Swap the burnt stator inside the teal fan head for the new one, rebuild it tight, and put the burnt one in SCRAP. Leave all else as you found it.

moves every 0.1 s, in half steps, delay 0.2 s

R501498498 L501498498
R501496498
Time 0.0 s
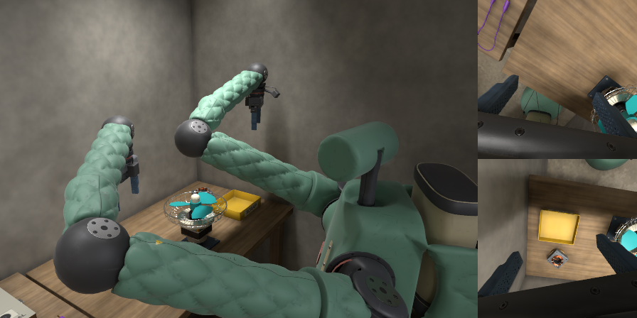C520 R523598618500600500480500402110e472578510 L419623491500600500519500598110e448584369

R503494500
R504492498
R504490498e494504498 Le492504506
R501486498e493500496
R501484498e494498498
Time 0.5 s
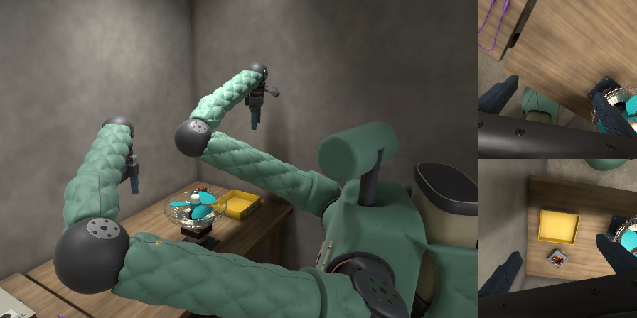C520 R523597618500600500480500402110e472578510 L419623491500600500520500598110e448584369

R503484497e494498498 Le492502506
R503480500e494494498 Le492500506
R503476500e494492498 Le491496505
R503476500e494490498 Le491498505
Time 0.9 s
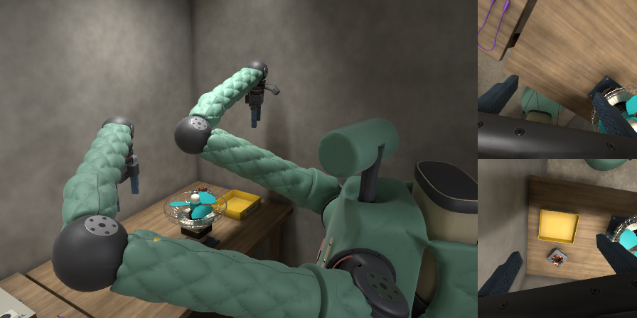C520 R523595618500600500480500402110e472575510 L419623491500600500520500598110e447582369

R503474497e494488498 Le491496505
R503472497e494486498 L504500498e491496505
R501466498e494484498 Le491492505
R503466500e494482498 Le491492505
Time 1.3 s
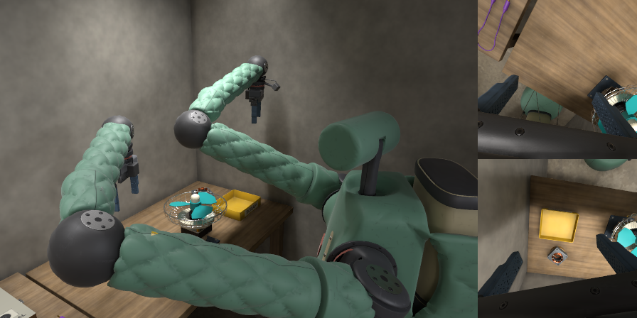C520 R523590618500600500480500402110e472570510 L419623491500600500519500598110e447580368

R503464500e494478498 Le491490505
R504462498e494478498 Le488490505
R504460498e494476498 Le488490505
R503458500e494474498 Le488488505
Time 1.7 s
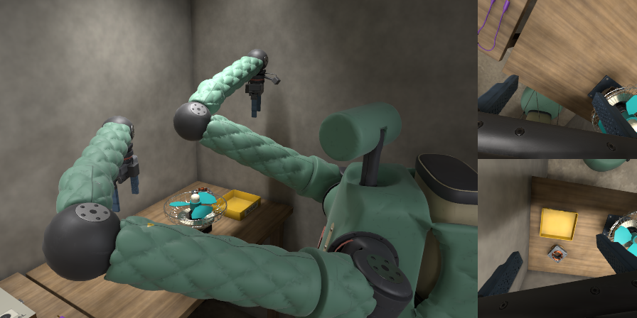C520 R523584618500600500480500402110e472564510 L419623491500600500520500598110e446576368

R501458498e494474498 Le489488507
R501456498e494474498 Le489488507
R503454497e494472498 Le489488507
R504452498e494470498 Le489488507
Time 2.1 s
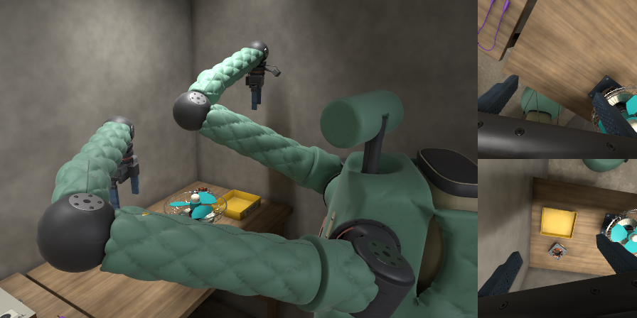C520 R523576618500600500480500402110e472556510 L419623491500600500520500598110e444572367

R503452500e494470498 Le489488507
R503452500e494470498 Le489488507
R503450500e494468498 Le489488507
R504450498e494468498 Le489488507
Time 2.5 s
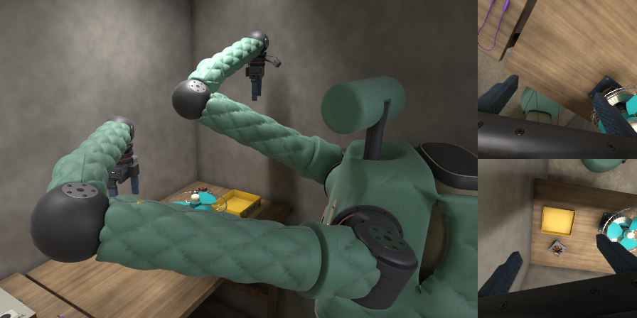C520 R523567618500600500480500402110e472547510 L419623491500600500520500598110e443567367

R504452498e494470498 Le491486508
R503456497e494472498 Le491486508
R501454498e494472498 Le491488508
R503456500e493472496 Le491490508
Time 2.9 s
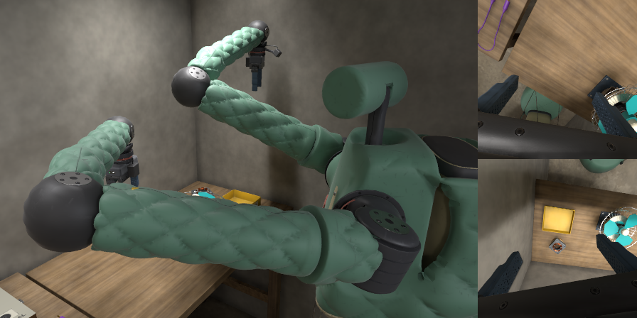C520 R523557618500600500480500402110e472538510 L419623491500600500520500598110e442562367

R503456500e494472498 Le491488508
R503460500e493474496 Le491488508
R504456498e493472496 Le492488509
R504454498e493472496 Le492490509
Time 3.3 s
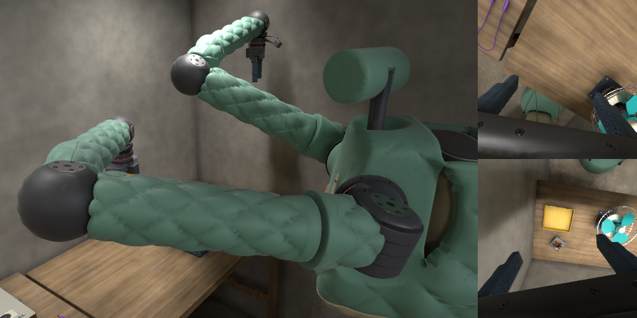C520 R523548618500600500480500402110e472529510 L419623491500600500520500598110e441558367

R503456497e494474498 Le492490509
R501458498e493474496 Le492488509
R503456500e493472496 Le492488509
R503456500e493472499 Le491488511
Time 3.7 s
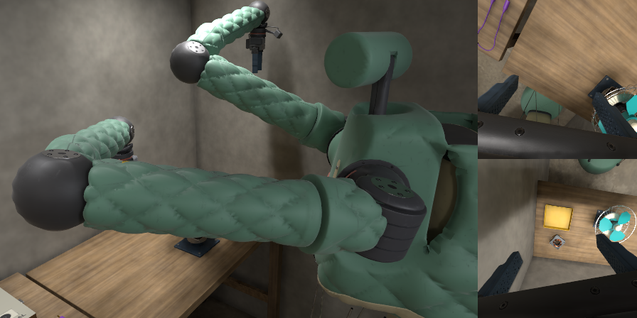C520 R523540618500600500480500402110e472521510 L419623491500600500520500598110e440554367

R504454498e493472499 Le491488511
R504452498e493470496 Le493486512
R504452498e494468498 Le494488510
R503454500e493470496 Le494490510
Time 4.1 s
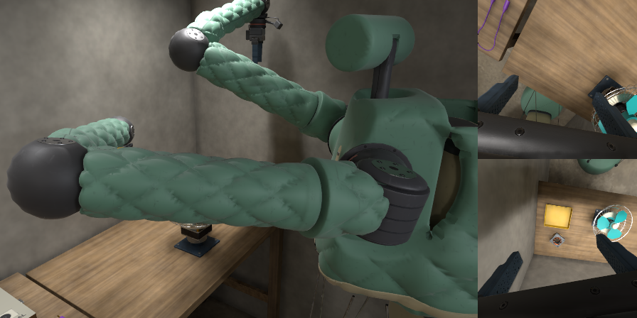C520 R523531618500600500480500402110e472512510 L419623491500600500520500598110e439549367

R501454498e493470496 Le493488512
R503454497e493472496 Le493486512
R504454498e493472496 Le494488513
R504458498e493474496 L503496500e495490512
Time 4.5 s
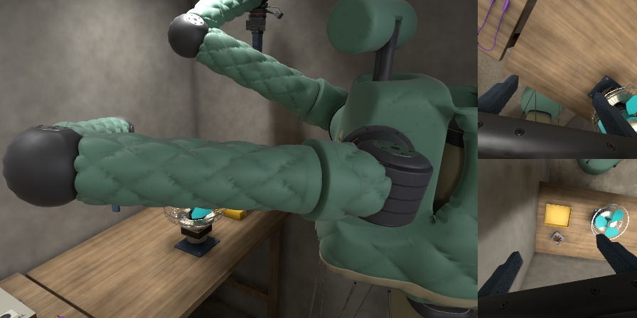C520 R523522618500600500480500402110e472503510 L419623491500600500520500598110e438544368

R503460500e493474496 Le495490512
R503460500e493474496 Le495490512
R504462498e491476498 Le495490512
R504464498e490480497 Le495490512
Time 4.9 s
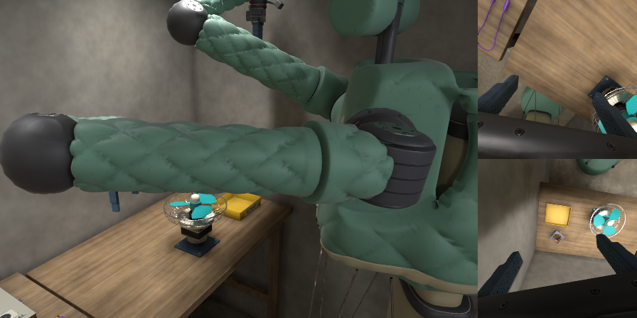C520 R523514618500600500480500402110e472494510 L419623491500600500520500598110e438540369

R501466498e493482496 Le495492512
R503468500e493486496 Le495496512
R504470498e493488496 Le497498510
R504472498e493490496 Le497498510
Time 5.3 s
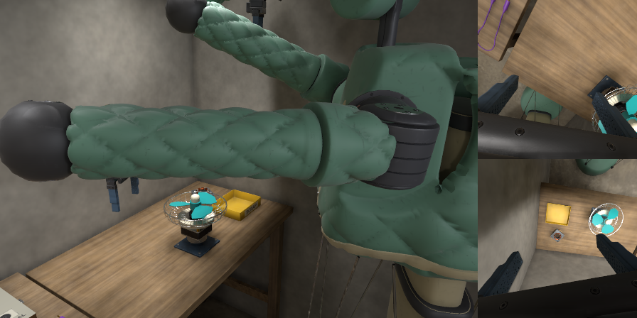C520 R523507618500600500480500402110e472487510 L419623491500600500520500598110e437536370

R503474497e493492496 Le497498510
R503478497e493498496
R504480498e493498496 L501494498e497502510
R503482500e494500498 Le498504509
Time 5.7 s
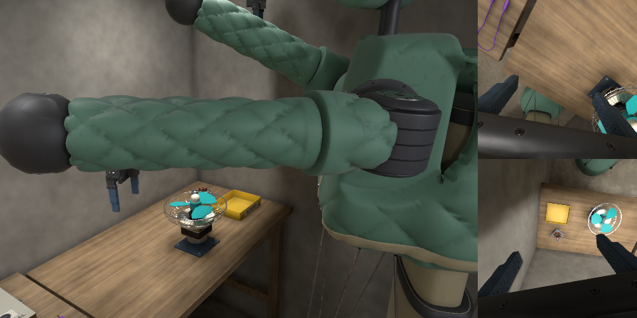C520 R523502618500600500480500402110e472481510 L419623491500600500520500598110e437534370

R503484500e494502498
R504488498e493506496
R504490498
hold
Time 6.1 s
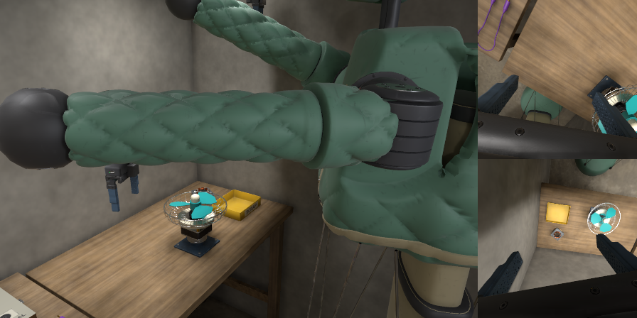C520 R522499618500600500480500402110e472478510 L419623491500600500520500598110e437532370

hold
hold
R504494498
R504492498 L504498498
R504484498e493502496 Le497504510
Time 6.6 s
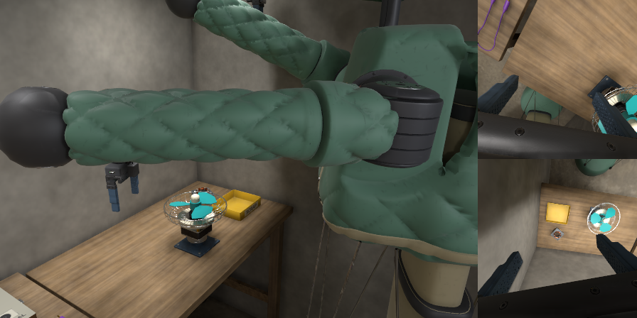C520 R523498618500600500480500402110e472478510 L419623491500600500520500598110e437532371

R503476497e493492496 Le498498512
R504468498e493484496 Le497494513
R504464498e493482496 Le497496513
R503460500e493480496 Le498494514
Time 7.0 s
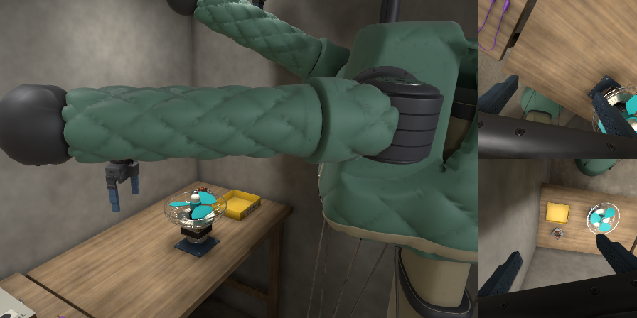C520 R523495618500600500480500402110e472475510 L419623491500600500520500598110e436531371

R501462498e493480496 L501498498e498494514
R503470497e493488496 L501498498e497498513
R504476498e493494496 Le498500512
R504486498e491506498
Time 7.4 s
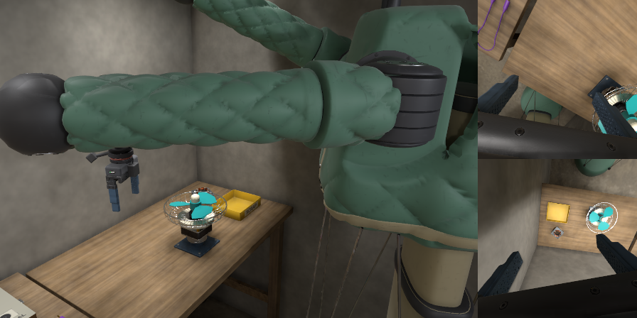C520 R523488618500600500480500402110e472468510 L419623491500600500520500598110e436528372

Re493510499
hold
hold
hold
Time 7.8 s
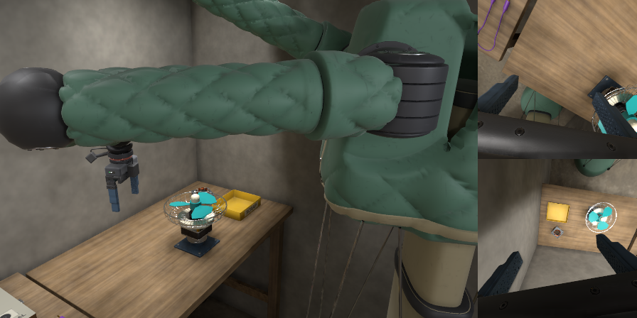C520 R523486618500600500480500402110e472465510 L419623491500600500520500598110e436526372

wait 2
R503498500
hold
R503500500501502498500
R503502500
R503502500503502497500e484534500
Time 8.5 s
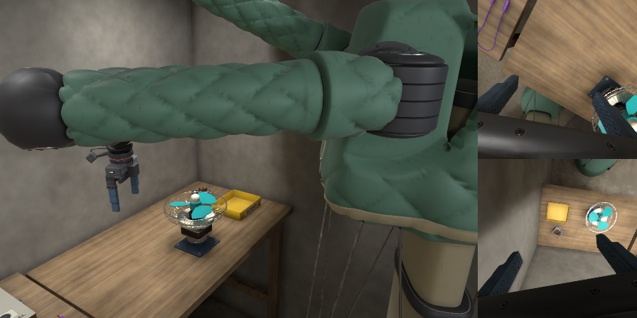C520 R523486618500600500480500402110e472465511 L419623491500600500520500598110e436526372

R503502503e482538503
R503504503503502497500e483538504
R503506503503504497500e483538501
R503508503503504497500e482542500
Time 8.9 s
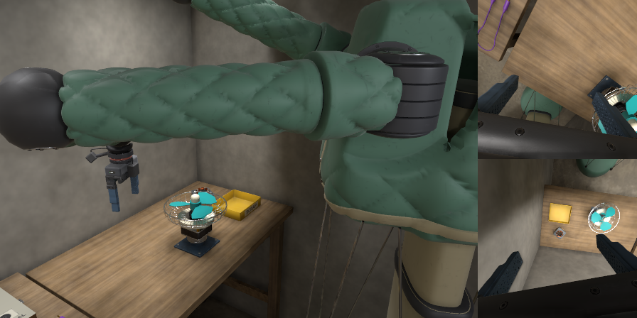C520 R522487619502600501479502402110e471469511 L419623491500600500520500598110e436526372

R503508503503504497500e482544503
R505510504504504495500e481548505
R505510504504504495500e481550505
R503510505505504494500e481554505
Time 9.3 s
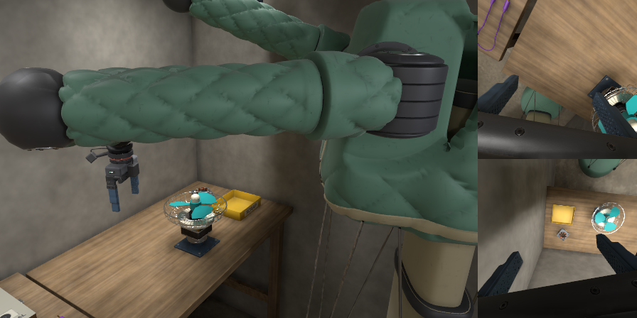C520 R522489620505600503476504403110e468474513 L419623491500600500520500598110e436526372

R502512504505504494500e481558505
R502512504505504494500e481560505
R503512505505506494500e481562507
R503514505506506492500e482564506
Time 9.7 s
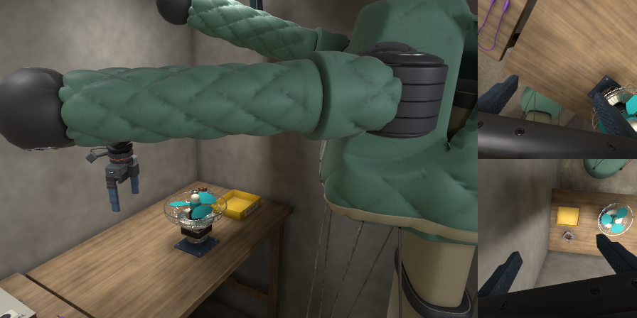C520 R522492621509599506474509404110e465482515 L419623491500600500520500598110e436526372

R503514505508504494500e484566507
R502514504508504494500e483572504
R502516504508504491500e485576508
R503514505508504491500e485578508
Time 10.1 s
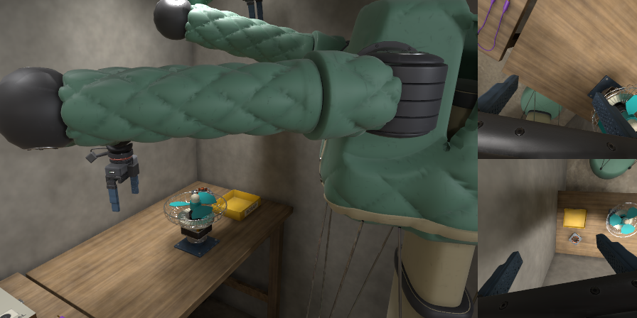C520 R522496622514598511471515405110e462492517 L419623491500600500520500598110e436526372

R502516507508504491500e486580507
R502518507509506492500e489580507
R502518504511506491500e492584506
R502516504511504491500e492588504
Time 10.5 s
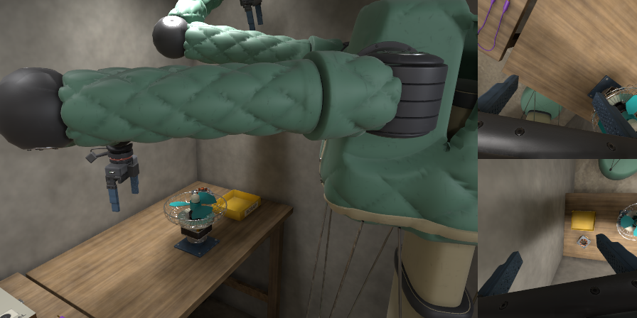C520 R522500624521597516469522407110e460505520 L419623491500600500520500598110e436526372

R500516503509502489500e495588503
R499518504510504488500e498592506 Le499508510
R499520504512504489500e500600506
R499518504512502489500e503598505
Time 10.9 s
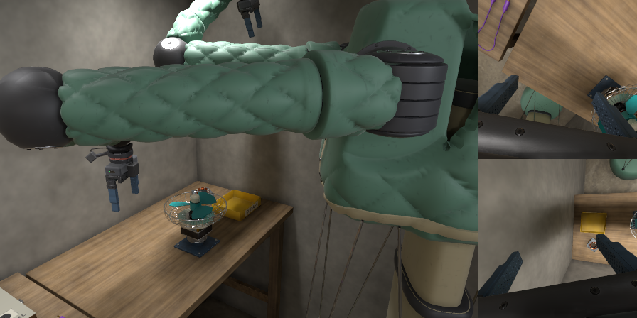C520 R521504625529593522469531410110e459519522 L419623491500600500520500598110e436526372

R499518502512502489500e506598502
R496520502513502488500e510600501
R496520502513500488500e515600504
R496520502512500486500e517600504
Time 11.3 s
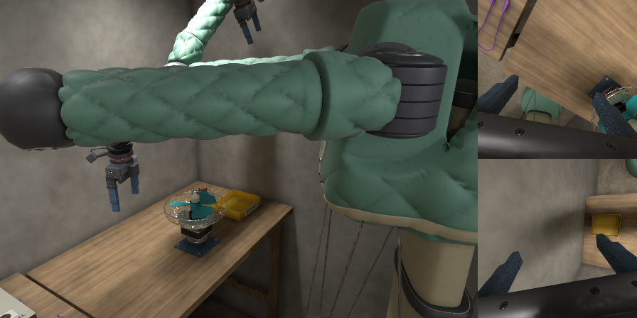C520 R520508626537588529470541414110e459537524 L419623491500600500520500598110e436526372

R496520499512500486500e522600505
R493522499514500486500e526602501
R493524499514498486500e530604499
R491524498514496486500e533600499
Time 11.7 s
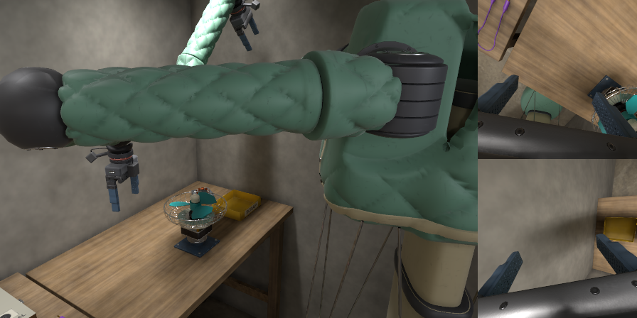C520 R519513627545581537474551418110e462555527 L419623491500600500520500598110e436526372

R490524497514496486500e537600500
R488526495513496485500e541602501
R488526495513496485500e546598502
R488528495513494485500e550598500
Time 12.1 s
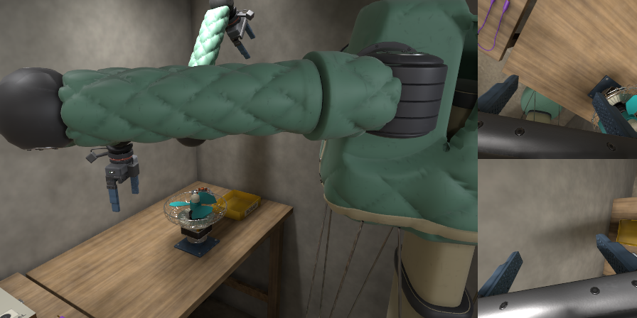C520 R516519627552572546482562423110e469575528 L419623491500600500520500598110e436526372

R487528494514492486500e554596498
R486532491513492485500e557594498
R485532490512492486500e559590498
R483534489513490485500e564588499
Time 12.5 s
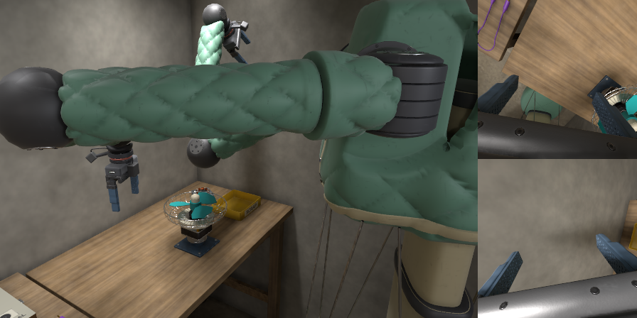C520 R513525626557561555493570429110e478594529 L419623491500600500520500598110e436526372

R483536489513490485500e568584497
R485540487510490485500e569582495
R483540486510488485500e572578495
R483542483510486485500e576576496
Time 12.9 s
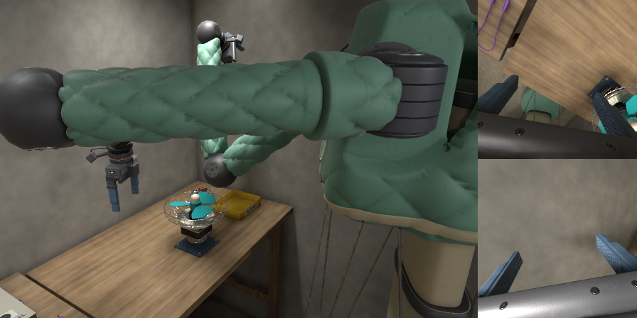C520 R509533624559549564505576436110e491612529 L419623491500600500520500598110e436526372

R483544483509486484500e576570496
R484548481509488484500e580568494
R484550481507486485500e583564494
R484550479507484485500e585558495
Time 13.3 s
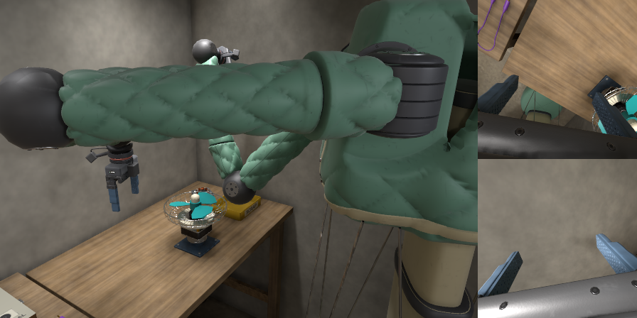C520 R505543621558538572520579442110e507628529 L419623491500600500520500598110e436526372

R487554476506484484500e586556494
R489556475506486484500e585552495
R489556475504484485500e586546497
R491558474504484485500e588542495
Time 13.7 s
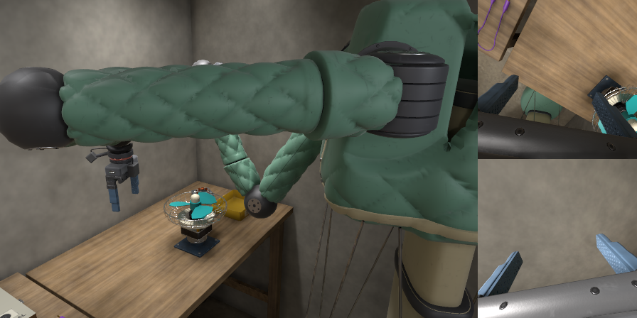C520 R501554616553528580535579449110e525641527 L419623491500600500520500598110e436526372

R492560472503484484500e586538494
R493564471502482486500e589536494
R496564468500482484500e589532494
R500566466500482484500e589528494
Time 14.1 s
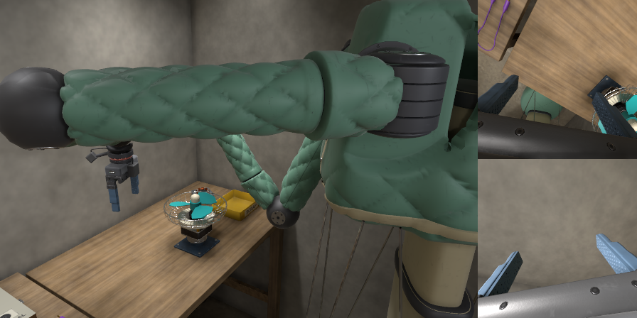C520 R499567611546519586550575457110e545650526 L419623491500600500520500598110e436526372

R503566466500484484500e588524495
R504566467499484486500e585518495
R506568465497484487500e585514495
R510568464496484486500e583512494
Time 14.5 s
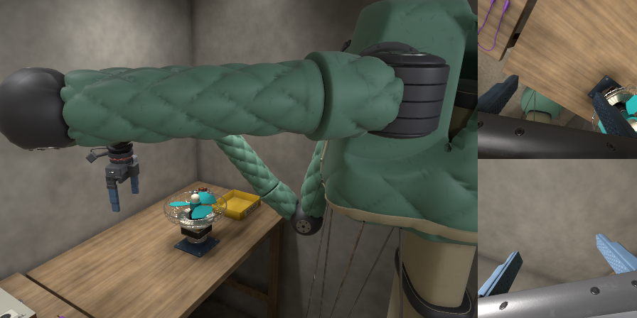C520 R498581604537514592563569464110e565657525 L419623491500600500520500598110e436526372

R511568462496484486500e580510494
R515568460496484486500e580506494
R517564462496484486500e578502495
R521564460494484485500e578500495
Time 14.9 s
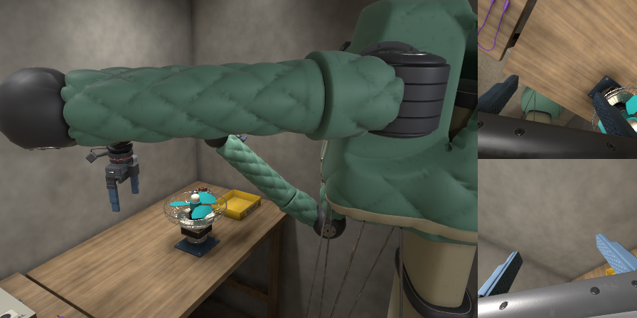C520 R500596597527513595573562470110e585660524 L419623491500600500520500598110e436526373

R521564460493484486500e574498496
R523562460492486488500e571496497
R526560459493486489500e568494494
R528560461493486489500e568492494
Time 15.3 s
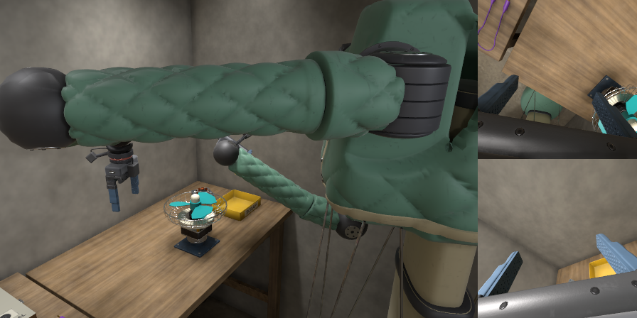C520 R504609589518515597582553477110e603660522 L419623491500600500520500598110e436526373

R531558460492488488500e564490496
R531554460492488488500e558488496
R533552460492488488500e558486496
R532548462493488489500e555486497
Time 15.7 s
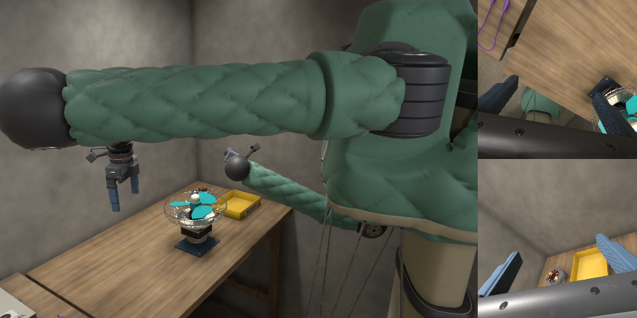C520 R509622580510519598588545482110e620658521 L419623491500600500520500598110e436526373

R534546463493490489500e551486496
R534546463491490489500e548486496
R535542464491492489500e545484496
R535540464492492491500e544484498
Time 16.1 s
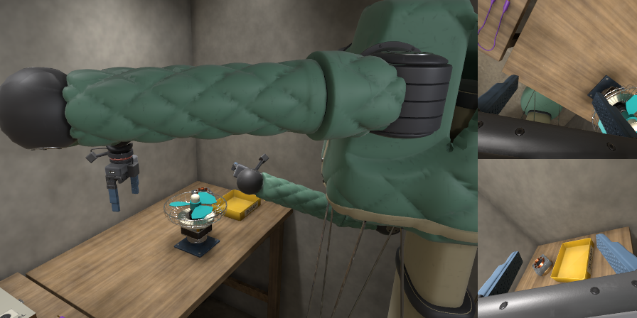C520 R516633573504523597592536488110e634654520 L419623491500600500520500598110e436526373

R534538466494492492500e541484498
R534536469492492491500e539486497
R533530470492492491500e534486497
R533528470492494494500e533486499
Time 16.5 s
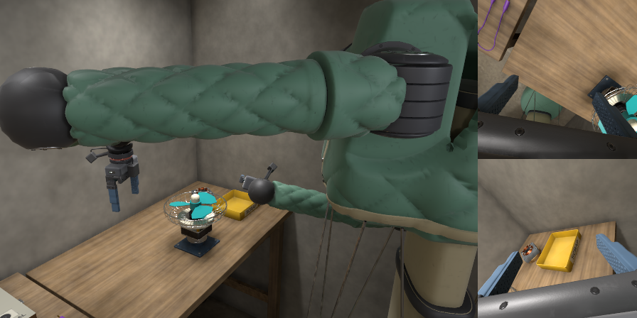C520 R523641565499528596595530492110e646650520 L419623491500600500520500598110e436527373

R532526472494494495500e528486498
R530524473492494494500e527486496
R529522475494496492500e523488498
R526518478495496493500e520490498
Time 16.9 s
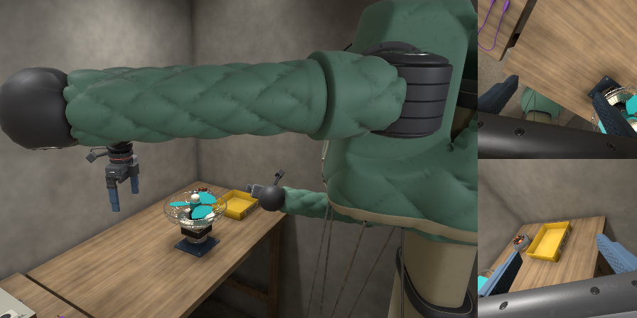C520 R529647559496533594597524495110e655646519 L419623491500600500520500598110e436527373

R525518479495496496500e517490499
R523516482495496496500e515492497
R520512483495498496500e511494499
R519510484495498496500
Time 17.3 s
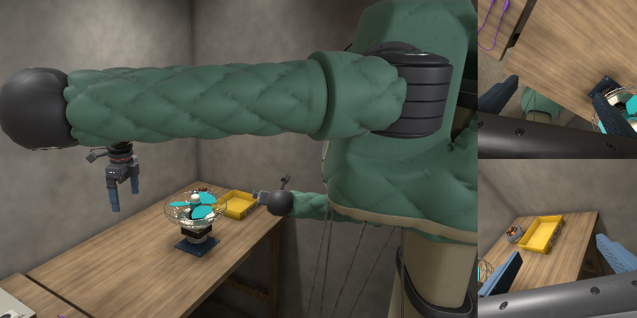C520 R534652555495537593598520497110e661642519 L419623491500600500520500598110e436527373

R516508487497498497500
R515508489497498497500
R512504492
R508502494498498499500 L503496500
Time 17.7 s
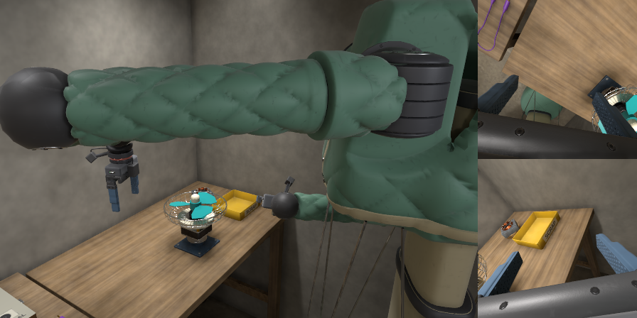C520 R537654552494539592598518499110e665640518 L419623491500600500520500598110e436527373

R505502497
hold
R503498500
hold
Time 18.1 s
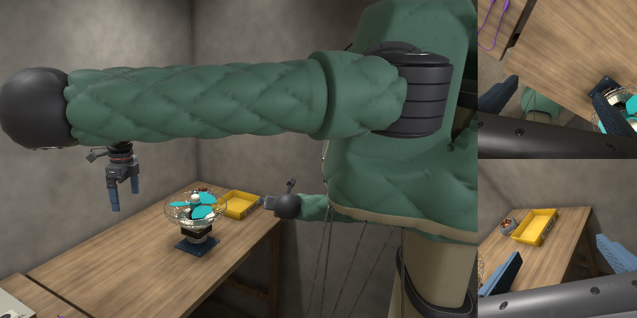C520 R538655551494540591599517499110e667639518 L419623491500600500520500598110e436527373

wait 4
R504496498
hold
hold
hold
L511500512500502500460
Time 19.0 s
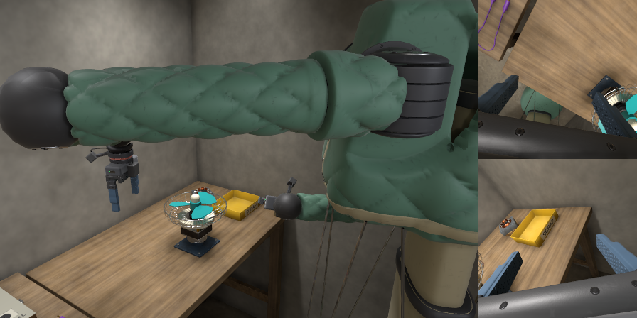C520 R539655551494540591599517499110e667638518 L419623491500600500520500598110e436527373

L524502528500504500460
L540506549500508500460
L550508565500512500460
L561510580500516500476e494514579
L564510585502516501500e496512586
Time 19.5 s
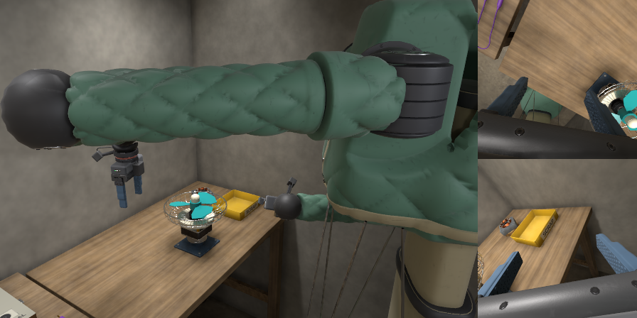C520 R539655551494540591599517499110e667639518 L423624496500600500522500597074e435528378

L565510584502514501500e499514585
L565512584500514500500
L565512584500516500500
L565512584500516500500e509524591
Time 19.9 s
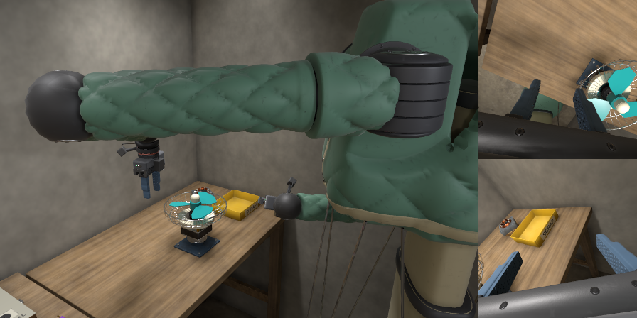C520 R539655551494540591599517499110e667639518 L435626513500600500533500595050e435530394

Re489506504 L564512580502514501500e511518590
R501498498 L564510580502514501500e515520591
L564512580500516500500e517524585
L556506573500514500500e520520582
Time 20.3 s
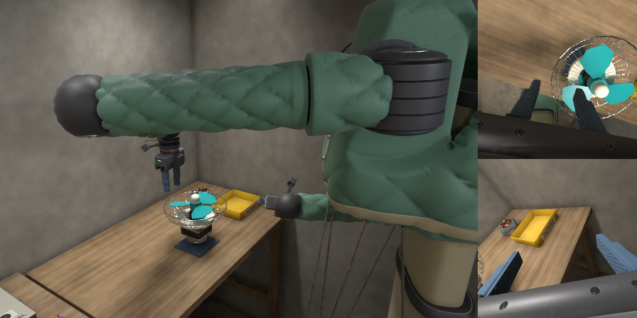C520 R539655551494540591599517499110e667638518 L448629531500600500543500590050e436533412

L548508558500510500500e519518568
L536504544503508500500e514514546
L525502526503506500500
L514500514
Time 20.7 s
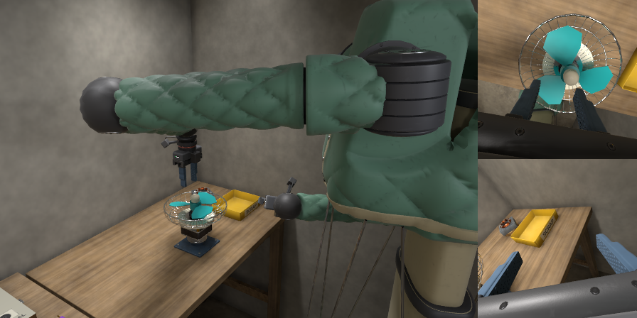C520 R539655551494541591599517499110e667638518 L460632546500600499551501586050e440537429

L508498506
hold
hold
hold
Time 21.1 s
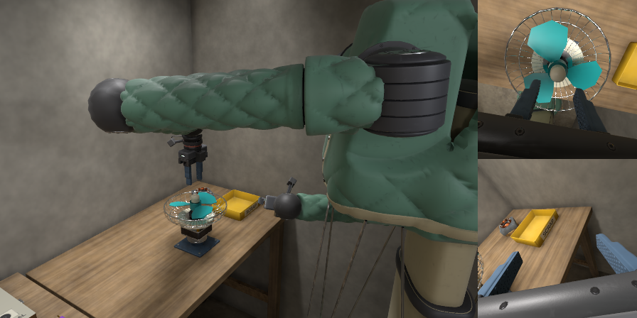C520 R539655551494540591599517499110e667639518 L463633551500600500554500584050e441538433

hold
L503496497
L504494495
hold
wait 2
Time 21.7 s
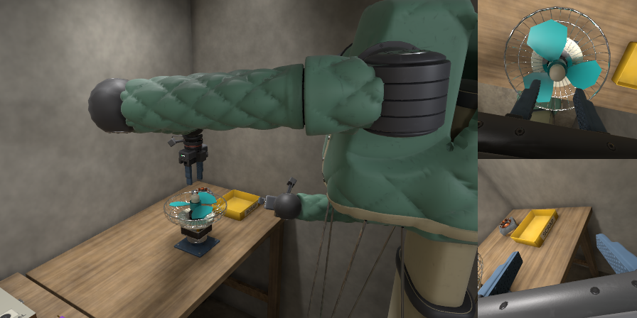C520 R539655551494540591599517499110e667639518 L463633551500600500553500584050e441538433

L501496496
L501496493 B500500499
L499496489 B501499497
L497496485 B501498495
L494498482500498500500 B502498494
L494498479500496500500 B502498492
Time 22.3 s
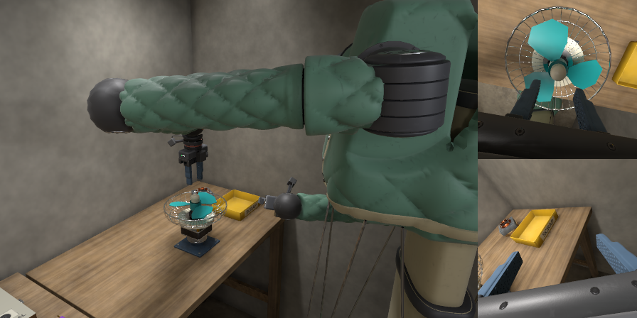C520 R539655552494540591599517499110e667639518 L463633550500600500554500584050e441538433

L493498471500496500500 B503497490
L490496465500496500500 B503496489
L488496464500494500500e492496472 B503496487
L487496460500494500500e490490468 B504495485
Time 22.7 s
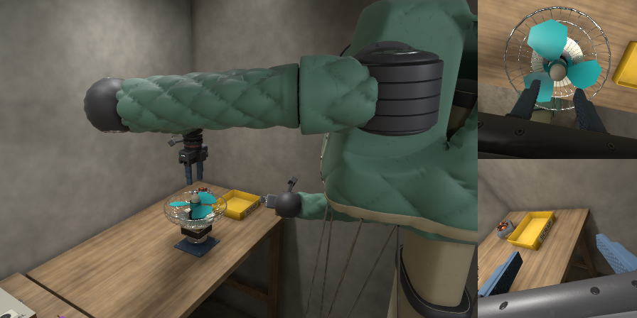C520 R541655554496540591599517497110e668639518 L463633551500600500554500584050e438538433

L488496456500494500500e490494465 B504495484
L485498453500494500500 B504495483
L483498449500492500500 B505494481
L484498445500492500500 B506493480
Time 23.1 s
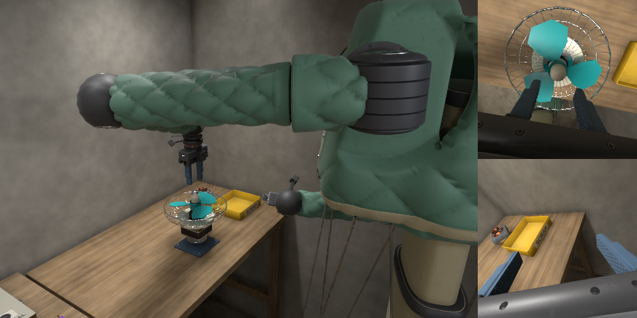C520 R544655559500540591598517493110e670639517 L463633551500600500554500584050e434536435

L482496443500492500500 B505493479
L479498444500492500500e489496451 B505493479
L481496439500490500500e489492451 B506493478
L479496435499490502500 B506493477
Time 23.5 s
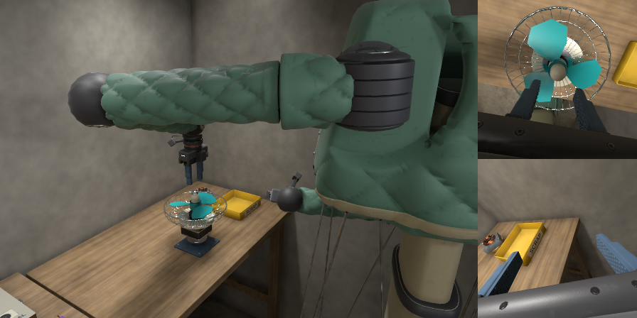C520 R548655565505540591598517487110e672639516 L463633551500600500554500584050e429536437

L479498435500490500500 B506493476
L479496432500490500500 B506492475
L477498431500490500500e487498434 B507491474
L477498434500490500500e489492441 B507492475
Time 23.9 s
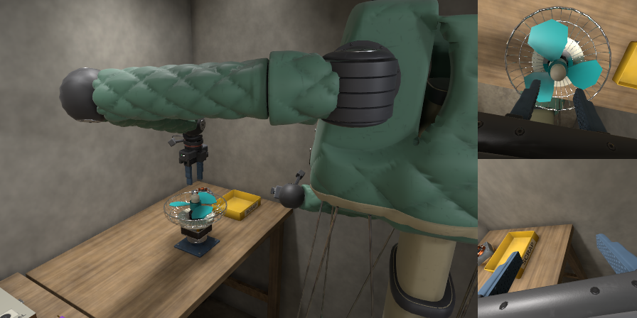C520 R554655571511540591597517481110e675639514 L463633551500600500554500584050e424534439

L477496431500490500500 B507492474
L477498431500490500500 B506492474
L478498429500490500500 B507491474
L477498431498490499500e490496437 B507492474
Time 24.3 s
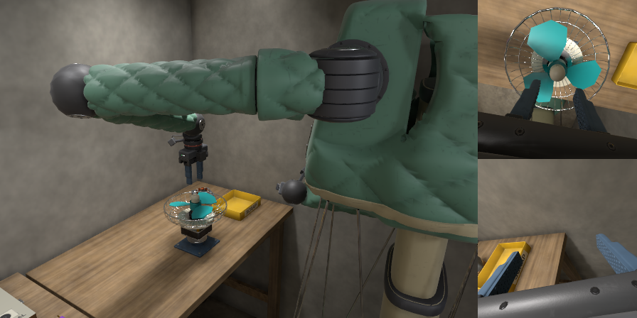C520 R561655578518540590595517474110e677638513 L463632551500600501554500584050e418532443

L477498434498490499500e490490437 B506492475
L477498434500490500500 B506492475
L477496434500490500500 B507492476
L479498435499492502500 B506492476
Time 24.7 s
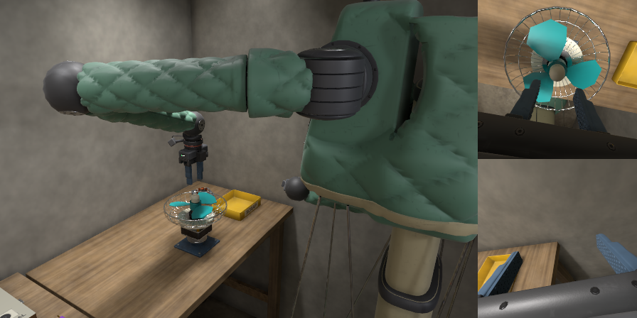C520 R569655584524540588593517467110e680639510 L464633551500600500554500584050e413531446

L479498438499492502500 B506492476
L481498445500492500500e494494442 B506493478
L483496446500492500500 B506494479
L481496448500492500500 B505494480
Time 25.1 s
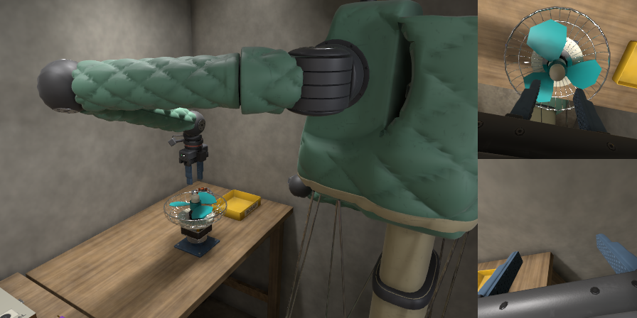C520 R577655589530540586590517460110e682639508 L463633551500600500554500584050e409530449

L484498450500492500500 B505494481
L485498453500492500500 B505494482
L486498457500494500500 B504495484
L488498461500494500500e498496462 B504495485
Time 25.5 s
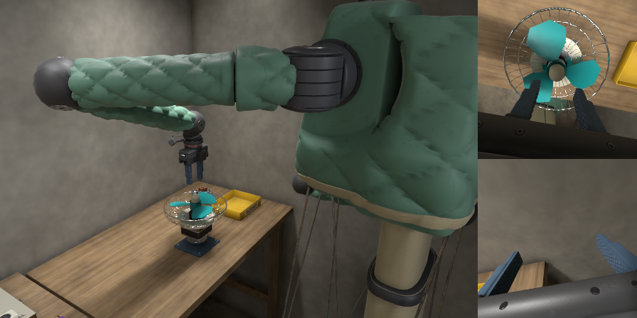C520 R583655594535540584588517455110e684639507 L463633551500600501554500584050e406529451

L490498463499494502500 B503495486
L490496468499494502500 B503496487
L493498474 B503497489
L494498476500496500500 B503497491
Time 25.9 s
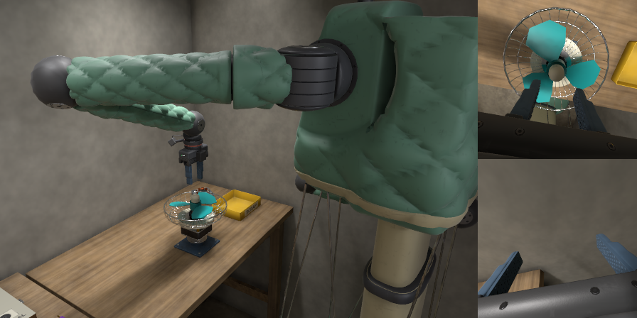C520 R589655596539540583586517451110e685639505 L463633551500600501554500584050e404528453

L495498481 B502497493
L497498485 B501498494
L501496490 B501499496
L502496494500498500500
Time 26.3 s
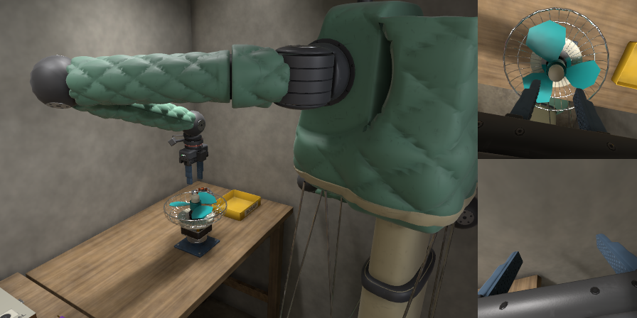C520 R592655598541540582584517449110e686639504 L463633552500600500554500584050e403528453

hold
hold
hold
L503512500
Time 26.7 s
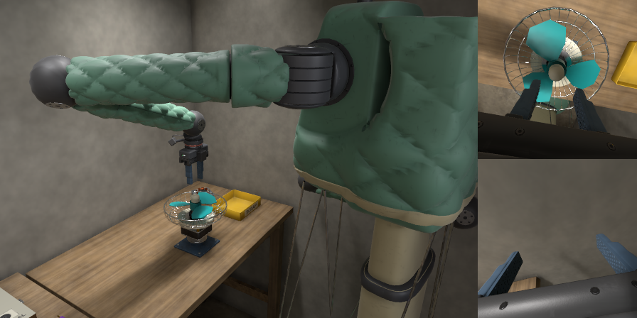C520 R593655598542540581584517448110e686639504 L463633551500600500554500584050e403528453

L503532500
L501554498
L501566498e503536515
L501566498
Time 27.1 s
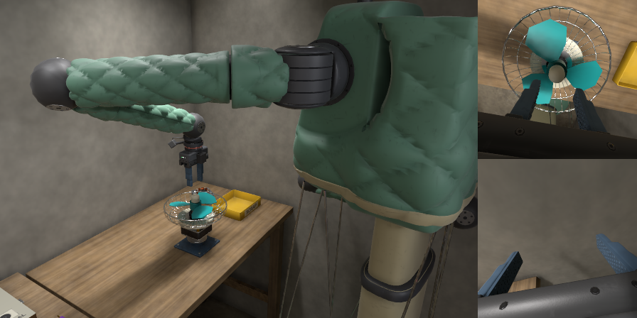C520 R593655598542540581584517448110e686639504 L463636551500600500554500584050e403531454

L503550500
L501534498
L503520500
L503510500
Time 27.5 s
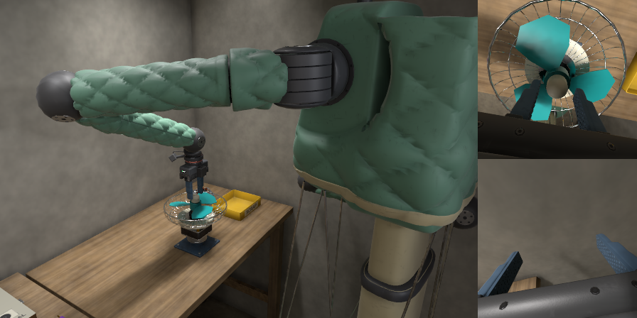C520 R593655599542540581584517448110e686639504 L463649551500600500554500584050e403538456

hold
L503496500
hold
hold
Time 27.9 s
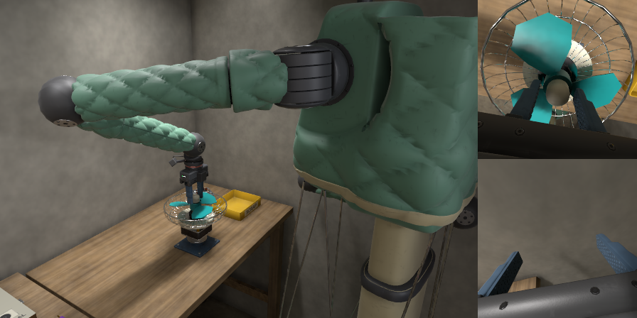C520 R593655598542540581584517448110e686639504 L463652551500600500554500584050e404540457

hold
L503498503
L505498504
hold
hold
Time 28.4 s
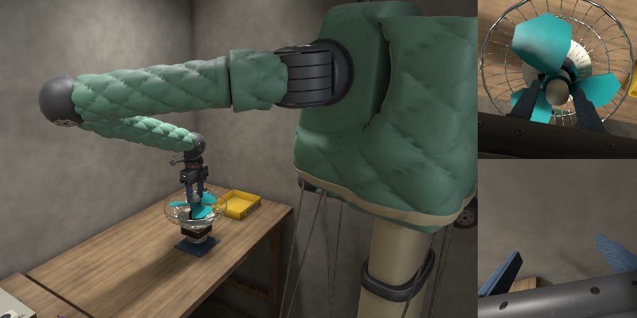C520 R593655598542540581584517448110e686639504 L463652551500600500554500584050e404540457

hold
L504496501500500500460
L504496501500500500460
L503498500500500500460
L503498500
L503498500500500500460
L504496501500500500490
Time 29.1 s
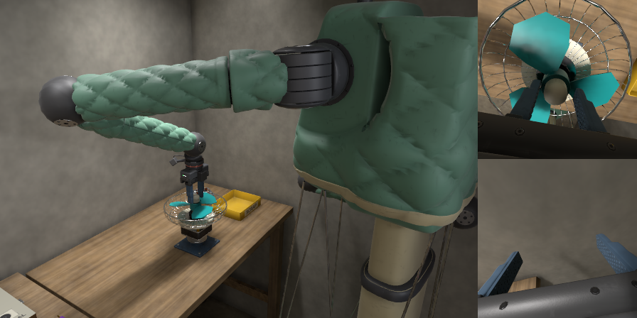C520 R593655598542540581584517448110e686639504 L463652552500600500554500584048e404540457

L504494501500500500490
L504488501500500500490
L504476501
L504464501e497478497
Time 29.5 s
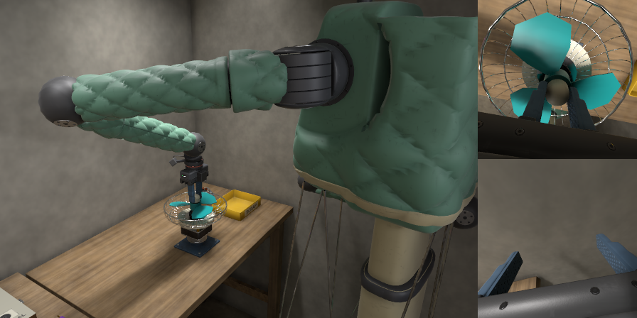C520 R593655598542540581584517448110e686639504 L463652551500600500554500584031e404540457

L503450497e497466495
L496446483
L486446464
L476470438
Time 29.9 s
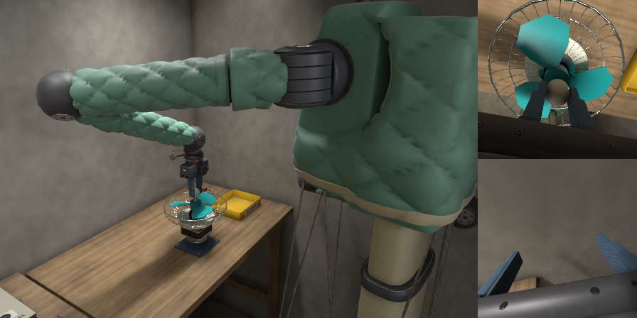C520 R593655598542540581584517448110e686639504 L463645551500600500554500584031e403536456

L468496420
L462516408e506498403
L460526404e510498401
L460538404e514506399
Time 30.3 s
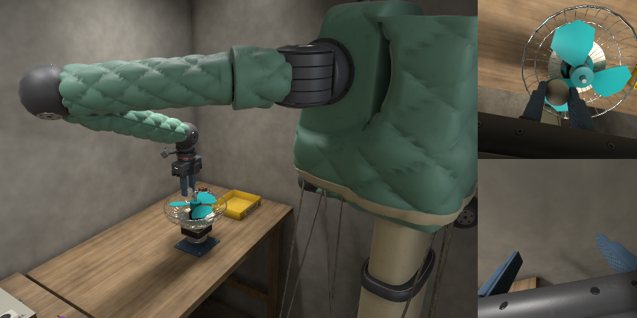C520 R593655598542540581584517448110e686638504 L457641538500600500554500584031e403532441

L464548409e517516405
L469562416e517520423
L469572425e522540424
L475578440e522554440
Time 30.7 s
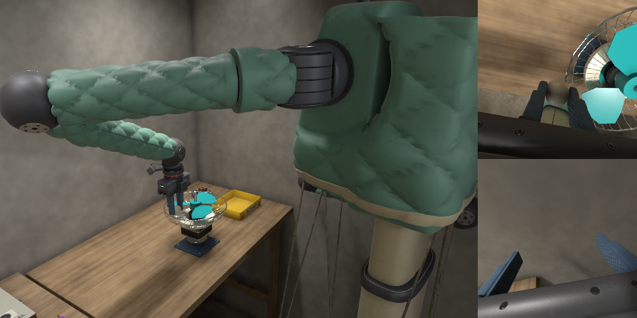C520 R593655598542540581584517448110e686639504 L449650518500600500554500584031e405533420

L480586449e516548466
L484592460e508538491
L489598467e504538508
L494604476e502546520
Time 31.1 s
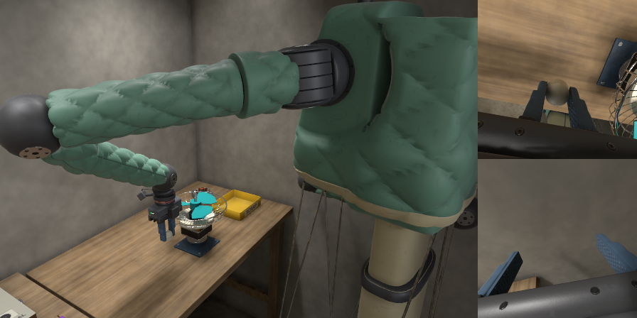C520 R593655598542540581584517448110e686639504 L444667506500600500554500584031e409542408

L497600485e501550530
L499586492e500544531
L501568496e500536531
L503544500e500526521
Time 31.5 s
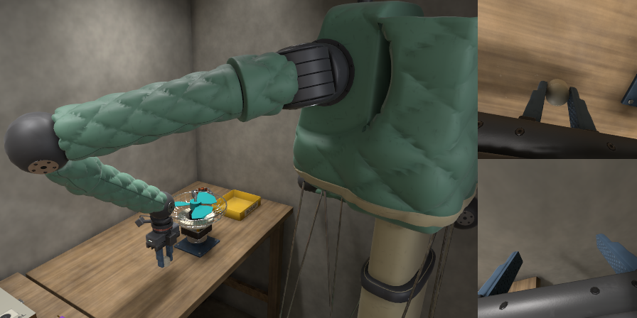C520 R593655599542540581584517448110e686639504 L442689501500600500554500584031e410551411

L503528500
L503516500
L503512500e505518497
Le506516492
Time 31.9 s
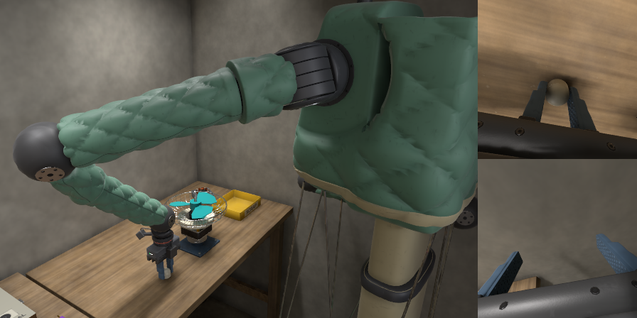C520 R593655598542540581584517448110e686639504 L442698501500600500554500584031e410557415

hold
hold
hold
L502498501500500500525
hold
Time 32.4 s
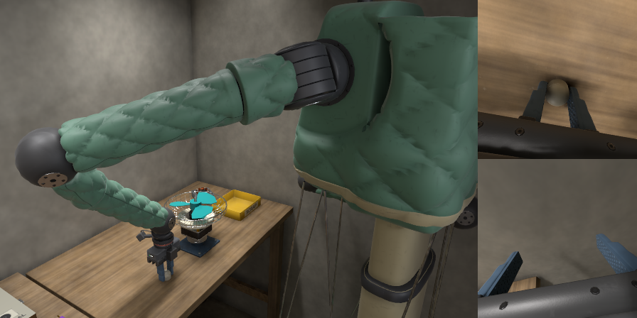C520 R593655598542540581584517448110e686639504 L442700501500600500554500584031e411559414

hold
hold
L503496500
hold
L503490500
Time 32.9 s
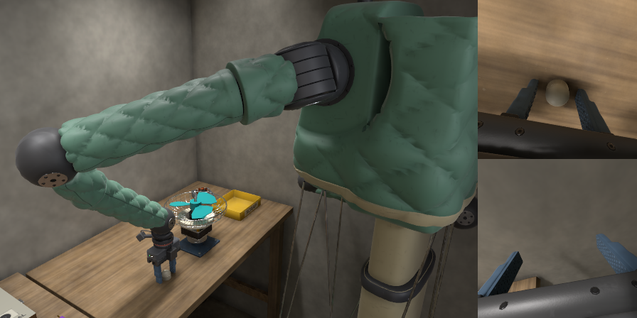C520 R593655598542540581584517448110e686639504 L442700501500600500554500584056e411559415

L503482500
L503470500
L503456500
L502436501e497466482
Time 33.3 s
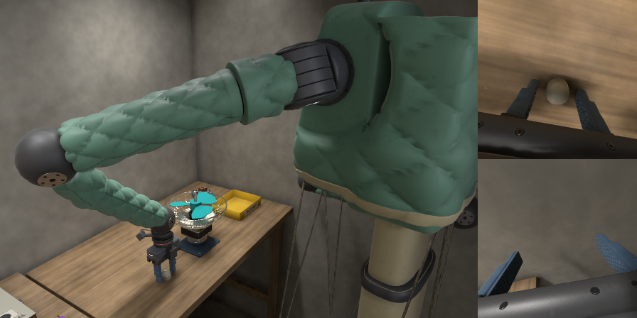C520 R593655598542540581584517448110e686639504 L442699501500600500554500584056e411559414

L503412503e498454472
L507390511e499448467
L510382516e500452472
L515386526e497456485
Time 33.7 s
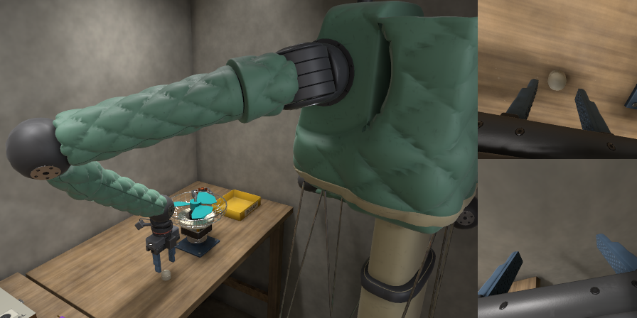C520 R593655598542540581584517448110e686639504 L442686502500600500554500584056e411552409

L519386537e494460500
L524394549e489464519
L528404563
L535414576
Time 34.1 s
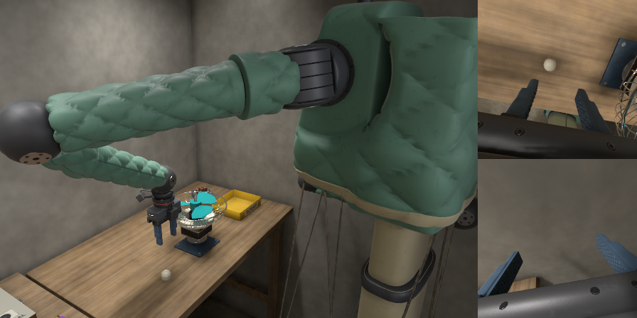C520 R593655598542540581584517448110e686639504 L444663507500600500554500584056e410542405

L542428587
L545442598e477492606
L547460602e479496618
L547472602e485500623
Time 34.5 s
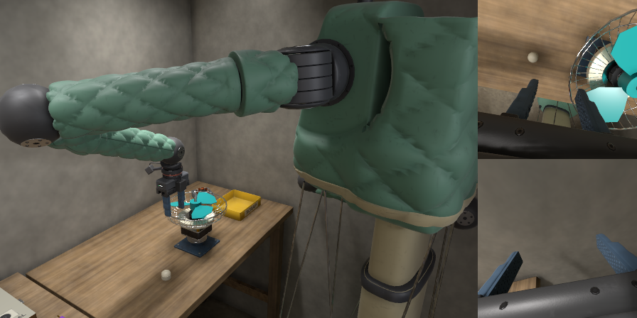C520 R593655598542540581584517448110e686639504 L450645522500600500554500584056e407538416

L545484598e492508619
L540506583e498516605
L531536560
L519556534
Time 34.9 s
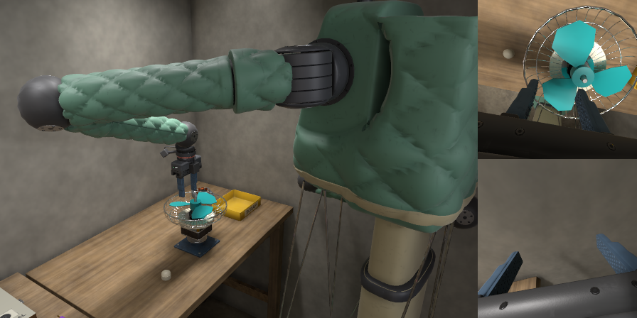C520 R593655599542540581584517448110e686638504 L459639542500600500554500584056e403538440

L508562515
L503552503
L504536498
L503518500
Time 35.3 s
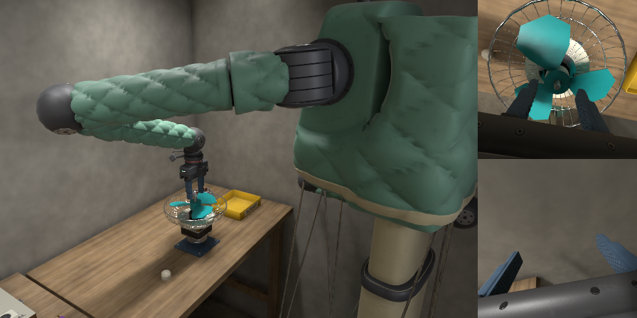C520 R593655599542540581584517448110e686639504 L463649551500600500554500584056e404545452

hold
hold
hold
hold
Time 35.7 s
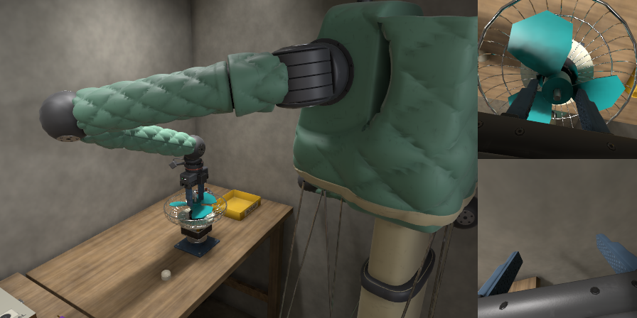C520 R593655598542540581584517448110e686639504 L463655551500600500554500584056e405548453

L503498500499500502460
L503498500499500502460
L503498500500500500460
L503496500500500500460
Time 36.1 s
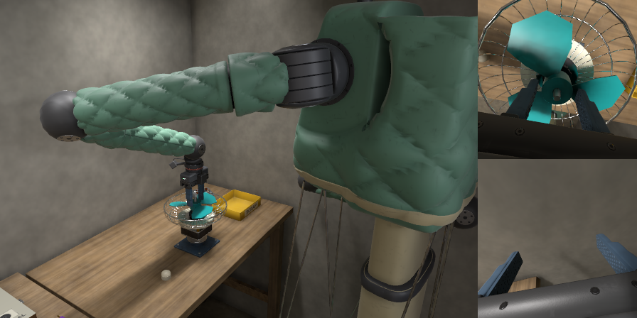C520 R593655598542540581584517448110e686639504 L463655551500600500554500584056e405548453

L503496500500500500490
L503496500500500500490
L503486500500500500490
L503466500e496478499
L503442500e494466495
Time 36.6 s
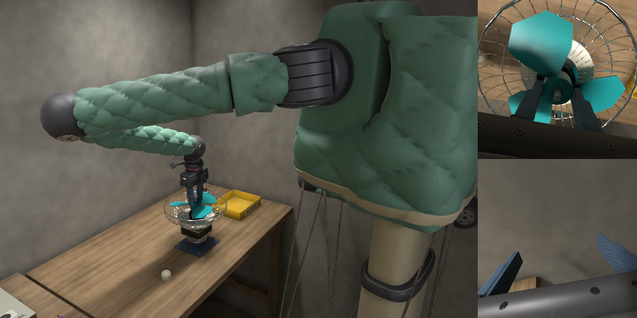C520 R593655598542540581584517448110e686639504 L463655551500600500554500584043e405548453

L504426501e494460492
L503414503e493458486
L499406502e495452488
L489400504e494446482
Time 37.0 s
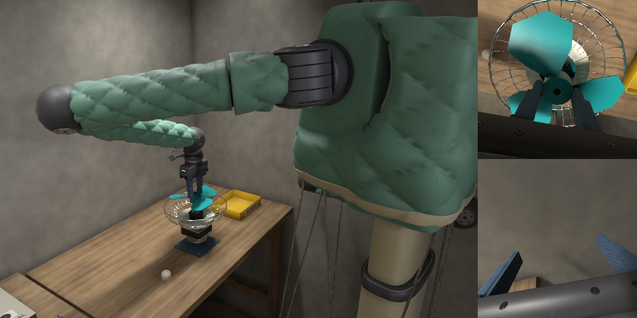C520 R593655598542540581584517448110e686639504 L463645551500600500554500584043e404542452

L474396509e497444485
L453410518e497452479
L427432528e499464483
L412468533e499480492
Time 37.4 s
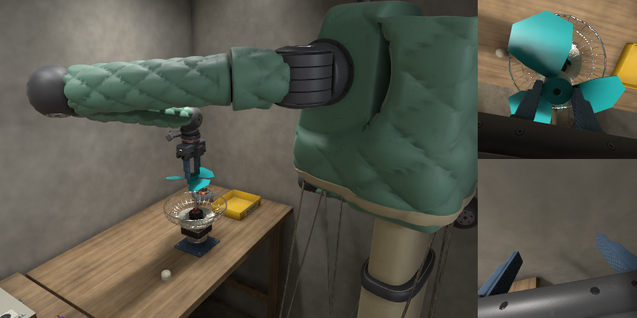C520 R593655598542540581584517448110e686639504 L460626552500600500554500584043e403531448

L404498537e500500500
L402524535e501510511
Re495500503 L404540534e500518516
L413550532e500524518
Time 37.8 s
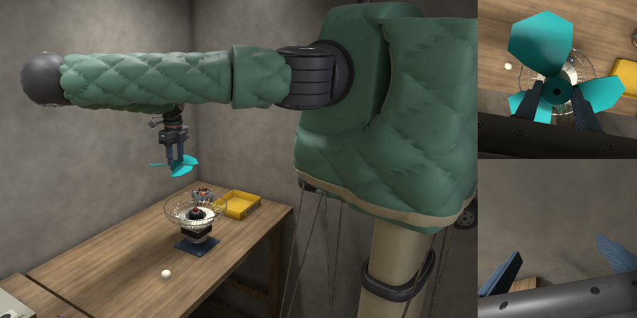C520 R593655598542540581584517448110e686639504 L443618558501600499554500584043e402527445

L417560530e501532524
L422566528e503536531
L433576524e503538534
L439584522
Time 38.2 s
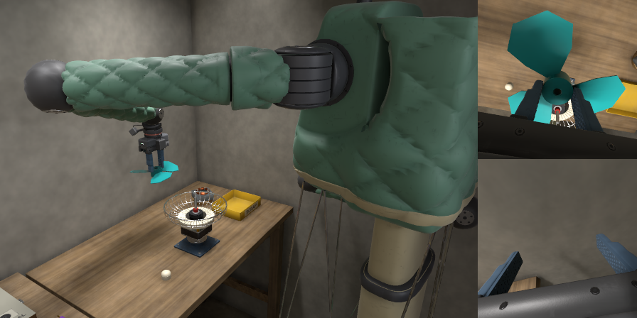C520 R593655598542540581584517448110e686639504 L423628565501600499554500584043e403531449

L446594520
L455596517
L466602513e512558539
L472608508e514558543
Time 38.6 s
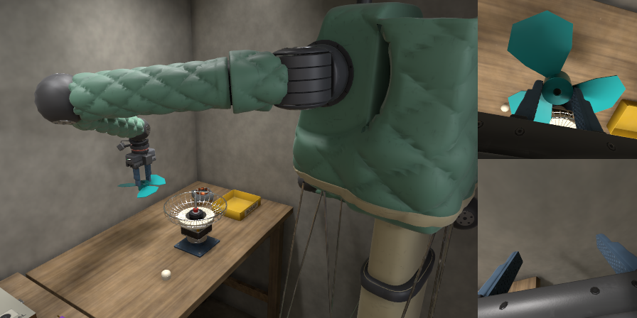C520 R593655598542540581584517448110e686639504 L409645570501600499554500584043e403539455

L481606507e515558544
L486608504e518566541
L492606504e521568541
L496596502e521562534
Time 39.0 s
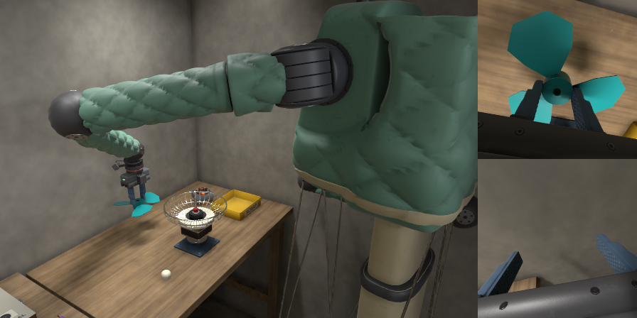C520 R593655598542540581584517448110e686638504 L402667572501600499554500584043e406551462

L502578501e520554530
L503556500e516540524
L503536500e512528520
L503522500
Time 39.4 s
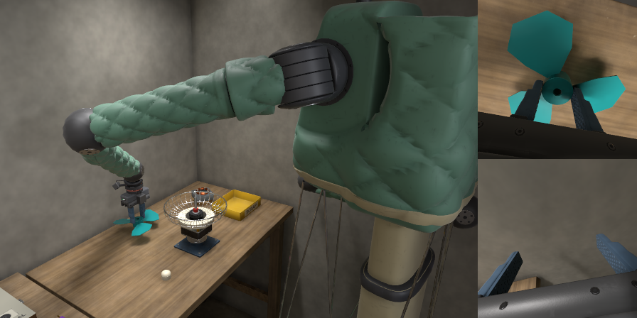C520 R593655599542540581584517448110e686638504 L401688573501600499554500584043e409562468

L503514500
L504508501
hold
L503498500
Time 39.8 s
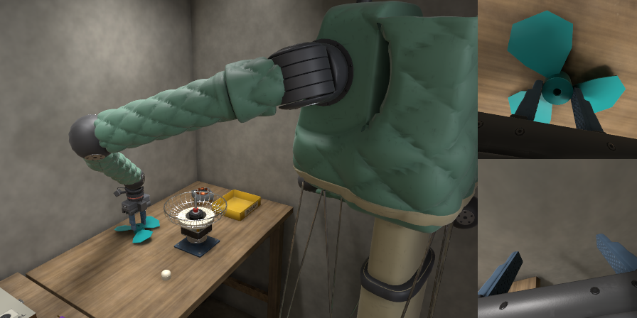C520 R593655598542540581584517448110e686639504 L401694573500600500554500584043e411566470

hold
hold
L503498500500500500511
hold
hold
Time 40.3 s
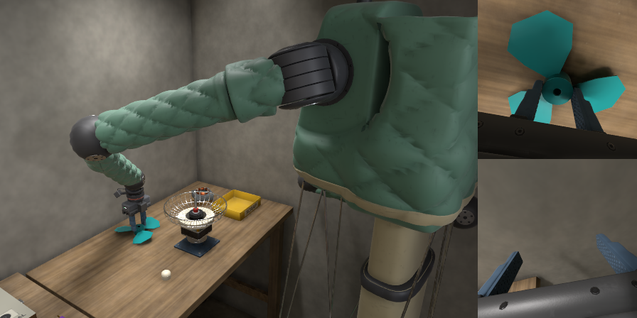C520 R593655598542540581584517448110e686639504 L401695573500600500554500584043e411566471

hold
L503488500
L503474500
L506450500
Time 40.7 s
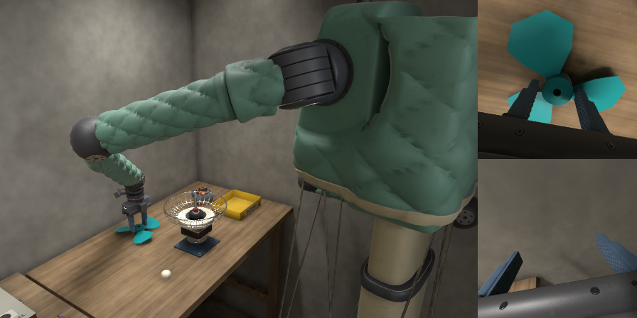C520 R593655598542540581584517448110e686639504 L401695573500600500554500584054e411567471

L514424496e486460483
L526404491e481446476
L544400485e482444469
L562406479e484450466
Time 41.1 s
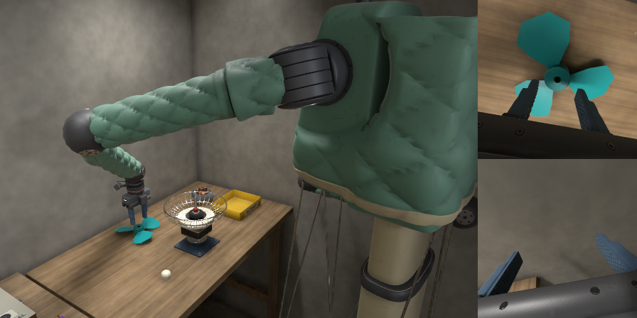C520 R593655598542540581584517448110e686639504 L402684572500600500554500584054e409562467

L572412477
L581418472
L587426471
L591430469e494468476
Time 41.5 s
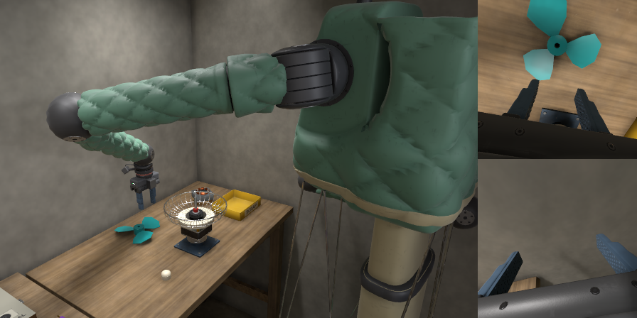C520 R593655598542540581584517448110e686639504 L415665568500600500554500584054e405550459

L591436469e495474481
L595438468e496474483
L601444467e497484487
L601446467e498484493
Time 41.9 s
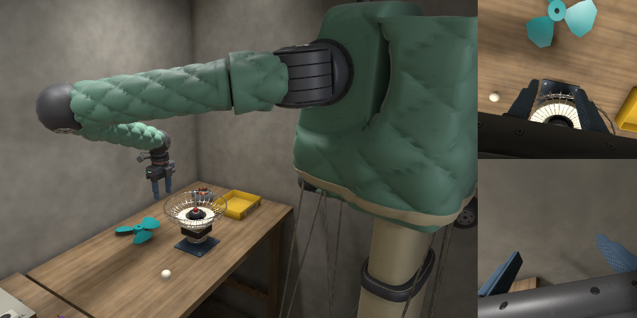C520 R593655598542540581584517448110e686639504 L433651562500600500554500584054e404543452

L603452464e500492497
L599478466e500502506
L588514470e503522513
L564550480e506540521
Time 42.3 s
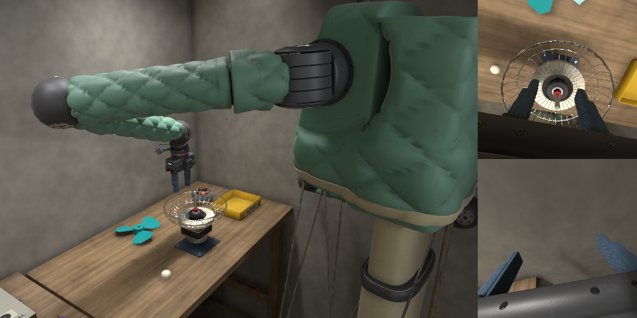C520 R593655598542540581584517448110e686639504 L453642555500600500554500584054e403539450

L533576489e507548519
L508578496e509546518
L503566500e507536514
L503550500e507530514
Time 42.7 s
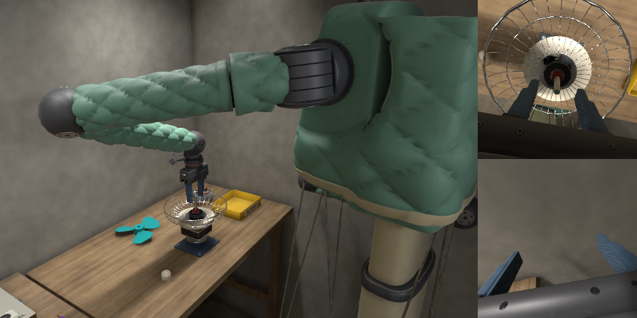C520 R593655599542540581584517448110e686639504 L463653551500600500554500584054e404546453

L503530500e505520509
L503516500e503514505
L503504500e502504507
hold
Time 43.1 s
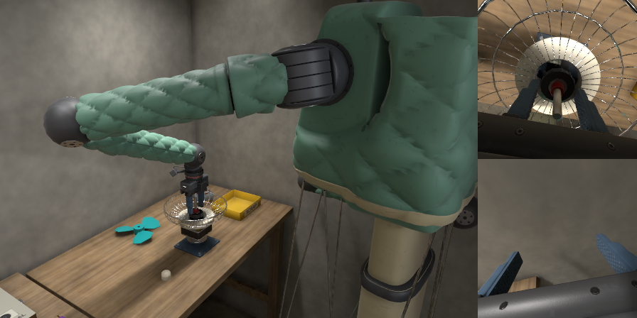C520 R593655598542540581584517448110e686639504 L463663551500600499554500584054e405552455

hold
hold
L503498500500498500460
L503498500500498500460
L503498500500500500460
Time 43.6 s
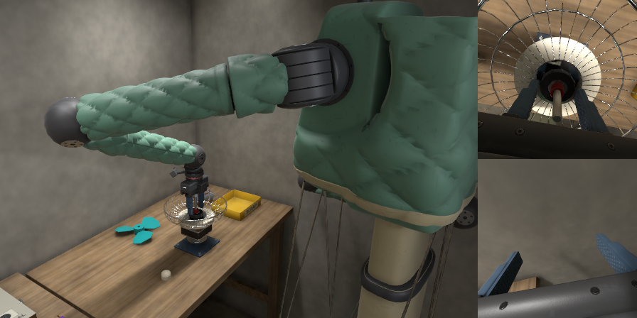C520 R593655598542540581584517448110e686639504 L463663551500600500554500584054e405552455

L503496500502500501460
L503496500500500503472
hold
hold
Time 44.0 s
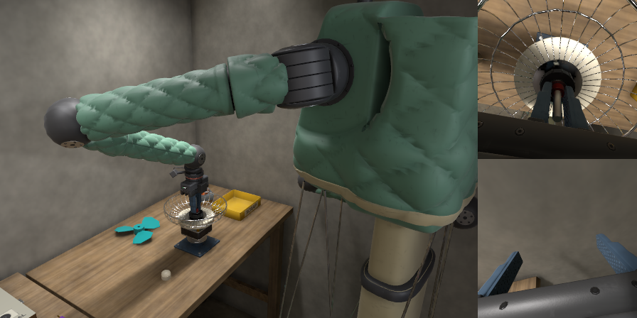C520 R593655598542540581584517448110e686639504 L463663551500600500553500585018e405552455

hold
L503490500
L503474500
L503458500
L502444501
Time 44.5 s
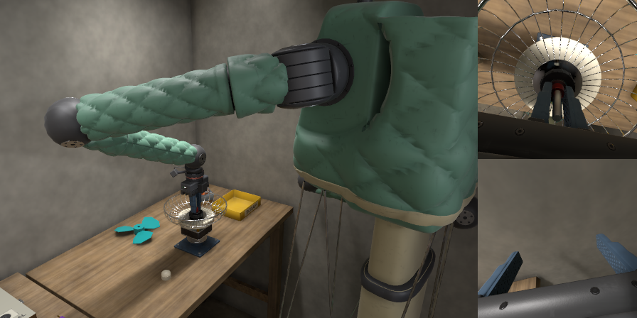C520 R593655598542540581584517448110e686639504 L463663551499600500554501584018e405552455

L502434501e494466492
L503432500e494464492
L500436494e493464484
L489440483498500499500e494466469
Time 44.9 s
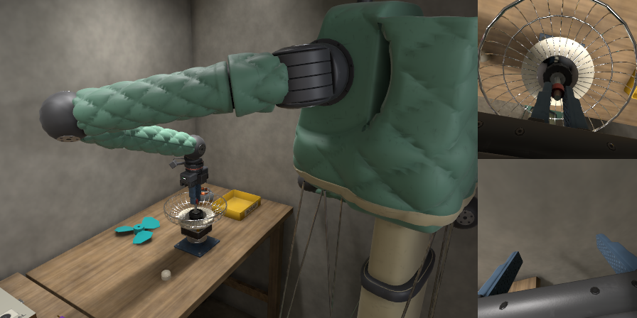C520 R593655598542540581584517448110e686639504 L463652551499600500554500584018e404547453

L471456466e495470446
L460484448e498480428
L447510432e503490416
L438526424e506496406
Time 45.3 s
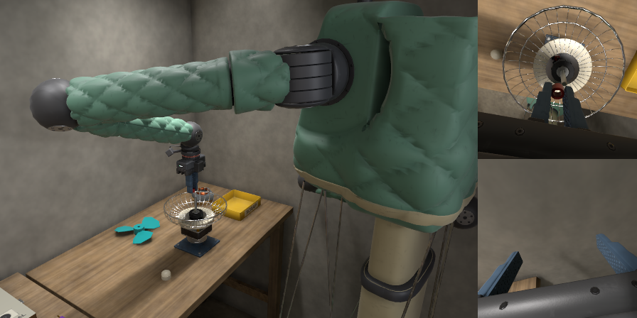C520 R593655599542540581584517448110e686639504 L460641548500600500554500584018e403540446

L437536423e511504410
L438544424e513504417
L443552431
L446562434
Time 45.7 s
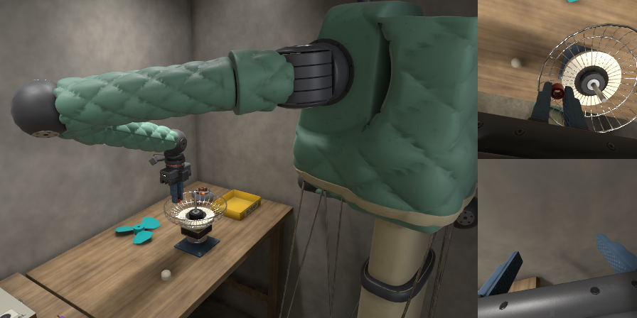C520 R593655598542540581584517448110e686639504 L448646533500600500554500584018e405539427

L451572440
L458580447e510522469
L465590458e506526487
L473594467e504534501
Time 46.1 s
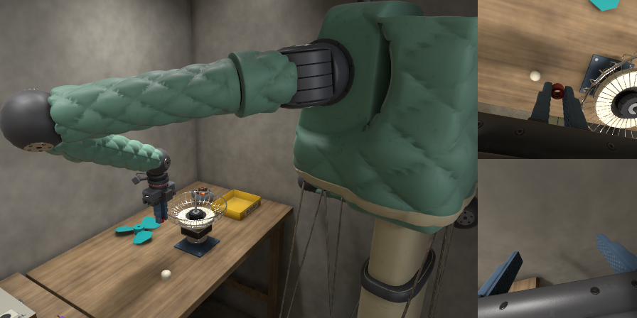C520 R593655598542540581584517448110e686639504 L436659519500600499554500584018e408542414

L481600473e504544514
L489598483e502544523
L493594489e501544530
L497574495e502540528
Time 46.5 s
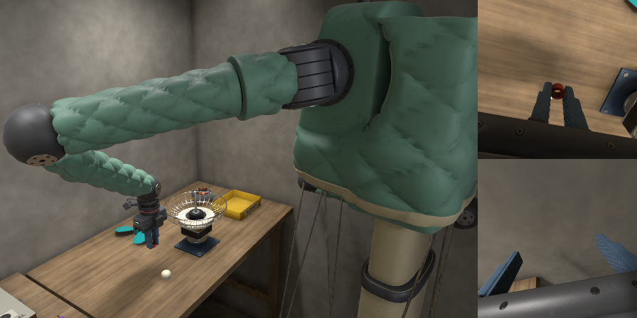C520 R593655598542540581584517448110e686639504 L429679511500600499553500585018e409548413

L500552497e502530523
L504536498e501522517
L503522500e500512513
L503514500
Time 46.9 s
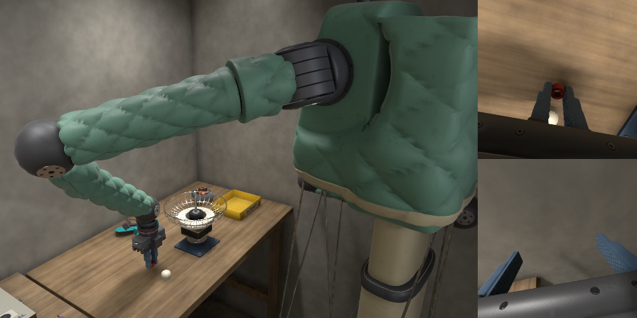C520 R593655599542540581584517448110e686639504 L428696510500600499554501584018e409556418

L502508501
hold
hold
hold
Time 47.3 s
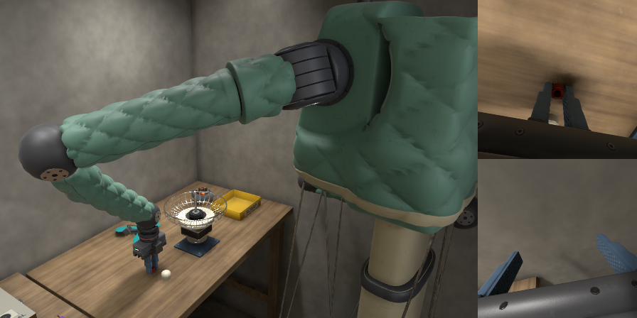C520 R593655598542540581584517448110e686639504 L428700509500600499554500584018e410559420

L503496500500500500540
L503498500500500500540
L503498500500500500540
L503496500502500501540
L503496500502500501525
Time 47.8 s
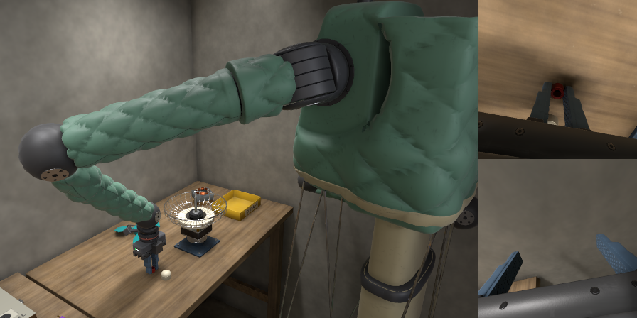C520 R593655598542540581584517448110e686639504 L428700510500600499554500584030e409559420

hold
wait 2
L503486500
L503468500
L502448501500522500500
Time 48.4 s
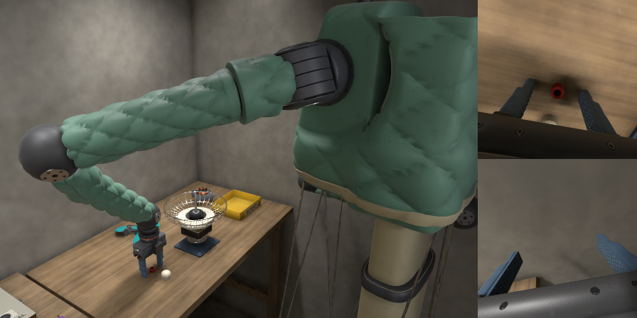C520 R593655598542540581584517448110e686639504 L428700510500600500554500584066e410559420

L503434503500560500500e490452497
L506424502500590500500e487440503
L508416506500604500500e487434503
L511414509497610500500e489436504
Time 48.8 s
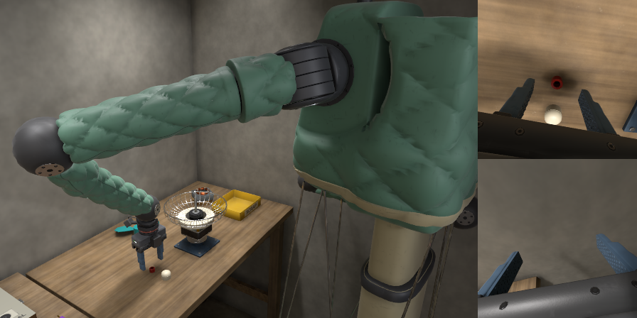C520 R593655598542540581584517448110e686639504 L428691510500600500568500573066e409553418

L512416513497610500500e489438509
L516418519500610500500e490436515
L520418522500612500500
L527420528500612500500e496464507
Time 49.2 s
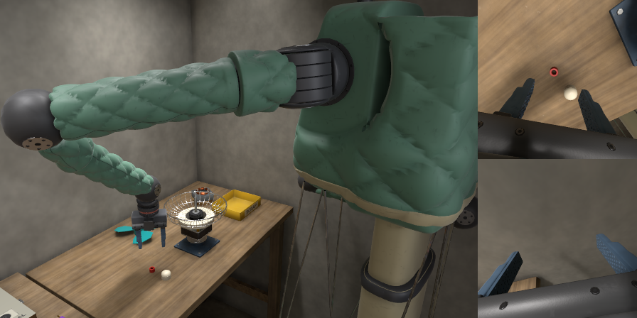C520 R593655598542540581584517448110e686639504 L430674512500600500600500506066e407539418

L531428531498610499500e504512485
L534430537500612500500e506526484
L537436539500610500500
L541442548500612500500
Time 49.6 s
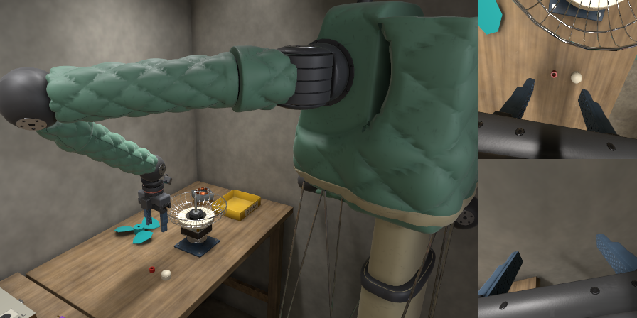C520 R593655599542540581584517448110e686639504 L434659517500600500574500432066e406532417

L544450553500610500500e486466567
L550456558500612500500e486462579
L553462558500612500500e488464586
Re493502502 L555468559500612500500e491492576
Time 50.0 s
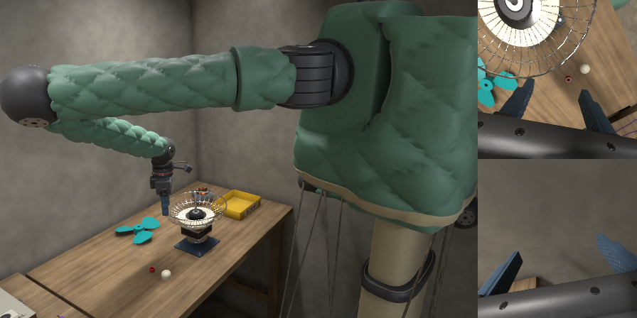C520 R593655598542540581584517448110e686639504 L442647526500600500503500400066e404530424

L555474559500610500500e495504574
L555482559500610500500
L555488559500606500500
L549506554500604500500
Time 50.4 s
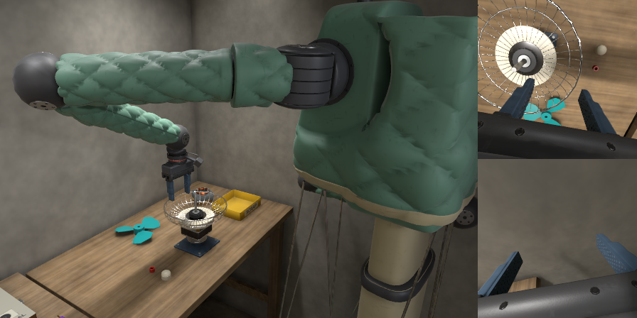C520 R593655599542540581584517448110e686639504 L452641539500600499431500427066e403526440

L539534543500606500500e505500588
L527556528501584498500e508514572
L514568512501546498500
L504572501
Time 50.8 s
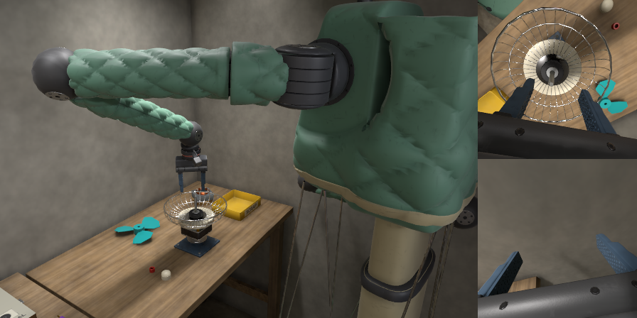C520 R593655599542540581584517448110e686639504 L462643550500600499400499495066e403524459

L500570497
L501562498
L504548498
L503534500
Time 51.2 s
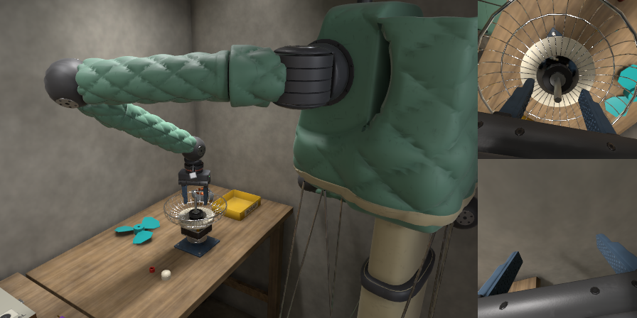C520 R593655598542540581584517448110e686639504 L463658551500600500401500516066e404532466

L503522500
L503512500
hold
hold
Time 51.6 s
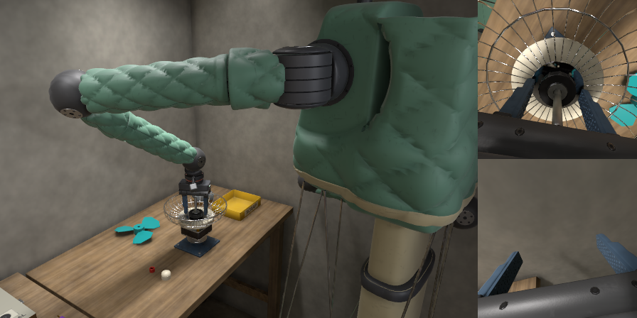C520 R593655599542540581584517448110e686639504 L463666551500600500401500516066e405538468

hold
L502496501500500500460
L502496501500500500460
L503496500500500500460
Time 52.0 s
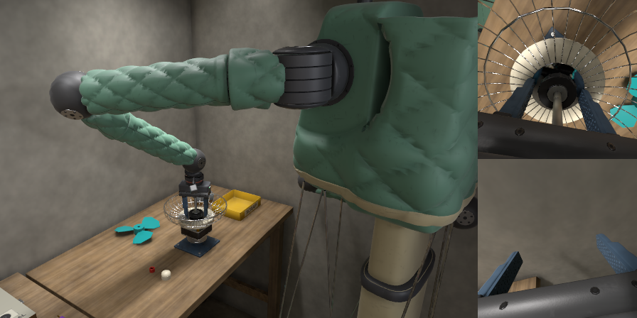C520 R593655598542540581584517448110e686639504 L463667551500600500401500515066e405538468

L503498500499500502490
L503498500499474502490
L503496500502426501490
L503496500502390501500e501544467
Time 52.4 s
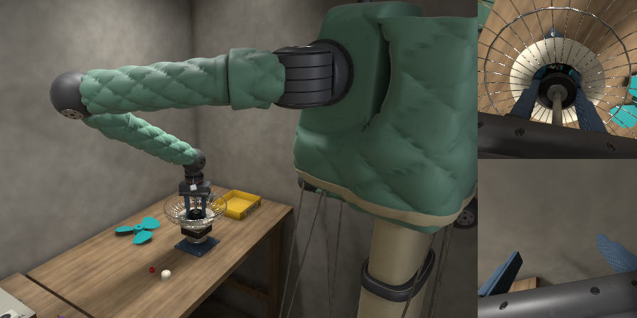C520 R593655598542540581584517448110e686639504 L463667551500600499401500515050e405538468

L503496500502378501500
L503496500499378502500
L503496500499382502500e504544470
L503496500499382502500
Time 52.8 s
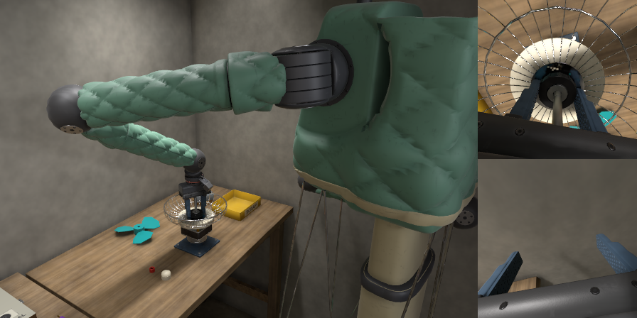C520 R593655598542540581584517448110e686639504 L463667551500600500418500443050e405546462

L503496500500380500500
L503496500500380500500e508540475
L503496500500382500500
L503496500500382500500
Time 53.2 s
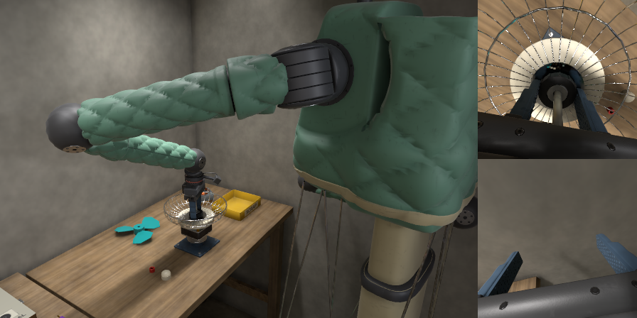C520 R593655599542540581584517448110e686639504 L463667551500600500489500401050e406555454

L503496500500380500500
L503496500500382500500e513540482
L503496500500382500500
L503496500500382500500
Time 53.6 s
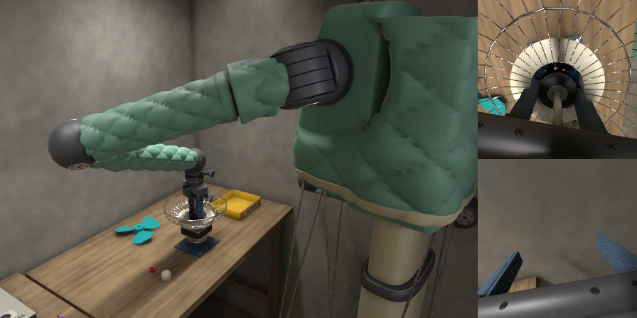C520 R593655598542540581584517448110e686639504 L463667551500600500567500426050e408564449

L503496500500380500500e514540480
L503496500500380500500
L503496500500382500500
L503496500500382500500e518540481
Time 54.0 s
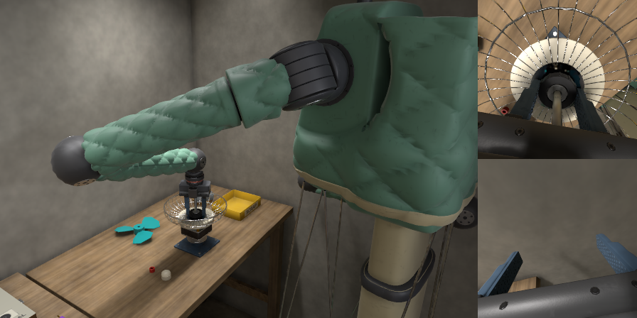C520 R593655598542540581584517448110e686639504 L463667551499600500600501502050e411572444

L503496500500382500500
L503496500500382500500e519538484
L503496500500378500500
L503496500500376500500e521542484
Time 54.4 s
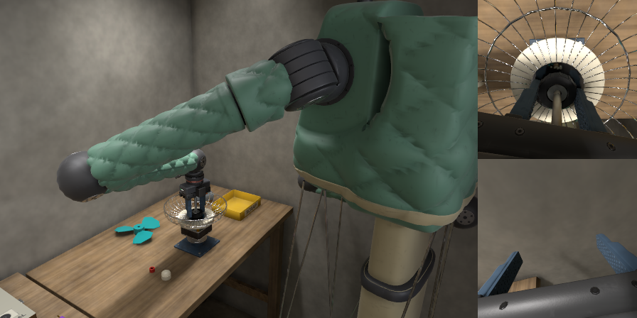C520 R593655598542540581584517448110e686638504 L463667551500600500566501575050e415580440

L503496500500406500500
L503496500500454500500
hold
hold
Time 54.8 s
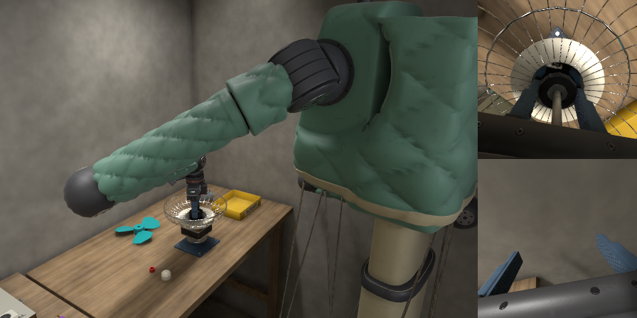C520 R593655598542540581584517448110e686639504 L463667551500600500498500600050e419589436

L503496500500502500512
hold
hold
hold
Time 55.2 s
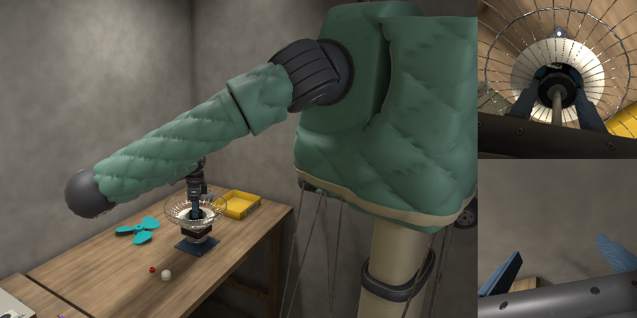C520 R593655598542540581584517448110e686639504 L463666551500600500497500600062e419589436

hold
L503498500500530500500
L503498500500578500500e483470514
L503498500500610500500
L502496501500618500500e478456523
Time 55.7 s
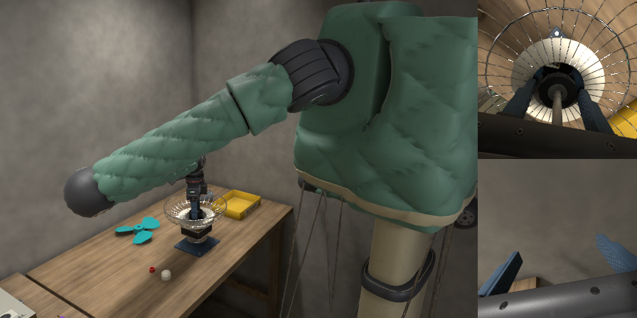C520 R593655598542540581584517448110e686639504 L463667551500600500512500599062e419589436

L503496500500622500500
L502496501500620500500e479456524
L503496500500620500500
L504496501500618500500
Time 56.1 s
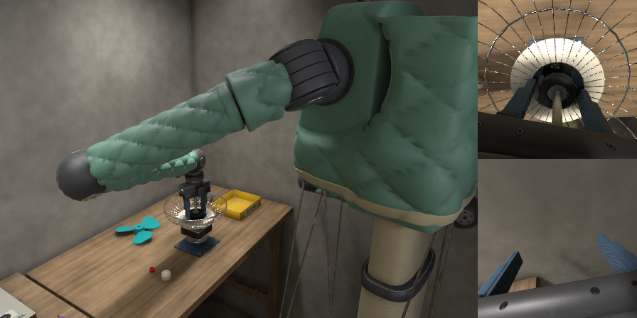C520 R593655599542540581584517448110e686639504 L463667551500600500582500557062e414580440

L503496500500620500500e484458526
L503498500500618500500
L502496501500616500500
L503498500499616502500e487460528
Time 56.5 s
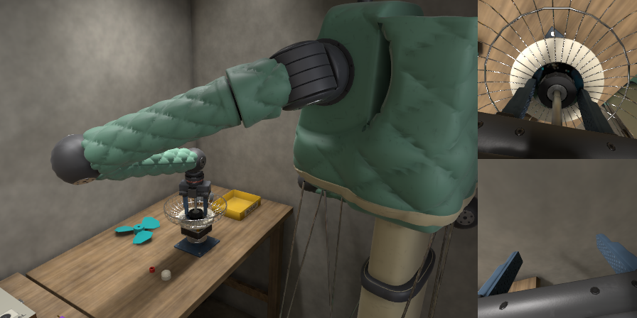C520 R593655598542540581584517448110e686639504 L463666551500600500597500475062e411571444

L503496500500618500500
L503496500500620500500
L503496500500618500500e490458534
L503496500500620500500
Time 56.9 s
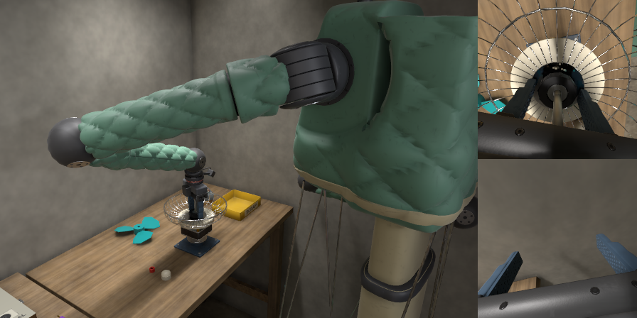C520 R593655598542540581584517448110e686638504 L463667551500600500546500411062e408563450

L503496500500620500500
L503498500499620502500e492456535
L503496500500620500500
L503496500500620500500
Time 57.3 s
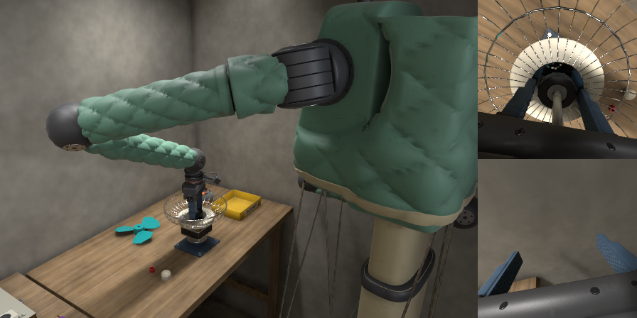C520 R593655598542540581584517448110e686639504 L463667551500600500465500406062e406554455

L503496500500620500500e498456540
L504496501500620500500
L502496501500622500500e501452548
L501498498500590500500
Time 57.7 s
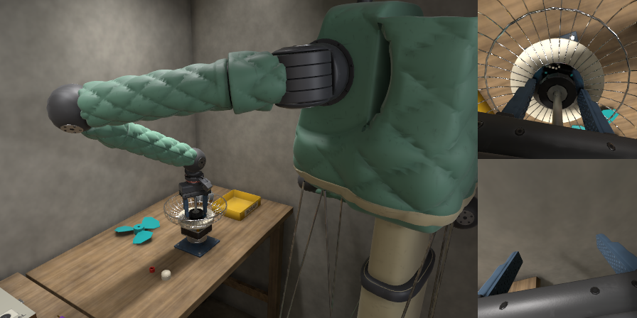C520 R593655598542540581584517448110e686639504 L463666551500600500406500465062e405545462

L503496500500540500500
hold
hold
L502498501500500500460
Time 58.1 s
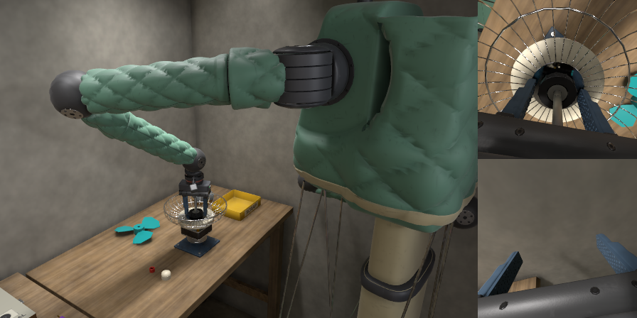C520 R593655599542540581584517448110e686639504 L463666551500600500401500515062e405538468

L502498501500500500460
L503498500500500500460
L503496500500500500490
L503496500499498502490
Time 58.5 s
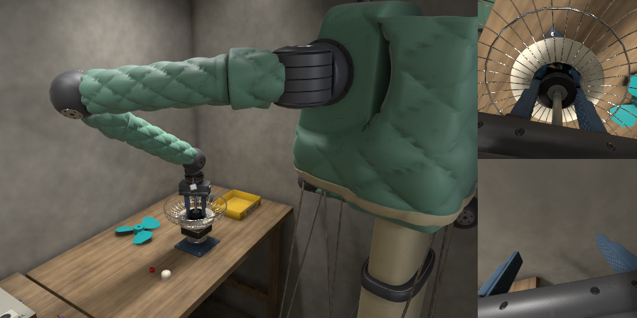C520 R593655598542540581584517448110e686639504 L463667551500600500401500515049e405538468

L503496500500464500490
L503496500502416501500
L503496500502388501500e501544467
L503496500502380501500
L503496500500382500500
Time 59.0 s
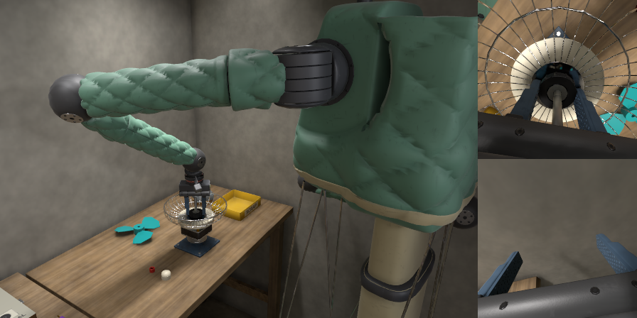C520 R593655599542540581584517448110e686639504 L463667551500600500401500488049e405541465

L503496500500382500500
L503496500500380500500e508544475
L503496500500382500500
L503496500500382500500
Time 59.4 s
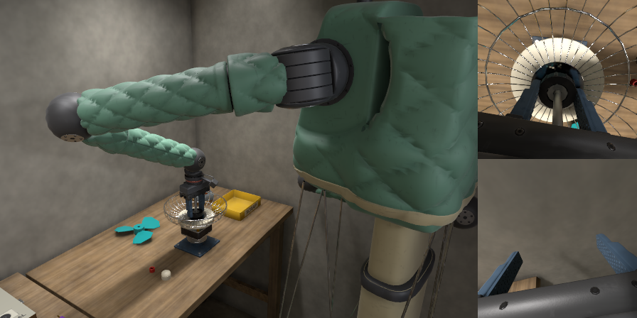C520 R593655598542540581584517448110e686639504 L463666551500600500444500417049e405551457

L503496500500380500500e511544475
L503496500500382500500
L503496500500378500500
L503496500500380500500e512542479
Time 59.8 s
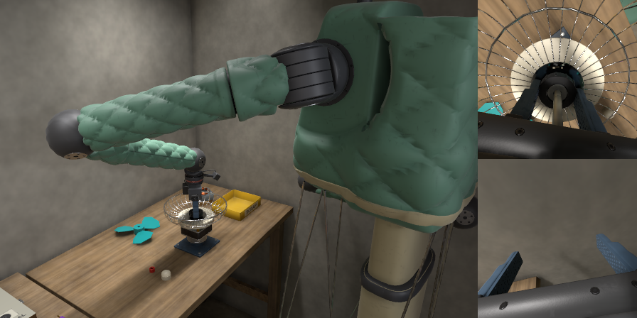C520 R593655598542540581584517448110e686639504 L463666551500600501523500403049e407559451

L503496500500380500500
L503496500500382500500
L503496500500382500500e515540482
L503496500500382500500
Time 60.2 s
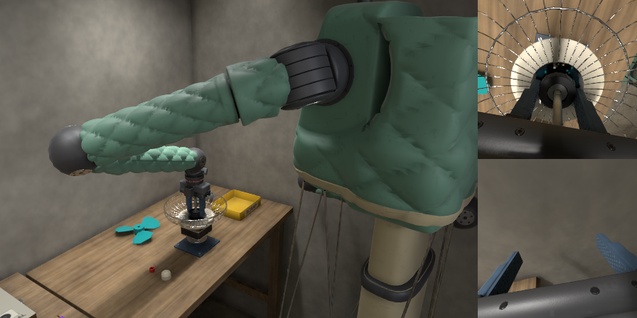C520 R593655598542540581584517448110e686639504 L463666551500600500589501454049e409568446

L503496500500380500500e516538484
L503496500500380500500
L503496500500380500500
L503496500500382500500e520540483
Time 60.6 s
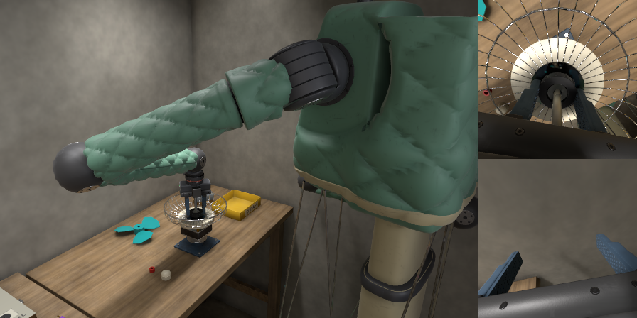C520 R593655598542540581584517448110e686639504 L463666551499600500593500536049e413577442

L503496500500378500500
L503496500500380500500e520538485
L503496500500416500500
L503496500500462500500
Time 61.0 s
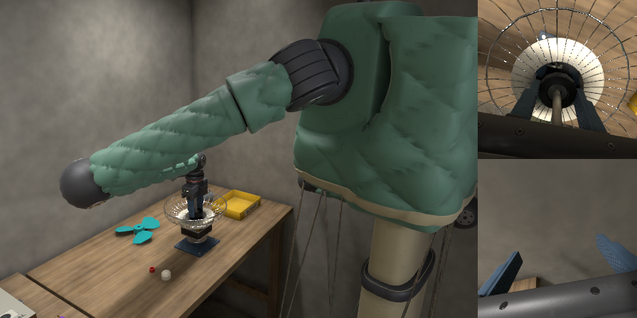C520 R593655598542540581584517448110e686639504 L463666551500600500534501594049e417585438

hold
hold
L503496500500502500513
hold
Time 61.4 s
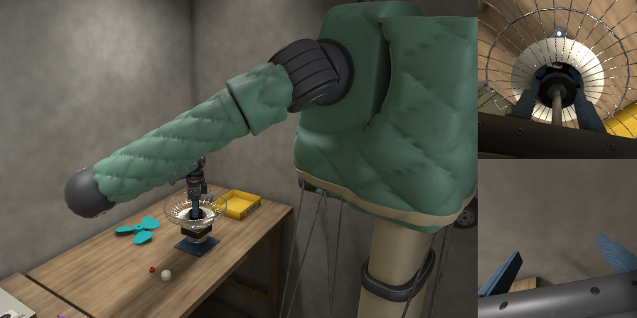C520 R593655598542540581584517448110e686639504 L463666551500600500496500600049e419589436

hold
hold
L503498500500502500500
L503498500500540500500
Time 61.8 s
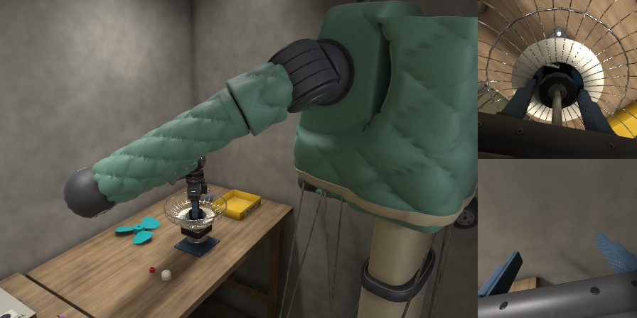C520 R593655598542540581584517448110e686639504 L463666551500600500497500600062e419589436

L503498500500586500500e481468516
L502496501500616500500
L502496501500620500500
L503496500500620500500e481458523
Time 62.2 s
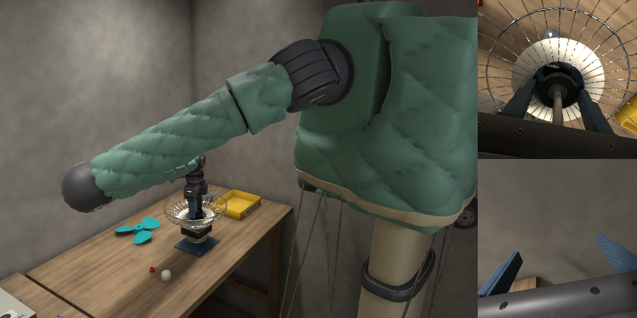C520 R593655598542540581584517448110e686639504 L463666551500600500535500594062e417586437

L503496500500620500500
L503496500500618500500e481456526
L504498501500620500500
L503496500500620500500
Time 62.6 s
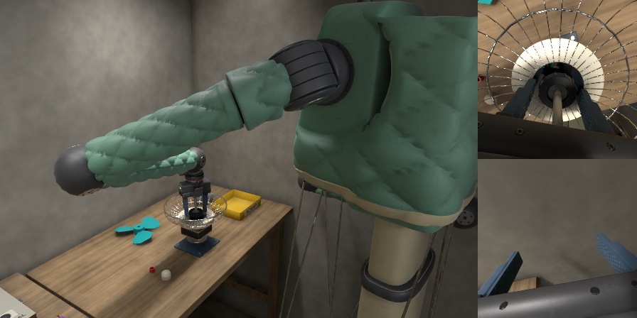C520 R593655598542540581584517448110e686639504 L463666551500600500594500535062e413577441

L503496500499618502500e485458527
L503496500500616500500
L502496501500620500500
L503498500500620500500e487458528
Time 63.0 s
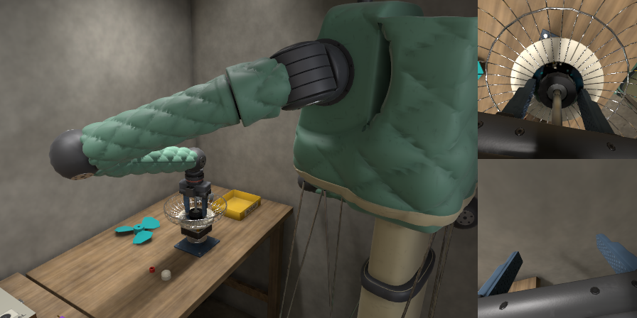C520 R593655598542540581584517448110e686639504 L463666551499600500588501453062e410569446

L503496500499618502500
L503496500499616502500
L503496500500620500500e491456532
L503496500500620500500
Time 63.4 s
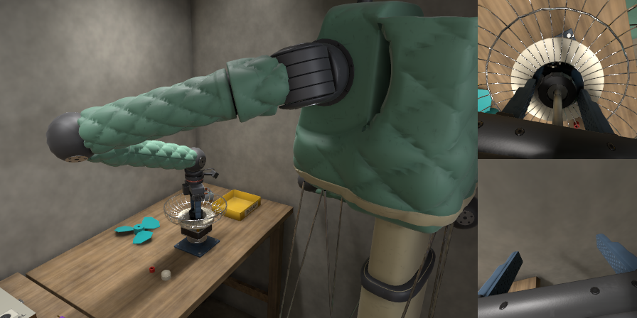C520 R593655598542540581584517448110e686639504 L463666551500600500523500403062e407560451

L503496500500620500500
L503498500500616500500e494458535
L503496500500618500500
L502496501499620502500
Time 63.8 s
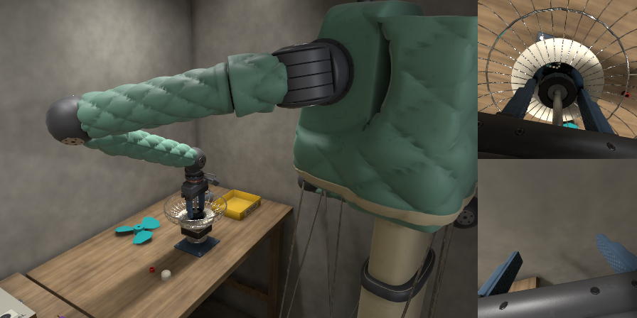C520 R593655598542540581584517448110e686638504 L463666551500600500442500419062e405551457

L503498500499620502500
L503498500500616500500e500450544
L503496500500578500500
L503496500500534500500
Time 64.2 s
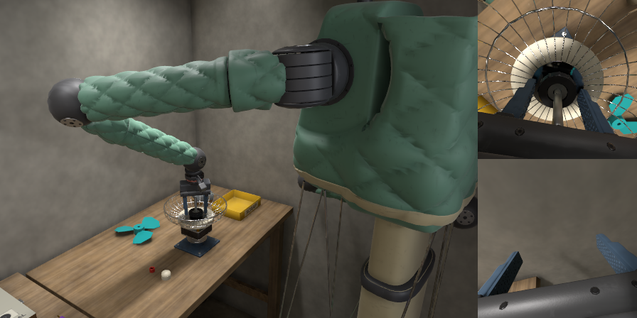C520 R593655599542540581584517448110e686639504 L463666551500600500400500490062e405542464

hold
hold
L503496500500500500460
L502496501500500500460
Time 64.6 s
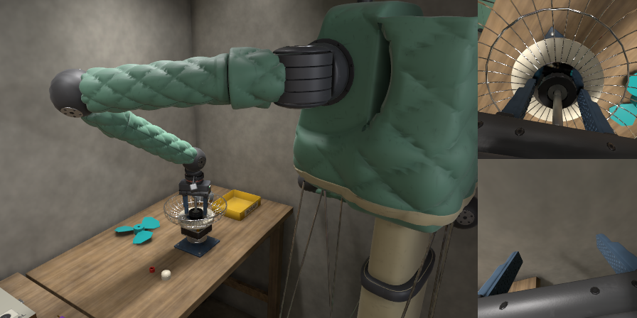C520 R593655599542540581584517448110e686639504 L463666551500600500401500516062e405537468

L503496503500500500460
L503498503500498500490
L503498503500494500490
L503498503500456500490
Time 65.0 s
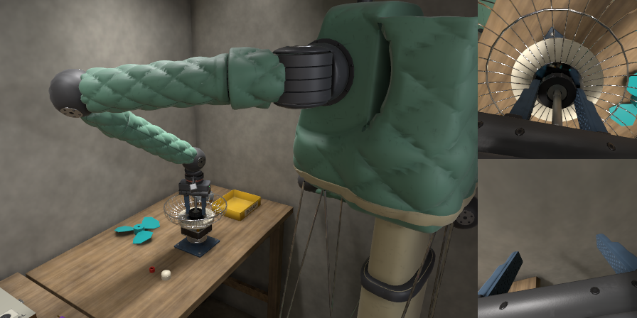C520 R593655598542540581584517448110e686639504 L463666551500600500401500516051e405537468

L503496503500408500500
L502496501500384500500
L502496501500380500500
L502496501500378500500
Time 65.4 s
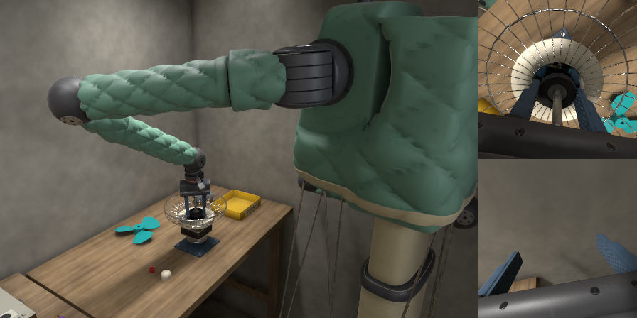C520 R593655598542540581584517448110e686639504 L463666551500600500403500475051e404541465

L502496501500380500500e506544471
L502496501500382500500
L502496501500378500500
L502496501500382500500e508540475
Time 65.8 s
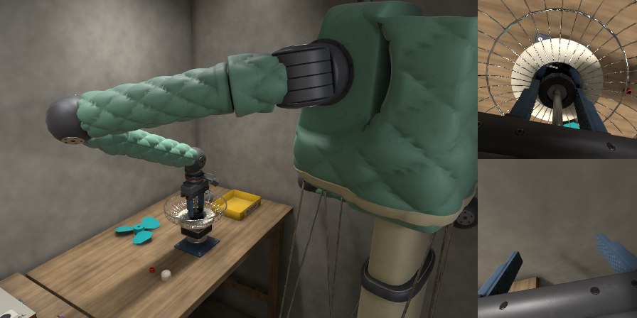C520 R593655598542540581584517448110e686639504 L463666551500600500456500410051e405551457

L502496501500380500500
L502496501500380500500
L500496500500380500500e512542476
L501496498500380500500
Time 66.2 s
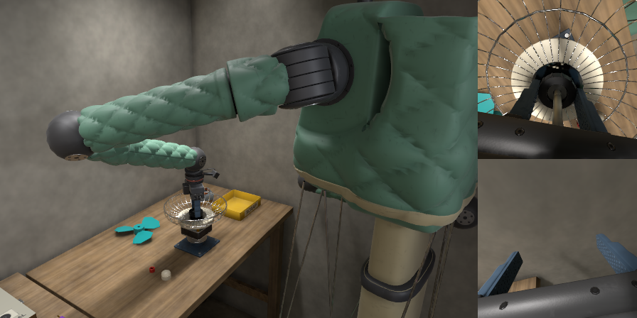C520 R593655598542540581584517448110e686639504 L463666551500600500538500408051e407559452

L501496498500380500500
L501496498500382500500e514540480
L501496498500380500500
L503496500500382500500
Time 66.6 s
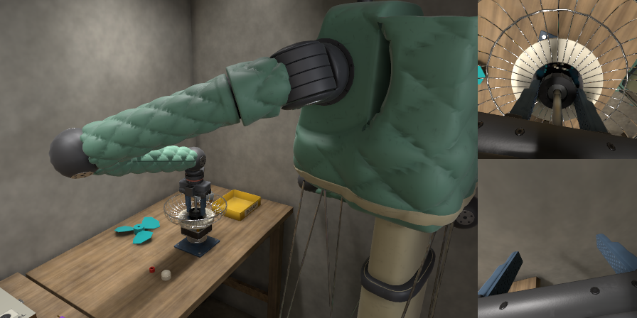C520 R593655599542540581584517448110e686639504 L463666551500600500595500468051e410568446

L503496500500382500500e517540483
L503496500500380500500
L504496498500380500500e519538484
L504496498500382500500
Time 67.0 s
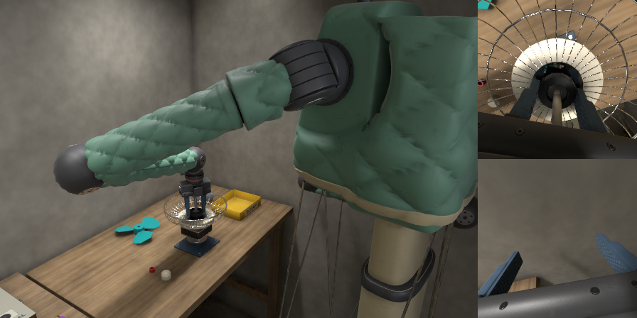C520 R593655598542540581584517448110e686639504 L463666551500600500587500550051e413577441

L504496498500382500500
L504496498500386500500e520540485
L503496500500424500500
L503496500500468500500
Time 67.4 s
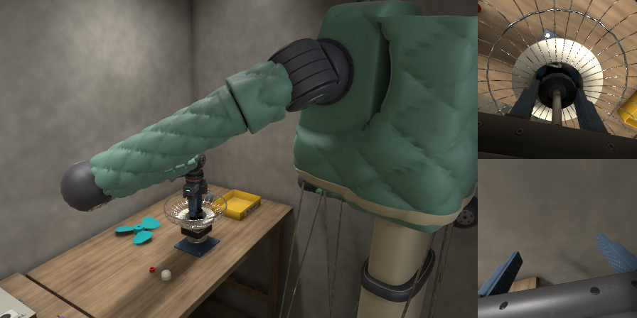C520 R593655599542540581584517448110e686638504 L463665551500600500521500598051e417585437

hold
hold
L503496500500500500511
hold
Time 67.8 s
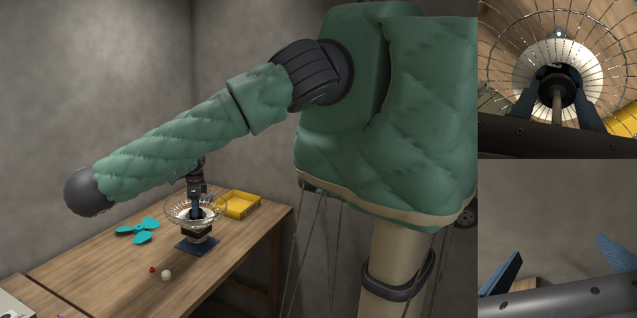C520 R593655598542540581584517448110e686639504 L463665551500600500497500600051e419588436

hold
L504498501
L504498501500506500500
L504498501500546500500
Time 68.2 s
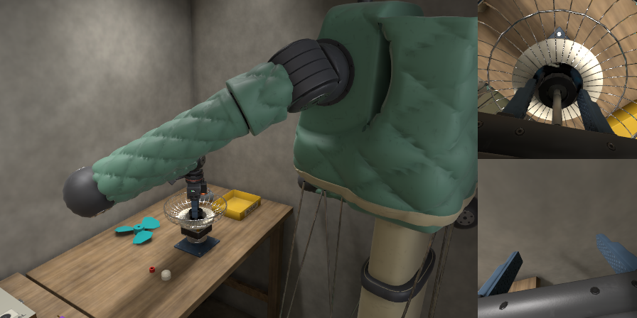C520 R593655598542540581584517448110e686639504 L463665551500600500496500600062e419588436

L503498500500592500500e482466519
L503496500499616502500
L503496500500620500500e478456523
L503496500500620500500
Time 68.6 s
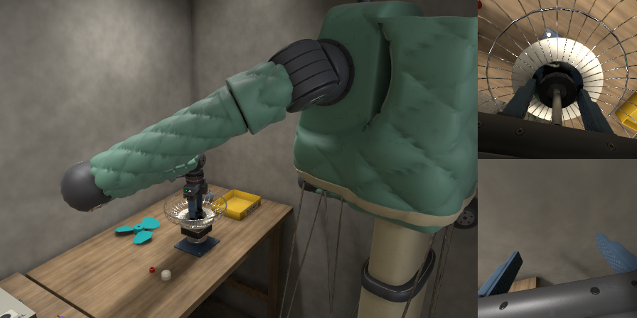C520 R593655598542540581584517448110e686639504 L463666551500600500538500593062e417585437

L502496501500620500500e481458523
L503496500500618500500
L503496500500618500500e482456524
L503498500500618500500
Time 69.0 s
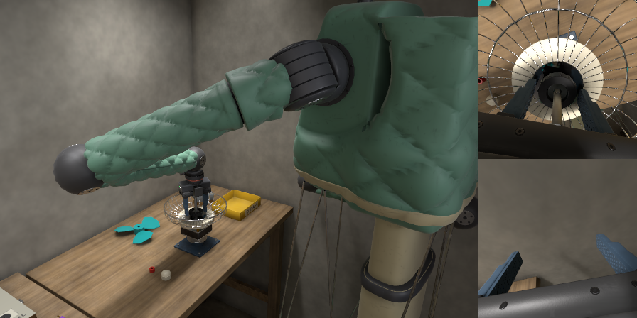C520 R593655598542540581584517448110e686639504 L463665551500600500595500532062e413577441

L503496500500620500500
L503496500500620500500e487460525
L503496500499620502500
L502496501499620502500e487456531
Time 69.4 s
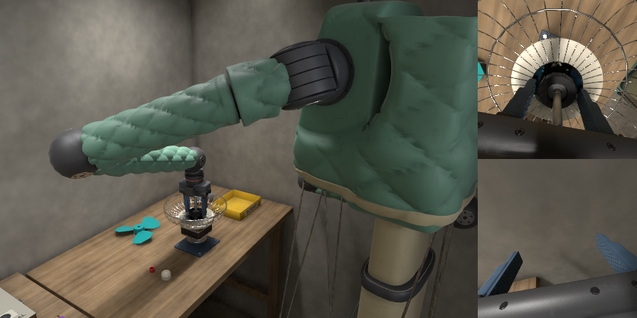C520 R593655598542540581584517448110e686639504 L463665551500600500587500451062e410568446

L503498500500618500500
L503496500500618500500e490456531
L504498498500620500500
L502496501500618500500
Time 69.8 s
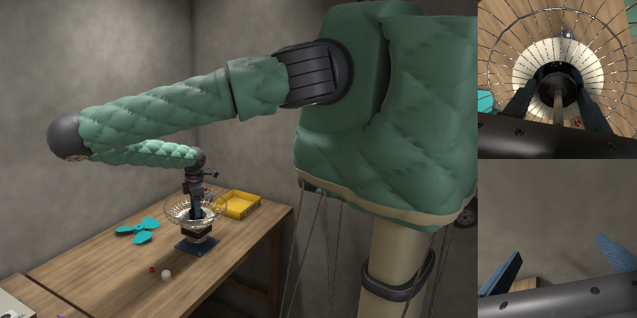C520 R593655599542540581584517448110e686638504 L463666551500600500520500402062e407560451

L503496500500618500500e495458537
L503496500500620500500
L503496500499618502500
L503498500499620502500
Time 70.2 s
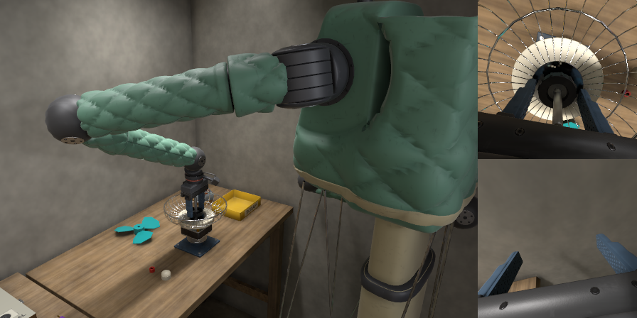C520 R593655598542540581584517448110e686639504 L463665551500600500440500420062e405551457

L504496501500622500500e500454544
L503496500500614500500
L503496500500574500500
L503498500500532500500
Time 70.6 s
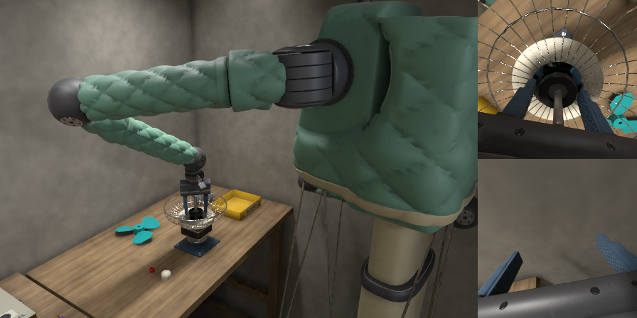C520 R593655598542540581584517448110e686639504 L463665551500600500400500492062e404542464

L501498498
hold
hold
hold
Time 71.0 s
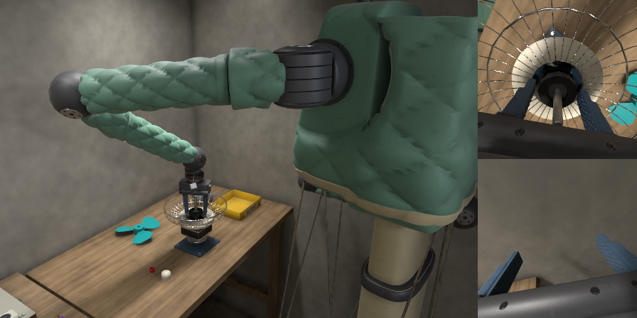C520 R593655598542540581584517448110e686639504 L463665551500600500401500516062e404538467

L503496500500500500460
L503496500500500500460
L503498500500500500460
L503498500500500500490
L503498500500472500490
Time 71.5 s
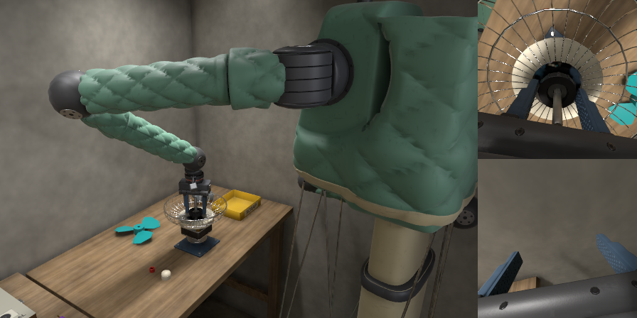C520 R593655598542540581584517448110e686639504 L463665551500600500401500516051e404538467

L503498500500426500490
L503496500500390500500e502540473
L503496500500382500500
L503496500500380500500
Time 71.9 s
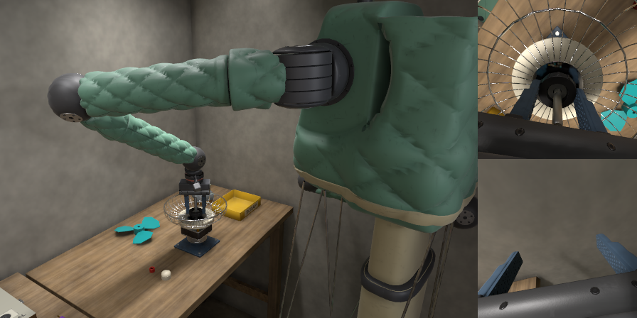C520 R593655599542540581584517448110e686639504 L463665551500600500400500492050e404541464

L503496500500380500500
L503496500500380500500e506542474
L503496500500380500500
L503496500500380500500
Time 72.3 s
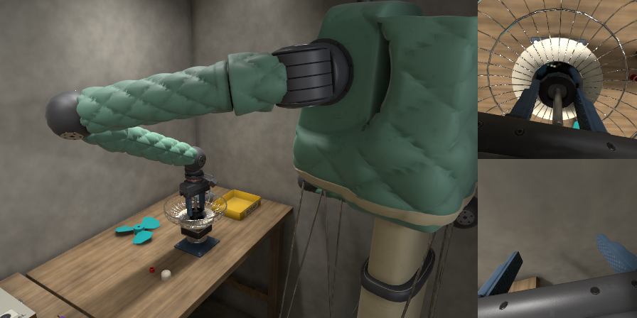C520 R593655598542540581584517448110e686639504 L463665551500600500439500421050e405550458

L503494500500382500500e509542476
L503494500500380500500
L503494500500382500500
L503494500500382500500e510536479
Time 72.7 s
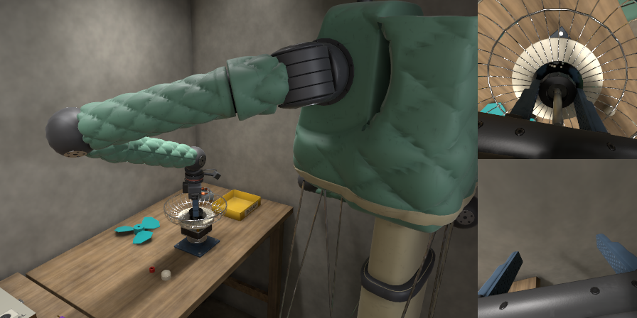C520 R593655598542540581584517448110e686638504 L463665551500600500520500402050e407558452

L503494500500380500500
L503494500500382500500
L503492500500380500500e515542479
L503492500500382500500e513534482
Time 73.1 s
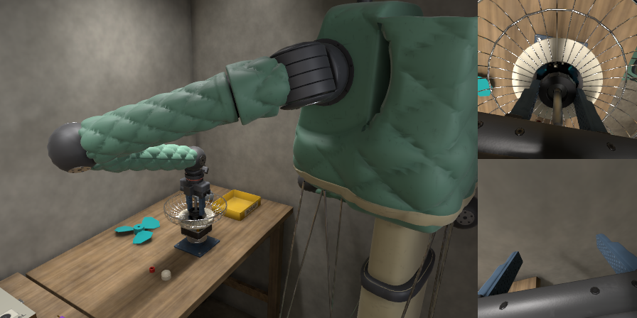C520 R593655598542540581584517448110e686639504 L463665551500600500587500450050e409567447

L503492500500380500500e514536483
L503492500500382500500e515538482
L503492500500380500500e518540481
L503492500500382500500e519538484
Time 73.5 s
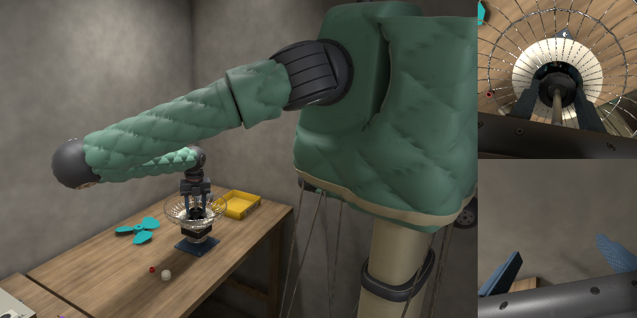C520 R593655598542540581584517448110e686639504 L463665551500600500595500532050e412575442

L503492500500380500500e519538484
L503492500500382500500e520540485
L503498500499408502500e517534489
L504498501500450500500
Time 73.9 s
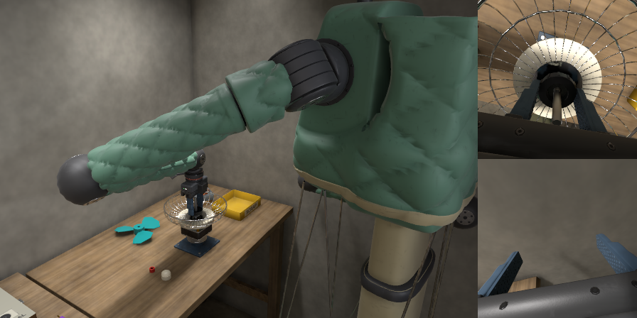C520 R593655598542540581584517448110e686639504 L463664551500600500538500593050e416583438

L503498503502486501500
hold
hold
L504480498
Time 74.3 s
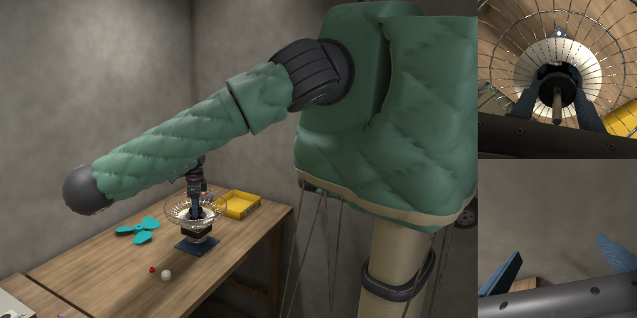C520 R593655598542540581584517448110e686639504 L463664551500600500496500600050e418587436

L504462498
L503444500
L503436500
L502430501e485470506
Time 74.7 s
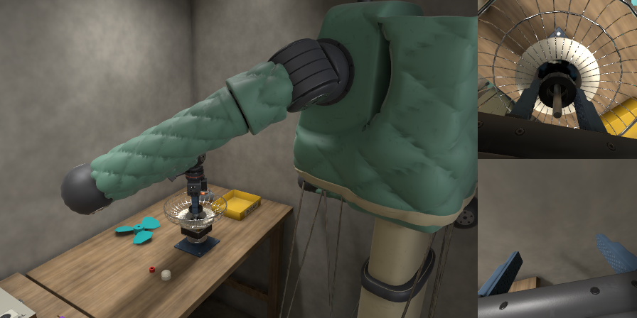C520 R593655598542540581584517448110e686639504 L463661551500600500497500600050e418586436

L500430500
L485432490497506500500
L470446477498512499500
L449470465500516500500
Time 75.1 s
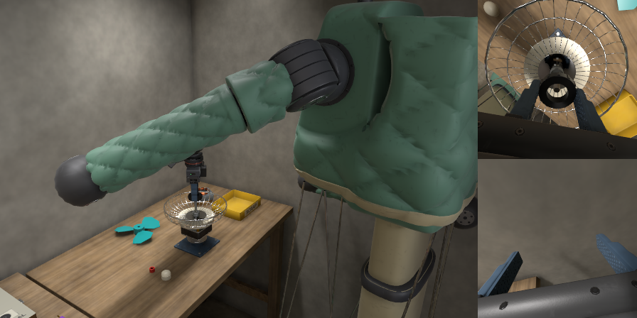C520 R593655598542540581584517448110e686639504 L463647551500600500497500600050e415580436

L433498452500516500500
L421520444500518500500e500466429
L414530444500520500500e502468429
L414538444499520502500e504472436
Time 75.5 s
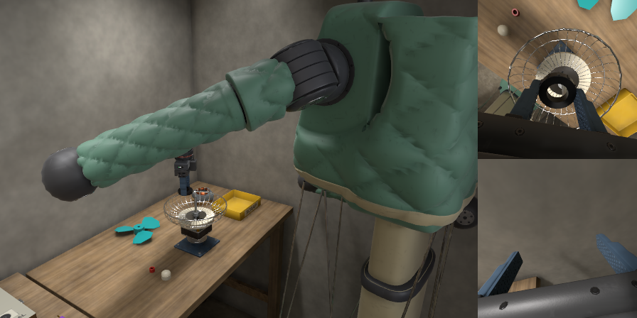C520 R593655598542540581584517448110e686639504 L453641544500600500507500600050e413574426

L417544446499520502500
L422552450502520501500
L428562452502520501500
L435574453500520500500
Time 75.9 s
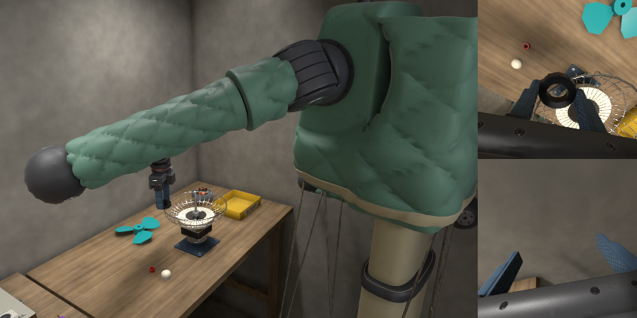C520 R593655598542540581584517448110e686639504 L435649533500600499521501598050e414567412

L441582458499520502500
L450590466499520502500e507514495
L461598472502522501500e506520505
L473602480502520501500e507530514
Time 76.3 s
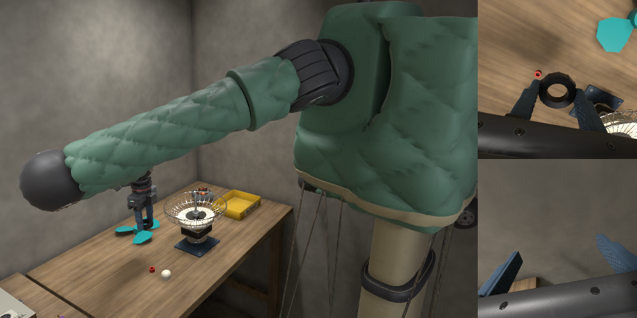C520 R593655598542540581584517448110e686639504 L420665523500600500535500594050e417568405

L483600486502520501500e507538519
L492584494499516502500e506536524
L497566497499512502500e506532524
L501546498500508500500e506522515
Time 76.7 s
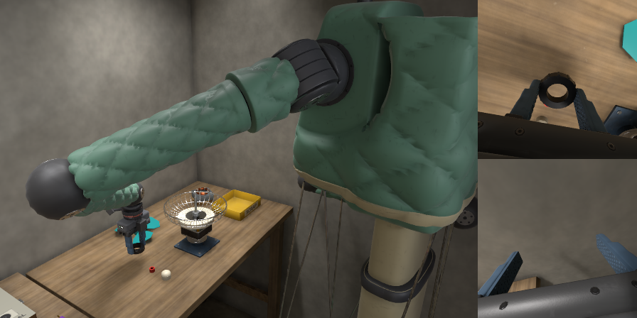C520 R593655598542540581584517448110e686639504 L413686518500600500549500587050e418573407

L503530500e503516513
L503516500
L503510500
L503504500
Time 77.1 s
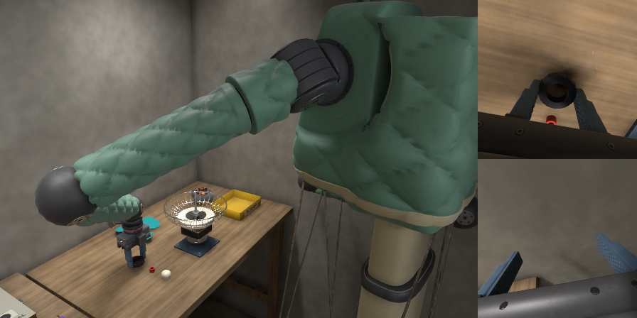C520 R593655598542540581584517448110e686639504 L413698518500600500554500584050e419578410

hold
hold
L502496501500500500511
hold
hold
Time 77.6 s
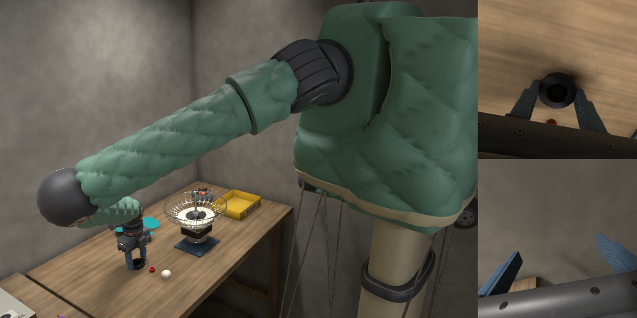C520 R593655598542540581584517448110e686639504 L413700518500600500554500584050e419579411

hold
L503494500
L503478500
L503456500
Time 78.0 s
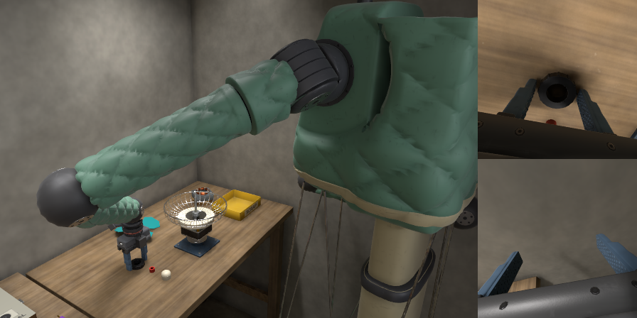C520 R593655598542540581584517448110e686639504 L413700518500600500554500584061e419579411

L504430501
L507412501503498500500
L516398506504500498500e492456475
L525396505503500497500e491454477
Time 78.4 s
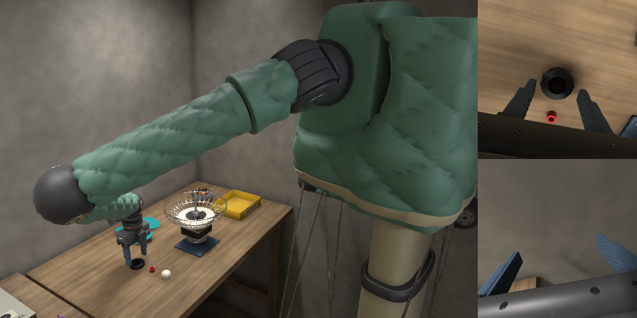C520 R593655598542540581584517448110e686639504 L413692518500600500554500584061e419576408

L534398510503500497500
L543400510503500497500
L555406515503500497500
L568416515503500497500
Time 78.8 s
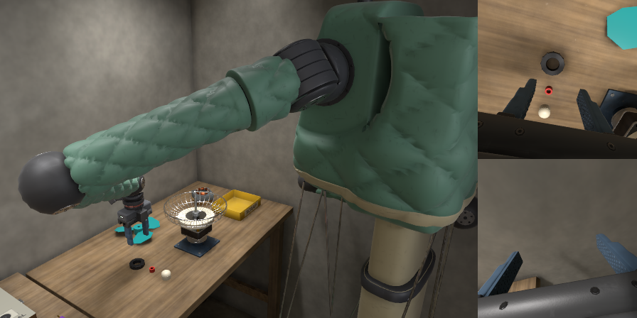C520 R593655598542540581584517448110e686639504 L417672519502600503554497584061e417567402

L580426520503500497500
L587434521503500497500e494492510
L586450522503500497500e493498515
L580468520503500497500e495506519
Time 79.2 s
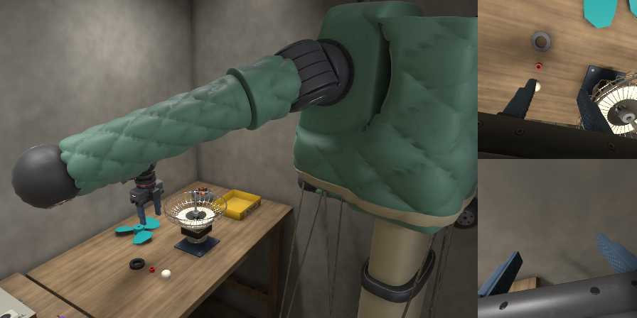C520 R593655598542540581584517448110e686639504 L430654522503600505554494584061e417563400

L564504514503500497500
L543534508503500497500
L523556504
L509560502
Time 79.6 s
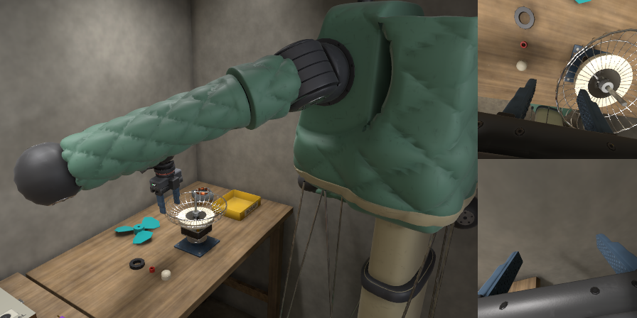C520 R593655599542540581584517448110e686639504 L445648527505600507553492584061e416564404

L503548500
L503528500
L503512500
hold
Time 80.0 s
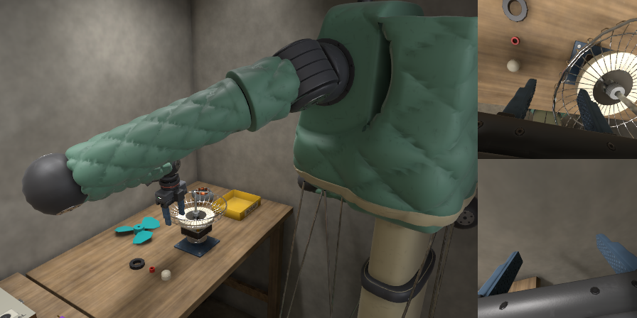C520 R593655598542540581584517448110e686639504 L448660527506600507553490584061e417570406

hold
L503498500500500500460
L503498500500500500460
L503496500500500500460
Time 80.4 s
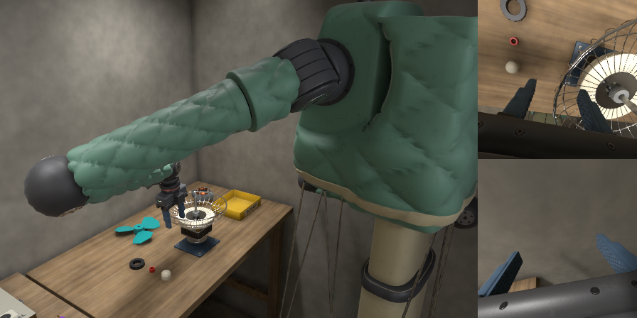C520 R593655598542540581584517448110e686639504 L448662527506600507553490584061e418571406

L502496501500500500462
hold
hold
L504494501
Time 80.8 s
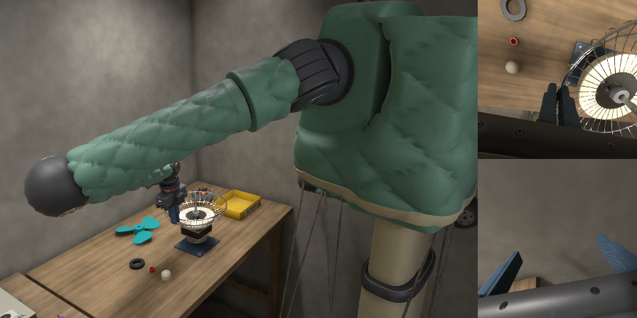C520 R593655598542540581584517448110e686639504 L448662527506600507553490584005e418571406

L504476501
L503454500
L503434500e491470492
L503424500e491466492
L503416500e492466491
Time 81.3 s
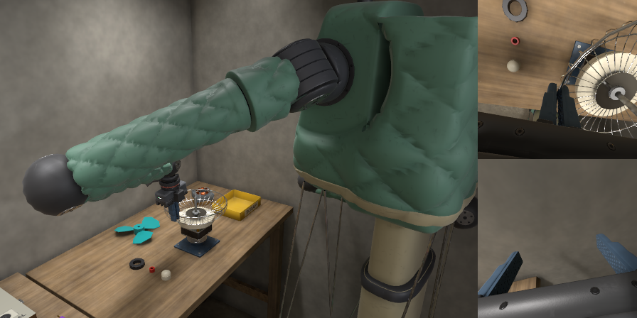C520 R593655598542540581584517448110e686639504 L448658527506600507553491584005e417569405

L500416500e493466489
L482420493
L458426485
L428456474
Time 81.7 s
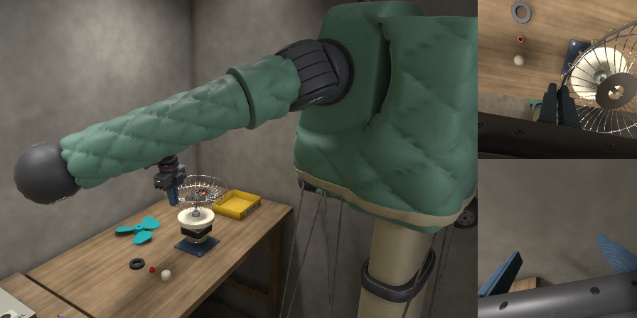C520 R593655598542540581584517448110e686639504 L448642527506600507553491584005e415562404

L405488467
L395514464
L395528464
L396536465e508486475
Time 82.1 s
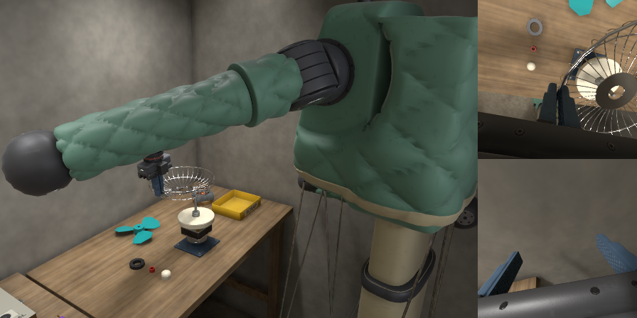C520 R593655598542540581584517448110e686639504 L434633522507600507553491584005e416555396

L401538466
L399542468
L402544464
L402544464
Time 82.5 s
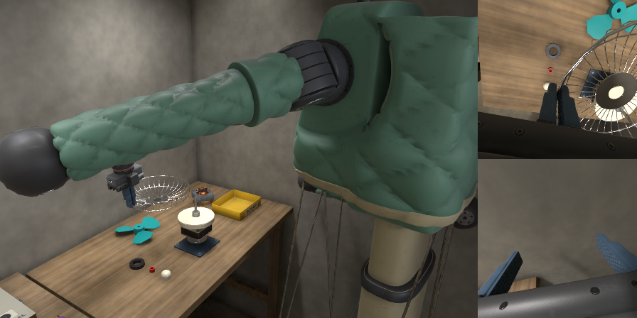C520 R593655598542540581584517448110e686639504 L412640515507600507553490584005e418552390

L403546466
L403550466
L403552466e495514519
L406556468e493516523
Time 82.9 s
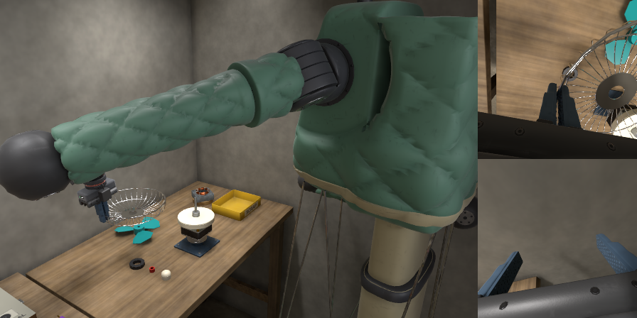C520 R593655598542540581584517448110e686639504 L391651508507600507553490584005e419554389

L411560469
L417566472
L423572474
L433582477
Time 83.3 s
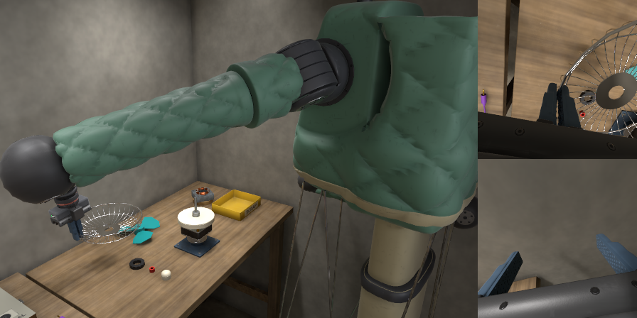C520 R593655598542540581584517448110e686639504 L371663501507600507553490584005e418557393

L443588481
L466582487e497544547
L485566496
L498544499
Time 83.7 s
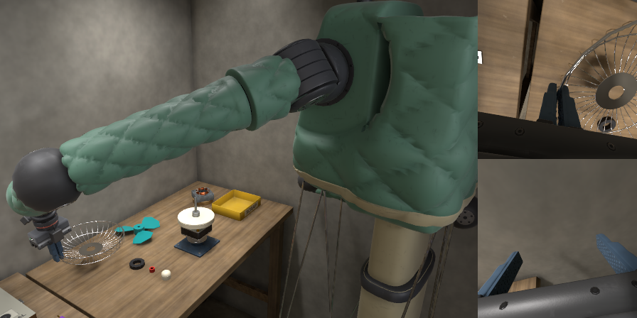C520 R593655598542540581584517448110e686638504 L356681495507600507553490584005e417566401

L503528500
L504516501
L503510503
L502504501
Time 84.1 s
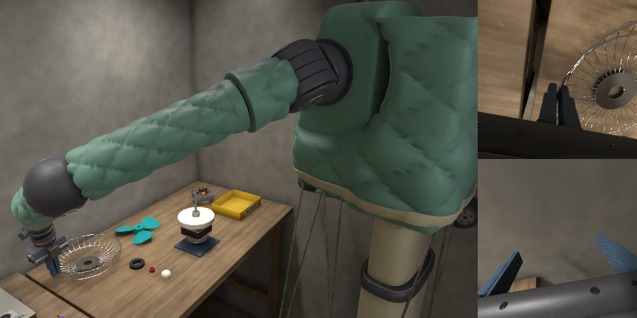C520 R593655599542540581584517448110e686639504 L353692494506600507553491584005e418571406

hold
L504496501
hold
hold
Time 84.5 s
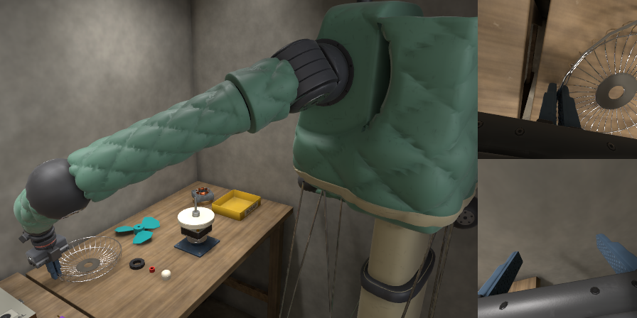C520 R593655598542540581584517448110e686639504 L353694495506600507553491584005e418573407

hold
L503496500500500500535
hold
hold
hold
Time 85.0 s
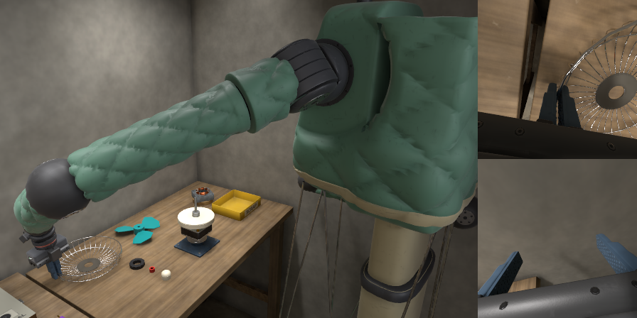C520 R593655598542540581584517448110e686639504 L353694495506600507553491584006e418573407

hold
hold
L503490500
L503482500
L503468500
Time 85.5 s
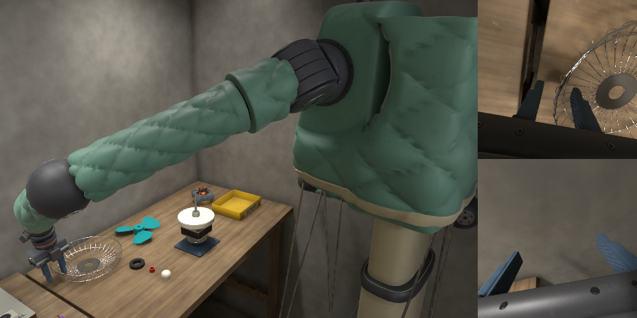C520 R593655598542540581584517448110e686639504 L353694495506600507553491584040e418573407

L503456500
L512440505504506508500
L532428511510518519500
L560432516514528527500e511454434
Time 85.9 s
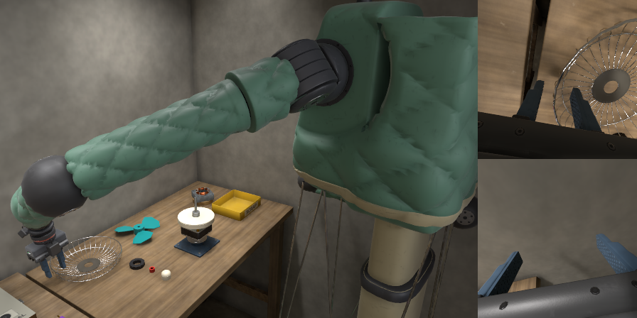C520 R593655598542540581584517448110e686639504 L353688495506600507553491584040e418570405

L586452522514530533500
L601472530513532534500
L608486530512532536500
L605492531510532537500
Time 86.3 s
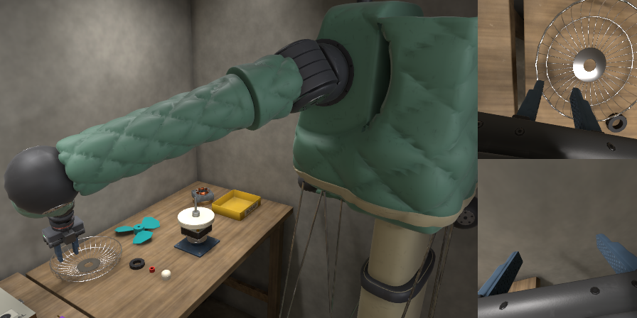C520 R593655598542540581584517448110e686639504 L367676499488598517570497572040e420561392

L608496530508530538500
L608496530506530539500
L606494529506528539500
L609494529505528541500e514532496
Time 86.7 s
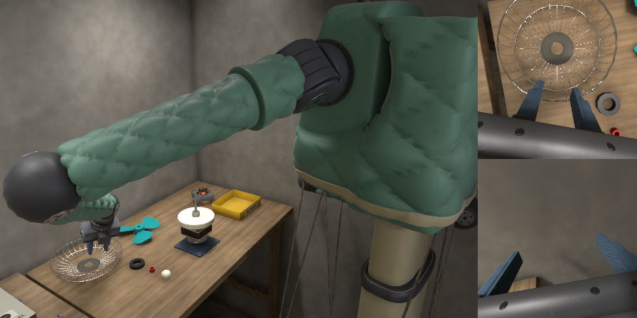C520 R593655598542540581584517448110e686639504 L388675505467590528583513555040e424561383

L608494530502528541500e510538506
L608494530500526544500e511548515
L606494529500524544500e513556519
L610492530498522546500
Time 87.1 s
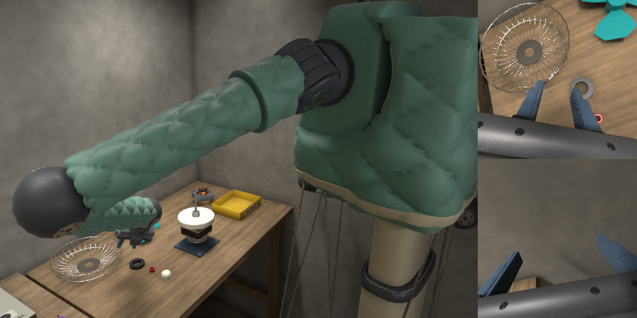C520 R593655598542540581584517448110e686639504 L410675511450578538585536538040e427567382

L605492528497520544500
L610492530495520546500
L610492527494518547500e520580545
L613492527493516549500e523584553
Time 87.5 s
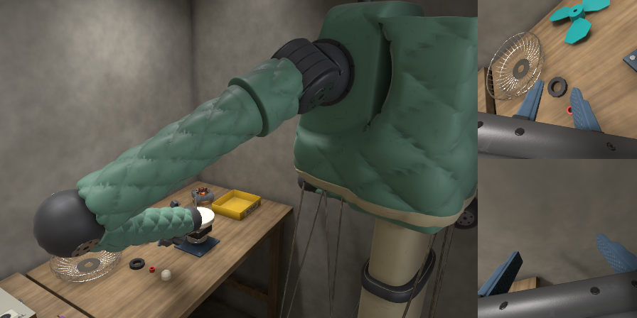C520 R593655598542540581584517448110e686639504 L432674517434560546574562525040e430580387

L607492528491514548500e526582556
L612492529491512548500e532586561
L610492527491510548500e535586564
L613492530491508548500e540588570
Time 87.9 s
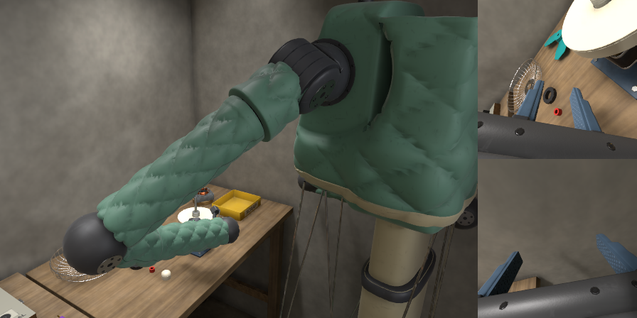C520 R593655598542540581584517448110e685639504 L454673522423539551551585513040e435597397

L606492532490506546500e543582573
L589490543489504548500
L559492557490502546500e547568566
L518494562492500538500e538548545
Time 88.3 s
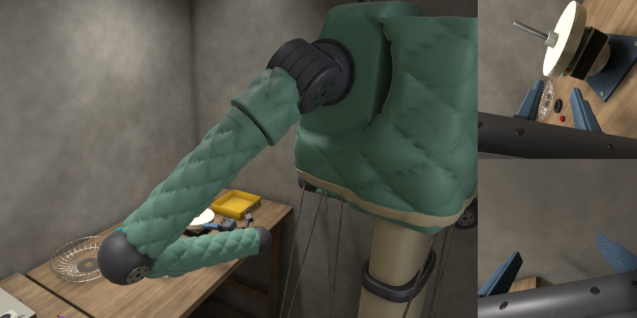C520 R593655598542540581584517448110e685639504 L476671529417515554521598505040e443615411

L476496550e509516523
L456496536
L465496523500502500500
L481498513
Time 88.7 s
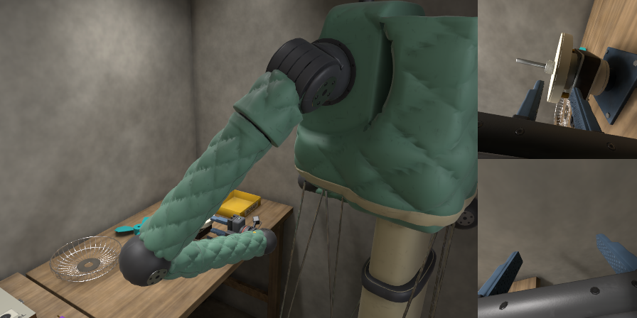C520 R593655599542540581584517448110e685639504 L477670540415500553500600500040e450624421

L493498505
hold
hold
hold
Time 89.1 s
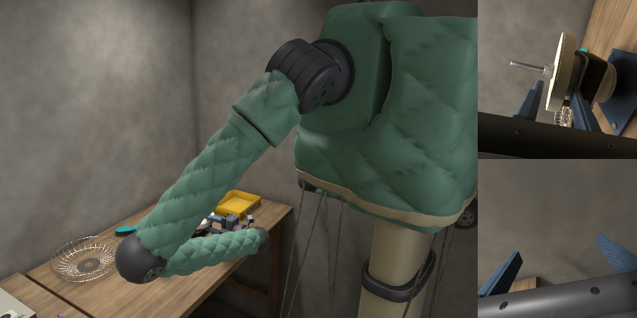C520 R593655598542540581584517448110e685639504 L473670543416500554500600500040e448623422

L503496500500500500460
hold
hold
hold
hold
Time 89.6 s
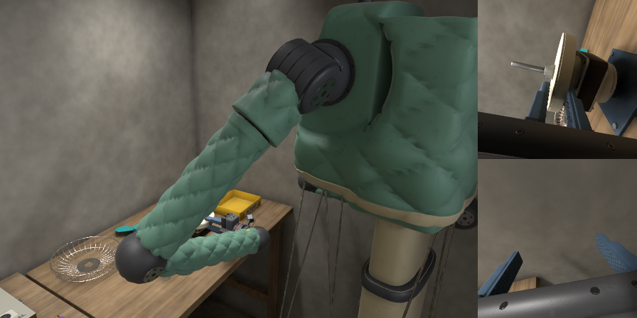C520 R593655598542540581584517448110e685639504 L473670543416500554500600500018e448623422

hold
L503490500
L503472500
L502452501
L502436501e481482497
L503430500e480480499
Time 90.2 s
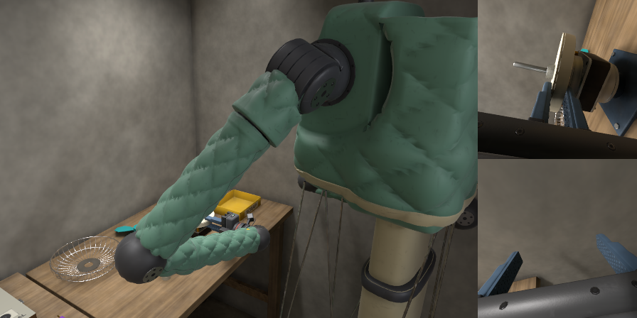C520 R593655598542540581584517448110e685639504 L473668543416500554500600499018e447622421

L503426500e481480497
L503426500e484480497
L503426500e483482499
L505432491e485482493
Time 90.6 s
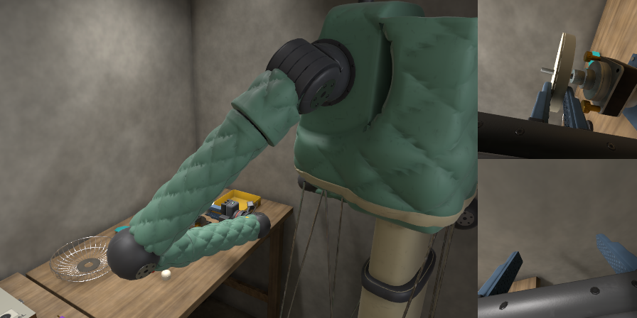C520 R593655598542540581584517448110e685639504 L473655543416501554500600499018e444619420

L508436478e487480481
L512456458e491480467
L516486435e505486447
L520510420e527496418
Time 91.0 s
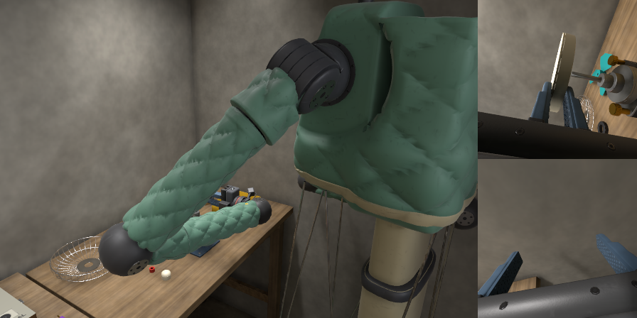C520 R593655599542540581584517448110e685639504 L474641541416501554500600499018e441614418

L522524411e532494412
L523534410e523486426
L522544409e517482436
L522554411e516484443
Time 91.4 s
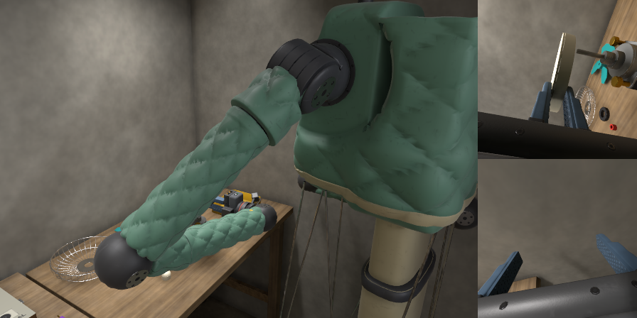C520 R593655598542540581584517448110e685639504 L477642525416501554500600500018e444613403

L520564417e519490453
L517572423e518494463
L516578435e521502476
L516586443e532512475
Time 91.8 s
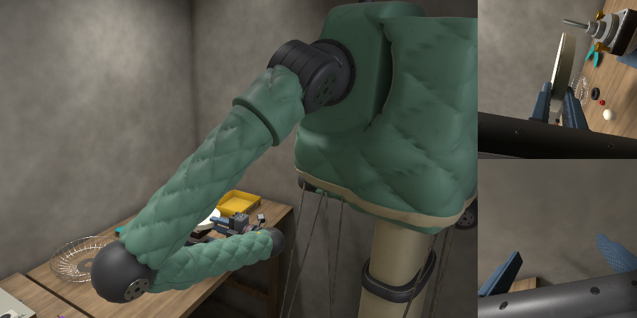C520 R593655598542540581584517448110e685639505 L481653507416500554500600500018e448609391

L512592455e546524470
L511596465e543530484
L509602474e534534503
L504592485e526532516
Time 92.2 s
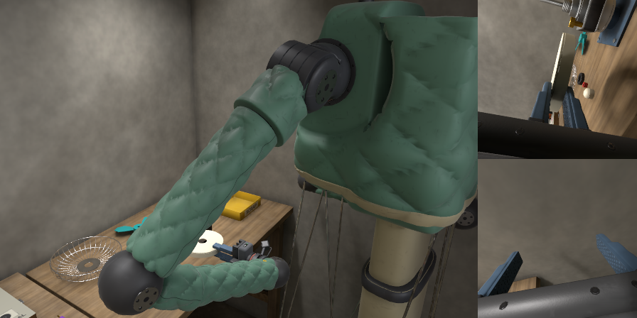C520 R593655598542540581584517448110e685639505 L484671495416500554500600500018e454612386

L504578493e523530516
L503558497e517524514
L501540498e511516512
L503526500
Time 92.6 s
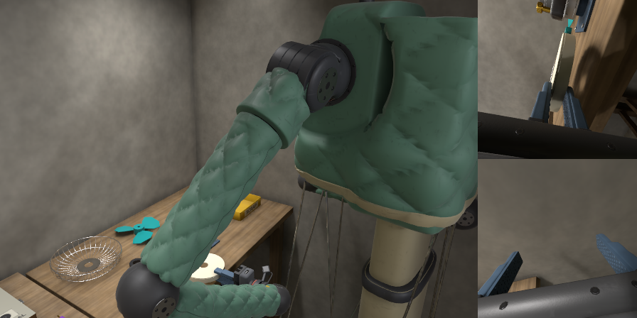C520 R593655598542540581584517448110e685639505 L485690491416500554500600500018e461618387

L504516501
L503510500
hold
hold
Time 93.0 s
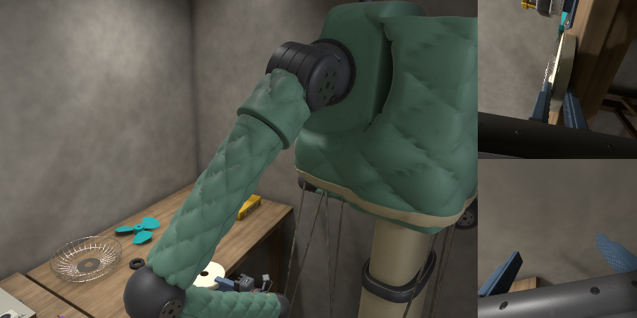C520 R593655598542540581584517448110e685639505 L485698491416500554500600500018e463621389

hold
L502500501498500499513
hold
hold
hold
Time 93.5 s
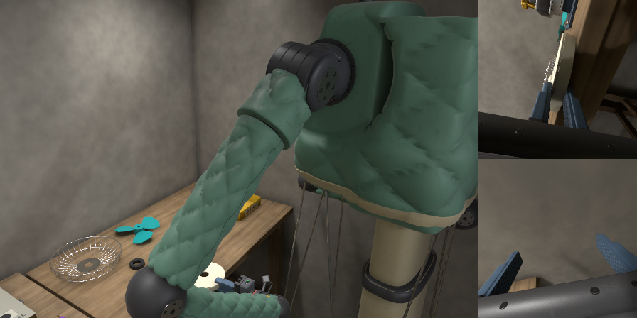C520 R593655598542540581584517448110e685639505 L485698491416499554499600501018e463622390

hold
hold
L508496496
L523498485
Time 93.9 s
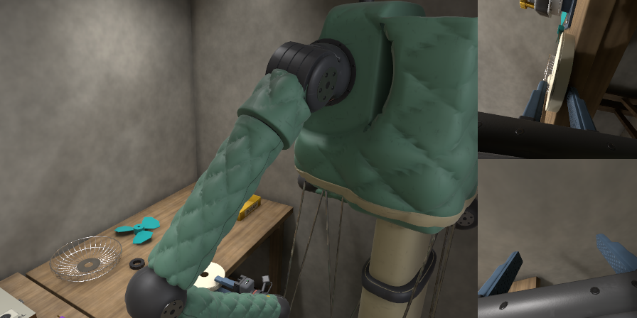C520 R593655598542540581584517448110e685639505 L485698491416500554500600500031e463622390

L538498477
L547494472497500500500e530506473
L542486475487500500500e529498462
L526470488467502501500
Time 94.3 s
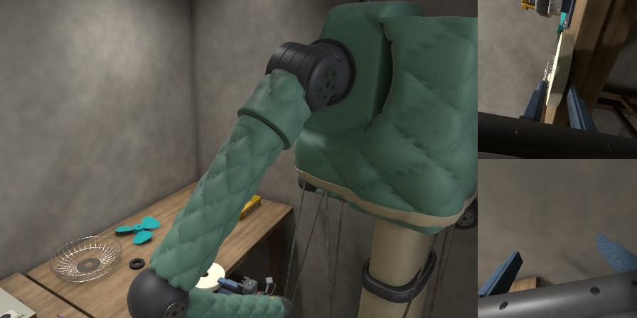C520 R593655598542540581584517448110e685639505 L488698488416500554500600500031e465622388

L503456505446504502500
L488446524431510502500
L482444534422514502500
L478444544421520501500e442452504
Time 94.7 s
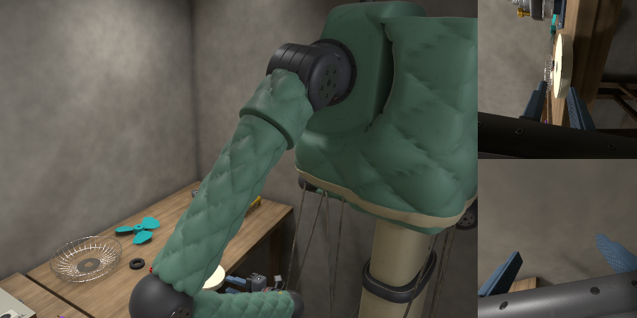C520 R593655598542540581584517448110e685639505 L494693486416511554499598478031e466619381

L477450549422526502500e439456517
L474454549423532501500e438456524
L473456553425536499500e437458531
L473460553429540498500e437458538
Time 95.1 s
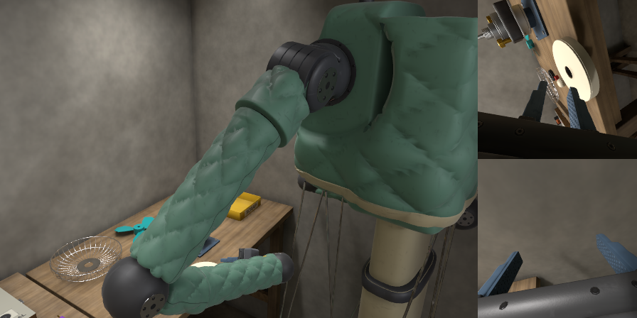C520 R593655598542540581584517448110e685639505 L489683494423540550492572431031e455609382

L475462555431544495500e434458547
L474462556433548493500
L474464556437554491500
L474464556439558488500
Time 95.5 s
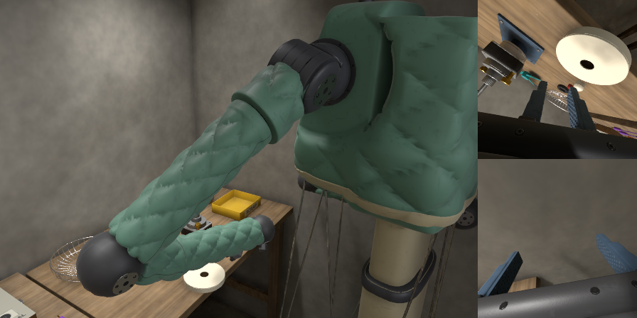C520 R593655598542540581584517448110e685639505 L483675505437566542469528409031e442601390

L475466555443558486500
L474466556448562485500
L474466556451566480500
L475466558457568477500
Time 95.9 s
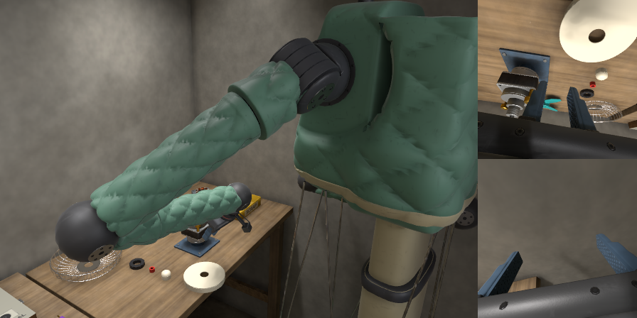C520 R593655598542540581584517448110e685639504 L477668517458586530436495423031e429591403

L474470559461570475500
L471478562465572473500
L476492556469570471500e460444579
L482516543476566469500e471456572
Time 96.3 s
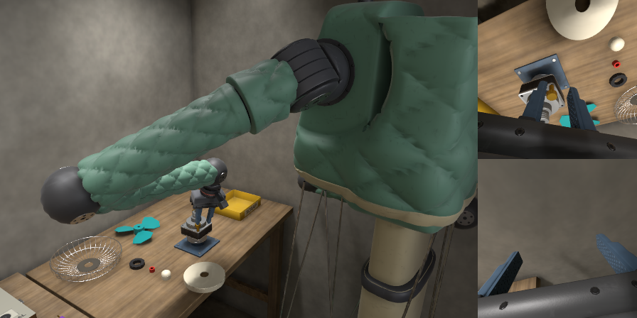C520 R593655598542540581584517448110e685639504 L471661529482597515407488466031e417579417

L491534526482554475500e483480554
L498540509492528485500e497504529
L503534500
L503522497
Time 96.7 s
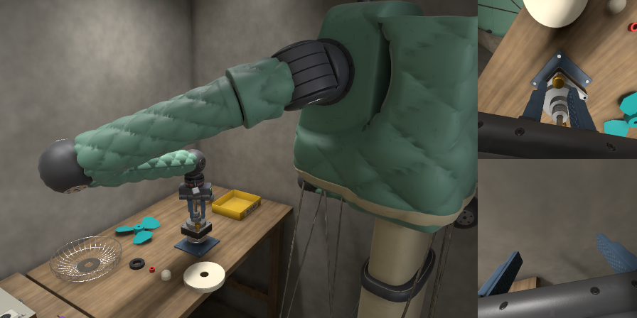C520 R593655599542540581584517448110e686639504 L466664538505600500401505512031e411570431

L504514498
hold
hold
hold
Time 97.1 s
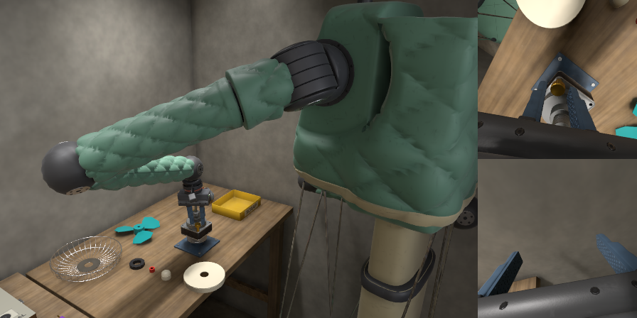C520 R593655598542540581584517448110e686639504 L466670538508600499401508515031e412572432

hold
L503498500500500500469
hold
hold
hold
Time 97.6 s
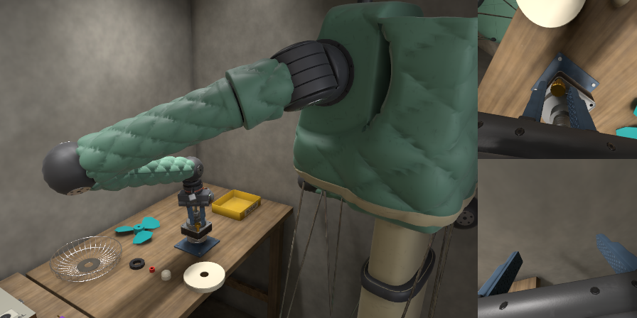C520 R593655599542540581584517448110e686639504 L466670538508600499401508515031e412573432

hold
hold
L504496501500484500500
L504496501499440502500
L504496501500400500500
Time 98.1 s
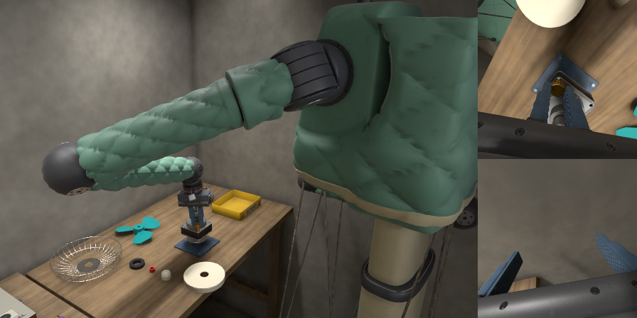C520 R593655598542540581584517448110e686639504 L466671538508600499401508515019e412573432

L503496500502384501500
L503496500502380501500
L504496501500382500500
L504496501498382499500
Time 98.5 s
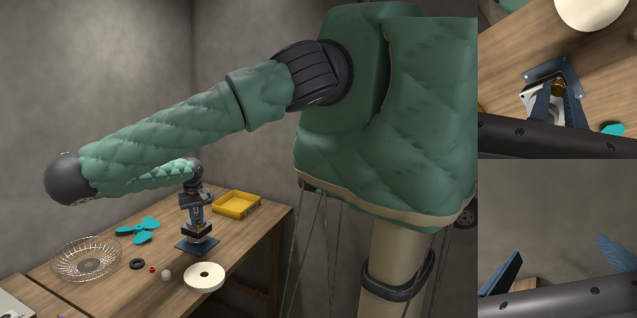C520 R593655598542540581584517448110e686639504 L466671538507600503409508458019e415578427

L504496501500382500500
L504496501501382498500
L504496501501382498500
L504496501501382498500e526540491
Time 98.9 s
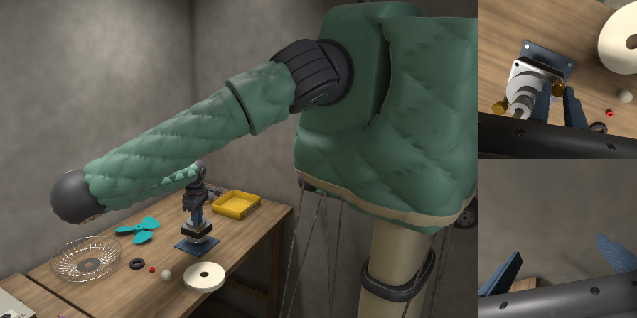C520 R593655598542540581584517448110e686639504 L466670538501600507471507405019e420586422

L504496501501378498500
L504496501503378500500
L504496501502378501500
L504496501502376501500
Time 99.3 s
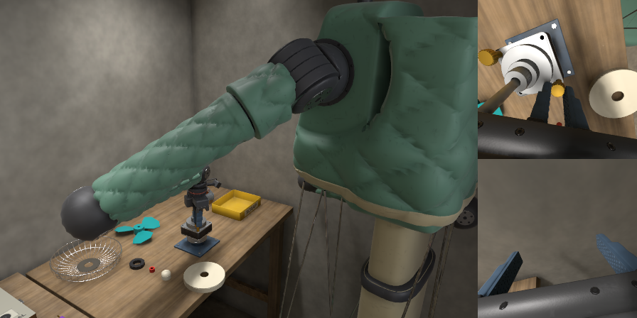C520 R593655598542540581584517448110e686639504 L466670538496600506551507414019e425594419

L504496501503376500500
L504498501503376500500
L503498500502376501500e546556502
L503498500500376500500
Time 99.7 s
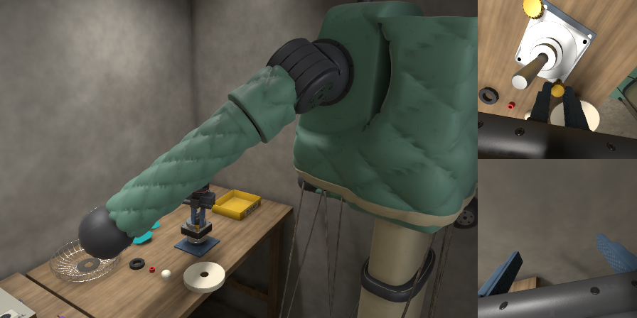C520 R593655599542540581584517448110e686639504 L466670538492600501598508484019e433606419

L504498501500376500500
L504498501502376501500
L503498500502410501500e544542500
L503498500500456500500
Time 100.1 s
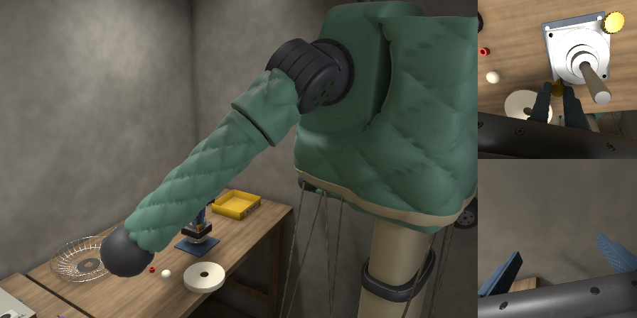C520 R593655598542540581584517448110e686639504 L466670538494600494575508566019e443618419

hold
hold
L503498500500500500512
hold
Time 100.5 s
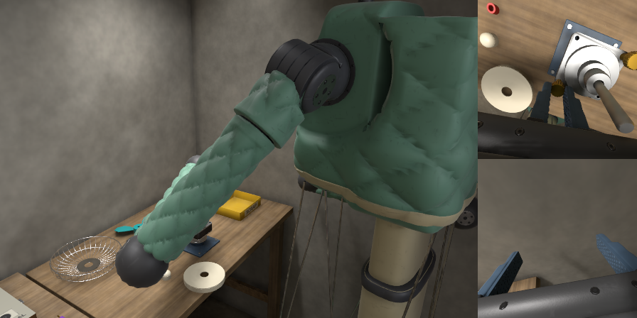C520 R593655598542540581584517448110e685639504 L466670538496600493543508590019e449623419

hold
hold
L503496500500502500500
L502496501500536500500
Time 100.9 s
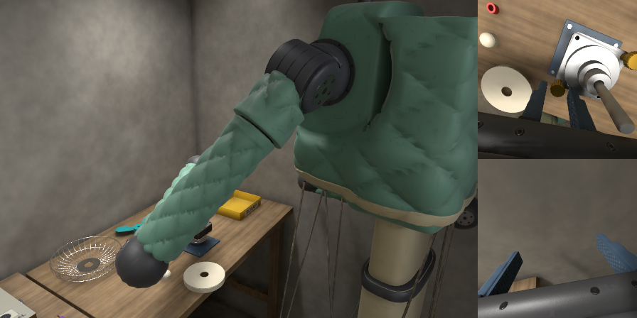C520 R593655598542540581584517448110e685639504 L466670538497600493543508590031e449623419

L502496501500582500500
L502498501500614500500
L503498500500622500500
L503498500500624500500
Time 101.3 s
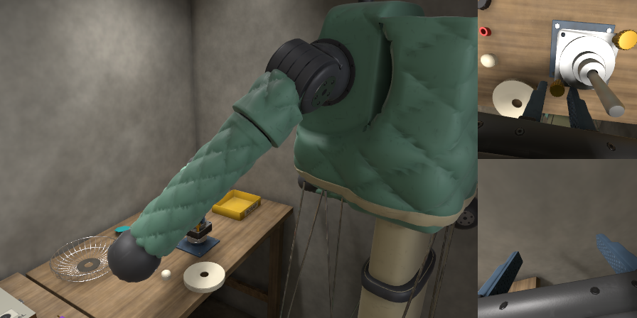C520 R593655598542540581584517448110e685639504 L466670538494600494573508568031e445619419

L503496500500626500500e446436502
L503496500500624500500
L502496501500624500500
L503498500498624499500
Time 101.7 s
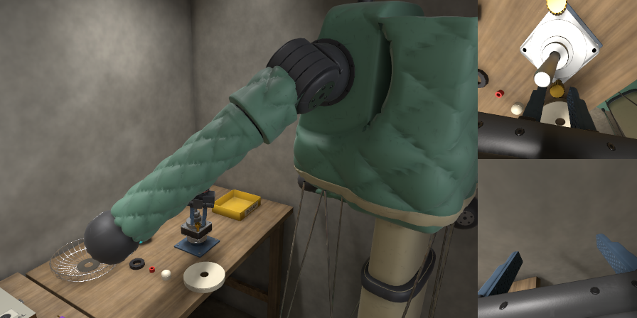C520 R593655598542540581584517448110e685639504 L466671538492600501599508487031e434607419

L502496501498622499500
L503496500500618500500
L504496501500616500500
L503498500500620500500
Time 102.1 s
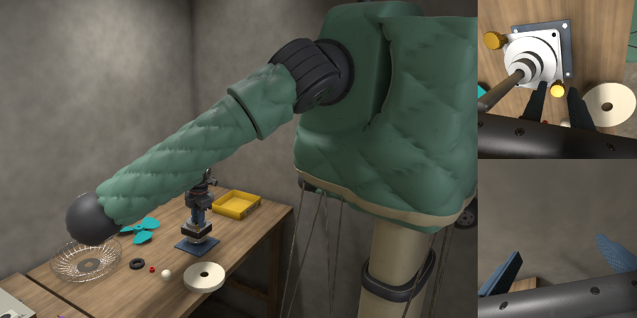C520 R593655598542540581584517448110e686639504 L466670539495600506554508416031e426596419

L502496501500620500500
L503496500500618500500e470452520
L504496501500620500500
L503498500498618499500
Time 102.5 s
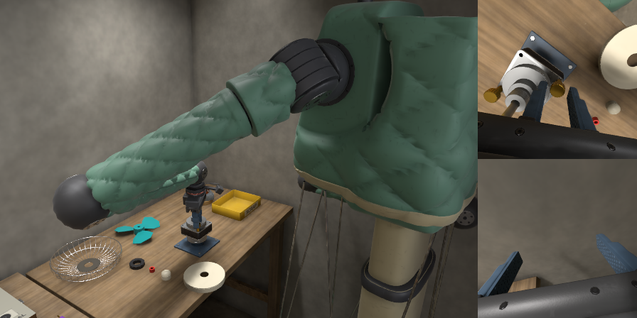C520 R593655598542540581584517448110e686639504 L466671538501600508473508404031e421587421

L503498500498620499500
L503496500500618500500
L503496500500618500500
L503496500500606500500
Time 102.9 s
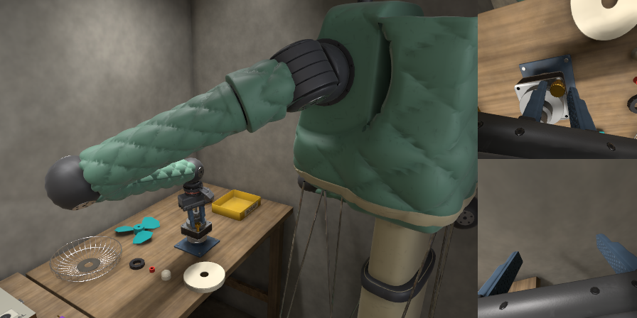C520 R593655598542540581584517448110e686639504 L466671538507600503410508457031e415578426

L503498500500568500500
hold
hold
L503496500500500500469
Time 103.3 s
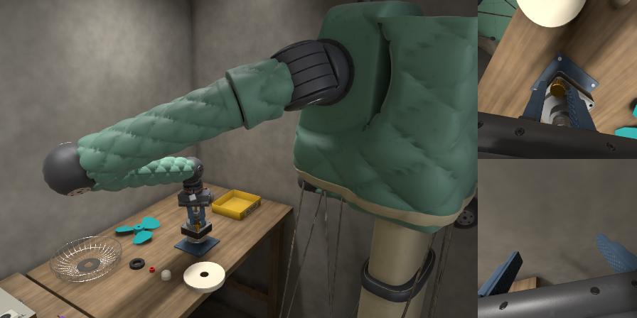C520 R593655599542540581584517448110e686639504 L466671538508600499402508516031e412573432

hold
hold
hold
hold
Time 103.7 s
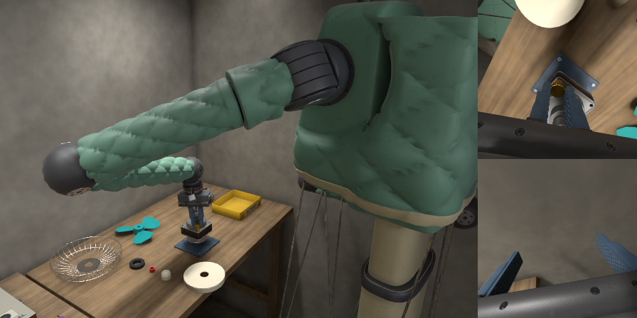C520 R593655598542540581584517448110e686639504 L466671538508600499402508516019e412573432

L504496501500470500500
L504496501500424500500
L503496500500392500500
L503496500500382500500e517530470
L503496500500384500500
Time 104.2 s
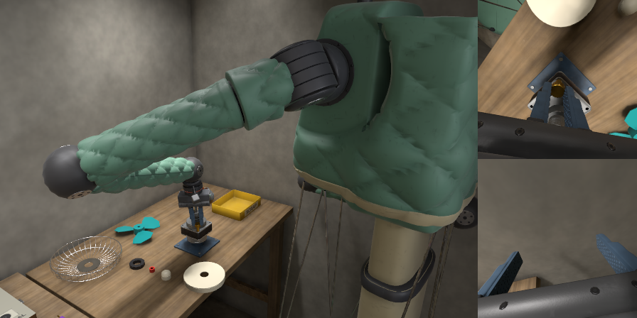C520 R593655599542540581584517448110e686639504 L466671538508600500401508493019e413575430

L503496503500382500500
L503496503500380500500
L502496501500380500500
L503496500501382498500
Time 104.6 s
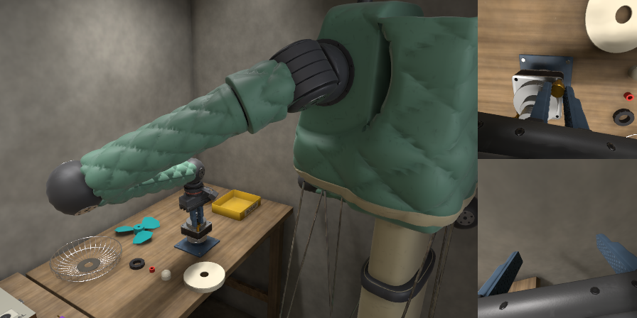C520 R593655598542540581584517448110e686639504 L466671538504600506439507421019e417582424

L503496500503382500500
L503496500502384501500
L503498500502382501500
L503498500503382500500e529544496
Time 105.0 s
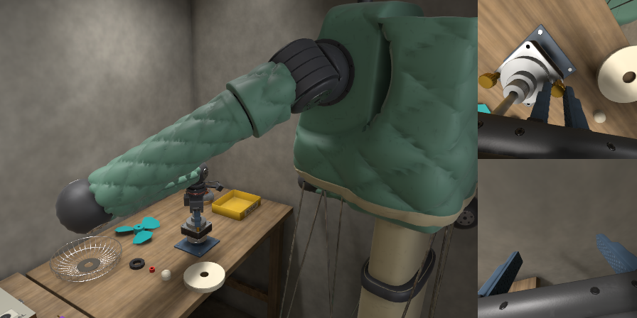C520 R593655599542540581584517448110e686639504 L466671538498600507519507402019e423591420

L503498500503378500500
L503498500500378500500
L503498500500374500500
L503498500500376500500
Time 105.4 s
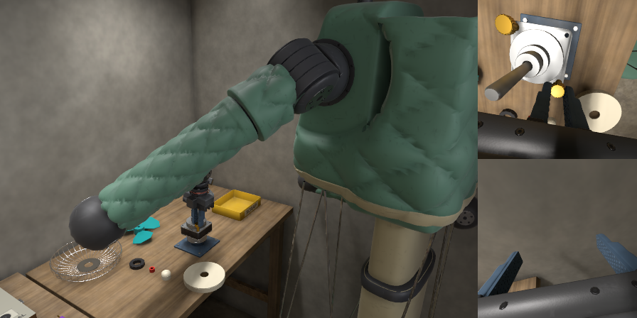C520 R593655598542540581584517448110e686639504 L466671538494600504586508449019e429600419

L503498500502376501500
L503498500502378501500
L503498500500378500500e553556503
L503498500500384500500
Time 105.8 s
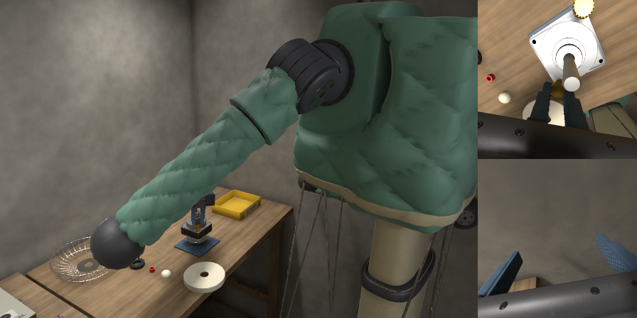C520 R593655598542540581584517448110e686639504 L466670538493600497593508535019e439612418

L503498500500426500500
hold
hold
hold
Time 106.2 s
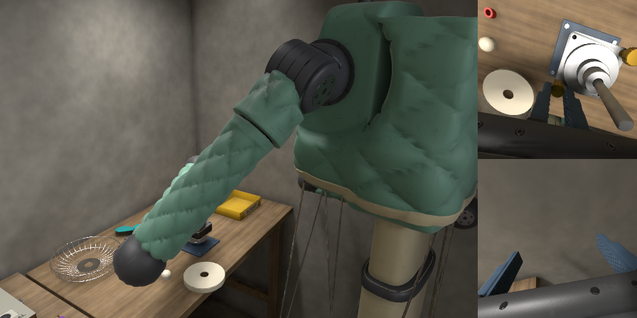C520 R593655598542540581584517448110e685639504 L466670538497600493545508589019e449623418

L503498500500500500512
hold
hold
hold
L504496501500526500500
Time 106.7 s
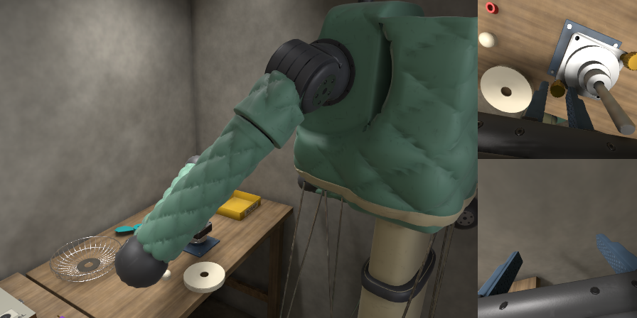C520 R593655598542540581584517448110e685639504 L466671538497600493543508590031e449623418

L504496501500574500500
L502496501500610500500
L500496500500624500500e439436504
L502496501500624500500
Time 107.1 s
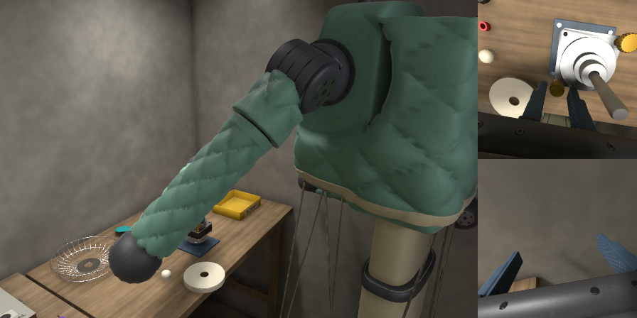C520 R593655598542540581584517448110e685639504 L466671538495600494570508571031e446620419

L503496500500622500500
L503498500500624500500
L503496500500626500500
L503496500500624500500e458442504
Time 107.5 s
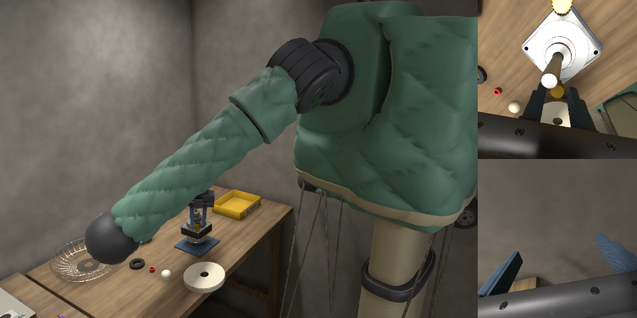C520 R593655598542540581584517448110e685639504 L466671538492600500599508492031e435608419

L503496500500622500500
L502496501500618500500
L504496501500618500500
L503496500500618500500
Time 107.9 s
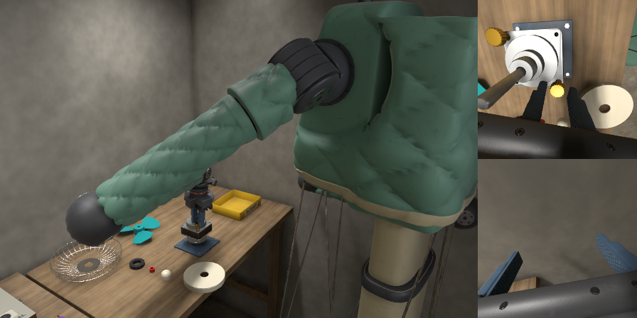C520 R593655598542540581584517448110e686639504 L466670538495600506558508419031e426596419

L503496500500620500500
L502496501500618500500
L504496501498618499500
L503496500498618499500e473456529
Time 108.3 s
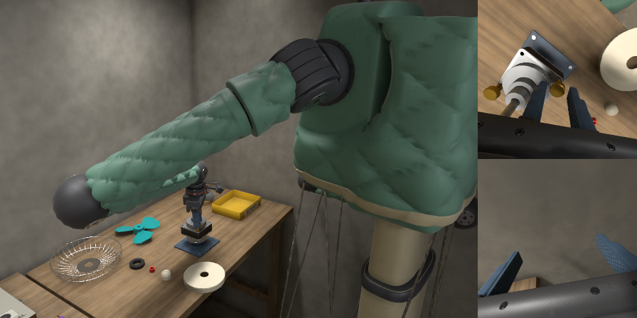C520 R593655598542540581584517448110e686639504 L466670538501600508477508403031e420587421

L503496500500620500500
L503498500500616500500
L504498501500616500500
L503496500500614500500
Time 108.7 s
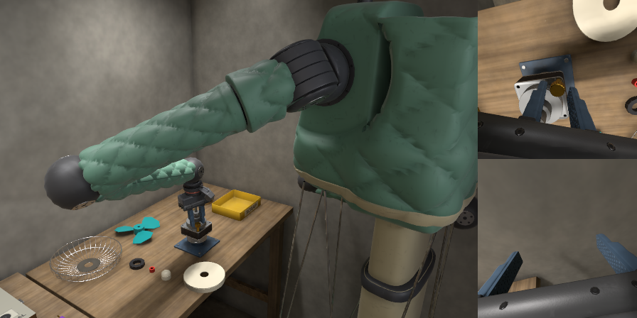C520 R593655599542540581584517448110e686639504 L466670538506600504413507452031e415578426

L503496500500576500500
L503496500500532500500
hold
hold
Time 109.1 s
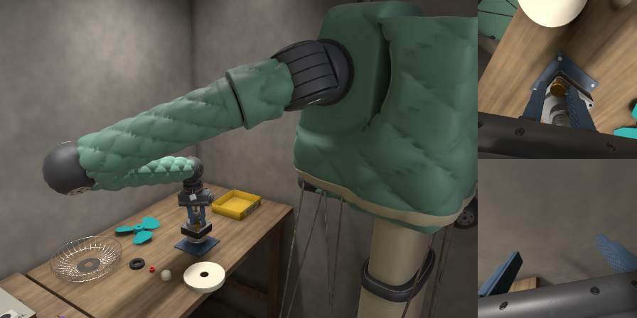C520 R593655599542540581584517448110e686639504 L466670539507600499401508515031e412572432

L503498500500500500469
L503498500
hold
hold
L503496500500494500500
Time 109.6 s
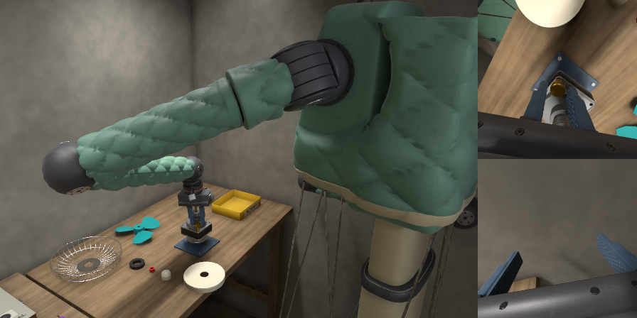C520 R593655598542540581584517448110e686639504 L466670538508600499402508516020e412572433

L503496500500458500500
L503496500499414502500
L503496500500388500500
L503496500500382500500e519532471
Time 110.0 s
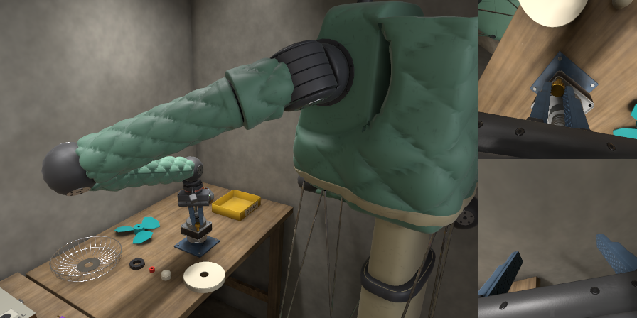C520 R593655599542540581584517448110e686639504 L466670538508600500400508505019e412573431

L503498500500382500500
L503498500500382500500
L504498501500382500500
L504498501500382500500
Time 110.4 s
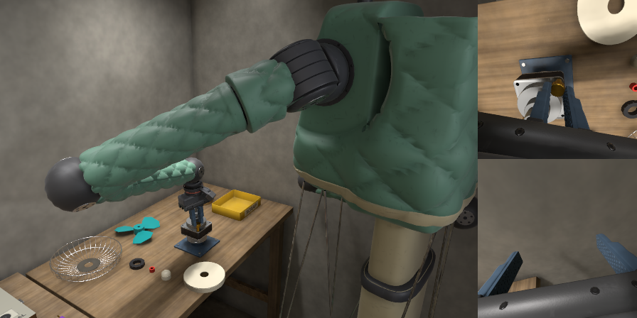C520 R593655598542540581584517448110e686639504 L466670538505600505428507431019e416580425

L504498501501382498500
L504498501501380498500e525542489
L504498501501384498500
L504498501500382500500
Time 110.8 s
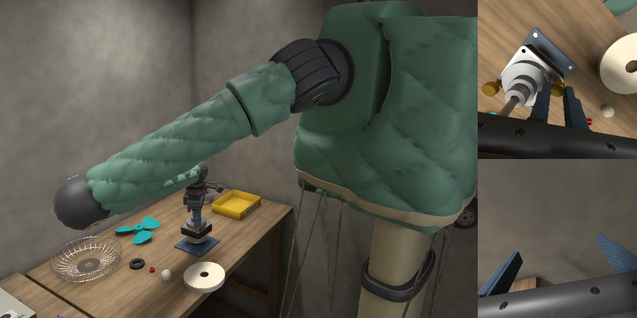C520 R593655598542540581584517448110e686639504 L466670538499600507504507400019e421589421

L504498501500380500500
L504498501503378500500
L504498501503378500500
L503498500502374501500
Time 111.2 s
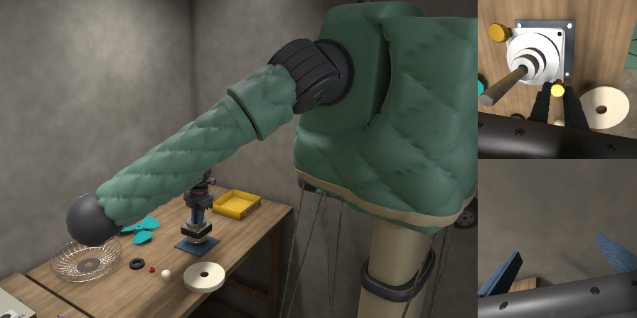C520 R593655598542540581584517448110e686639504 L466670538494600504577507437019e427598419

L503498500500376500500e541552504
L504498501500378500500
L503498503502378501500
L503498500502376501500
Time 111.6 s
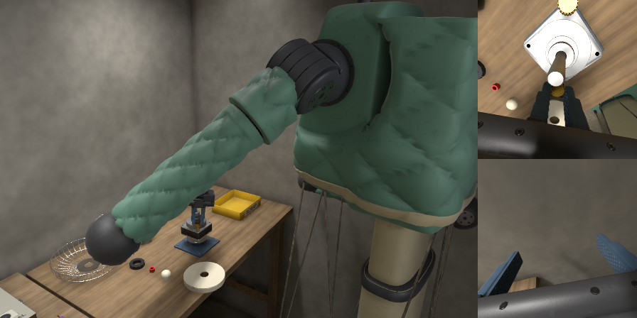C520 R593655598542540581584517448110e686639504 L466670538493600498598508520019e436609419

L503498500500394500500
L503498500500438500500
hold
hold
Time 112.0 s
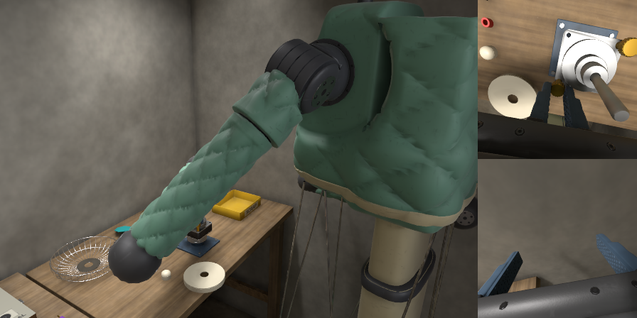C520 R593655598542540581584517448110e686639504 L466670538496600493551508586019e447621419

L503498500500500500512
hold
hold
hold
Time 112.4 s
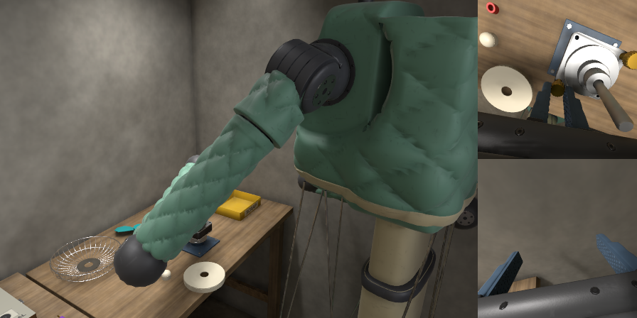C520 R593655598542540581584517448110e685639504 L466670538497600493543508590019e448622418

L502496501500504500500
L502496501500540500500
L503498500500586500500e452454504
L502496501502616501500
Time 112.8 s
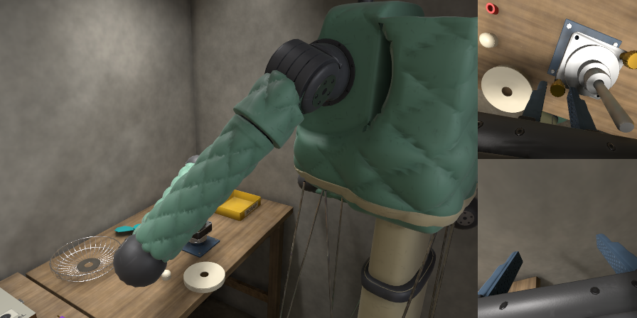C520 R593655598542540581584517448110e685639504 L466670538497600493545508589031e448622418

L502496501500622500500
L503496500500626500500
L503498500500624500500
L503496500500624500500
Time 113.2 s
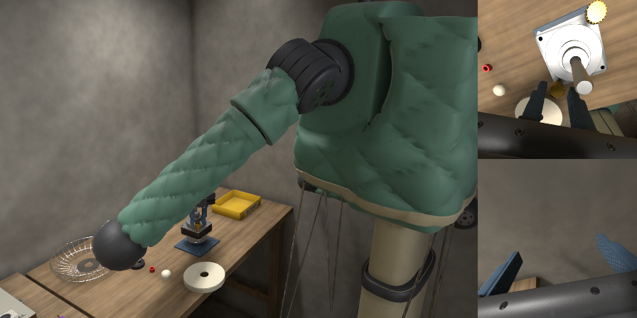C520 R593655598542540581584517448110e685639504 L466670538492600498596508528031e438612419

L503496500500622500500e456442505
L503496500500622500500
L503498500500622500500
L503496500498618499500
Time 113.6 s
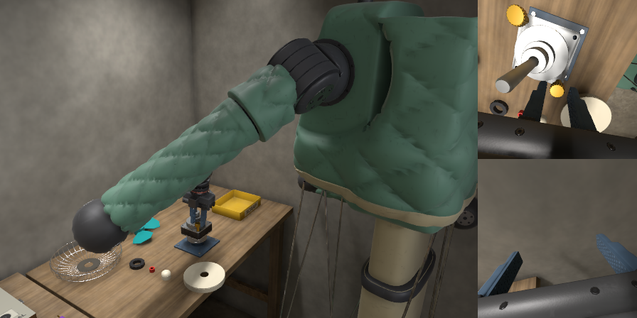C520 R593655598542540581584517448110e686639504 L466670538493600504582508444031e429601419

L503496500498618499500
L502496501500616500500
L502498501500618500500
L503496500500616500500e474454522
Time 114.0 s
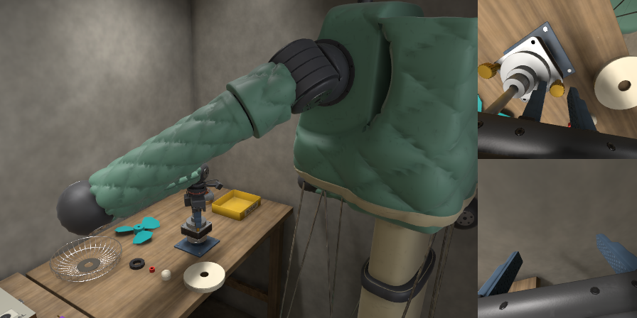C520 R593655598542540581584517448110e686639504 L466670538499600507512507401031e422590420

L504496501500616500500
L504496501500616500500
L503498500500616500500
L503496500500620500500
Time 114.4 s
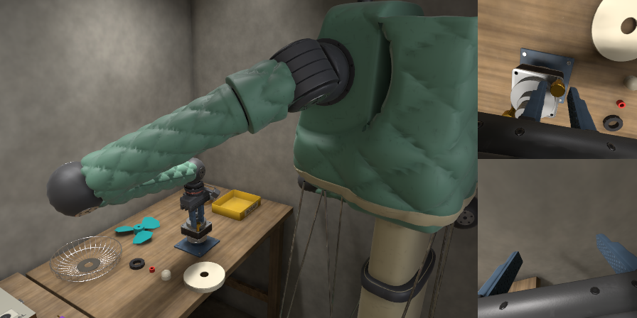C520 R593655598542540581584517448110e686639504 L466670539505600506435507424031e417581424

L503496500500620500500
L503496500500602500500
L501496498500560500500
L503498500500522500500
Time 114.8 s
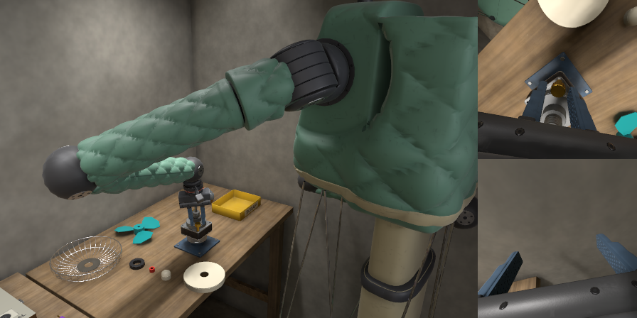C520 R593655598542540581584517448110e686639504 L466670538507600500400507498031e413574430

L503498500
hold
L503496500500500500469
hold
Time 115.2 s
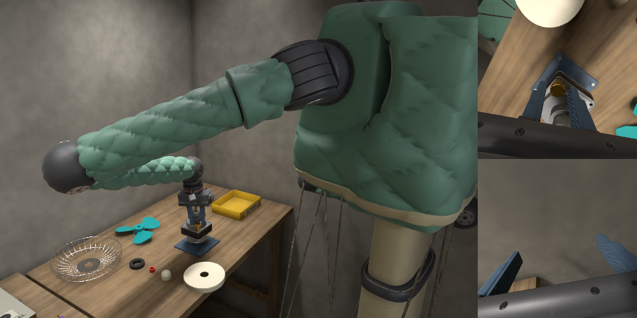C520 R593655598542540581584517448110e686639504 L466670538507600499401507516031e412572433

hold
hold
L503498500500486500500
L503498500500444500500
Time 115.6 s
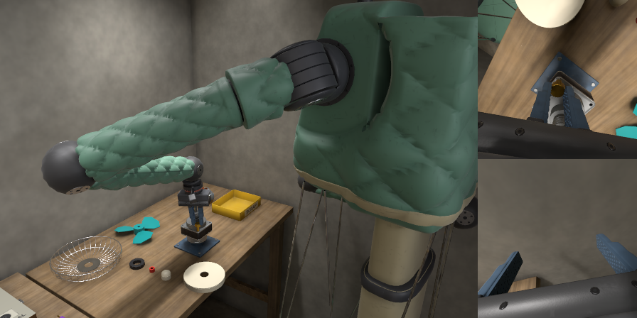C520 R593655598542540581584517448110e686639504 L466670538507600499402508516019e412572433

L503498500500404500500
L503498500500384500500e516530472
L503498500500382500500
L503498500498380499500
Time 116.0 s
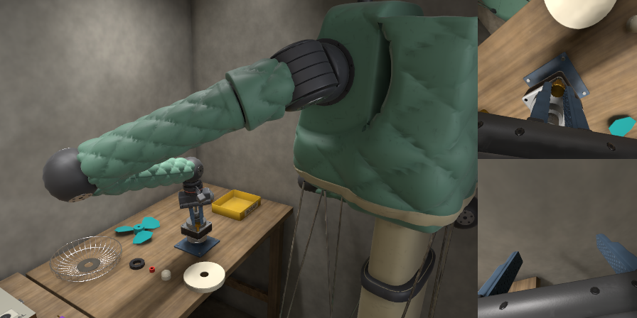C520 R593655598542540581584517448110e686639504 L466670538507600503405508471019e413575429

L503498500498382499500
L503498500500380500500
L503498500500382500500
L503498500500382500500
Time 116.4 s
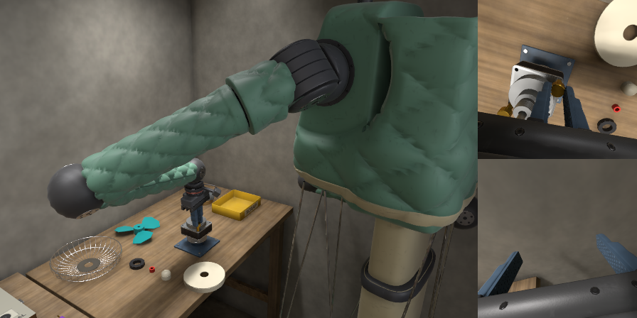C520 R593655598542540581584517448110e686639504 L466670538503600507459507409019e417582423

L503498500500382500500
L503498500500382500500
L503498500500382500500e529546496
L503498500500382500500
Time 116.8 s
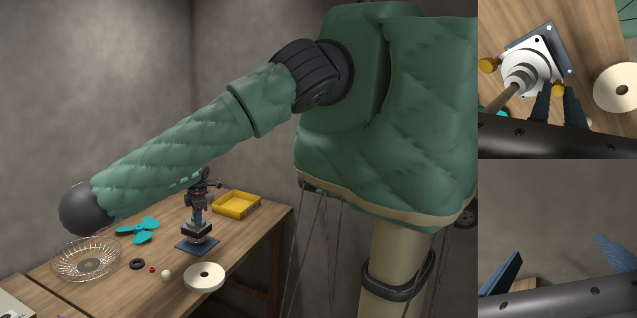C520 R593655599542540581584517448110e686639504 L466670538496600506541507409019e423591420

L503498500500376500500
L503498500502376501500
L503498500502376501500e540552499
L503498500502376501500
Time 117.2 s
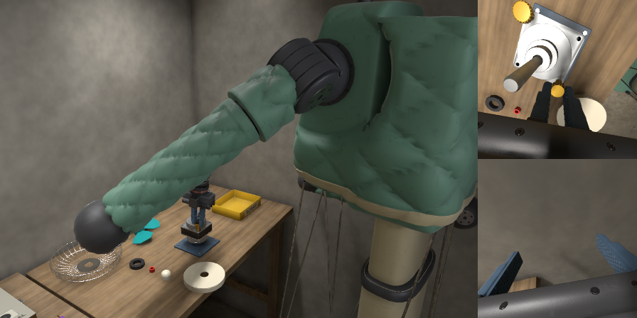C520 R593655598542540581584517448110e686639504 L466670538493600501595507471019e430601419

L503498500500376500500
L503498500500376500500
L503498500500376500500e554558501
L503498500502408501500
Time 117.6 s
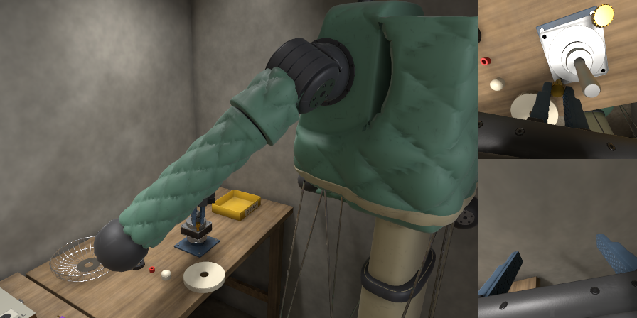C520 R593655598542540581584517448110e686639504 L466670538494600495582507556019e439613419

L503498500502454501500
L503498500500488500500
hold
L503498500499500502512
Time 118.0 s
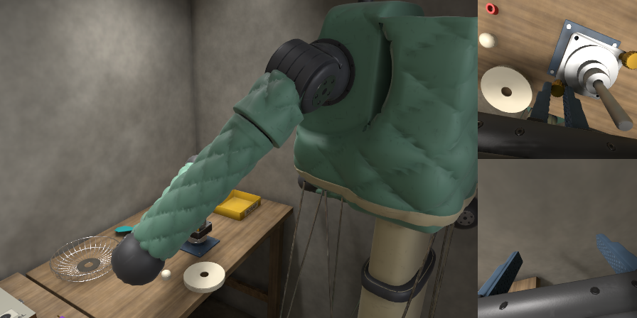C520 R593655598542540581584517448110e685639504 L466670538497600494543507590019e447621418

hold
hold
L503498500500502500500
hold
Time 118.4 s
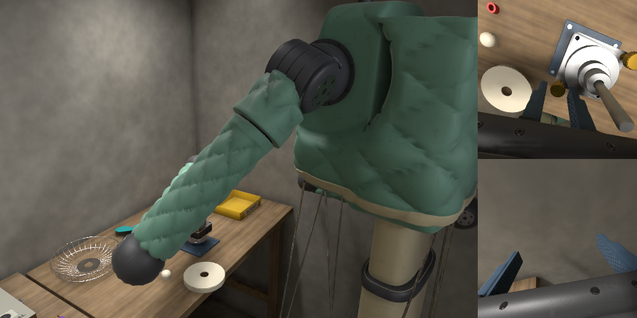C520 R593655598542540581584517448110e685639504 L466670538496600493542508590031e447621419

L503496500500532500500
L502496501500578500500
L502496501500612500500
L503498500500624500500
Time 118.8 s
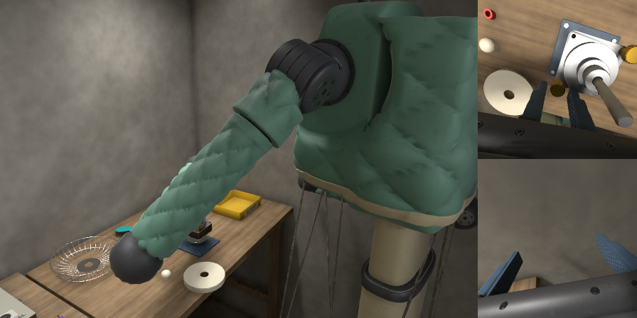C520 R593655598542540581584517448110e685639504 L466670538496600494556508583031e446620419

L503498500500622500500
L503496500498624499500e449438504
L504496501498624499500
L503496500500622500500
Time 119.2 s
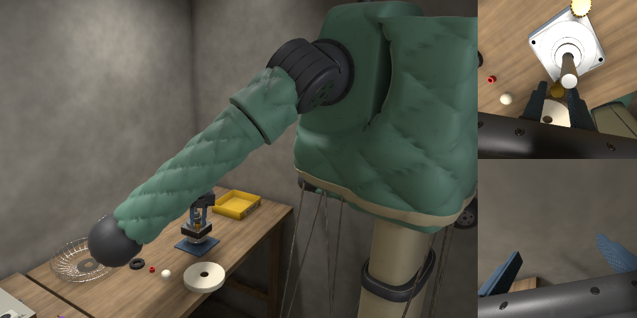C520 R593655598542540581584517448110e685639504 L466670538492600499599508511031e436609419

L503498500500624500500
L503496500500618500500
L502496501500618500500
L503496500498618499500
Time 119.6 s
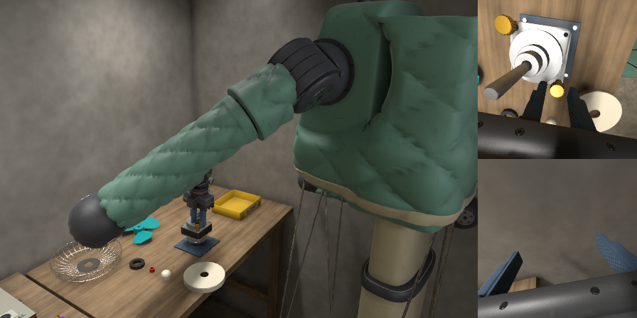C520 R593655598542540581584517448110e686639504 L466670538494600505572508431031e427598419

L503496500498620499500e467450514
L504498501500616500500
L503498503501616498500
L503496500500620500500
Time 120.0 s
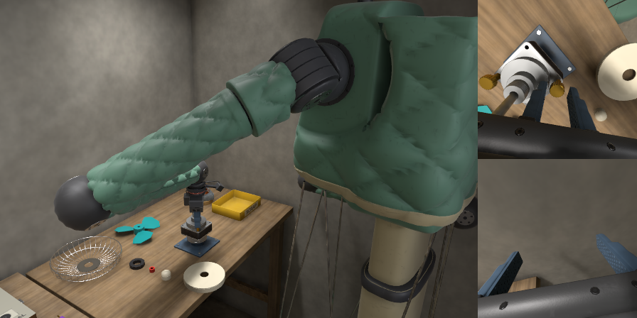C520 R593655598542540581584517448110e686639504 L466670538500600507496507400031e421588421

L503496500500618500500
L503496500500618500500
L503496500500616500500
L503496500500618500500
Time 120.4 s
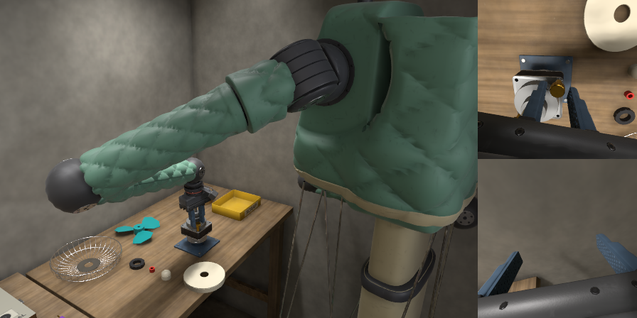C520 R593655598542540581584517448110e686639504 L466670538505600505423507437031e416580425

L503498500500612500500e481464539
L503498500500572500500
L503496500498528499500
hold
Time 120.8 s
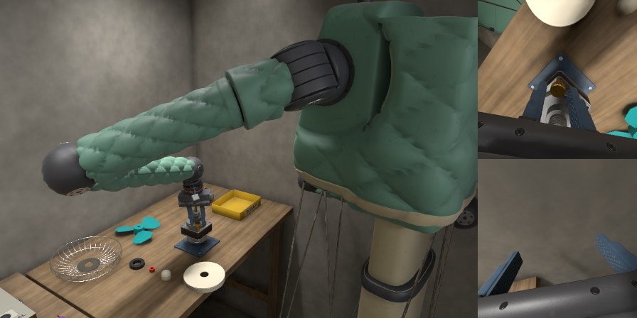C520 R593655598542540581584517448110e686639504 L466670538507600500401507511031e412572432

L503496500500500500500
L503498500502500501469
hold
hold
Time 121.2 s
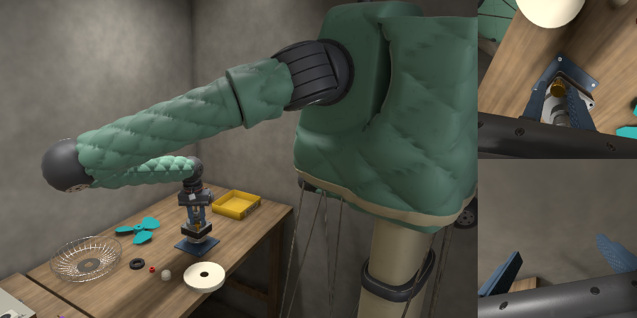C520 R593655598542540581584517448110e686639504 L466670538508600499402508516031e411571433

hold
L504496501500492500500
L504496501500452500500
L504496501500410500500
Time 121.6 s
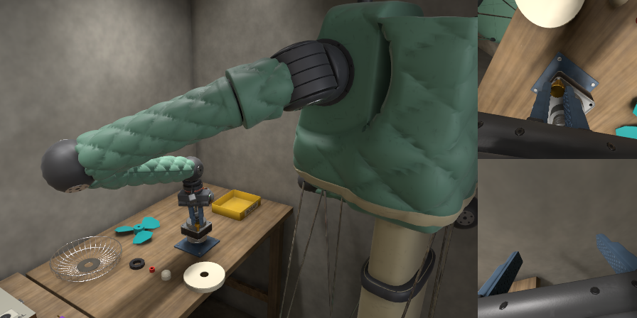C520 R593655598542540581584517448110e686639504 L466670538507600499401507515019e411571433

L503496500500388500500
L503496500500380500500
L503496500500382500500
L502496501500380500500
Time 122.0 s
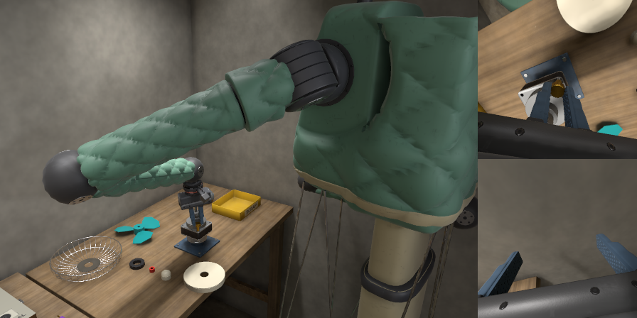C520 R593655598542540581584517448110e686639504 L466670538506600504411507455019e414576428

L502496501500382500500
L502496501501382498500e521536484
L502496501501384498500
L503496500501382498500
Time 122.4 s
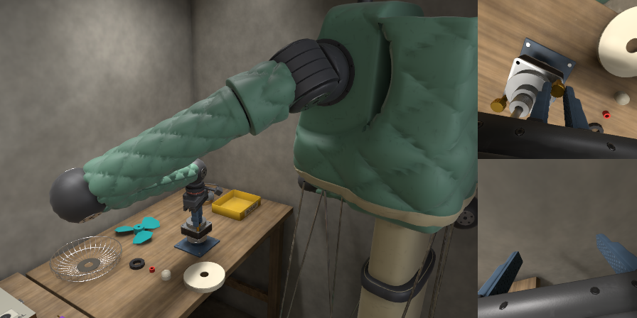C520 R593655598542540581584517448110e686639504 L466670538501600507475507404019e419584422

L503496500500382500500
L503496500500380500500
L503496500500380500500
L503496500502380501500
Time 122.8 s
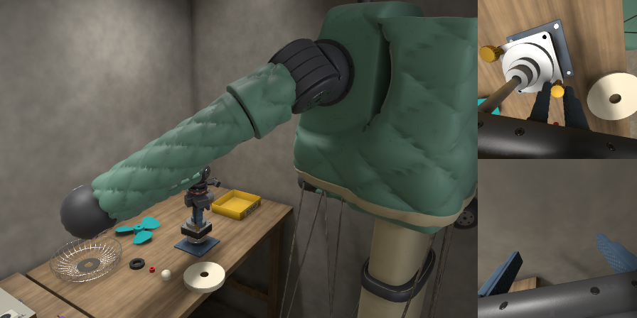C520 R593655599542540581584517448110e686639504 L466670538496600506556507417019e424593420

L503496500502376501500e536550501
L503496500500374500500
L503498500500374500500
L503498500502376501500
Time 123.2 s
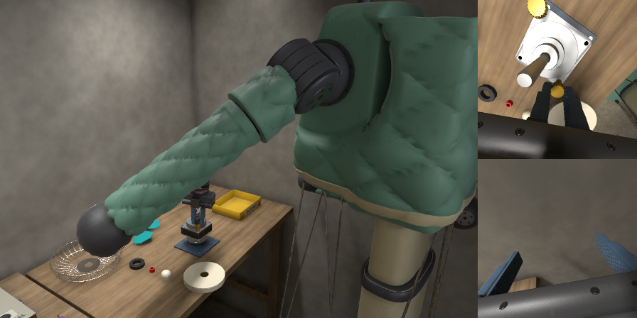C520 R593655598542540581584517448110e686639504 L466670538492600501599508488019e431603419

L503498500502378501500
L503498500500376500500e552556500
L503498500500398500500
L503498500500442500500
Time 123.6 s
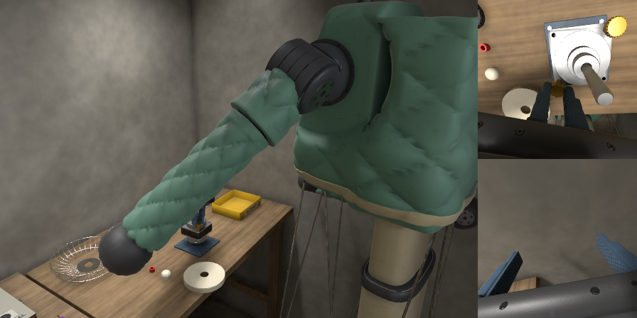C520 R593655598542540581584517448110e686639504 L466670538494600494572508569019e441615419

hold
hold
L503498500500502500512
hold
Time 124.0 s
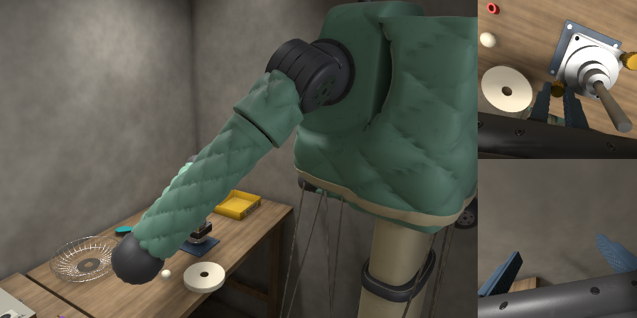C520 R593655598542540581584517448110e685639504 L466670538497600493542508590019e447621419

hold
hold
L503496500502504501500
L503496500503544500500
L503496500501592498500
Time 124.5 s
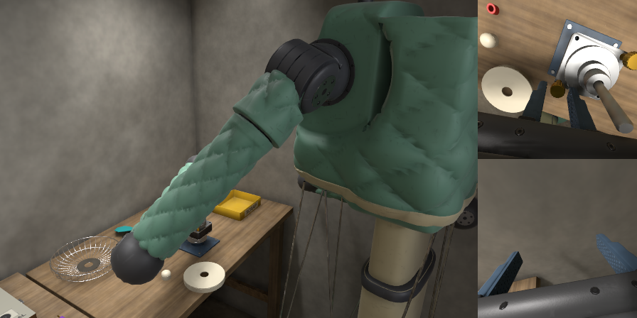C520 R593655598542540581584517448110e685639504 L466670538497600493543508590031e447621419

L503496500501618498500
L503498500501624498500
L503498500500626497500e446438505
L502496501500626497500
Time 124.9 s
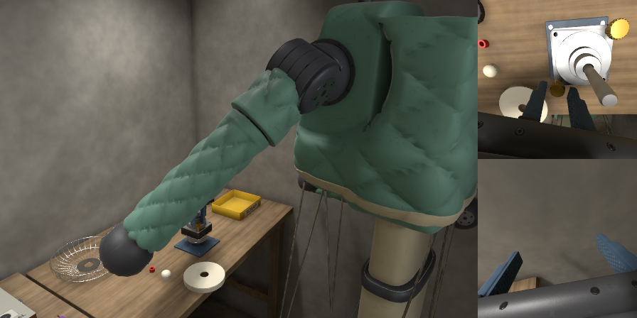C520 R593655598542540581584517448110e685639504 L466670538494600496583507556031e440614418

L503494503500624497500
L504496501500626497500
L503496500497622497500
L501496498497622497500
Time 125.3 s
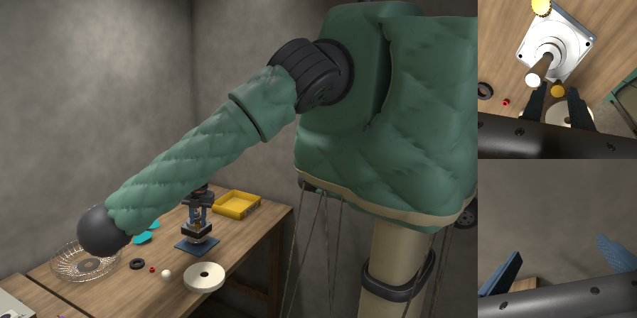C520 R593655598542540581584517448110e685639504 L466670538495600501595505470031e430602419

L504496501497618497500
L504496501498618499500
L503496500497618500500e469454524
L501496498497618500500
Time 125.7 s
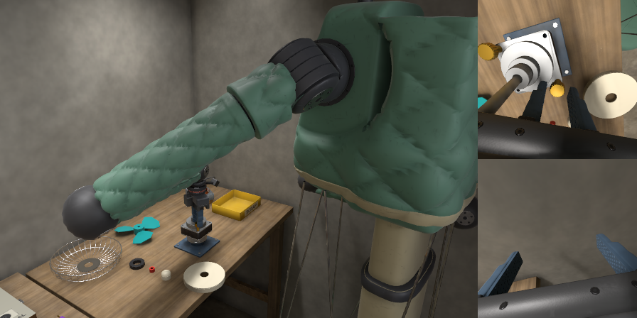C520 R593655598542540581584517448110e686639504 L466670538499600502540503408031e423593422

L503496500497620500500
L503498500497622500500
L503496500499592502500
L502496501500546500500
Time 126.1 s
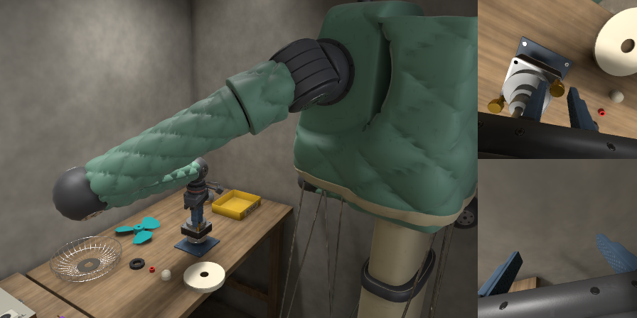C520 R593655598542540581584517448110e686639504 L466670538500600501457501410031e418584427

hold
hold
L503498500499500502469
L503498500
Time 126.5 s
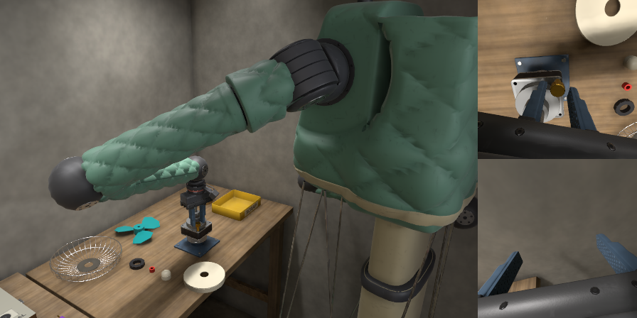C520 R593655598542540581584517448110e686639504 L466670538500600500424500436031e416580429

hold
hold
L503496500500498500500
L503496500500468500500
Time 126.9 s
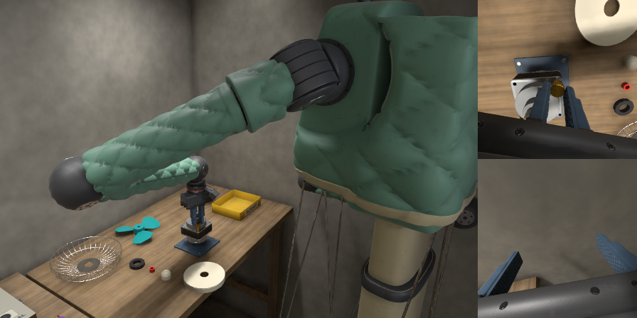C520 R593655598542540581584517448110e686639504 L466670538500600500423500436019e416580429

L503496500500420500500
L503496500502388501500
L503496500502378501500
L503494500500376500500e523536482
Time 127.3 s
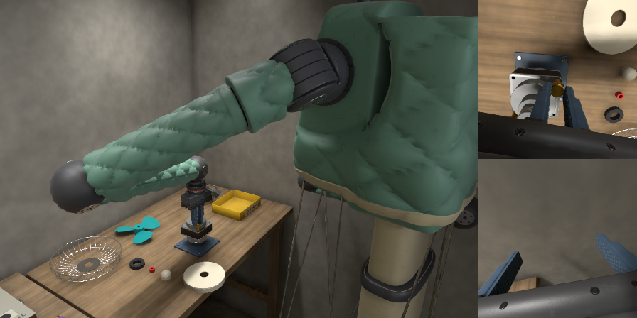C520 R593655599542540581584517448110e686639504 L466670538500600500442500418019e417583428

L503494500500376500500
L503494500500376500500
L503494500500376500500
L503492500500376500500
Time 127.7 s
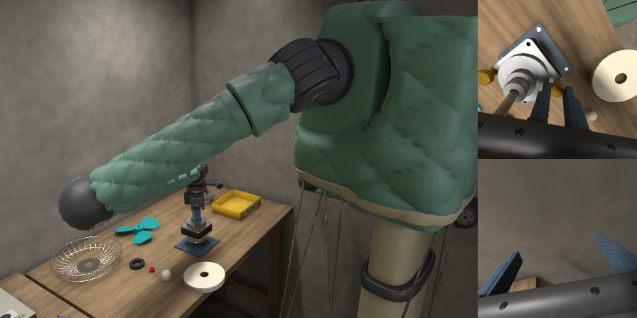C520 R593655598542540581584517448110e686639504 L466670538500600500527500404019e422591424

L503492500500376500500
L503492500500374500500e530540489
L503492500500374500500
L503492500500376500500
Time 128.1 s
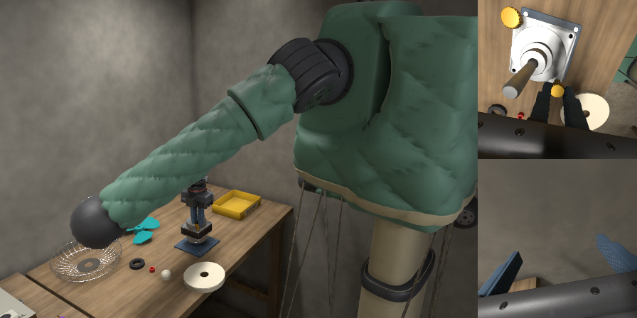C520 R593655598542540581584517448110e686639504 L466670538500600500591500459019e429600420

L503490500500378500500
L503490500500376500500
L503490500500374500500
L506492500500408500500
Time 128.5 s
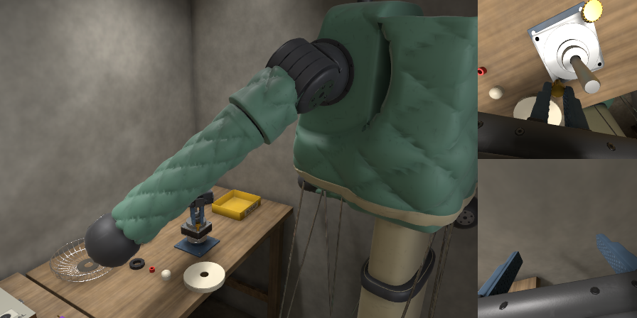C520 R593655598542540581584517448110e686639504 L466670538500600500589500545019e437609417

L504498501499454502500
hold
L502500501
hold
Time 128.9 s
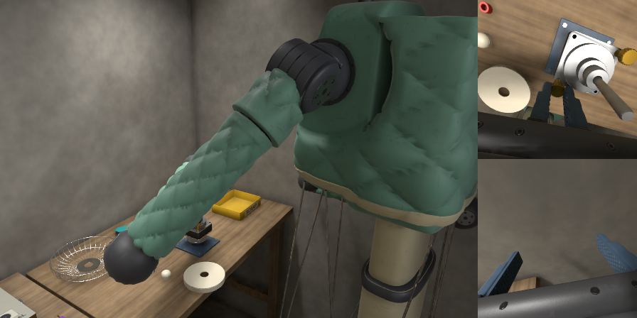C520 R593655598542540581584517448110e686639504 L466669538500600500543500590019e445618415

hold
hold
L504496498
hold
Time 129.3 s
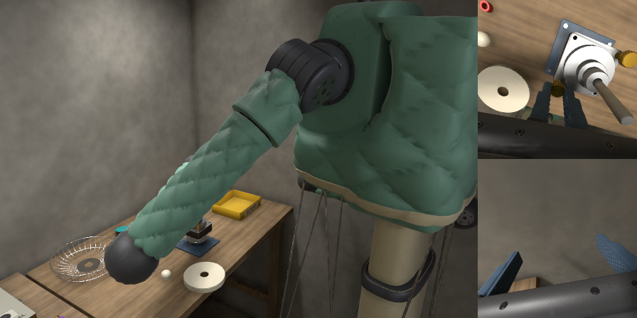C520 R593655599542540581584517448110e685639504 L466669538500600499543501590019e445618415

hold
L503484500e490492502
L501468498
L495454491500502500500
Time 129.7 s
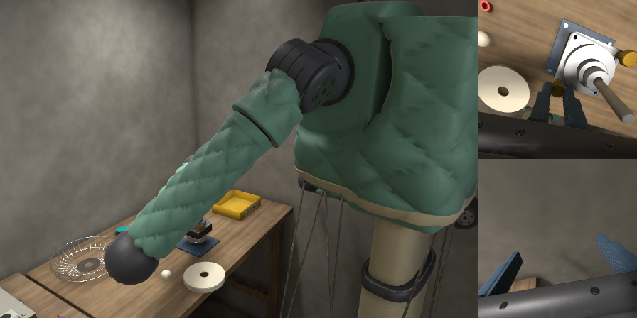C520 R593655598542540581584517448110e685639504 L466669538500600499543501590019e445618415

L487454478500504500500
L470480461500506500500
L459516450500508500500
L454552443500508500500
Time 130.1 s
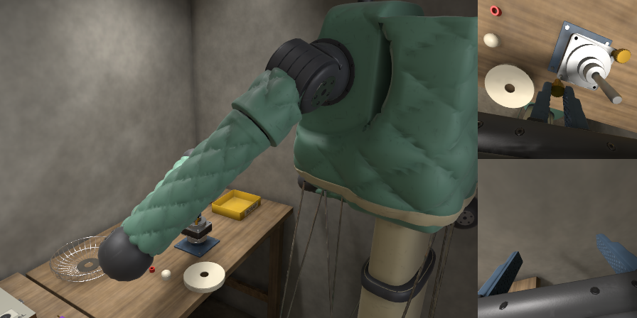C520 R593655599542540581584517448110e685639504 L464662536500600499544501590019e442614413

L458574447500508500500
L468588460502508501500
L479592472502508501500
L490580487500506500500
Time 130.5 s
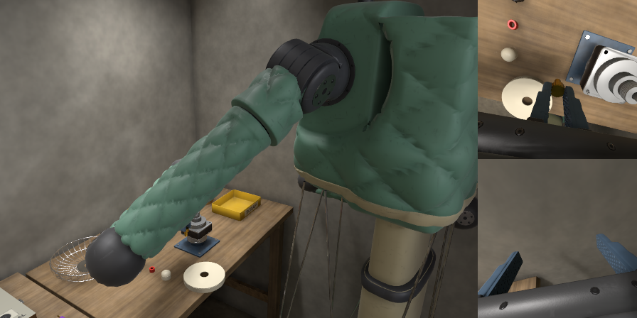C520 R593655598542540581584517448110e685639504 L455671525500600500549500587019e442608401

L497564495499506502500e507510504
L500544500
L503530500
L503516500
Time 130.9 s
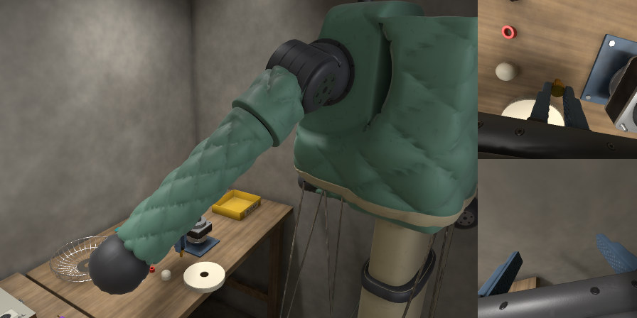C520 R593655598542540581584517448110e685639504 L452688522500600500553500585019e444610399

L501510498
L501506498
L503500500
hold
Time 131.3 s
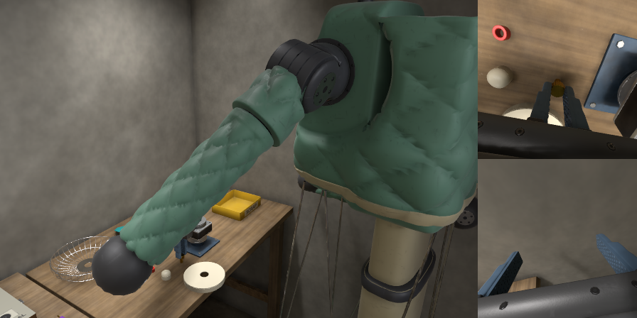C520 R593655598542540581584517448110e686639504 L452693521500600500554501584019e445611399

hold
hold
L503498500500500500512
hold
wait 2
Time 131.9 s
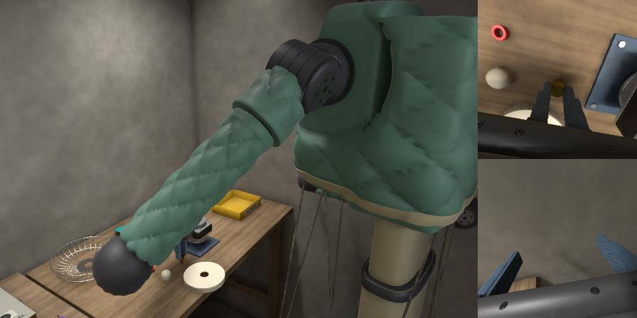C520 R593655598542540581584517448110e685639504 L452694521500600500554501584019e446611399

L502494501
L502486501
L502474501500506500500
L503458500500532500500
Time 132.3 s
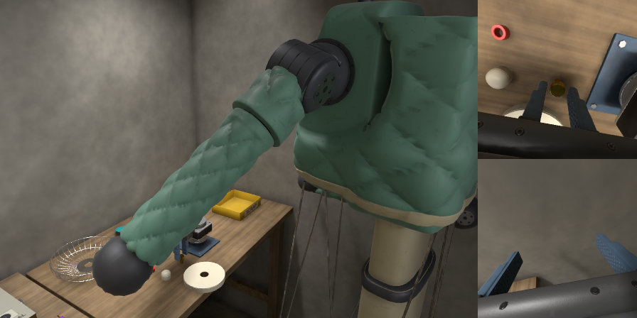C520 R593655598542540581584517448110e685639504 L452694521500600499554501584031e446611399

L502442501502562501500
L503432503502586501500
L502424507499598502500
L505424509497600503500
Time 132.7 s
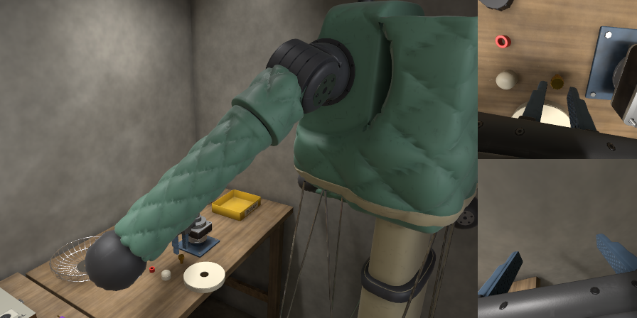C520 R593655598542540581584517448110e685639504 L452686522499600500571500571031e442607399

L504420514499604502500
L507424516497604500500e454448524
L508424522497606503500
L508428528497602503500
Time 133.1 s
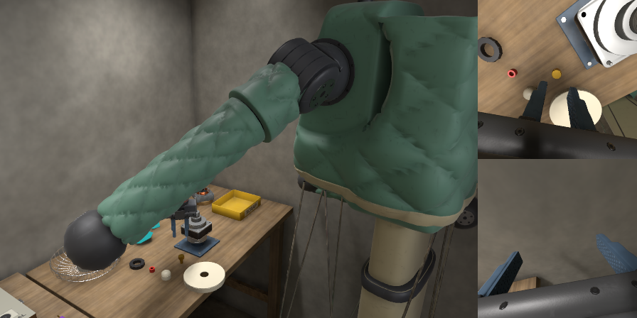C520 R593655598542540581584517448110e685639504 L452671523498600500600502507031e433596401

L510428535496604502500
L511436543496604502500
L514442548496602502500
L515450557496602502500
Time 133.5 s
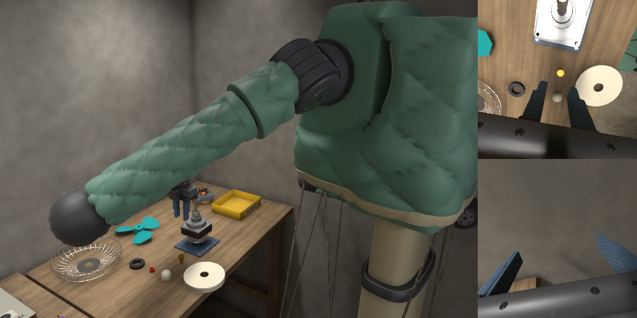C520 R593655598542540581584517448110e686639504 L453656529497600500578503437031e424587408

L517458567496604502500
L517470569496604502500
L519478571496604502500
L518492572496604502500e479480587
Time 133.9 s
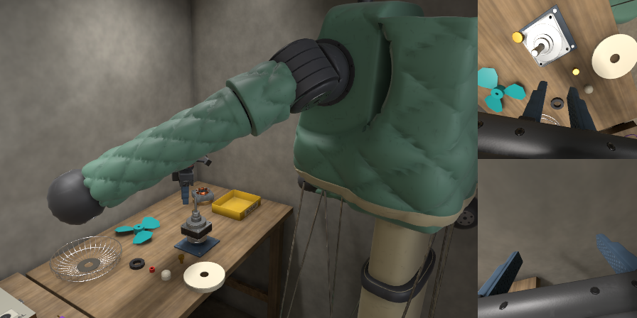C520 R593655598542540581584517448110e686639504 L456646540496600500515501401031e418583422

L517508569496602502500
L515528563495604503500
L514546548495602503500
L510558535495602503500
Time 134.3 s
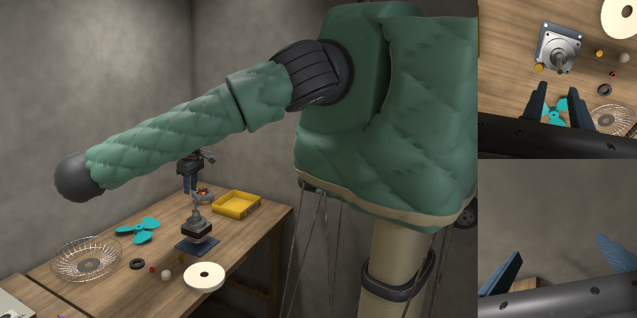C520 R593655598542540581584517448110e686639504 L459645555495600501444497417031e414579440

L506564521495600503500
L504566511495598503500
L503560505496584502500
L503548503497550500500
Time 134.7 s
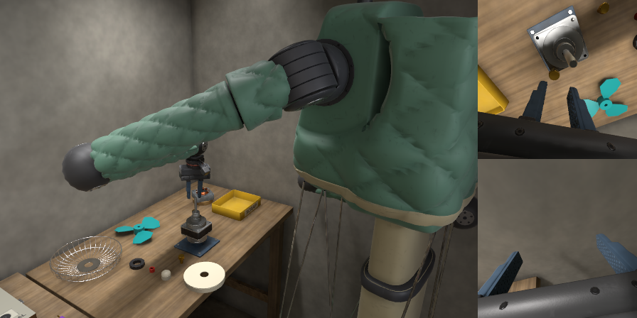C520 R593655598542540581584517448110e686639504 L460657563493600500403493476031e413578451

L503536500
L504526498500502500500
L503516500
L503506500
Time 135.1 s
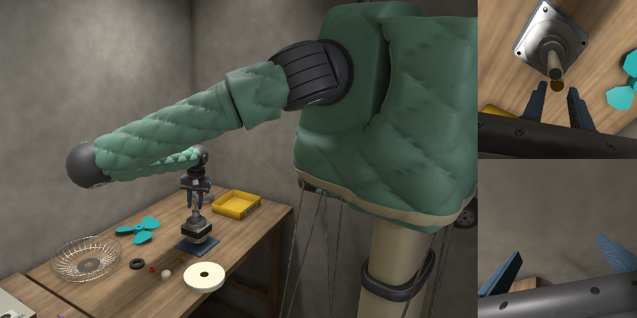C520 R593655598542540581584517448110e686639504 L461668564493600501401493515031e414579454

hold
L503498500
hold
hold
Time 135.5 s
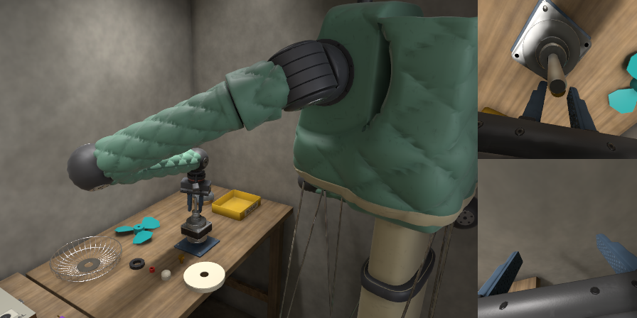C520 R593655598542540581584517448110e686639504 L461671564493600501401493515031e414580454

hold
L503496500500500500469
hold
hold
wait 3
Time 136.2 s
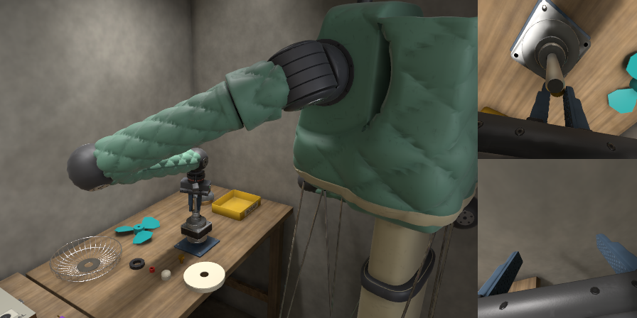C520 R593655598542540581584517448110e686639504 L460671564493600501401493515019e414580454

L504498501500474500500
L504498501500428500500
L504498501500390500500
L504498501500376500500
L504498501502374501500
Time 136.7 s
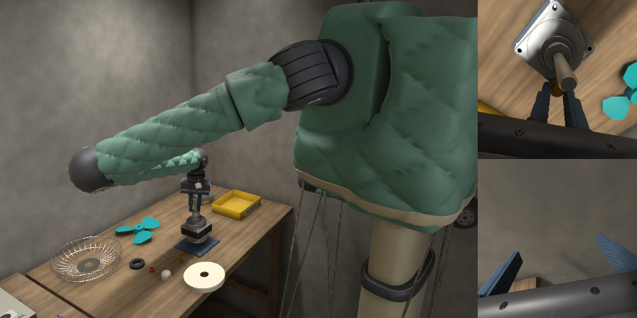C520 R593655598542540581584517448110e686639504 L460671564493600499401492493019e415583454

L504498501502378501500
L504498501500374500500
L504498501500374500500
L504498501500372500500e530546483
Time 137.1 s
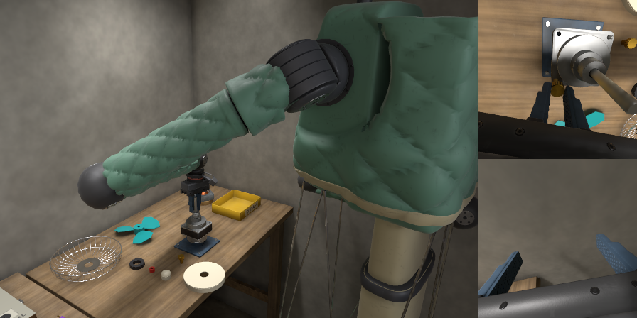C520 R593655598542540581584517448110e686639504 L460670564495600494441492419019e421593451

L504498501500374500500
L504498501500376500500
L504498501500374500500
L504498501502376501500
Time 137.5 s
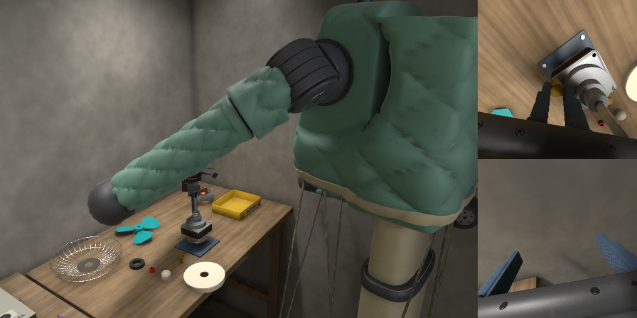C520 R593655598542540581584517448110e686639504 L460670564502600492525492404019e427602448

L504498501502376501500
L504498501501376498500
L504498501501374498500
L504498501501374498500
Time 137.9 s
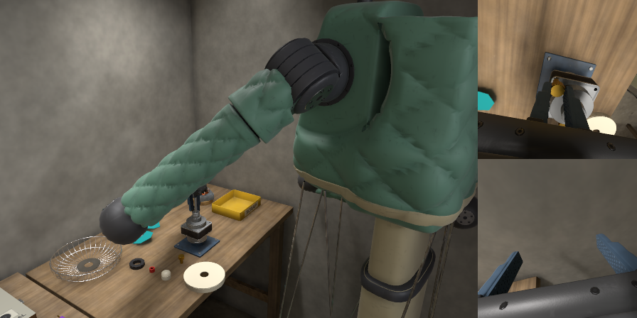C520 R593655598542540581584517448110e686639504 L460670564506600497590493458019e435612442

L503498500501376498500
L503498500501374498500
L503498500501376498500
L503498500501402498500
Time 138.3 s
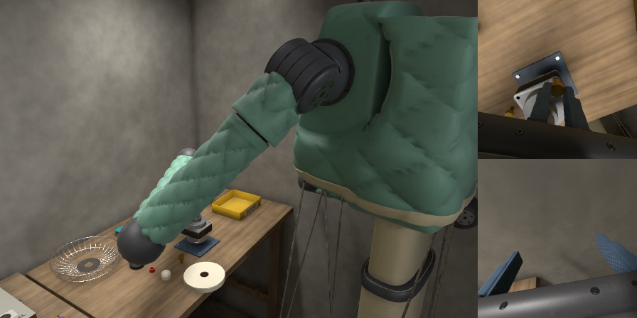C520 R593655598542540581584517448110e686639504 L460670564506600504589493544019e446624437

L503498500501450498500
L503498500501484498500
hold
hold
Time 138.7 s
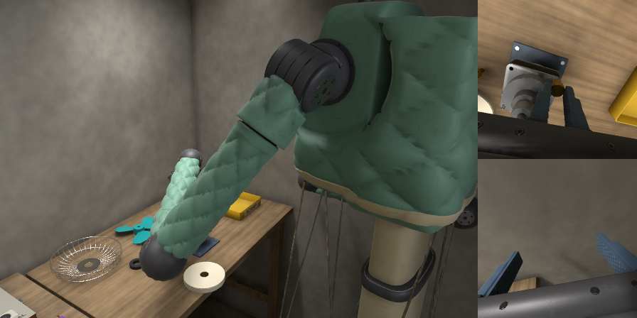C520 R593655599542540581584517448110e686639504 L460670564502600506544493590019e457633436

L503498500501500498512
hold
hold
hold
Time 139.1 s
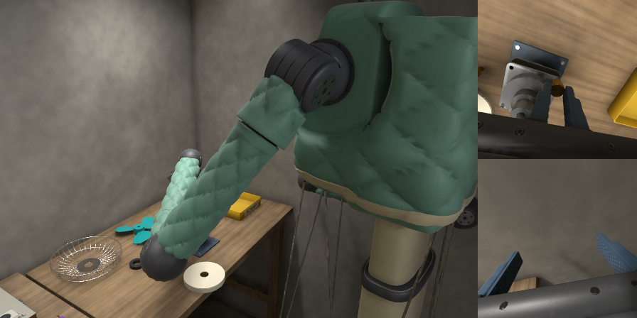C520 R593655599542540581584517448110e685639504 L460670564503600506543493590019e457633436

L503498500500526500500e476482503
L503498500500574500500
L500496500500610500500
L501496498500622500500
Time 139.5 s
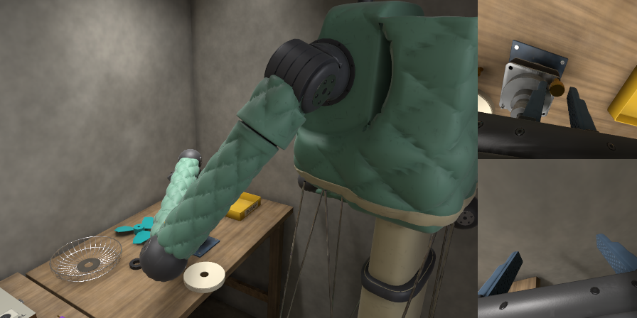C520 R593655598542540581584517448110e685639504 L461671564503600506548493587031e456632436

L503496500500624500500
L503496500500624500500
L503496500500624500500
L503496500500624500500
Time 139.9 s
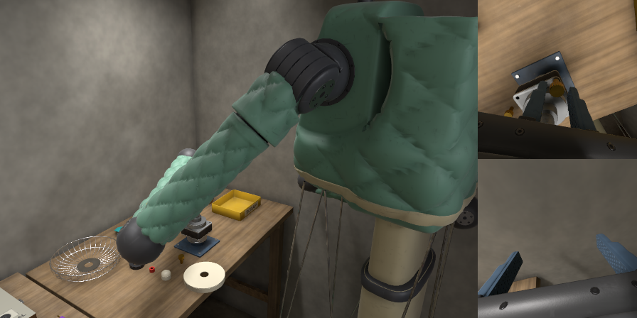C520 R593655599542540581584517448110e685639504 L461671564507600502597493524031e442621438

L503496500498624499500
L503496500498622499500
L500496500500624500500
L501498498500624500500
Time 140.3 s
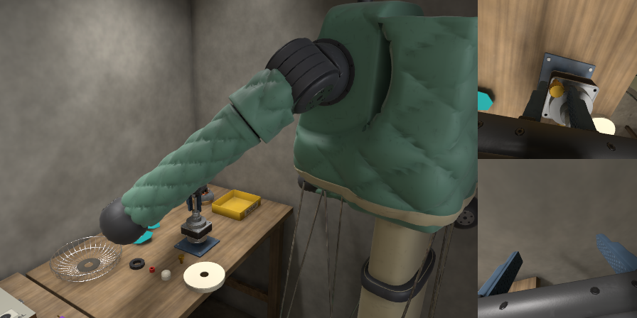C520 R593655598542540581584517448110e686639504 L461671564506600496580493441031e433610443

L503496500500624500500
L503496500500622500500
L502496501500624500500
L503496500500624500500
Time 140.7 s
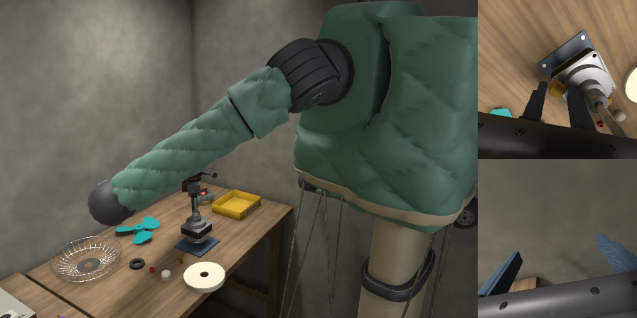C520 R593655598542540581584517448110e686639504 L460671564500600492505492400031e425600448

L504496501500624500500
L503496500500626500500
L503498500500624500500
L501496498500624500500e474446512
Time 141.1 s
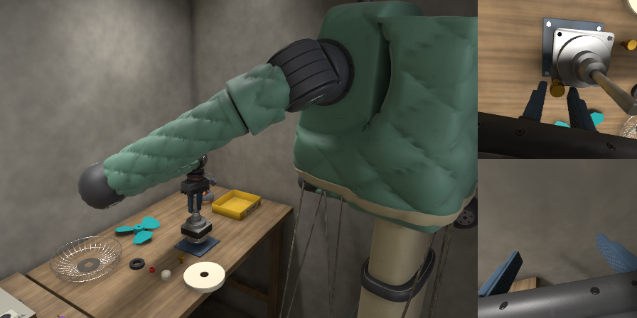C520 R593655598542540581584517448110e686639504 L461670564494600495426492433031e419590452

L503496500500598500500
L502496501500552500500
hold
hold
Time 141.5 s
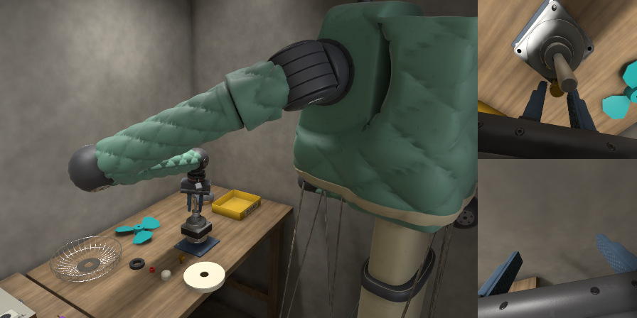C520 R593655598542540581584517448110e686639504 L460670564492600501401492509031e414580454

L503496500
L503496500500498500469
hold
L503498500500500500500
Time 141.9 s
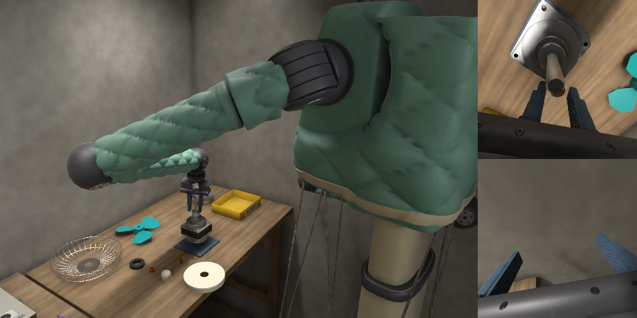C520 R593655598542540581584517448110e686639504 L460670564492600501402492516031e414580454

hold
hold
hold
L503498500500474500500
L503498500500426500500
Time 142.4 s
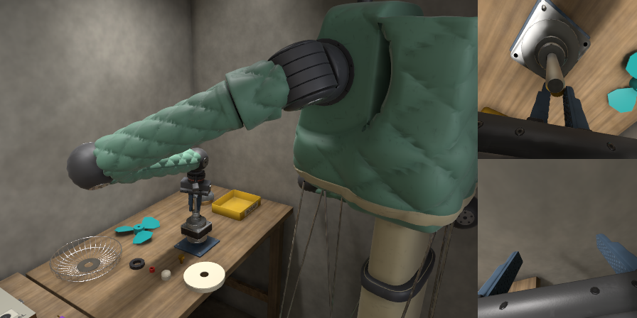C520 R593655598542540581584517448110e686639504 L460670564492600501402492516019e414580454

L503498500500392500500
L503498500500378500500
L503498500500376500500
L503498500500376500500
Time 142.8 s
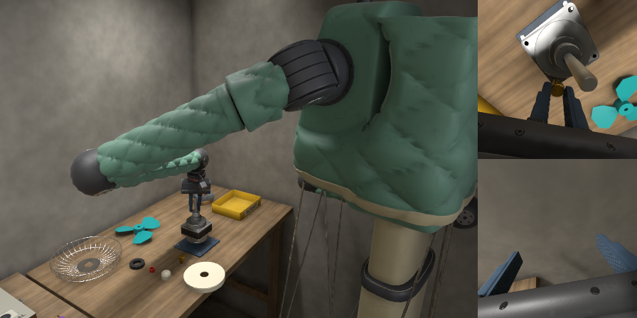C520 R593655599542540581584517448110e686639504 L460670564492600498404492472019e416585453

L503498500500372500500
L503498500502374501500
L503498500502376501500
L503498500500376500500
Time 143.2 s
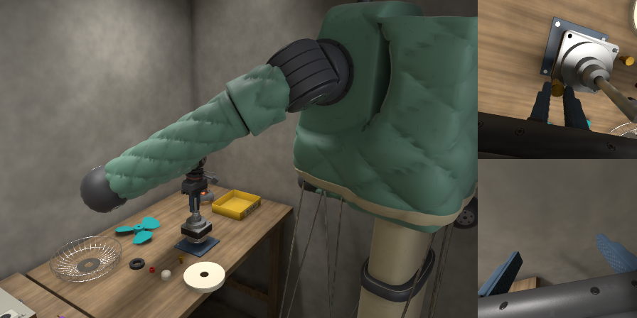C520 R593655598542540581584517448110e686639504 L460670564497600492461492408019e422595451

L503498500500376500500e531544482
L503498500500376500500
L503498500500378500500
L503498500500376500500
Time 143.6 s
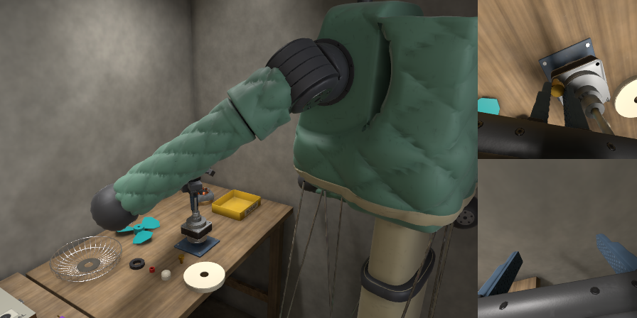C520 R593655598542540581584517448110e686639504 L460670564504600493547492412019e429605446

L503498500500376500500
L503498500500374500500
L503498500500374500500
L503498500498376499500
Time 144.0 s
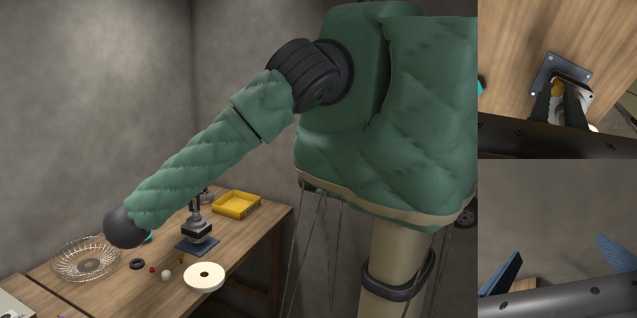C520 R593655598542540581584517448110e686639504 L460670564507600499598493479019e437615440

L503498500500378497500
L503498500501378498500
L503498500501402498500
L503498500501448498500
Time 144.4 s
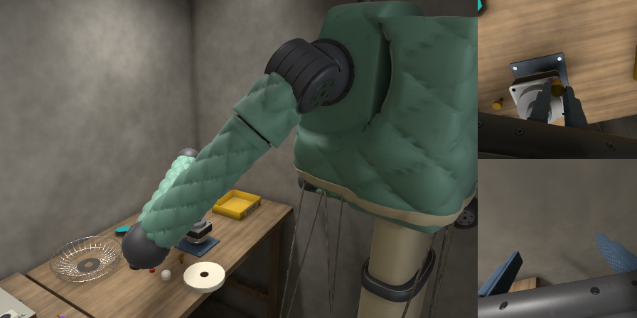C520 R593655599542540581584517448110e686639504 L460670564505600504577493563019e449626437

L503498500501484498500
hold
hold
L501498498500502500512
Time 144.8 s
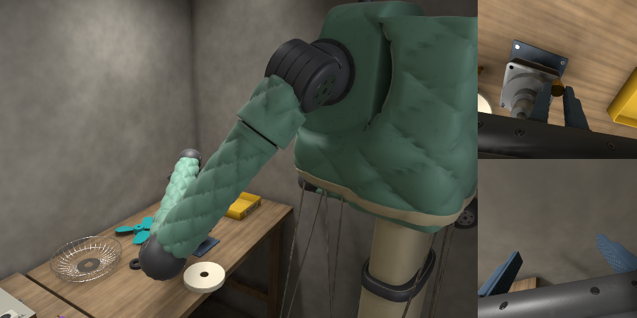C520 R593655599542540581584517448110e685639504 L460670564503600506542493590019e457633436

hold
L503498500
hold
L504498501502528501500
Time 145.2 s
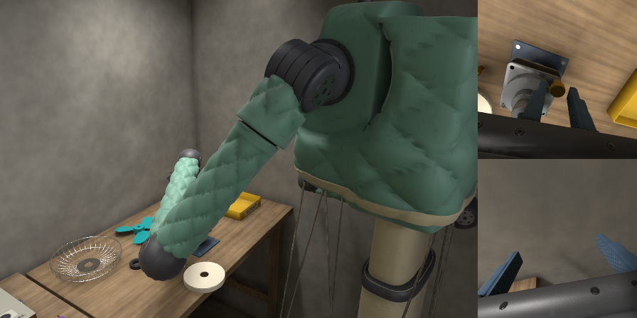C520 R593655599542540581584517448110e685639504 L460670564503600506542493590031e457633436

L504498501502574501500
L502496501500610500500
L501496498498624499500
L501496498500624497500
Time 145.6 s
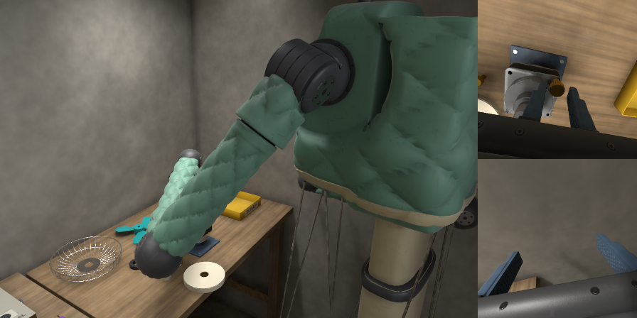C520 R593655598542540581584517448110e685639504 L461671564504600506562493578031e453630436

L501496498500624500500
L503496500500624500500
L503496500500624500500
L503496500500624500500
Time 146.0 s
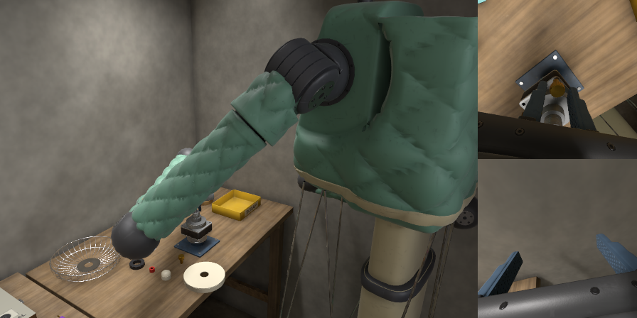C520 R593655599542540581584517448110e685639504 L460671564507600500600493502031e440618439

L503496500500624500500
L503498500500626500500
L501496498500624500500e461446530
L501496498500622500500
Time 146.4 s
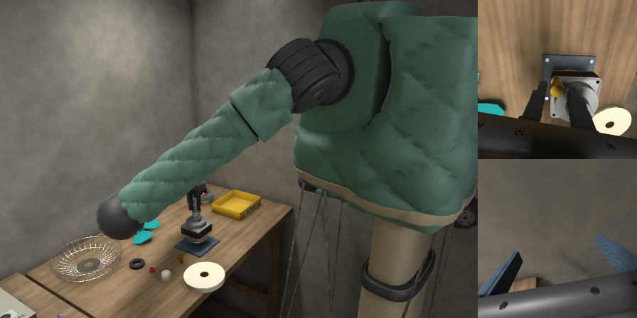C520 R593655598542540581584517448110e686639504 L461670564505600494565493424031e430607445

L502496501500622500500
L504498501498622499500
L503496500500624500500
L503496500500622500500
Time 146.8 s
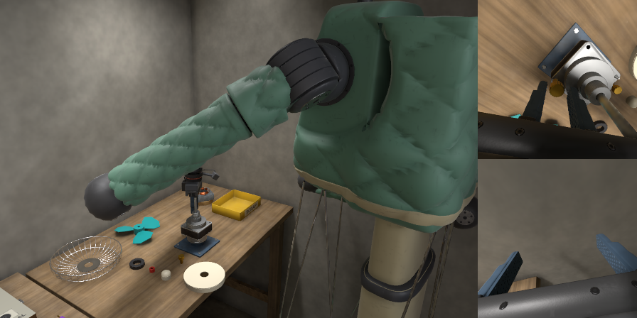C520 R593655598542540581584517448110e686639504 L460671564498600493483492402031e423597450

L503496500500626500500
L502496501500622500500
L500496500500626500500
L503496500500596500500
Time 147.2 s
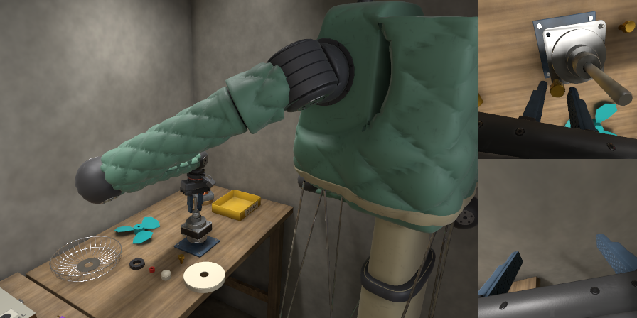C520 R593655598542540581584517448110e686639504 L461671564493600496413492451031e418587453

L503496500500548500500
hold
hold
L503498500500500500500
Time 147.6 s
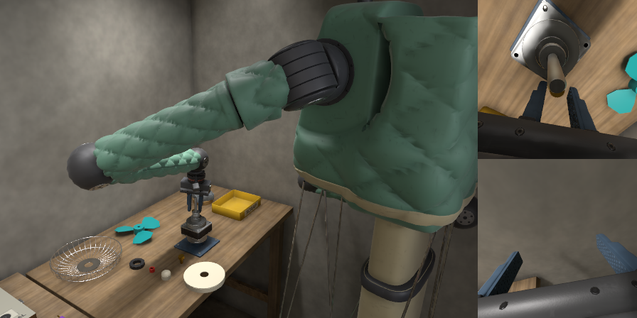C520 R593655598542540581584517448110e686639504 L460670564492600501401492515031e414580454

L503498500
L503498500500500500469
hold
hold
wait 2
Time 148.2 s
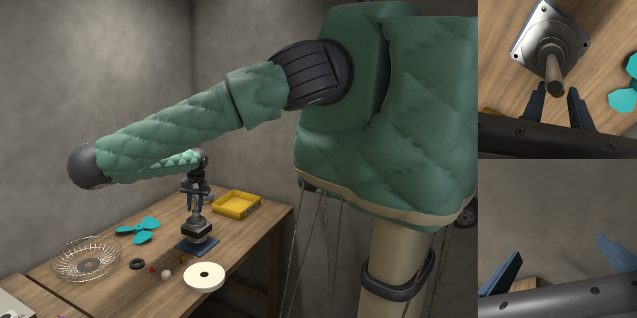C520 R593655598542540581584517448110e686639504 L460671564492600501402492516025e414580454

hold
L502496501500474500500
L503496500500426500500
L503496500500390500500
L502496501500376500500
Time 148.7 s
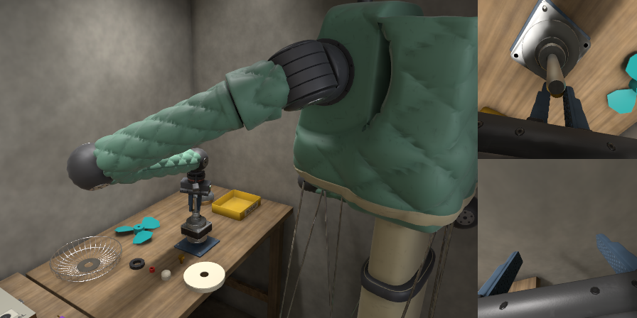C520 R593655598542540581584517448110e686639504 L460671564492600501401492510019e414580454

L502496501500376500500
L502496501502378501500
L502496501502378501500
L502496501499376502500e526542488
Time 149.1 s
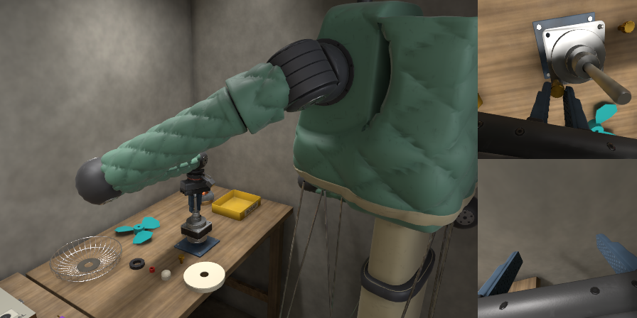C520 R593655599542540581584517448110e686639504 L460671564495600494426492433019e419590452

L502496501499376502500
L503496500499374502500
L501496498499374502500
L501496498500378500500
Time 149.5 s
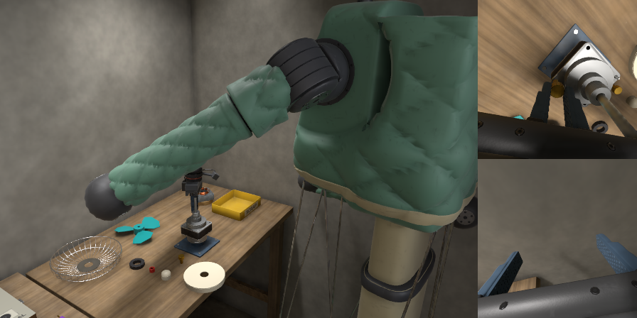C520 R593655598542540581584517448110e686638504 L461670564501600493504492400019e425599449

L501496498500376500500
L501496498498376499500
L501496498498376499500
L503496500498376499500
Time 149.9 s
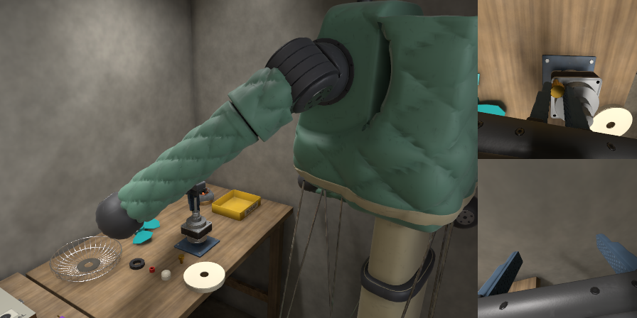C520 R593655599542540581584517448110e686638504 L460670564506600496580493440019e432609443

L503496500498376499500
L503496500498378499500
L503496500501378498500
L503496500501376498500e563556490
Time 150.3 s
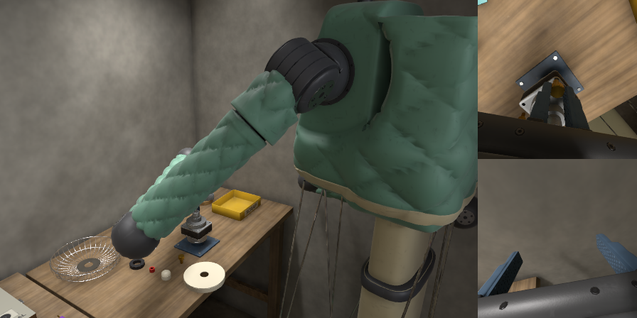C520 R593655599542540581584517448110e686638504 L460670564507600502597493525019e442620438

L504496498501402498500
L504498498501452498500
hold
hold
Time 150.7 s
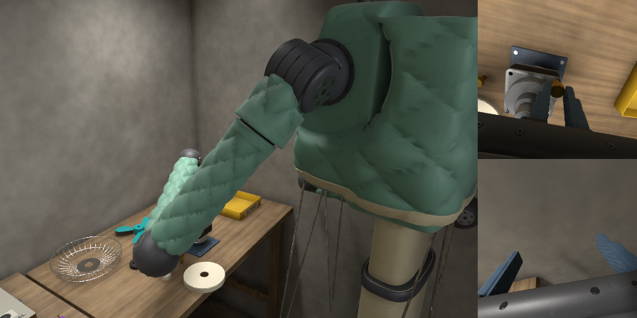C520 R593655599542540581584517448110e686639504 L460670564503600506549493587019e454631436

L504498498501500498512
hold
hold
L503496500
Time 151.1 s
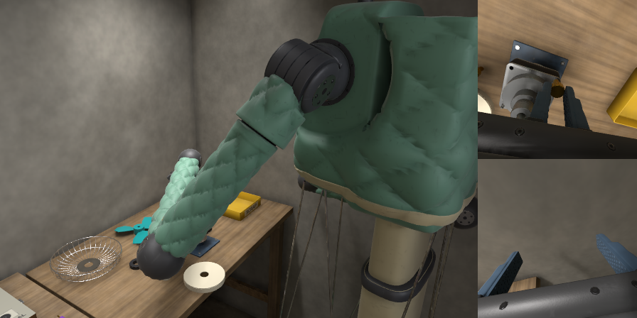C520 R593655599542540581584517448110e686639504 L460670564503600507542493590019e456632436

L502496501500510500500
L503496503500550500500
L504498501500594500500
L501498498500618500500
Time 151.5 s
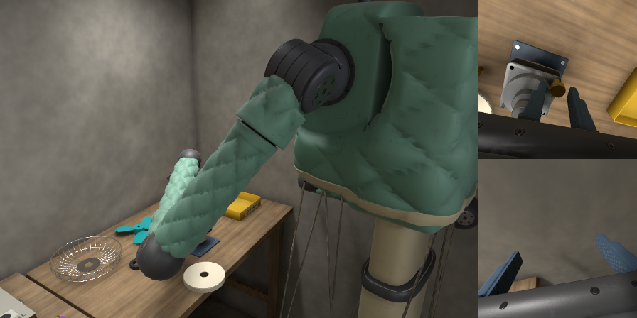C520 R593655598542540581584517448110e685639504 L460670564503600507544492589031e455632436

L501498498500624500500
L501496498500624500500
L504496498498624499500
L503496500498626499500
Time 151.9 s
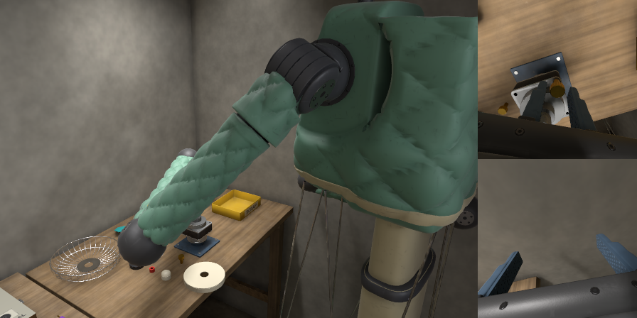C520 R593655599542540581584517448110e685639504 L460671564507600503593493535031e443621438

L504496501500624500500
L503496500500624500500
L503496500500622500500
L503496500500622500500
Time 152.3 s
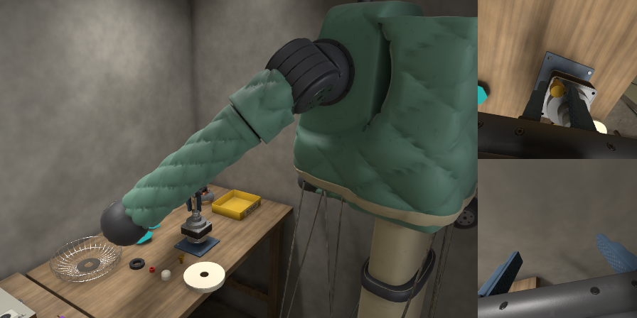C520 R593655598542540581584517448110e686639504 L460670564506600496586492449031e433611443

L503496500500624500500
L501496498500622500500
L503496500500624500500
L503496500500622500500
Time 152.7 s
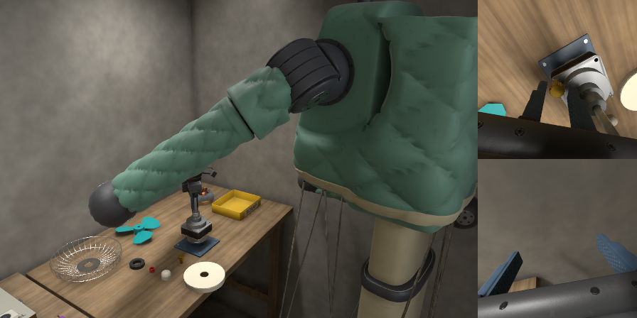C520 R593655598542540581584517448110e686639504 L460670564501600492516492402031e426601448

L503496503500624500500
L502498501500626500500e470446520
L503498500500624500500
L501496498500622500500
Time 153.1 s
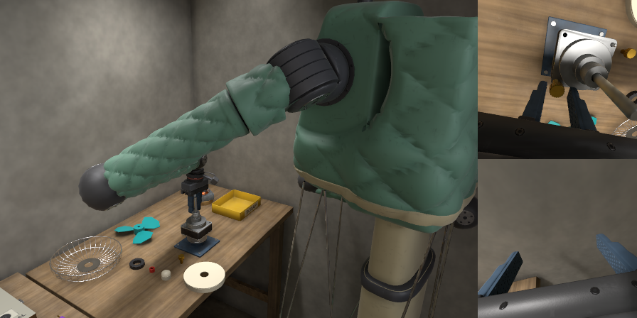C520 R593655598542540581584517448110e686639504 L460670564495600494434492425031e420591452

L503496500500618500500
L503496500500576500500
L503496500498528499500
L503496500
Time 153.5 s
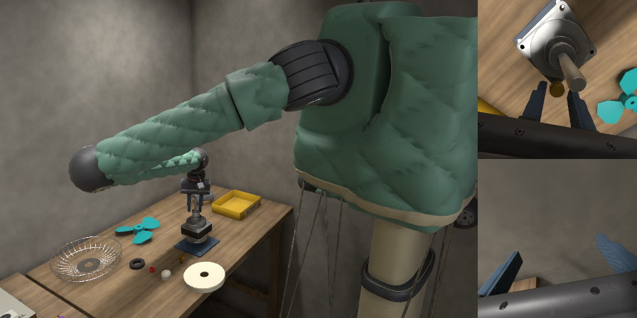C520 R593655598542540581584517448110e686639504 L460670564492600501400492503031e414580454

L503498500500500500500
hold
L503498500500500500469
hold
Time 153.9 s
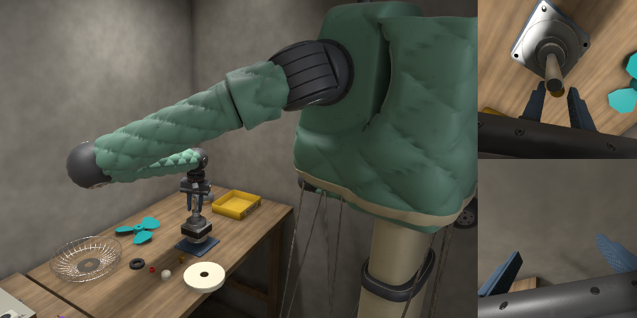C520 R593655598542540581584517448110e686639504 L460670564493600501402493516031e414579454

hold
hold
L503496500500492500500
L503496500500450500500
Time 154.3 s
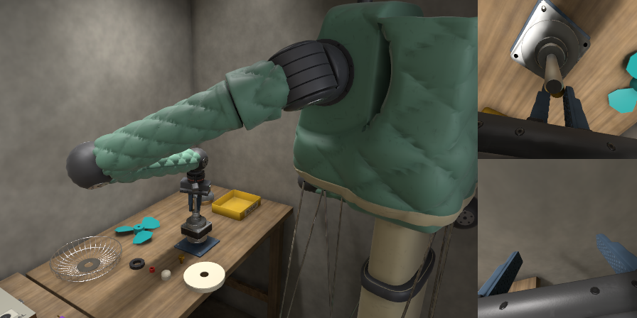C520 R593655598542540581584517448110e686639504 L460670564493600501402493516019e414579454

L503496500500406500500
L503496500500382500500
L503496500500378500500
L502496501499374502500
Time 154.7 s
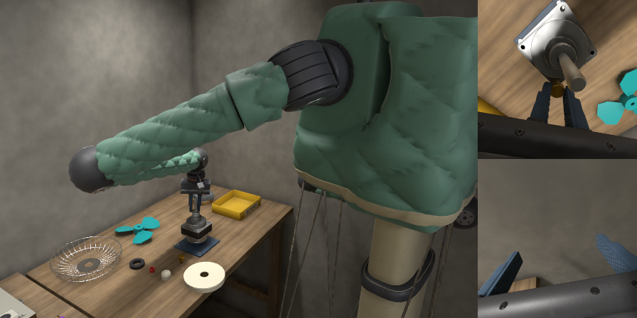C520 R593655599542540581584517448110e686639504 L460670564493600498402493482019e416583453

L502496501499374502500
L502496501500378503500
L502496501500376503500
L502496501499374502500
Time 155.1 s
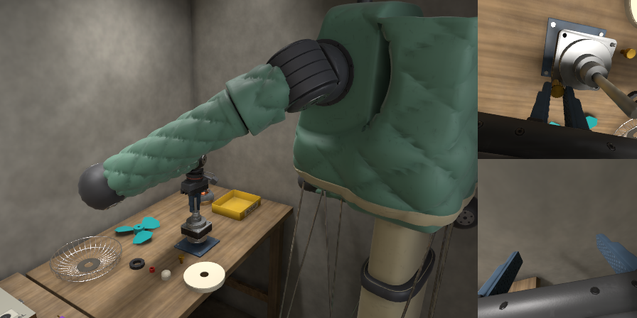C520 R593655598542540581584517448110e686639504 L460670564497600493451493413019e421593451

L502496501500378500500
L503496500500376500500
L501496498499376502500
L501496498499374502500
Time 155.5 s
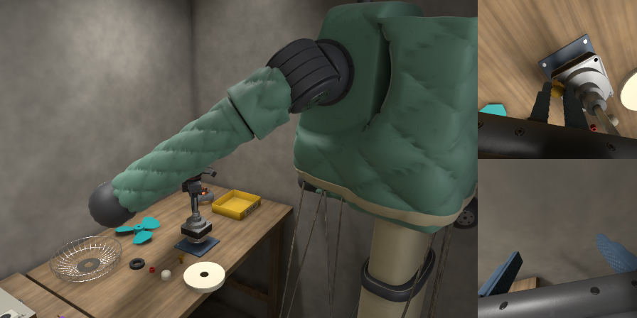C520 R593655598542540581584517448110e686639504 L461670564503600493536493407019e427603447

L503496500500374500500e539544478
L503496500500376500500
L503498500498378499500
L503498500498376499500
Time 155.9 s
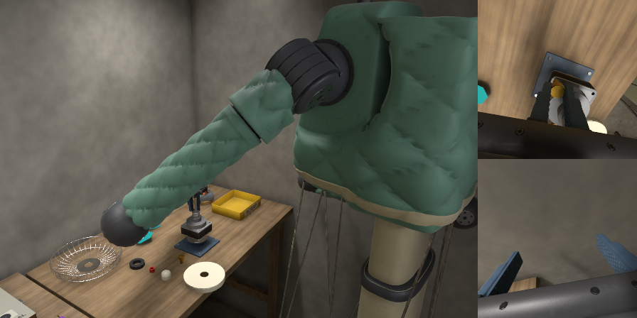C520 R593655599542540581584517448110e686639504 L460670564507600498595493470019e435613441

L503498500501374498500
L503498500501374498500
L503498500501382498500
L503498500501424498500
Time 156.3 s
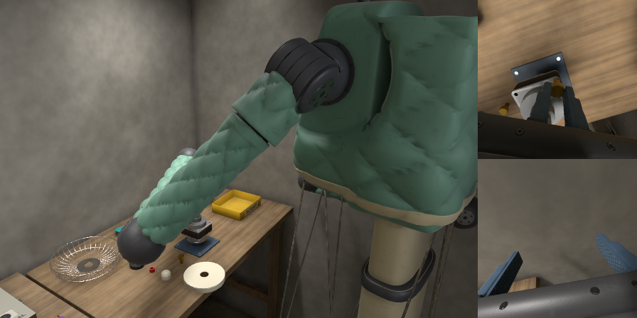C520 R593655599542540581584517448110e686639504 L460670564505600504584493553019e446624437

L503498500503470497500
hold
L503498500501500498500
hold
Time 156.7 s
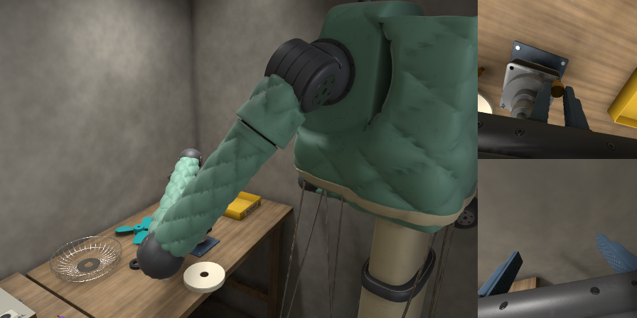C520 R593655599542540581584517448110e685639504 L460670564502600506543493590019e456632436

hold
L503498500501502498512
hold
hold
L503498500502500501500
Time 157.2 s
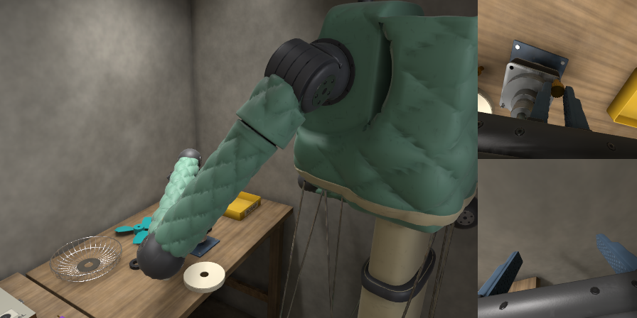C520 R593655599542540581584517448110e685639504 L460670564503600506543493590019e456632436

L503496500502508501500
L503496500500550500500
L503496500500594500500
L501498498500618500500
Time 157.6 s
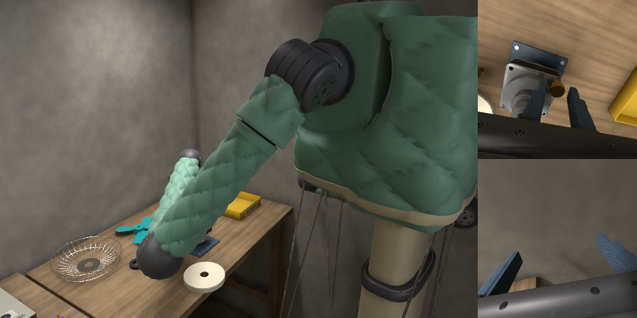C520 R593655598542540581584517448110e685639504 L461670564503600507548492588031e455632436

L503498500500624500500
L501496498500626500500
L503496500500622500500
L503496500500624500500
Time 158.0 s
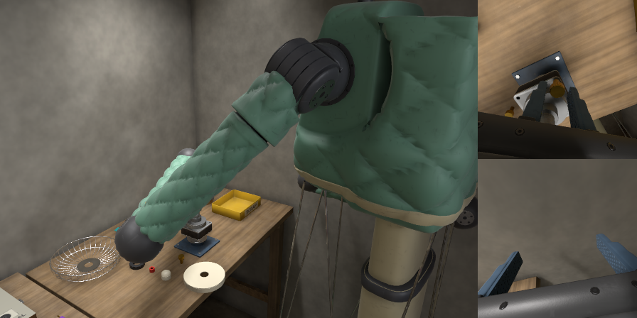C520 R593655599542540581584517448110e685639504 L460670564507600502597493524031e443621438

L504496501498626499500
L503496500498624499500
L501496498500624500500
L501496498500622500500
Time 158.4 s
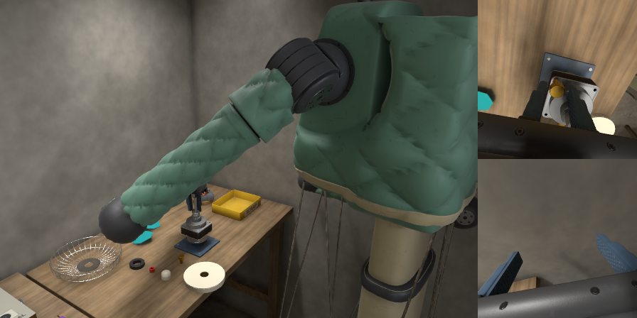C520 R593655598542540581584517448110e686639504 L461670564506600495579492440031e433610443

L503496500500622500500e463448529
L503496500500622500500
L502496501500624500500
L503496500500624500500
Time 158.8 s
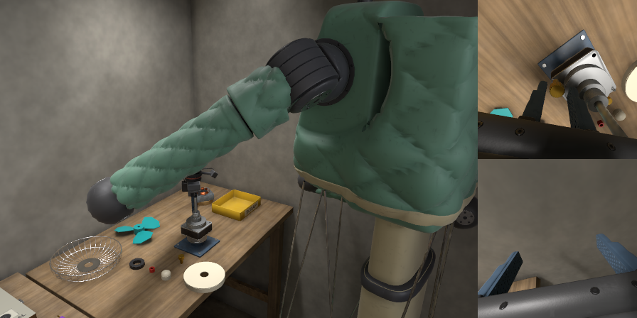C520 R593655598542540581584517448110e686639504 L460670564500600492504492400031e425600448

L503496500500622500500
L503496500500622500500
L502496501500624500500
L503498500500622500500
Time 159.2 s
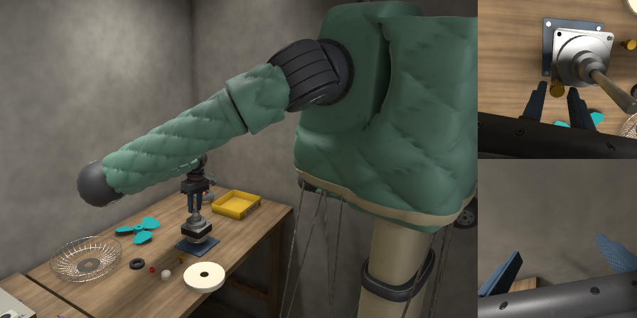C520 R593655598542540581584517448110e686639504 L460670564494600495425492434031e419590452

L503498500500614500500
L503496500500576500500
hold
hold
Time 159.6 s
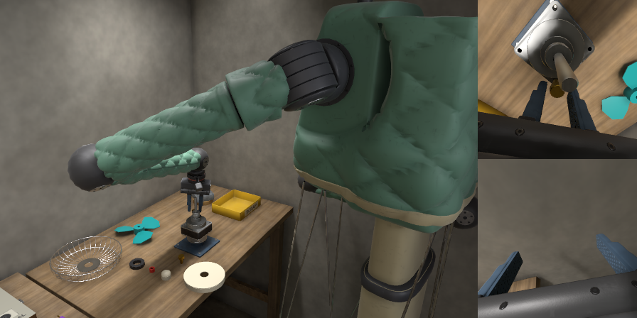C520 R593655598542540581584517448110e686639504 L460670564492600501401492510031e415581454

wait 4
L502498501
hold
hold
hold
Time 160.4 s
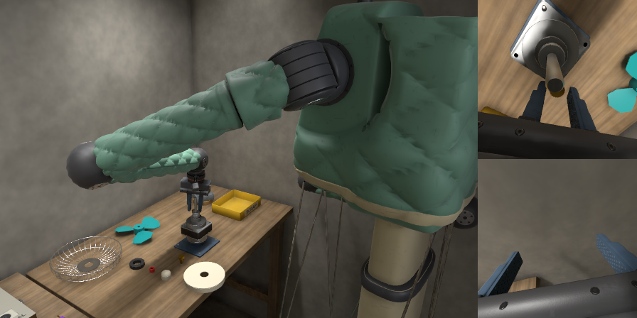C520 R593655598542540581584517448110e686639504 L460670564492600501401492515031e414579454

L503496500500500500469
hold
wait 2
L502498501
hold
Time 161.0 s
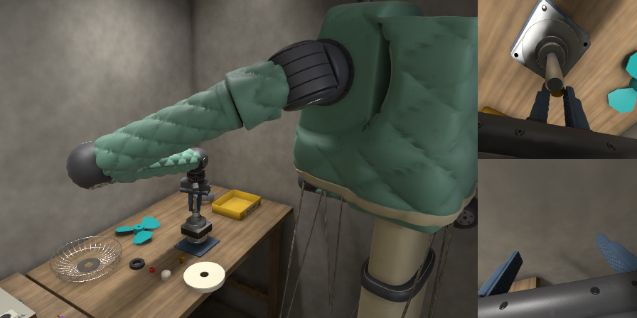C520 R593655598542540581584517448110e686639504 L460670564493600501401492515020e414579454

L502498501500474500500
L502498501500428500500
L502498501500392500500
L502498501500378500500
L502498501502372501500
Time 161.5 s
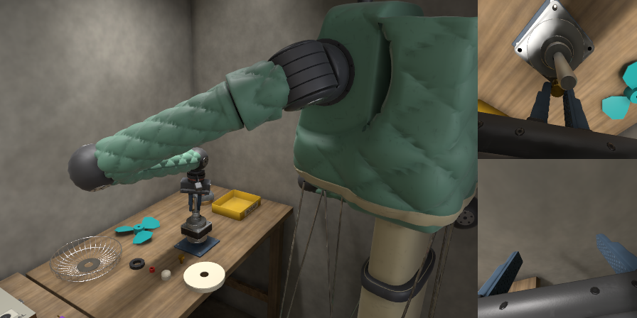C520 R593655598542540581584517448110e686639504 L460670564493600499401492493019e415582454

L502498501502374501500
L502498501502374501500
L502498501502376501500e526544488
L502498501500376500500
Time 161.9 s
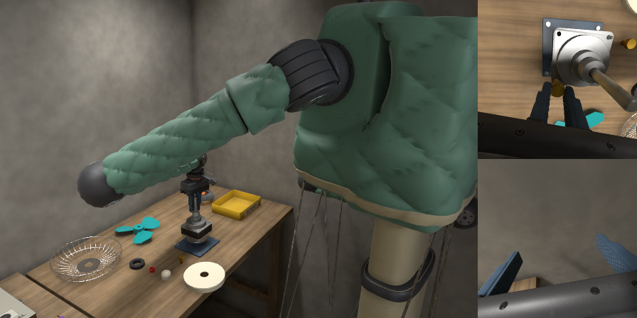C520 R593655598542540581584517448110e686639504 L460670564496600493442492419019e420592452

L502498501500376500500
L502498501499376502500
L502498501499374502500
L502498501500372500500
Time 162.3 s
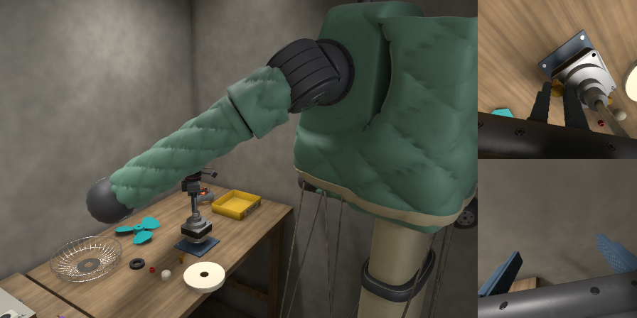C520 R593655598542540581584517448110e686639504 L460670564502600493525492403019e426601448

L502498501500372500500
L502498501500372500500
L502498501500374500500
L502498501500378500500
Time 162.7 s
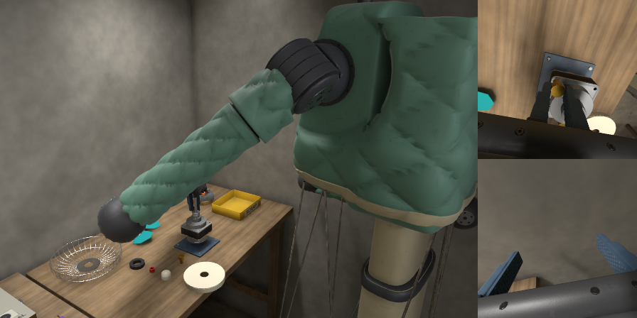C520 R593655598542540581584517448110e686639504 L460670564507600497591492458019e434611442

L502498501500374500500
L502498501500374500500
L502498501500376500500
L502498501503400500500e555544494
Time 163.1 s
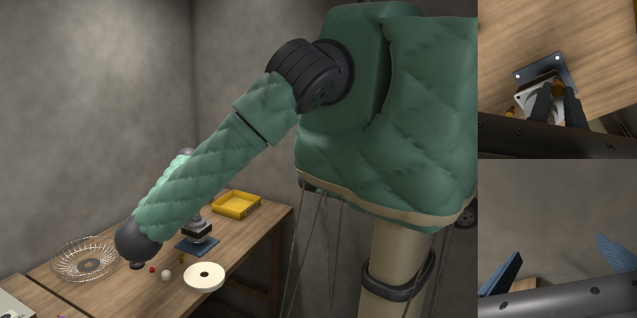C520 R593655598542540581584517448110e686639504 L460670564507600503589493544019e444622438

L502498501503448500500
L502498501501484498500
hold
hold
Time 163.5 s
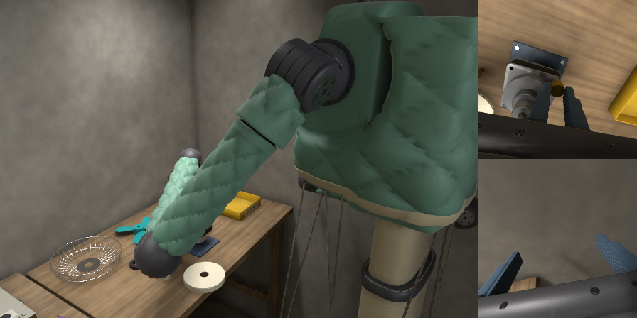C520 R593655598542540581584517448110e685639504 L460670564503600506544493590019e454631436

L502498501502500501512
hold
hold
hold
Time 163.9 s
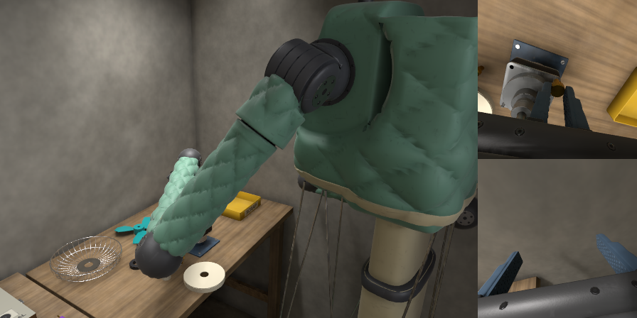C520 R593655598542540581584517448110e685639504 L460670564503600506543493590019e455631436

L503498500500528500500
L504498498499574502500
L501496498499610502500
L501496498499624502500
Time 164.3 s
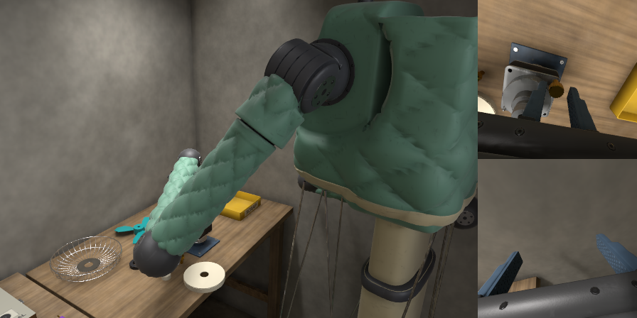C520 R593655599542540581584517448110e685639504 L460670564504600506554493584031e454630436

L501496498499624502500
L503496500500624503500
L503496500500624503500
L503496500500622503500
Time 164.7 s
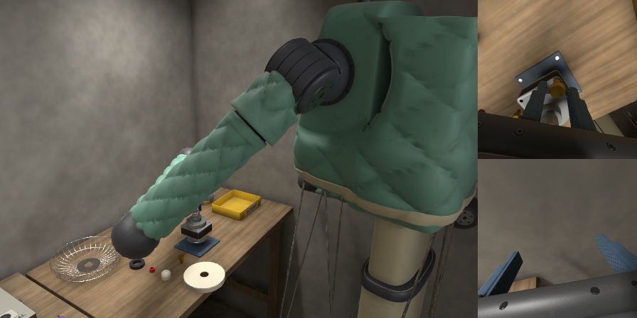C520 R593655599542540581584517448110e685639504 L460670564505600501599495512031e441619439

L503496500502624501500
L503496500502626501500
L503496500502624501500
L502496501502624501500
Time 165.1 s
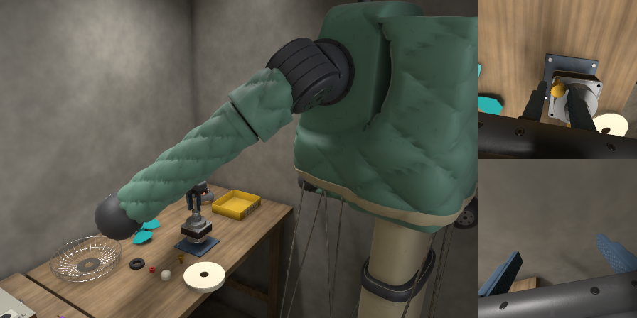C520 R593655598542540581584517448110e686639504 L460670564503600498572497431031e431608443

L503496500503624500500
L503496500503626500500e466448519
L503496500503622500500
L502496501503622500500
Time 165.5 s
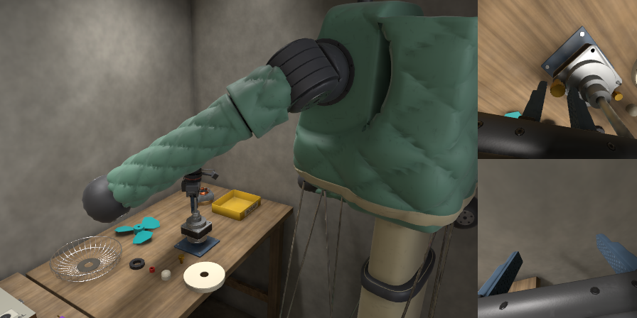C520 R593655598542540581584517448110e686639504 L460670564500600498492498400031e424598446

L503498500501598498500
L503496500501554498500
hold
hold
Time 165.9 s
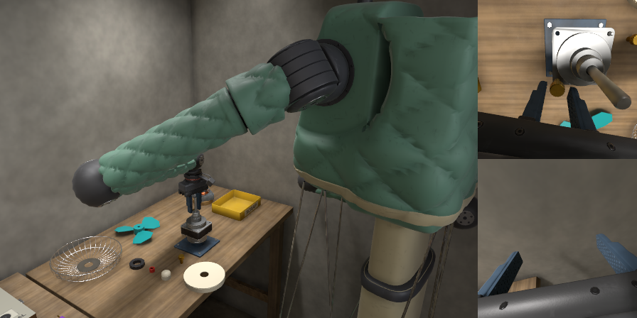C520 R593655598542540581584517448110e686639504 L460670564500600500425500434031e418589449

L503498500
L503498500500500500469
hold
hold
hold
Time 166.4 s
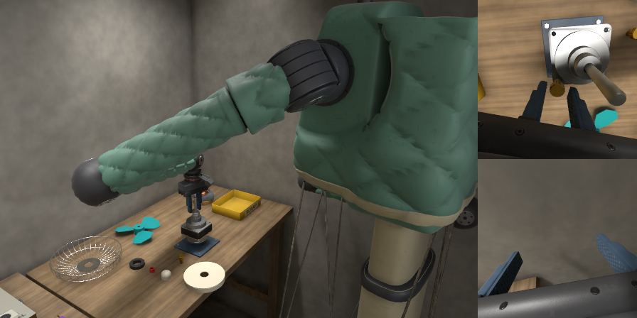C520 R593655598542540581584517448110e686639504 L460670564500600500424500436023e418588449

L503498500500478500500
L503496500500430500500
L503496500500392500500
L503496500500378500500
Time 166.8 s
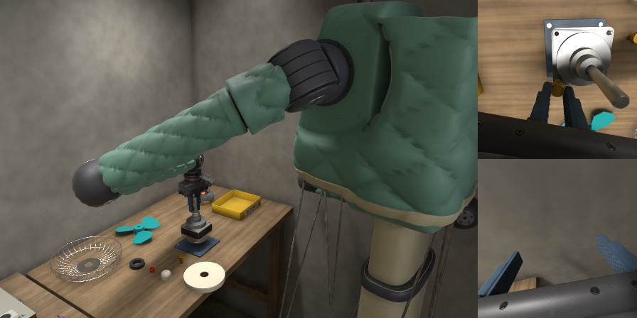C520 R593655598542540581584517448110e686639504 L460670564500600500431500427019e418588449

L503496500500374500500
L503494500500374500500
L503494500500374500500
L503494500500374500500
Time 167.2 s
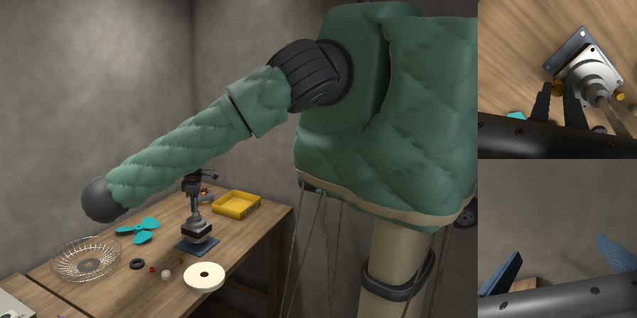C520 R593655598542540581584517448110e686639504 L460670564500600500511500401019e424598445

L504494501500378500500e535546493
L504494501500376500500
L504492501500374500500
L502492501500374500500
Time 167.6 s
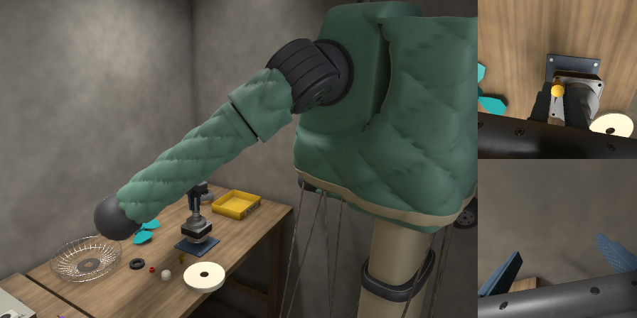C520 R593655598542540581584517448110e686639504 L460670564500600500584500445019e431608442

L502492501500374500500
L503492503502374501500
L502490501502376501500
L502490501502374501500
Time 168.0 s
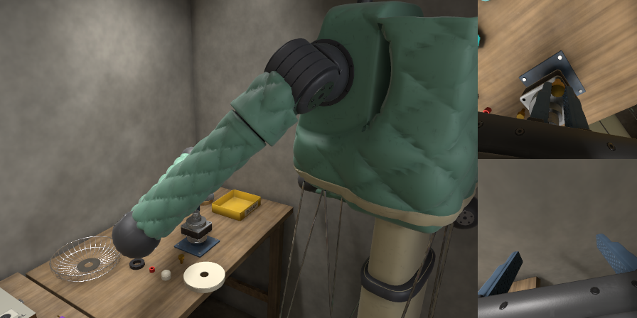C520 R593655598542540581584517448110e686639504 L460670564500600499595500531019e441619440

L503492500503396500500
L506500500500444500500
Le506504505
hold
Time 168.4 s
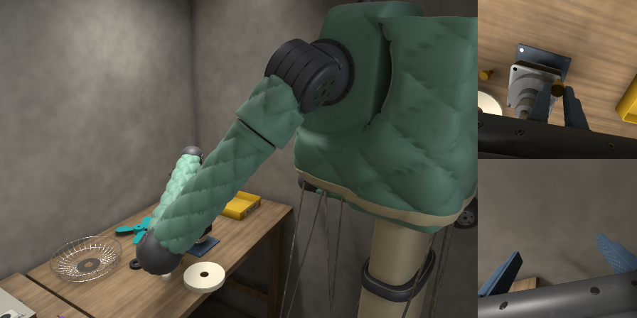C520 R593655598542540581584517448110e686639504 L460669564500600500545500589019e454631440

L501498498500500500500
hold
L503490500
L503478500
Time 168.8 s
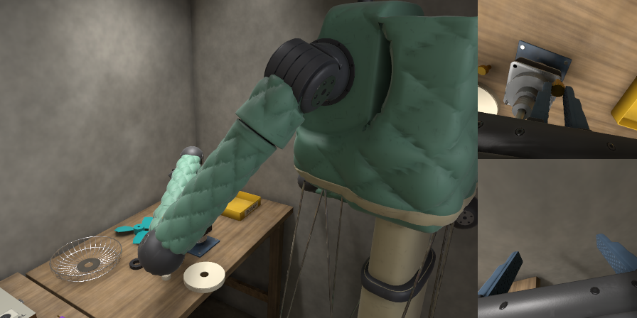C520 R593655599542540581584517448110e685639504 L460669564500600500543500590019e455632440

L500458497
L496434492500502500500e473480504
L487430476500504500500e445454485
L469448450500506500500e439444454
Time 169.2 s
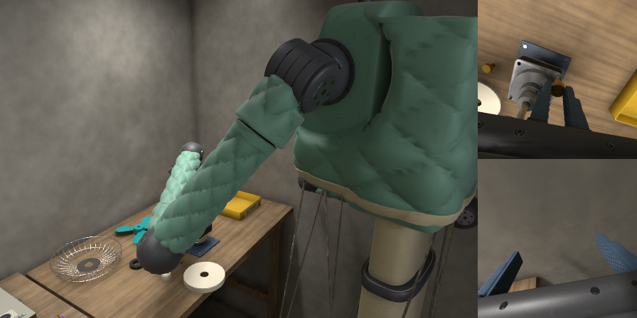C520 R593655599542540581584517448110e686639504 L460664564500600500543500590019e454631440

L455480429500506500500e460454427
L450512419500506500500e481466414
L450534419500506500500e492470413
L452548423500504500500e496472418
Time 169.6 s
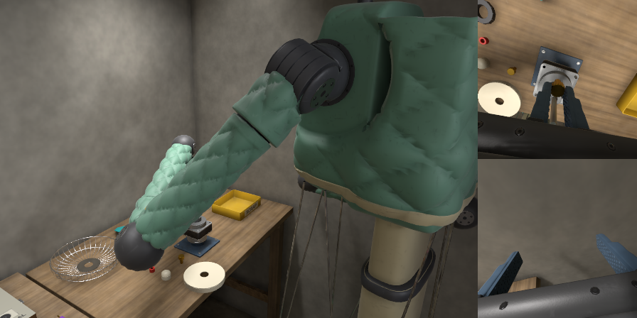C520 R593655599542540581584517448110e686639504 L453656553500600500547500588019e445622431

L457560430500504500500
L462572439499506502500
L469582450499506502500
L477590465500506500500e526512469
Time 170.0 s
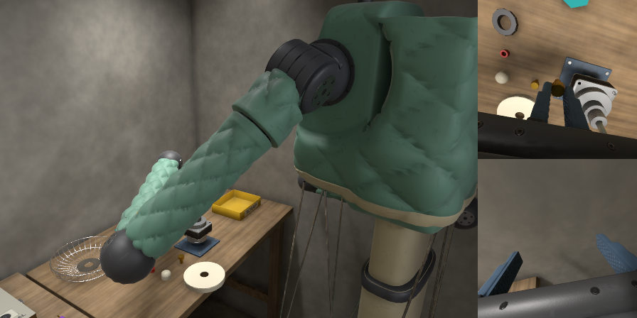C520 R593655598542540581584517448110e686639504 L443667537500600500550500587019e444616414

L488586477e531524485
L496572486500504500500
L500552494
L503538500
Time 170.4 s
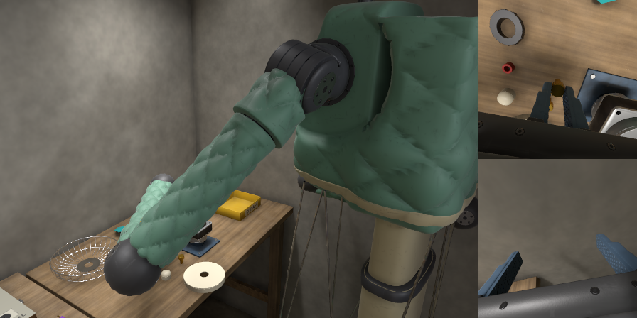C520 R593655598542540581584517448110e686639504 L438685531501600500553500585019e448618406

L502522501
L502514501
L501508498
hold
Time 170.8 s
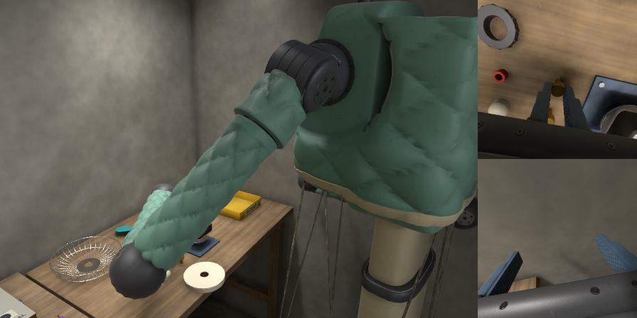C520 R593655598542540581584517448110e686639504 L438693530500600500554500584019e450620407

L501500498
hold
hold
L501500498499500502523
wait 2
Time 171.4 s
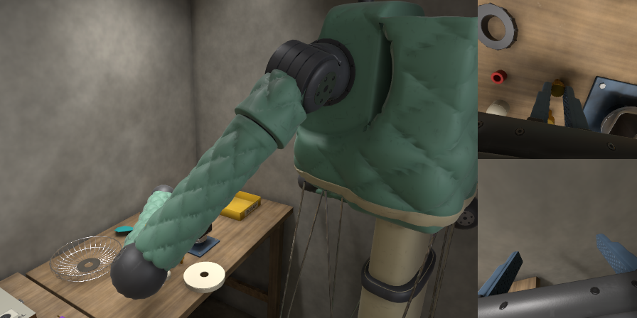C520 R593655598542540581584517448110e685639504 L438694530500600500554500584019e451620407

L501500498500500500500
hold
hold
L504492501
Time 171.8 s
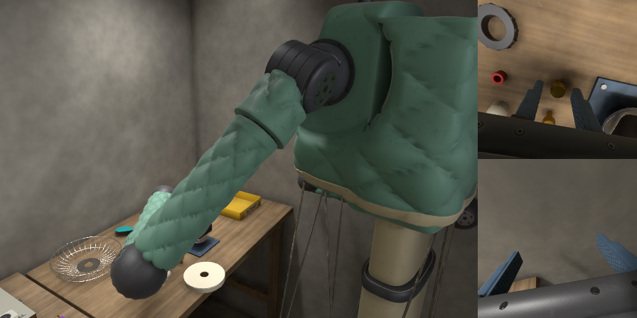C520 R593655598542540581584517448110e685639504 L438694530500600500554500584042e451620407

L502482501
L502462501
L504436501
L507414504
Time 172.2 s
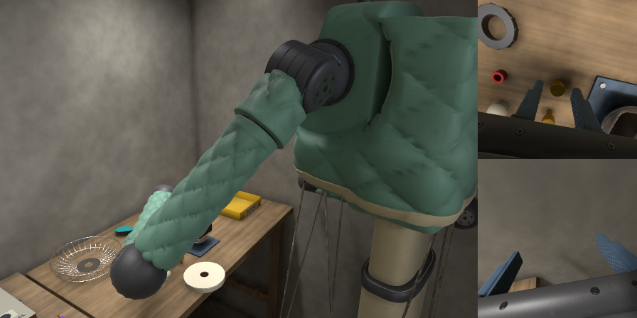C520 R593655598542540581584517448110e686639504 L438693530500600500554500584042e451620407

L512402507
L520396514
L526394522
L534398528
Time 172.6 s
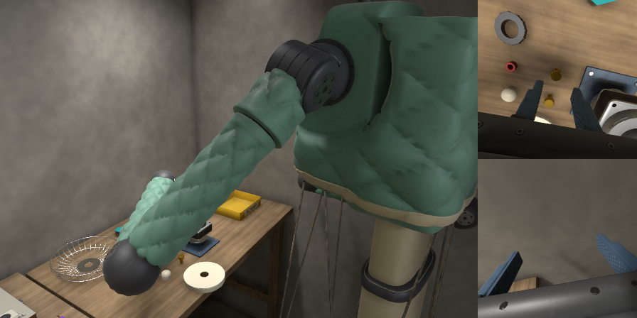C520 R593655598542540581584517448110e686639504 L439677531500600500554500584042e447617406

L543404533
L552410541e485504555
L559422547e474496565
L563432553e456476570
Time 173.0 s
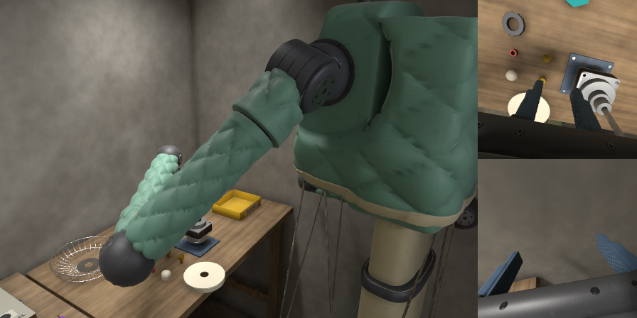C520 R593655598542540581584517448110e686639504 L445657536500600500554500584042e444616412

L566446553e448462571
L555472544e454460561
L544510532e474478541
L529544519e496502520
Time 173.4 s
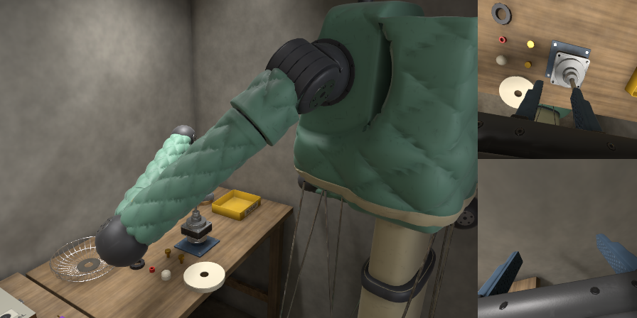C520 R593655599542540581584517448110e685639504 L457643547500600500554500584042e436612425

L516566509
L504572501
L503576500
L500566500
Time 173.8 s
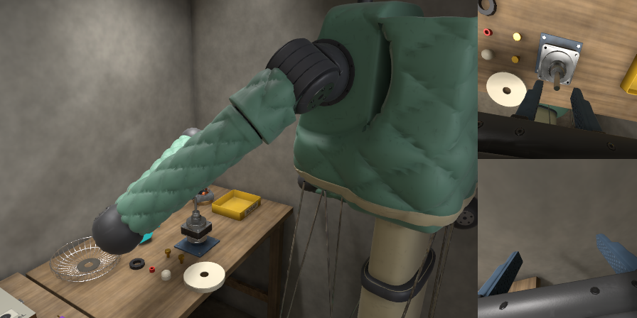C520 R593655598542540581584517448110e686639504 L463650551500600500554500584042e434611431

L503554500
L502538501
L503526500
L503514500
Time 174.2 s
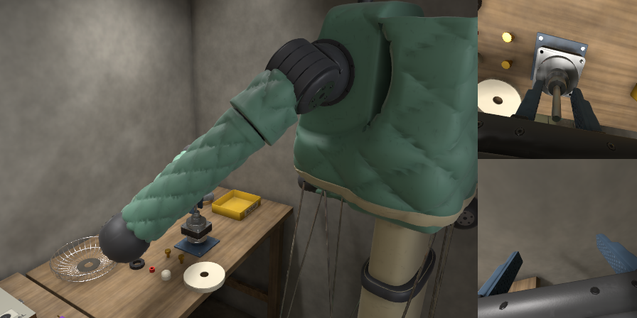C520 R593655598542540581584517448110e686639504 L463664551500600500554500584042e438615429

hold
hold
hold
L503498500500500500460
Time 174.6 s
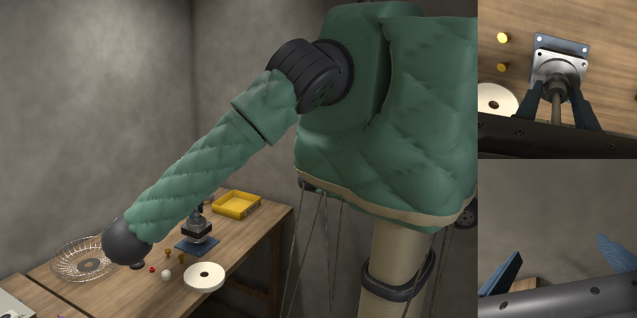C520 R593655598542540581584517448110e686639504 L463668551500600500554500584042e439616428

L503498500500500500460
L503498500500500500460
L503496500500500500471
hold
hold
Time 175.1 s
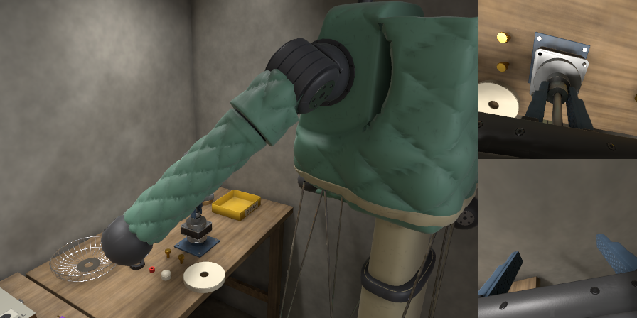C520 R593655598542540581584517448110e686639504 L463668551500600500554500584027e439616428

L502490501
L502474501
L503456500
L503442500
L503430500e481480510
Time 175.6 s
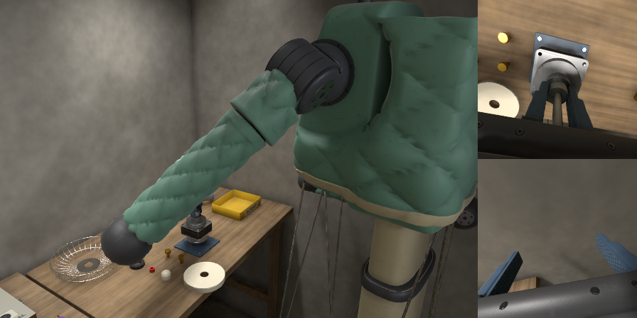C520 R593655598542540581584517448110e686639504 L463667551500600500554500584027e439615428

L503428500e480478512
L503430500e481480513
L502432501
L502430501
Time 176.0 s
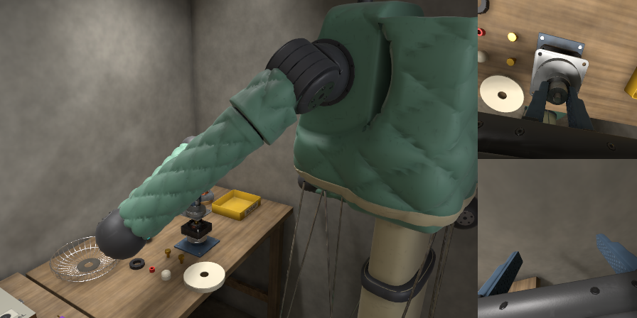C520 R593655598542540581584517448110e686639504 L463654551500600500554500584027e435612430

L504430501e481478516
L507430504e464456522
L512428510e447432532
L525442526e456444549
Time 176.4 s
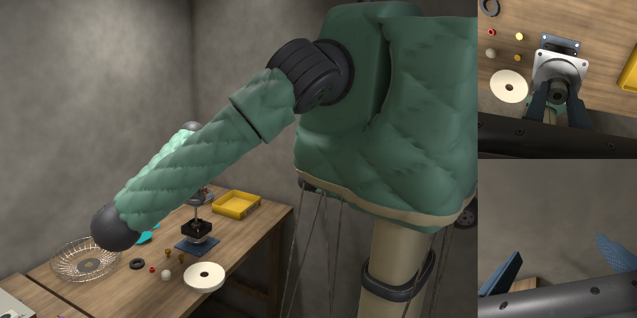C520 R593655598542540581584517448110e686639504 L463640551500600500554500584027e432608432

L544468550e472466573
L560504566e487486591
L566530571e506510589
L561554567e525534576
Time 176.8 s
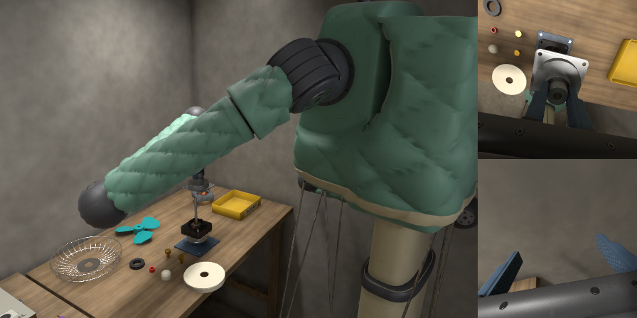C520 R593655598542540581584517448110e686639504 L468630557500600500554500584027e424598442

L551576554e535544555
L541592542
L532600530
L523606522
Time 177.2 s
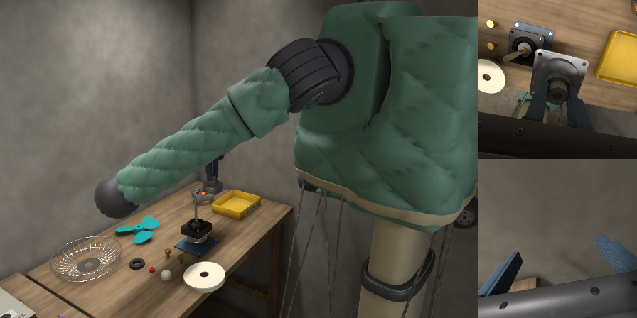C520 R593655599542540581584517448110e686639504 L480641570500600499554500584027e427602458

L516610516502500501500
L511610512e529534503
L508606506e528532498
L503596503e538542492
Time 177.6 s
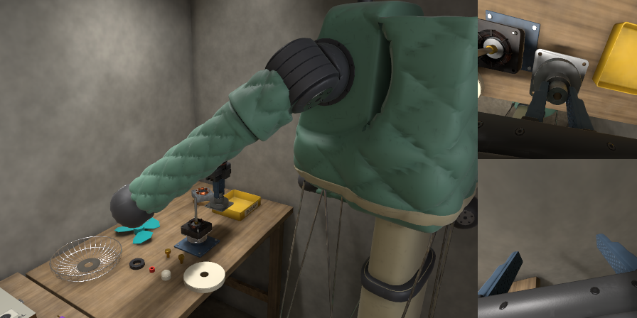C520 R593655598542540581584517448110e686639504 L485662576500600500554500584027e435612461

L504582498
L504562498
L500536500
L501524498
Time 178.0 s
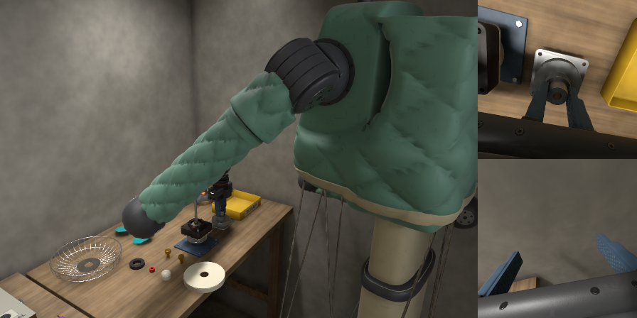C520 R593655599542540581584517448110e686639504 L486683577500600500554500584027e442619460

L500516497
L501510498
hold
hold
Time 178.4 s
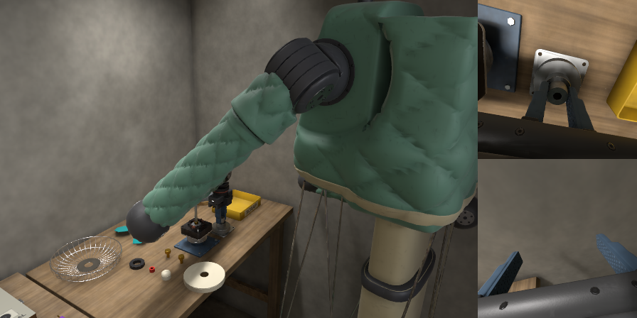C520 R593655599542540581584517448110e686639504 L486690577500600500554500584027e444621460

L501500498500500500540
L501500498500500500540
L501500498500500500540
L501498498500500500540
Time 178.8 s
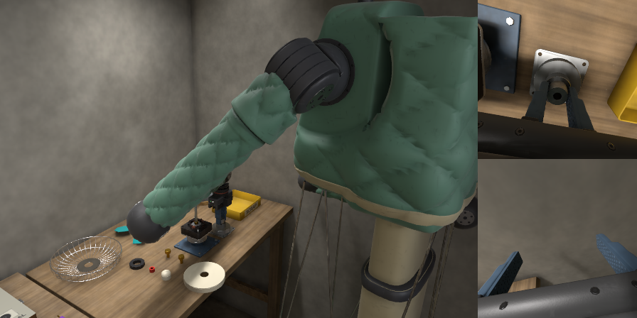C520 R593655599542540581584517448110e686639504 L486690577500600500554500584027e444621460

L501496498500500500540
L501496498500500500540
L501498498500500500528
hold
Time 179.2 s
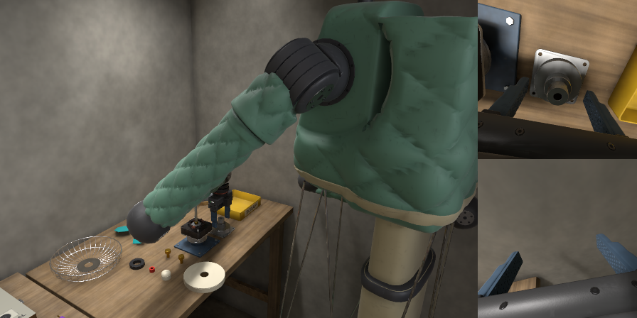C520 R593655599542540581584517448110e686639504 L486691577500600500554500584092e444622460

L502486501
L502464501
L500436497503500505500
L496414489510500516500e472472492
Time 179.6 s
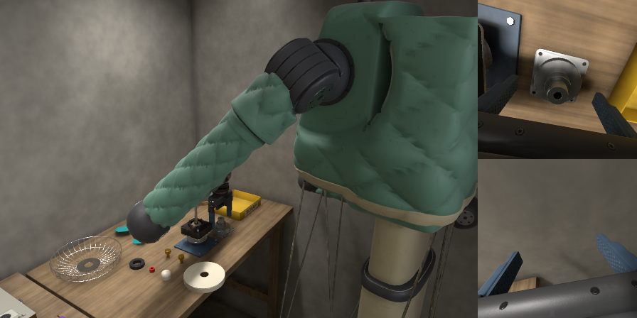C520 R593655599542540581584517448110e686639504 L486689577500600500554500584110e444621460

L491402477517500527500e465466476
L485404456521500531500e464464456
L481424429520500530500
L476446407520500532500
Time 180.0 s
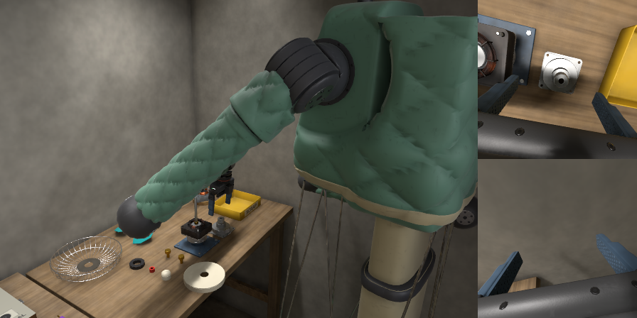C520 R593655599542540581584517448110e686639504 L484672574487599508554500584110e439616457

L473470399520500532500
L470494402518500531500e487472395
L465516421518500528500e493476408
L455544454517500527500e503488432
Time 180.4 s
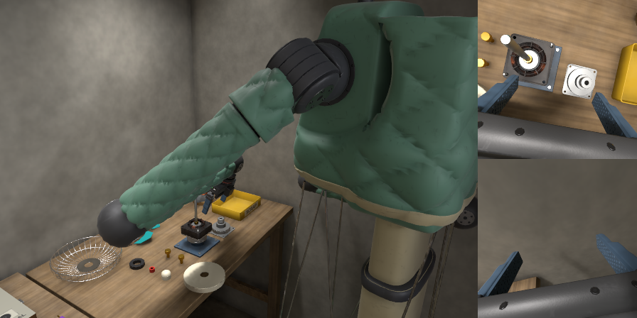C520 R593655598542540581584517448110e686639504 L479662556466591522554499584110e433611439

L449564486513500524500e508500460
L454566511e508506491
L462562520e505508504
L469546521e502506510
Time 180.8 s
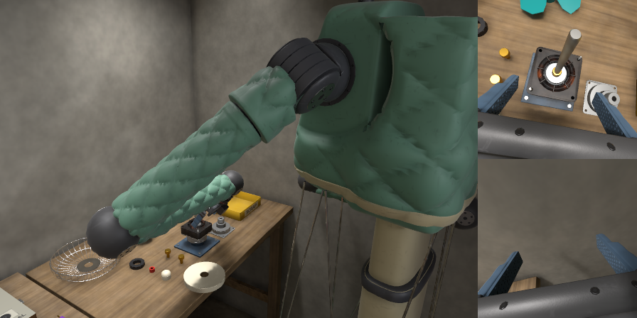C520 R593655598542540581584517448110e685639504 L469672548451581532554500584110e433608424

L480534515e501504508
L487522510
L493512505
hold
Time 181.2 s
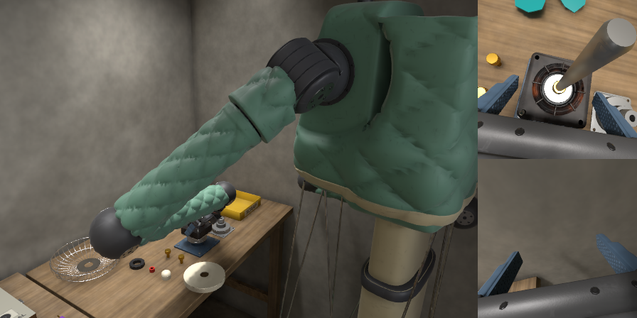C520 R593655599542540581584517448110e685639504 L463682551450581531554500584110e434609425

hold
hold
L503496503500500500460
L503496500500500500460
L503498500500500500460
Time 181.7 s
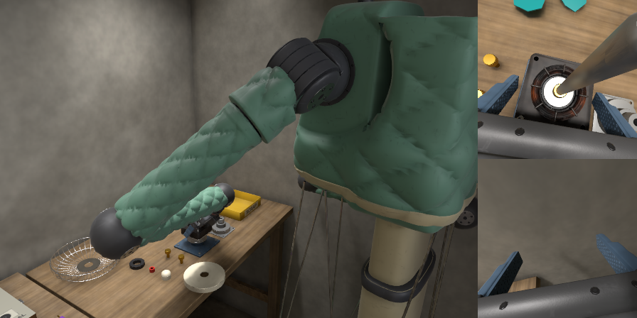C520 R593655598542540581584517448110e685639504 L462683552450581532554500584110e434609426

L503498500500500500460
L503498500502500501490
L503498500502500501490
L503490500500500500490
L504472501
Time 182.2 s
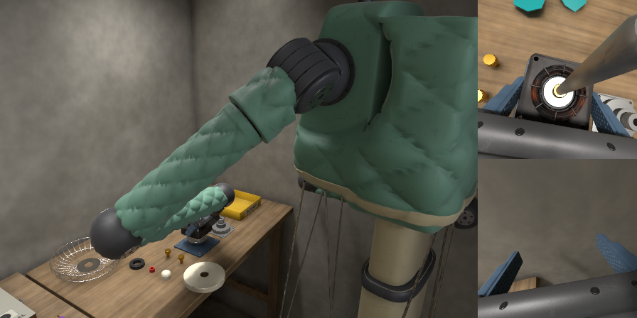C520 R593655598542540581584517448110e685639504 L462683552450581532554500584091e434609426

L503450503
L503426503e482478500
L506412500e480474502
L504410498e480474502
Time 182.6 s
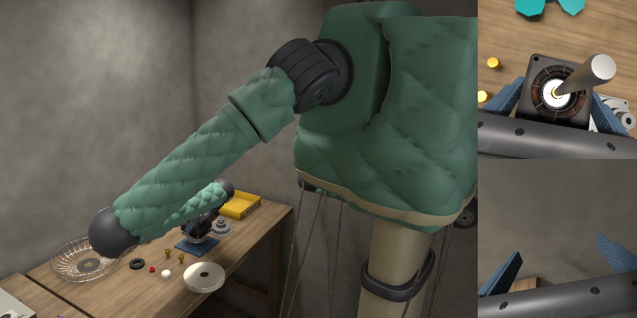C520 R593655599542540581584517448110e686639504 L462678552451582531554500584091e434609425

L503414500e482476503
L502420501e483478504
L504418501e482476506
L503418500e482476506
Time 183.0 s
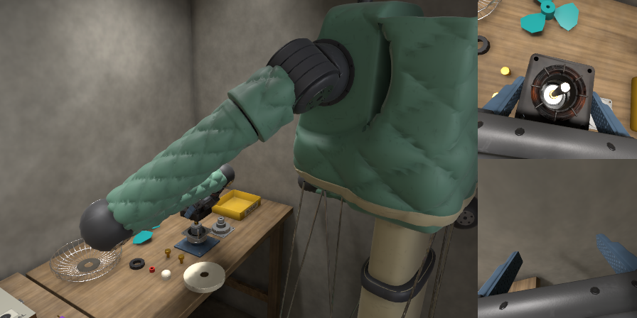C520 R593655598542540581584517448110e686639504 L462662552451581531554500584091e430604425

L503416500e482476509
L504418501e484476510
L499418510502504501500e481474513
L491424526500512500500e477468518
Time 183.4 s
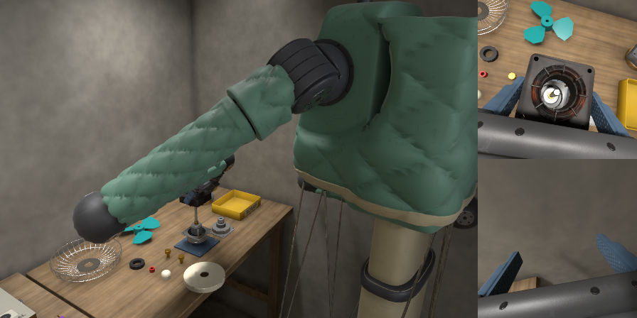C520 R593655598542540581584517448110e686639504 L462647552451581531554500584091e427599426

L479444547498518499500e475468526
L466484571498522499500e482476534
L460522582498524499500e489488538
L459540586500526500500e493494539
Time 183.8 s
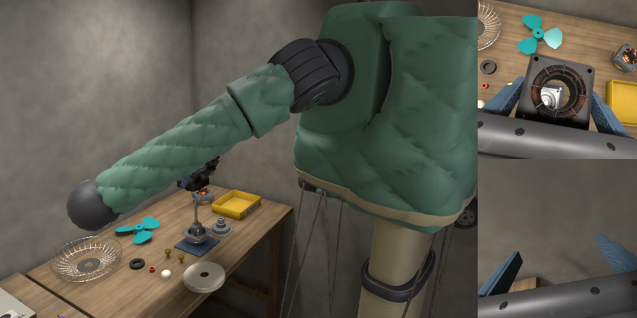C520 R593655598542540581584517448110e686639504 L459636558455582535561500579091e422594430

L462548580500526500500e496500539
L464552574500526500500e499502538
L465556573500526500500e499502541
L468560572502524501500e502506544
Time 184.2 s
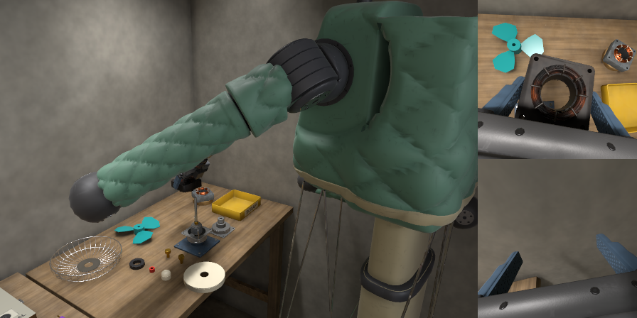C520 R593655599542540581584517448110e686639504 L450647576463583541575500566091e421593437

L466562571502524501500e504508545
L469562568502524501500e505510546
L469564565504526501500e505508546
L471568562504526501500e508512549
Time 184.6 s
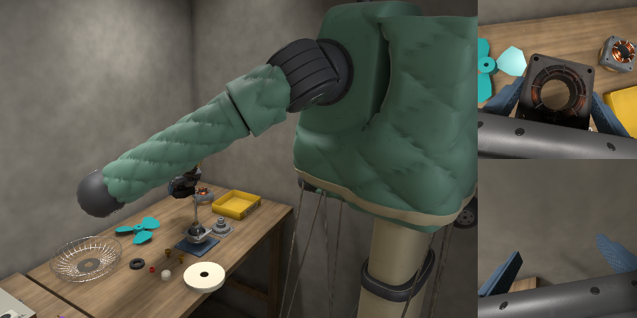C520 R593655598542540581584517448110e686639504 L443662591472584547585500552091e421594446

L475572552503524503500e510512547
L481576544505524504500e513516547
L486572535506522502500e513516540
L493560520506518502500e513514532
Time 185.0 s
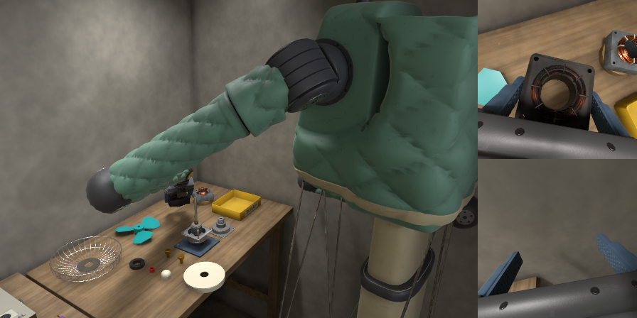C520 R593655599542540581584517448110e686639504 L436678604480583553593500536091e423596455

L498544509503512503500e510512522
L501530498e510512513
L503518497e508512509
L503510497e507510511
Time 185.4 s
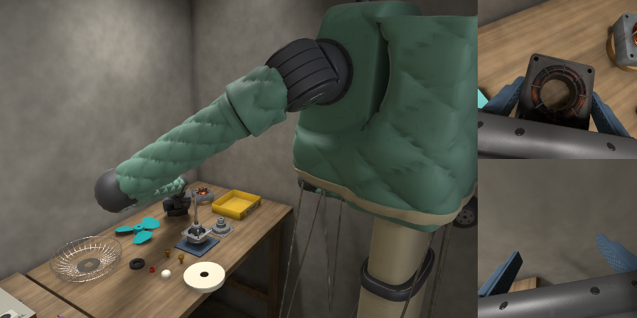C520 R593655599542540581584517448110e686638504 L435692608486581556597500525091e426599461

L503502500e505506509
Le502502507
hold
hold
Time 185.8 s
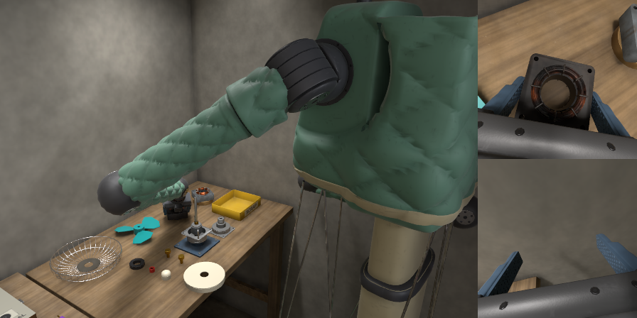C520 R593655598542540581584517448110e686638504 L435695608485581557597500525091e427601462

hold
L503500500500500500519
hold
hold
hold
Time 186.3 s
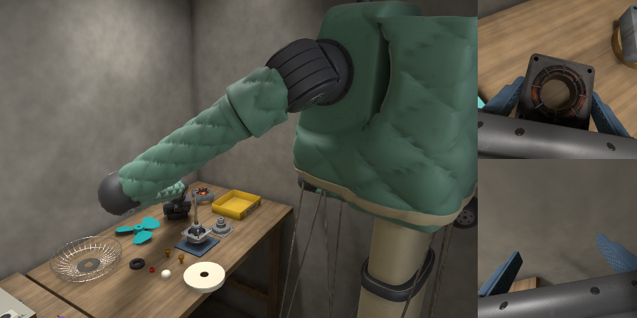C520 R593655598542540581584517448110e686639504 L435695608485581557597500525093e427601462

L502492494
L506478484
L509458471
L513438456e476470457
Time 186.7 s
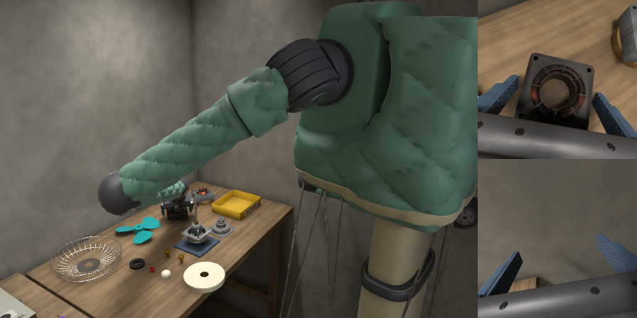C520 R593655599542540581584517448110e686639504 L435695607485581557597500525110e427601461

L520424467e477468465
L533418504500496500500e487480500
L549428547500492500500e502498544
L563452574500488500500e516516574
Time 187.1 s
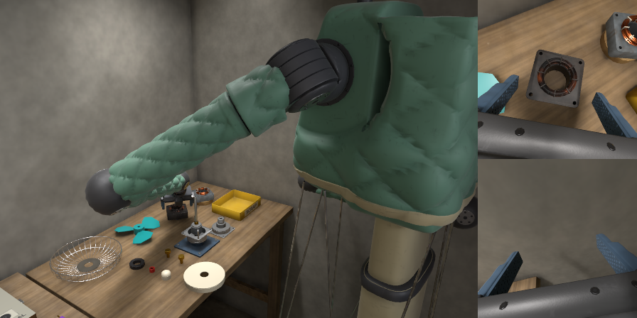C520 R593655598542540581584517448110e686639504 L438682601485581557597500525110e423597453

L571476586500488500500e529528590
L577490588500490500500e540534596
L571496586500490500500e545534595
L570504585500490500500e551534598
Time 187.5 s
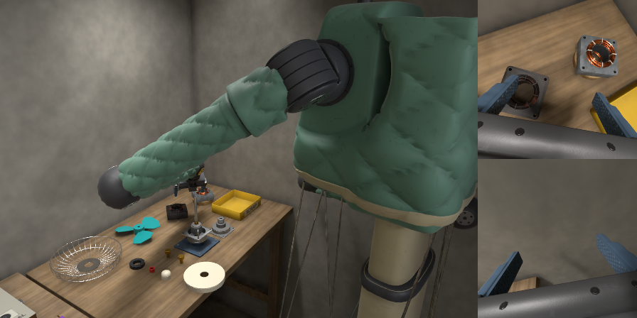C520 R593655599542540581584517448110e686639504 L450674616481581556594500533110e426599466

L556512576502490501500e550530589
L539518562502492501500
L521522544
L508520528500498500500
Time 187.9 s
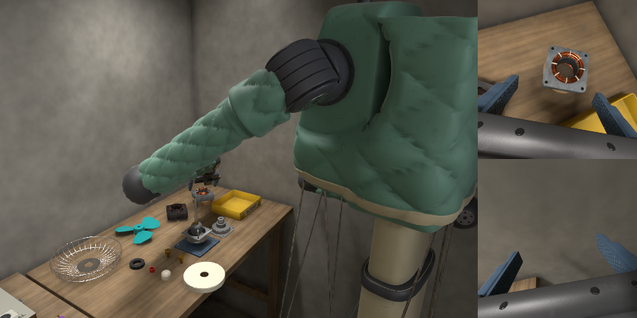C520 R593655599542540581584517448110e686639504 L463676633477581554592500539110e435605484

L500510513500498500500
hold
hold
L500496497
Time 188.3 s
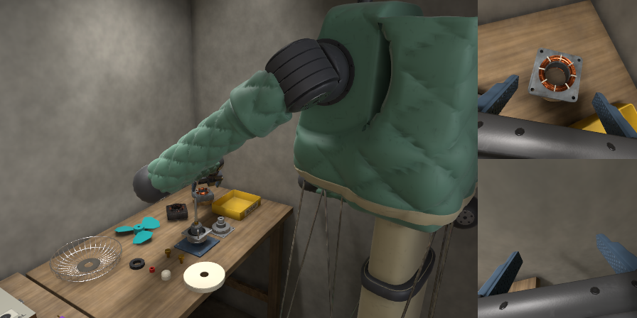C520 R593655599542540581584517448110e686639504 L464680639476581554591500541110e440608491

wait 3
L500498497
hold
hold
L500496497
hold
hold
L498506506
L494520513
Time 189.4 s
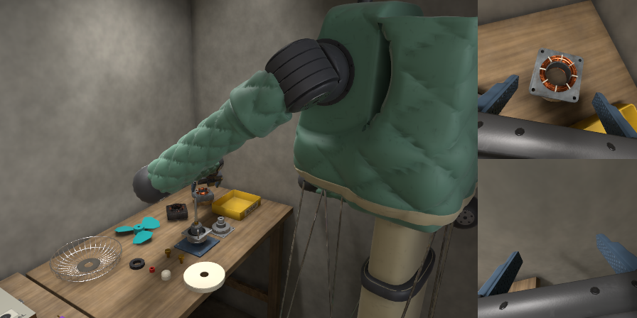C520 R593655599542540581584517448110e686639504 L464680638476581554591500541110e440608491

L490534521
L487542525
L487540525e521504534
L491532524
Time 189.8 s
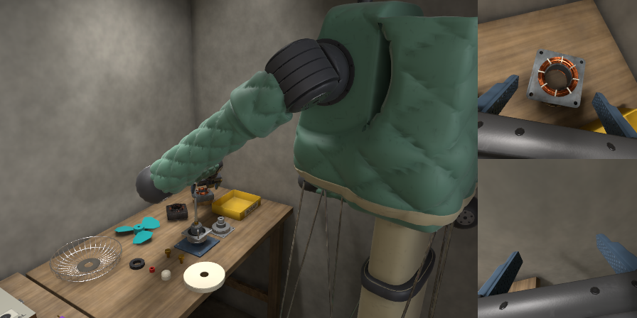C520 R593655599542540581584517448110e686639504 L463684641476581554591500541110e443610494

L491522516
L498516509
L499506502
L498500499
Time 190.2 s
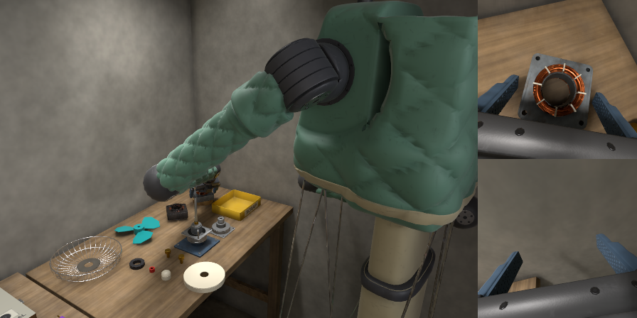C520 R593655599542540581584517448110e686639504 L460692646476581554591500541110e446611499

hold
hold
L500496497500500500460
L501496498500500500460
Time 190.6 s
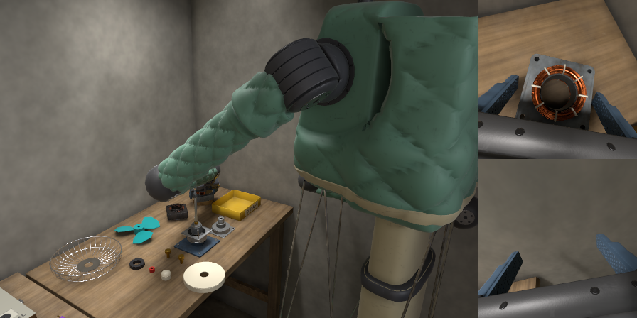C520 R593655599542540581584517448110e686639504 L460693647476581554591500541110e447611500

L501496498500500500460
L500498497502500501490
L500494497502500501490
L500474497500500500490
L501448496
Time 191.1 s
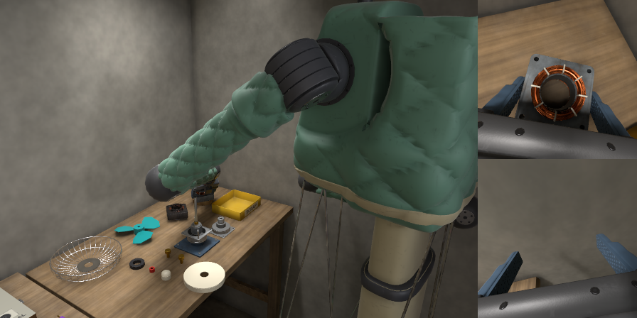C520 R593655599542540581584517448110e686639504 L460693647476581554591500541091e447611500

L500416484500496500500e471474488
L504394464502490501500e462472476
L503392440503486500500e461478457
L503406422501484498500e464488444
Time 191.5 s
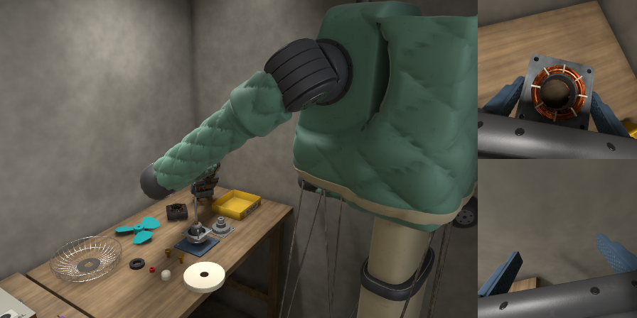C520 R593655599542541581584517448110e686639504 L460684645475582552590500543091e444609498

L501422409500484500500e467492436
L503430403500484500500e469494435
L503436403501484498500e471492432
L504440402501484498500e474492431
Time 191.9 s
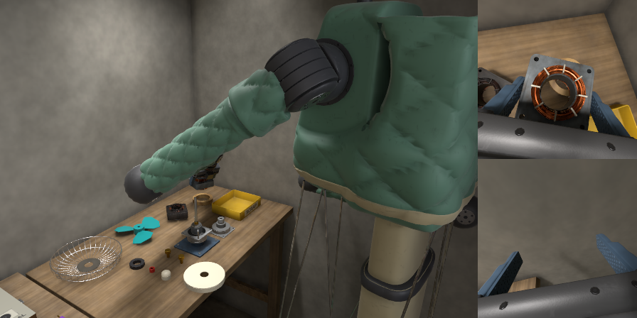C520 R593655599542540581584517448110e686638504 L461667628469582548585501553091e436606486

L504440399502484501500e477492428
L504440396502482501500e478492429
L504440396502482501500e481490429
L505438397502484501500e481486429
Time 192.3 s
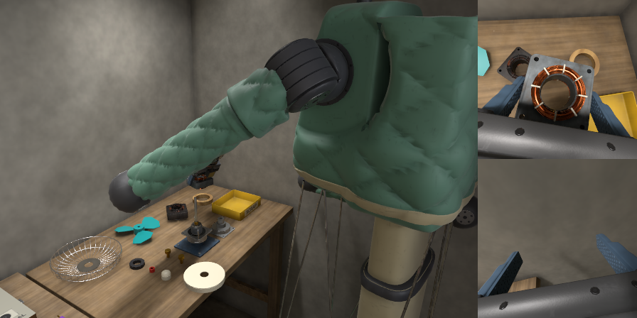C520 R593655599542540581584517448110e686639504 L461657608465582544578500562091e431604470

L505438397502484501500e484484429
L504440399502484501500e485484430
L504442399502484501500e487484429
L504442399502484501500e488484430
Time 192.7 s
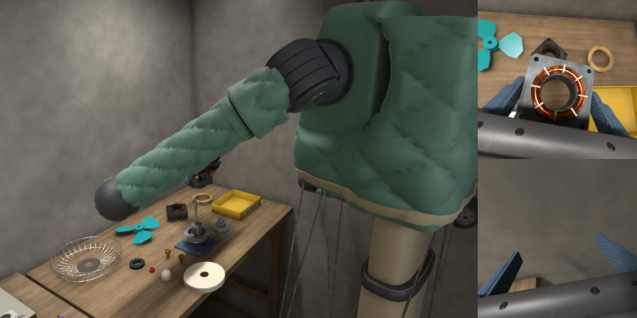C520 R593655598542540581584517448110e686639504 L462647587460582540570500571091e427602455

L505446397503482503500e491482427
L505456395502482504500e493482424
L506488403502484504500e502490426
L504520417502484504500e511502431
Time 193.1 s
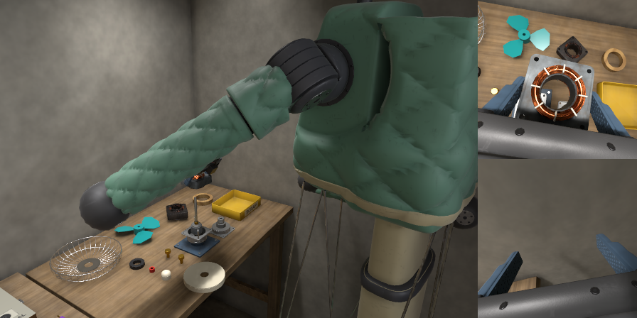C520 R593655598542540581584517448110e686639504 L462638565455582535561500579091e425599439

L504554451e517514454
L504572483502496501500e518520476
L504582498e519524490
L504578501e518524494
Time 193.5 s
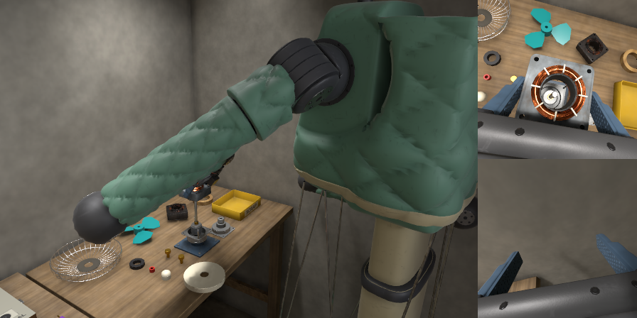C520 R593655598542540581584517448110e686639504 L462646551451581532554500584091e427599426

L506570500e517522496
L505556497e515518497
L505536497e511512499
L504518498e506506502
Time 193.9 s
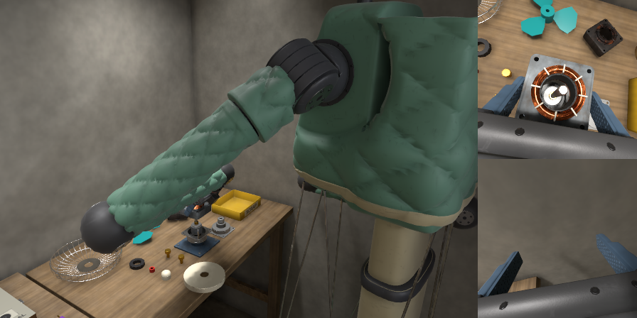C520 R593655599542540581584517448110e686639504 L462663552451581532554500584091e431605424

L504502501e502502504
L504496501e500500503
Le499500502
hold
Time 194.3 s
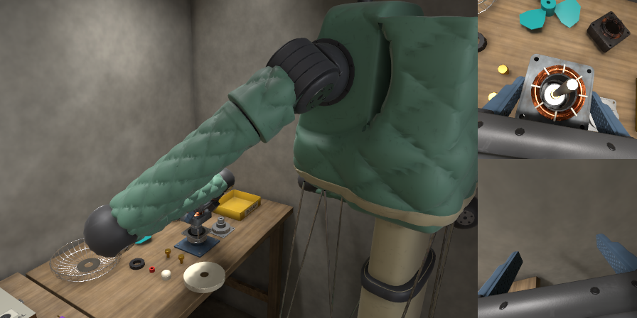C520 R593655598542540581584517448110e686639504 L462669551451581532554500584091e432607424

hold
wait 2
L506488500
hold
L504490501
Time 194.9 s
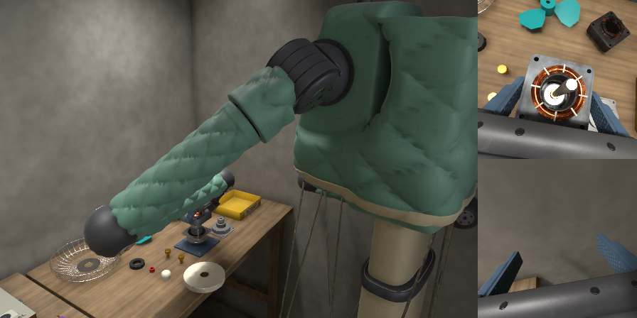C520 R593655598542540581584517448110e686639504 L462669552451581532554500584091e432607424

hold
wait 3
L504494498
L504496498
L506500500
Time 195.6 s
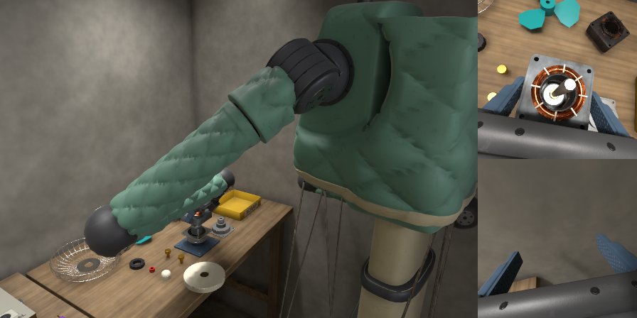C520 R593655598542540581584517448110e686639504 L462669552451581532554500584091e432607424

L504502501
L504506501
L503504500
L504502498
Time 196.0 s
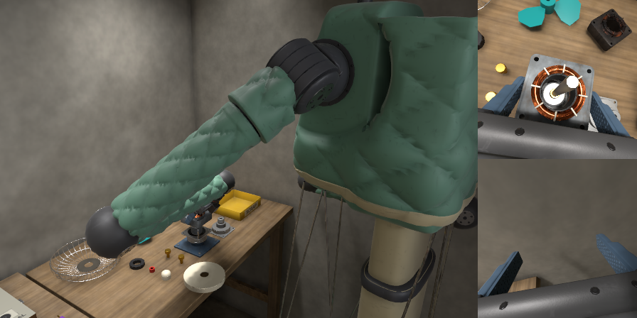C520 R593655598542540581584517448110e686639504 L462671552451581532554500584091e433608424

L504502498
hold
L503494500
hold
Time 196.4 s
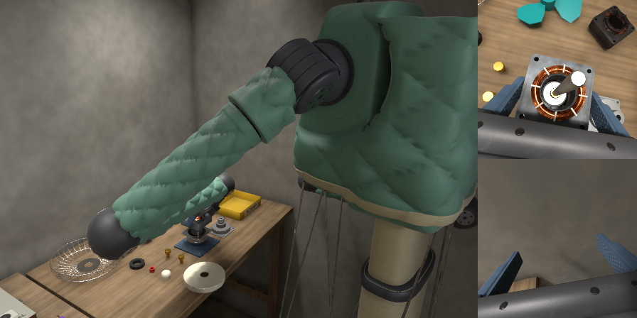C520 R593655598542540581584517448110e686639504 L462674552451581532554500584091e434608424

hold
L504506498e499500504
L504520498e503504505
L504526498e507508504
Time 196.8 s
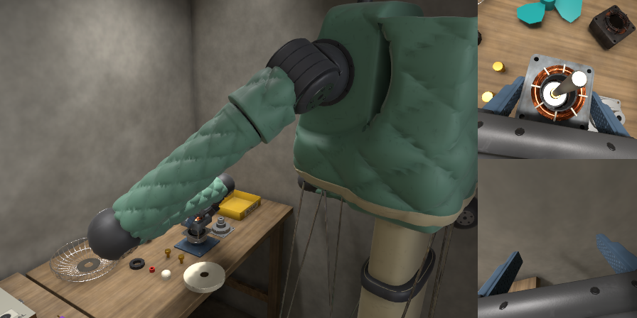C520 R593655598542540581584517448110e686639504 L462674552451581532554500584091e434609424

L506522500e507508504
L504518498e506508502
L506512500e505506504
hold
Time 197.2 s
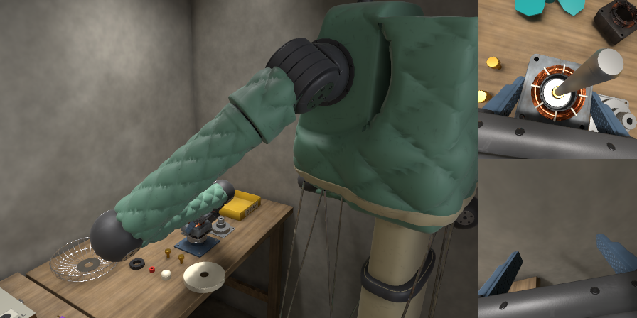C520 R593655598542540581584517448110e686639504 L462681552451581532554500584091e435610424

hold
L503492500
hold
hold
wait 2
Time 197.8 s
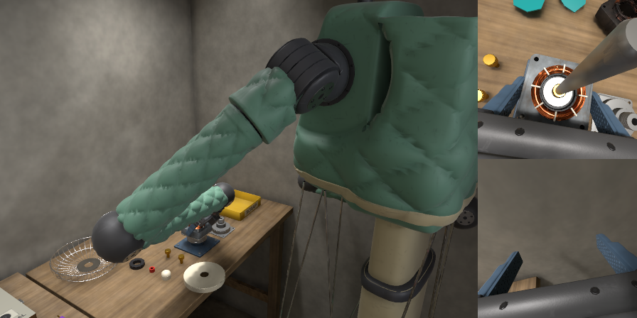C520 R593655598542540581584517448110e686639504 L462683552451581532554500584091e436611425

L503494500
hold
hold
L503500500500500500519
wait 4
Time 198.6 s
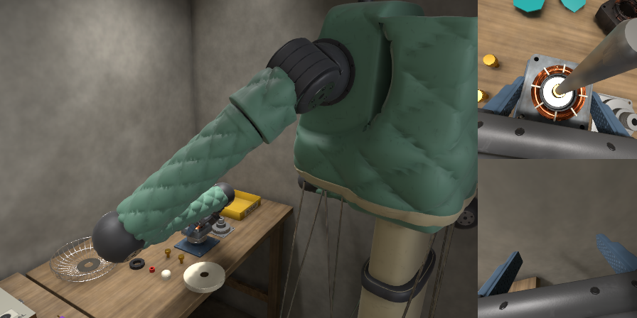C520 R593655598542540581584517448110e686639504 L462683552451581532554500584101e436611425

hold
L507488495
L516474490
L528454485
L541438477e494490492
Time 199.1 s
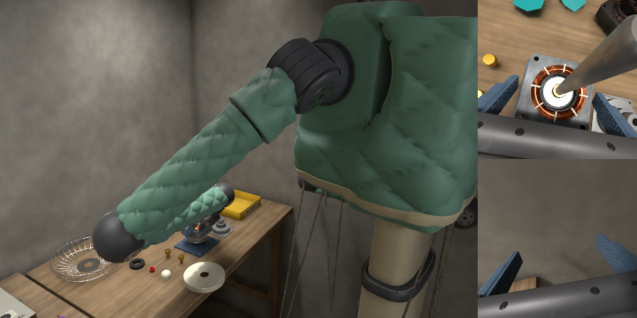C520 R593655598542540581584517448110e685639504 L462683552451581532554500584110e436611424

L538418480497500497500e486482498
L525402495492500488500e477474512
L518392515487500481500e473474535
L522396536485500480500e475484560
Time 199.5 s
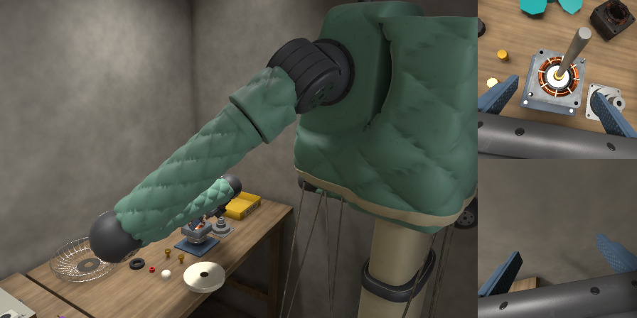C520 R593655598542540581584517448110e685639504 L469671548451581532554500584110e435609423

L532408558487500478500e485498586
L539426578485500477500e494508610
L545458590485500477500e506518620
L545500593485500480500e523528613
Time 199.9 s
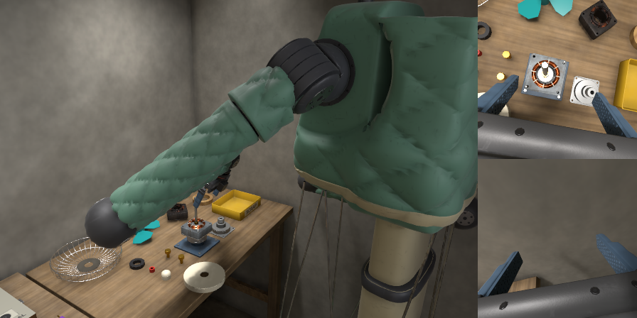C520 R593655598542540581584517448110e685639504 L473651554463590524554500584110e430606433

L541544579485500480500e532536587
L532580558487500478500e536538556
L523606532487500478500e535538527
L516614516487500478500e534536510
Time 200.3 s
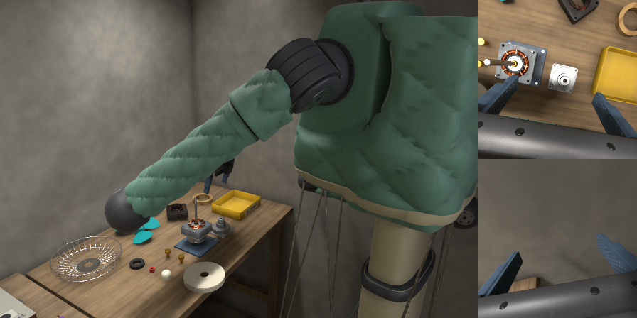C520 R593655599542540581584517448110e685639504 L482649572478597514554500584110e434611456

L510606506488500480500e530532504
L507584501491500482500e523524501
L506564500495500488500e517518501
L504540498495500493500
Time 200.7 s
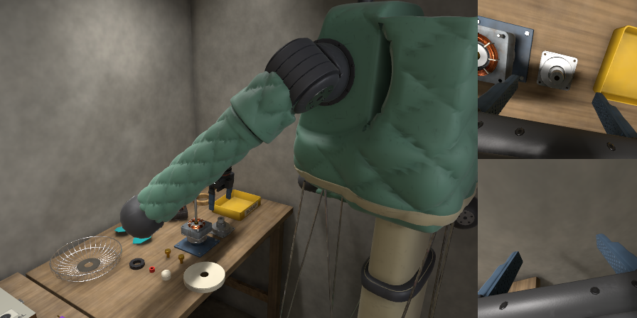C520 R593655599542540581584517448110e686639504 L485672577493600504554500584110e441618460

L504522498497500497500
L501506498
hold
hold
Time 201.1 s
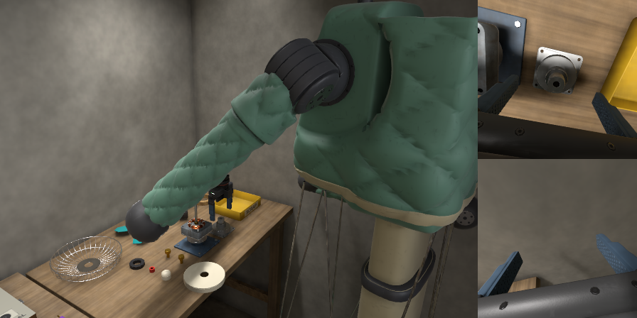C520 R593655599542540581584517448110e686639504 L486682578499600500554500584110e443621460

hold
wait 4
L500508497500500500460
L500520497501500498460
L501528496501500498460
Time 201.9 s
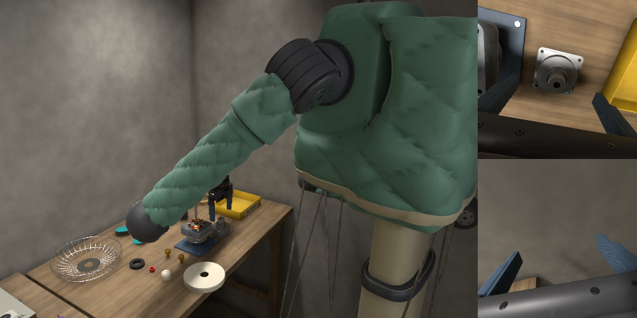C520 R593655599542540581584517448110e686639504 L486682577499600500554500584110e443621460

L501528498500500500460
L501522498
L503516500
L503506500
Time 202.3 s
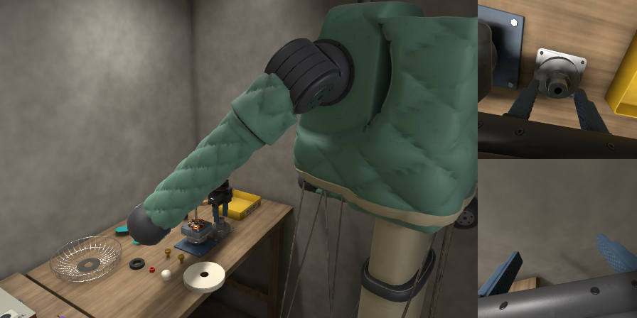C520 R593655599542540581584517448110e686639504 L486688577500600500554500584043e445623459

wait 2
L501496498500500500460
L501498498500500500460
L501498498500500500460
hold
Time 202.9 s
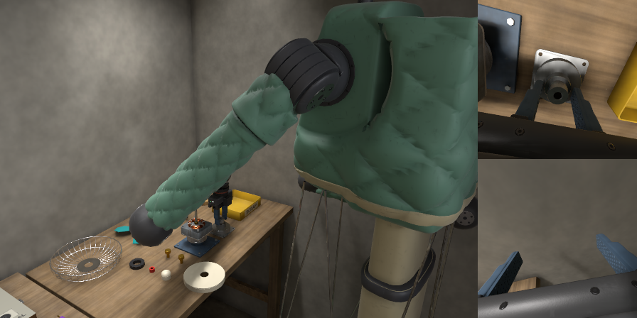C520 R593655599542540581584517448110e686639504 L486690577500600500554500584042e445623459

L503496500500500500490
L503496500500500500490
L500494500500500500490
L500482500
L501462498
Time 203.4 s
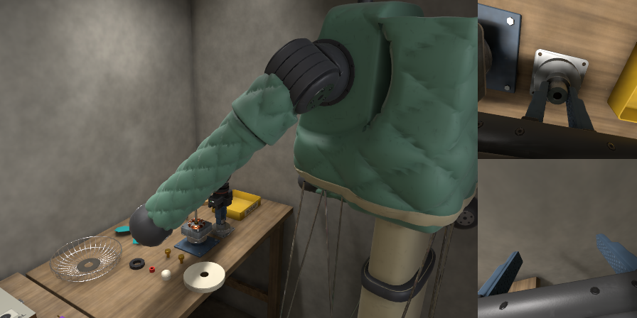C520 R593655599542540581584517448110e686639504 L486690577500600500554500584027e445623459

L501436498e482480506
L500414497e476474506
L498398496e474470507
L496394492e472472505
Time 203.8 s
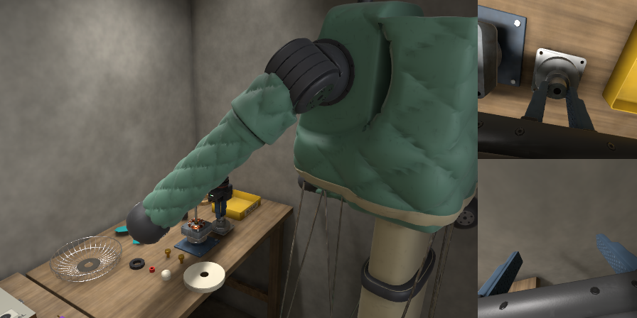C520 R593655599542540581584517448110e686639504 L486681577500600500554500584028e444622459

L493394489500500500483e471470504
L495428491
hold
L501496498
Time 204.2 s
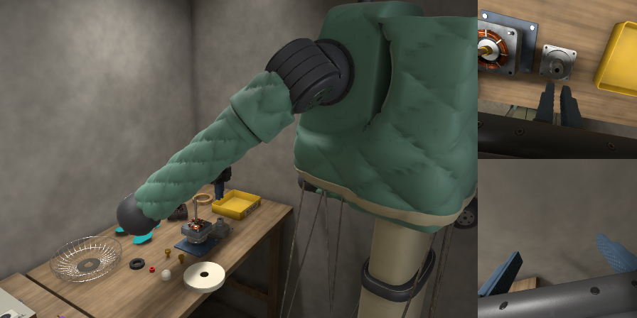C520 R593655599542540581584517448110e686639504 L484660575500600501554499584000e438616459

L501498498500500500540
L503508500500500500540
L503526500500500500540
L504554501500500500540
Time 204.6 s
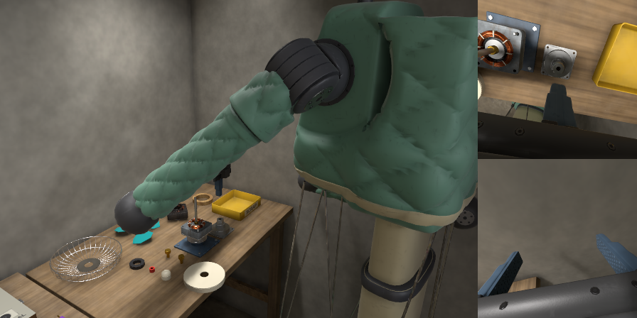C520 R593655599542540581584517448110e686639504 L484659575500600501554500584000e437614459

L503578500500498500500
L506580500
L506570500
L504550501e510510503
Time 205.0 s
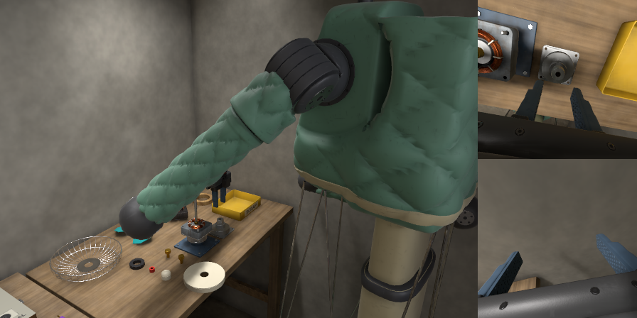C520 R593655599542540581584517448110e686639504 L484672575500600500553500585041e440618458

L503532500
L502516501
L503506500500498500500
hold
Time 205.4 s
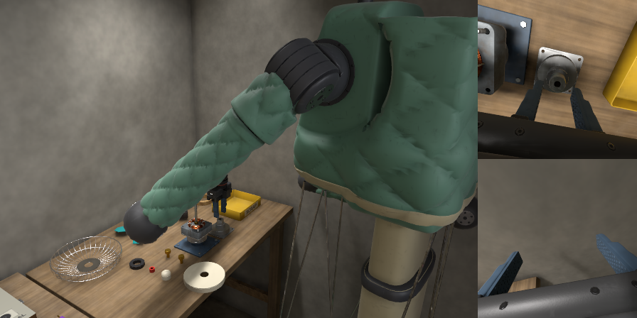C520 R593655599542540581584517448110e686639504 L485681576500600500553500585041e442621458

L501496498
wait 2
L501508498
L501520498
L501530498
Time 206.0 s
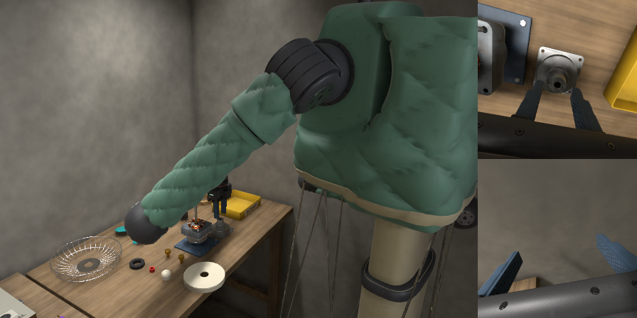C520 R593655599542540581584517448110e686639504 L485682576500600500553500585041e443621457

L503530500
L503524500
L501514498
hold
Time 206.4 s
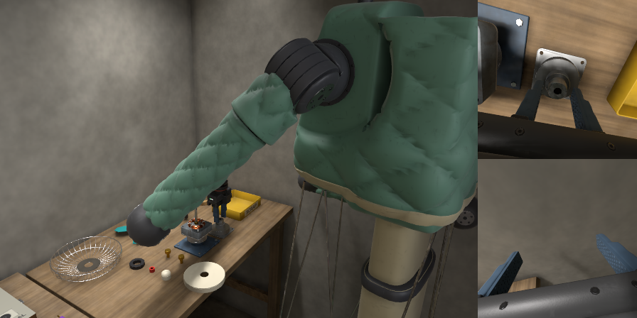C520 R593655599542540581584517448110e686639504 L485688576500600500553500585041e445623457

L501502498
hold
hold
L501496498499500502460
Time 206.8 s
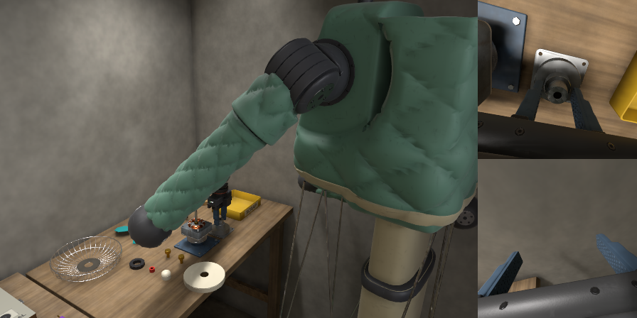C520 R593655599542540581584517448110e686639504 L485690576500600500553500585041e445623457

L501496498499500502460
L501496498502500501460
L501498498502500501471
L501496498500500500500
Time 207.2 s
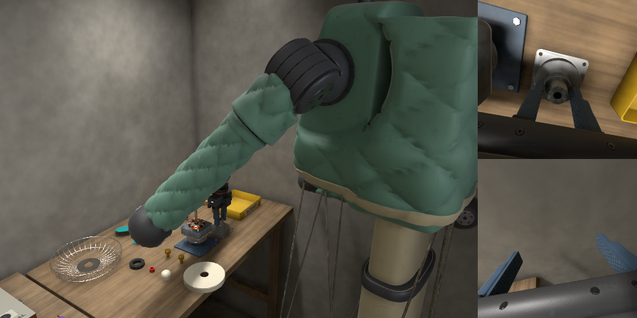C520 R593655599542540581584517448110e686639504 L485690576500600499553501585029e445623457

L503482500
L502464501
L500436500e481480505
L500416497e475474505
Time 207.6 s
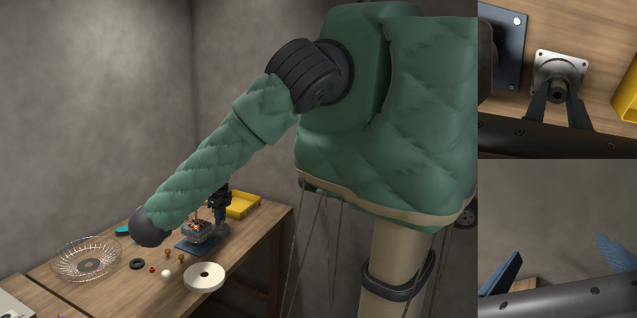C520 R593655599542540581584517448110e686639504 L485689576500600500553500585027e445623457

L498400496e472472508
L498392496500502500500e474472509
L496390492e472470508
L493392489e474468507
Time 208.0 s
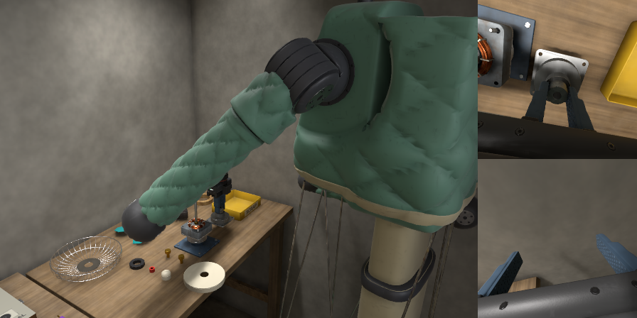C520 R593655599542540581584517448110e686639504 L485674575500600500553500585027e441619458

L489392485e472468502
L486392483e470464501
L481396476e454444498
L476400469e442424491
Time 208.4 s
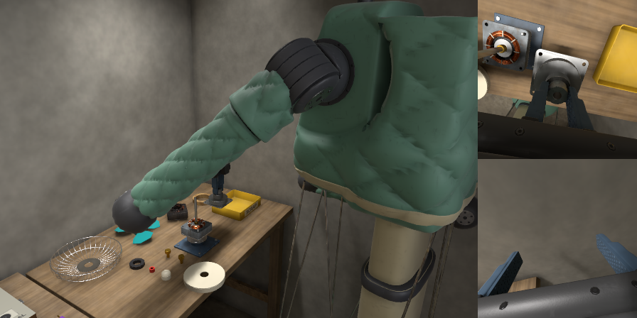C520 R593655599542540581584517448110e686639504 L483651573500600500553500585027e435612458

L465406460e436410477
L460416451e438406461
L449432439e452422439
L443454434e469446422
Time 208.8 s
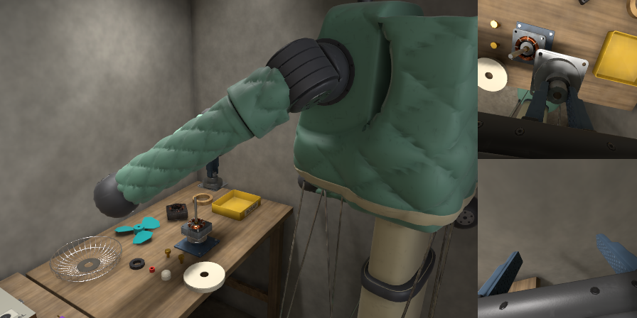C520 R593655599542540581584517448110e686639504 L478631567499600500553500585027e424598456

L448496438
L461538454
L476566472
L489574488
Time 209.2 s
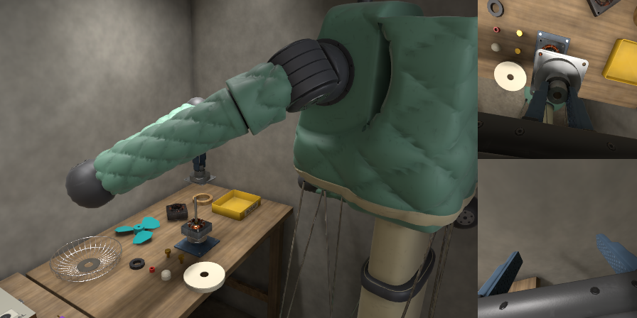C520 R593655598542540581584517448110e686639504 L467623555500600500553500585027e417586441

L501562498
L504542501
L503524500
L503516500
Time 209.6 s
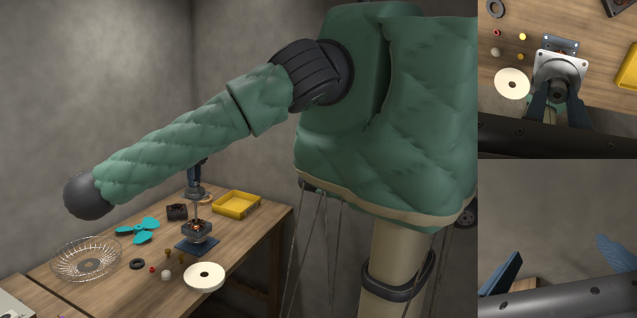C520 R593655598542540581584517448110e686639504 L463637551500600500553500585027e420590434

hold
hold
L503496500
hold
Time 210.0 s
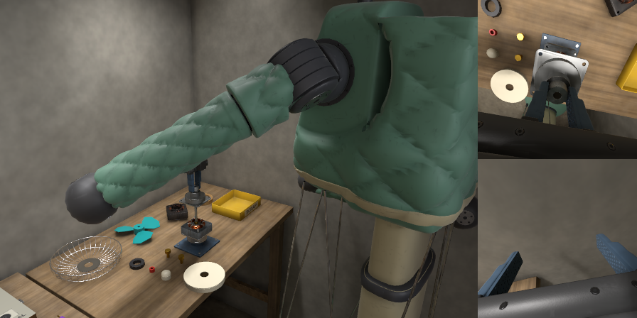C520 R593655598542540581584517448110e686639504 L463641551500600500553500585027e421591433

hold
hold
L504496501
L506496500
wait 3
L502496501500502500500
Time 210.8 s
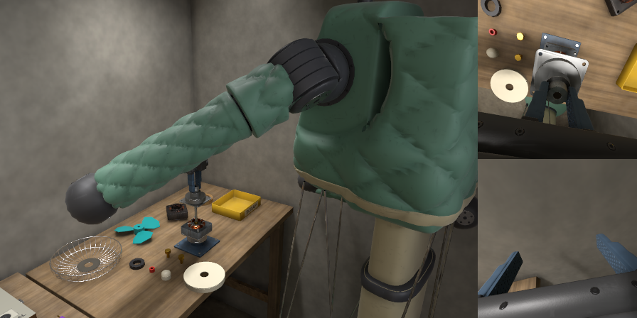C520 R593655598542540581584517448110e686639504 L463641551500600500553500585027e421591433

L502498501
L502500501
L504504501
L504506501
L503508500
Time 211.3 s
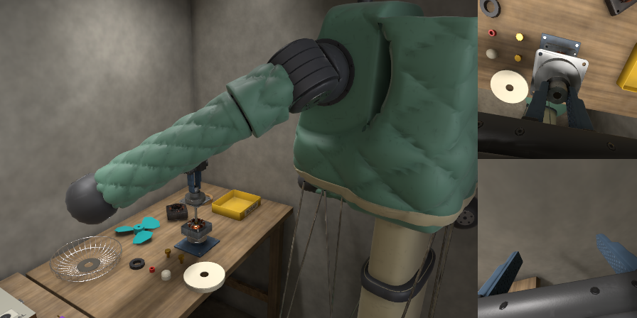C520 R593655598542540581584517448110e686639504 L463642551500600500554500584027e421591433

hold
hold
hold
L504512501
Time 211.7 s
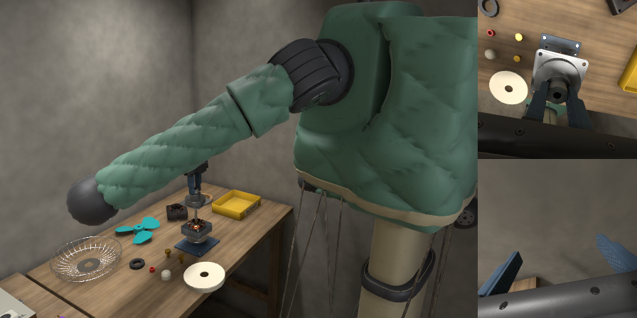C520 R593655598542540581584517448110e686639504 L463644551500600500554500584027e421592433

L504532501
L503554500e508514499
L500564500e510516498
L503562500e511518499
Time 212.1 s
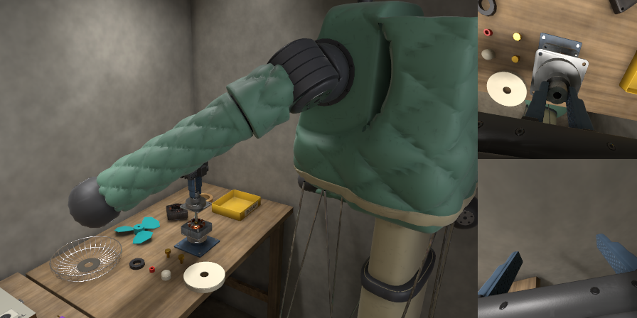C520 R593655598542540581584517448110e686639504 L463648551500600500554500584027e422594433

L503550500
L503534500
L501524498
L503510500
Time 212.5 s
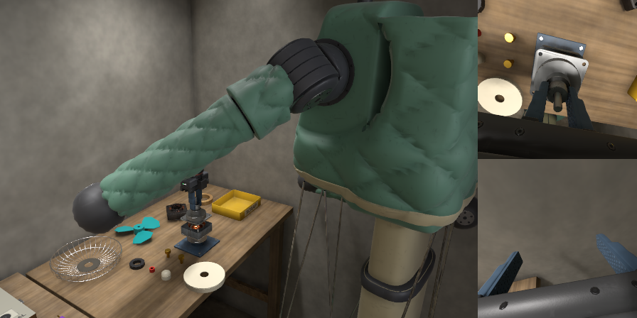C520 R593655598542540581584517448110e686639504 L463661551500600500554500584027e424597433

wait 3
L503496500
L503498500
L504500498
L503502500
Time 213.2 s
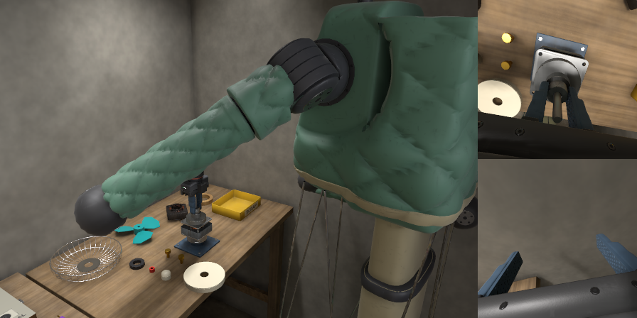C520 R593655598542540581584517448110e686639504 L463663551500600500554500584027e425598432

L503504500
L503506500
L503508500
L503508500
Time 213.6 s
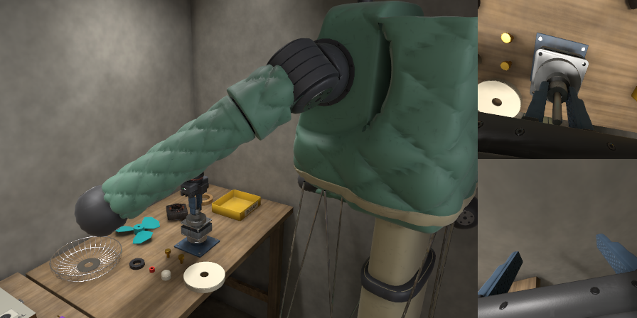C520 R593655598542540581584517448110e686639504 L463665551500600500554500584027e425599432

L503508500
L502506501
L502502501
hold
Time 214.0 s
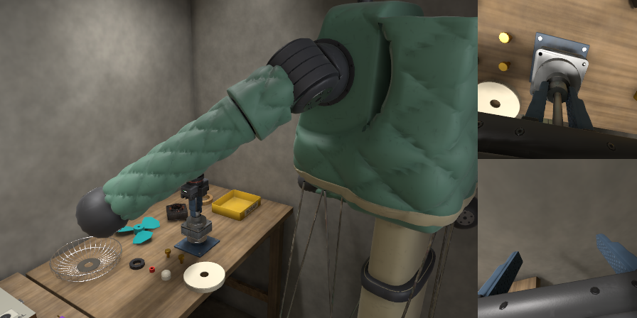C520 R593655598542540581584517448110e686639504 L463667551500600500554500584027e426600432

hold
L503498500500500500511
hold
hold
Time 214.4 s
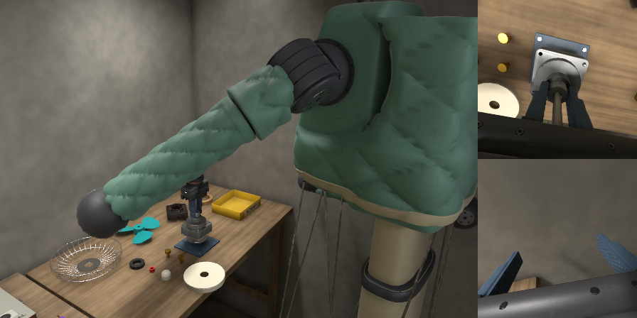C520 R593655598542540581584517448110e686639504 L463668551500600500554500584027e426600432

L503496500
L503494500
L503480500
L503460500
L503438500
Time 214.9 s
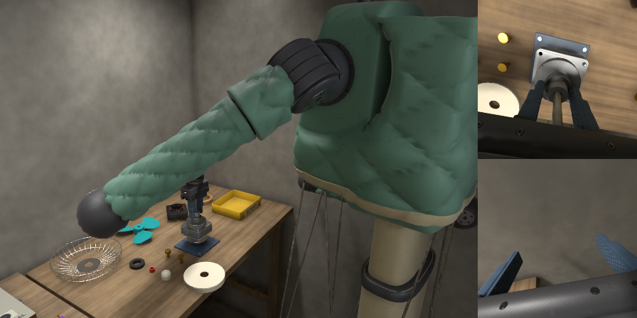C520 R593655598542540581584517448110e686639504 L463668551500600500554500584038e426600432

L503426500
L503420500e481470507
L503420500e479468509
L498426490500494500500
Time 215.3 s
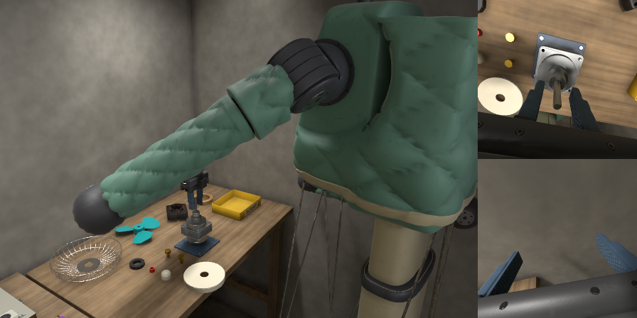C520 R593655598542540581584517448110e686639504 L463657551500600500554500584038e424597432

L495444475500490500500
L485478453500488500500
L479510435500486500500
L475540424500484500500
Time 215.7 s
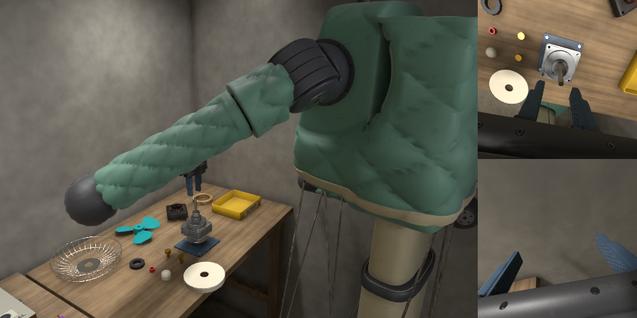C520 R593655599542540581584517448110e686639504 L462643549500600500551500586038e421591430

L473558423499482502500
L475572430499480502500
L481582442500480500500e519498440
L485590453500482500500
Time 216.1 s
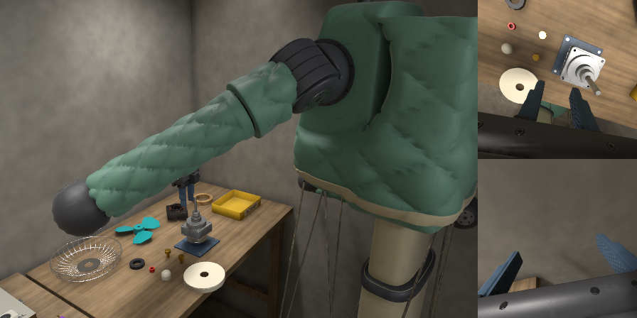C520 R593655598542540581584517448110e686639504 L457650534500600500541500591038e423588414

L488596464500482500500
L492596475500482500500
L496590483500482500500
L499576492500486500500
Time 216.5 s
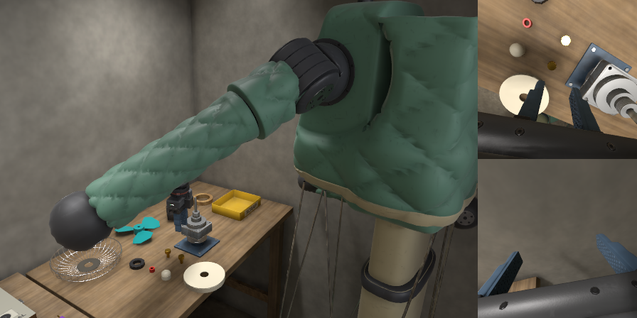C520 R593655598542540581584517448110e686639504 L453669524500600500528500596038e427590404

L501556496502490501500e510520506
L501536498502494501500
L501522498502496501500
L503510500500498500500
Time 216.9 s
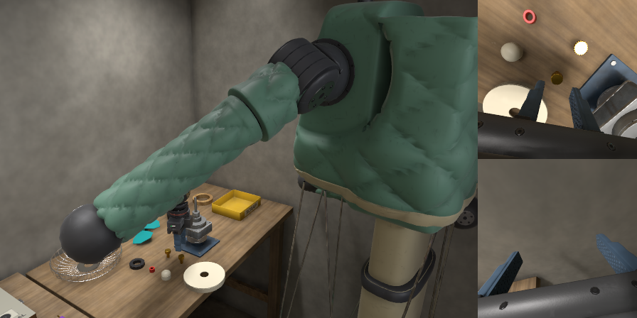C520 R593655598542540581584517448110e686639504 L452685521500600500518500598038e431595403

hold
hold
hold
L504508501499500502493
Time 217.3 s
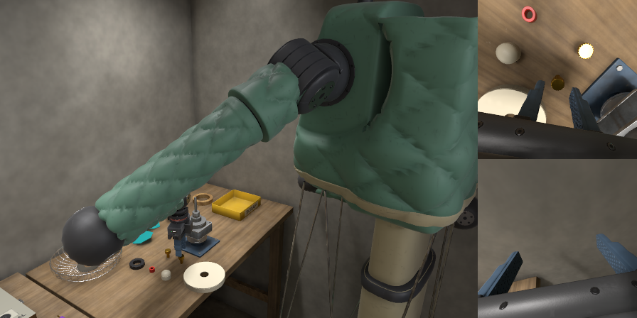C520 R593655598542540581584517448110e686639504 L452689521500600500516500599038e432597403

L504518501
L504522501
L502516501
L503508500
L501502498
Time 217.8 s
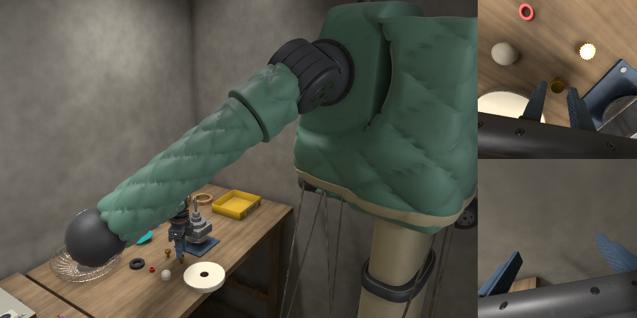C520 R593655598542540581584517448110e686639504 L452692522500600500516500599031e433598404

hold
hold
L503496500500498500469
hold
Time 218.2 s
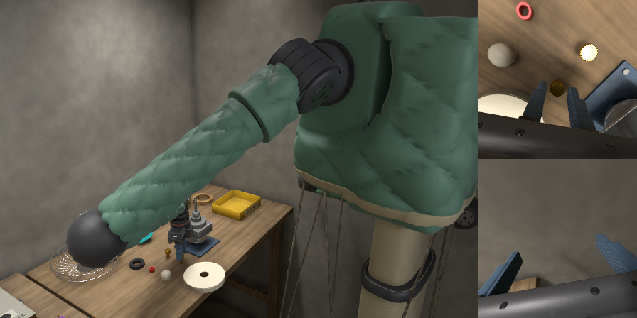C520 R593655598542540581584517448110e686639504 L452693521500600500516500599031e433599404

L503496500500500500500
hold
hold
hold
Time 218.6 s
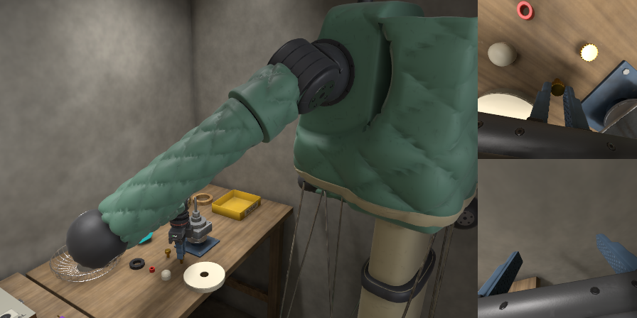C520 R593655598542540581584517448110e686639504 L452693521500600500516500599019e433599404

hold
L502486501
L502470501
L503442503
L507418504
L512398510e479468500
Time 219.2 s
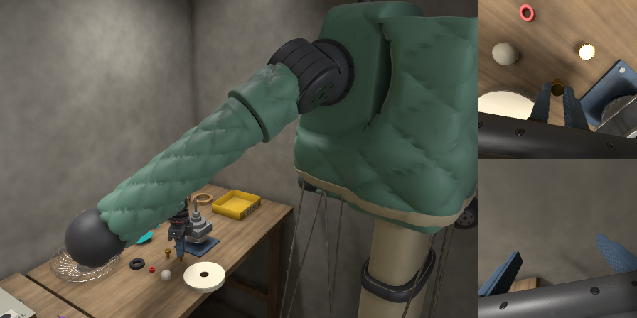C520 R593655598542540581584517448110e686639504 L452690522500600500516500599019e433598404

L519390521e477472512
L530396536e480486530
L543408549e483504548
L552432559e490520565
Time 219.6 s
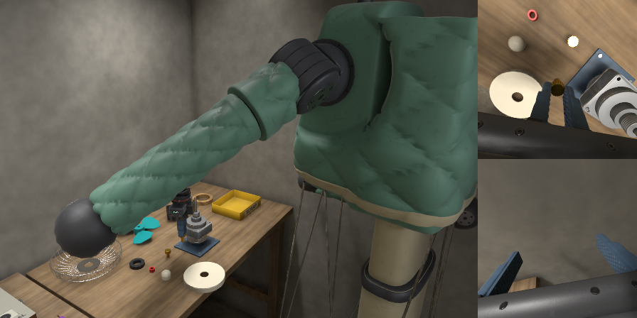C520 R593655598542540581584517448110e686639504 L454669525500600500516500599019e429592403

L554464561e499532570
L541504548e506534555
L525536526e510530529
L511542509
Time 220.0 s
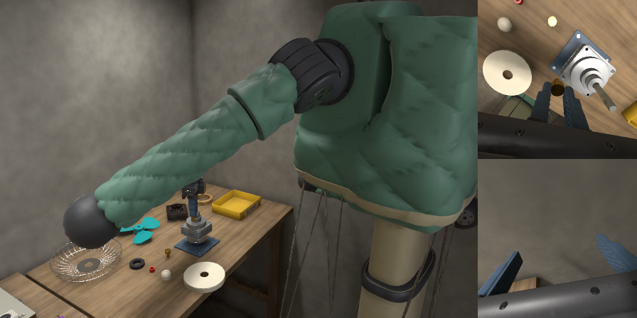C520 R593655599542540581584517448110e686639504 L464658536500600500516500599019e427595416

L504528501
L501516498
L503510500
hold
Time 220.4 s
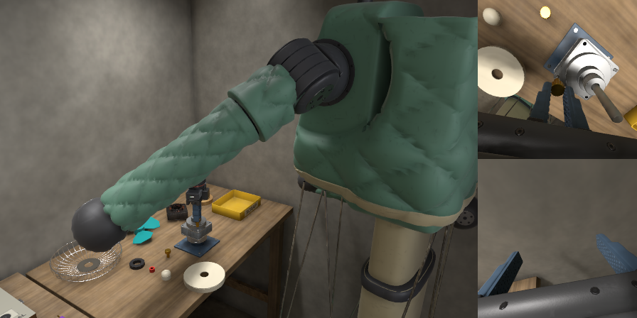C520 R593655598542540581584517448110e686639504 L466666538500600500516500599019e429600419

hold
L502496501
hold
hold
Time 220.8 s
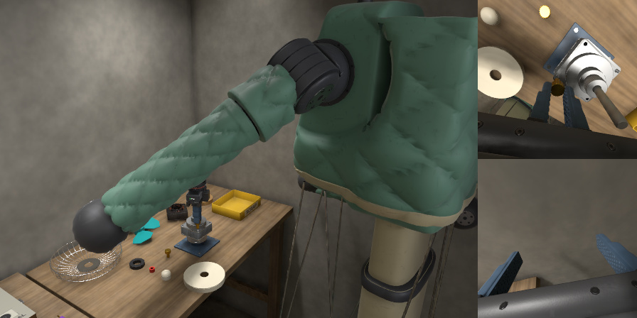C520 R593655599542540581584517448110e686639504 L466667538500600500516500599019e429601419

hold
L503498500
L503502500
L503504500
L503504500
L503504500
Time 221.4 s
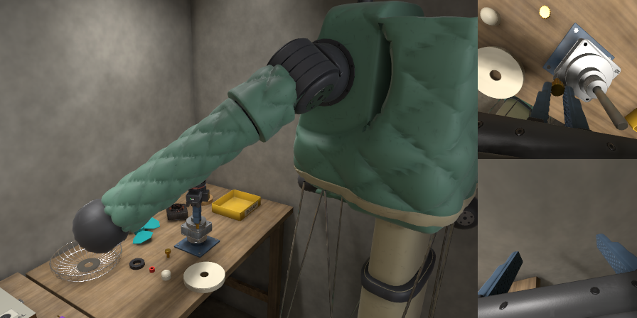C520 R593655598542540581584517448110e686639504 L466667538500600500516500599019e429601419

L503506500
L503508500
L503506500
hold
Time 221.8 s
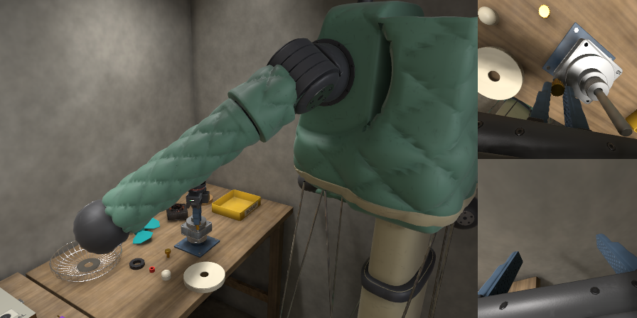C520 R593655598542540581584517448110e686639504 L466669538500600500516500599019e430601419

hold
hold
L502502501500508500500
L502502501500548500500
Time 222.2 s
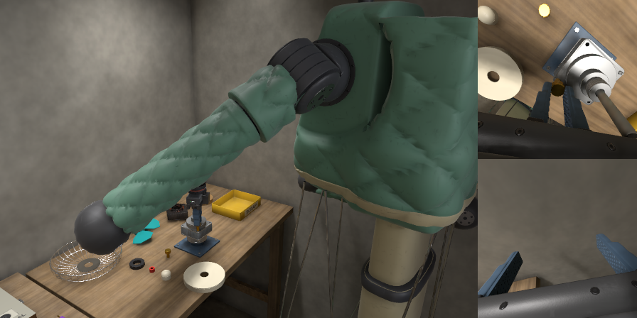C520 R593655598542540581584517448110e685639504 L466670538500600500516500599019e430602419

L502502501500590500500e473466514
L502502501502614501500
L502502501502620501500
L502502501499620502500e469458521
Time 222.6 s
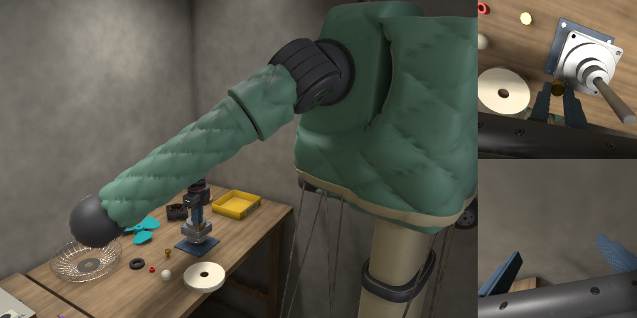C520 R593655598542540581584517448110e685639504 L466670538500600500555500583019e427598421

L502502501499622502500
L502502501500622500500
L502502501502622501500e475460521
L502502501502620501500
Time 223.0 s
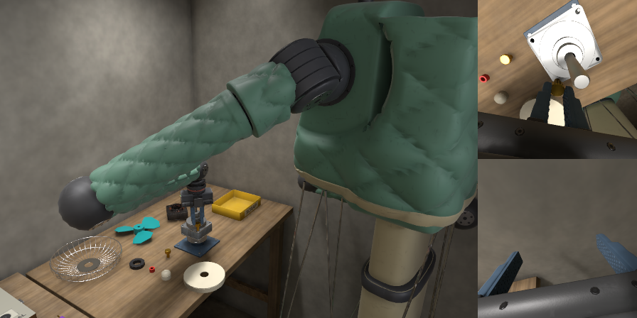C520 R593655598542540581584517448110e685639504 L466670538500600500599500513019e421590424

L502502501500622500500
L503502503500620500500e478460526
L504502501502620501500
L504502501502622501500
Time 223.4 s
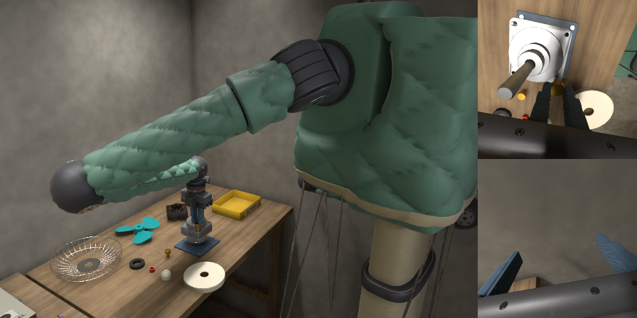C520 R593655598542540581584517448110e685639504 L466670538500600500575500434019e416582428

L504502501500622500500
L504502501500624500500e480458530
L504502501500622500500
L504502501500620500500
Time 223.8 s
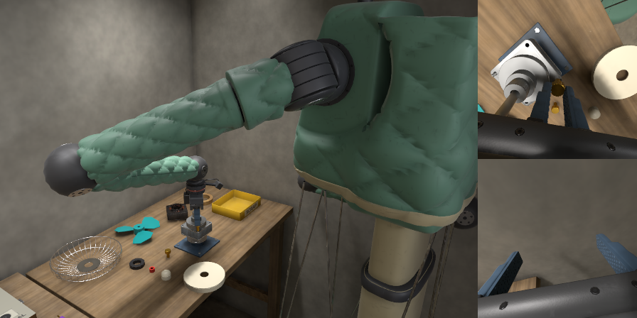C520 R593655599542540581584517448110e686639504 L466670538500600500499500400019e412573433

L503502500500620500500
L504502501502620501500e484456534
L506502500502622501500
L503502500500622500500
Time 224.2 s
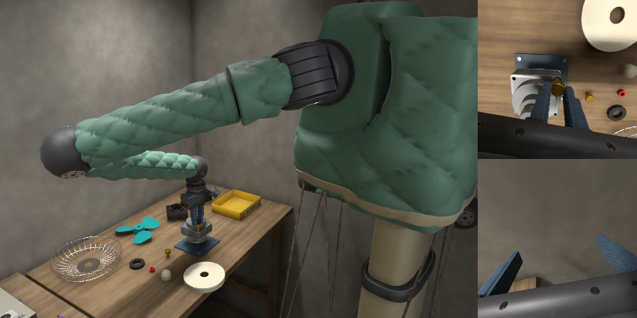C520 R593655598542540581584517448110e686639504 L466670538500600500424500435019e409565439

L503502500500614500500
L503502500500572500500
L503502500500532500500
hold
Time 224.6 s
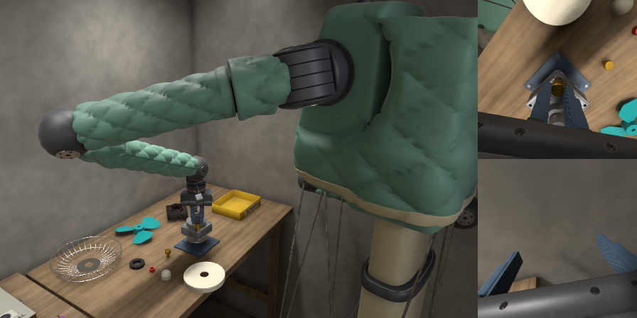C520 R593655598542540581584517448110e686639504 L466670538500600500401500510019e406556445

hold
L503502500500500500512
hold
hold
hold
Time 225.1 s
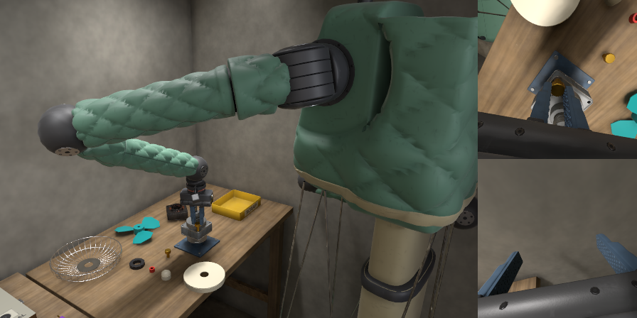C520 R593655598542540581584517448110e686639504 L466670538500600500401500516019e406554446

L503498500500492500500
L503496500500450500500
L503496500500406500500
L503498500501382498500e511540468
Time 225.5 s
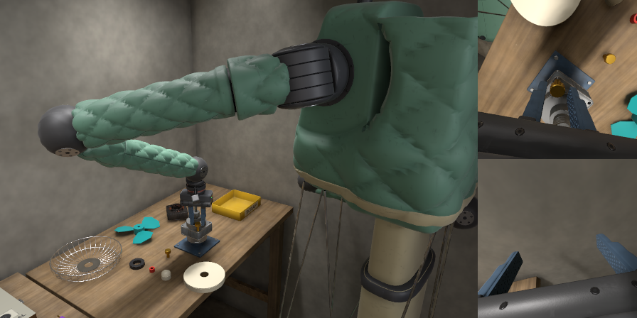C520 R593655599542540581584517448110e686639504 L466670538500600500401500514031e406555446

L503498500501376498500
L503498500501376498500
L503498500501378498500
L503498500503378500500
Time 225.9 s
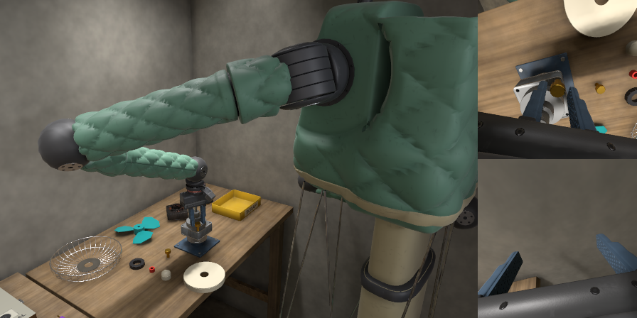C520 R593655598542540581584517448110e686639504 L466670538501600501419501442031e408563440

L503496500503380500500e518540473
L503498500503380500500
L502498501502380501500
L503498500502382501500
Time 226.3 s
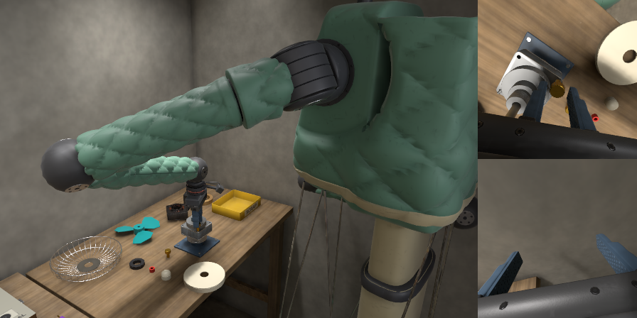C520 R593655598542540581584517448110e686639504 L466670538500600503491503400031e412572433

L503496500502380501500e520540485
L503498500502384501500
L502498501502382501500
L503498500500382503500
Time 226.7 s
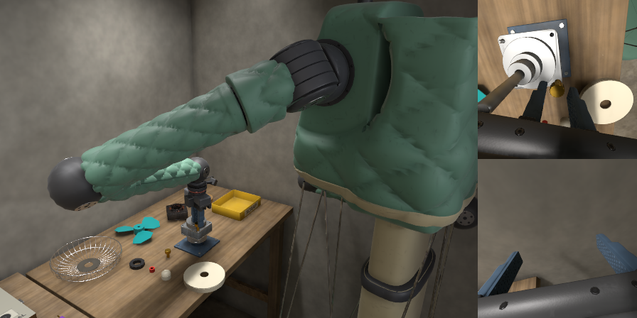C520 R593655598542540581584517448110e686639504 L466670538497600503568504427031e416581428

L503496500500376503500e525544495
L504498501500378503500
L502498501500376503500
L503498500500376503500e531548494
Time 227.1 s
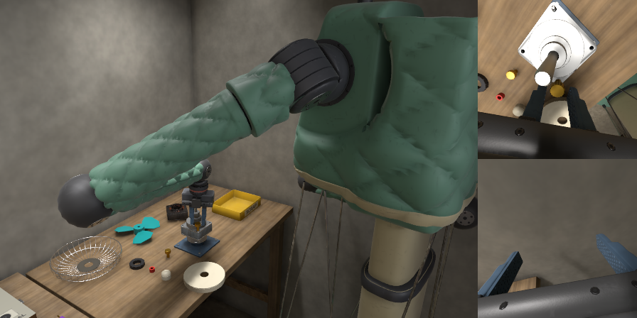C520 R593655598542540581584517448110e686639504 L466670538495600500600505504031e421590426

L501498498499376502500
L503498500499406502500
L503498500499456502500
hold
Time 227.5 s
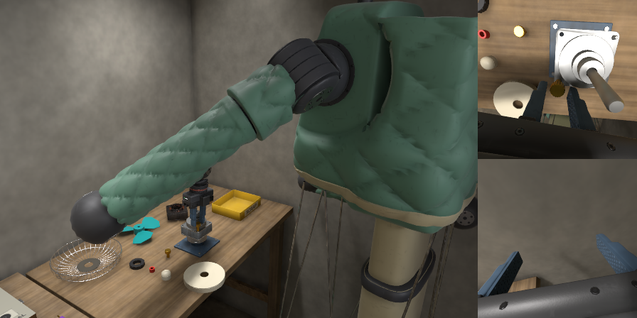C520 R593655598542540581584517448110e686639504 L466670538496600495560507580031e427599424

hold
L503498500500500500469
hold
L503496500
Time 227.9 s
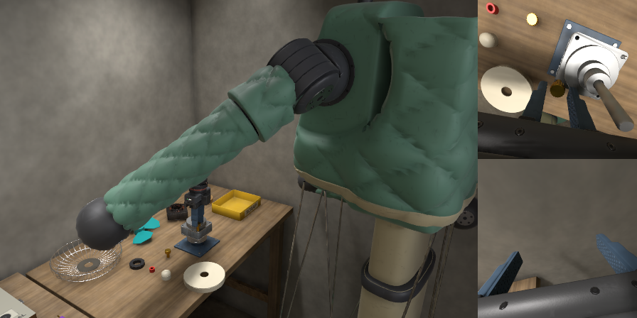C520 R593655598542540581584517448110e686639504 L466670538497600493543507590031e429602424

hold
hold
L503496500500532500500
L503496500500580500500e474466512
L503496500500612500500
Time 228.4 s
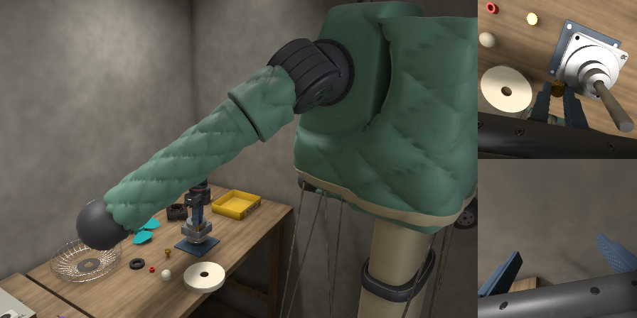C520 R593655598542540581584517448110e686639504 L466670538497600493543507590019e429602424

L503496500500622500500
L503496500499622502500e470452514
L503496500499622502500
L503496500499622502500
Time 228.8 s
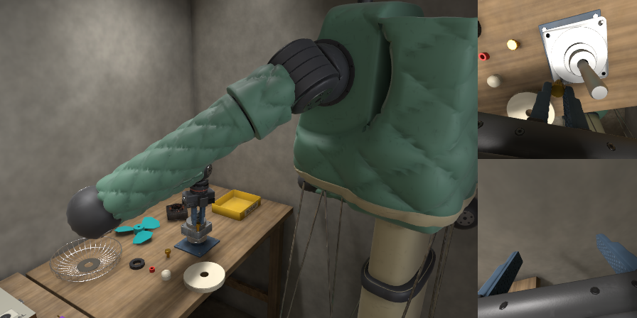C520 R593655598542540581584517448110e686639504 L466670538493600497590507542019e424594425

L503496500499622502500e473452511
L503496500500624503500
L503496500500622503500
L503496500500618503500e478452513
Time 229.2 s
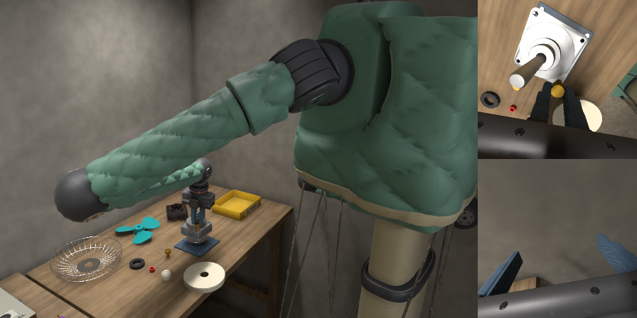C520 R593655598542540581584517448110e686639504 L466670538494600503590507458019e418584427

L503496500502620501500
L504496501500618500500
L503496500500612500500
L503496500502612501500e481456526
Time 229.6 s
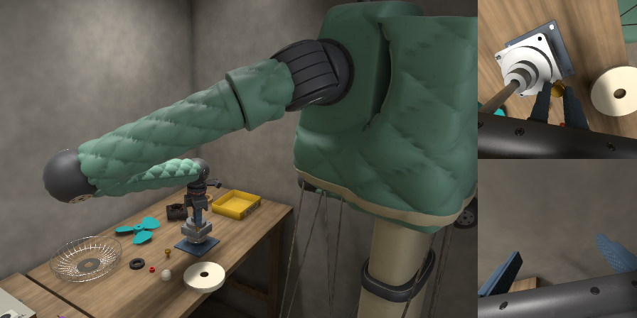C520 R593655598542540581584517448110e686639504 L466670538498600507526507404019e413574429

L503496500502612501500
L503496500502614501500
L503496500500614500500
L503496500500618500500e485456542
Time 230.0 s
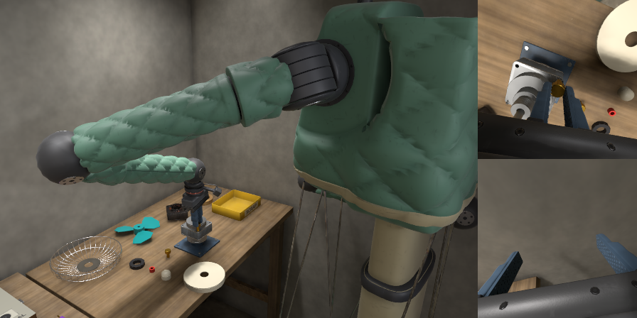C520 R593655598542540581584517448110e686639504 L466670538504600506449507415019e409565434

L503496500500618500500
L503496500500616500500
L503496500500578500500
L503496500500536500500
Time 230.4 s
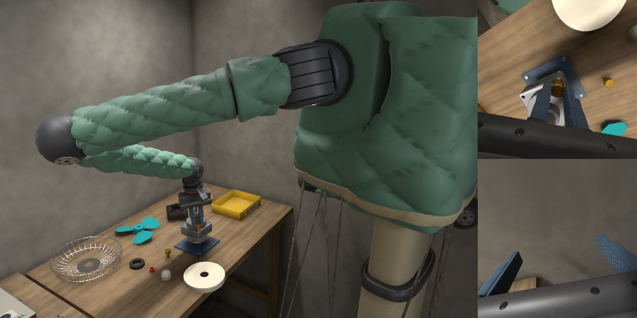C520 R593655598542540581584517448110e686639504 L466670538507600501402507480019e406557442

hold
hold
L503496500500500500512
hold
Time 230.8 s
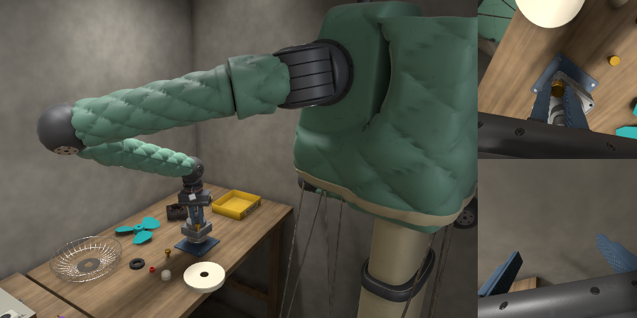C520 R593655598542540581584517448110e686639504 L466670538507600498401507515019e405554446

hold
hold
L503498500500498500500
L503498500500462500500
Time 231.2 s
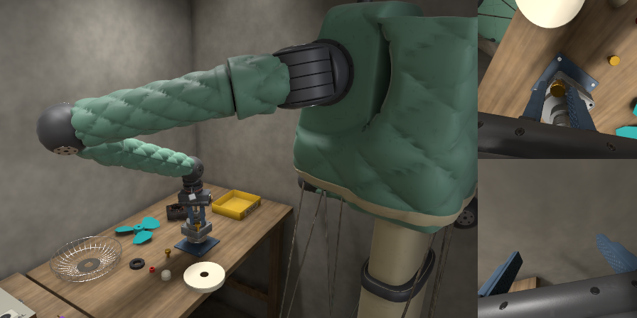C520 R593655598542540581584517448110e686639504 L466670538507600499401507516031e405554446

L503498500502418501500e507526470
L503498500502390501500
L503498500500382500500
L503498500500382500500
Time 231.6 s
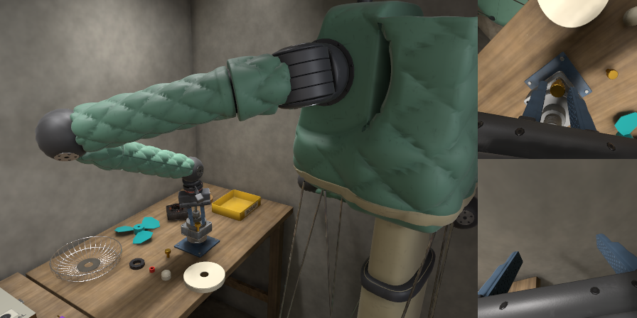C520 R593655599542540581584517448110e686639504 L466670538507600502403507479031e406556442

L502498501500386500500e513538469
L502498501500386500500
L502496501502390501500
L503496500502388501500
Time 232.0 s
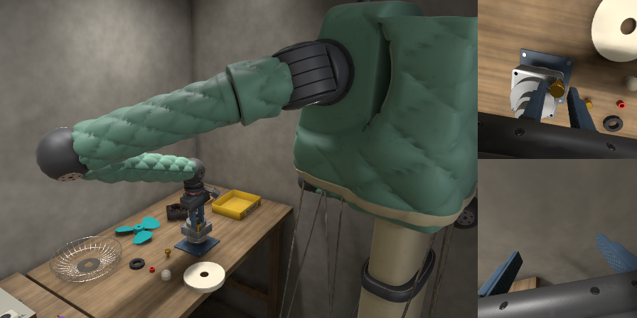C520 R593655598542540581584517448110e686639504 L466670538504600506450507413031e409565434

L503498500500386500500
L503498500500382500500e519544490
L503498500500382500500
L504498501500382500500
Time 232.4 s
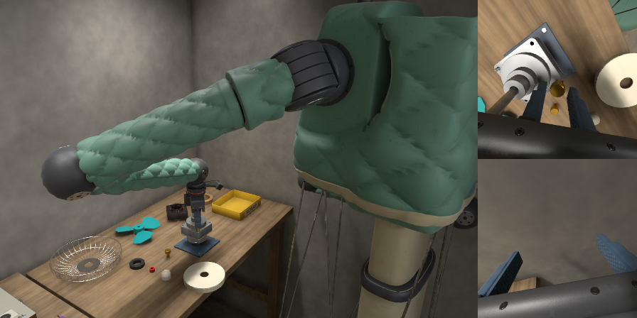C520 R593655598542540581584517448110e686639504 L466670538498600507528507404031e413574429

L503498500500380500500
L503498500500376500500e524546497
L501498498500374500500
L502498501499378502500
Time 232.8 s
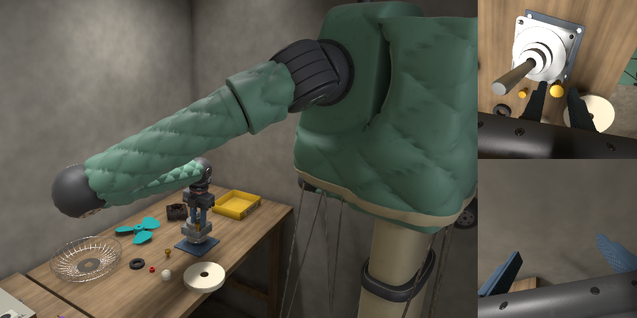C520 R593655598542540581584517448110e686639504 L466670538494600503591507459031e417583427

L503498500499378502500e528548498
L504498501502378501500
L503498500502378501500e529544490
L503498500500382500500
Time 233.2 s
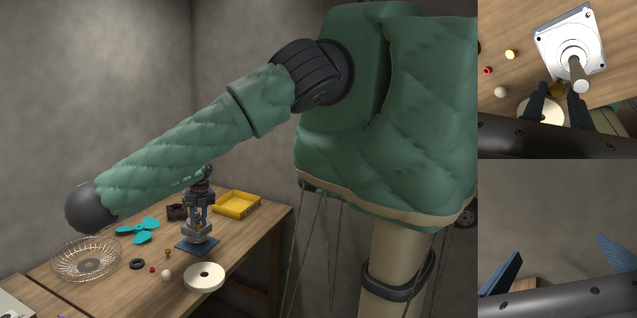C520 R593655598542540581584517448110e686639504 L466670538493600496590508544031e423593426

L503496500500426500500
L503498500500470500500
hold
hold
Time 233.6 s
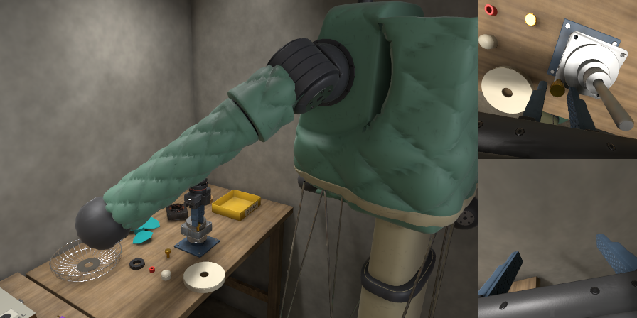C520 R593655598542540581584517448110e686639504 L466670538497600493544507590031e429602424

L503498500500502500469
hold
hold
hold
L503496500500508500500
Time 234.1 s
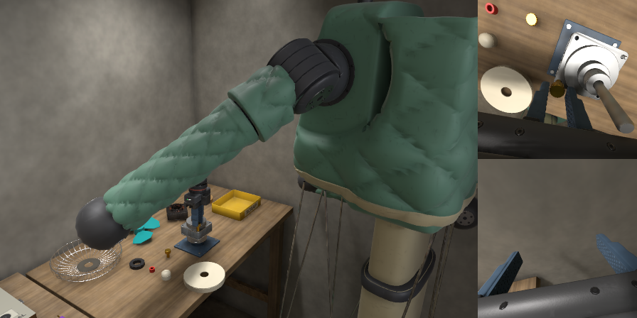C520 R593655598542540581584517448110e686639504 L466670538497600493543507590020e429602424

L503496500500548500500
L503496500500594500500e473462514
L503496500500618500500
L503496500499624502500
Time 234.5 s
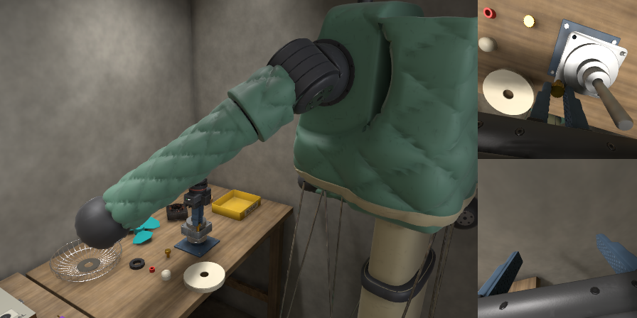C520 R593655598542540581584517448110e686639504 L466670538496600494555507584019e428600424

L503496500499624502500e468450513
L503496500499622502500
L503496500500624503500
L503496500500626503500e473450511
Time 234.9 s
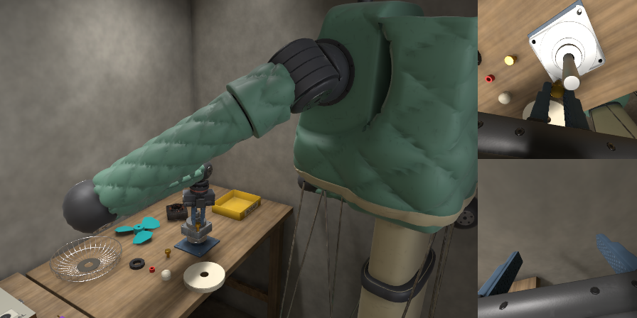C520 R593655598542540581584517448110e686639504 L466670538493600499599507513019e422591426

L503496500500622503500
L503496500500622503500
L503496500500618503500
L503496500500616503500e477452518
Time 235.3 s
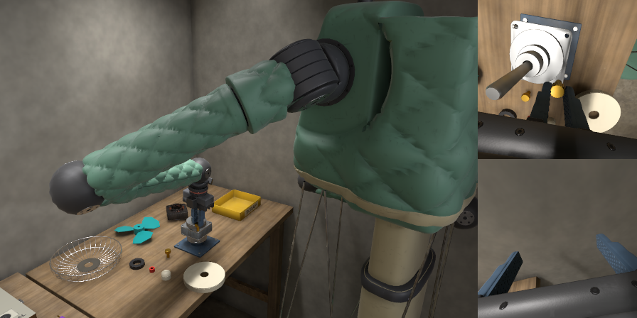C520 R593655598542540581584517448110e686639504 L466670538495600505573507432019e416581428

L503496500500618503500
L503496500502618501500
L503496500500618500500
L503496500500616500500e481454531
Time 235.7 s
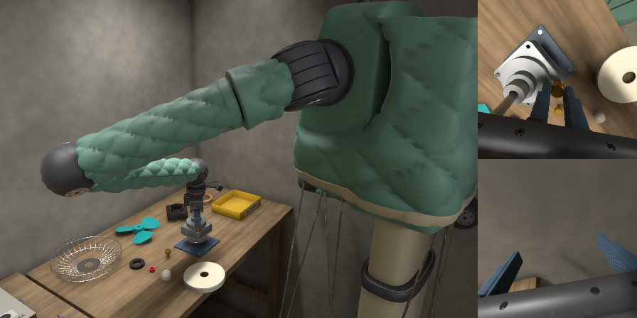C520 R593655598542540581584517448110e686639504 L466670538500600507499507400019e412571431

L503496500500616500500
L503496500502614501500
L503496500502618501500
L503496500500620500500e487454549
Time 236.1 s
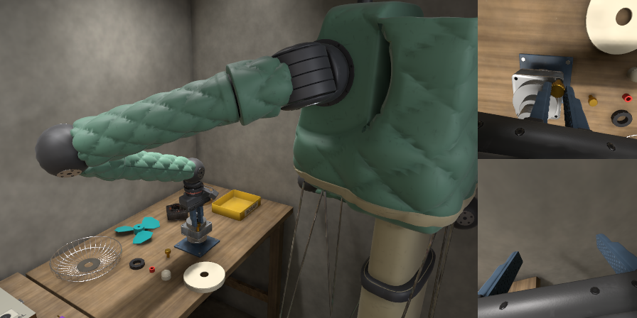C520 R593655598542540581584517448110e686639504 L466670538506600504425507434019e408562437

L503496500500600500500
L504496501500558500500
L503496500500518500500
hold
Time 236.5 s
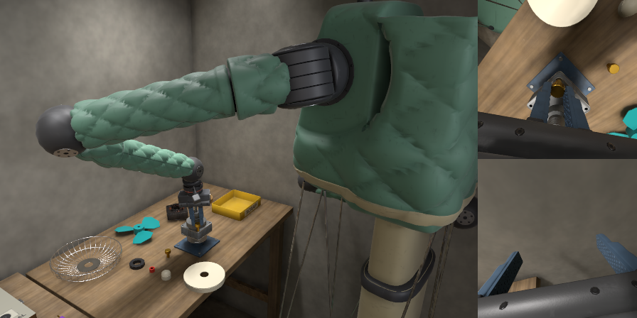C520 R593655598542540581584517448110e686638504 L466670538507600499401507508019e406554445

hold
L503496500500500500512
hold
hold
hold
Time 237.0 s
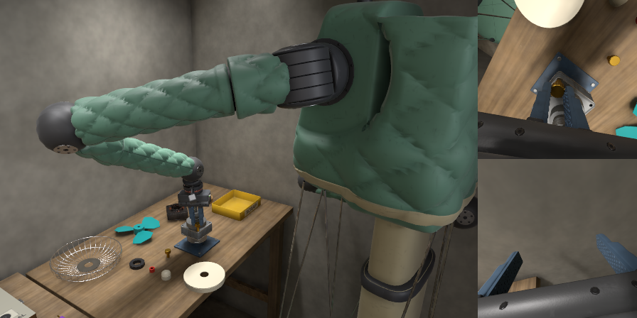C520 R593655598542540581584517448110e686639504 L466671538507600499402507516019e405553446

L503498500500482500500
L503498503500440500500
L503498500500402500500
L503498500500386500500
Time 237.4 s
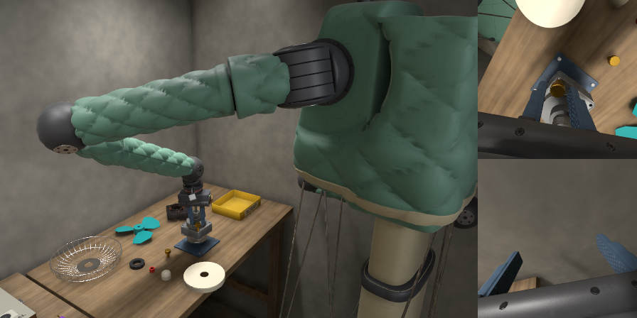C520 R593655598542540581584517448110e686639504 L466670538507600499401507512031e405553446

L503498500502382501500e512540461
L502498501502386501500
L502498501500386500500
L503498500500386500500
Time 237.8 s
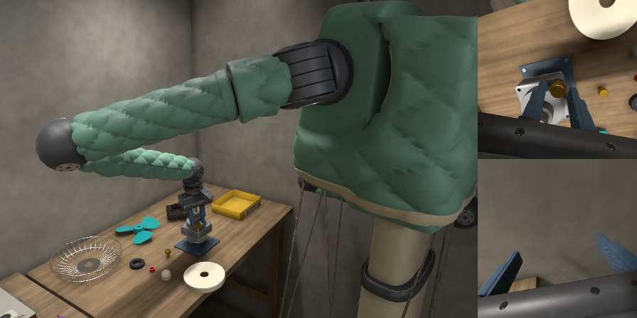C520 R593655598542540581584517448110e686639504 L466670538506600504420507441031e408561437

L503498500500386500500
L503498500500386500500e517540483
L503498500500384500500
L502496501502384501500
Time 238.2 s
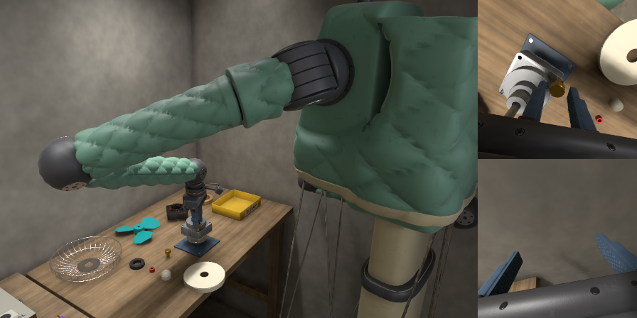C520 R593655599542540581584517448110e686639504 L466670538501600507488507401031e411570431

L503498500502382501500
L503498500500382500500e519542495
L503498500500378500500
L502498501499376502500
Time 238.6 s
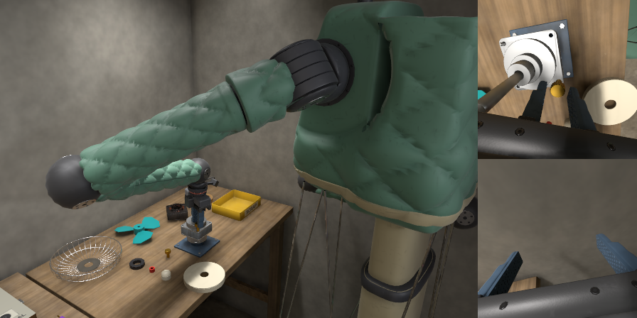C520 R593655598542540581584517448110e686639504 L466670538495600506565508424031e416580427

L503498500500374500500
L503498500500378500500e527546496
L503498500500378500500
L503496500502376501500
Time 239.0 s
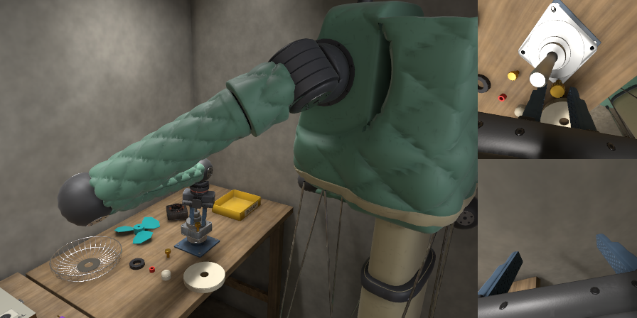C520 R593655599542540581584517448110e686639504 L466670538493600500600507503031e421590426

L503498500502378501500e532546490
L503498500500404500500
L503498500500448500500
hold
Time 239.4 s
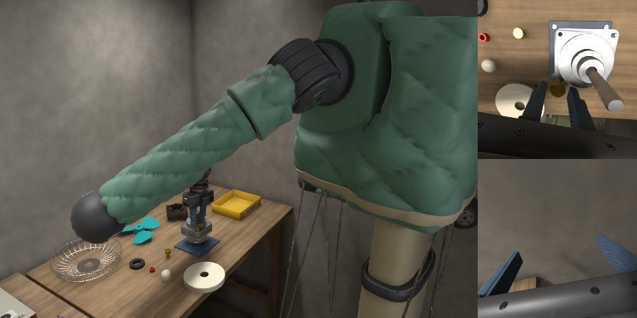C520 R593655598542540581584517448110e686639504 L466670538495600495563507578031e427599424

hold
hold
L503498500499500502469
hold
hold
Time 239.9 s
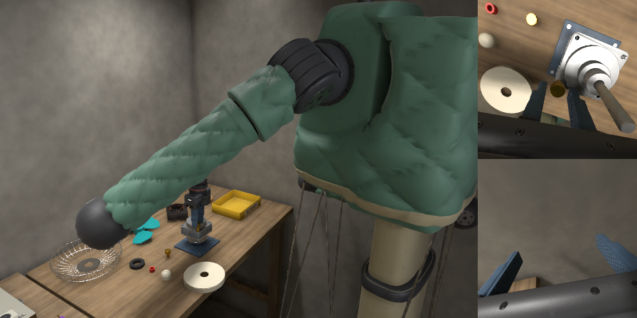C520 R593655598542540581584517448110e686639504 L466670538497600494543507590031e429601423

hold
hold
hold
L503496500500526500500
L503496500500574500500
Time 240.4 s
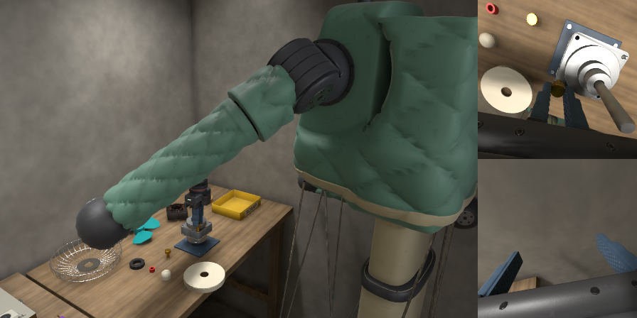C520 R593655598542540581584517448110e686639504 L466671538496600493543508590019e429602424

L502496501500610500500e468456513
L502496501500622500500
L503496500500622500500
L503496500499624502500e468450513
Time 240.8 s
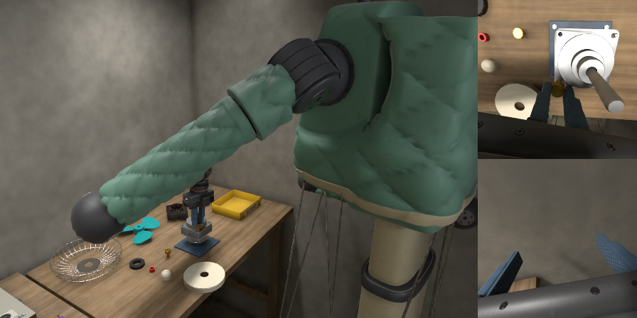C520 R593655598542540581584517448110e686639504 L466671538494600496578507562019e425597425

L503496500499626502500
L503496500499626502500
L504496501499622502500e474452512
L503496500499620502500
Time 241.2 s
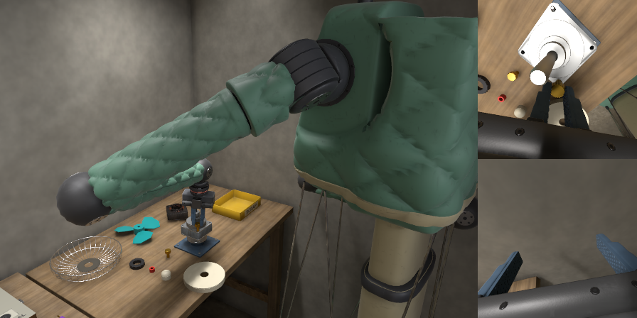C520 R593655598542540581584517448110e686639504 L466671538493600502598507480019e419587426

L504496501499618502500
L504496501500616503500e480456515
L503496500502616501500
L503496500500616500500
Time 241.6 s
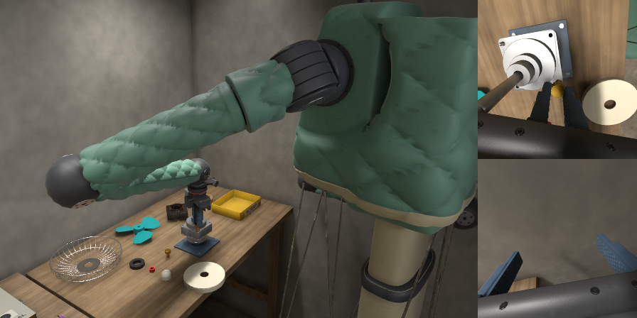C520 R593655598542540581584517448110e686639504 L466671538497600506548507412019e414577429

L503496500500614500500e481454526
L503496500502612501500
L503496500502612501500
L503496500500614500500
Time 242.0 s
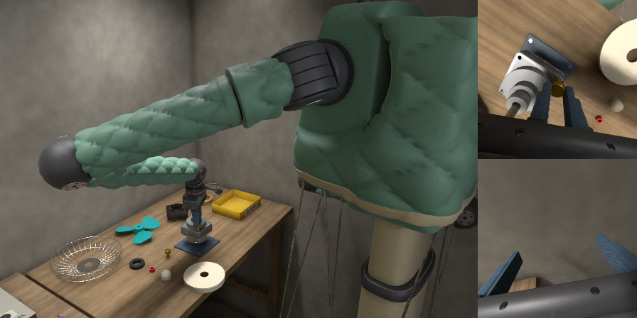C520 R593655598542540581584517448110e686639504 L466671538503600506468507406019e410568433

L503496500500618500500e485456542
L503496500500618500500
L503496500500616500500
L503496500500586500500
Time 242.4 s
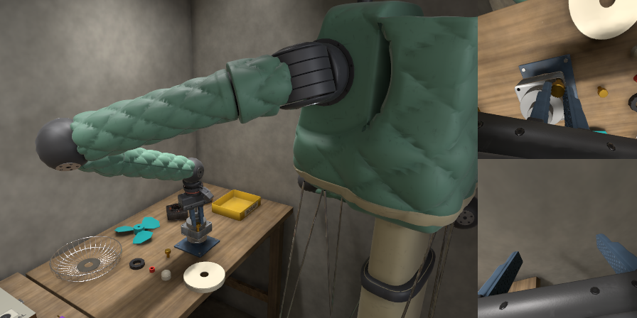C520 R593655598542540581584517448110e686639504 L466671538507600502409507458019e407559440

L503496500500540500500
hold
hold
L503496500500500500512
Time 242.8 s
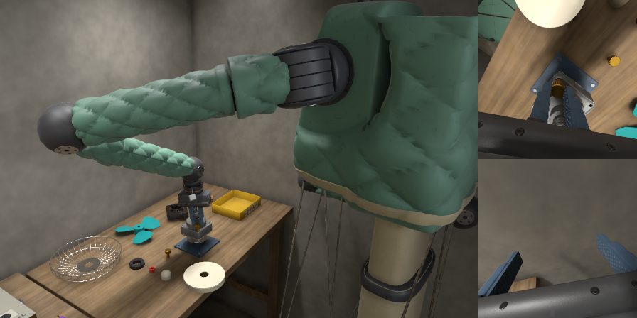C520 R593655599542540581584517448110e686639504 L466671538507600498401507516019e405553446

hold
hold
hold
L503498500500498500500
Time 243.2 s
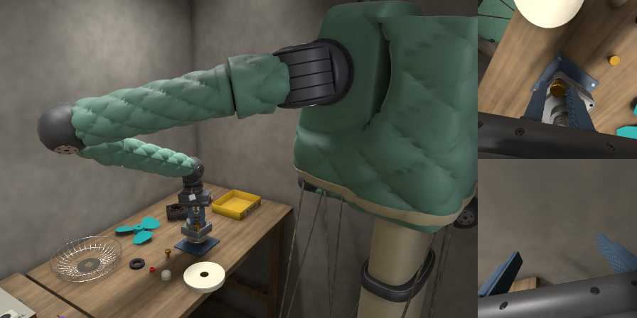C520 R593655598542540581584517448110e686639504 L466671538507600498402507516031e405553446

L503498500500466500500e500508487
L503498500500420500500
L503498500502390501500
L503496500502382501500
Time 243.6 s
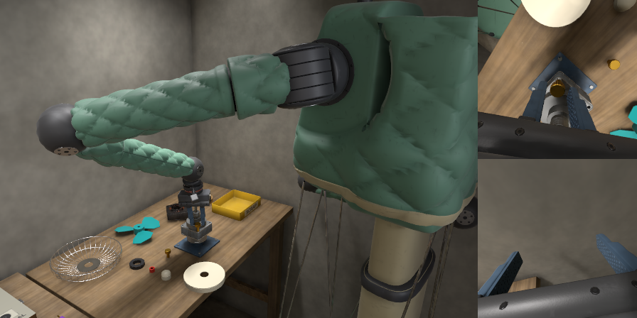C520 R593655599542540581584517448110e686639504 L466671538507600499400507501031e406554446

L503498500500384500500e512538463
L502498501500386500500
L502498501502386501500
L503498500502388501500
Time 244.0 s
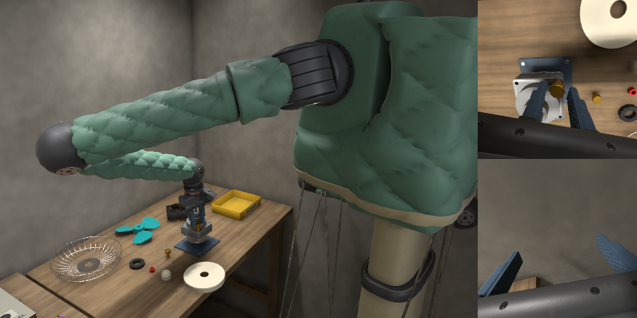C520 R593655598542540581584517448110e686639504 L466671538505600505433507427031e408562437

L503498500500388500500
L503498500500386500500e517540486
L503498500500384500500
L502496501502380501500
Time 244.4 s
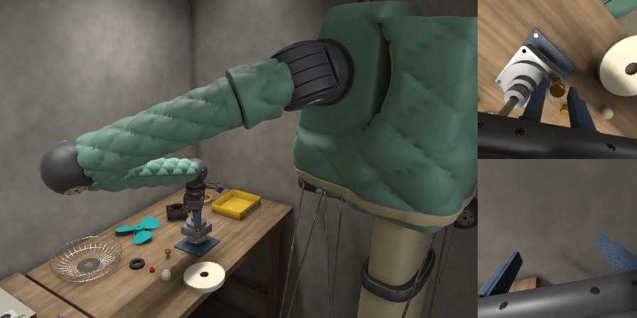C520 R593655598542540581584517448110e686639504 L466671538500600507505507400031e412571430

L502498501500382500500
L503498500500380500500e522546495
L503498500499380502500
L503496500499378502500
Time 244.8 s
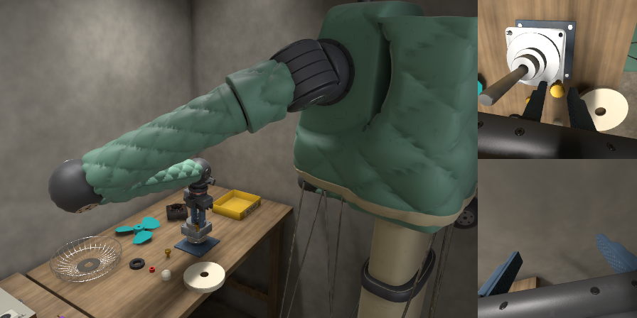C520 R593655598542540581584517448110e686639504 L466671538495600505579507439031e416581427

L503498500502374501500e527548496
L503498500502374501500
L503498500500378500500
L503498500500376500500
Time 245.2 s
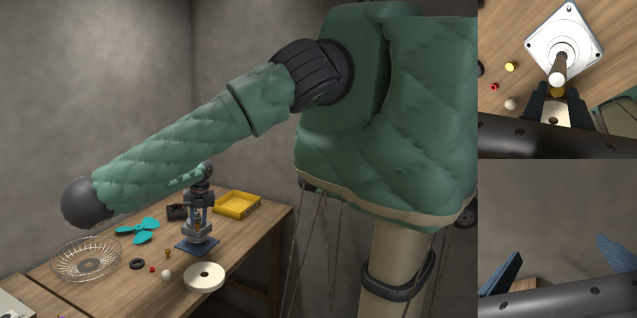C520 R593655598542540581584517448110e686639504 L466671538492600499597508521031e421590426

L502498501500382500500e531542492
L503498500500422500500
L503496500500468503500
L503496500500494503500
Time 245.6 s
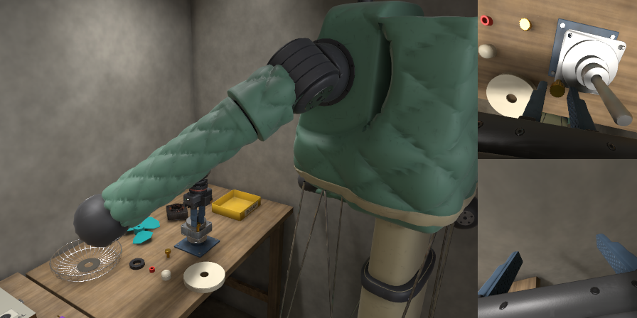C520 R593655598542540581584517448110e686639504 L466671538497600493549507587031e428600424

hold
L503498500500500500469
hold
hold
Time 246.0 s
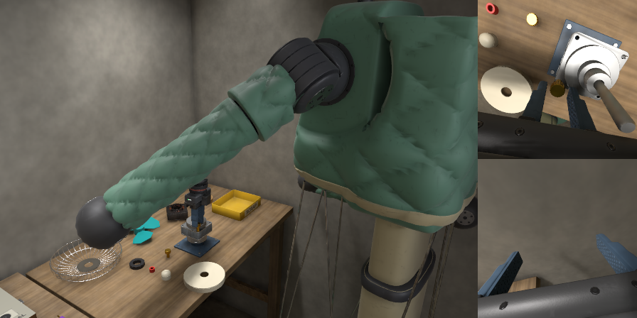C520 R593655598542540581584517448110e686639504 L466670538496600493543508590031e429601424

hold
L503498500500506500500
L502498501500546500500
L502498501500590500500
L502498501500618500500e466454513
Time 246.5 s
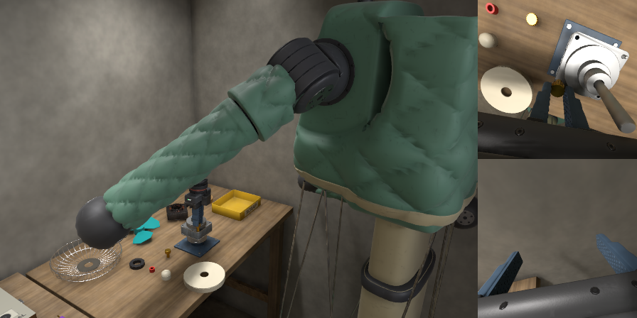C520 R593655598542540581584517448110e686639504 L466671538496600493544508589019e429601424

L502498501500624500500
L502498501500626500500
L502498501500624500500e471450510
L503498500500624500500
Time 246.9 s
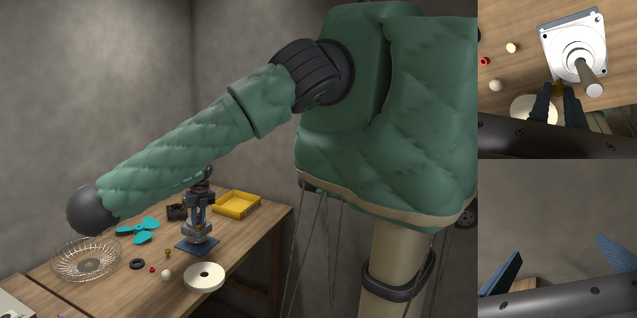C520 R593655598542540581584517448110e685639504 L466671538493600498593508536019e423593426

L504498501499624502500
L504498501499620502500e474452512
L504498501500620500500
L504498501500620500500
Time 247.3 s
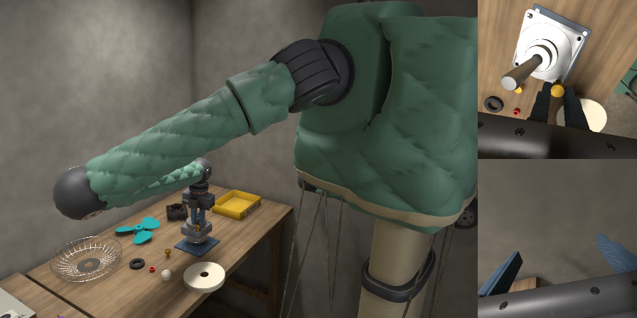C520 R593655598542540581584517448110e685639504 L466671538494600504587507452019e417584427

L504498501500620500500
L504498501500618500500e479452522
L504498501500616500500
L504498501500612500500
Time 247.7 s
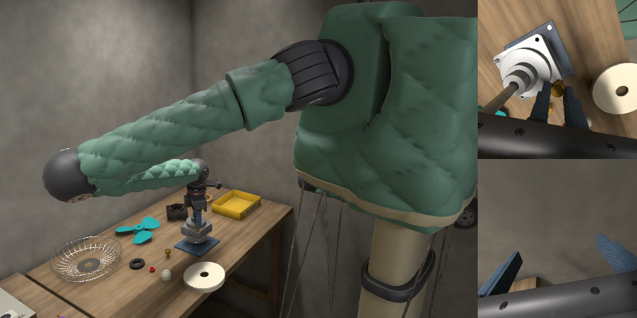C520 R593655598542540581584517448110e686639504 L466671538499600507521507403019e413574429

L504498501500614500500
L504498498502614501500e483456536
L504498498502614501500
L504498498500616500500
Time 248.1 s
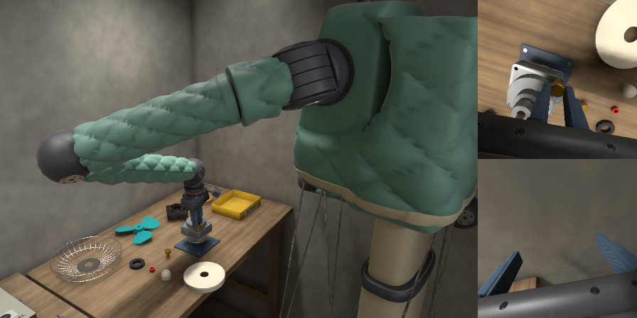C520 R593655598542540581584517448110e686639504 L466671538505600505443507418019e409565435

L504498498500618500500
L503498500500606500500
L503498500500568500500
L503498500500526500500
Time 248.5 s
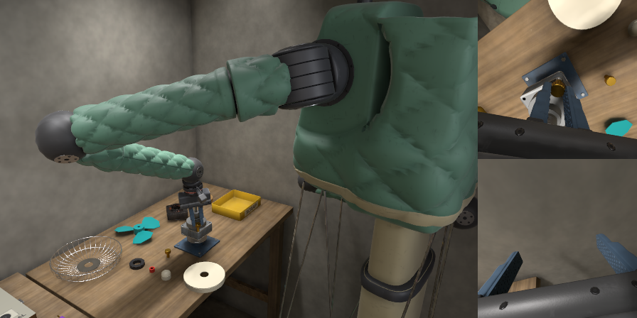C520 R593655599542540581584517448110e686639504 L466671538507600501401507486019e406556443

hold
hold
L503498500500500500512
hold
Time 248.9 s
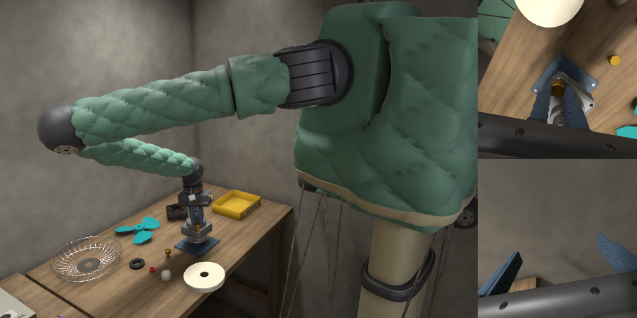C520 R593655598542540581584517448110e686639504 L466671538507600499402507516019e405553446

hold
hold
L503496500500488500500
L503496500500448500500
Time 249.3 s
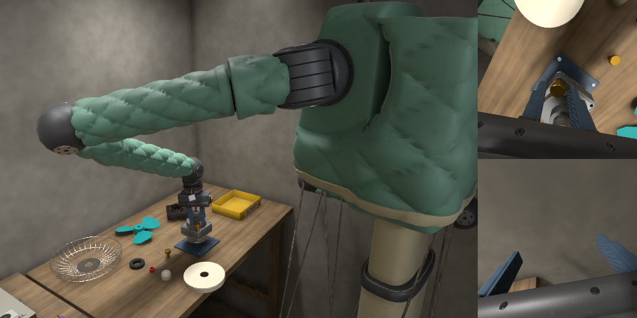C520 R593655598542540581584517448110e686639504 L466671538507600499402507516031e405553446

L503498500500406500500e509530468
L503498500500386500500
L503498500500386500500
L503498500500386500500
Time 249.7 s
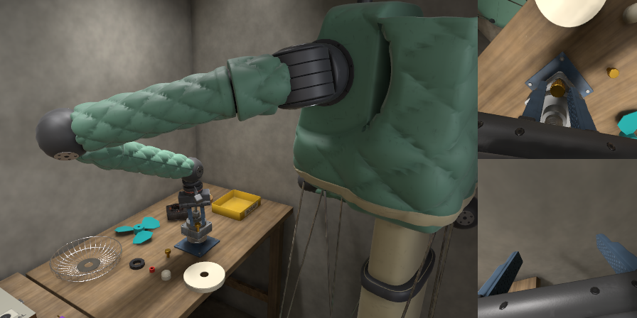C520 R593655599542540581584517448110e686639504 L466671538507600501402508481031e406557442

L502498501499384502500
L503498503499386502500e515540476
L503498500500386500500
L503498500502386501500
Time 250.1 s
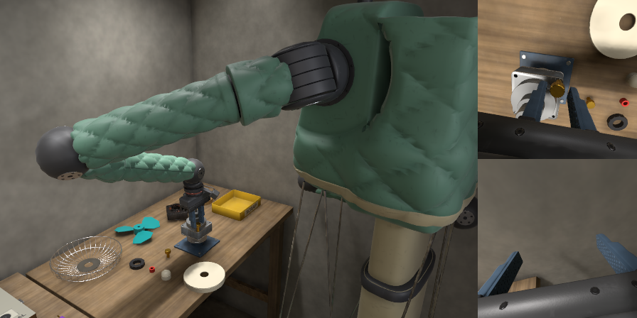C520 R593655598542540581584517448110e686639504 L466671538504600506446507416031e409565434

L503498500502384501500
L503496500500384500500e517542489
L503498500500380500500
L502498501499380502500
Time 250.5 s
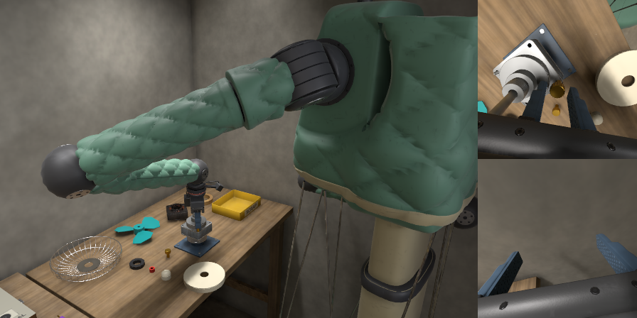C520 R593655598542540581584517448110e686639504 L466671539498600507524508403031e413574429

L503498500500380500500
L503498500500378500500e524544497
L503498500500376500500
L503498500499376502500
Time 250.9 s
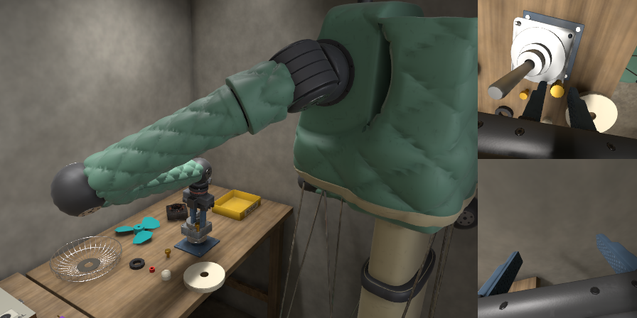C520 R593655598542540581584517448110e686639504 L466671538494600503589507455031e418584427

L504498498499376502500e528550495
L503498500500376503500
L502498501502376501500
L503498500500394500500e528538492
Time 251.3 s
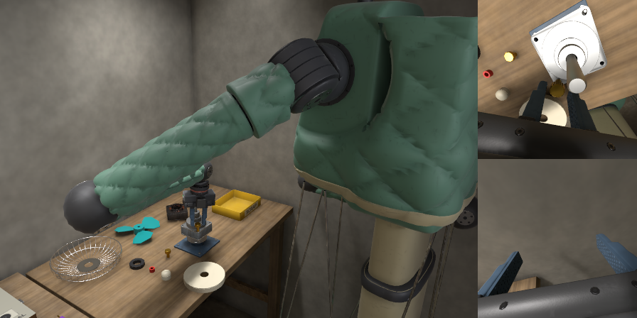C520 R593655598542540581584517448110e686639504 L466671538493600497591507540031e423594426

L503498500500442500500
hold
hold
L503496500
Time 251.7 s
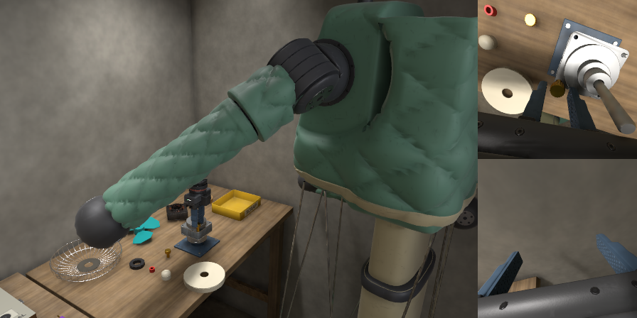C520 R593655598542540581584517448110e686639504 L466671538497600493544508590031e428601424

L503496500500500500469
hold
hold
hold
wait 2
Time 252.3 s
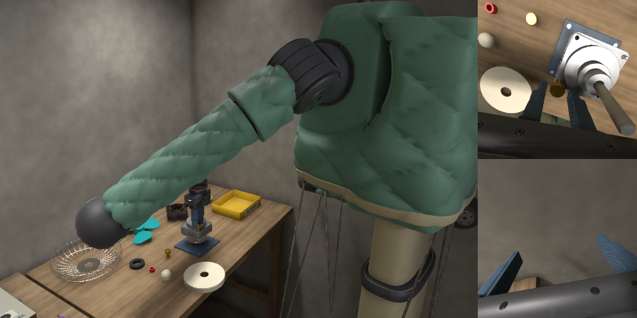C520 R593655598542540581584517448110e686639504 L466671538497600493543507590031e429601424

hold
hold
L503498500500516500500
L503498500500558500500
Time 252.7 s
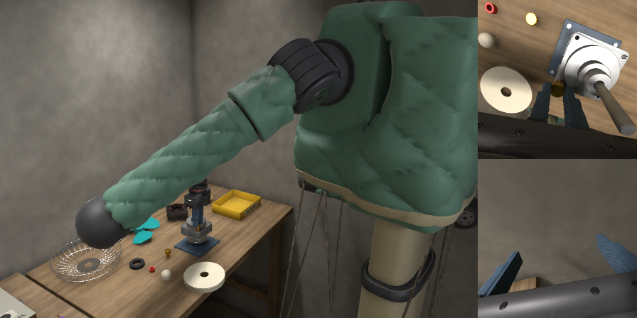C520 R593655598542540581584517448110e686639504 L466671538497600493543507590019e429601424

L503498500500596500500
L503498500499612502500e467454514
L503498500499614502500
L503498500499614502500
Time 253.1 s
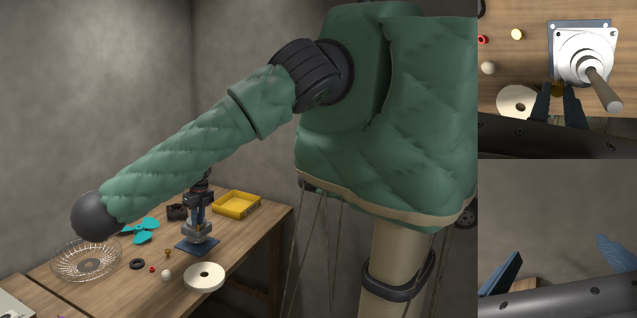C520 R593655598542540581584517448110e686639504 L466671538494600496579507561019e426598425

L503498500499612502500
L503498500499614502500e474454509
L503498500499614502500
L503498500499612502500
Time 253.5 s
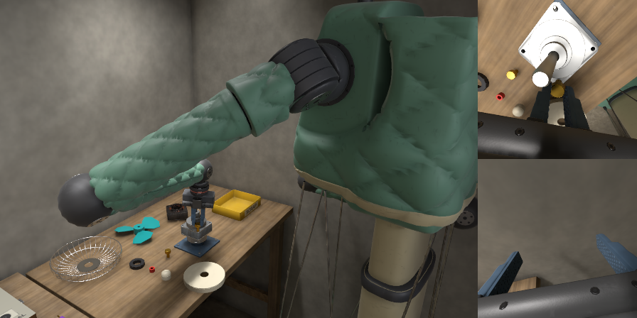C520 R593655598542540581584517448110e686639504 L466671538493600501598507484019e420589426

L503498500502612501500e478456510
L503498500502614501500
L503498500502616501500
L503498500500614503500
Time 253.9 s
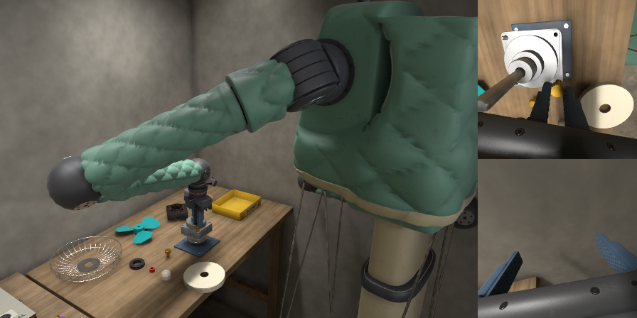C520 R593655598542540581584517448110e686639504 L466671538496600506557507418019e415579428

L503498500502616501500e481454523
L503498500502616501500
L503498500500616500500
L503498500502616501500
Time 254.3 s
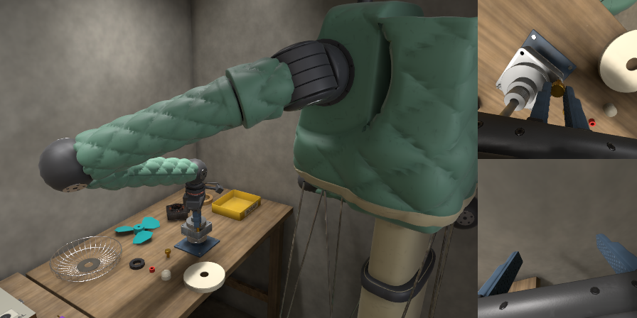C520 R593655598542540581584517448110e686639504 L466671538502600507479507402019e411570431

L503498500500618500500
L503498500500618500500e484454544
L503498500500600500500
L502498501501558498500
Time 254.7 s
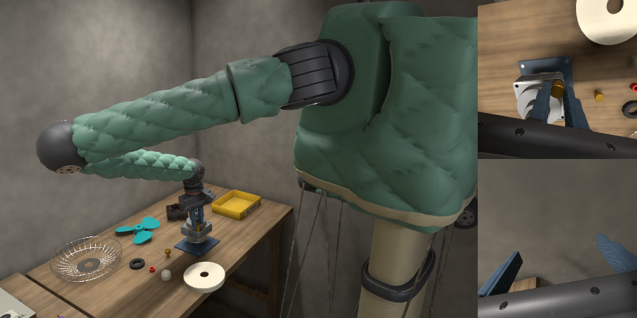C520 R593655598542540581584517448110e686639504 L466671538506600503415507448020e408562437

hold
hold
L503496500500502500512
hold
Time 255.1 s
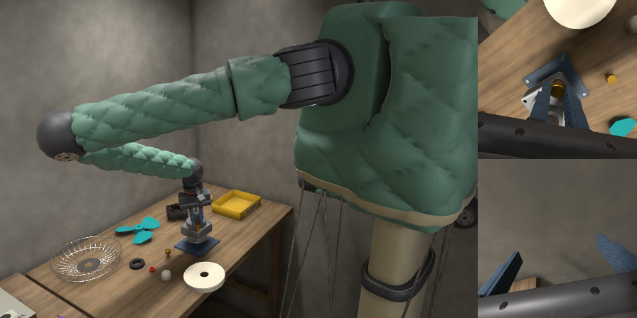C520 R593655599542540581584517448110e686639504 L466671538507600501402507481019e406556442

hold
hold
hold
L504486501
L503474500500496500500
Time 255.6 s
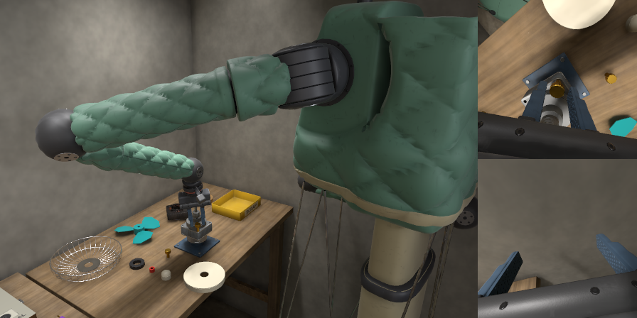C520 R593655598542540581584517448110e686639504 L466671538507600501402507481031e406556443

L500464500499468502500
L498464499496432502500
L491468495494406500500e503506471
L478474492493396499500e506510465
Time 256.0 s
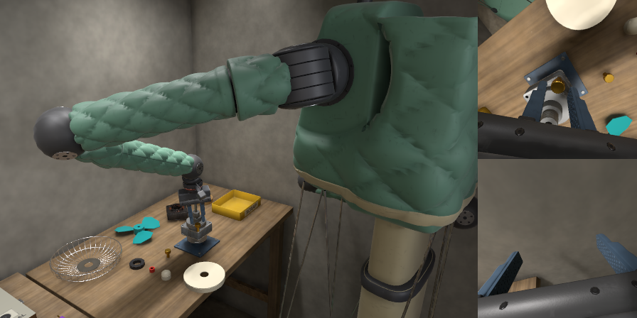C520 R593655599542540581584517448110e686639504 L466667538507600501404507473031e406555441

L470486493493394499500e508516462
L466502490492392501500e510524464
L466510490493392502500e510524469
L469516490494392500500e512526471
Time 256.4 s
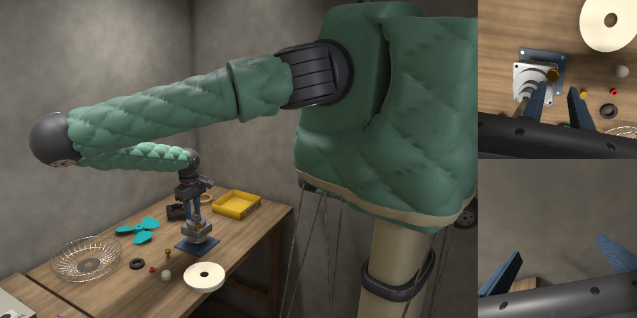C520 R593655598542540581584517448110e686639504 L462662537506600501445504417031e407557433

L469518490496394502500e512526471
L471520491496394502500e512528476
L472520492494394500500
L472520492494392500500
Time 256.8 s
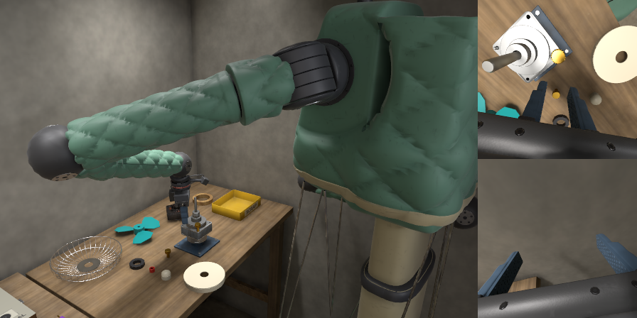C520 R593655598542540581584517448110e686639504 L454665535505600501518500402031e409562427

L472524492496392502500
L475524492496394502500e514528483
L475526492496392502500e514528486
L477526493497392503500e513528488
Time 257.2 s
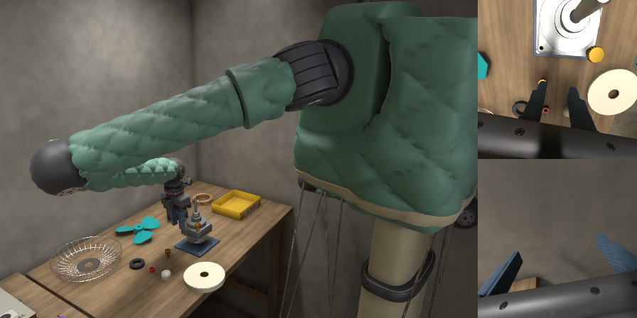C520 R593655598542540581584517448110e686639504 L448670533504600501581497441031e412569422

L478530492497392503500e516534487
L481528495497394503500e516534487
L482532493499392502500e519536490
L485534496499392502500e518536491
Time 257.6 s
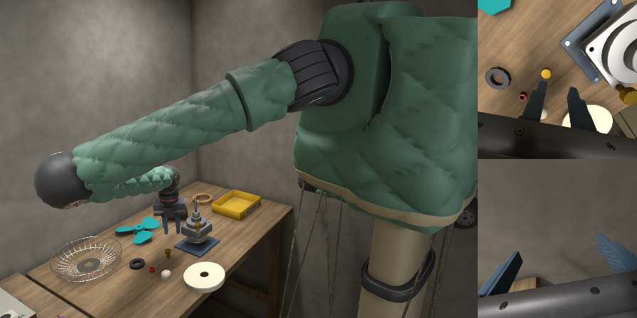C520 R593655598542540581584517448110e686639504 L443676532502600500599498514031e415574418

L490532497499398502500
L493528499499412502500
L496522499500426503500
L498518499500442503500
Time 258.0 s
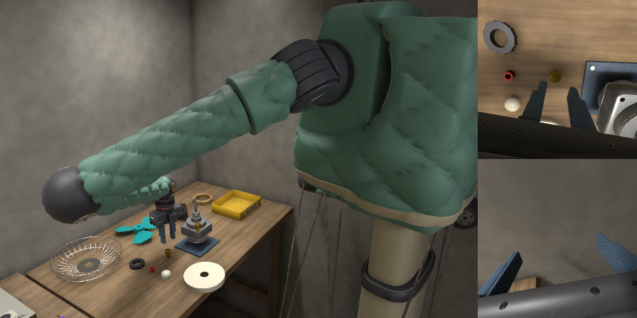C520 R593655598542540581584517448110e686639504 L439684531501600500562499578031e419582416

L501512498499458502500
L503508500500470500500e503508503
L503502500502484501500
hold
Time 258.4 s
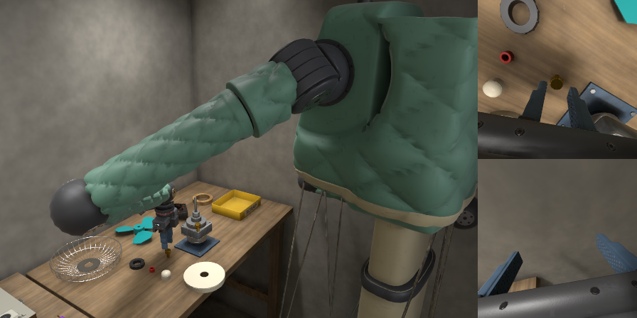C520 R593655598542540581584517448110e686639504 L438688531500600500522500597031e422587415

L503496500500500500500
hold
hold
L503506500
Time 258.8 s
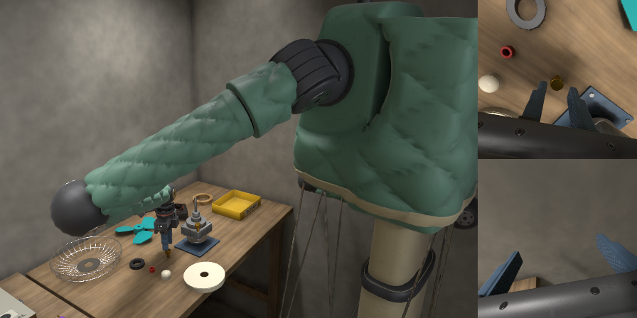C520 R593655598542540581584517448110e686639504 L438689530500600500515500599031e422587415

L501518498
L503522497
L503516500
L504508501
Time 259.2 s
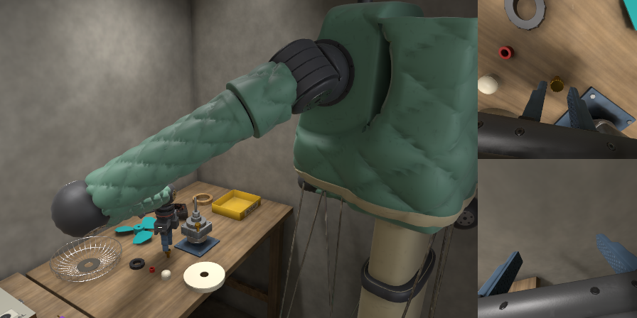C520 R593655598542540581584517448110e686639504 L438691530500600500516500599031e422588415

hold
hold
hold
L503498500500500500469
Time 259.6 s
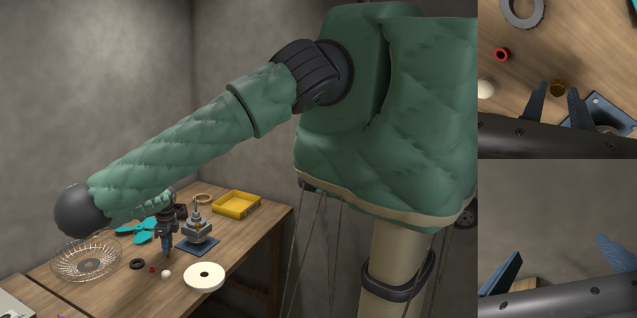C520 R593655598542540581584517448110e686639504 L438694530500600500516500599031e423590416

hold
hold
L502496501
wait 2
L503492500
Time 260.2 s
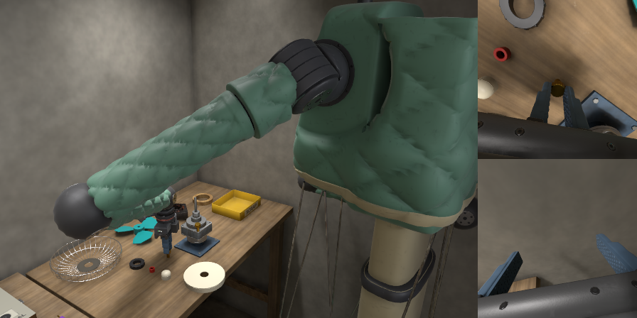C520 R593655598542540581584517448110e686639504 L438694530500600500516500599019e423590416

L503482500
L504462501
L506434505
L513412516
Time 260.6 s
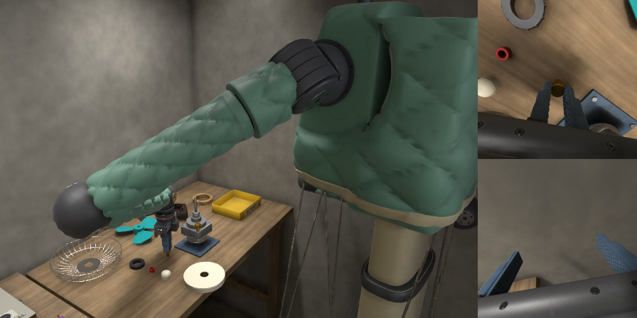C520 R593655598542540581584517448110e686639504 L438692530500600500516500599019e423589415

L523400532e482474519
L534400547e482480537
L539406556e483488551
L542410562
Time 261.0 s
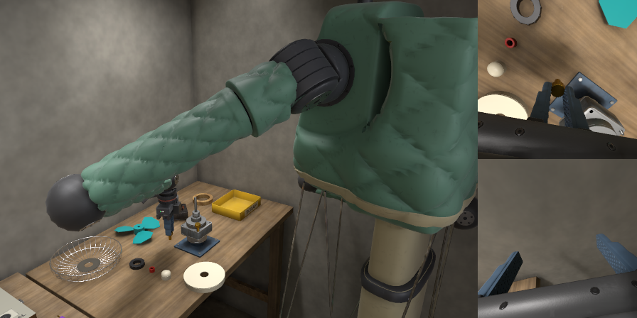C520 R593655598542540581584517448110e686639504 L441674535500600500516500599019e420584416

L544410566
L547416568
L553426573
L553456573e496510588
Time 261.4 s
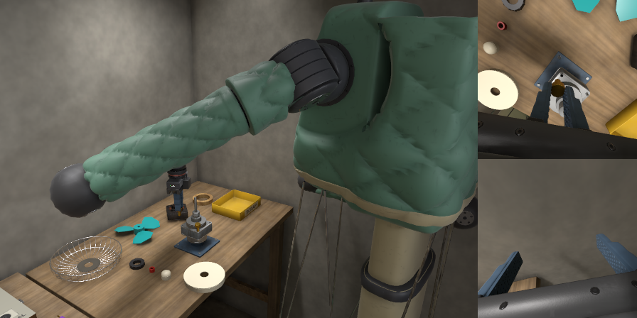C520 R593655599542540581584517448110e686639504 L450656548500600500516500599019e417583426

L547512566
L534562550
L521584525
L508570509
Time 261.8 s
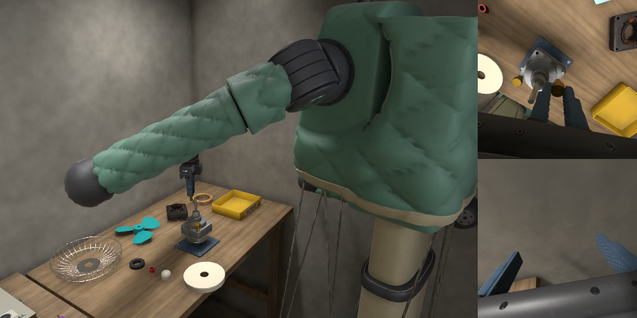C520 R593655599542540581584517448110e686639504 L459652562500600500516500599019e417585443

L503546500
L503526497
L503514497
L503508500
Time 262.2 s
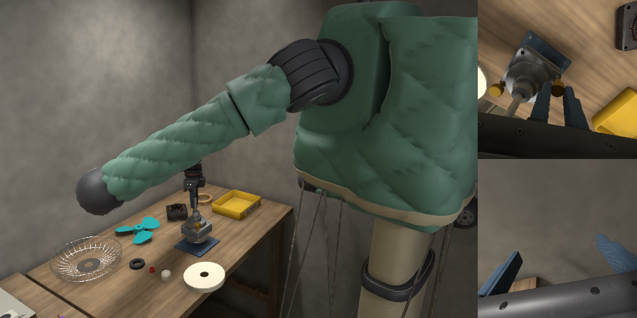C520 R593655598542540581584517448110e686639504 L460666564500600500516500599019e421593446

hold
hold
hold
hold
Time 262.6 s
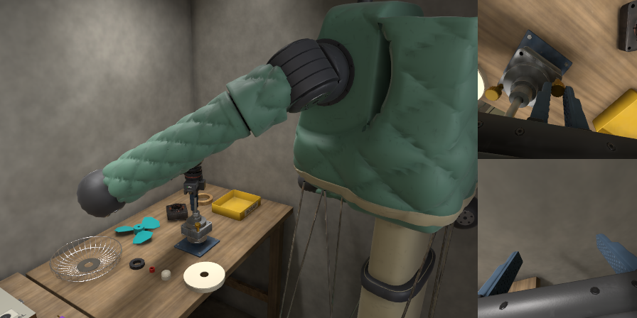C520 R593655599542540581584517448110e686639504 L460668564500600500516500599019e421594446

L503498500
L503502500
L503504500
L503504500e499498507
L502506501
L502506501
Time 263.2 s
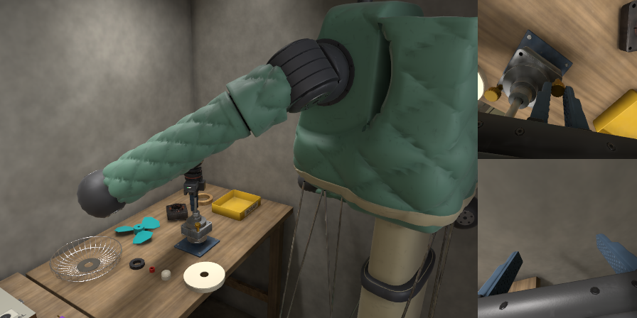C520 R593655598542540581584517448110e686639504 L460668564500600500516500599019e422594446

L503506500
hold
hold
hold
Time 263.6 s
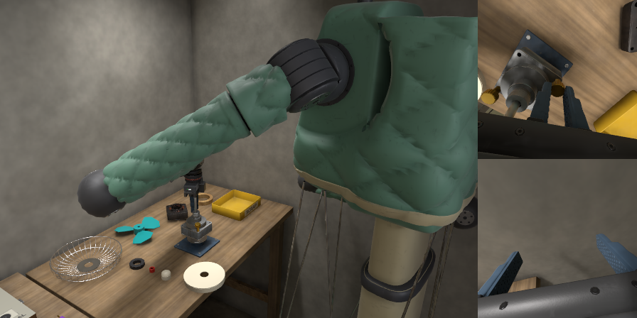C520 R593655598542540581584517448110e686639504 L460670564500600500516500599019e421594446

L501500498500508500500
L501500498500548500500
L501500498500592500500e480466517
L503500500500614500500
L503500500499620502500e477454525
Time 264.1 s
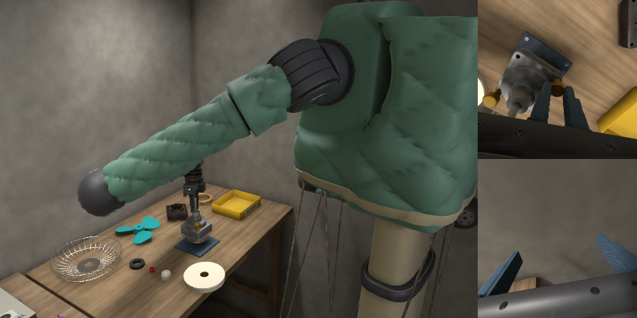C520 R593655598542540581584517448110e686639504 L460670564500600500528500596019e421593447

L503500500502620501500
L501500498500622500500e479454524
L503500500500620500500
L503500500500620500500
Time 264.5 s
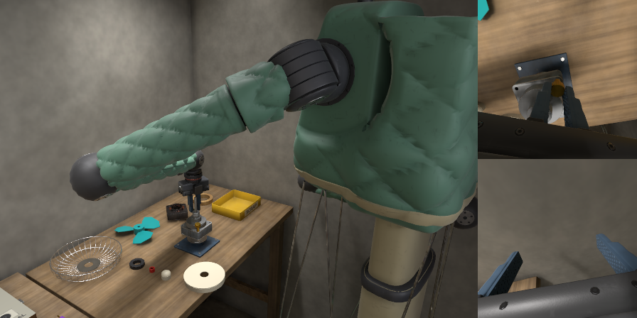C520 R593655598542540581584517448110e686639504 L460670564500600500590500543019e416584451

L503500500500620500500e484458526
L503500500500618500500
L503500500500622500500
L503502500500622500500e487458531
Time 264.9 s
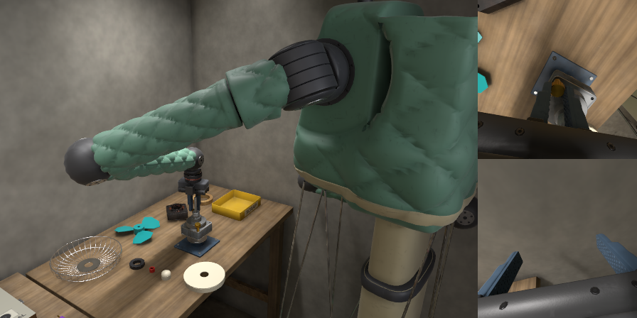C520 R593655598542540581584517448110e686639504 L460670564500600500592500461019e412575455

L503502500500622500500
L503502500500620500500
L503502500502620501500e493462530
L503502500502620501500
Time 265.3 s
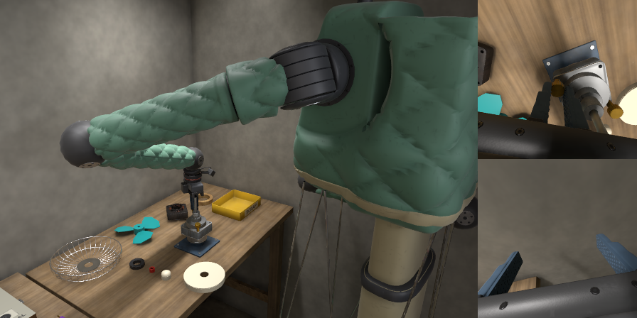C520 R593655598542540581584517448110e686639504 L460670564500600500530500405019e409566460

L503502500499620502500
L503502500499620502500e496464533
L503502500500622500500
L503502500500620500500e496458533
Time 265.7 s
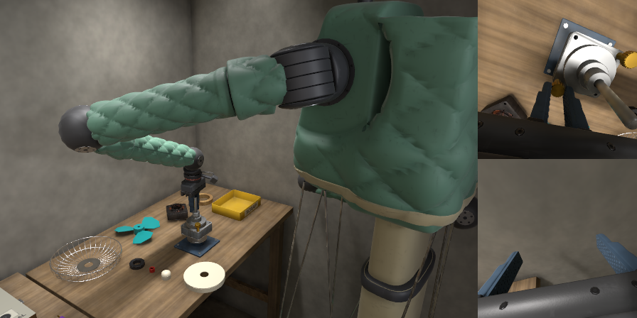C520 R593655598542540581584517448110e686639504 L460670564500600500448500414019e408558465

L503502500500620500500
L503502500500614500500
L503502500500572500500
L501502498500530500500
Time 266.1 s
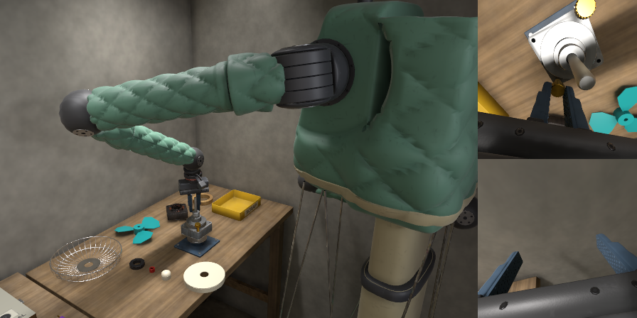C520 R593655598542540581584517448110e686639504 L460670564500600500401500484019e407549472

hold
hold
L501502498500498500512
hold
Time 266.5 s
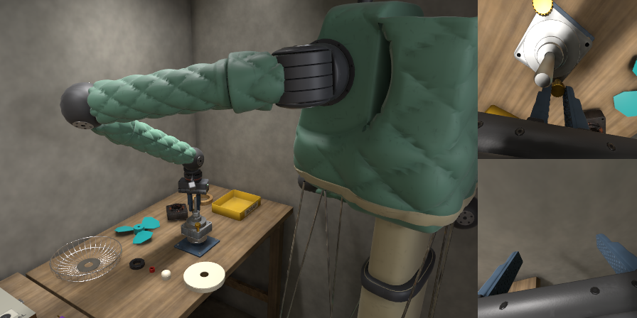C520 R593655599542540581584517448110e686639504 L460670564500600500401500517019e407546474

hold
L503500500
L504496501500492500500
L506496500500454503500e501512496
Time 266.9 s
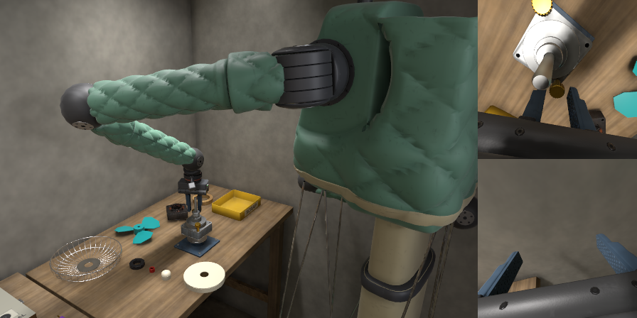C520 R593655599542540581584517448110e686639504 L460671564500600500401500516031e407546474

L504496498500410503500
L503496500500388503500
L501498498499384502500e505542481
L501498498499382502500
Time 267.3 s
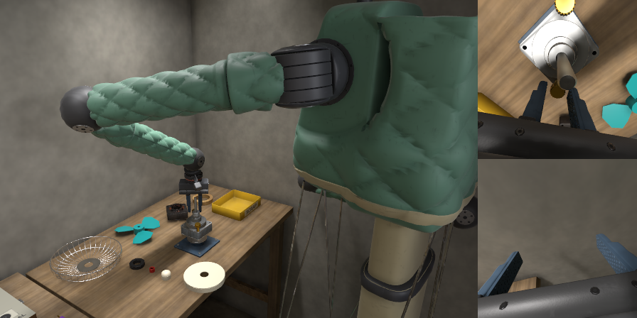C520 R593655599542540581584517448110e686639504 L461671564499600500401499484031e407549472

L502498501499376502500
L502496501499376502500e508544481
L503498500499376502500
L503498500499374502500
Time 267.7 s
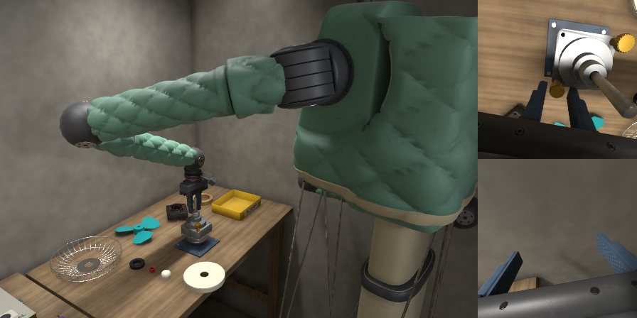C520 R593655598542540581584517448110e686639504 L460670564499600498447498415031e408558467

L503498500497374500500e510540479
L503496500497376500500
L503496500498378499500
L503498500498378499500e513542472
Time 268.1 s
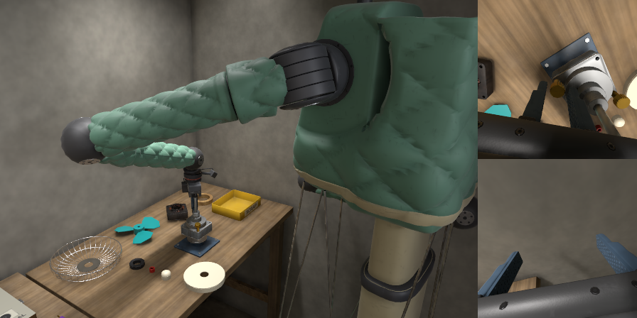C520 R593655598542540581584517448110e686639504 L460670564501600497533497406031e410566461

L503498500498376499500
L503496500498380499500e513536475
L503498500501382498500
L502496501501384498500
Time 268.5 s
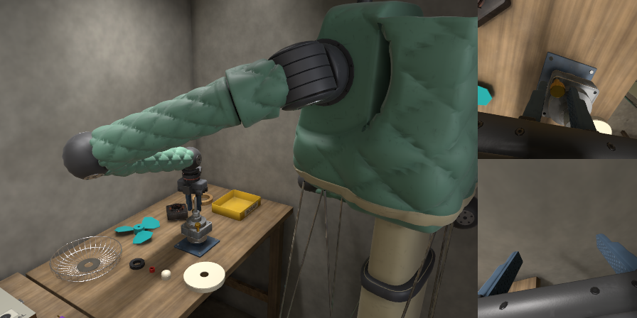C520 R593655598542540581584517448110e686639504 L460670564505600498594495465031e412575455

L503498500501380498500e518540473
L503498500501380498500
L504498501501384498500
L503498500500408500500e517532483
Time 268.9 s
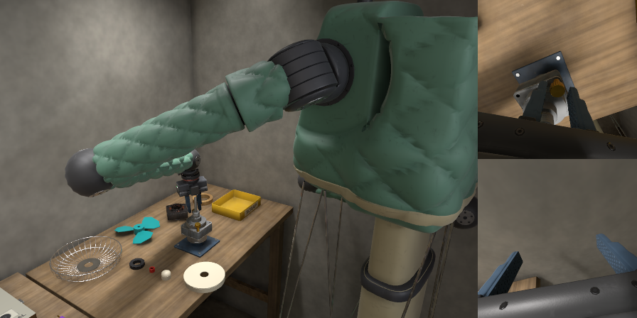C520 R593655598542540581584517448110e686639504 L460670564506600503588494547031e415582449

L503496500500450500500
hold
hold
hold
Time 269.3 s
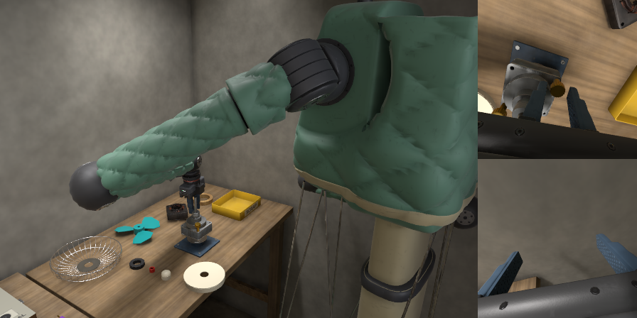C520 R593655598542540581584517448110e686639504 L460670564503600506543493590031e418589445

L503498500502500501469
hold
hold
hold
hold
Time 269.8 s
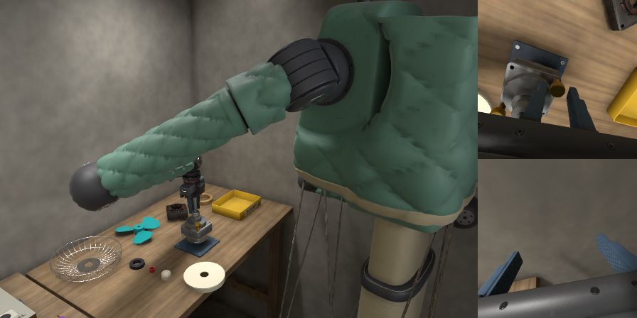C520 R593655598542540581584517448110e686639504 L460670564503600507543492590021e419589444

hold
L503498500500526500500
L503498500499570502500
L503498500499604502500e480462530
L503498500499618502500
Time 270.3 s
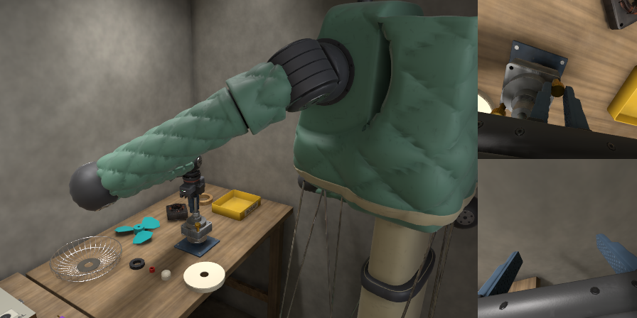C520 R593655598542540581584517448110e686639504 L460670564504600507548492587019e418588444

L503498500499618502500
L503498500500618500500e483462538
L503498500500616500500
L503498500500620500500
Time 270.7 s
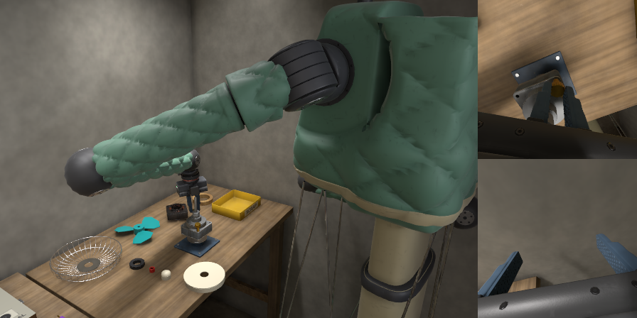C520 R593655598542540581584517448110e686639504 L460670564507600502596493527019e414581450

L503498500500618500500e489464541
L503498500500622500500
L503498500500624500500
L503498500500626500500e492464540
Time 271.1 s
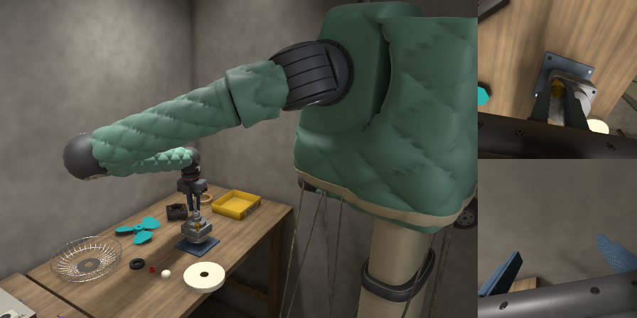C520 R593655598542540581584517448110e686639504 L460670564506600496585493447019e411573457

L503498500500624500500
L503498500500624500500e493460539
L503498500500624500500
L503498500500624500500
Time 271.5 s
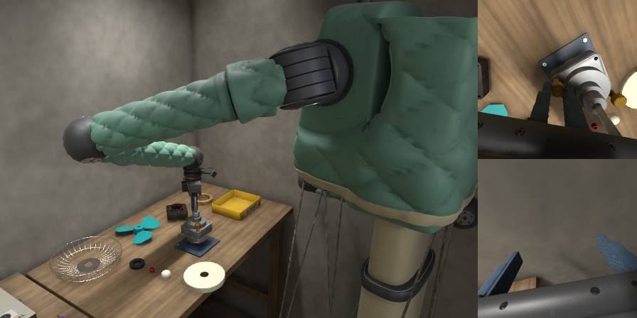C520 R593655598542540581584517448110e686639504 L460670564501600493513493401019e409565465

L503498500500626500500e494456532
L503498500500624500500
L503498500500624500500
L503498500499622502500
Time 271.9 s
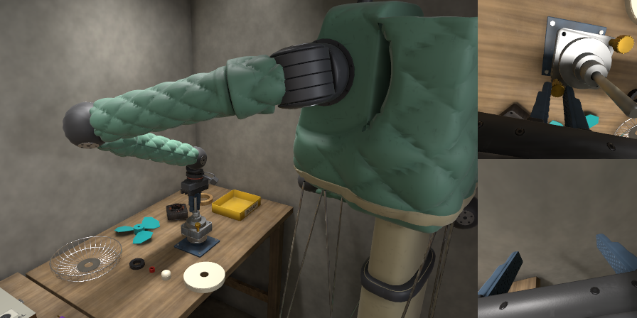C520 R593655598542540581584517448110e686639504 L460670564495600495432493427019e408556470

L503498500499614502500e498456530
L503498500499570502500
L503498500499528502500
hold
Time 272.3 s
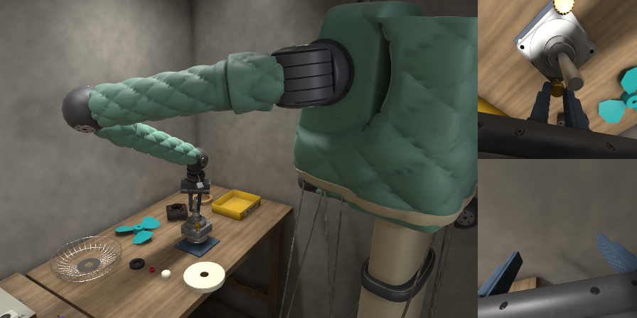C520 R593655598542540581584517448110e686639504 L460670564493600501400493504019e407547475

hold
L503498500502498501512
hold
hold
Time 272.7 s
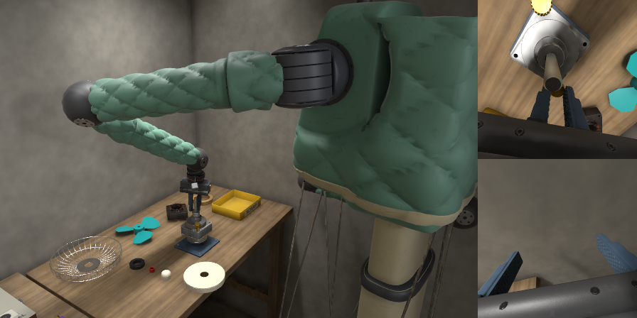C520 R593655599542540581584517448110e686639504 L460670564493600501402493517019e407545476

hold
L502496501500488500500
L502496501500446500500
L501498498500402500500
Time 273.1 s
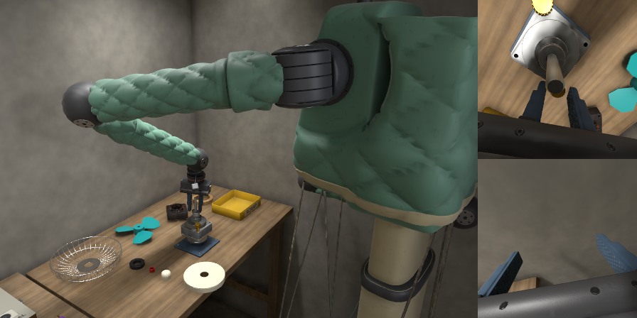C520 R593655598542540581584517448110e686639504 L460670564493600502402492516031e407546476

L503498497500380500500
L503498500500376500500e507548482
L503498500500378500500
L503498500500376500500
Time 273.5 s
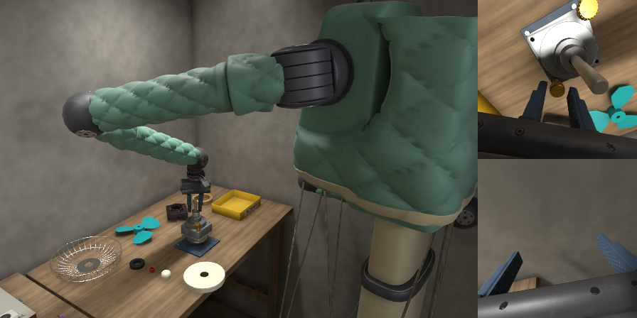C520 R593655599542540581584517448110e686639504 L460670564493600497409493460031e408553472

L501498498499376502500e507540477
L503498500499376502500
L504496501502376501500
L504498498500376500500e509540468
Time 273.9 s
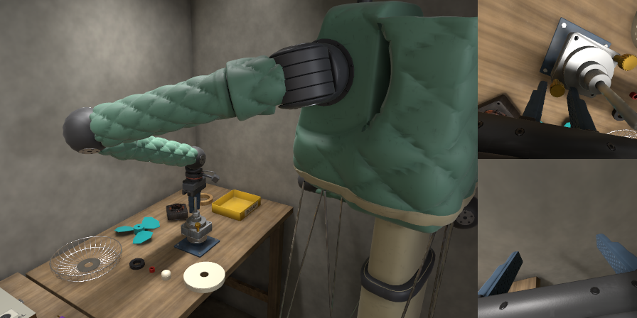C520 R593655598542540581584517448110e686639504 L460670564498600493473492404031e409561467

L501498498500374500500
L502498501500374500500
L503498500502378501500e511538468
L503496500500382500500
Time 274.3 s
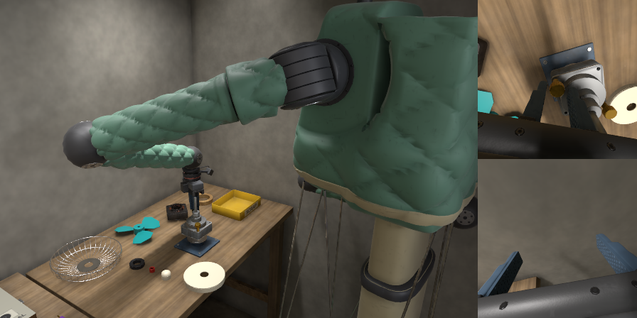C520 R593655598542540581584517448110e686639504 L460670564504600494557492418031e411569461

L503498500500382500500
L503498500500382500500e514538470
L503498500500384500500
L502498501502382501500
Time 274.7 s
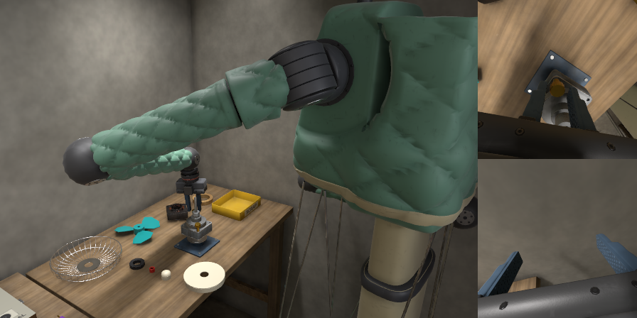C520 R593655598542540581584517448110e686639504 L460670564507600499599493491031e413577453

L504498501500384500500e519540477
L504496501500386500500
L503498500500416500500
L503500500502462501500
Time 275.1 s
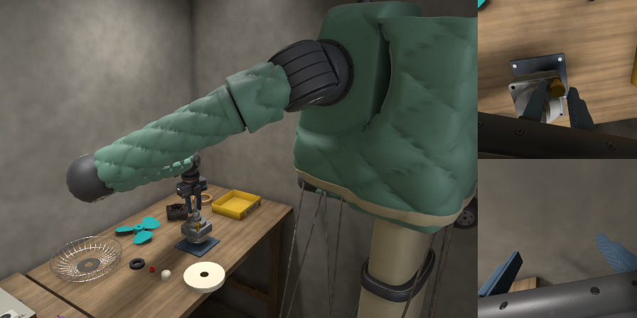C520 R593655598542540581584517448110e686639504 L460670564505600505574493567031e416585446

L502496501502490501500
hold
L503498500500500500469
hold
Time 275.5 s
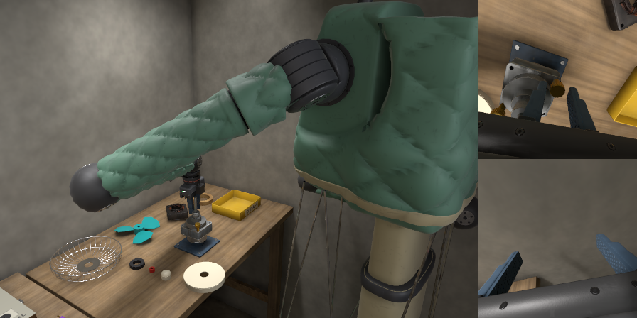C520 R593655598542540581584517448110e686639504 L460670564503600507543492590031e419589444

hold
hold
L503496500500502500500
L503496500499534502500e491482514
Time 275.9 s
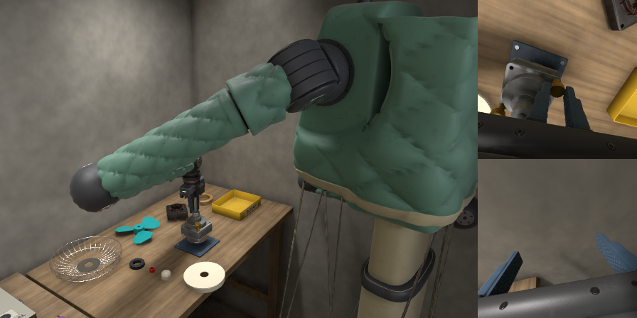C520 R593655598542540581584517448110e686639504 L460670564503600507543492590020e419589444

L503496500499578502500
L503496500500608500500
L503496500500616500500e480460533
L503496500500620500500
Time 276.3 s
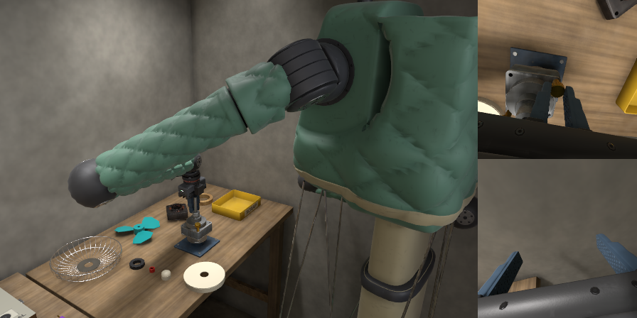C520 R593655598542540581584517448110e686638504 L460670564505600506565493576019e417586446

L503496500500616500500
L503496500500618500500e486464538
L503496500500616500500
L503496500500618500500e488462542
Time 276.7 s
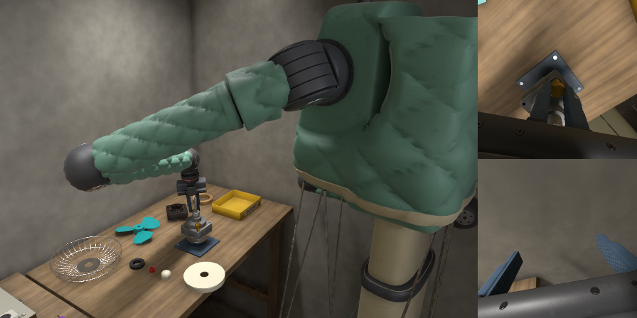C520 R593655598542540581584517448110e686639504 L460670564507600500600493502019e413578452

L503496500500622500500
L503498500500622500500
L503498500500626500500e492462540
L503498500500624500500
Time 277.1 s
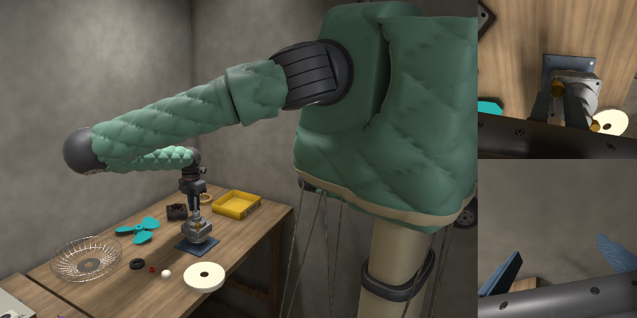C520 R593655598542540581584517448110e686639504 L460670564505600495568493427019e411570459

L503498500500626500500
L503498500500624500500e493460536
L503498500500624500500
L503498500500624500500
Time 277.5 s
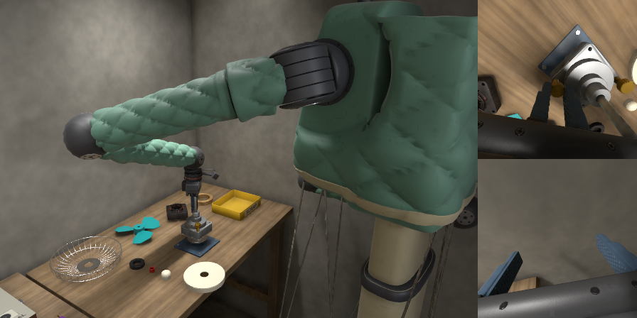C520 R593655598542540581584517448110e686639504 L460670564499600493487493401019e409563466

L503498500499624502500e496458530
L503498500499622502500
L503498500499624502500
L503498500499606502500e498460524
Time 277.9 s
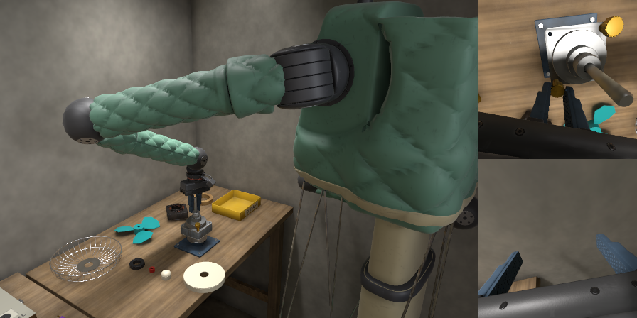C520 R593655598542540581584517448110e686639504 L460671564494600496415493448019e408554472

L503498500499562502500
L503498500499522502500
hold
hold
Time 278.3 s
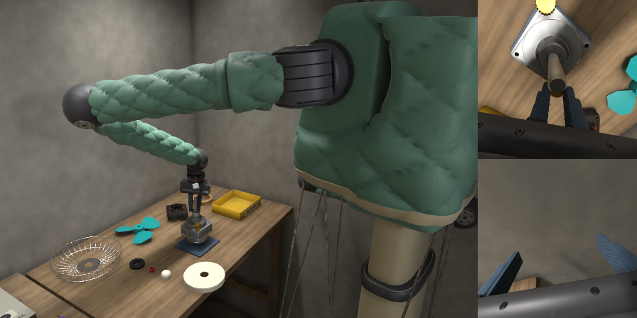C520 R593655598542540581584517448110e686639504 L460671564493600501401493515019e407546476

L503498500502498501512
hold
hold
hold
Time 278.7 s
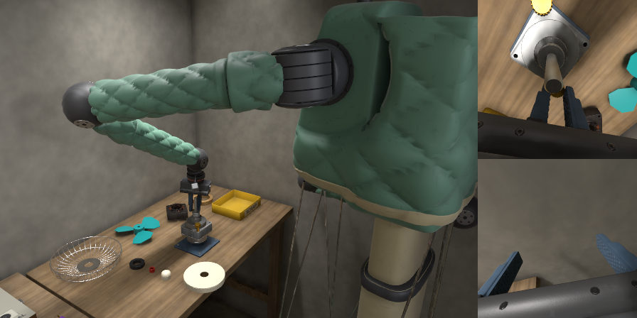C520 R593655598542540581584517448110e686639504 L460671564493600501402493516019e407546476

L502496501499480502500
L502496501500436500500
L503496500500396500500
L503498497500380500500e505546481
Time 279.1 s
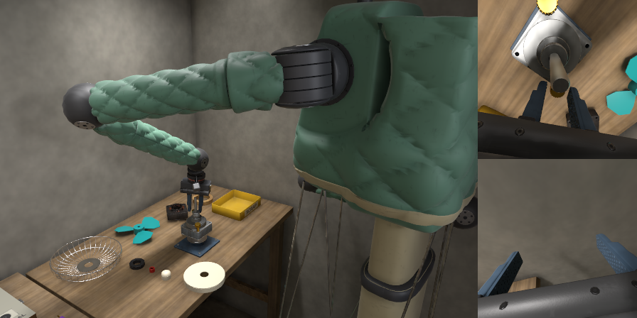C520 R593655599542540581584517448110e686639504 L460670564492600500400492506031e407547476

L501498498500376500500
L502498501500374500500
L503498500500376500500e508544478
L503496500499376502500
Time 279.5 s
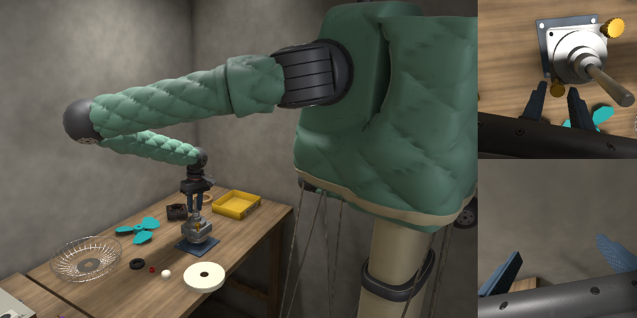C520 R593655598542540581584517448110e686639504 L460671564495600495430493429031e408555471

L503496500499378502500
L503498500502378501500e508540472
L503498500502376501500
L503498500500376500500
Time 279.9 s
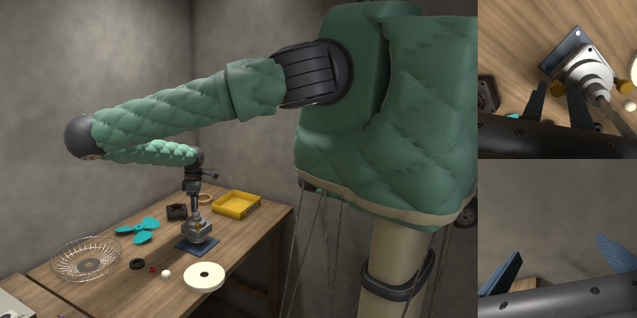C520 R593655599542540581584517448110e686638504 L460670564501600492510492401031e410564465

L503498500500376500500e511538468
L500498500500378500500
L502496501500380500500
L503498500500382500500e513538469
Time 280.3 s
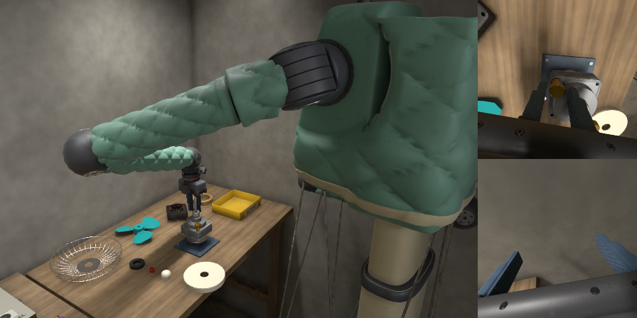C520 R593655598542540581584517448110e686639504 L460670564506600496583493445031e411572458

L503498500499384502500
L503498500500382500500
L504498501502382501500e518538473
L503498500502382501500
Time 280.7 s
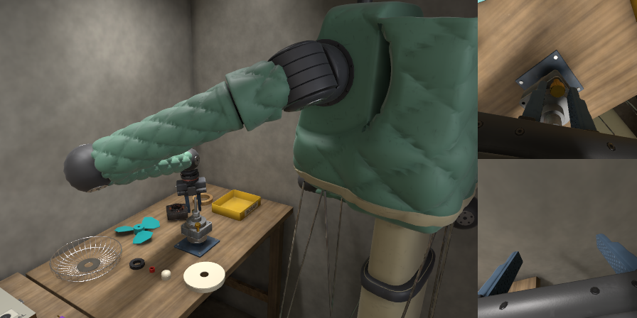C520 R593655598542540581584517448110e686639504 L460670564507600501596493525031e414579451

L502496501500390500500
L503498500500424500500
L504498501500466500500
hold
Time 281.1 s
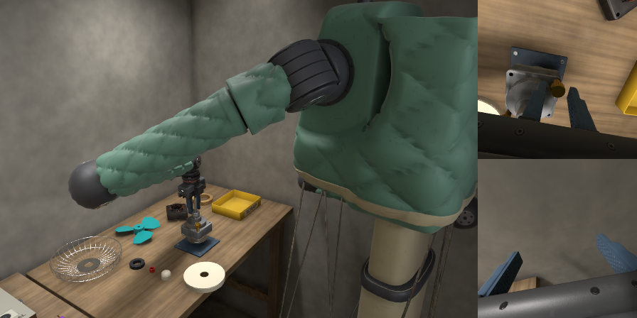C520 R593655598542540581584517448110e686639504 L460670564504600506549493587031e418588445

hold
L503496500500500500469
hold
hold
L503498500
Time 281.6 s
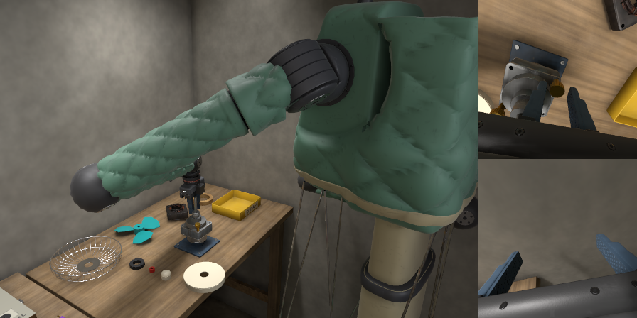C520 R593655599542540581584517448110e686639504 L460671564503600507543493590031e419590444

L503498500500506500500
L503498500500544500500e490480515
L503498500499586502500
L503498500500610500500e480458530
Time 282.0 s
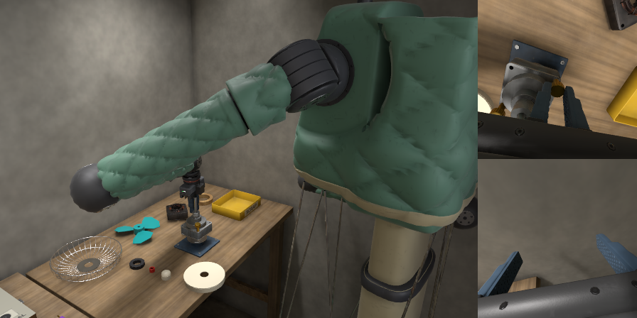C520 R593655598542540581584517448110e686639504 L460670564504600507544492589019e419589444

L503498500500618500500
L503498500502620501500
L503498500502620501500e483462536
L503498500500620500500
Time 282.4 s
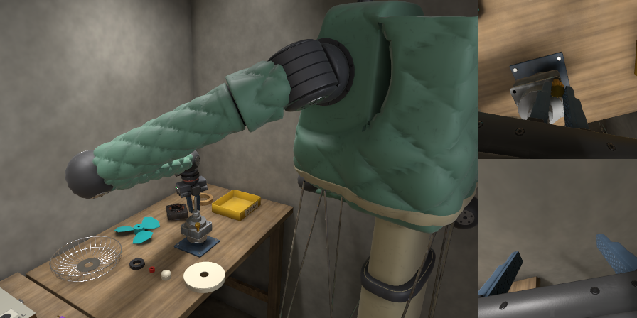C520 R593655598542540581584517448110e686639504 L460670564507600503591493541019e415582449

L503498500500620500500
L503498500500620500500e489464541
L503498500500622500500
L503498500500624500500e491460542
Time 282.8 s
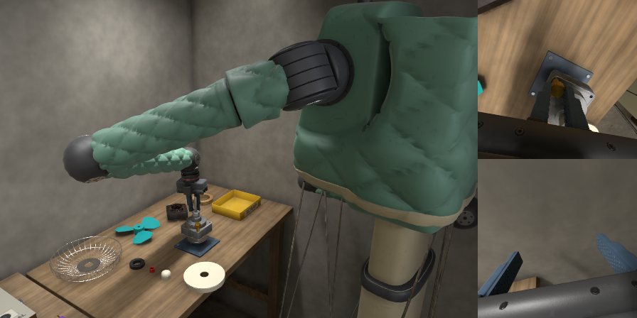C520 R593655598542540581584517448110e686639504 L460670564507600497591493458019e412574456

L503498500500622500500
L503498500500624500500
L503498500500624500500e493462539
L503498500500626500500
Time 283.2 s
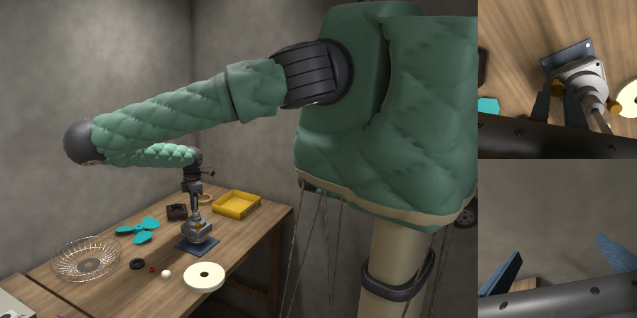C520 R593655598542540581584517448110e686638504 L460670564502600493526493404019e410566463

L503498500500624500500
L503498500500622500500e496458530
L503498500500626500500
L503498500500624500500
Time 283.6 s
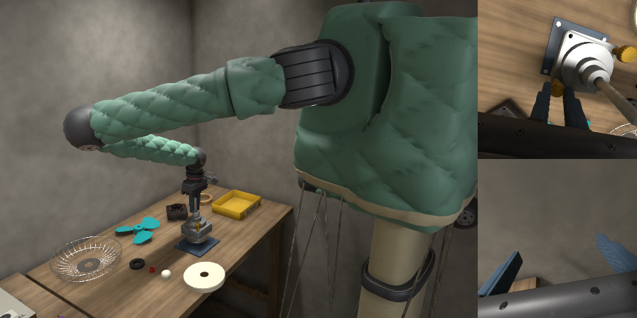C520 R593655598542540581584517448110e686639504 L460670564496600494442493419019e408558469

L503498500499622502500e497456529
L503498500499598502500
L503498500499552502500
hold
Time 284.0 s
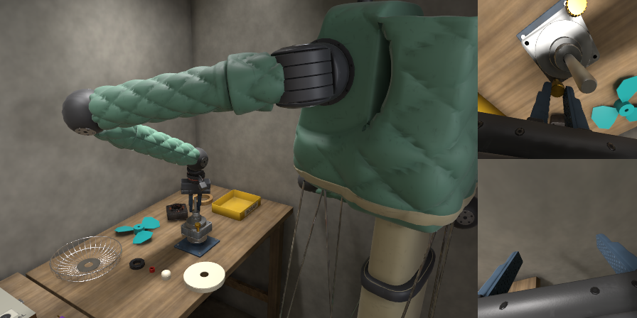C520 R593655598542540581584517448110e686639504 L460671564493600500401493493019e407549474

hold
hold
L503498500502500501512
hold
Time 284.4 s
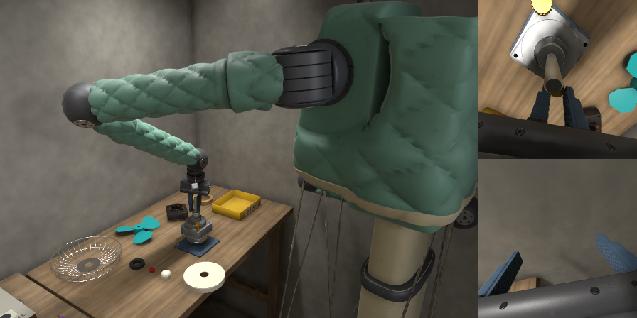C520 R593655599542540581584517448110e686639504 L460671564493600501402493516019e407546476

hold
hold
L502498501500472500500
L502498501500426500500
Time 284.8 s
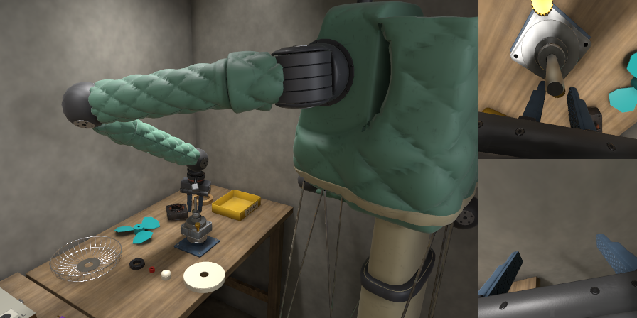C520 R593655598542540581584517448110e686639504 L460671564493600502402492517031e407546476

L501498498500390500500e506542487
L503496497500378500500
L503496500500376500500
L503498500500378500500
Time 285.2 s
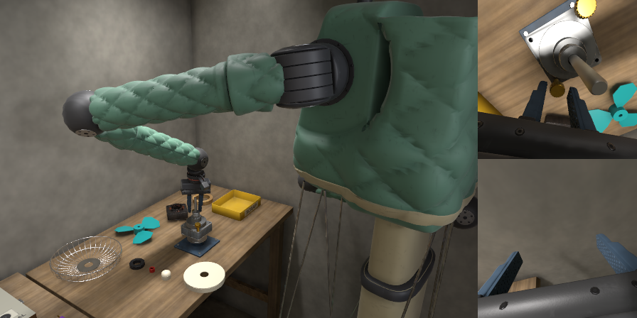C520 R593655599542540581584517448110e686639504 L460671564493600497408493462031e407551473

L503498500500378500500e507542480
L503498500500376500500
L503498500500376500500
L503498500500374500500e509542471
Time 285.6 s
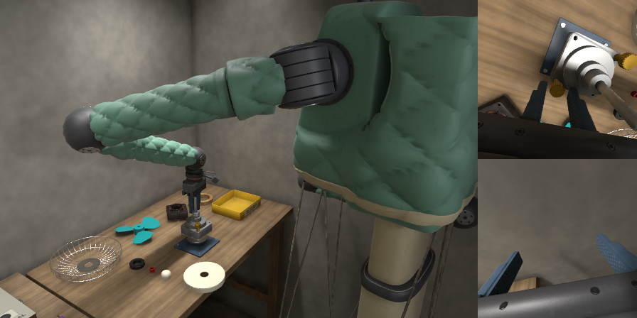C520 R593655598542540581584517448110e686639504 L460671564498600493470493405031e409560468

L503498500500376500500
L503498500500376500500
L503498500500378500500e511538468
L503498500500378500500
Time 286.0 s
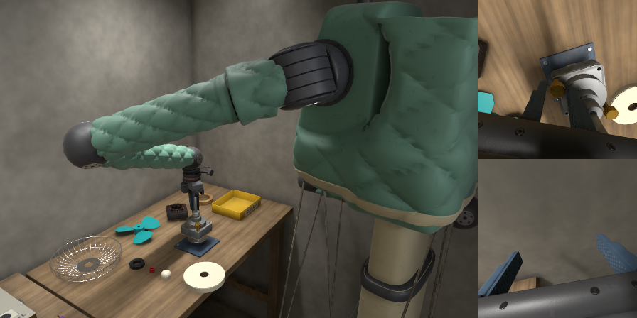C520 R593655598542540581584517448110e686639504 L460671564504600494555493417031e410569461

L502496501500382500500
L503498500500382500500e513536469
L503498500500384500500
L503498500500382500500
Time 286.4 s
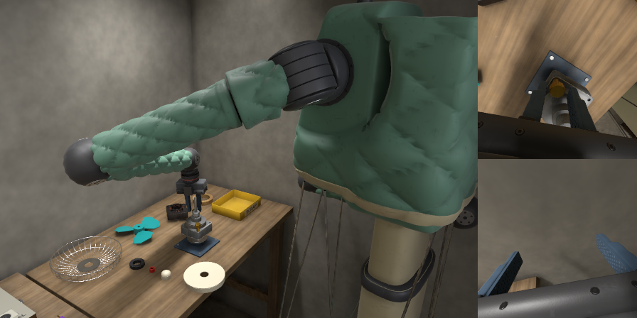C520 R593655598542540581584517448110e686639504 L460671564508600499599492488031e413577454

L503498500500380500500e519540474
L502498501500384500500
L502498501500394500500
L503498500500434500500
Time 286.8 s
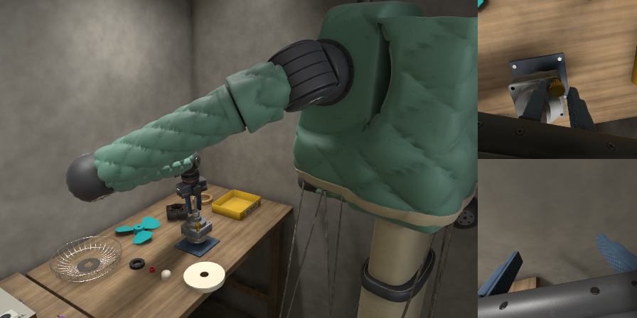C520 R593655598542540581584517448110e686639504 L460671564506600505575492566031e416584447

L504496501502474501500
hold
L503498500
hold
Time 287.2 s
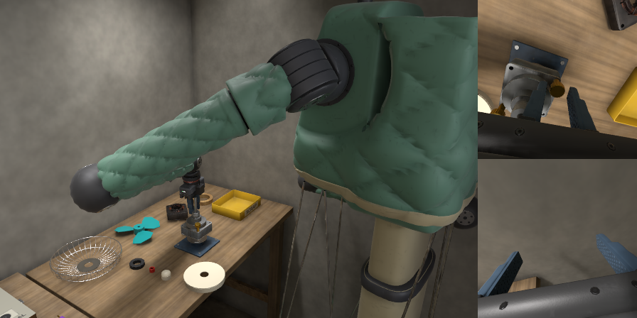C520 R593655598542540581584517448110e686639504 L460671564503600507543492590031e419590444

L503498500500500500469
hold
hold
L503496500
hold
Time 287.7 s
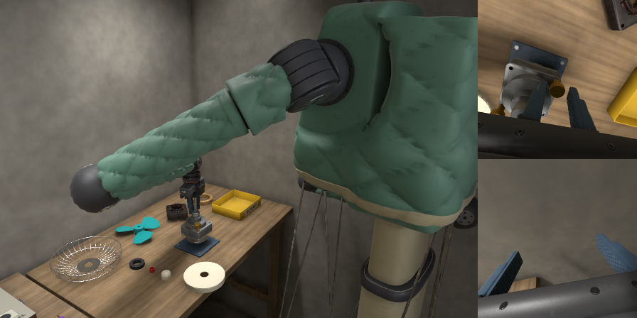C520 R593655598542540581584517448110e686639504 L460671564503600507543492590022e419590444

L503496500499530502500e491484514
L503496500499574502500
L503496500500608500500
L503496500500616500500e479458532
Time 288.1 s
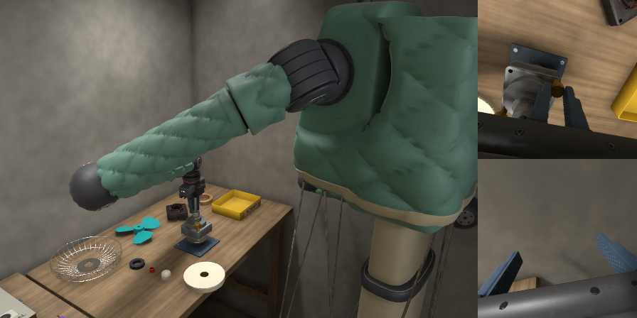C520 R593655598542540581584517448110e686639504 L460671564504600506556493583019e418589444

L503496500500618500500
L503496500500620500500
L503496500500618500500e486462538
L503496500500616500500
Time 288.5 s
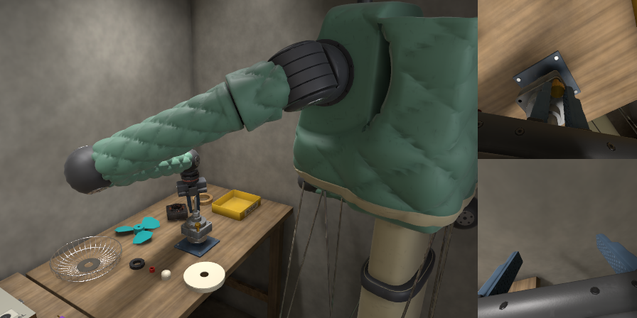C520 R593655598542540581584517448110e686639504 L460671564507600501599493515019e414580450

L503496500500616500500
L503496500500618500500e489464541
L503496500500624500500
L503496500500626500500
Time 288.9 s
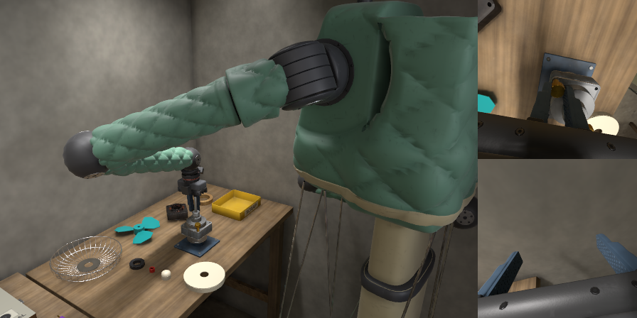C520 R593655598542540581584517448110e686639504 L460671564506600495577493437019e412573457

L503496500500624500500e493462539
L503496500500624500500
L503496500500622500500
L503496500500624500500e494460535
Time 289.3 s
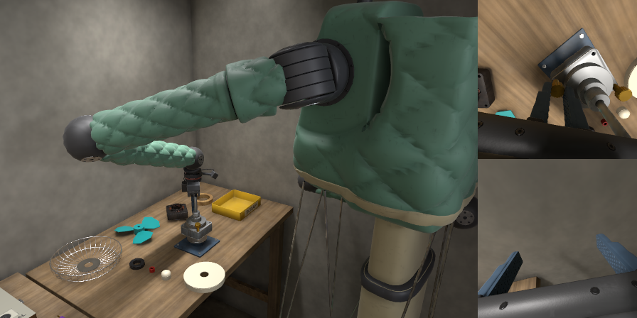C520 R593655598542540581584517448110e686639504 L460671564500600493500493400019e410565465

L503496500500626500500
L503498500500624500500
L503498500499624502500e496456530
L503498500499622502500
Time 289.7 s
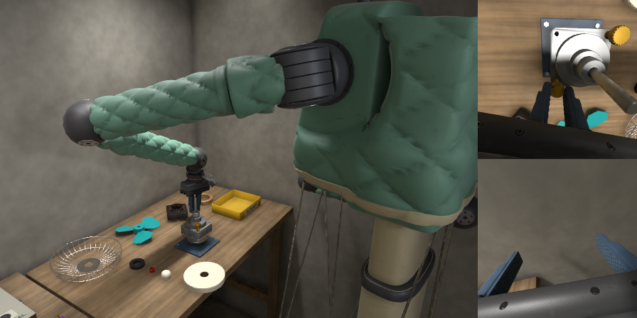C520 R593655598542540581584517448110e686639504 L460671564494600495422493438019e408556471

L503498500499610502500
L503496500499566502500
L503496500499524502500
hold
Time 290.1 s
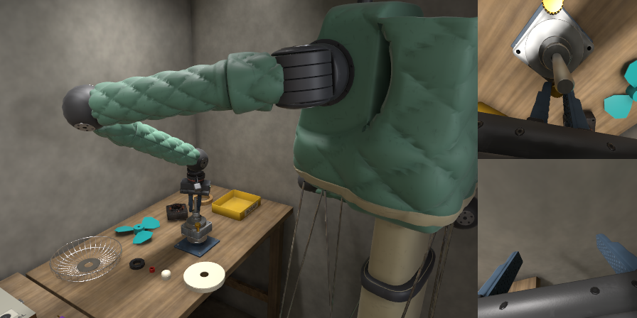C520 R593655598542540581584517448110e686639504 L460671564493600501401493512019e407548475

hold
L503496500502498501512
hold
hold
hold
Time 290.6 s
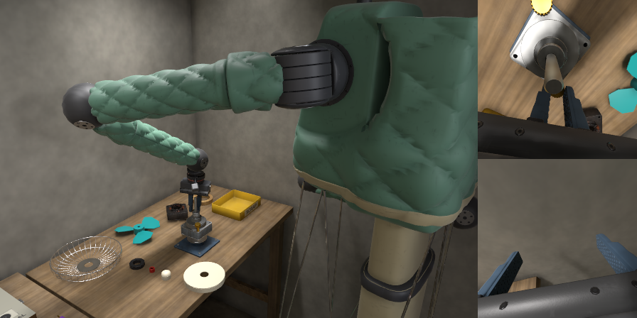C520 R593655598542540581584517448110e686639504 L460671564493600501402493516019e407547476

L502498501500486500500
L502498501500442500500e504522498
L501498498500400500500
L503498497500380500500
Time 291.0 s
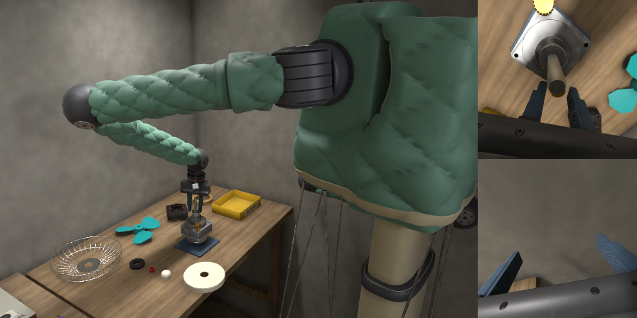C520 R593655598542540581584517448110e686639504 L460671564492600501401492513031e407547475

L501498498500378500500e507548480
L503498500500376500500
L503496500499378502500
L504498498499374502500e508544478
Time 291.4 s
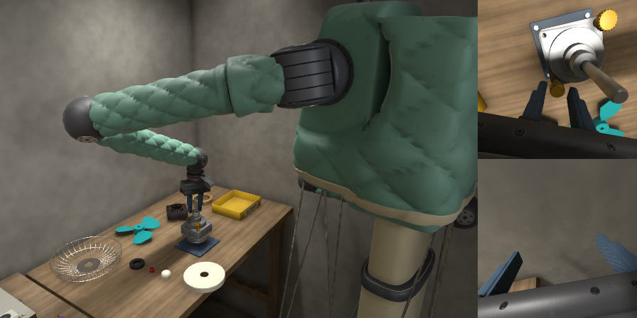C520 R593655599542540581584517448110e686639504 L460671564494600495421493439031e408555471

L503498503502378501500
L502498501502374501500
L503498500500374500500e509540468
L503496500500376500500
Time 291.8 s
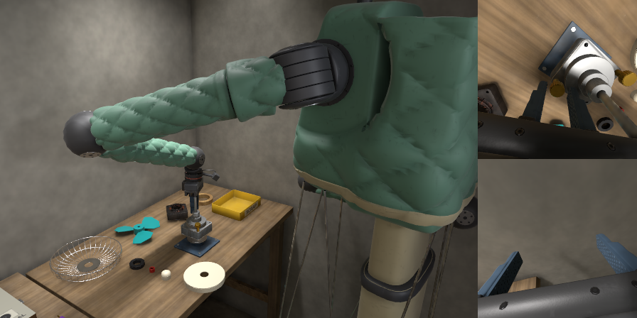C520 R593655598542540581584517448110e686639504 L460671564500600492496492400031e409564466

L503498500500376500500
L503498500500378500500e511536468
L501498498500380500500
L502496501500384500500
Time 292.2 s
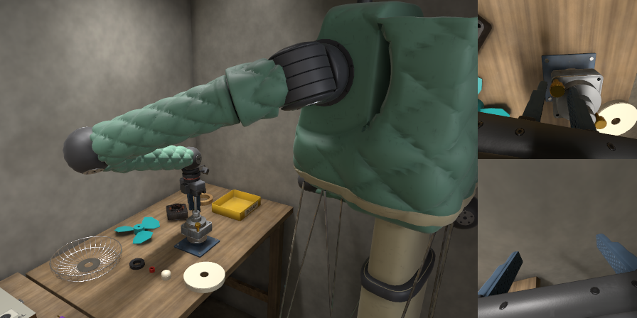C520 R593655598542540581584517448110e686639504 L460671564506600495575492434031e411572458

L503498500500382500500e514538470
L504496501500380500500
L503496500500382500500
L503498500500382500500e521540476
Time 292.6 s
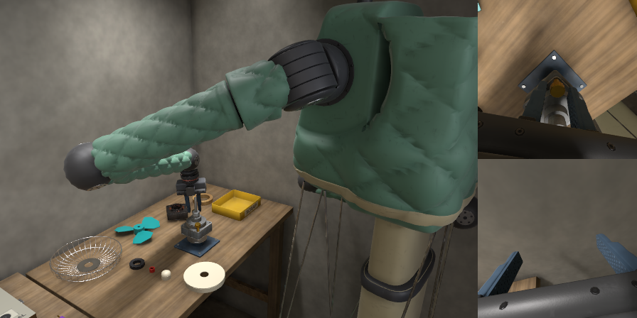C520 R593655598542540581584517448110e686639504 L460671564508600501599492513031e414580451

L503498500499384502500
L504498501499418502500
L504498501502466501500
L502496501502494501500
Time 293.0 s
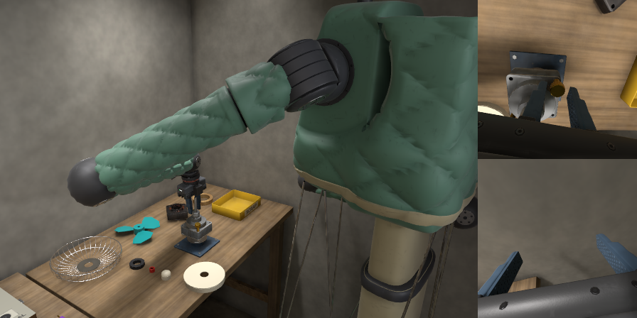C520 R593655598542540581584517448110e686639504 L460670564504600506556493582031e418587445

hold
L503498500500500500469
hold
hold
hold
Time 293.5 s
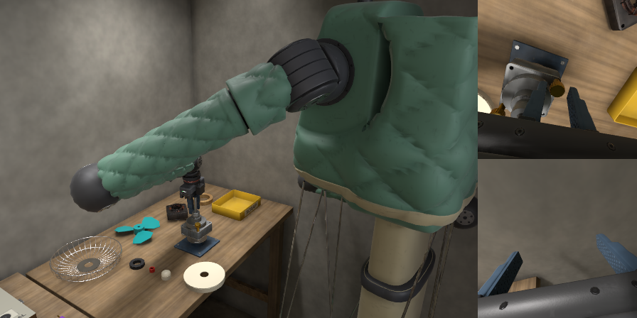C520 R593655598542540581584517448110e686639504 L460671564503600507543493590031e419589444

L503496500500504500500
L503496500500536500500
L503498500500580500500e482468521
L503498500500606500500
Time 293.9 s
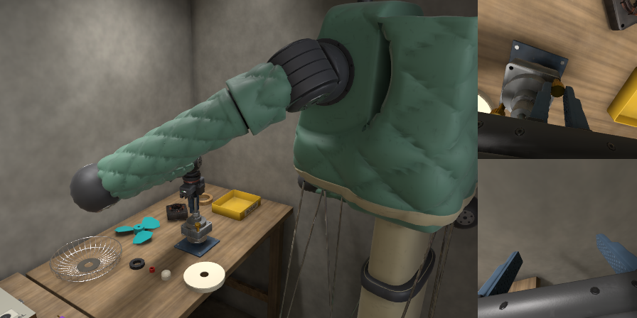C520 R593655598542540581584517448110e686639504 L460671564503600507544492590019e419589444

L503498500500616500500
L503498500500612500500e483462533
L503498500500614500500
L503498500500614500500
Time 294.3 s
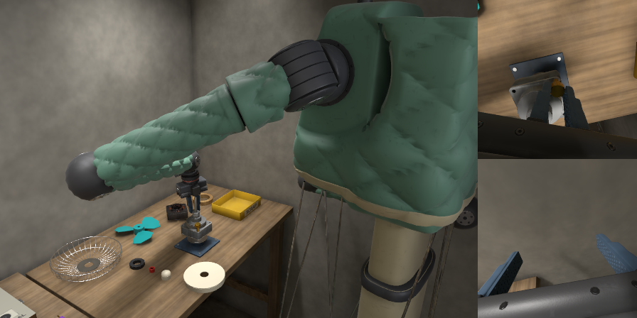C520 R593655598542540581584517448110e686639504 L460671564507600503590492543019e415583448

L503498500500616500500e488466537
L503498500500612500500
L503498500500616500500e489464538
L503498500500614500500
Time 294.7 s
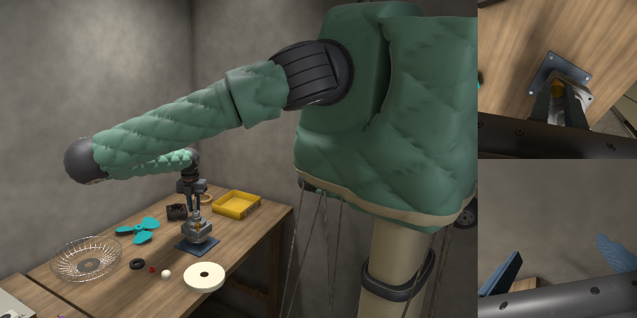C520 R593655598542540581584517448110e686639504 L460671564507600497593492465019e412575455

L503498500500614500500e492464538
L503498500500612500500
L503498500500614500500
L503498500500614500500e493464530
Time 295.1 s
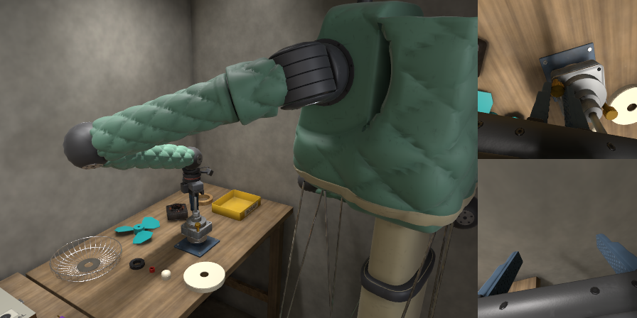C520 R593655598542540581584517448110e686639504 L460671564503600493538492408019e410568462

L503498500500614500500
L503498500500614500500
L503498500500616500500e496460530
L503498500500618500500
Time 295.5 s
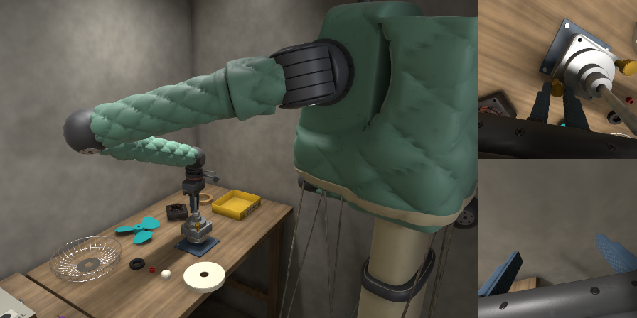C520 R593655598542540581584517448110e686639504 L460671564497600493460493409020e409560468

L503496500499612502500
L502496501499578502500
L503496500499536502500
hold
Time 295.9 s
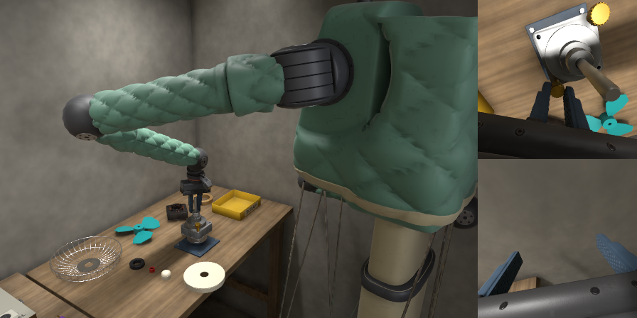C520 R593655598542540581584517448110e686639504 L460671564493600498406493466020e408552473

L503496500
hold
L503496500500514500500
L503496500500528500500
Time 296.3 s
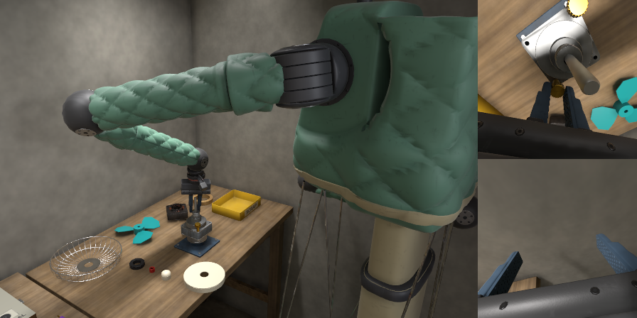C520 R593655599542540581584517448110e686639504 L460671564493600499402493481019e407551474

L503496500500526500500
L503496500499514502500
hold
hold
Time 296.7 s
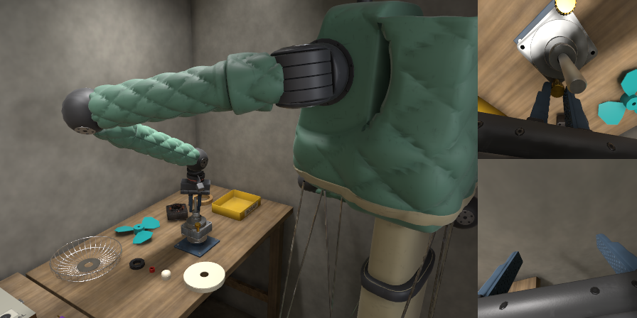C520 R593655598542540581584517448110e686639504 L460671564493600500400493494019e407549474

L503496500500502503521
hold
L503496500500502500500
hold
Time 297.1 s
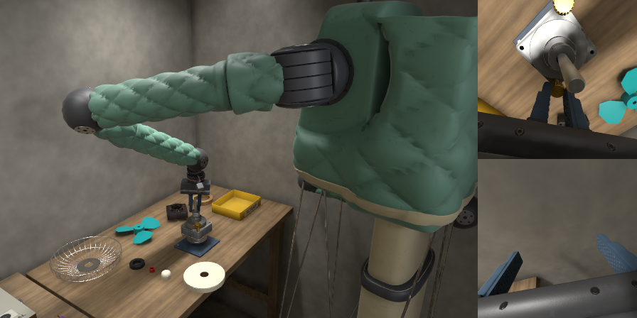C520 R593655598542540581584517448110e686639504 L460671564493600500400493495027e407549474

L502494501
L503480500
L501460498503492505500
L498432499512474513500
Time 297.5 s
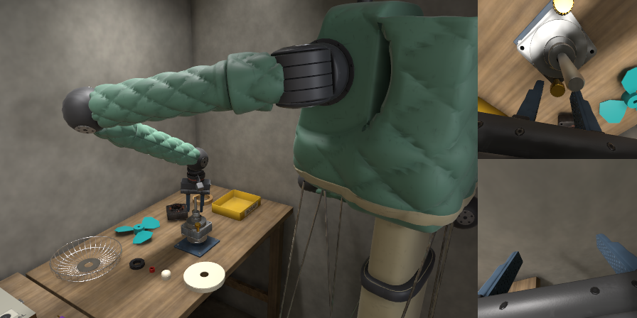C520 R593655598542540581584517448110e686639504 L460670564493600500400493496040e407549474

L504412493520456520500e490472471
L508398478528446523500
L516406459532444524500
L527432434538442524500
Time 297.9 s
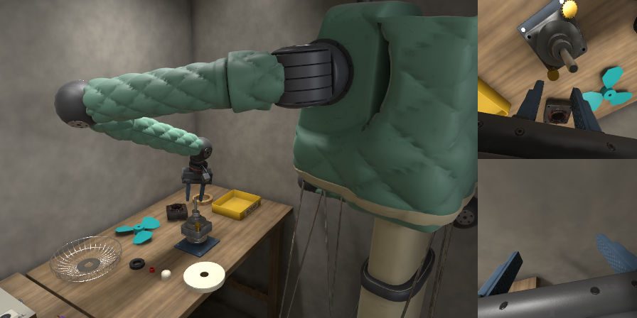C520 R593655599542540581584517448110e686639504 L460656563482598507405485474040e406544470

L535464417540444521500
L540498408543446518500
L540522408546446517500
L540538408548448514500
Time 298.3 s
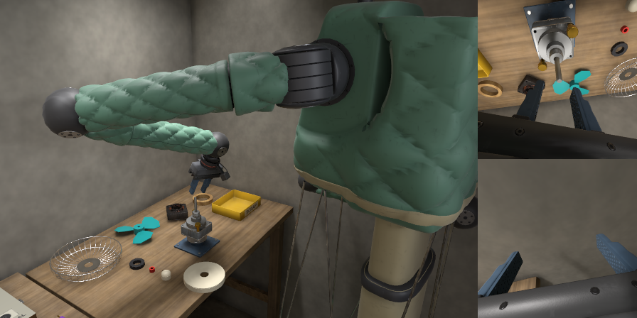C520 R593655598542540581584517448110e686639504 L466644549462590521426484434040e404547456

L539546413552452513500
L539552413556452511500e539608428
L540554416558456509500
L537556419559458508500
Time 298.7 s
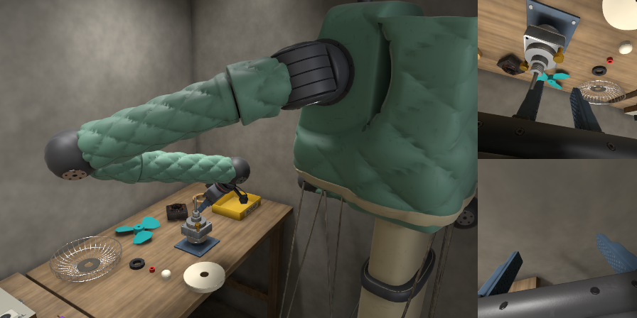C520 R593655598542540581584517448110e686639504 L473652531444576534455507411040e409567442

L536558420560462506500
L535558425564466504500e554580439
L536560423566470503500e556574443
L536560426566474503500e557570448
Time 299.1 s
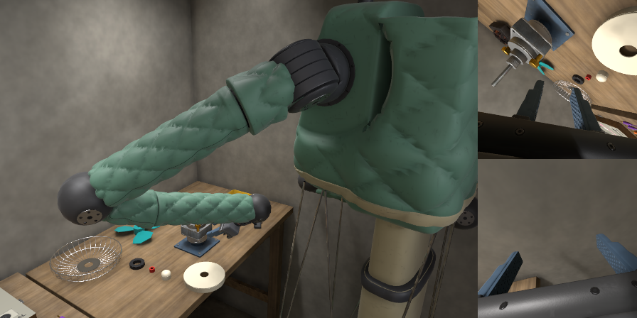C520 R593655598542540581584517448110e686639504 L480664514430556543481544412040e420588427

L535564425567476501500e560568454
L535566427571480500500e562566461
L533568433571484500500e561562468
L529572441569488498500e561562481
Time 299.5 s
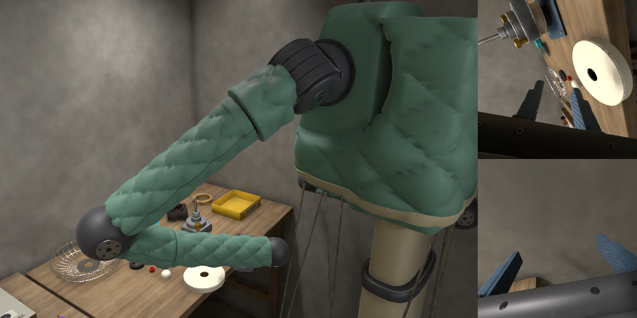C520 R593655598542540581584517448110e685639504 L487677498420532551495580441040e432603416

L524572452562492497500e560558485
L517560470549496497500e556548477
L511546483537498497500e551538470
L505532491524498499500e537524474
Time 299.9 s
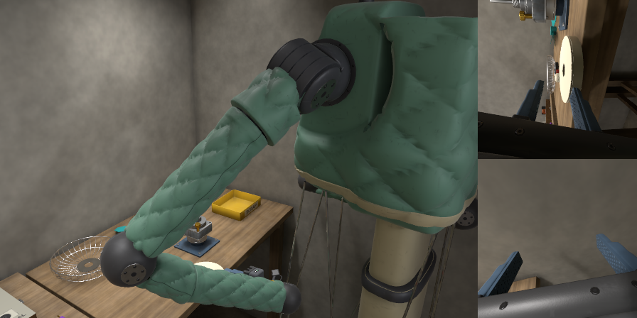C520 R593655598542540581584517448110e685639504 L492692487416508554499599484040e444616411

L503518497514500499500e524514484
L502506501506500500500e511506491
Le503502497
L503498500
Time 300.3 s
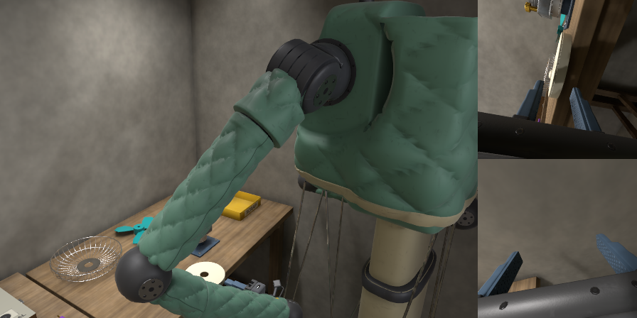C520 R593655598542540581584517448110e685639505 L493698485416500554500600500040e453622406

hold
L497498503
L487496510e505496481
L475496518e509494468
L469496521e510492464
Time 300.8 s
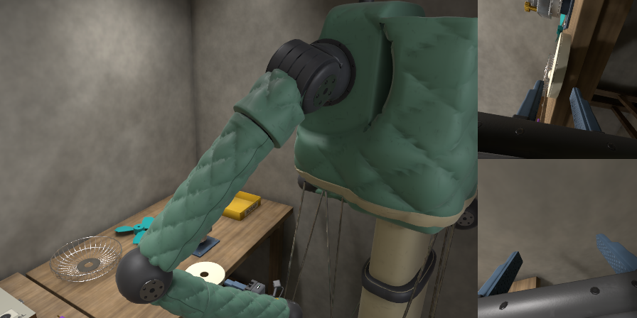C520 R593655598542540581584517448110e685639505 L493699486416500554500600500040e453622406

L471496522e509494471
L477498518e509494476
L487498510e506496484
Le502498491
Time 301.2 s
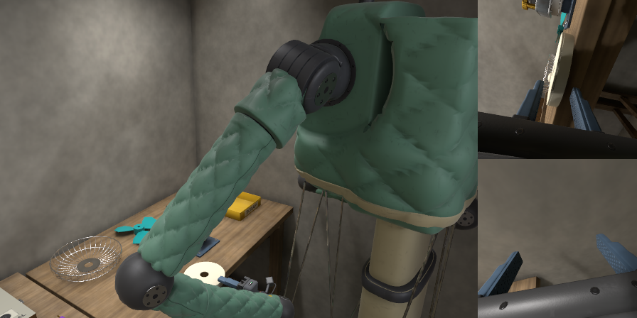C520 R593655598542540581584517448110e685639504 L487698490416500554500600500040e455621400

hold
L503498500
hold
hold
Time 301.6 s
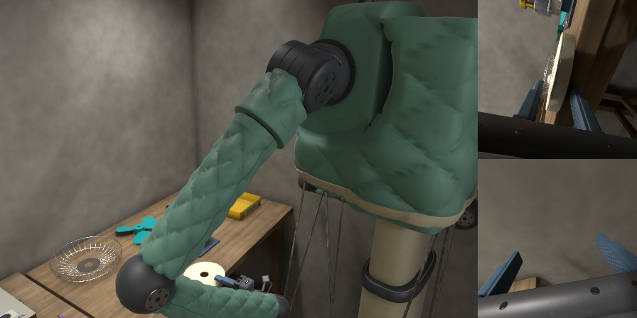C520 R593655598542540581584517448110e685639505 L485698491416500554500600500040e456621397

L503498500500500500460
hold
hold
hold
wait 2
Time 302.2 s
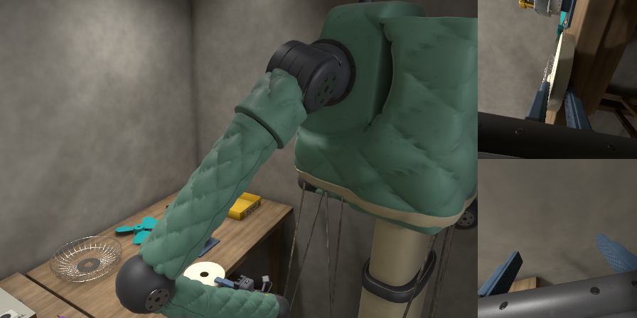C520 R593655598542540581584517448110e685639505 L485698491416500554500600500018e456621397

L502496501
L502482501e503494484
L502462501e510486464
L504432501e516478440
L502406504e505468441
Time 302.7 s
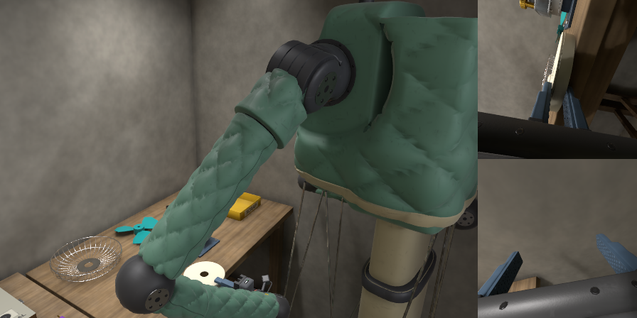C520 R593655598542540581584517448110e685639505 L484697491416500554500600500018e456620396

L500392513
L495388522
L493388536e471468494
L491390548e472476505
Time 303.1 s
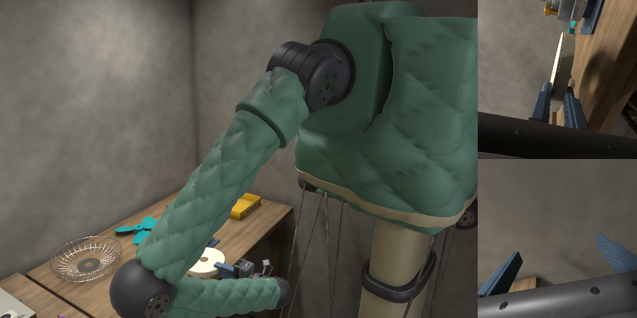C520 R593655598542540581584517448110e685639504 L485681492416501554501600499018e457614386

L490402559e476488516
L487408568e478496526
L486418582e479506540
L484428591e480514551
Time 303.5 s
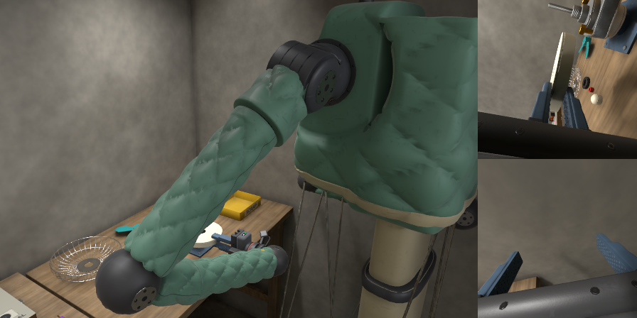C520 R593655599542540581584517448110e685639505 L482659501416501554501600499018e452610386

L482440600e484522562
L480452601e485524568
L482462600e488524571
L482474592e490524570
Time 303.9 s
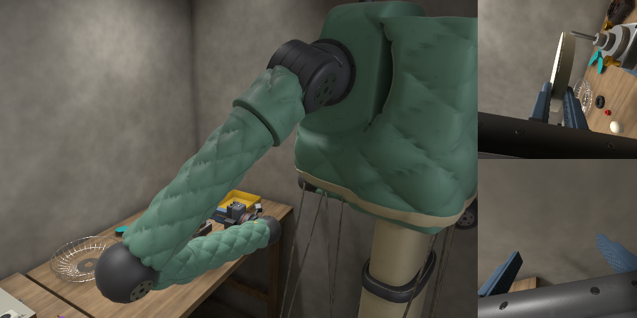C520 R593655598542540581584517448110e685639505 L478645519416500554500600499018e448612397

L487500575e498524558
L492532553e505522544
L497564531e512522529
L501582511e517522514
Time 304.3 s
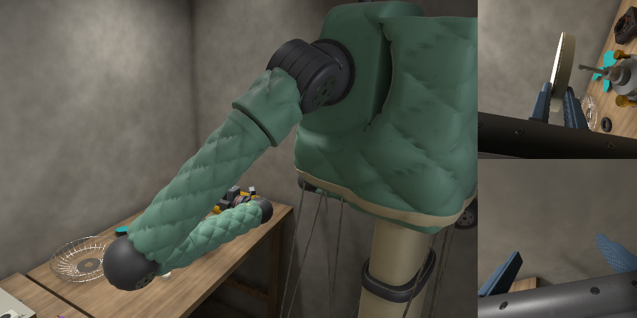C520 R593655599542540581584517448110e685639504 L474640538416500554500600500018e446618410

L504586501e519522508
L504576498e518518507
L503556500
L503536500
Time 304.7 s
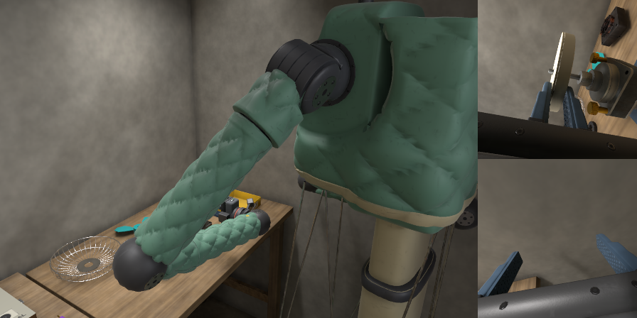C520 R593655598542540581584517448110e685639504 L473656543416500554500600500018e450622415

L503516500
L503504500
hold
hold
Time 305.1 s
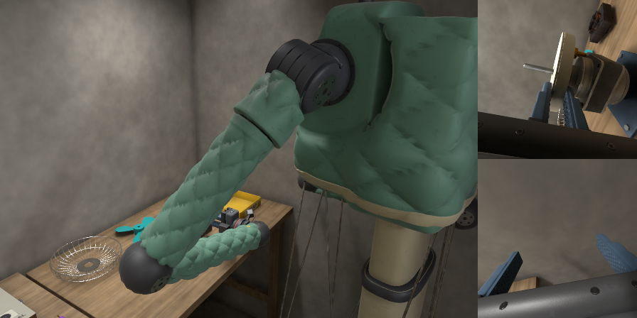C520 R593655598542540581584517448110e685639504 L473665542416500554500600500018e452625415

hold
L504498498
L504500498
L503504500
L503506500
L503508500
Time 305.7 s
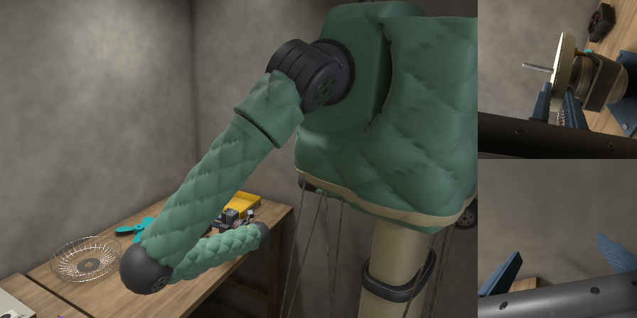C520 R593655598542540581584517448110e685639504 L473665542416500554500600500018e452625415

hold
hold
hold
L503506500
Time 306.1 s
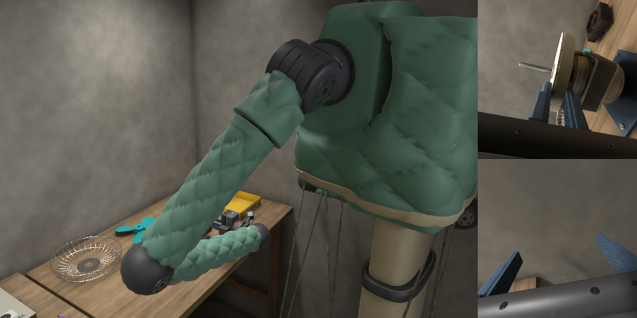C520 R593655598542540581584517448110e685639504 L473667542416500554500600500018e453625415

L503514500
L503518500
L503514500
hold
hold
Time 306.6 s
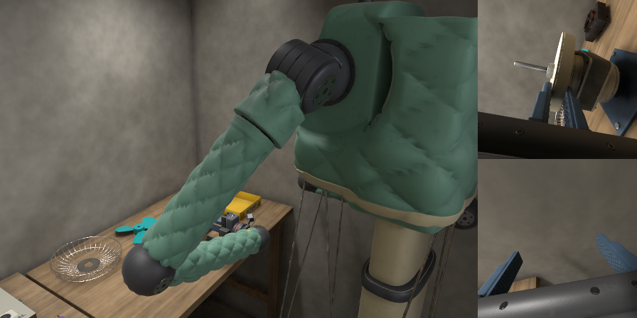C520 R593655598542540581584517448110e685639504 L473670542416500554500600500018e454626416

hold
L503500500500500500518
hold
hold
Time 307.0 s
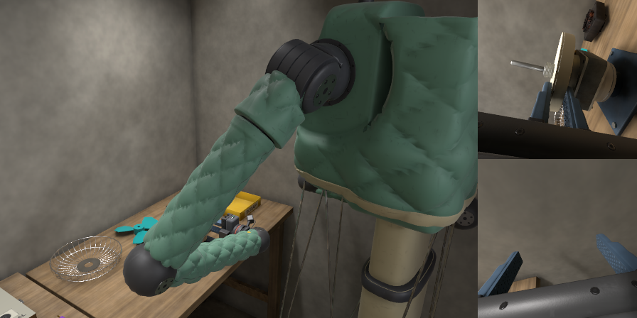C520 R593655598542540581584517448110e685639504 L473671542416500554500600500018e454626416

hold
L511496496e497498503
L527496486e503502500
L541496477
L549494470500500497500
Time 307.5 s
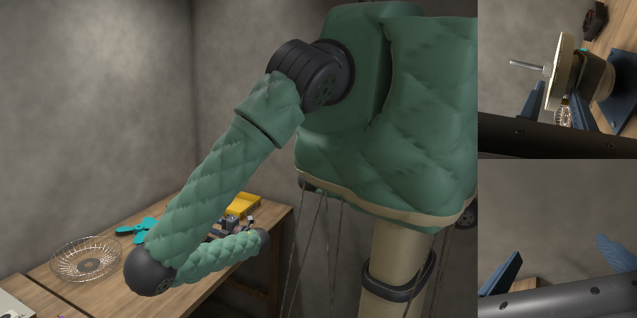C520 R593655598542540581584517448110e685639504 L474671542416500554500600500036e454626416

L537478474501500493500
L513456485503500481500
L475440489505498473500e468462470
L439436485505498463500e449438455
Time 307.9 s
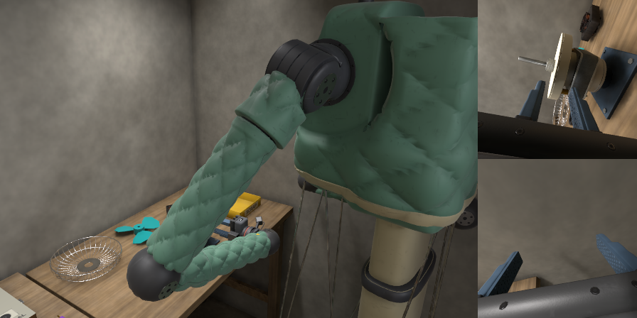C520 R593655598542540581584517448110e685639504 L482669537416502554502600500036e456627413

L415450480505498460500e444424442
L400468476506496458500e446416437
L395484472506494458500e451412440
L391494471505492457500e454408440
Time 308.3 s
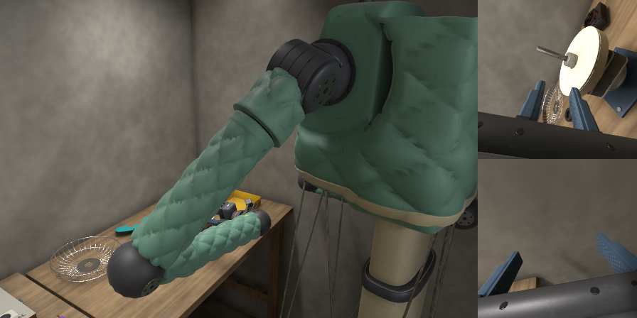C520 R593655599542540581584517448110e685639504 L471658534418521554527596503036e448616404

L394502474504490459500e460414445
L394508474504490459500e465414452
L391512471502488457500
L394514471502486457500
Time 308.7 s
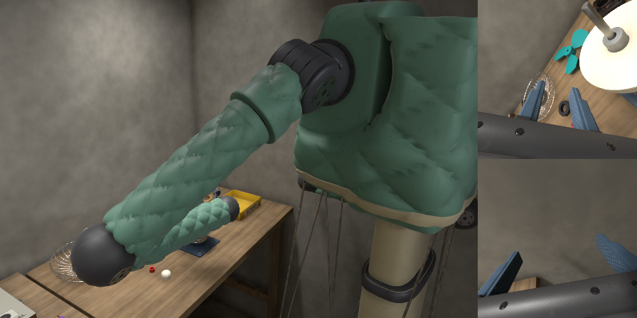C520 R593655598542540581584517448110e685639504 L449657528425543551554584509036e439599392

L394516471502484457500
L394516471501484459500
L394516471498482459500
L397516471498482459500e479444490
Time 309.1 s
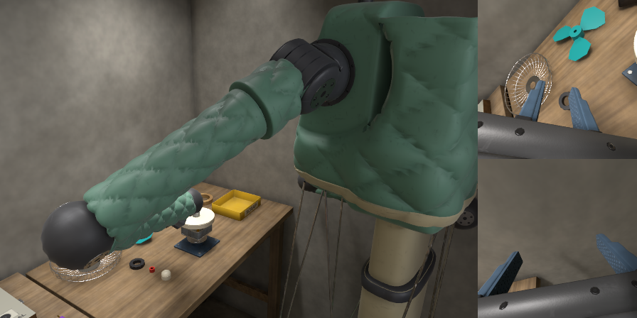C520 R593655598542540581584517448110e685639504 L426661522436563545575564517036e433583383

L397518471497480461500e478450498
L395516469497480461500
L401516472495480462500
L398514469492478462500
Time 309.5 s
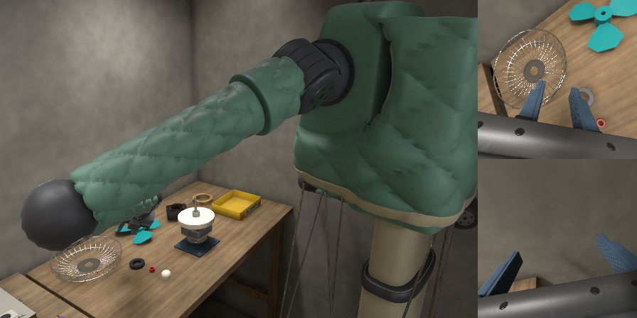C520 R593655598542540581584517448110e686639504 L403665516452580537587540528036e429571381

L399514470491476464500
L399512470491476464500
L397514471490476463500
L398518469488476464500
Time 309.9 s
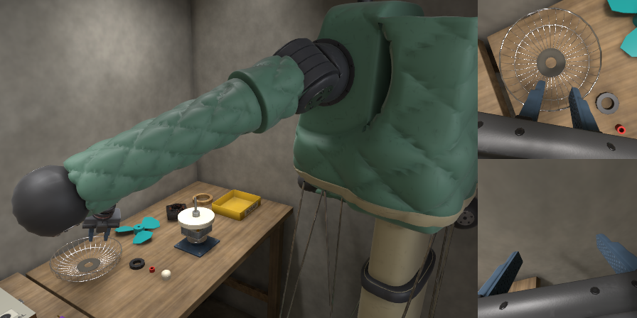C520 R593655598542540581584517448110e686639504 L382669510470592527590518540036e426567384

L405526470486474467500
L408534472485474469500
L427540478486478473500
L450544484488482480500e484532575
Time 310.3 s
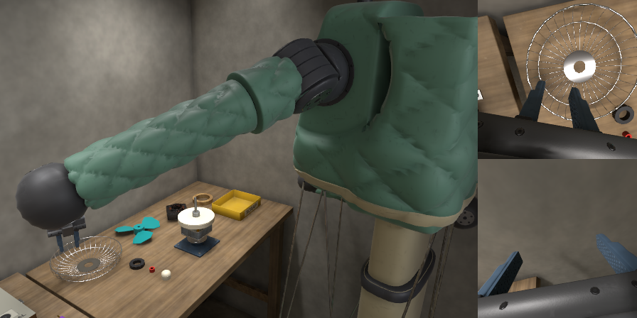C520 R593655598542540581584517448110e686639504 L360674503491598516583499555036e422570394

L475540489490488487500
L491526495494492492500
L501516496495494496500
hold
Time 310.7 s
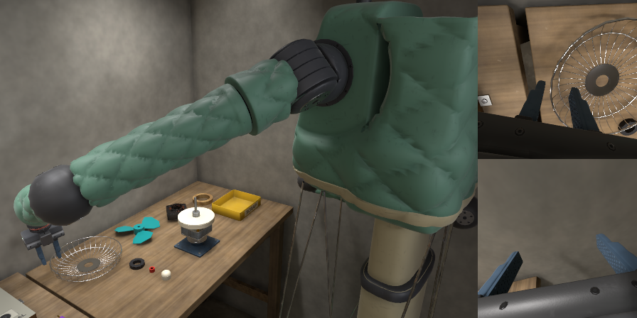C520 R593655599542540581584517448110e686639504 L348683500506600508575491566036e419576407

hold
L503496500500500500500
hold
hold
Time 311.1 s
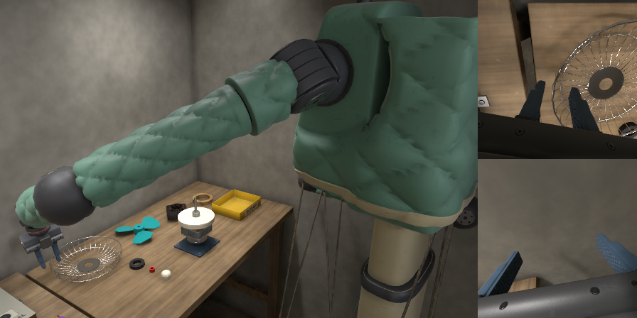C520 R593655598542540581584517448110e686639504 L347685500508600506573490568036e419578410

L503510500
L504524498
L504534498
L503532497
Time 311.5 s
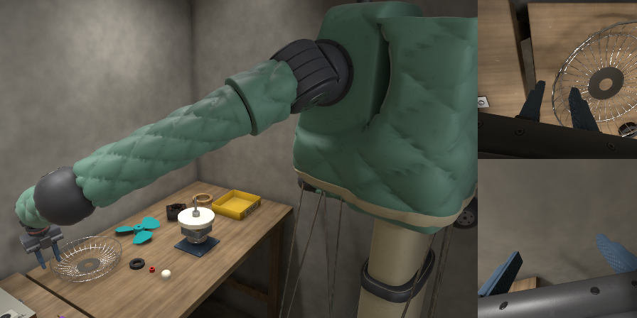C520 R593655598542540581584517448110e686639504 L347686500508599506573490568036e419578410

L503526500
L503514500
L503504500
L503498500
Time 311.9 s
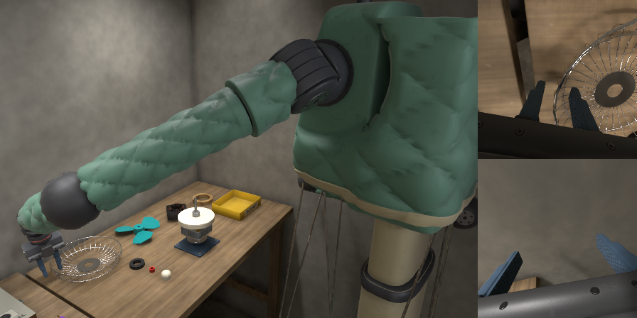C520 R593655598542540581584517448110e686639504 L348694499508599506573490568036e420582413

hold
hold
hold
L503496500500500500464
hold
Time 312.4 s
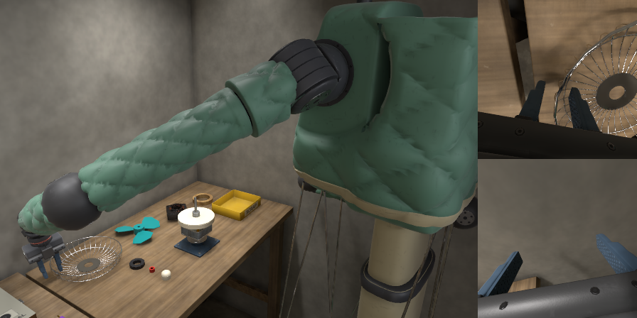C520 R593655598542540581584517448110e686639504 L348695499508599506573490568036e420582413

hold
hold
L503494500
L503488500
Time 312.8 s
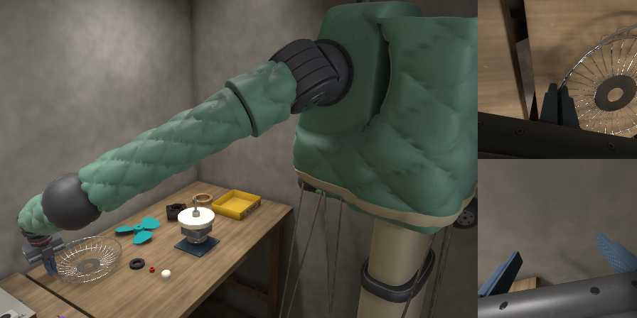C520 R593655598542540581584517448110e686639504 L348695499508599506573490568003e420582413

L503480500
L502476501
L502480501
L503486500
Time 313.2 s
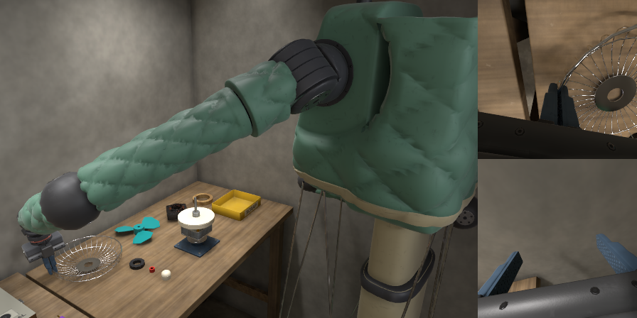C520 R593655598542540581584517448110e686639504 L348693499508600506573490568003e420582413

L503490500
hold
hold
L504478501
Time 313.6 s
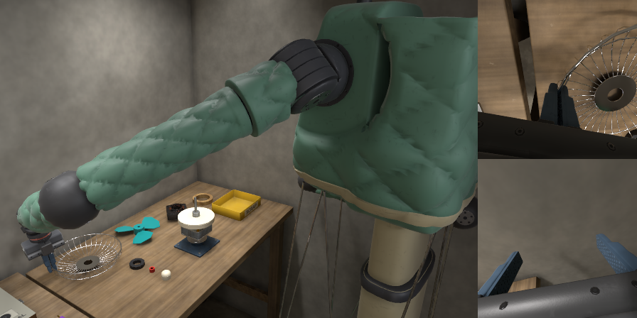C520 R593655598542540581584517448110e686639504 L348691499508600506573490568003e420581412

L509458502
L522432505501496498500
L538416511501494498500e494460466
L555408515501494498500
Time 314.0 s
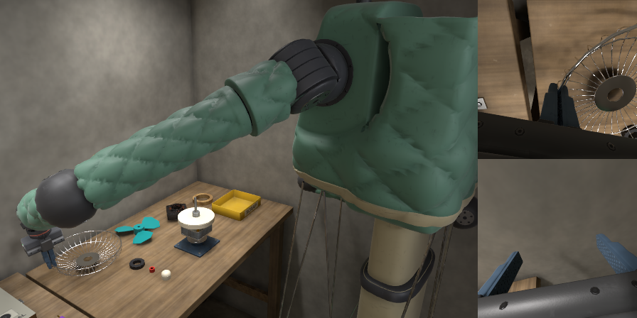C520 R593655598542540581584517448110e686639504 L348686500508600506573491568003e420579410

L573410519501494498500
L583418523501494498500
L589424525501494498500
L592432528500494497500
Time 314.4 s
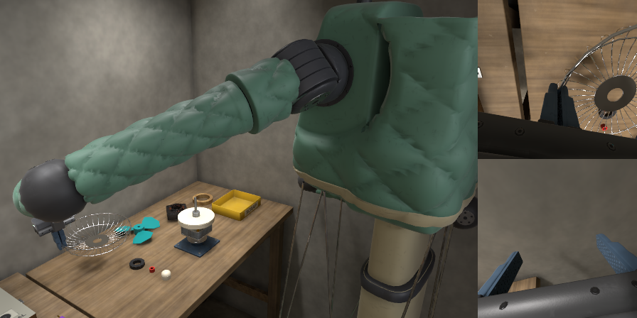C520 R593655598542540581584517448110e686639504 L360669503507600506569490572003e419570401

L595438527500494497500
L597442527501494498500
L599446528501494498500
L602448528501494498500e500488494
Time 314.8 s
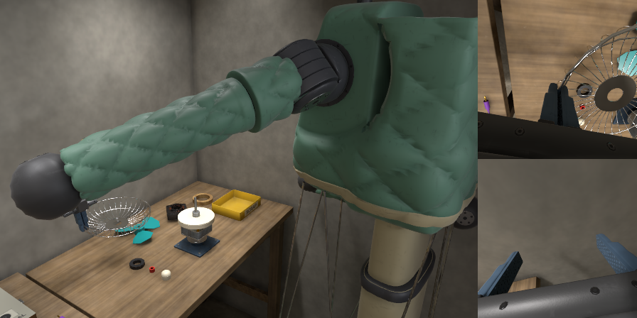C520 R593655598542540581584517448110e686639504 L378656508507600507566490575003e420565394

L602450528500494497500e498490499
L603450529501494498500e499494502
L602454528501494498500e498500506
L603454529501494498500
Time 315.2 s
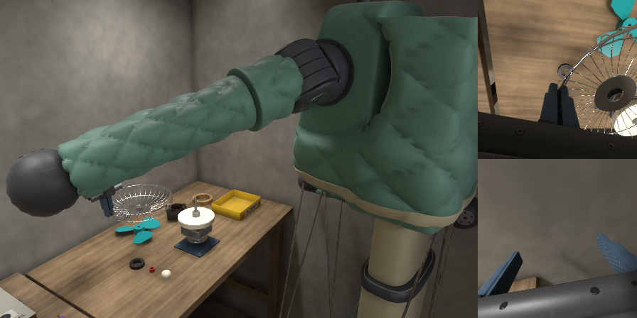C520 R593655598542540581584517448110e686639504 L398646514507600507562490578003e421562391

L603456529500494497500
L605456531500494500500
L603464529501496498500
L608474530501496498500
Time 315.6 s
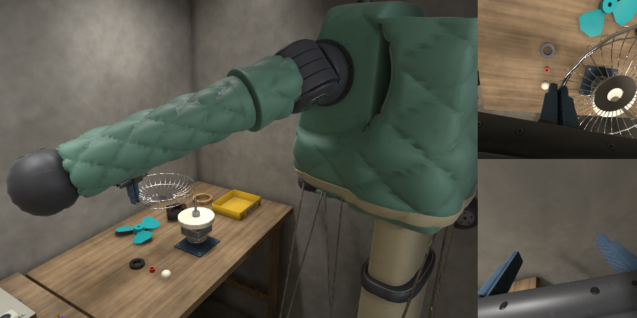C520 R593655598542540581584517448110e686639504 L419637520507600507559490580003e420562392

L608490530500494497500
L593522526501494498500e499536538
L568554518501494498500e504538529
L536574510
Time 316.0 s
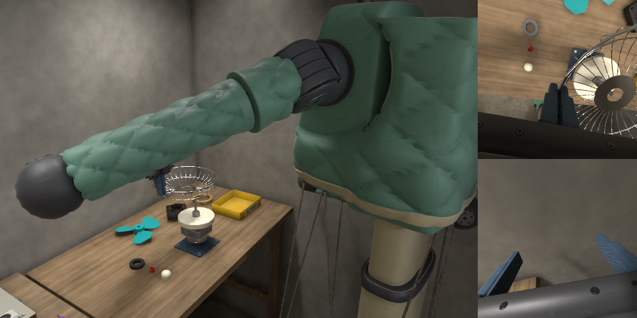C520 R593655598542540581584517448110e686639504 L440634526506600507555490583003e419567398

L513578503
L503566500
L504552498
L503536500
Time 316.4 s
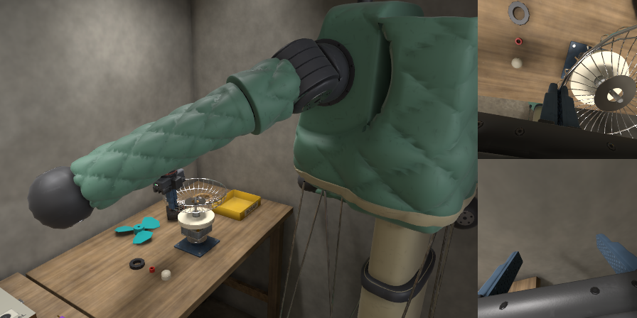C520 R593655598542540581584517448110e686639504 L447649528507599507554490584003e421575402

L504520501
L504508501
hold
hold
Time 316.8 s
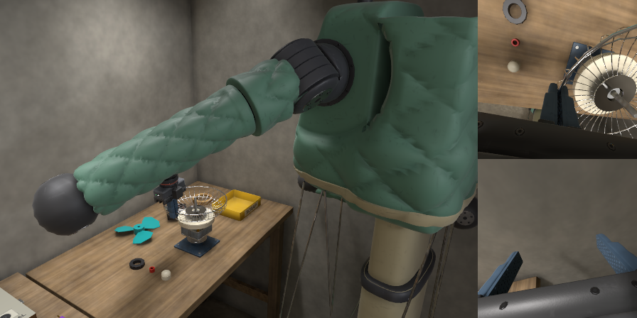C520 R593655598542540581584517448110e686639504 L447657528507599508554490584003e422579402

L502496501
L502498501
L502500501
L502502501
L503504500
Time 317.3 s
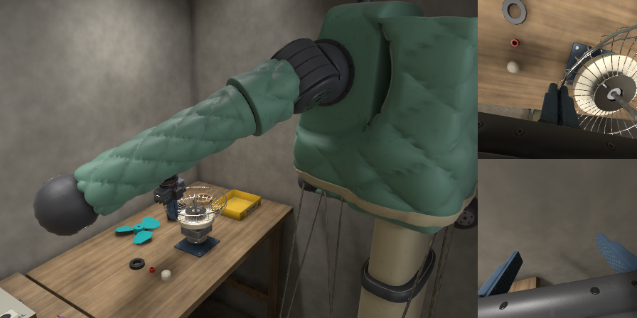C520 R593655598542540581584517448110e686639504 L447657528507599508554490584003e422579402

L503506500
hold
hold
hold
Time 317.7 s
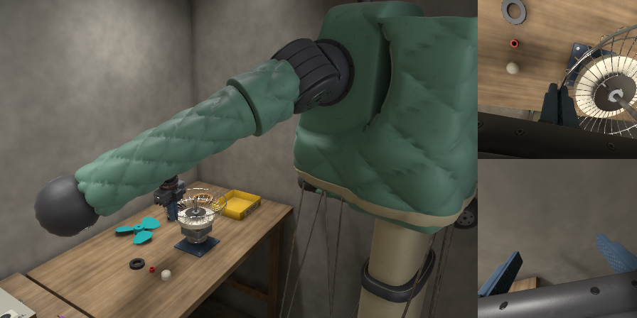C520 R593655598542540581584517448110e686639504 L447659528507599508554490584003e422580402

L504504501
L504510501
L503514500
L503510500
L503504500
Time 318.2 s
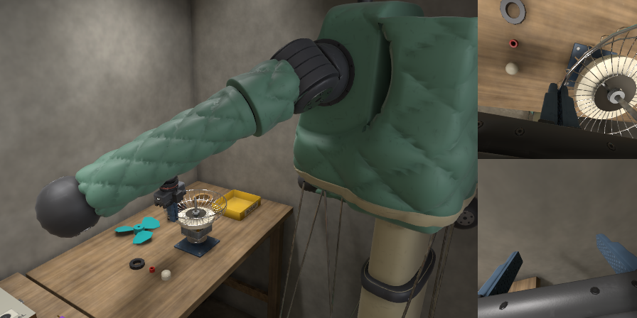C520 R593655598542540581584517448110e686639504 L447661528507599508554490584003e423580403

hold
hold
hold
L503498500499500502540
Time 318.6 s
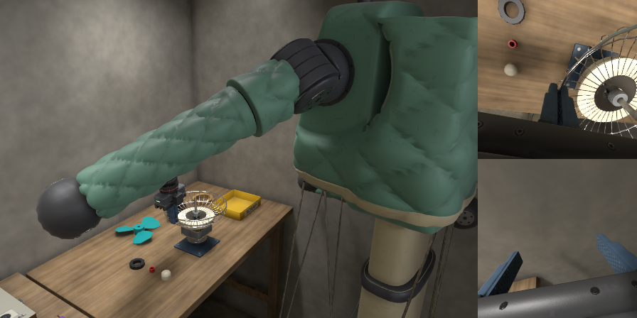C520 R593655598542540581584517448110e686639504 L447662528507599508554490584003e423581403

L503498500499500502540
L502498501500500500540
L502498501500500500538
hold
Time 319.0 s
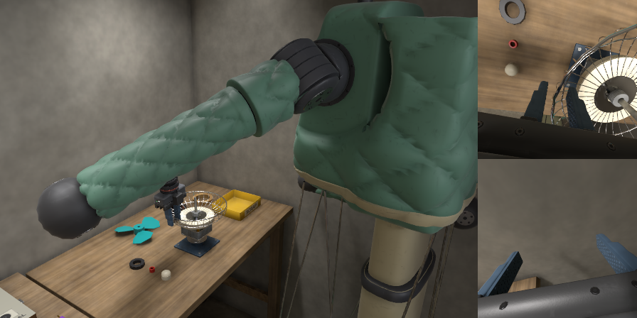C520 R593655598542540581584517448110e686639504 L447662528506600507554491584039e423581403

hold
L503490500
L503480500
L503466500e491482498
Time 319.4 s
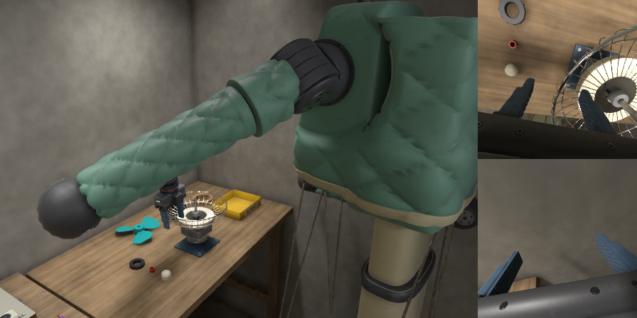C520 R593655598542540581584517448110e686639504 L447663528506600507554491584066e423581403

L503454500
L496444499500496500500
L484442494499488502500
L465458489497480500500
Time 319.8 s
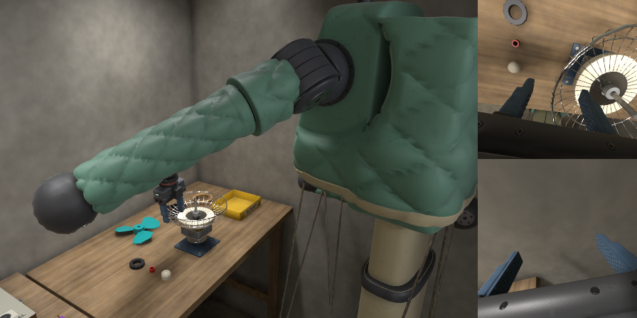C520 R593655598542540581584517448110e686639504 L446655528506600507554490584066e422578403

L442488482497478500500
L424520478494474500500
L416540476494470500500
L420556477496470502500
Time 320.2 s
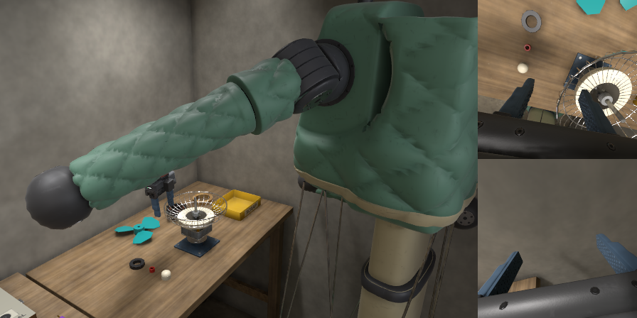C520 R593655598542540581584517448110e686639504 L437650525505600506542492591066e421574399

L427570478495470503500e505510497
L440582481495470503500e506522508
L450592484496468505500e508530512
L465594489497470503500
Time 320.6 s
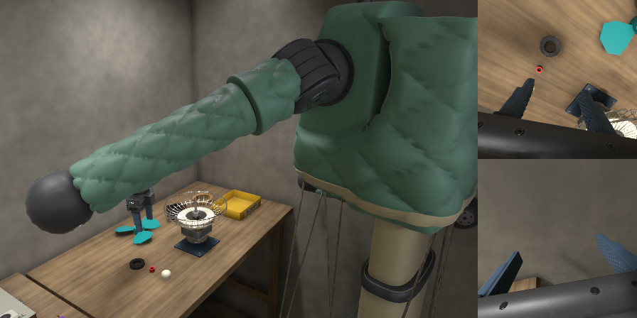C520 R593655598542540581584517448110e686639504 L420663521503600503521496598066e422575397

L476596491497470503500
L487588494497474503500
L496566499497480503500
L500546500497486503500
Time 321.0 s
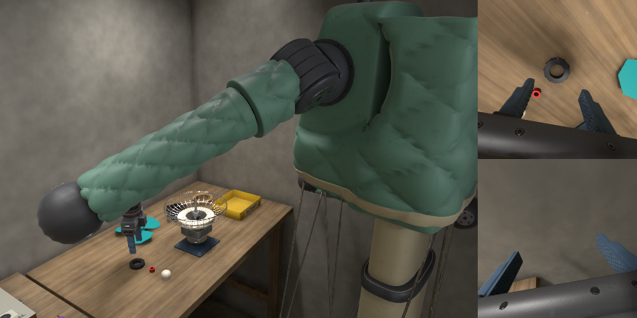C520 R593655598542540581584517448110e686639504 L413683518502600501499499600066e424582400

L503528500499490502500
L501516498
L500504500500498503500
hold
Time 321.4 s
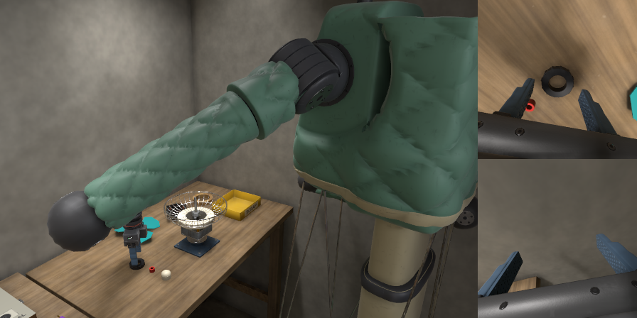C520 R593655598542540581584517448110e686639504 L413693518501600500490500599066e427588403

hold
hold
L503512500
L504528501e501510514
L504532501
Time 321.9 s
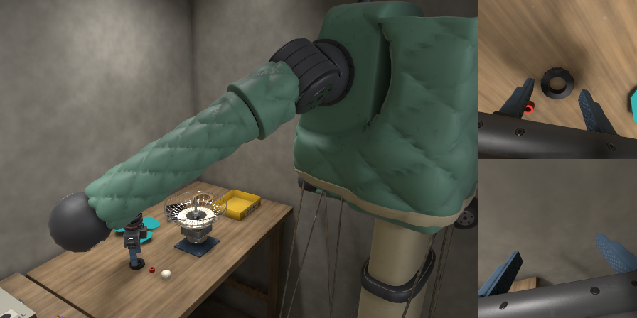C520 R593655598542540581584517448110e686639504 L412694518500600500489500599066e427589403

L502522501
L503512500
hold
hold
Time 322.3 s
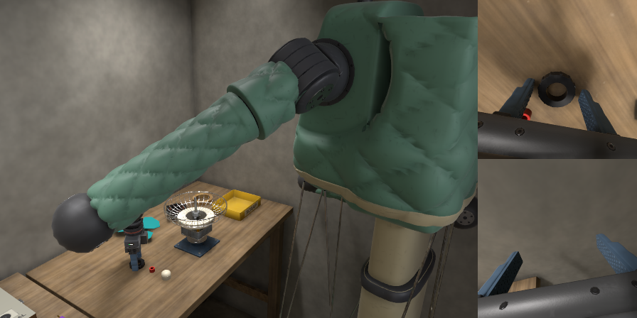C520 R593655598542540581584517448110e686639504 L412700518500600500489500599066e427591405

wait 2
L501496498500500500460
L503496500500500500460
L503498500500500500460
L503498500500500500460
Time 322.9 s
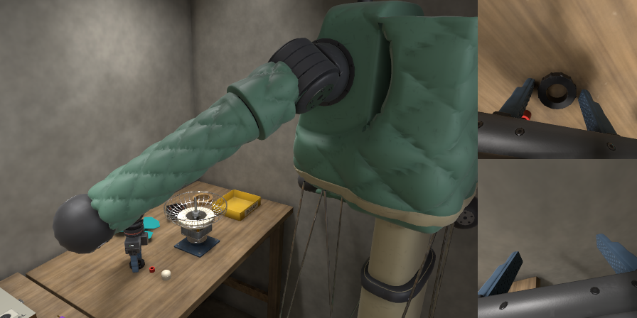C520 R593655598542540581584517448110e686639504 L413700518500600500489500599066e427591405

L503498500500500500490
L503498500500500500490
L503490500500500500490
L503474500
L503448500
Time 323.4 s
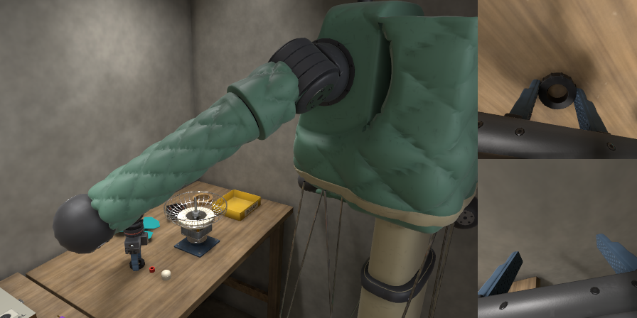C520 R593655598542540581584517448110e686639504 L413700518500600500489500599051e427591405

L506424502
L510406506
L517396511
L527392518e483464496
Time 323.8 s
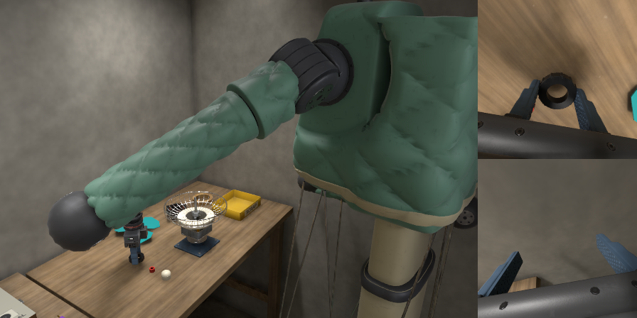C520 R593655598542540581584517448110e686639504 L413691518500600500489500599051e426587403

L538394524
L545400530
L556410536
L565420541
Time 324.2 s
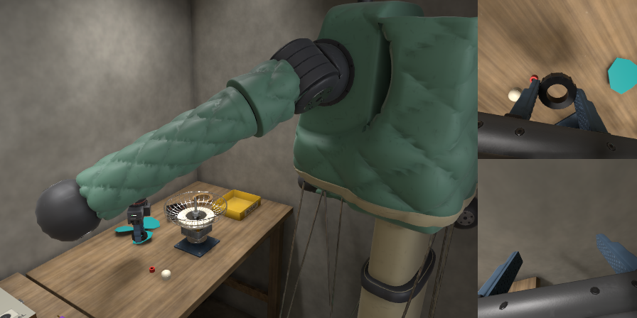C520 R593655598542540581584517448110e686639504 L418670521499600500489500599051e423580401

L572428545
L577436549e489510548
L584444552e488516558
L586454554e492522566
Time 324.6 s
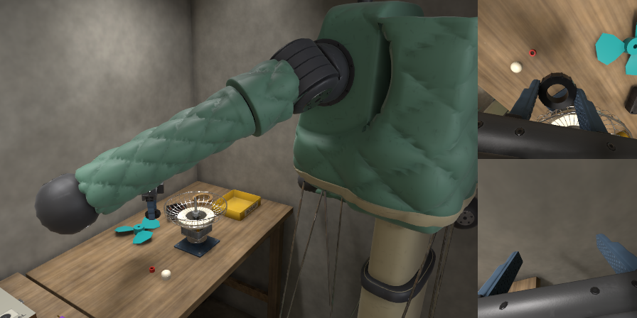C520 R593655598542540581584517448110e686639504 L430654529500600500489500599051e421580406

L589462556e495530571
L586466556
L581476553
L570496544
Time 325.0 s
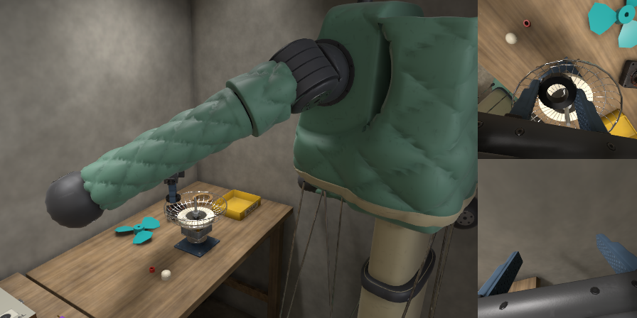C520 R593655598542540581584517448110e686639504 L447644541500600500489500599051e420584419

L555526534
L536552520
L519572508e515528510
L506572502
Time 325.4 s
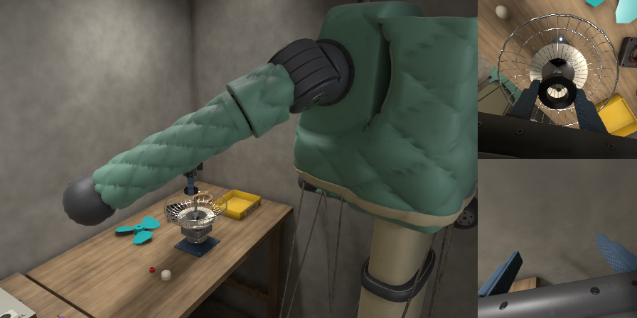C520 R593655599542540581584517448110e686639504 L461643550500600500489500599051e421592431

L501562498
L500544500500498500500
L503528500
L503516500500500500500
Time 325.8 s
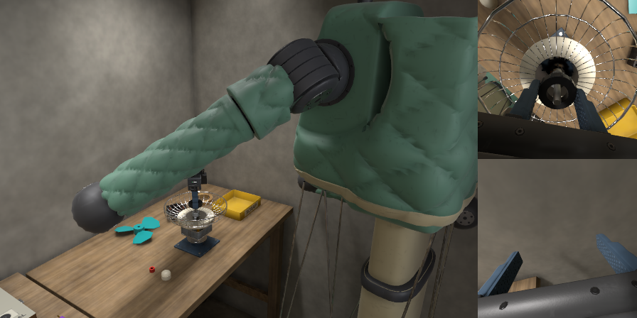C520 R593655598542540581584517448110e686639504 L463658551500600500489500599051e424597432

L503504500
hold
hold
hold
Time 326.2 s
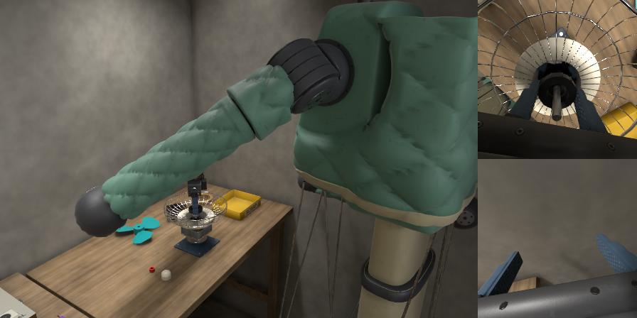C520 R593655598542540581584517448110e686639504 L463663551500600500489500599051e425599432

L503498500500500503500
hold
L504502501
L504506501
L503508500
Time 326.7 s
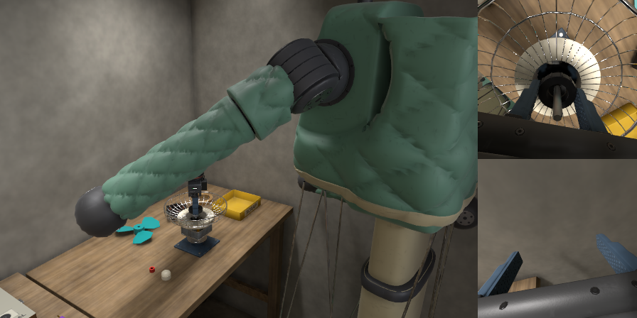C520 R593655598542540581584517448110e686639504 L463663551499600500489500599051e425599432

L503508500
L503506500
L503504500
hold
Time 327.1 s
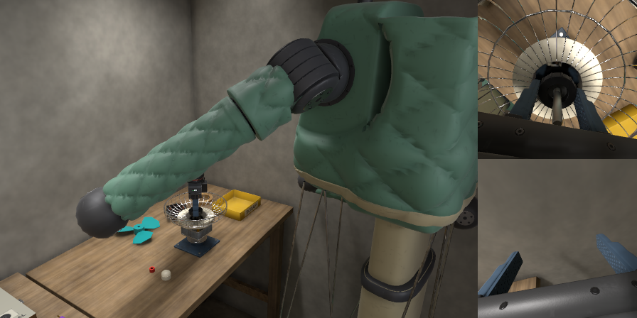C520 R593655598542540581584517448110e686639504 L463665551499600500489500599051e426600432

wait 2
L503500500500508500500
L503500500500546500500e485480508
L503500500500588500500
L503500500500612500500
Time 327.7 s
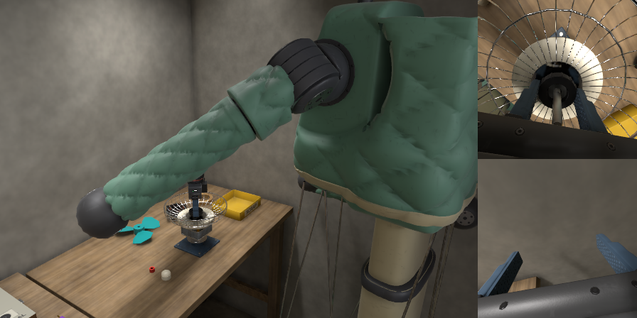C520 R593655598542540581584517448110e686639504 L463665551499600500491500600051e426600432

L503500500500616500500e473456517
L503500500500616500500
L503500500500620500500
L503500500500616500500e476458519
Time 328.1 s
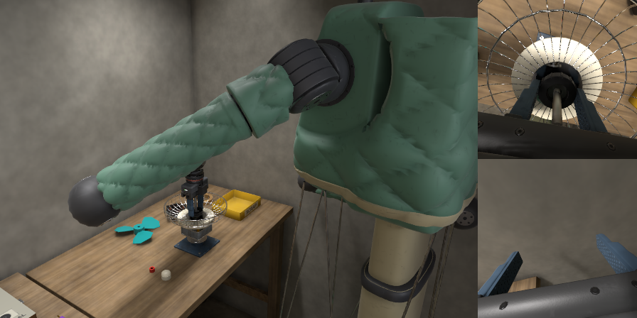C520 R593655598542540581584517448110e685639504 L463665551500600501557500582051e421592434

L501500498500616500500
L501500498500618500500
L501500498500618500500e480460520
L503500500500618500500
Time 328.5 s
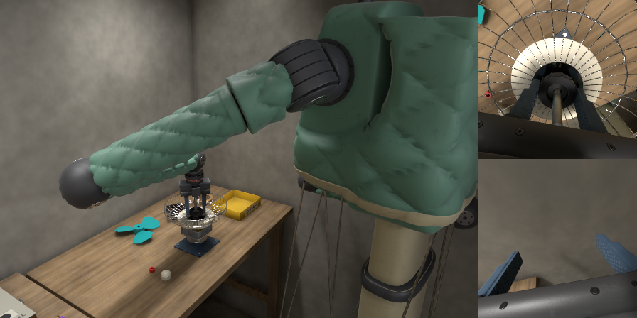C520 R593655598542540581584517448110e686639504 L463665551500600501599500512051e416583438

L503500500500616500500
L503500500500620500500e482458524
L501500498500618500500
L501500498500618500500
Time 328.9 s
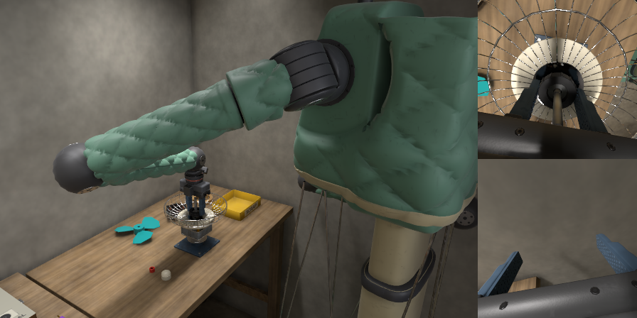C520 R593655598542540581584517448110e686639504 L463665551501600500575500434051e412575442

L501500498500616500500e487460528
L501500498500616500500
L500500500500616500500
L500502500500618500500
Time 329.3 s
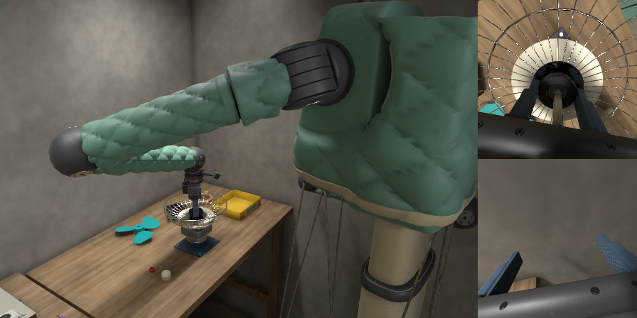C520 R593655598542540581584517448110e686639504 L463665551501600500501500400051e409566447

L503502500500618500500e490460534
L503502500500616500500
L503502500500616500500
L503502500500618500500e493460533
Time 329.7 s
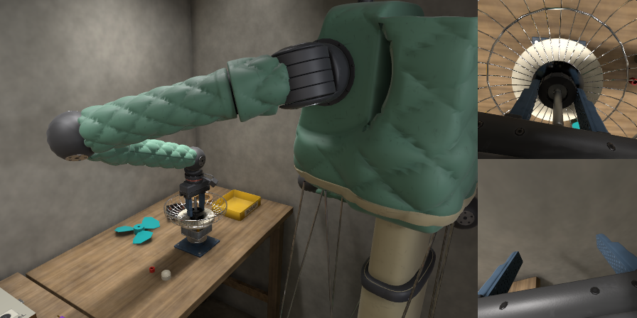C520 R593655598542540581584517448110e686639504 L463666551500600499426500432051e407558452

L503502500500612500500
L503502500500572500500
L503500500500528500500
hold
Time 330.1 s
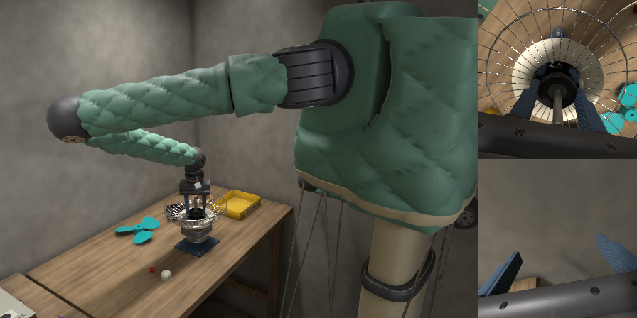C520 R593655598542540581584517448110e686639504 L463666551500600499400500508051e405550459

hold
L503500500500498500511
hold
hold
hold
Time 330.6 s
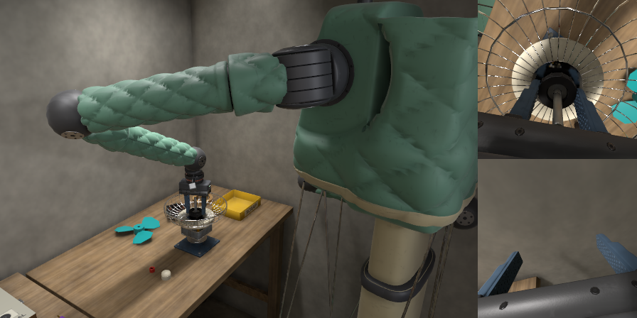C520 R593655598542540581584517448110e686639504 L463666551500600499402500520051e405548460

L502498501500492500500
L502498501500454500500
L503498500500410500500
L504498498500388500500e506538474
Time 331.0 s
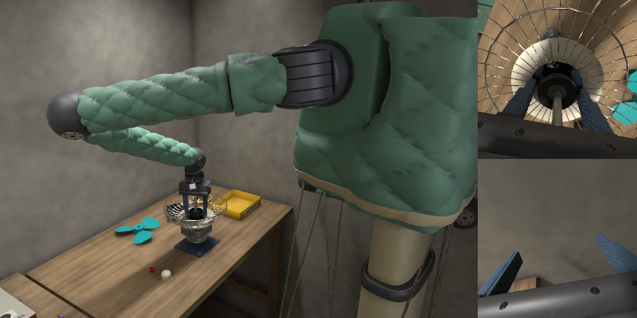C520 R593655598542540581584517448110e686639504 L463666551500600499402500518062e405549459

L503496500502384501500
L502496501502382501500
L503498500500382500500
L503498500500384500500e511540478
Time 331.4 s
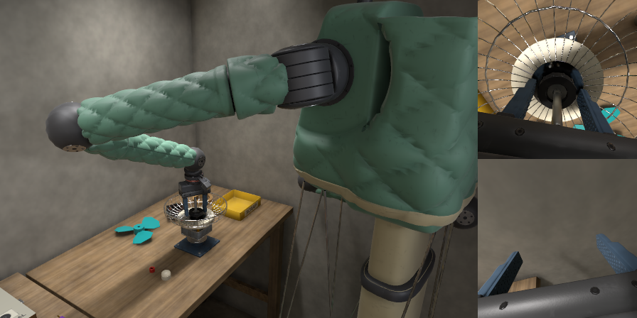C520 R593654598542540581584517448110e686639504 L463666551500600500414500449062e406556454

L504498501500382500500
L503498500500384500500
L503498500500384500500
L501498498499384502500e513536482
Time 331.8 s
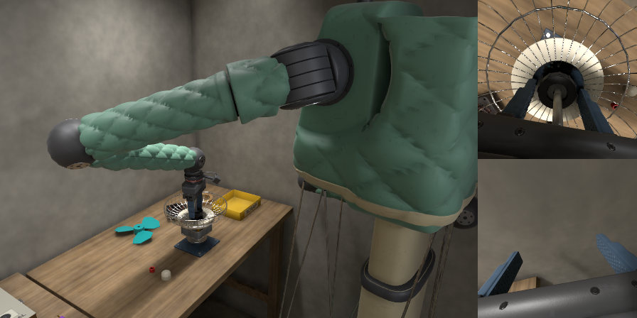C520 R593655598542540581584517448110e686639504 L463666551501600500480500402062e408565448

L503498500499384502500
L502496501500384500500
L503498500500386500500e515538482
L503498500500384500500
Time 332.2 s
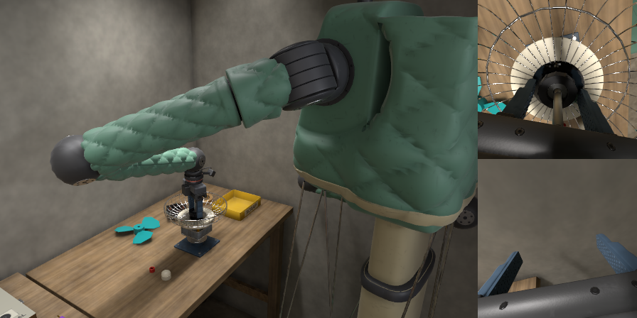C520 R593655598542540581584517448110e686639504 L463666551500600500560500420062e411573443

L504498501500384500500
L503498500500384500500e520540485
L503498500499384502500
L503496500500384500500
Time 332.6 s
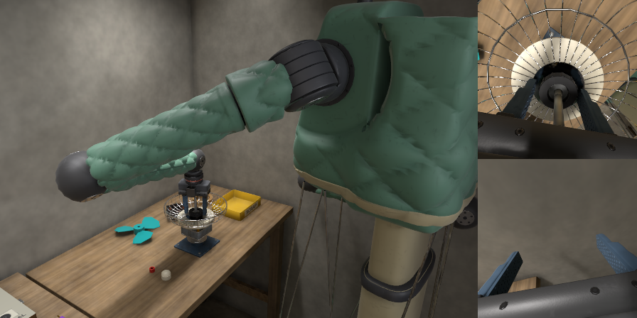C520 R593655598542540581584517448110e686639504 L463666551501600500600500491062e415581439

L504498501500384500500e523540485
L503498500500382500500
L502498501500384500500
L503498500500382500500e527544486
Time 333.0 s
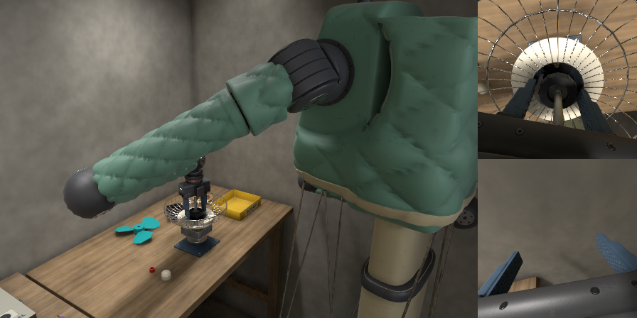C520 R593655598542540581584517448110e686639504 L463666551500600500574500568062e420590435

L503496500499390502500
L503498500499428502500
L503498500500474500500
hold
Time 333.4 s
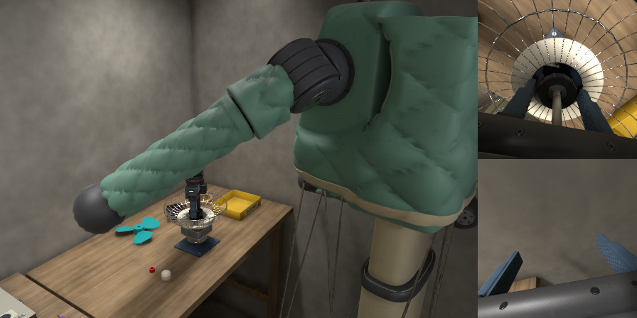C520 R593655598542540581584517448110e686639504 L463666551500600500501500600062e425598432

hold
L503498500500500500460
L503498500500500500460
L503498500500500500460
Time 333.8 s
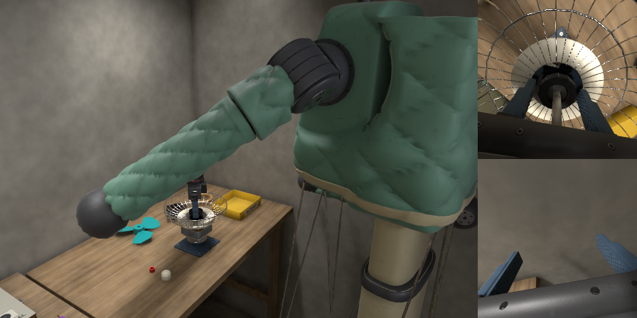C520 R593655598542540581584517448110e686639504 L463666551500600500489500599062e426600432

L503496500502500501460
L503498500502508501490
L503498500499546502490e485480511
L503498500500588500490
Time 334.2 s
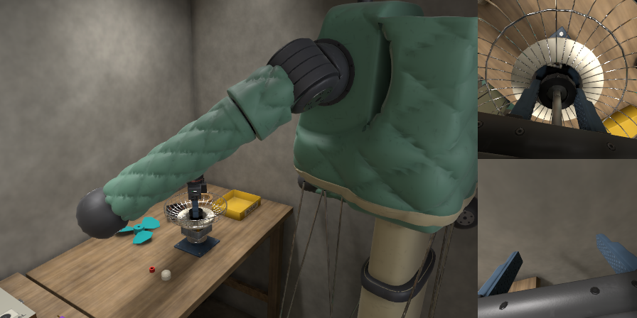C520 R593655598542540581584517448110e686639504 L463666551500600500489500599049e426600432

L503498500502612501500
L503498500500618500500e470456520
L504498498500618500500
L504498498500618500500
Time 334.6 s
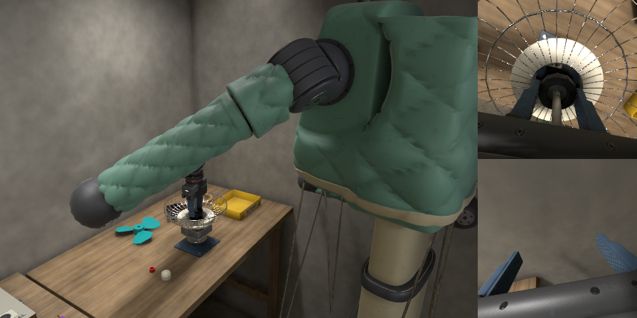C520 R593655598542540581584517448110e686639504 L463666551500600500549500587049e422594434

L504498498500618500500e476456519
L503498497500616500500
L503498497500618500500
L503498497500616500500e480460520
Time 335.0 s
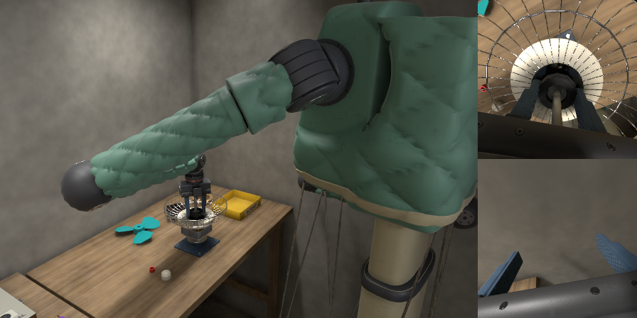C520 R593655599542540581584517448110e686639504 L463666551500600500598500522049e417585438

L503498497500618500500
L501498498500616500500
L501498498500618500500e482458524
L501498498500620500500
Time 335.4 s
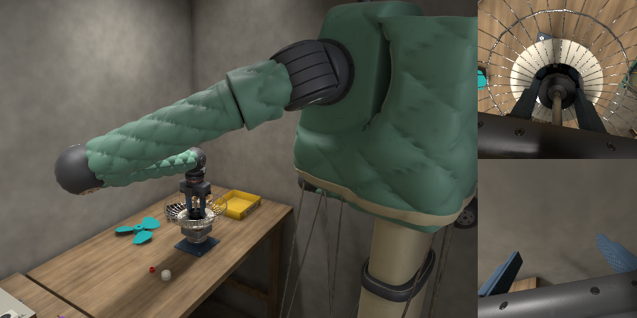C520 R593655598542540581584517448110e686639504 L463666551500600500582500443049e413577442

L501498498500618500500
L501498498500616500500e487460525
L501498498500616500500
L500498500500618500500
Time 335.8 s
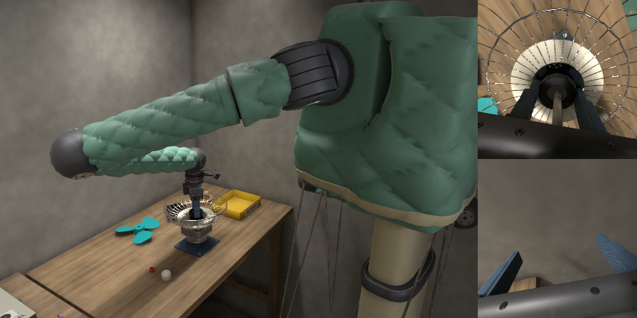C520 R593655598542540581584517448110e686639504 L463666551500600500512500401049e410569446

L500498500500618500500e488456529
L500498500502618501500
L500498500502618501500
L502498501500616500500
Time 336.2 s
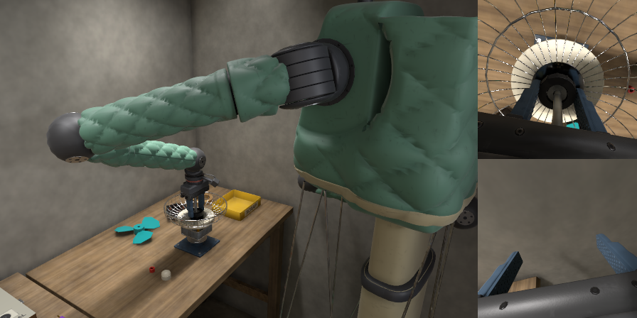C520 R593655598542540581584517448110e686639504 L463666551500600500434500425049e407560451

L502498501502616501500e493456536
L502498501502610501500
L502498501500570500500
hold
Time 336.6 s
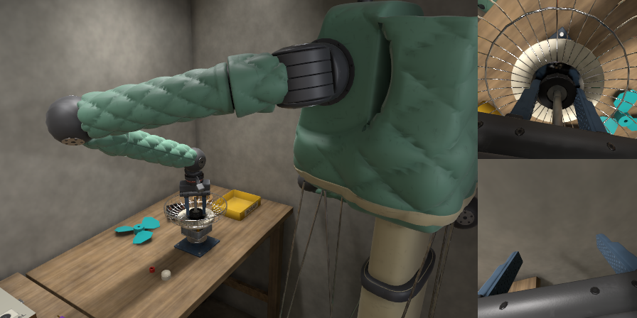C520 R593655598542540581584517448110e686639504 L463666551500600500400500498049e405551457

hold
L502498501500500500500
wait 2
L502498501500500500513
hold
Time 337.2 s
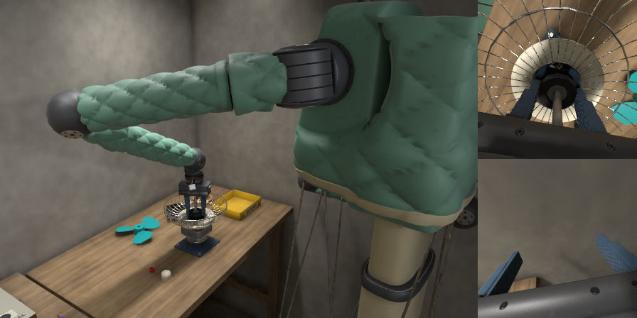C520 R593655598542540581584517448110e686639504 L463666551500600500402500520049e405548460

hold
hold
L504496501500492500500
L506496500502454501500
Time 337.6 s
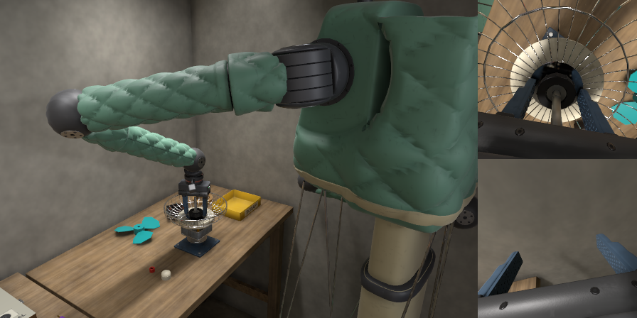C520 R593655599542540581584517448110e686639504 L463667551500600500402500520062e405548460

L504498498502410501500
L503498497500388500500
L502498501500382500500e508542478
L503498503500382500500
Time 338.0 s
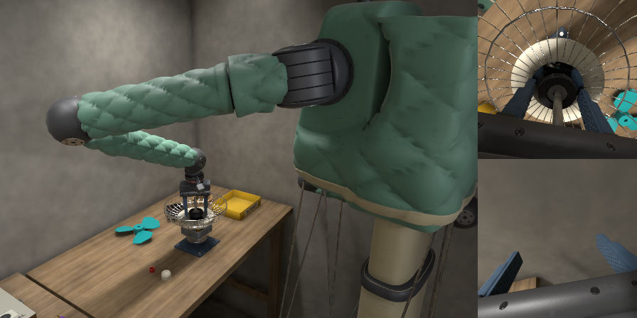C520 R593655598542540581584517448110e686639504 L463666551500600501402500478062e405552457

L502498501500382500500
L503498500500382500500
L503498500500382500500e511540478
L503498500500382500500
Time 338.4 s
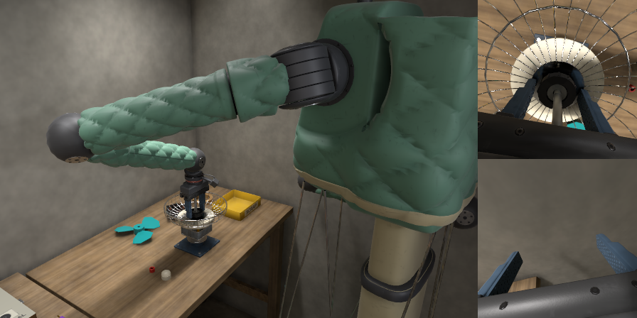C520 R593655599542540581584517448110e686639504 L463666551500600500451500413062e407560451

L503496500500382500500
L503496500500384500500
L503498500500382500500e514536483
L503498500499382502500
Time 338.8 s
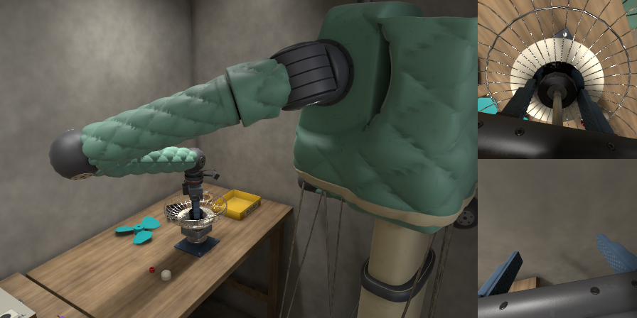C520 R593655598542540581584517448110e686639504 L463666551500600500531500405062e410569446

L503498500499384502500
L504498501500384500500
L503498500500384500500e518540481
L503498500500384500500
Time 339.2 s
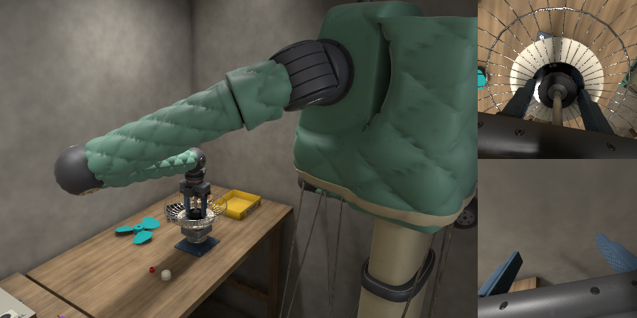C520 R593655598542540581584517448110e686639504 L463666551500600500592500461062e413577441

L502498501502384501500
L503498500502384501500e521540484
L503498500500382500500
L503498500500382500500
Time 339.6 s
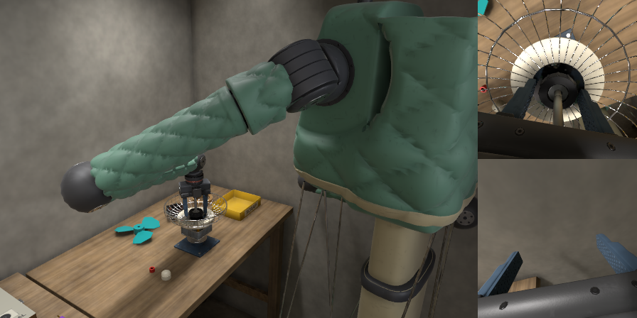C520 R593655598542540581584517448110e686639504 L463666551500600500591500541062e417586437

L504498501500384500500e526542488
L503496500500384500500
L502496501500390500500
L503500500500430500500
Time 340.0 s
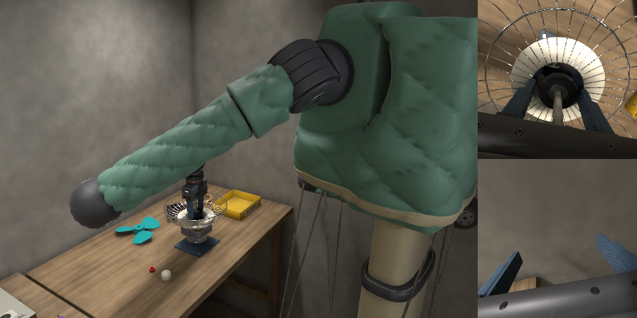C520 R593655598542540581584517448110e686639504 L463666551500600500531500595062e422594434

L503498500499472502500
hold
hold
L503498500502502501460
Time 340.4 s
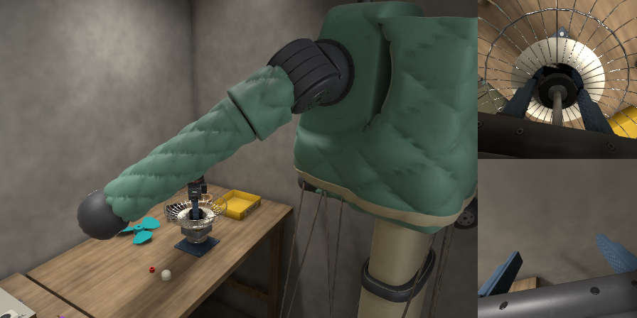C520 R593655598542540581584517448110e686639504 L463666551500600500488500599062e426600432

L503498500502502501460
L503498500500500500460
L503498500500500500460
L503498500500508500490e493492505
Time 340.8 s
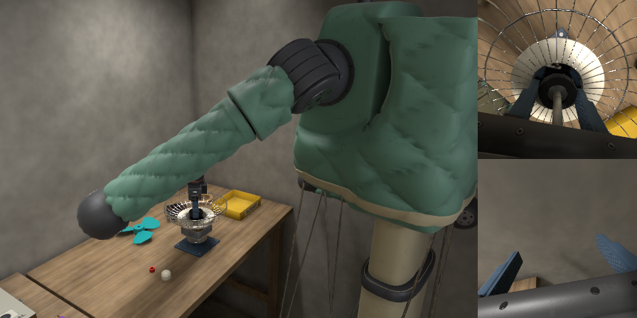C520 R593655598542540581584517448110e686639504 L463666551500600500489500599051e426600432

L503498500500546500490e484476510
L503498500500588500490
L504498498500614500500
L504498498500620500500e472456521
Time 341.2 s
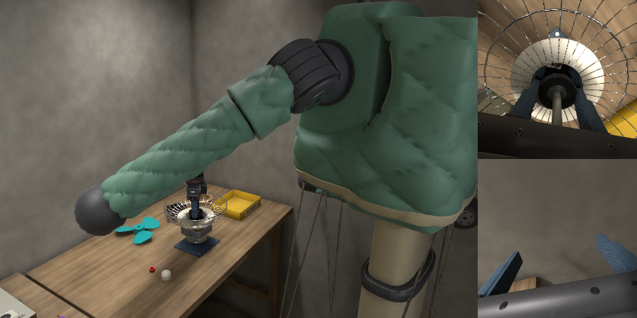C520 R593655598542540581584517448110e686639504 L463666551500600500509500600050e425598432

L504498498500616500500
L504498498500618500500
L504498498499616502500e476458522
L503498497499618502500
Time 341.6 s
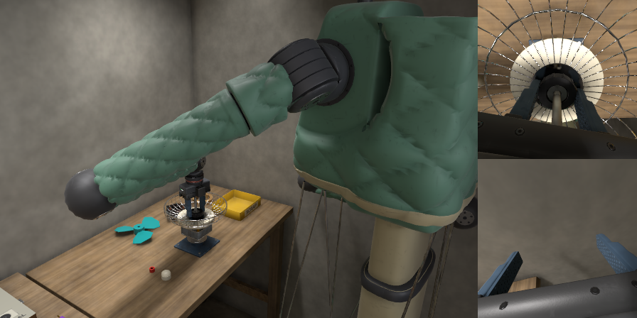C520 R593655599542540581584517448110e686639504 L463667551500600500580500560050e419590435

L503498497500618500500
L503498497499616502500e479460522
L503498497499618502500
L501498498499618502500
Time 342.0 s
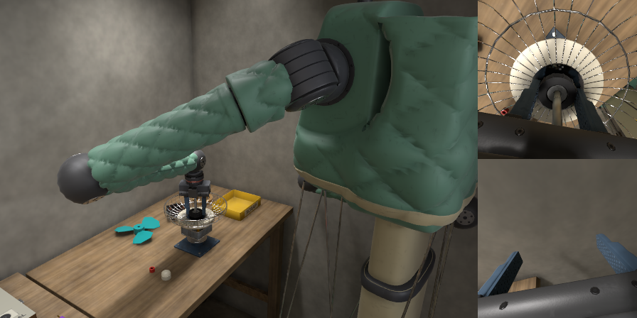C520 R593655599542540581584517448110e686639504 L463667551500600501598500480050e415581439

L501498498500616503500e484460526
L501498498502614501500
L501498498502616501500
L501498498500618503500e485458527
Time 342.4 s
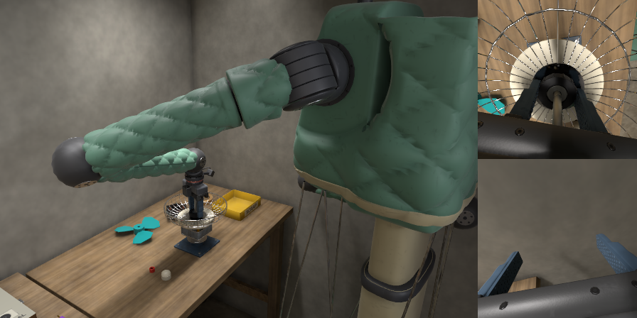C520 R593655598542540581584517448110e686639504 L463667551500600500551500414050e411573444

L501498498502618501500
L500498500502616501500
L500498500502618501500e488456529
L500498500502616501500
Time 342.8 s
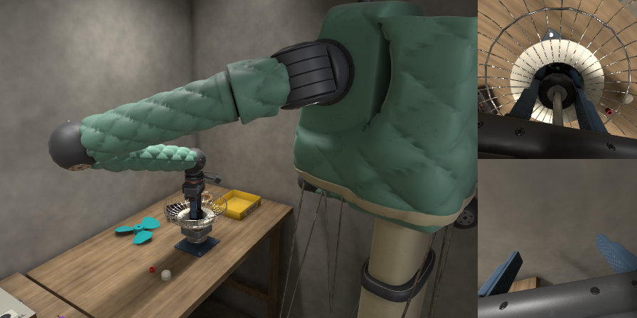C520 R593655598542540581584517448110e686639504 L463667551500600500470500405050e408565449

L502498501502616501500
L502498501502618501500
L502498501502618501500e493456536
L502498501502612501500
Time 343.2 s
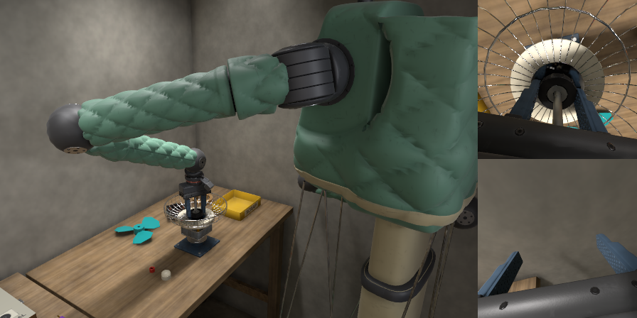C520 R593655598542540581584517448110e686639504 L463667551500600500410500457050e406556454

L502498501500572500500
hold
hold
hold
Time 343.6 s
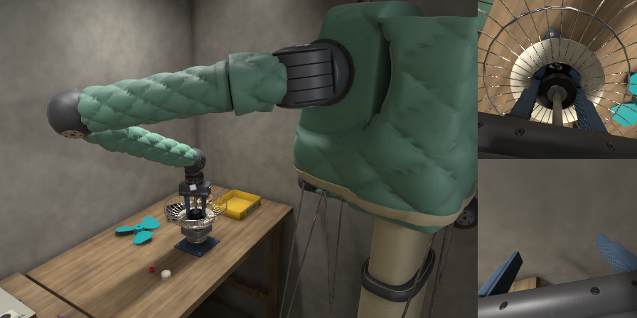C520 R593655599542540581584517448110e686639504 L463667551500600500402500519050e405548460

L503498500500500500512
hold
hold
hold
L504496501500474500500
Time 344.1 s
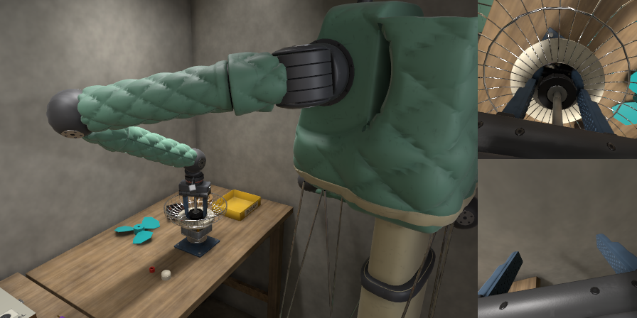C520 R593655598542540581584517448110e686639504 L463667551500600500402500520062e405548460

L503496500500430500500
L503498500500398500500
L501498498500386500500e508542472
L503498500500382500500
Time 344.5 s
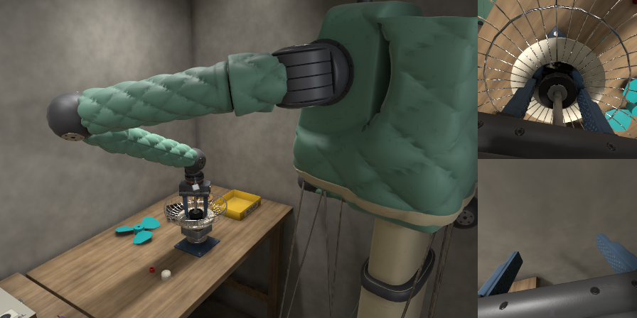C520 R593655599542540581584517448110e686639504 L463667551500600500400500498062e405550458

L503498500502380501500
L503498500502382501500
L503498500500384500500e510538479
L504498501500384500500
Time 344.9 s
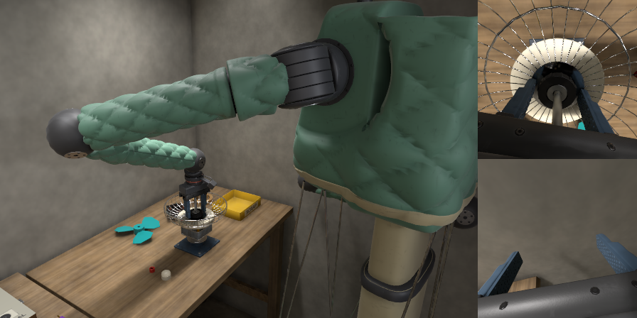C520 R593655598542540581584517448110e686639504 L463667551500600500434500425062e407560452

L502498501500384500500
L503496500500382500500
L501498498500382500500e514538480
L503498500500384500500
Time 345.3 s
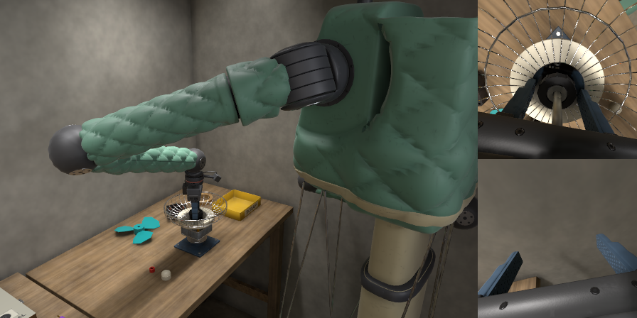C520 R593655599542540581584517448110e686639504 L463667551500600501511501401062e409568446

L502498501500382500500
L503498500500384500500
L503498500500382500500e519538484
L504496501500382500500
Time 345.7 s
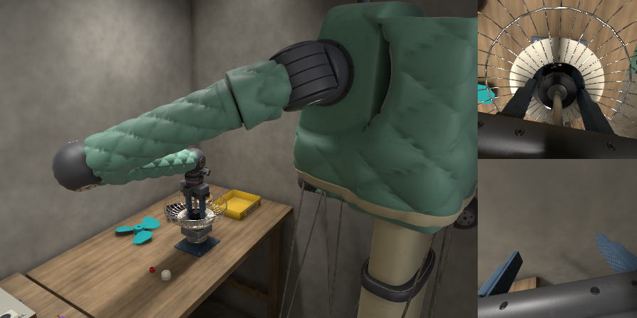C520 R593655598542540581584517448110e686639504 L463667551500600500581500442062e412576442

L504496501500382500500
L503498500500384500500e521542484
L503498500500386500500
L503498500500384500500
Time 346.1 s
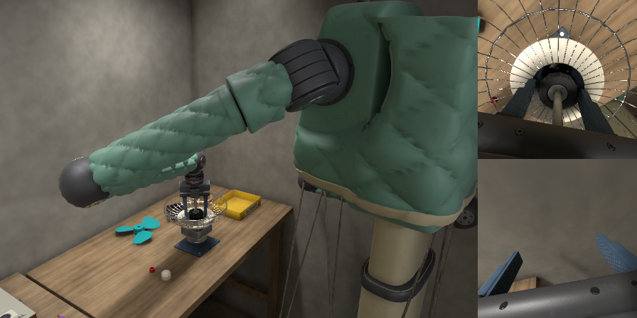C520 R593655598542540581584517448110e686639504 L463667551500600500597500522062e417585438

L503498500500382500500e526542485
L503498500500384500500
L503498500500384500500
L503498500500410500500e522532492
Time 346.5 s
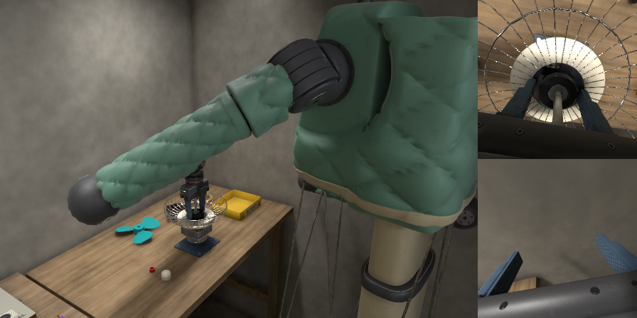C520 R593655598542540581584517448110e686639504 L463667551500600500549500587062e422593434

L502496501502452501500
hold
L503498500
hold
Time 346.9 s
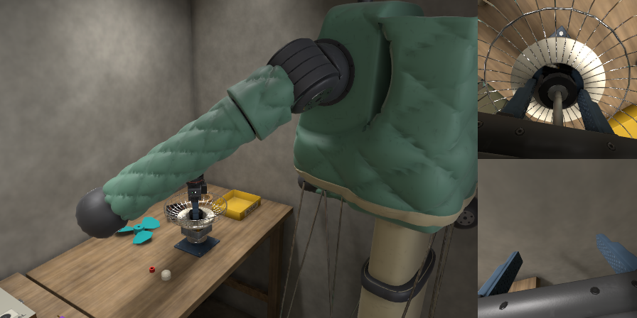C520 R593655598542540581584517448110e686639504 L463667551500600500489500599062e426599432

L503498500499502502460
L503496500499500502460
L503496500500500500460
L503496500500500500460
L503496500500500500490
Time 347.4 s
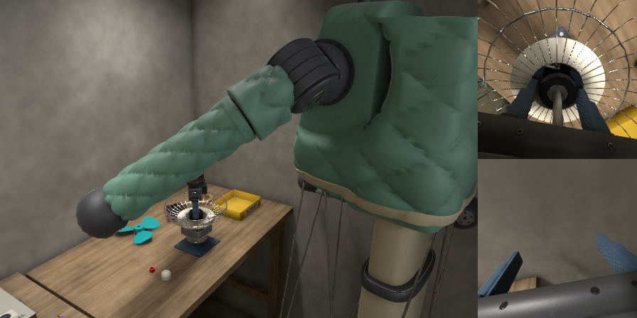C520 R593655598542540581584517448110e686639504 L463667551500600500489500599051e426600432

L503496500500500500490
L503496500500526500490
L503496500500570500500
L503498500500604500500e473460517
L503498500500614500500
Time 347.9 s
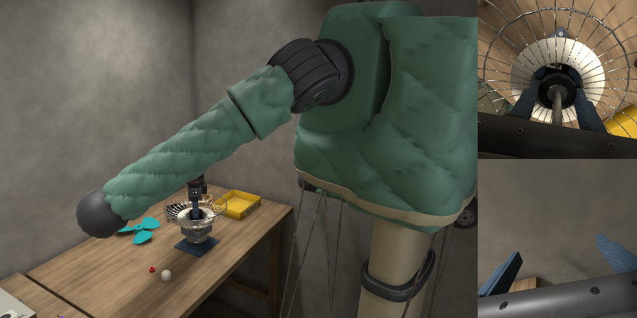C520 R593655598542540581584517448110e686639504 L463667551500600500495500600050e426599432

L503498500500618500500
L503498500500618500500e473456519
L503498500500616500500
L501498498500618500500
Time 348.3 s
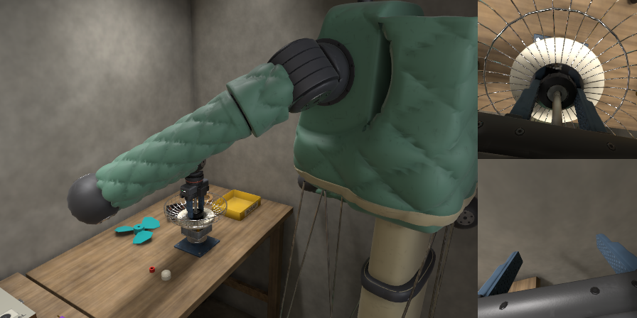C520 R593655598542540581584517448110e686639504 L463667551500600500567500574050e420591435

L501498498500618500500e478458523
L501498498500616500500
L501498498500616500500
L501498498500618500500e482460524
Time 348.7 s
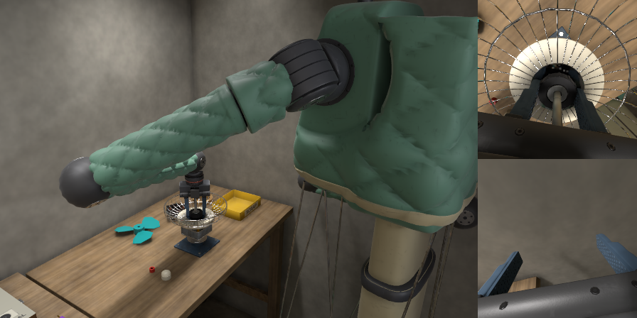C520 R593655598542540581584517448110e686639504 L463667551500600500600500501050e415582439

L501498498500618500500
L501498498500616500500
L501498498500616500500e485460527
L501498498502618501500
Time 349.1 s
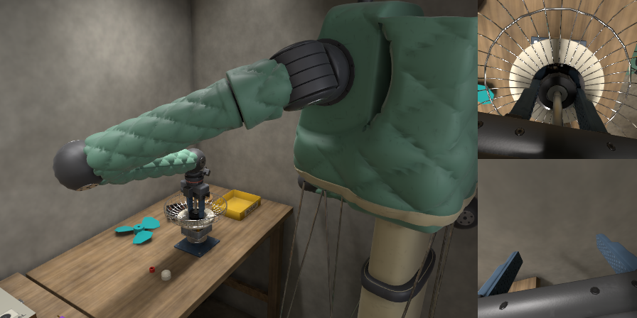C520 R593655598542540581584517448110e686639504 L463667551500600500568500426050e412574443

L501498498502616501500
L501498498502616501500
L501498498502620501500e487454531
L501498498502616501500
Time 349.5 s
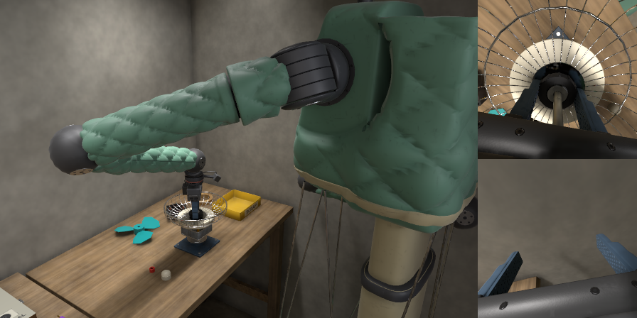C520 R593655599542540581584517448110e686639504 L463667551500600500492500400050e409566448

L503498500502616501500
L503498500500618500500
L503498500499622502500
L501498498499628502490e492450540
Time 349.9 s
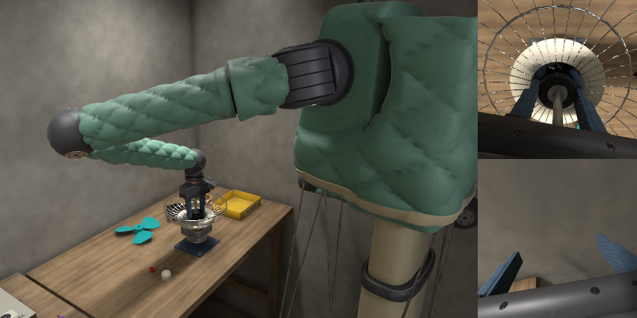C520 R593655599542540581584517448110e686639504 L463667551500600500421500438050e406557453

L501496498500602500490
L502496501500556500490
L502496501500520500490
L503496500500508503490
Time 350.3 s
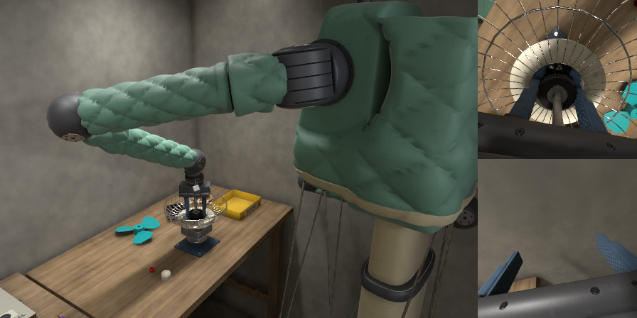C520 R593655598542540581584517448110e686639504 L463668551500600500401500511051e405549459

hold
hold
hold
hold
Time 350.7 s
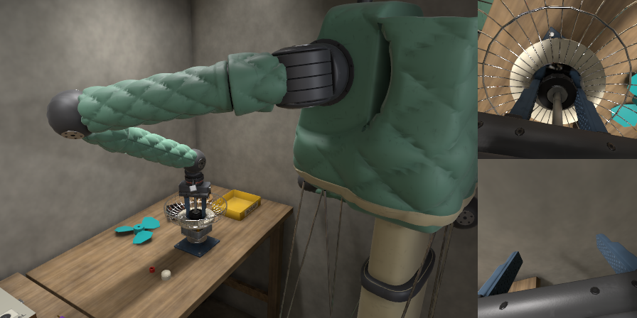C520 R593655598542540581584517448110e686639504 L463668551500600500402500517051e405548460

L502496501500504500510
hold
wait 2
L503488500
L503472500
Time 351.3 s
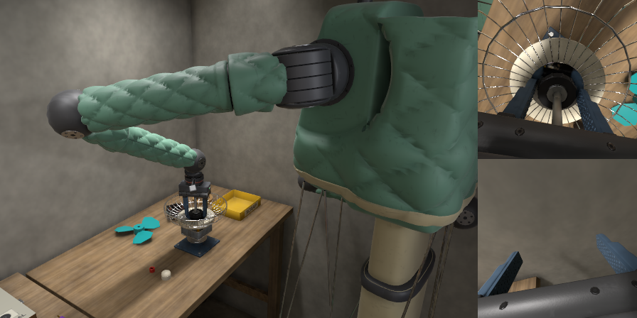C520 R593655598542540581584517448110e686639504 L463667551500600500402500519061e405548460

L503452500
L503436500
L504424498
L503420500
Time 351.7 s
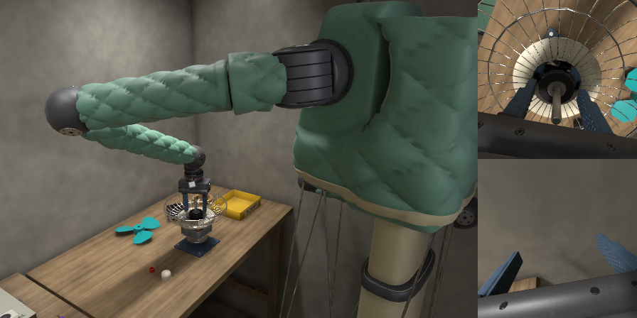C520 R593655598542540581584517448110e686639504 L463663551500600500402500519061e404545459

L500426494500478500500
L487434484500438500500e497476461
L475452468500408500500
L465478458500400500500
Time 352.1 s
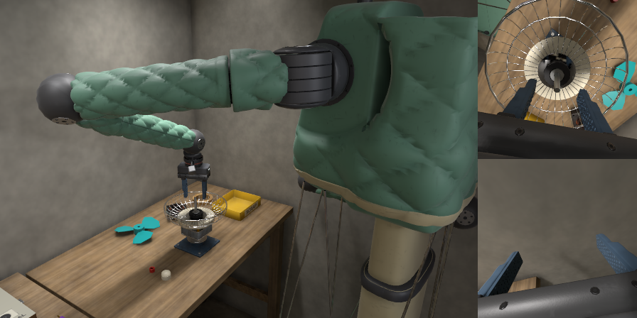C520 R593655598542540581584517448110e686639504 L463647551500600500401500514061e403538455

L460500448500400500500
L457512446500398500500e508520423
L454516446500396500500e510520422
L456520447500394500500e512520427
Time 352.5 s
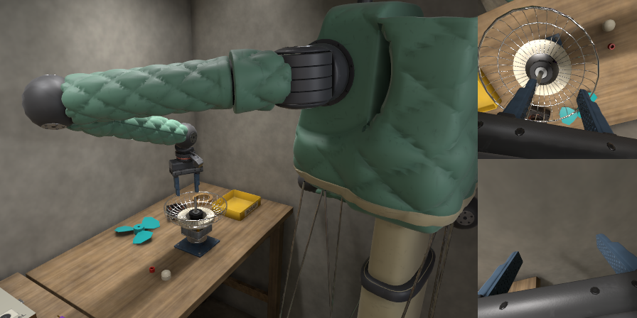C520 R593655598542540581584517448110e686639504 L456642543500600500414500449061e403538439

L457526448500394500500e514522431
L457528448500394500500
L459532450500394500500
L462540449500392500500
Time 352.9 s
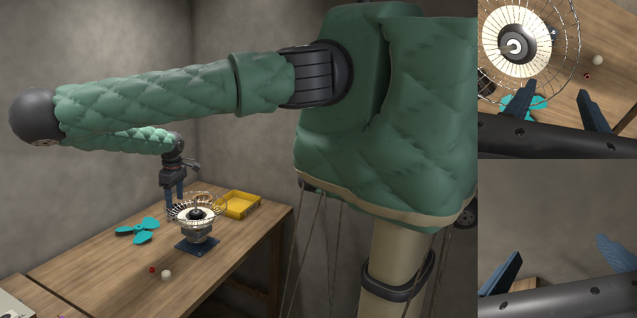C520 R593655598542540581584517448110e686639504 L446647531500600501472501404061e406542423

L464542456499396502500e515522458
L465548460499394502500e513520466
L471552466500396500500
L476558467500396500500
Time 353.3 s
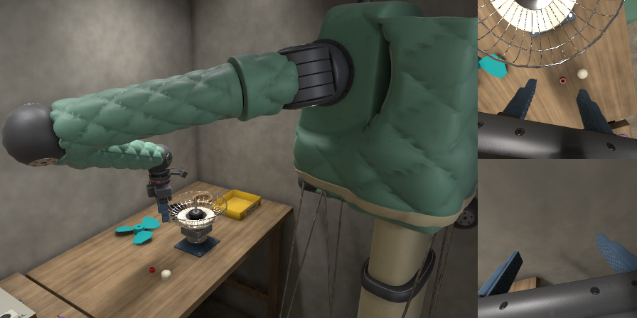C520 R593655598542540581584517448110e686639504 L437655521500600500546500411061e409547411

L477560468500394500500
L479564475500392500500e512534489
L485568480500394500500
L489568485500394500500
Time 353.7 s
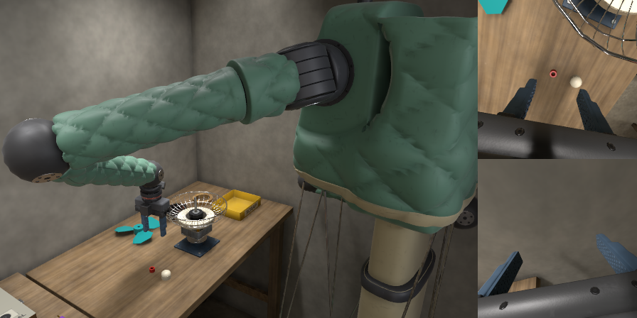C520 R593655599542540581584517448110e686639504 L431667514500600500594500466061e413554405

L493570486500396500500
L494564492500402503500e510542506
L497556495500416503500e508536509
L501540498502438501500
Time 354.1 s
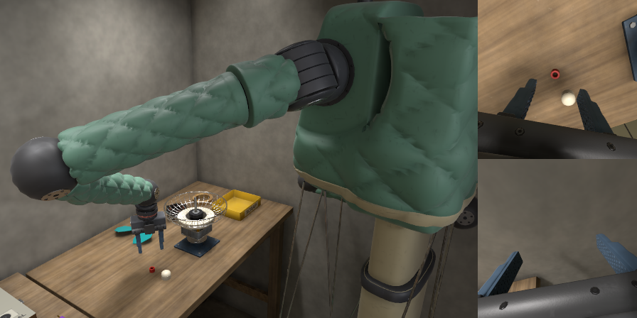C520 R593655598542540581584517448110e686639504 L428682511501600500592500540061e415562404

L504528498500454500500
L503518500500466500500
L500510500500480500500
L501502498500492500500
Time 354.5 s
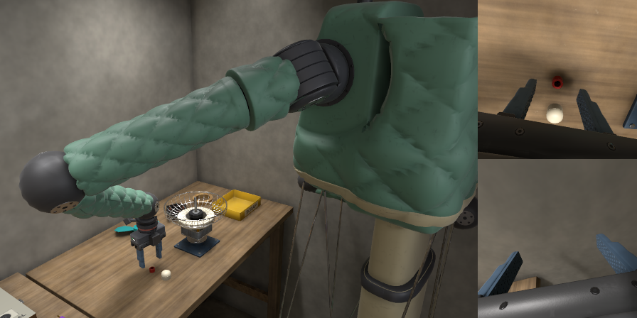C520 R593655598542540581584517448110e686639504 L427692510500600500562500579061e417569405

hold
hold
L502498501
L503506500502500501475
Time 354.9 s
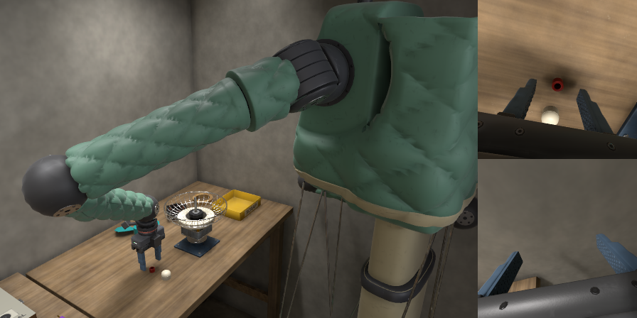C520 R593655598542540581584517448110e686639504 L427693510500600500554500584061e417570405

L504520501
L506528500
L504528501
L503518500
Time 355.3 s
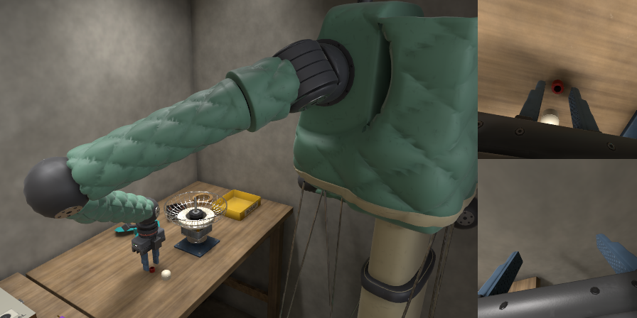C520 R593655598542540581584517448110e686639504 L427697510500600500554500584036e418571405

hold
L503498500
hold
hold
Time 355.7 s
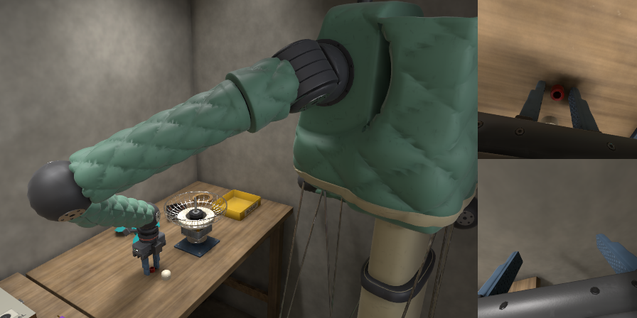C520 R593655598542540581584517448110e686639504 L428700510500600500554500584036e418574407

L503496500500500500464
hold
hold
hold
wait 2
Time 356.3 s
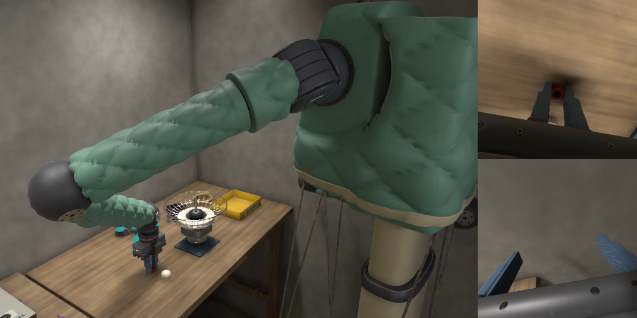C520 R593655598542540581584517448110e686639504 L428700510500600500554500584018e418574407

L502488501
L502474501
L503452500e494474492
L504426501
L508406506
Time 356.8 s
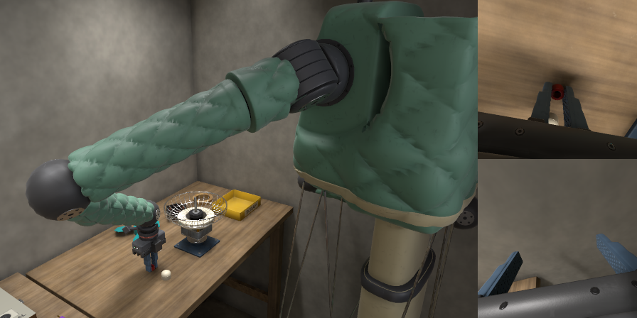C520 R593655598542540581584517448110e686639504 L428697510500600500554500584018e418573406

L512396513
L520394520
L527396528e488466505
L532402537
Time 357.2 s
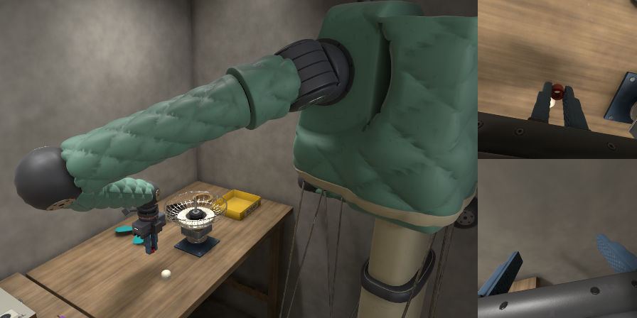C520 R593655598542540581584517448110e686639504 L429678512500600501554500584018e417565402

L541408545
L546414551
L552422559
L557432563e481500563
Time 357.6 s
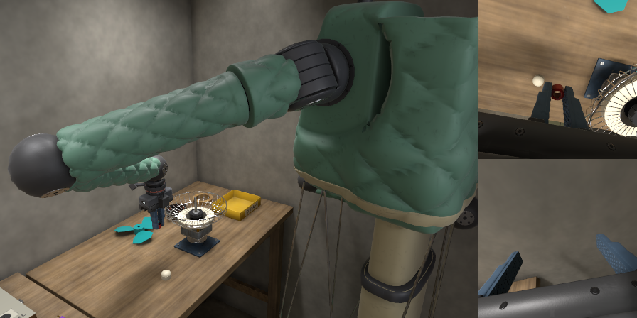C520 R593655599542540581584517448110e686639504 L436659520500600501554500584018e415559403

L561438570
L563448571
L566456574
L564466572e489516590
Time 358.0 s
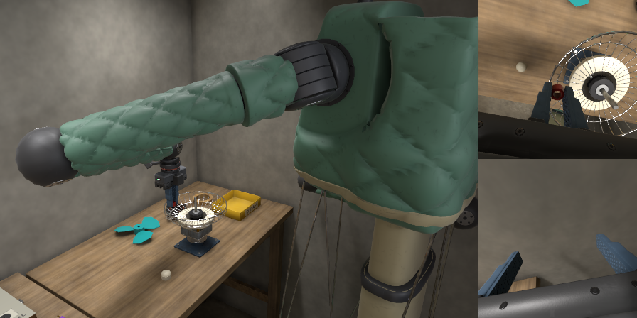C520 R593655598542540581584517448110e686639504 L447645533500600500554500584018e411559415

L561476567e492514590
L549496554
L534522537
L520536520
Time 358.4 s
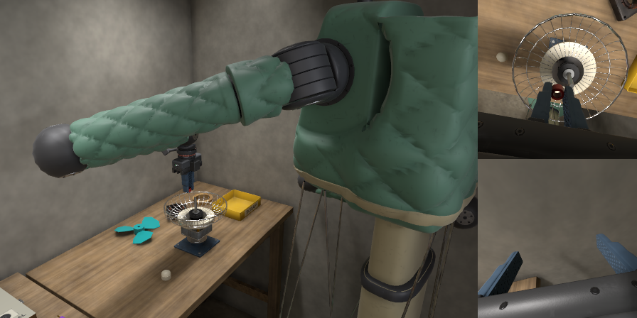C520 R593655599542540581584517448110e686639504 L459640547500600500554500584018e409562433

L509532508
L504520501
L503514500
L504508501
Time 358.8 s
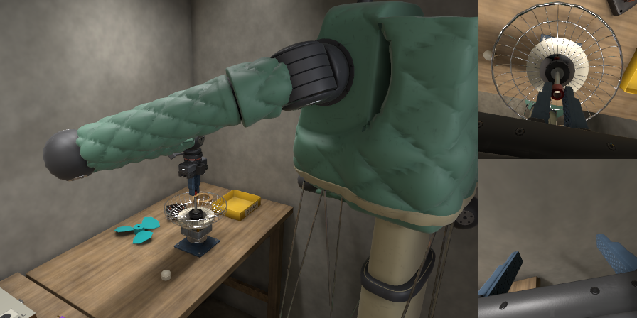C520 R593655598542540581584517448110e686639504 L462646551500600500554500584018e409567440

hold
hold
hold
hold
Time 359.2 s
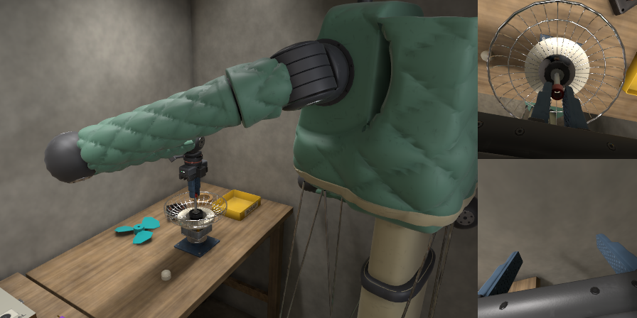C520 R593655598542540581584517448110e686639504 L463648551500600500554500584018e410569440

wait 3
L504496498
L504498498
L504500498
L504504501
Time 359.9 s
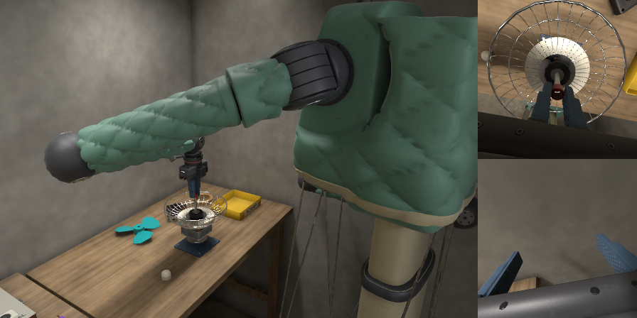C520 R593655598542540581584517448110e686639504 L463648551500600500554500584018e410569440

L504506501
L503506500
hold
L503500500
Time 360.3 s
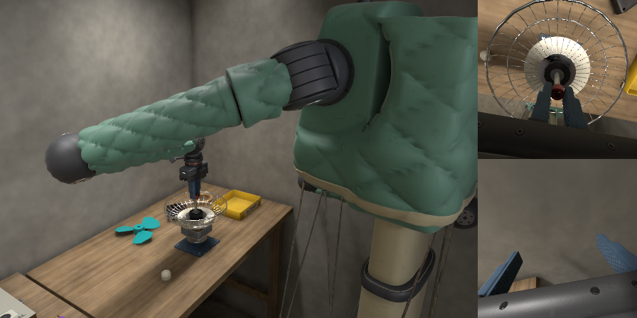C520 R593655598542540581584517448110e686639504 L463649551500600500554500584018e410569440

hold
hold
L503510500
L503526500
L503542500e505516507
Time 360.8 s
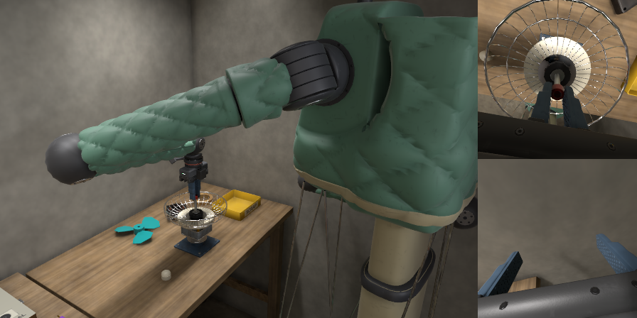C520 R593655598542540581584517448110e686639504 L463650551500600500554500584018e410570440

L503548500e506518508
L502540501e506516508
L503528500
L503520500
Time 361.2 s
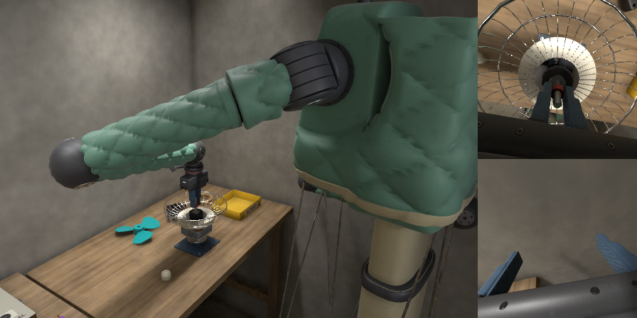C520 R593655598542540581584517448110e686639504 L463659551500600500554500584018e411573441

L503516500
L503508500
hold
hold
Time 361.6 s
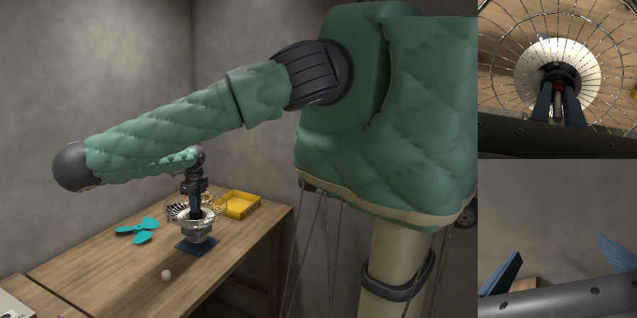C520 R593655598542540581584517448110e686639504 L463664551500600500554500584018e412575441

L503500500500500500538
hold
hold
hold
hold
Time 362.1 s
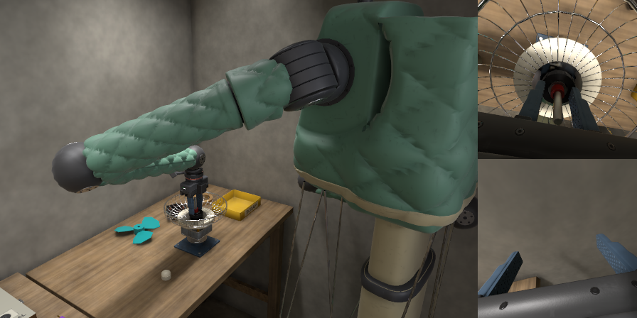C520 R593655598542540581584517448110e686639504 L463664551500600500554500584047e412575441

hold
L503490500
L503478500
L503462500
L503446500
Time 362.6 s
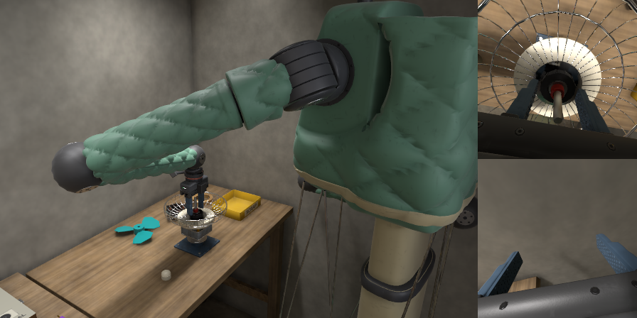C520 R593655598542540581584517448110e686639504 L463663551500600500554500584056e412575441

L502436501
L503434500e489468504
L491434505
L467430514
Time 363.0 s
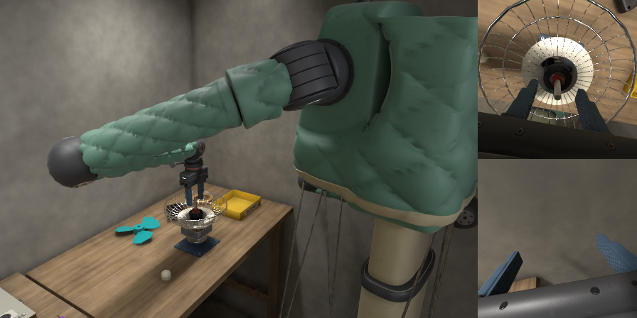C520 R593655598542540581584517448110e686639504 L463652551500600501554499584056e411572440

L439450522
L416490531
L402526535e498494512
L401544537
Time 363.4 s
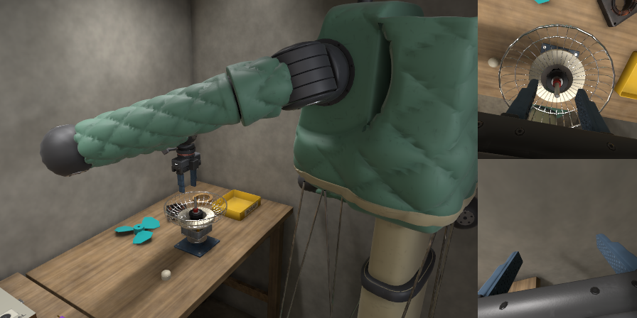C520 R593655598542540581584517448110e686639504 L454641554500600501554500584056e409564439

L406550534
L410558532
L410562532
L413564532e506522539
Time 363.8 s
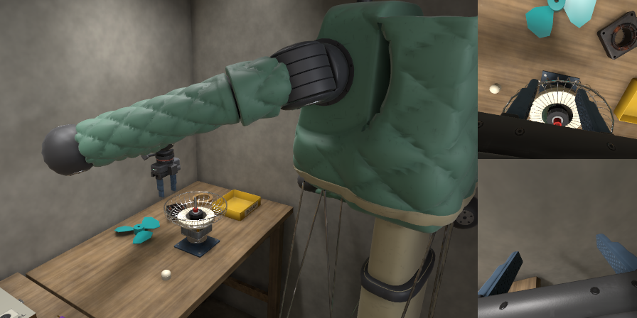C520 R593655599542540581584517448110e686639504 L433651562501600500554500584056e409565442

L417568530e506522542
L420572530e510526547
L426580526
L435584524
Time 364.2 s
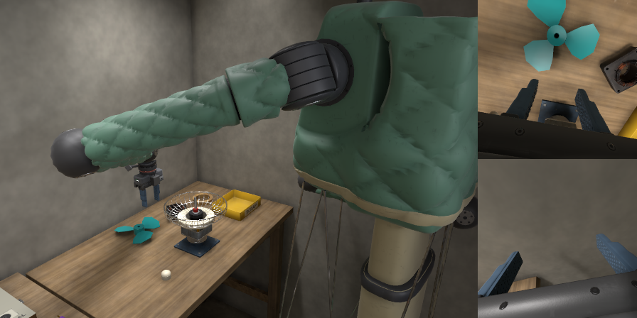C520 R593655598542540581584517448110e686639504 L415665568501600500554500584056e410569448

L452580517
L470568511
L486552507500500503500
L496534502
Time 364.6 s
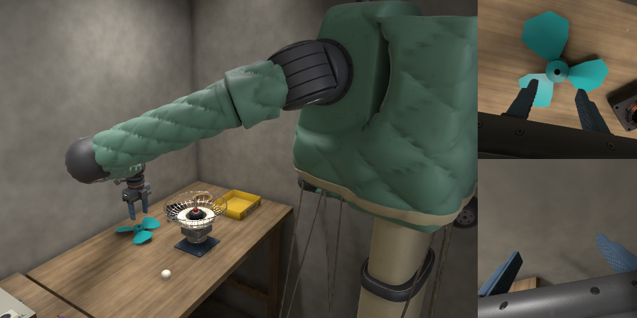C520 R593655599542540581584517448110e686638504 L402682572501600500554500584056e413576456

L502518501
hold
hold
hold
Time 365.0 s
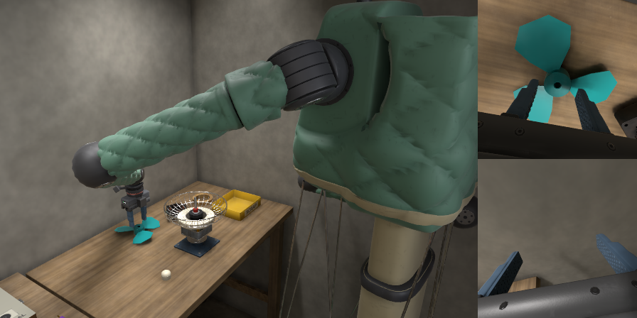C520 R593655598542540581584517448110e686638504 L400689573500600500554500584056e415581459

L503510500e503504515
L503522500
L503526500
L501518498
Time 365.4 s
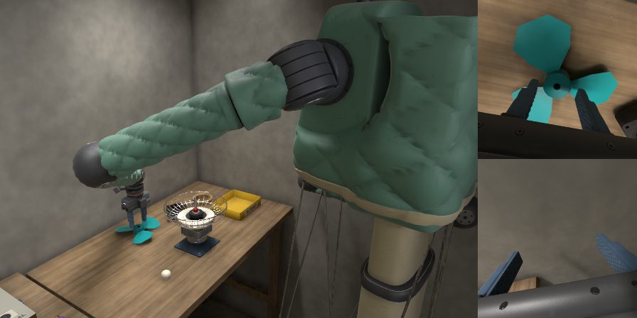C520 R593655598542540581584517448110e686638504 L401691573500600500554500584056e415581460

L503508500
L503500500500500500500
hold
hold
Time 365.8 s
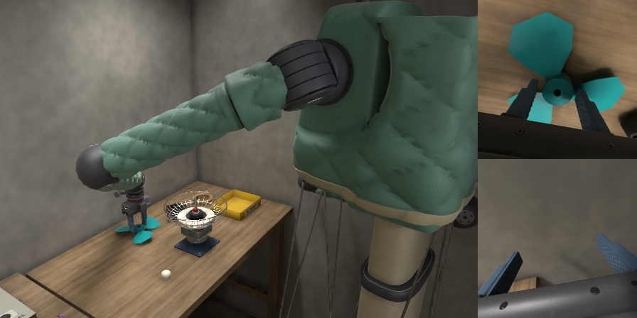C520 R593655598542540581584517448110e686638504 L400695573500600500554500584056e416583461

L504498501500500500460
L503498500500500500460
L503496500500500500460
L503496500500500500490
L503488500500500500490
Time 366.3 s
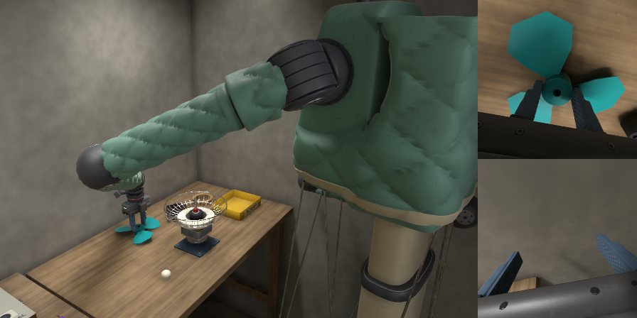C520 R593655598542540581584517448110e686638504 L400695573500600500554500584043e416583461

L503472500500500500490
L503448500
L506422500e483466489
L505402497e479454485
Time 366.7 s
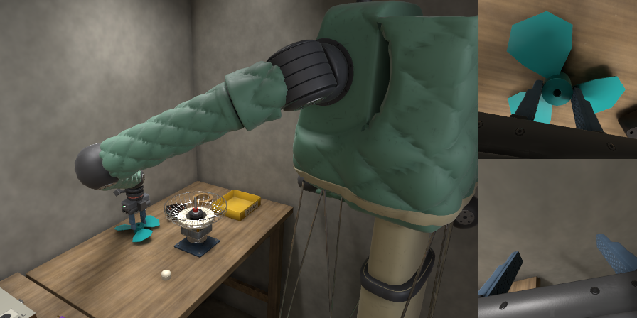C520 R593655598542540581584517448110e686638504 L401692573500600500554500584043e416582461

L510390498e479452482
L517388496e481454479
L521388494e483456480
L526386491e484456479
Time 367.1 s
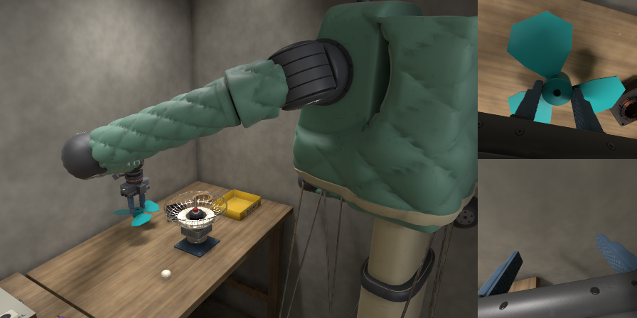C520 R593655598542540581584517448110e686638504 L402672573500600500554500584043e412573456

L535390490e485458480
L543396486e488462480
L550396484e490462481
L558402481e491466479
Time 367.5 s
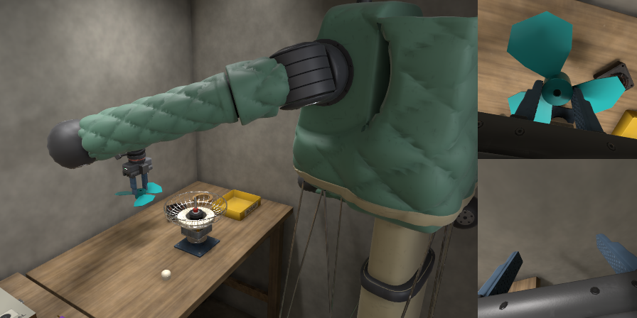C520 R593655598542540581584517448110e686639504 L407650571500600500554500584043e408563449

L566408480e493470484
L575418477e494474482
L580424473e496476483
L588434470e497482487
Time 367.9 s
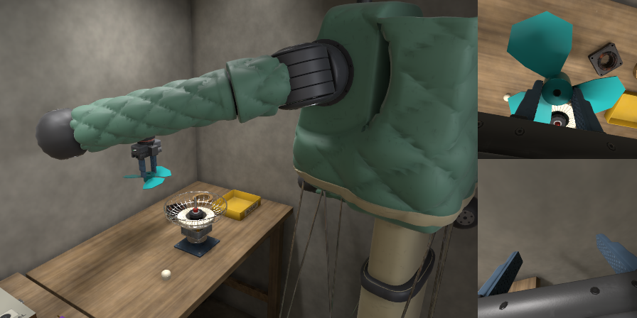C520 R593655598542540581584517448110e686639504 L419631566500600500554500584043e406556444

L594444469e498486490
L598454467
L605464465
L601490467
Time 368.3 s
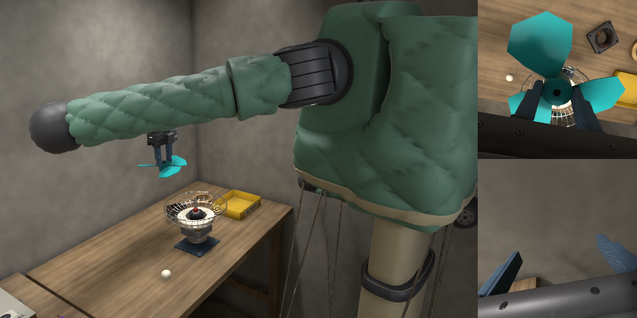C520 R593655598542540581584517448110e686638504 L437618560500600500554500584043e405551440

L598520467
L577554473e507530511
L557582482
L535594490
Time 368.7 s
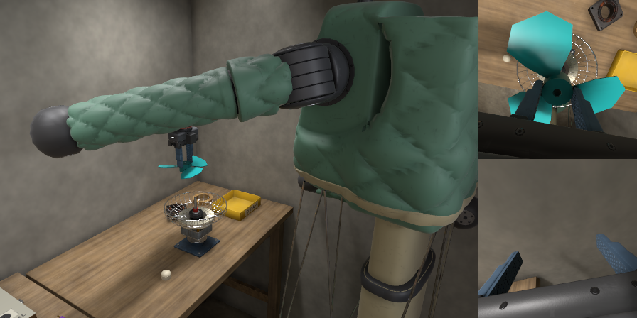C520 R593655598542540581584517448110e686639504 L457619553500600500554500584043e406553439

L515584494
L507562498
L506540500
L506522500
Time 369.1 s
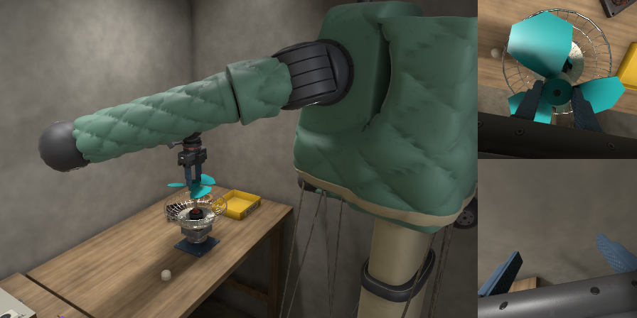C520 R593655599542540581584517448110e686639504 L462637551500600500554500584043e408562440

L503510500
L503504500
hold
hold
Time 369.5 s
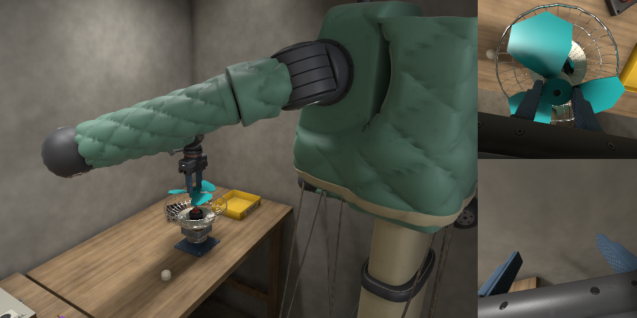C520 R593655598542540581584517448110e686639504 L463642551500600500554500584043e409565440

hold
L503498500
L504500501
L504502501
L504502501
L503506500
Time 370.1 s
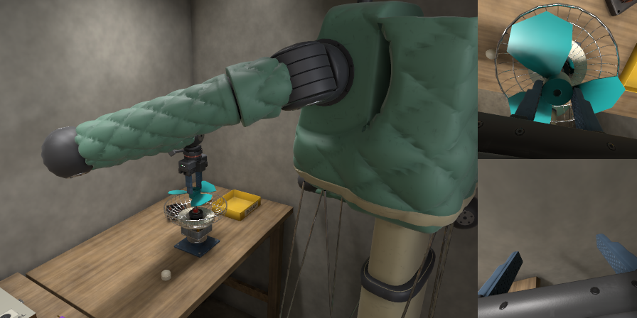C520 R593655598542540581584517448110e686639504 L463643551500600500554500584043e409566440

L503506500
L503504500
Le498494506
hold
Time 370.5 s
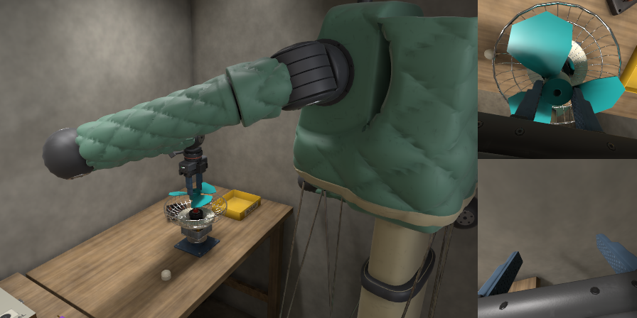C520 R593655598542540581584517448110e686639504 L463644551500600500554500584043e409567440

hold
L503514500
L503530500
L503538500
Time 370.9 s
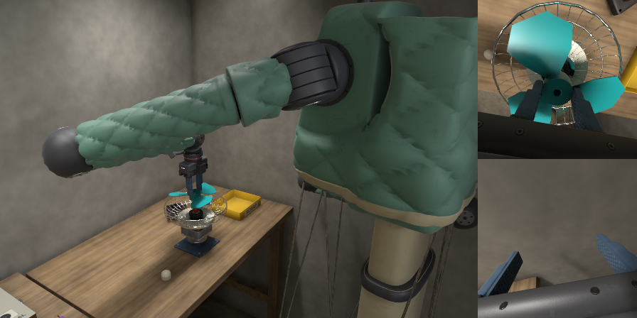C520 R593655598542540581584517448110e686639504 L463645551500600500554500584043e409566441

L503534500
L503528500
L503520500
hold
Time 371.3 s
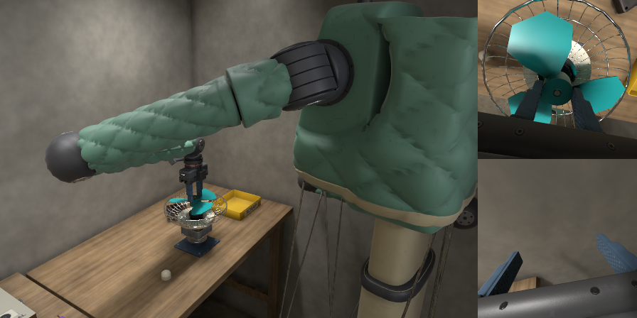C520 R593655598542540581584517448110e686639504 L463652551500600500554500584043e410569441

hold
L503498500
hold
L503498500500500500511
hold
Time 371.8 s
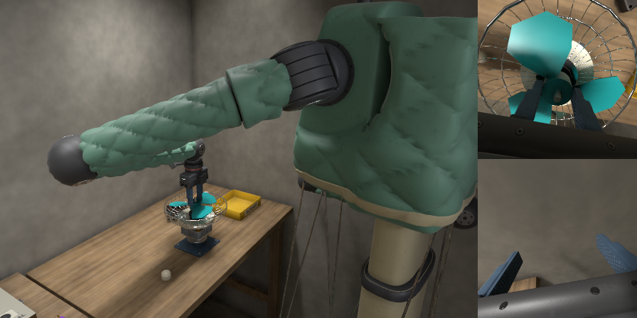C520 R593655598542540581584517448110e686639504 L463655551500600500554500584043e411571441

hold
hold
L503496500
L503488500
L503476500
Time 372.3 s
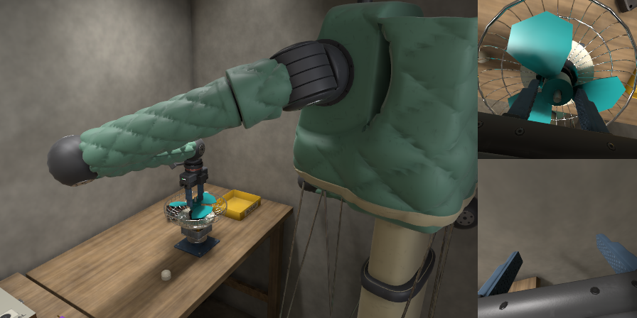C520 R593655598542540581584517448110e686639504 L463655551500600500554500584054e411571441

L503462500
L501452498e493476502
L496444483e490466484
L487442466
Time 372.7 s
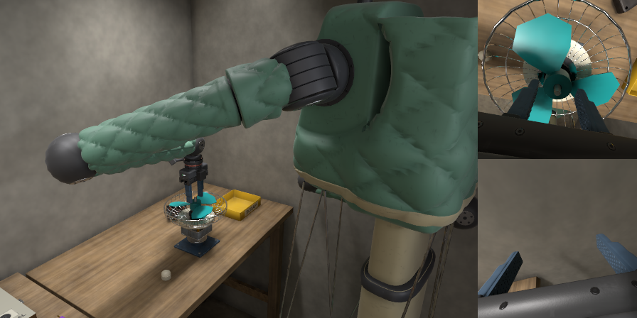C520 R593655598542540581584517448110e686639504 L463650551500600500554500584054e410569440

L476464438
L469490419
L463512401
L460522398e516474394
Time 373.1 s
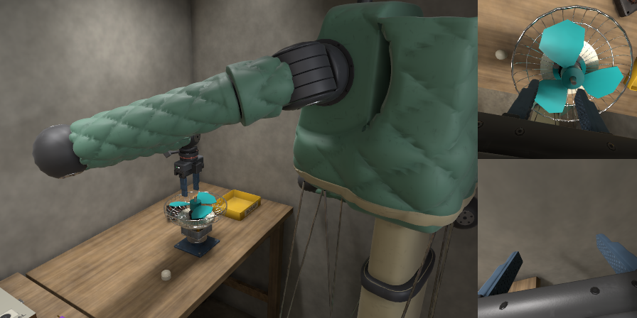C520 R593655599542540581584517448110e686639504 L459641542500600500554500584054e409563432

L460536401499500502500e520476399
L462548405e525484408
L467562415e526492420
L469576422e524498434
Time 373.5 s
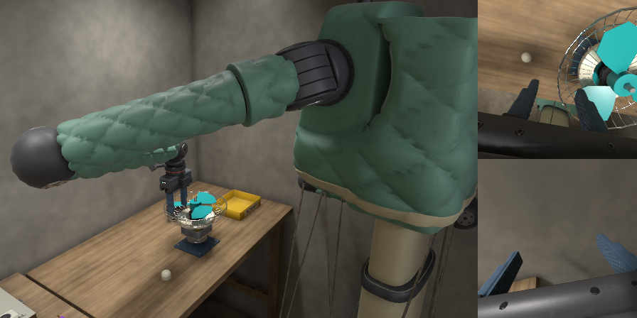C520 R593654598542540581584517448110e686639504 L450648521500600500554500584054e412558410

L474590434e520508454
L481598448e516520474
L486600464e511528493
L491602474e506534508
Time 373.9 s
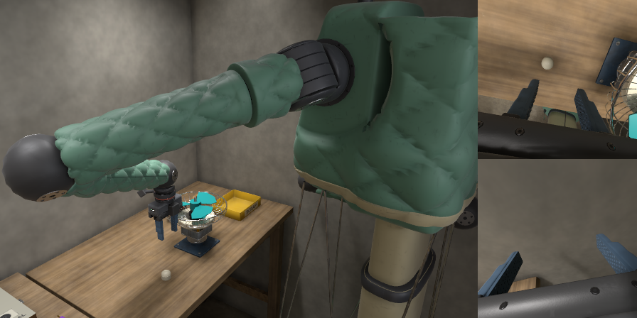C520 R593655598542540581584517448110e686639504 L444665506500600500554500584054e417557396

L497586485
L501566493
L501542498
L503528500
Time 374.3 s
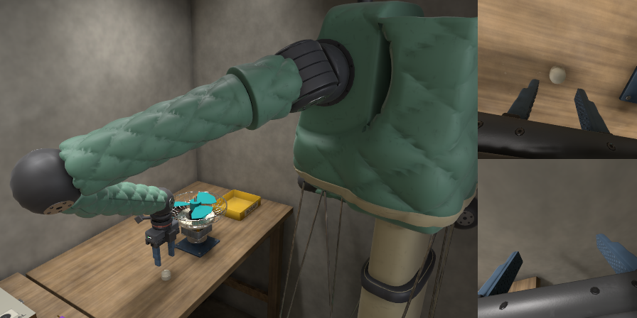C520 R593655599542540581584517448110e686639504 L442685501500600500554500584054e419564396

hold
L503500500
hold
hold
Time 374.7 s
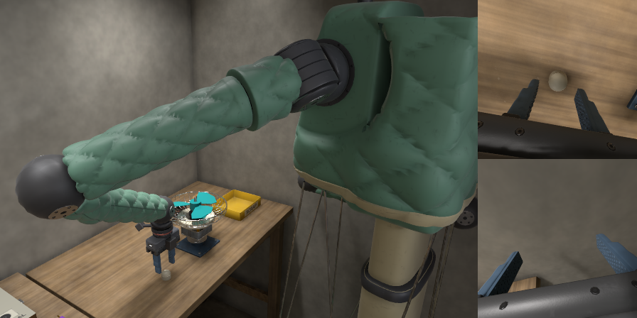C520 R593655598542540581584517448110e686639504 L442690501500600500554500584054e419567398

L502512501500500500496
L502526501
L504536501
L504536501
L502528501
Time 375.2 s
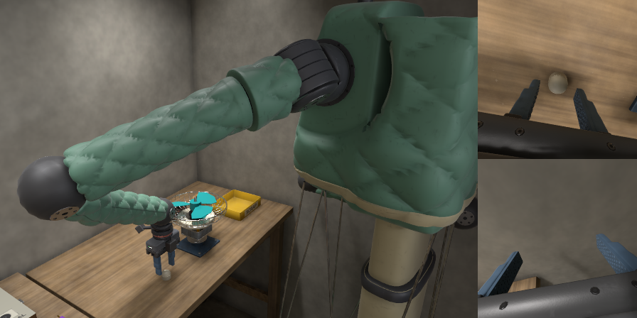C520 R593655598542540581584517448110e686639504 L442693501500600500554500584050e419569399

L500518500
hold
hold
hold
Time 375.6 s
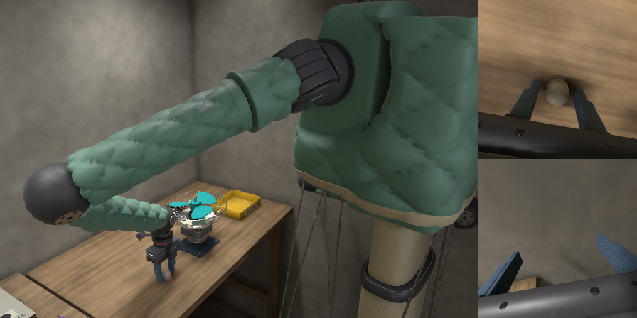C520 R593655598542540581584517448110e686639504 L441699501500600500554500584050e420572401

L503498500500500500460
L503498500500500500460
L503498500500500500460
L503496500500500500490
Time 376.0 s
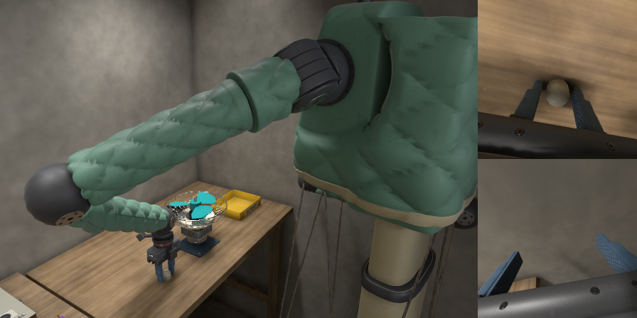C520 R593655598542540581584517448110e686639504 L442700501500600500554500584033e420573401

L503488500500500500490e496492502
L502474501500500500490e494484498
L503450503e495476488
L503424503e495466481
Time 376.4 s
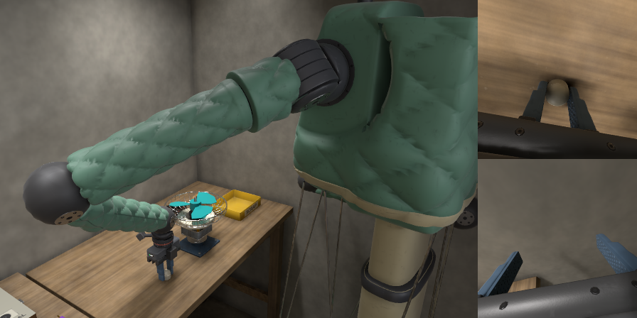C520 R593655598542540581584517448110e686639504 L442699501500600500554500584031e420572401

L503402505e495458475
L508392512e494456479
L512390520e493462486
L514390530e491466498
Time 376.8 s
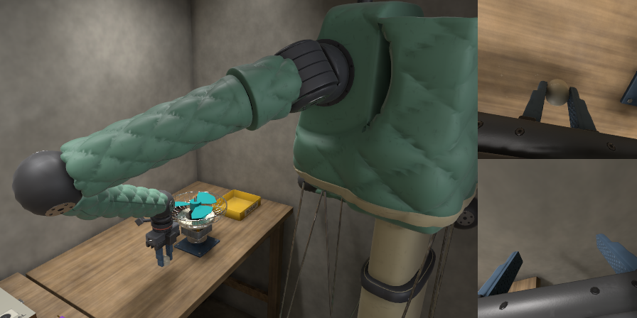C520 R593655598542540581584517448110e686639504 L442683502500600500554500584031e419565397

L518396538e488474511
L523400548e485480524
L528408560e481490541
L532414571e477494559
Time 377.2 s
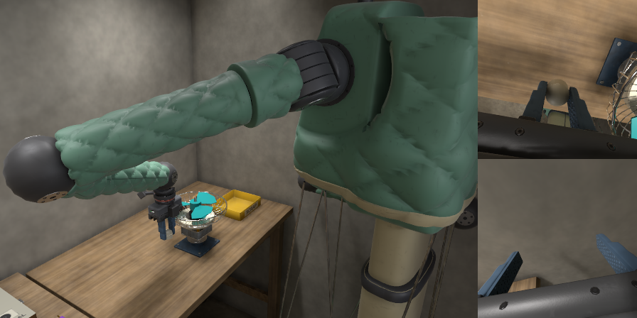C520 R593655598542540581584517448110e686639504 L445661508500600500554500584031e417558396

L538428579
L540438586
L542450590
L543458599e480516608
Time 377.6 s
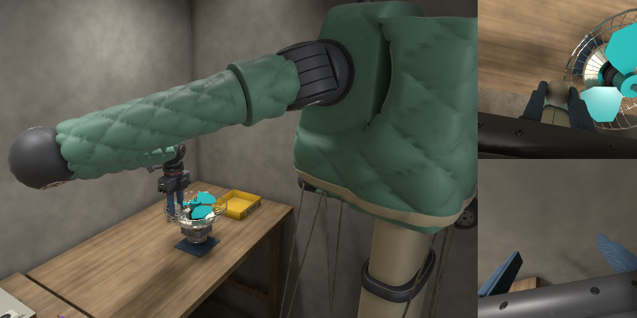C520 R593655599542540581584517448110e686639504 L451645523500600500554500584031e413557407

L542472593e484514606
L539482587
L533504567
L524530546
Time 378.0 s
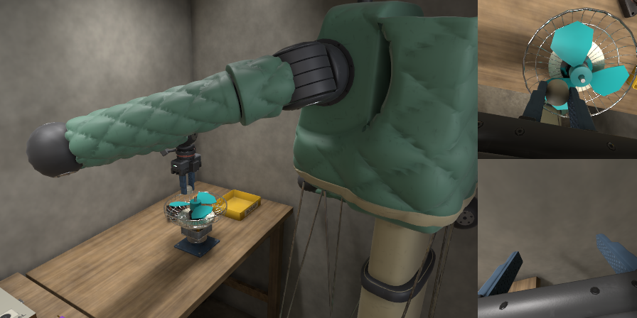C520 R593655599542540581584517448110e686639504 L459638542500600499554500584031e408560428

L513540522
L506534508
L503520503
L503514500
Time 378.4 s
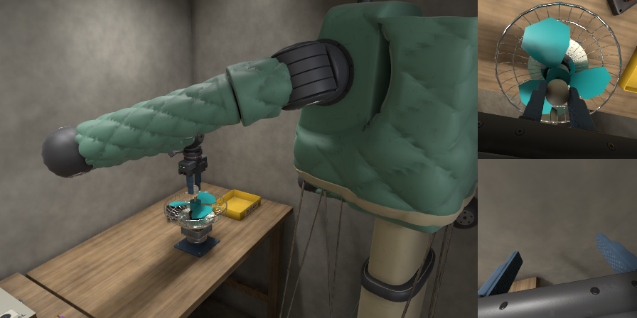C520 R593655598542540581584517448110e686639504 L463644551500600500554500584031e409566440

L503508500
hold
hold
hold
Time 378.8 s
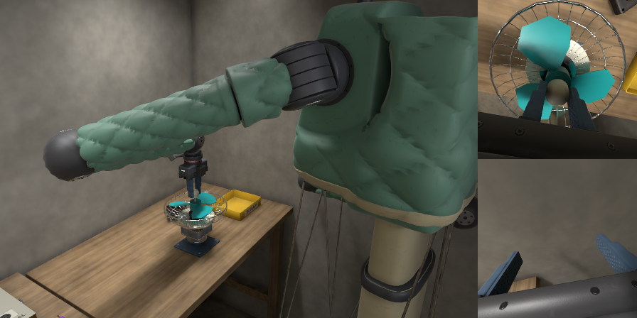C520 R593655598542540581584517448110e686639504 L463647551500600500554500584031e409568440

L504498501
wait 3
L504498498
hold
L504500498
L504502501
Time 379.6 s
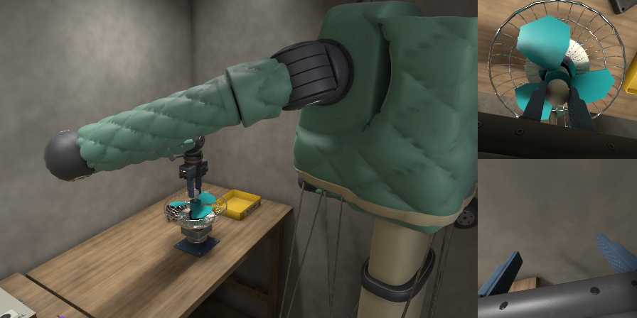C520 R593655598542540581584517448110e686639504 L463647551500600500554500584031e410568441

L504506501
L503506500
L503504500
hold
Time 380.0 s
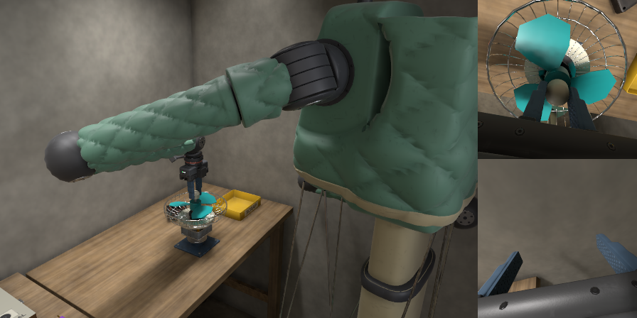C520 R593655598542540581584517448110e686639504 L463649551500600500554500584031e410568441

hold
hold
L503508500e499498504
L503518500
L503520500
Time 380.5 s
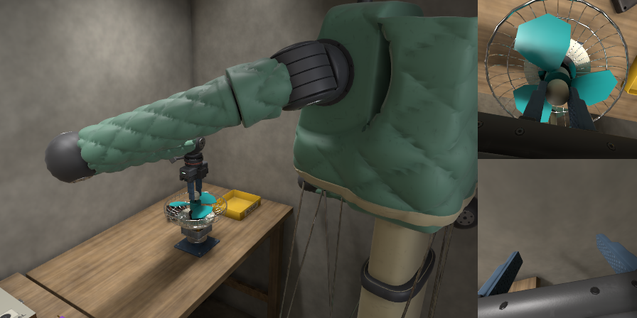C520 R593655598542540581584517448110e686639504 L463649551500600500554500584031e410569441

L502516501
L501520498
L501526498
hold
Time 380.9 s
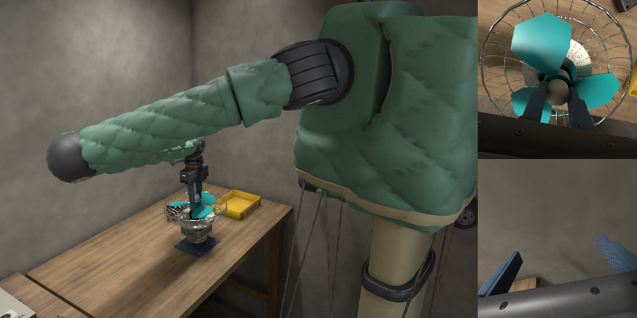C520 R593655598542540581584517448110e686639504 L463652551500600500554500584031e410569441

hold
L501524498
hold
hold
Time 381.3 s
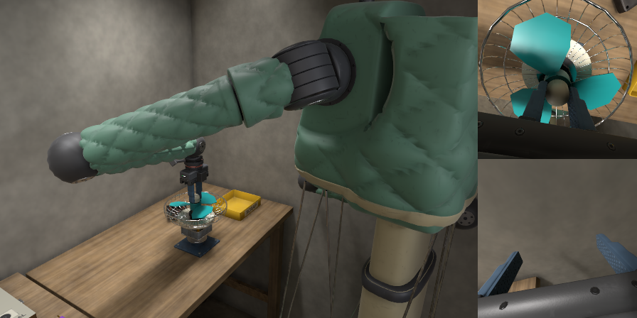C520 R593655598542540581584517448110e685639504 L463652551500600500554500584031e410570441

L503512497
L503502497
L504496498
L504490498
hold
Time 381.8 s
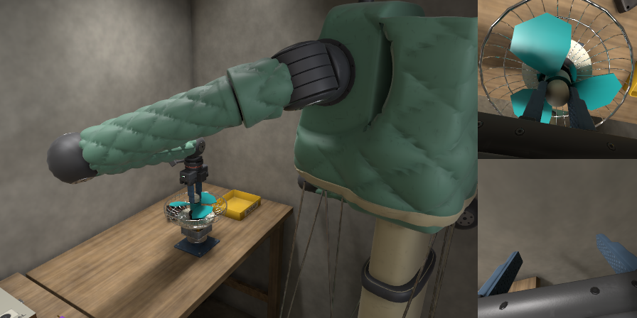C520 R593655599542540581584517448110e685639504 L463652551500600500554500584031e410570441

L504490498
hold
hold
L503492500500500500540
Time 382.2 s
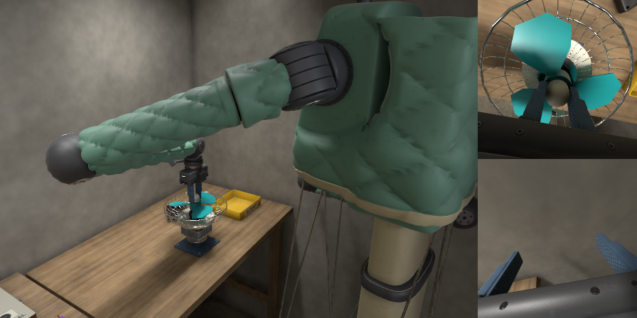C520 R593655599542540581584517448110e686639504 L463652551500600500554500584031e410570441

L503492500500500500540
L503492500499500502540
L503492500497500500540
L503498500498500499540
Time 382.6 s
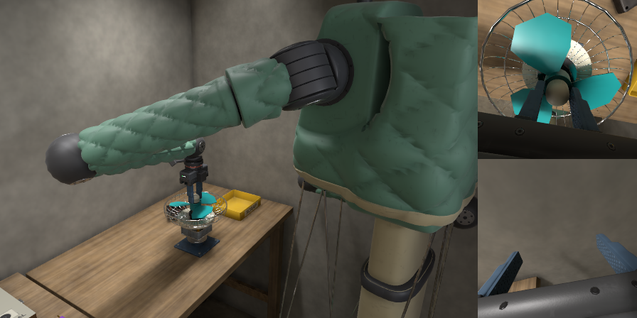C520 R593654598542540581584517448110e686639504 L463652551500600501554499584048e410570440

L503498500500498500539
hold
L503498500
L503496500
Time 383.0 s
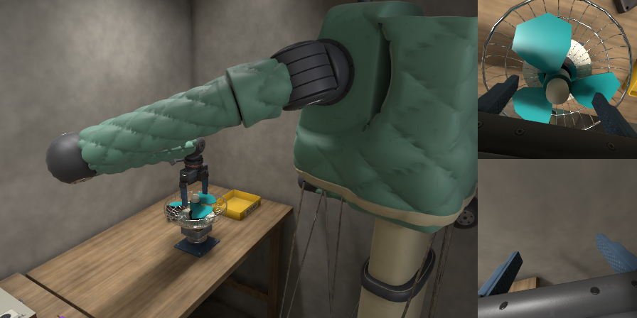C520 R593655598542540581584517448110e686639504 L463651551500600500554500584110e410569441

L503486500
L503474500
L503458500e493478502
L502446504500502500500
L491444526500512500500
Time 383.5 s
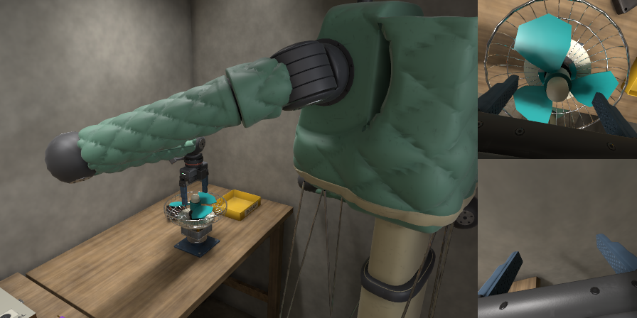C520 R593655598542540581584517448110e686639504 L463649551500600500553500584110e410569440

L478456552500520500500
L465484575500526500500
L458518585500528500500e500500571
L457540589500528500500e505508578
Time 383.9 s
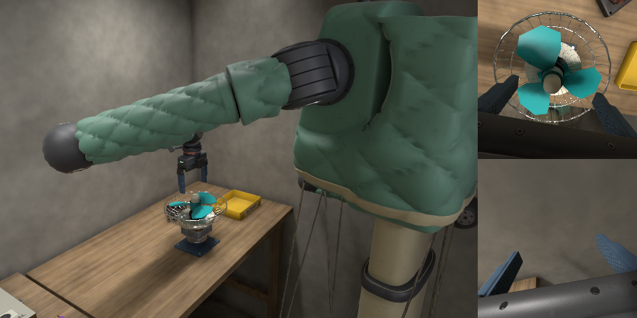C520 R593655598542540581584517448110e686639504 L461639556500600500560500580110e408563444

L459548586500528500500e509514576
L460552584502528501500e514520574
L460554582502528501500e516522574
L461558577502526501500e519524574
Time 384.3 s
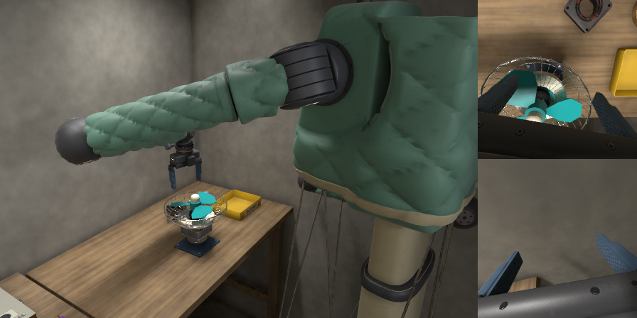C520 R593655599542540581584517448110e686639504 L451646574501600500574500567110e409564459

L463562576502526501500e522526576
L463568576502528501500
L465570573502528501500
L471576562500526503500
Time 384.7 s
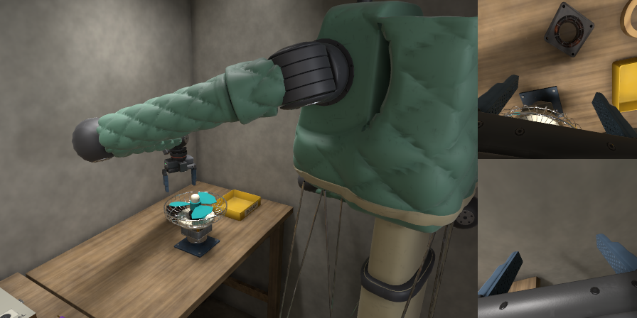C520 R593655598542540581584517448110e686639504 L443658590501600500586500551110e412569473

L476576550500524503500
L484568534502522501500e530530549
L492556519502516501500e523524535
L496536507502510501500
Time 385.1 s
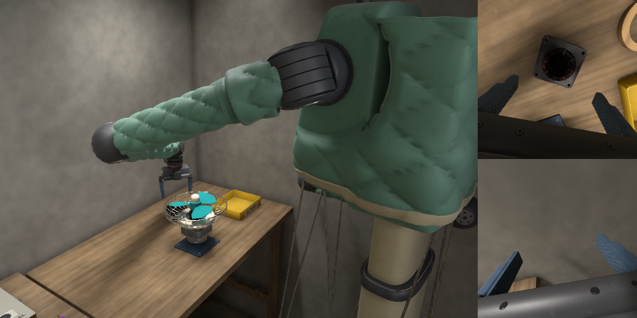C520 R593655599542540581584517448110e686639504 L436674604500600499594500534110e418576487

L500524500500506500500
L500510497
hold
hold
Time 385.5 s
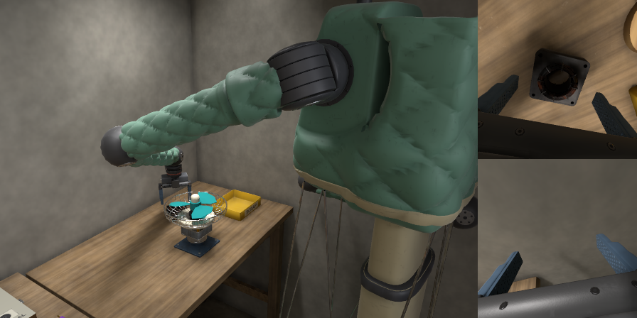C520 R593655599542540581584517448110e686639504 L434683607500600500597500525110e421579491

hold
hold
hold
L500498497
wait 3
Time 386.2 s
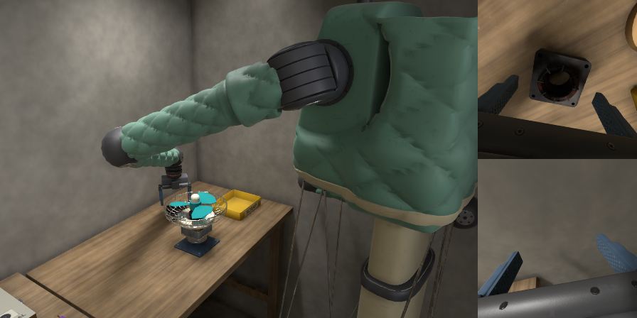C520 R593655599542540581584517448110e686639504 L434684607500600500597500525110e422579491

L503514500
L504534501
L506550500
L503548500502500501500
L501540498
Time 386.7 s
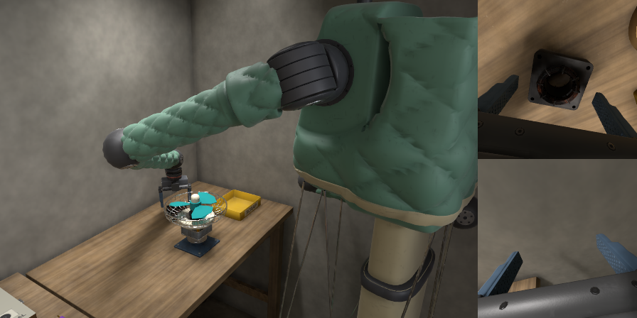C520 R593655599542540581584517448110e686639504 L434687607500600500597500525110e423582492

L501524498e512512513
L501510498
hold
hold
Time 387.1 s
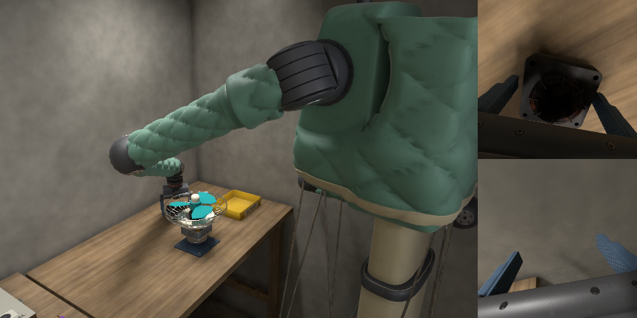C520 R593655599542540581584517448110e686639504 L435696607500600500597500525110e426586493

hold
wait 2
L501496498500500500460
L501496498500500500460
L501496498500500500460
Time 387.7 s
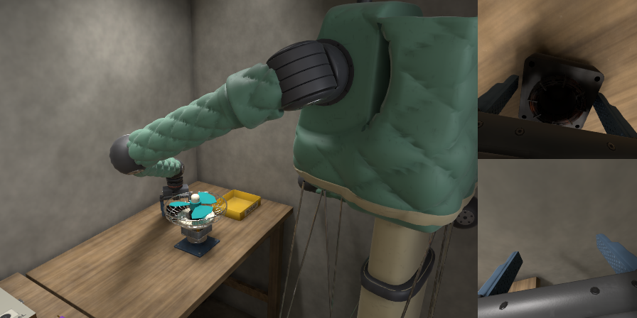C520 R593655599542540581584517448110e686639504 L435697607500600500597500525110e426586493

L503496500500500500460
L500496500500500500490
L500496500500500500490
L501486498500500500490
L501468498
L512440505500494500500
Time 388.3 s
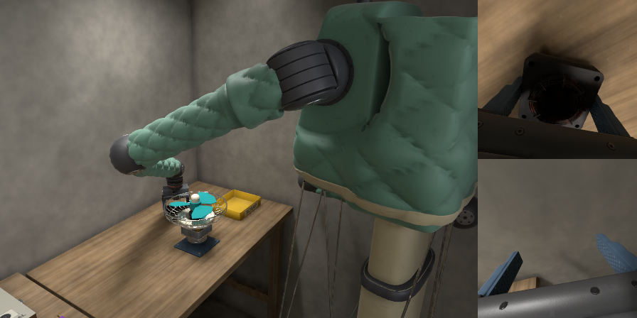C520 R593655599542540581584517448110e686639504 L435697607500600500597500525091e426586493

L532412511502484501500e485468503
L564404517502476501500e491472514
L589420522500470500500e505488525
L608440530500468500500e518502541
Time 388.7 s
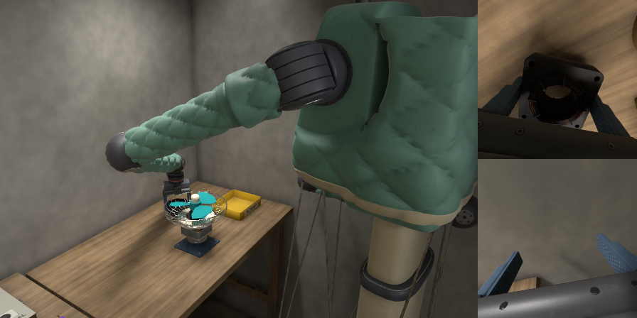C520 R593655599542540581584517448110e686639504 L437688608500600500595500530091e423582492

L612460531500470500500e525512547
L617468535501470498500e532516553
L615470531501470498500e534518552
L613472530500470500500e539520553
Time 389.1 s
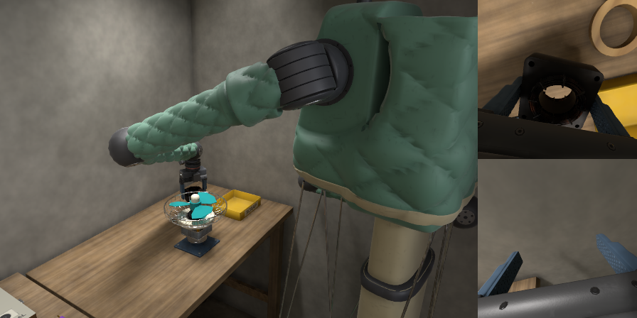C520 R593655599542540581584517448110e686639504 L457677613499600500587501550091e425581498

L615476528500470500500e542522553
L612484529500470500500e547526556
L612494529501470498500e553530555
L594506524501474498500e552532547
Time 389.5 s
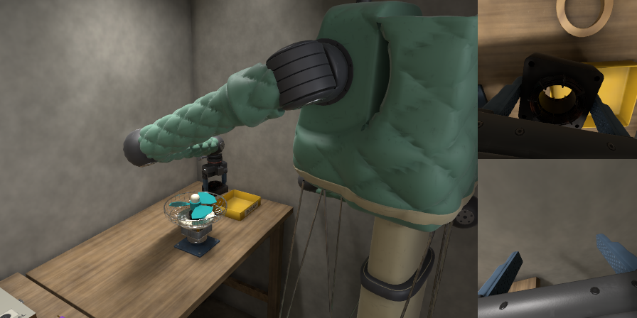C520 R593655599542540581584517448110e686638504 L480674620500600500573501568091e433586508

L567520517500478500500e545532533
L539526507500484500500e534528521
L516520500502490501500e519518511
L504508498e510510506
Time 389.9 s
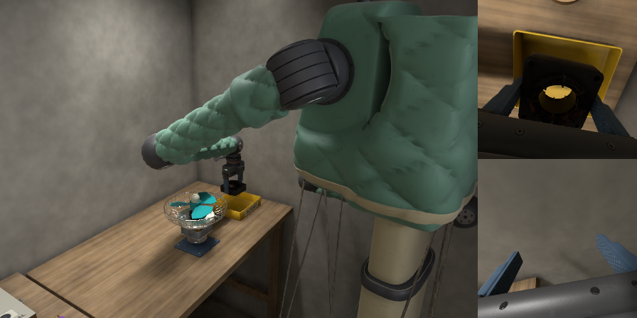C520 R593655599542541581584517448110e686638504 L500677625500600500559500581091e443592517

L500498497e506504505
L500490497501500498500e503498505
Le503498505
hold
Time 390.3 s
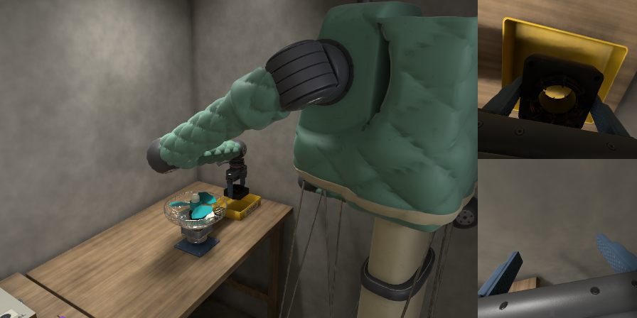C520 R593655599542540581584517448110e686639504 L502681626499600500555500584091e446595518

L501496498500500500500
L501508498
L503524497500498500500
L501538496e519520505
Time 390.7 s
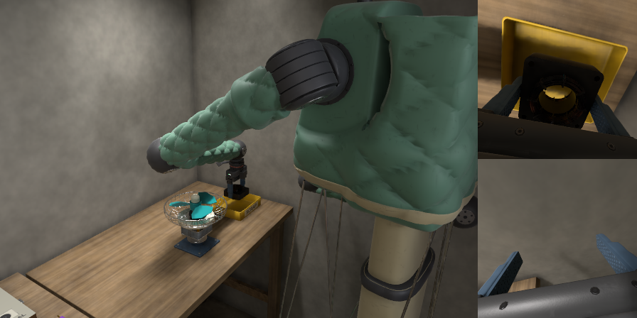C520 R593655599542540581584517448110e686638504 L502682626500600500555500584091e446595518

L501540496e519520505
L500530497e516516506
L501518498e514510509
L501510498e510506506
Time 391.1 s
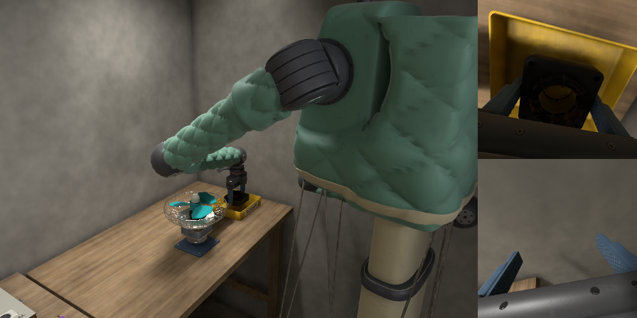C520 R593655599542540581584517448110e686639504 L502691626500600500554500584091e449599518

L501502496e507506504
Le505502504
hold
hold
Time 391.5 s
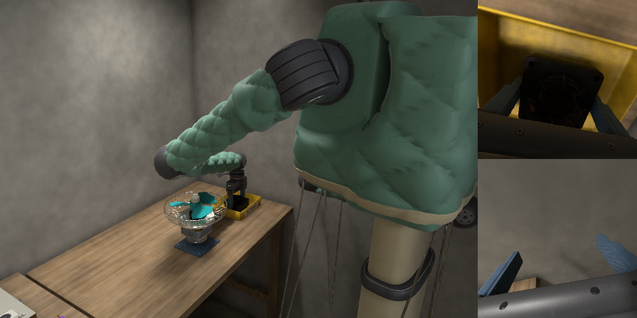C520 R593655599542540581584517448110e686639504 L502696626500600500554500584091e451601518

L501490498
L501498498500500500519
hold
hold
L498498496
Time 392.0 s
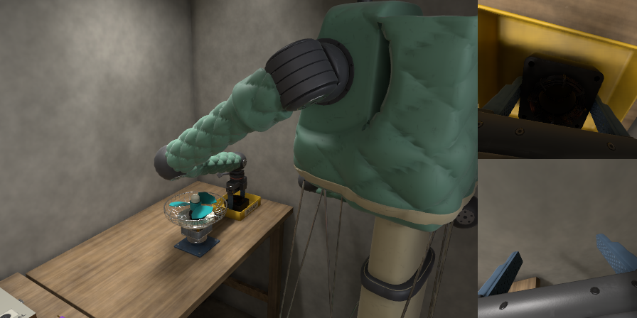C520 R593655599542540581584517448110e686638504 L502696626500600500554500584099e451601518

L498490496
L500472497
L500446497e483478504
L500420497e473466504
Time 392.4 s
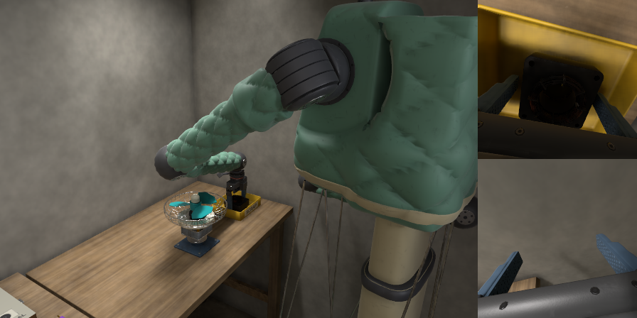C520 R593655599542540581584517448110e686639504 L502695626500600500554500584110e451601518

L502402491e467460501
L505394481e464458493
L508394465e462460483
L514404449e461468475
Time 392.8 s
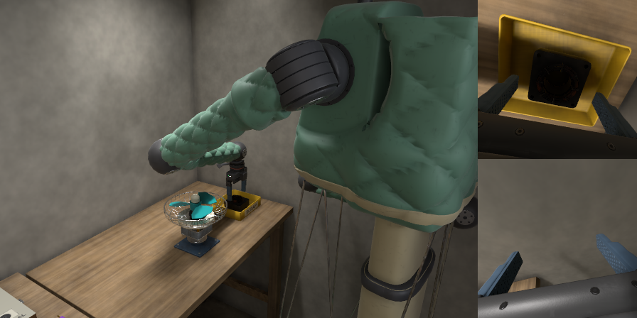C520 R593655599542540581584517448110e686639504 L503681626500600500554500584110e445595518

L517412436e460472469
L521422429e465478468
L518430435e469480469
L515448448e478486476
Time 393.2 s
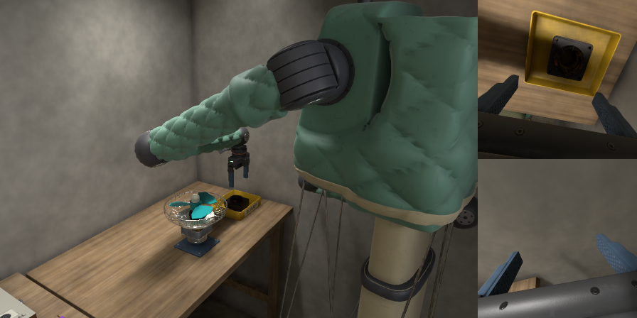C520 R593655599542540581584517448110e686639504 L505661617500600500554500584110e437588512

L511462462e484488484
L509476474
L506484484
hold
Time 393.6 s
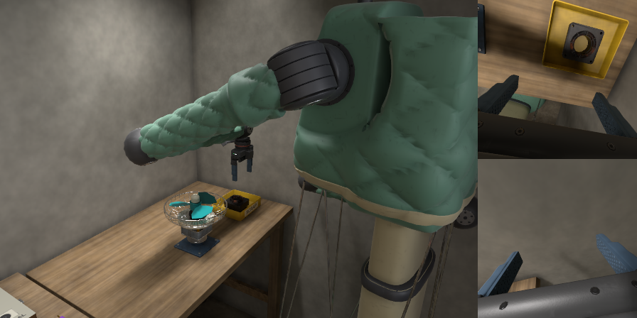C520 R593655599542540581584517448110e686639504 L508650606500600500554500584110e431584507

hold
L500498497
hold
hold
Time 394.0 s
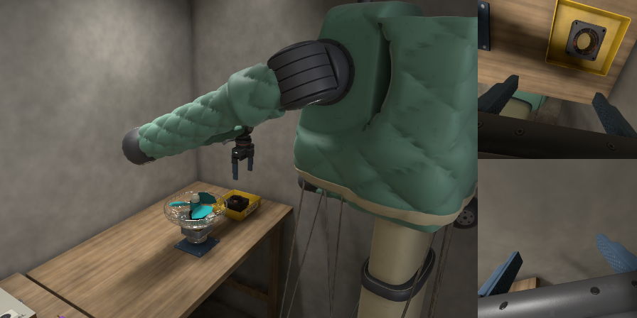C520 R593655599542540581584517448110e686639504 L509648604500600500554500584110e431584506

hold
hold
L500498497
hold
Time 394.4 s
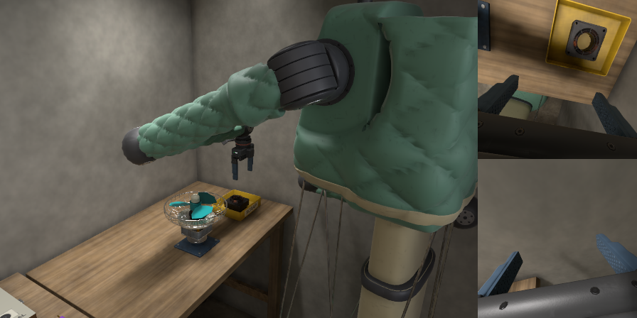C520 R593655599542540581584517448110e686639504 L509648604500600500554500584110e431584506

hold
L500496497
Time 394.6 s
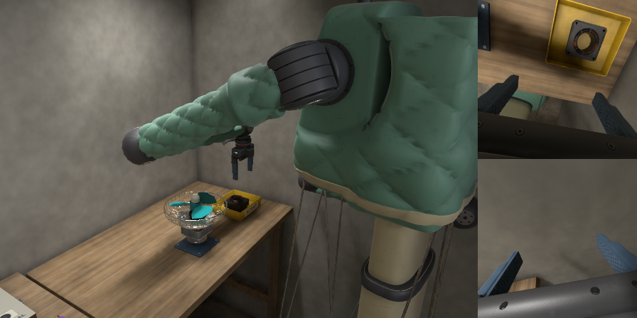C520 R593655599542540581584517448110e686639504 L509648604500600500554500584110e431584506

done
